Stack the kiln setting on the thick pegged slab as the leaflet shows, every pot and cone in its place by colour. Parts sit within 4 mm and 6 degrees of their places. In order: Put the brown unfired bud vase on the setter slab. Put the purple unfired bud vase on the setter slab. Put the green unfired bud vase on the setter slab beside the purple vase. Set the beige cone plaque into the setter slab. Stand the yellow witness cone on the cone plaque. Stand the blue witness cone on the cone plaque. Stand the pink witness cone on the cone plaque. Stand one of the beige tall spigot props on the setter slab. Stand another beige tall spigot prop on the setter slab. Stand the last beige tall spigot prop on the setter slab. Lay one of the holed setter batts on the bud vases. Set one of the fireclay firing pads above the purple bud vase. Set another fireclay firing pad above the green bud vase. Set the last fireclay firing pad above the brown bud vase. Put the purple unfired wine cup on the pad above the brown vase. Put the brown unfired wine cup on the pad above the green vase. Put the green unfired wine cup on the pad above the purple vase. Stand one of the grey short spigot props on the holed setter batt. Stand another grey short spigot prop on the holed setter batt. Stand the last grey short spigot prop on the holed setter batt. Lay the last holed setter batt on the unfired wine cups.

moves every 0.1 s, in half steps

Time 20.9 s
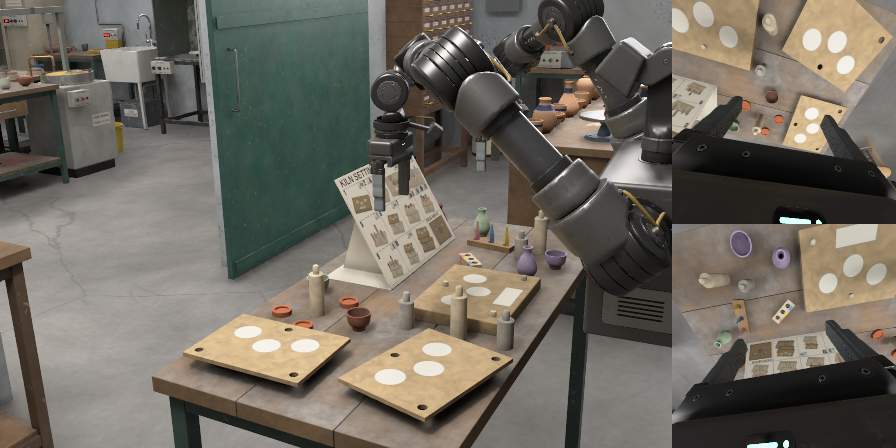C517 R591604704500600500454500411110e618511645 L523597606500600500454500411110e542526545

hold
R499500504
R496498523505498503500
R491496554512494508500
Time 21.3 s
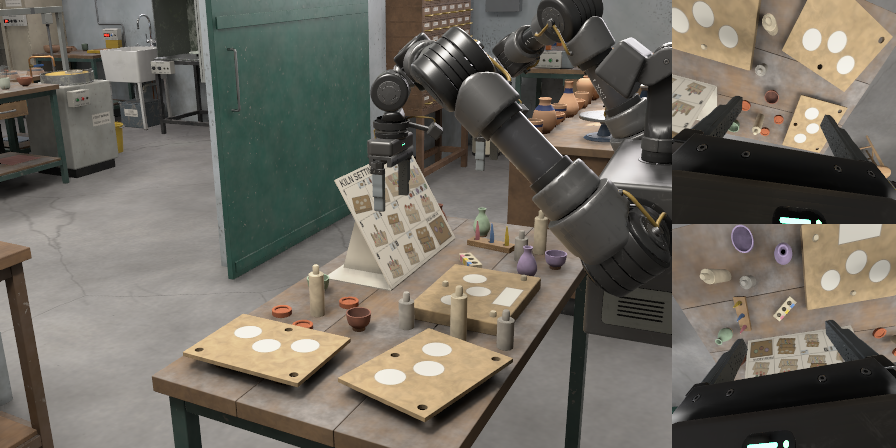C517 R590604707498600502455501411110e618511646 L523597606500600500454500411110e542526545

R490494593521488513500
R491492634529484515500
R498484671541480515500
R512472705555474511500
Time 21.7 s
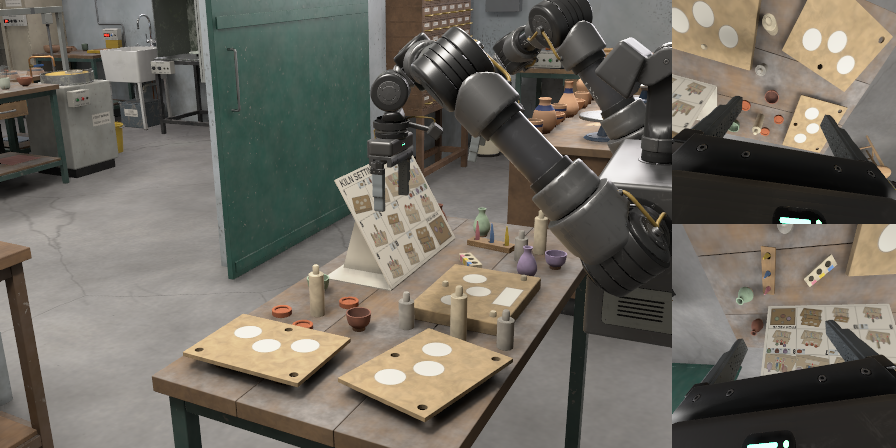C517 R589601737487596524465519408110e616515656 L523597606500600500453500411110e542526545

R533458730565468503500
R556440748576464491500
R578422756587460476500
R592402746594456457500
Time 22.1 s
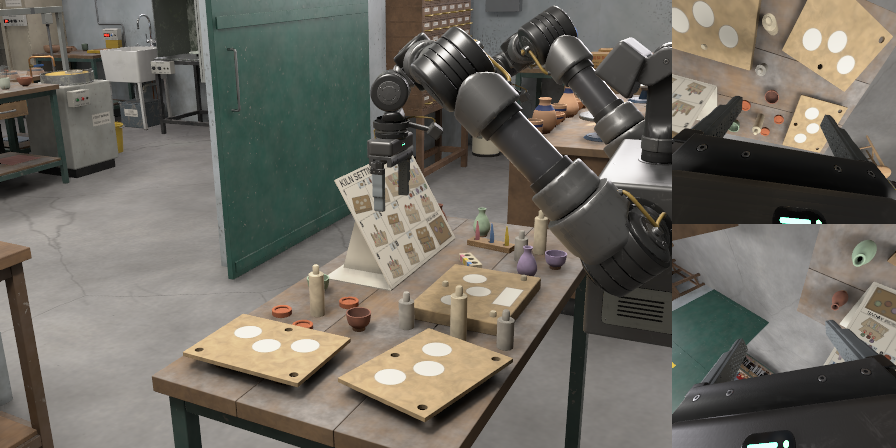C517 R601588788483572567495567426110e615525676 L523597606500600500453500411110e542526545

R599382724597454438500
R591368695598452422500
R573362660599450405500e514592591
R539374619593450392500
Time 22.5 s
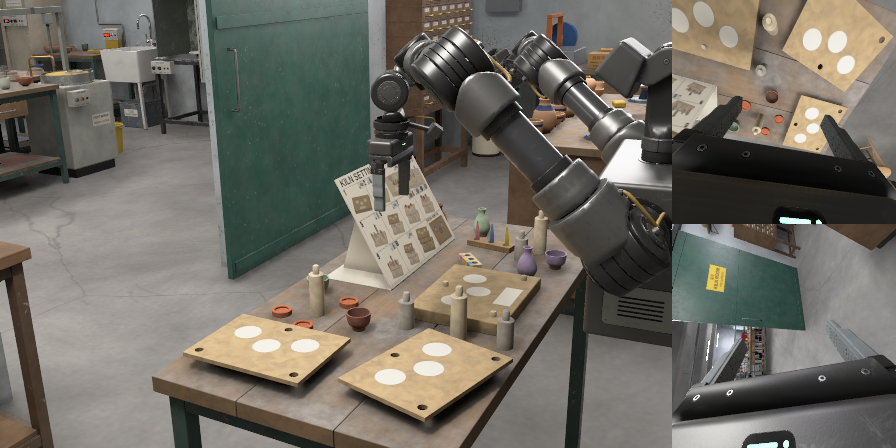C517 R618562826482525595559580490110e619541696 L524597606500600500453500411110e542526545

R503396585589448383500
R469432552581448384500
R446470526575448385500
R430508504566448393500
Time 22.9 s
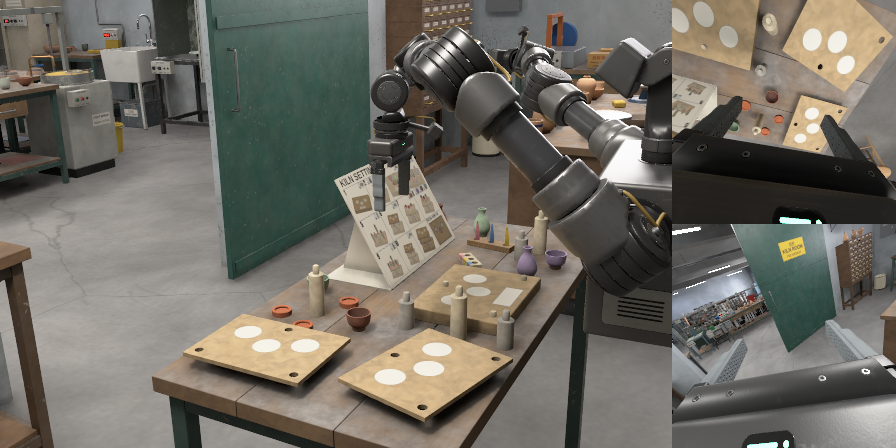C517 R611551836455499589589502545110e626559710 L523597606500600500453500411110e542526545

R427542491556448403500
R431568480545450413500e545554535
R444580473538454426500e539542526
R461576472529460444500e534534518
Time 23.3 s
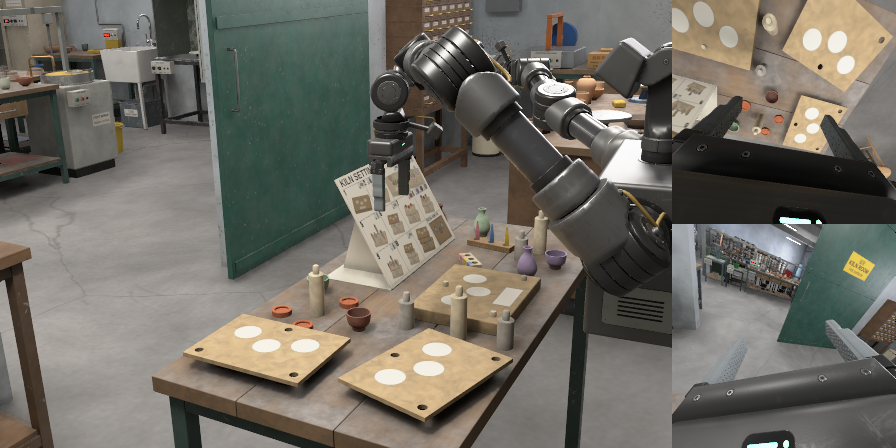C517 R598565832429509570553441561110e634571717 L523597606500600500454500411110e542526545

R473566474519468458500
R485546482511478472500
R492524489505488485500
hold
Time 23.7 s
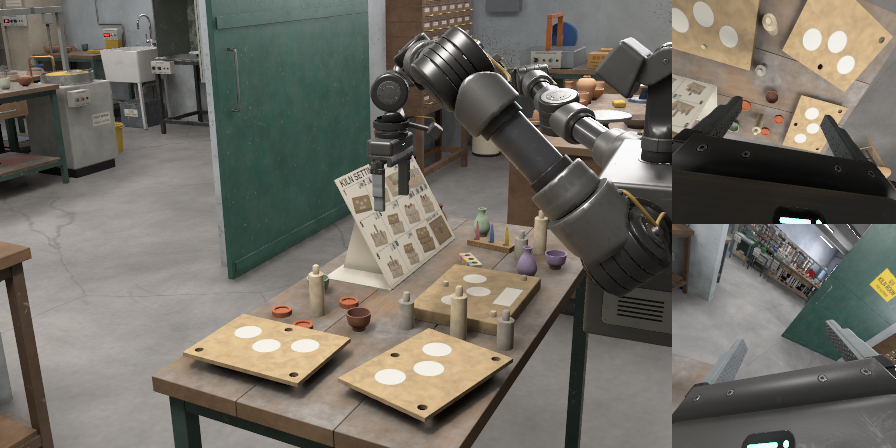C517 R596573829423517561533429562110e638575719 L523597606500600500453500411110e542526545

hold
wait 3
R500498500502500500500
R504496501505502495500
R509494505510502490500
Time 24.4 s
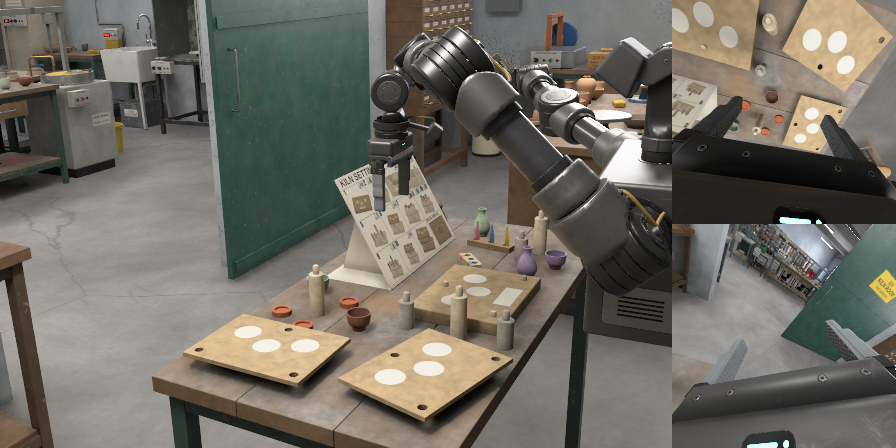C517 R596573829423517561532428561110e637575719 L523597606500600500453500411110e542526545

R512492510515504483500
R519488513520504476500
R523484514527506471500
R527478517533506466500e504496499
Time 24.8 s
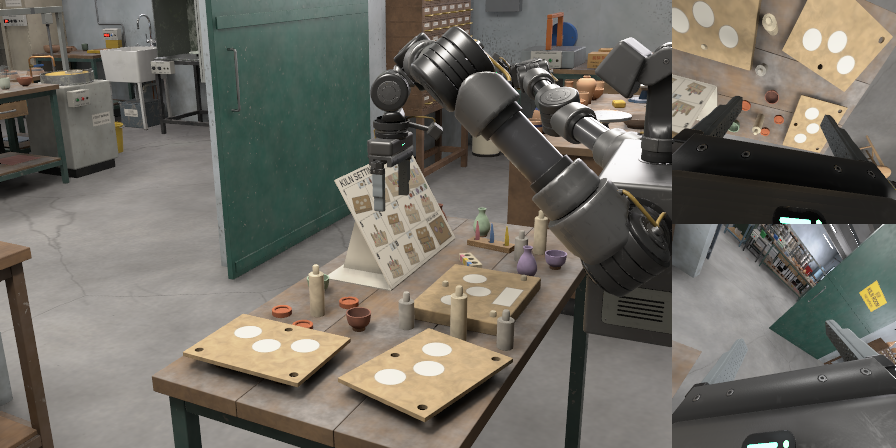C517 R600571831428520566521415549110e638575719 L523597606500600500453500411110e542526545

R527474517539506457500e504490499
R532468519542508452500e504488499
R532462519547508445500e500492500
R530454519550506438500e506496497
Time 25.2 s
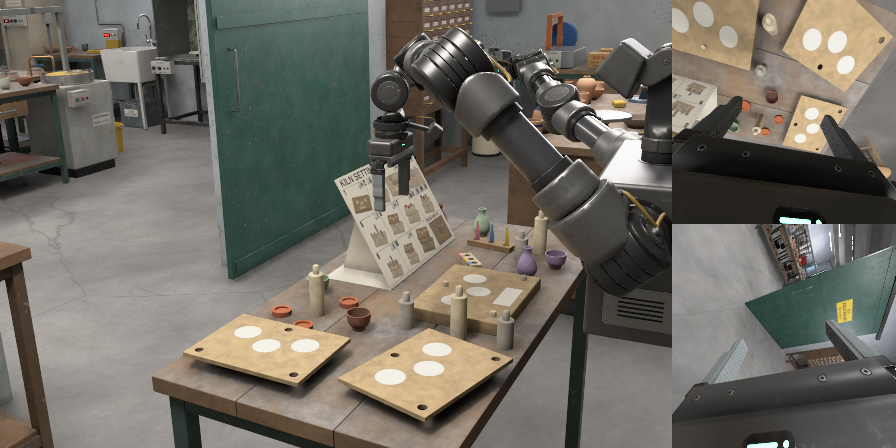C517 R606564835439522576491403520110e639573719 L523597606500600500454500411110e543526545

R525450518553506434500e502496500
R521446515556504427500
R514440510557504423500
R509436506560504416500
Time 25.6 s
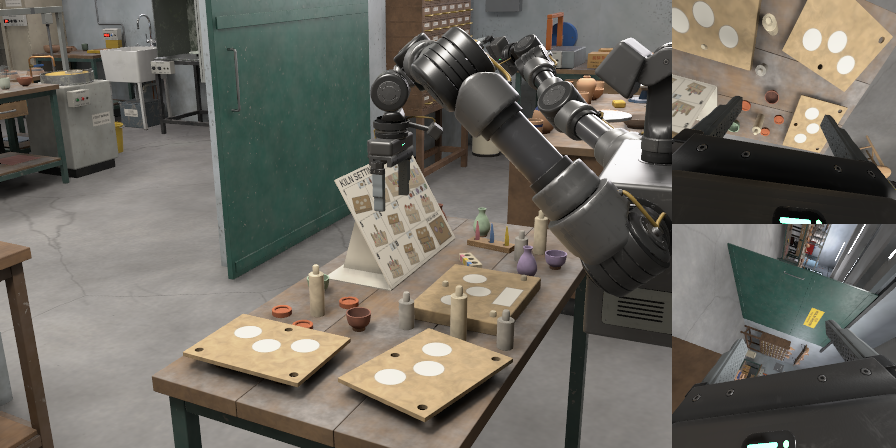C517 R610553838452518586442420485110e640572719 L523597606500600500453500411110e543526545

R498436502560502412500
R485436497561500406500
R474440492562500404500
R463446488562498402500
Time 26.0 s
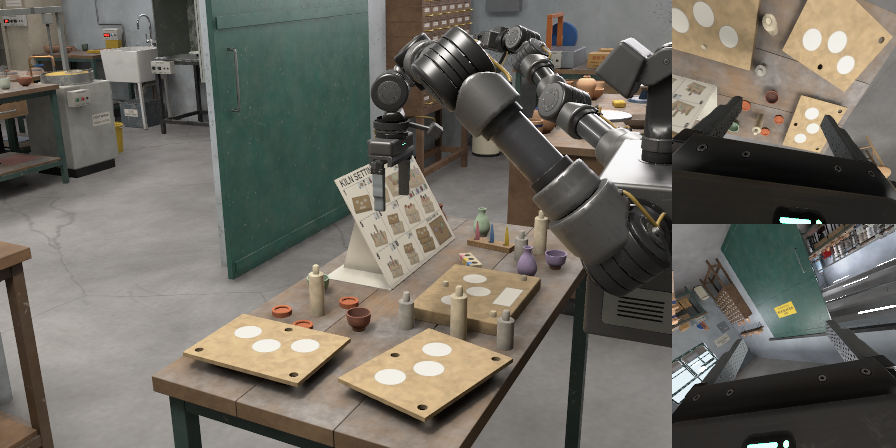C517 R608540838461507592408485463110e640571719 L523597606500600500453500411110e543526545

R451456484561496398500
R440470480559494396500
R431484478558494394500
R425500477558492394500
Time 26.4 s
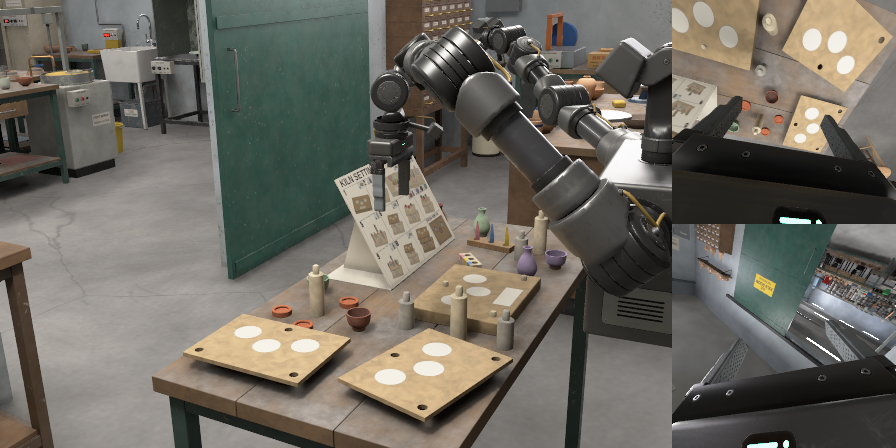C517 R596534834460497591430566471110e640571719 L523597606500600500453500411110e543526545

R421520477556490393500
R423538479553488395500
R425554479551486396500
R431570478549484398500
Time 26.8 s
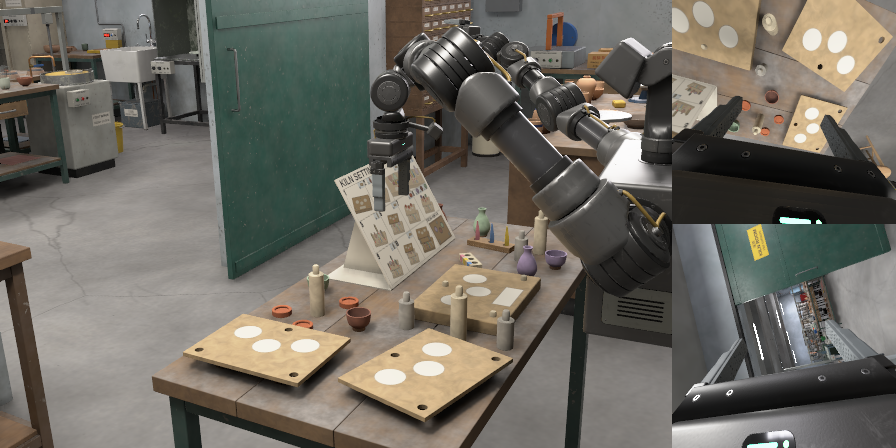C517 R580541830449497586500600503110e638572719 L523597606500600500453500411110e543526545

R437586479545482399500
R450598482542480403500
R463606484539478408500
R475614486533478411500
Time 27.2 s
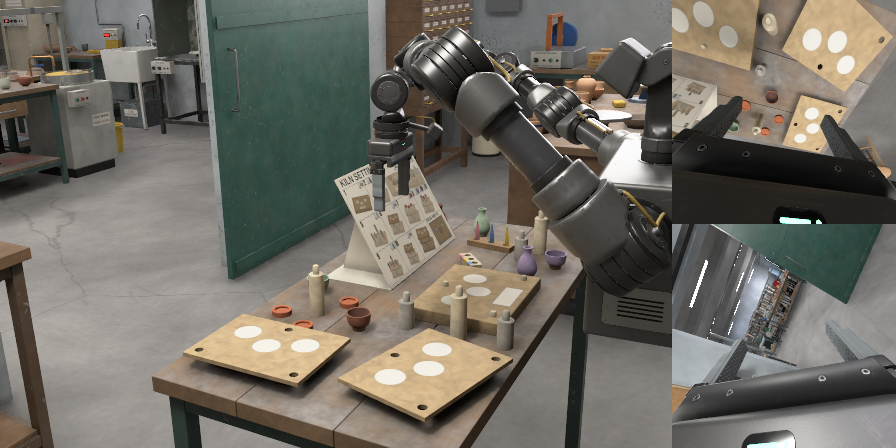C517 R569560826440511579561570537110e639576719 L523597606500600500453500411110e543526545

R487616486530476416500
R498614486526476420500
R508612488522476427500e506502501
R519606491519476434500
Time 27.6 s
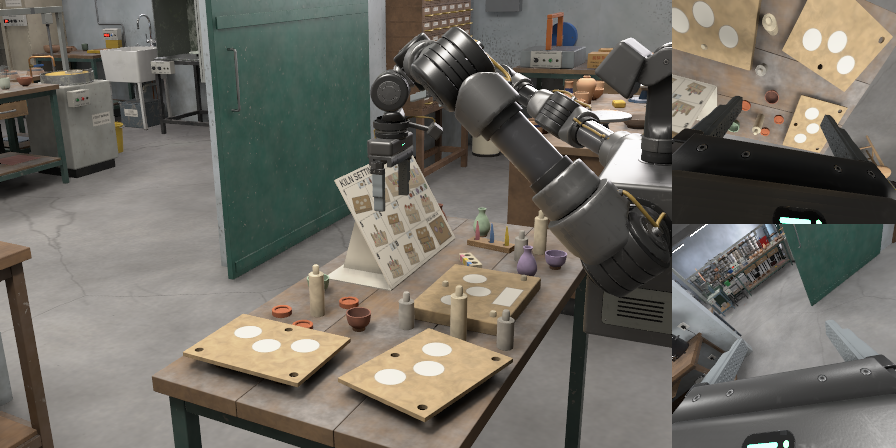C517 R567585824439531573579518558110e639578720 L523597606500600500453500411110e543526545

R529598493515478438500
R531592490512478443500
R533584492509480448500
R533574492506482454500
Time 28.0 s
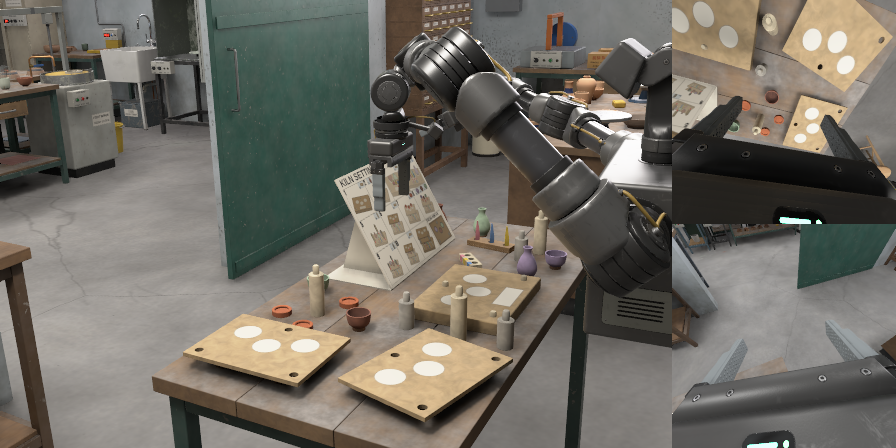C517 R574604822445548568569480570110e640579721 L523597606500600500453500411110e543526545

R531562492506486462500
R529550493505488469500
R528540495502490475500
R522530496501492482500
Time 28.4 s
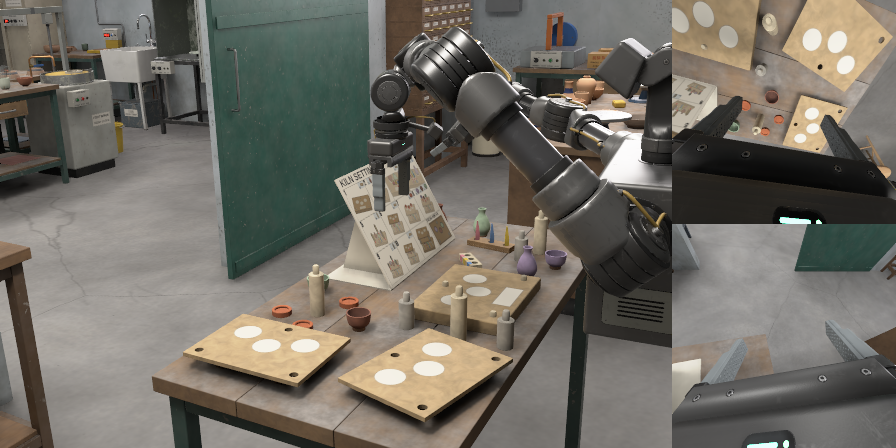C517 R580616821451559565555463575110e641581721 L524597606500600500453500411110e543526545

R513518496500494488500
R508510497
R502502498500500498500
hold
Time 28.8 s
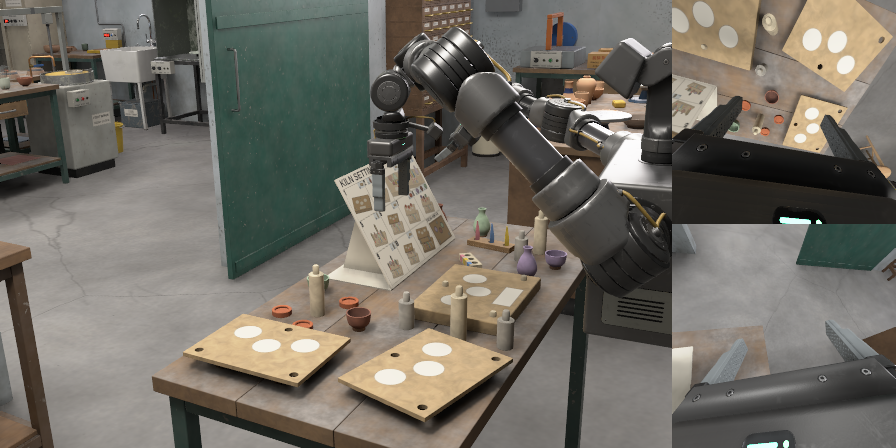C517 R582618821453561564551460576110e641581721 L523597606500600500453500411110e543526545

R500498500
hold
R497502492498498500500 L497500494500504500500
R492512475492494499500 L494504487500510500500
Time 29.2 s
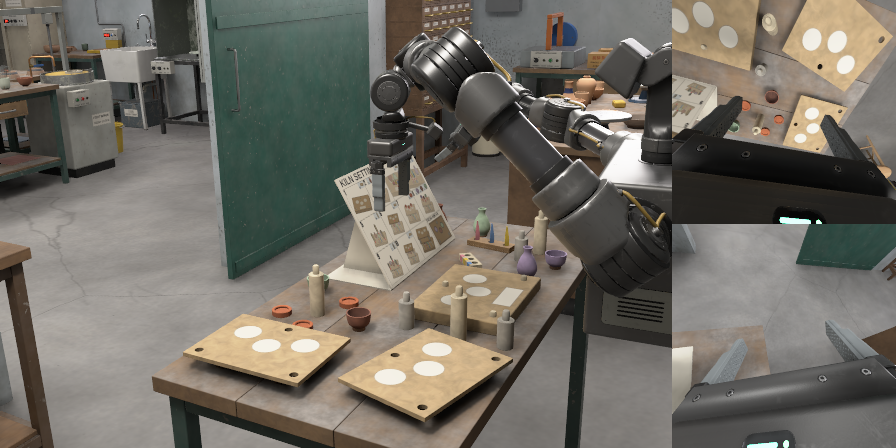C517 R581618820453562563550460577110e641581721 L523597606500600500453500412110e542526545

R486524456484488499500 L490508477500518500500e498490476
R478534433475482498500 L484512466500526500500e498486466
R473542417469480497460 L478514457500532500500e493490461
R472546411467478496460 L476514454500536500500e488496457
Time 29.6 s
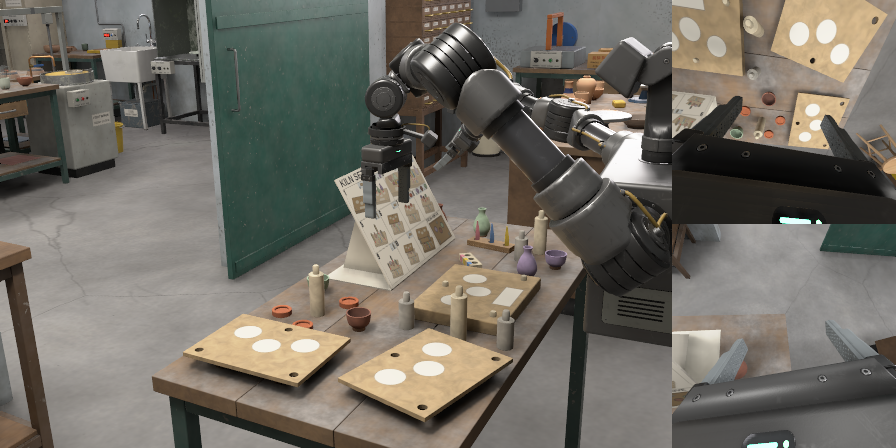C517 R578625808448571547541473587110e643581721 L520599600500600500438500422110e541524539

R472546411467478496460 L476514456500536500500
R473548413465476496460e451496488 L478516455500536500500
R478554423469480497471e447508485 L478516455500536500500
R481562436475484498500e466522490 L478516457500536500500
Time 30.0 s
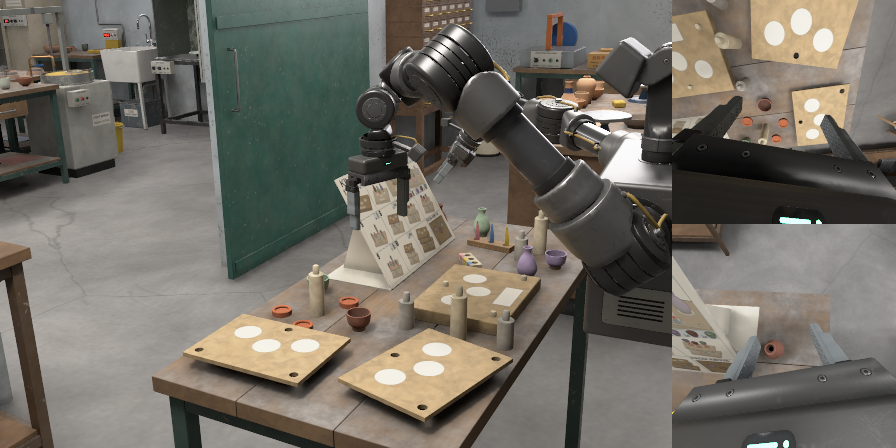C517 R572635791444580521527493596069e635581719 L515602591500600500420500441110e539524530

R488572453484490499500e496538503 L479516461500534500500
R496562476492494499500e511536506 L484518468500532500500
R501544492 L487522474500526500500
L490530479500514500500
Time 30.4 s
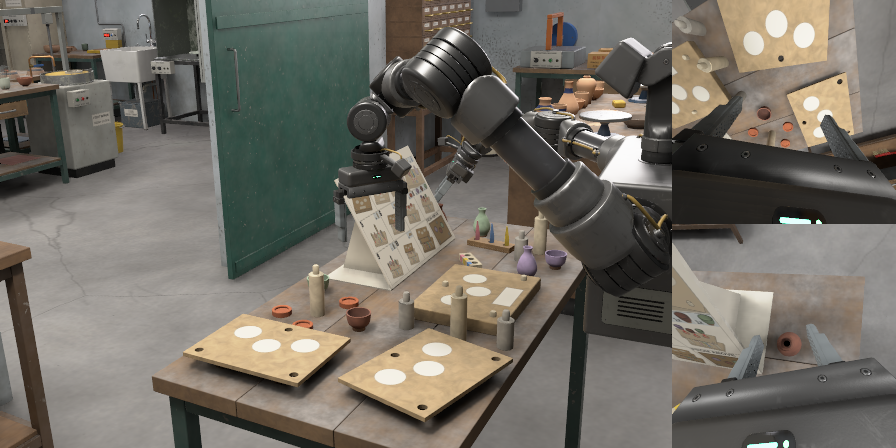C517 R570648785444582512522500598061e635588720 L512607584500600500408500461110e537525524

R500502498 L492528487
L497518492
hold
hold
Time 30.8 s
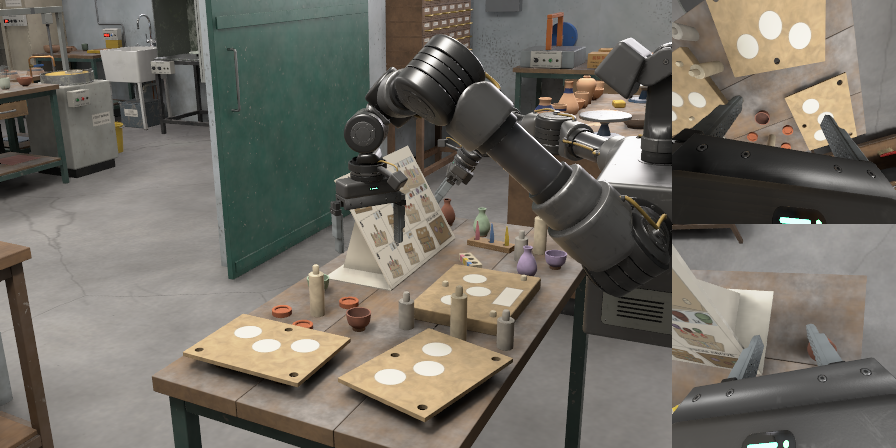C517 R570648785444582512522500598061e636589720 L511611582500600500407500462110e534527523

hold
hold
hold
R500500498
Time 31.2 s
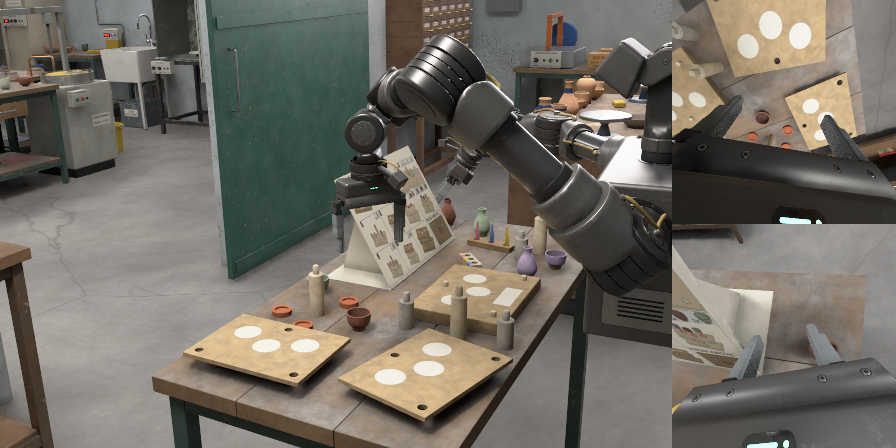C517 R570648785444582512522500598061e636589720 L511610582500600500407500462110e535527523

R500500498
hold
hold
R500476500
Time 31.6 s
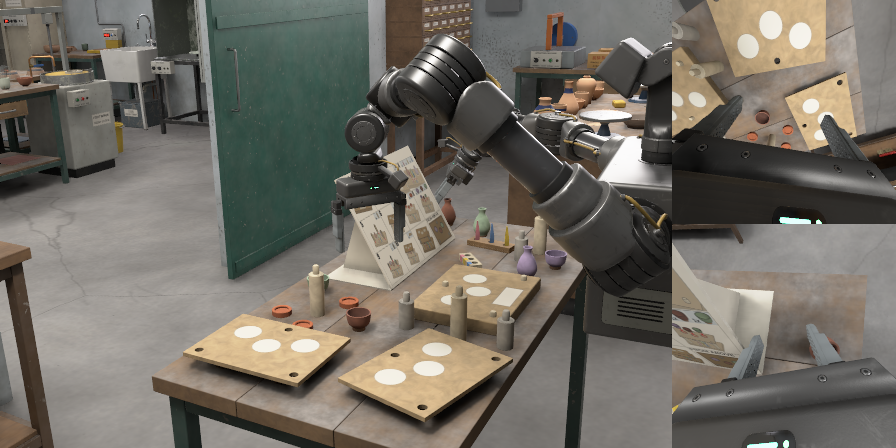C517 R570648785444582512522500598061e637589720 L511610582500600500407500462110e535527523

R503456504500502500500
R506448511500512500500
R512458520500522498500
R517482529500532500500
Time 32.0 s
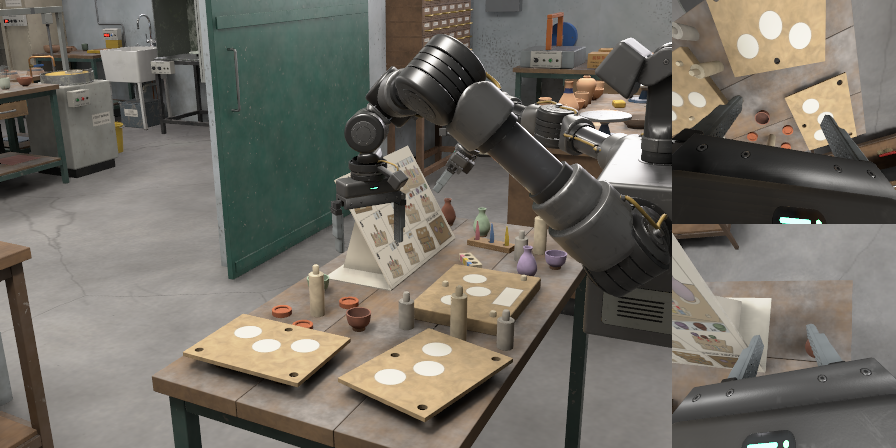C517 R572639787445582517529500596061e636584720 L511610582500600500407500462110e535527523

R520504535500538500500
R525514538500540500500
R523514539500538500500
R520516533502538500500
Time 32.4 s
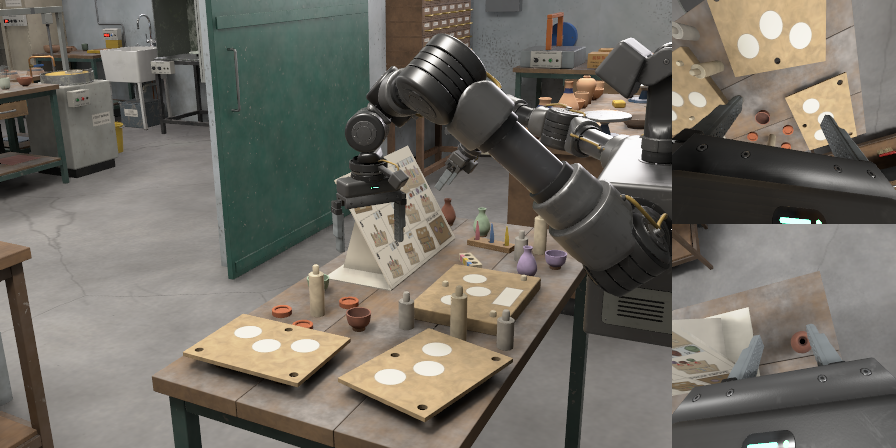C517 R576641795452582531554501584061e642587722 L511610582500600500407500462110e535527523

R517518525502536500509
R513530518500522500500
R509536515
R503528508
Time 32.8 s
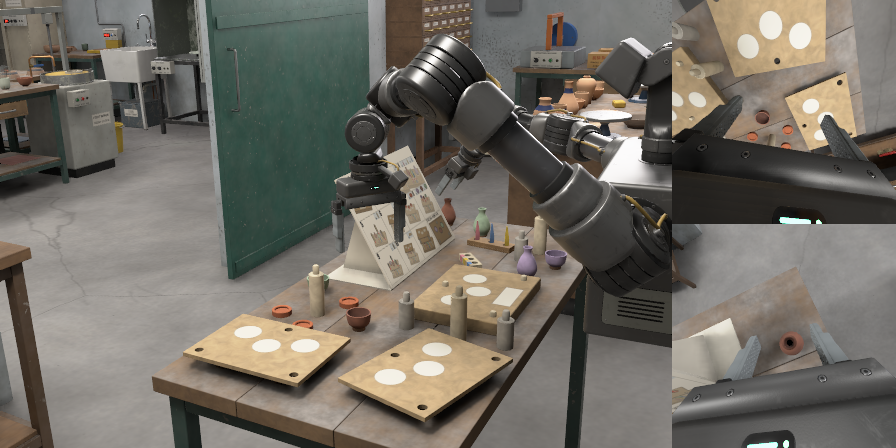C517 R579647799458582539568500574070e643591722 L511610582500600500407500462110e535527523

hold
hold
hold
hold
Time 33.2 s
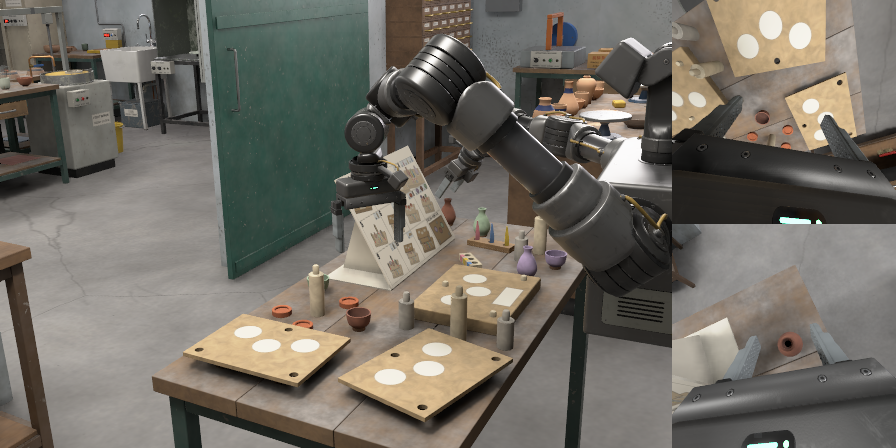C517 R579648799458582539567500574070e643591722 L511610582500600500407500462110e535527523

hold
hold
hold
R502514498
R502530500
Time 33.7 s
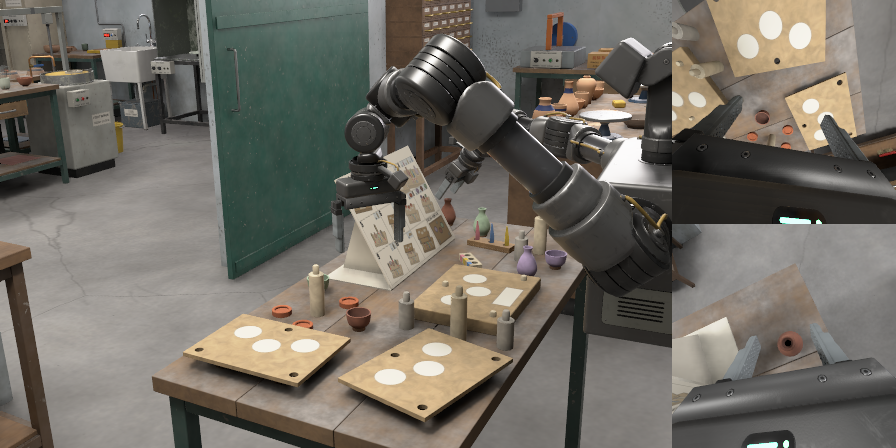C517 R579650799458582539567500574070e643592722 L511610582500600500407500462110e535527523

R502552502
R500566500
R500572500
R500562500
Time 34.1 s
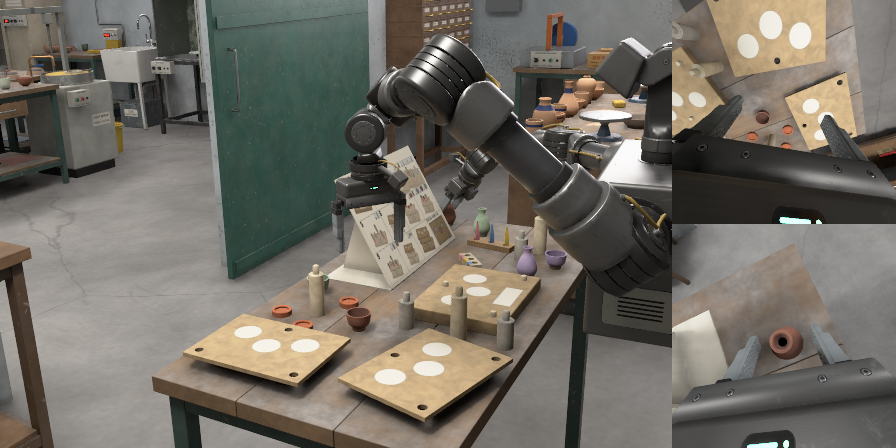C517 R579664800458582539567500574070e643599722 L511610582500600500407500462110e535527523

R500546500
R500530500
hold
R500502498
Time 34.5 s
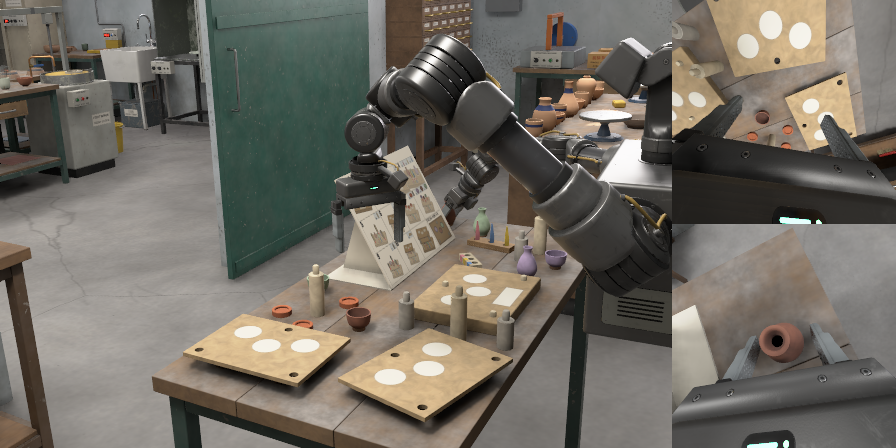C517 R579669800458582539567500574070e642603721 L511610582500600500407500462110e535527523

hold
R500500500500500500472
hold
hold
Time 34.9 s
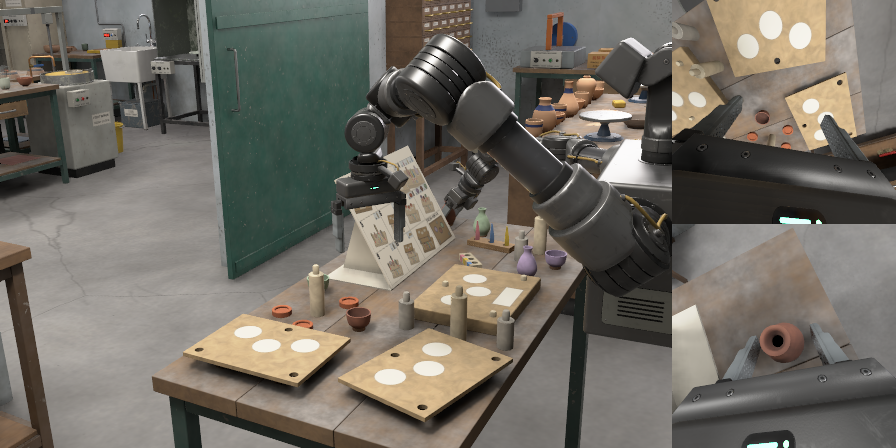C517 R579669800458582539567500574063e642603721 L511610582500600500407500462110e535527523

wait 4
R500498500500500500492
hold
hold
hold
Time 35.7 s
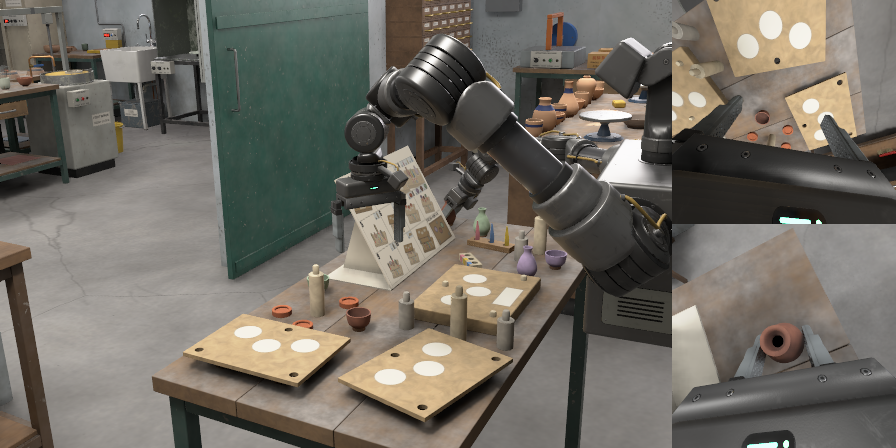C517 R579669800458582539567500574049e641603721 L511610582500600500407500462110e535527523

R500478498
R502452498
R501420494
R500400486
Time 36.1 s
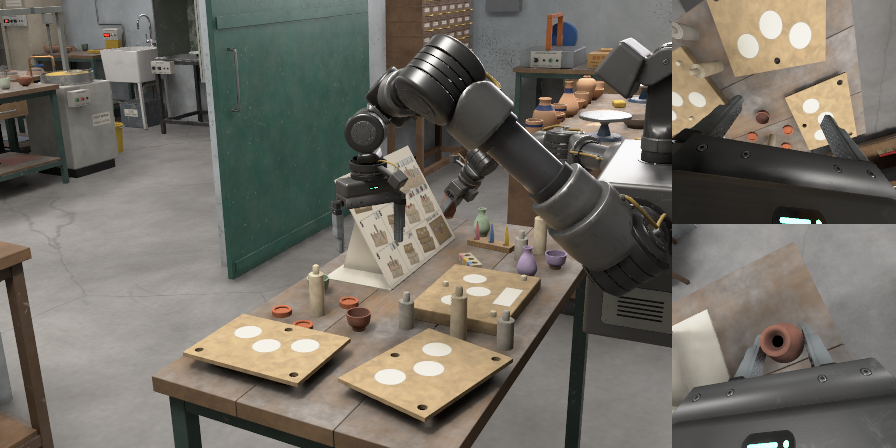C517 R579660799458582539567500574049e644598722 L511610582500600500407500462110e535527523

R497390474
R495394462
R493410448500494500500
R491430437500488500500
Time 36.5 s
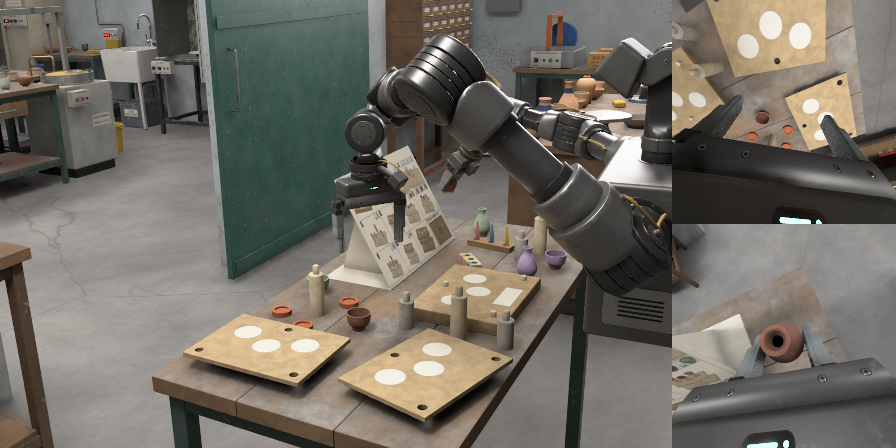C517 R578639792457582538567500575049e652589723 L511610582500600500407500462110e535527523

R489452427500476500500
R486472419498466500500
R485492405498462498500
R483506391498462498500
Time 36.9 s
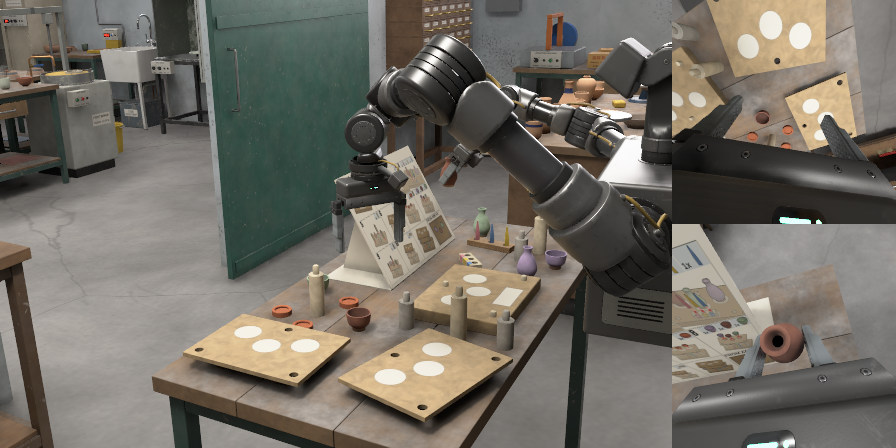C517 R576632775450582529550500587049e660588724 L511610582500600500407500462110e535527523

R481514383498464500500
R483516381498466500500
R483516381498466500500
R483516379498466500500
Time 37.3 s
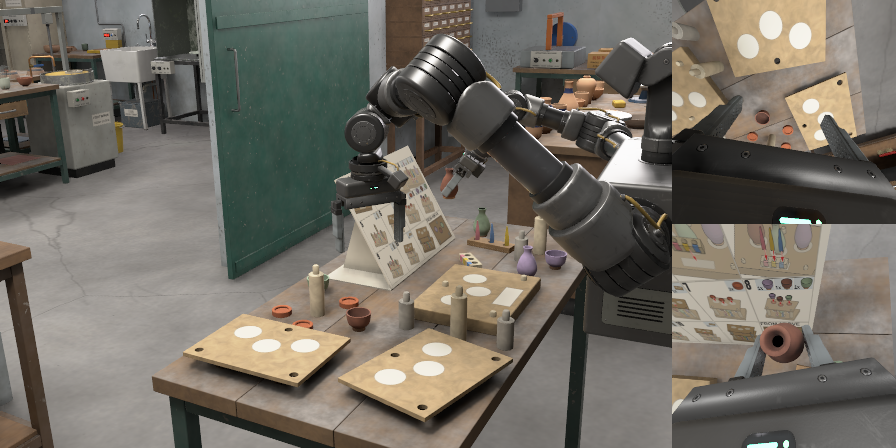C517 R572635752445582516528499596049e667591724 L511610582500600500407500462110e535527523

R483516381498466500500
R483516381498466500500
R483516379498466500500
R485518379498466500500e492502501
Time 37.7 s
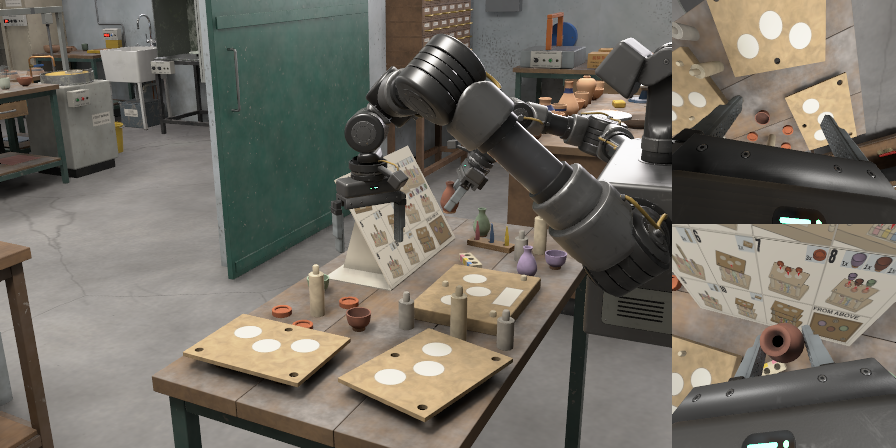C517 R569638727442582503504499600049e668593724 L511610582500600500407500462110e535527523

R485516381498466500500 Le494504499
R485516379498466498500
R485518381500466498500
R483516381500466500500
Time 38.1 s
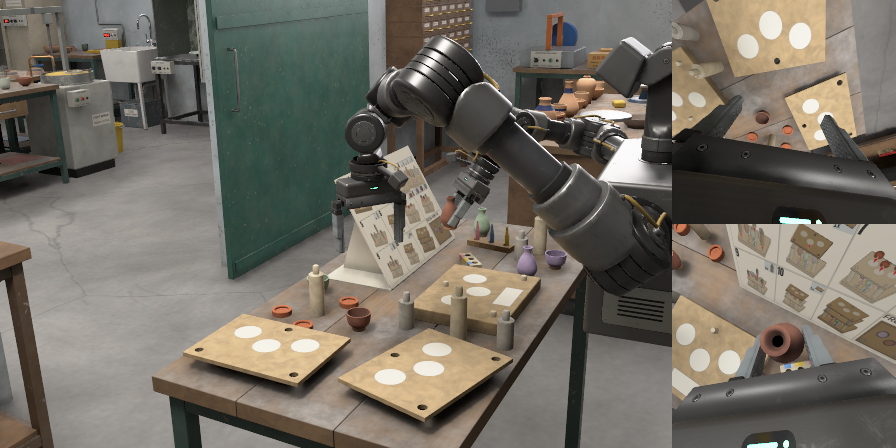C517 R566641703444582490481499598049e663594724 L511610582500600500408500462110e534528523

R485516383498468500500
R487514380498466500500e447504497
R487514382498466500500
R488514384500468500500
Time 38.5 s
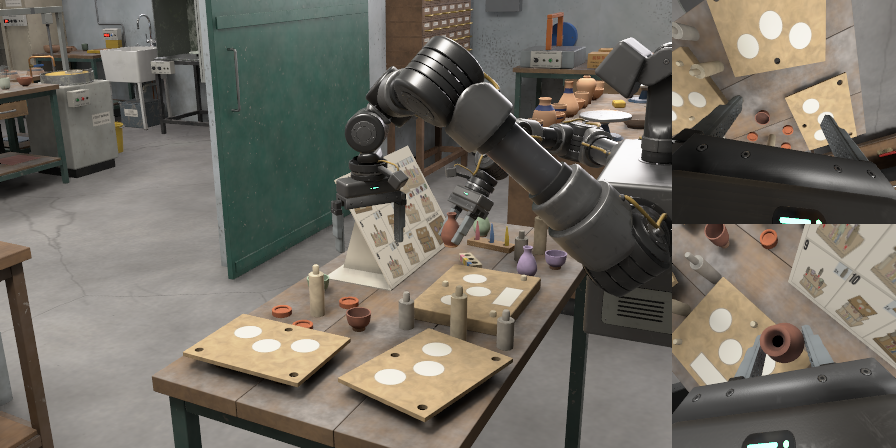C517 R563645679447582476458500591049e652596723 L511610582500600500407500462110e534528523

R488514386500466498500
R488514386500464500500
R490514400498464500500
R493516412498464500500
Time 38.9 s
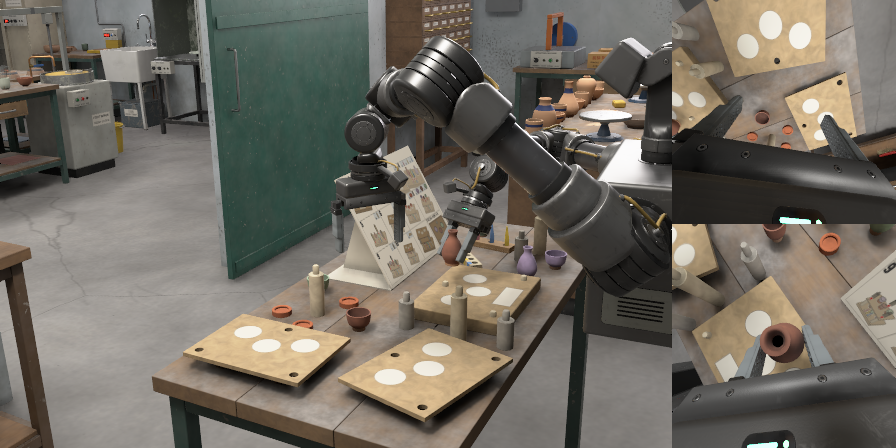C517 R560648656455582464437500578049e637599720 L511610582500600500408500462110e534528523

R491522416500472500500
R491528416500482500500
R493534436
R498534464
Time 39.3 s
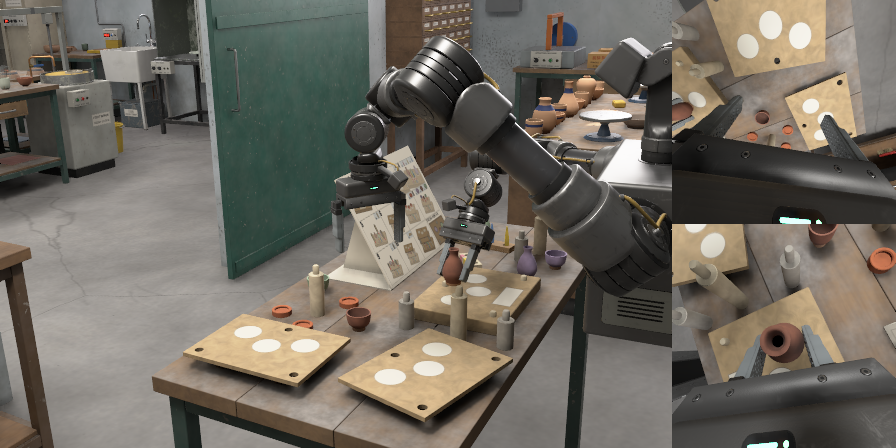C517 R558654640461582458426500568049e624604715 L511610582500600500407500462110e534528523

R500520488
R502508498
hold
hold
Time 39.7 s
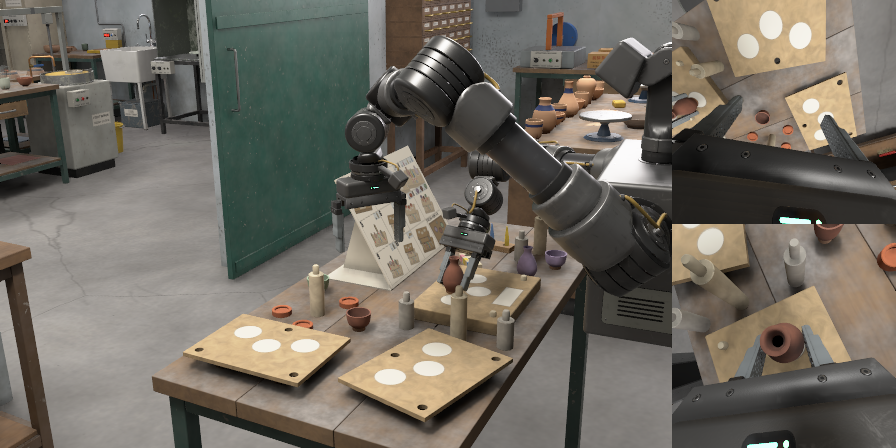C517 R558657638461582458427500568049e623606714 L511610582500600500407500462110e534528523

R498516500e502506500
R500530502e506512501
R500528502e506514501
R500516502e504512499
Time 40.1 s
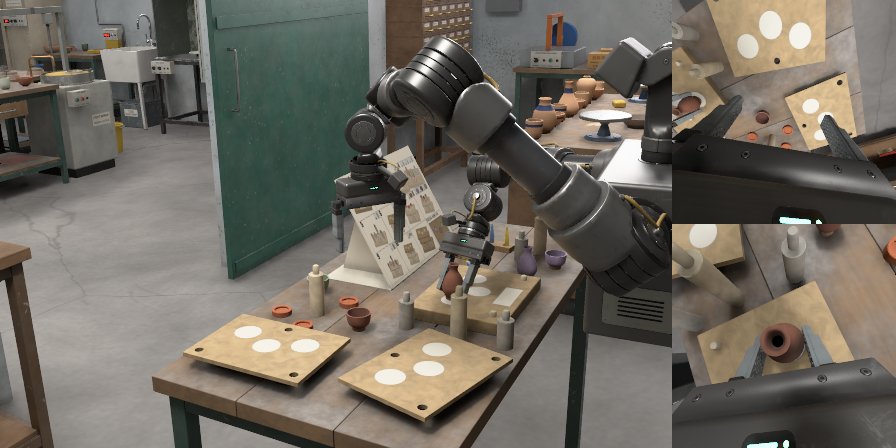C517 R558661638461582458427500568049e624608714 L511610582500600500407500462110e534528523

hold
hold
hold
R500502500
R500502500500500500512
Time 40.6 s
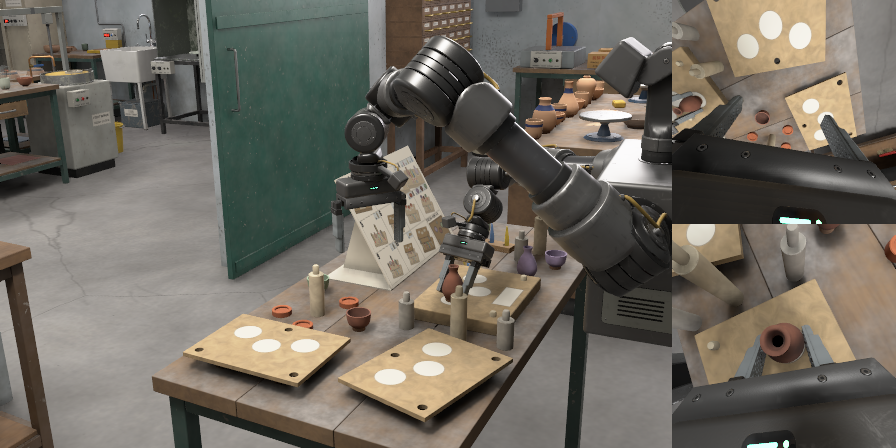C517 R558662638461582458427500568049e624609714 L511610582500600500407500462110e534528523

hold
hold
hold
hold
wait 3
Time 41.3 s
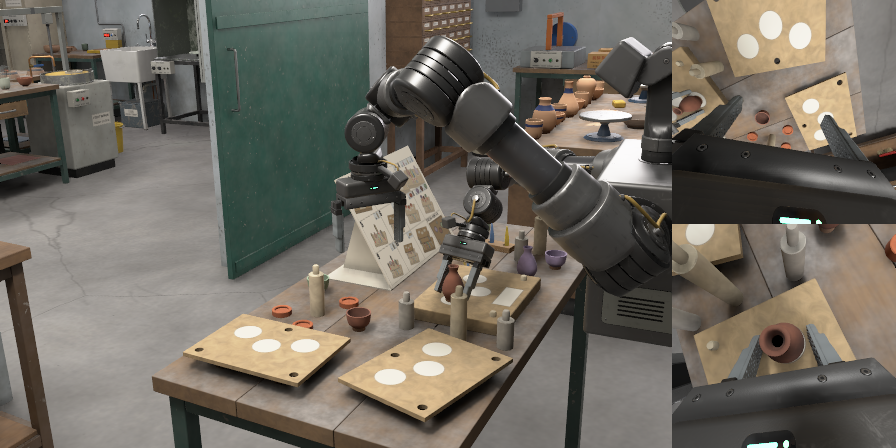C517 R558662638461582458427500568061e624609714 L511610582500600500407500462110e534528523

R500494500 L500494500
R500486500e500486500 L500486500e500486502
R502474500e500474500 L500476500e500474500
R502466500e500464500 L500466500e498464500
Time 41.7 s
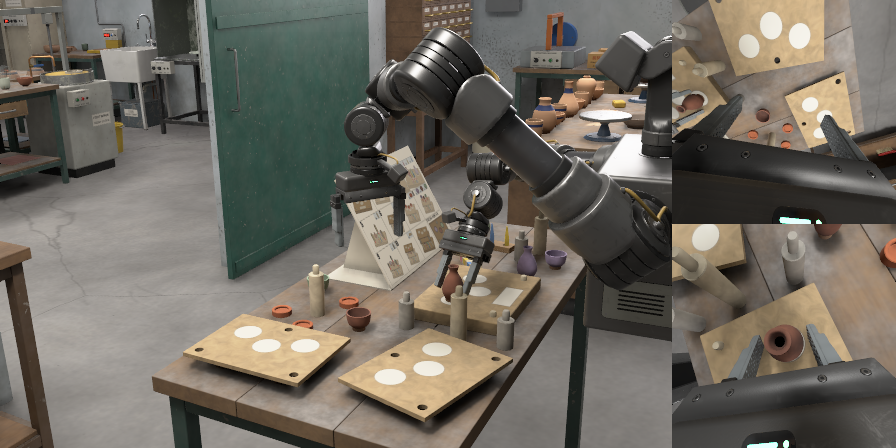C517 R558658638461582458427500568061e624606714 L511607582500600500408500462110e534525523

R502458500e500458500 L500458498e500460500
R500450500e498452500 L500448500e502454500
R500444500e498448500 L500444500e504450501
R500448498e498450500 L502448500e504452501
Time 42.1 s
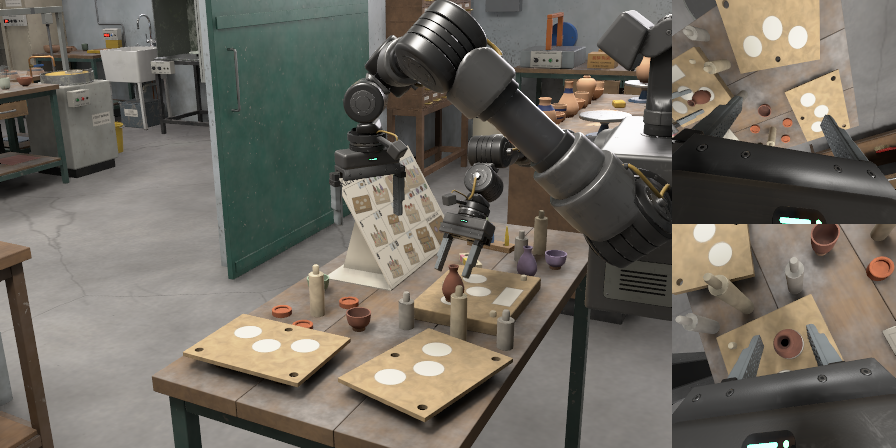C517 R558647638461582458427500568061e624596715 L511596582500600500407500462110e535515523

R500456498e498458500 L502458500e500458500
R500460500e500460500 L500460500e498460500
R500458500e500458500 L500458500e500458500
R500460500e500460500 L500458500e500458500
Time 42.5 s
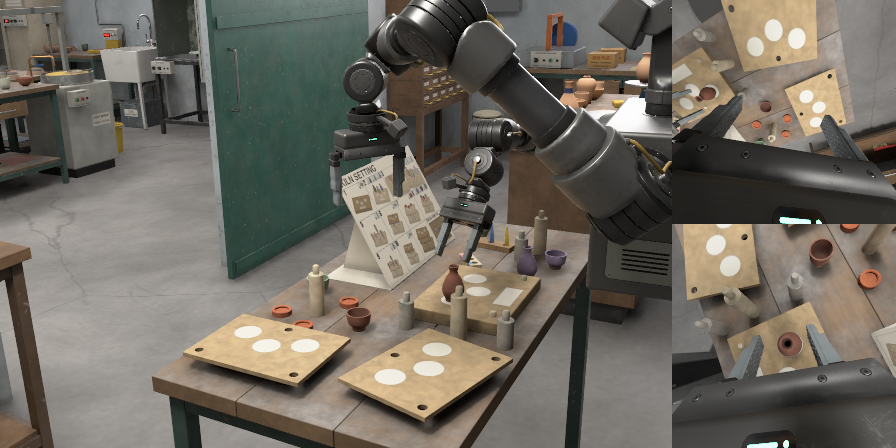C517 R558639638461582458427500568061e624587714 L511587582500600500407500462110e535507523

R502456500e500458500 L500456498e500456500
R502454500e500456500 L500456498e500456500
R500456500e500456500 L500458500e500456500
R500458500e500456500 L502458500e500458500
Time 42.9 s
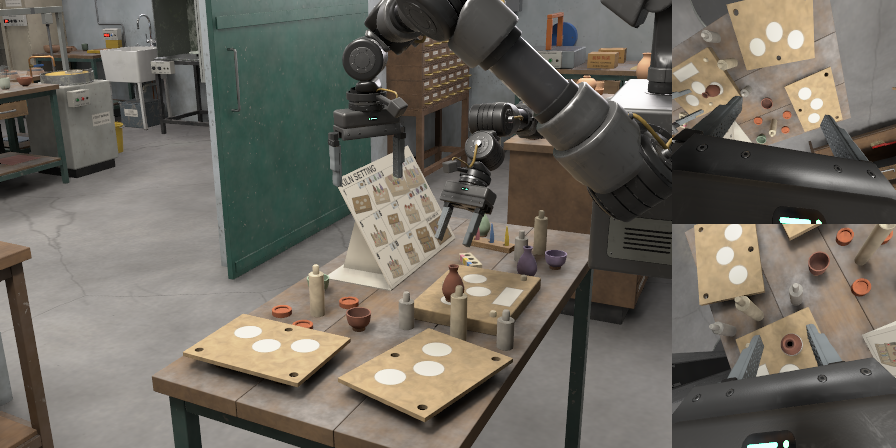C517 R558629638461582458427500568061e624578714 L511578582500600500408500462110e535497523

R500460500e500458500 L500458500e500458500
R500460500e500460500 L500460500e498460500
R500460500e500460500 L500460500e498458500
R500454500e500456500 L500454500e500456500
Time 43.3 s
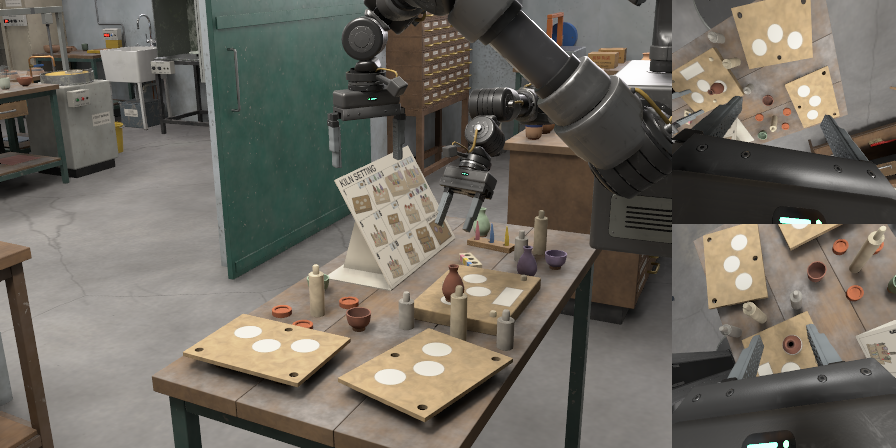C517 R558621638461582458427500568061e624569714 L511569582500600500407500462110e534489523

R500454500e500456500 L500454500e502456500
R500458500e500458500 L502458500e500458500
R500460500e500458500 L502460500e500458500
R500460500e500458500 L500458500e500458500
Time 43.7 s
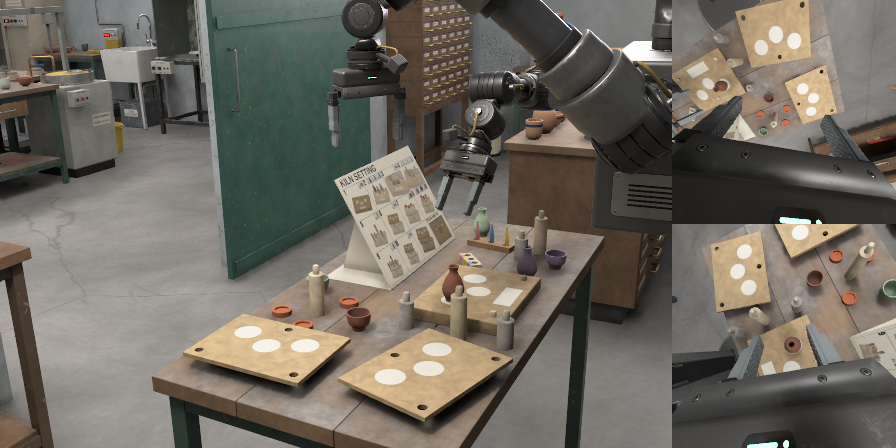C517 R558612638461582458427500568061e624560714 L511560582500600500407500462110e535480523

R500460500e500460500 L500460500e500460500
R500460500e500460500 L500460500e498460500
R502462498e500462500 L500462500e498460500
R502468498e502466500 L500468498e496462501
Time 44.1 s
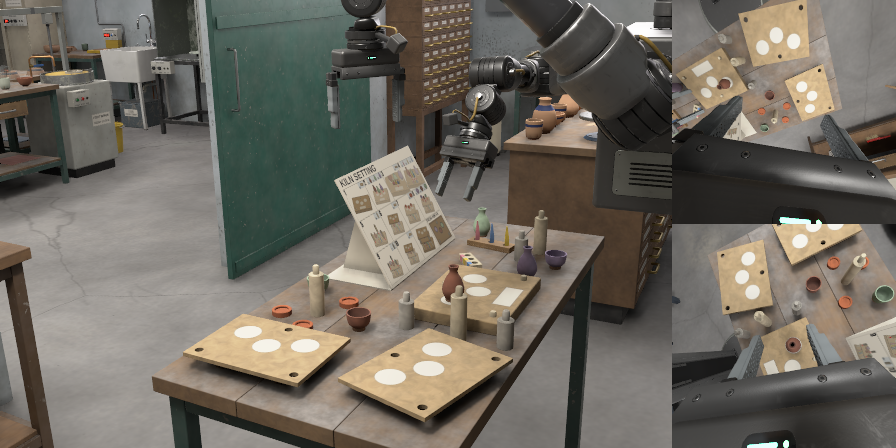C517 R558604638461582458427500568061e624552714 L511552582500600500408500462110e534471523

R500478500e502476500 L500480498e496474501
L500490500e498488500
hold
R500498500
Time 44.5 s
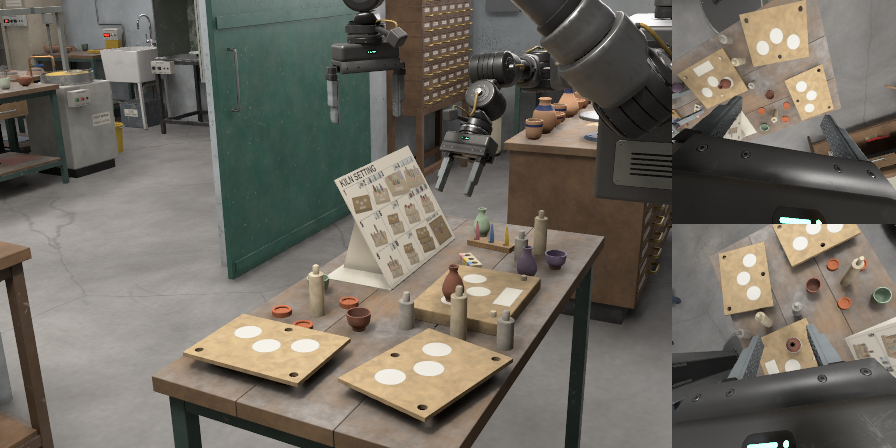C517 R558602638461582458427500568061e624549714 L511551582500600500408500462110e534468523

hold
hold
hold
B506500500
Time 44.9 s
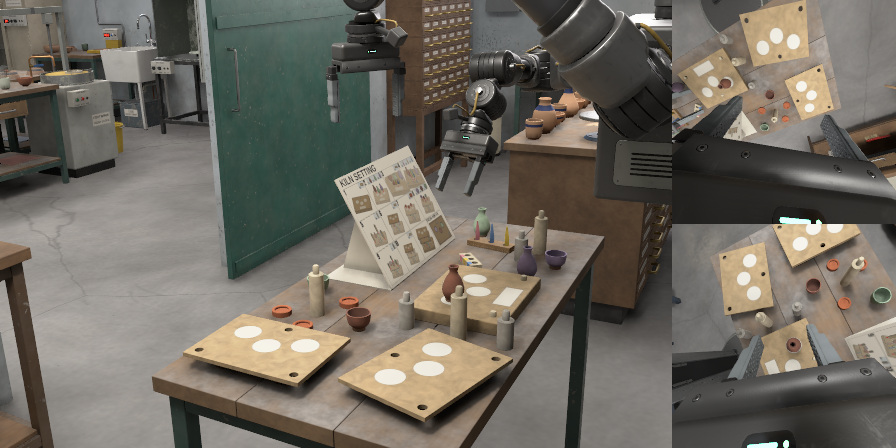C517 R558602638461582458427500568061e624549714 L511551582500600500407500462110e534468523

B520500499
B535500498
B543500498
B544500498
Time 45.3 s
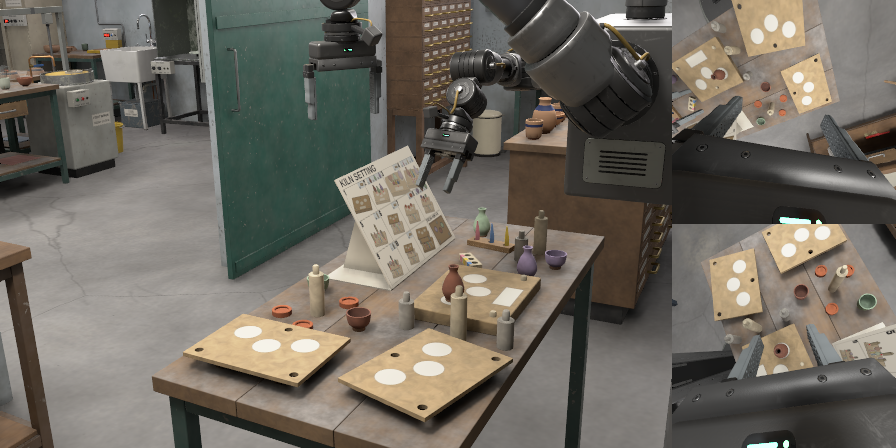C517 R546602646461582458427500568061e614549720 L498551589500600500407500462110e523468529

B534500499
B518500499
B505500493
B499500480
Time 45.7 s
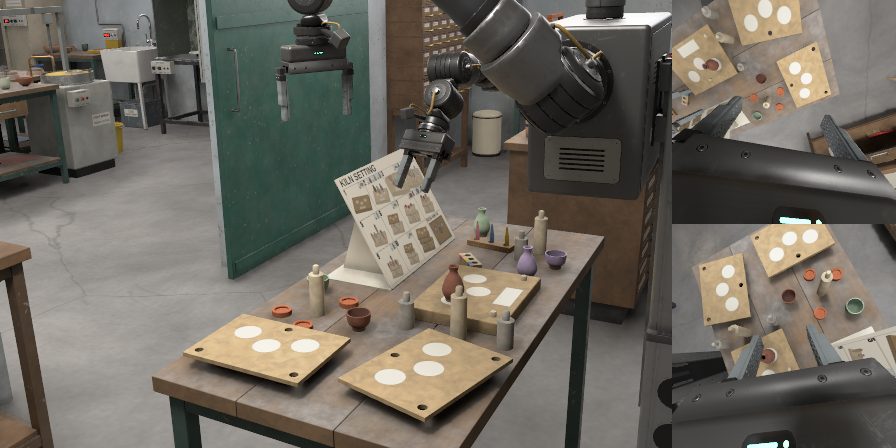C517 R538603651461582458428501569061e607549725 L489551596501600500407501464110e515467533

R523492490 L526490487 B499500463
B499500448
R496504511 L494504513 B500500437
B500500431
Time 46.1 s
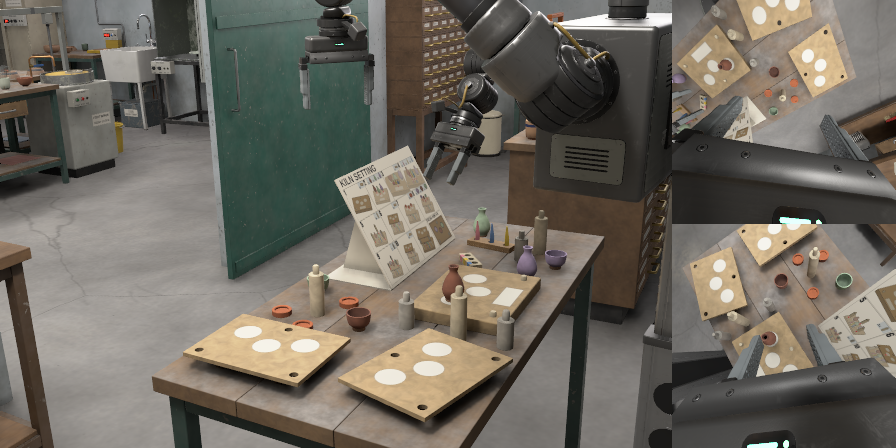C517 R555602662454582465440500580061e628549726 L498550615500600500402500479110e510468550

L484508513 B501500429
L502498500 B500500431
B500500437
L512492490 B499500449
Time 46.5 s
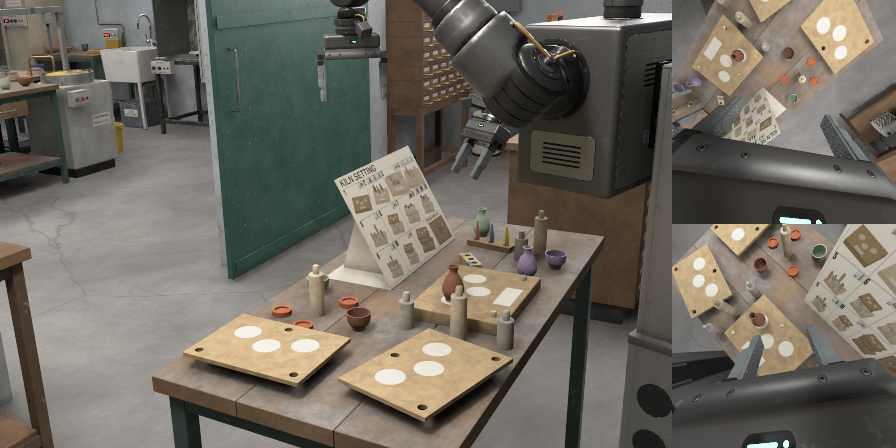C517 R573602676448582475456500590061e658549724 L509550641500600500400500498110e508468575

B500500462
B500500479
R490502500 L488504500
L493502495
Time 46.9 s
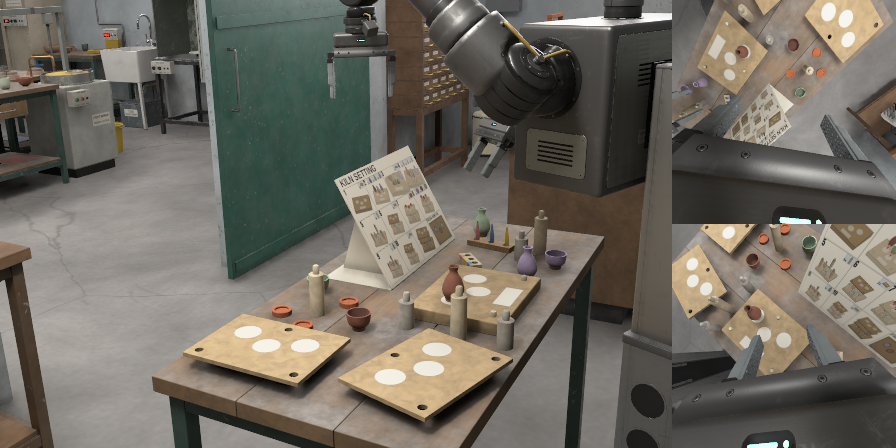C517 R578602679447582477461500592061e670549721 L511551647500600500400500503110e509468584

hold
hold
hold
hold
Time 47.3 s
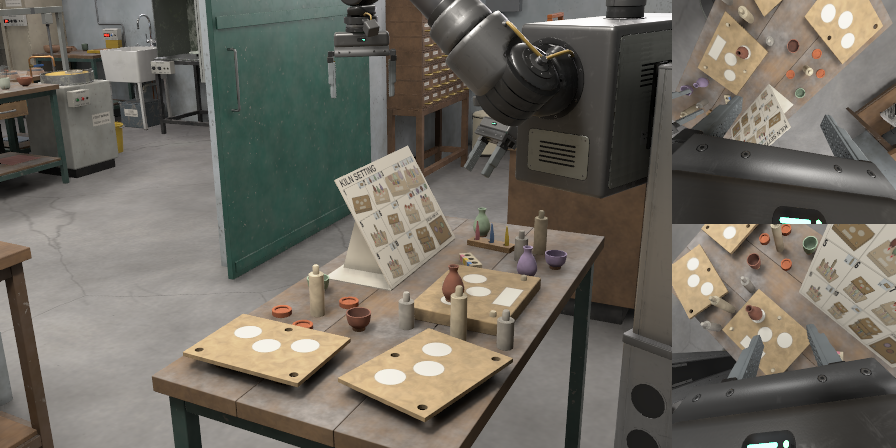C517 R578602678447582477461500592061e669549721 L512550646500600500400500503110e508468583

hold
L498500498
R500498498
hold
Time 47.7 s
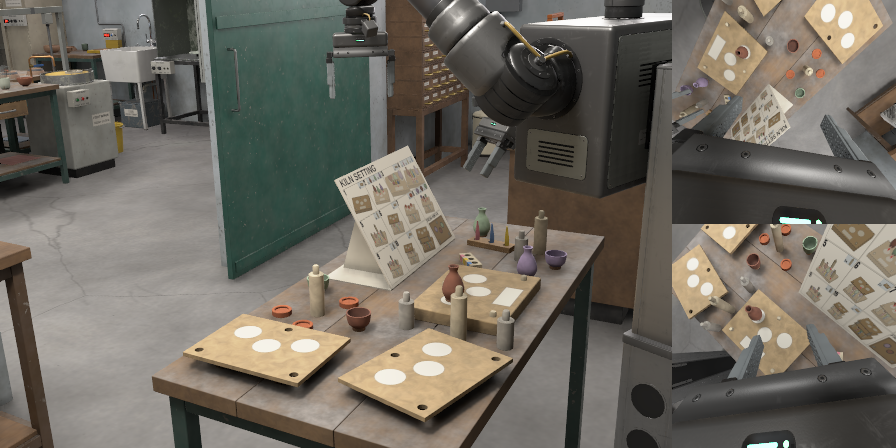C517 R578602678447582477461500592061e669549721 L511551646500600500400500503110e508468583

R504502501
R515516503501504494500
R528532507503508485500
R546550510506514477500
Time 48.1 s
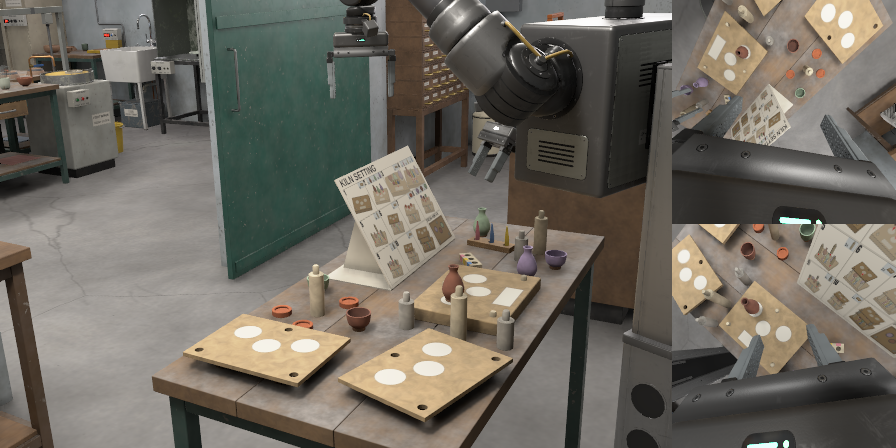C517 R582606680452586481464501593061e669549721 L511551647500600500400500503110e508468583

R561564514507518470509
R568572514508520466500e486492502
R570572516508520466500e476474502
R570570518508520466500e472468503
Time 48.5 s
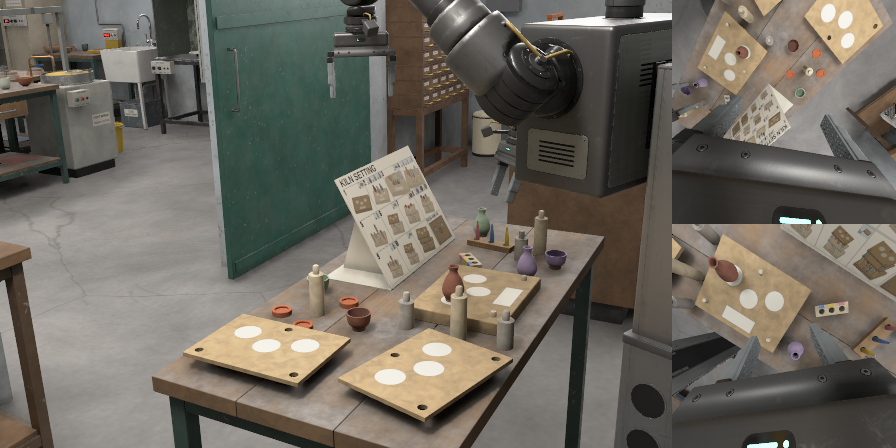C517 R596621683471595491479503598070e667548721 L511550646500600500400500503110e508468583

R570570516508520464500e466476502
R566568515508520464500e455488498
R561568512508518466500e451494497
R551574511506514475500e464516492
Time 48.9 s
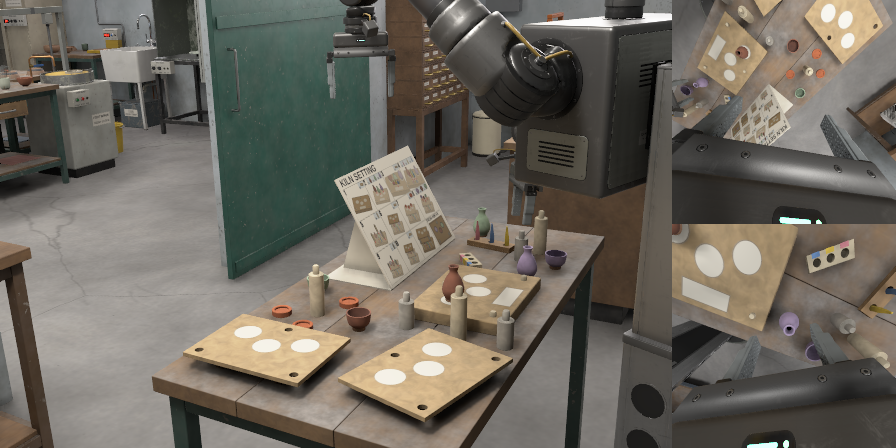C517 R609636686494600499493501600070e659545721 L511551646500600500400500503110e508468583

R538578509505510483500
R525572504503504491500
R513556502
R504530501500500500500
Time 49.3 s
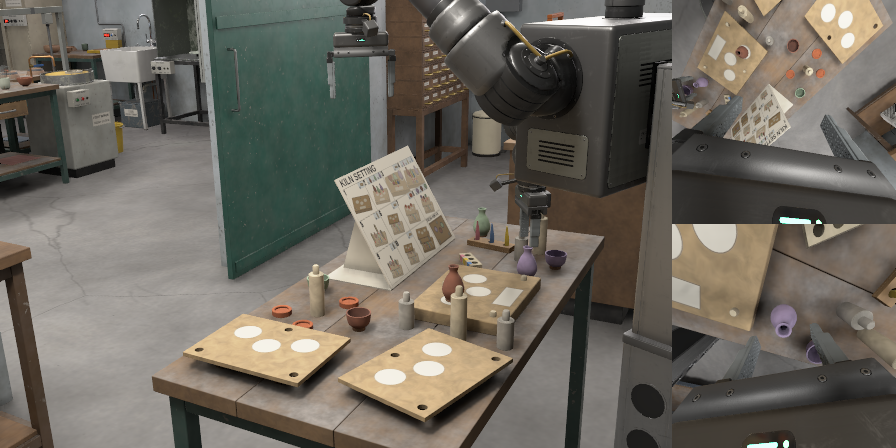C517 R614650687500600500496500600070e657553719 L511551647500600500400500503110e508468583

hold
hold
hold
R500522498
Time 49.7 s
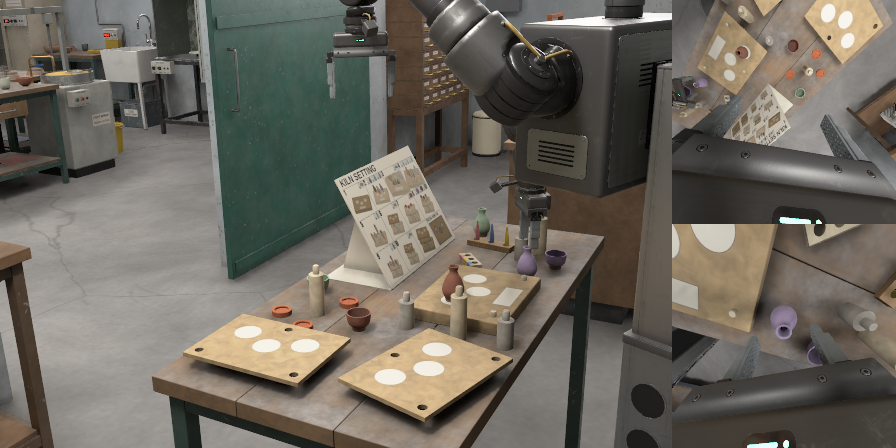C517 R614650687500600500496500600070e657554719 L511551646500600500400500503110e508468583

R500548498
R500574498
R498582500
R498570500
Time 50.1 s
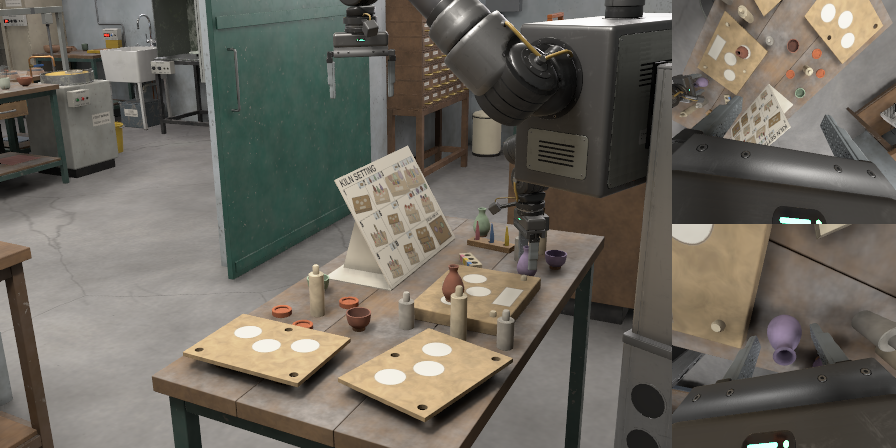C517 R613666687500600500496500600070e657563717 L511551646500600500400500503110e508468583

R498546500
R500522498
R502508498
hold
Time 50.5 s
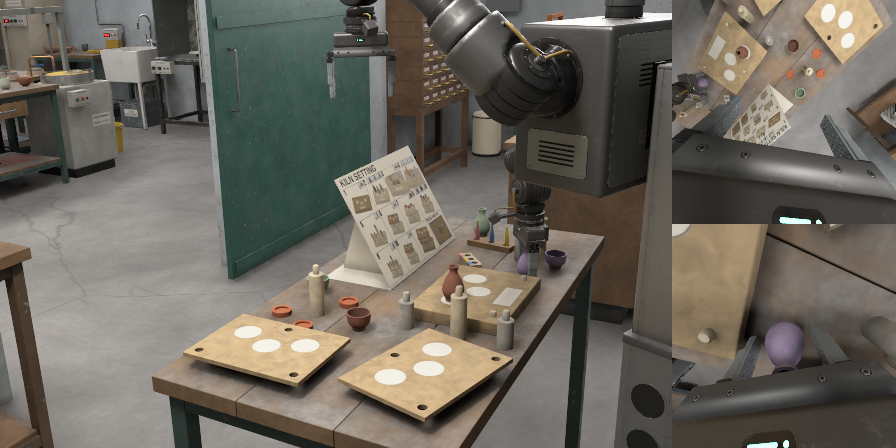C517 R613670686500600500496500600070e657567715 L511551646500600500400500503110e508468583

R500498502500500500472
hold
R500500500
hold
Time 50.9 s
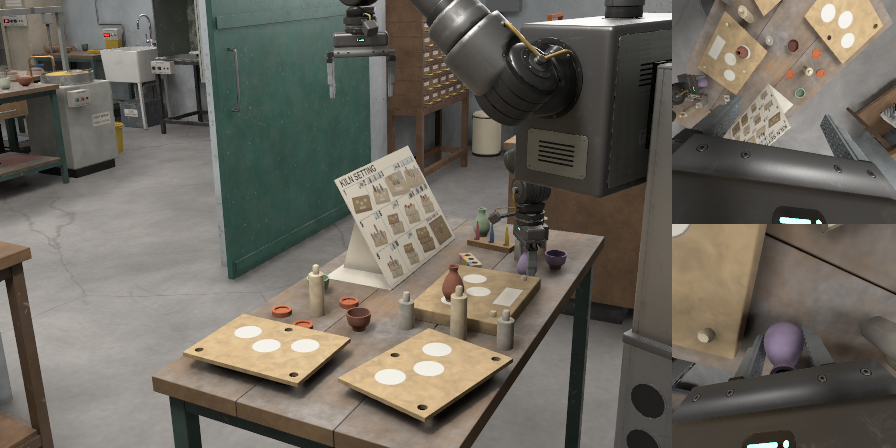C517 R613670687500600500496500600049e657567715 L511551646500600500400500503110e508468583

hold
hold
R500500500500500500492
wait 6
R500482500
R496458499e492470510
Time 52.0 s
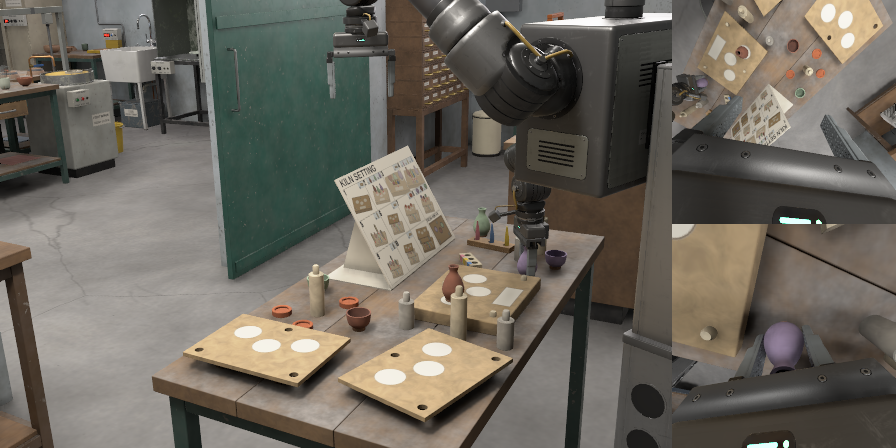C517 R613667687500600500496500600049e657567715 L511551646500600500400500503110e508468583

R480436489e476456512
R460426479
R436442469
R414464460
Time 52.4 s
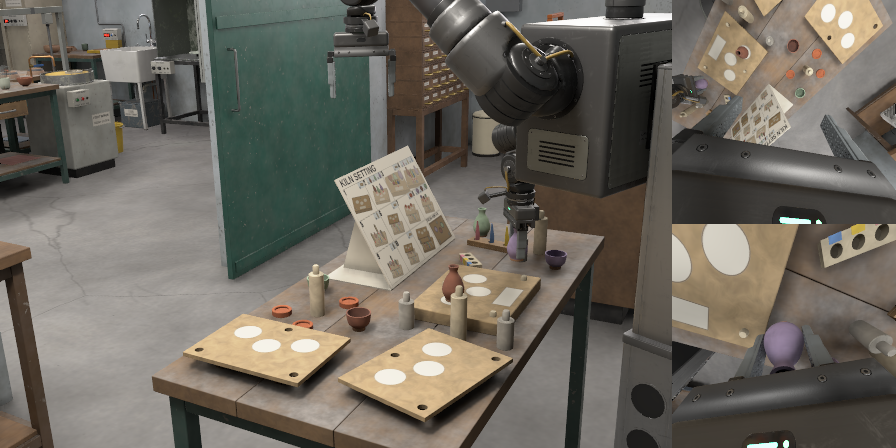C517 R604655682500600500496500600049e649559716 L511550646500600500400500503110e508468583

R403480456
R403484456
R409494457
R416504460
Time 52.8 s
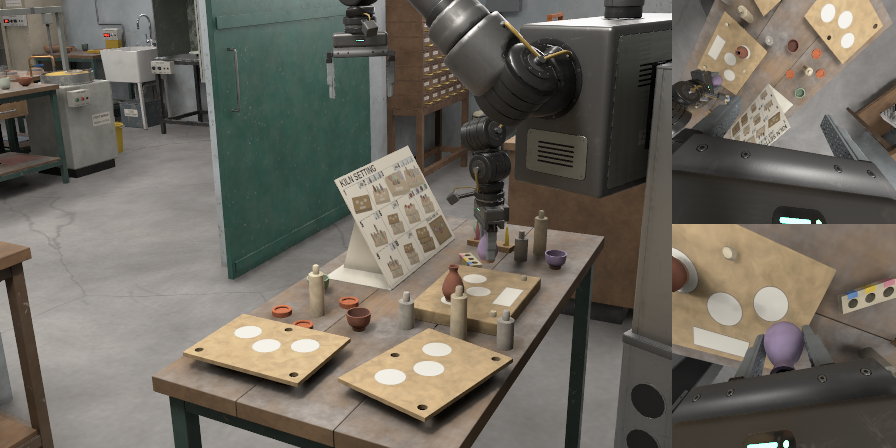C517 R584653673500600500496500600049e628558709 L511551646500600500400500503110e508468583

R444520471
R473530486
R493522497
hold
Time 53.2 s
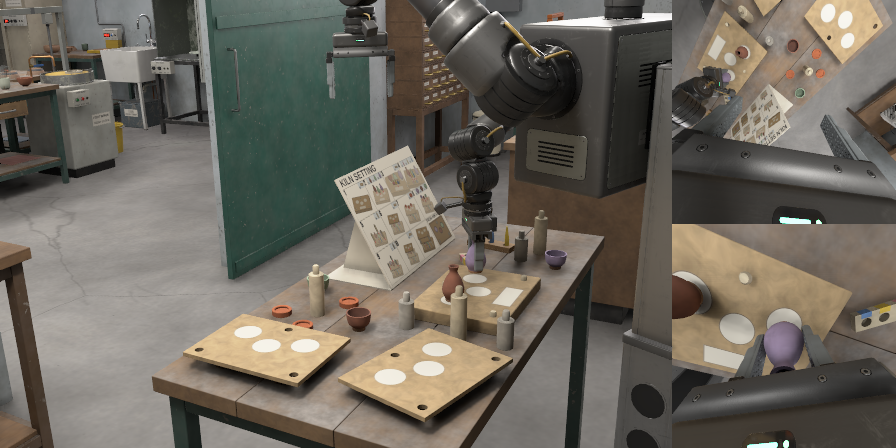C517 R578657670500600500496500600049e621562704 L511551646500600500400500503110e508468583

hold
R502500500
R500502500
R500516500
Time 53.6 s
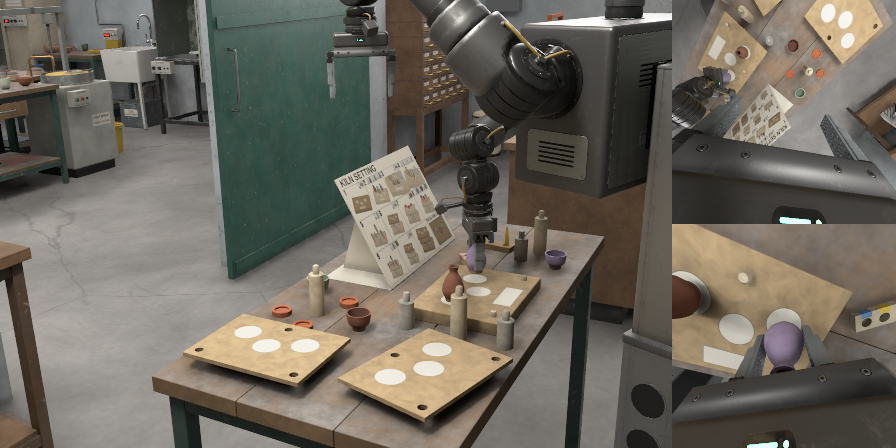C517 R578658670500600500496500600049e621562704 L511551646500600500400500503110e508468583

R500528500
R500526500
R500516500
R500506500
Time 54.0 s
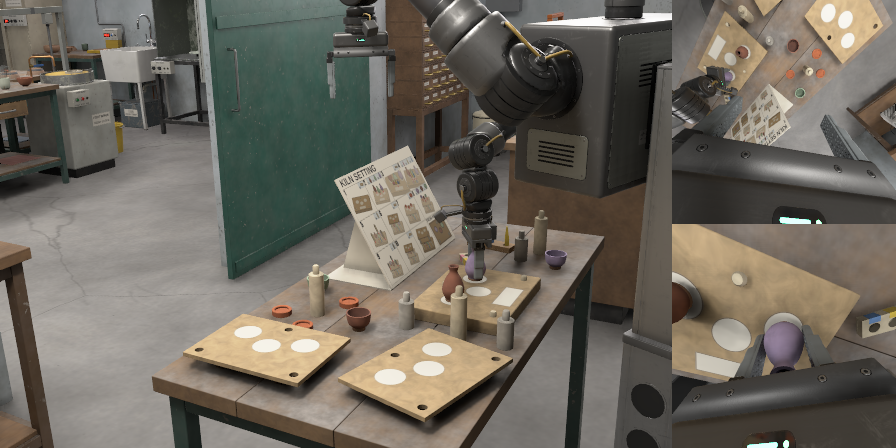C517 R578662670500600500496500600049e621565702 L511551646500600500400500503110e508468583

hold
hold
hold
R500502500500500500512
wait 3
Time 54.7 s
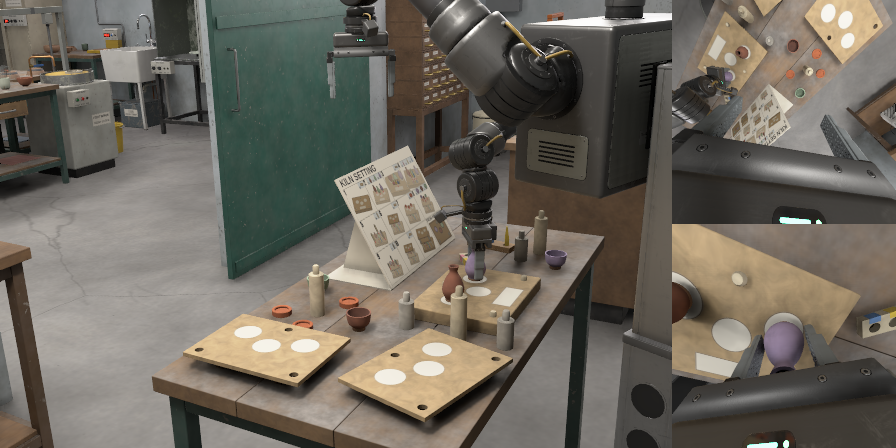C517 R578662670500600500496500600061e621566702 L511551646500600500400500503110e508468583

hold
hold
R500488500
R500466500
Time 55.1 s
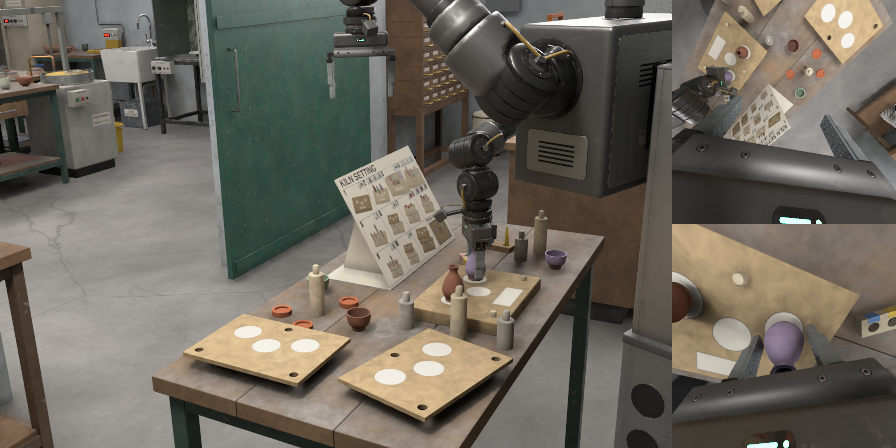C517 R578661670500600500496500600061e621565703 L511551646500600500400500503110e508468583

R500440502
R500414502e491424520
R501396508500500500509e487398521
R504390513e491380520
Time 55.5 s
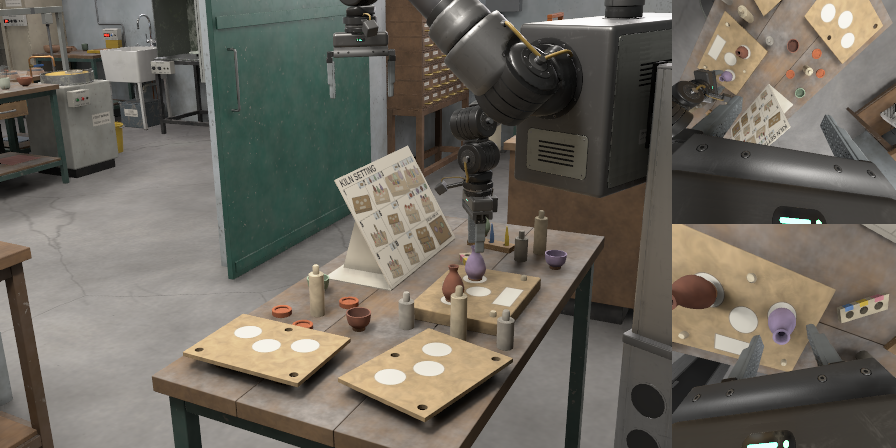C517 R578643671499600500496500600061e620551706 L511551646500600500400500503110e508468583

R510410531500508500500e512402522
R514448556503520504500
R519482582503528508500
R522504600504532509500
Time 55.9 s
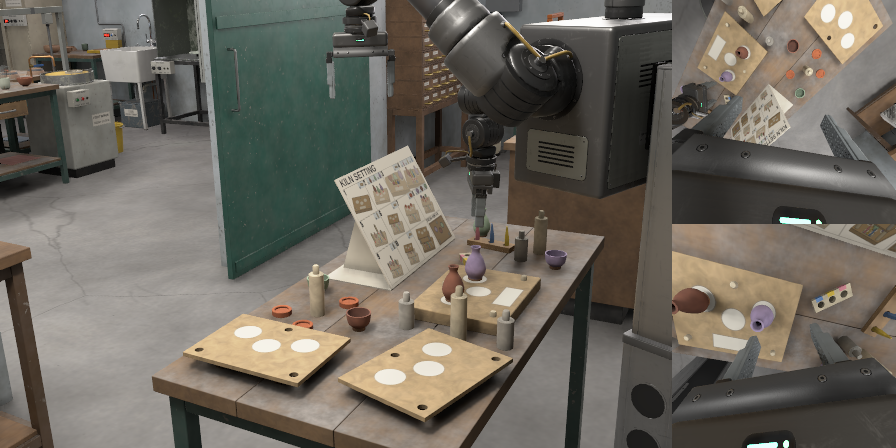C517 R581633684496600503510498599070e627538712 L511551646500600500400500503110e508468583

R523512610504532511500
R525514609506532511500
R525514609506532511500
R523514608506532509500
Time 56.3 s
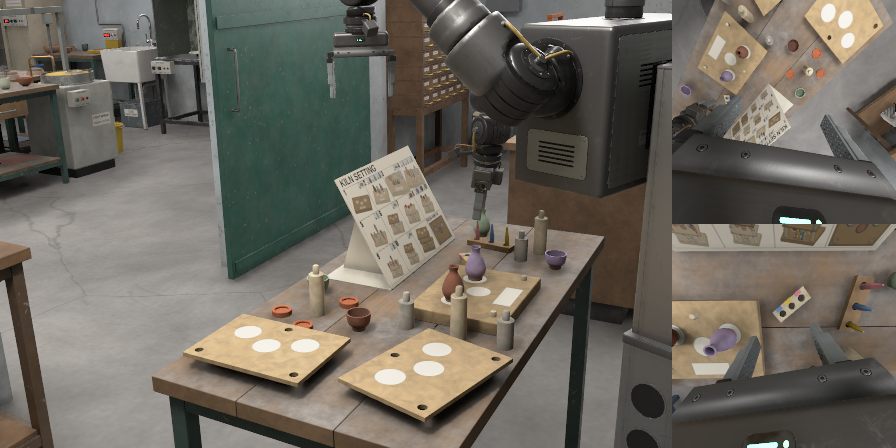C517 R586636707490599508533496594070e643540718 L511551646500600500400500503110e508468583

R523512610506532509500
R525512609506532511500
R525514609506532511500
R525514609506532511500
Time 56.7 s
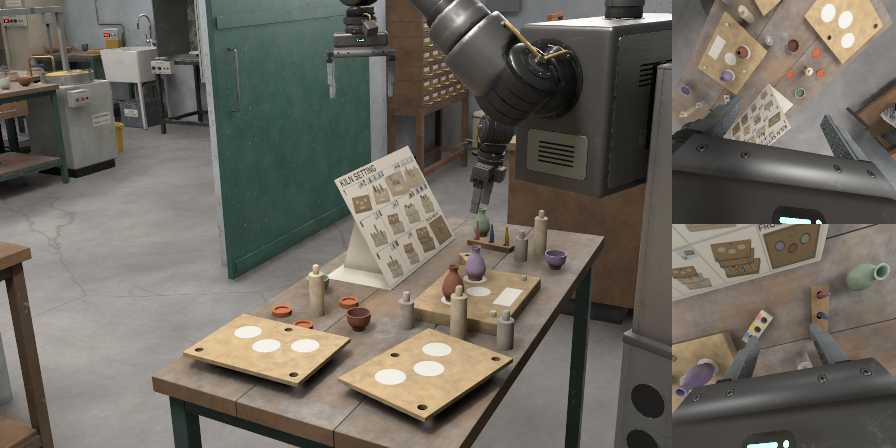C517 R591639730485598514555496584070e655542721 L511551646500600500400500503110e508468583

R525512609508532511500
R525512609508532511500
R525514609506532509500
R526514611506532509500
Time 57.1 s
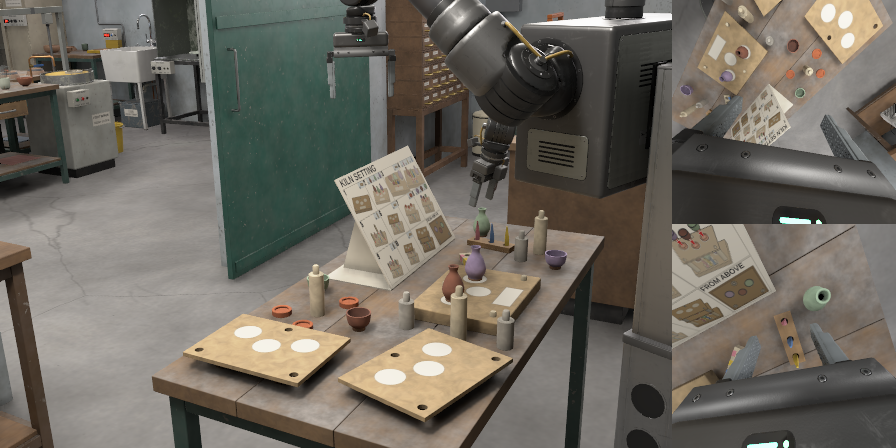C517 R597642753483596522573498569070e660545721 L511550646500600500400500503110e508468583

R524514603506532511500
R520516592506530511500
R516522570505524507500
R507532539
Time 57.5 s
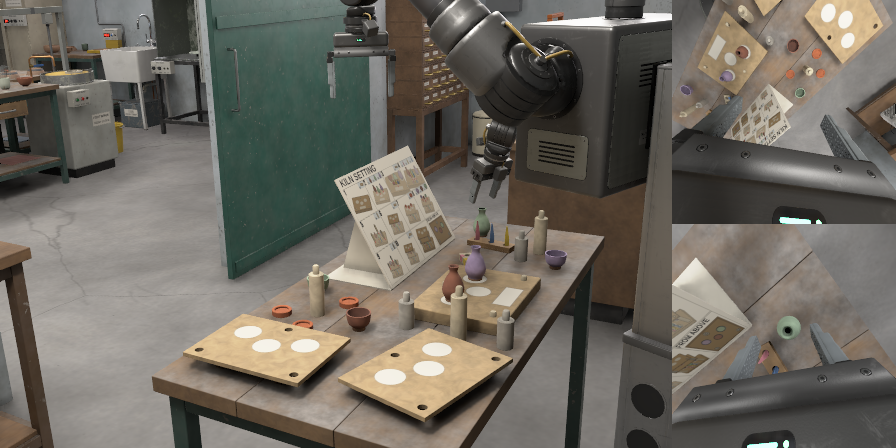C517 R601646771482594528584500554070e659550720 L511550647500600500400500503110e508468583

R501528516
R498516502
hold
R500500498
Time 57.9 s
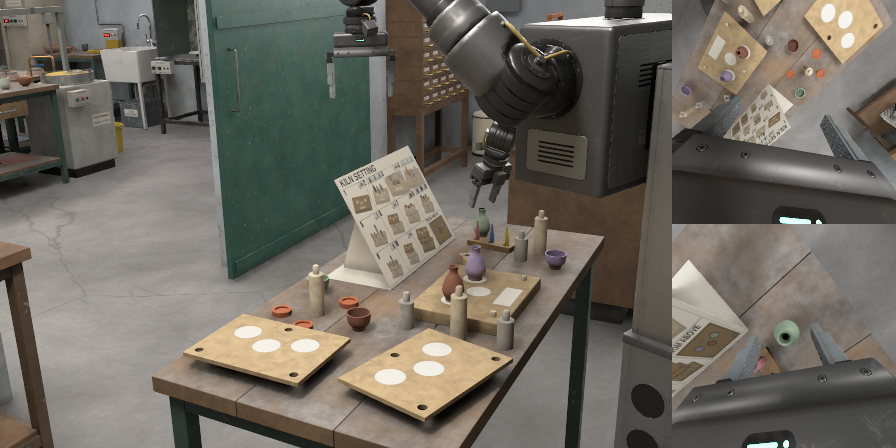C517 R601649772482594529584500554070e657553719 L511551646500600500400500503110e508468583

hold
R500508500
R500522498
R500542498
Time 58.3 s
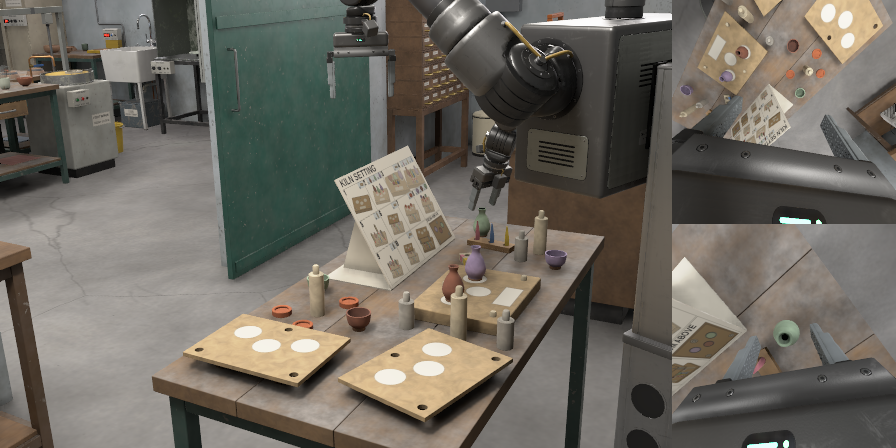C517 R601652772482594529584500554070e656555719 L511551646500600500400500503110e508468583

R498558500
R500568498
R498568498
R498554500
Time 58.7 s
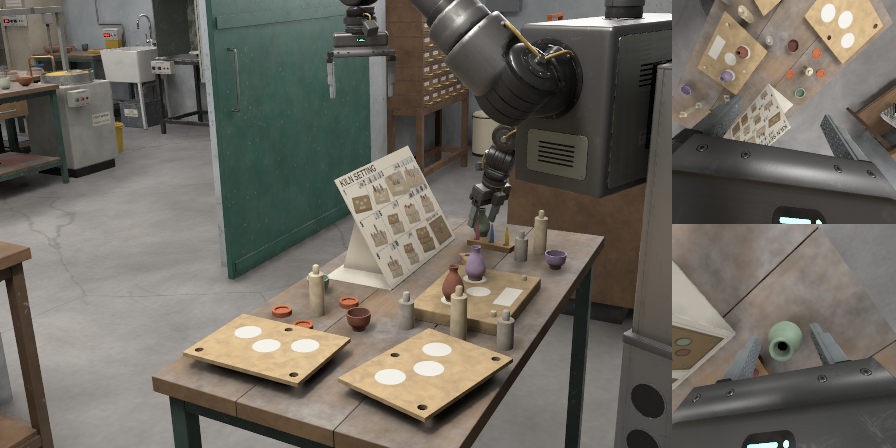C517 R601666771482594528584500554070e650564715 L511551646500600500400500503110e508468583

R500538500
R500518500
R502508498
hold
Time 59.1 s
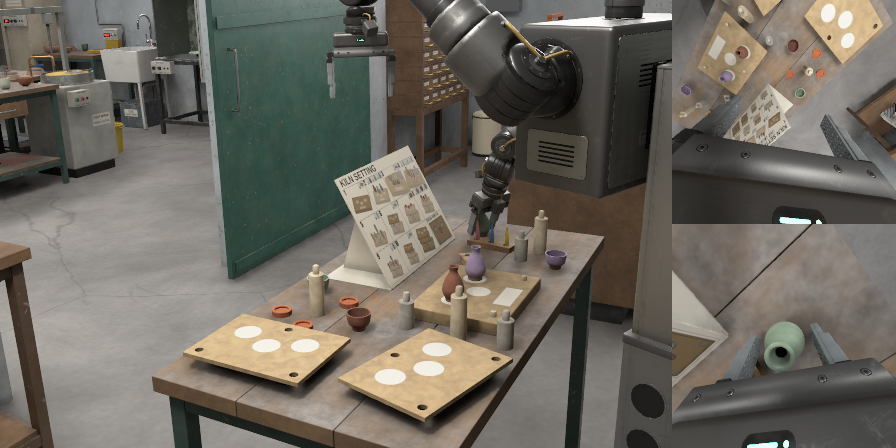C517 R601670771482594529584500554070e647569713 L511551646500600500400500503110e508468583

hold
R500500500500500500472
hold
hold
hold
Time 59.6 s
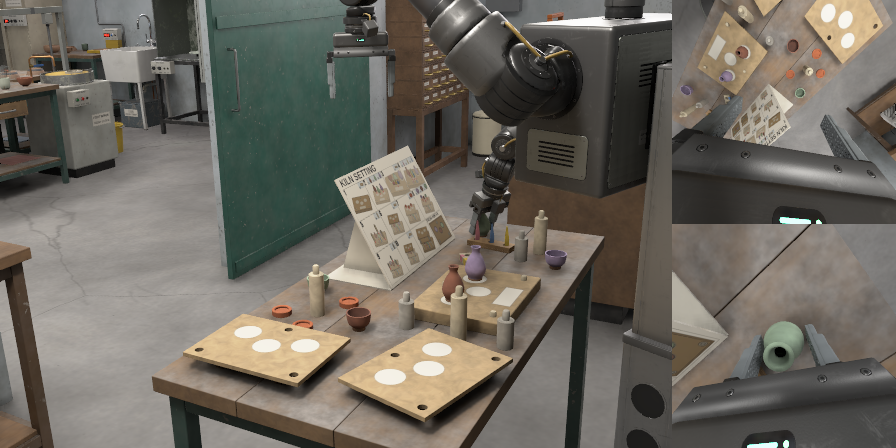C517 R601670771482594529584500554050e647569713 L511551646500600500400500503110e508468583

hold
hold
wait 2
R500476500
R500452498
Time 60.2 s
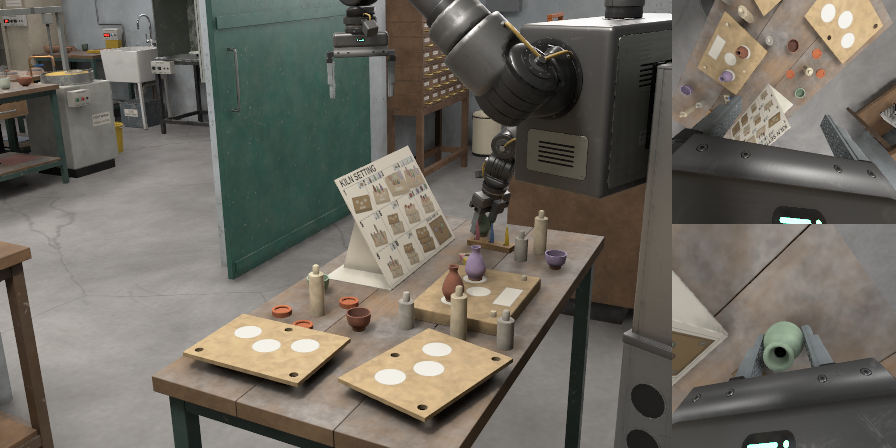C517 R601668771482594529584500554048e648567713 L511551646500600500400500503110e508468583

R499420492
R496402478
R491396461e550422528
R488406443500496500500
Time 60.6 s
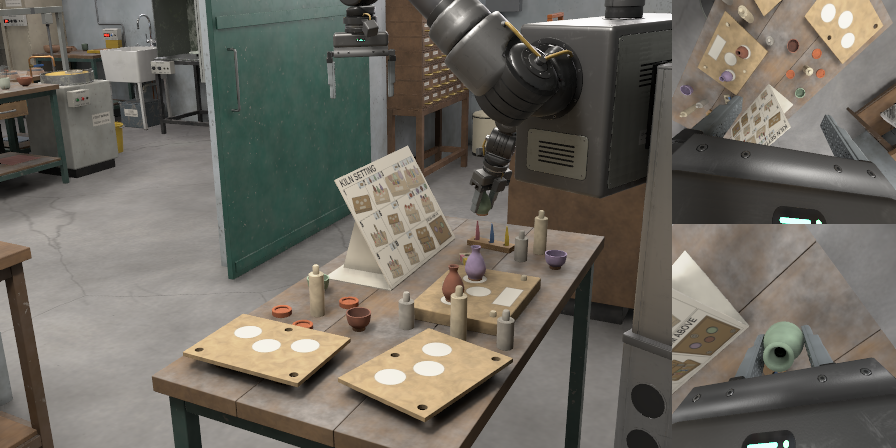C517 R600650767482594529584500554048e659554720 L511551647500600500400500503110e508468583

R483426428500482500500
R481448416498470500500
R477468403498466500500
R475478393498468500500
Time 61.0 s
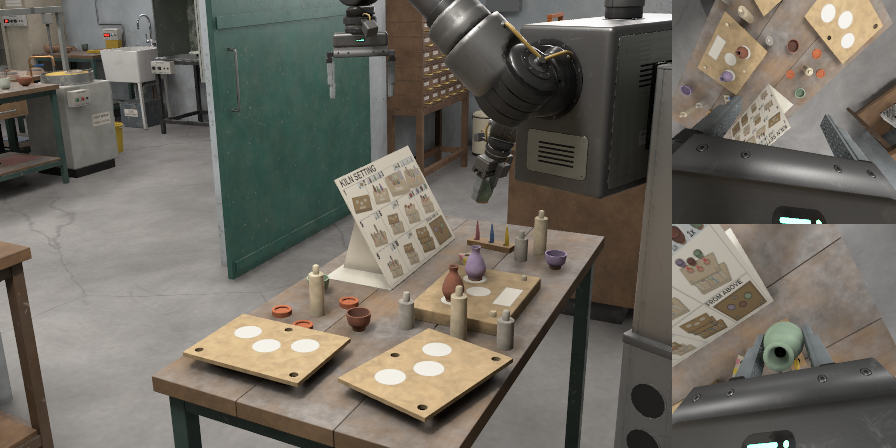C517 R596638750477594526574500567048e667545722 L511551646500600500400500503110e508468583

R476486386498470498500
R476488385500470498500
R473490383500470500500e482494499
R474490385498470500500e478494500
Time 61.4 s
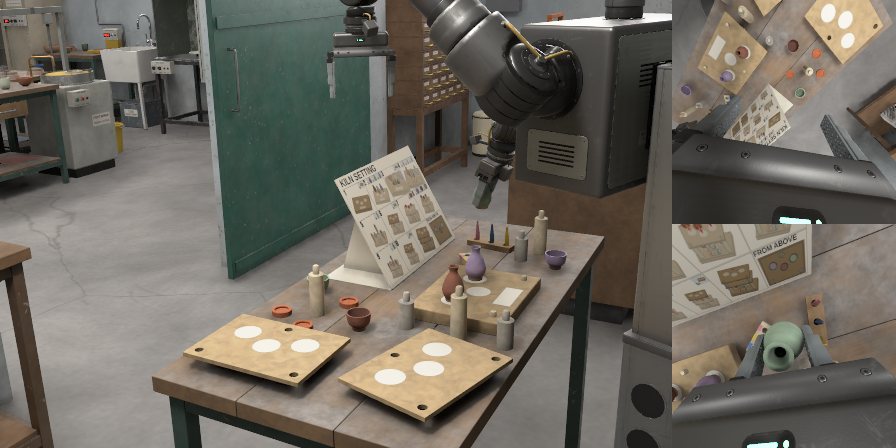C517 R591635727472594521558499582048e666544722 L511551646500600500400500503110e508468583

R476490385498472500500e469496499
R476490386500472500500
R476488386500472500500
R476488385498472500500
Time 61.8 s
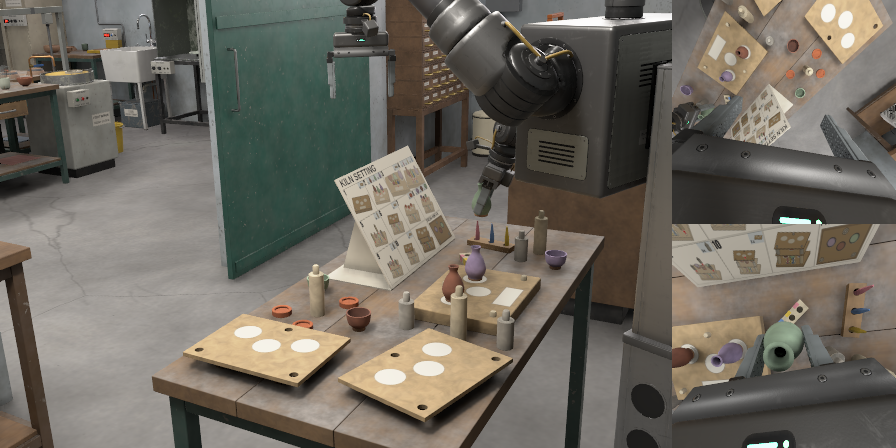C517 R586633703468594514540500592048e658544721 L511551647500600500400500503110e508468583

R476490385498472498500
R476490385500470498500
R476490385500470500500e417500478
R476492388500470500500e414500473
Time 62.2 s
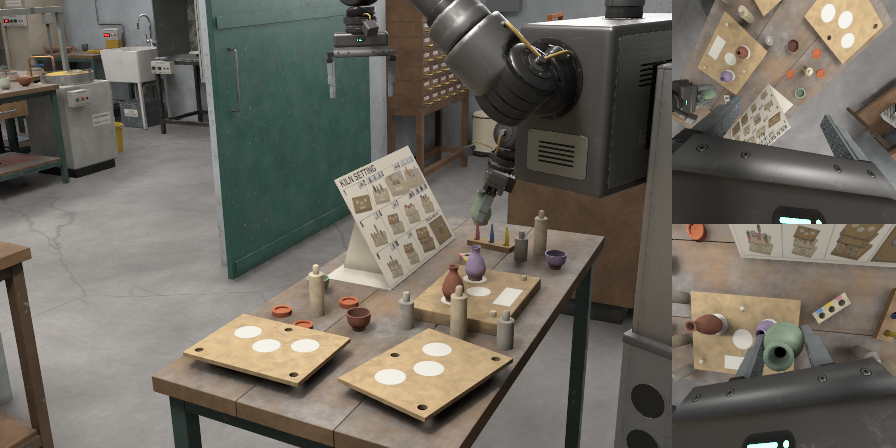C517 R581631679466594507520500598048e642544718 L511551646500600500400500503110e508468583

R480504396500468500500e421510469
R481520404500466500500
R483544414498474500500
R485568427498486500500
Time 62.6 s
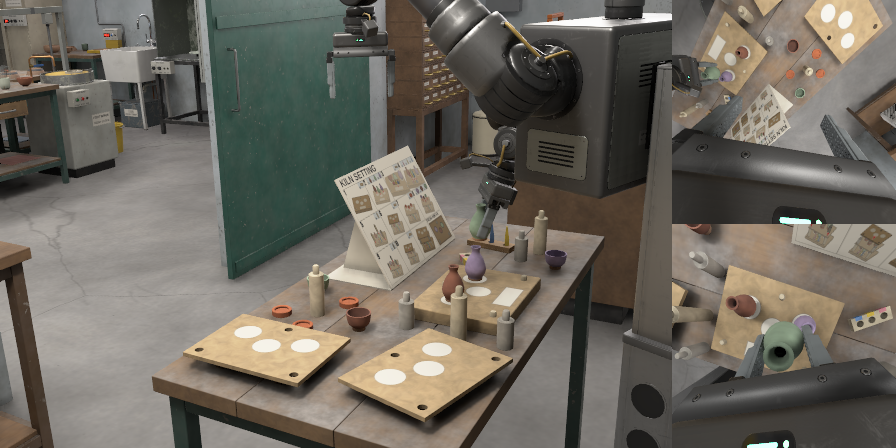C517 R577635659466594500498500600048e628550711 L511550646500600500400500503110e509468583

R491590449
R494596468
R500582486
R501558496e514542489
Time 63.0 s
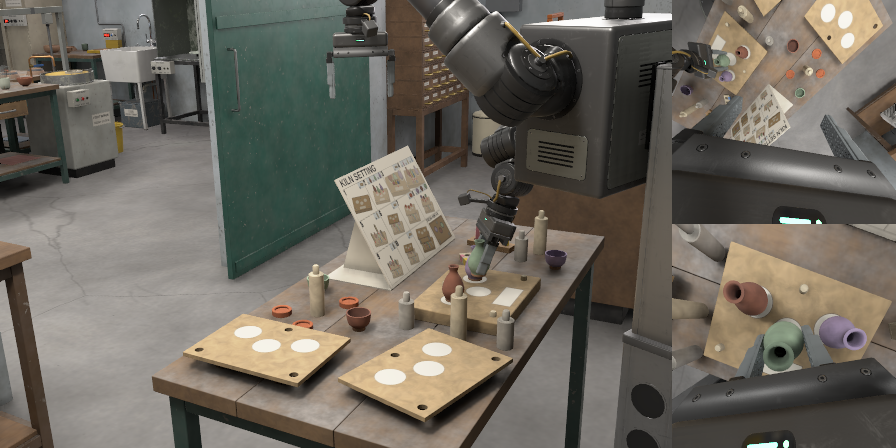C517 R575653651466594498496500600048e626567705 L511551646500600500400500503110e508468583

R502530500
hold
hold
hold
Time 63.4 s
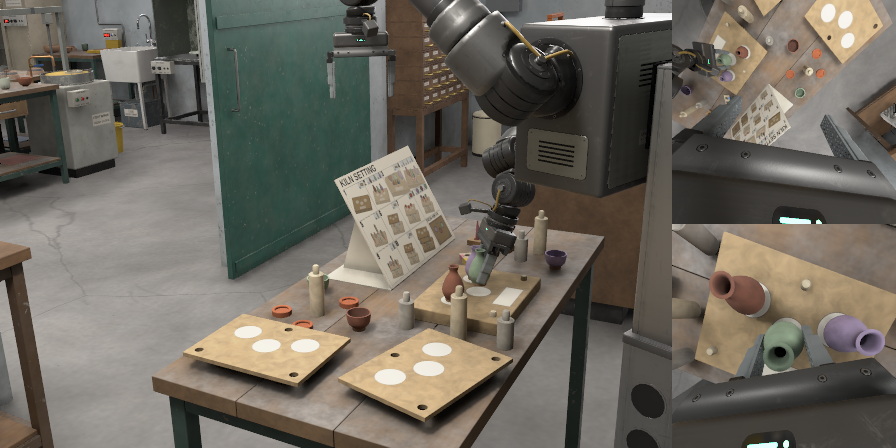C517 R575657650466594498496500600048e627569704 L511551646500600500400500503110e508468583

R498514502
R498528502
R500528502
R500516502
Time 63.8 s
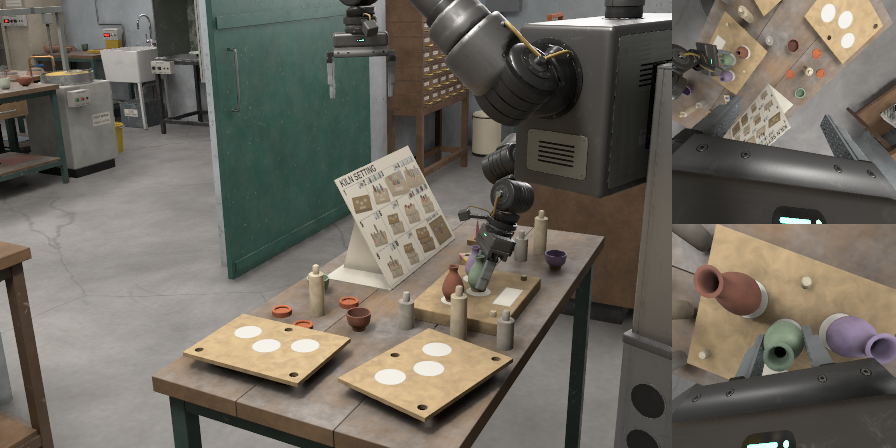C517 R575661651466594498496500600048e628572704 L511551646500600500400500503110e508468583

hold
hold
hold
hold
R500500500500500500513
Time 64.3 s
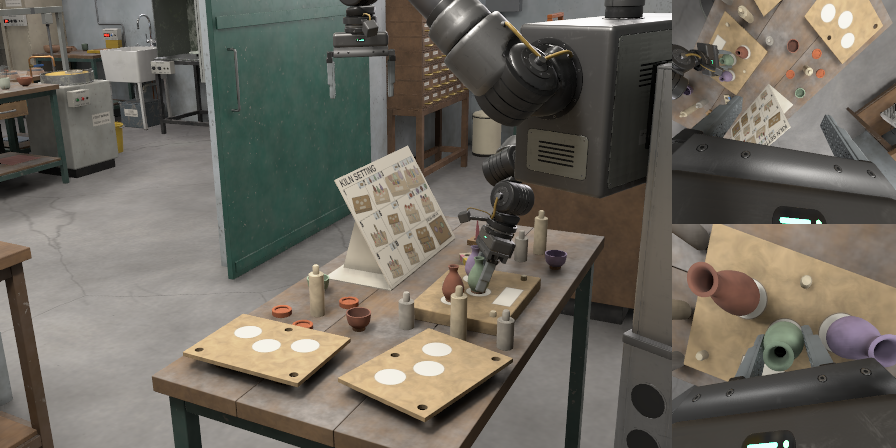C517 R575662651466594498496500600048e629573704 L511551646500600500400500503110e508468583

hold
hold
hold
R502488500
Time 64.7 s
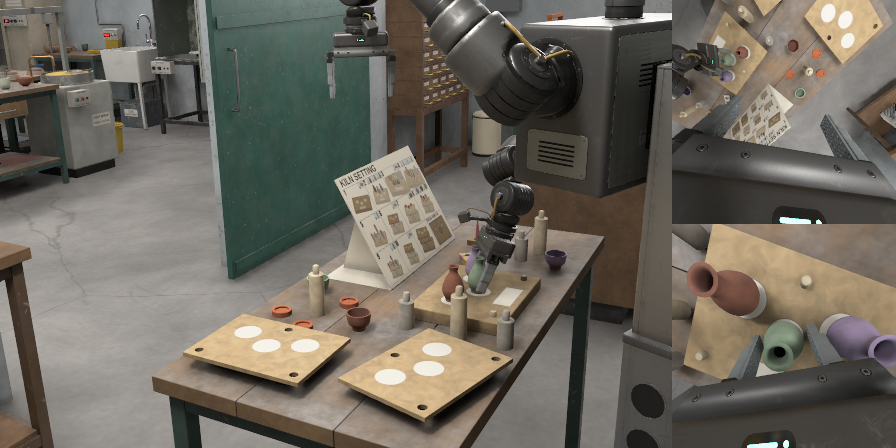C517 R575662651466594498496500600061e629573703 L511551646500600500400500503110e508468583

R502468500
R500438500
R499412504
R500394510500500500491
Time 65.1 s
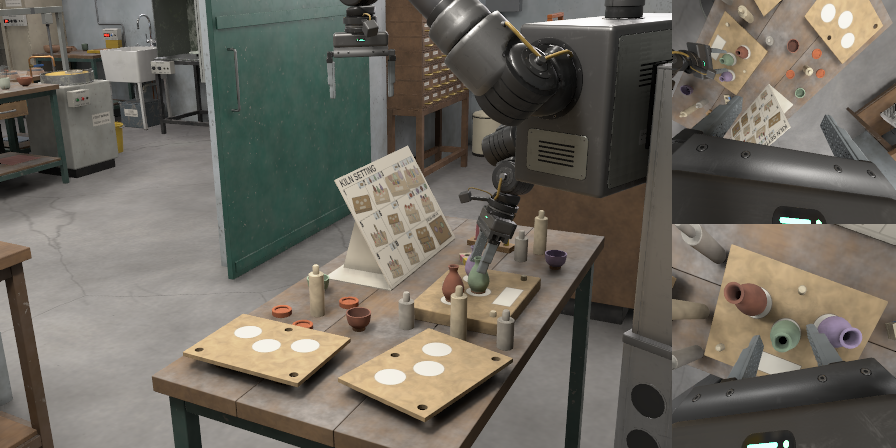C517 R575648652465594498496500600061e626565706 L511551646500600500400500503110e508468583

R501388518
R503404526499506496500e485402517
R504430534497516494500
R504458536497528492500
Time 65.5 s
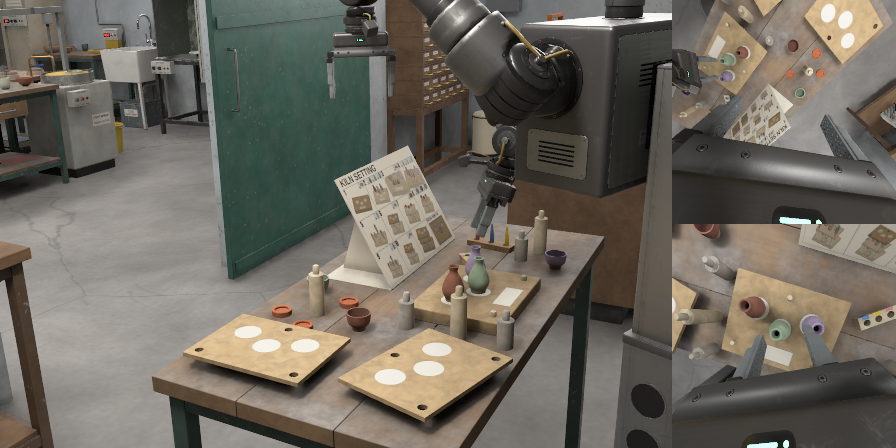C517 R576630657467594500504502600052e624546710 L511551646500600500400500503110e508468583

R507480537495534493500
R505496542494538491500
R506510546492538491500
R507520550494538491500
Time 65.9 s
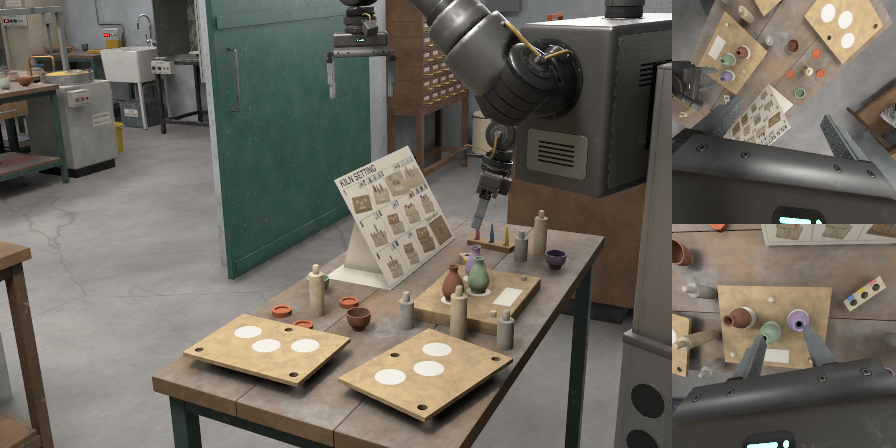C517 R577630666473596503531505595052e626543711 L511551646500600500400500503110e508468583

R508526555495538493500
R508530555495538493500
R508532557493538493500
R508532555495538493500
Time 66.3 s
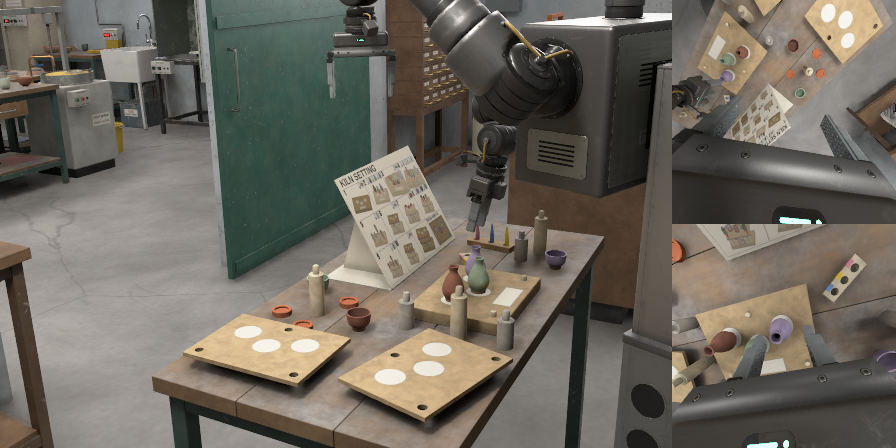C517 R578636678480598505556507583052e632546714 L511551646500600500400500503110e508468583

R508532555495538493500
R507532554494538491500
R506530556495538493500
R506530556495536493500
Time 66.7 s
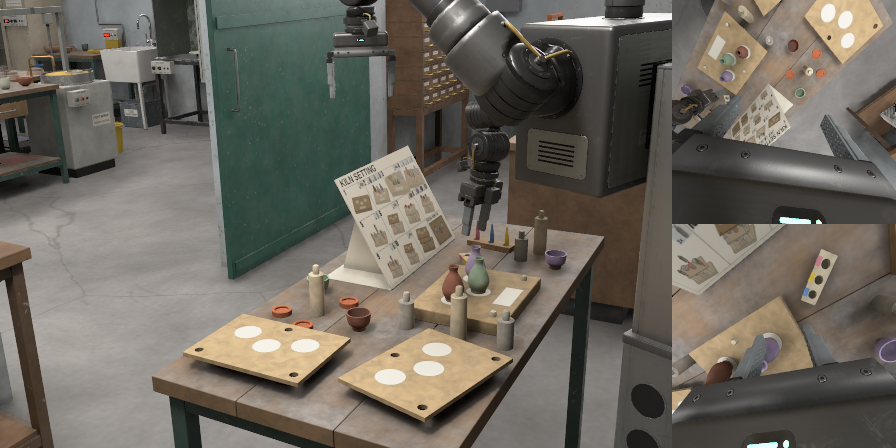C517 R580643690487599506577506564052e636549715 L511551646500600500400500503110e508468583

R508530555493538493500
R507530554493538493500
R507530550495538493500
R508528543495538493500e493512495
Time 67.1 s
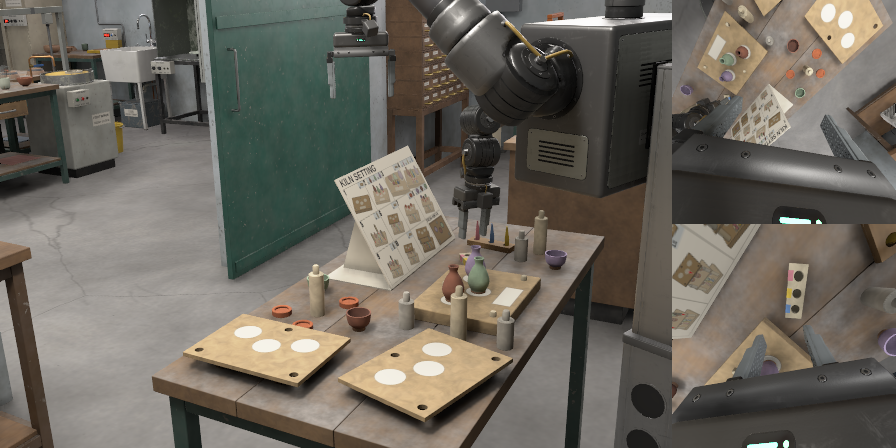C517 R581649700494600503591504541052e638553714 L511551646500600500400500503110e508468583

R506522535495538493500
R504524536495534493500
R505532540495528493500
R505538538497520494500
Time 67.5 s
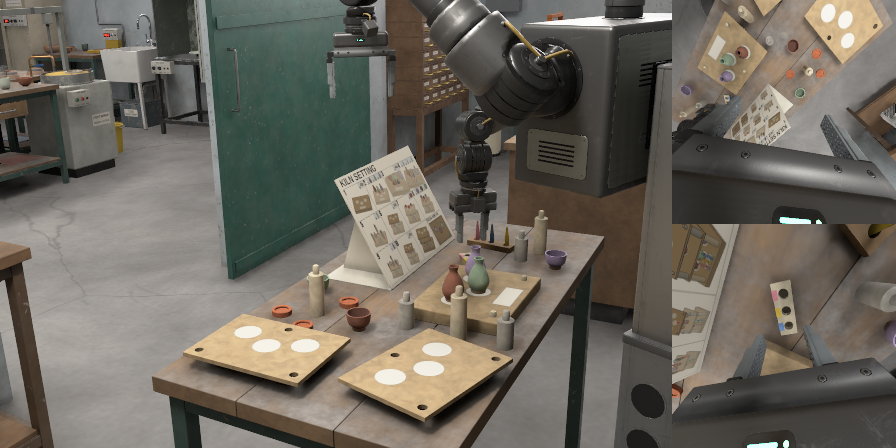C517 R582655708500600500598500518052e636556713 L511551646500600500400500503110e508468583

R504540532500510498500
R503532518
R501516508
hold
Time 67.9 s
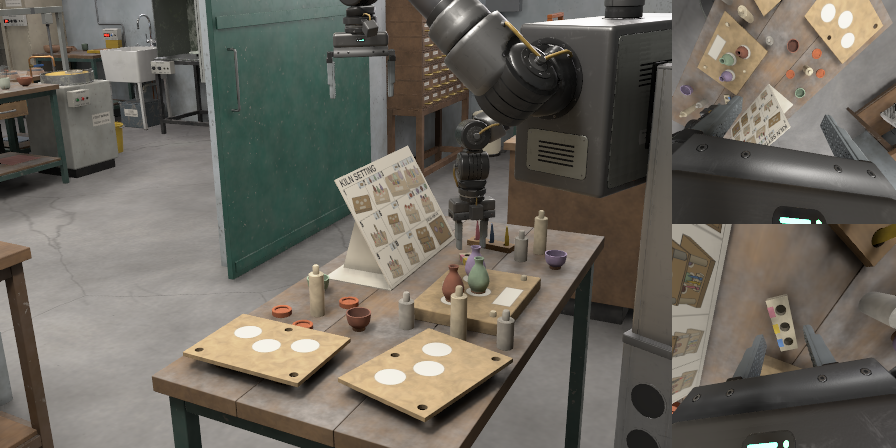C517 R583661712500600500599500516052e635560712 L511551646500600500400500503110e508468583

hold
hold
R500512498
R500526498
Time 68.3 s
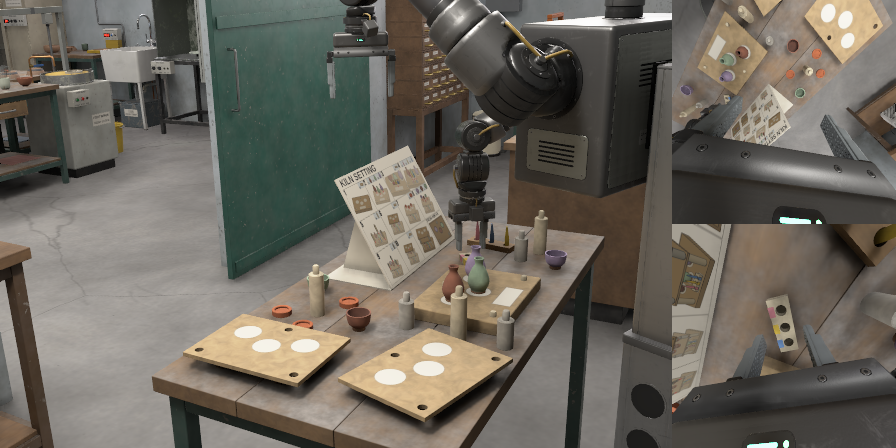C517 R583662712500600500599500516052e635560711 L511551646500600500400500503110e508468583

R500542498
R500546500
R502540500
R500526500
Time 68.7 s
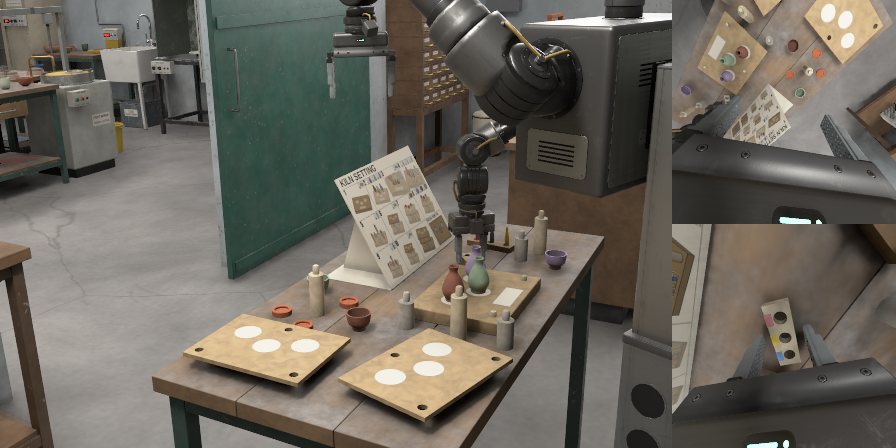C517 R583671712500600500599500516052e633566709 L511551646500600500400500503110e508468583

R500512500
hold
hold
R500500500500500500476
hold
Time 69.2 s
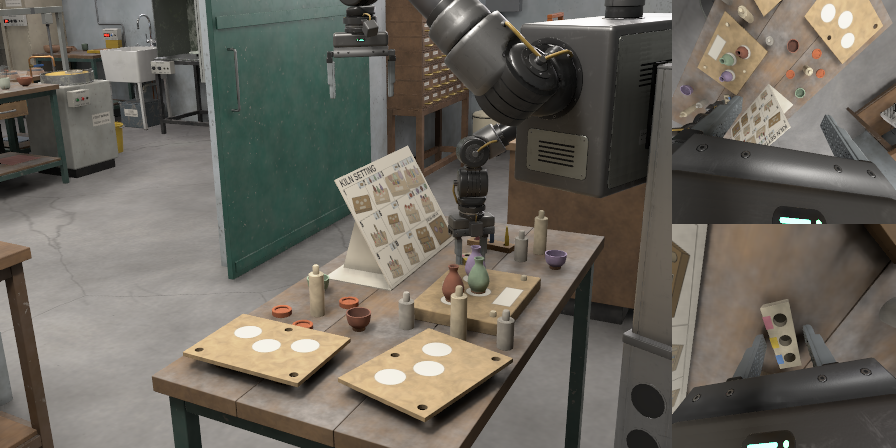C517 R583672712500600500599500516052e633567708 L511551646500600500400500503110e508468583

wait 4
R500498500500500500496
hold
hold
hold
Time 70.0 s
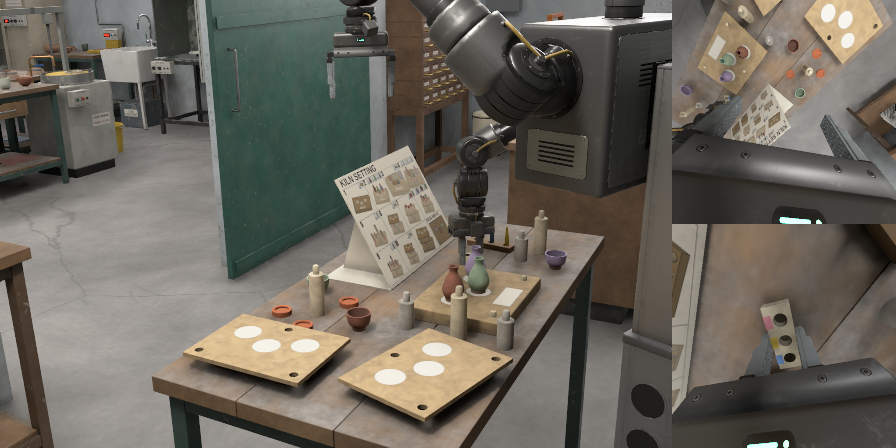C517 R583672712500600500599500516032e632567708 L511551646500600500400500503110e508468583

R503480493
R508462486
R518454475500492500500
R524462465500482500500
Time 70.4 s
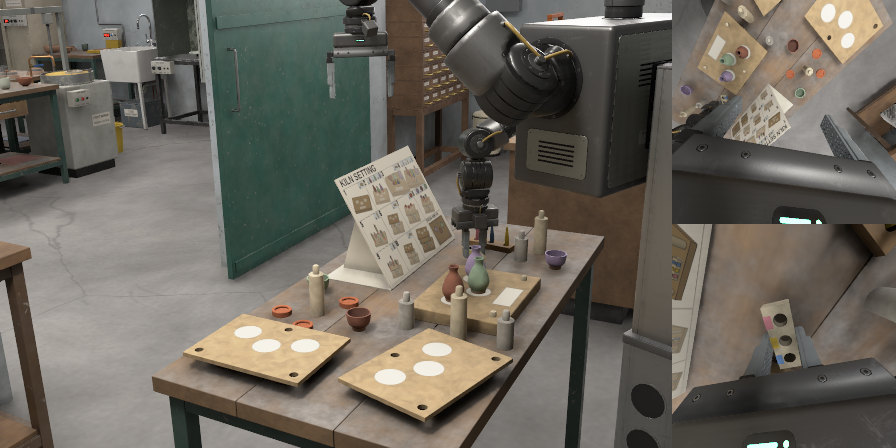C517 R585665708500600500598500520032e636564711 L511551646500600500400500503110e508468583

R523472468500472500500
R518484475500466500500
R514488477500462500500
R514488477500462498500e503480508
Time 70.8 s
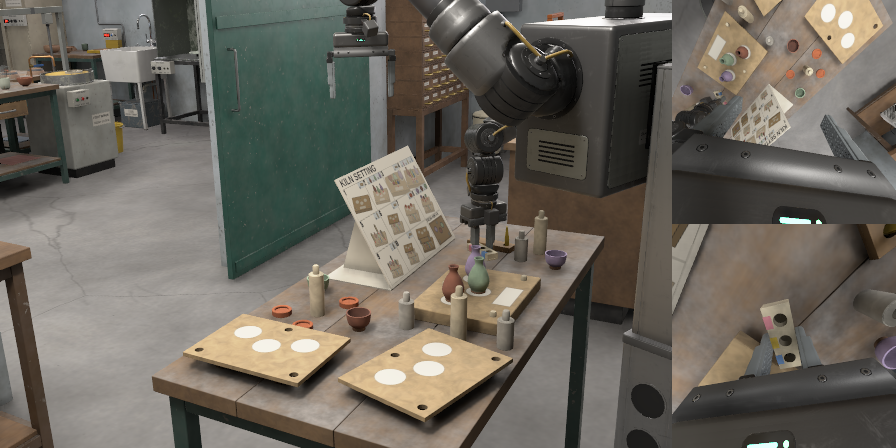C517 R589661702500600501590500543032e639560713 L511551646500600500400500503110e508468583

R518488475498462498500e503480508
R519486470498462500500
R521486468500462500500
R523486468500462500500
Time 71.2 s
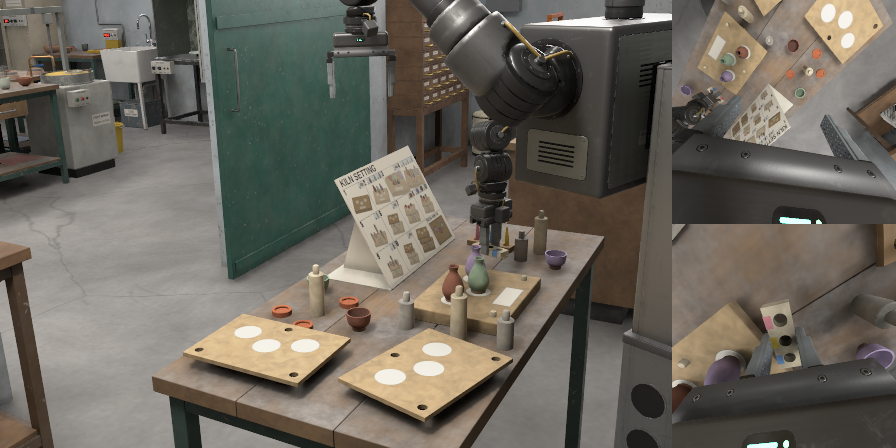C517 R593658696500600500575500567032e641557715 L511550646500600500400500503110e508468583

R522486466500460500500
R520486464500462500500
R520486462500462498500
R518486462500462498500
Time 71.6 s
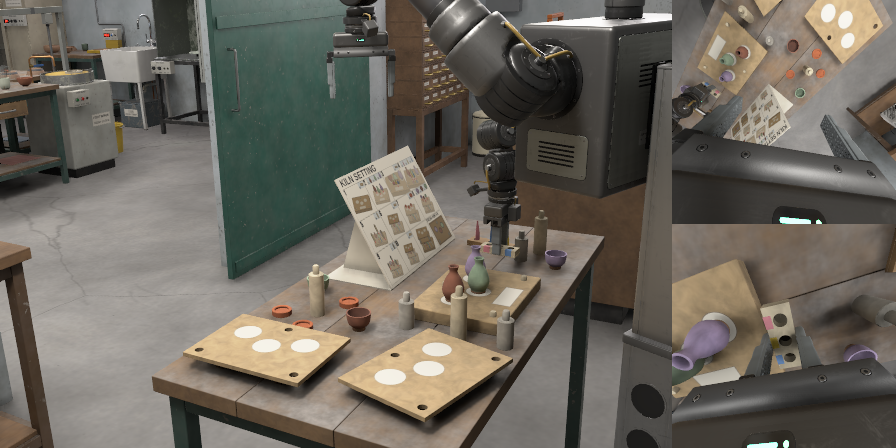C517 R597656689500600500553500585032e642555716 L511551646500600500400500503110e508468583

R514486463500462500500
R512486463500462500500
R510486464500462500500
R509486462500460500500
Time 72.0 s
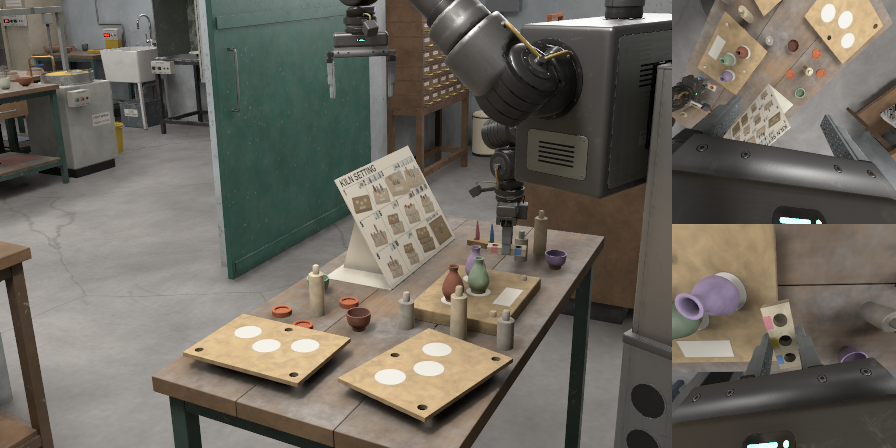C517 R600653681500600500528500596032e640553715 L511551646500600500400500503110e508468583

R507486460500460500500e479490494
R503486461498462498500e474488492
R501486461498462498500e472490491
R499486462500462500500e470492489
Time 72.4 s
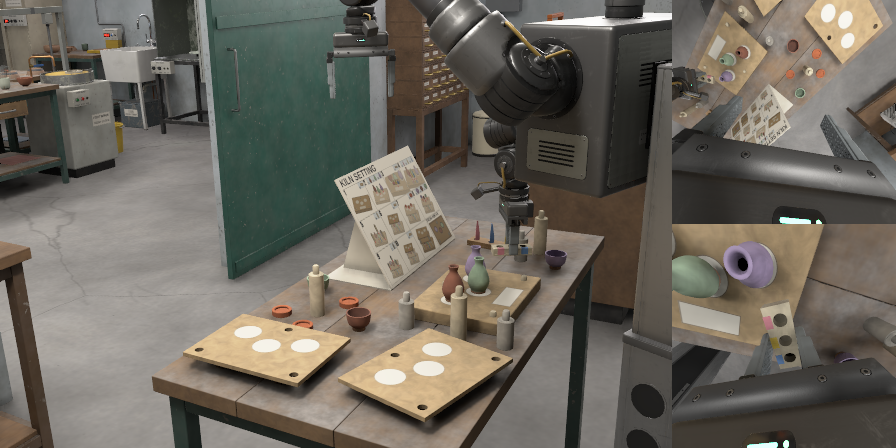C517 R600650673500600500500500600032e635551714 L511551646500600500400500503110e508468583

R497486460500462500500
R495486458500462500500
R493486461500462500500
R493486461500462500500
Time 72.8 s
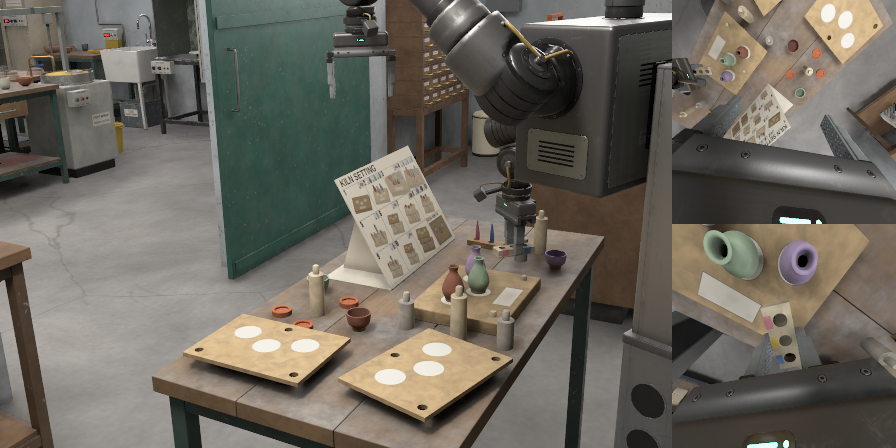C517 R599647665500600500472500596032e628550711 L511551646500600500400500503110e508468583

R489486459500462500500
R487486460500462500500
R487488462500460500500
R490490465500460500500
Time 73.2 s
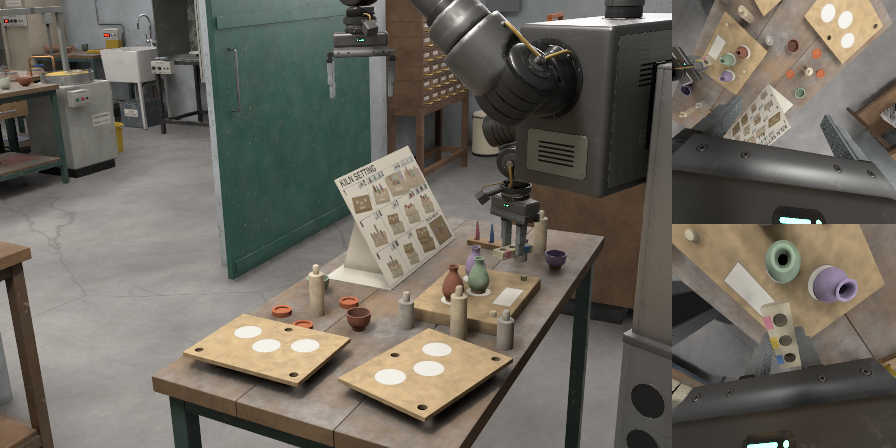C517 R597645657500600500446500584032e620549707 L511551646500600500400500503110e508468583

R488494468500462500500
R489496472500462500500
R492500475500462500500
R492502477498462500500e476496482
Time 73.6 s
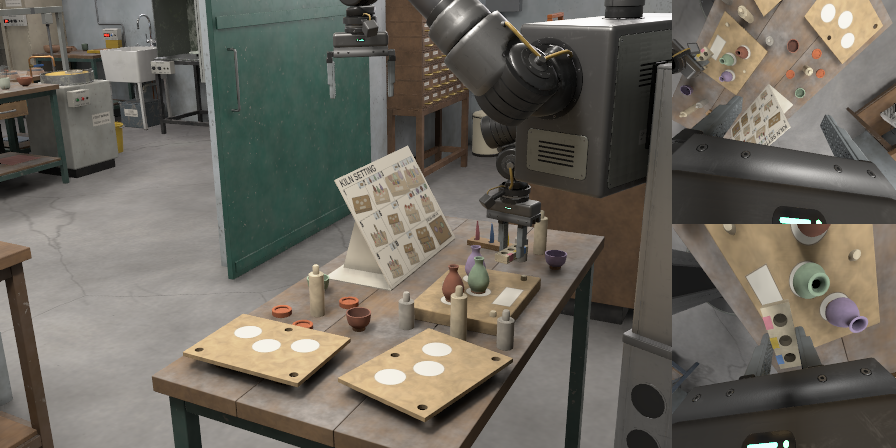C517 R595644651500600500425500566032e614548703 L511551646500600500400500503110e508468583

R492506475498464500500e476500480
R491512473500466500500
R490540465500480500500
R487568460500492500500
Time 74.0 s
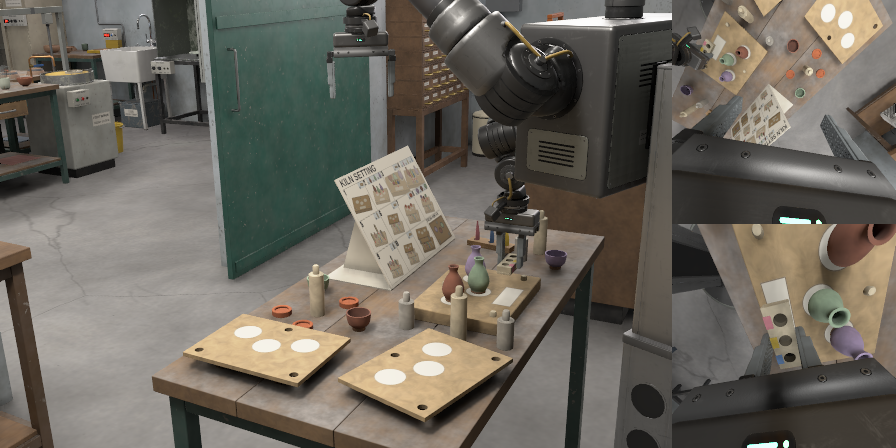C517 R592650645500600500414500551032e608552698 L511551646500600500400500503110e508468583

R491570471
R496552489
R500528498
hold
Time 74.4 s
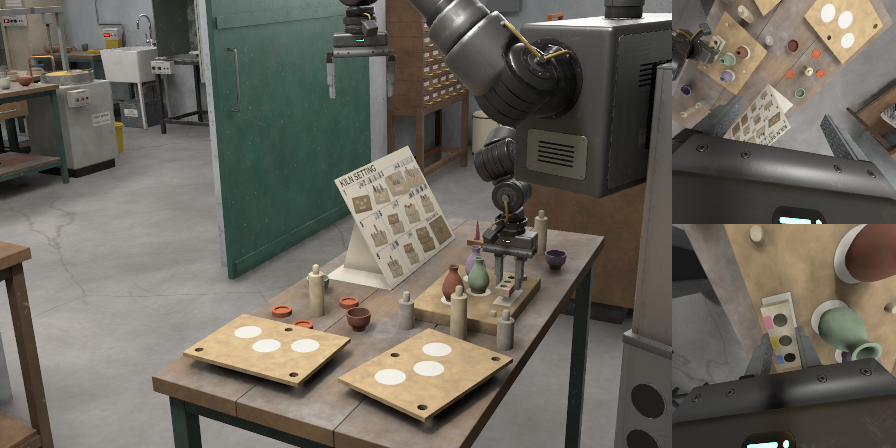C517 R591660642500600500414500550032e608562693 L511551646500600500400500503110e508468583

hold
hold
R500512500
R500524500
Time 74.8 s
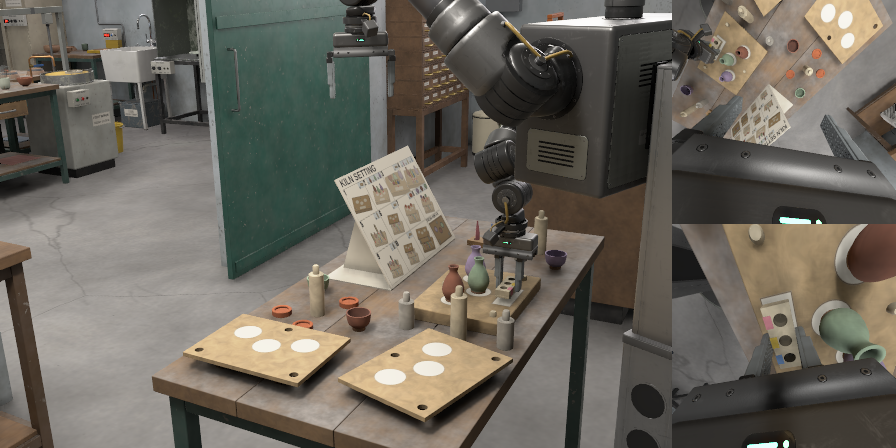C517 R591661642500600500414500551032e608562693 L511551646500600500400500503110e508468583

R500524502
R500514502
hold
hold
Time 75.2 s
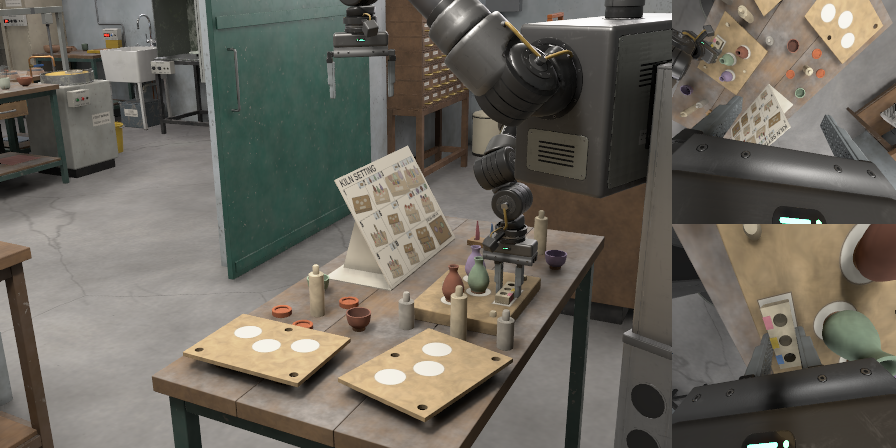C517 R591664642500600500414500551032e609565693 L511551646500600500400500503110e508468583

R500500498
hold
R500500500500500500511
hold
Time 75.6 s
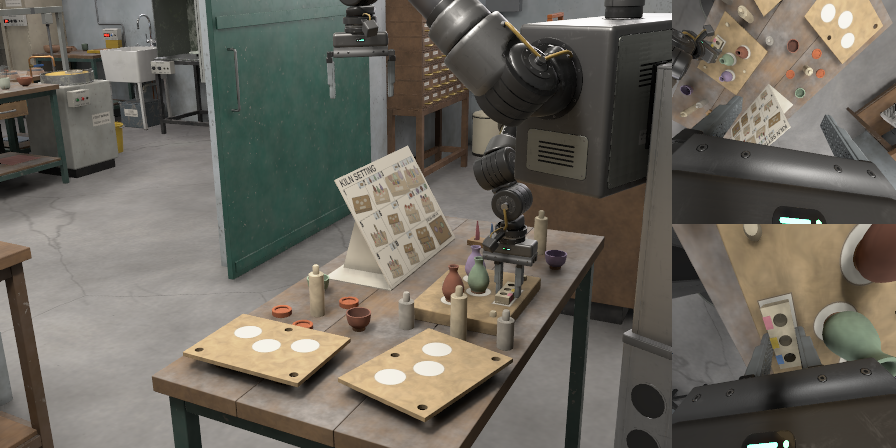C517 R591664642500600500414500551034e609565693 L511551646500600500400500503110e508468583

hold
hold
R500496500
R500478500
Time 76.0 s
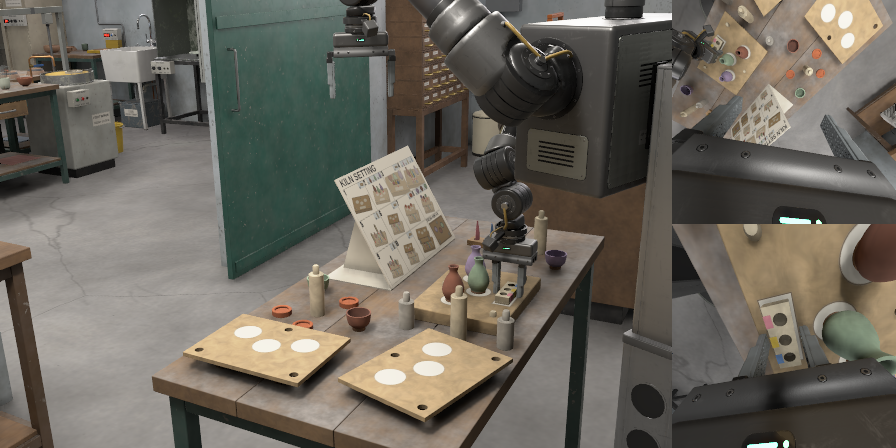C517 R591664642500600500414500551043e609565693 L511551646500600500400500503110e508468583

R500456502
R503428516
R508414533500502500488
R515422560500510500500
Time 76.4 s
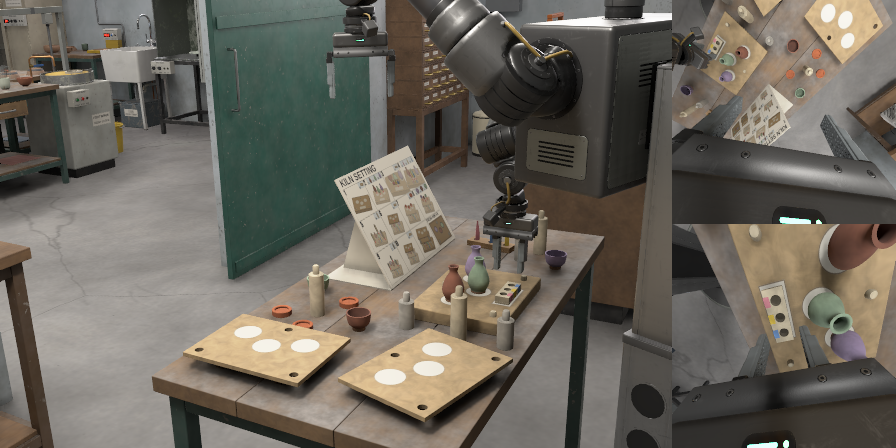C517 R592649647499600500414499552036e609554697 L511551646500600500400500503110e508468583

R521446584500518498500
R524472601500524498500
R523490610500524500500e590470559
R524502612500524500500e593478553
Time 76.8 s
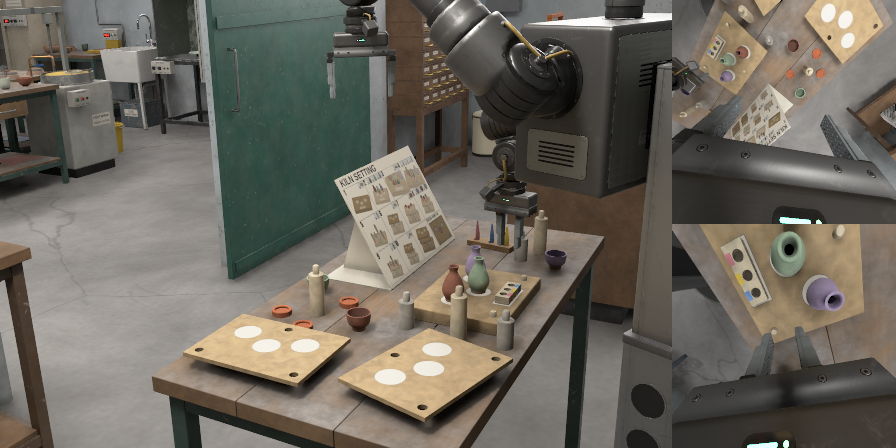C517 R597643668500600500424500565031e624545710 L511551647500600500400500503110e508468583

R523506610500522500500e589482543
R523506608500522500500e583488534
R523506610500522500500
R524508612500522500500
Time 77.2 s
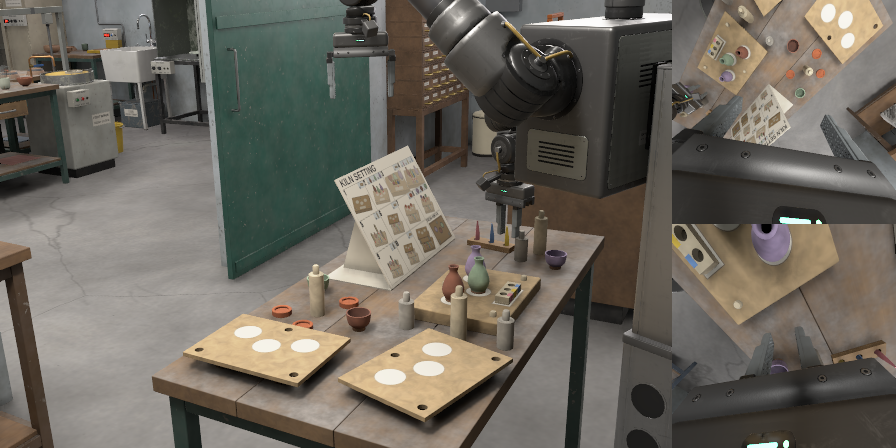C517 R602645690500600499435500576031e642542718 L511551646500600500400500503110e508468583

R524506612502522500500
R523506610502522500500
R523506610500522500500
R523508608500524500500
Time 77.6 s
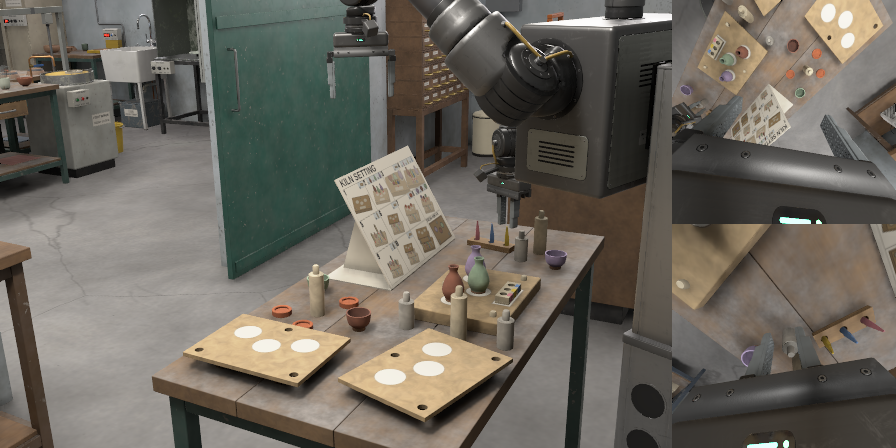C517 R607646714500600499448501586031e654541721 L511551646500600500400500503110e508468583

R523510610500526500500
R522514602502524500500
R521520596502520502500
R514526569502512502500
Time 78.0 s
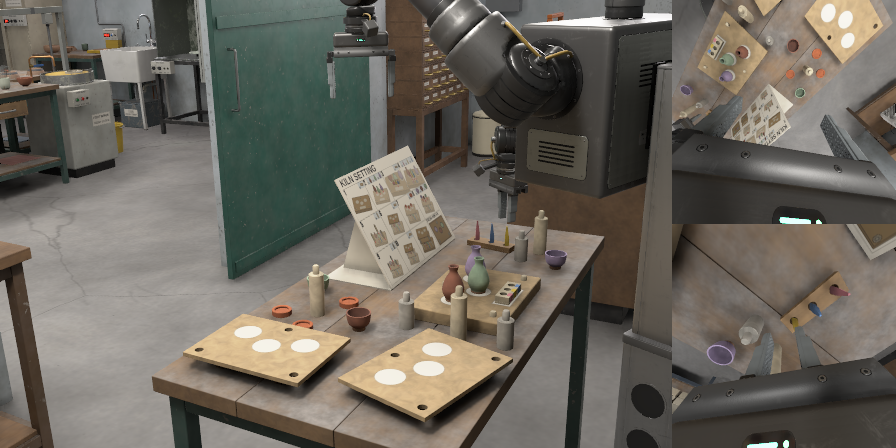C517 R611650734500600500463500593031e658543721 L511551646500600500400500503110e508468583

R510526543
R503516518
R501506504
hold
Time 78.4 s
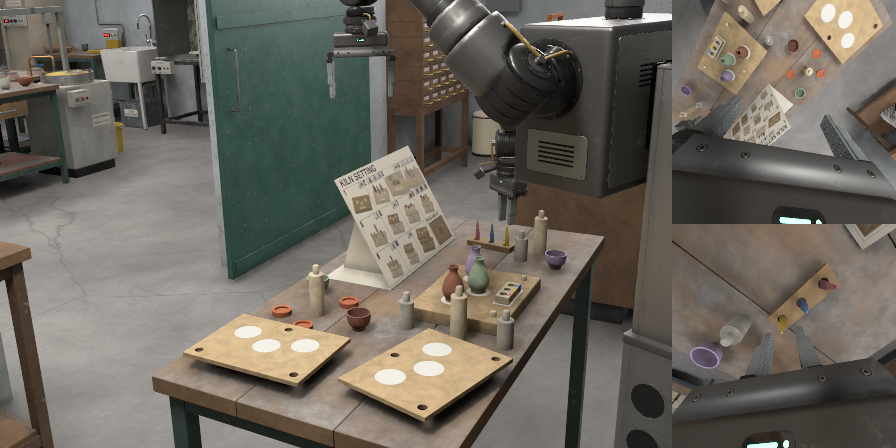C517 R612653738500600500463500593031e658546721 L511551646500600500400500503110e508468583

hold
R500516498
R500534500
R500554498
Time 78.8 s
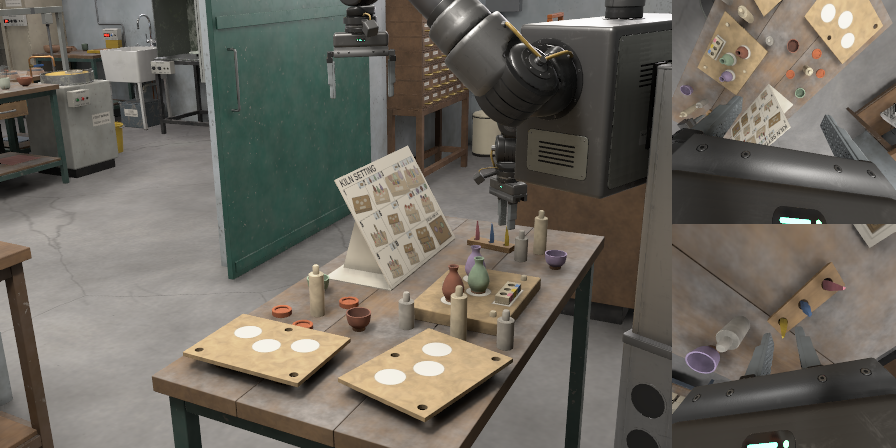C517 R612658738500600500463500593031e657548720 L511551646500600500400500503110e508468583

R498562498
R500554498
R500534500
R500514500500500500500
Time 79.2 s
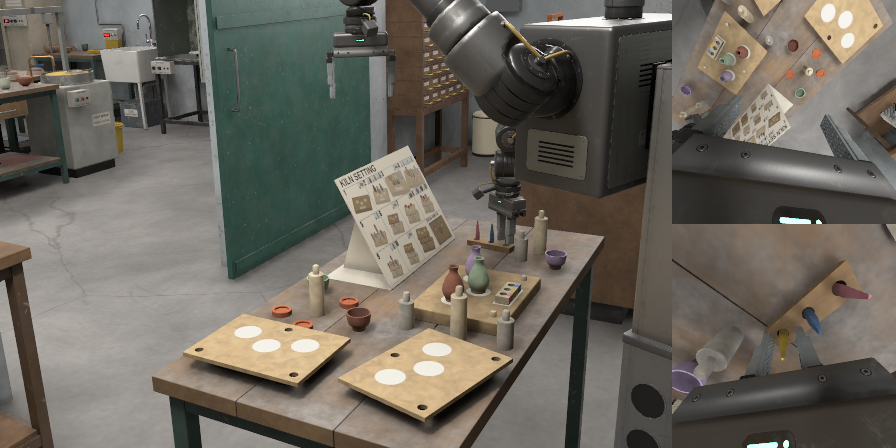C517 R612667738500600500463500593031e653556718 L511551647500600500400500503110e508468583

hold
hold
R500500500500500500478
hold
hold
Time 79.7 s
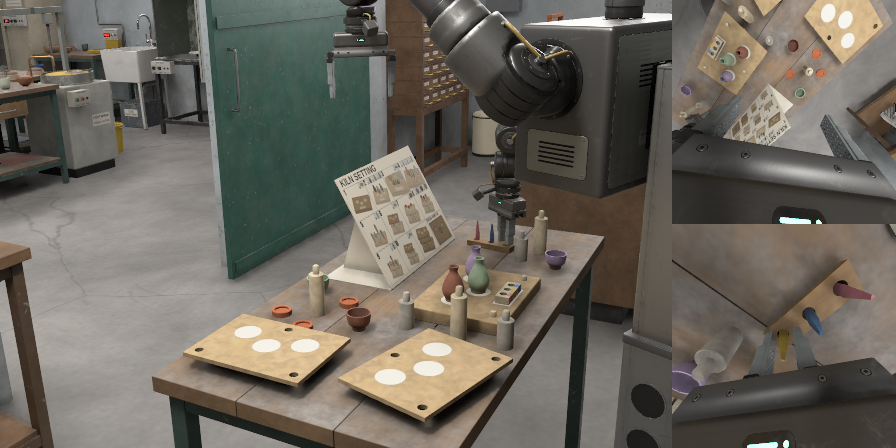C517 R612667738500600500463500593018e653556718 L511551646500600500400500503110e508468583

hold
hold
hold
R500486500500500500497
R500472500
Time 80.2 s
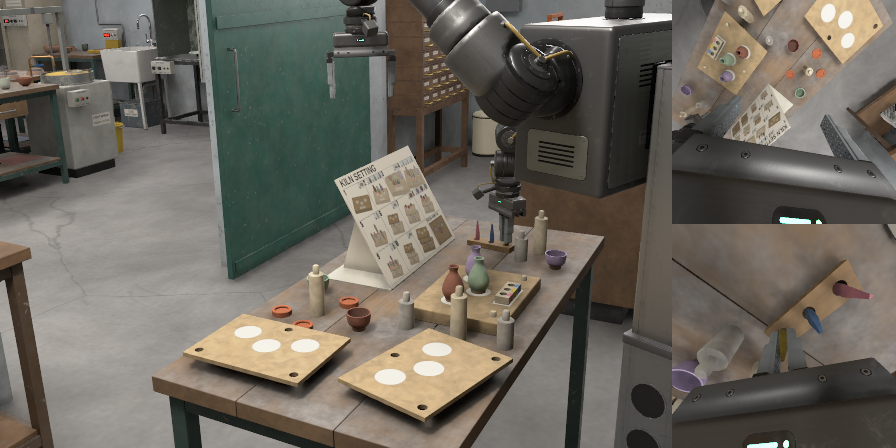C517 R612666738500600500463500593010e653556718 L511551646500600500400500503110e508468583

R500460498
R498452490
R492442469500502500500e516452509
R489438447500506500500
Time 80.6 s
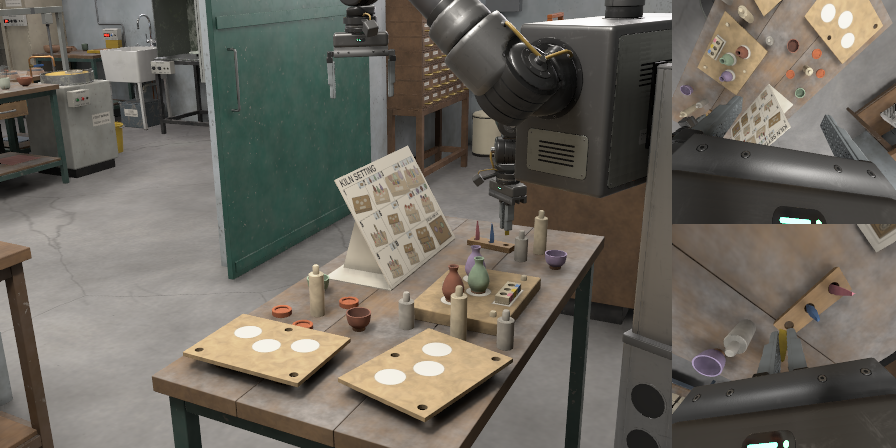C517 R611655733500600500464500593010e656548720 L511550647500600500400500503110e508468583

R490454441500518500500
R488472445500530500500
R488484445498538498500
R487488437498538498500
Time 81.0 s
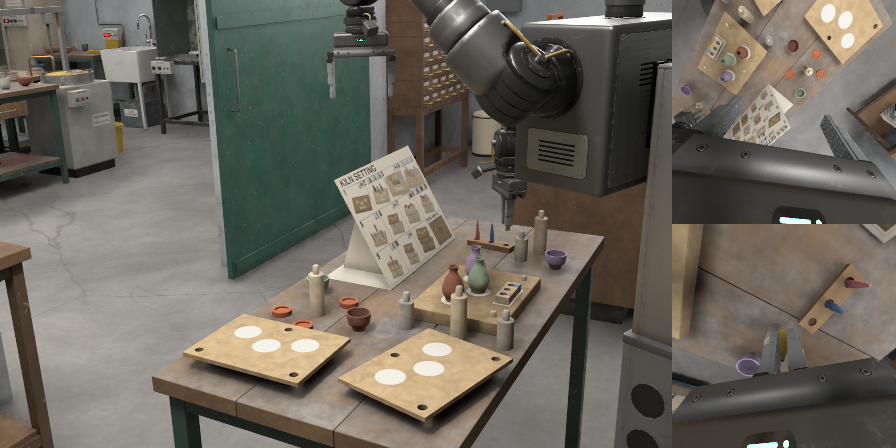C517 R608649721500600500485500599010e658544721 L511551646500600500400500503110e508468583

R484490424500538500500
R483492416500538500500
R480492412500538500500
R480492410500538500500
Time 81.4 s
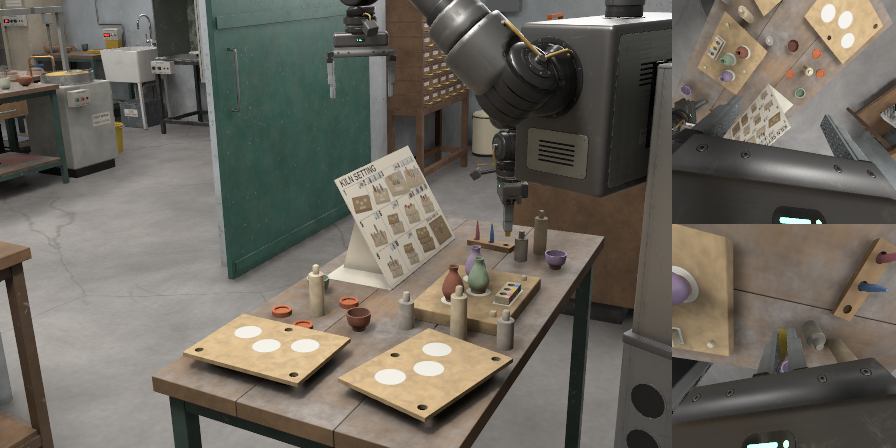C517 R604647704500600500513500599010e655547720 L511550646500600500400500503110e508468583

R480492410498538500500
R480492410498538500500
R482492410500540498500e443508486
R482492412500540500500
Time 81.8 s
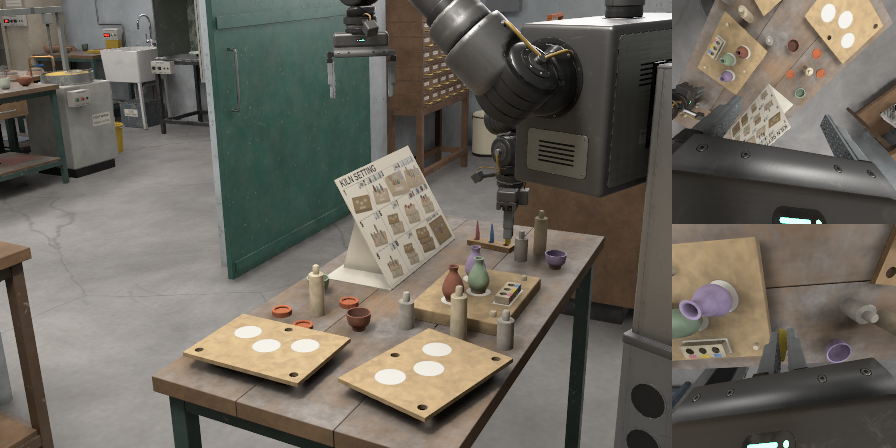C517 R600646685500600500540500592010e646550718 L511551647500600500400500503110e508468583

R480492412500538500500
R480492410500538500500e424496475
R480492410498538500500e415488466
R481492414500538498500e416490464
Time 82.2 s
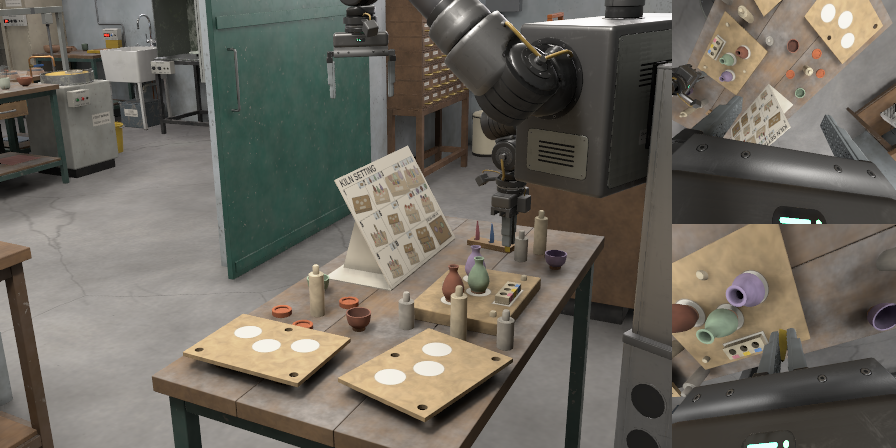C517 R596644667500600500563500578010e631549713 L511551646500600500400500503110e508468583

R484496420500538498500e420490461
R485498427500540500500e430498460
R487502439500540500500e447510465
R491508447498536500500e457516465
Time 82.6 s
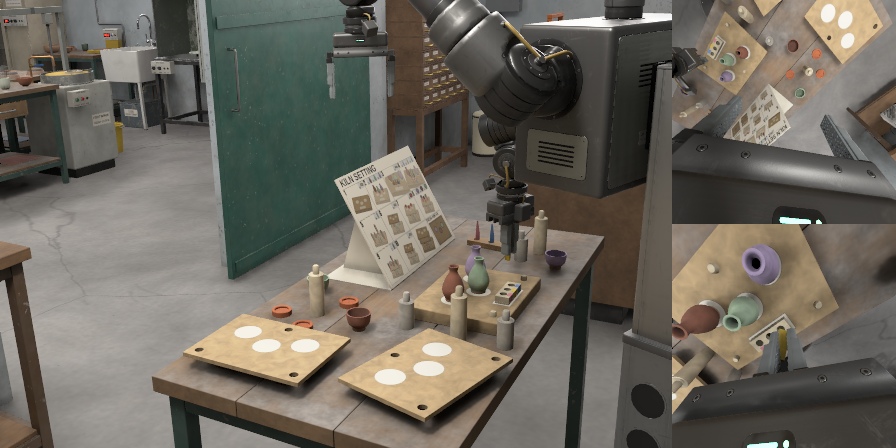C517 R593644653500600500582500557010e616550704 L511551646500600500400500503110e508468583

R488526443498524500500e458532459
R487542439500514500500
R490548455
R496544478
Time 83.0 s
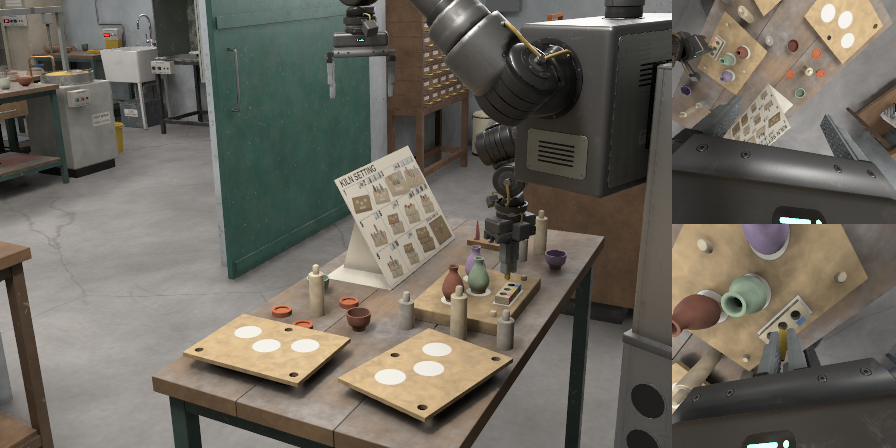C517 R591652643500600500587500549010e608558696 L511551646500600500400500503110e508468583

R501528496
hold
hold
hold
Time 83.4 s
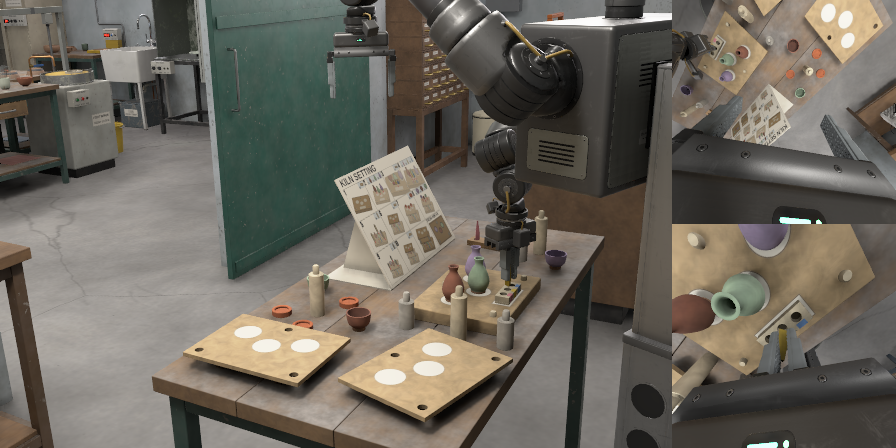C517 R591655643500600500587500550010e609561695 L511551647500600500400500503110e508468583

hold
hold
R498506500
R498512500
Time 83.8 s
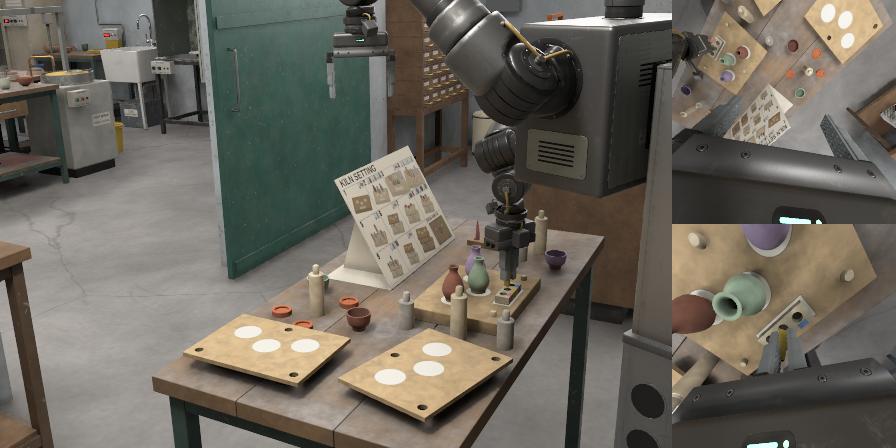C517 R591655643500600500587500550010e609561695 L511551646500600500400500503110e508468583

R500520500
R502524500
R502522500
R500514500
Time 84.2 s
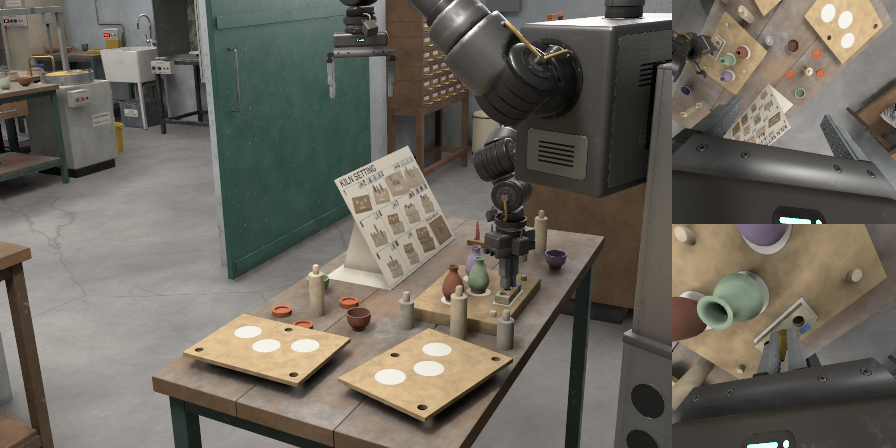C517 R591660642500600500587500550010e610564694 L511551646500600500400500503110e508468583

hold
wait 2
R500500500500500500512
hold
hold
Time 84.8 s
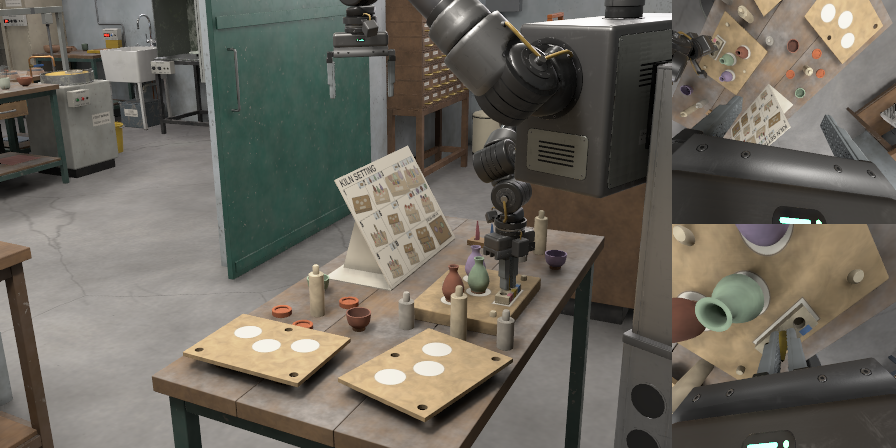C517 R591660643500600500587500550011e610565694 L511551646500600500400500503110e508468583

hold
hold
hold
R500488500
R500468500
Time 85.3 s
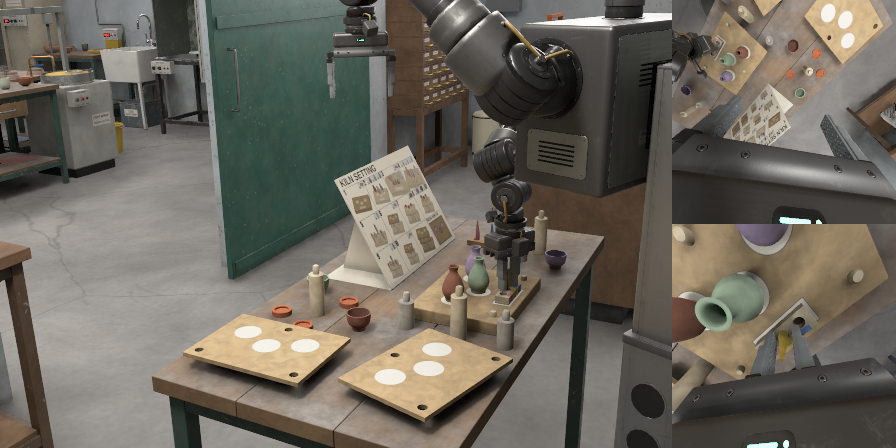C517 R591659643500600500587500550022e610564694 L511551646500600500400500503110e508468583

R501440504
R502414510e483414517
R503402526500500500509e490388526
R506406548e515388538
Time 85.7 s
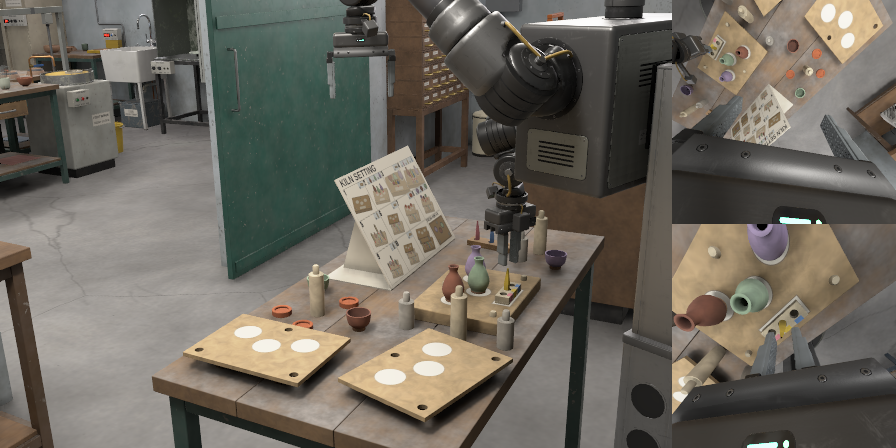C517 R591643645499600500587500550022e607549698 L511551646500600500400500503110e508468583

R510428569500494498500
R512456591500488498500
R513484605500486500500
R514506611500488500500
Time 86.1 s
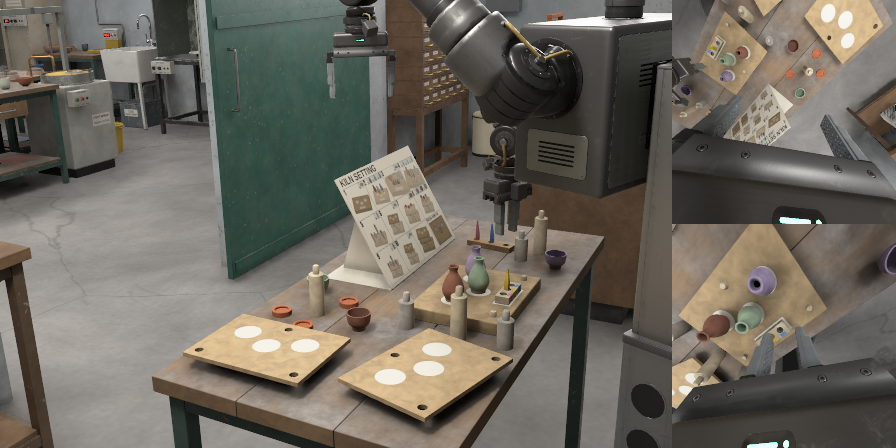C517 R593633663500600500583500555031e621536709 L511551646500600500400500503110e508468583

R514518611500490500500
R513520609500490500500
R513520607500488500500
R513520607500488500500e558498520
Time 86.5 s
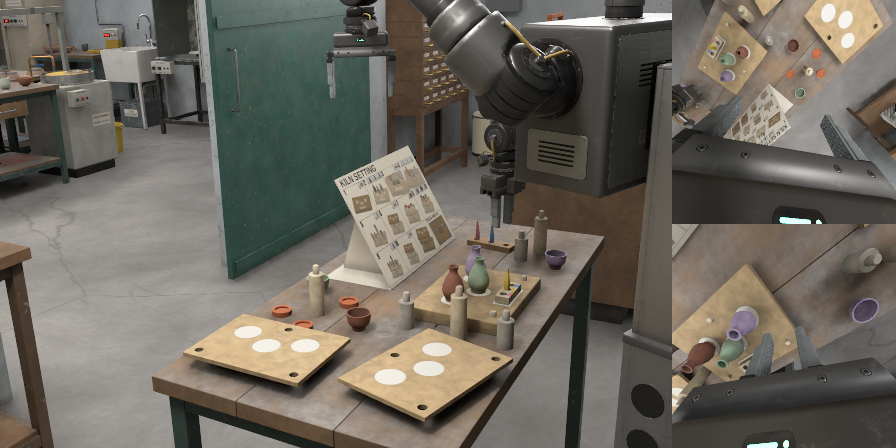C517 R596637686500600500579500562031e638537717 L511551646500600500400500503110e508468583

R513520607500490500500e549498516
R511518610500490502500e543498513
R513520609502490500500
R513518607502490500500
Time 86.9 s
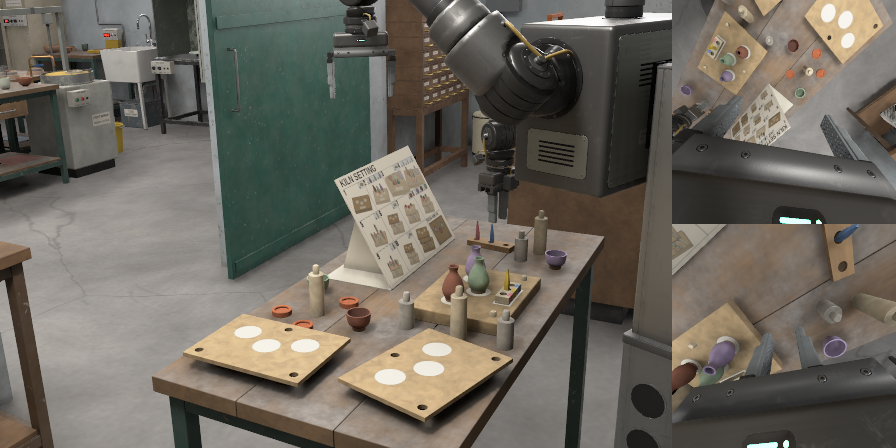C517 R599641708500600500574500568031e647536720 L511551646500600500400500503110e508468583

R513520607500488500500
R513520607500488502500
R513526607502488502500
R512530603502488502500
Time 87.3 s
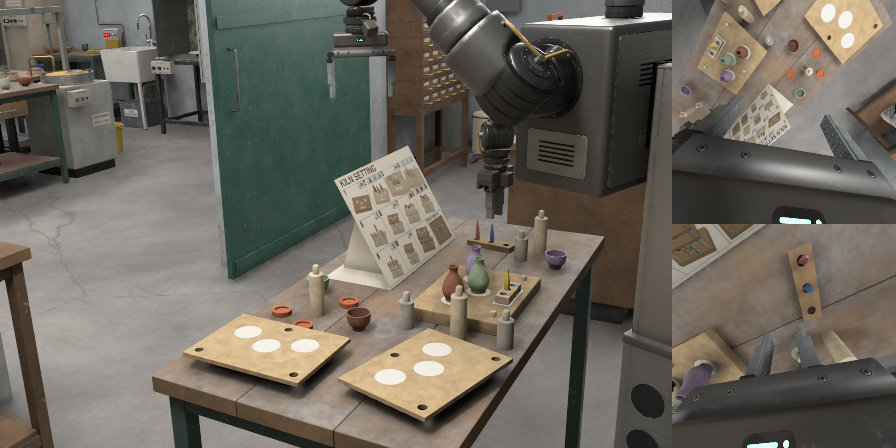C517 R601646731500600499568500573031e649539720 L511551646500600500400500503110e508468583

R509532586502492500500
R506532556e484540493
R503526528
R501514508
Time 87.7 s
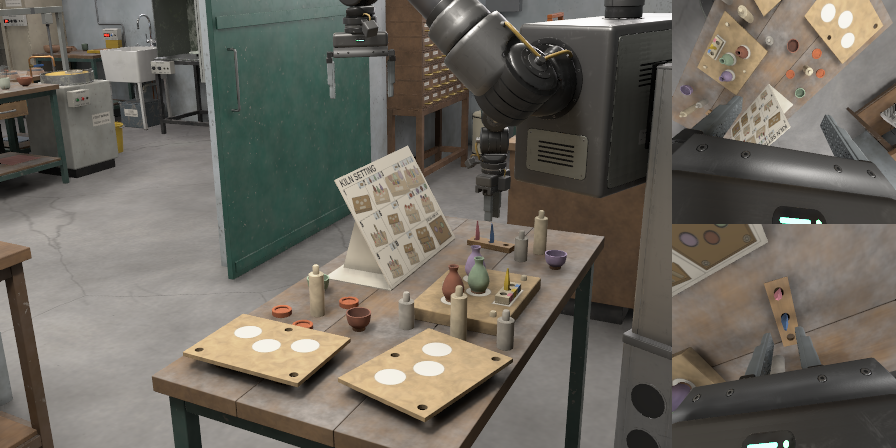C517 R603652744500600500565500576031e646546719 L511551647500600500400500503110e508468583

hold
hold
hold
hold
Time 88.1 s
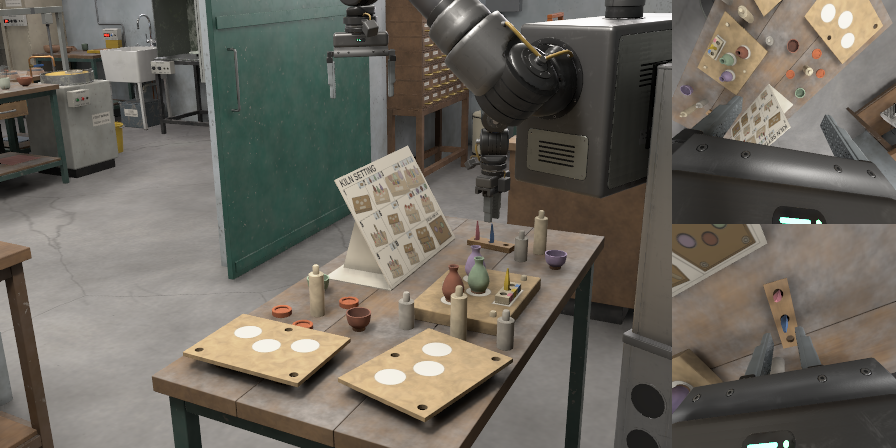C517 R603653744500600500565500576031e646546718 L511550646500600500400500503110e508468583

R500516500
R500536500
R500556498
R500562500
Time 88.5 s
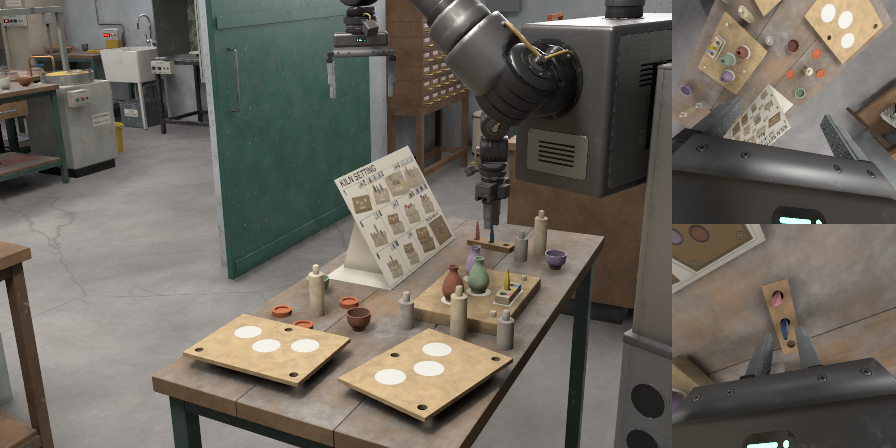C517 R603659744500600500565500576031e643551717 L511550646500600500400500503110e508468583

R500552500
R500534500
R500516500
hold
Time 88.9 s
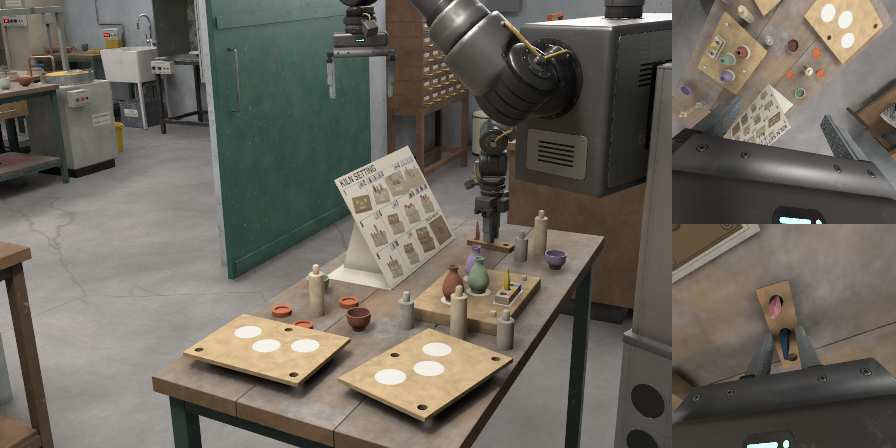C517 R603667744500600500565500576031e641558714 L511551646500600500400500503110e508468583

hold
R500498500500498500477
hold
R500500500500500500500
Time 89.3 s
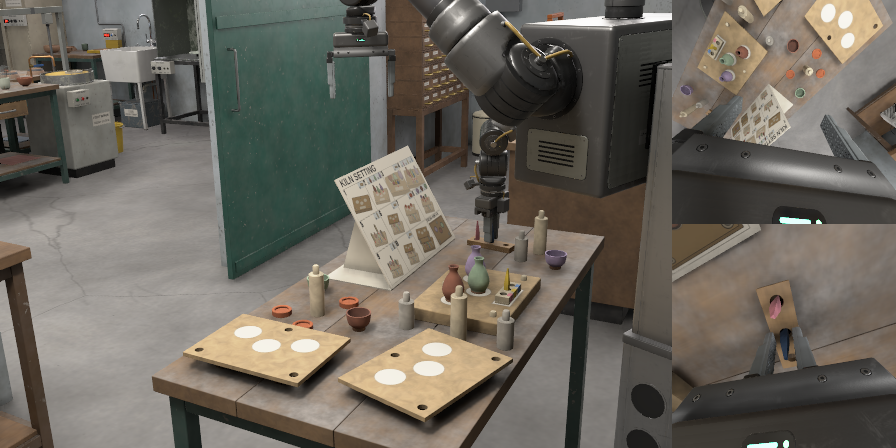C517 R603667744500600500565500576017e641558714 L511551646500600500400500503110e508468583

R500500500
hold
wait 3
R500486500
R500474498
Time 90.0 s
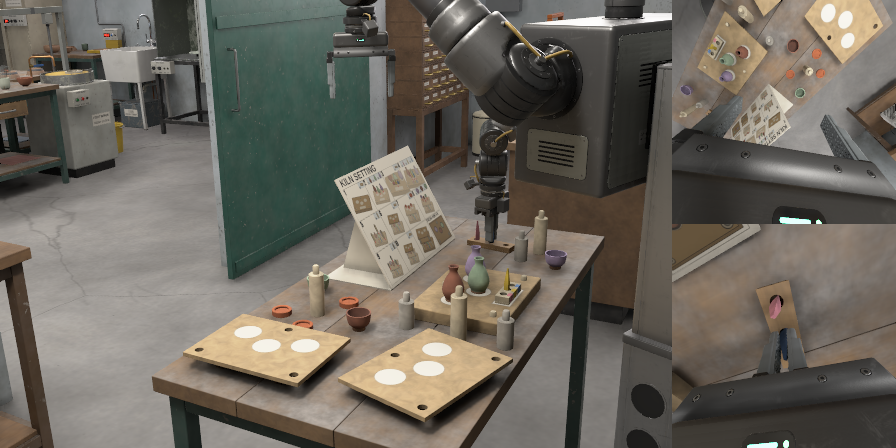C517 R603667744500600500565500576010e641557715 L511551646500600500400500503110e508468583

R499462492
R498458480
R497460462500508500500
R496470442498518500500
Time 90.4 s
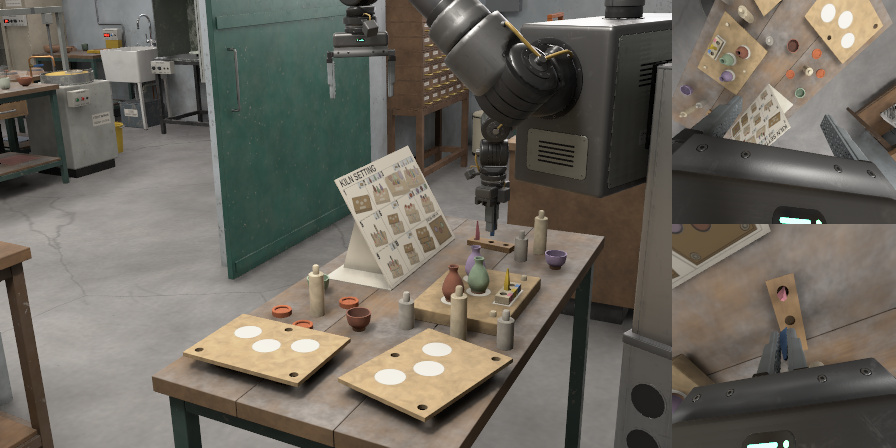C517 R602659740500600500566500575010e646550718 L511551646500600500400500503110e508468583

R495480436498528500500
R495486438500534500500
R494490430500538500500
R492492422500540500500
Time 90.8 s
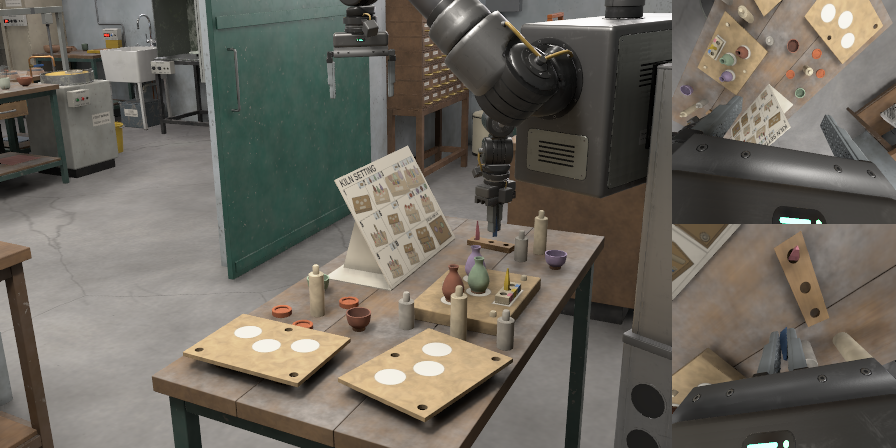C517 R601655726500600500582500558010e650549719 L511551646500600500400500503110e508468583

R493492414498540500500e500504500
R492492408498540500500
R492492408500538498500
R492492408500538498500
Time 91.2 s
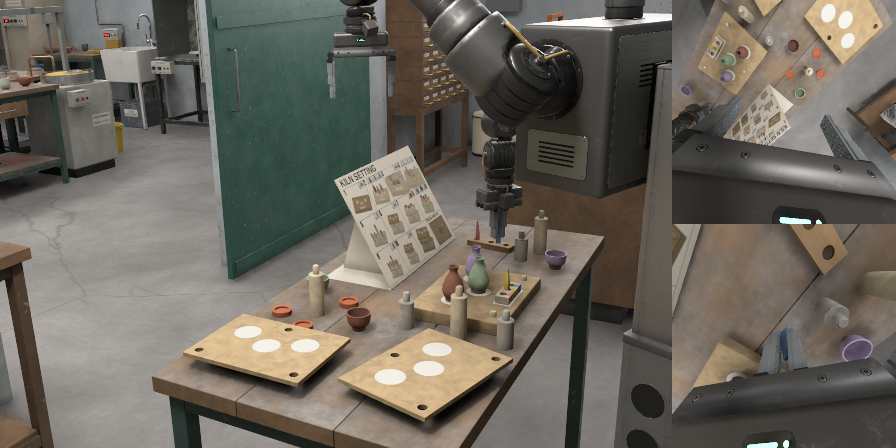C517 R600653708500600500595500532010e650551719 L511551646500600500400500503110e508468583

R490492410498540500500
R490492408498540500500
R492492410500538500500
R492492408500538500500
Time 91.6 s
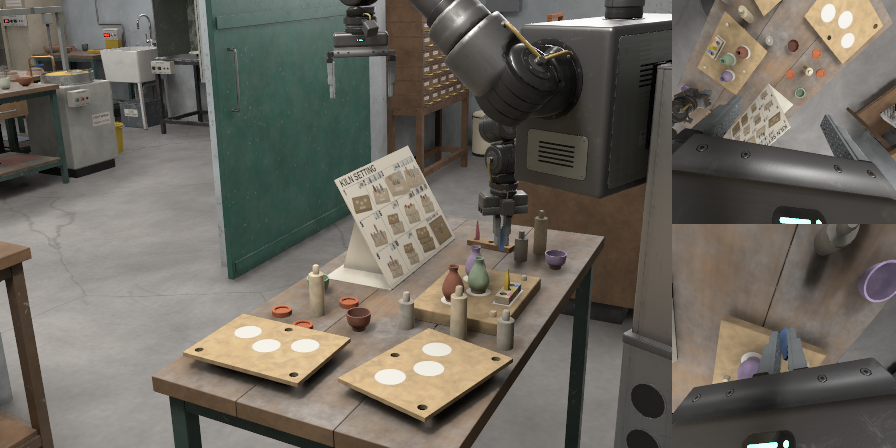C517 R598652689500600500600500505010e644555716 L511551647500600500400500503110e509468583

R492494410500540500500e450512480
R492492408500540498500e435498477
R493492412498540498500e432494473
R491494416498540500500e432492471
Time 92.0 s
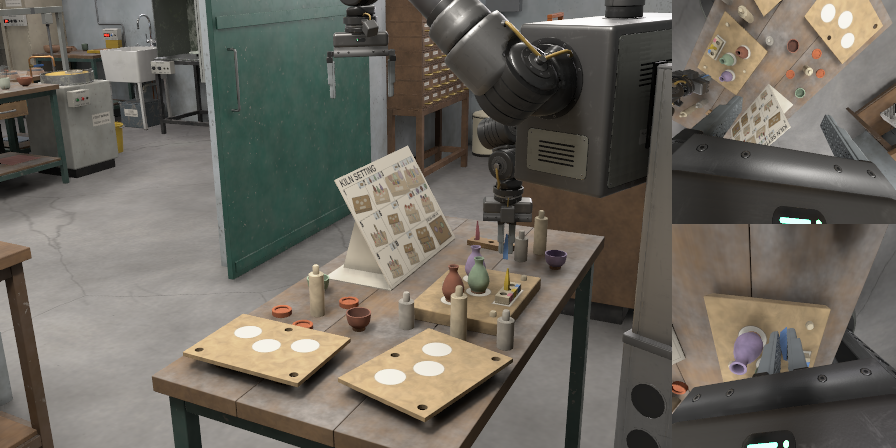C517 R596650670500600500597500477010e632556712 L511551646500600500400500503110e508468583

R493496428500540500500e436492471
R495498436500538500500e444500469
R495504438500532500500
R495512436500524498500e447514463
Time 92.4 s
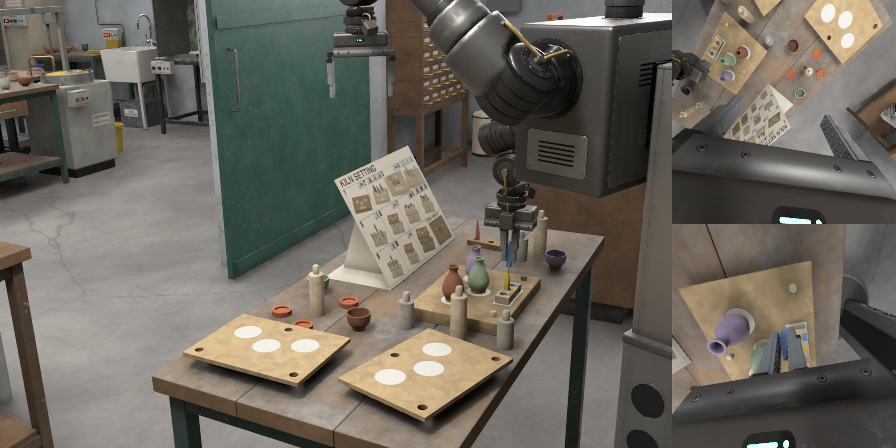C517 R595650656499600500588501452010e620556705 L511551646500600500400500503110e508468583

R497520448498514498500e451504464
R496528466
R500520486500500500500
hold
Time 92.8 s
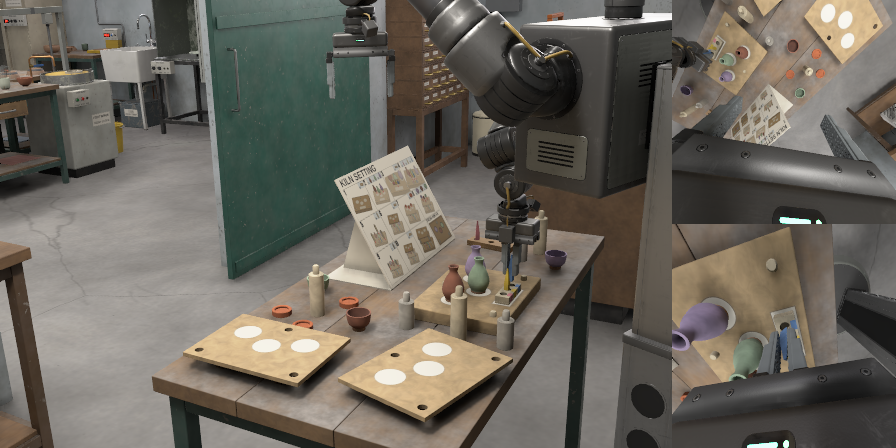C517 R594655648500600500584500446010e613559700 L511551646500600500400500503110e508468583

R500500502
hold
R500500500
R500502500
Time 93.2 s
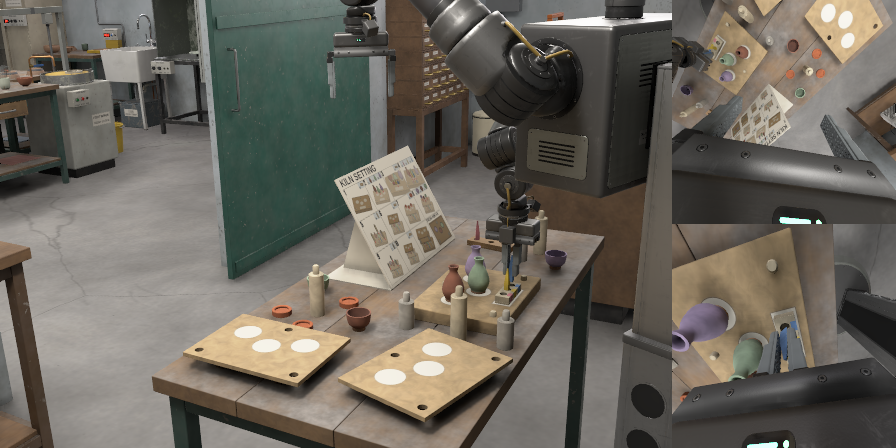C517 R594655648500600500585500447010e613559700 L511551646500600500400500503110e508468583

R500506502
R502508502
R502508502
R500516500
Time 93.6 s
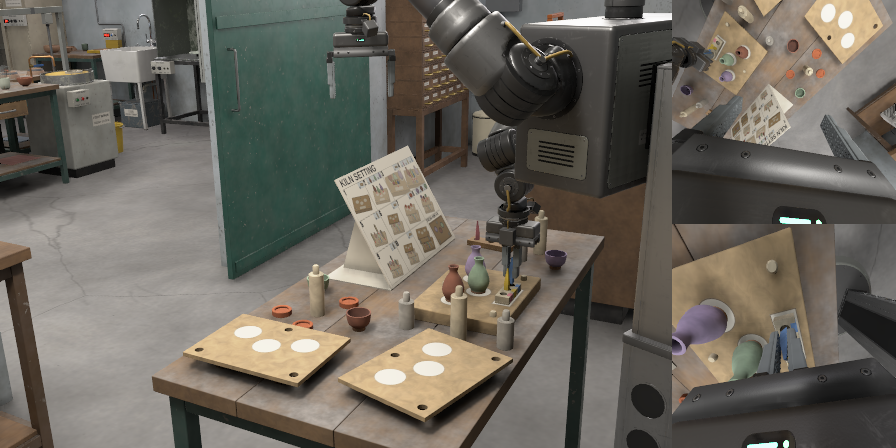C517 R594656649500600500585500447010e614560700 L511551646500600500400500503110e508468583

R500522500
R500520500
R500514500
hold
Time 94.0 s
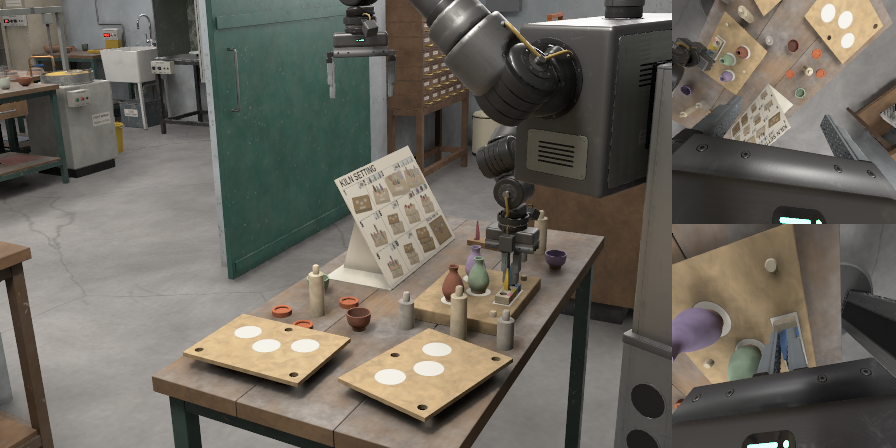C517 R594660649500600500585500447010e615563699 L511551646500600500400500503110e508468583

hold
hold
R500502500500500500512
hold
hold
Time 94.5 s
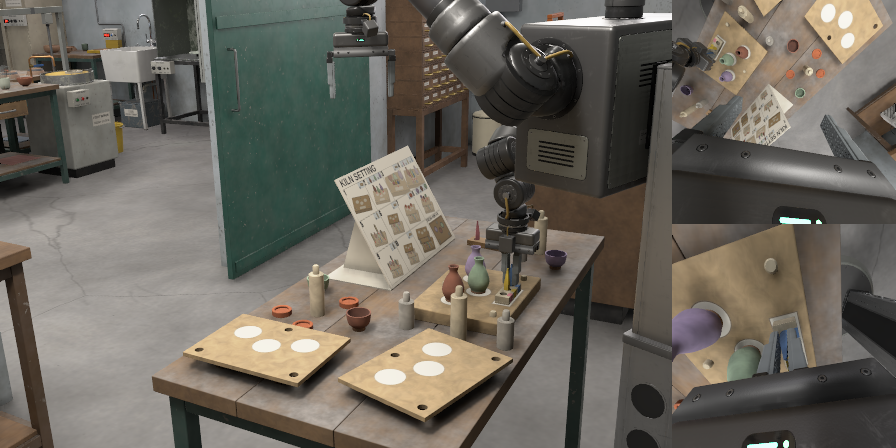C517 R594660649500600500585500447017e615563699 L511551646500600500400500503110e508468583

hold
R500486500
R502464500
R501436504
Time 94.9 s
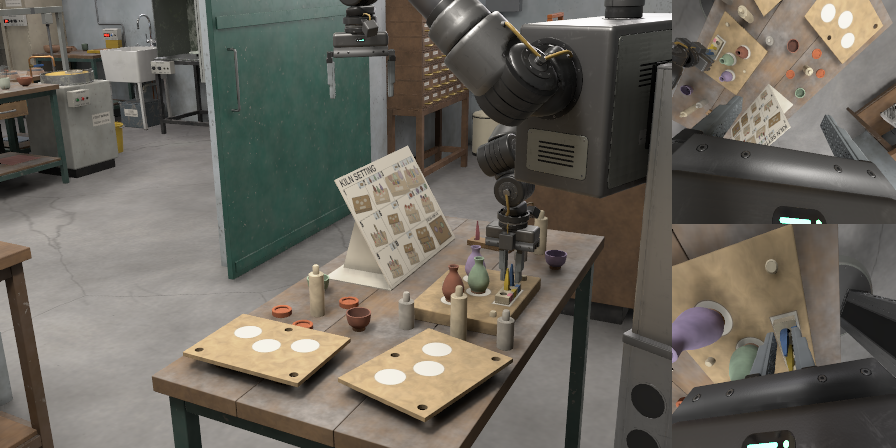C517 R594657649500600500585500447022e614561700 L511551646500600500400500503110e508468583

R498408513
R499402529500498500509e502408524
R500410547500494500500
R500432557500484500500
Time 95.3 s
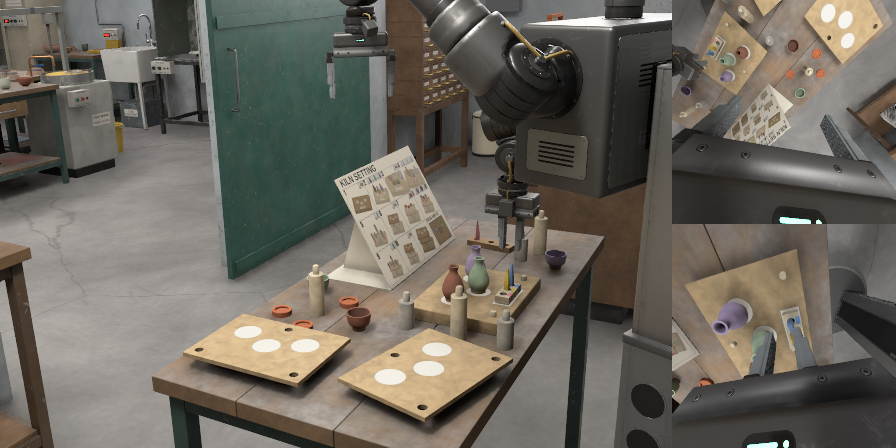C517 R594639654500600500585500448031e616544705 L511551646500600500400500503110e508468583

R501458561500472500500
R501482563500464498500
R500498571500460498500
R499506586500460500500
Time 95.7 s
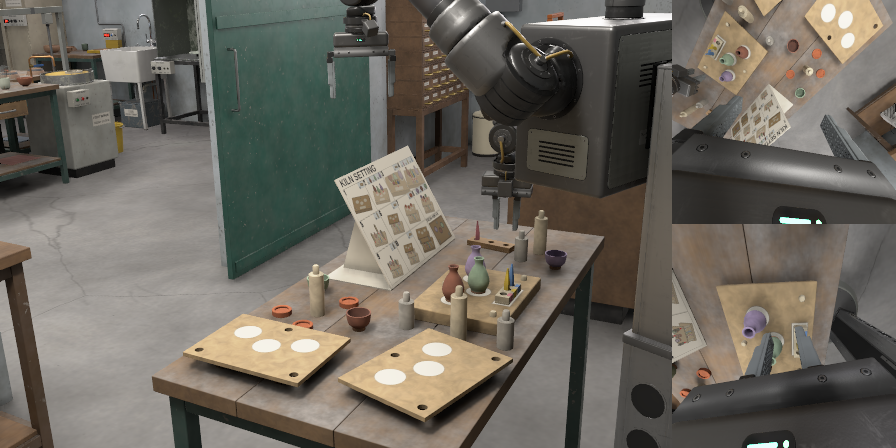C517 R594633668500600500595500470031e626537712 L511551646500600500400500503110e508468583

R501514595500460500500
R501516599500460500500
R502518601500458500500
R500518602500458502500e541492515
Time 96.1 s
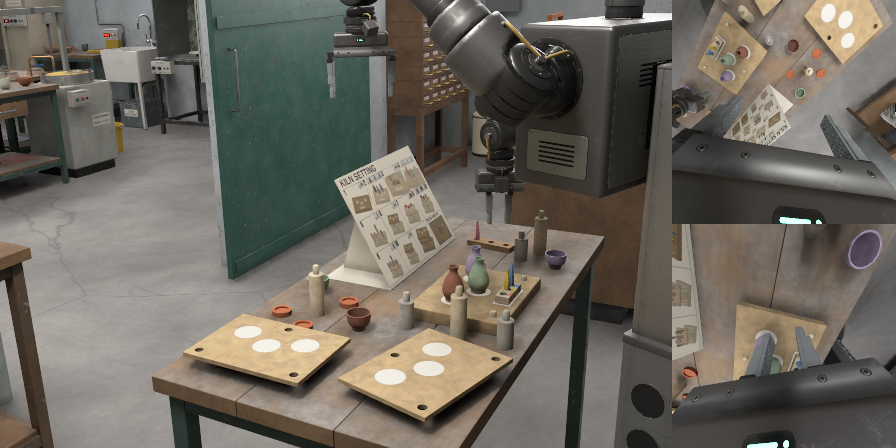C517 R594636688501600499600499498031e638537717 L511551646500600500400500503110e508468583

R499518600502460502500
R499518600502460502500
R501516599500460500500
R502518601500458500500
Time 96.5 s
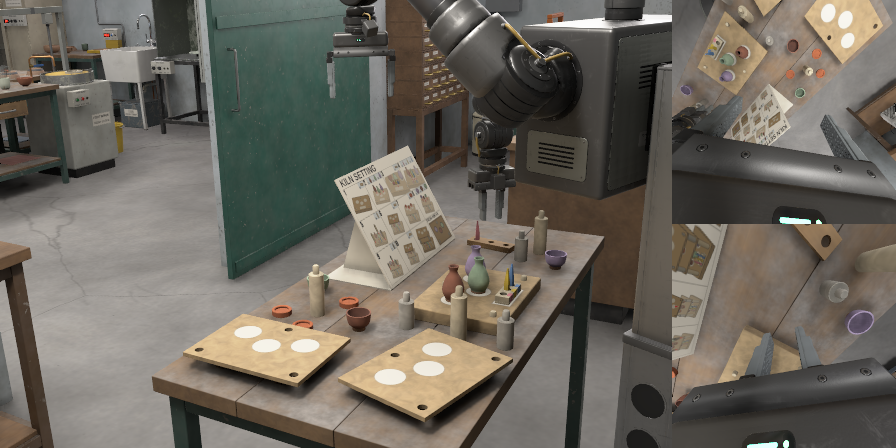C517 R594640709500600499596500527031e643536719 L511550646500600500400500503110e509468583

R499518600500460502500
R499518598502460502500
R499516596502458500500
R499516586502458500500e483520493
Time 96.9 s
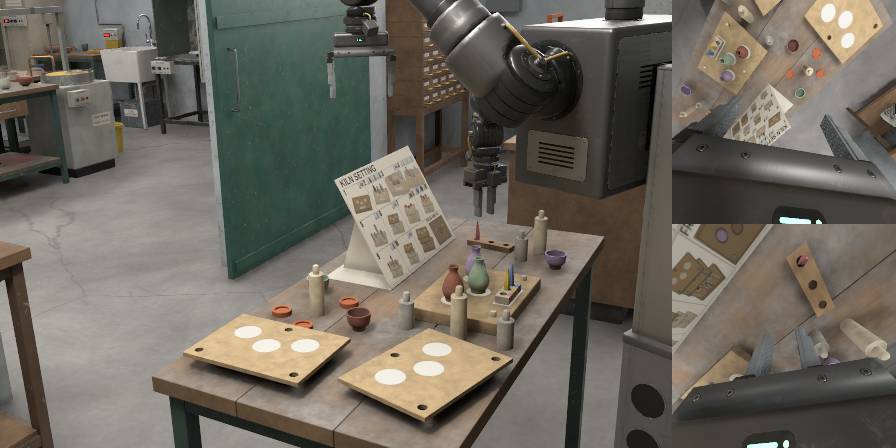C517 R594644730500600500584500554031e642537718 L511551647500600500400500503110e509468583

R500514571500460500500e486526492
R501518565500464500500e482530489
R500524567502470502500e474540488
R499528561502480502500e469546483
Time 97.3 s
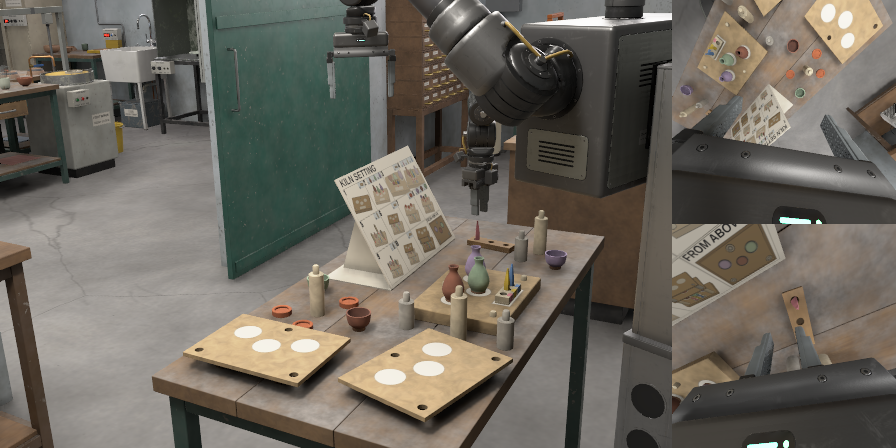C517 R594648745500600499567500574031e637544716 L511551646500600500400500503110e508468583

R502532544
R501528526
hold
R500502502
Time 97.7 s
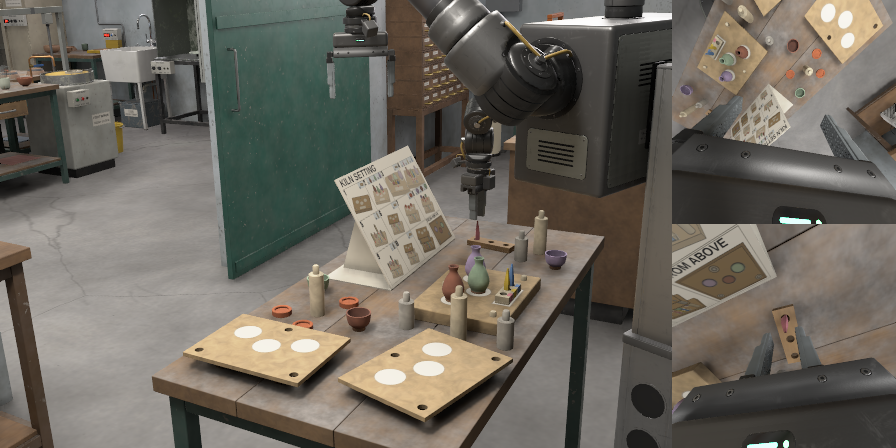C517 R594653751500600500565500576031e633551713 L511551647500600500400500503110e508468583

hold
R500500500
hold
R498508500
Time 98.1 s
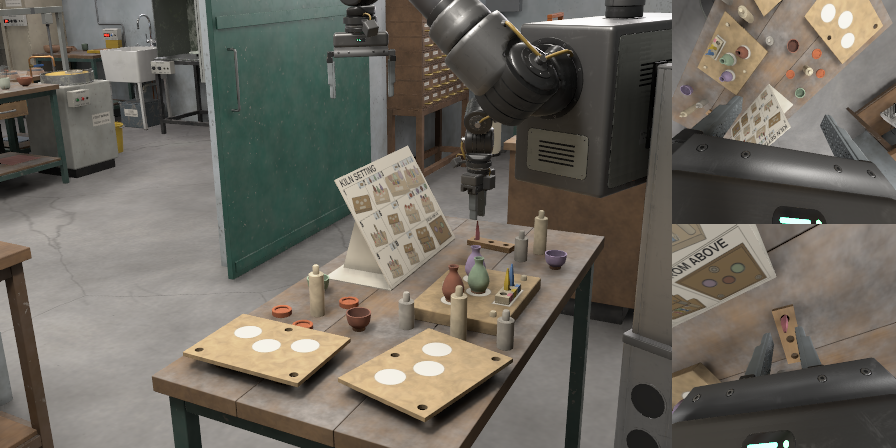C517 R594653751500600500565500576031e633551713 L511551646500600500400500503110e508468583

R498524500
R500544500
R500560500e470566467
R502560500
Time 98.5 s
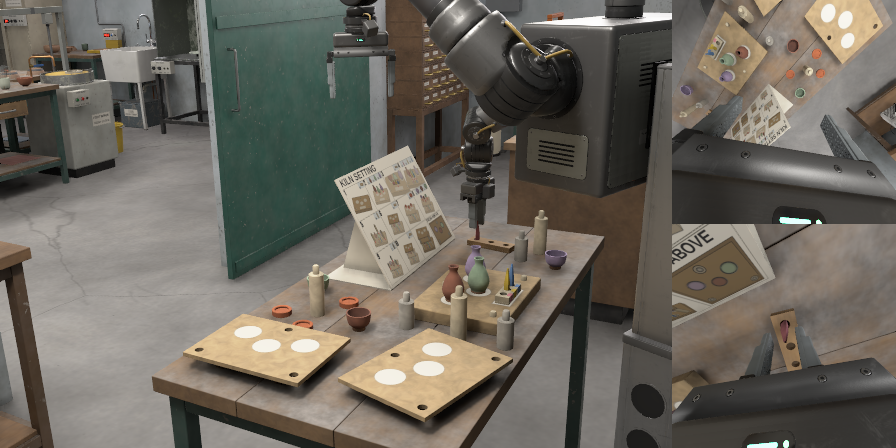C517 R594661751500600500565500576031e628559709 L511551646500600500400500503110e508468583

R502546500
R500524502
hold
hold
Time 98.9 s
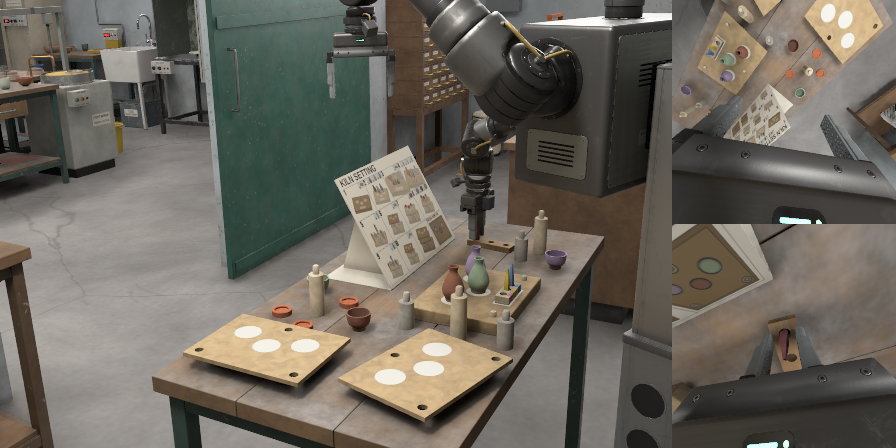C517 R594667751500600500565500576031e625567704 L511551646500600500400500503110e508468583

hold
R500500500500500500477
hold
hold
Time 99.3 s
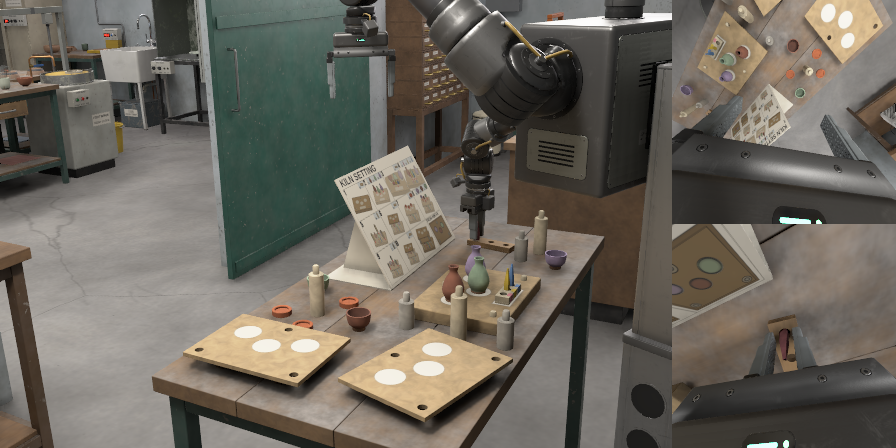C517 R594667751500600500565500576017e625567704 L511551646500600500400500503110e508468583

hold
hold
hold
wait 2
R500488500 L489510498500508500500
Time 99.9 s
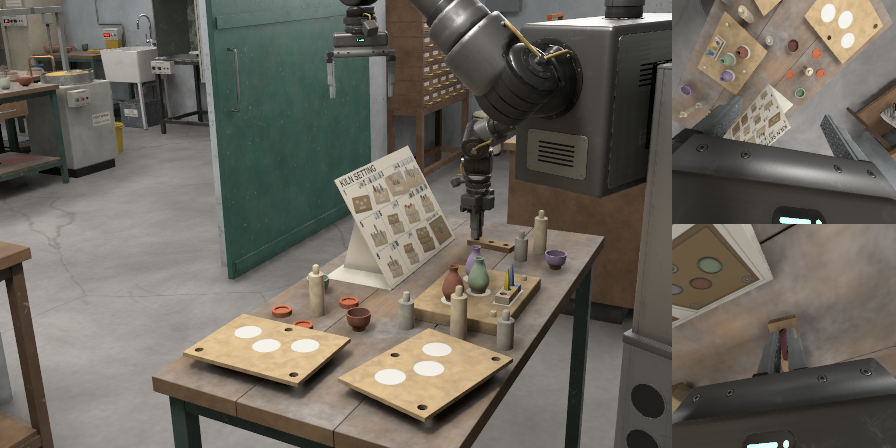C517 R594667751500600500565500576010e625567704 L511551646500600500400500504110e508468583

R500474498 L477520498500516500500
R499460494 L463532496500526500500e474526501
R499454482 L452542494500534500460e465534500
R499450458500506498500 L448548493500538500460e465538500
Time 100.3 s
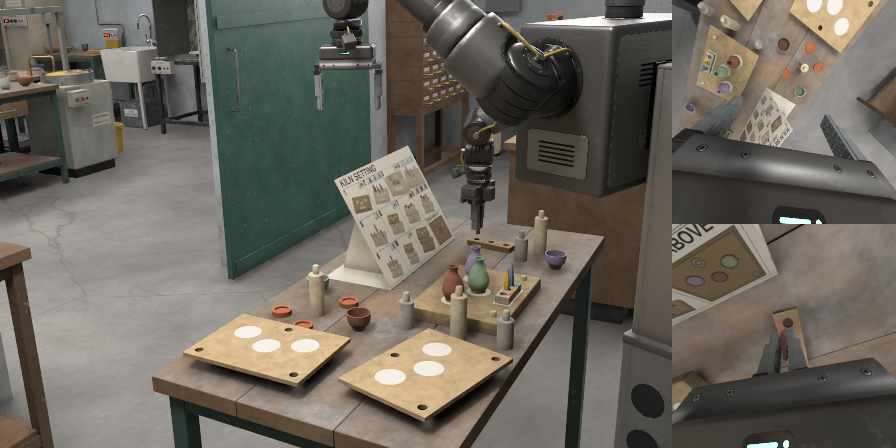C517 R594659749500600500565500576010e631558710 L503558646500600500403500524104e504473583

R497450436500514498500 L446548493500540500460e465540500
R495456428498526500500 L448546493500540500460e470538501
R497462425498534500500 L448548493500540502471e468540502
R495466416498538500500 L450560495500538502500e466548502
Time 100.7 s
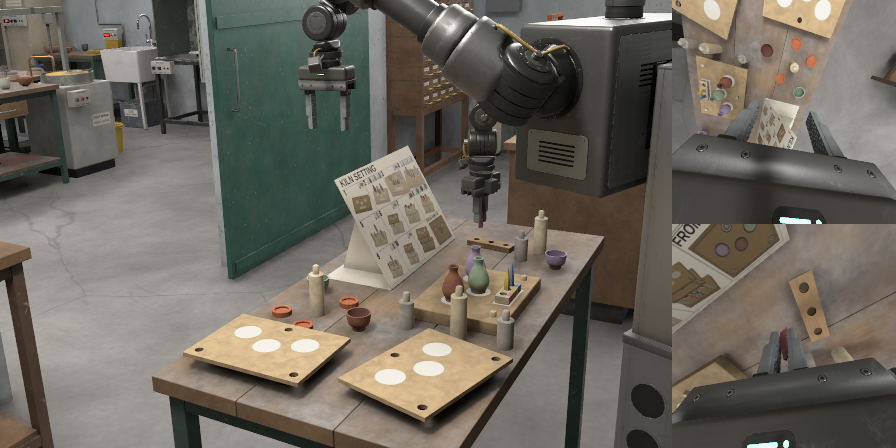C517 R593650734500600500579500562010e642550717 L492568644500600500414500551059e497481584

R493466404500540500500 L455574496500536502500e462560505
R494466396498540500500 L465592496500530500500e463570507
R493464394498538498500 L477604498500524500500e463578509
R495462391498538498500e492488499 L485612497e465584510
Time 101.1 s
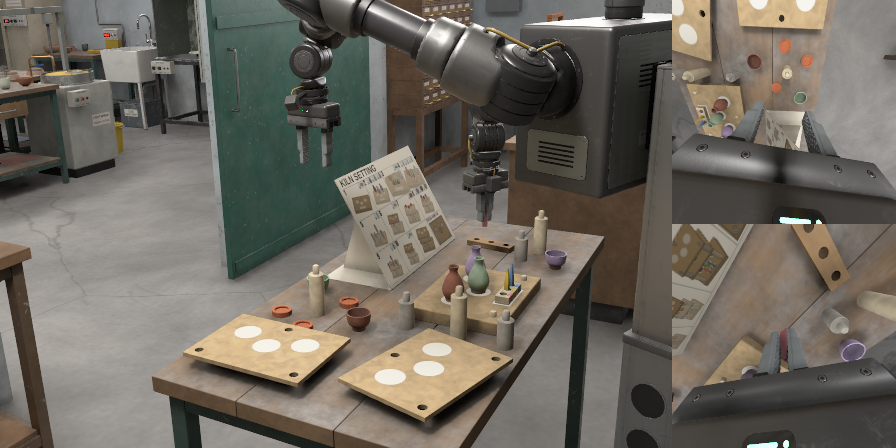C517 R592642712500600501593500538010e647548718 L485588644500600499426501567054e489495585

R493462390498540498500e475478496 L489614498
R495464391498540498500e462462494 L494612499
R493464390498538498500e449456489 L496614499e479590510
R494464387498538498500e438456483 L496614499
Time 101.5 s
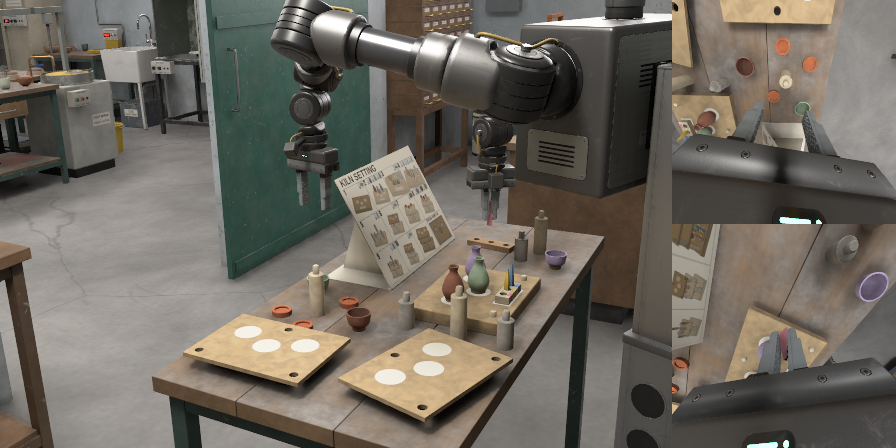C517 R590634690499600501599501511010e640542717 L484612644500600499426501567054e485512589

R494462387498540498500e426450474 L496614499
R495462389498540498500e426456470 L498612498502502502500
R495464391498538498500 L500606498
R495464389498538498500e414458450 L500584500
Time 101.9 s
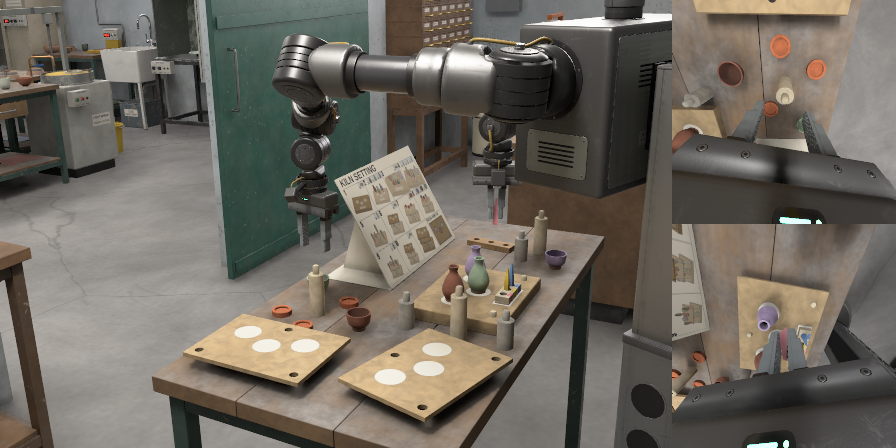C517 R589627667499600500599501483010e625533712 L483635643500600500427500568054e484529592

R495466393500540498500e411456445 L500558502
R495478405500540498500e424476448 L500528500
R496494418498538498500e434488447 L500508498
R498518429498534500500e438496446
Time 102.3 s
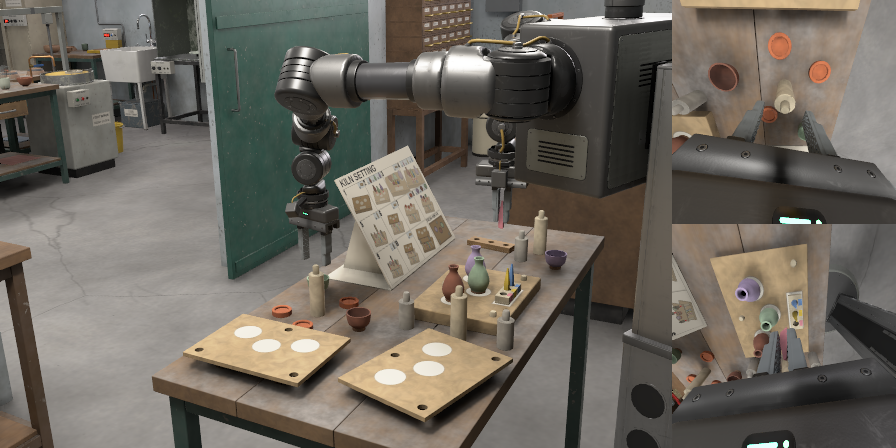C517 R587623648500600500590500456010e609527700 L483640643500600500427500568054e485535593

R497536440500528500500
R496568446500518498500
R496592456
R499606470e488608478
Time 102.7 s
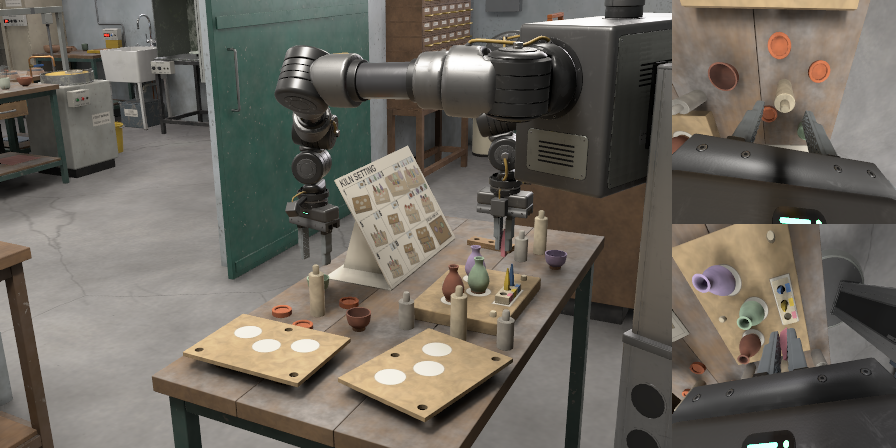C517 R587638638501600500585499447010e599538691 L483640643500600500427499568054e484534593

R501604484e506608487
R501584494e511580494
R502560498e509552494
R500528500e506522501 L502500500
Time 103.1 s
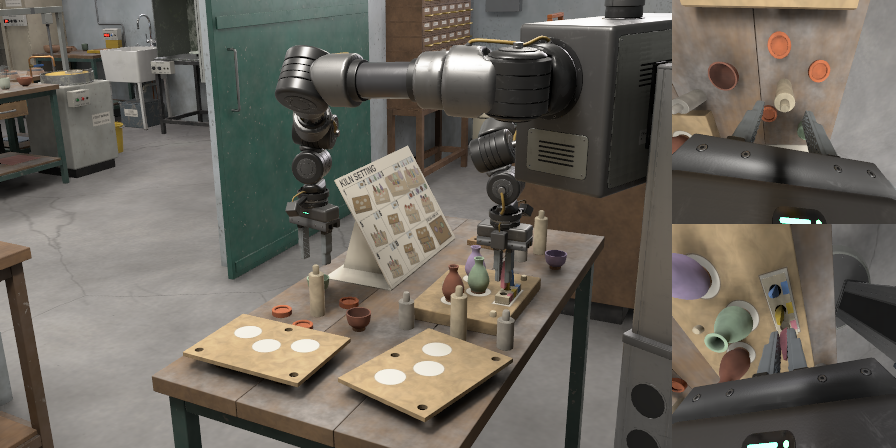C517 R587654636501600500585499447010e600555688 L483640644500600500427499568054e484534593

R500510500500500502500e502506502
hold
hold
R500504500
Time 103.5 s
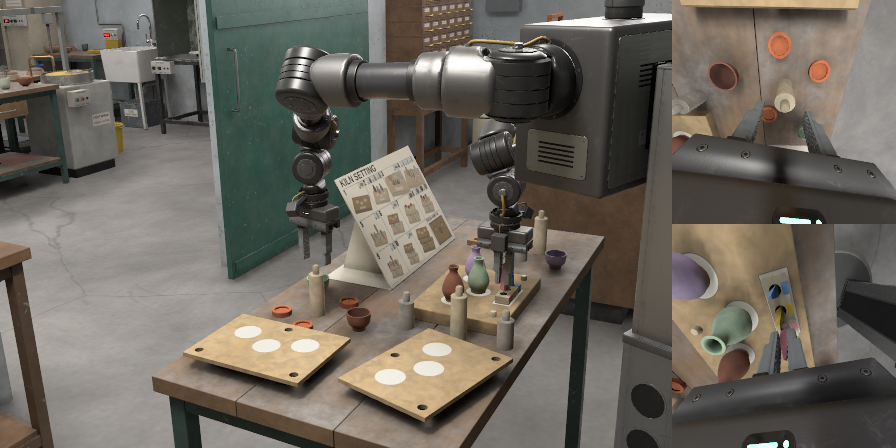C517 R587655637500600500585500447010e600556688 L484640644500600500427500568054e484534593

R502512500
R502520500
R500524500
R500520500
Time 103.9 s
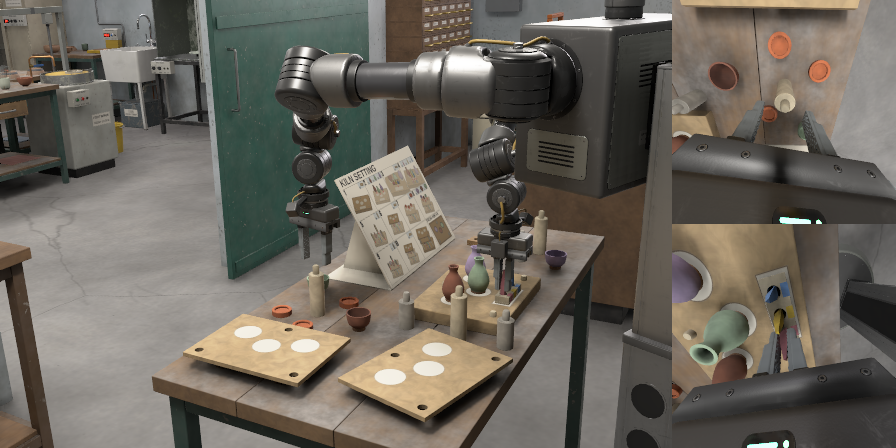C517 R587659637500600500585500447010e601559688 L484640644500600500427500568054e484534593

R500512500
R500506500
hold
hold
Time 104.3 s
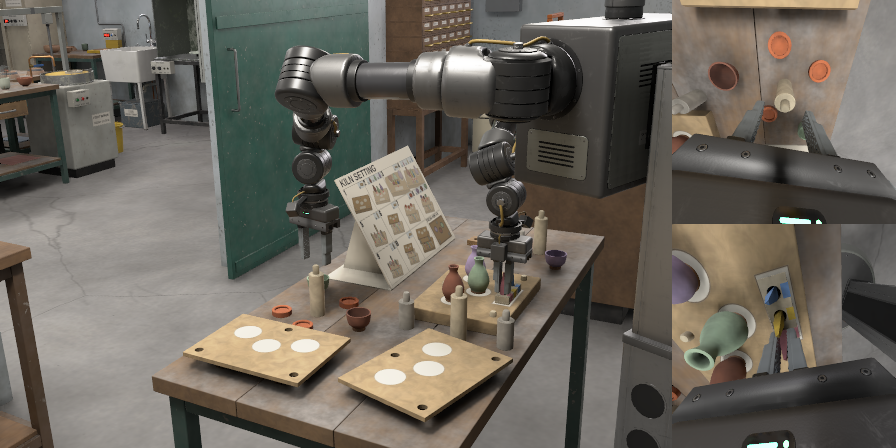C517 R587660637500600500585500447010e601560687 L484640644500600500427500568054e484534593

R502500500500500500512 L500520500
L500540500
L498562502
L499570504
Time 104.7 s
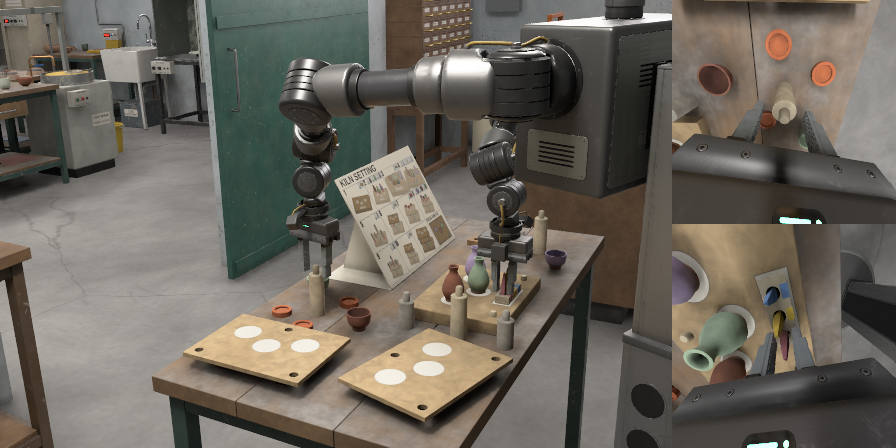C517 R587660637500600500585500447022e601560688 L483650644500600500427500568054e486540595

L500562502e512556508
R500500500 L500540500500500500500e508538501
L500518498e504518497
L500504500
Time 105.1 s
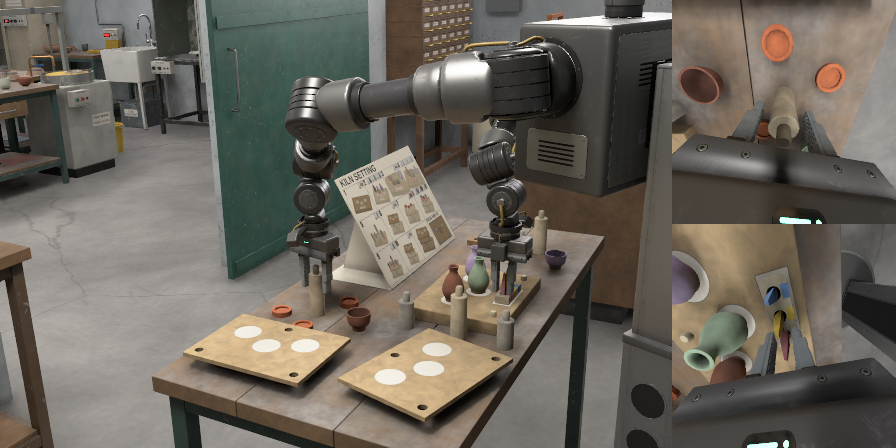C517 R587660637500600500585500447022e601560687 L483657644500600500427500568054e488548596

hold
L500500502500500500474
hold
hold
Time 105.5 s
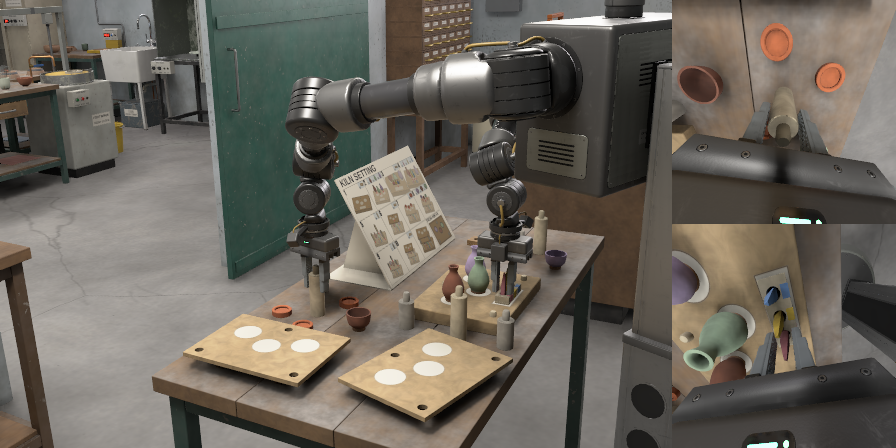C517 R587660637500600500585500447022e601560687 L483657644500600500427500568033e488549596

hold
hold
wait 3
R500478500 L506480501
R500452502 L519462503
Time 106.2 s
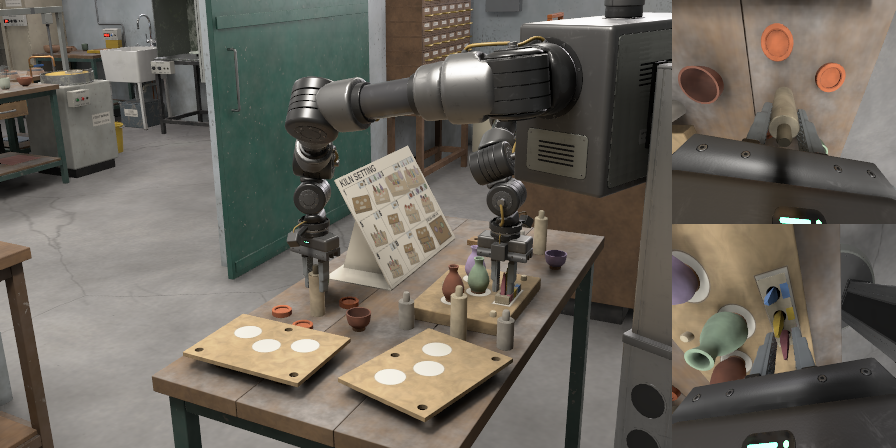C517 R587659637500600500585500447022e601559688 L484656644500600500427500568033e487548596

R503422508 L542454509500508500500
R509404515500500500531 L570458514500518500500
R518400533e515410540 L589466521500528500500
R527408552498500500500e538408556 L602474525500534500500
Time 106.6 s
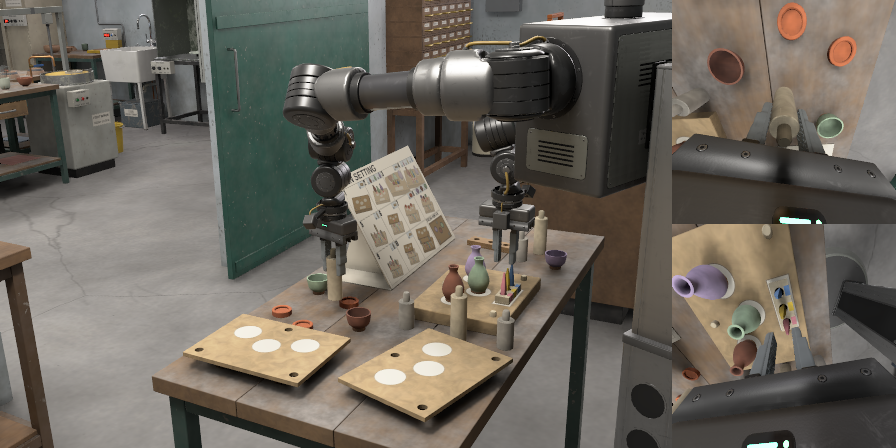C517 R589641640500600500585500447029e602544693 L496648647500600500435499576033e488542598

R537432571492498503500 L606480524498534500500
R544456586489496506500 L608482526500534500500e535482549
R550482597487496506500 L610482525500532498500
R550498601489498506500 L610482525500532500500
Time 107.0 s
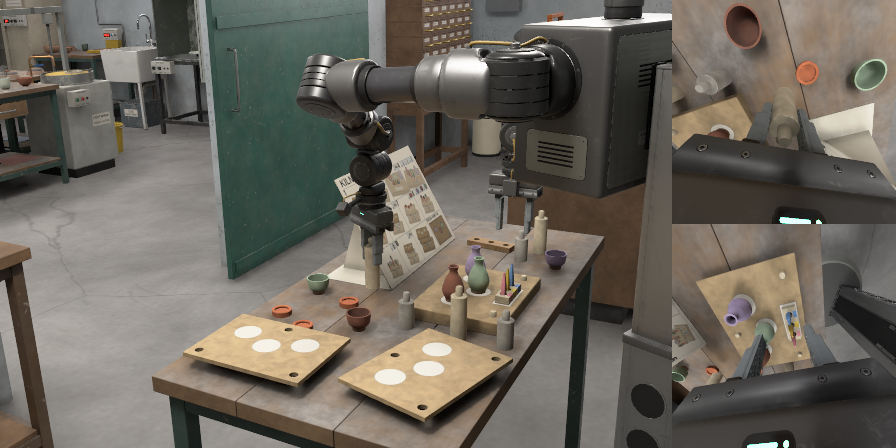C517 R597630657496600494586500449053e623534710 L518644652500600500455500590033e495539608

R550506599491498506500 L608482526500532500500
R550506597491498506500 L606482524500532500500
R550506599491498504500e644496533 L605484522500534498500
R548506597491498504500e631494519 L602486523500534500500
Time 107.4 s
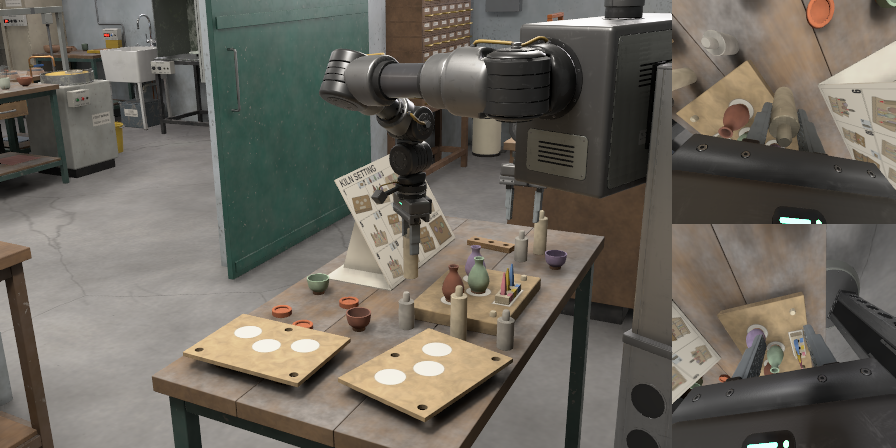C517 R607632678493599486587499450053e655535721 L540641657500600500478500597033e506538619

R548506599491498506500e617494510 L595494522500532500500
R550506599491498506500e606496504 L580504518500526500500
R548504601491498506500 L557516512
R548506597491498506500 L531526505500504500500
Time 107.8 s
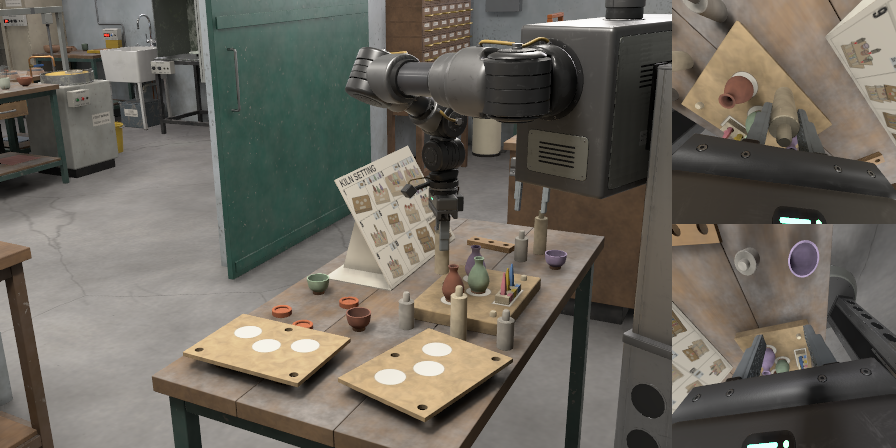C517 R618633698489597479587499451053e677534722 L558642661500600500496500600033e518539628

R548506597491498506500 L512522500
R548508597491496506500 L502508500
R547512595491496506500e522498496
R544518588493498505500
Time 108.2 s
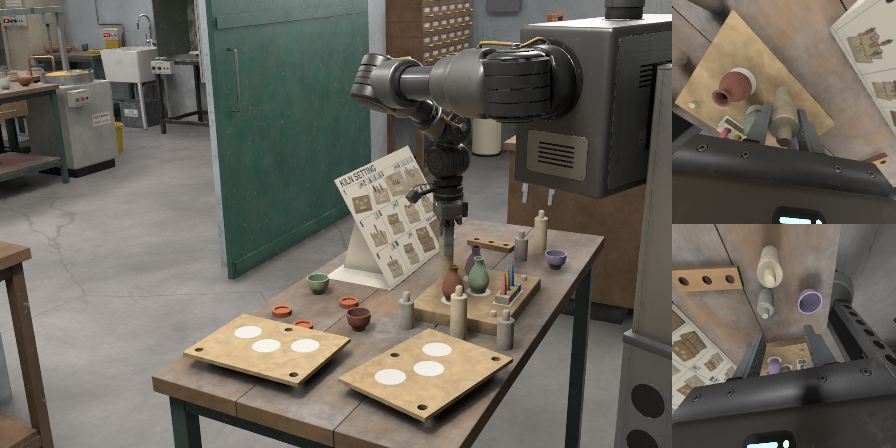C517 R628635719485595471589500454053e687535721 L559644661500600500496500600033e520542629

R532524567496500503500
R519528539
R507518517
hold
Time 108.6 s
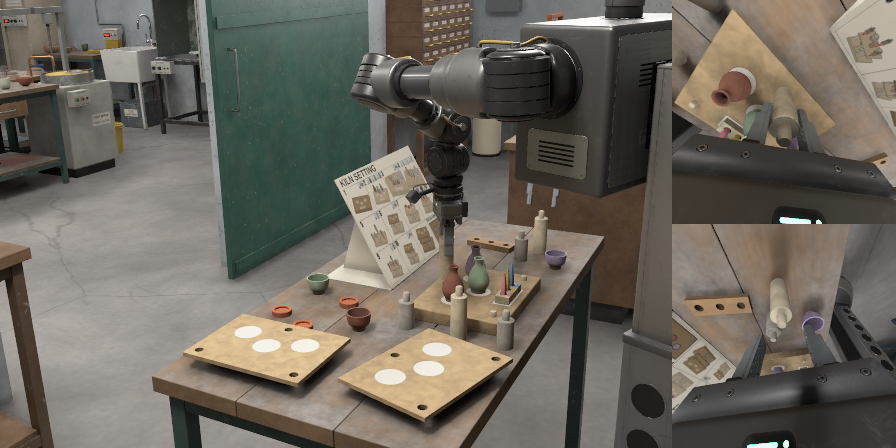C517 R632639729484594469589500454053e686537721 L559644661500600500496500600033e520541629

hold
R502500498
hold
R500500500
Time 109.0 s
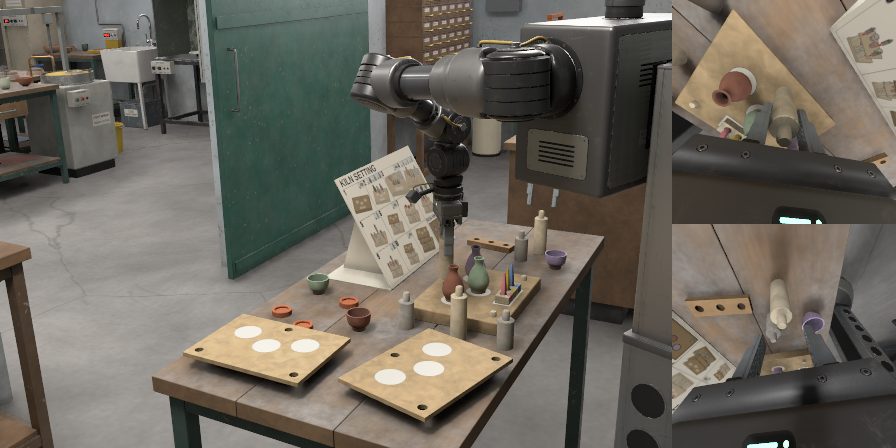C517 R633640729484594470589500454053e686537721 L559644661500600500496500600033e520541629

L500502500
L498510500
L498516500
L500520500
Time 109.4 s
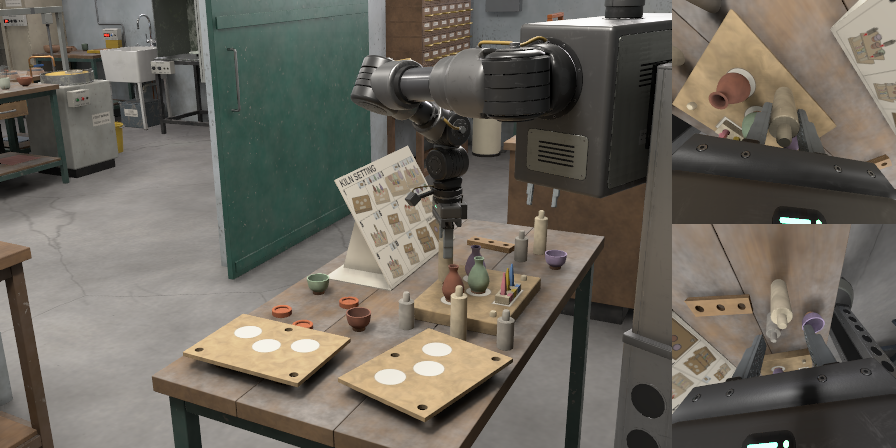C517 R633639729484594470589500453053e686537721 L559646661500600500496500600033e520543629

L500520500
L500514500
L500508500
hold
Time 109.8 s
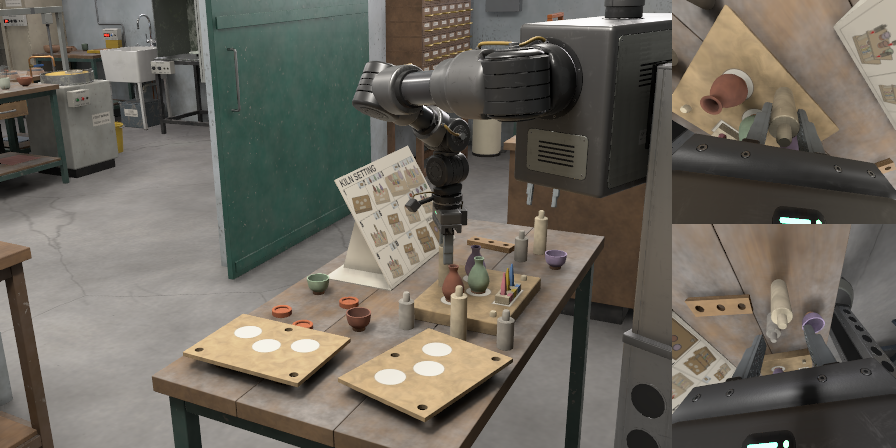C517 R632640729484594470589500454053e686537721 L559650661500600500496500600033e521546629

hold
R500520500 L500502498500500500512
R500542500
R500566498
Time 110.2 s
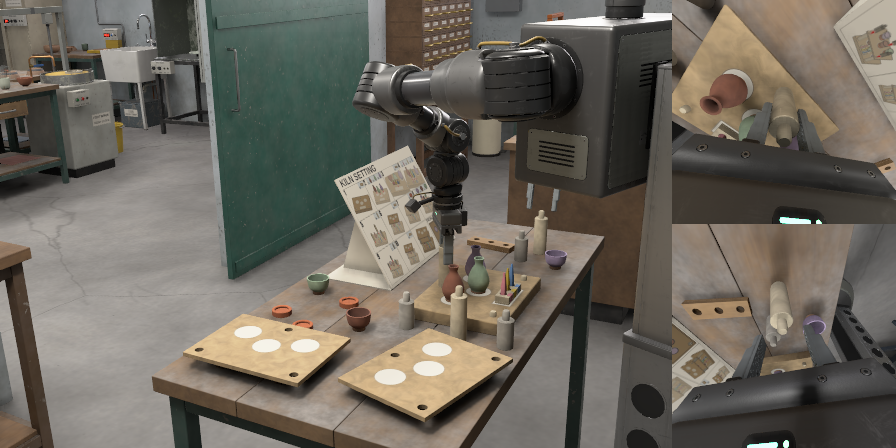C517 R633644729484594470589500454053e684540721 L559650661500600500496500600037e521546629

R500574500
R500562500
R500540500 L500498500
R500520498 L500498500
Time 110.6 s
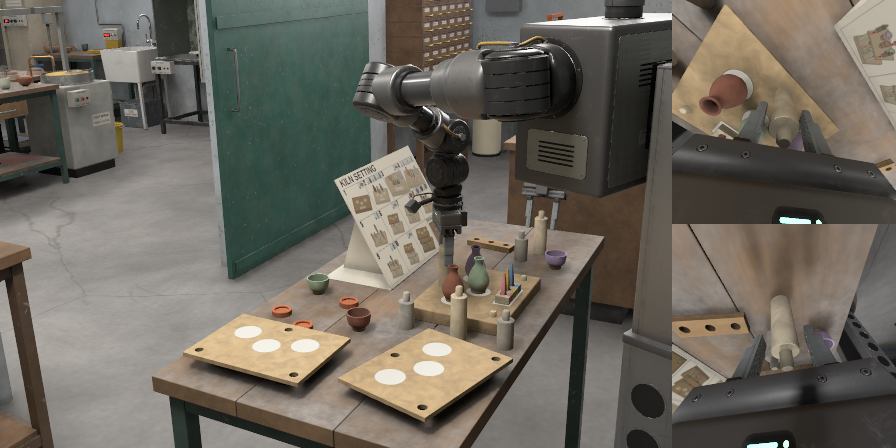C517 R632656729484594470589500454053e680548721 L559650661500600500496500600045e521546629

hold
hold
R500498502500500500475
hold
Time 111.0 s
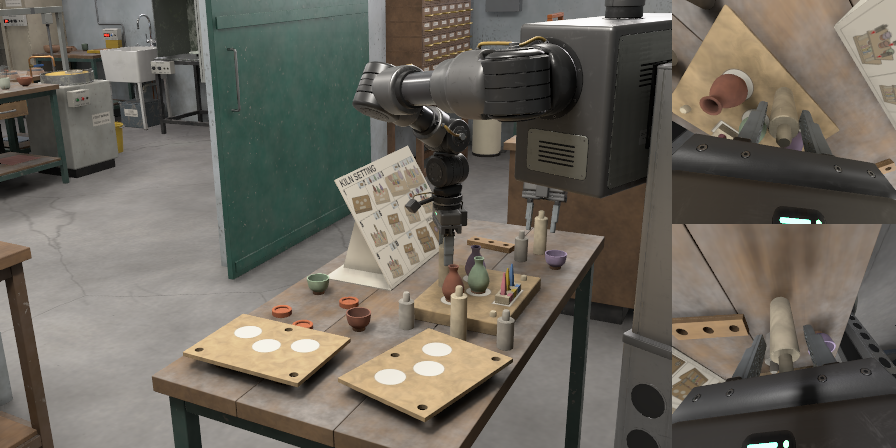C517 R633657729484594470589500454051e680548721 L559650661500600500496500600045e521546629

hold
hold
hold
hold
R500500498500500500494
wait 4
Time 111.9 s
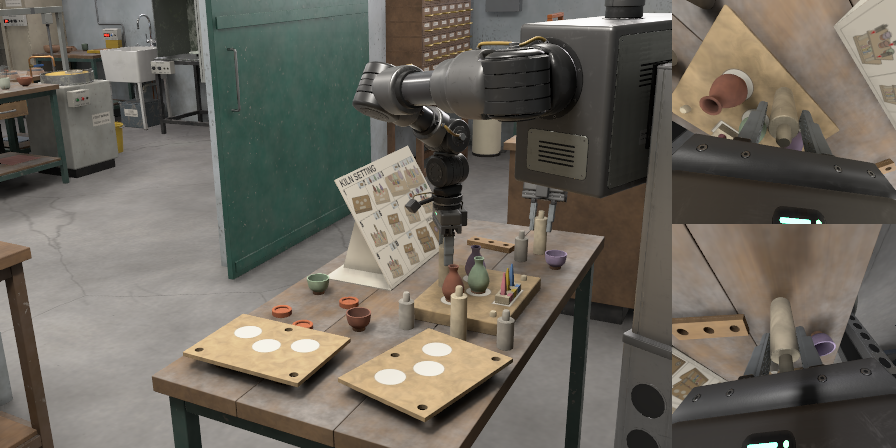C517 R633657729484594470589500454033e680548721 L559650661500600500496500600045e521546629

R500476498 L500480500e501478504
R500450498 L500456500
R497418492e525444504 L500424498
R493398481e529434503 L501404494500500500509
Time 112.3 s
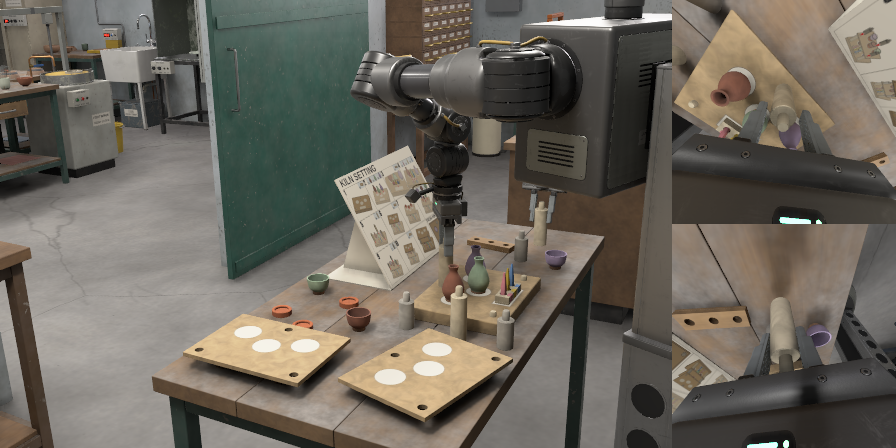C517 R632648728484594470589500454033e683542721 L559642661500600500496500600045e520539629

R485394462500496500500e530436499 L501392494
R475410441500494500500e524452498 L500392490
R467446418498490500500e506474499 L498392486
R461480403498486500500 L498398478498502498500
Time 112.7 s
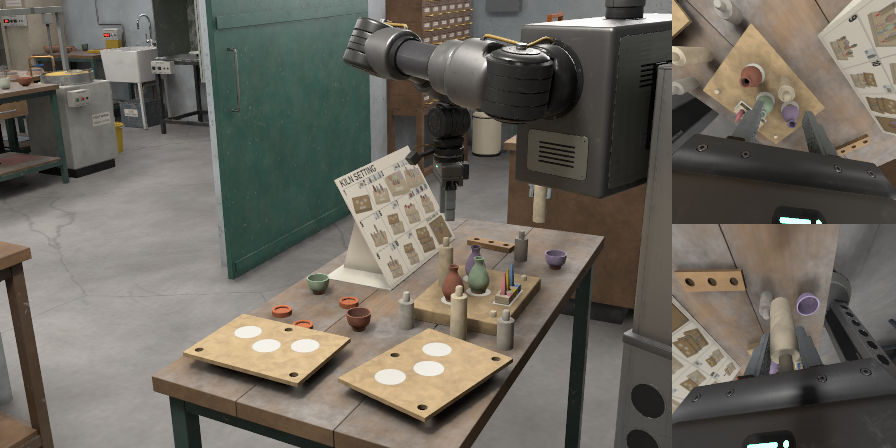C517 R628631717485594470590500457033e688532721 L559619659500600501496499600054e516522626

R455502394498486500500 L500410464497510492500
R455514392498488500500 L501434447496518487500
R455516392500488500500e445518508 L499480427495524485500
R455516392500486500500e434518506 L499526413495526483500
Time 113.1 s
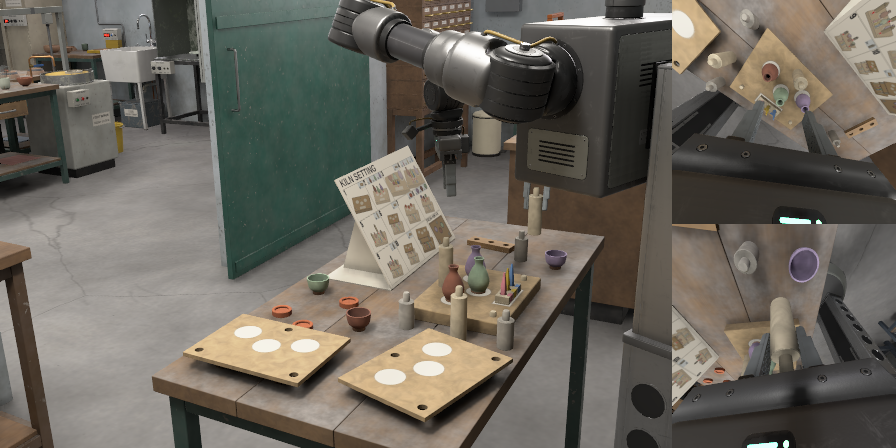C517 R619633695488594468594500466033e680535722 L559606649507600498507501600054e508513618

R455516392500486500500e423524503 L500554407495526483500
R455518396498488500500e421526500 L498562409497524482500
R458524400498488500500 L500562411497524482500
R463532407500488500500 L500562409495524483500
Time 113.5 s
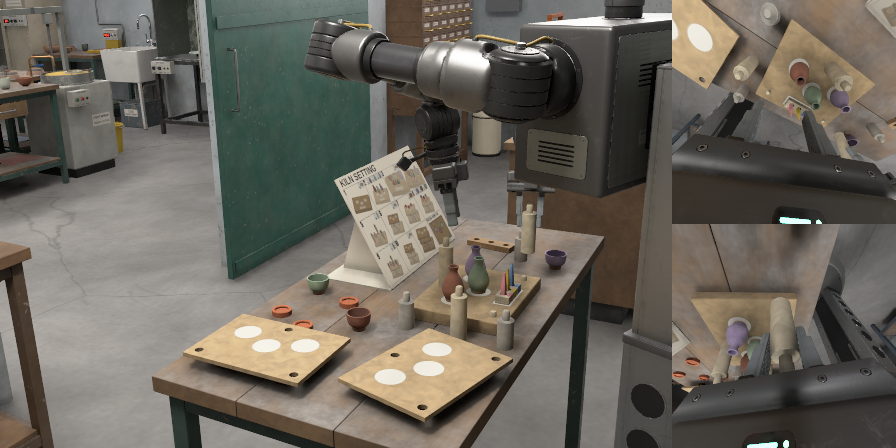C517 R610637674492594467597500475033e663541722 L559618630518598494525502597054e496525610

R474538434500492500500 L500562409495526483500
R486536466 L499562413495526483500
R496524489 L502562420495524485500e470562455
L503558435498518488500e479556461
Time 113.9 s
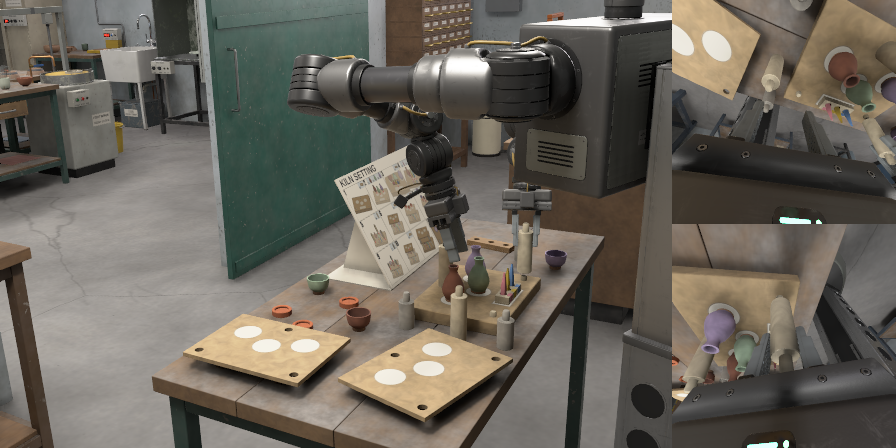C517 R606644664493594467598500478033e654548720 L559631612528595486542501591054e489539600

L502550455499510494500e490546475
L499540474
L498522490
L499508496500500500500
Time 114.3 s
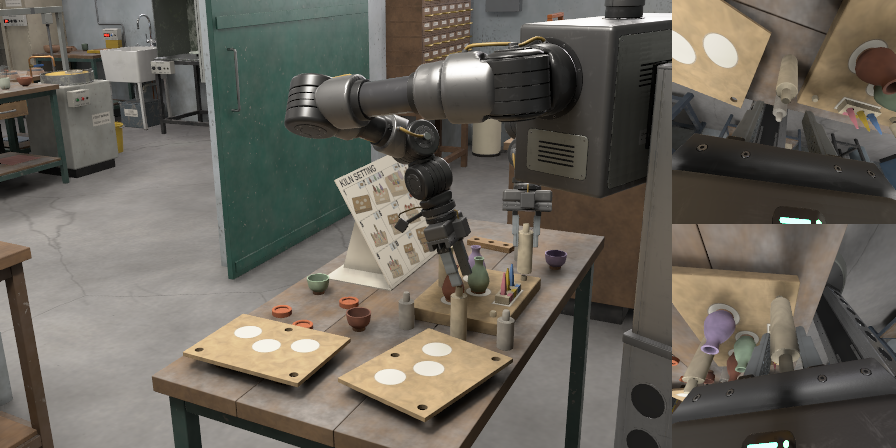C517 R606644664493594467598500478033e654548720 L559639606530594484546500589054e487547596

hold
L500500500
R500500500
R500506500
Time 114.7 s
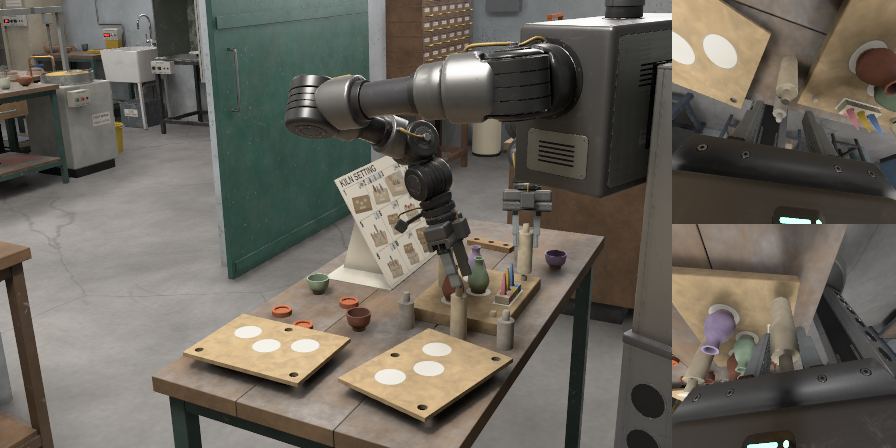C517 R606644664493594467598500478033e654548720 L559639606530594484547500588054e487547596

R500514500
R500520500
R500520500
R500516500
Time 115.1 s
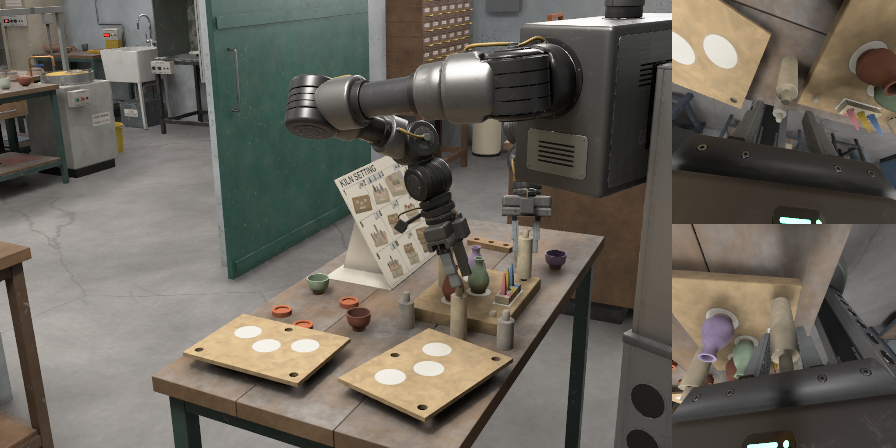C517 R606648664493594466598500478033e653551719 L559640606530594484547500589054e487547596

R500512500
hold
hold
R502502500500500500512 L500520500
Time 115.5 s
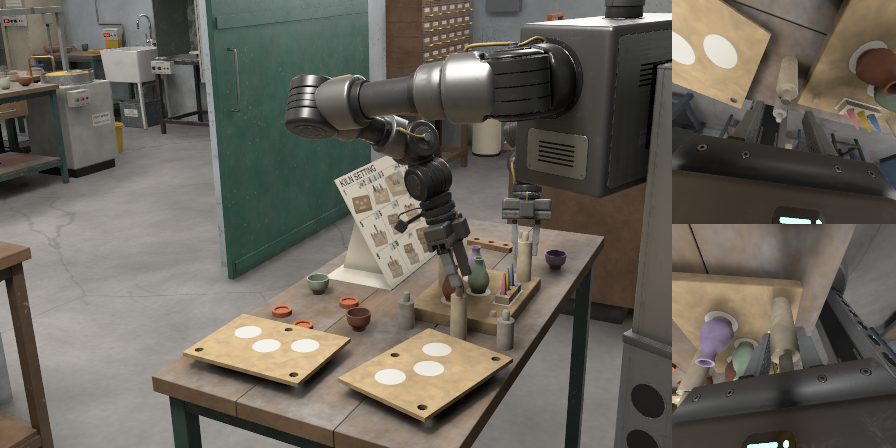C517 R606650664493594467598500478033e653552719 L559639606530594484547500589054e487547596

L500542500
L500564500
L500572502
L500562500
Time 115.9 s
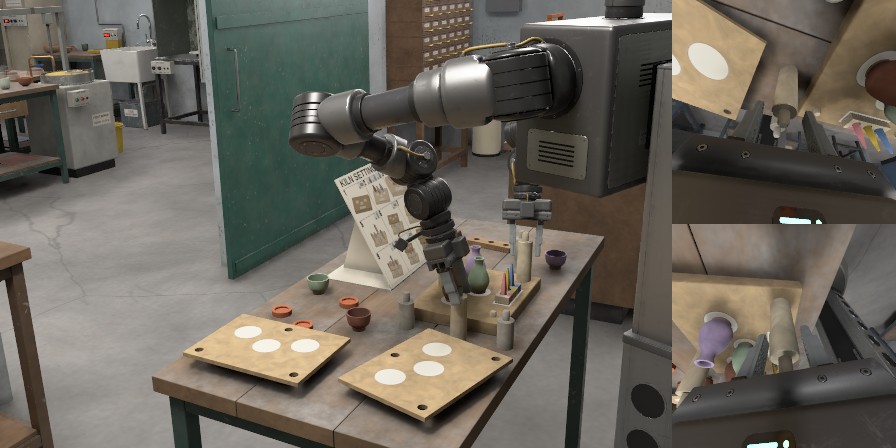C517 R606650664493594467598500478045e654553719 L559651606530594484547500588054e489556595

L500540498
L500518500
hold
L500500500
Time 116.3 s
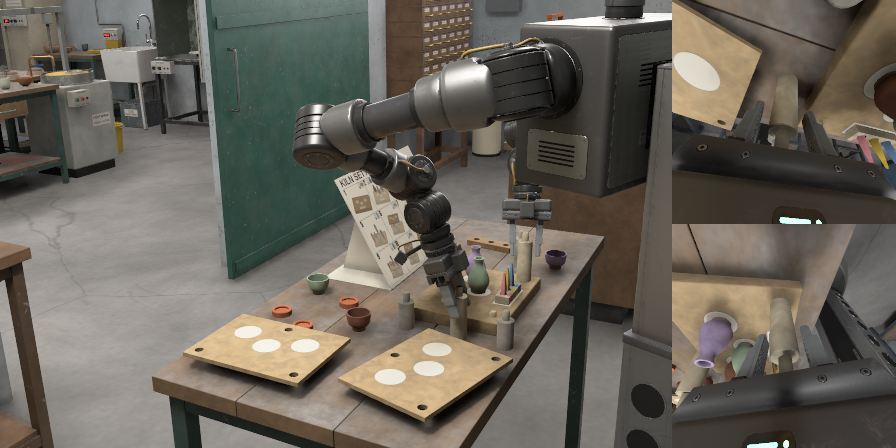C517 R606650664493594467598500478045e654553719 L559657606530594484547500588054e490561594

L500500500500500500474
hold
hold
hold
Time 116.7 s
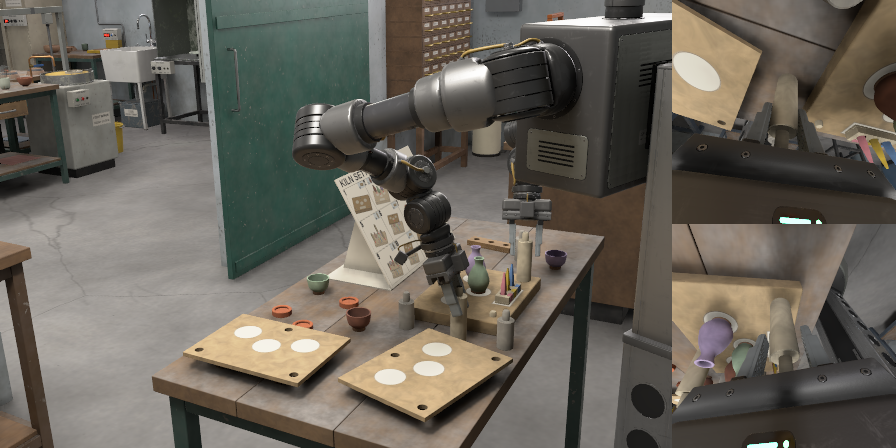C517 R606650664493594467598500478045e654553719 L558657606530594484547500588033e490561594

hold
hold
L502500500500500500494
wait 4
R500478500 L502482500
R500454500 L507464503e495472509
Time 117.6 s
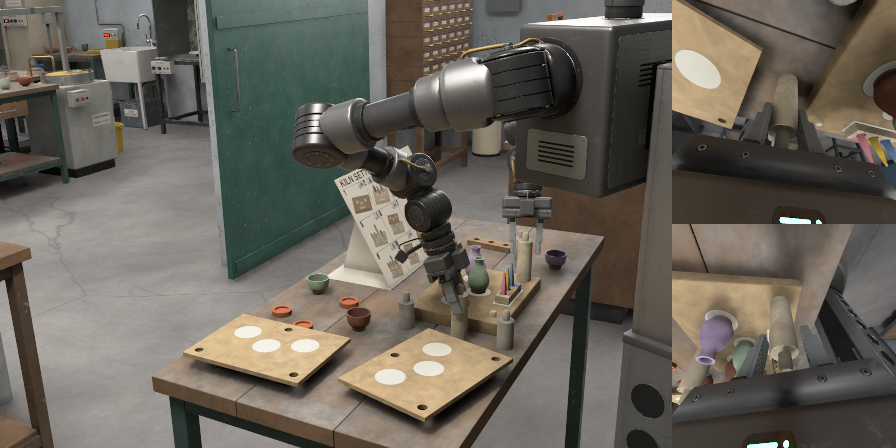C517 R606647665493594467598500478045e654552719 L559655606530594484547500588033e490560594

R500424502 L522448512500508500500e510462535
R503406506 L542444521500516500500e529460560
R509394517 L559444532500524500500
R515402530e538416508 L570452538500526500500
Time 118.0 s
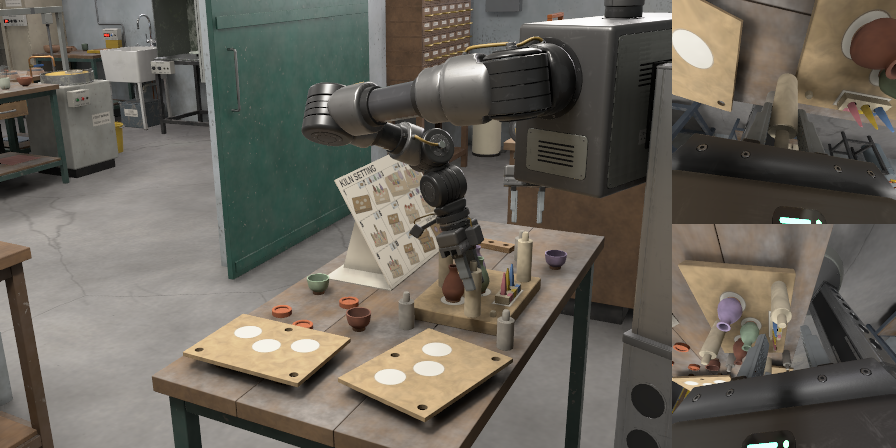C517 R607627667492594467598500478045e657538721 L568644611528594481558500582033e495552605

R528432554e558432508 L569468536498526500500
R538464579 L560486530500522500500
R545490594 L538508520500514500500
R546506598 L516522509
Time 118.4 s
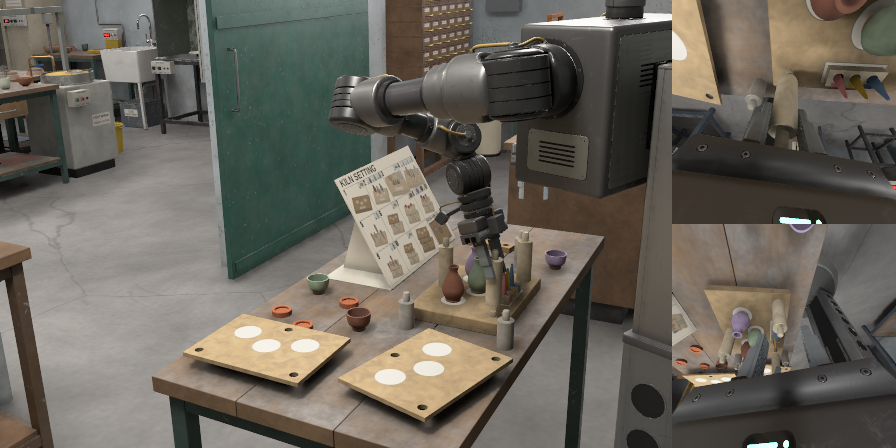C517 R615621683492594466598500478045e671528722 L579642617525594477568501573033e507550619

R543516596 L502518502
R540520588
R529528562 L498500498
R518532533
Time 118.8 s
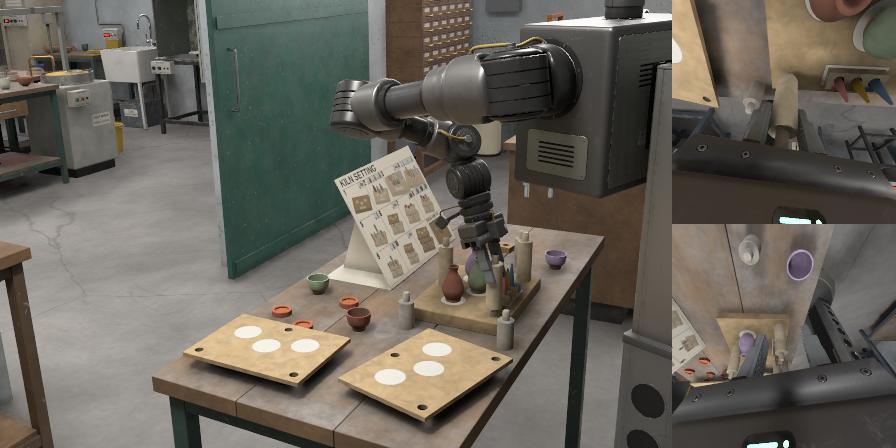C517 R622625699493594466598500478045e681530722 L579644617525594477568500574033e508552619

R508524513
hold
hold
hold
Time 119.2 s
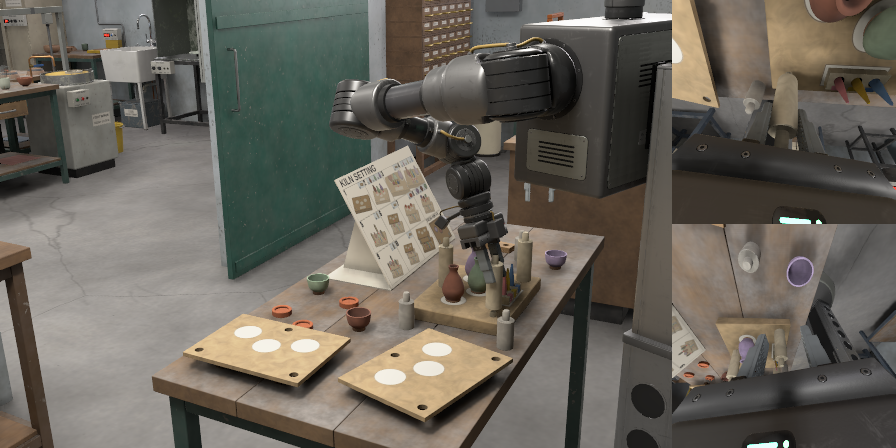C517 R623628700493594466598500478045e682531722 L579644616525594477568500574033e508553619

hold
L500506500
L500512502
L500518500
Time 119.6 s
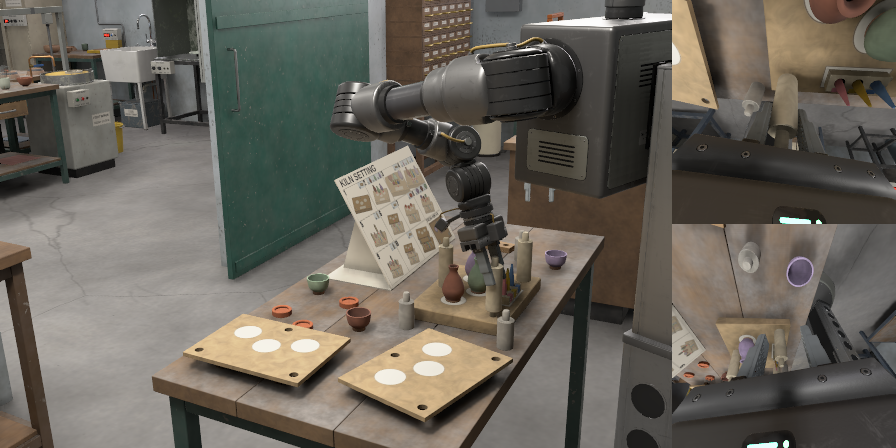C517 R623628700493594467598500478045e682531722 L579646617525594477568500574033e508554618

L500520500
L500518500
L500512500
hold
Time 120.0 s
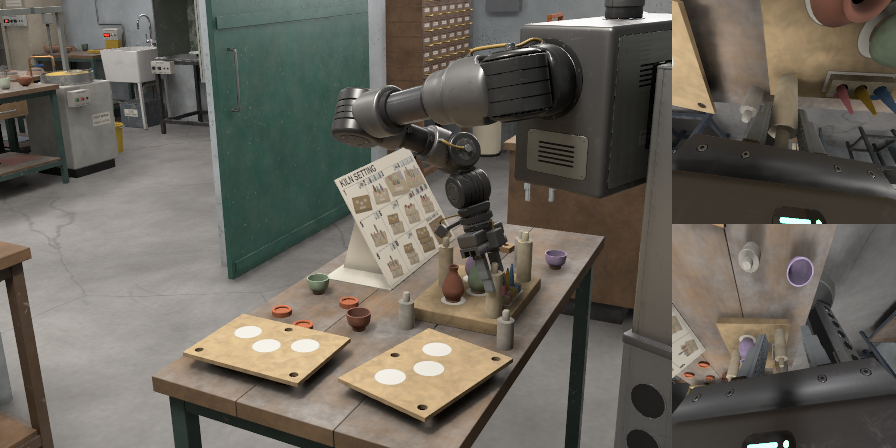C517 R623628700493594467598500478045e682531722 L579649617525594477568500574033e509556618

hold
L500500500
hold
L500500500500500500512
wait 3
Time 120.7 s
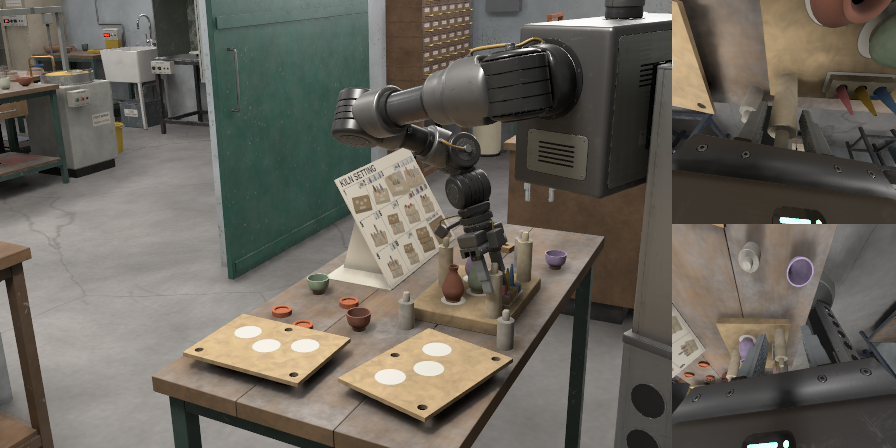C517 R623628700493594467598500478045e682531722 L579649617525594477568500574045e509557618

L500496500
L500478498
L500452498
L498420500e489432508
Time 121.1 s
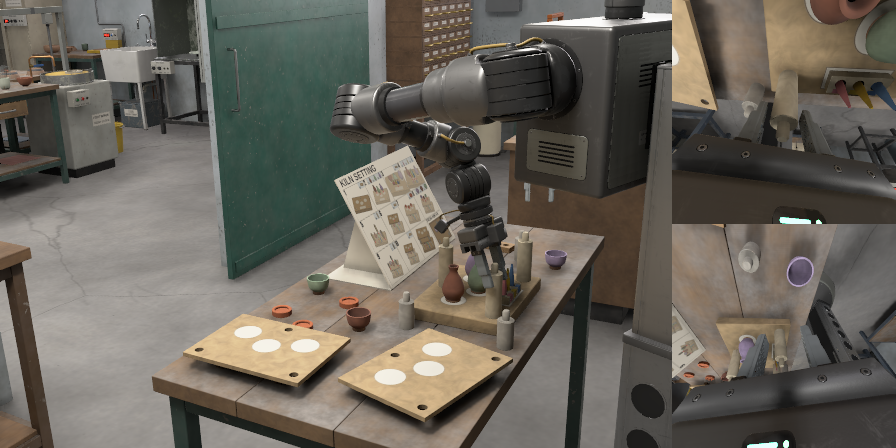C517 R623628700493594467598500478045e682531722 L579645617525594477568500574045e508553618

L496400499500500500530
L487390496
L474398490504500497500
L449442485512498490500
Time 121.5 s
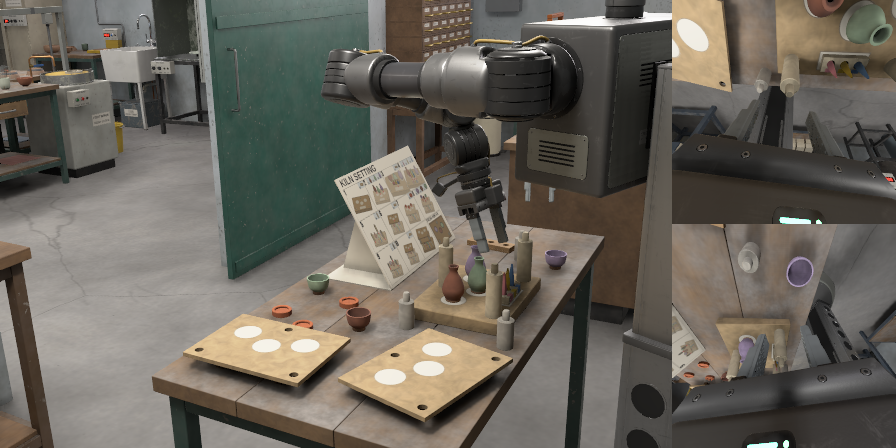C517 R623628700493594466598500478045e681531722 L576623616525594478568499574072e503535617

L425488479524496484500
L409518469529494479500
R496498499 L400528463531494478500e393538308
L403530456531494480500
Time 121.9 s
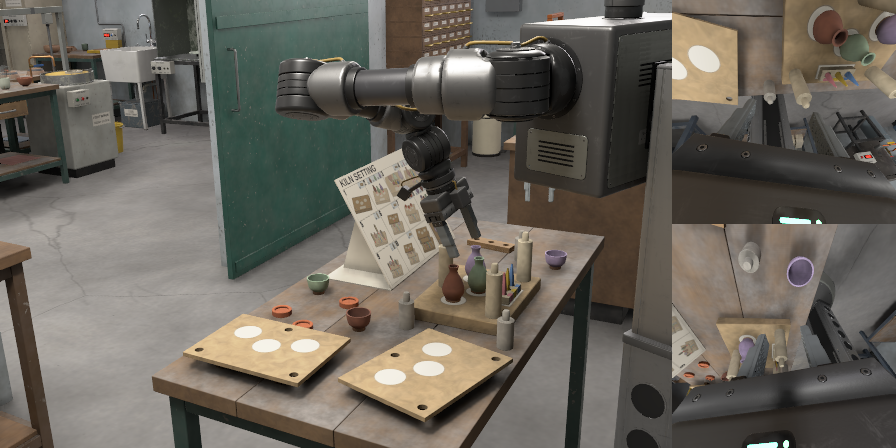C517 R622628700493594467598500478045e681531722 L559624611539592497563476574075e481539586

L408530451533494480500
L415530446533494480500
L415530442535494480500
L418530437535494480500
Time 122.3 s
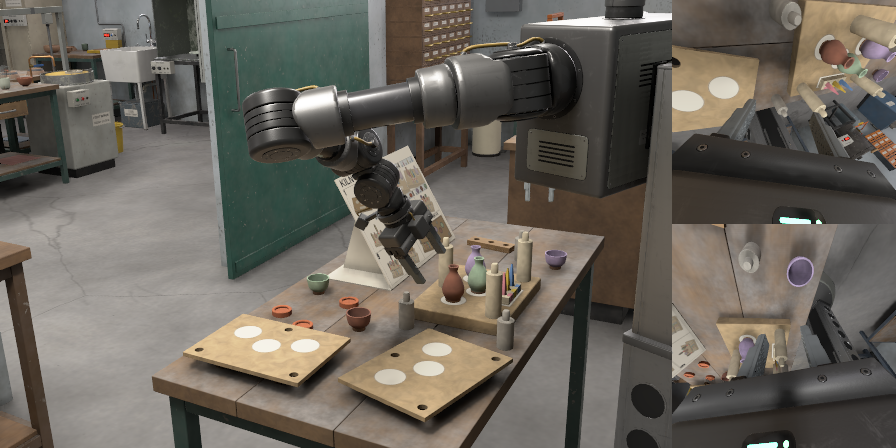C517 R623627700493594467598500478045e682531722 L540630600551584520555450567075e474546539

L423530430535494480500
L430528425533494478500
L438526424533494480500
L443528417535494480500
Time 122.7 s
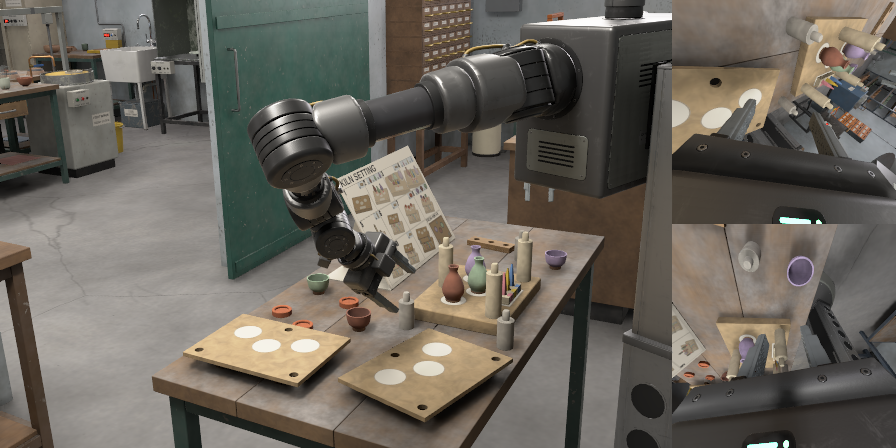C517 R623627700493594467598500478045e681531722 L525636585562567541543428555075e481546509

L447528410535494480500
L453526407533492478500
L459526404533492478500
L467524406531494480500
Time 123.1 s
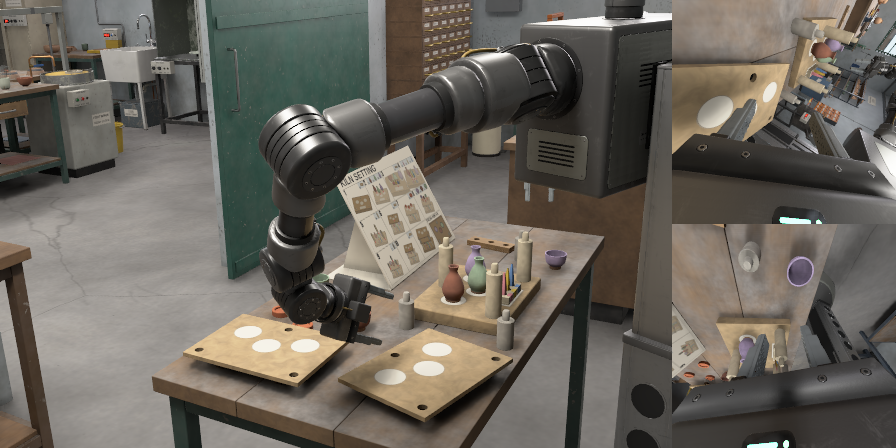C517 R623627700493594467598500478045e681531722 L515642565568545558528411537075e486547500

L476520409529496483500
L484516424524496486500
L492512443516496489500
L494508456513498492500
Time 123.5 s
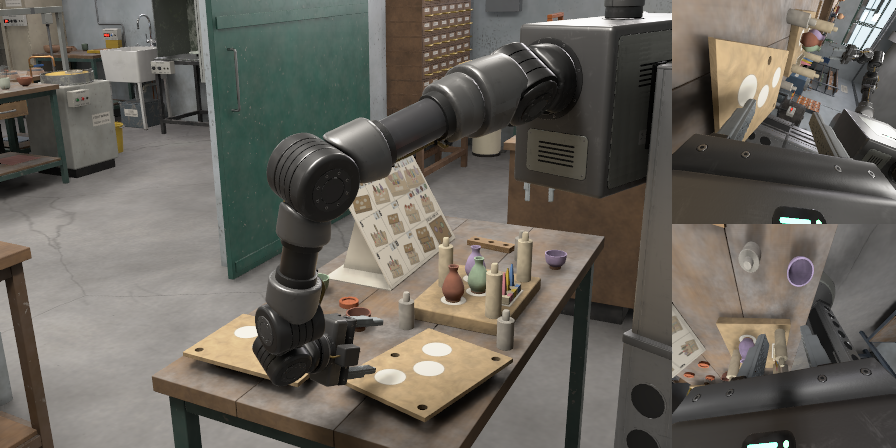C517 R623627700493594467598500478045e681531722 L511646549570528566518404521075e489556500

L495508458513498492500
L495512458513498492500
L497530458513498492500e559588475
L497548458513496492500
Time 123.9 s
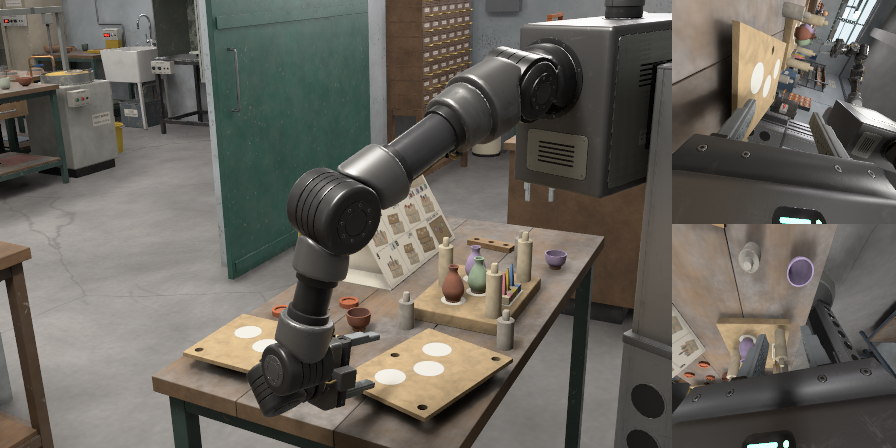C517 R623627700493594467598500478045e681531722 L509649540571518568512402513075e496569496

L500558467509496492500
L499552484
L500536500
L501516506
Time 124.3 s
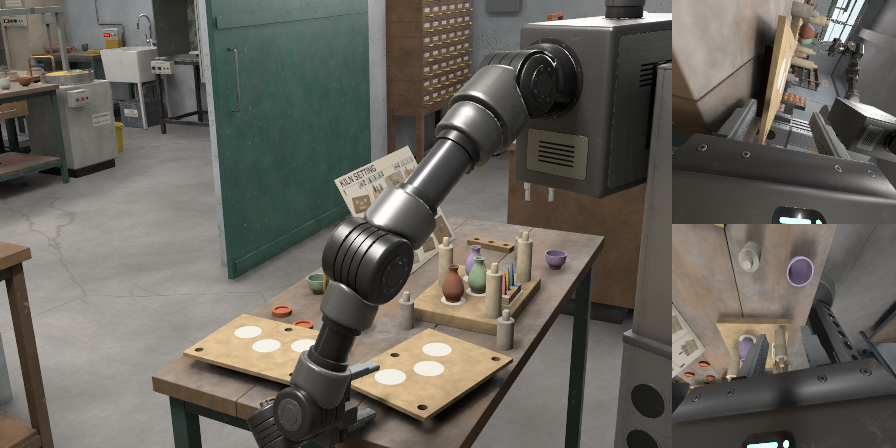C517 R623627700493594467598500478045e681531722 L509659535570512570509401509075e506586497

hold
hold
L508500511
L518500521
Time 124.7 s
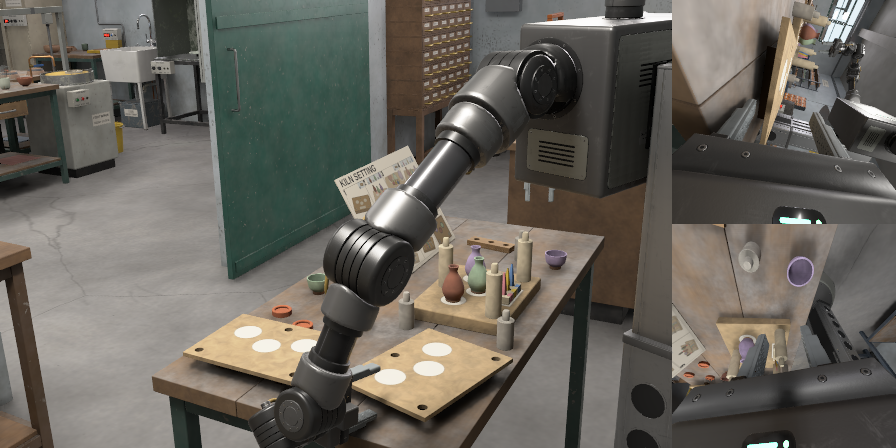C517 R623627700493594467598500478045e681531722 L510660536570513570509401509075e506586497

L528500532
L535500535
L537500536
L533500535
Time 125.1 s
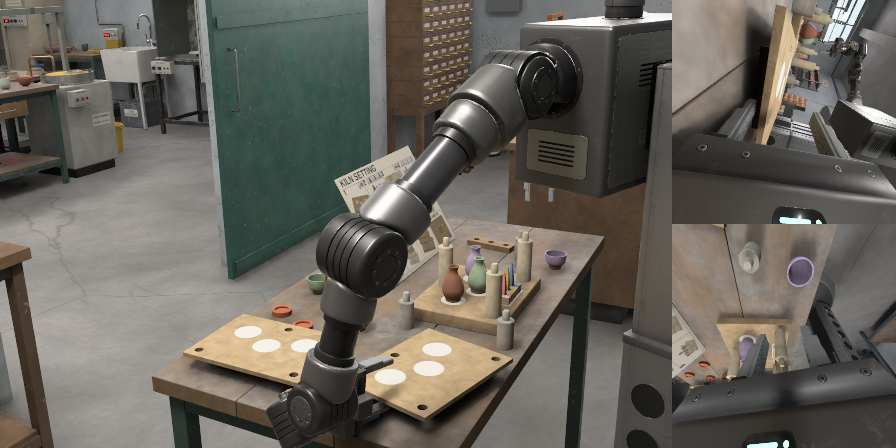C517 R623628700493594467598500478045e681531722 L516660543570513570509401509075e503583498

L528500530
L522500522
L513498514
L505498505
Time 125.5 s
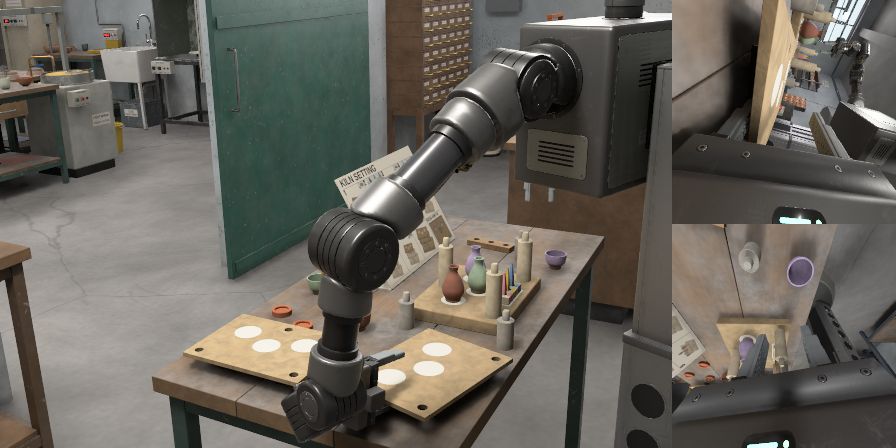C517 R623627700493594467598500478045e681531722 L521660548570512570509401509075e501582500

hold
L500500500500500500460
L500500500500500500460
L500500500500500500460
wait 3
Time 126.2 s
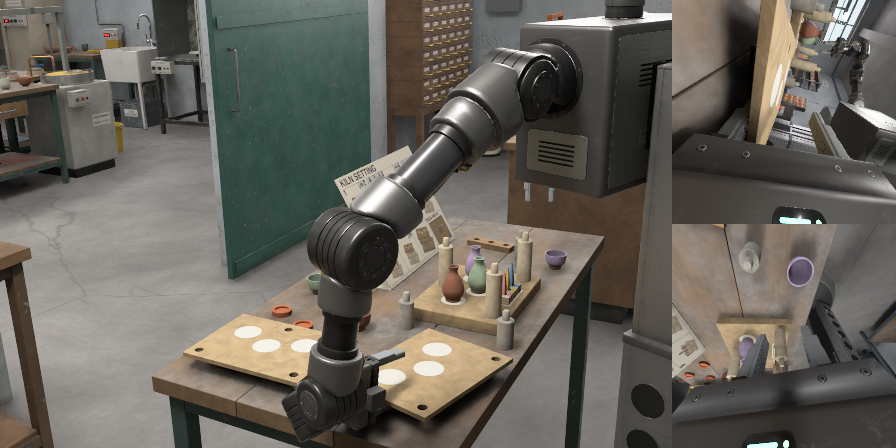C517 R623627700493594467598500478045e681531722 L521659548570513570509401509067e501582500

hold
L500500500500500500460
L502500502500500500460
L502498502500500500464
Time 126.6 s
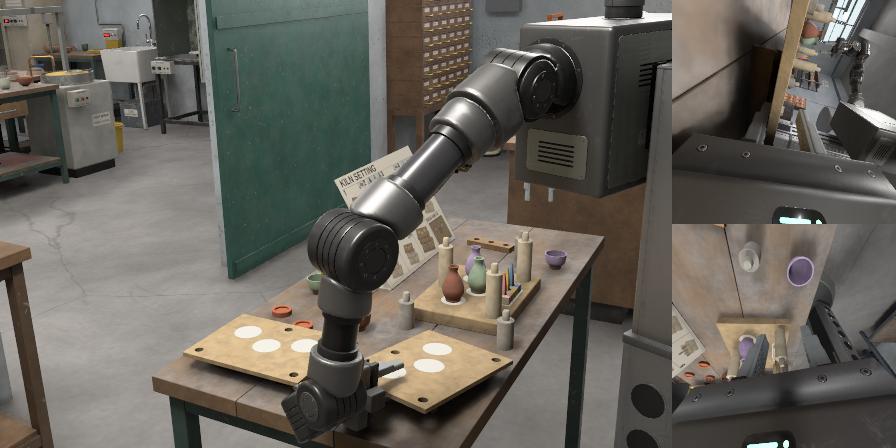C517 R622627700493594467598500478045e681531722 L521660548570512570509401509036e501582500

hold
hold
hold
hold
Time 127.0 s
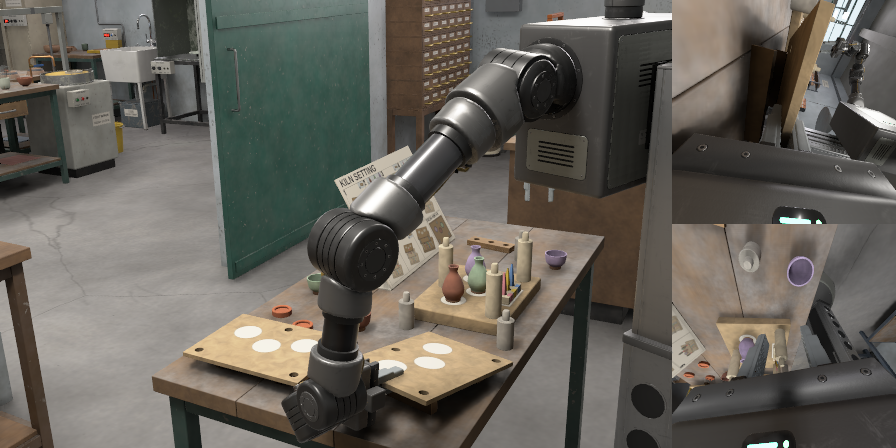C517 R622627700493594467598500478045e681531722 L521660548570513570509401509009e501582500

hold
hold
hold
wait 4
L502494502
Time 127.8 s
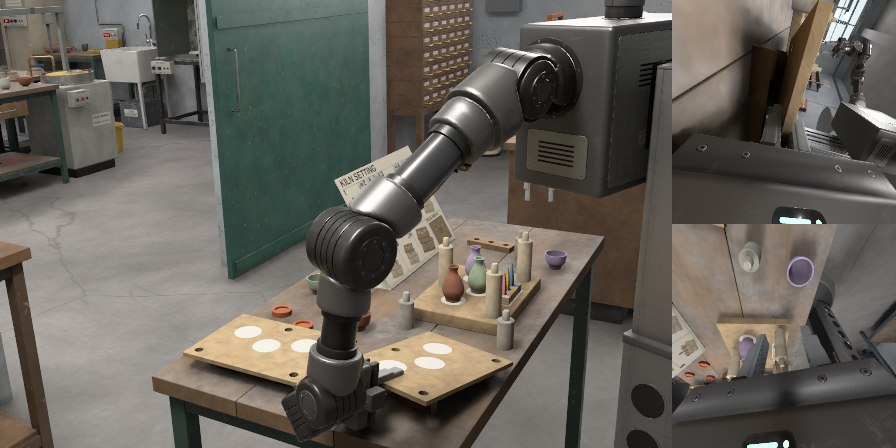C517 R623627700493594467598500478045e681531722 L521660548570513570509401509009e500581500

hold
hold
hold
L502482500507500493500
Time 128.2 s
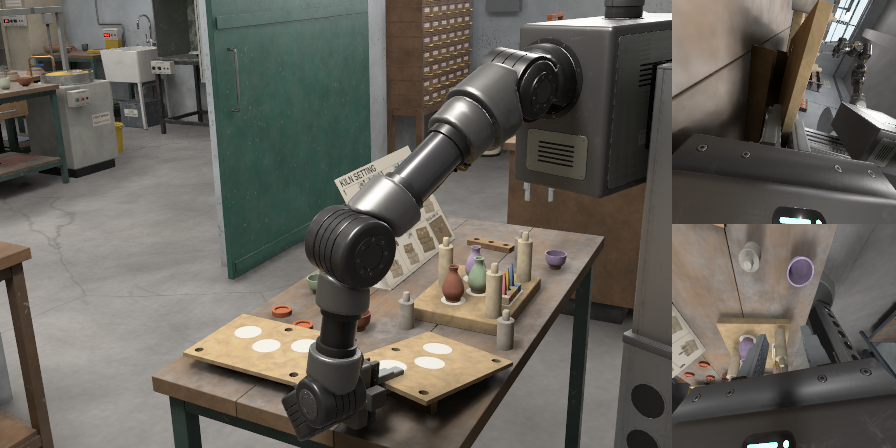C517 R622627700493594467598500478045e681531722 L521660548570514570510401510009e500581500

L502464502512500488500
L503436504519500482500
L505416507521500480500
L514400520516502485500
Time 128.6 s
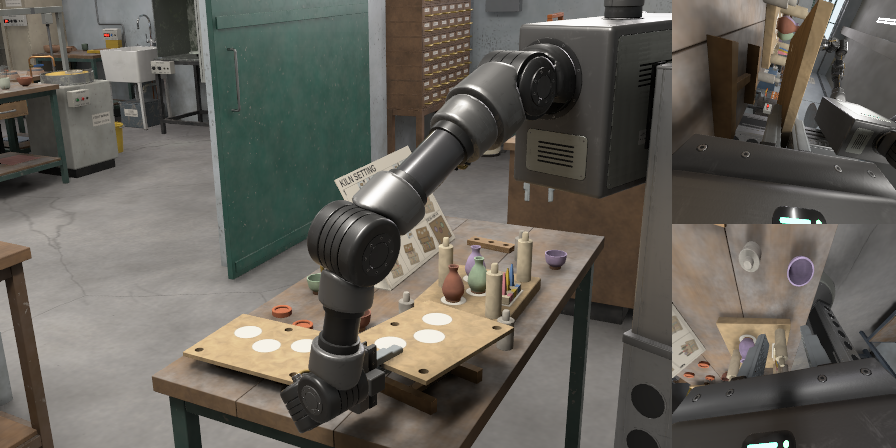C517 R622627700493594467598500478045e681531722 L521647549570500571500400500009e501578496

L523398539
L532406563506498497500
L541422584505492495500
L549440595507490493500
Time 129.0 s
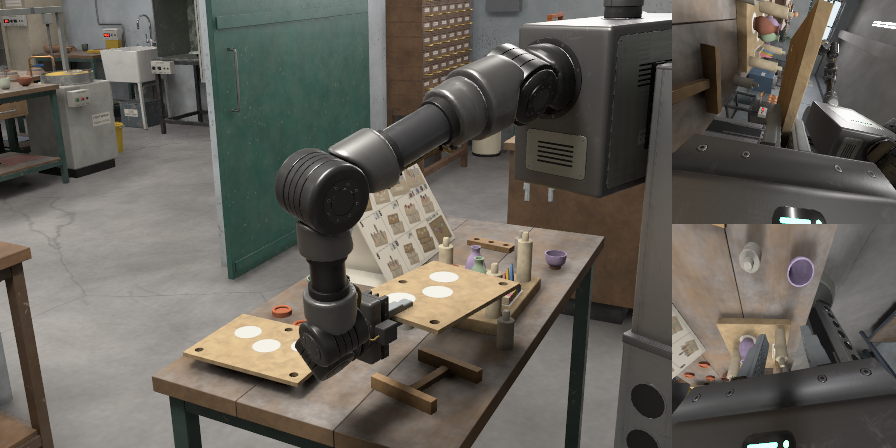C517 R622628700493594467598500478045e681531722 L528630562567501574501400501009e491559497

L554456598507492493500
L554468598507492495500
L553472602507492495500
L553472602507492495500
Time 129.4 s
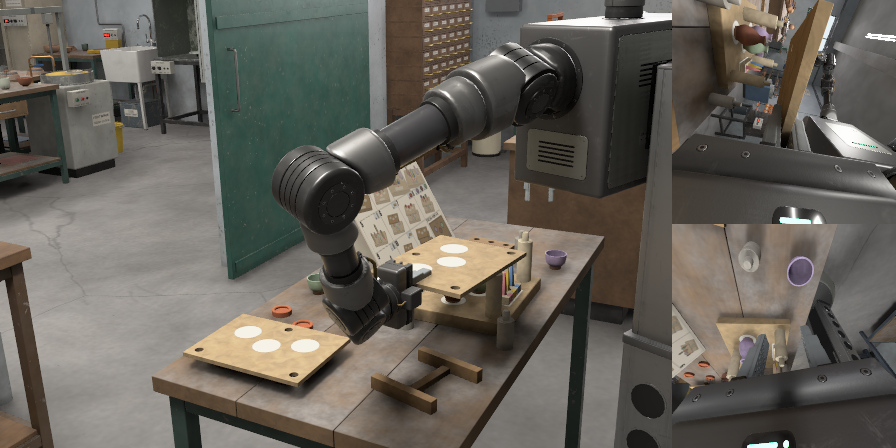C517 R622627700493594467598500478045e681531722 L539625583562501578501400501009e490560500

L555472602507494495500
L555470604509494494500
L553472602509494494500
L553472602507492495500
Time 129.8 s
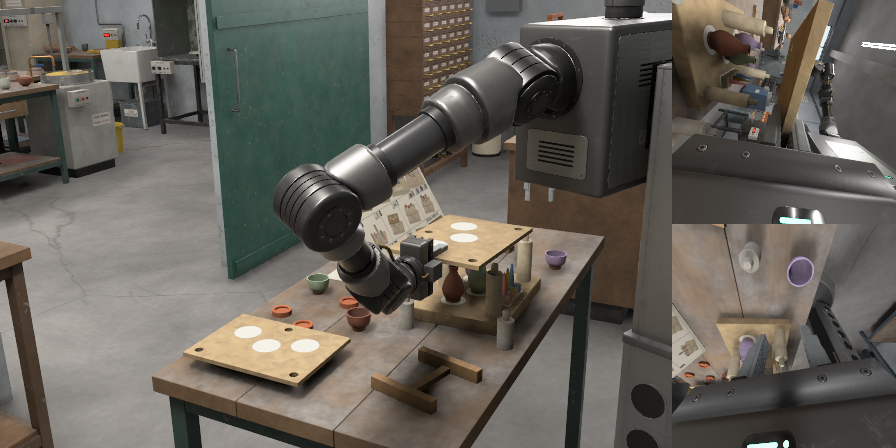C517 R623627700493594467598500478045e681531722 L549621603558501582501400501009e489568507

L553474602507492495500
L555474604509492494500e511574573
L554484600509492494500e514576581
L551506595507494495500
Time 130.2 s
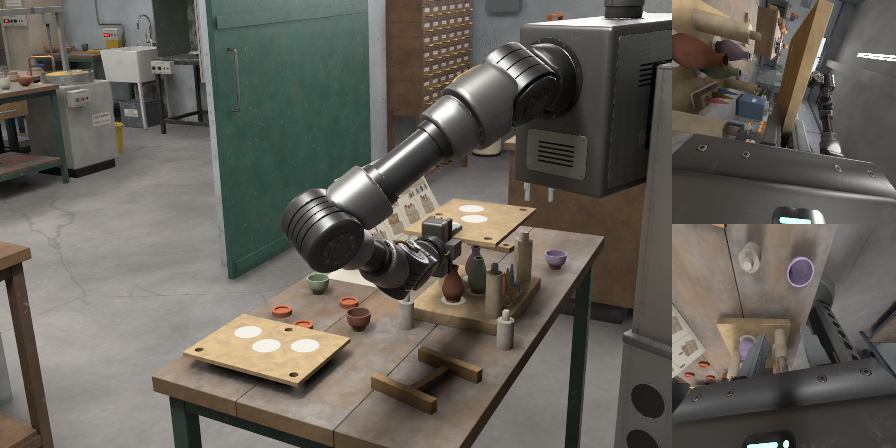C517 R623628700493594467598500478045e681531722 L560618624552500586500400501009e490581520

L545528583508496497500
L528540554
L512540522
L505524505
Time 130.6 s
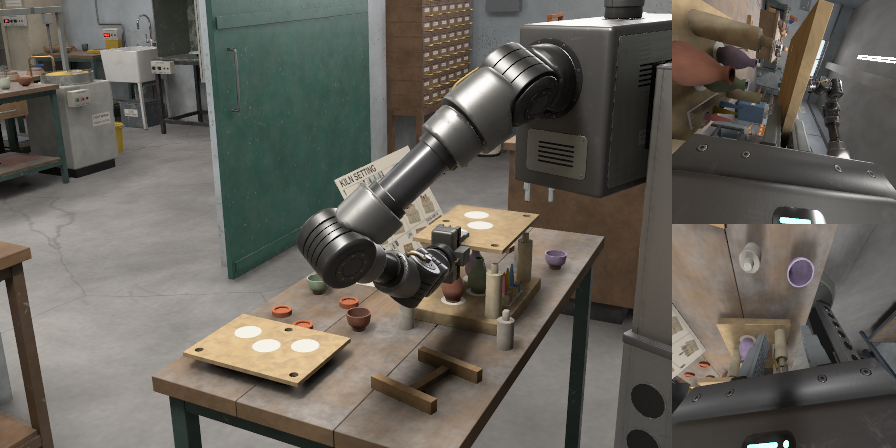C517 R623628700493594466598500478045e681531722 L565627634551500586500400500009e495593531

L502506500
hold
hold
L502496502
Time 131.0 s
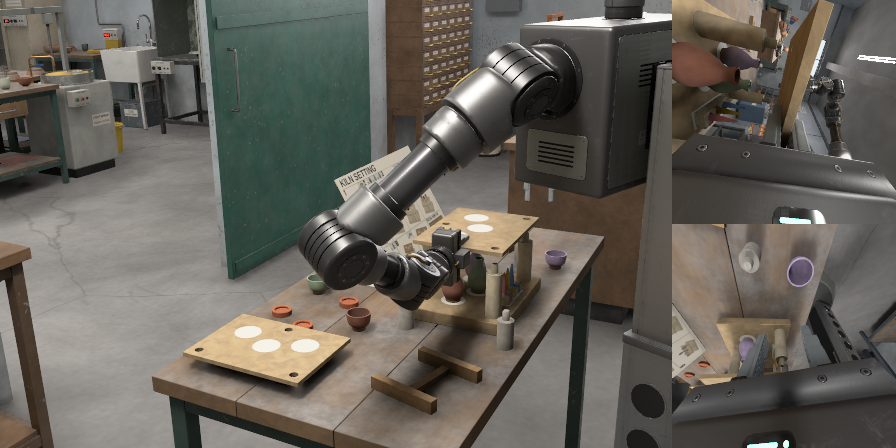C517 R623628700493594467598500478045e681531722 L565628634551500586500400500009e496593532

L502502502507500495500
L502518500509500494500
L500532500
L500534500506498497500
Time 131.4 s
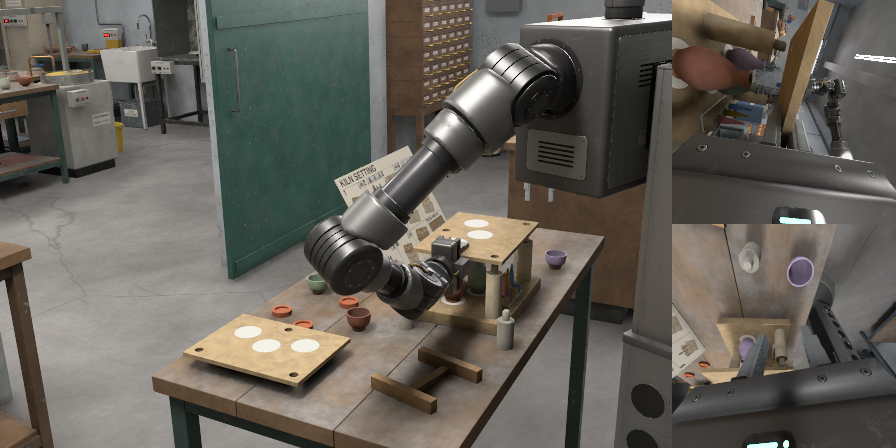C517 R623628700493594467598500478045e681531722 L565633634551498586499400498009e498596532

L502524500
L502518500
L500516500
L500512500
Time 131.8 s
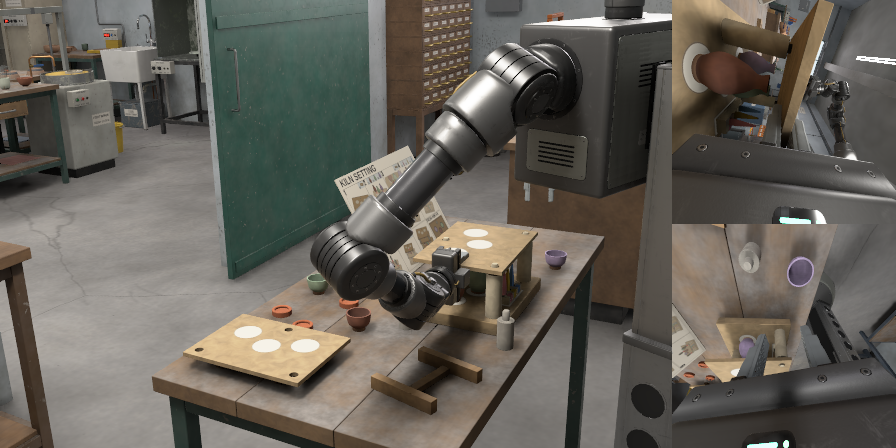C517 R623628700493594467598500478045e681531722 L565638634550498586499400498009e500599533

L502506500
hold
hold
hold
L500482500
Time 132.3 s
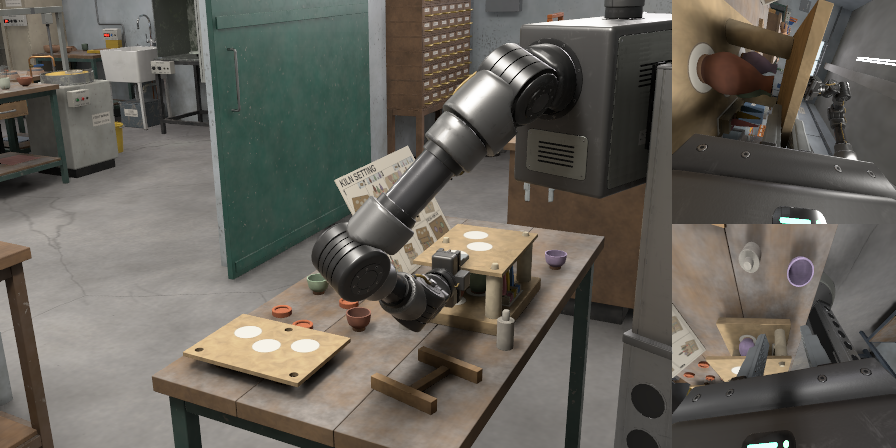C517 R623628700493594467598500478045e681531722 L565639634550499586499400499009e501599533

L500468500
L500454500509500496500e484482501
L502452500e484482501
L500454500e487484496
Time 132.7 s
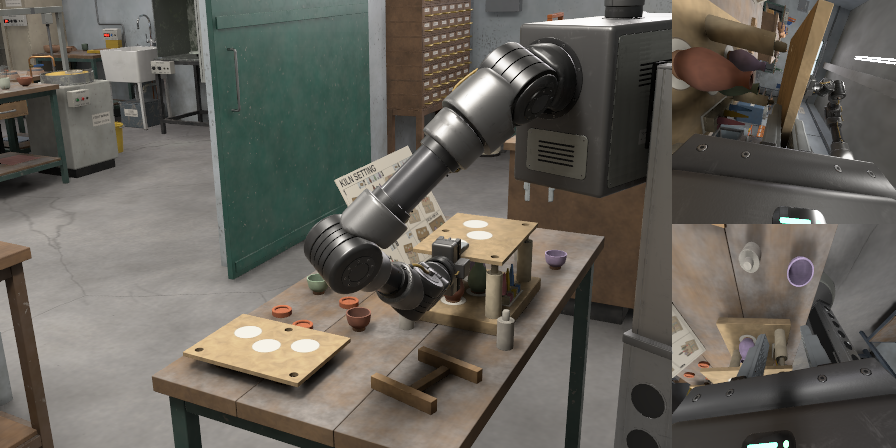C517 R623628700493594467598500478045e681531722 L565631634550498586499400498009e498596533

L502462500e491490494
L502472500e495494495
Le501500496
L500494500507500495500
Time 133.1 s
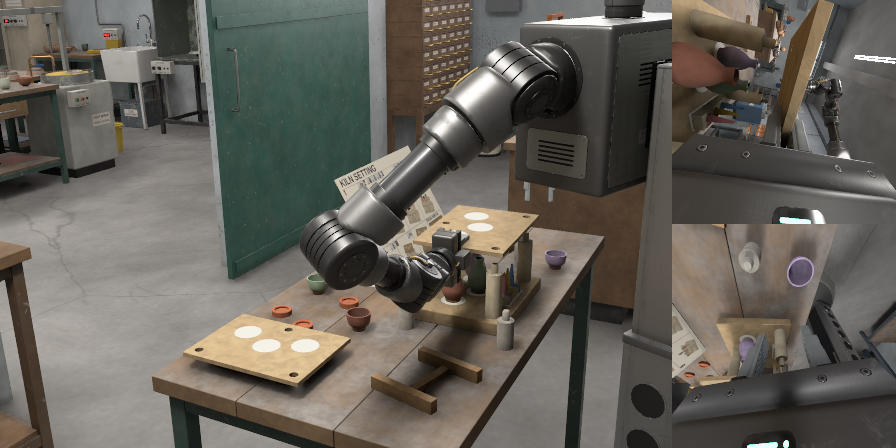C517 R623628700493594467598500478045e681531722 L565628634550498586499400498009e496594533

hold
hold
L502496500504500499500
L502502500502500500500
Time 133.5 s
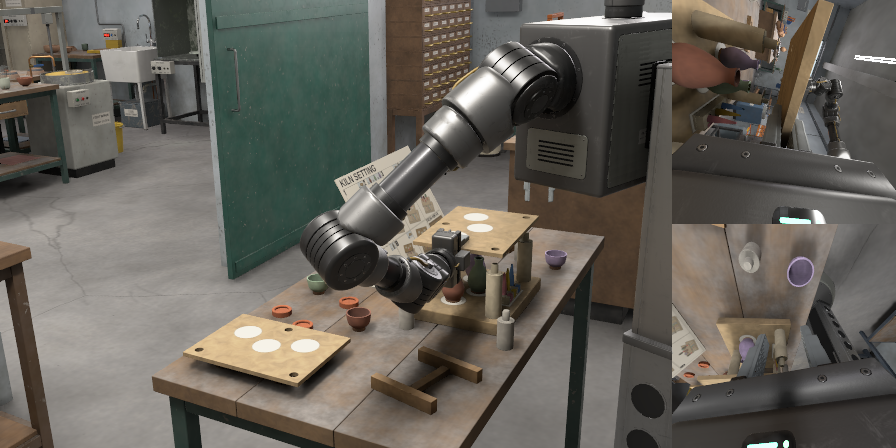C517 R623628700493594467598500478045e681531722 L565628634550499586500400499009e496594533

L502518498
L500530498
L502530500
L500520502
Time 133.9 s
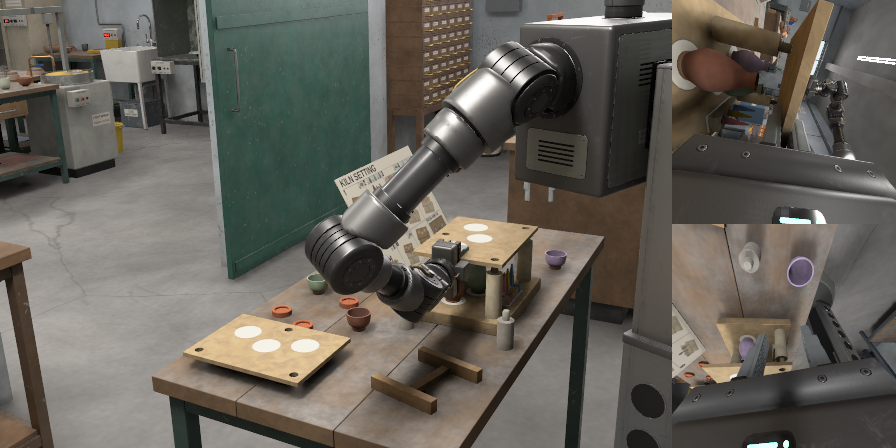C517 R622628700493594467598500478045e681531722 L565635634550499586500400499009e498596533

L502518500
L502516498
L502512500
L500506500
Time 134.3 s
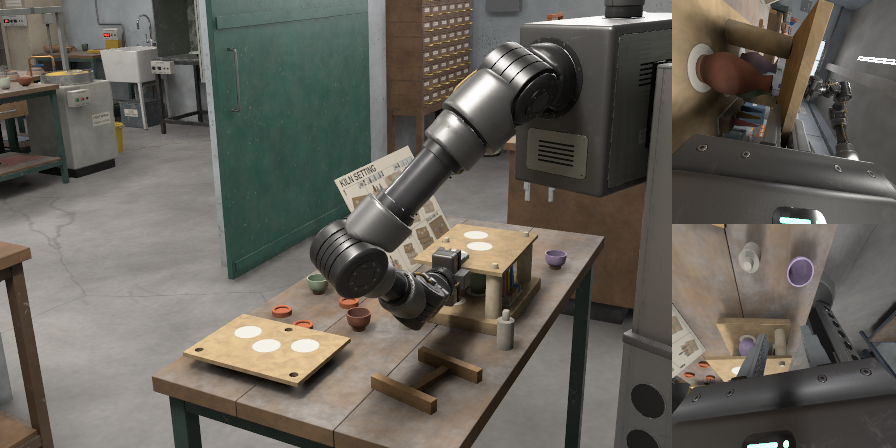C517 R623628700493594467598500478045e681531722 L565639634550499586500400499009e500598534

L500500500
hold
hold
L500500500500500502512
hold
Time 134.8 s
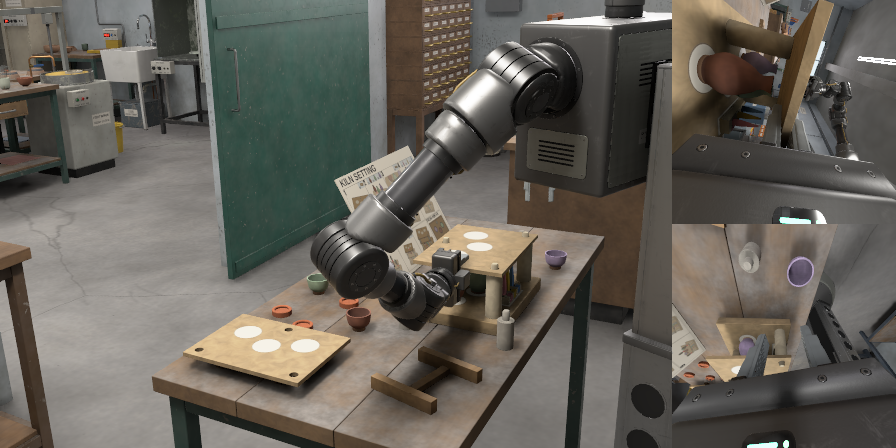C517 R623628700493594467598500478045e681531722 L565639634550500586500400500009e500598534

hold
hold
L494500489
L485500472
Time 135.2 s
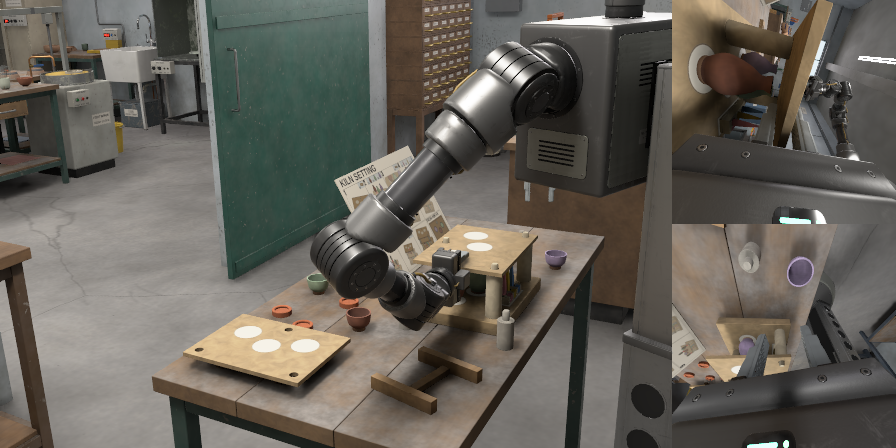C517 R623628700493594467598500478045e681531722 L564639634550499586500400499021e500598534

L474500454
L467500441
L461500438498500500500
L453502443495500505500
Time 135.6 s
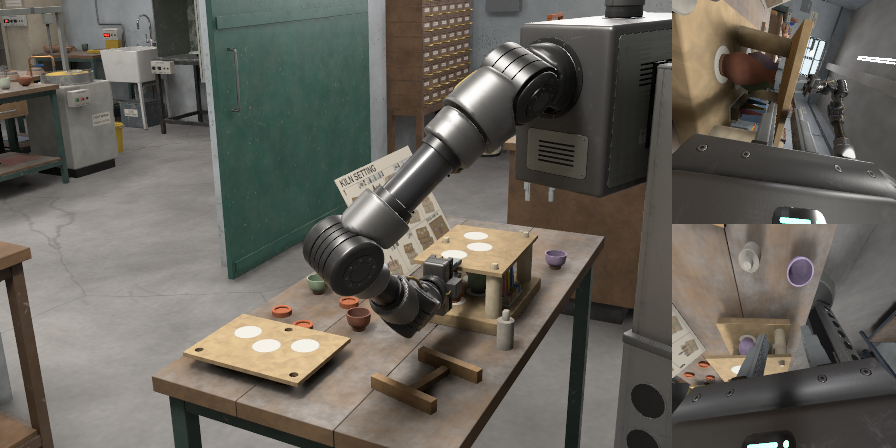C517 R623627700493594467598500478045e681531722 L558639623550500586500400500021e497593525

L439504456490500512500
L423508465481498520500
L410510473476498525540
L406512476474498527540
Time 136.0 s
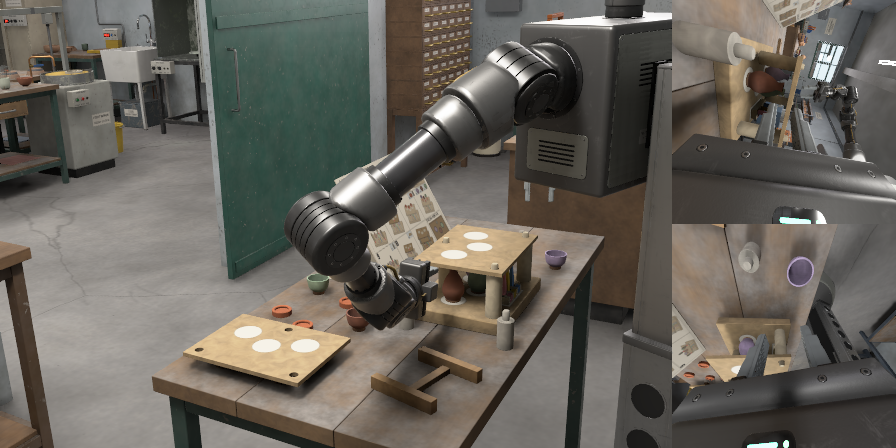C517 R623628700493594467598500478045e681531722 L543641615548517586513402512021e490580517

L407510480474498527540
L407510482474498527536
L408510488474498527500e476440492
L410510494472498527500e479446498
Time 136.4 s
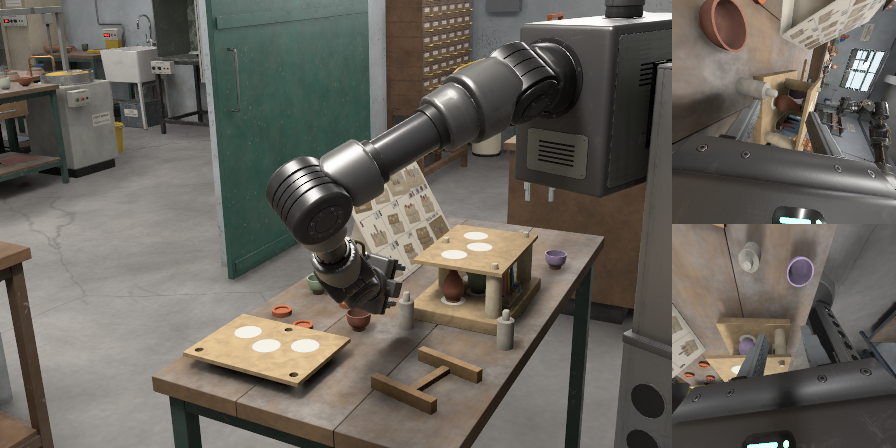C517 R623627700493594467598500478045e681531722 L523643611541541581531410530065e485566513

L410508498473496529500e482454503
L413508501473496529500
L416508507474498527500
L417508515474498527500
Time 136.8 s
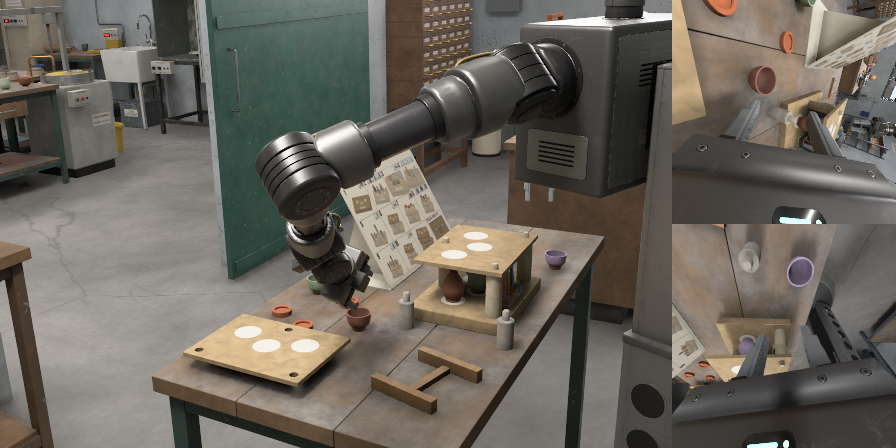C517 R623627700493594467598500478045e681531722 L505645611529563572547425547065e482558514

L421510522472498527500
L424508528472498527500
L423506538473498529500
L428506543473498529500
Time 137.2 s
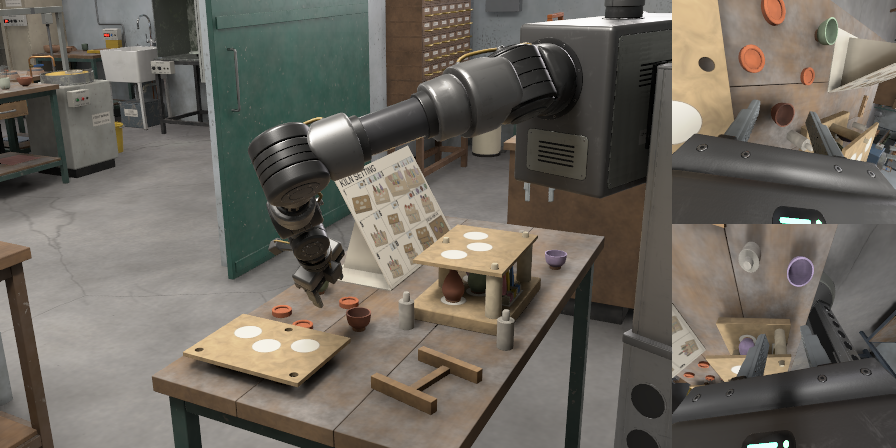C517 R623627700493594467598500478045e681531722 L488647617514580559559446560065e478556524

L432506555473496529500
L434504564473496529500
L441506569472496527500e489494620
L451508566472498527500
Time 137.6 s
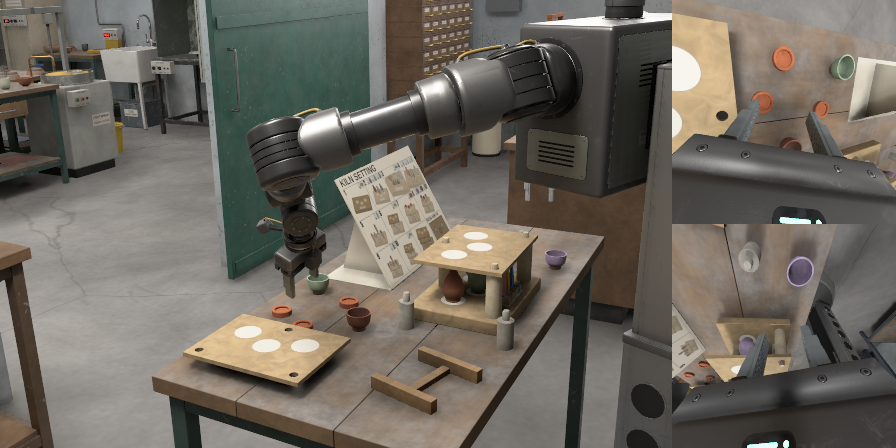C517 R623627700493594467598500478045e681531722 L475648629496590543566471569065e475556544

L457510556473498529500
L465510545473498529500
L467518544480498524500
L465536555488498514500
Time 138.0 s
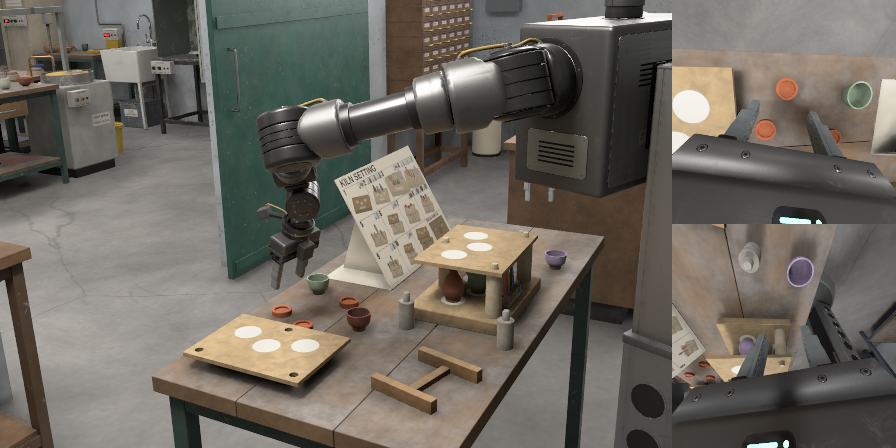C517 R623627700493594467598500478045e681531722 L466650639478594526568496573065e477556567

L469548552
L482548534498500502500
L494536513
L501518504500500500500
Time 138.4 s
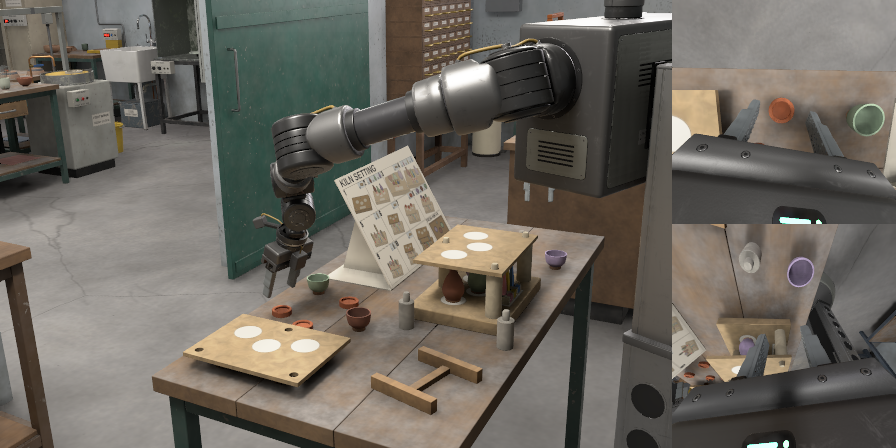C517 R622628700493594467598500478045e681531722 L462659647475594523568500573065e482561578

hold
hold
hold
hold
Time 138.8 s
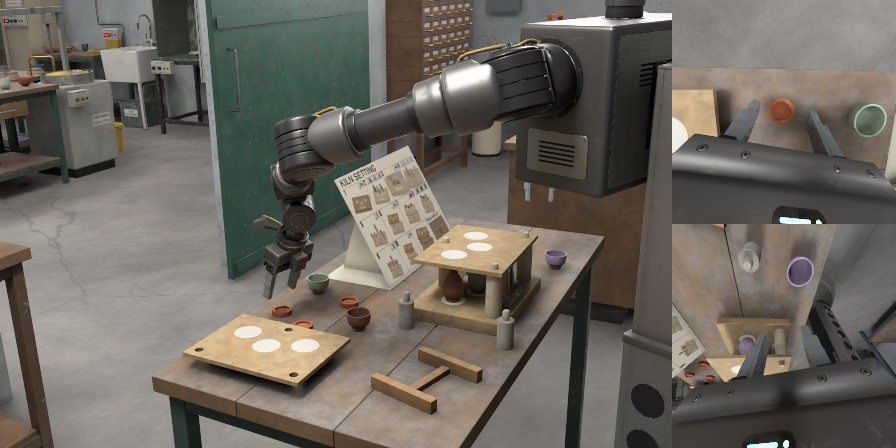C517 R623627700493594467598500478045e681531722 L462660647475594523568500573065e482562578

hold
L500504498
hold
hold
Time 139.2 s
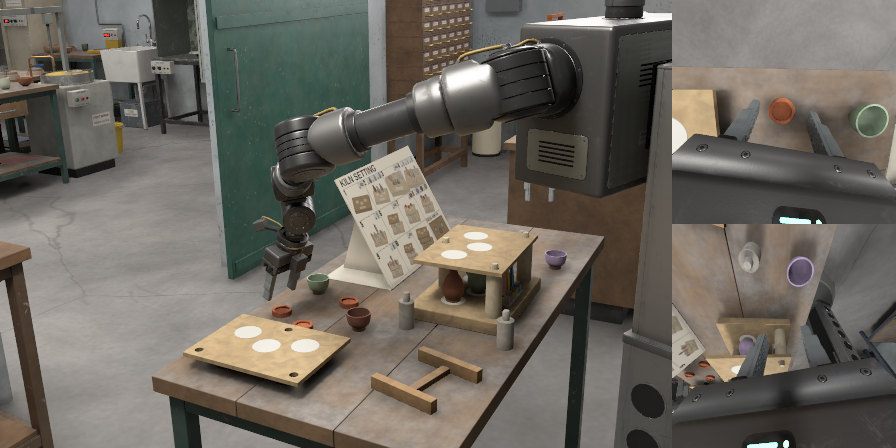C517 R623627700493594467598500478045e681531722 L462660647475594523568500573065e482562578

hold
L500512500
L500526500
L500542500
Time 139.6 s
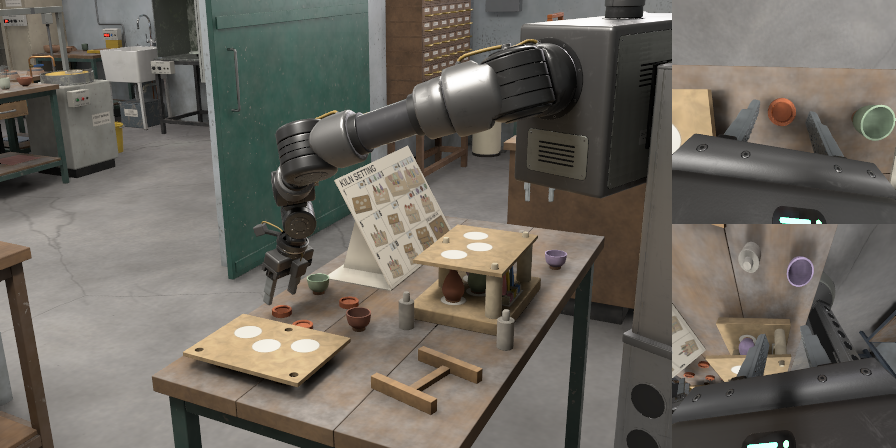C517 R623627700493594467598500478045e681531722 L462664647475594523568500573065e483564579

L500546500
L500540500
L500526500
L500514500
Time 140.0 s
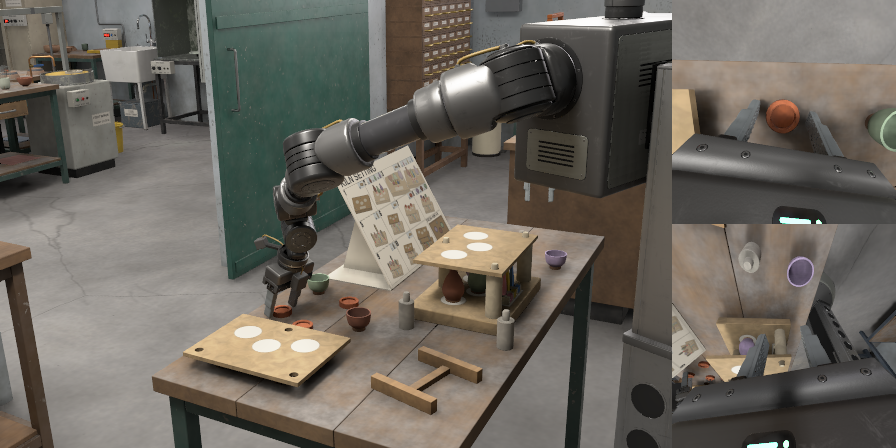C517 R623628700493594467598500478045e681531722 L462671647475594523568500573065e486569581

hold
hold
L500498500500500500475
hold
hold
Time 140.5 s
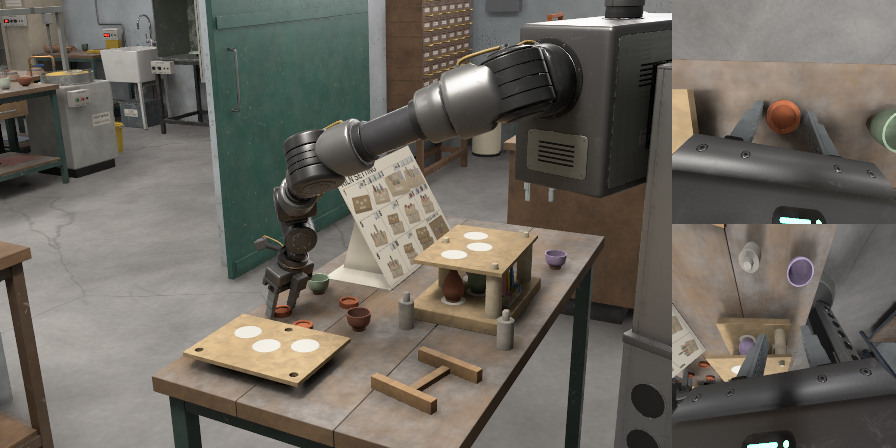C517 R623627700493594467598500478045e681531722 L461671647475594523568500573050e487569581

hold
hold
hold
L500500500500500500495
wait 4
L504478499
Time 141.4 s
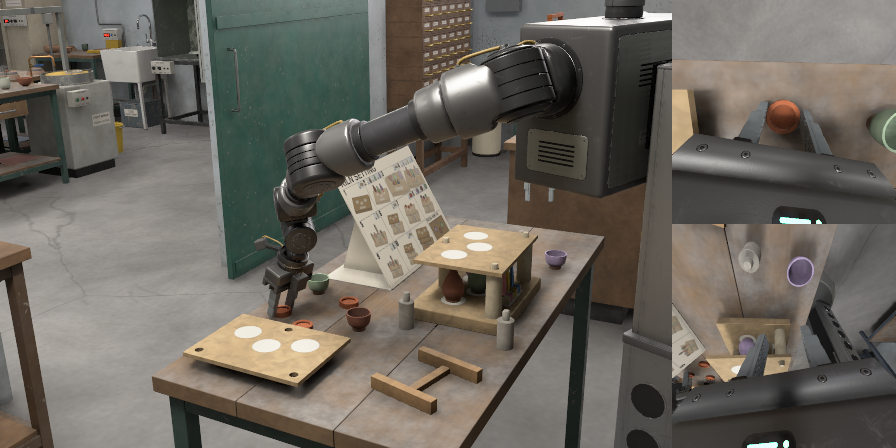C517 R623627700493594467598500478045e681531722 L462671647475594523568500573045e487569581

L510454500
L532430507
L557426512500502500500
L574432517500516500500
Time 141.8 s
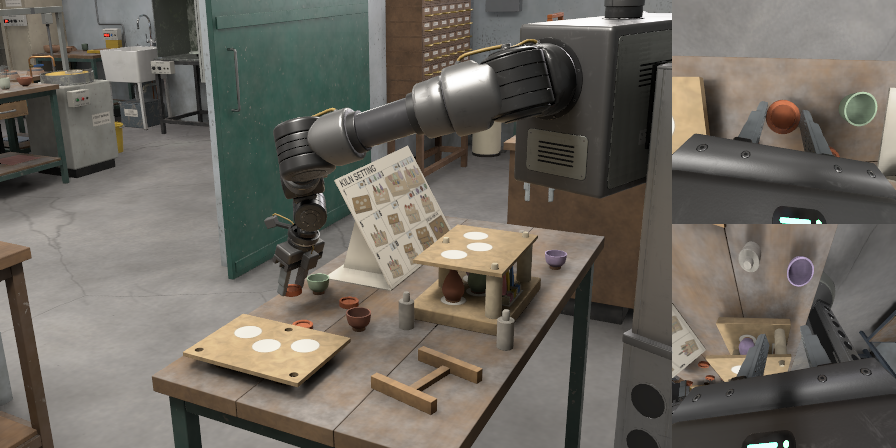C517 R623627700493594467598500478045e681531722 L470657649475594524569500572045e483562578

L587446519500530500500e491466506
L595458522498534500500
L603462522498532498500
L610464525500532498500
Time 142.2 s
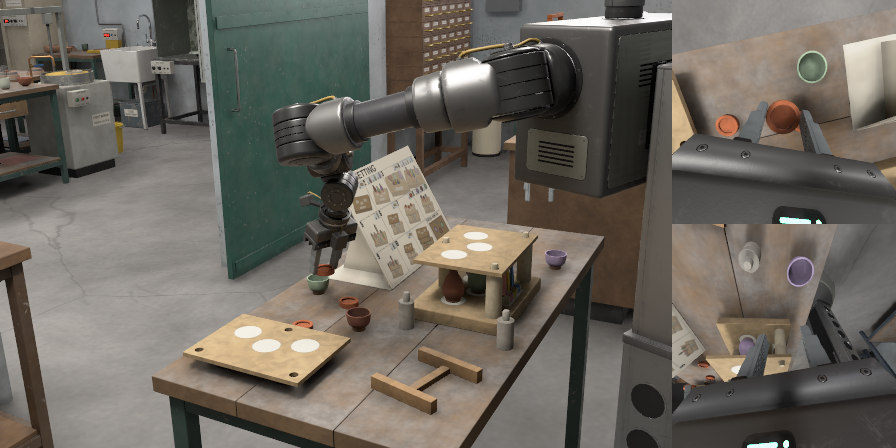C517 R623627700493594467598500478045e681531722 L490648653481594529584500554045e482557581

L610464525500530498500
L608464524500528500500
L610464523500528500500
L610466523500528500500
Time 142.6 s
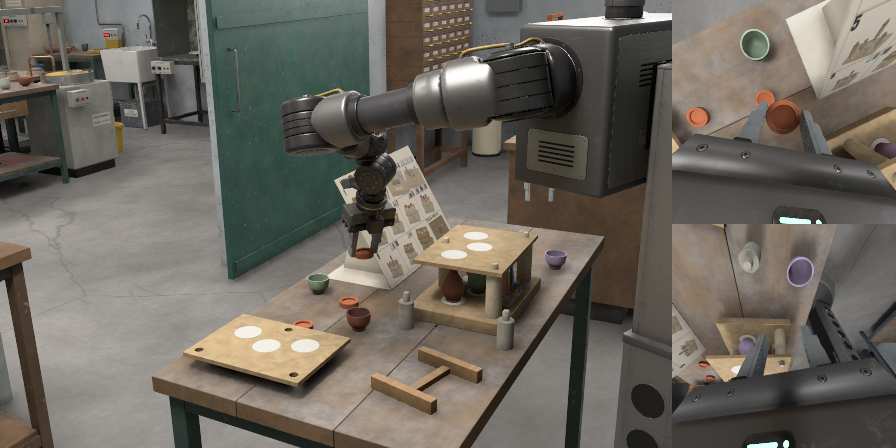C517 R623627700493594467598500478045e681531722 L513641658487594532593500536045e485555589

L608466524500528500500e531482562
L610464523498528498500e536478567
L610464523498528498500e542482568
L610464525500528500500e544480567
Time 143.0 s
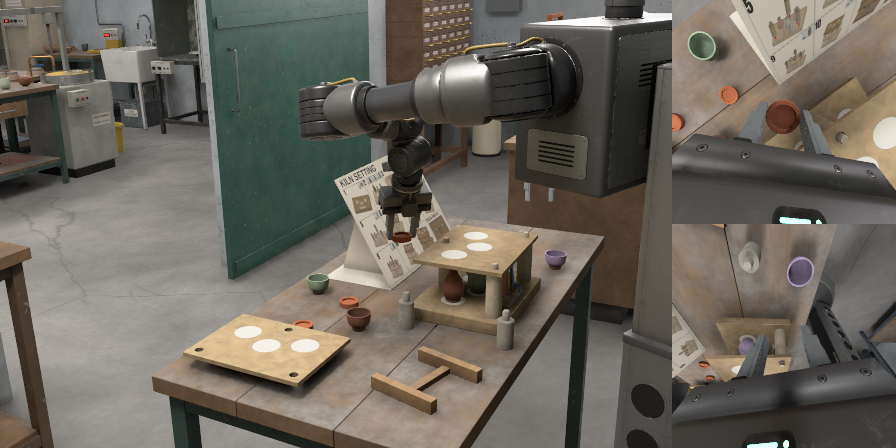C517 R623628700493594467598500478045e681531722 L536633663495594534599500516045e492551602

L610466523500528500500
L609464521500528500500
L609464521500530500500
L605470522500534500500
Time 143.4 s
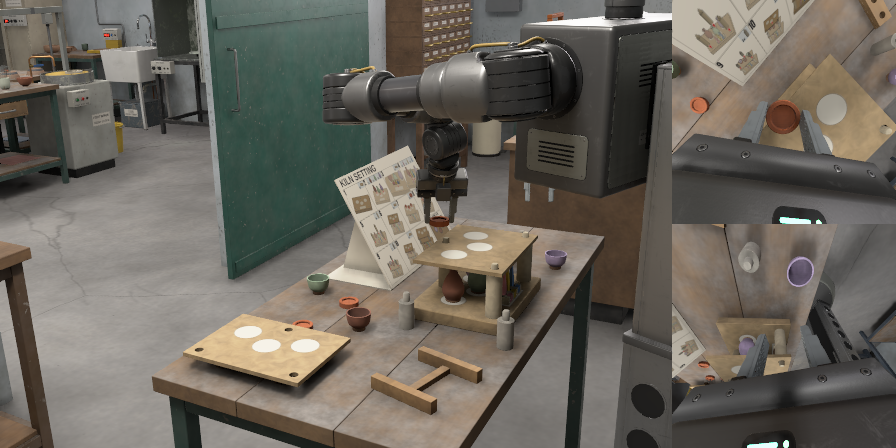C517 R623627700493594467598500478045e681531722 L558626668501594534600500495045e503547616

L599480521500534498500
L593500518500526498500
L582520516500516500500
L555536511
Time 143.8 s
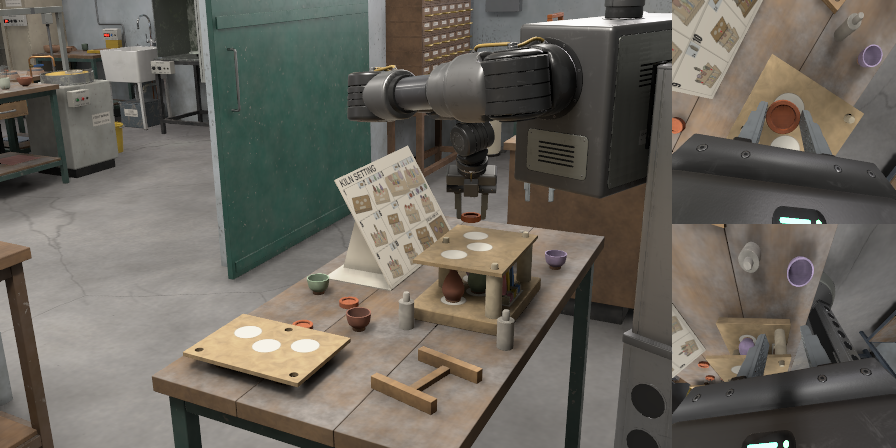C517 R623627700493594467598500478045e681531722 L577627672507594533598500478045e516548625

L525540506
L506528501
hold
hold
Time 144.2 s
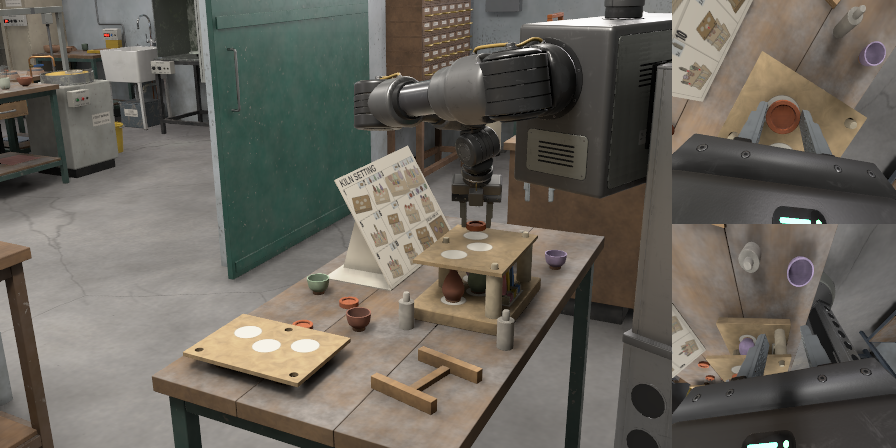C517 R622627700493594467598500478045e681531722 L578632672507594533598500478045e519552626

hold
hold
hold
L500514498
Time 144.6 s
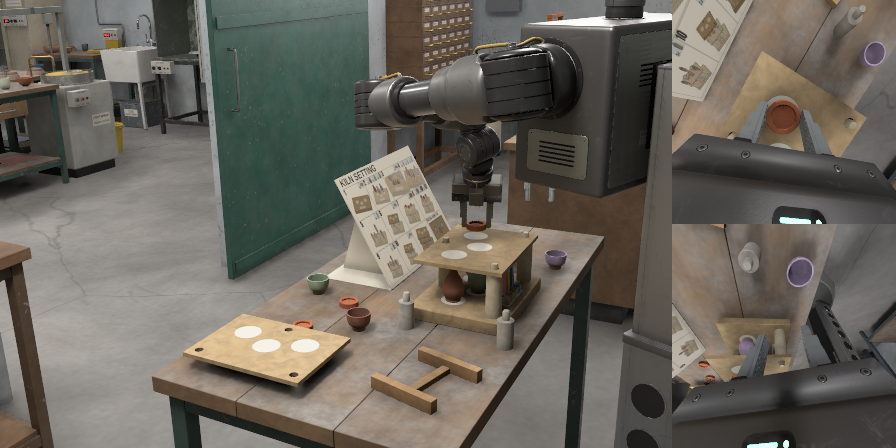C517 R623628700493594467598500478045e681531722 L578632672507594533598500478045e519552626

L500526498
L500524498
L500514500
hold
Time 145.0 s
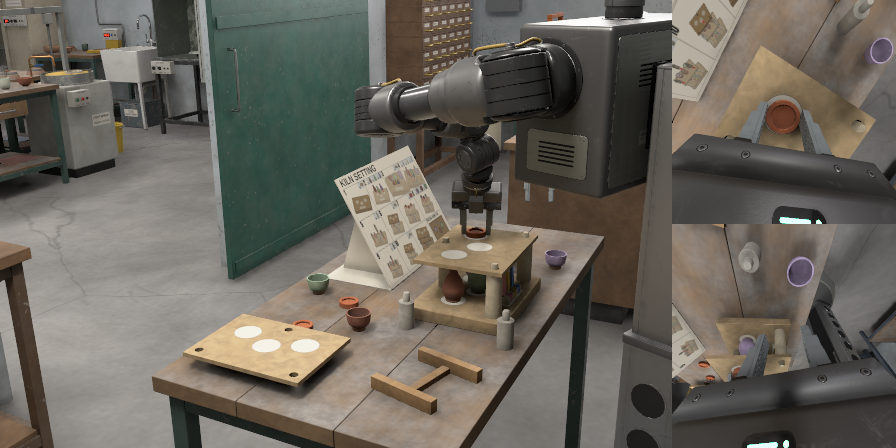C517 R623627700493594467598500478045e681531722 L578637672507594533598500478045e519555626

hold
hold
L500500500500500500511
hold
hold
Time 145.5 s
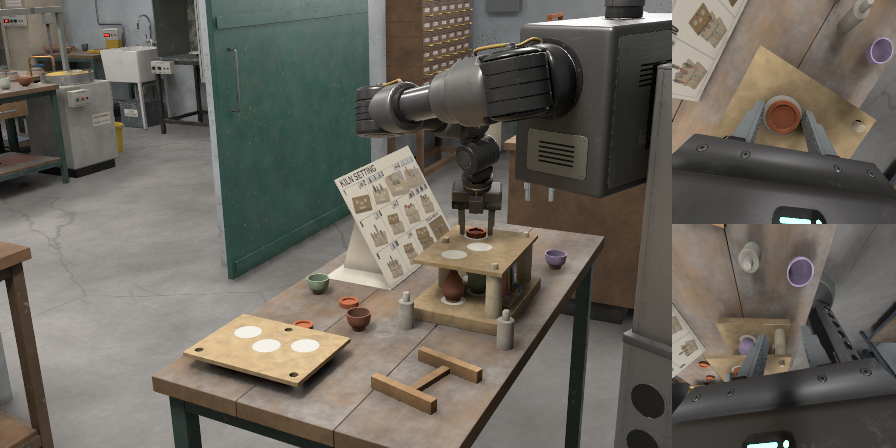C517 R623627700493594467598500478045e681531722 L578637672507594533598500478056e519555626

hold
L500498498
L495480497
L485462497
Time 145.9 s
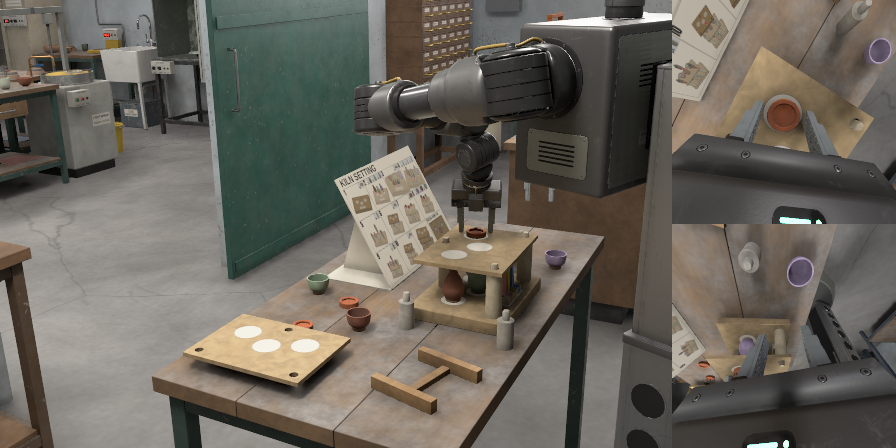C517 R623628700493594467598500478045e681531722 L578634672507594533598500478056e519554626

L452462490496496499500
L418474482490492500509
L394488476486490500500
L390498475484490501500
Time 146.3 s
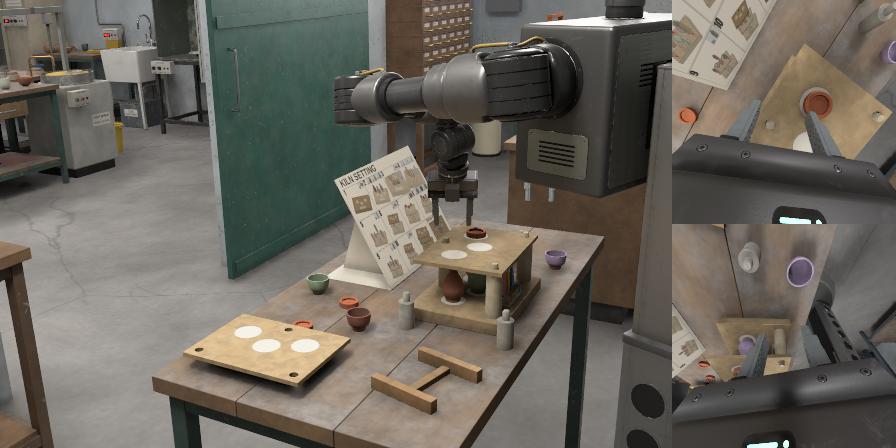C517 R623627700493594467598500478045e681531722 L561629668505596527599499484065e508549620

L388506473484488501500
L390508475484488503500
L390508475484490503500e456484457
L392508476486490502500e460484458
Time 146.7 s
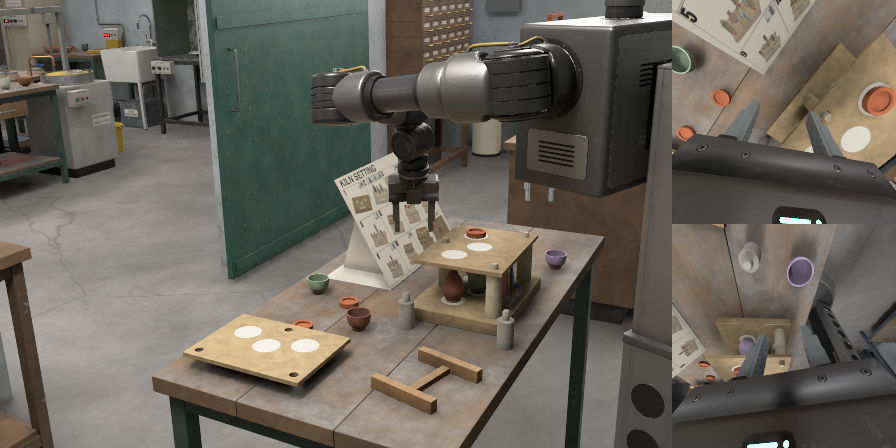C517 R623627700493594467598500478045e681531722 L538631663503599516600499492065e498546610

L390508475486490502500e465484462
L392510474484490501500
L392518474484488501500
L398532475484486503500
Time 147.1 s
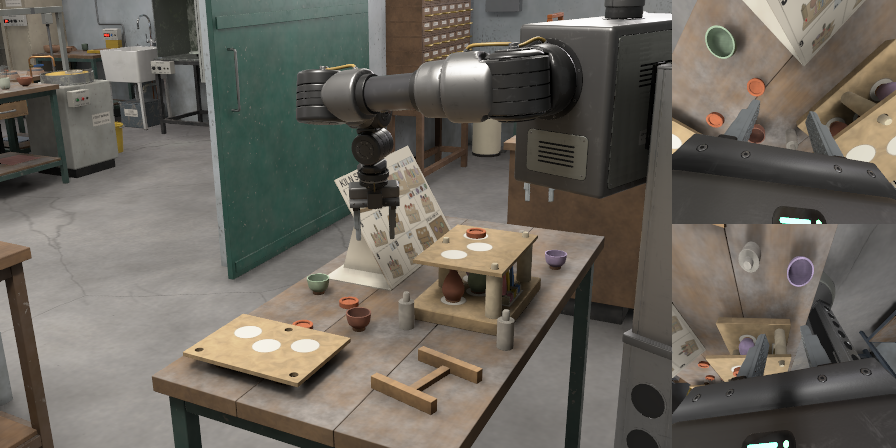C517 R623627700493594467598500478045e681531722 L515634658501600506600499500065e491544603

L415558478486490502500
L434578485492494501500
L454596490
L473596497
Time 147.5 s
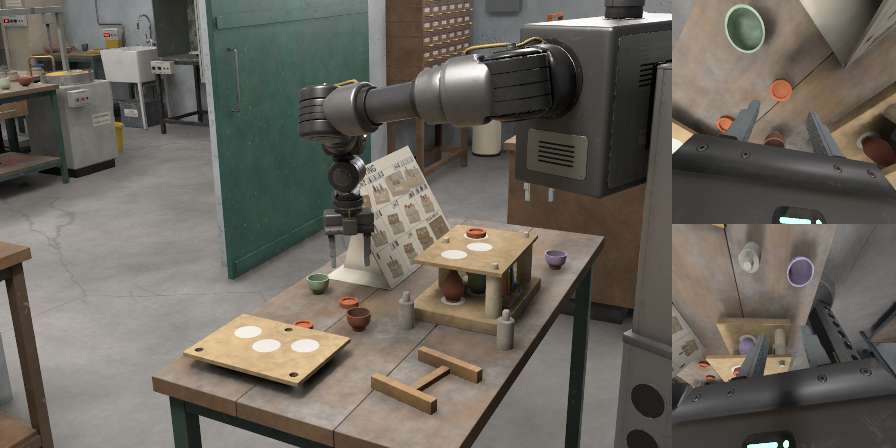C517 R623627700493594467598500478045e681531722 L502651655501600500600499504065e492552602

L489580498500500502500
L498556500
L502528502
L502510500
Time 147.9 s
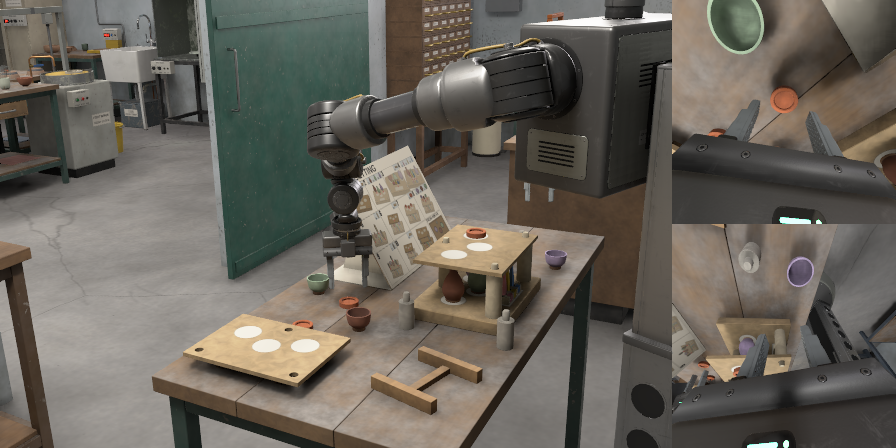C517 R623628700493594467598500478045e681531722 L501661655500600500600500504065e496560603

hold
hold
hold
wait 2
L500498500
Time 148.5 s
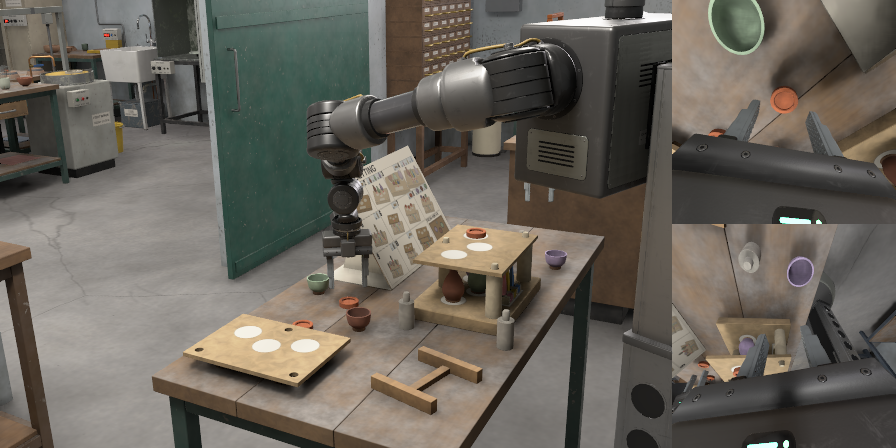C517 R623628700493594467598500478045e681531722 L501661655500600500600500504065e495560603

hold
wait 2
L500514500
L502528500
L502542500
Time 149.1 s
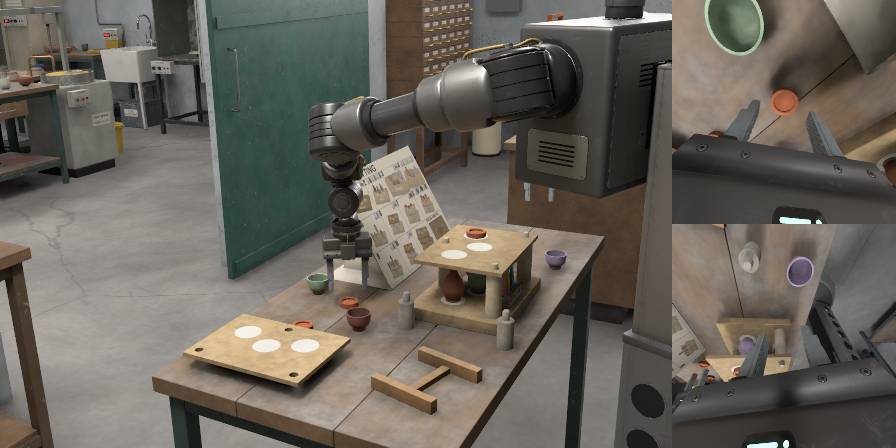C517 R623627700493594467598500478045e681531722 L501663655500600500600500504065e496561603

L500546500
L500540500
L502528500
L500512500
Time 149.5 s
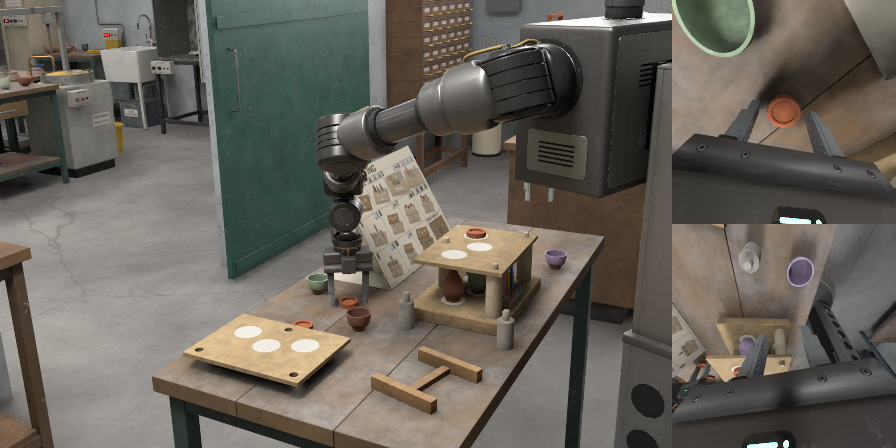C517 R623628700493594467598500478045e681531722 L501671655500600500600500504065e500566605

hold
hold
L500500500500500500475
hold
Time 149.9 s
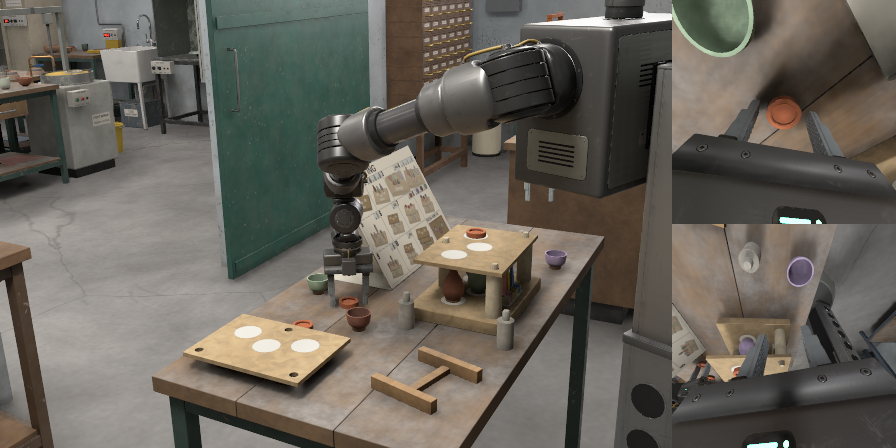C517 R623627700493594467598500478045e681531722 L501672655500600500600500504065e500567605

hold
hold
hold
hold
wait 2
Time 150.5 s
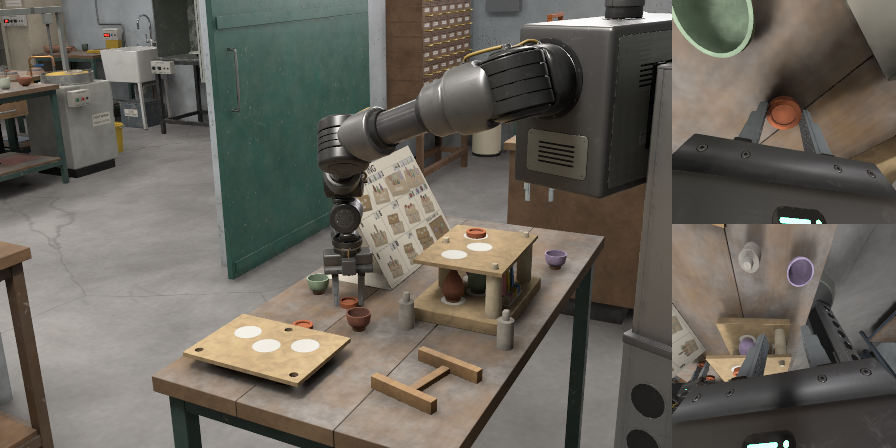C517 R623627700493594467598500478045e681531722 L501672655500600500600500504045e500567605

L500480500
L500456500
L502426500
L508408499
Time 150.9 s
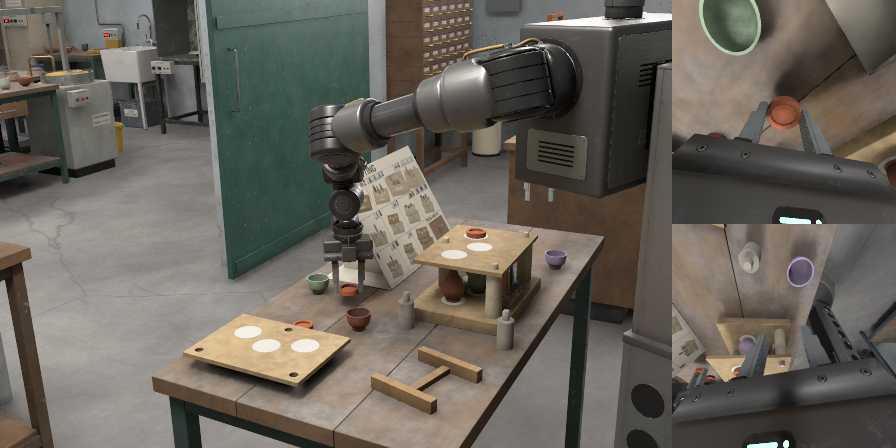C517 R623628700493594467598500478045e681531722 L502661655500600501600500504045e496562603

L514398500
L520396498
L532398498
L548406498e494432511
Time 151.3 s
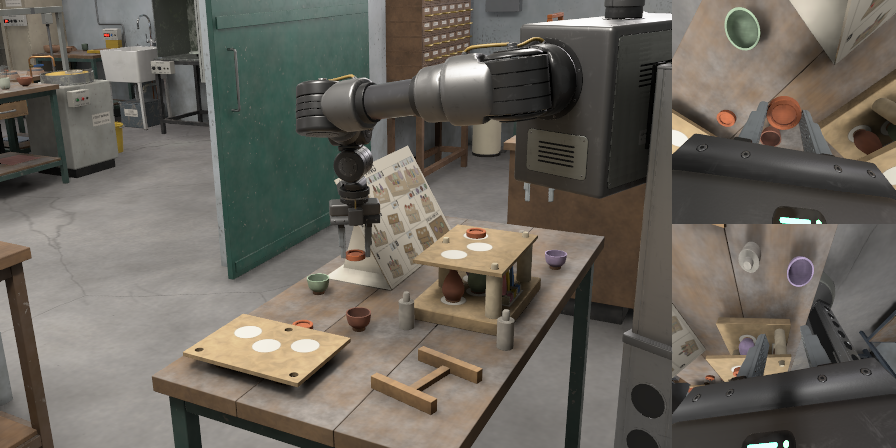C517 R623627700493594467598500478045e681531722 L507640655500600501600500504045e491549601

L568426496e506430523
L587444497e518434533
L601468494e527460540
L604484494e531486539
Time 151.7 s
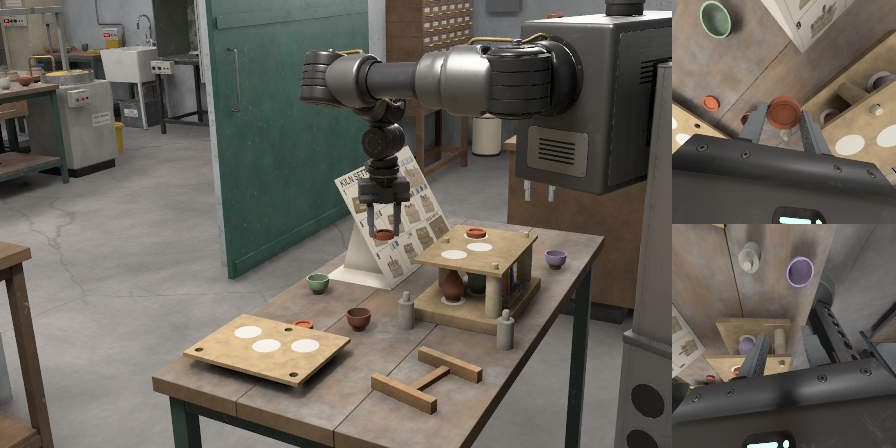C517 R623628700493594467598500478045e681531722 L525630654499600500600500504045e494536607

Re500498500 L609490495e541486546
L607490495e548484550
L607490495e554486553
L606494491e556498551
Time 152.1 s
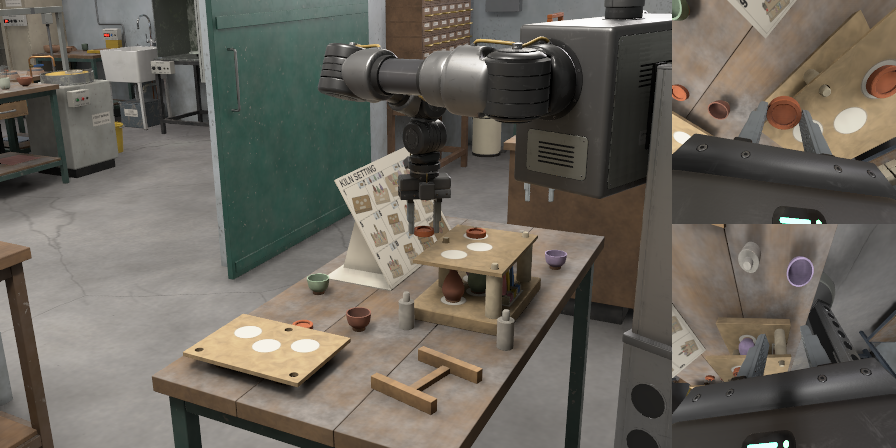C517 R623627700493594467598500478045e681531722 L547628653500600500600500504045e503534617

L607490495e564484554
L606496493e571486555
L605500496e576498550
L596512493e571518544
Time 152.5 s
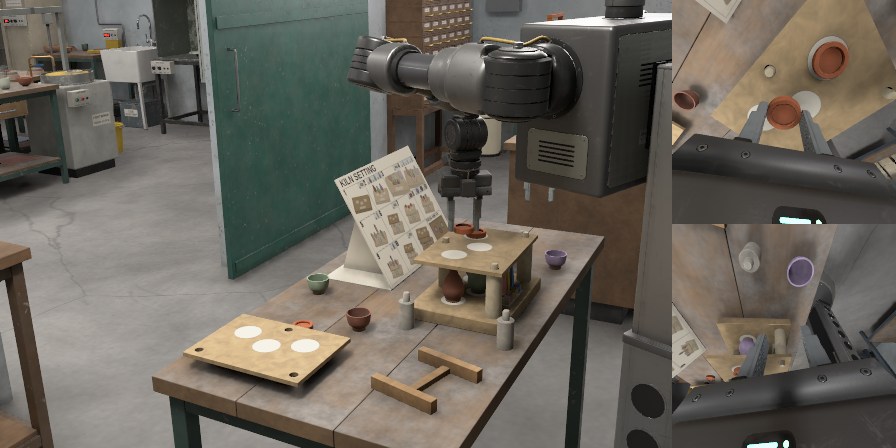C517 R623627700493594467598500478045e681530722 L570628651500600500600500504045e518532628

L564524497e552524529
L534528498
L510520498
L502508498
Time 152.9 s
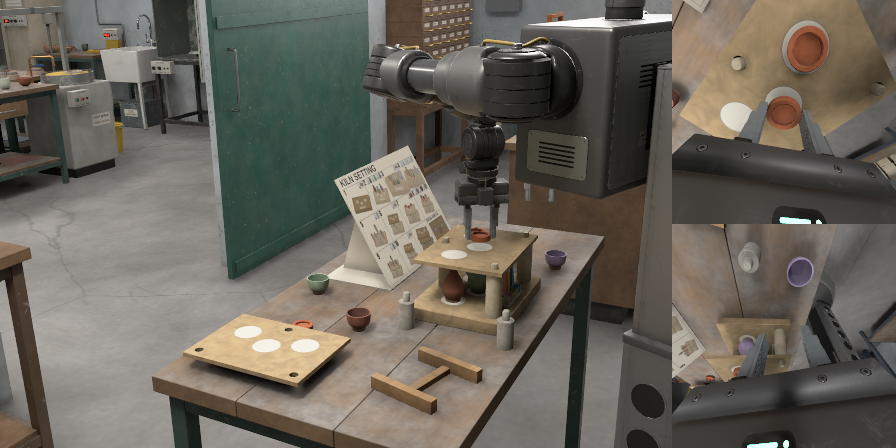C517 R623628700493594467598500478045e681531722 L576633651500600500600500504045e525537632

hold
hold
L500514500
L498526500
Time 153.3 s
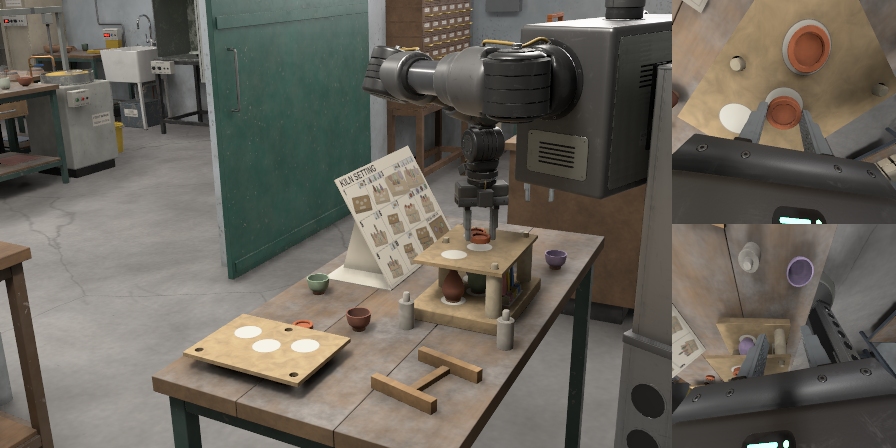C517 R623627700493594467598500478045e681531722 L576635651500600500600500504045e525538632

L498526500
L500514500
hold
hold
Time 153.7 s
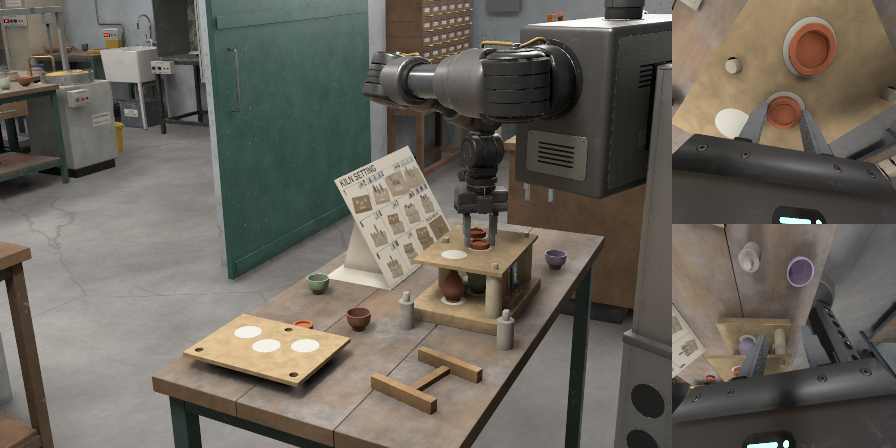C517 R623627700493594467598500478045e681531722 L576637651500600500600500504045e526541632

hold
L500502500
L500502500500500500512
hold
hold
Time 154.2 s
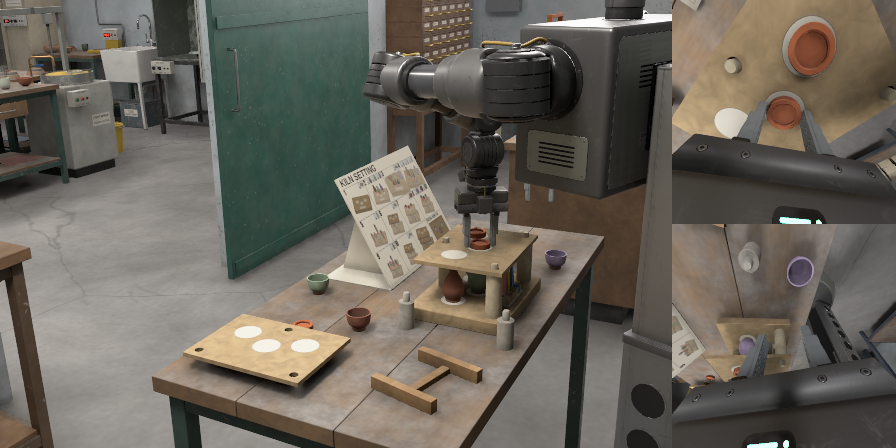C517 R623627700493594467598500478045e681531722 L576637651500600500600500504054e526541632

hold
hold
hold
L498488498
L498468498
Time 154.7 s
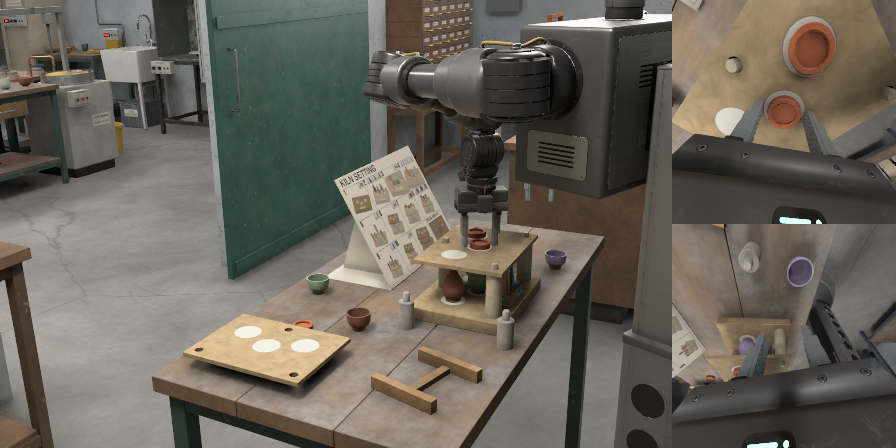C517 R623627700493594467598500478045e681531722 L576636651500600500600500504057e526540632

L479450496
L449442487
L419456480500500500509
L404480474
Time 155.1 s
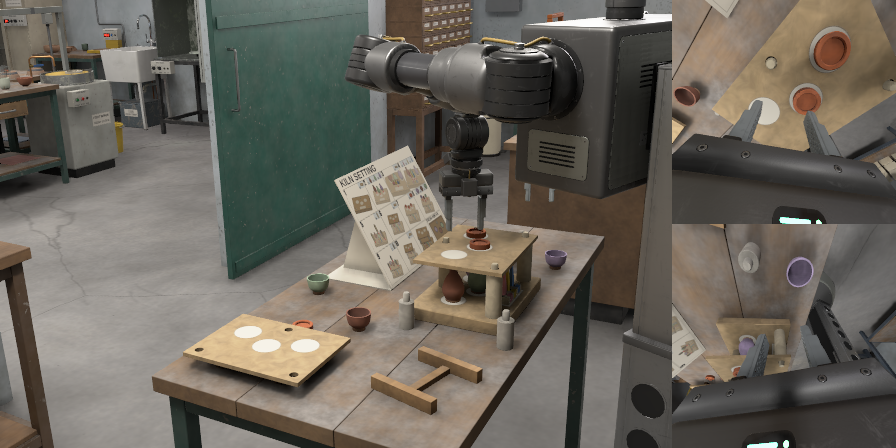C517 R623628700493594467598500478045e681531722 L565626648500600501600500504065e516532627

L393504470
L391514471
L394520472e425500432
L394520472
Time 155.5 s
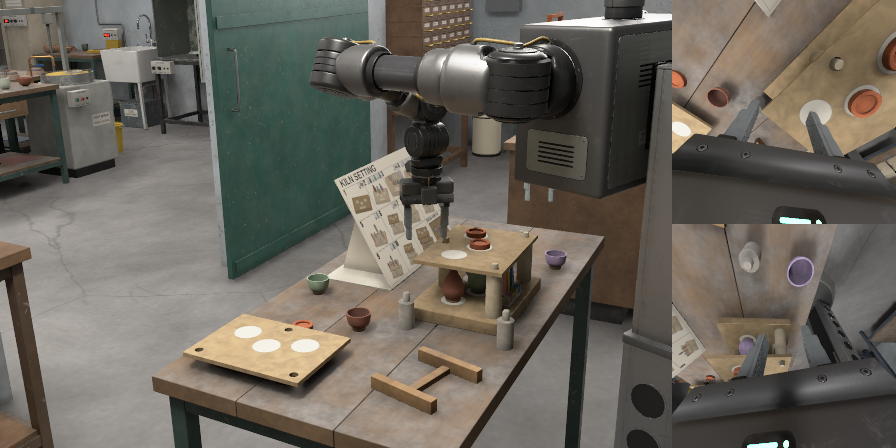C517 R623627700493594467598500478045e681531722 L542629642500600500600500504066e500532613

L394520472
L394522472
L394522472
L394520472
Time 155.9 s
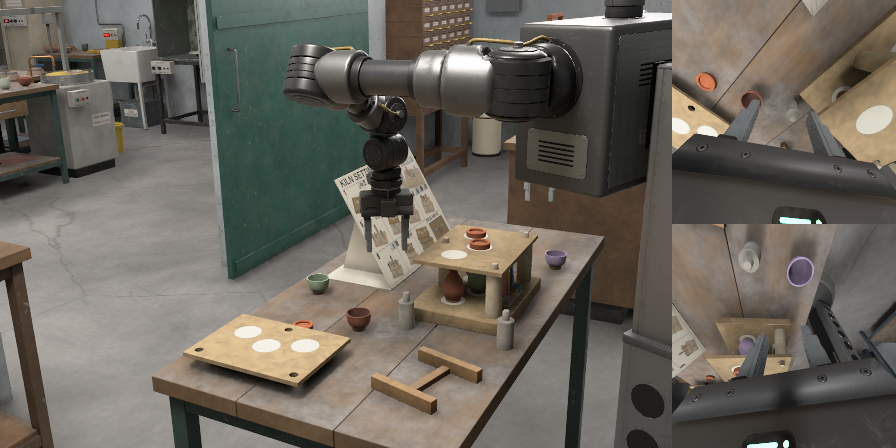C517 R623627700493594467598500478045e681530722 L520633637500600500600500504066e487533598

L394520472
L394520472
L394522472e474500444
L394524472
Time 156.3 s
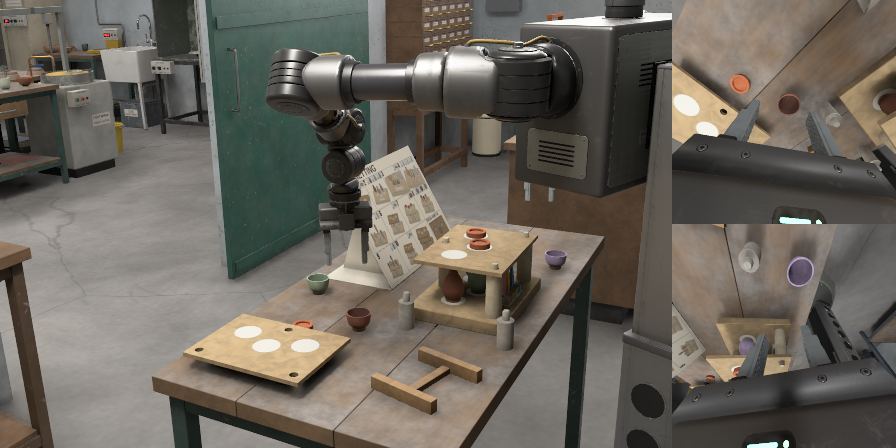C517 R623627700493594467598500478045e681530722 L498638631500600500600500504066e480534585

L398530473
L406546474
L419564478
L436582485
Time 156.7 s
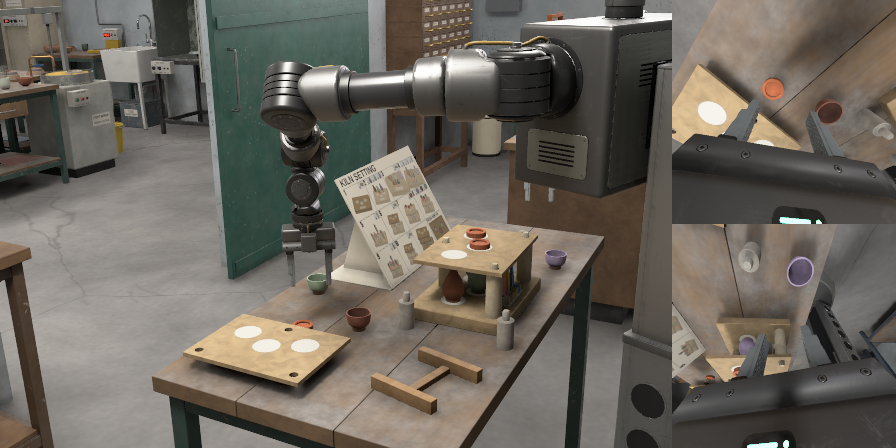C517 R623627700493594467598500478045e681530722 L479649626500600500600500504066e478539578

L460580491
L483564495
L496540501
hold
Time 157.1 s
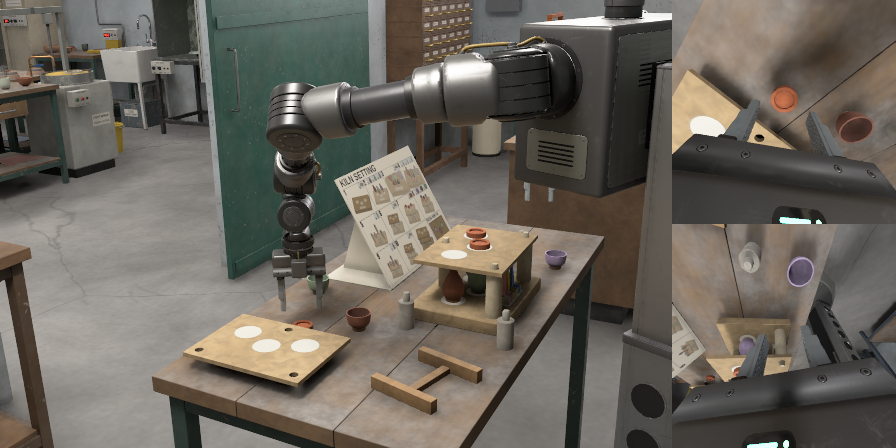C517 R623627700493594467598500478045e681530722 L475661625500600500600500504066e480549580

hold
hold
hold
L500514500
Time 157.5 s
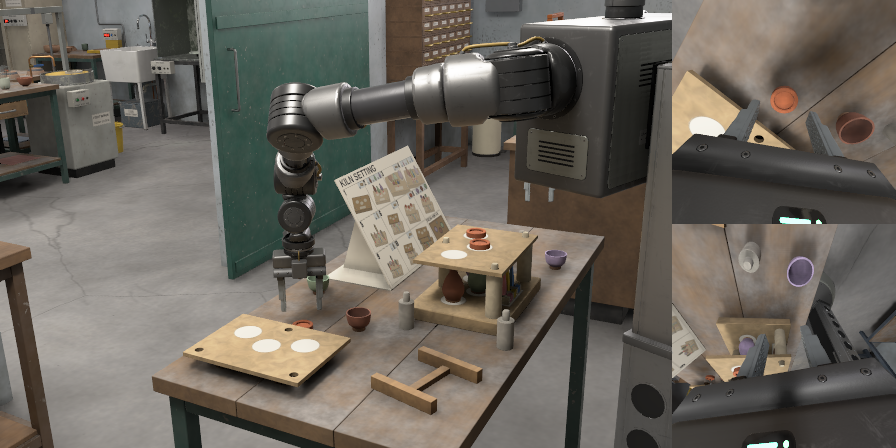C517 R623627700493594467598500478045e681530722 L475661625500600500600500504066e480549580

L502528500
L502542500
L500546502
L502540500
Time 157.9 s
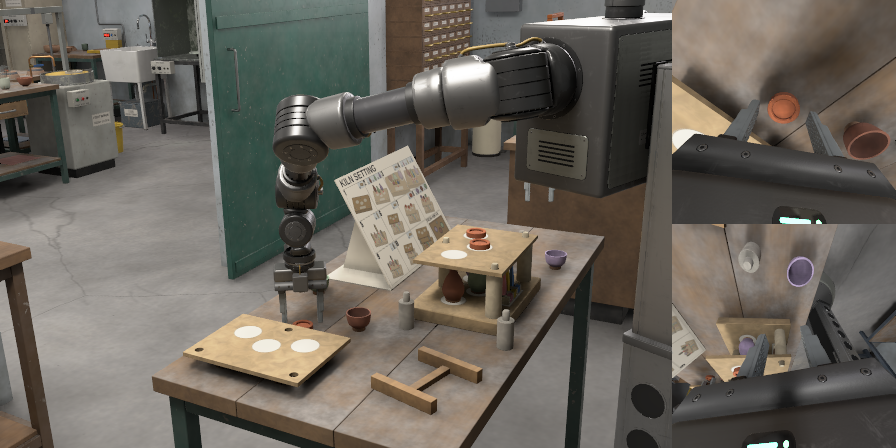C517 R623627700493594467598500478045e681530722 L475670625500600500600500504066e482555582

L500526500
L500512500
L500504498
hold
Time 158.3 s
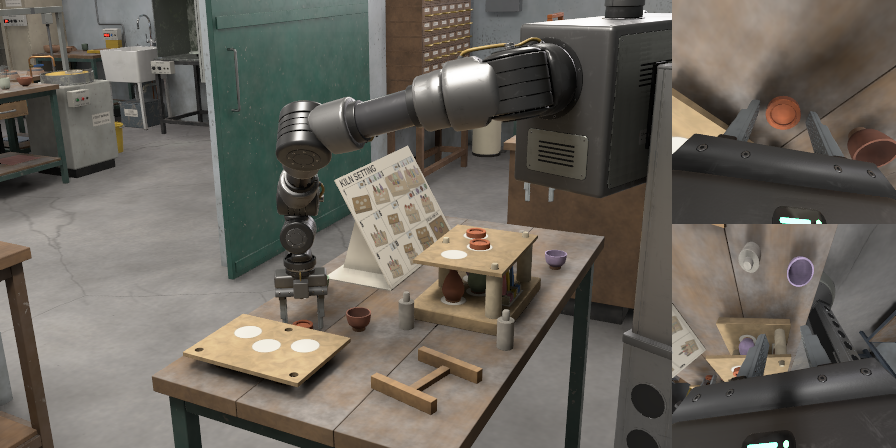C517 R623627700493594467598500478045e681530722 L475672625500600500600500504066e483558583

L500500498500500500475
L500500500
hold
hold
hold
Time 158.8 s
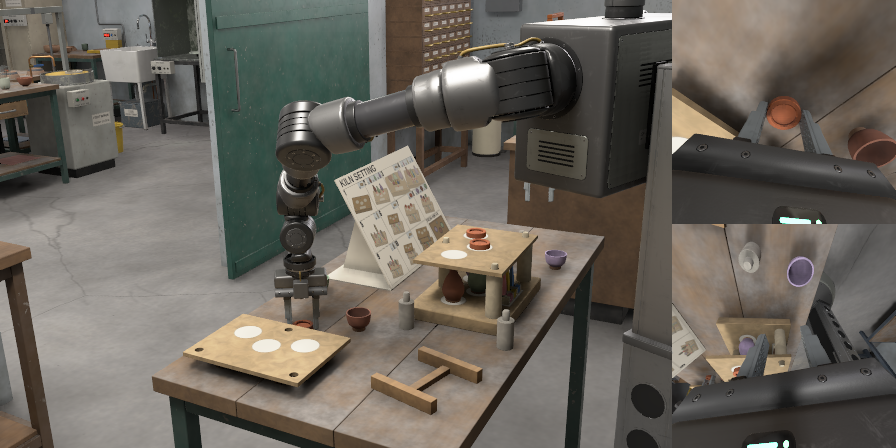C517 R623627700493594467598500478045e681530722 L475672625500600500600500504045e483558583

hold
hold
L500500500500500500495
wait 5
R510508500508500499500 L500478500
R521518502516500497500 L502454500
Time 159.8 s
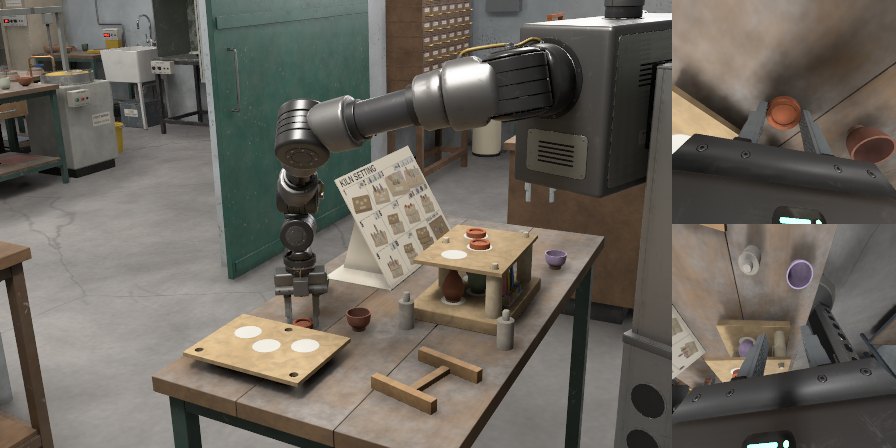C517 R624629700493595470598500478045e681531722 L475669625500600500600500504045e482557582

R535526504526500495500 L506424501
R545534504533500492500 L517406503e481426483
R548546506537500491500 L530396507
R542560507537500491500e492544501 L546402508
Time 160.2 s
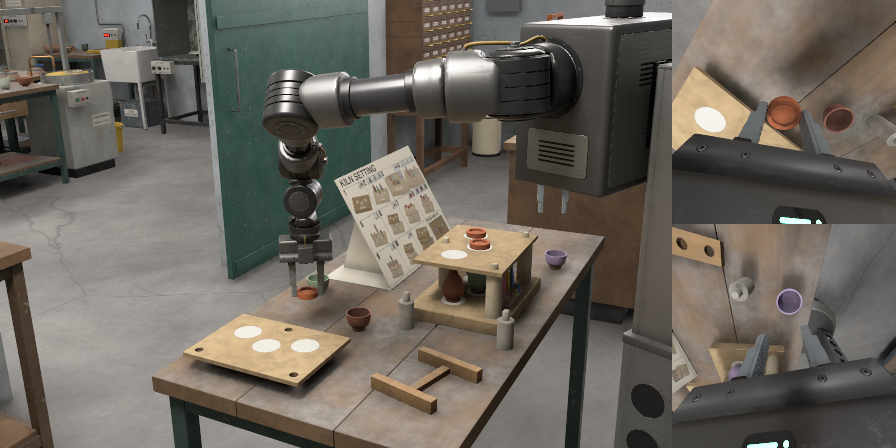C517 R633637701498600493598500478045e683533721 L480650626499600501600501504045e478543579

R527580505524500496500e493568497 L565420511
R515594503510500498529 L582434516
R509584503 L597454519
R504560501 L605470520
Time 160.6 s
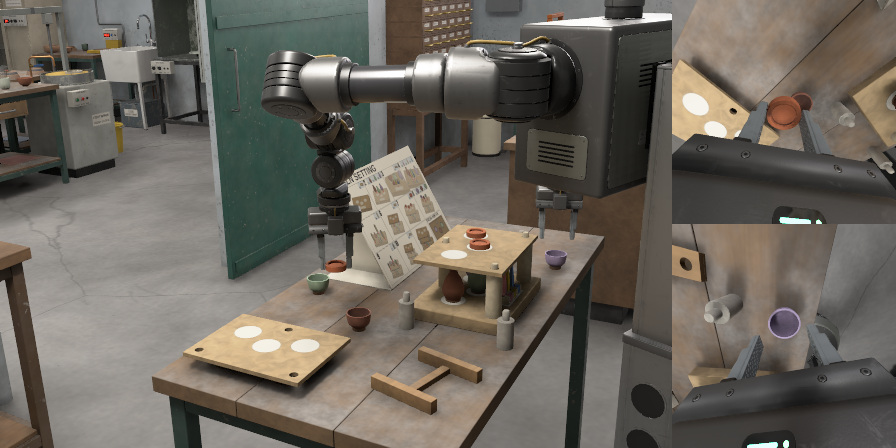C517 R636654702500600500598500478069e681546721 L497638629499600500600501504045e479535580

R502528498 L607478520
R500510498 L609480519
L607480518e532490565
L609480517
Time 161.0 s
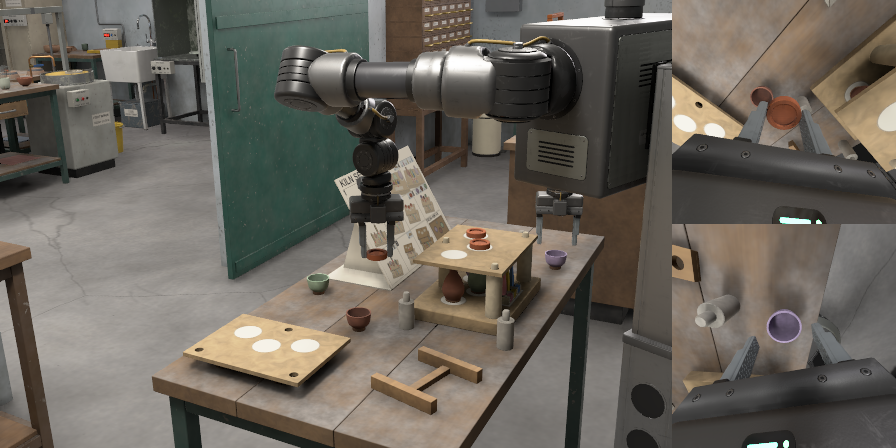C517 R636656702500600500598500478074e681549720 L519634633500600500600500504045e484534592

L605480520
L607482520
L607482520
L607482520
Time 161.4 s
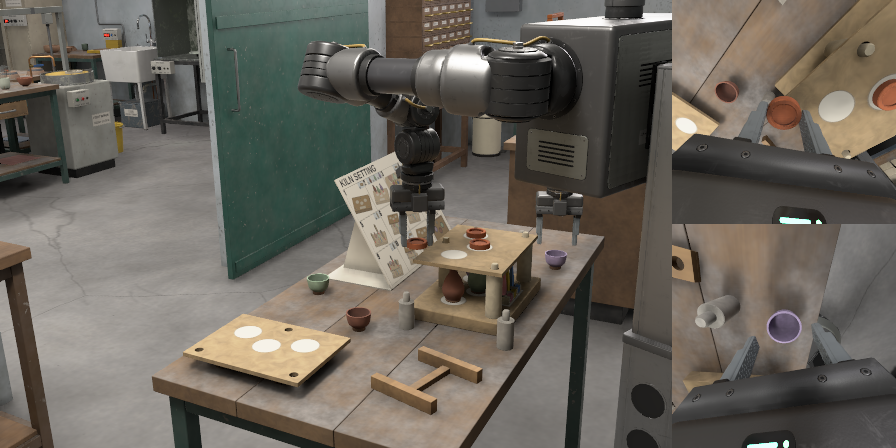C517 R636656702500600500598500478074e681549720 L542630637500600500600500504045e494533607

L605490518
L597500517e571506569
L569516512e555512549
L538524506
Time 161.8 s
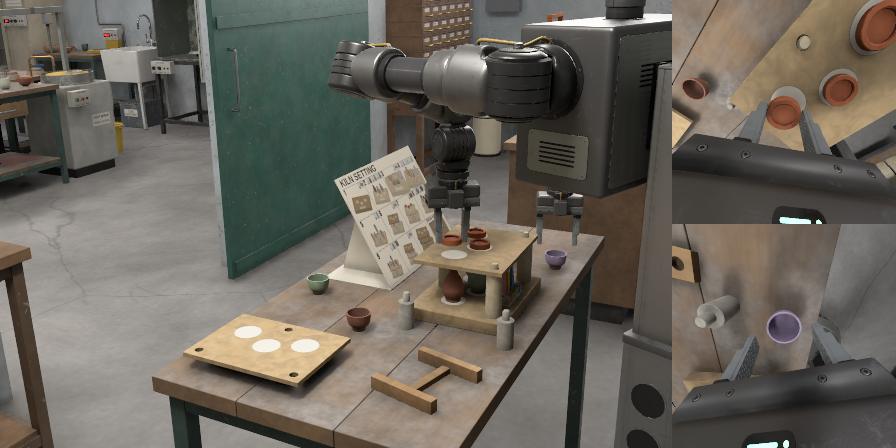C517 R636657702500600500598500478074e681549720 L559631640499600500600501504045e508534621

L513520502
hold
hold
hold
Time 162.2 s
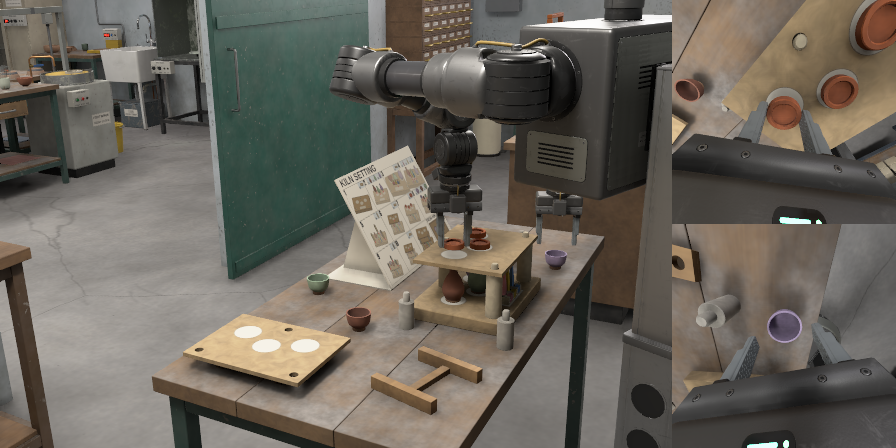C517 R635656702500600500598500478074e681549720 L560633640500600500600500504045e509536622

L502512498
L502524498
L500524498
L498516500
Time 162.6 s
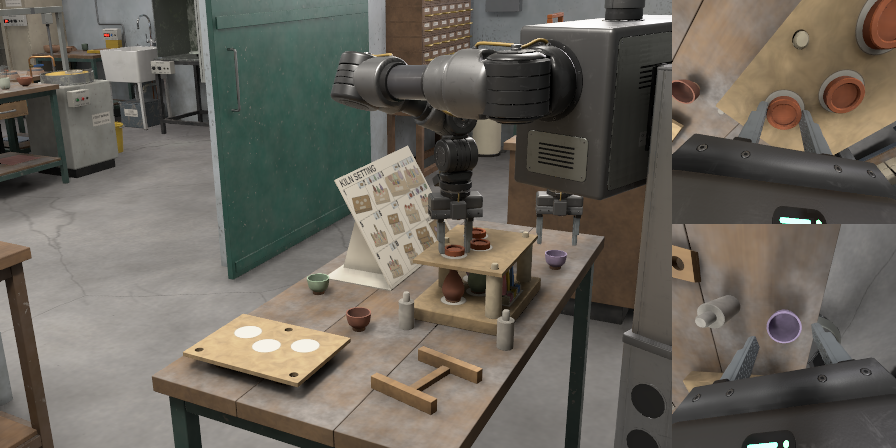C517 R636656702500600500598500478074e681549720 L560637640500600500600500504045e510539622

hold
hold
hold
R500512500 L500500500500500500511
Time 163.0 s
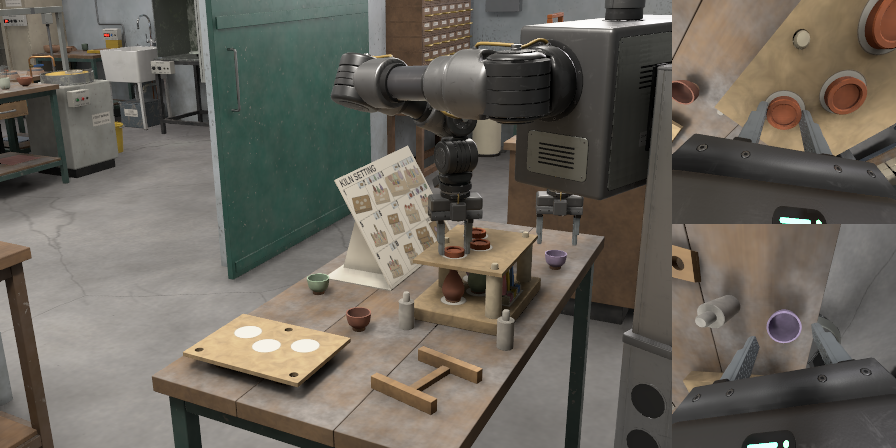C517 R636657702500600500598500478074e681549720 L560637640500600500600500504045e510540622

R500528500
R500542498
R502546498e487526494
R502538500
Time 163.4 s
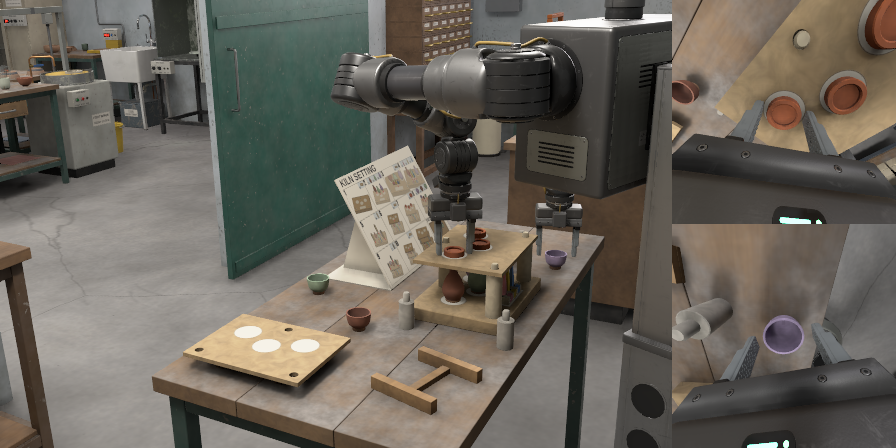C517 R636665702500600500598500478074e679554720 L560637640500600500600500504056e510540622

R500526500
R500514498
hold
hold
R500498500500500500474
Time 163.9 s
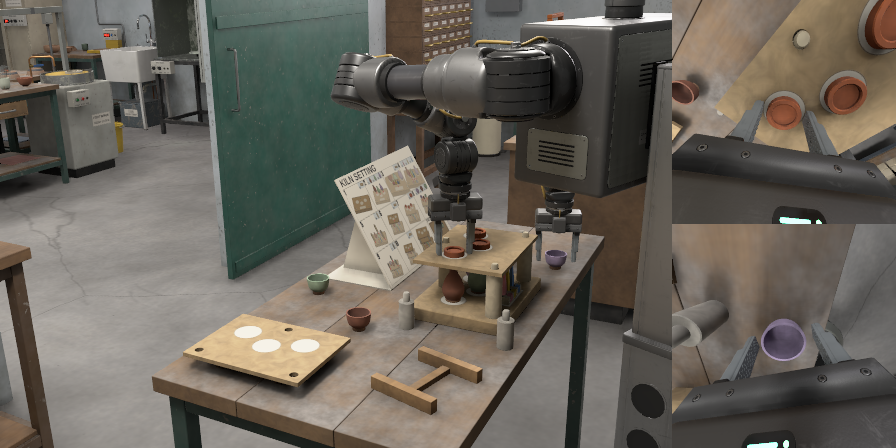C517 R636668702500600500598500478074e678556719 L560637640500600500600500504056e510540622

hold
hold
R500500500
hold
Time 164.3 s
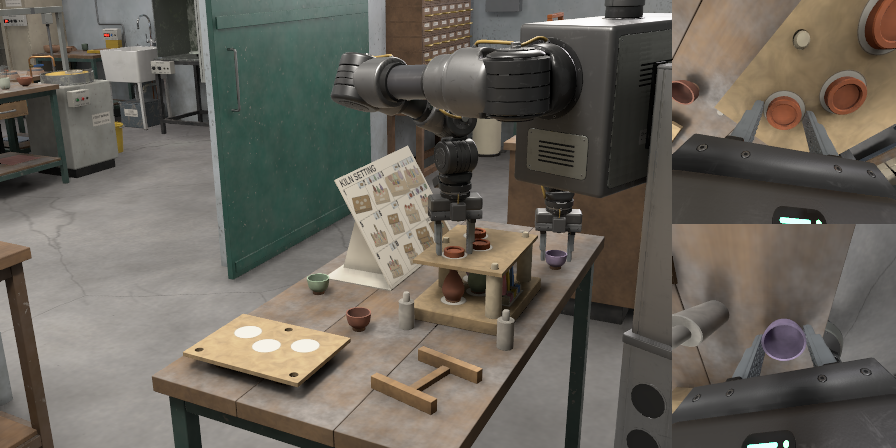C517 R636668702500600500598500478053e678556719 L560637640500600500600500504056e510540622

hold
hold
R500500500500500500495
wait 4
R500478500 L496480499
R500450498 L487458494
R495418497 L454454484
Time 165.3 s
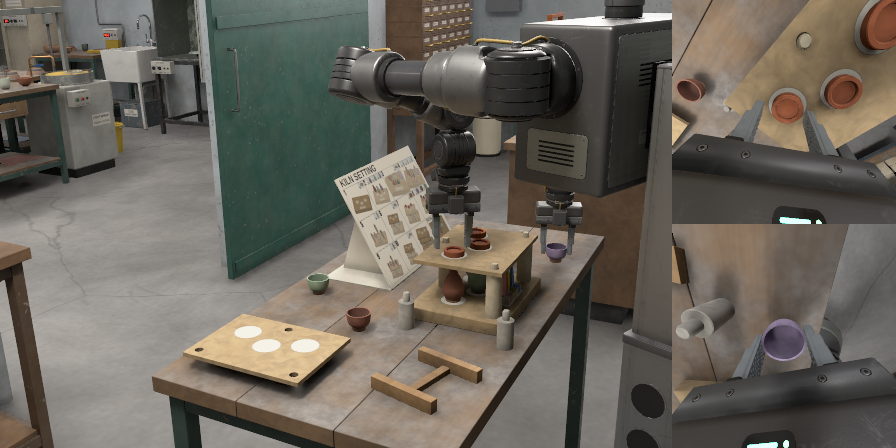C517 R636661702500600500598500478053e679553720 L558632640500600500600500504056e508536621

R492400491 L420466472500500500518
R483390487e496428511 L396482464
R472388481e479426510 L388494463
R462396468500494498500e459430509 L388500463
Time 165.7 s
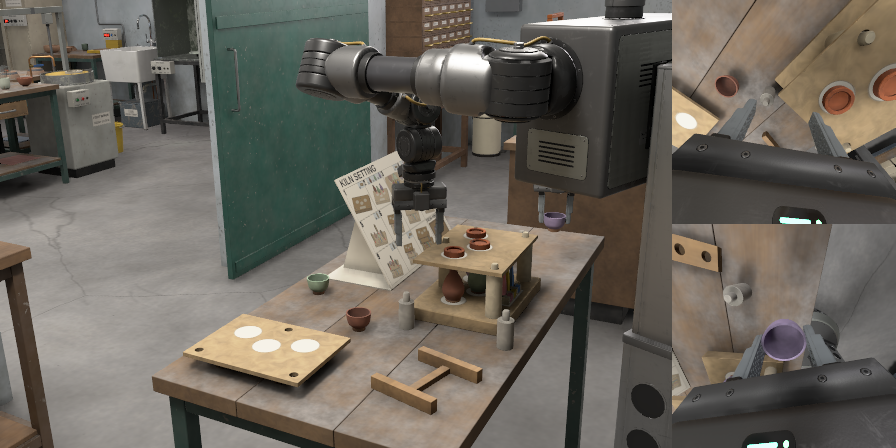C517 R632638699499600500598501479053e680539722 L537629633500600500600500504074e493531606

R450410458500488498500 L388500465
R435432444500484498500 L390506465
R419456435500482498500 L394516466
R412474428500480500500 L409546469
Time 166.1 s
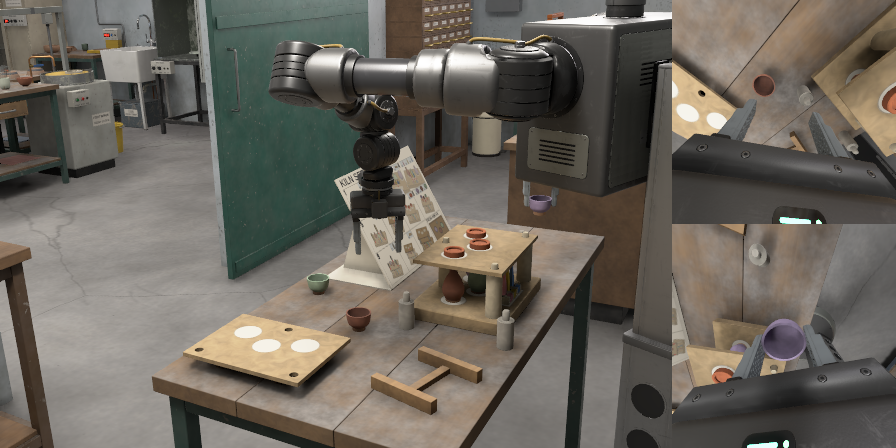C517 R618626687500600501600500490053e662530722 L515631626500600500600500504074e481531587

R408484427498480500500e370488476 L429576476e482544456
R410490429498482500500e372488468 L457598487500500500500e495560483
R412490430500482500500 L477600494e504564497
R412490428500482500500 L491584497
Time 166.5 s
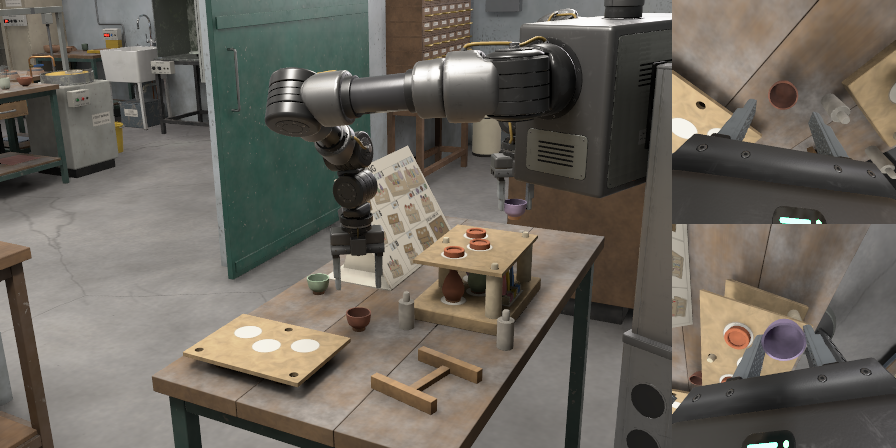C517 R599623672500600500600500504053e635528716 L506651623500600500600500504074e480542582

R412490426498482500500 L498558498
R412490426498484502500 L500530498
R412490426500482502500
R412490426500480502500
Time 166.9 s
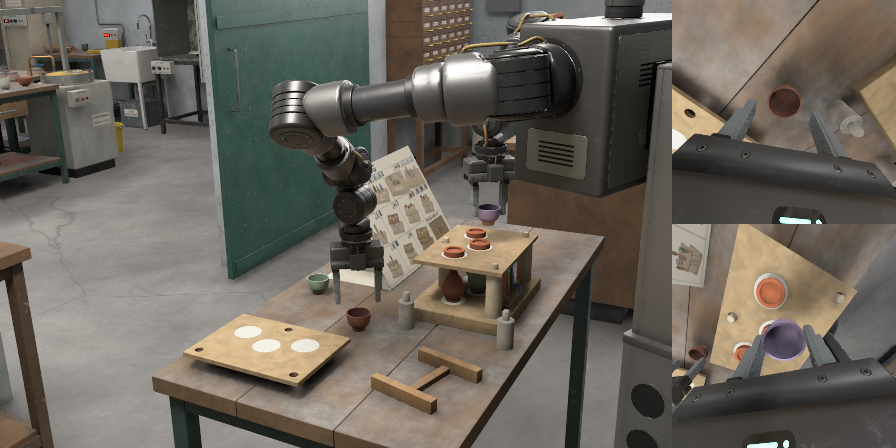C517 R580622656500600500599500517053e613527704 L506656623500600500600500504074e481548582

R412492428500480500500e416494428
R412500428500482500500e422498424
R417508433500484502500e430502423
R443520451500488502500e454518447
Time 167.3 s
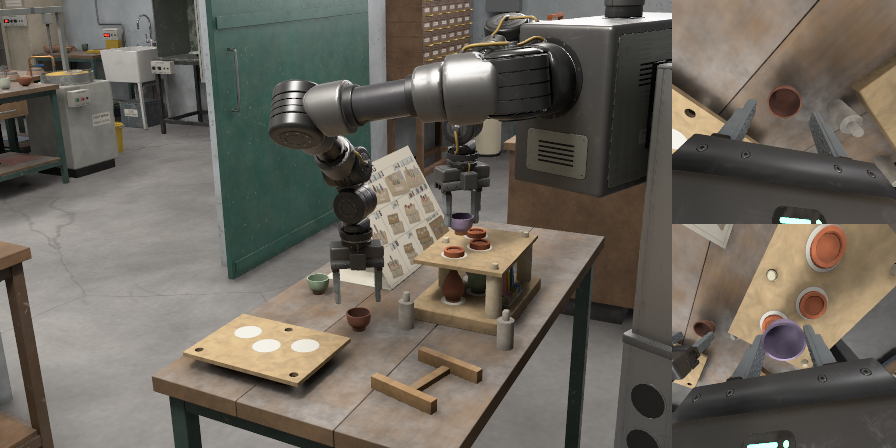C517 R562622642500600500596500529053e597527688 L506656623500600500600500504074e481548582

R469528473e474524470
R490522492e490516490
Re498502498
hold
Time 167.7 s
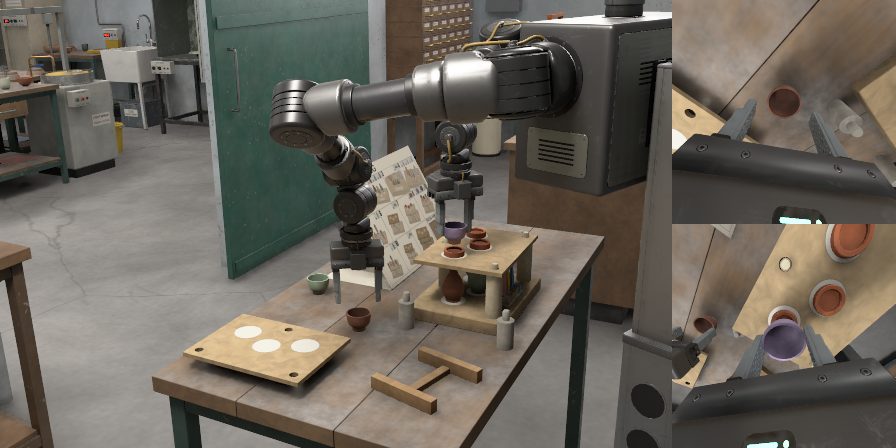C517 R560626640500600500595500530053e593530683 L506656623500600500600500504074e481548582

hold
L500498500
hold
R500506502
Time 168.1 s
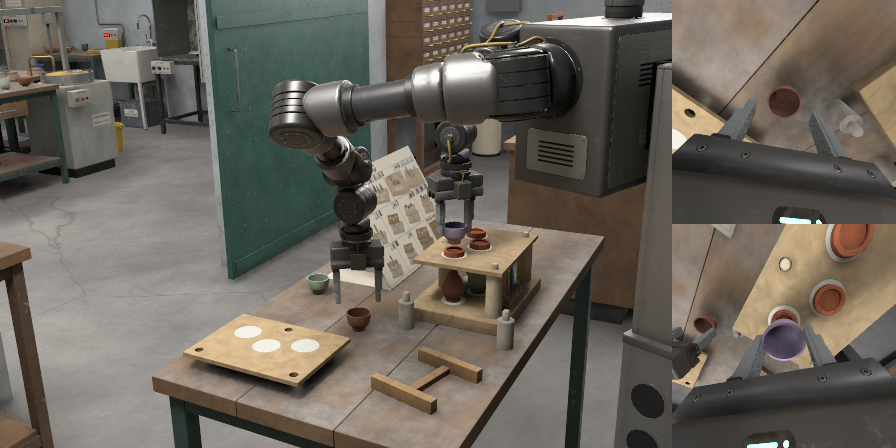C517 R560626640500600500595500530053e593530684 L506656623500600500600500504074e481548582

R500518502
R500524500
R500524498
R500516498
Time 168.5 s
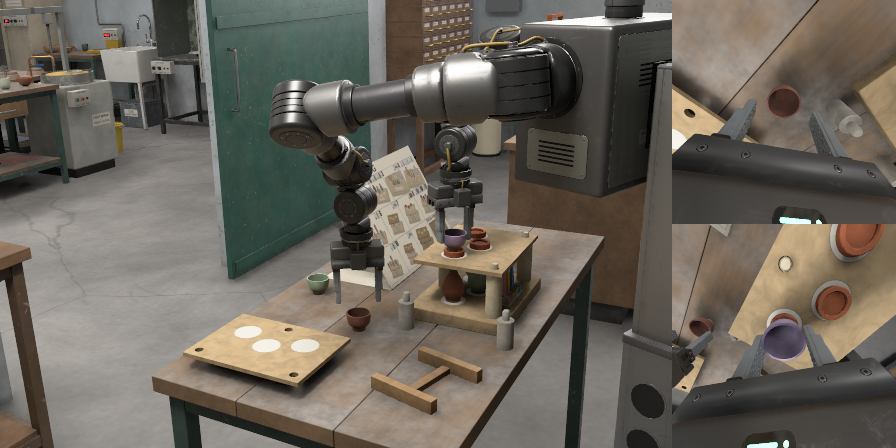C517 R560631640500600500595500530053e593534683 L506656623500600500600500504074e481548582

R500508500
hold
hold
R500500500500500500512 L500514500
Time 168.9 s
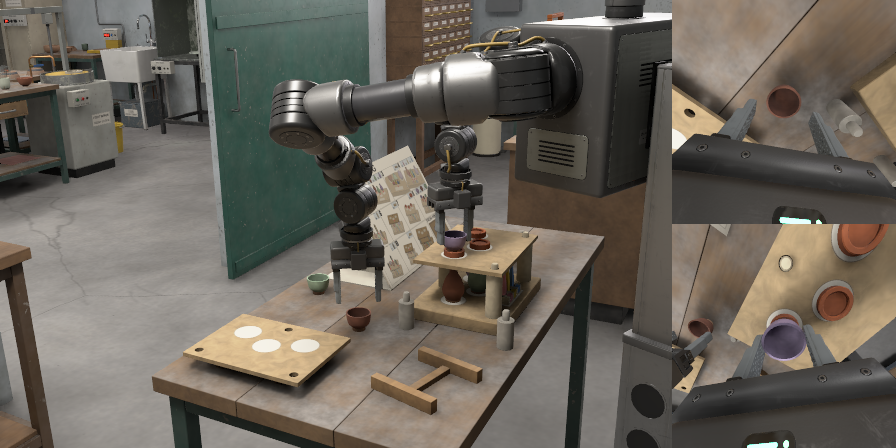C517 R560631640500600500595500530053e593534683 L506656623500600500600500504074e481548582

L500528500
L500542500
L500546502
L500540500
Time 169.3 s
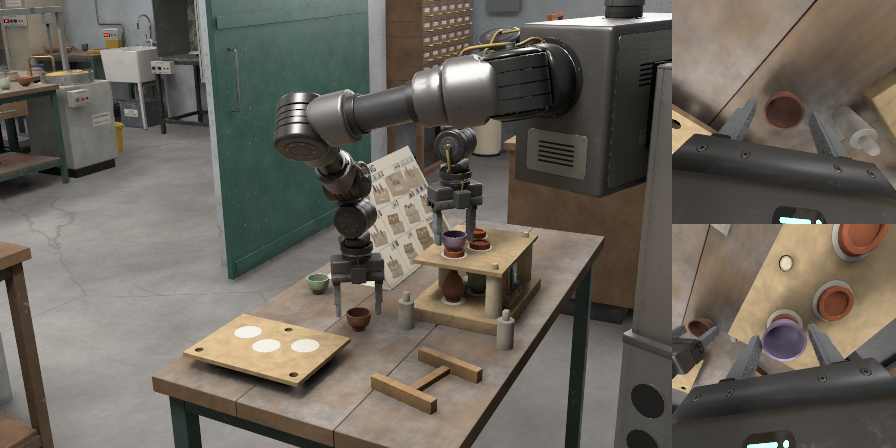C517 R560631640500600500595500530065e593535683 L506665623500600500600500504074e482553583

L500526500
L500512500
hold
hold
L502500500500500500474
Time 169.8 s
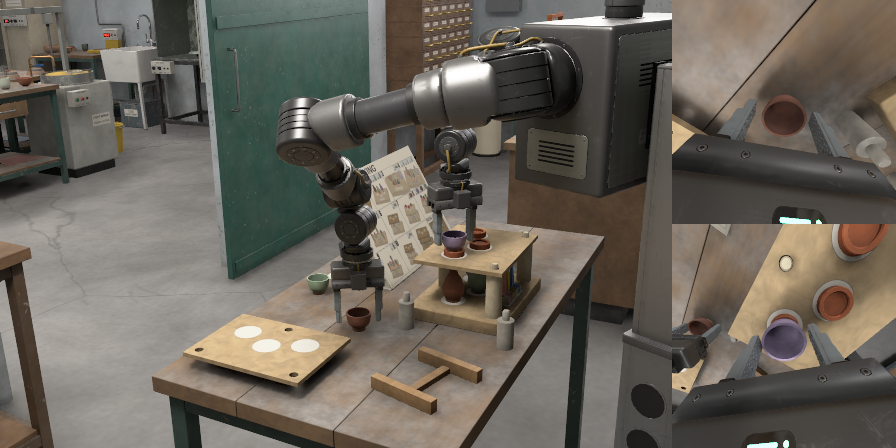C517 R560631640500600500595500530065e593534683 L506668623500600500600500504074e483556584

hold
hold
hold
hold
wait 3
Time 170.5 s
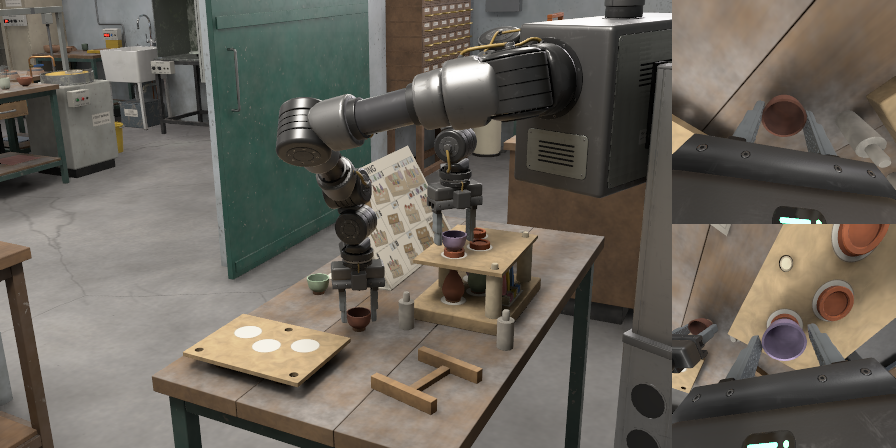C517 R560631640500600500595500530065e593534683 L506668623500600500600500504053e483556584

R502478502 L500478500
R505452503 L500454502
R514426512 L502426502
R529414525e529416527 L509406503
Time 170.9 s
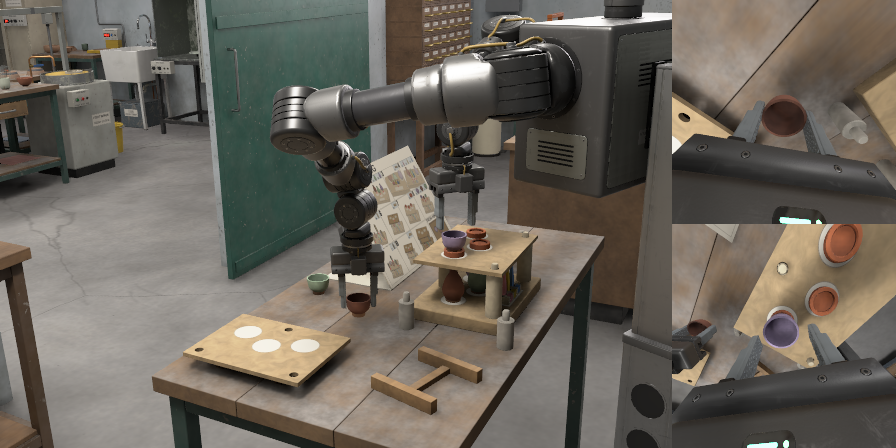C517 R561620642500600500595500530065e594528685 L506657623500600500600500504053e481550583

R549428548e548412542 L515396505e490426502
R569454567e565438558 L520392509
R581486577e578476572 L530396511
R581506581e582498573 L542402517
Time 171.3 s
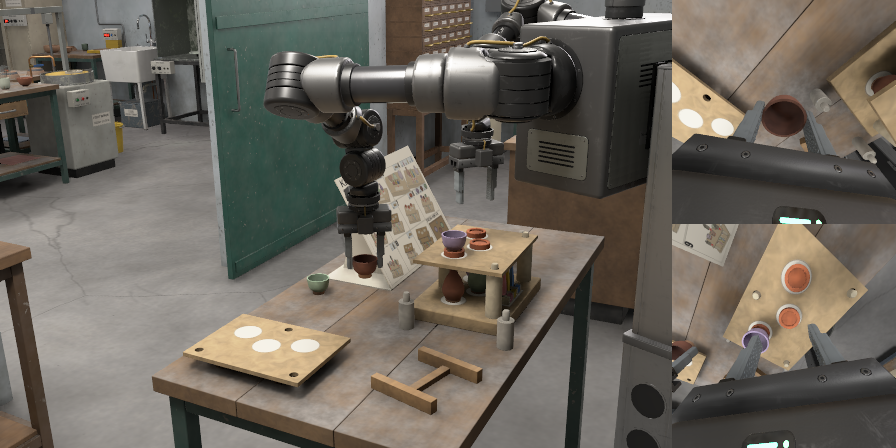C517 R575612655499600500595501530065e607515696 L511635625500600501600500504053e479535583

R581516581e588508572 L557414524
R581518579e591510565 L570428530
R581518579e596514560 L587446533
R581518579e599512552 L594462536
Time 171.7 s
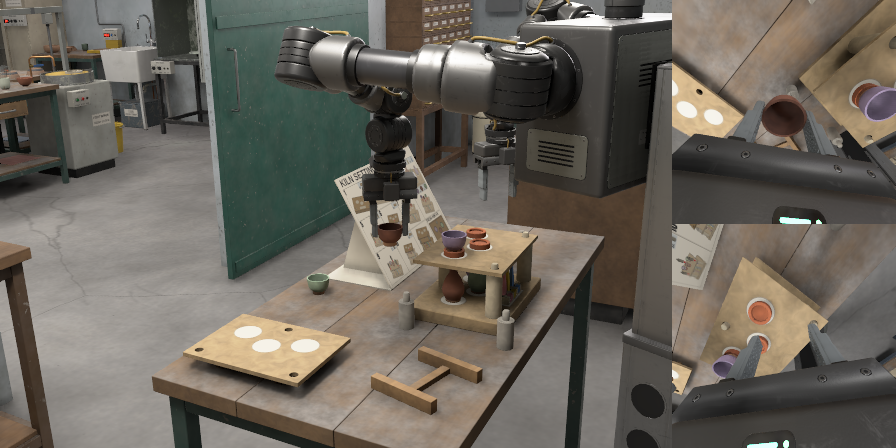C517 R592616672500600500595500530065e626517710 L526621631500600500600500504053e485525593

R583520579e606516548 L598468539
R581518579e613524543 L598470539
R581518579e614522535 L596470538
R581520577 L598470537
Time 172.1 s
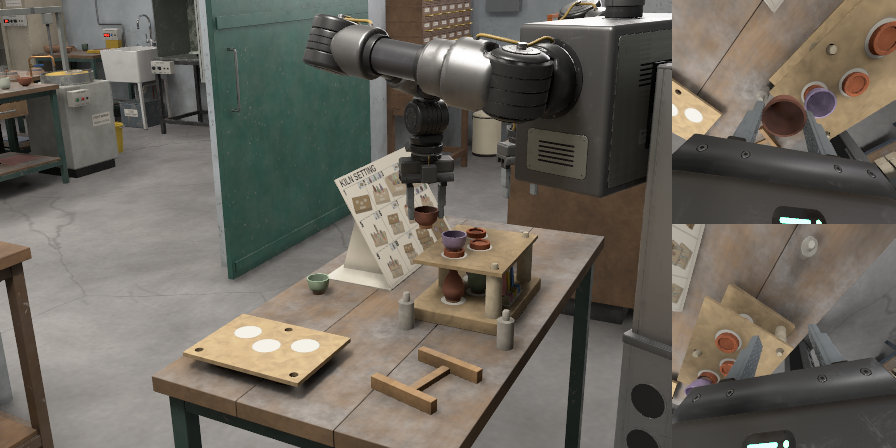C517 R609620689500600500595500530065e649522720 L547615639500600500600500504053e497521610

R578524576 L598470539
R571530569 L598474537e589462566
R554534553 L598488537e592468563
R532532531 L592510537e589494557
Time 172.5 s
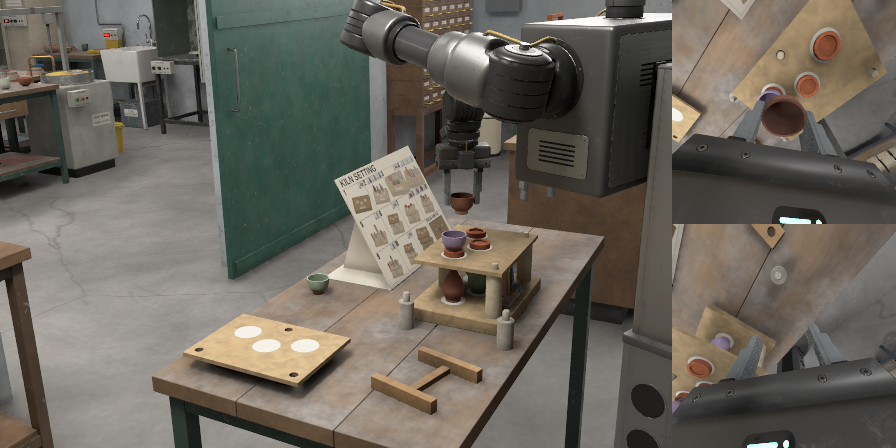C517 R622626701500600500595500530065e670526722 L567611647500600500600500504053e515515624

R513520514 L572544528e567536547
L546570518
L522570508
L507552503e508554509
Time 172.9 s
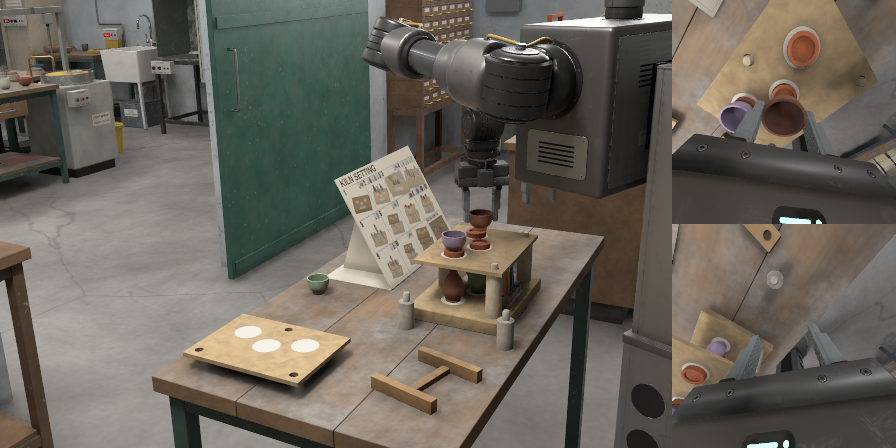C517 R623628703500600500595500530065e672528722 L576624651500600500600500504053e526524632

L500526500e496536501
hold
L500500500
hold
hold
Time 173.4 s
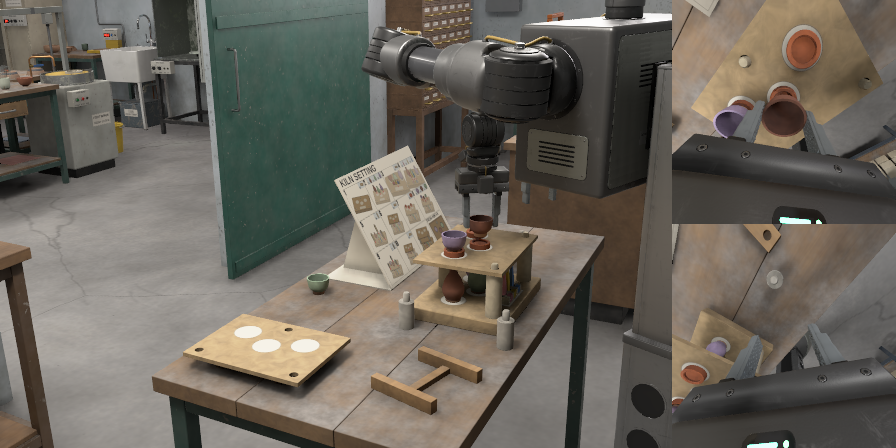C517 R623628702500600500595500530065e672528722 L576626651500600500600500504053e526529632

hold
L500500498
L500500498
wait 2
L498510498
L498522498
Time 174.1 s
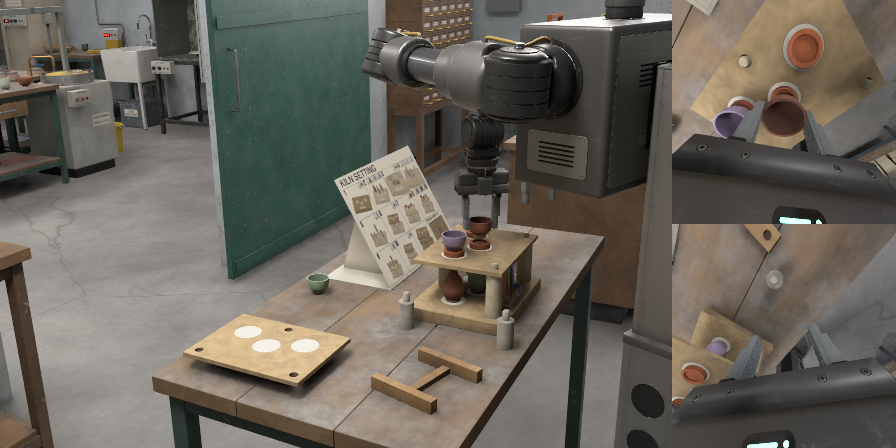C517 R623628702500600500595500530065e672528722 L576627651500600500600500504053e526529632

L500526498
L502520500
L500512500
hold
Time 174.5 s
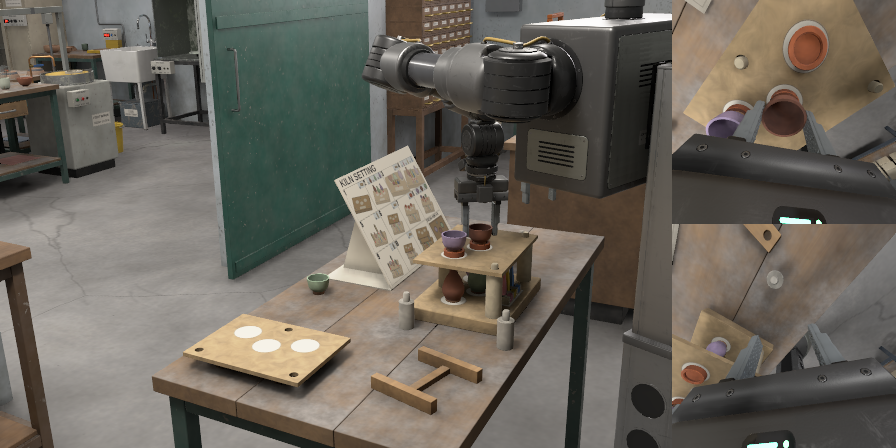C517 R623628702500600500595500530065e672528722 L576631651500600500600500504053e526533632

hold
L500502498500500500512
hold
hold
hold
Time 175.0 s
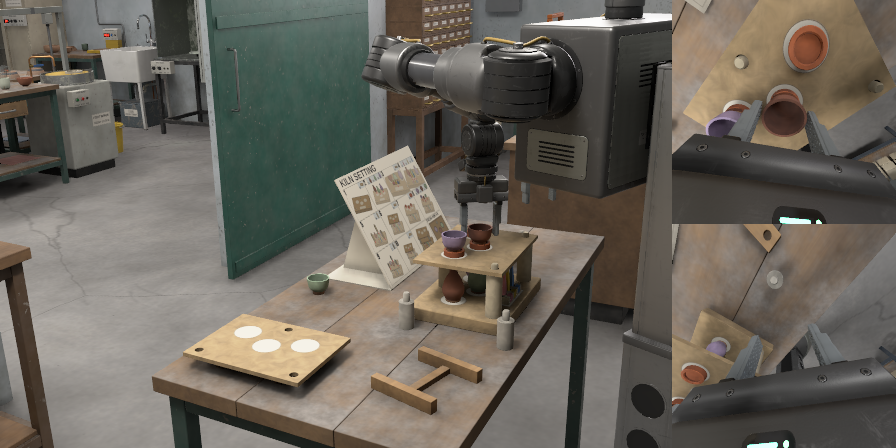C517 R623628702500600500595500530065e672528722 L576631651500600500600500504065e526533632

L500500500
hold
L500486500
L500466500
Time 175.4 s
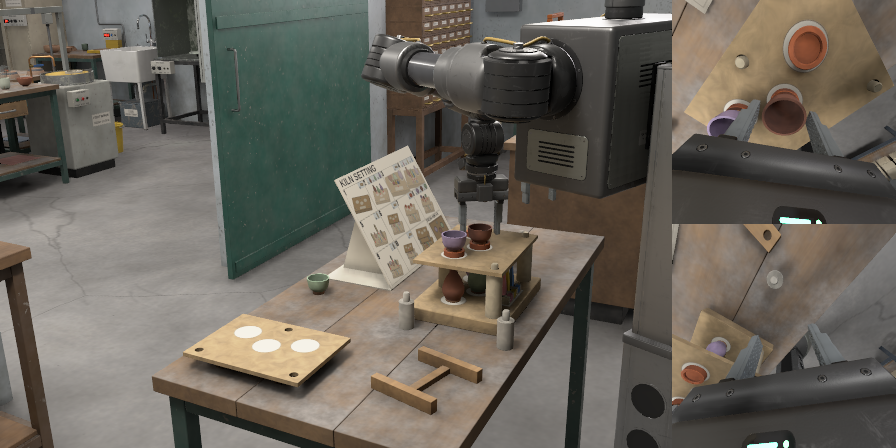C517 R623628702500600500595500530065e672528722 L576629651500600500600500504065e526532632

L488442502
L469422508
L440432515504496501509
L411468524511492502500
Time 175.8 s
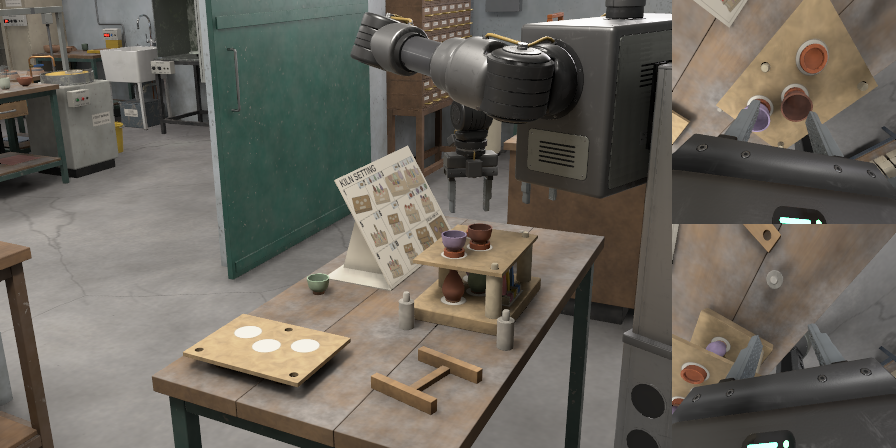C517 R623628702500600500595500530065e672528722 L568616653500600502600500506065e520522629

L395508529513490502500
L393532529513490502500e433516455
L395544527513490502500e442526458
L397546528513492502500e446530457
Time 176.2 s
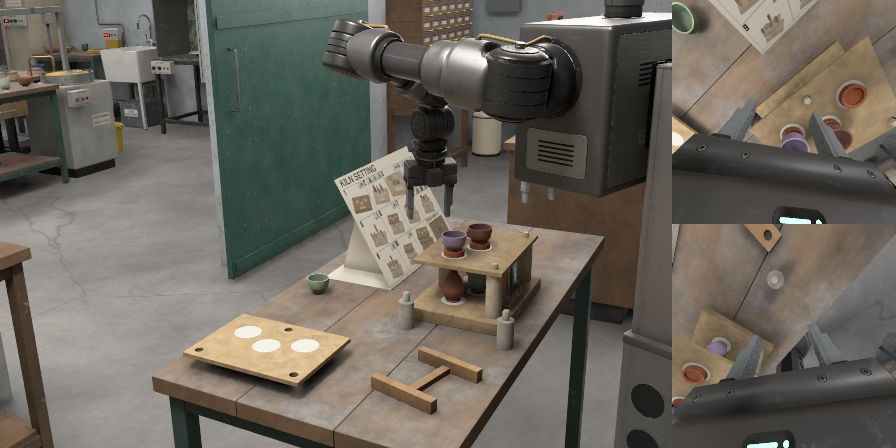C517 R623628702500600500595500530065e672528722 L545623659498599511599501513074e506524619

L399548526511492502500
L399546526511492502500
L397546526513492502500
L395546529513492504500
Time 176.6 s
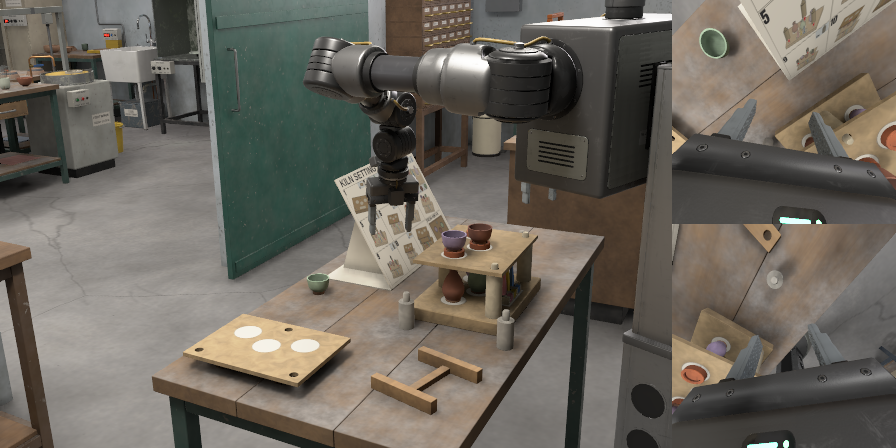C517 R623628702500600500595500530065e672528722 L524633665496598518598501518074e497532611

L399546528513492504500
L399546528513492502500
L397546526513490502500
L397546526513490502500e489538482
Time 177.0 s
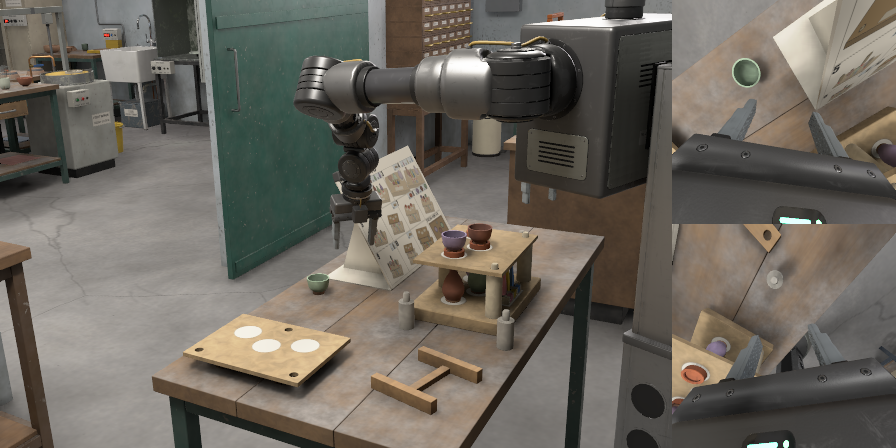C517 R623628702500600500595500530065e672528722 L503642670493596526597501525074e492540604

L401550528513490504500e495540485
L405554527513492504500e503546493
L425554521511494502500
L450546515
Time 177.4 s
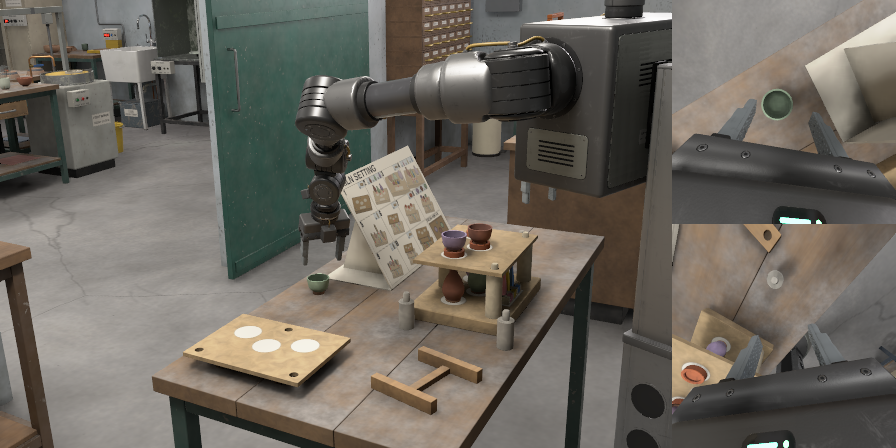C517 R623628702500600500595500530065e672528722 L485653675490594532596500530074e492549603

L477532508
L494514503
hold
hold
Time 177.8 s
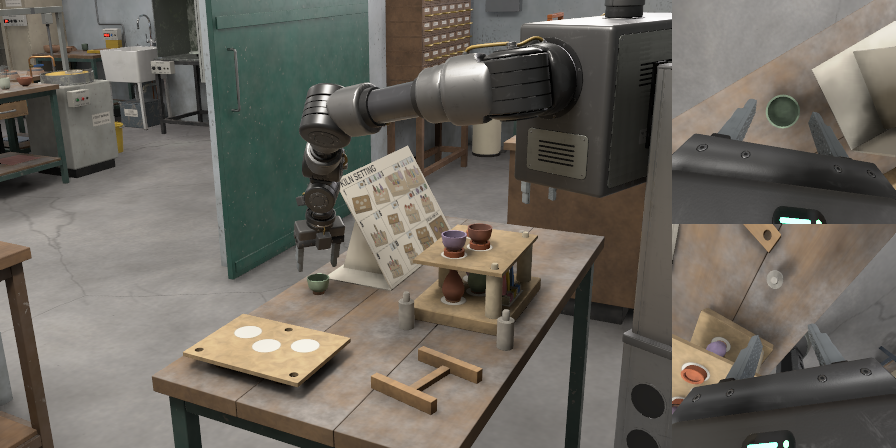C517 R623628702500600500595500530065e672528722 L483656676490594533596500530074e494553604

hold
hold
L500500502
hold
L502500502
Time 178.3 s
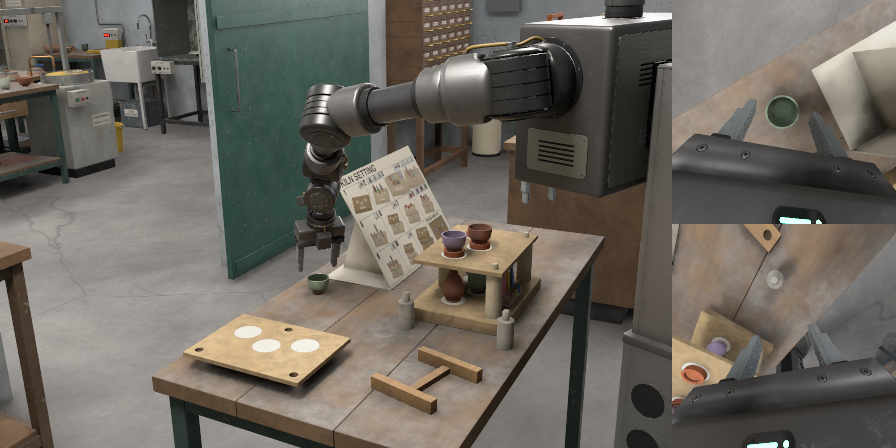C517 R623628702500600500595500530065e672528722 L483656676490594533596500530074e494553604

hold
hold
hold
L500512500
L500528500
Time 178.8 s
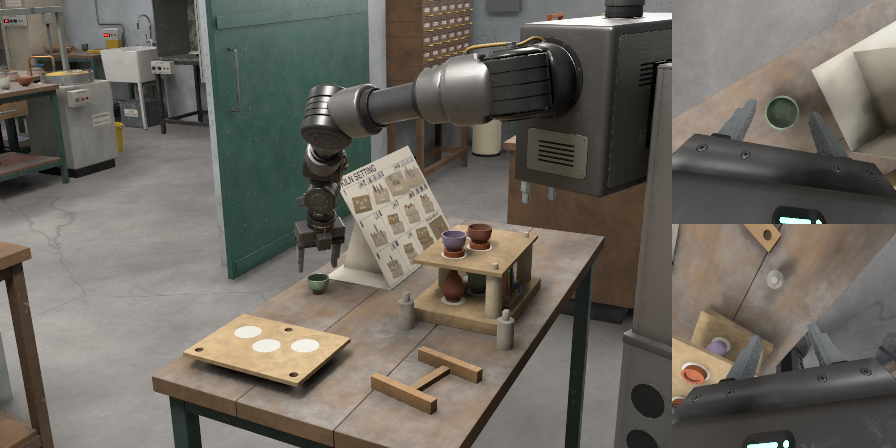C517 R623628702500600500595500530065e672528722 L483658676490594533596500530074e494553604

L502542498
L500546500
L500540500
L500526500
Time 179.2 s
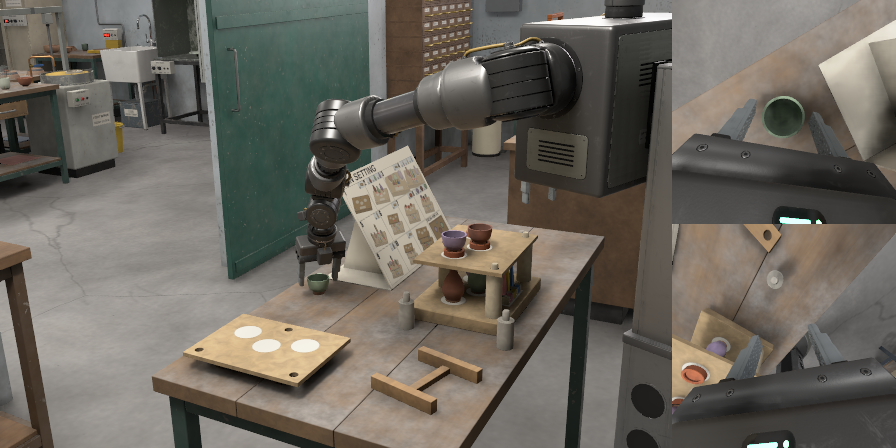C517 R623628702500600500595500530065e672528722 L483666676490594532596500530074e498561606

L500512500
hold
hold
L500500498500500500474
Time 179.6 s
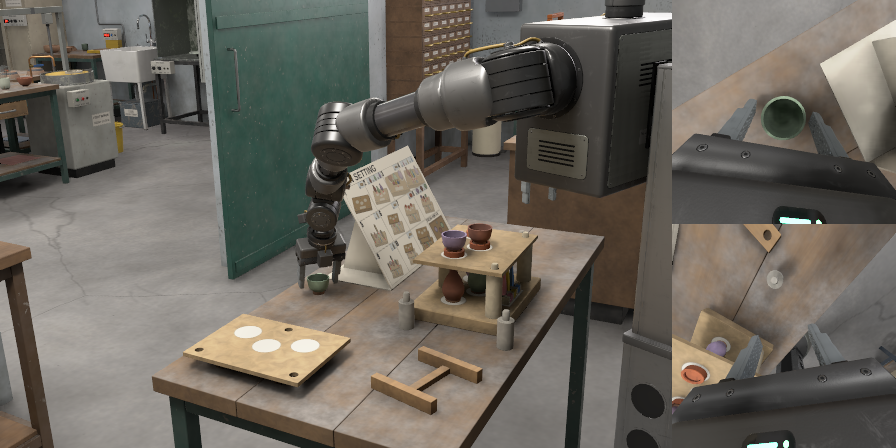C517 R623628702500600500595500530065e672528722 L483667676490594533596500530074e499562606

hold
L500500500
hold
hold
hold
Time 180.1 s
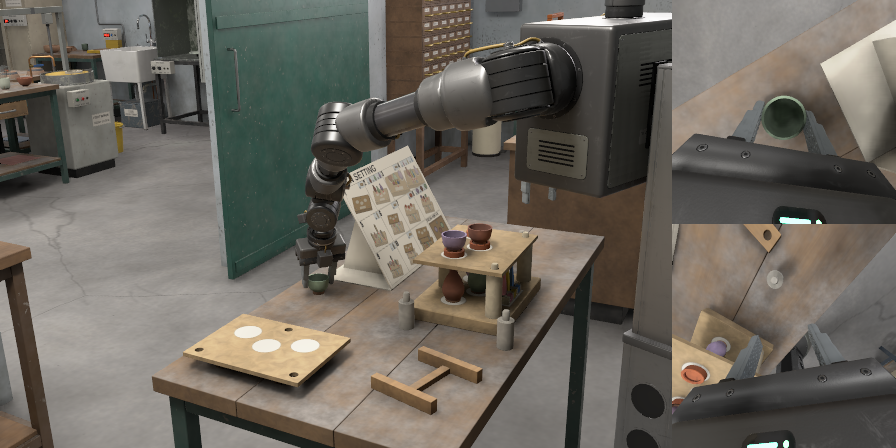C517 R623628702500600500595500530065e672528722 L483667676490594533596500530054e499562606

L500478500
L502452500
L504420499
L509402496
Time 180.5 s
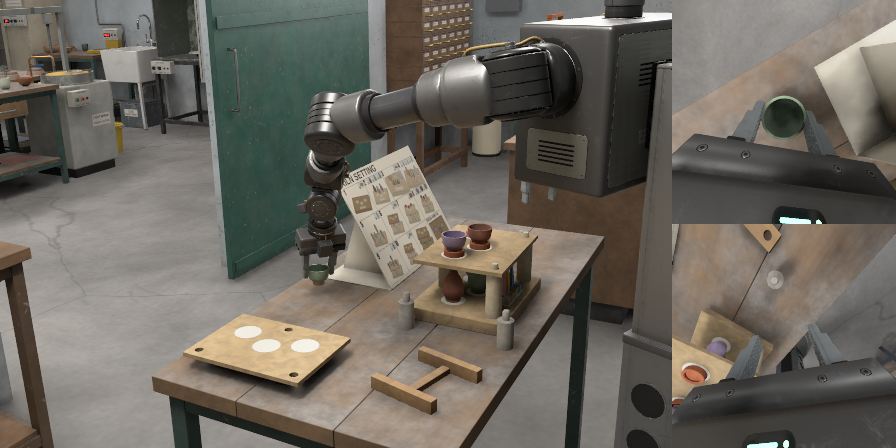C517 R623628702500600500595500530065e672528722 L483659676490594533596500530054e495555604

L518390499
L528390499
L544398498500502498500e484422493
L560408497498504500500
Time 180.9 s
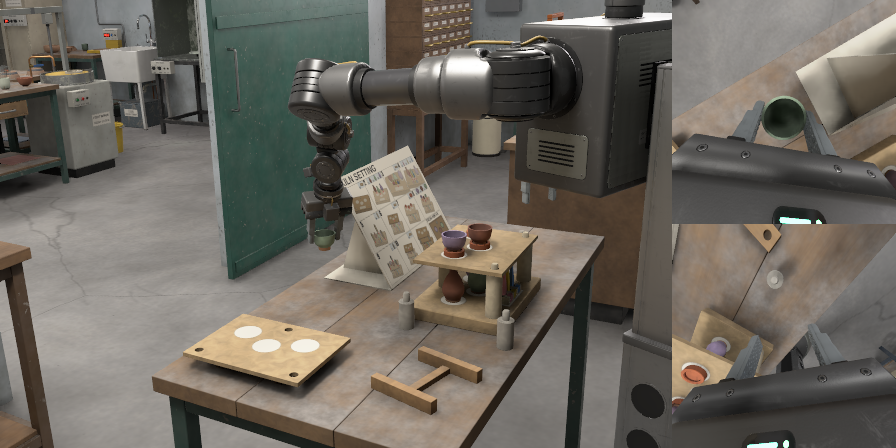C517 R623628702500600500595500530065e672528722 L489636676490594533596500529054e489538600

L582430496498508500500
L599450497500510500500
L609472495500510498500
L613484496500510498500
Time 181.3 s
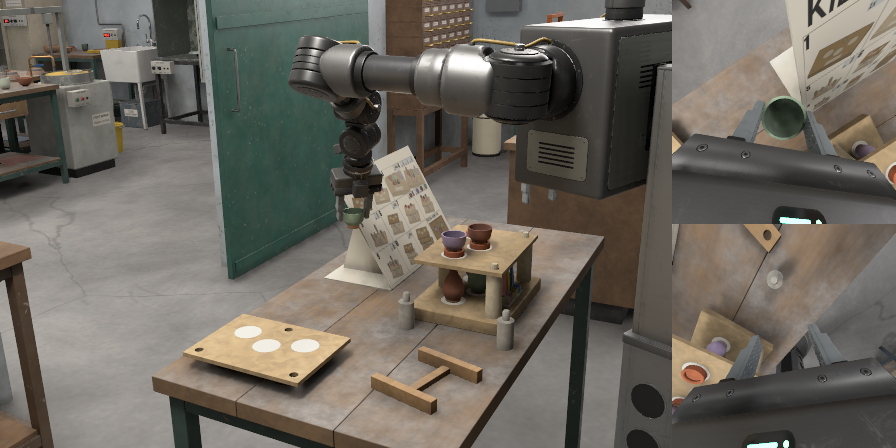C517 R623628702500600500595500530065e672528722 L508625675492594534597500524054e491530603

L613490496498510500500
L615490496498510500500
L615488496500510500500e543488547
L615490494500510500500e549486550
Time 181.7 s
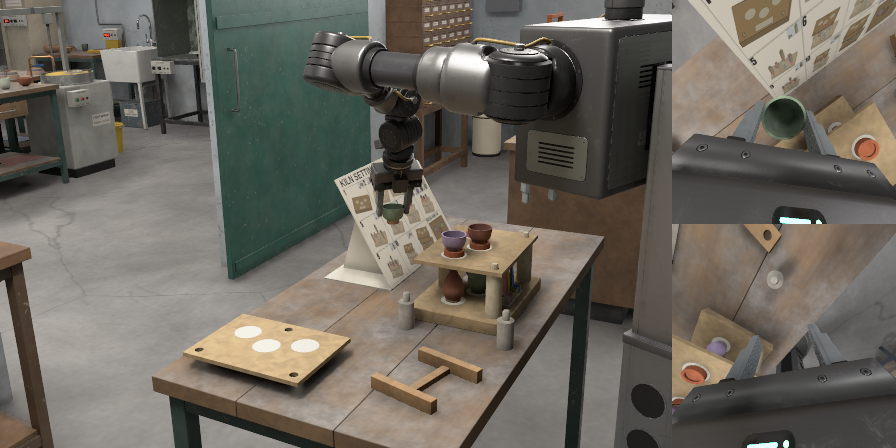C517 R623628702500600500595500530065e672528722 L532623674494594534599500517054e498528612

L614490492500508500500
L615492494500508498500
L613490494500510498500
L613494494500510500500
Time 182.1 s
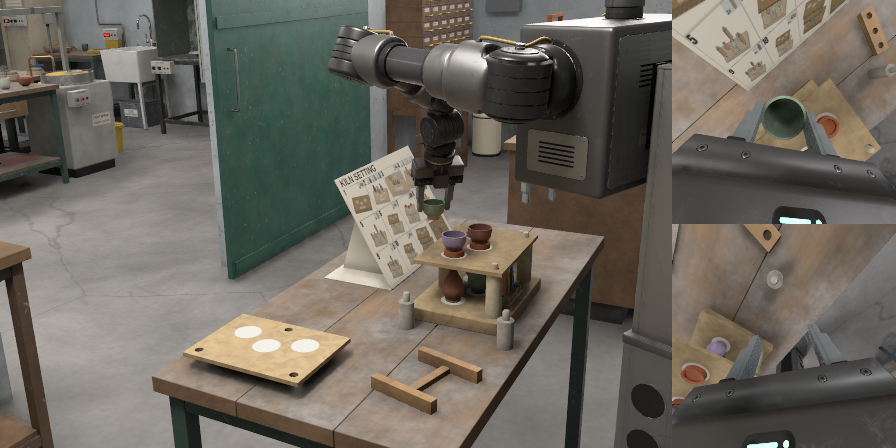C517 R623628702500600500595500530065e672528722 L556621673497594534599500510054e510527623

L611500495500510500500
L605508496500510500500
L575520497
L538528497
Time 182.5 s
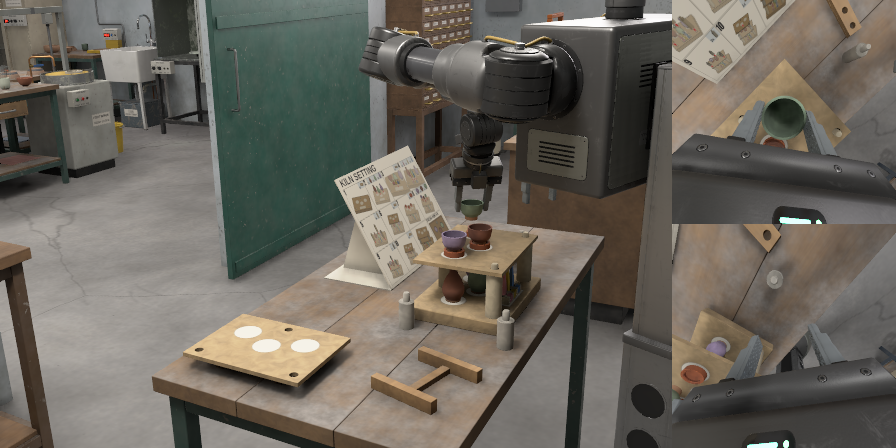C517 R623628702500600500595500530065e672528722 L576623672498594534600500504054e525529632

L514522498
hold
hold
hold
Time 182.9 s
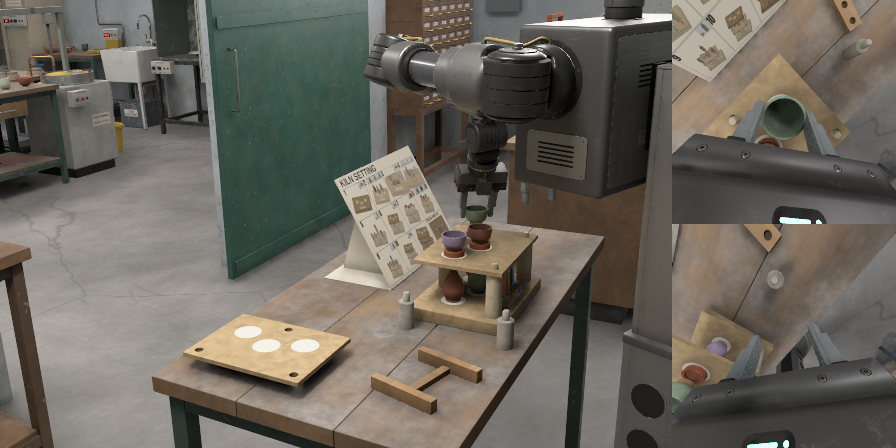C517 R623628702500600500595500530065e672528722 L578626672499594535600500504054e527532633

L502510498
L500522498
L498526498
L498522500
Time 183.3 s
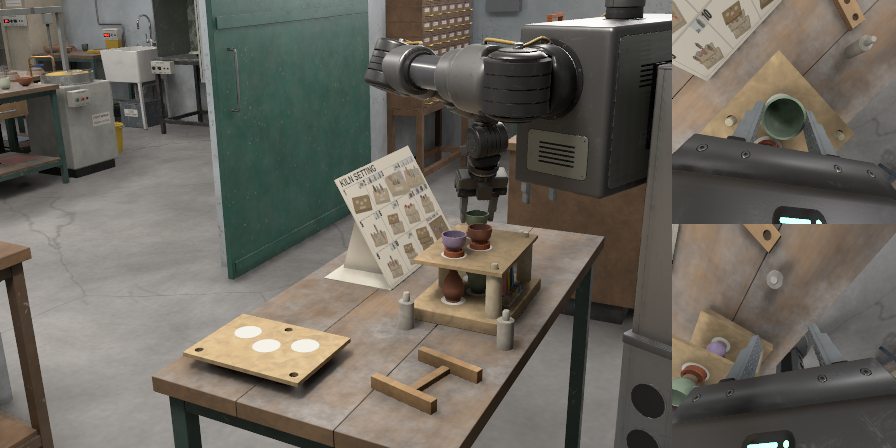C517 R623628702500600500595500530065e672528722 L578629671499594534600500504054e527535633

hold
hold
hold
hold
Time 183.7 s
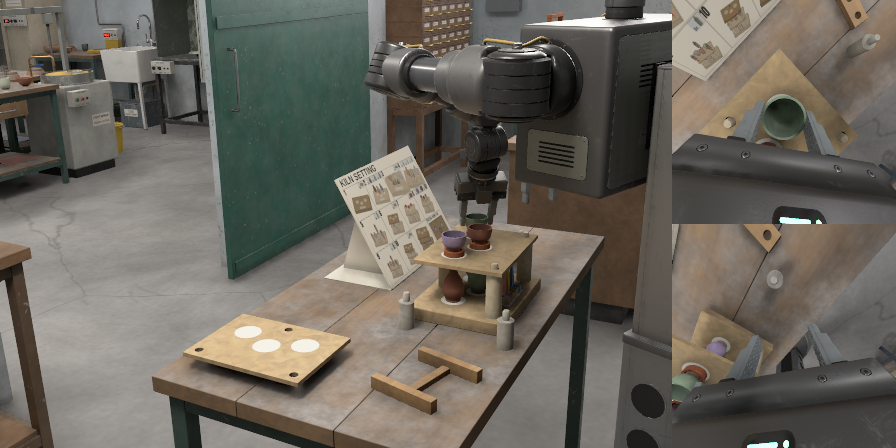C517 R623628702500600500595500530065e672528722 L578631672499594535600500504054e527536633

L500500498500500500511
hold
hold
L500500500
L500496500
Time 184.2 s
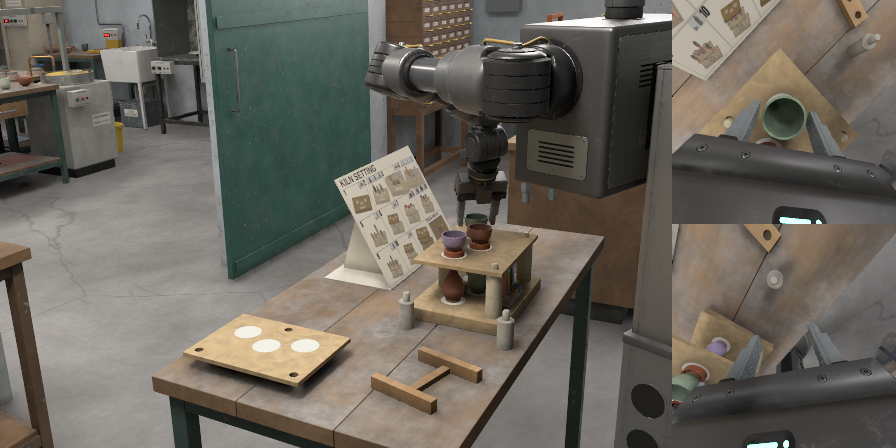C517 R623628702500600500595500530065e672528722 L578631671499594535600500504065e527536633

L500478500e501476504
L495456495498500500500
L477438476496504501500
L455438451492506501489
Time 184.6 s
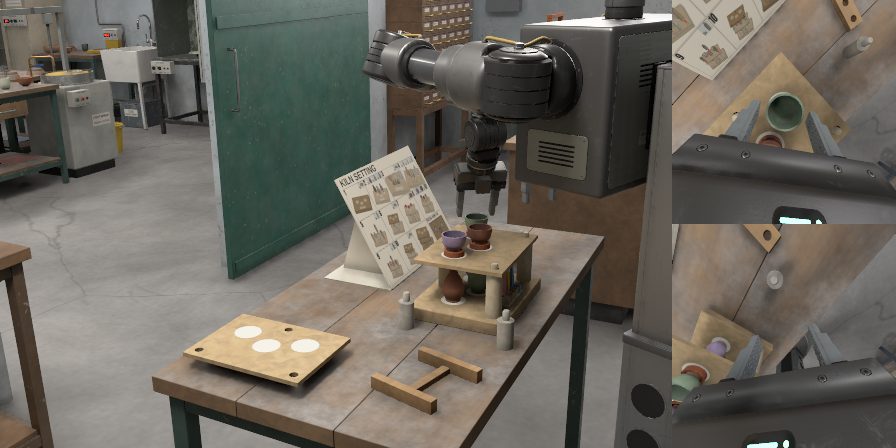C517 R623628703500600500595500530065e672528722 L576623670499594533600500503065e525529632

L433460431486510500500
L421488419480514502500
L418506415480514502500
L418512413480514502500e424492440
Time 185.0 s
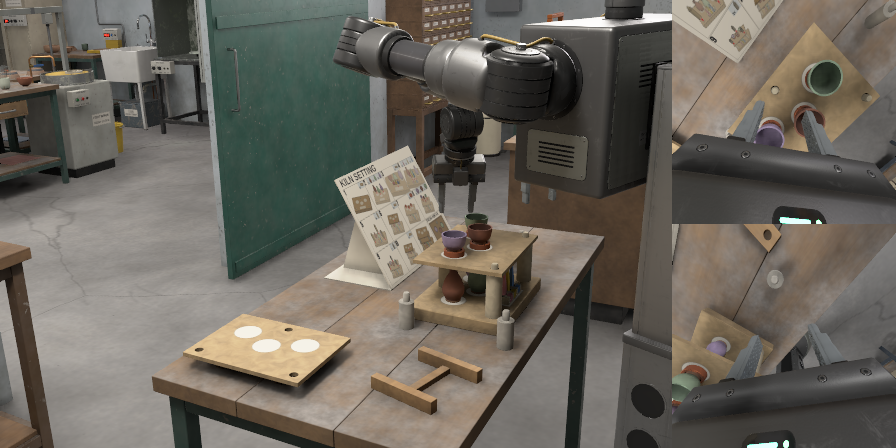C517 R623628702500600500595500530065e672528722 L561618654500597523600501494054e510523622

L418512413480514502500e428492436
L418514413480514502500e431498433
L420520413480514502500e437508432
L422530416480514502500e446516436
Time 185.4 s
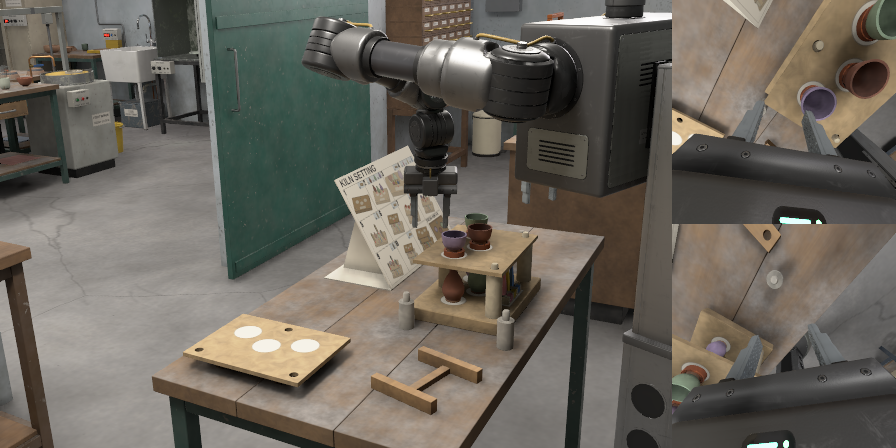C517 R623628702500600500595500530065e672528722 L544621636501600509599501484054e495523608

L433556429484512501500e459534450
L448580446488508502500e469556465
L467598465
L482604479
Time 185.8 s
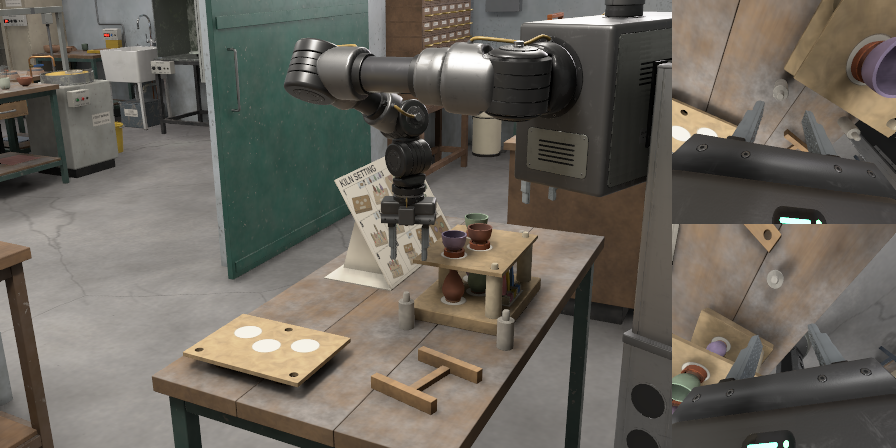C517 R623628702500600500595500530065e672528722 L533637624500600500598500478054e488534599

L492582491
L495560497500500500500
L498528500
hold
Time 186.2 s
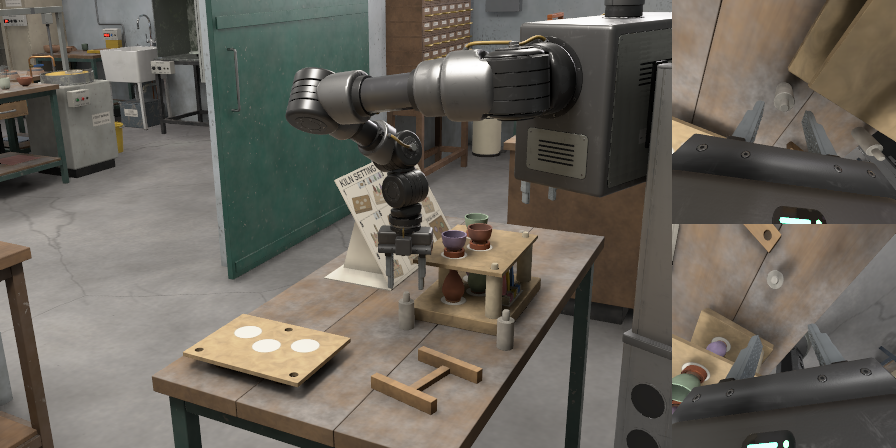C517 R623628702500600500595500530065e672528722 L532650623500600500598500478054e488545598

L502500500
hold
L500504500
L500518500
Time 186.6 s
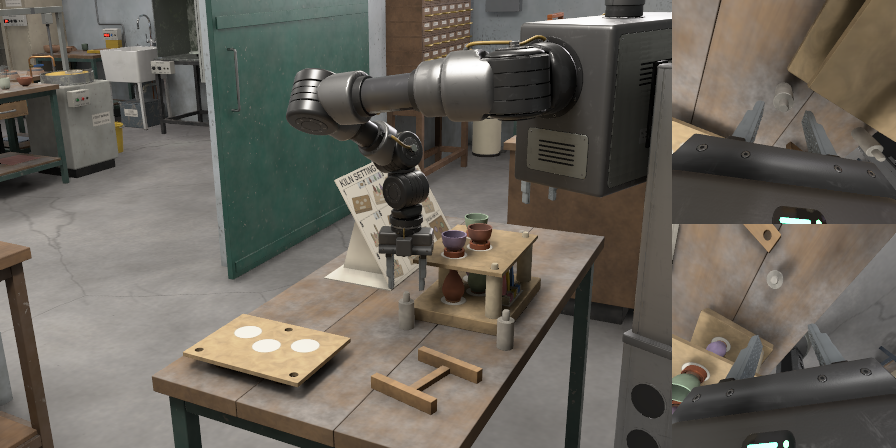C517 R623628702500600500595500530065e672528722 L532650623500600500598500478054e488545598

L500538500
L500558500
L500570500
L502558500
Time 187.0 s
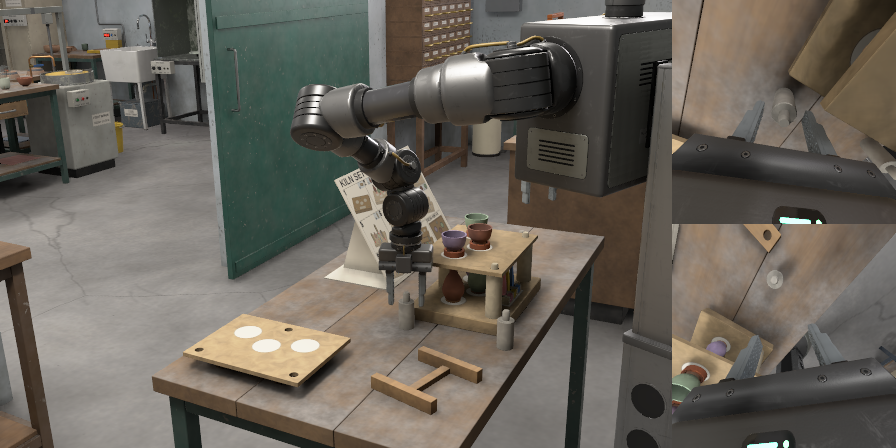C517 R623628702500600500595500530065e672528722 L532661623500600500598500478054e490554598

L502538500
L502518500
L500506500
hold
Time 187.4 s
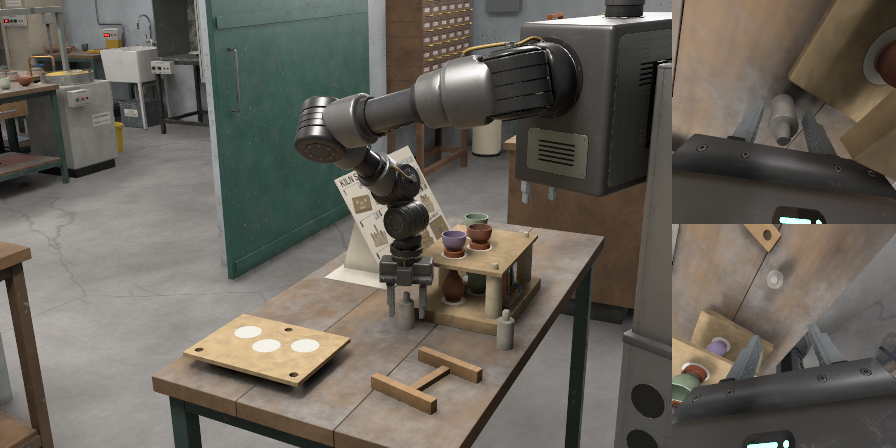C517 R623628702500600500595500530065e672528722 L532666623500600500598500478054e491558598

L500500500500500500475
hold
hold
hold
hold
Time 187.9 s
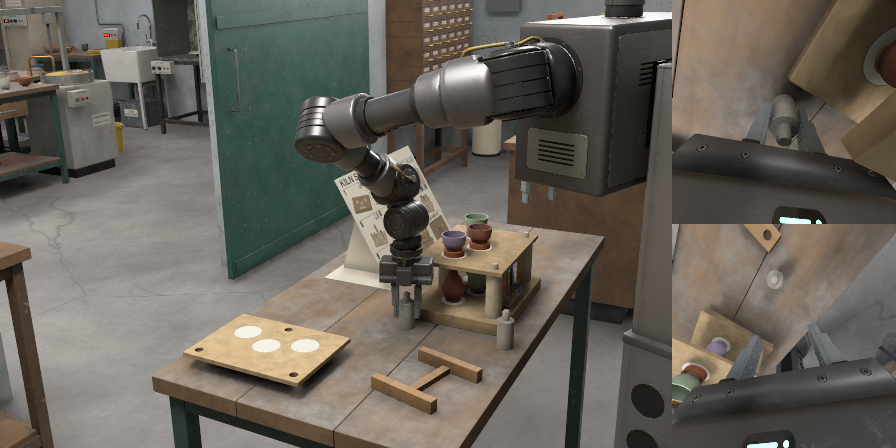C517 R623628702500600500595500530065e672528722 L532666623500600500598500478033e491558598

hold
hold
L500498500500500500495
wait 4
L500480500
L500456500
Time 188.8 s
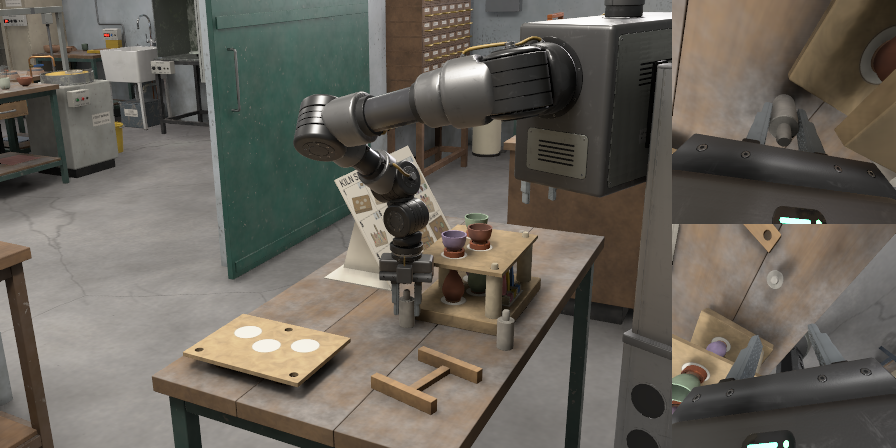C517 R623628702500600500595500530065e672528722 L532664623500600500598500478033e491557598

L500426500
L502406502
L503394504
L505390505
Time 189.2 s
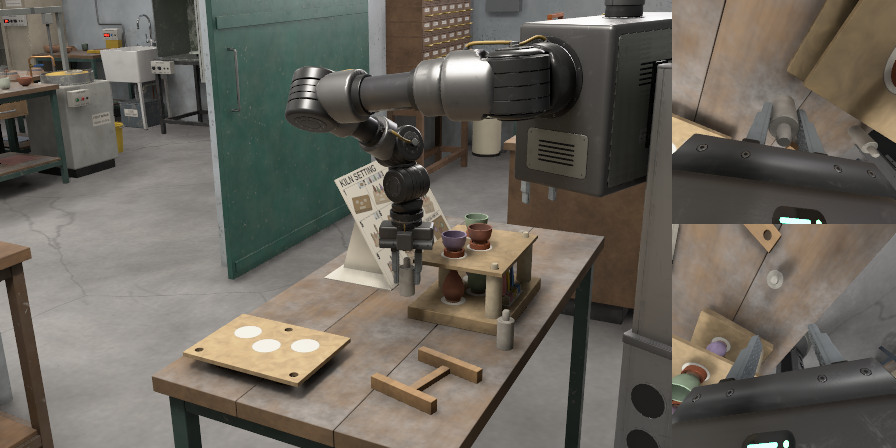C517 R623628702500600500595500530065e672528722 L532644624500600501598500478033e488544598

L506392509
L508392513
L516394520
L524402530e524412522
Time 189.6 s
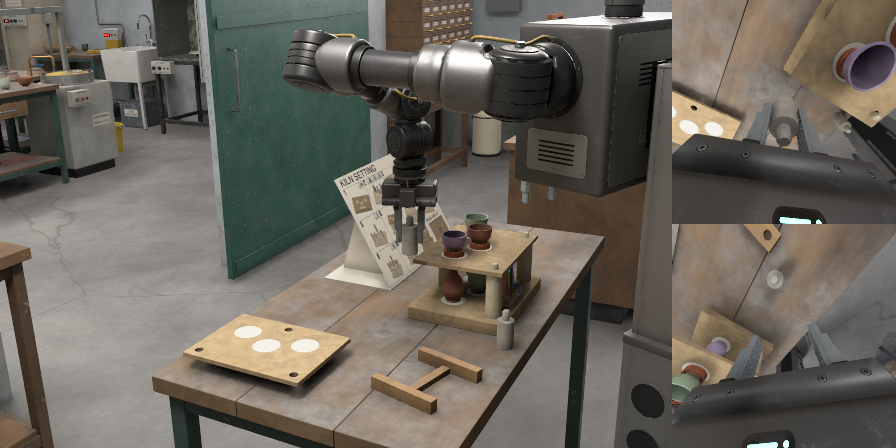C517 R623628702500600500595500530065e672528722 L535622627500600501598500478033e488527599

L535426551e540434542
L549456571e553462560
L560480585
L563494590
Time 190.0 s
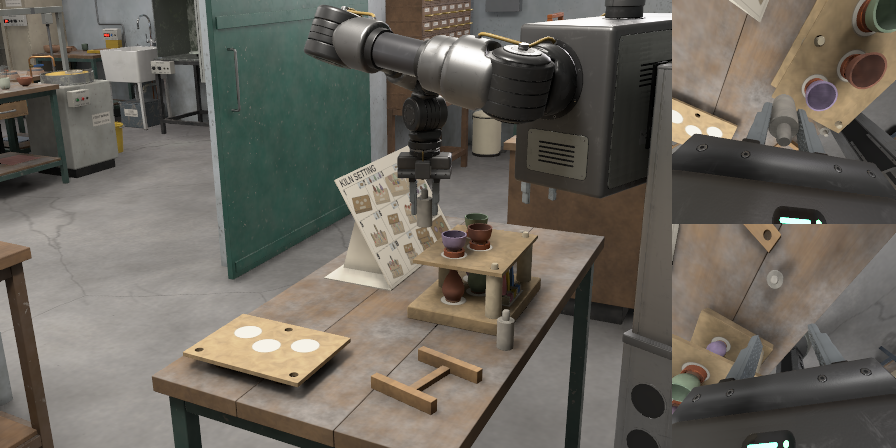C517 R623628702500600500595500530065e672528722 L545614642500600500598500478033e498517610

L562500588
L562508585
L551532572
L540554556
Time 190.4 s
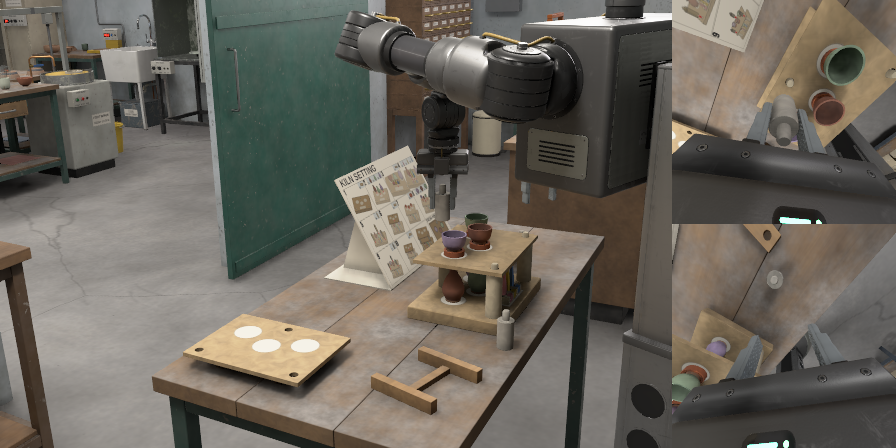C517 R623628702500600500595500530065e672528722 L557618658500600499598500478033e513521623

L522560533
L506548513
L500526502
L500510498
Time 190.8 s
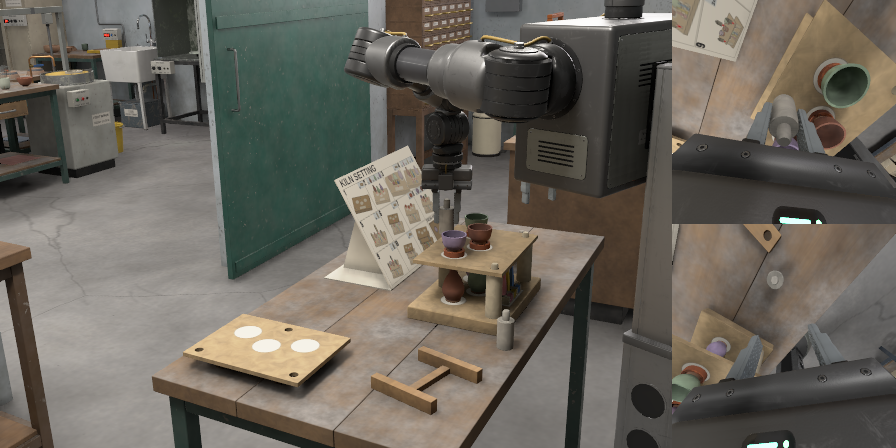C517 R623628702500600500595500530065e672528722 L559626662500600500598500478033e517529627

hold
hold
L498506498
L498514498
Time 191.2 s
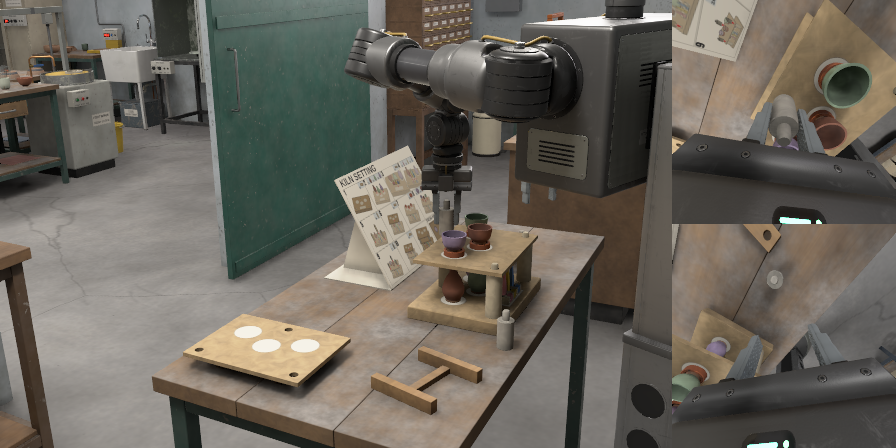C517 R623628702500600500595500530065e672528722 L559627661500600500598500478033e517529627

L498518498
L500520498
L500516498
L500512500
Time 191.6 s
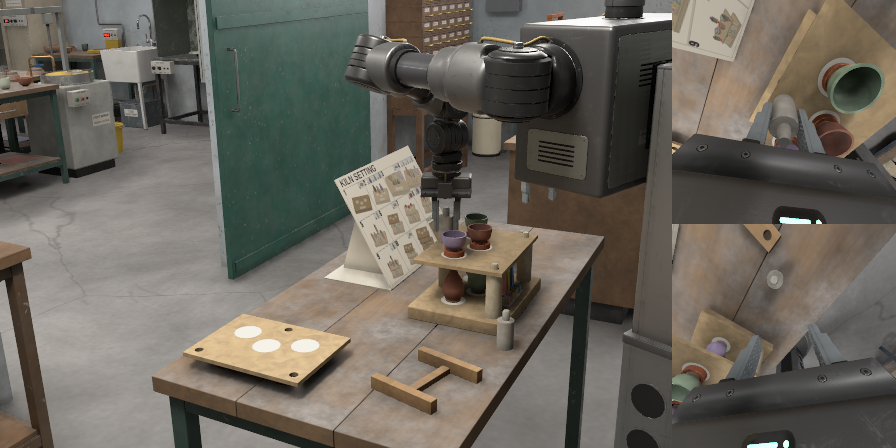C517 R623628702500600500595500530065e672528722 L559631661500600500598500478033e517532628

L500506500
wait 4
L500500498
hold
hold
L500500498500500500512
hold
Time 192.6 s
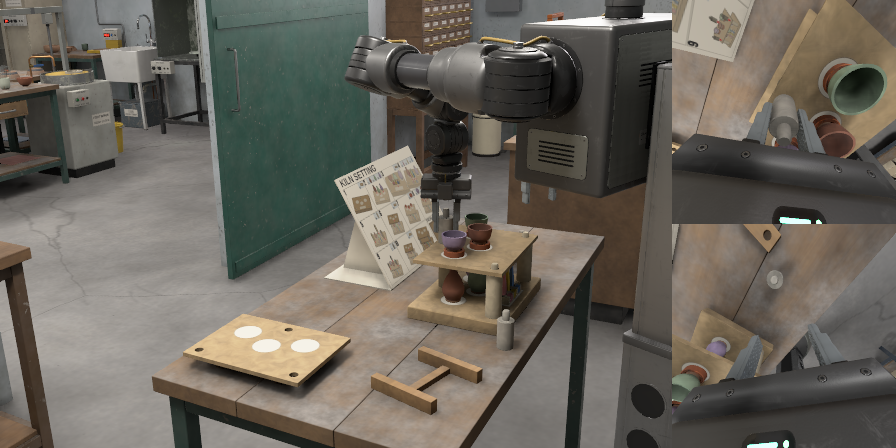C517 R623628702500600500595500530065e672528722 L559632661500600500598500478033e517533628

hold
hold
L500496500
L502478500
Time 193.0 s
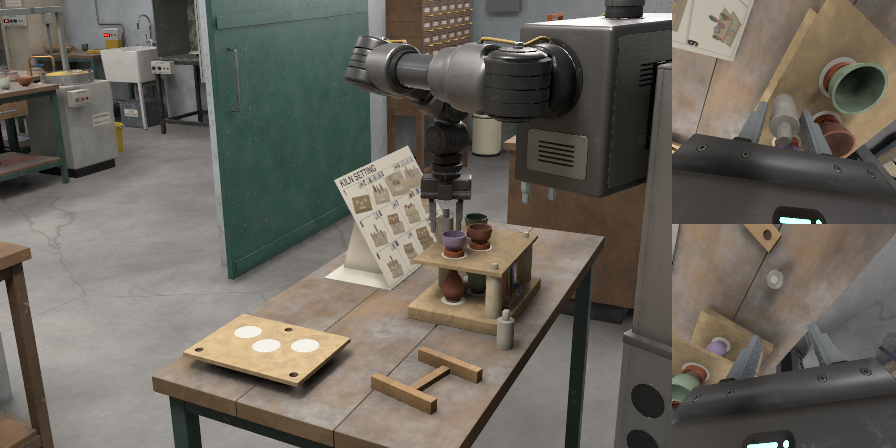C517 R623628702500600500595500530065e672528722 L559632661500600500598500478045e517533627

L502454498
L499422492e490436490
L495402483
L494406468498494498500
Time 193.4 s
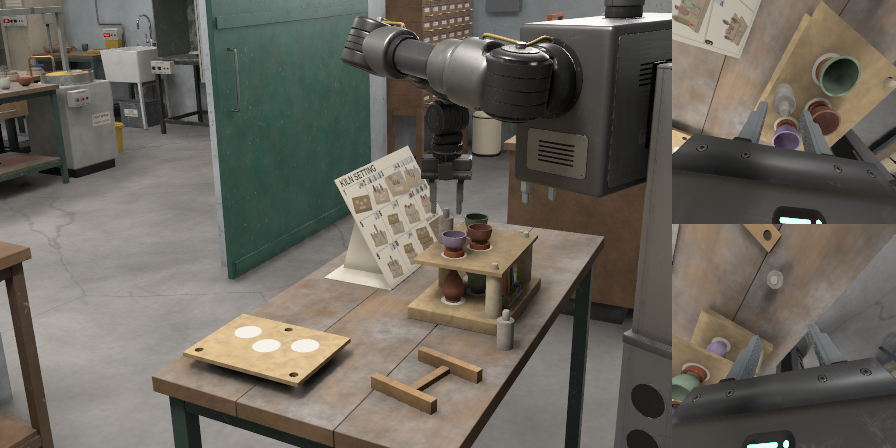C517 R623628703500600500595500530065e672528722 L558617659500600501598500478045e515521625

L492428457495486497500
L492456457491476494500
L493480463488468492500
L496496464488464490500
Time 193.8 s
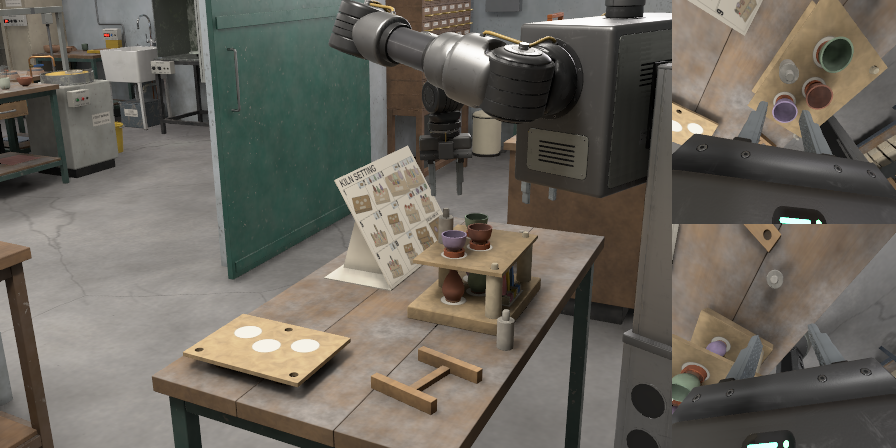C517 R623628702500600500595500530065e672528722 L557607651504600496600495493045e509515620

L495500462488462490500
L496506454488464490500
L495512448488464490500
L495518446488464490500
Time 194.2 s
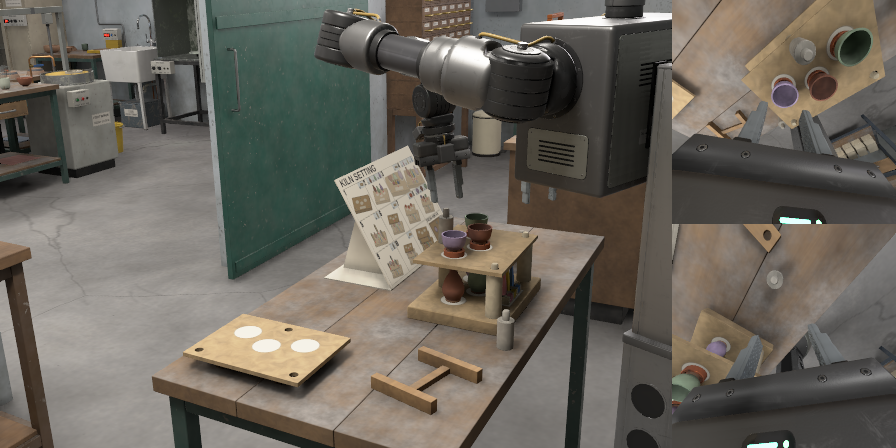C517 R623628702500600500595500530065e672528722 L556608642513599490597489521045e501519614

L496522446488462490500
L501522447488462490500
L505522446488464490500e469528463
L507520448488464492500e467528463
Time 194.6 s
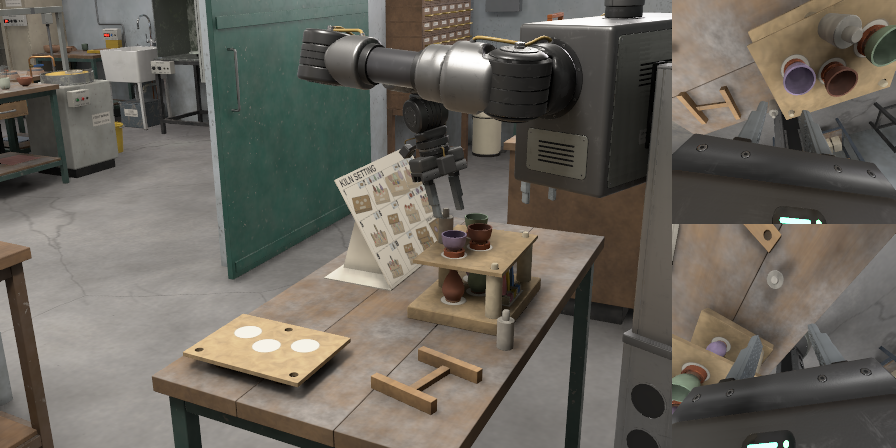C517 R623628702500600500595500530065e672528722 L556612631523596487587485547045e493526606

L511520449488464492500e469536463
L516520452488464490500e471540462
L518522454488464490500e475538464
L522520453488462490500
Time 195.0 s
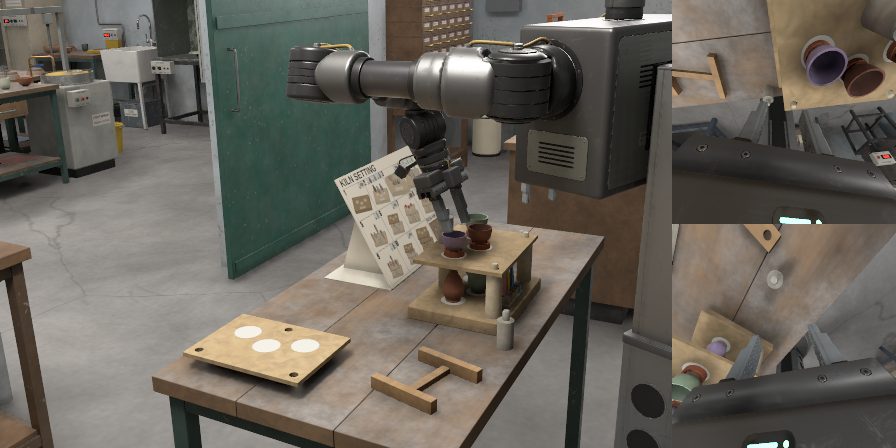C517 R623628702500600500595500530065e672528722 L559617621533593487571485569045e487534598

L527520455488462490500
L529520456488464490500
L533520458488464490500
L536520461488464490500
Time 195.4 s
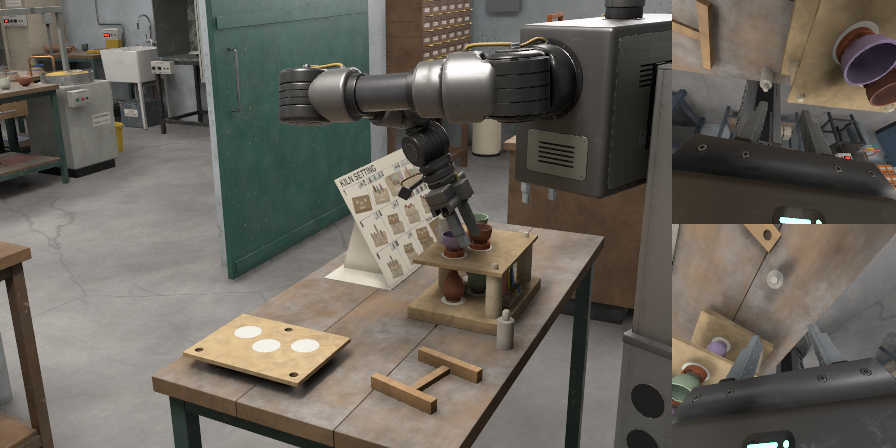C517 R623628702500600500595500530065e672528722 L565621612543590489548487587045e484543591

L538522463488464490500
L536522465490464492500
L531522470490462492500
L528520475488462490500
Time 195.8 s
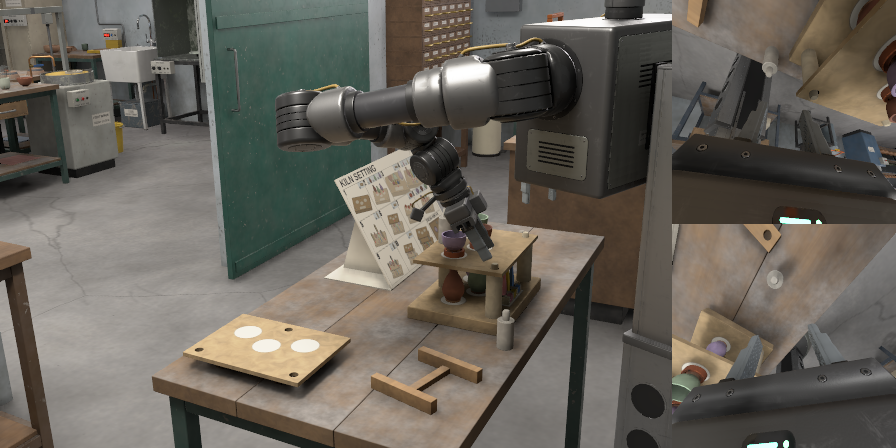C517 R623628702500600500595500530065e672528722 L573626605551586495523492597045e482553584

L526524477488464490500e495542462
L526530477490468492500e500544465
L526540475493472493500
L528564473495482495500
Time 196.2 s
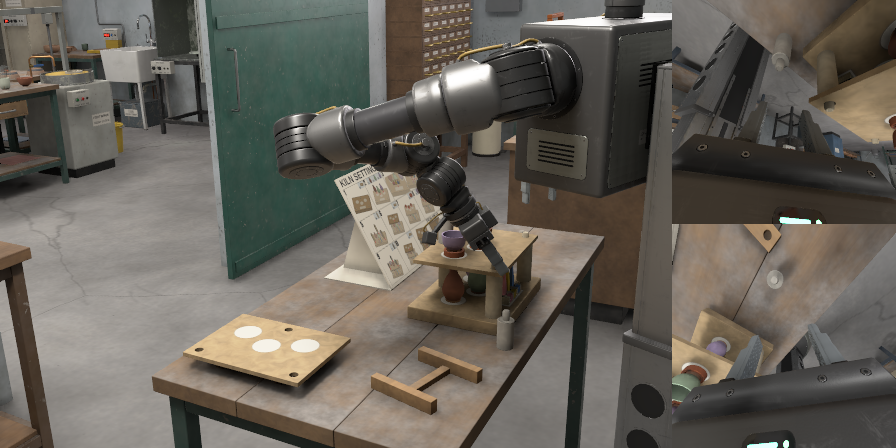C517 R623628702500600500595500530065e672528722 L578632600557582501499499600045e482563577

L526584473
L517580481
L506556491
L502530498
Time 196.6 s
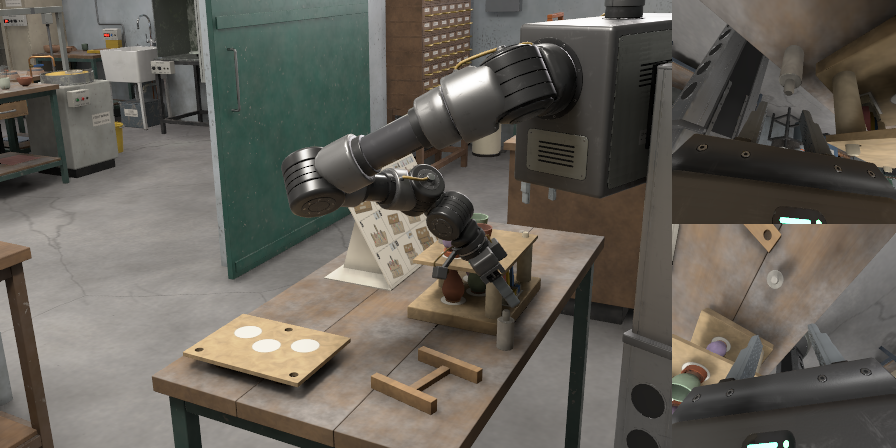C517 R623628702500600500595500530065e672528722 L582647596558582502496500600045e486577570

L500510500
hold
hold
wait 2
L500498502
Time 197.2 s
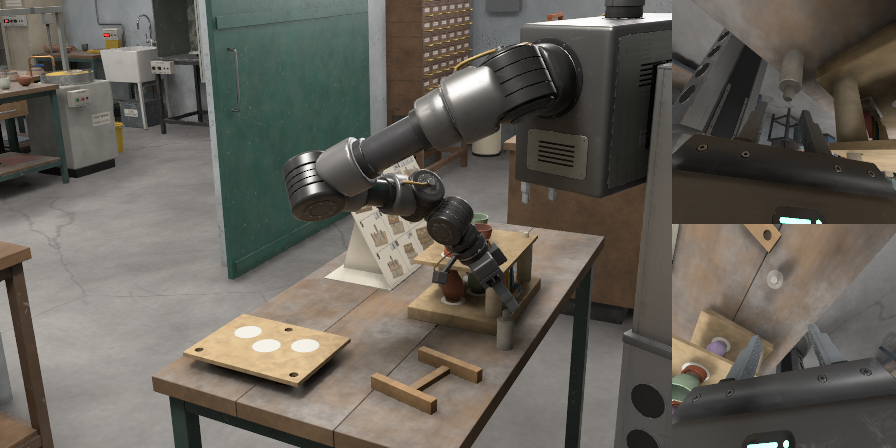C517 R623628702500600500595500530065e672528722 L582648596557582502496500600045e486577569

hold
hold
hold
L500520500
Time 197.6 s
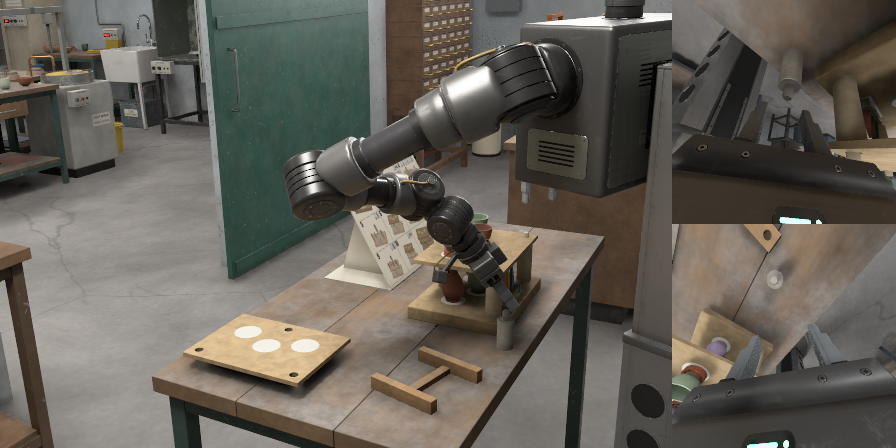C517 R623628702500600500595500530065e672528722 L582648596557582502496500600045e487577570

L500542500
L500564498e514530487
L500572500
L500562500
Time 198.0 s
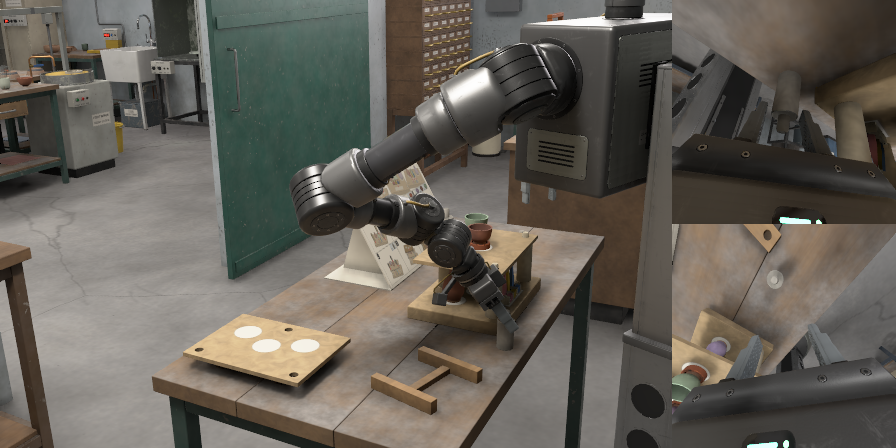C517 R623628702500600500595500530065e672528722 L582662596558582502496500600045e489583568

L500540500
L500518500
hold
hold
L498500500500500500483
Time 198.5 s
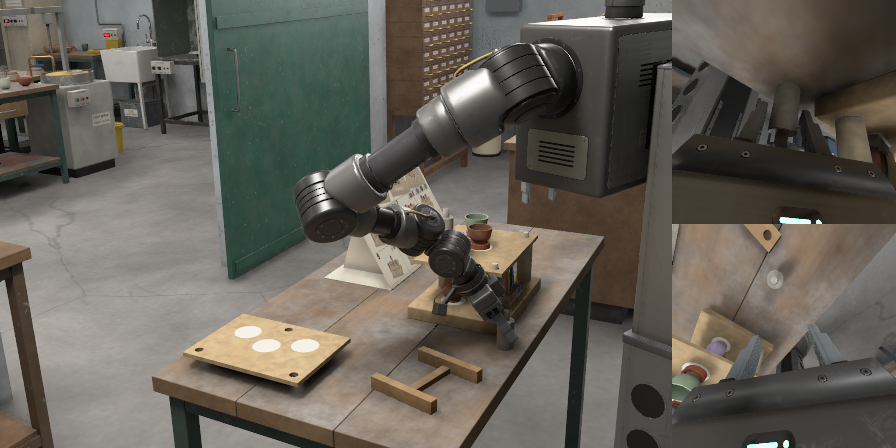C517 R623628702500600500595500530065e672528722 L582665596557582502496500600045e491586566

hold
L500500500
hold
hold
hold
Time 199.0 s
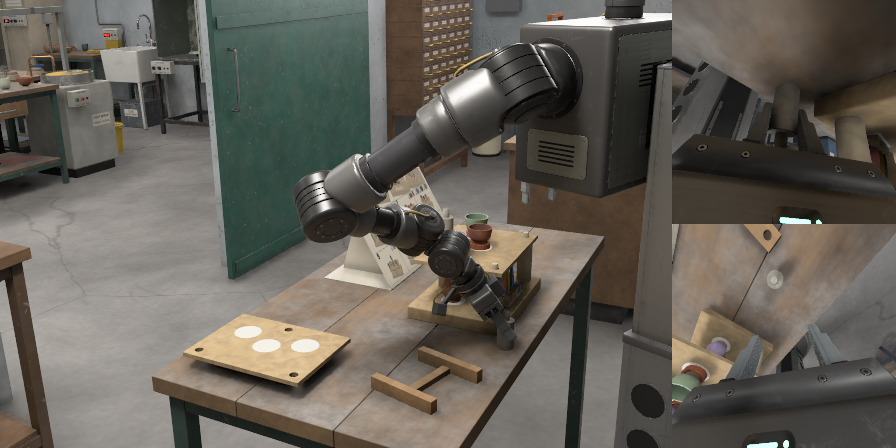C517 R623628702500600500595500530065e672528722 L582665596557582502496500600033e491586566

R496512511491500497500 L500480500
R490528524483500495500 L500456500
R485546541474500492500 L498428502
R482556550468500489489 L501410504
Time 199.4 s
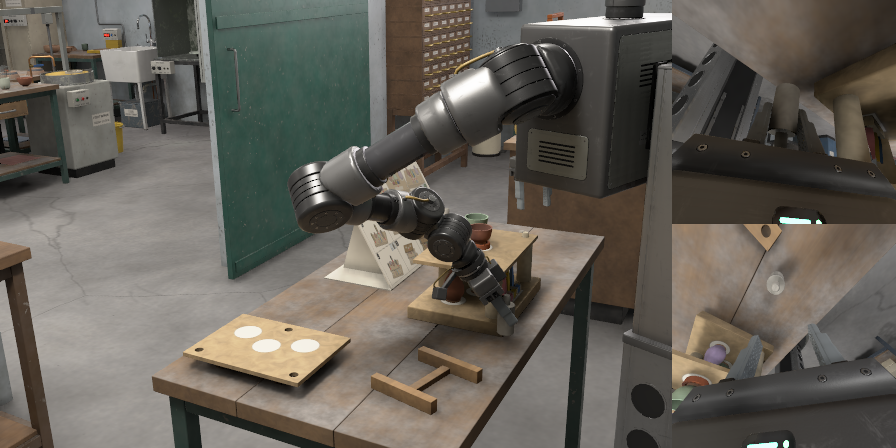C517 R621635708504599486595500530065e670532722 L582655596557582503496500600033e489582567

R482560550463500488500 L499398508
R483558544468500489500 L500396512500504500500e481430552
R487554531481502493500 L499396518500514500500e487416573
R493546517494502499500 L500404524500526500500e494410582
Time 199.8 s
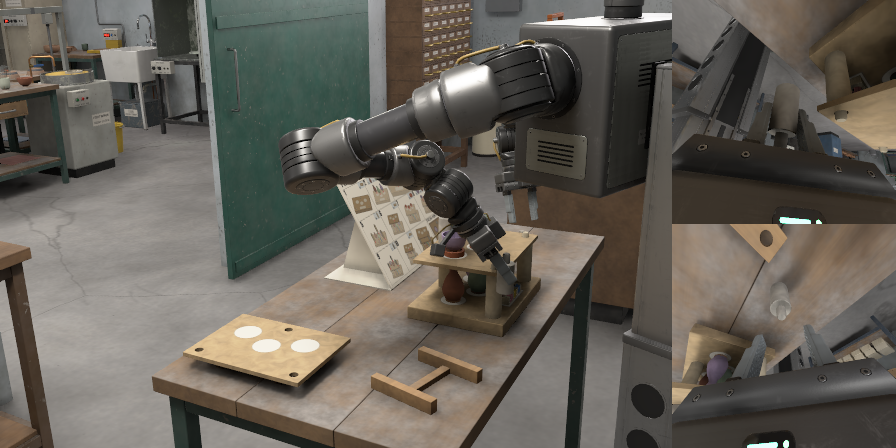C517 R618647716511594467595500530054e657541721 L581633599557582499502499600033e485568578

R499528508 L498412537500534500500
L498420545498536500500
L497424549498538498500
R500500500 L496430547500538498500
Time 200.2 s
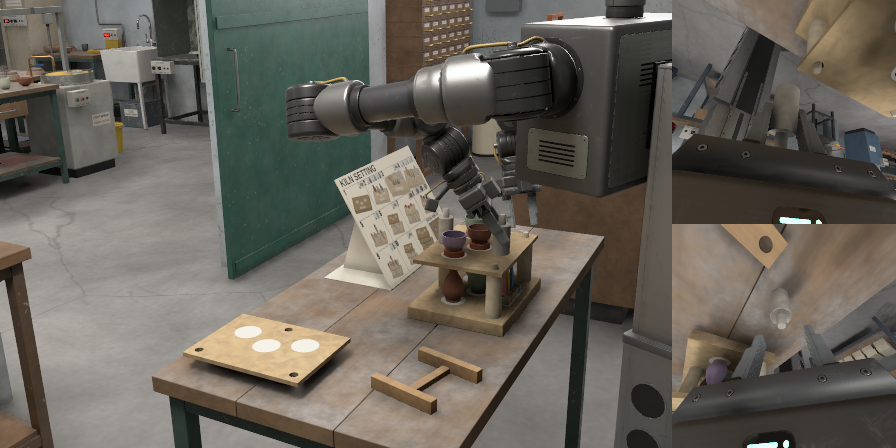C517 R618649717510594467595500530054e655544721 L581617609555582484528500596033e486549594

L496448543500538500500
L496476535500534500500
L499526529500522500500
L498568521e520540519
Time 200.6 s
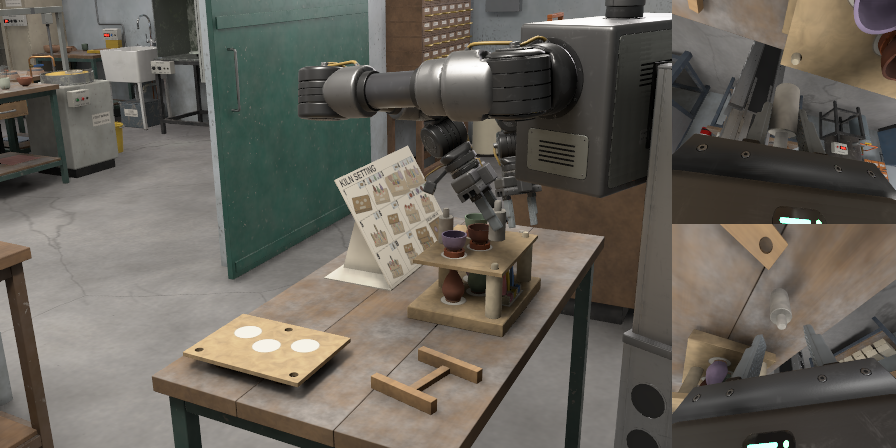C517 R618649717510594467595500530054e655544721 L580616616551582473547500588033e492542604

L498572511e511544506
L496550503
L500526498
hold
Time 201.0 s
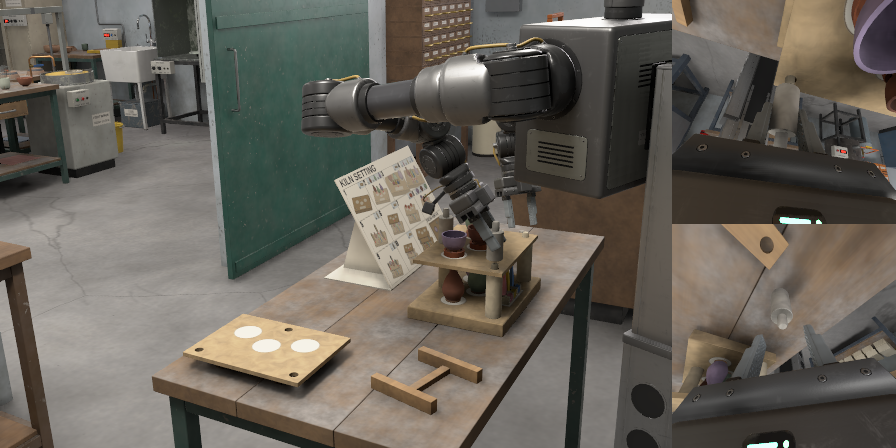C517 R618649717510594467596500530054e656544721 L580626616551582473546500589033e494549605

L502500500
hold
L498500500
L498506500
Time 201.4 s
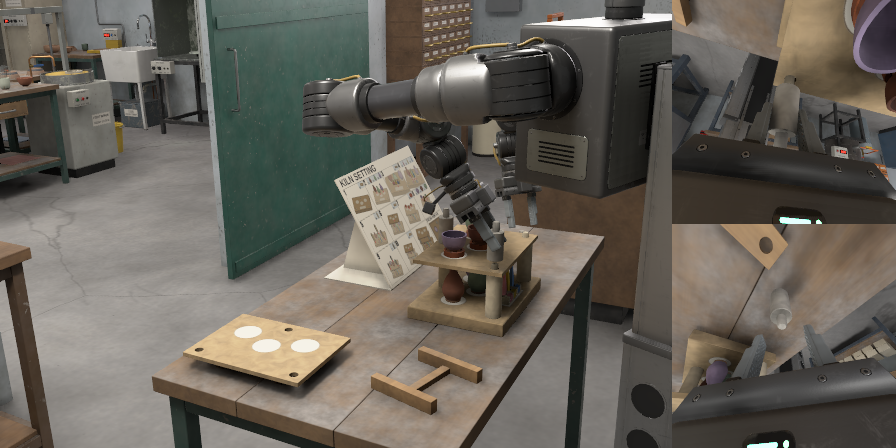C517 R618649717510594467596500530054e656544721 L580626616551582474546500589033e494550605

L500514500
L502518500
L502520500
L500518500
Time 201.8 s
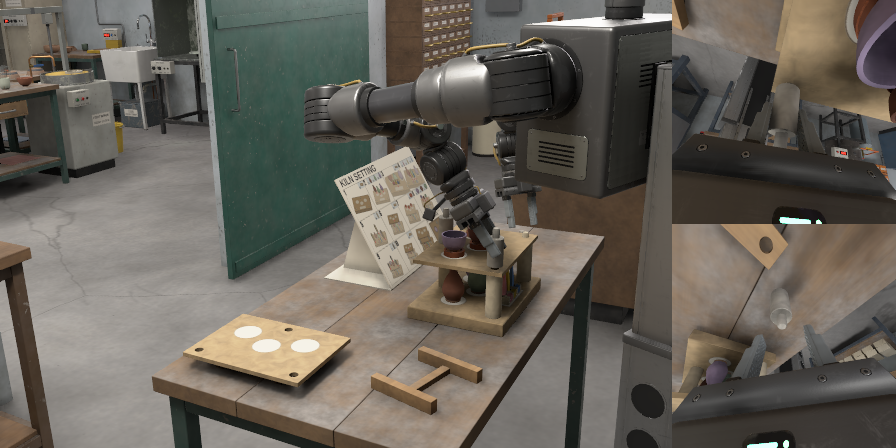C517 R618649717510594467596500530054e656544721 L580630616551582473546500589033e494552605

L500514498
hold
hold
R500520498 L500500500500500500512
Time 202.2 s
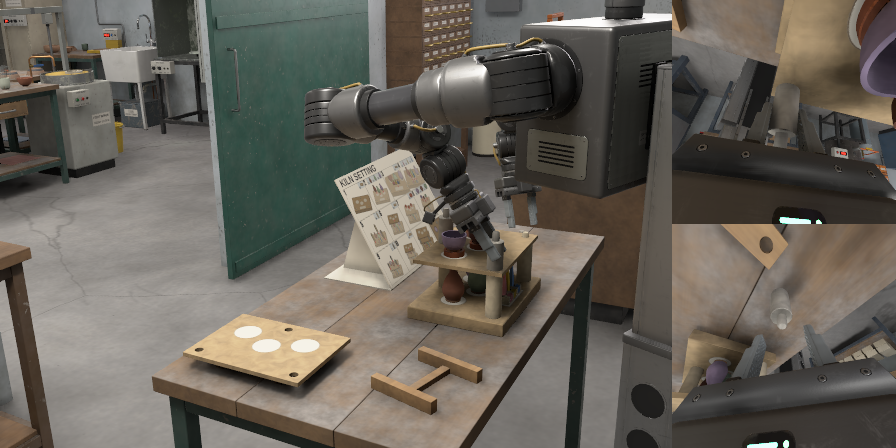C517 R618649717510594467596500530054e656544721 L580631616551582474546500589033e495554604

R500542500
R500564500
R500572500
R500562498
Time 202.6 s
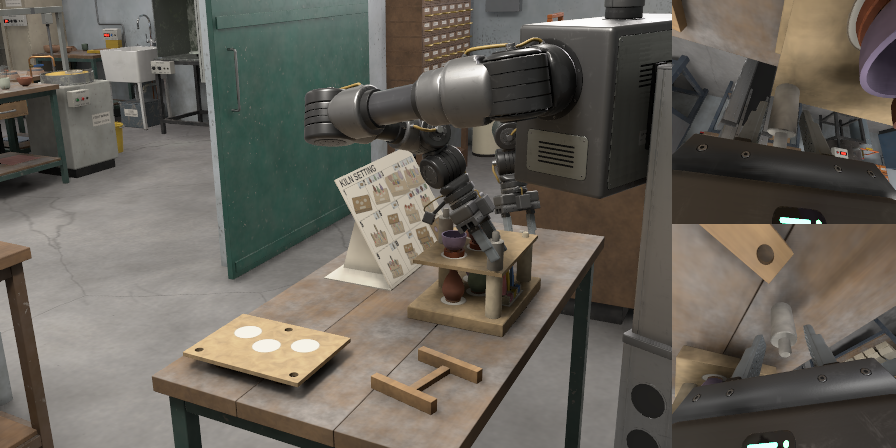C517 R618662717510594467596500530054e652553719 L580631616551582473546500589045e495554604

R500540500
R500518500
hold
hold
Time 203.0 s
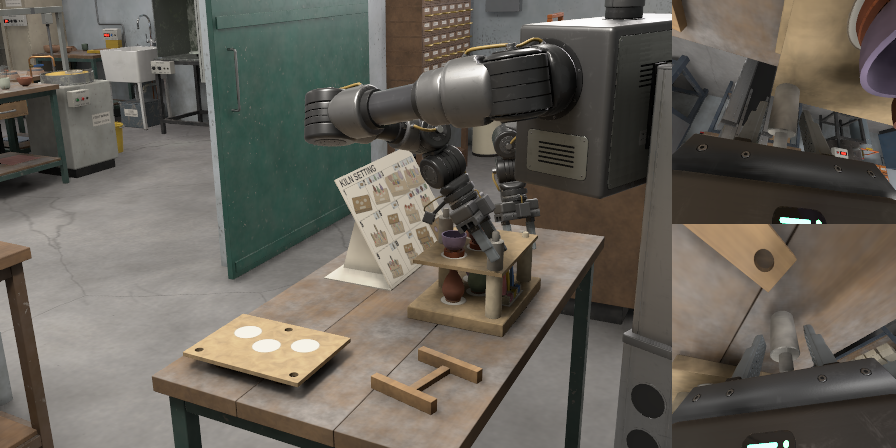C517 R618666716510594467595500530054e650557717 L580631616551582474546500589045e495554604

R500500500500500500475
hold
hold
hold
hold
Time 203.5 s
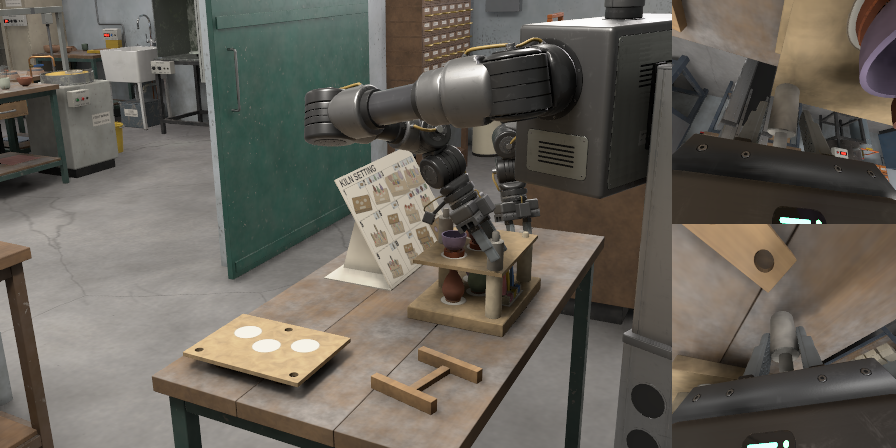C517 R618666717510594467595500530033e650557717 L580631616551582473546500589045e495554604

hold
R500500500500500500495
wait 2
R500478500e505476505 L500480500
R500454498 L500456500
R499424496 L500426500
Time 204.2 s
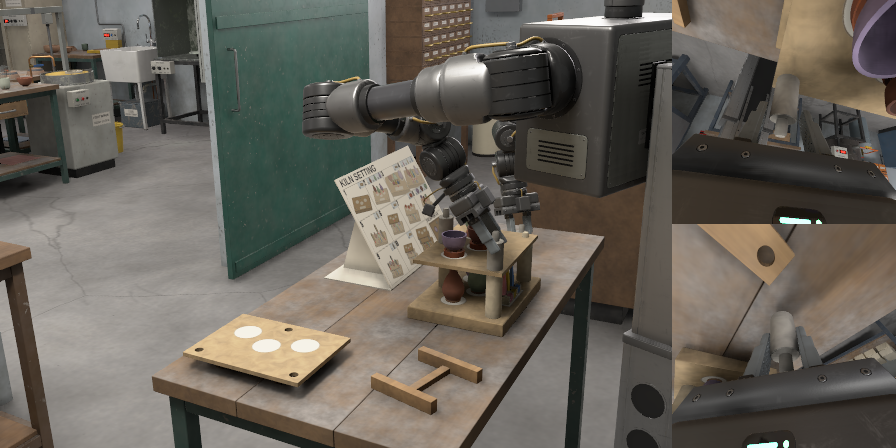C517 R618660716510594467596500530033e651552718 L580625617551582474546500589045e494550605

R500406490 L502406498
R497392484 L502394498
R495392474 L502390498e489416498
R492396465 L500390500e493414493
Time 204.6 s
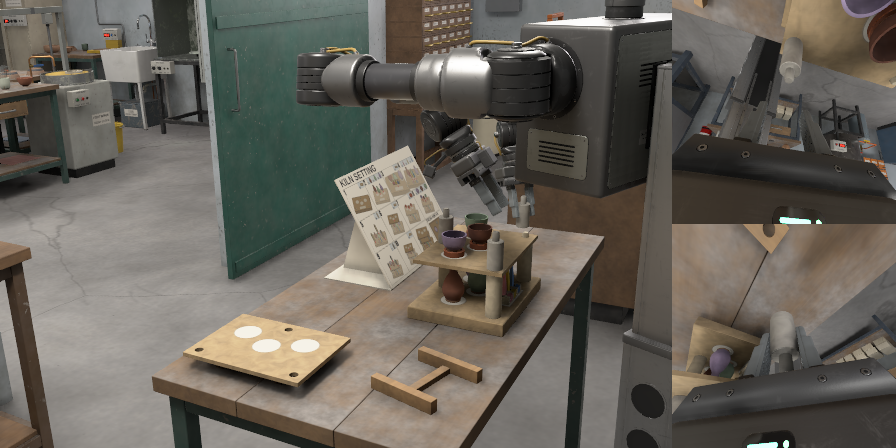C517 R617639713510594468596500530033e658539722 L580603616551582474546500589045e492536604

R490400453 L500390500e494414489
R487408439 L500390498e497418484
R485416429 L500390498e497422480
R484422422 L502390498e500422478
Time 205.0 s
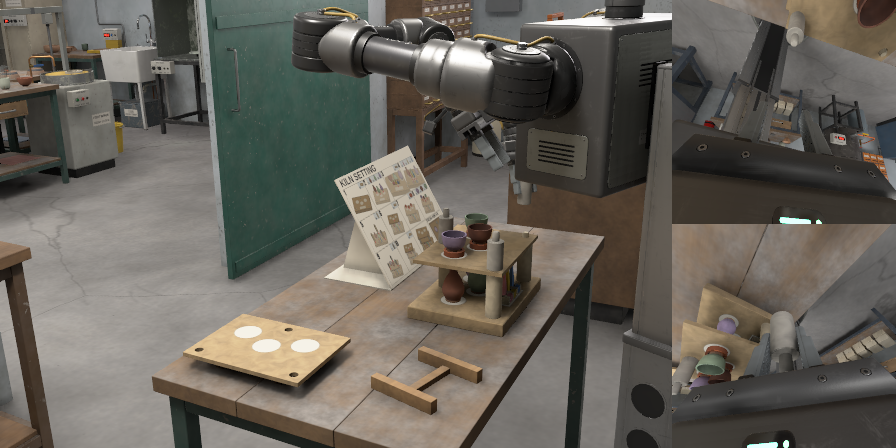C517 R614620700510594468596500530033e662527722 L580580616550582474546500589045e491518601

R484424422 L502392500
R482424420 L500390502
R482426420e480454491 L500398500
R482426420 L500420500
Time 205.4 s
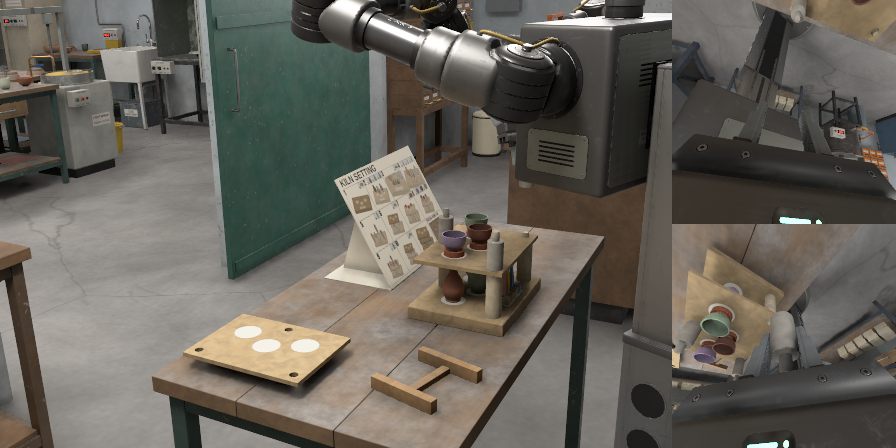C517 R611605684510594468595500530033e660519721 L580559616550582474546500589045e491503596

R482424420 L500444500
R482426420 L500472500
R485432426
R488446441
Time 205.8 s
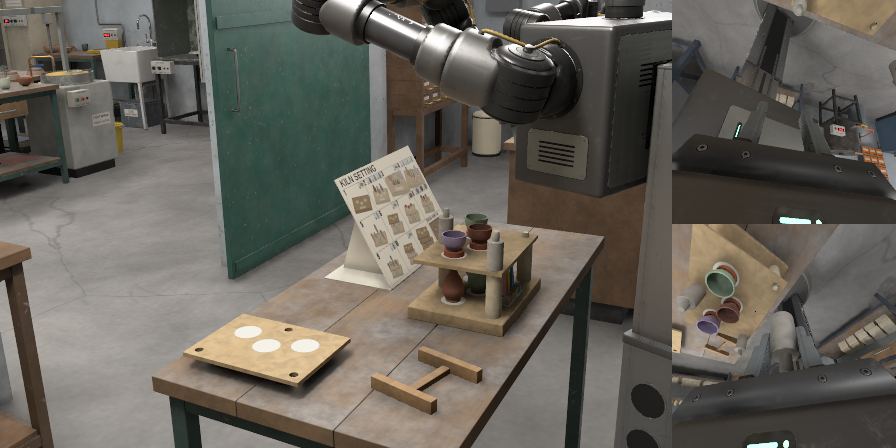C517 R608590668510594468596500530033e655510718 L580553616551582474546500589045e492499594

R491462459 L500500500
R494480479
hold
hold
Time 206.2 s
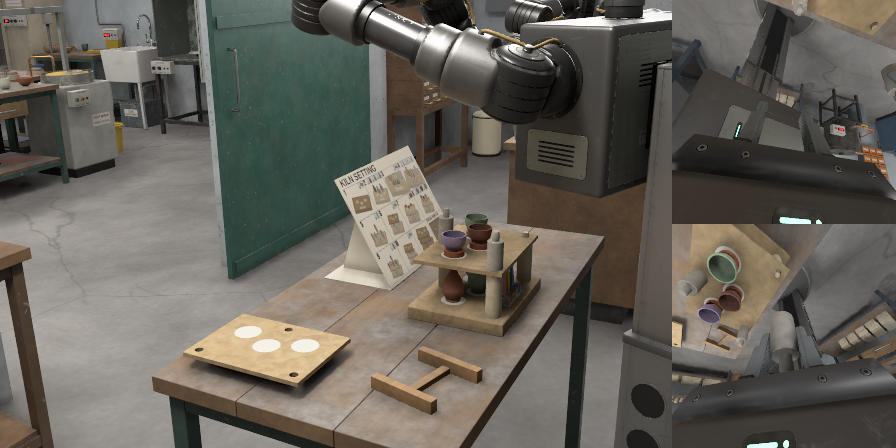C517 R607587664510594467595500530033e653507717 L580553616551582473546500589045e492499594

hold
R500502500 L500502500
R500510498e498506498 L500510500e502508498
R500524498e498520498 L500524500e502522498
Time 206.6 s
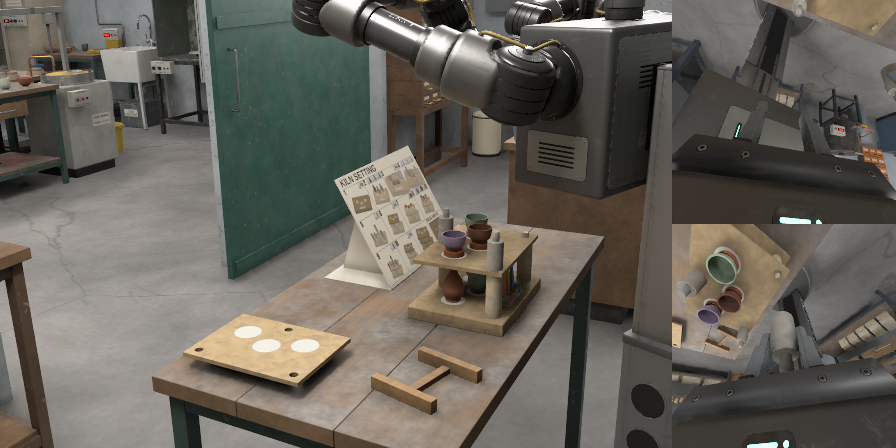C517 R607588664510594467596500530033e653507717 L580555616551582473546500589045e492500594

R500536500e500534498 L500536500e500536500
R500546500e498546500 L500548500e498546502
R500550500e496548501 L500552500e498548502
R500548500e498546500 L500548500e500544502
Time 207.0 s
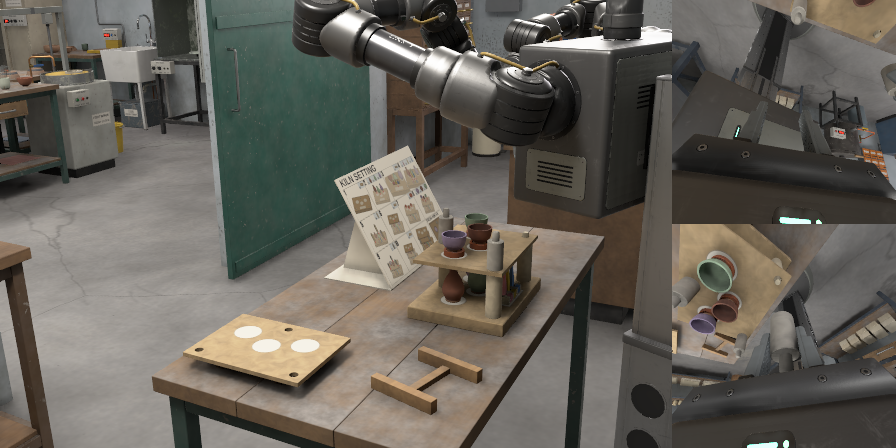C517 R607598664510594467595500530033e652516717 L580565617551582473546500589045e492509594

R500542500e500542500 L500540500e500540500
R500540500e500542500 L502540498e500542500
R500538500e500538498 L502538498e500540500
R500538500e500540500 L500540500e500540500
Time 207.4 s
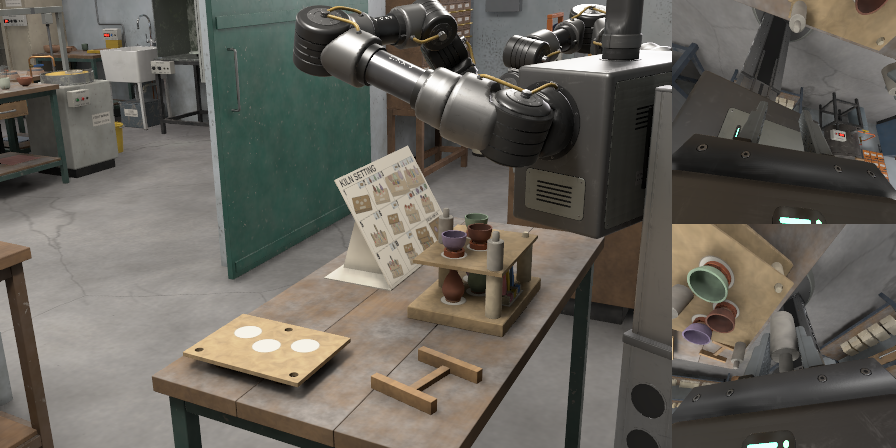C517 R607607664510594467595500530033e652525717 L580573616551582473546500589045e492517594

R500538500e500538500 L500540500e500538500
R500536500e500538500 L500538500e500538500
R500536500e500536498 L500536500e500538500
R500538498e500538498 L500538500e500540498
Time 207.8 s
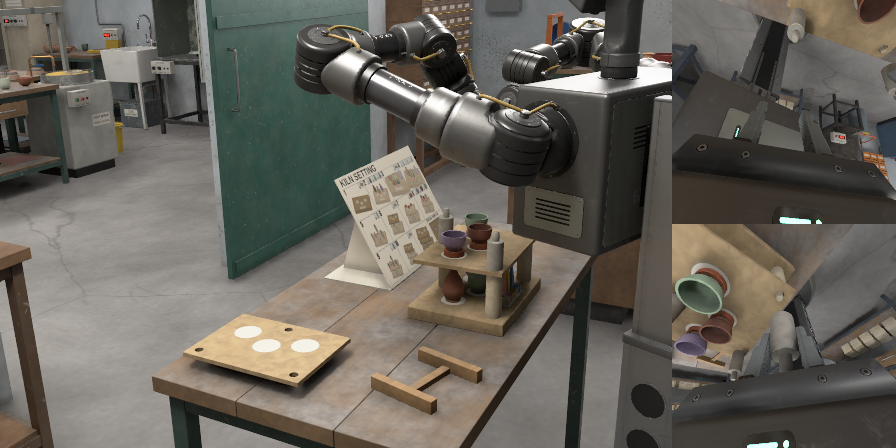C517 R606615664510594467595500530033e652533717 L580581616551582473546500589045e492525594

R500542498e500544498 L500544500e500544498
R500544500e500546500 L500544500e500544498
R500542500e500544500 L500542500e500544500
R502536500e502538498 L500536500e500538498
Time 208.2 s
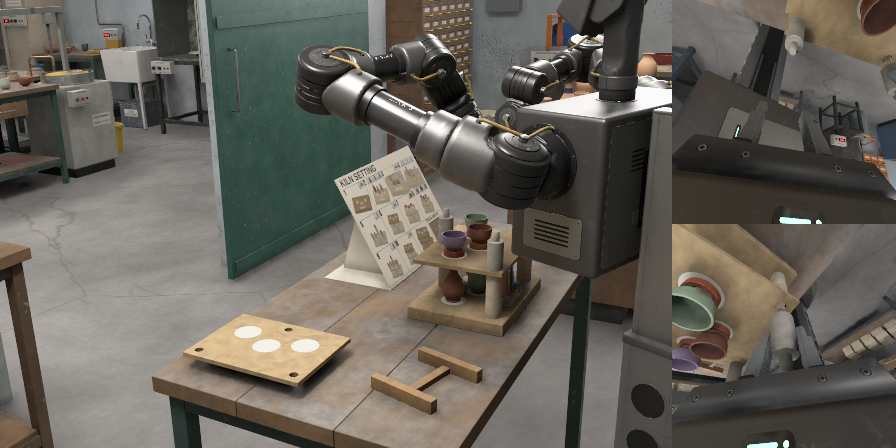C517 R606624664510594467595500530033e652542717 L580591617551582473546500589045e492534594

R502524500e502526498 L500524498e501530496
Re502514498 L500510498
hold
hold
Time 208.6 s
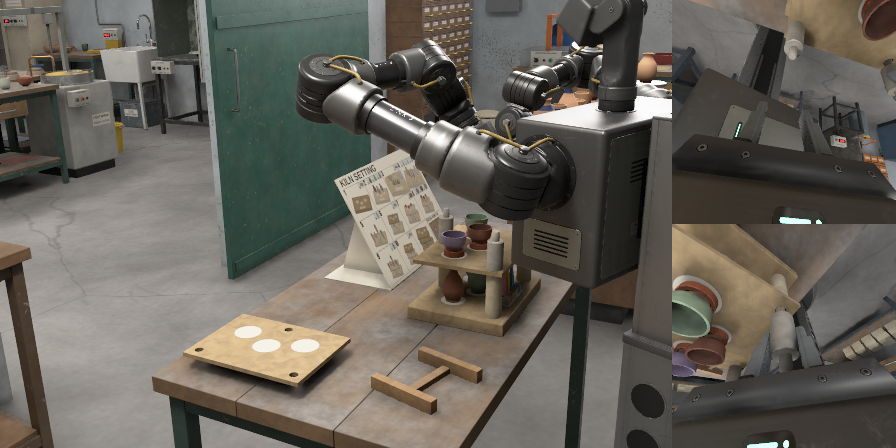C517 R607626664510594467595500530033e653546717 L580592616551582474546500589045e492538594

R500502500
hold
L500500500
L493484495
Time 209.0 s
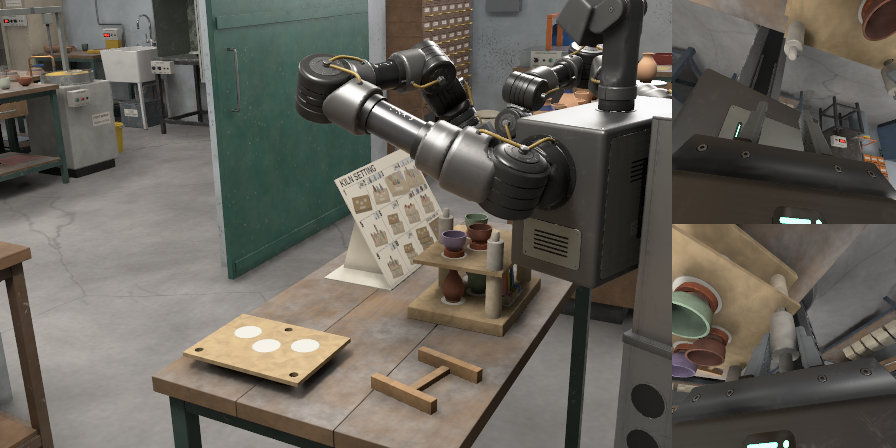C517 R607626664510594467596500530033e653546717 L580592616551582473546500589045e492538594

L482468491
L458472483506498499500
L434488473512498498532
L426506470522494496500
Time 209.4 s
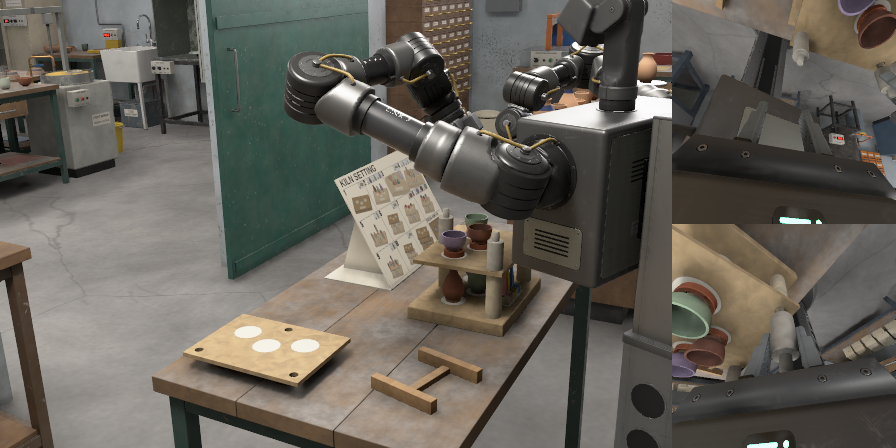C517 R607626664510594467596500530033e653546717 L570588613552583479545494589046e487537583

R498500498 L428520474530492495500
L422532473533492494500
L414540471532492496500e458550357
L409544467530492497500
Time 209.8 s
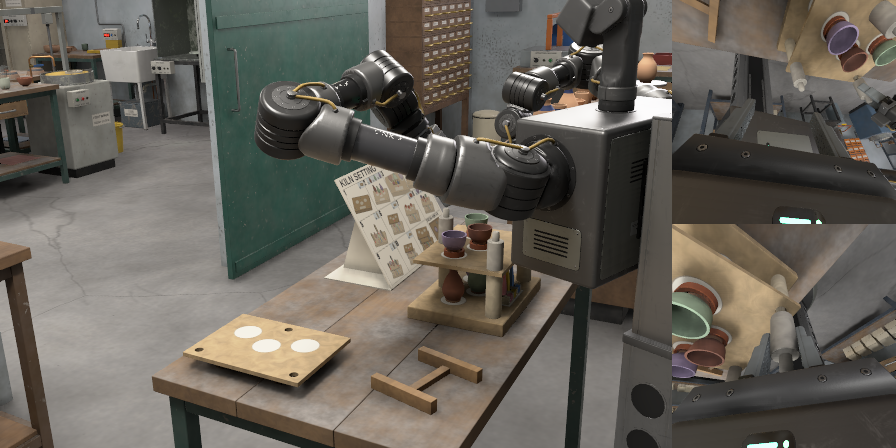C517 R606626664510594467596500530033e653546717 L553595607556583502539472588077e477546556

L409542465530492497500
L406544464530492497500
L407544466528492497500
L407544466528492495500
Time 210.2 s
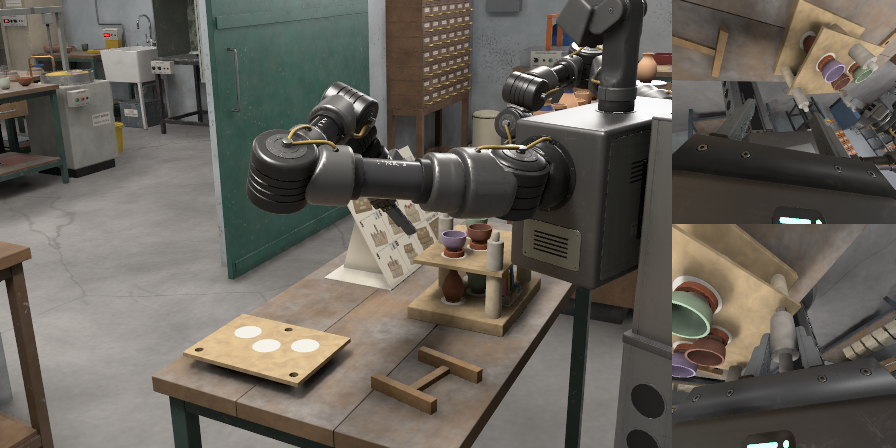C517 R606626664510594467596500530033e653546717 L533604600558578523533452582077e476559526

L409542467528492495500
L407542466528492497500
L407542466530492497500
L407542466530492497500
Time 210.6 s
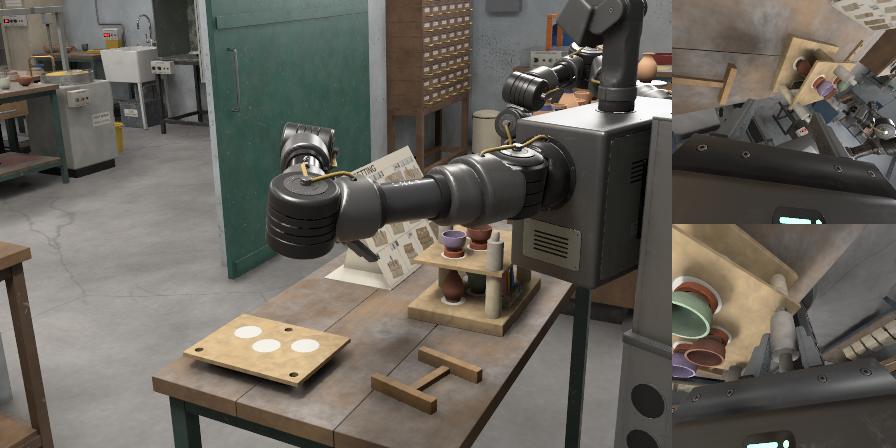C517 R606626664510594467596500530033e653546717 L513613592559569542526435571077e484569502

L407542466530490497500
L405542466528490497500
L405540466528492497500
L405538466530492497500
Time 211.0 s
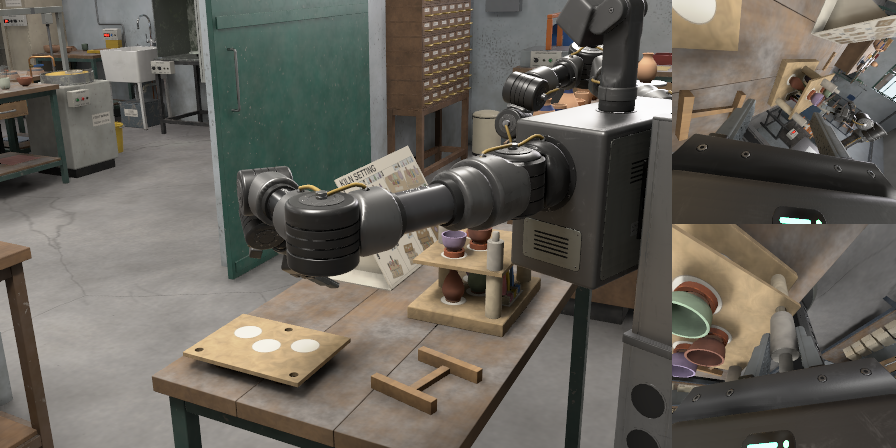C517 R607626664510594467596500530033e653546717 L494621585558557558520421558077e491572491

L405540466530492497500
L407540466530492497500
L407540466530492497500
L405540466530490495500
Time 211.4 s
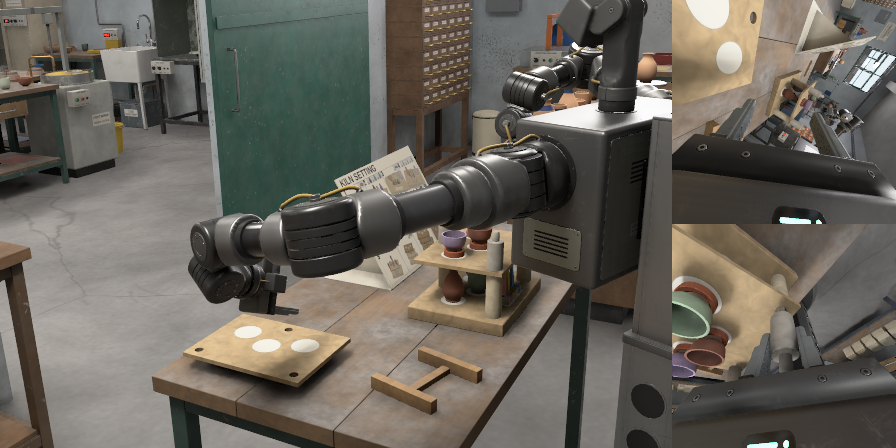C517 R607626664510594467596500530033e653546717 L474630577556541573514409540077e490574491

L407538468530490495500
L433528477522494496500
L463518488514496500500
L481508497510496500500
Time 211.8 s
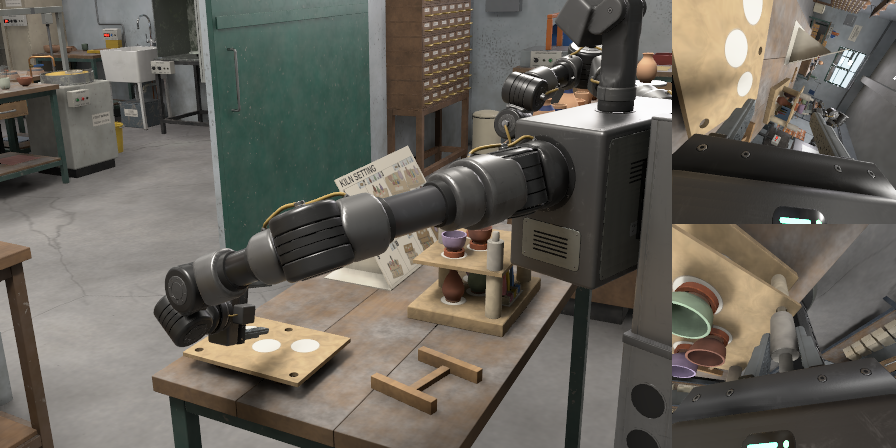C517 R606626664510594467595500530033e653546717 L461635573553529580511404527077e487577497

L484506499510496498500
L483506497510498498500
L483508497508498499500
L482504499510498498500
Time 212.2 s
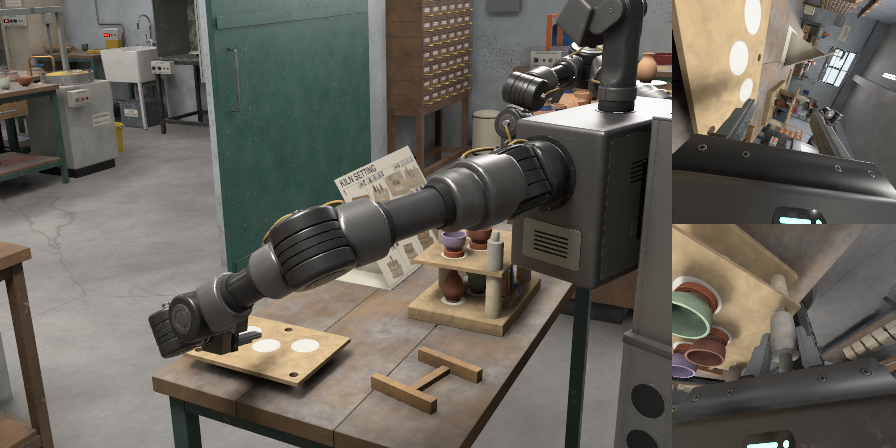C517 R606626664510594467596500530033e653546717 L458637572552523582510403521077e487580497

L485508497510498498500e500548512
L473526486510496498500
L456546479514496498500
L449568478511496496500
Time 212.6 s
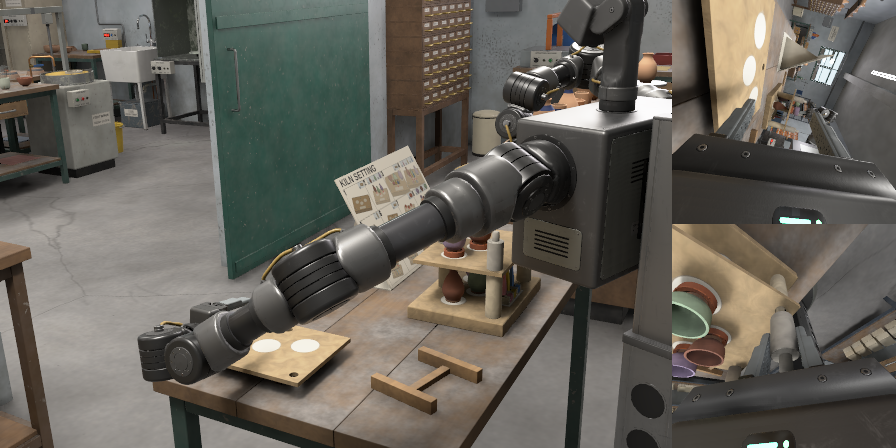C517 R607626664510594467596500530033e653546717 L451643568551516585508401513077e487595502

L456580483
L468578489
L483566497e494570605
L494544503e494548592
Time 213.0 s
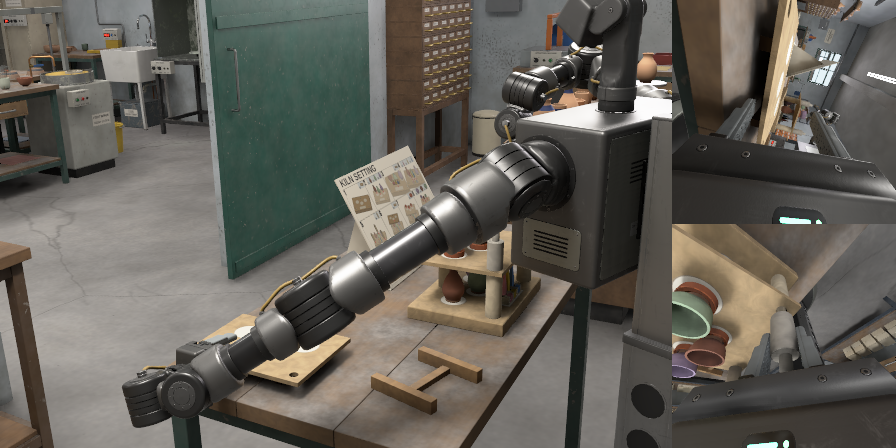C517 R606626664510594467595500530033e653546717 L445659565550514585507401512077e486614521

L499518506e498522555
Le498506523
hold
L500500502
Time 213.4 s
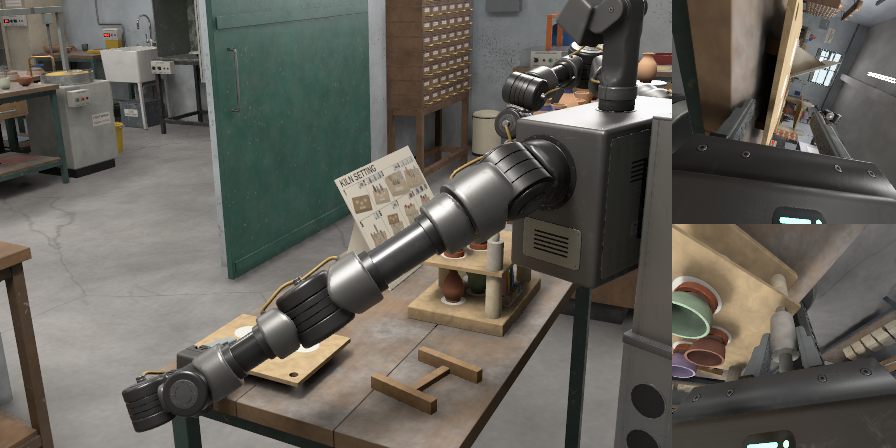C517 R606626664510594467595500530033e653546717 L445660566550514585507401512077e486617528

hold
hold
R500506500
R500512500
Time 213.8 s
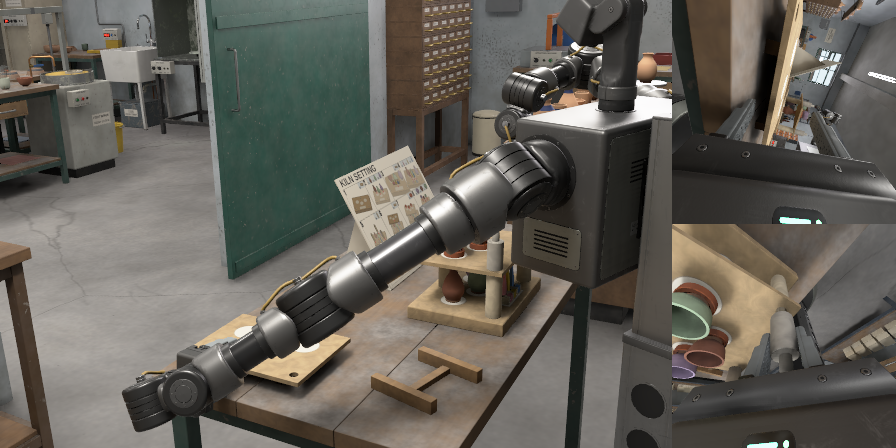C517 R606627664510594467596500530033e652546717 L445660566550514585507401512077e486617528

R500518500
R500520502
R500518500
R500512500
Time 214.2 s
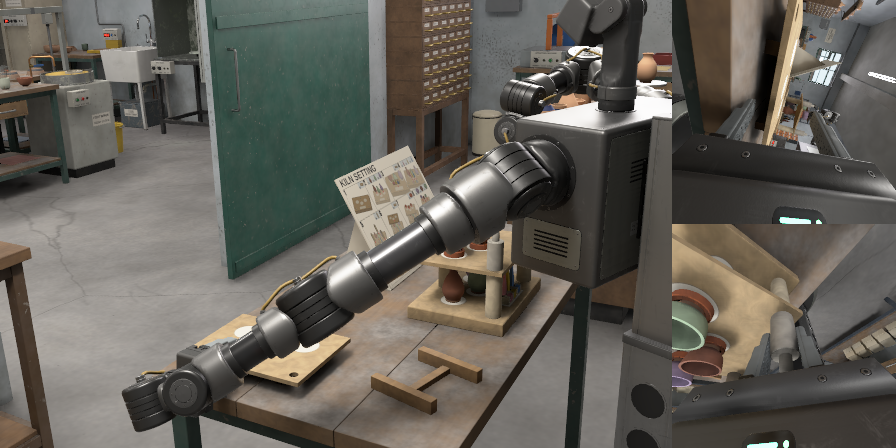C517 R606631664510594467595500530033e652549718 L445660566550514585507401512077e486617528

R500506500
hold
hold
R502502500500500500512
hold
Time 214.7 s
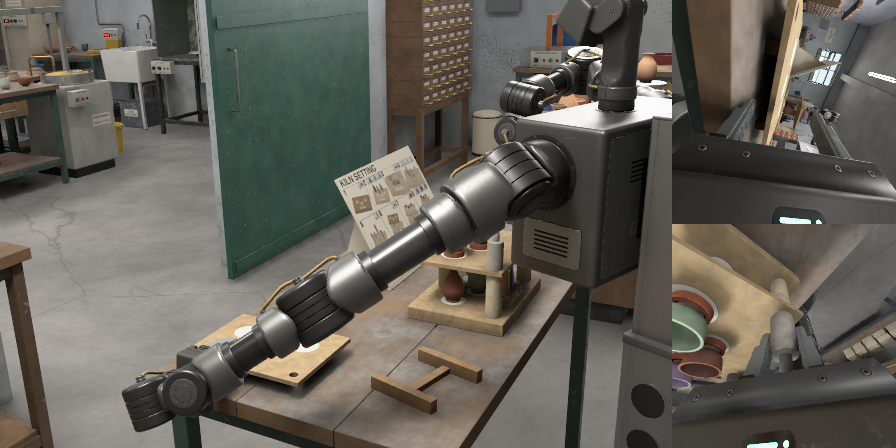C517 R606631664510594467595500530035e651550718 L445660566550514585507401512077e486617528

hold
hold
R500488500 L500490498e499486472
R500466500 L500474498e497464440
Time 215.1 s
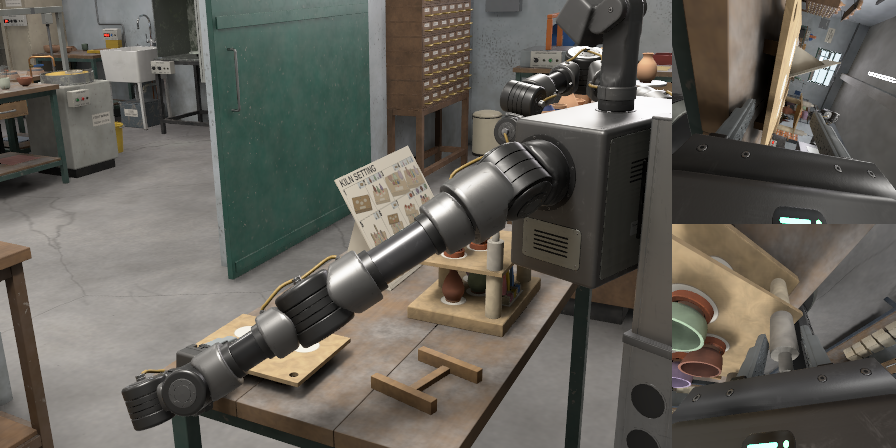C517 R606630665510594467596500530045e652549718 L445659566550514585507401512077e486616527

R499436504 L505472495e500458431
R500406510 L514486489e504468442
R497408517501502506500 L517506491
R491432520499504518500 L509522494
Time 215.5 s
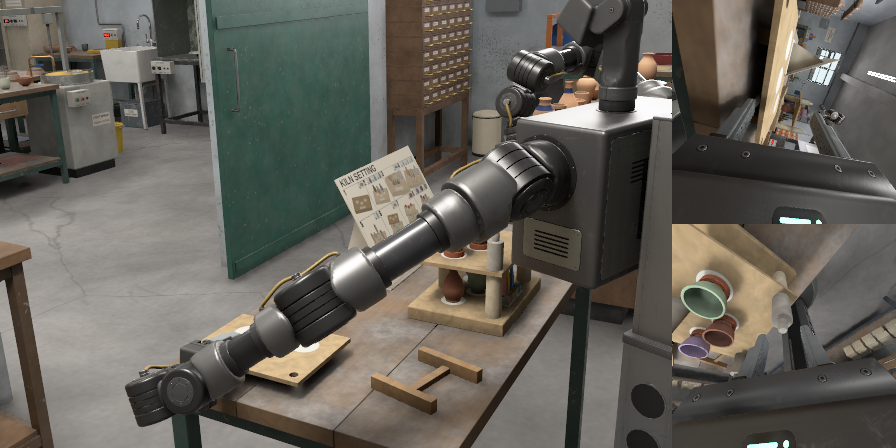C517 R606613667507594468596503529045e657539715 L447657565550514585507401512077e486610515

R488458522497506531500 L504524499
R488474522496508537500
R488480522499510539500
R488482522499510539500
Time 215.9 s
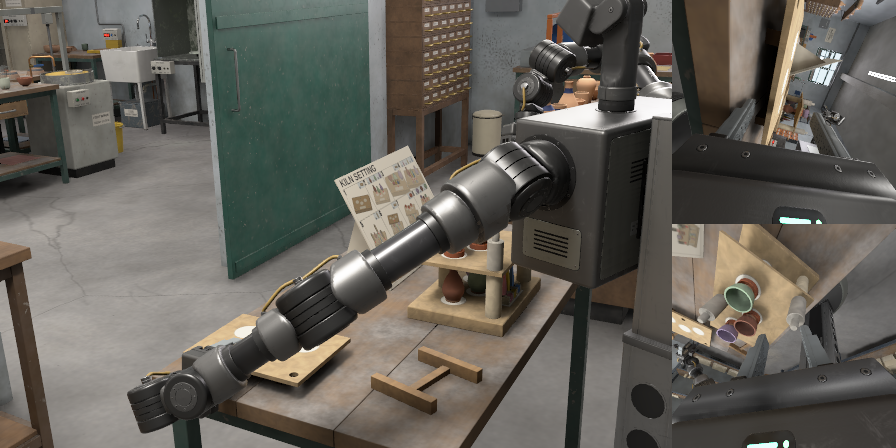C517 R603607672480592467593529523045e674541717 L448660565550514585507401512077e487613518

R484484525497510539500
R483486529496510537500e583538499 L498502500
R485488531499510539500e580540494
R487486531499510539500e580544492
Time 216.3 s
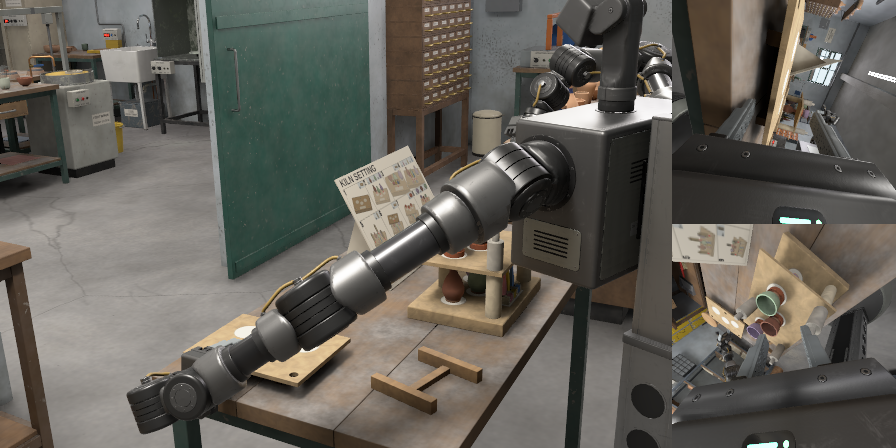C517 R600605678453582468583553516045e691548717 L447660565550514585507401512077e487613518

R487486531497510539500
R487484531497510539500
R488484533499510539500
R488484533499510539500
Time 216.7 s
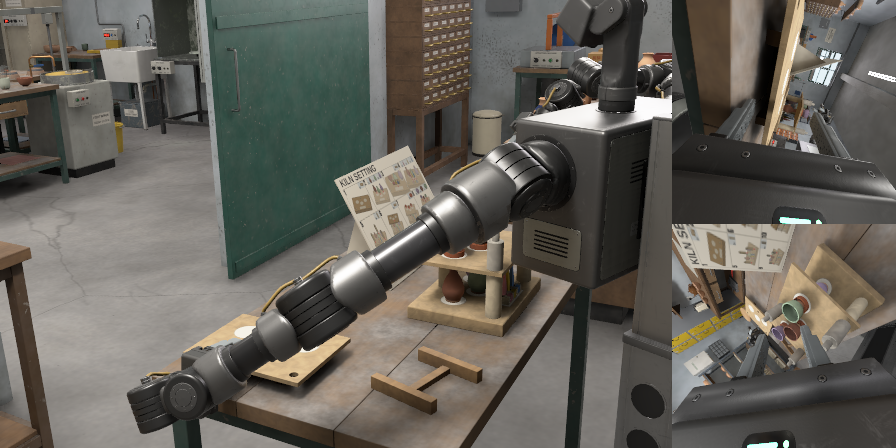C517 R597601684431566471566574510045e706559714 L447660565550514585507401512077e487613518

R488484533497510541500
R488484533497510541500
R489482532499510539500
R489482532499510539500
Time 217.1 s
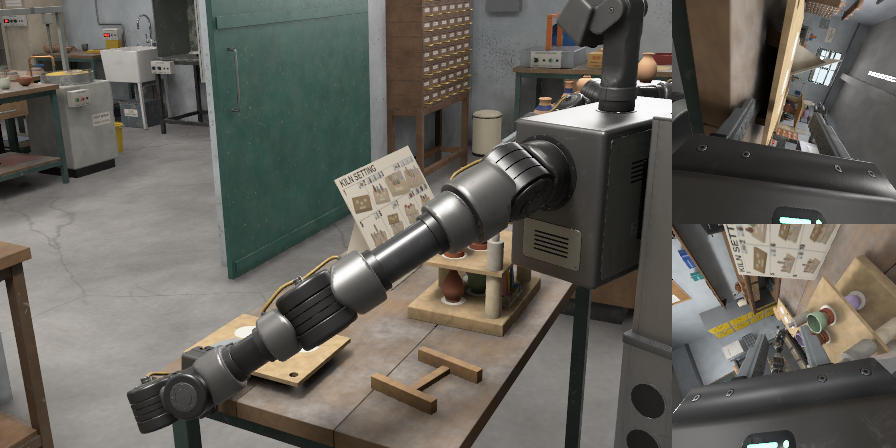C517 R594598691413543475543590505045e717568710 L447660565550514585507401512077e487613518

R489482530497510539500 L500500500
R491482532497510539500
R494482534497510539500
R494482534499510539500
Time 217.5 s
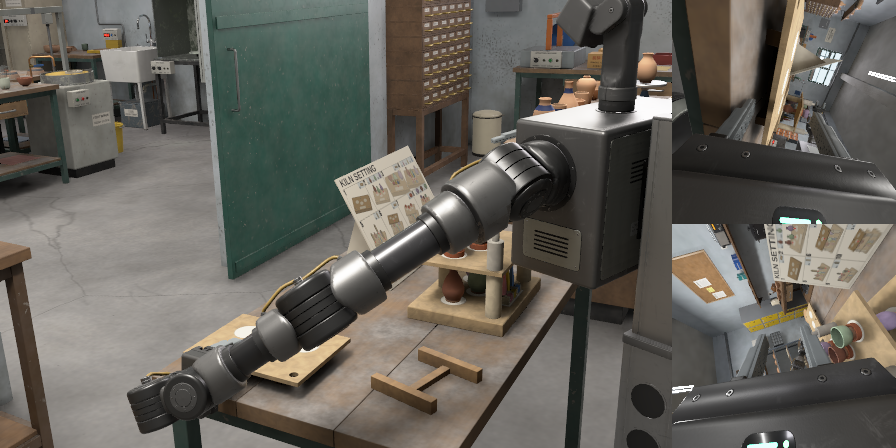C517 R593594698403517481517599501045e723575706 L447660565550514585507401512077e487613518

R495484527498510535500
R496488521499508527500
R496492511499504516500
hold
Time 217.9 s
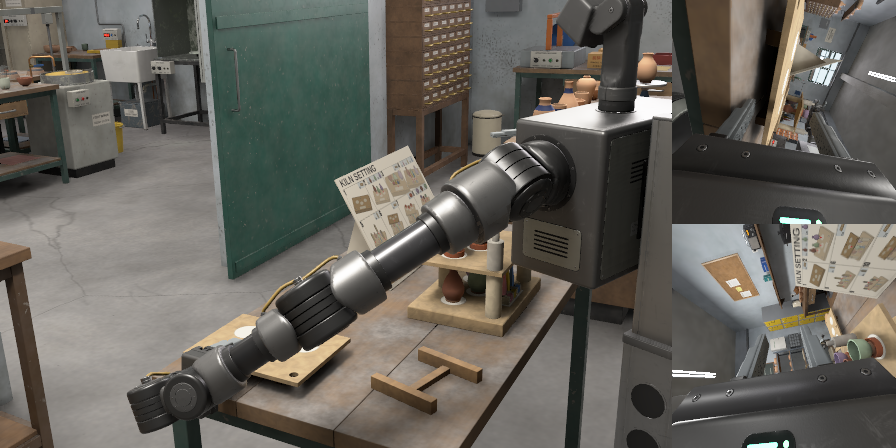C517 R592592701401501486501600500045e723579706 L447660565550514585507401512077e487613518

hold
hold
L508500513
L517500527
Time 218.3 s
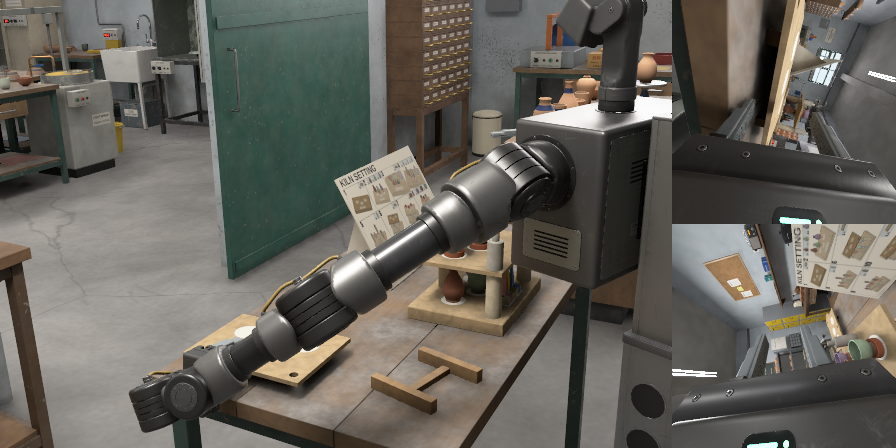C517 R592592701401500486500600500045e723579706 L448660567550514585507401512077e487612517

L523498539
L526498544
L529500548
R500500502 L529500548
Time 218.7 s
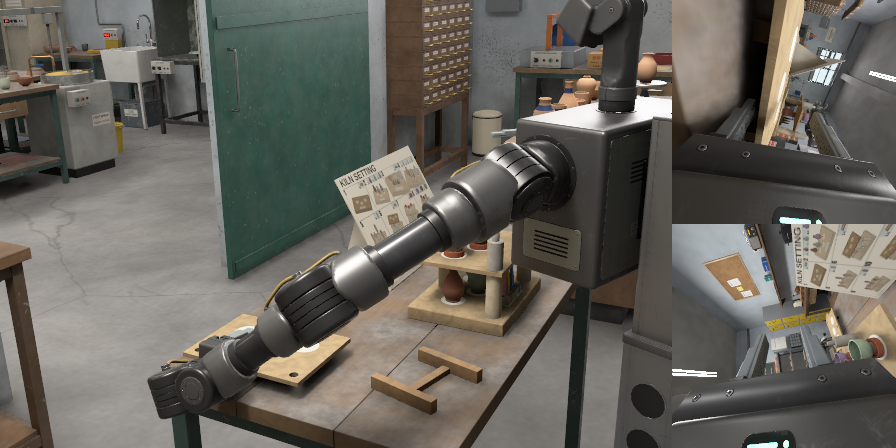C517 R592592701401500486500600500045e723579706 L454660576550514585507401512077e487608512

L523500539
L517500529
L511500516
L503498508
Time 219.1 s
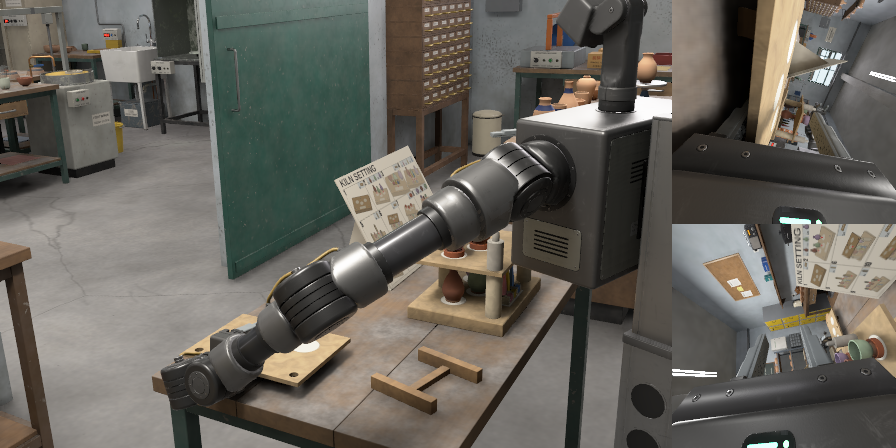C517 R592592702401500486500600500045e723579706 L457660581550514585507401512077e486606510

hold
L500500500500500500460
L500500500500500500460
L500500500500500500460
hold
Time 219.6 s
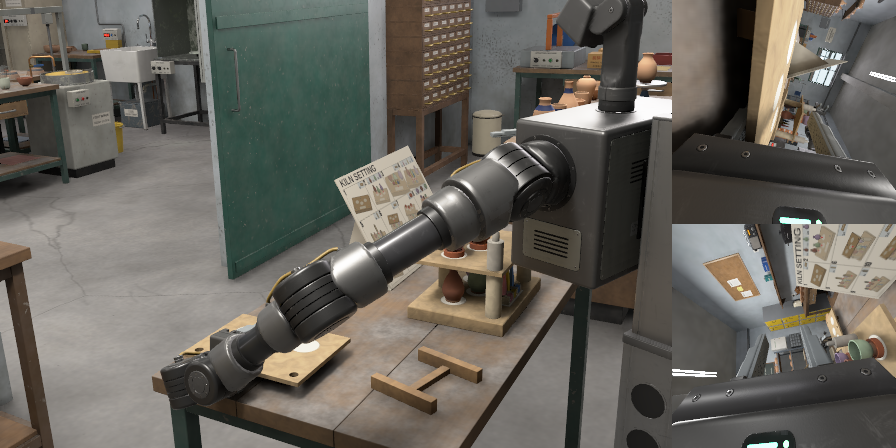C517 R592592702401500486500600500045e723579706 L457660581550514585507401512064e486606510

L500498500500500500460
R502500500 L502496502500500500460
L502498502500500500465
hold
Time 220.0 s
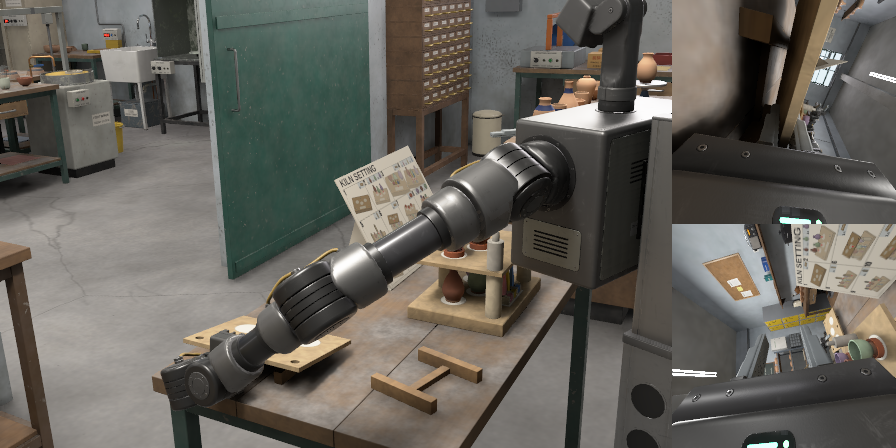C517 R592592701401501486500600500045e723579706 L457660581550514585507401512010e487606510

hold
hold
hold
L502492500
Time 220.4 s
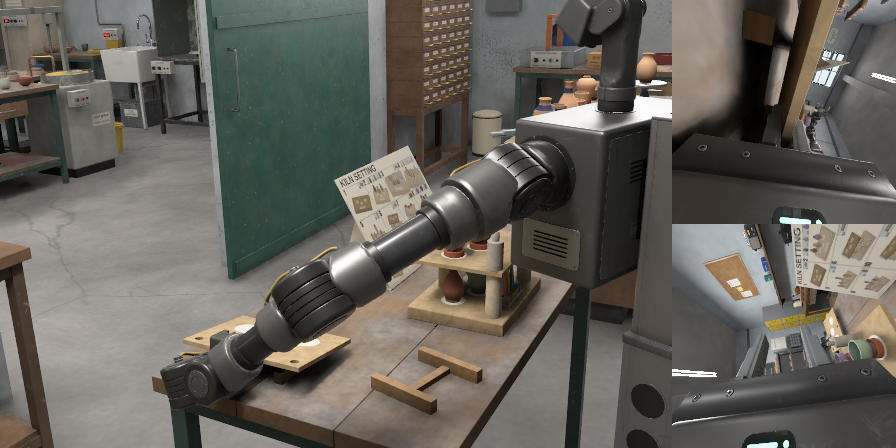C517 R592592701401501486501600500045e723579706 L457661581550516585508401514009e486605510

hold
hold
hold
R485500497 L503480504511500496500
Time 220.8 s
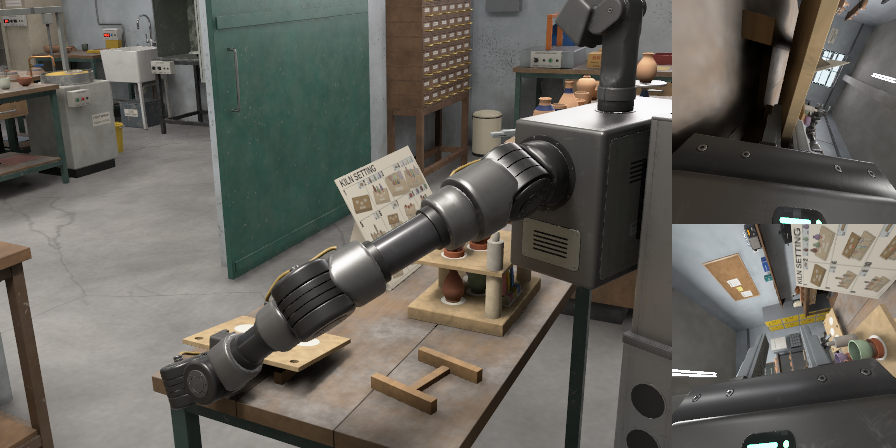C517 R591592701401501486501600500045e723579706 L457660581550516585507401514009e486605510

R464500494e459504523 L502464502519500493500
R440500492e437506535 L502446500524500488500
R427498491e426508540 L502428500524500486500
R437500489e433508532 L505406507517500491500
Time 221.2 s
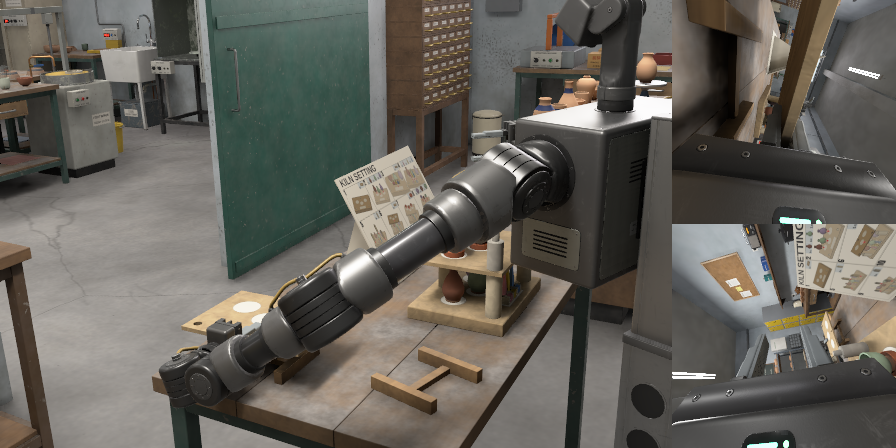C517 R578592700401501485501600500045e712581712 L457649582550500586499400500009e489608508

R458500493 L511390514
R483498495 L521382527
R498498498 L531390539
L538406556506496499500
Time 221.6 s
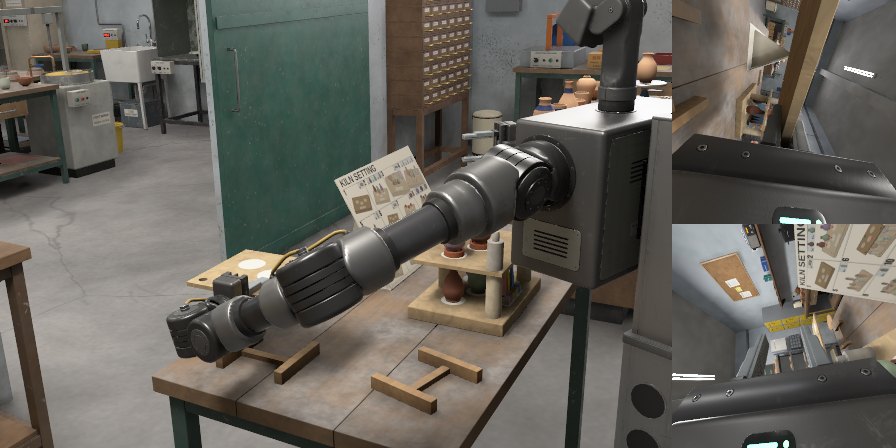C517 R574592699401501486500600500045e705581715 L462627588550500587499400500009e489594499

L545420569506492499500
L552436578506490499500
L557448583506490499500
L560456589506492499500
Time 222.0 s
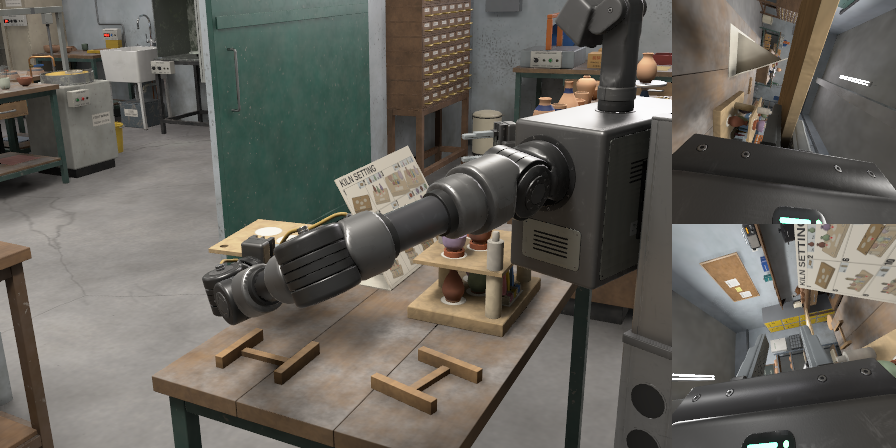C517 R574592699401501486501600500045e705581715 L472617605542499591499400499009e489586496

L560460589506492499500
L560462589506492499500
L560462589506492499500
L560460589506492501500
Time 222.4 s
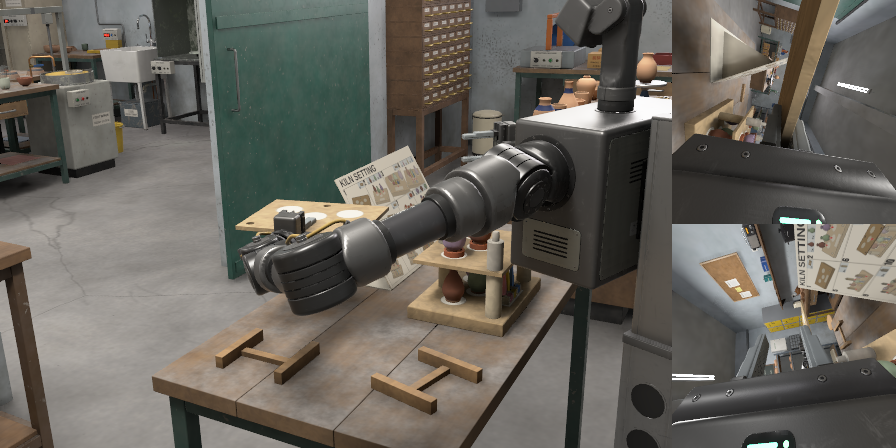C517 R574592699401501486501600500045e705581715 L485610623536500593499400500009e487590499

L563460590506490501500
L563460590506492499500
L562460588508492499500e488560567
L560460589508492499500e487558577
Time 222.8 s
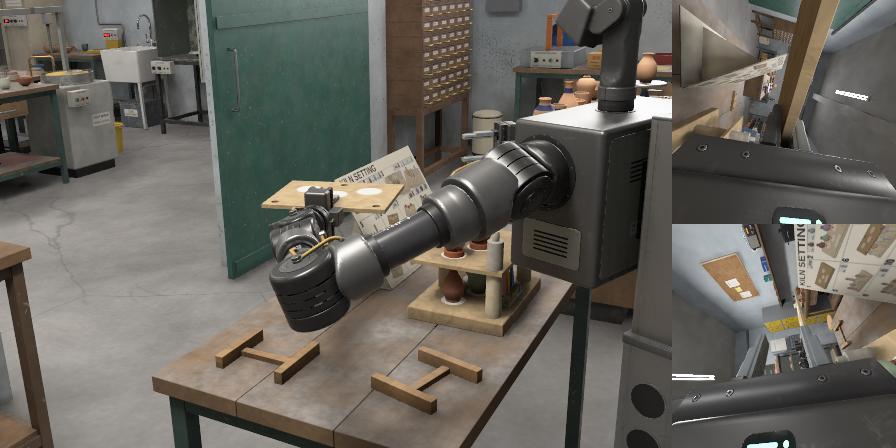C517 R574592699401501486501600500045e705581715 L497604642529500596500400500009e485601509

L563460590506492501500e489560589
L563460590506494501500e491558599
L563460590508492499500e494554607
L562460588508492499500
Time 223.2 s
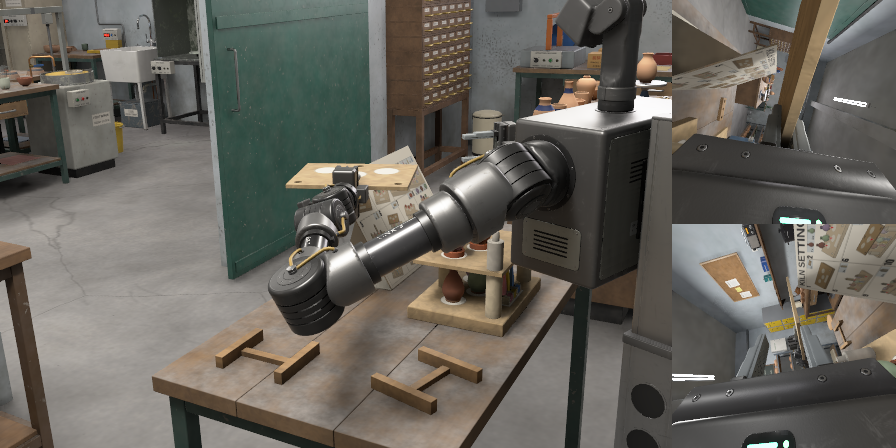C517 R574592699401501486501600500045e705581715 L509598660522500598499400500009e483612529

R502498500 L565460590506492501500
L565460590506492501500
L565462590506492499500
L564468588506492499500
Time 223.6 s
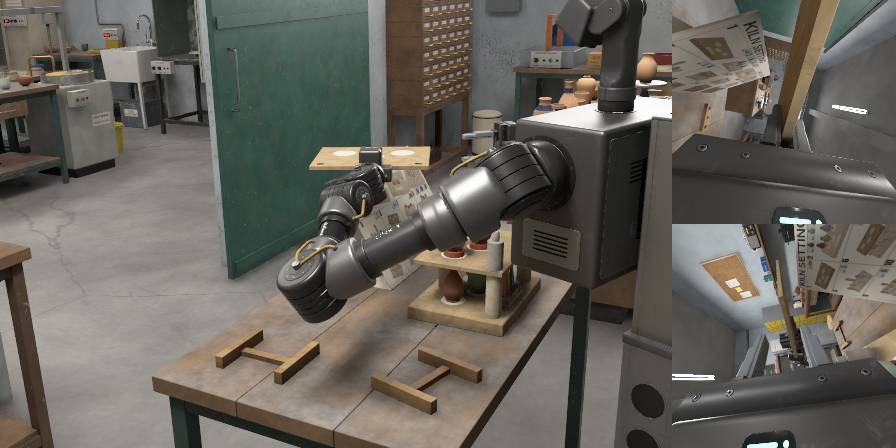C517 R574592699401501486501600500045e705581715 L521592679515499599500400499009e484618554

L562474585506492501500
L550490564
L534502541
L517502517
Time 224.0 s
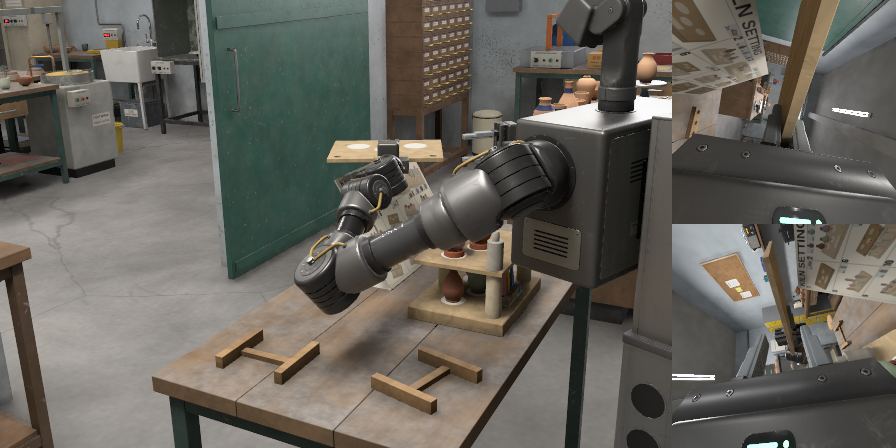C517 R574592699401500486500600500045e705581715 L530592691512499599500400499009e491623572

hold
hold
L504494499506500501500
hold
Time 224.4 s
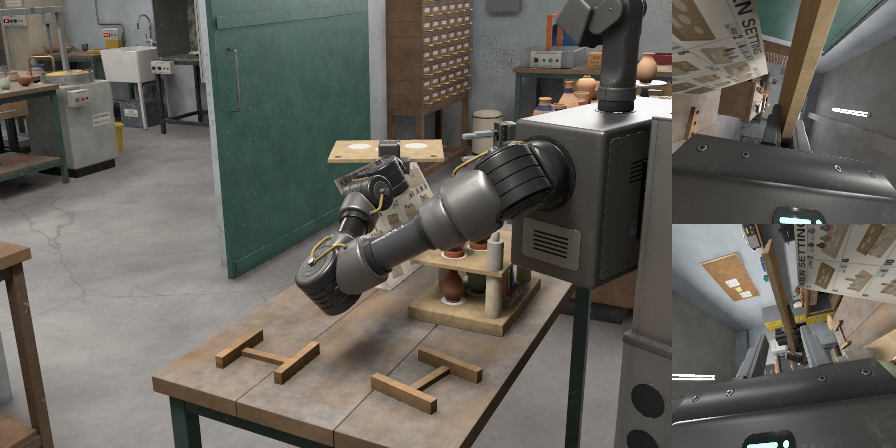C517 R574592699401501486500600500045e705581715 L530592691512498599500400498009e492624573

L502494500
L500492498506500499500
hold
R501498496
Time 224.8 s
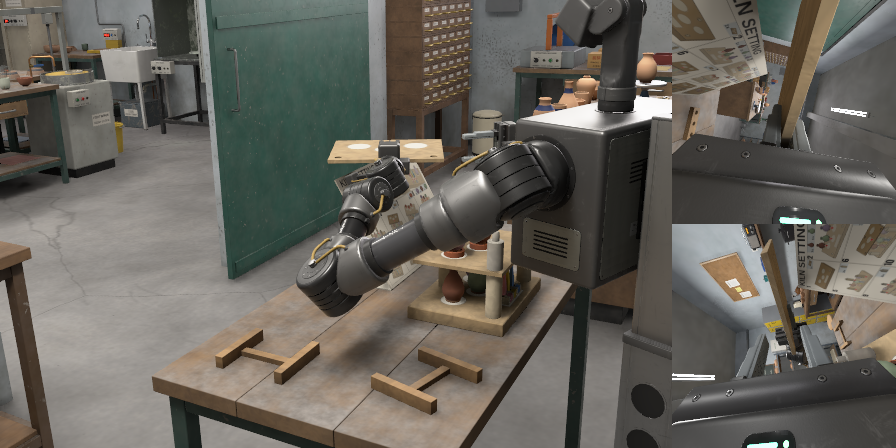C517 R574592699401501486501600500045e705581715 L530592691512498599500400498009e492624573

R503498495 L502492498506500501500
hold
hold
hold
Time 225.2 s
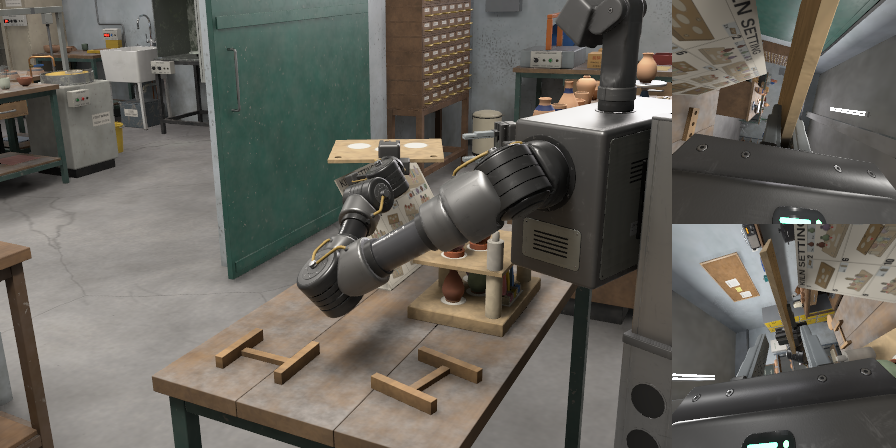C517 R574592699401501486501600500045e705581715 L530592691512497599500400497009e492625573

R479498496502500500500
R452500494504500501500
R428500493
R415502489502500500500
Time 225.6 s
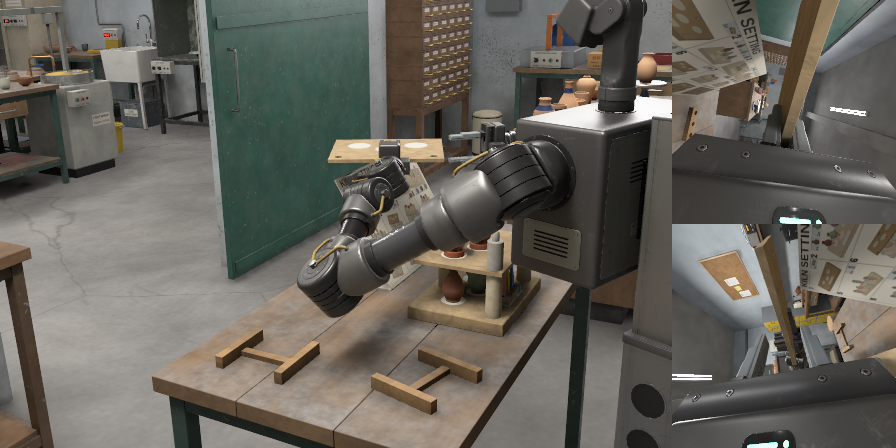C517 R563592698401500485500600502045e696583718 L530592691512497599500400497009e492625573

R410500487e404504521
R416498484502500500500e407498516
R435498487e431498510
R458500491e454504504
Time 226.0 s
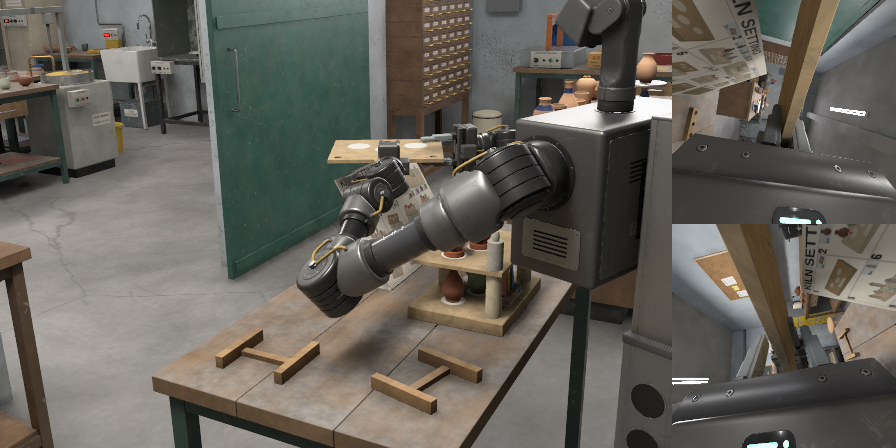C517 R547592696401501485500600503045e678584721 L530592691512497599500400497009e492625573

R481498495
R495498497 L504494499
hold
R502498500500500500460
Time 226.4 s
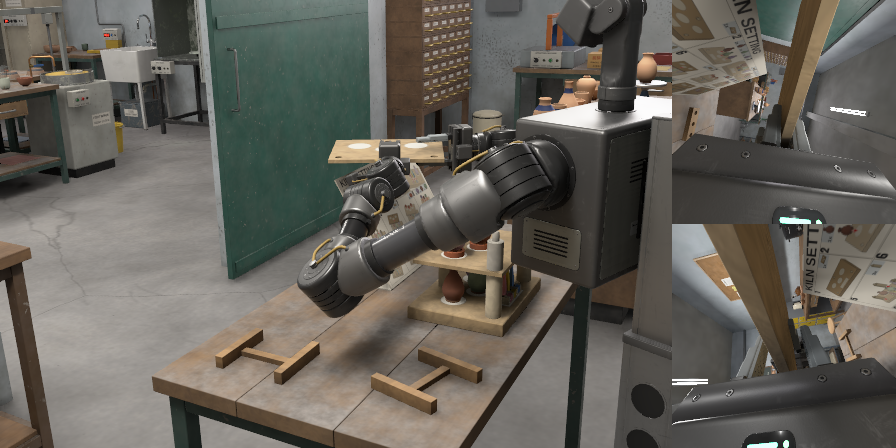C517 R546592695401501485500600503045e675584721 L530592691512497599500400497009e493625573

R502498500500500500460
R502498500500500500460
R502498498500500500464
hold
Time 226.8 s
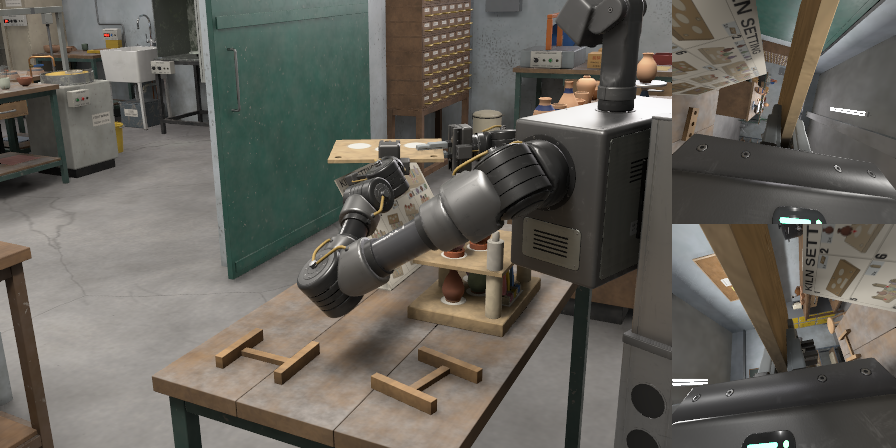C517 R546592695401501485501600503009e675584721 L530592691512497599500400497009e493625573

R502498498
L502494498
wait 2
L502496498500500500540
L502496498500500500540
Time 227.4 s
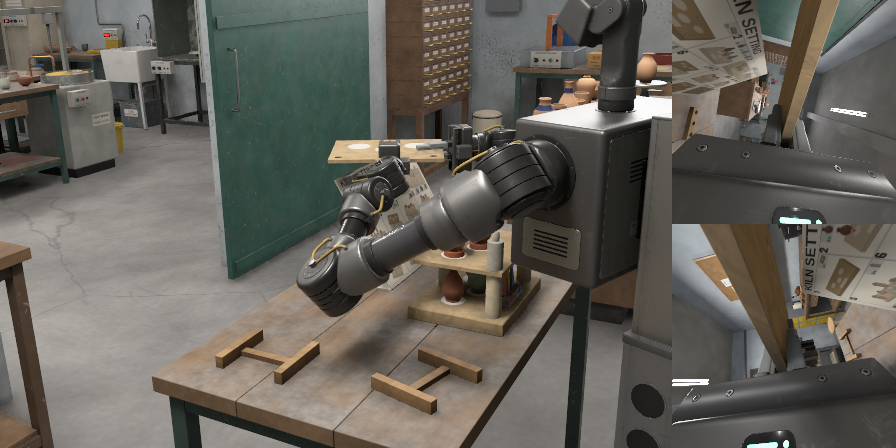C517 R546592695401501485501600502009e675584721 L530592691512498599499400498017e492624573

L502496498502500502540
L502500498502500502526
L502502498
hold
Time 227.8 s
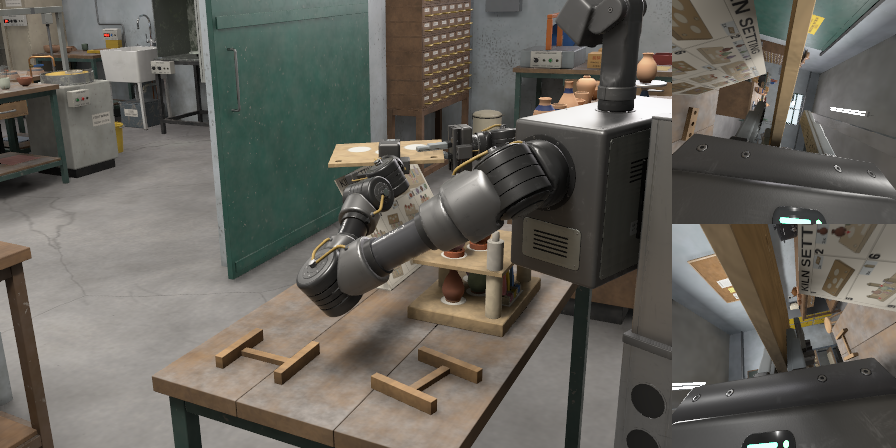C517 R546593695401504485503600502009e675583722 L530591691512497599500400497050e492624573

L500500488
L499500470
L495500448
L492498432
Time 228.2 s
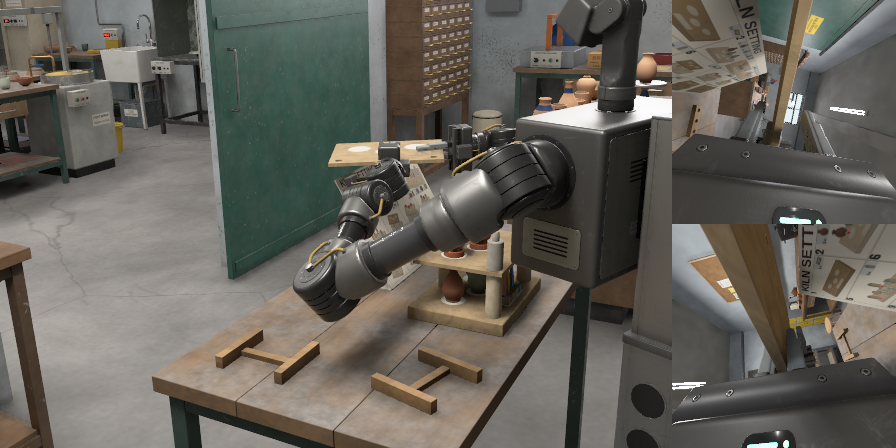C517 R546593696401504485503600502009e675583722 L529592684512497599500400497050e491624568

L493498424
L493498424e477484425
L481496426
L461490430
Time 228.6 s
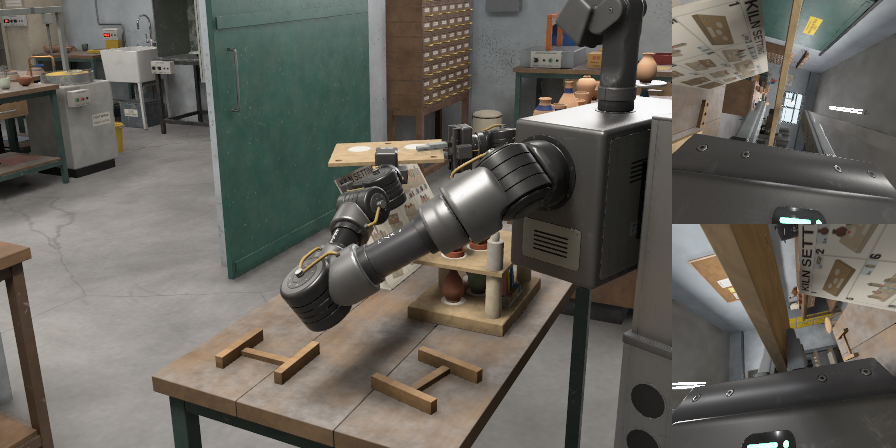C517 R546593696401503485503600502009e675583722 L526591668512497599500400497050e486621552

L441482433
L425480434
L419476433
L417476431
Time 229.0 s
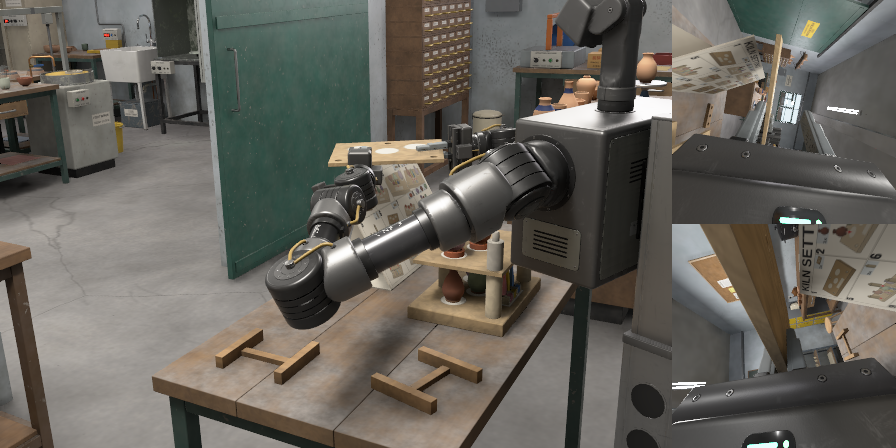C517 R546593695401503485503600502009e675583722 L510587655512497599500400497050e481610531

R505494493501496506500 L419476433
R514496487501488506500 L417476431
R526500477499480508500 L419478433
R537504469499472508500 L419486435
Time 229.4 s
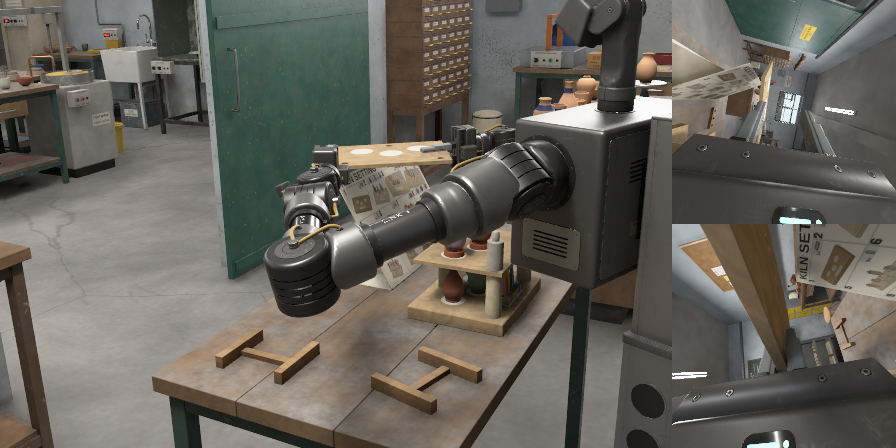C517 R549594692404503474502600501009e678583721 L493583641512497599500400497050e483595511

R544506464497466509500 L434498447
R548506463497464509500 L455512465
R548508461497464509500 L476518482
R548508463497466507500 L493512493
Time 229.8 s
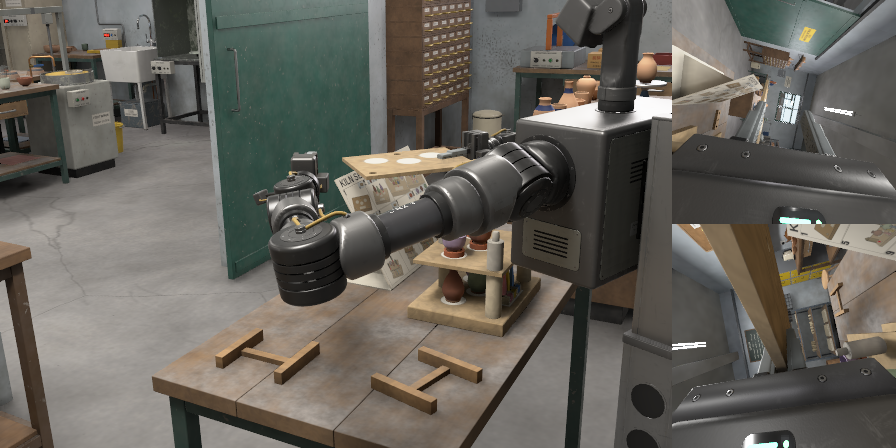C517 R559596684414501448501600500009e682584721 L484585634512497599500400497050e485588502

R548506463497464507500e508502499
R550506463497464507500e504500499
R550506463497464507500
R550510461497464505500
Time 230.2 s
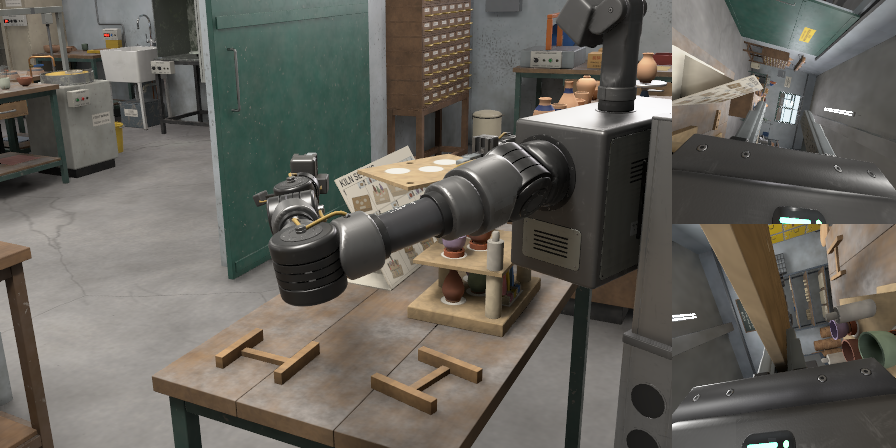C517 R570598677432500427500600499009e683583721 L484585634512497599500400497050e485588502

R550510463497464505500
R550510463497464505500
R549510465497464505500
R545508468497462505500
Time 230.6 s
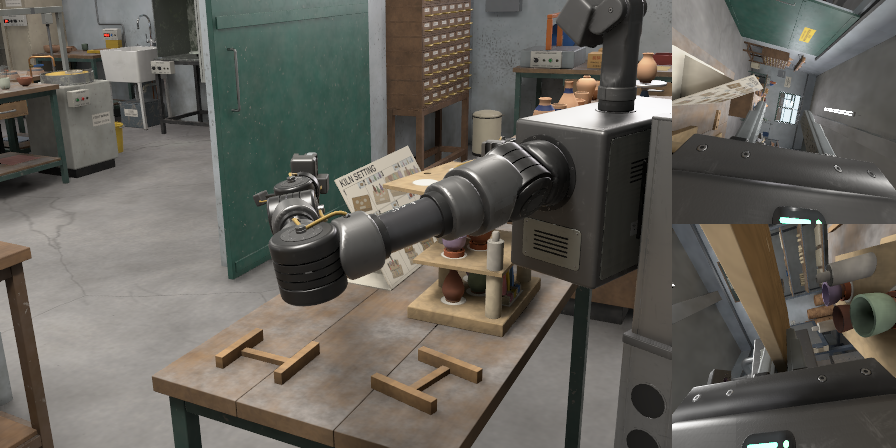C517 R580601670455499411501600499009e681583721 L484585634512497599500400497050e485588502

R542514472497464505500
R540520473495470505500
R532530476494480503500
R521536482
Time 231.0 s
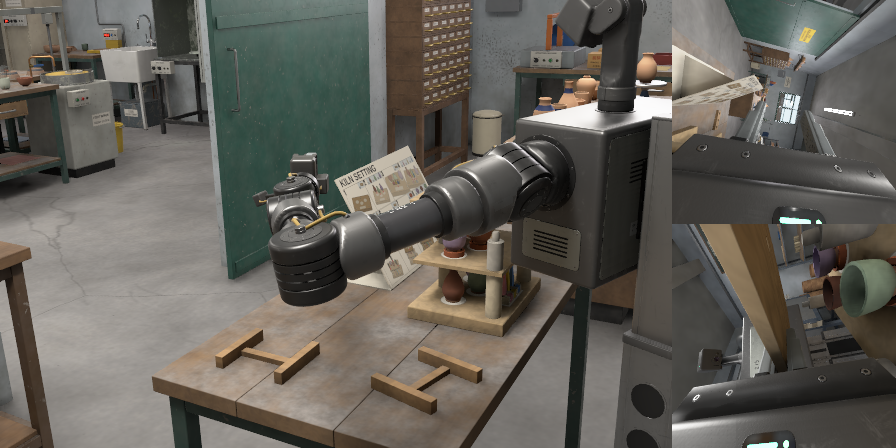C517 R587607665473499404501600499009e676582722 L484585634512497599500400497050e485588502

R510530490
R505514495
hold
hold
hold
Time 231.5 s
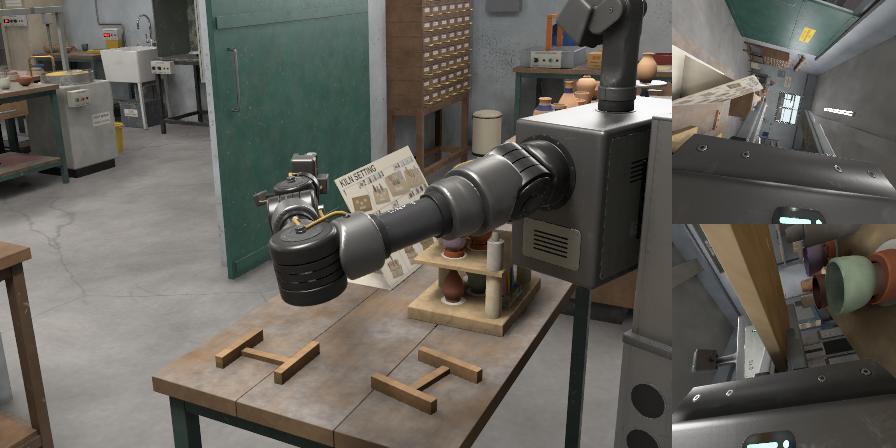C517 R588610665473500404501600499009e676583722 L484585634512497599500400497050e485588502

hold
R500498500497498505500
R498504500497498507500
R498518498
R500532498
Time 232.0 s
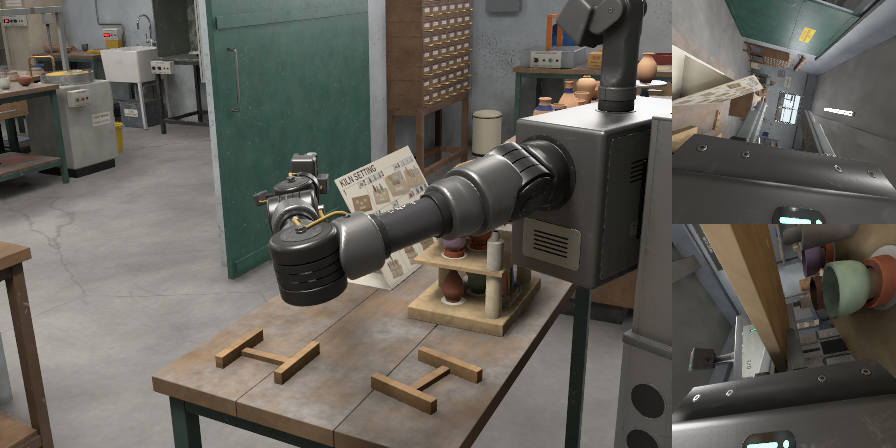C517 R588612665474500403500600500009e674583722 L484585634512497599500400497050e485588502

R502534500
R502524500
R502518498
R502516498
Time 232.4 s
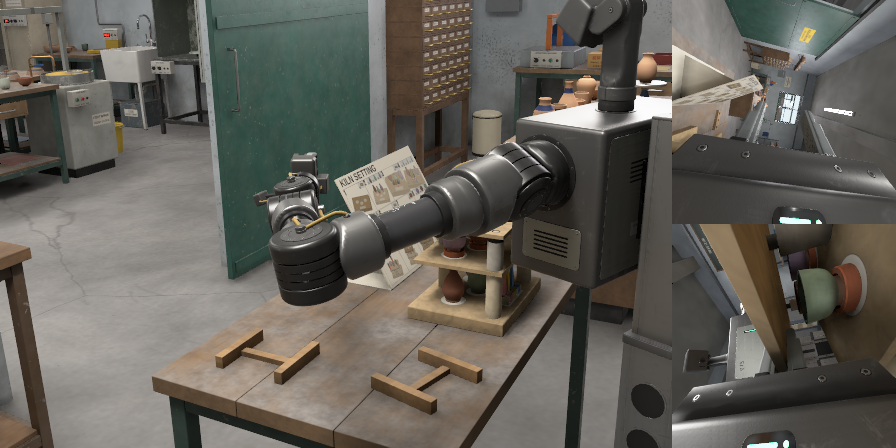C517 R588619665474500404500600500009e673586721 L484585634512497599500400497050e485588502

R502512498
R502506498
R500502498
hold
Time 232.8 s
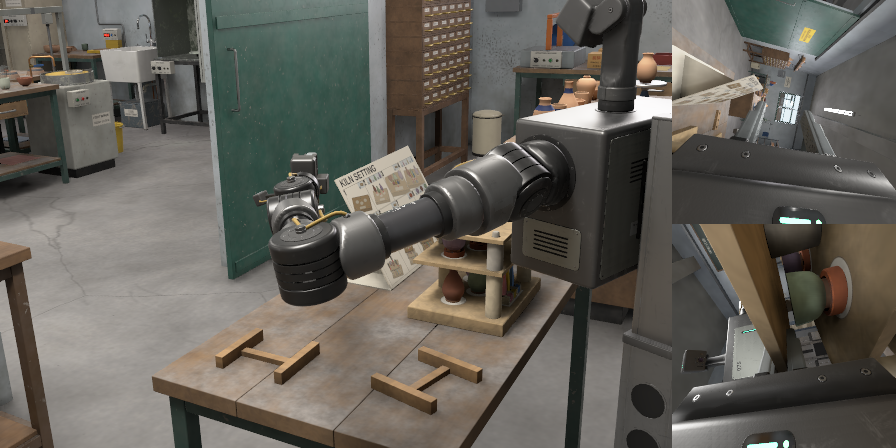C517 R588622665474500404500600500009e672587721 L484585634512497599500400497050e485587502

hold
hold
R502498500496500503512
hold
hold
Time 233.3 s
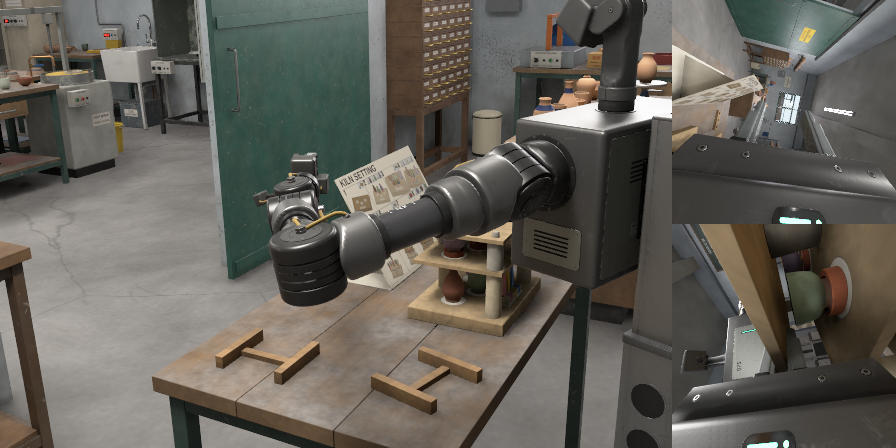C517 R588622665474500403500600500013e672587721 L484585634512497599500400497050e485588502

hold
R501500504
R503500520
R509500537
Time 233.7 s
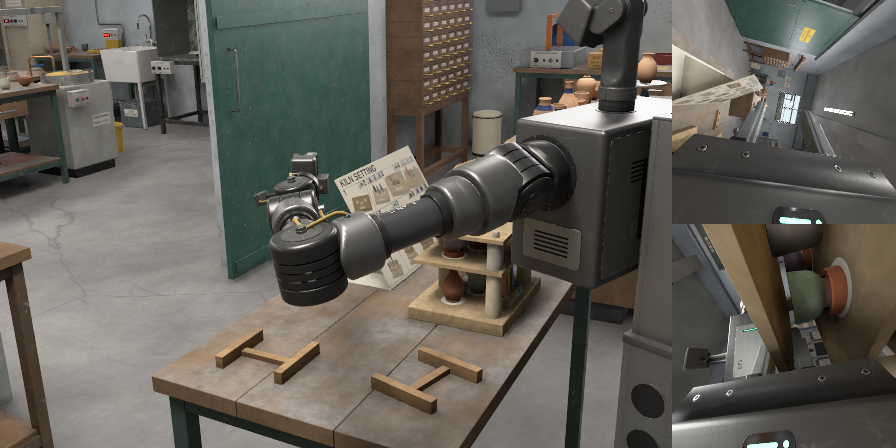C517 R588621666474498404499600498021e672588721 L484585634512497599500400497050e485588502

R516500556
R520500568
R521498571
R525498571
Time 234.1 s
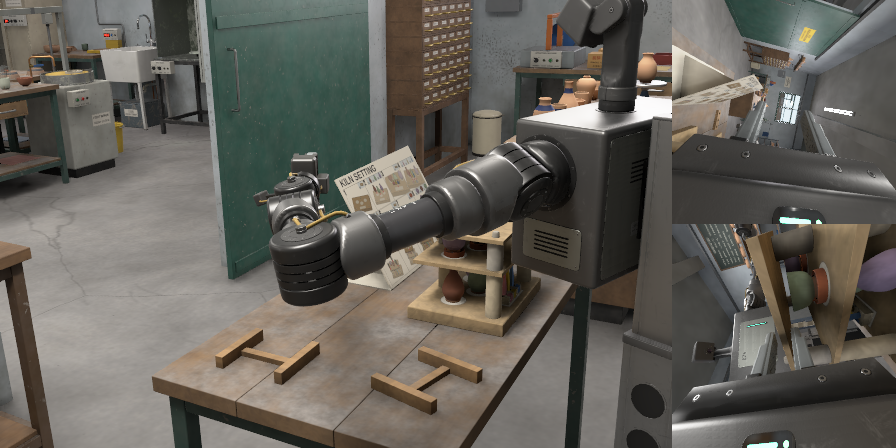C517 R592621679473498404499600498021e675586721 L484585634512497599500400497050e485588502

R544500565
R561500558500500500539
R557500547
R542500533
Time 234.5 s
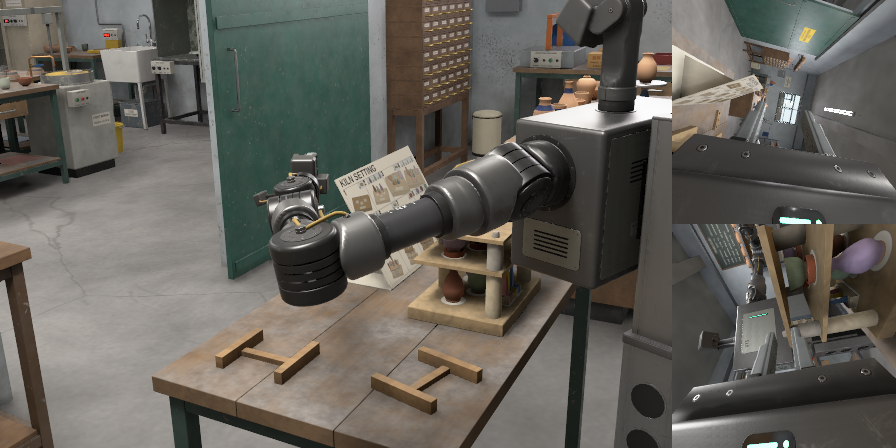C517 R603621692473498404499600498022e680583721 L484585634512497599500400497050e485588502

R521500517
hold
hold
hold
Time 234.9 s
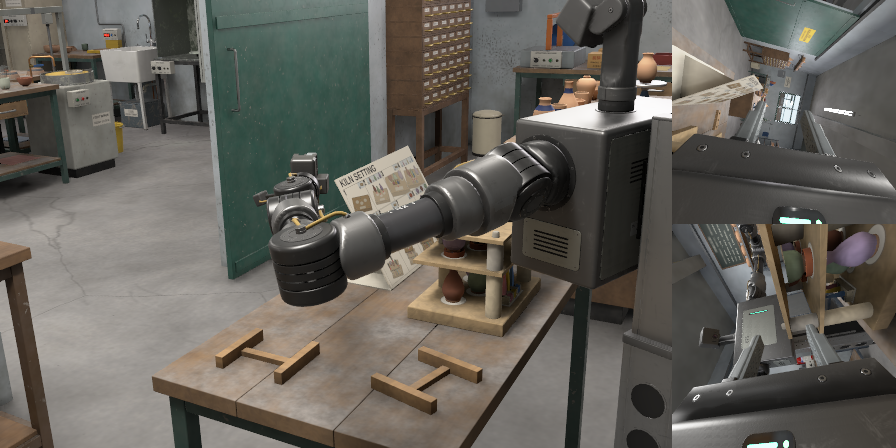C517 R605621694474498404499600498060e681582721 L484585634512497599500400497050e485588502

hold
hold
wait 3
R500500500
R498500502
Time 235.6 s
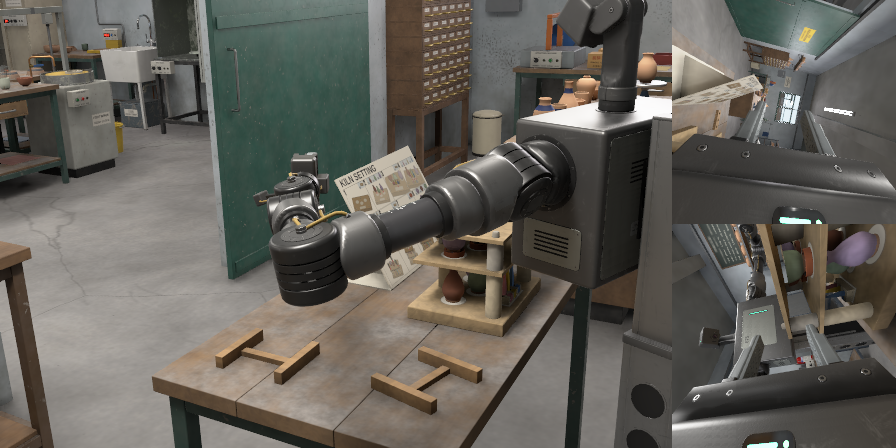C517 R605621694474498404499600498060e681582721 L484585634512497599500400497050e485588502

hold
R500500500
hold
hold
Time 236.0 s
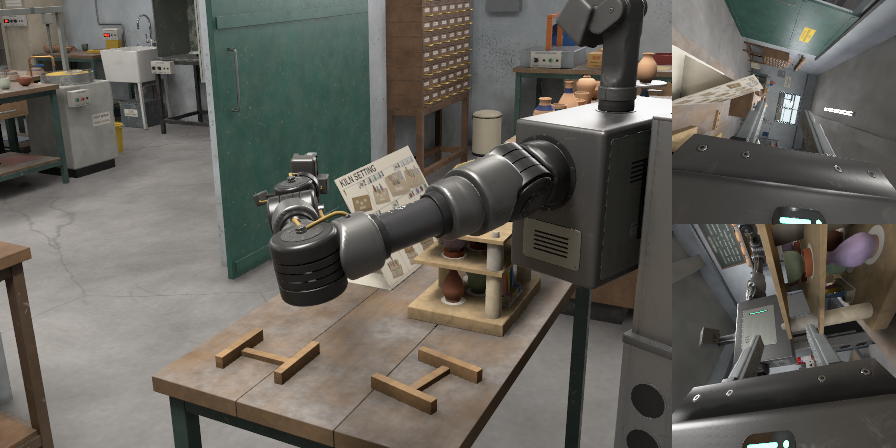C517 R605621694474498404499600498060e681582721 L484585634512497599500400497050e485588502

hold
R500500500
hold
hold
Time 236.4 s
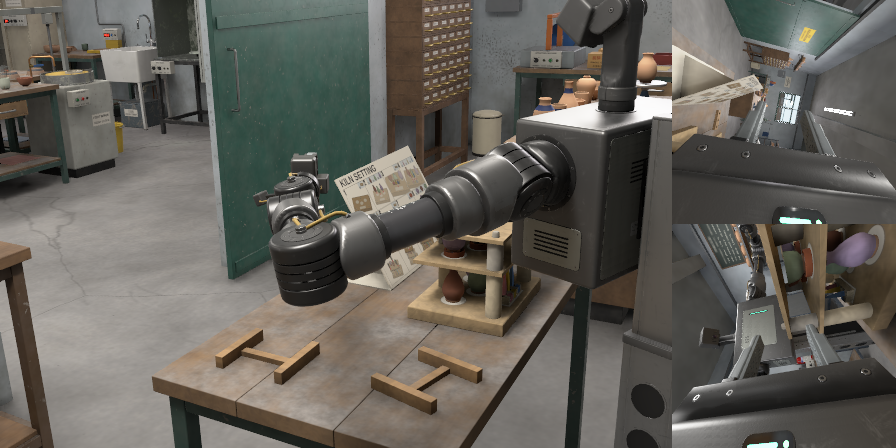C517 R605622694474498404499600498060e681582721 L484585634512497599500400497050e485588502

done
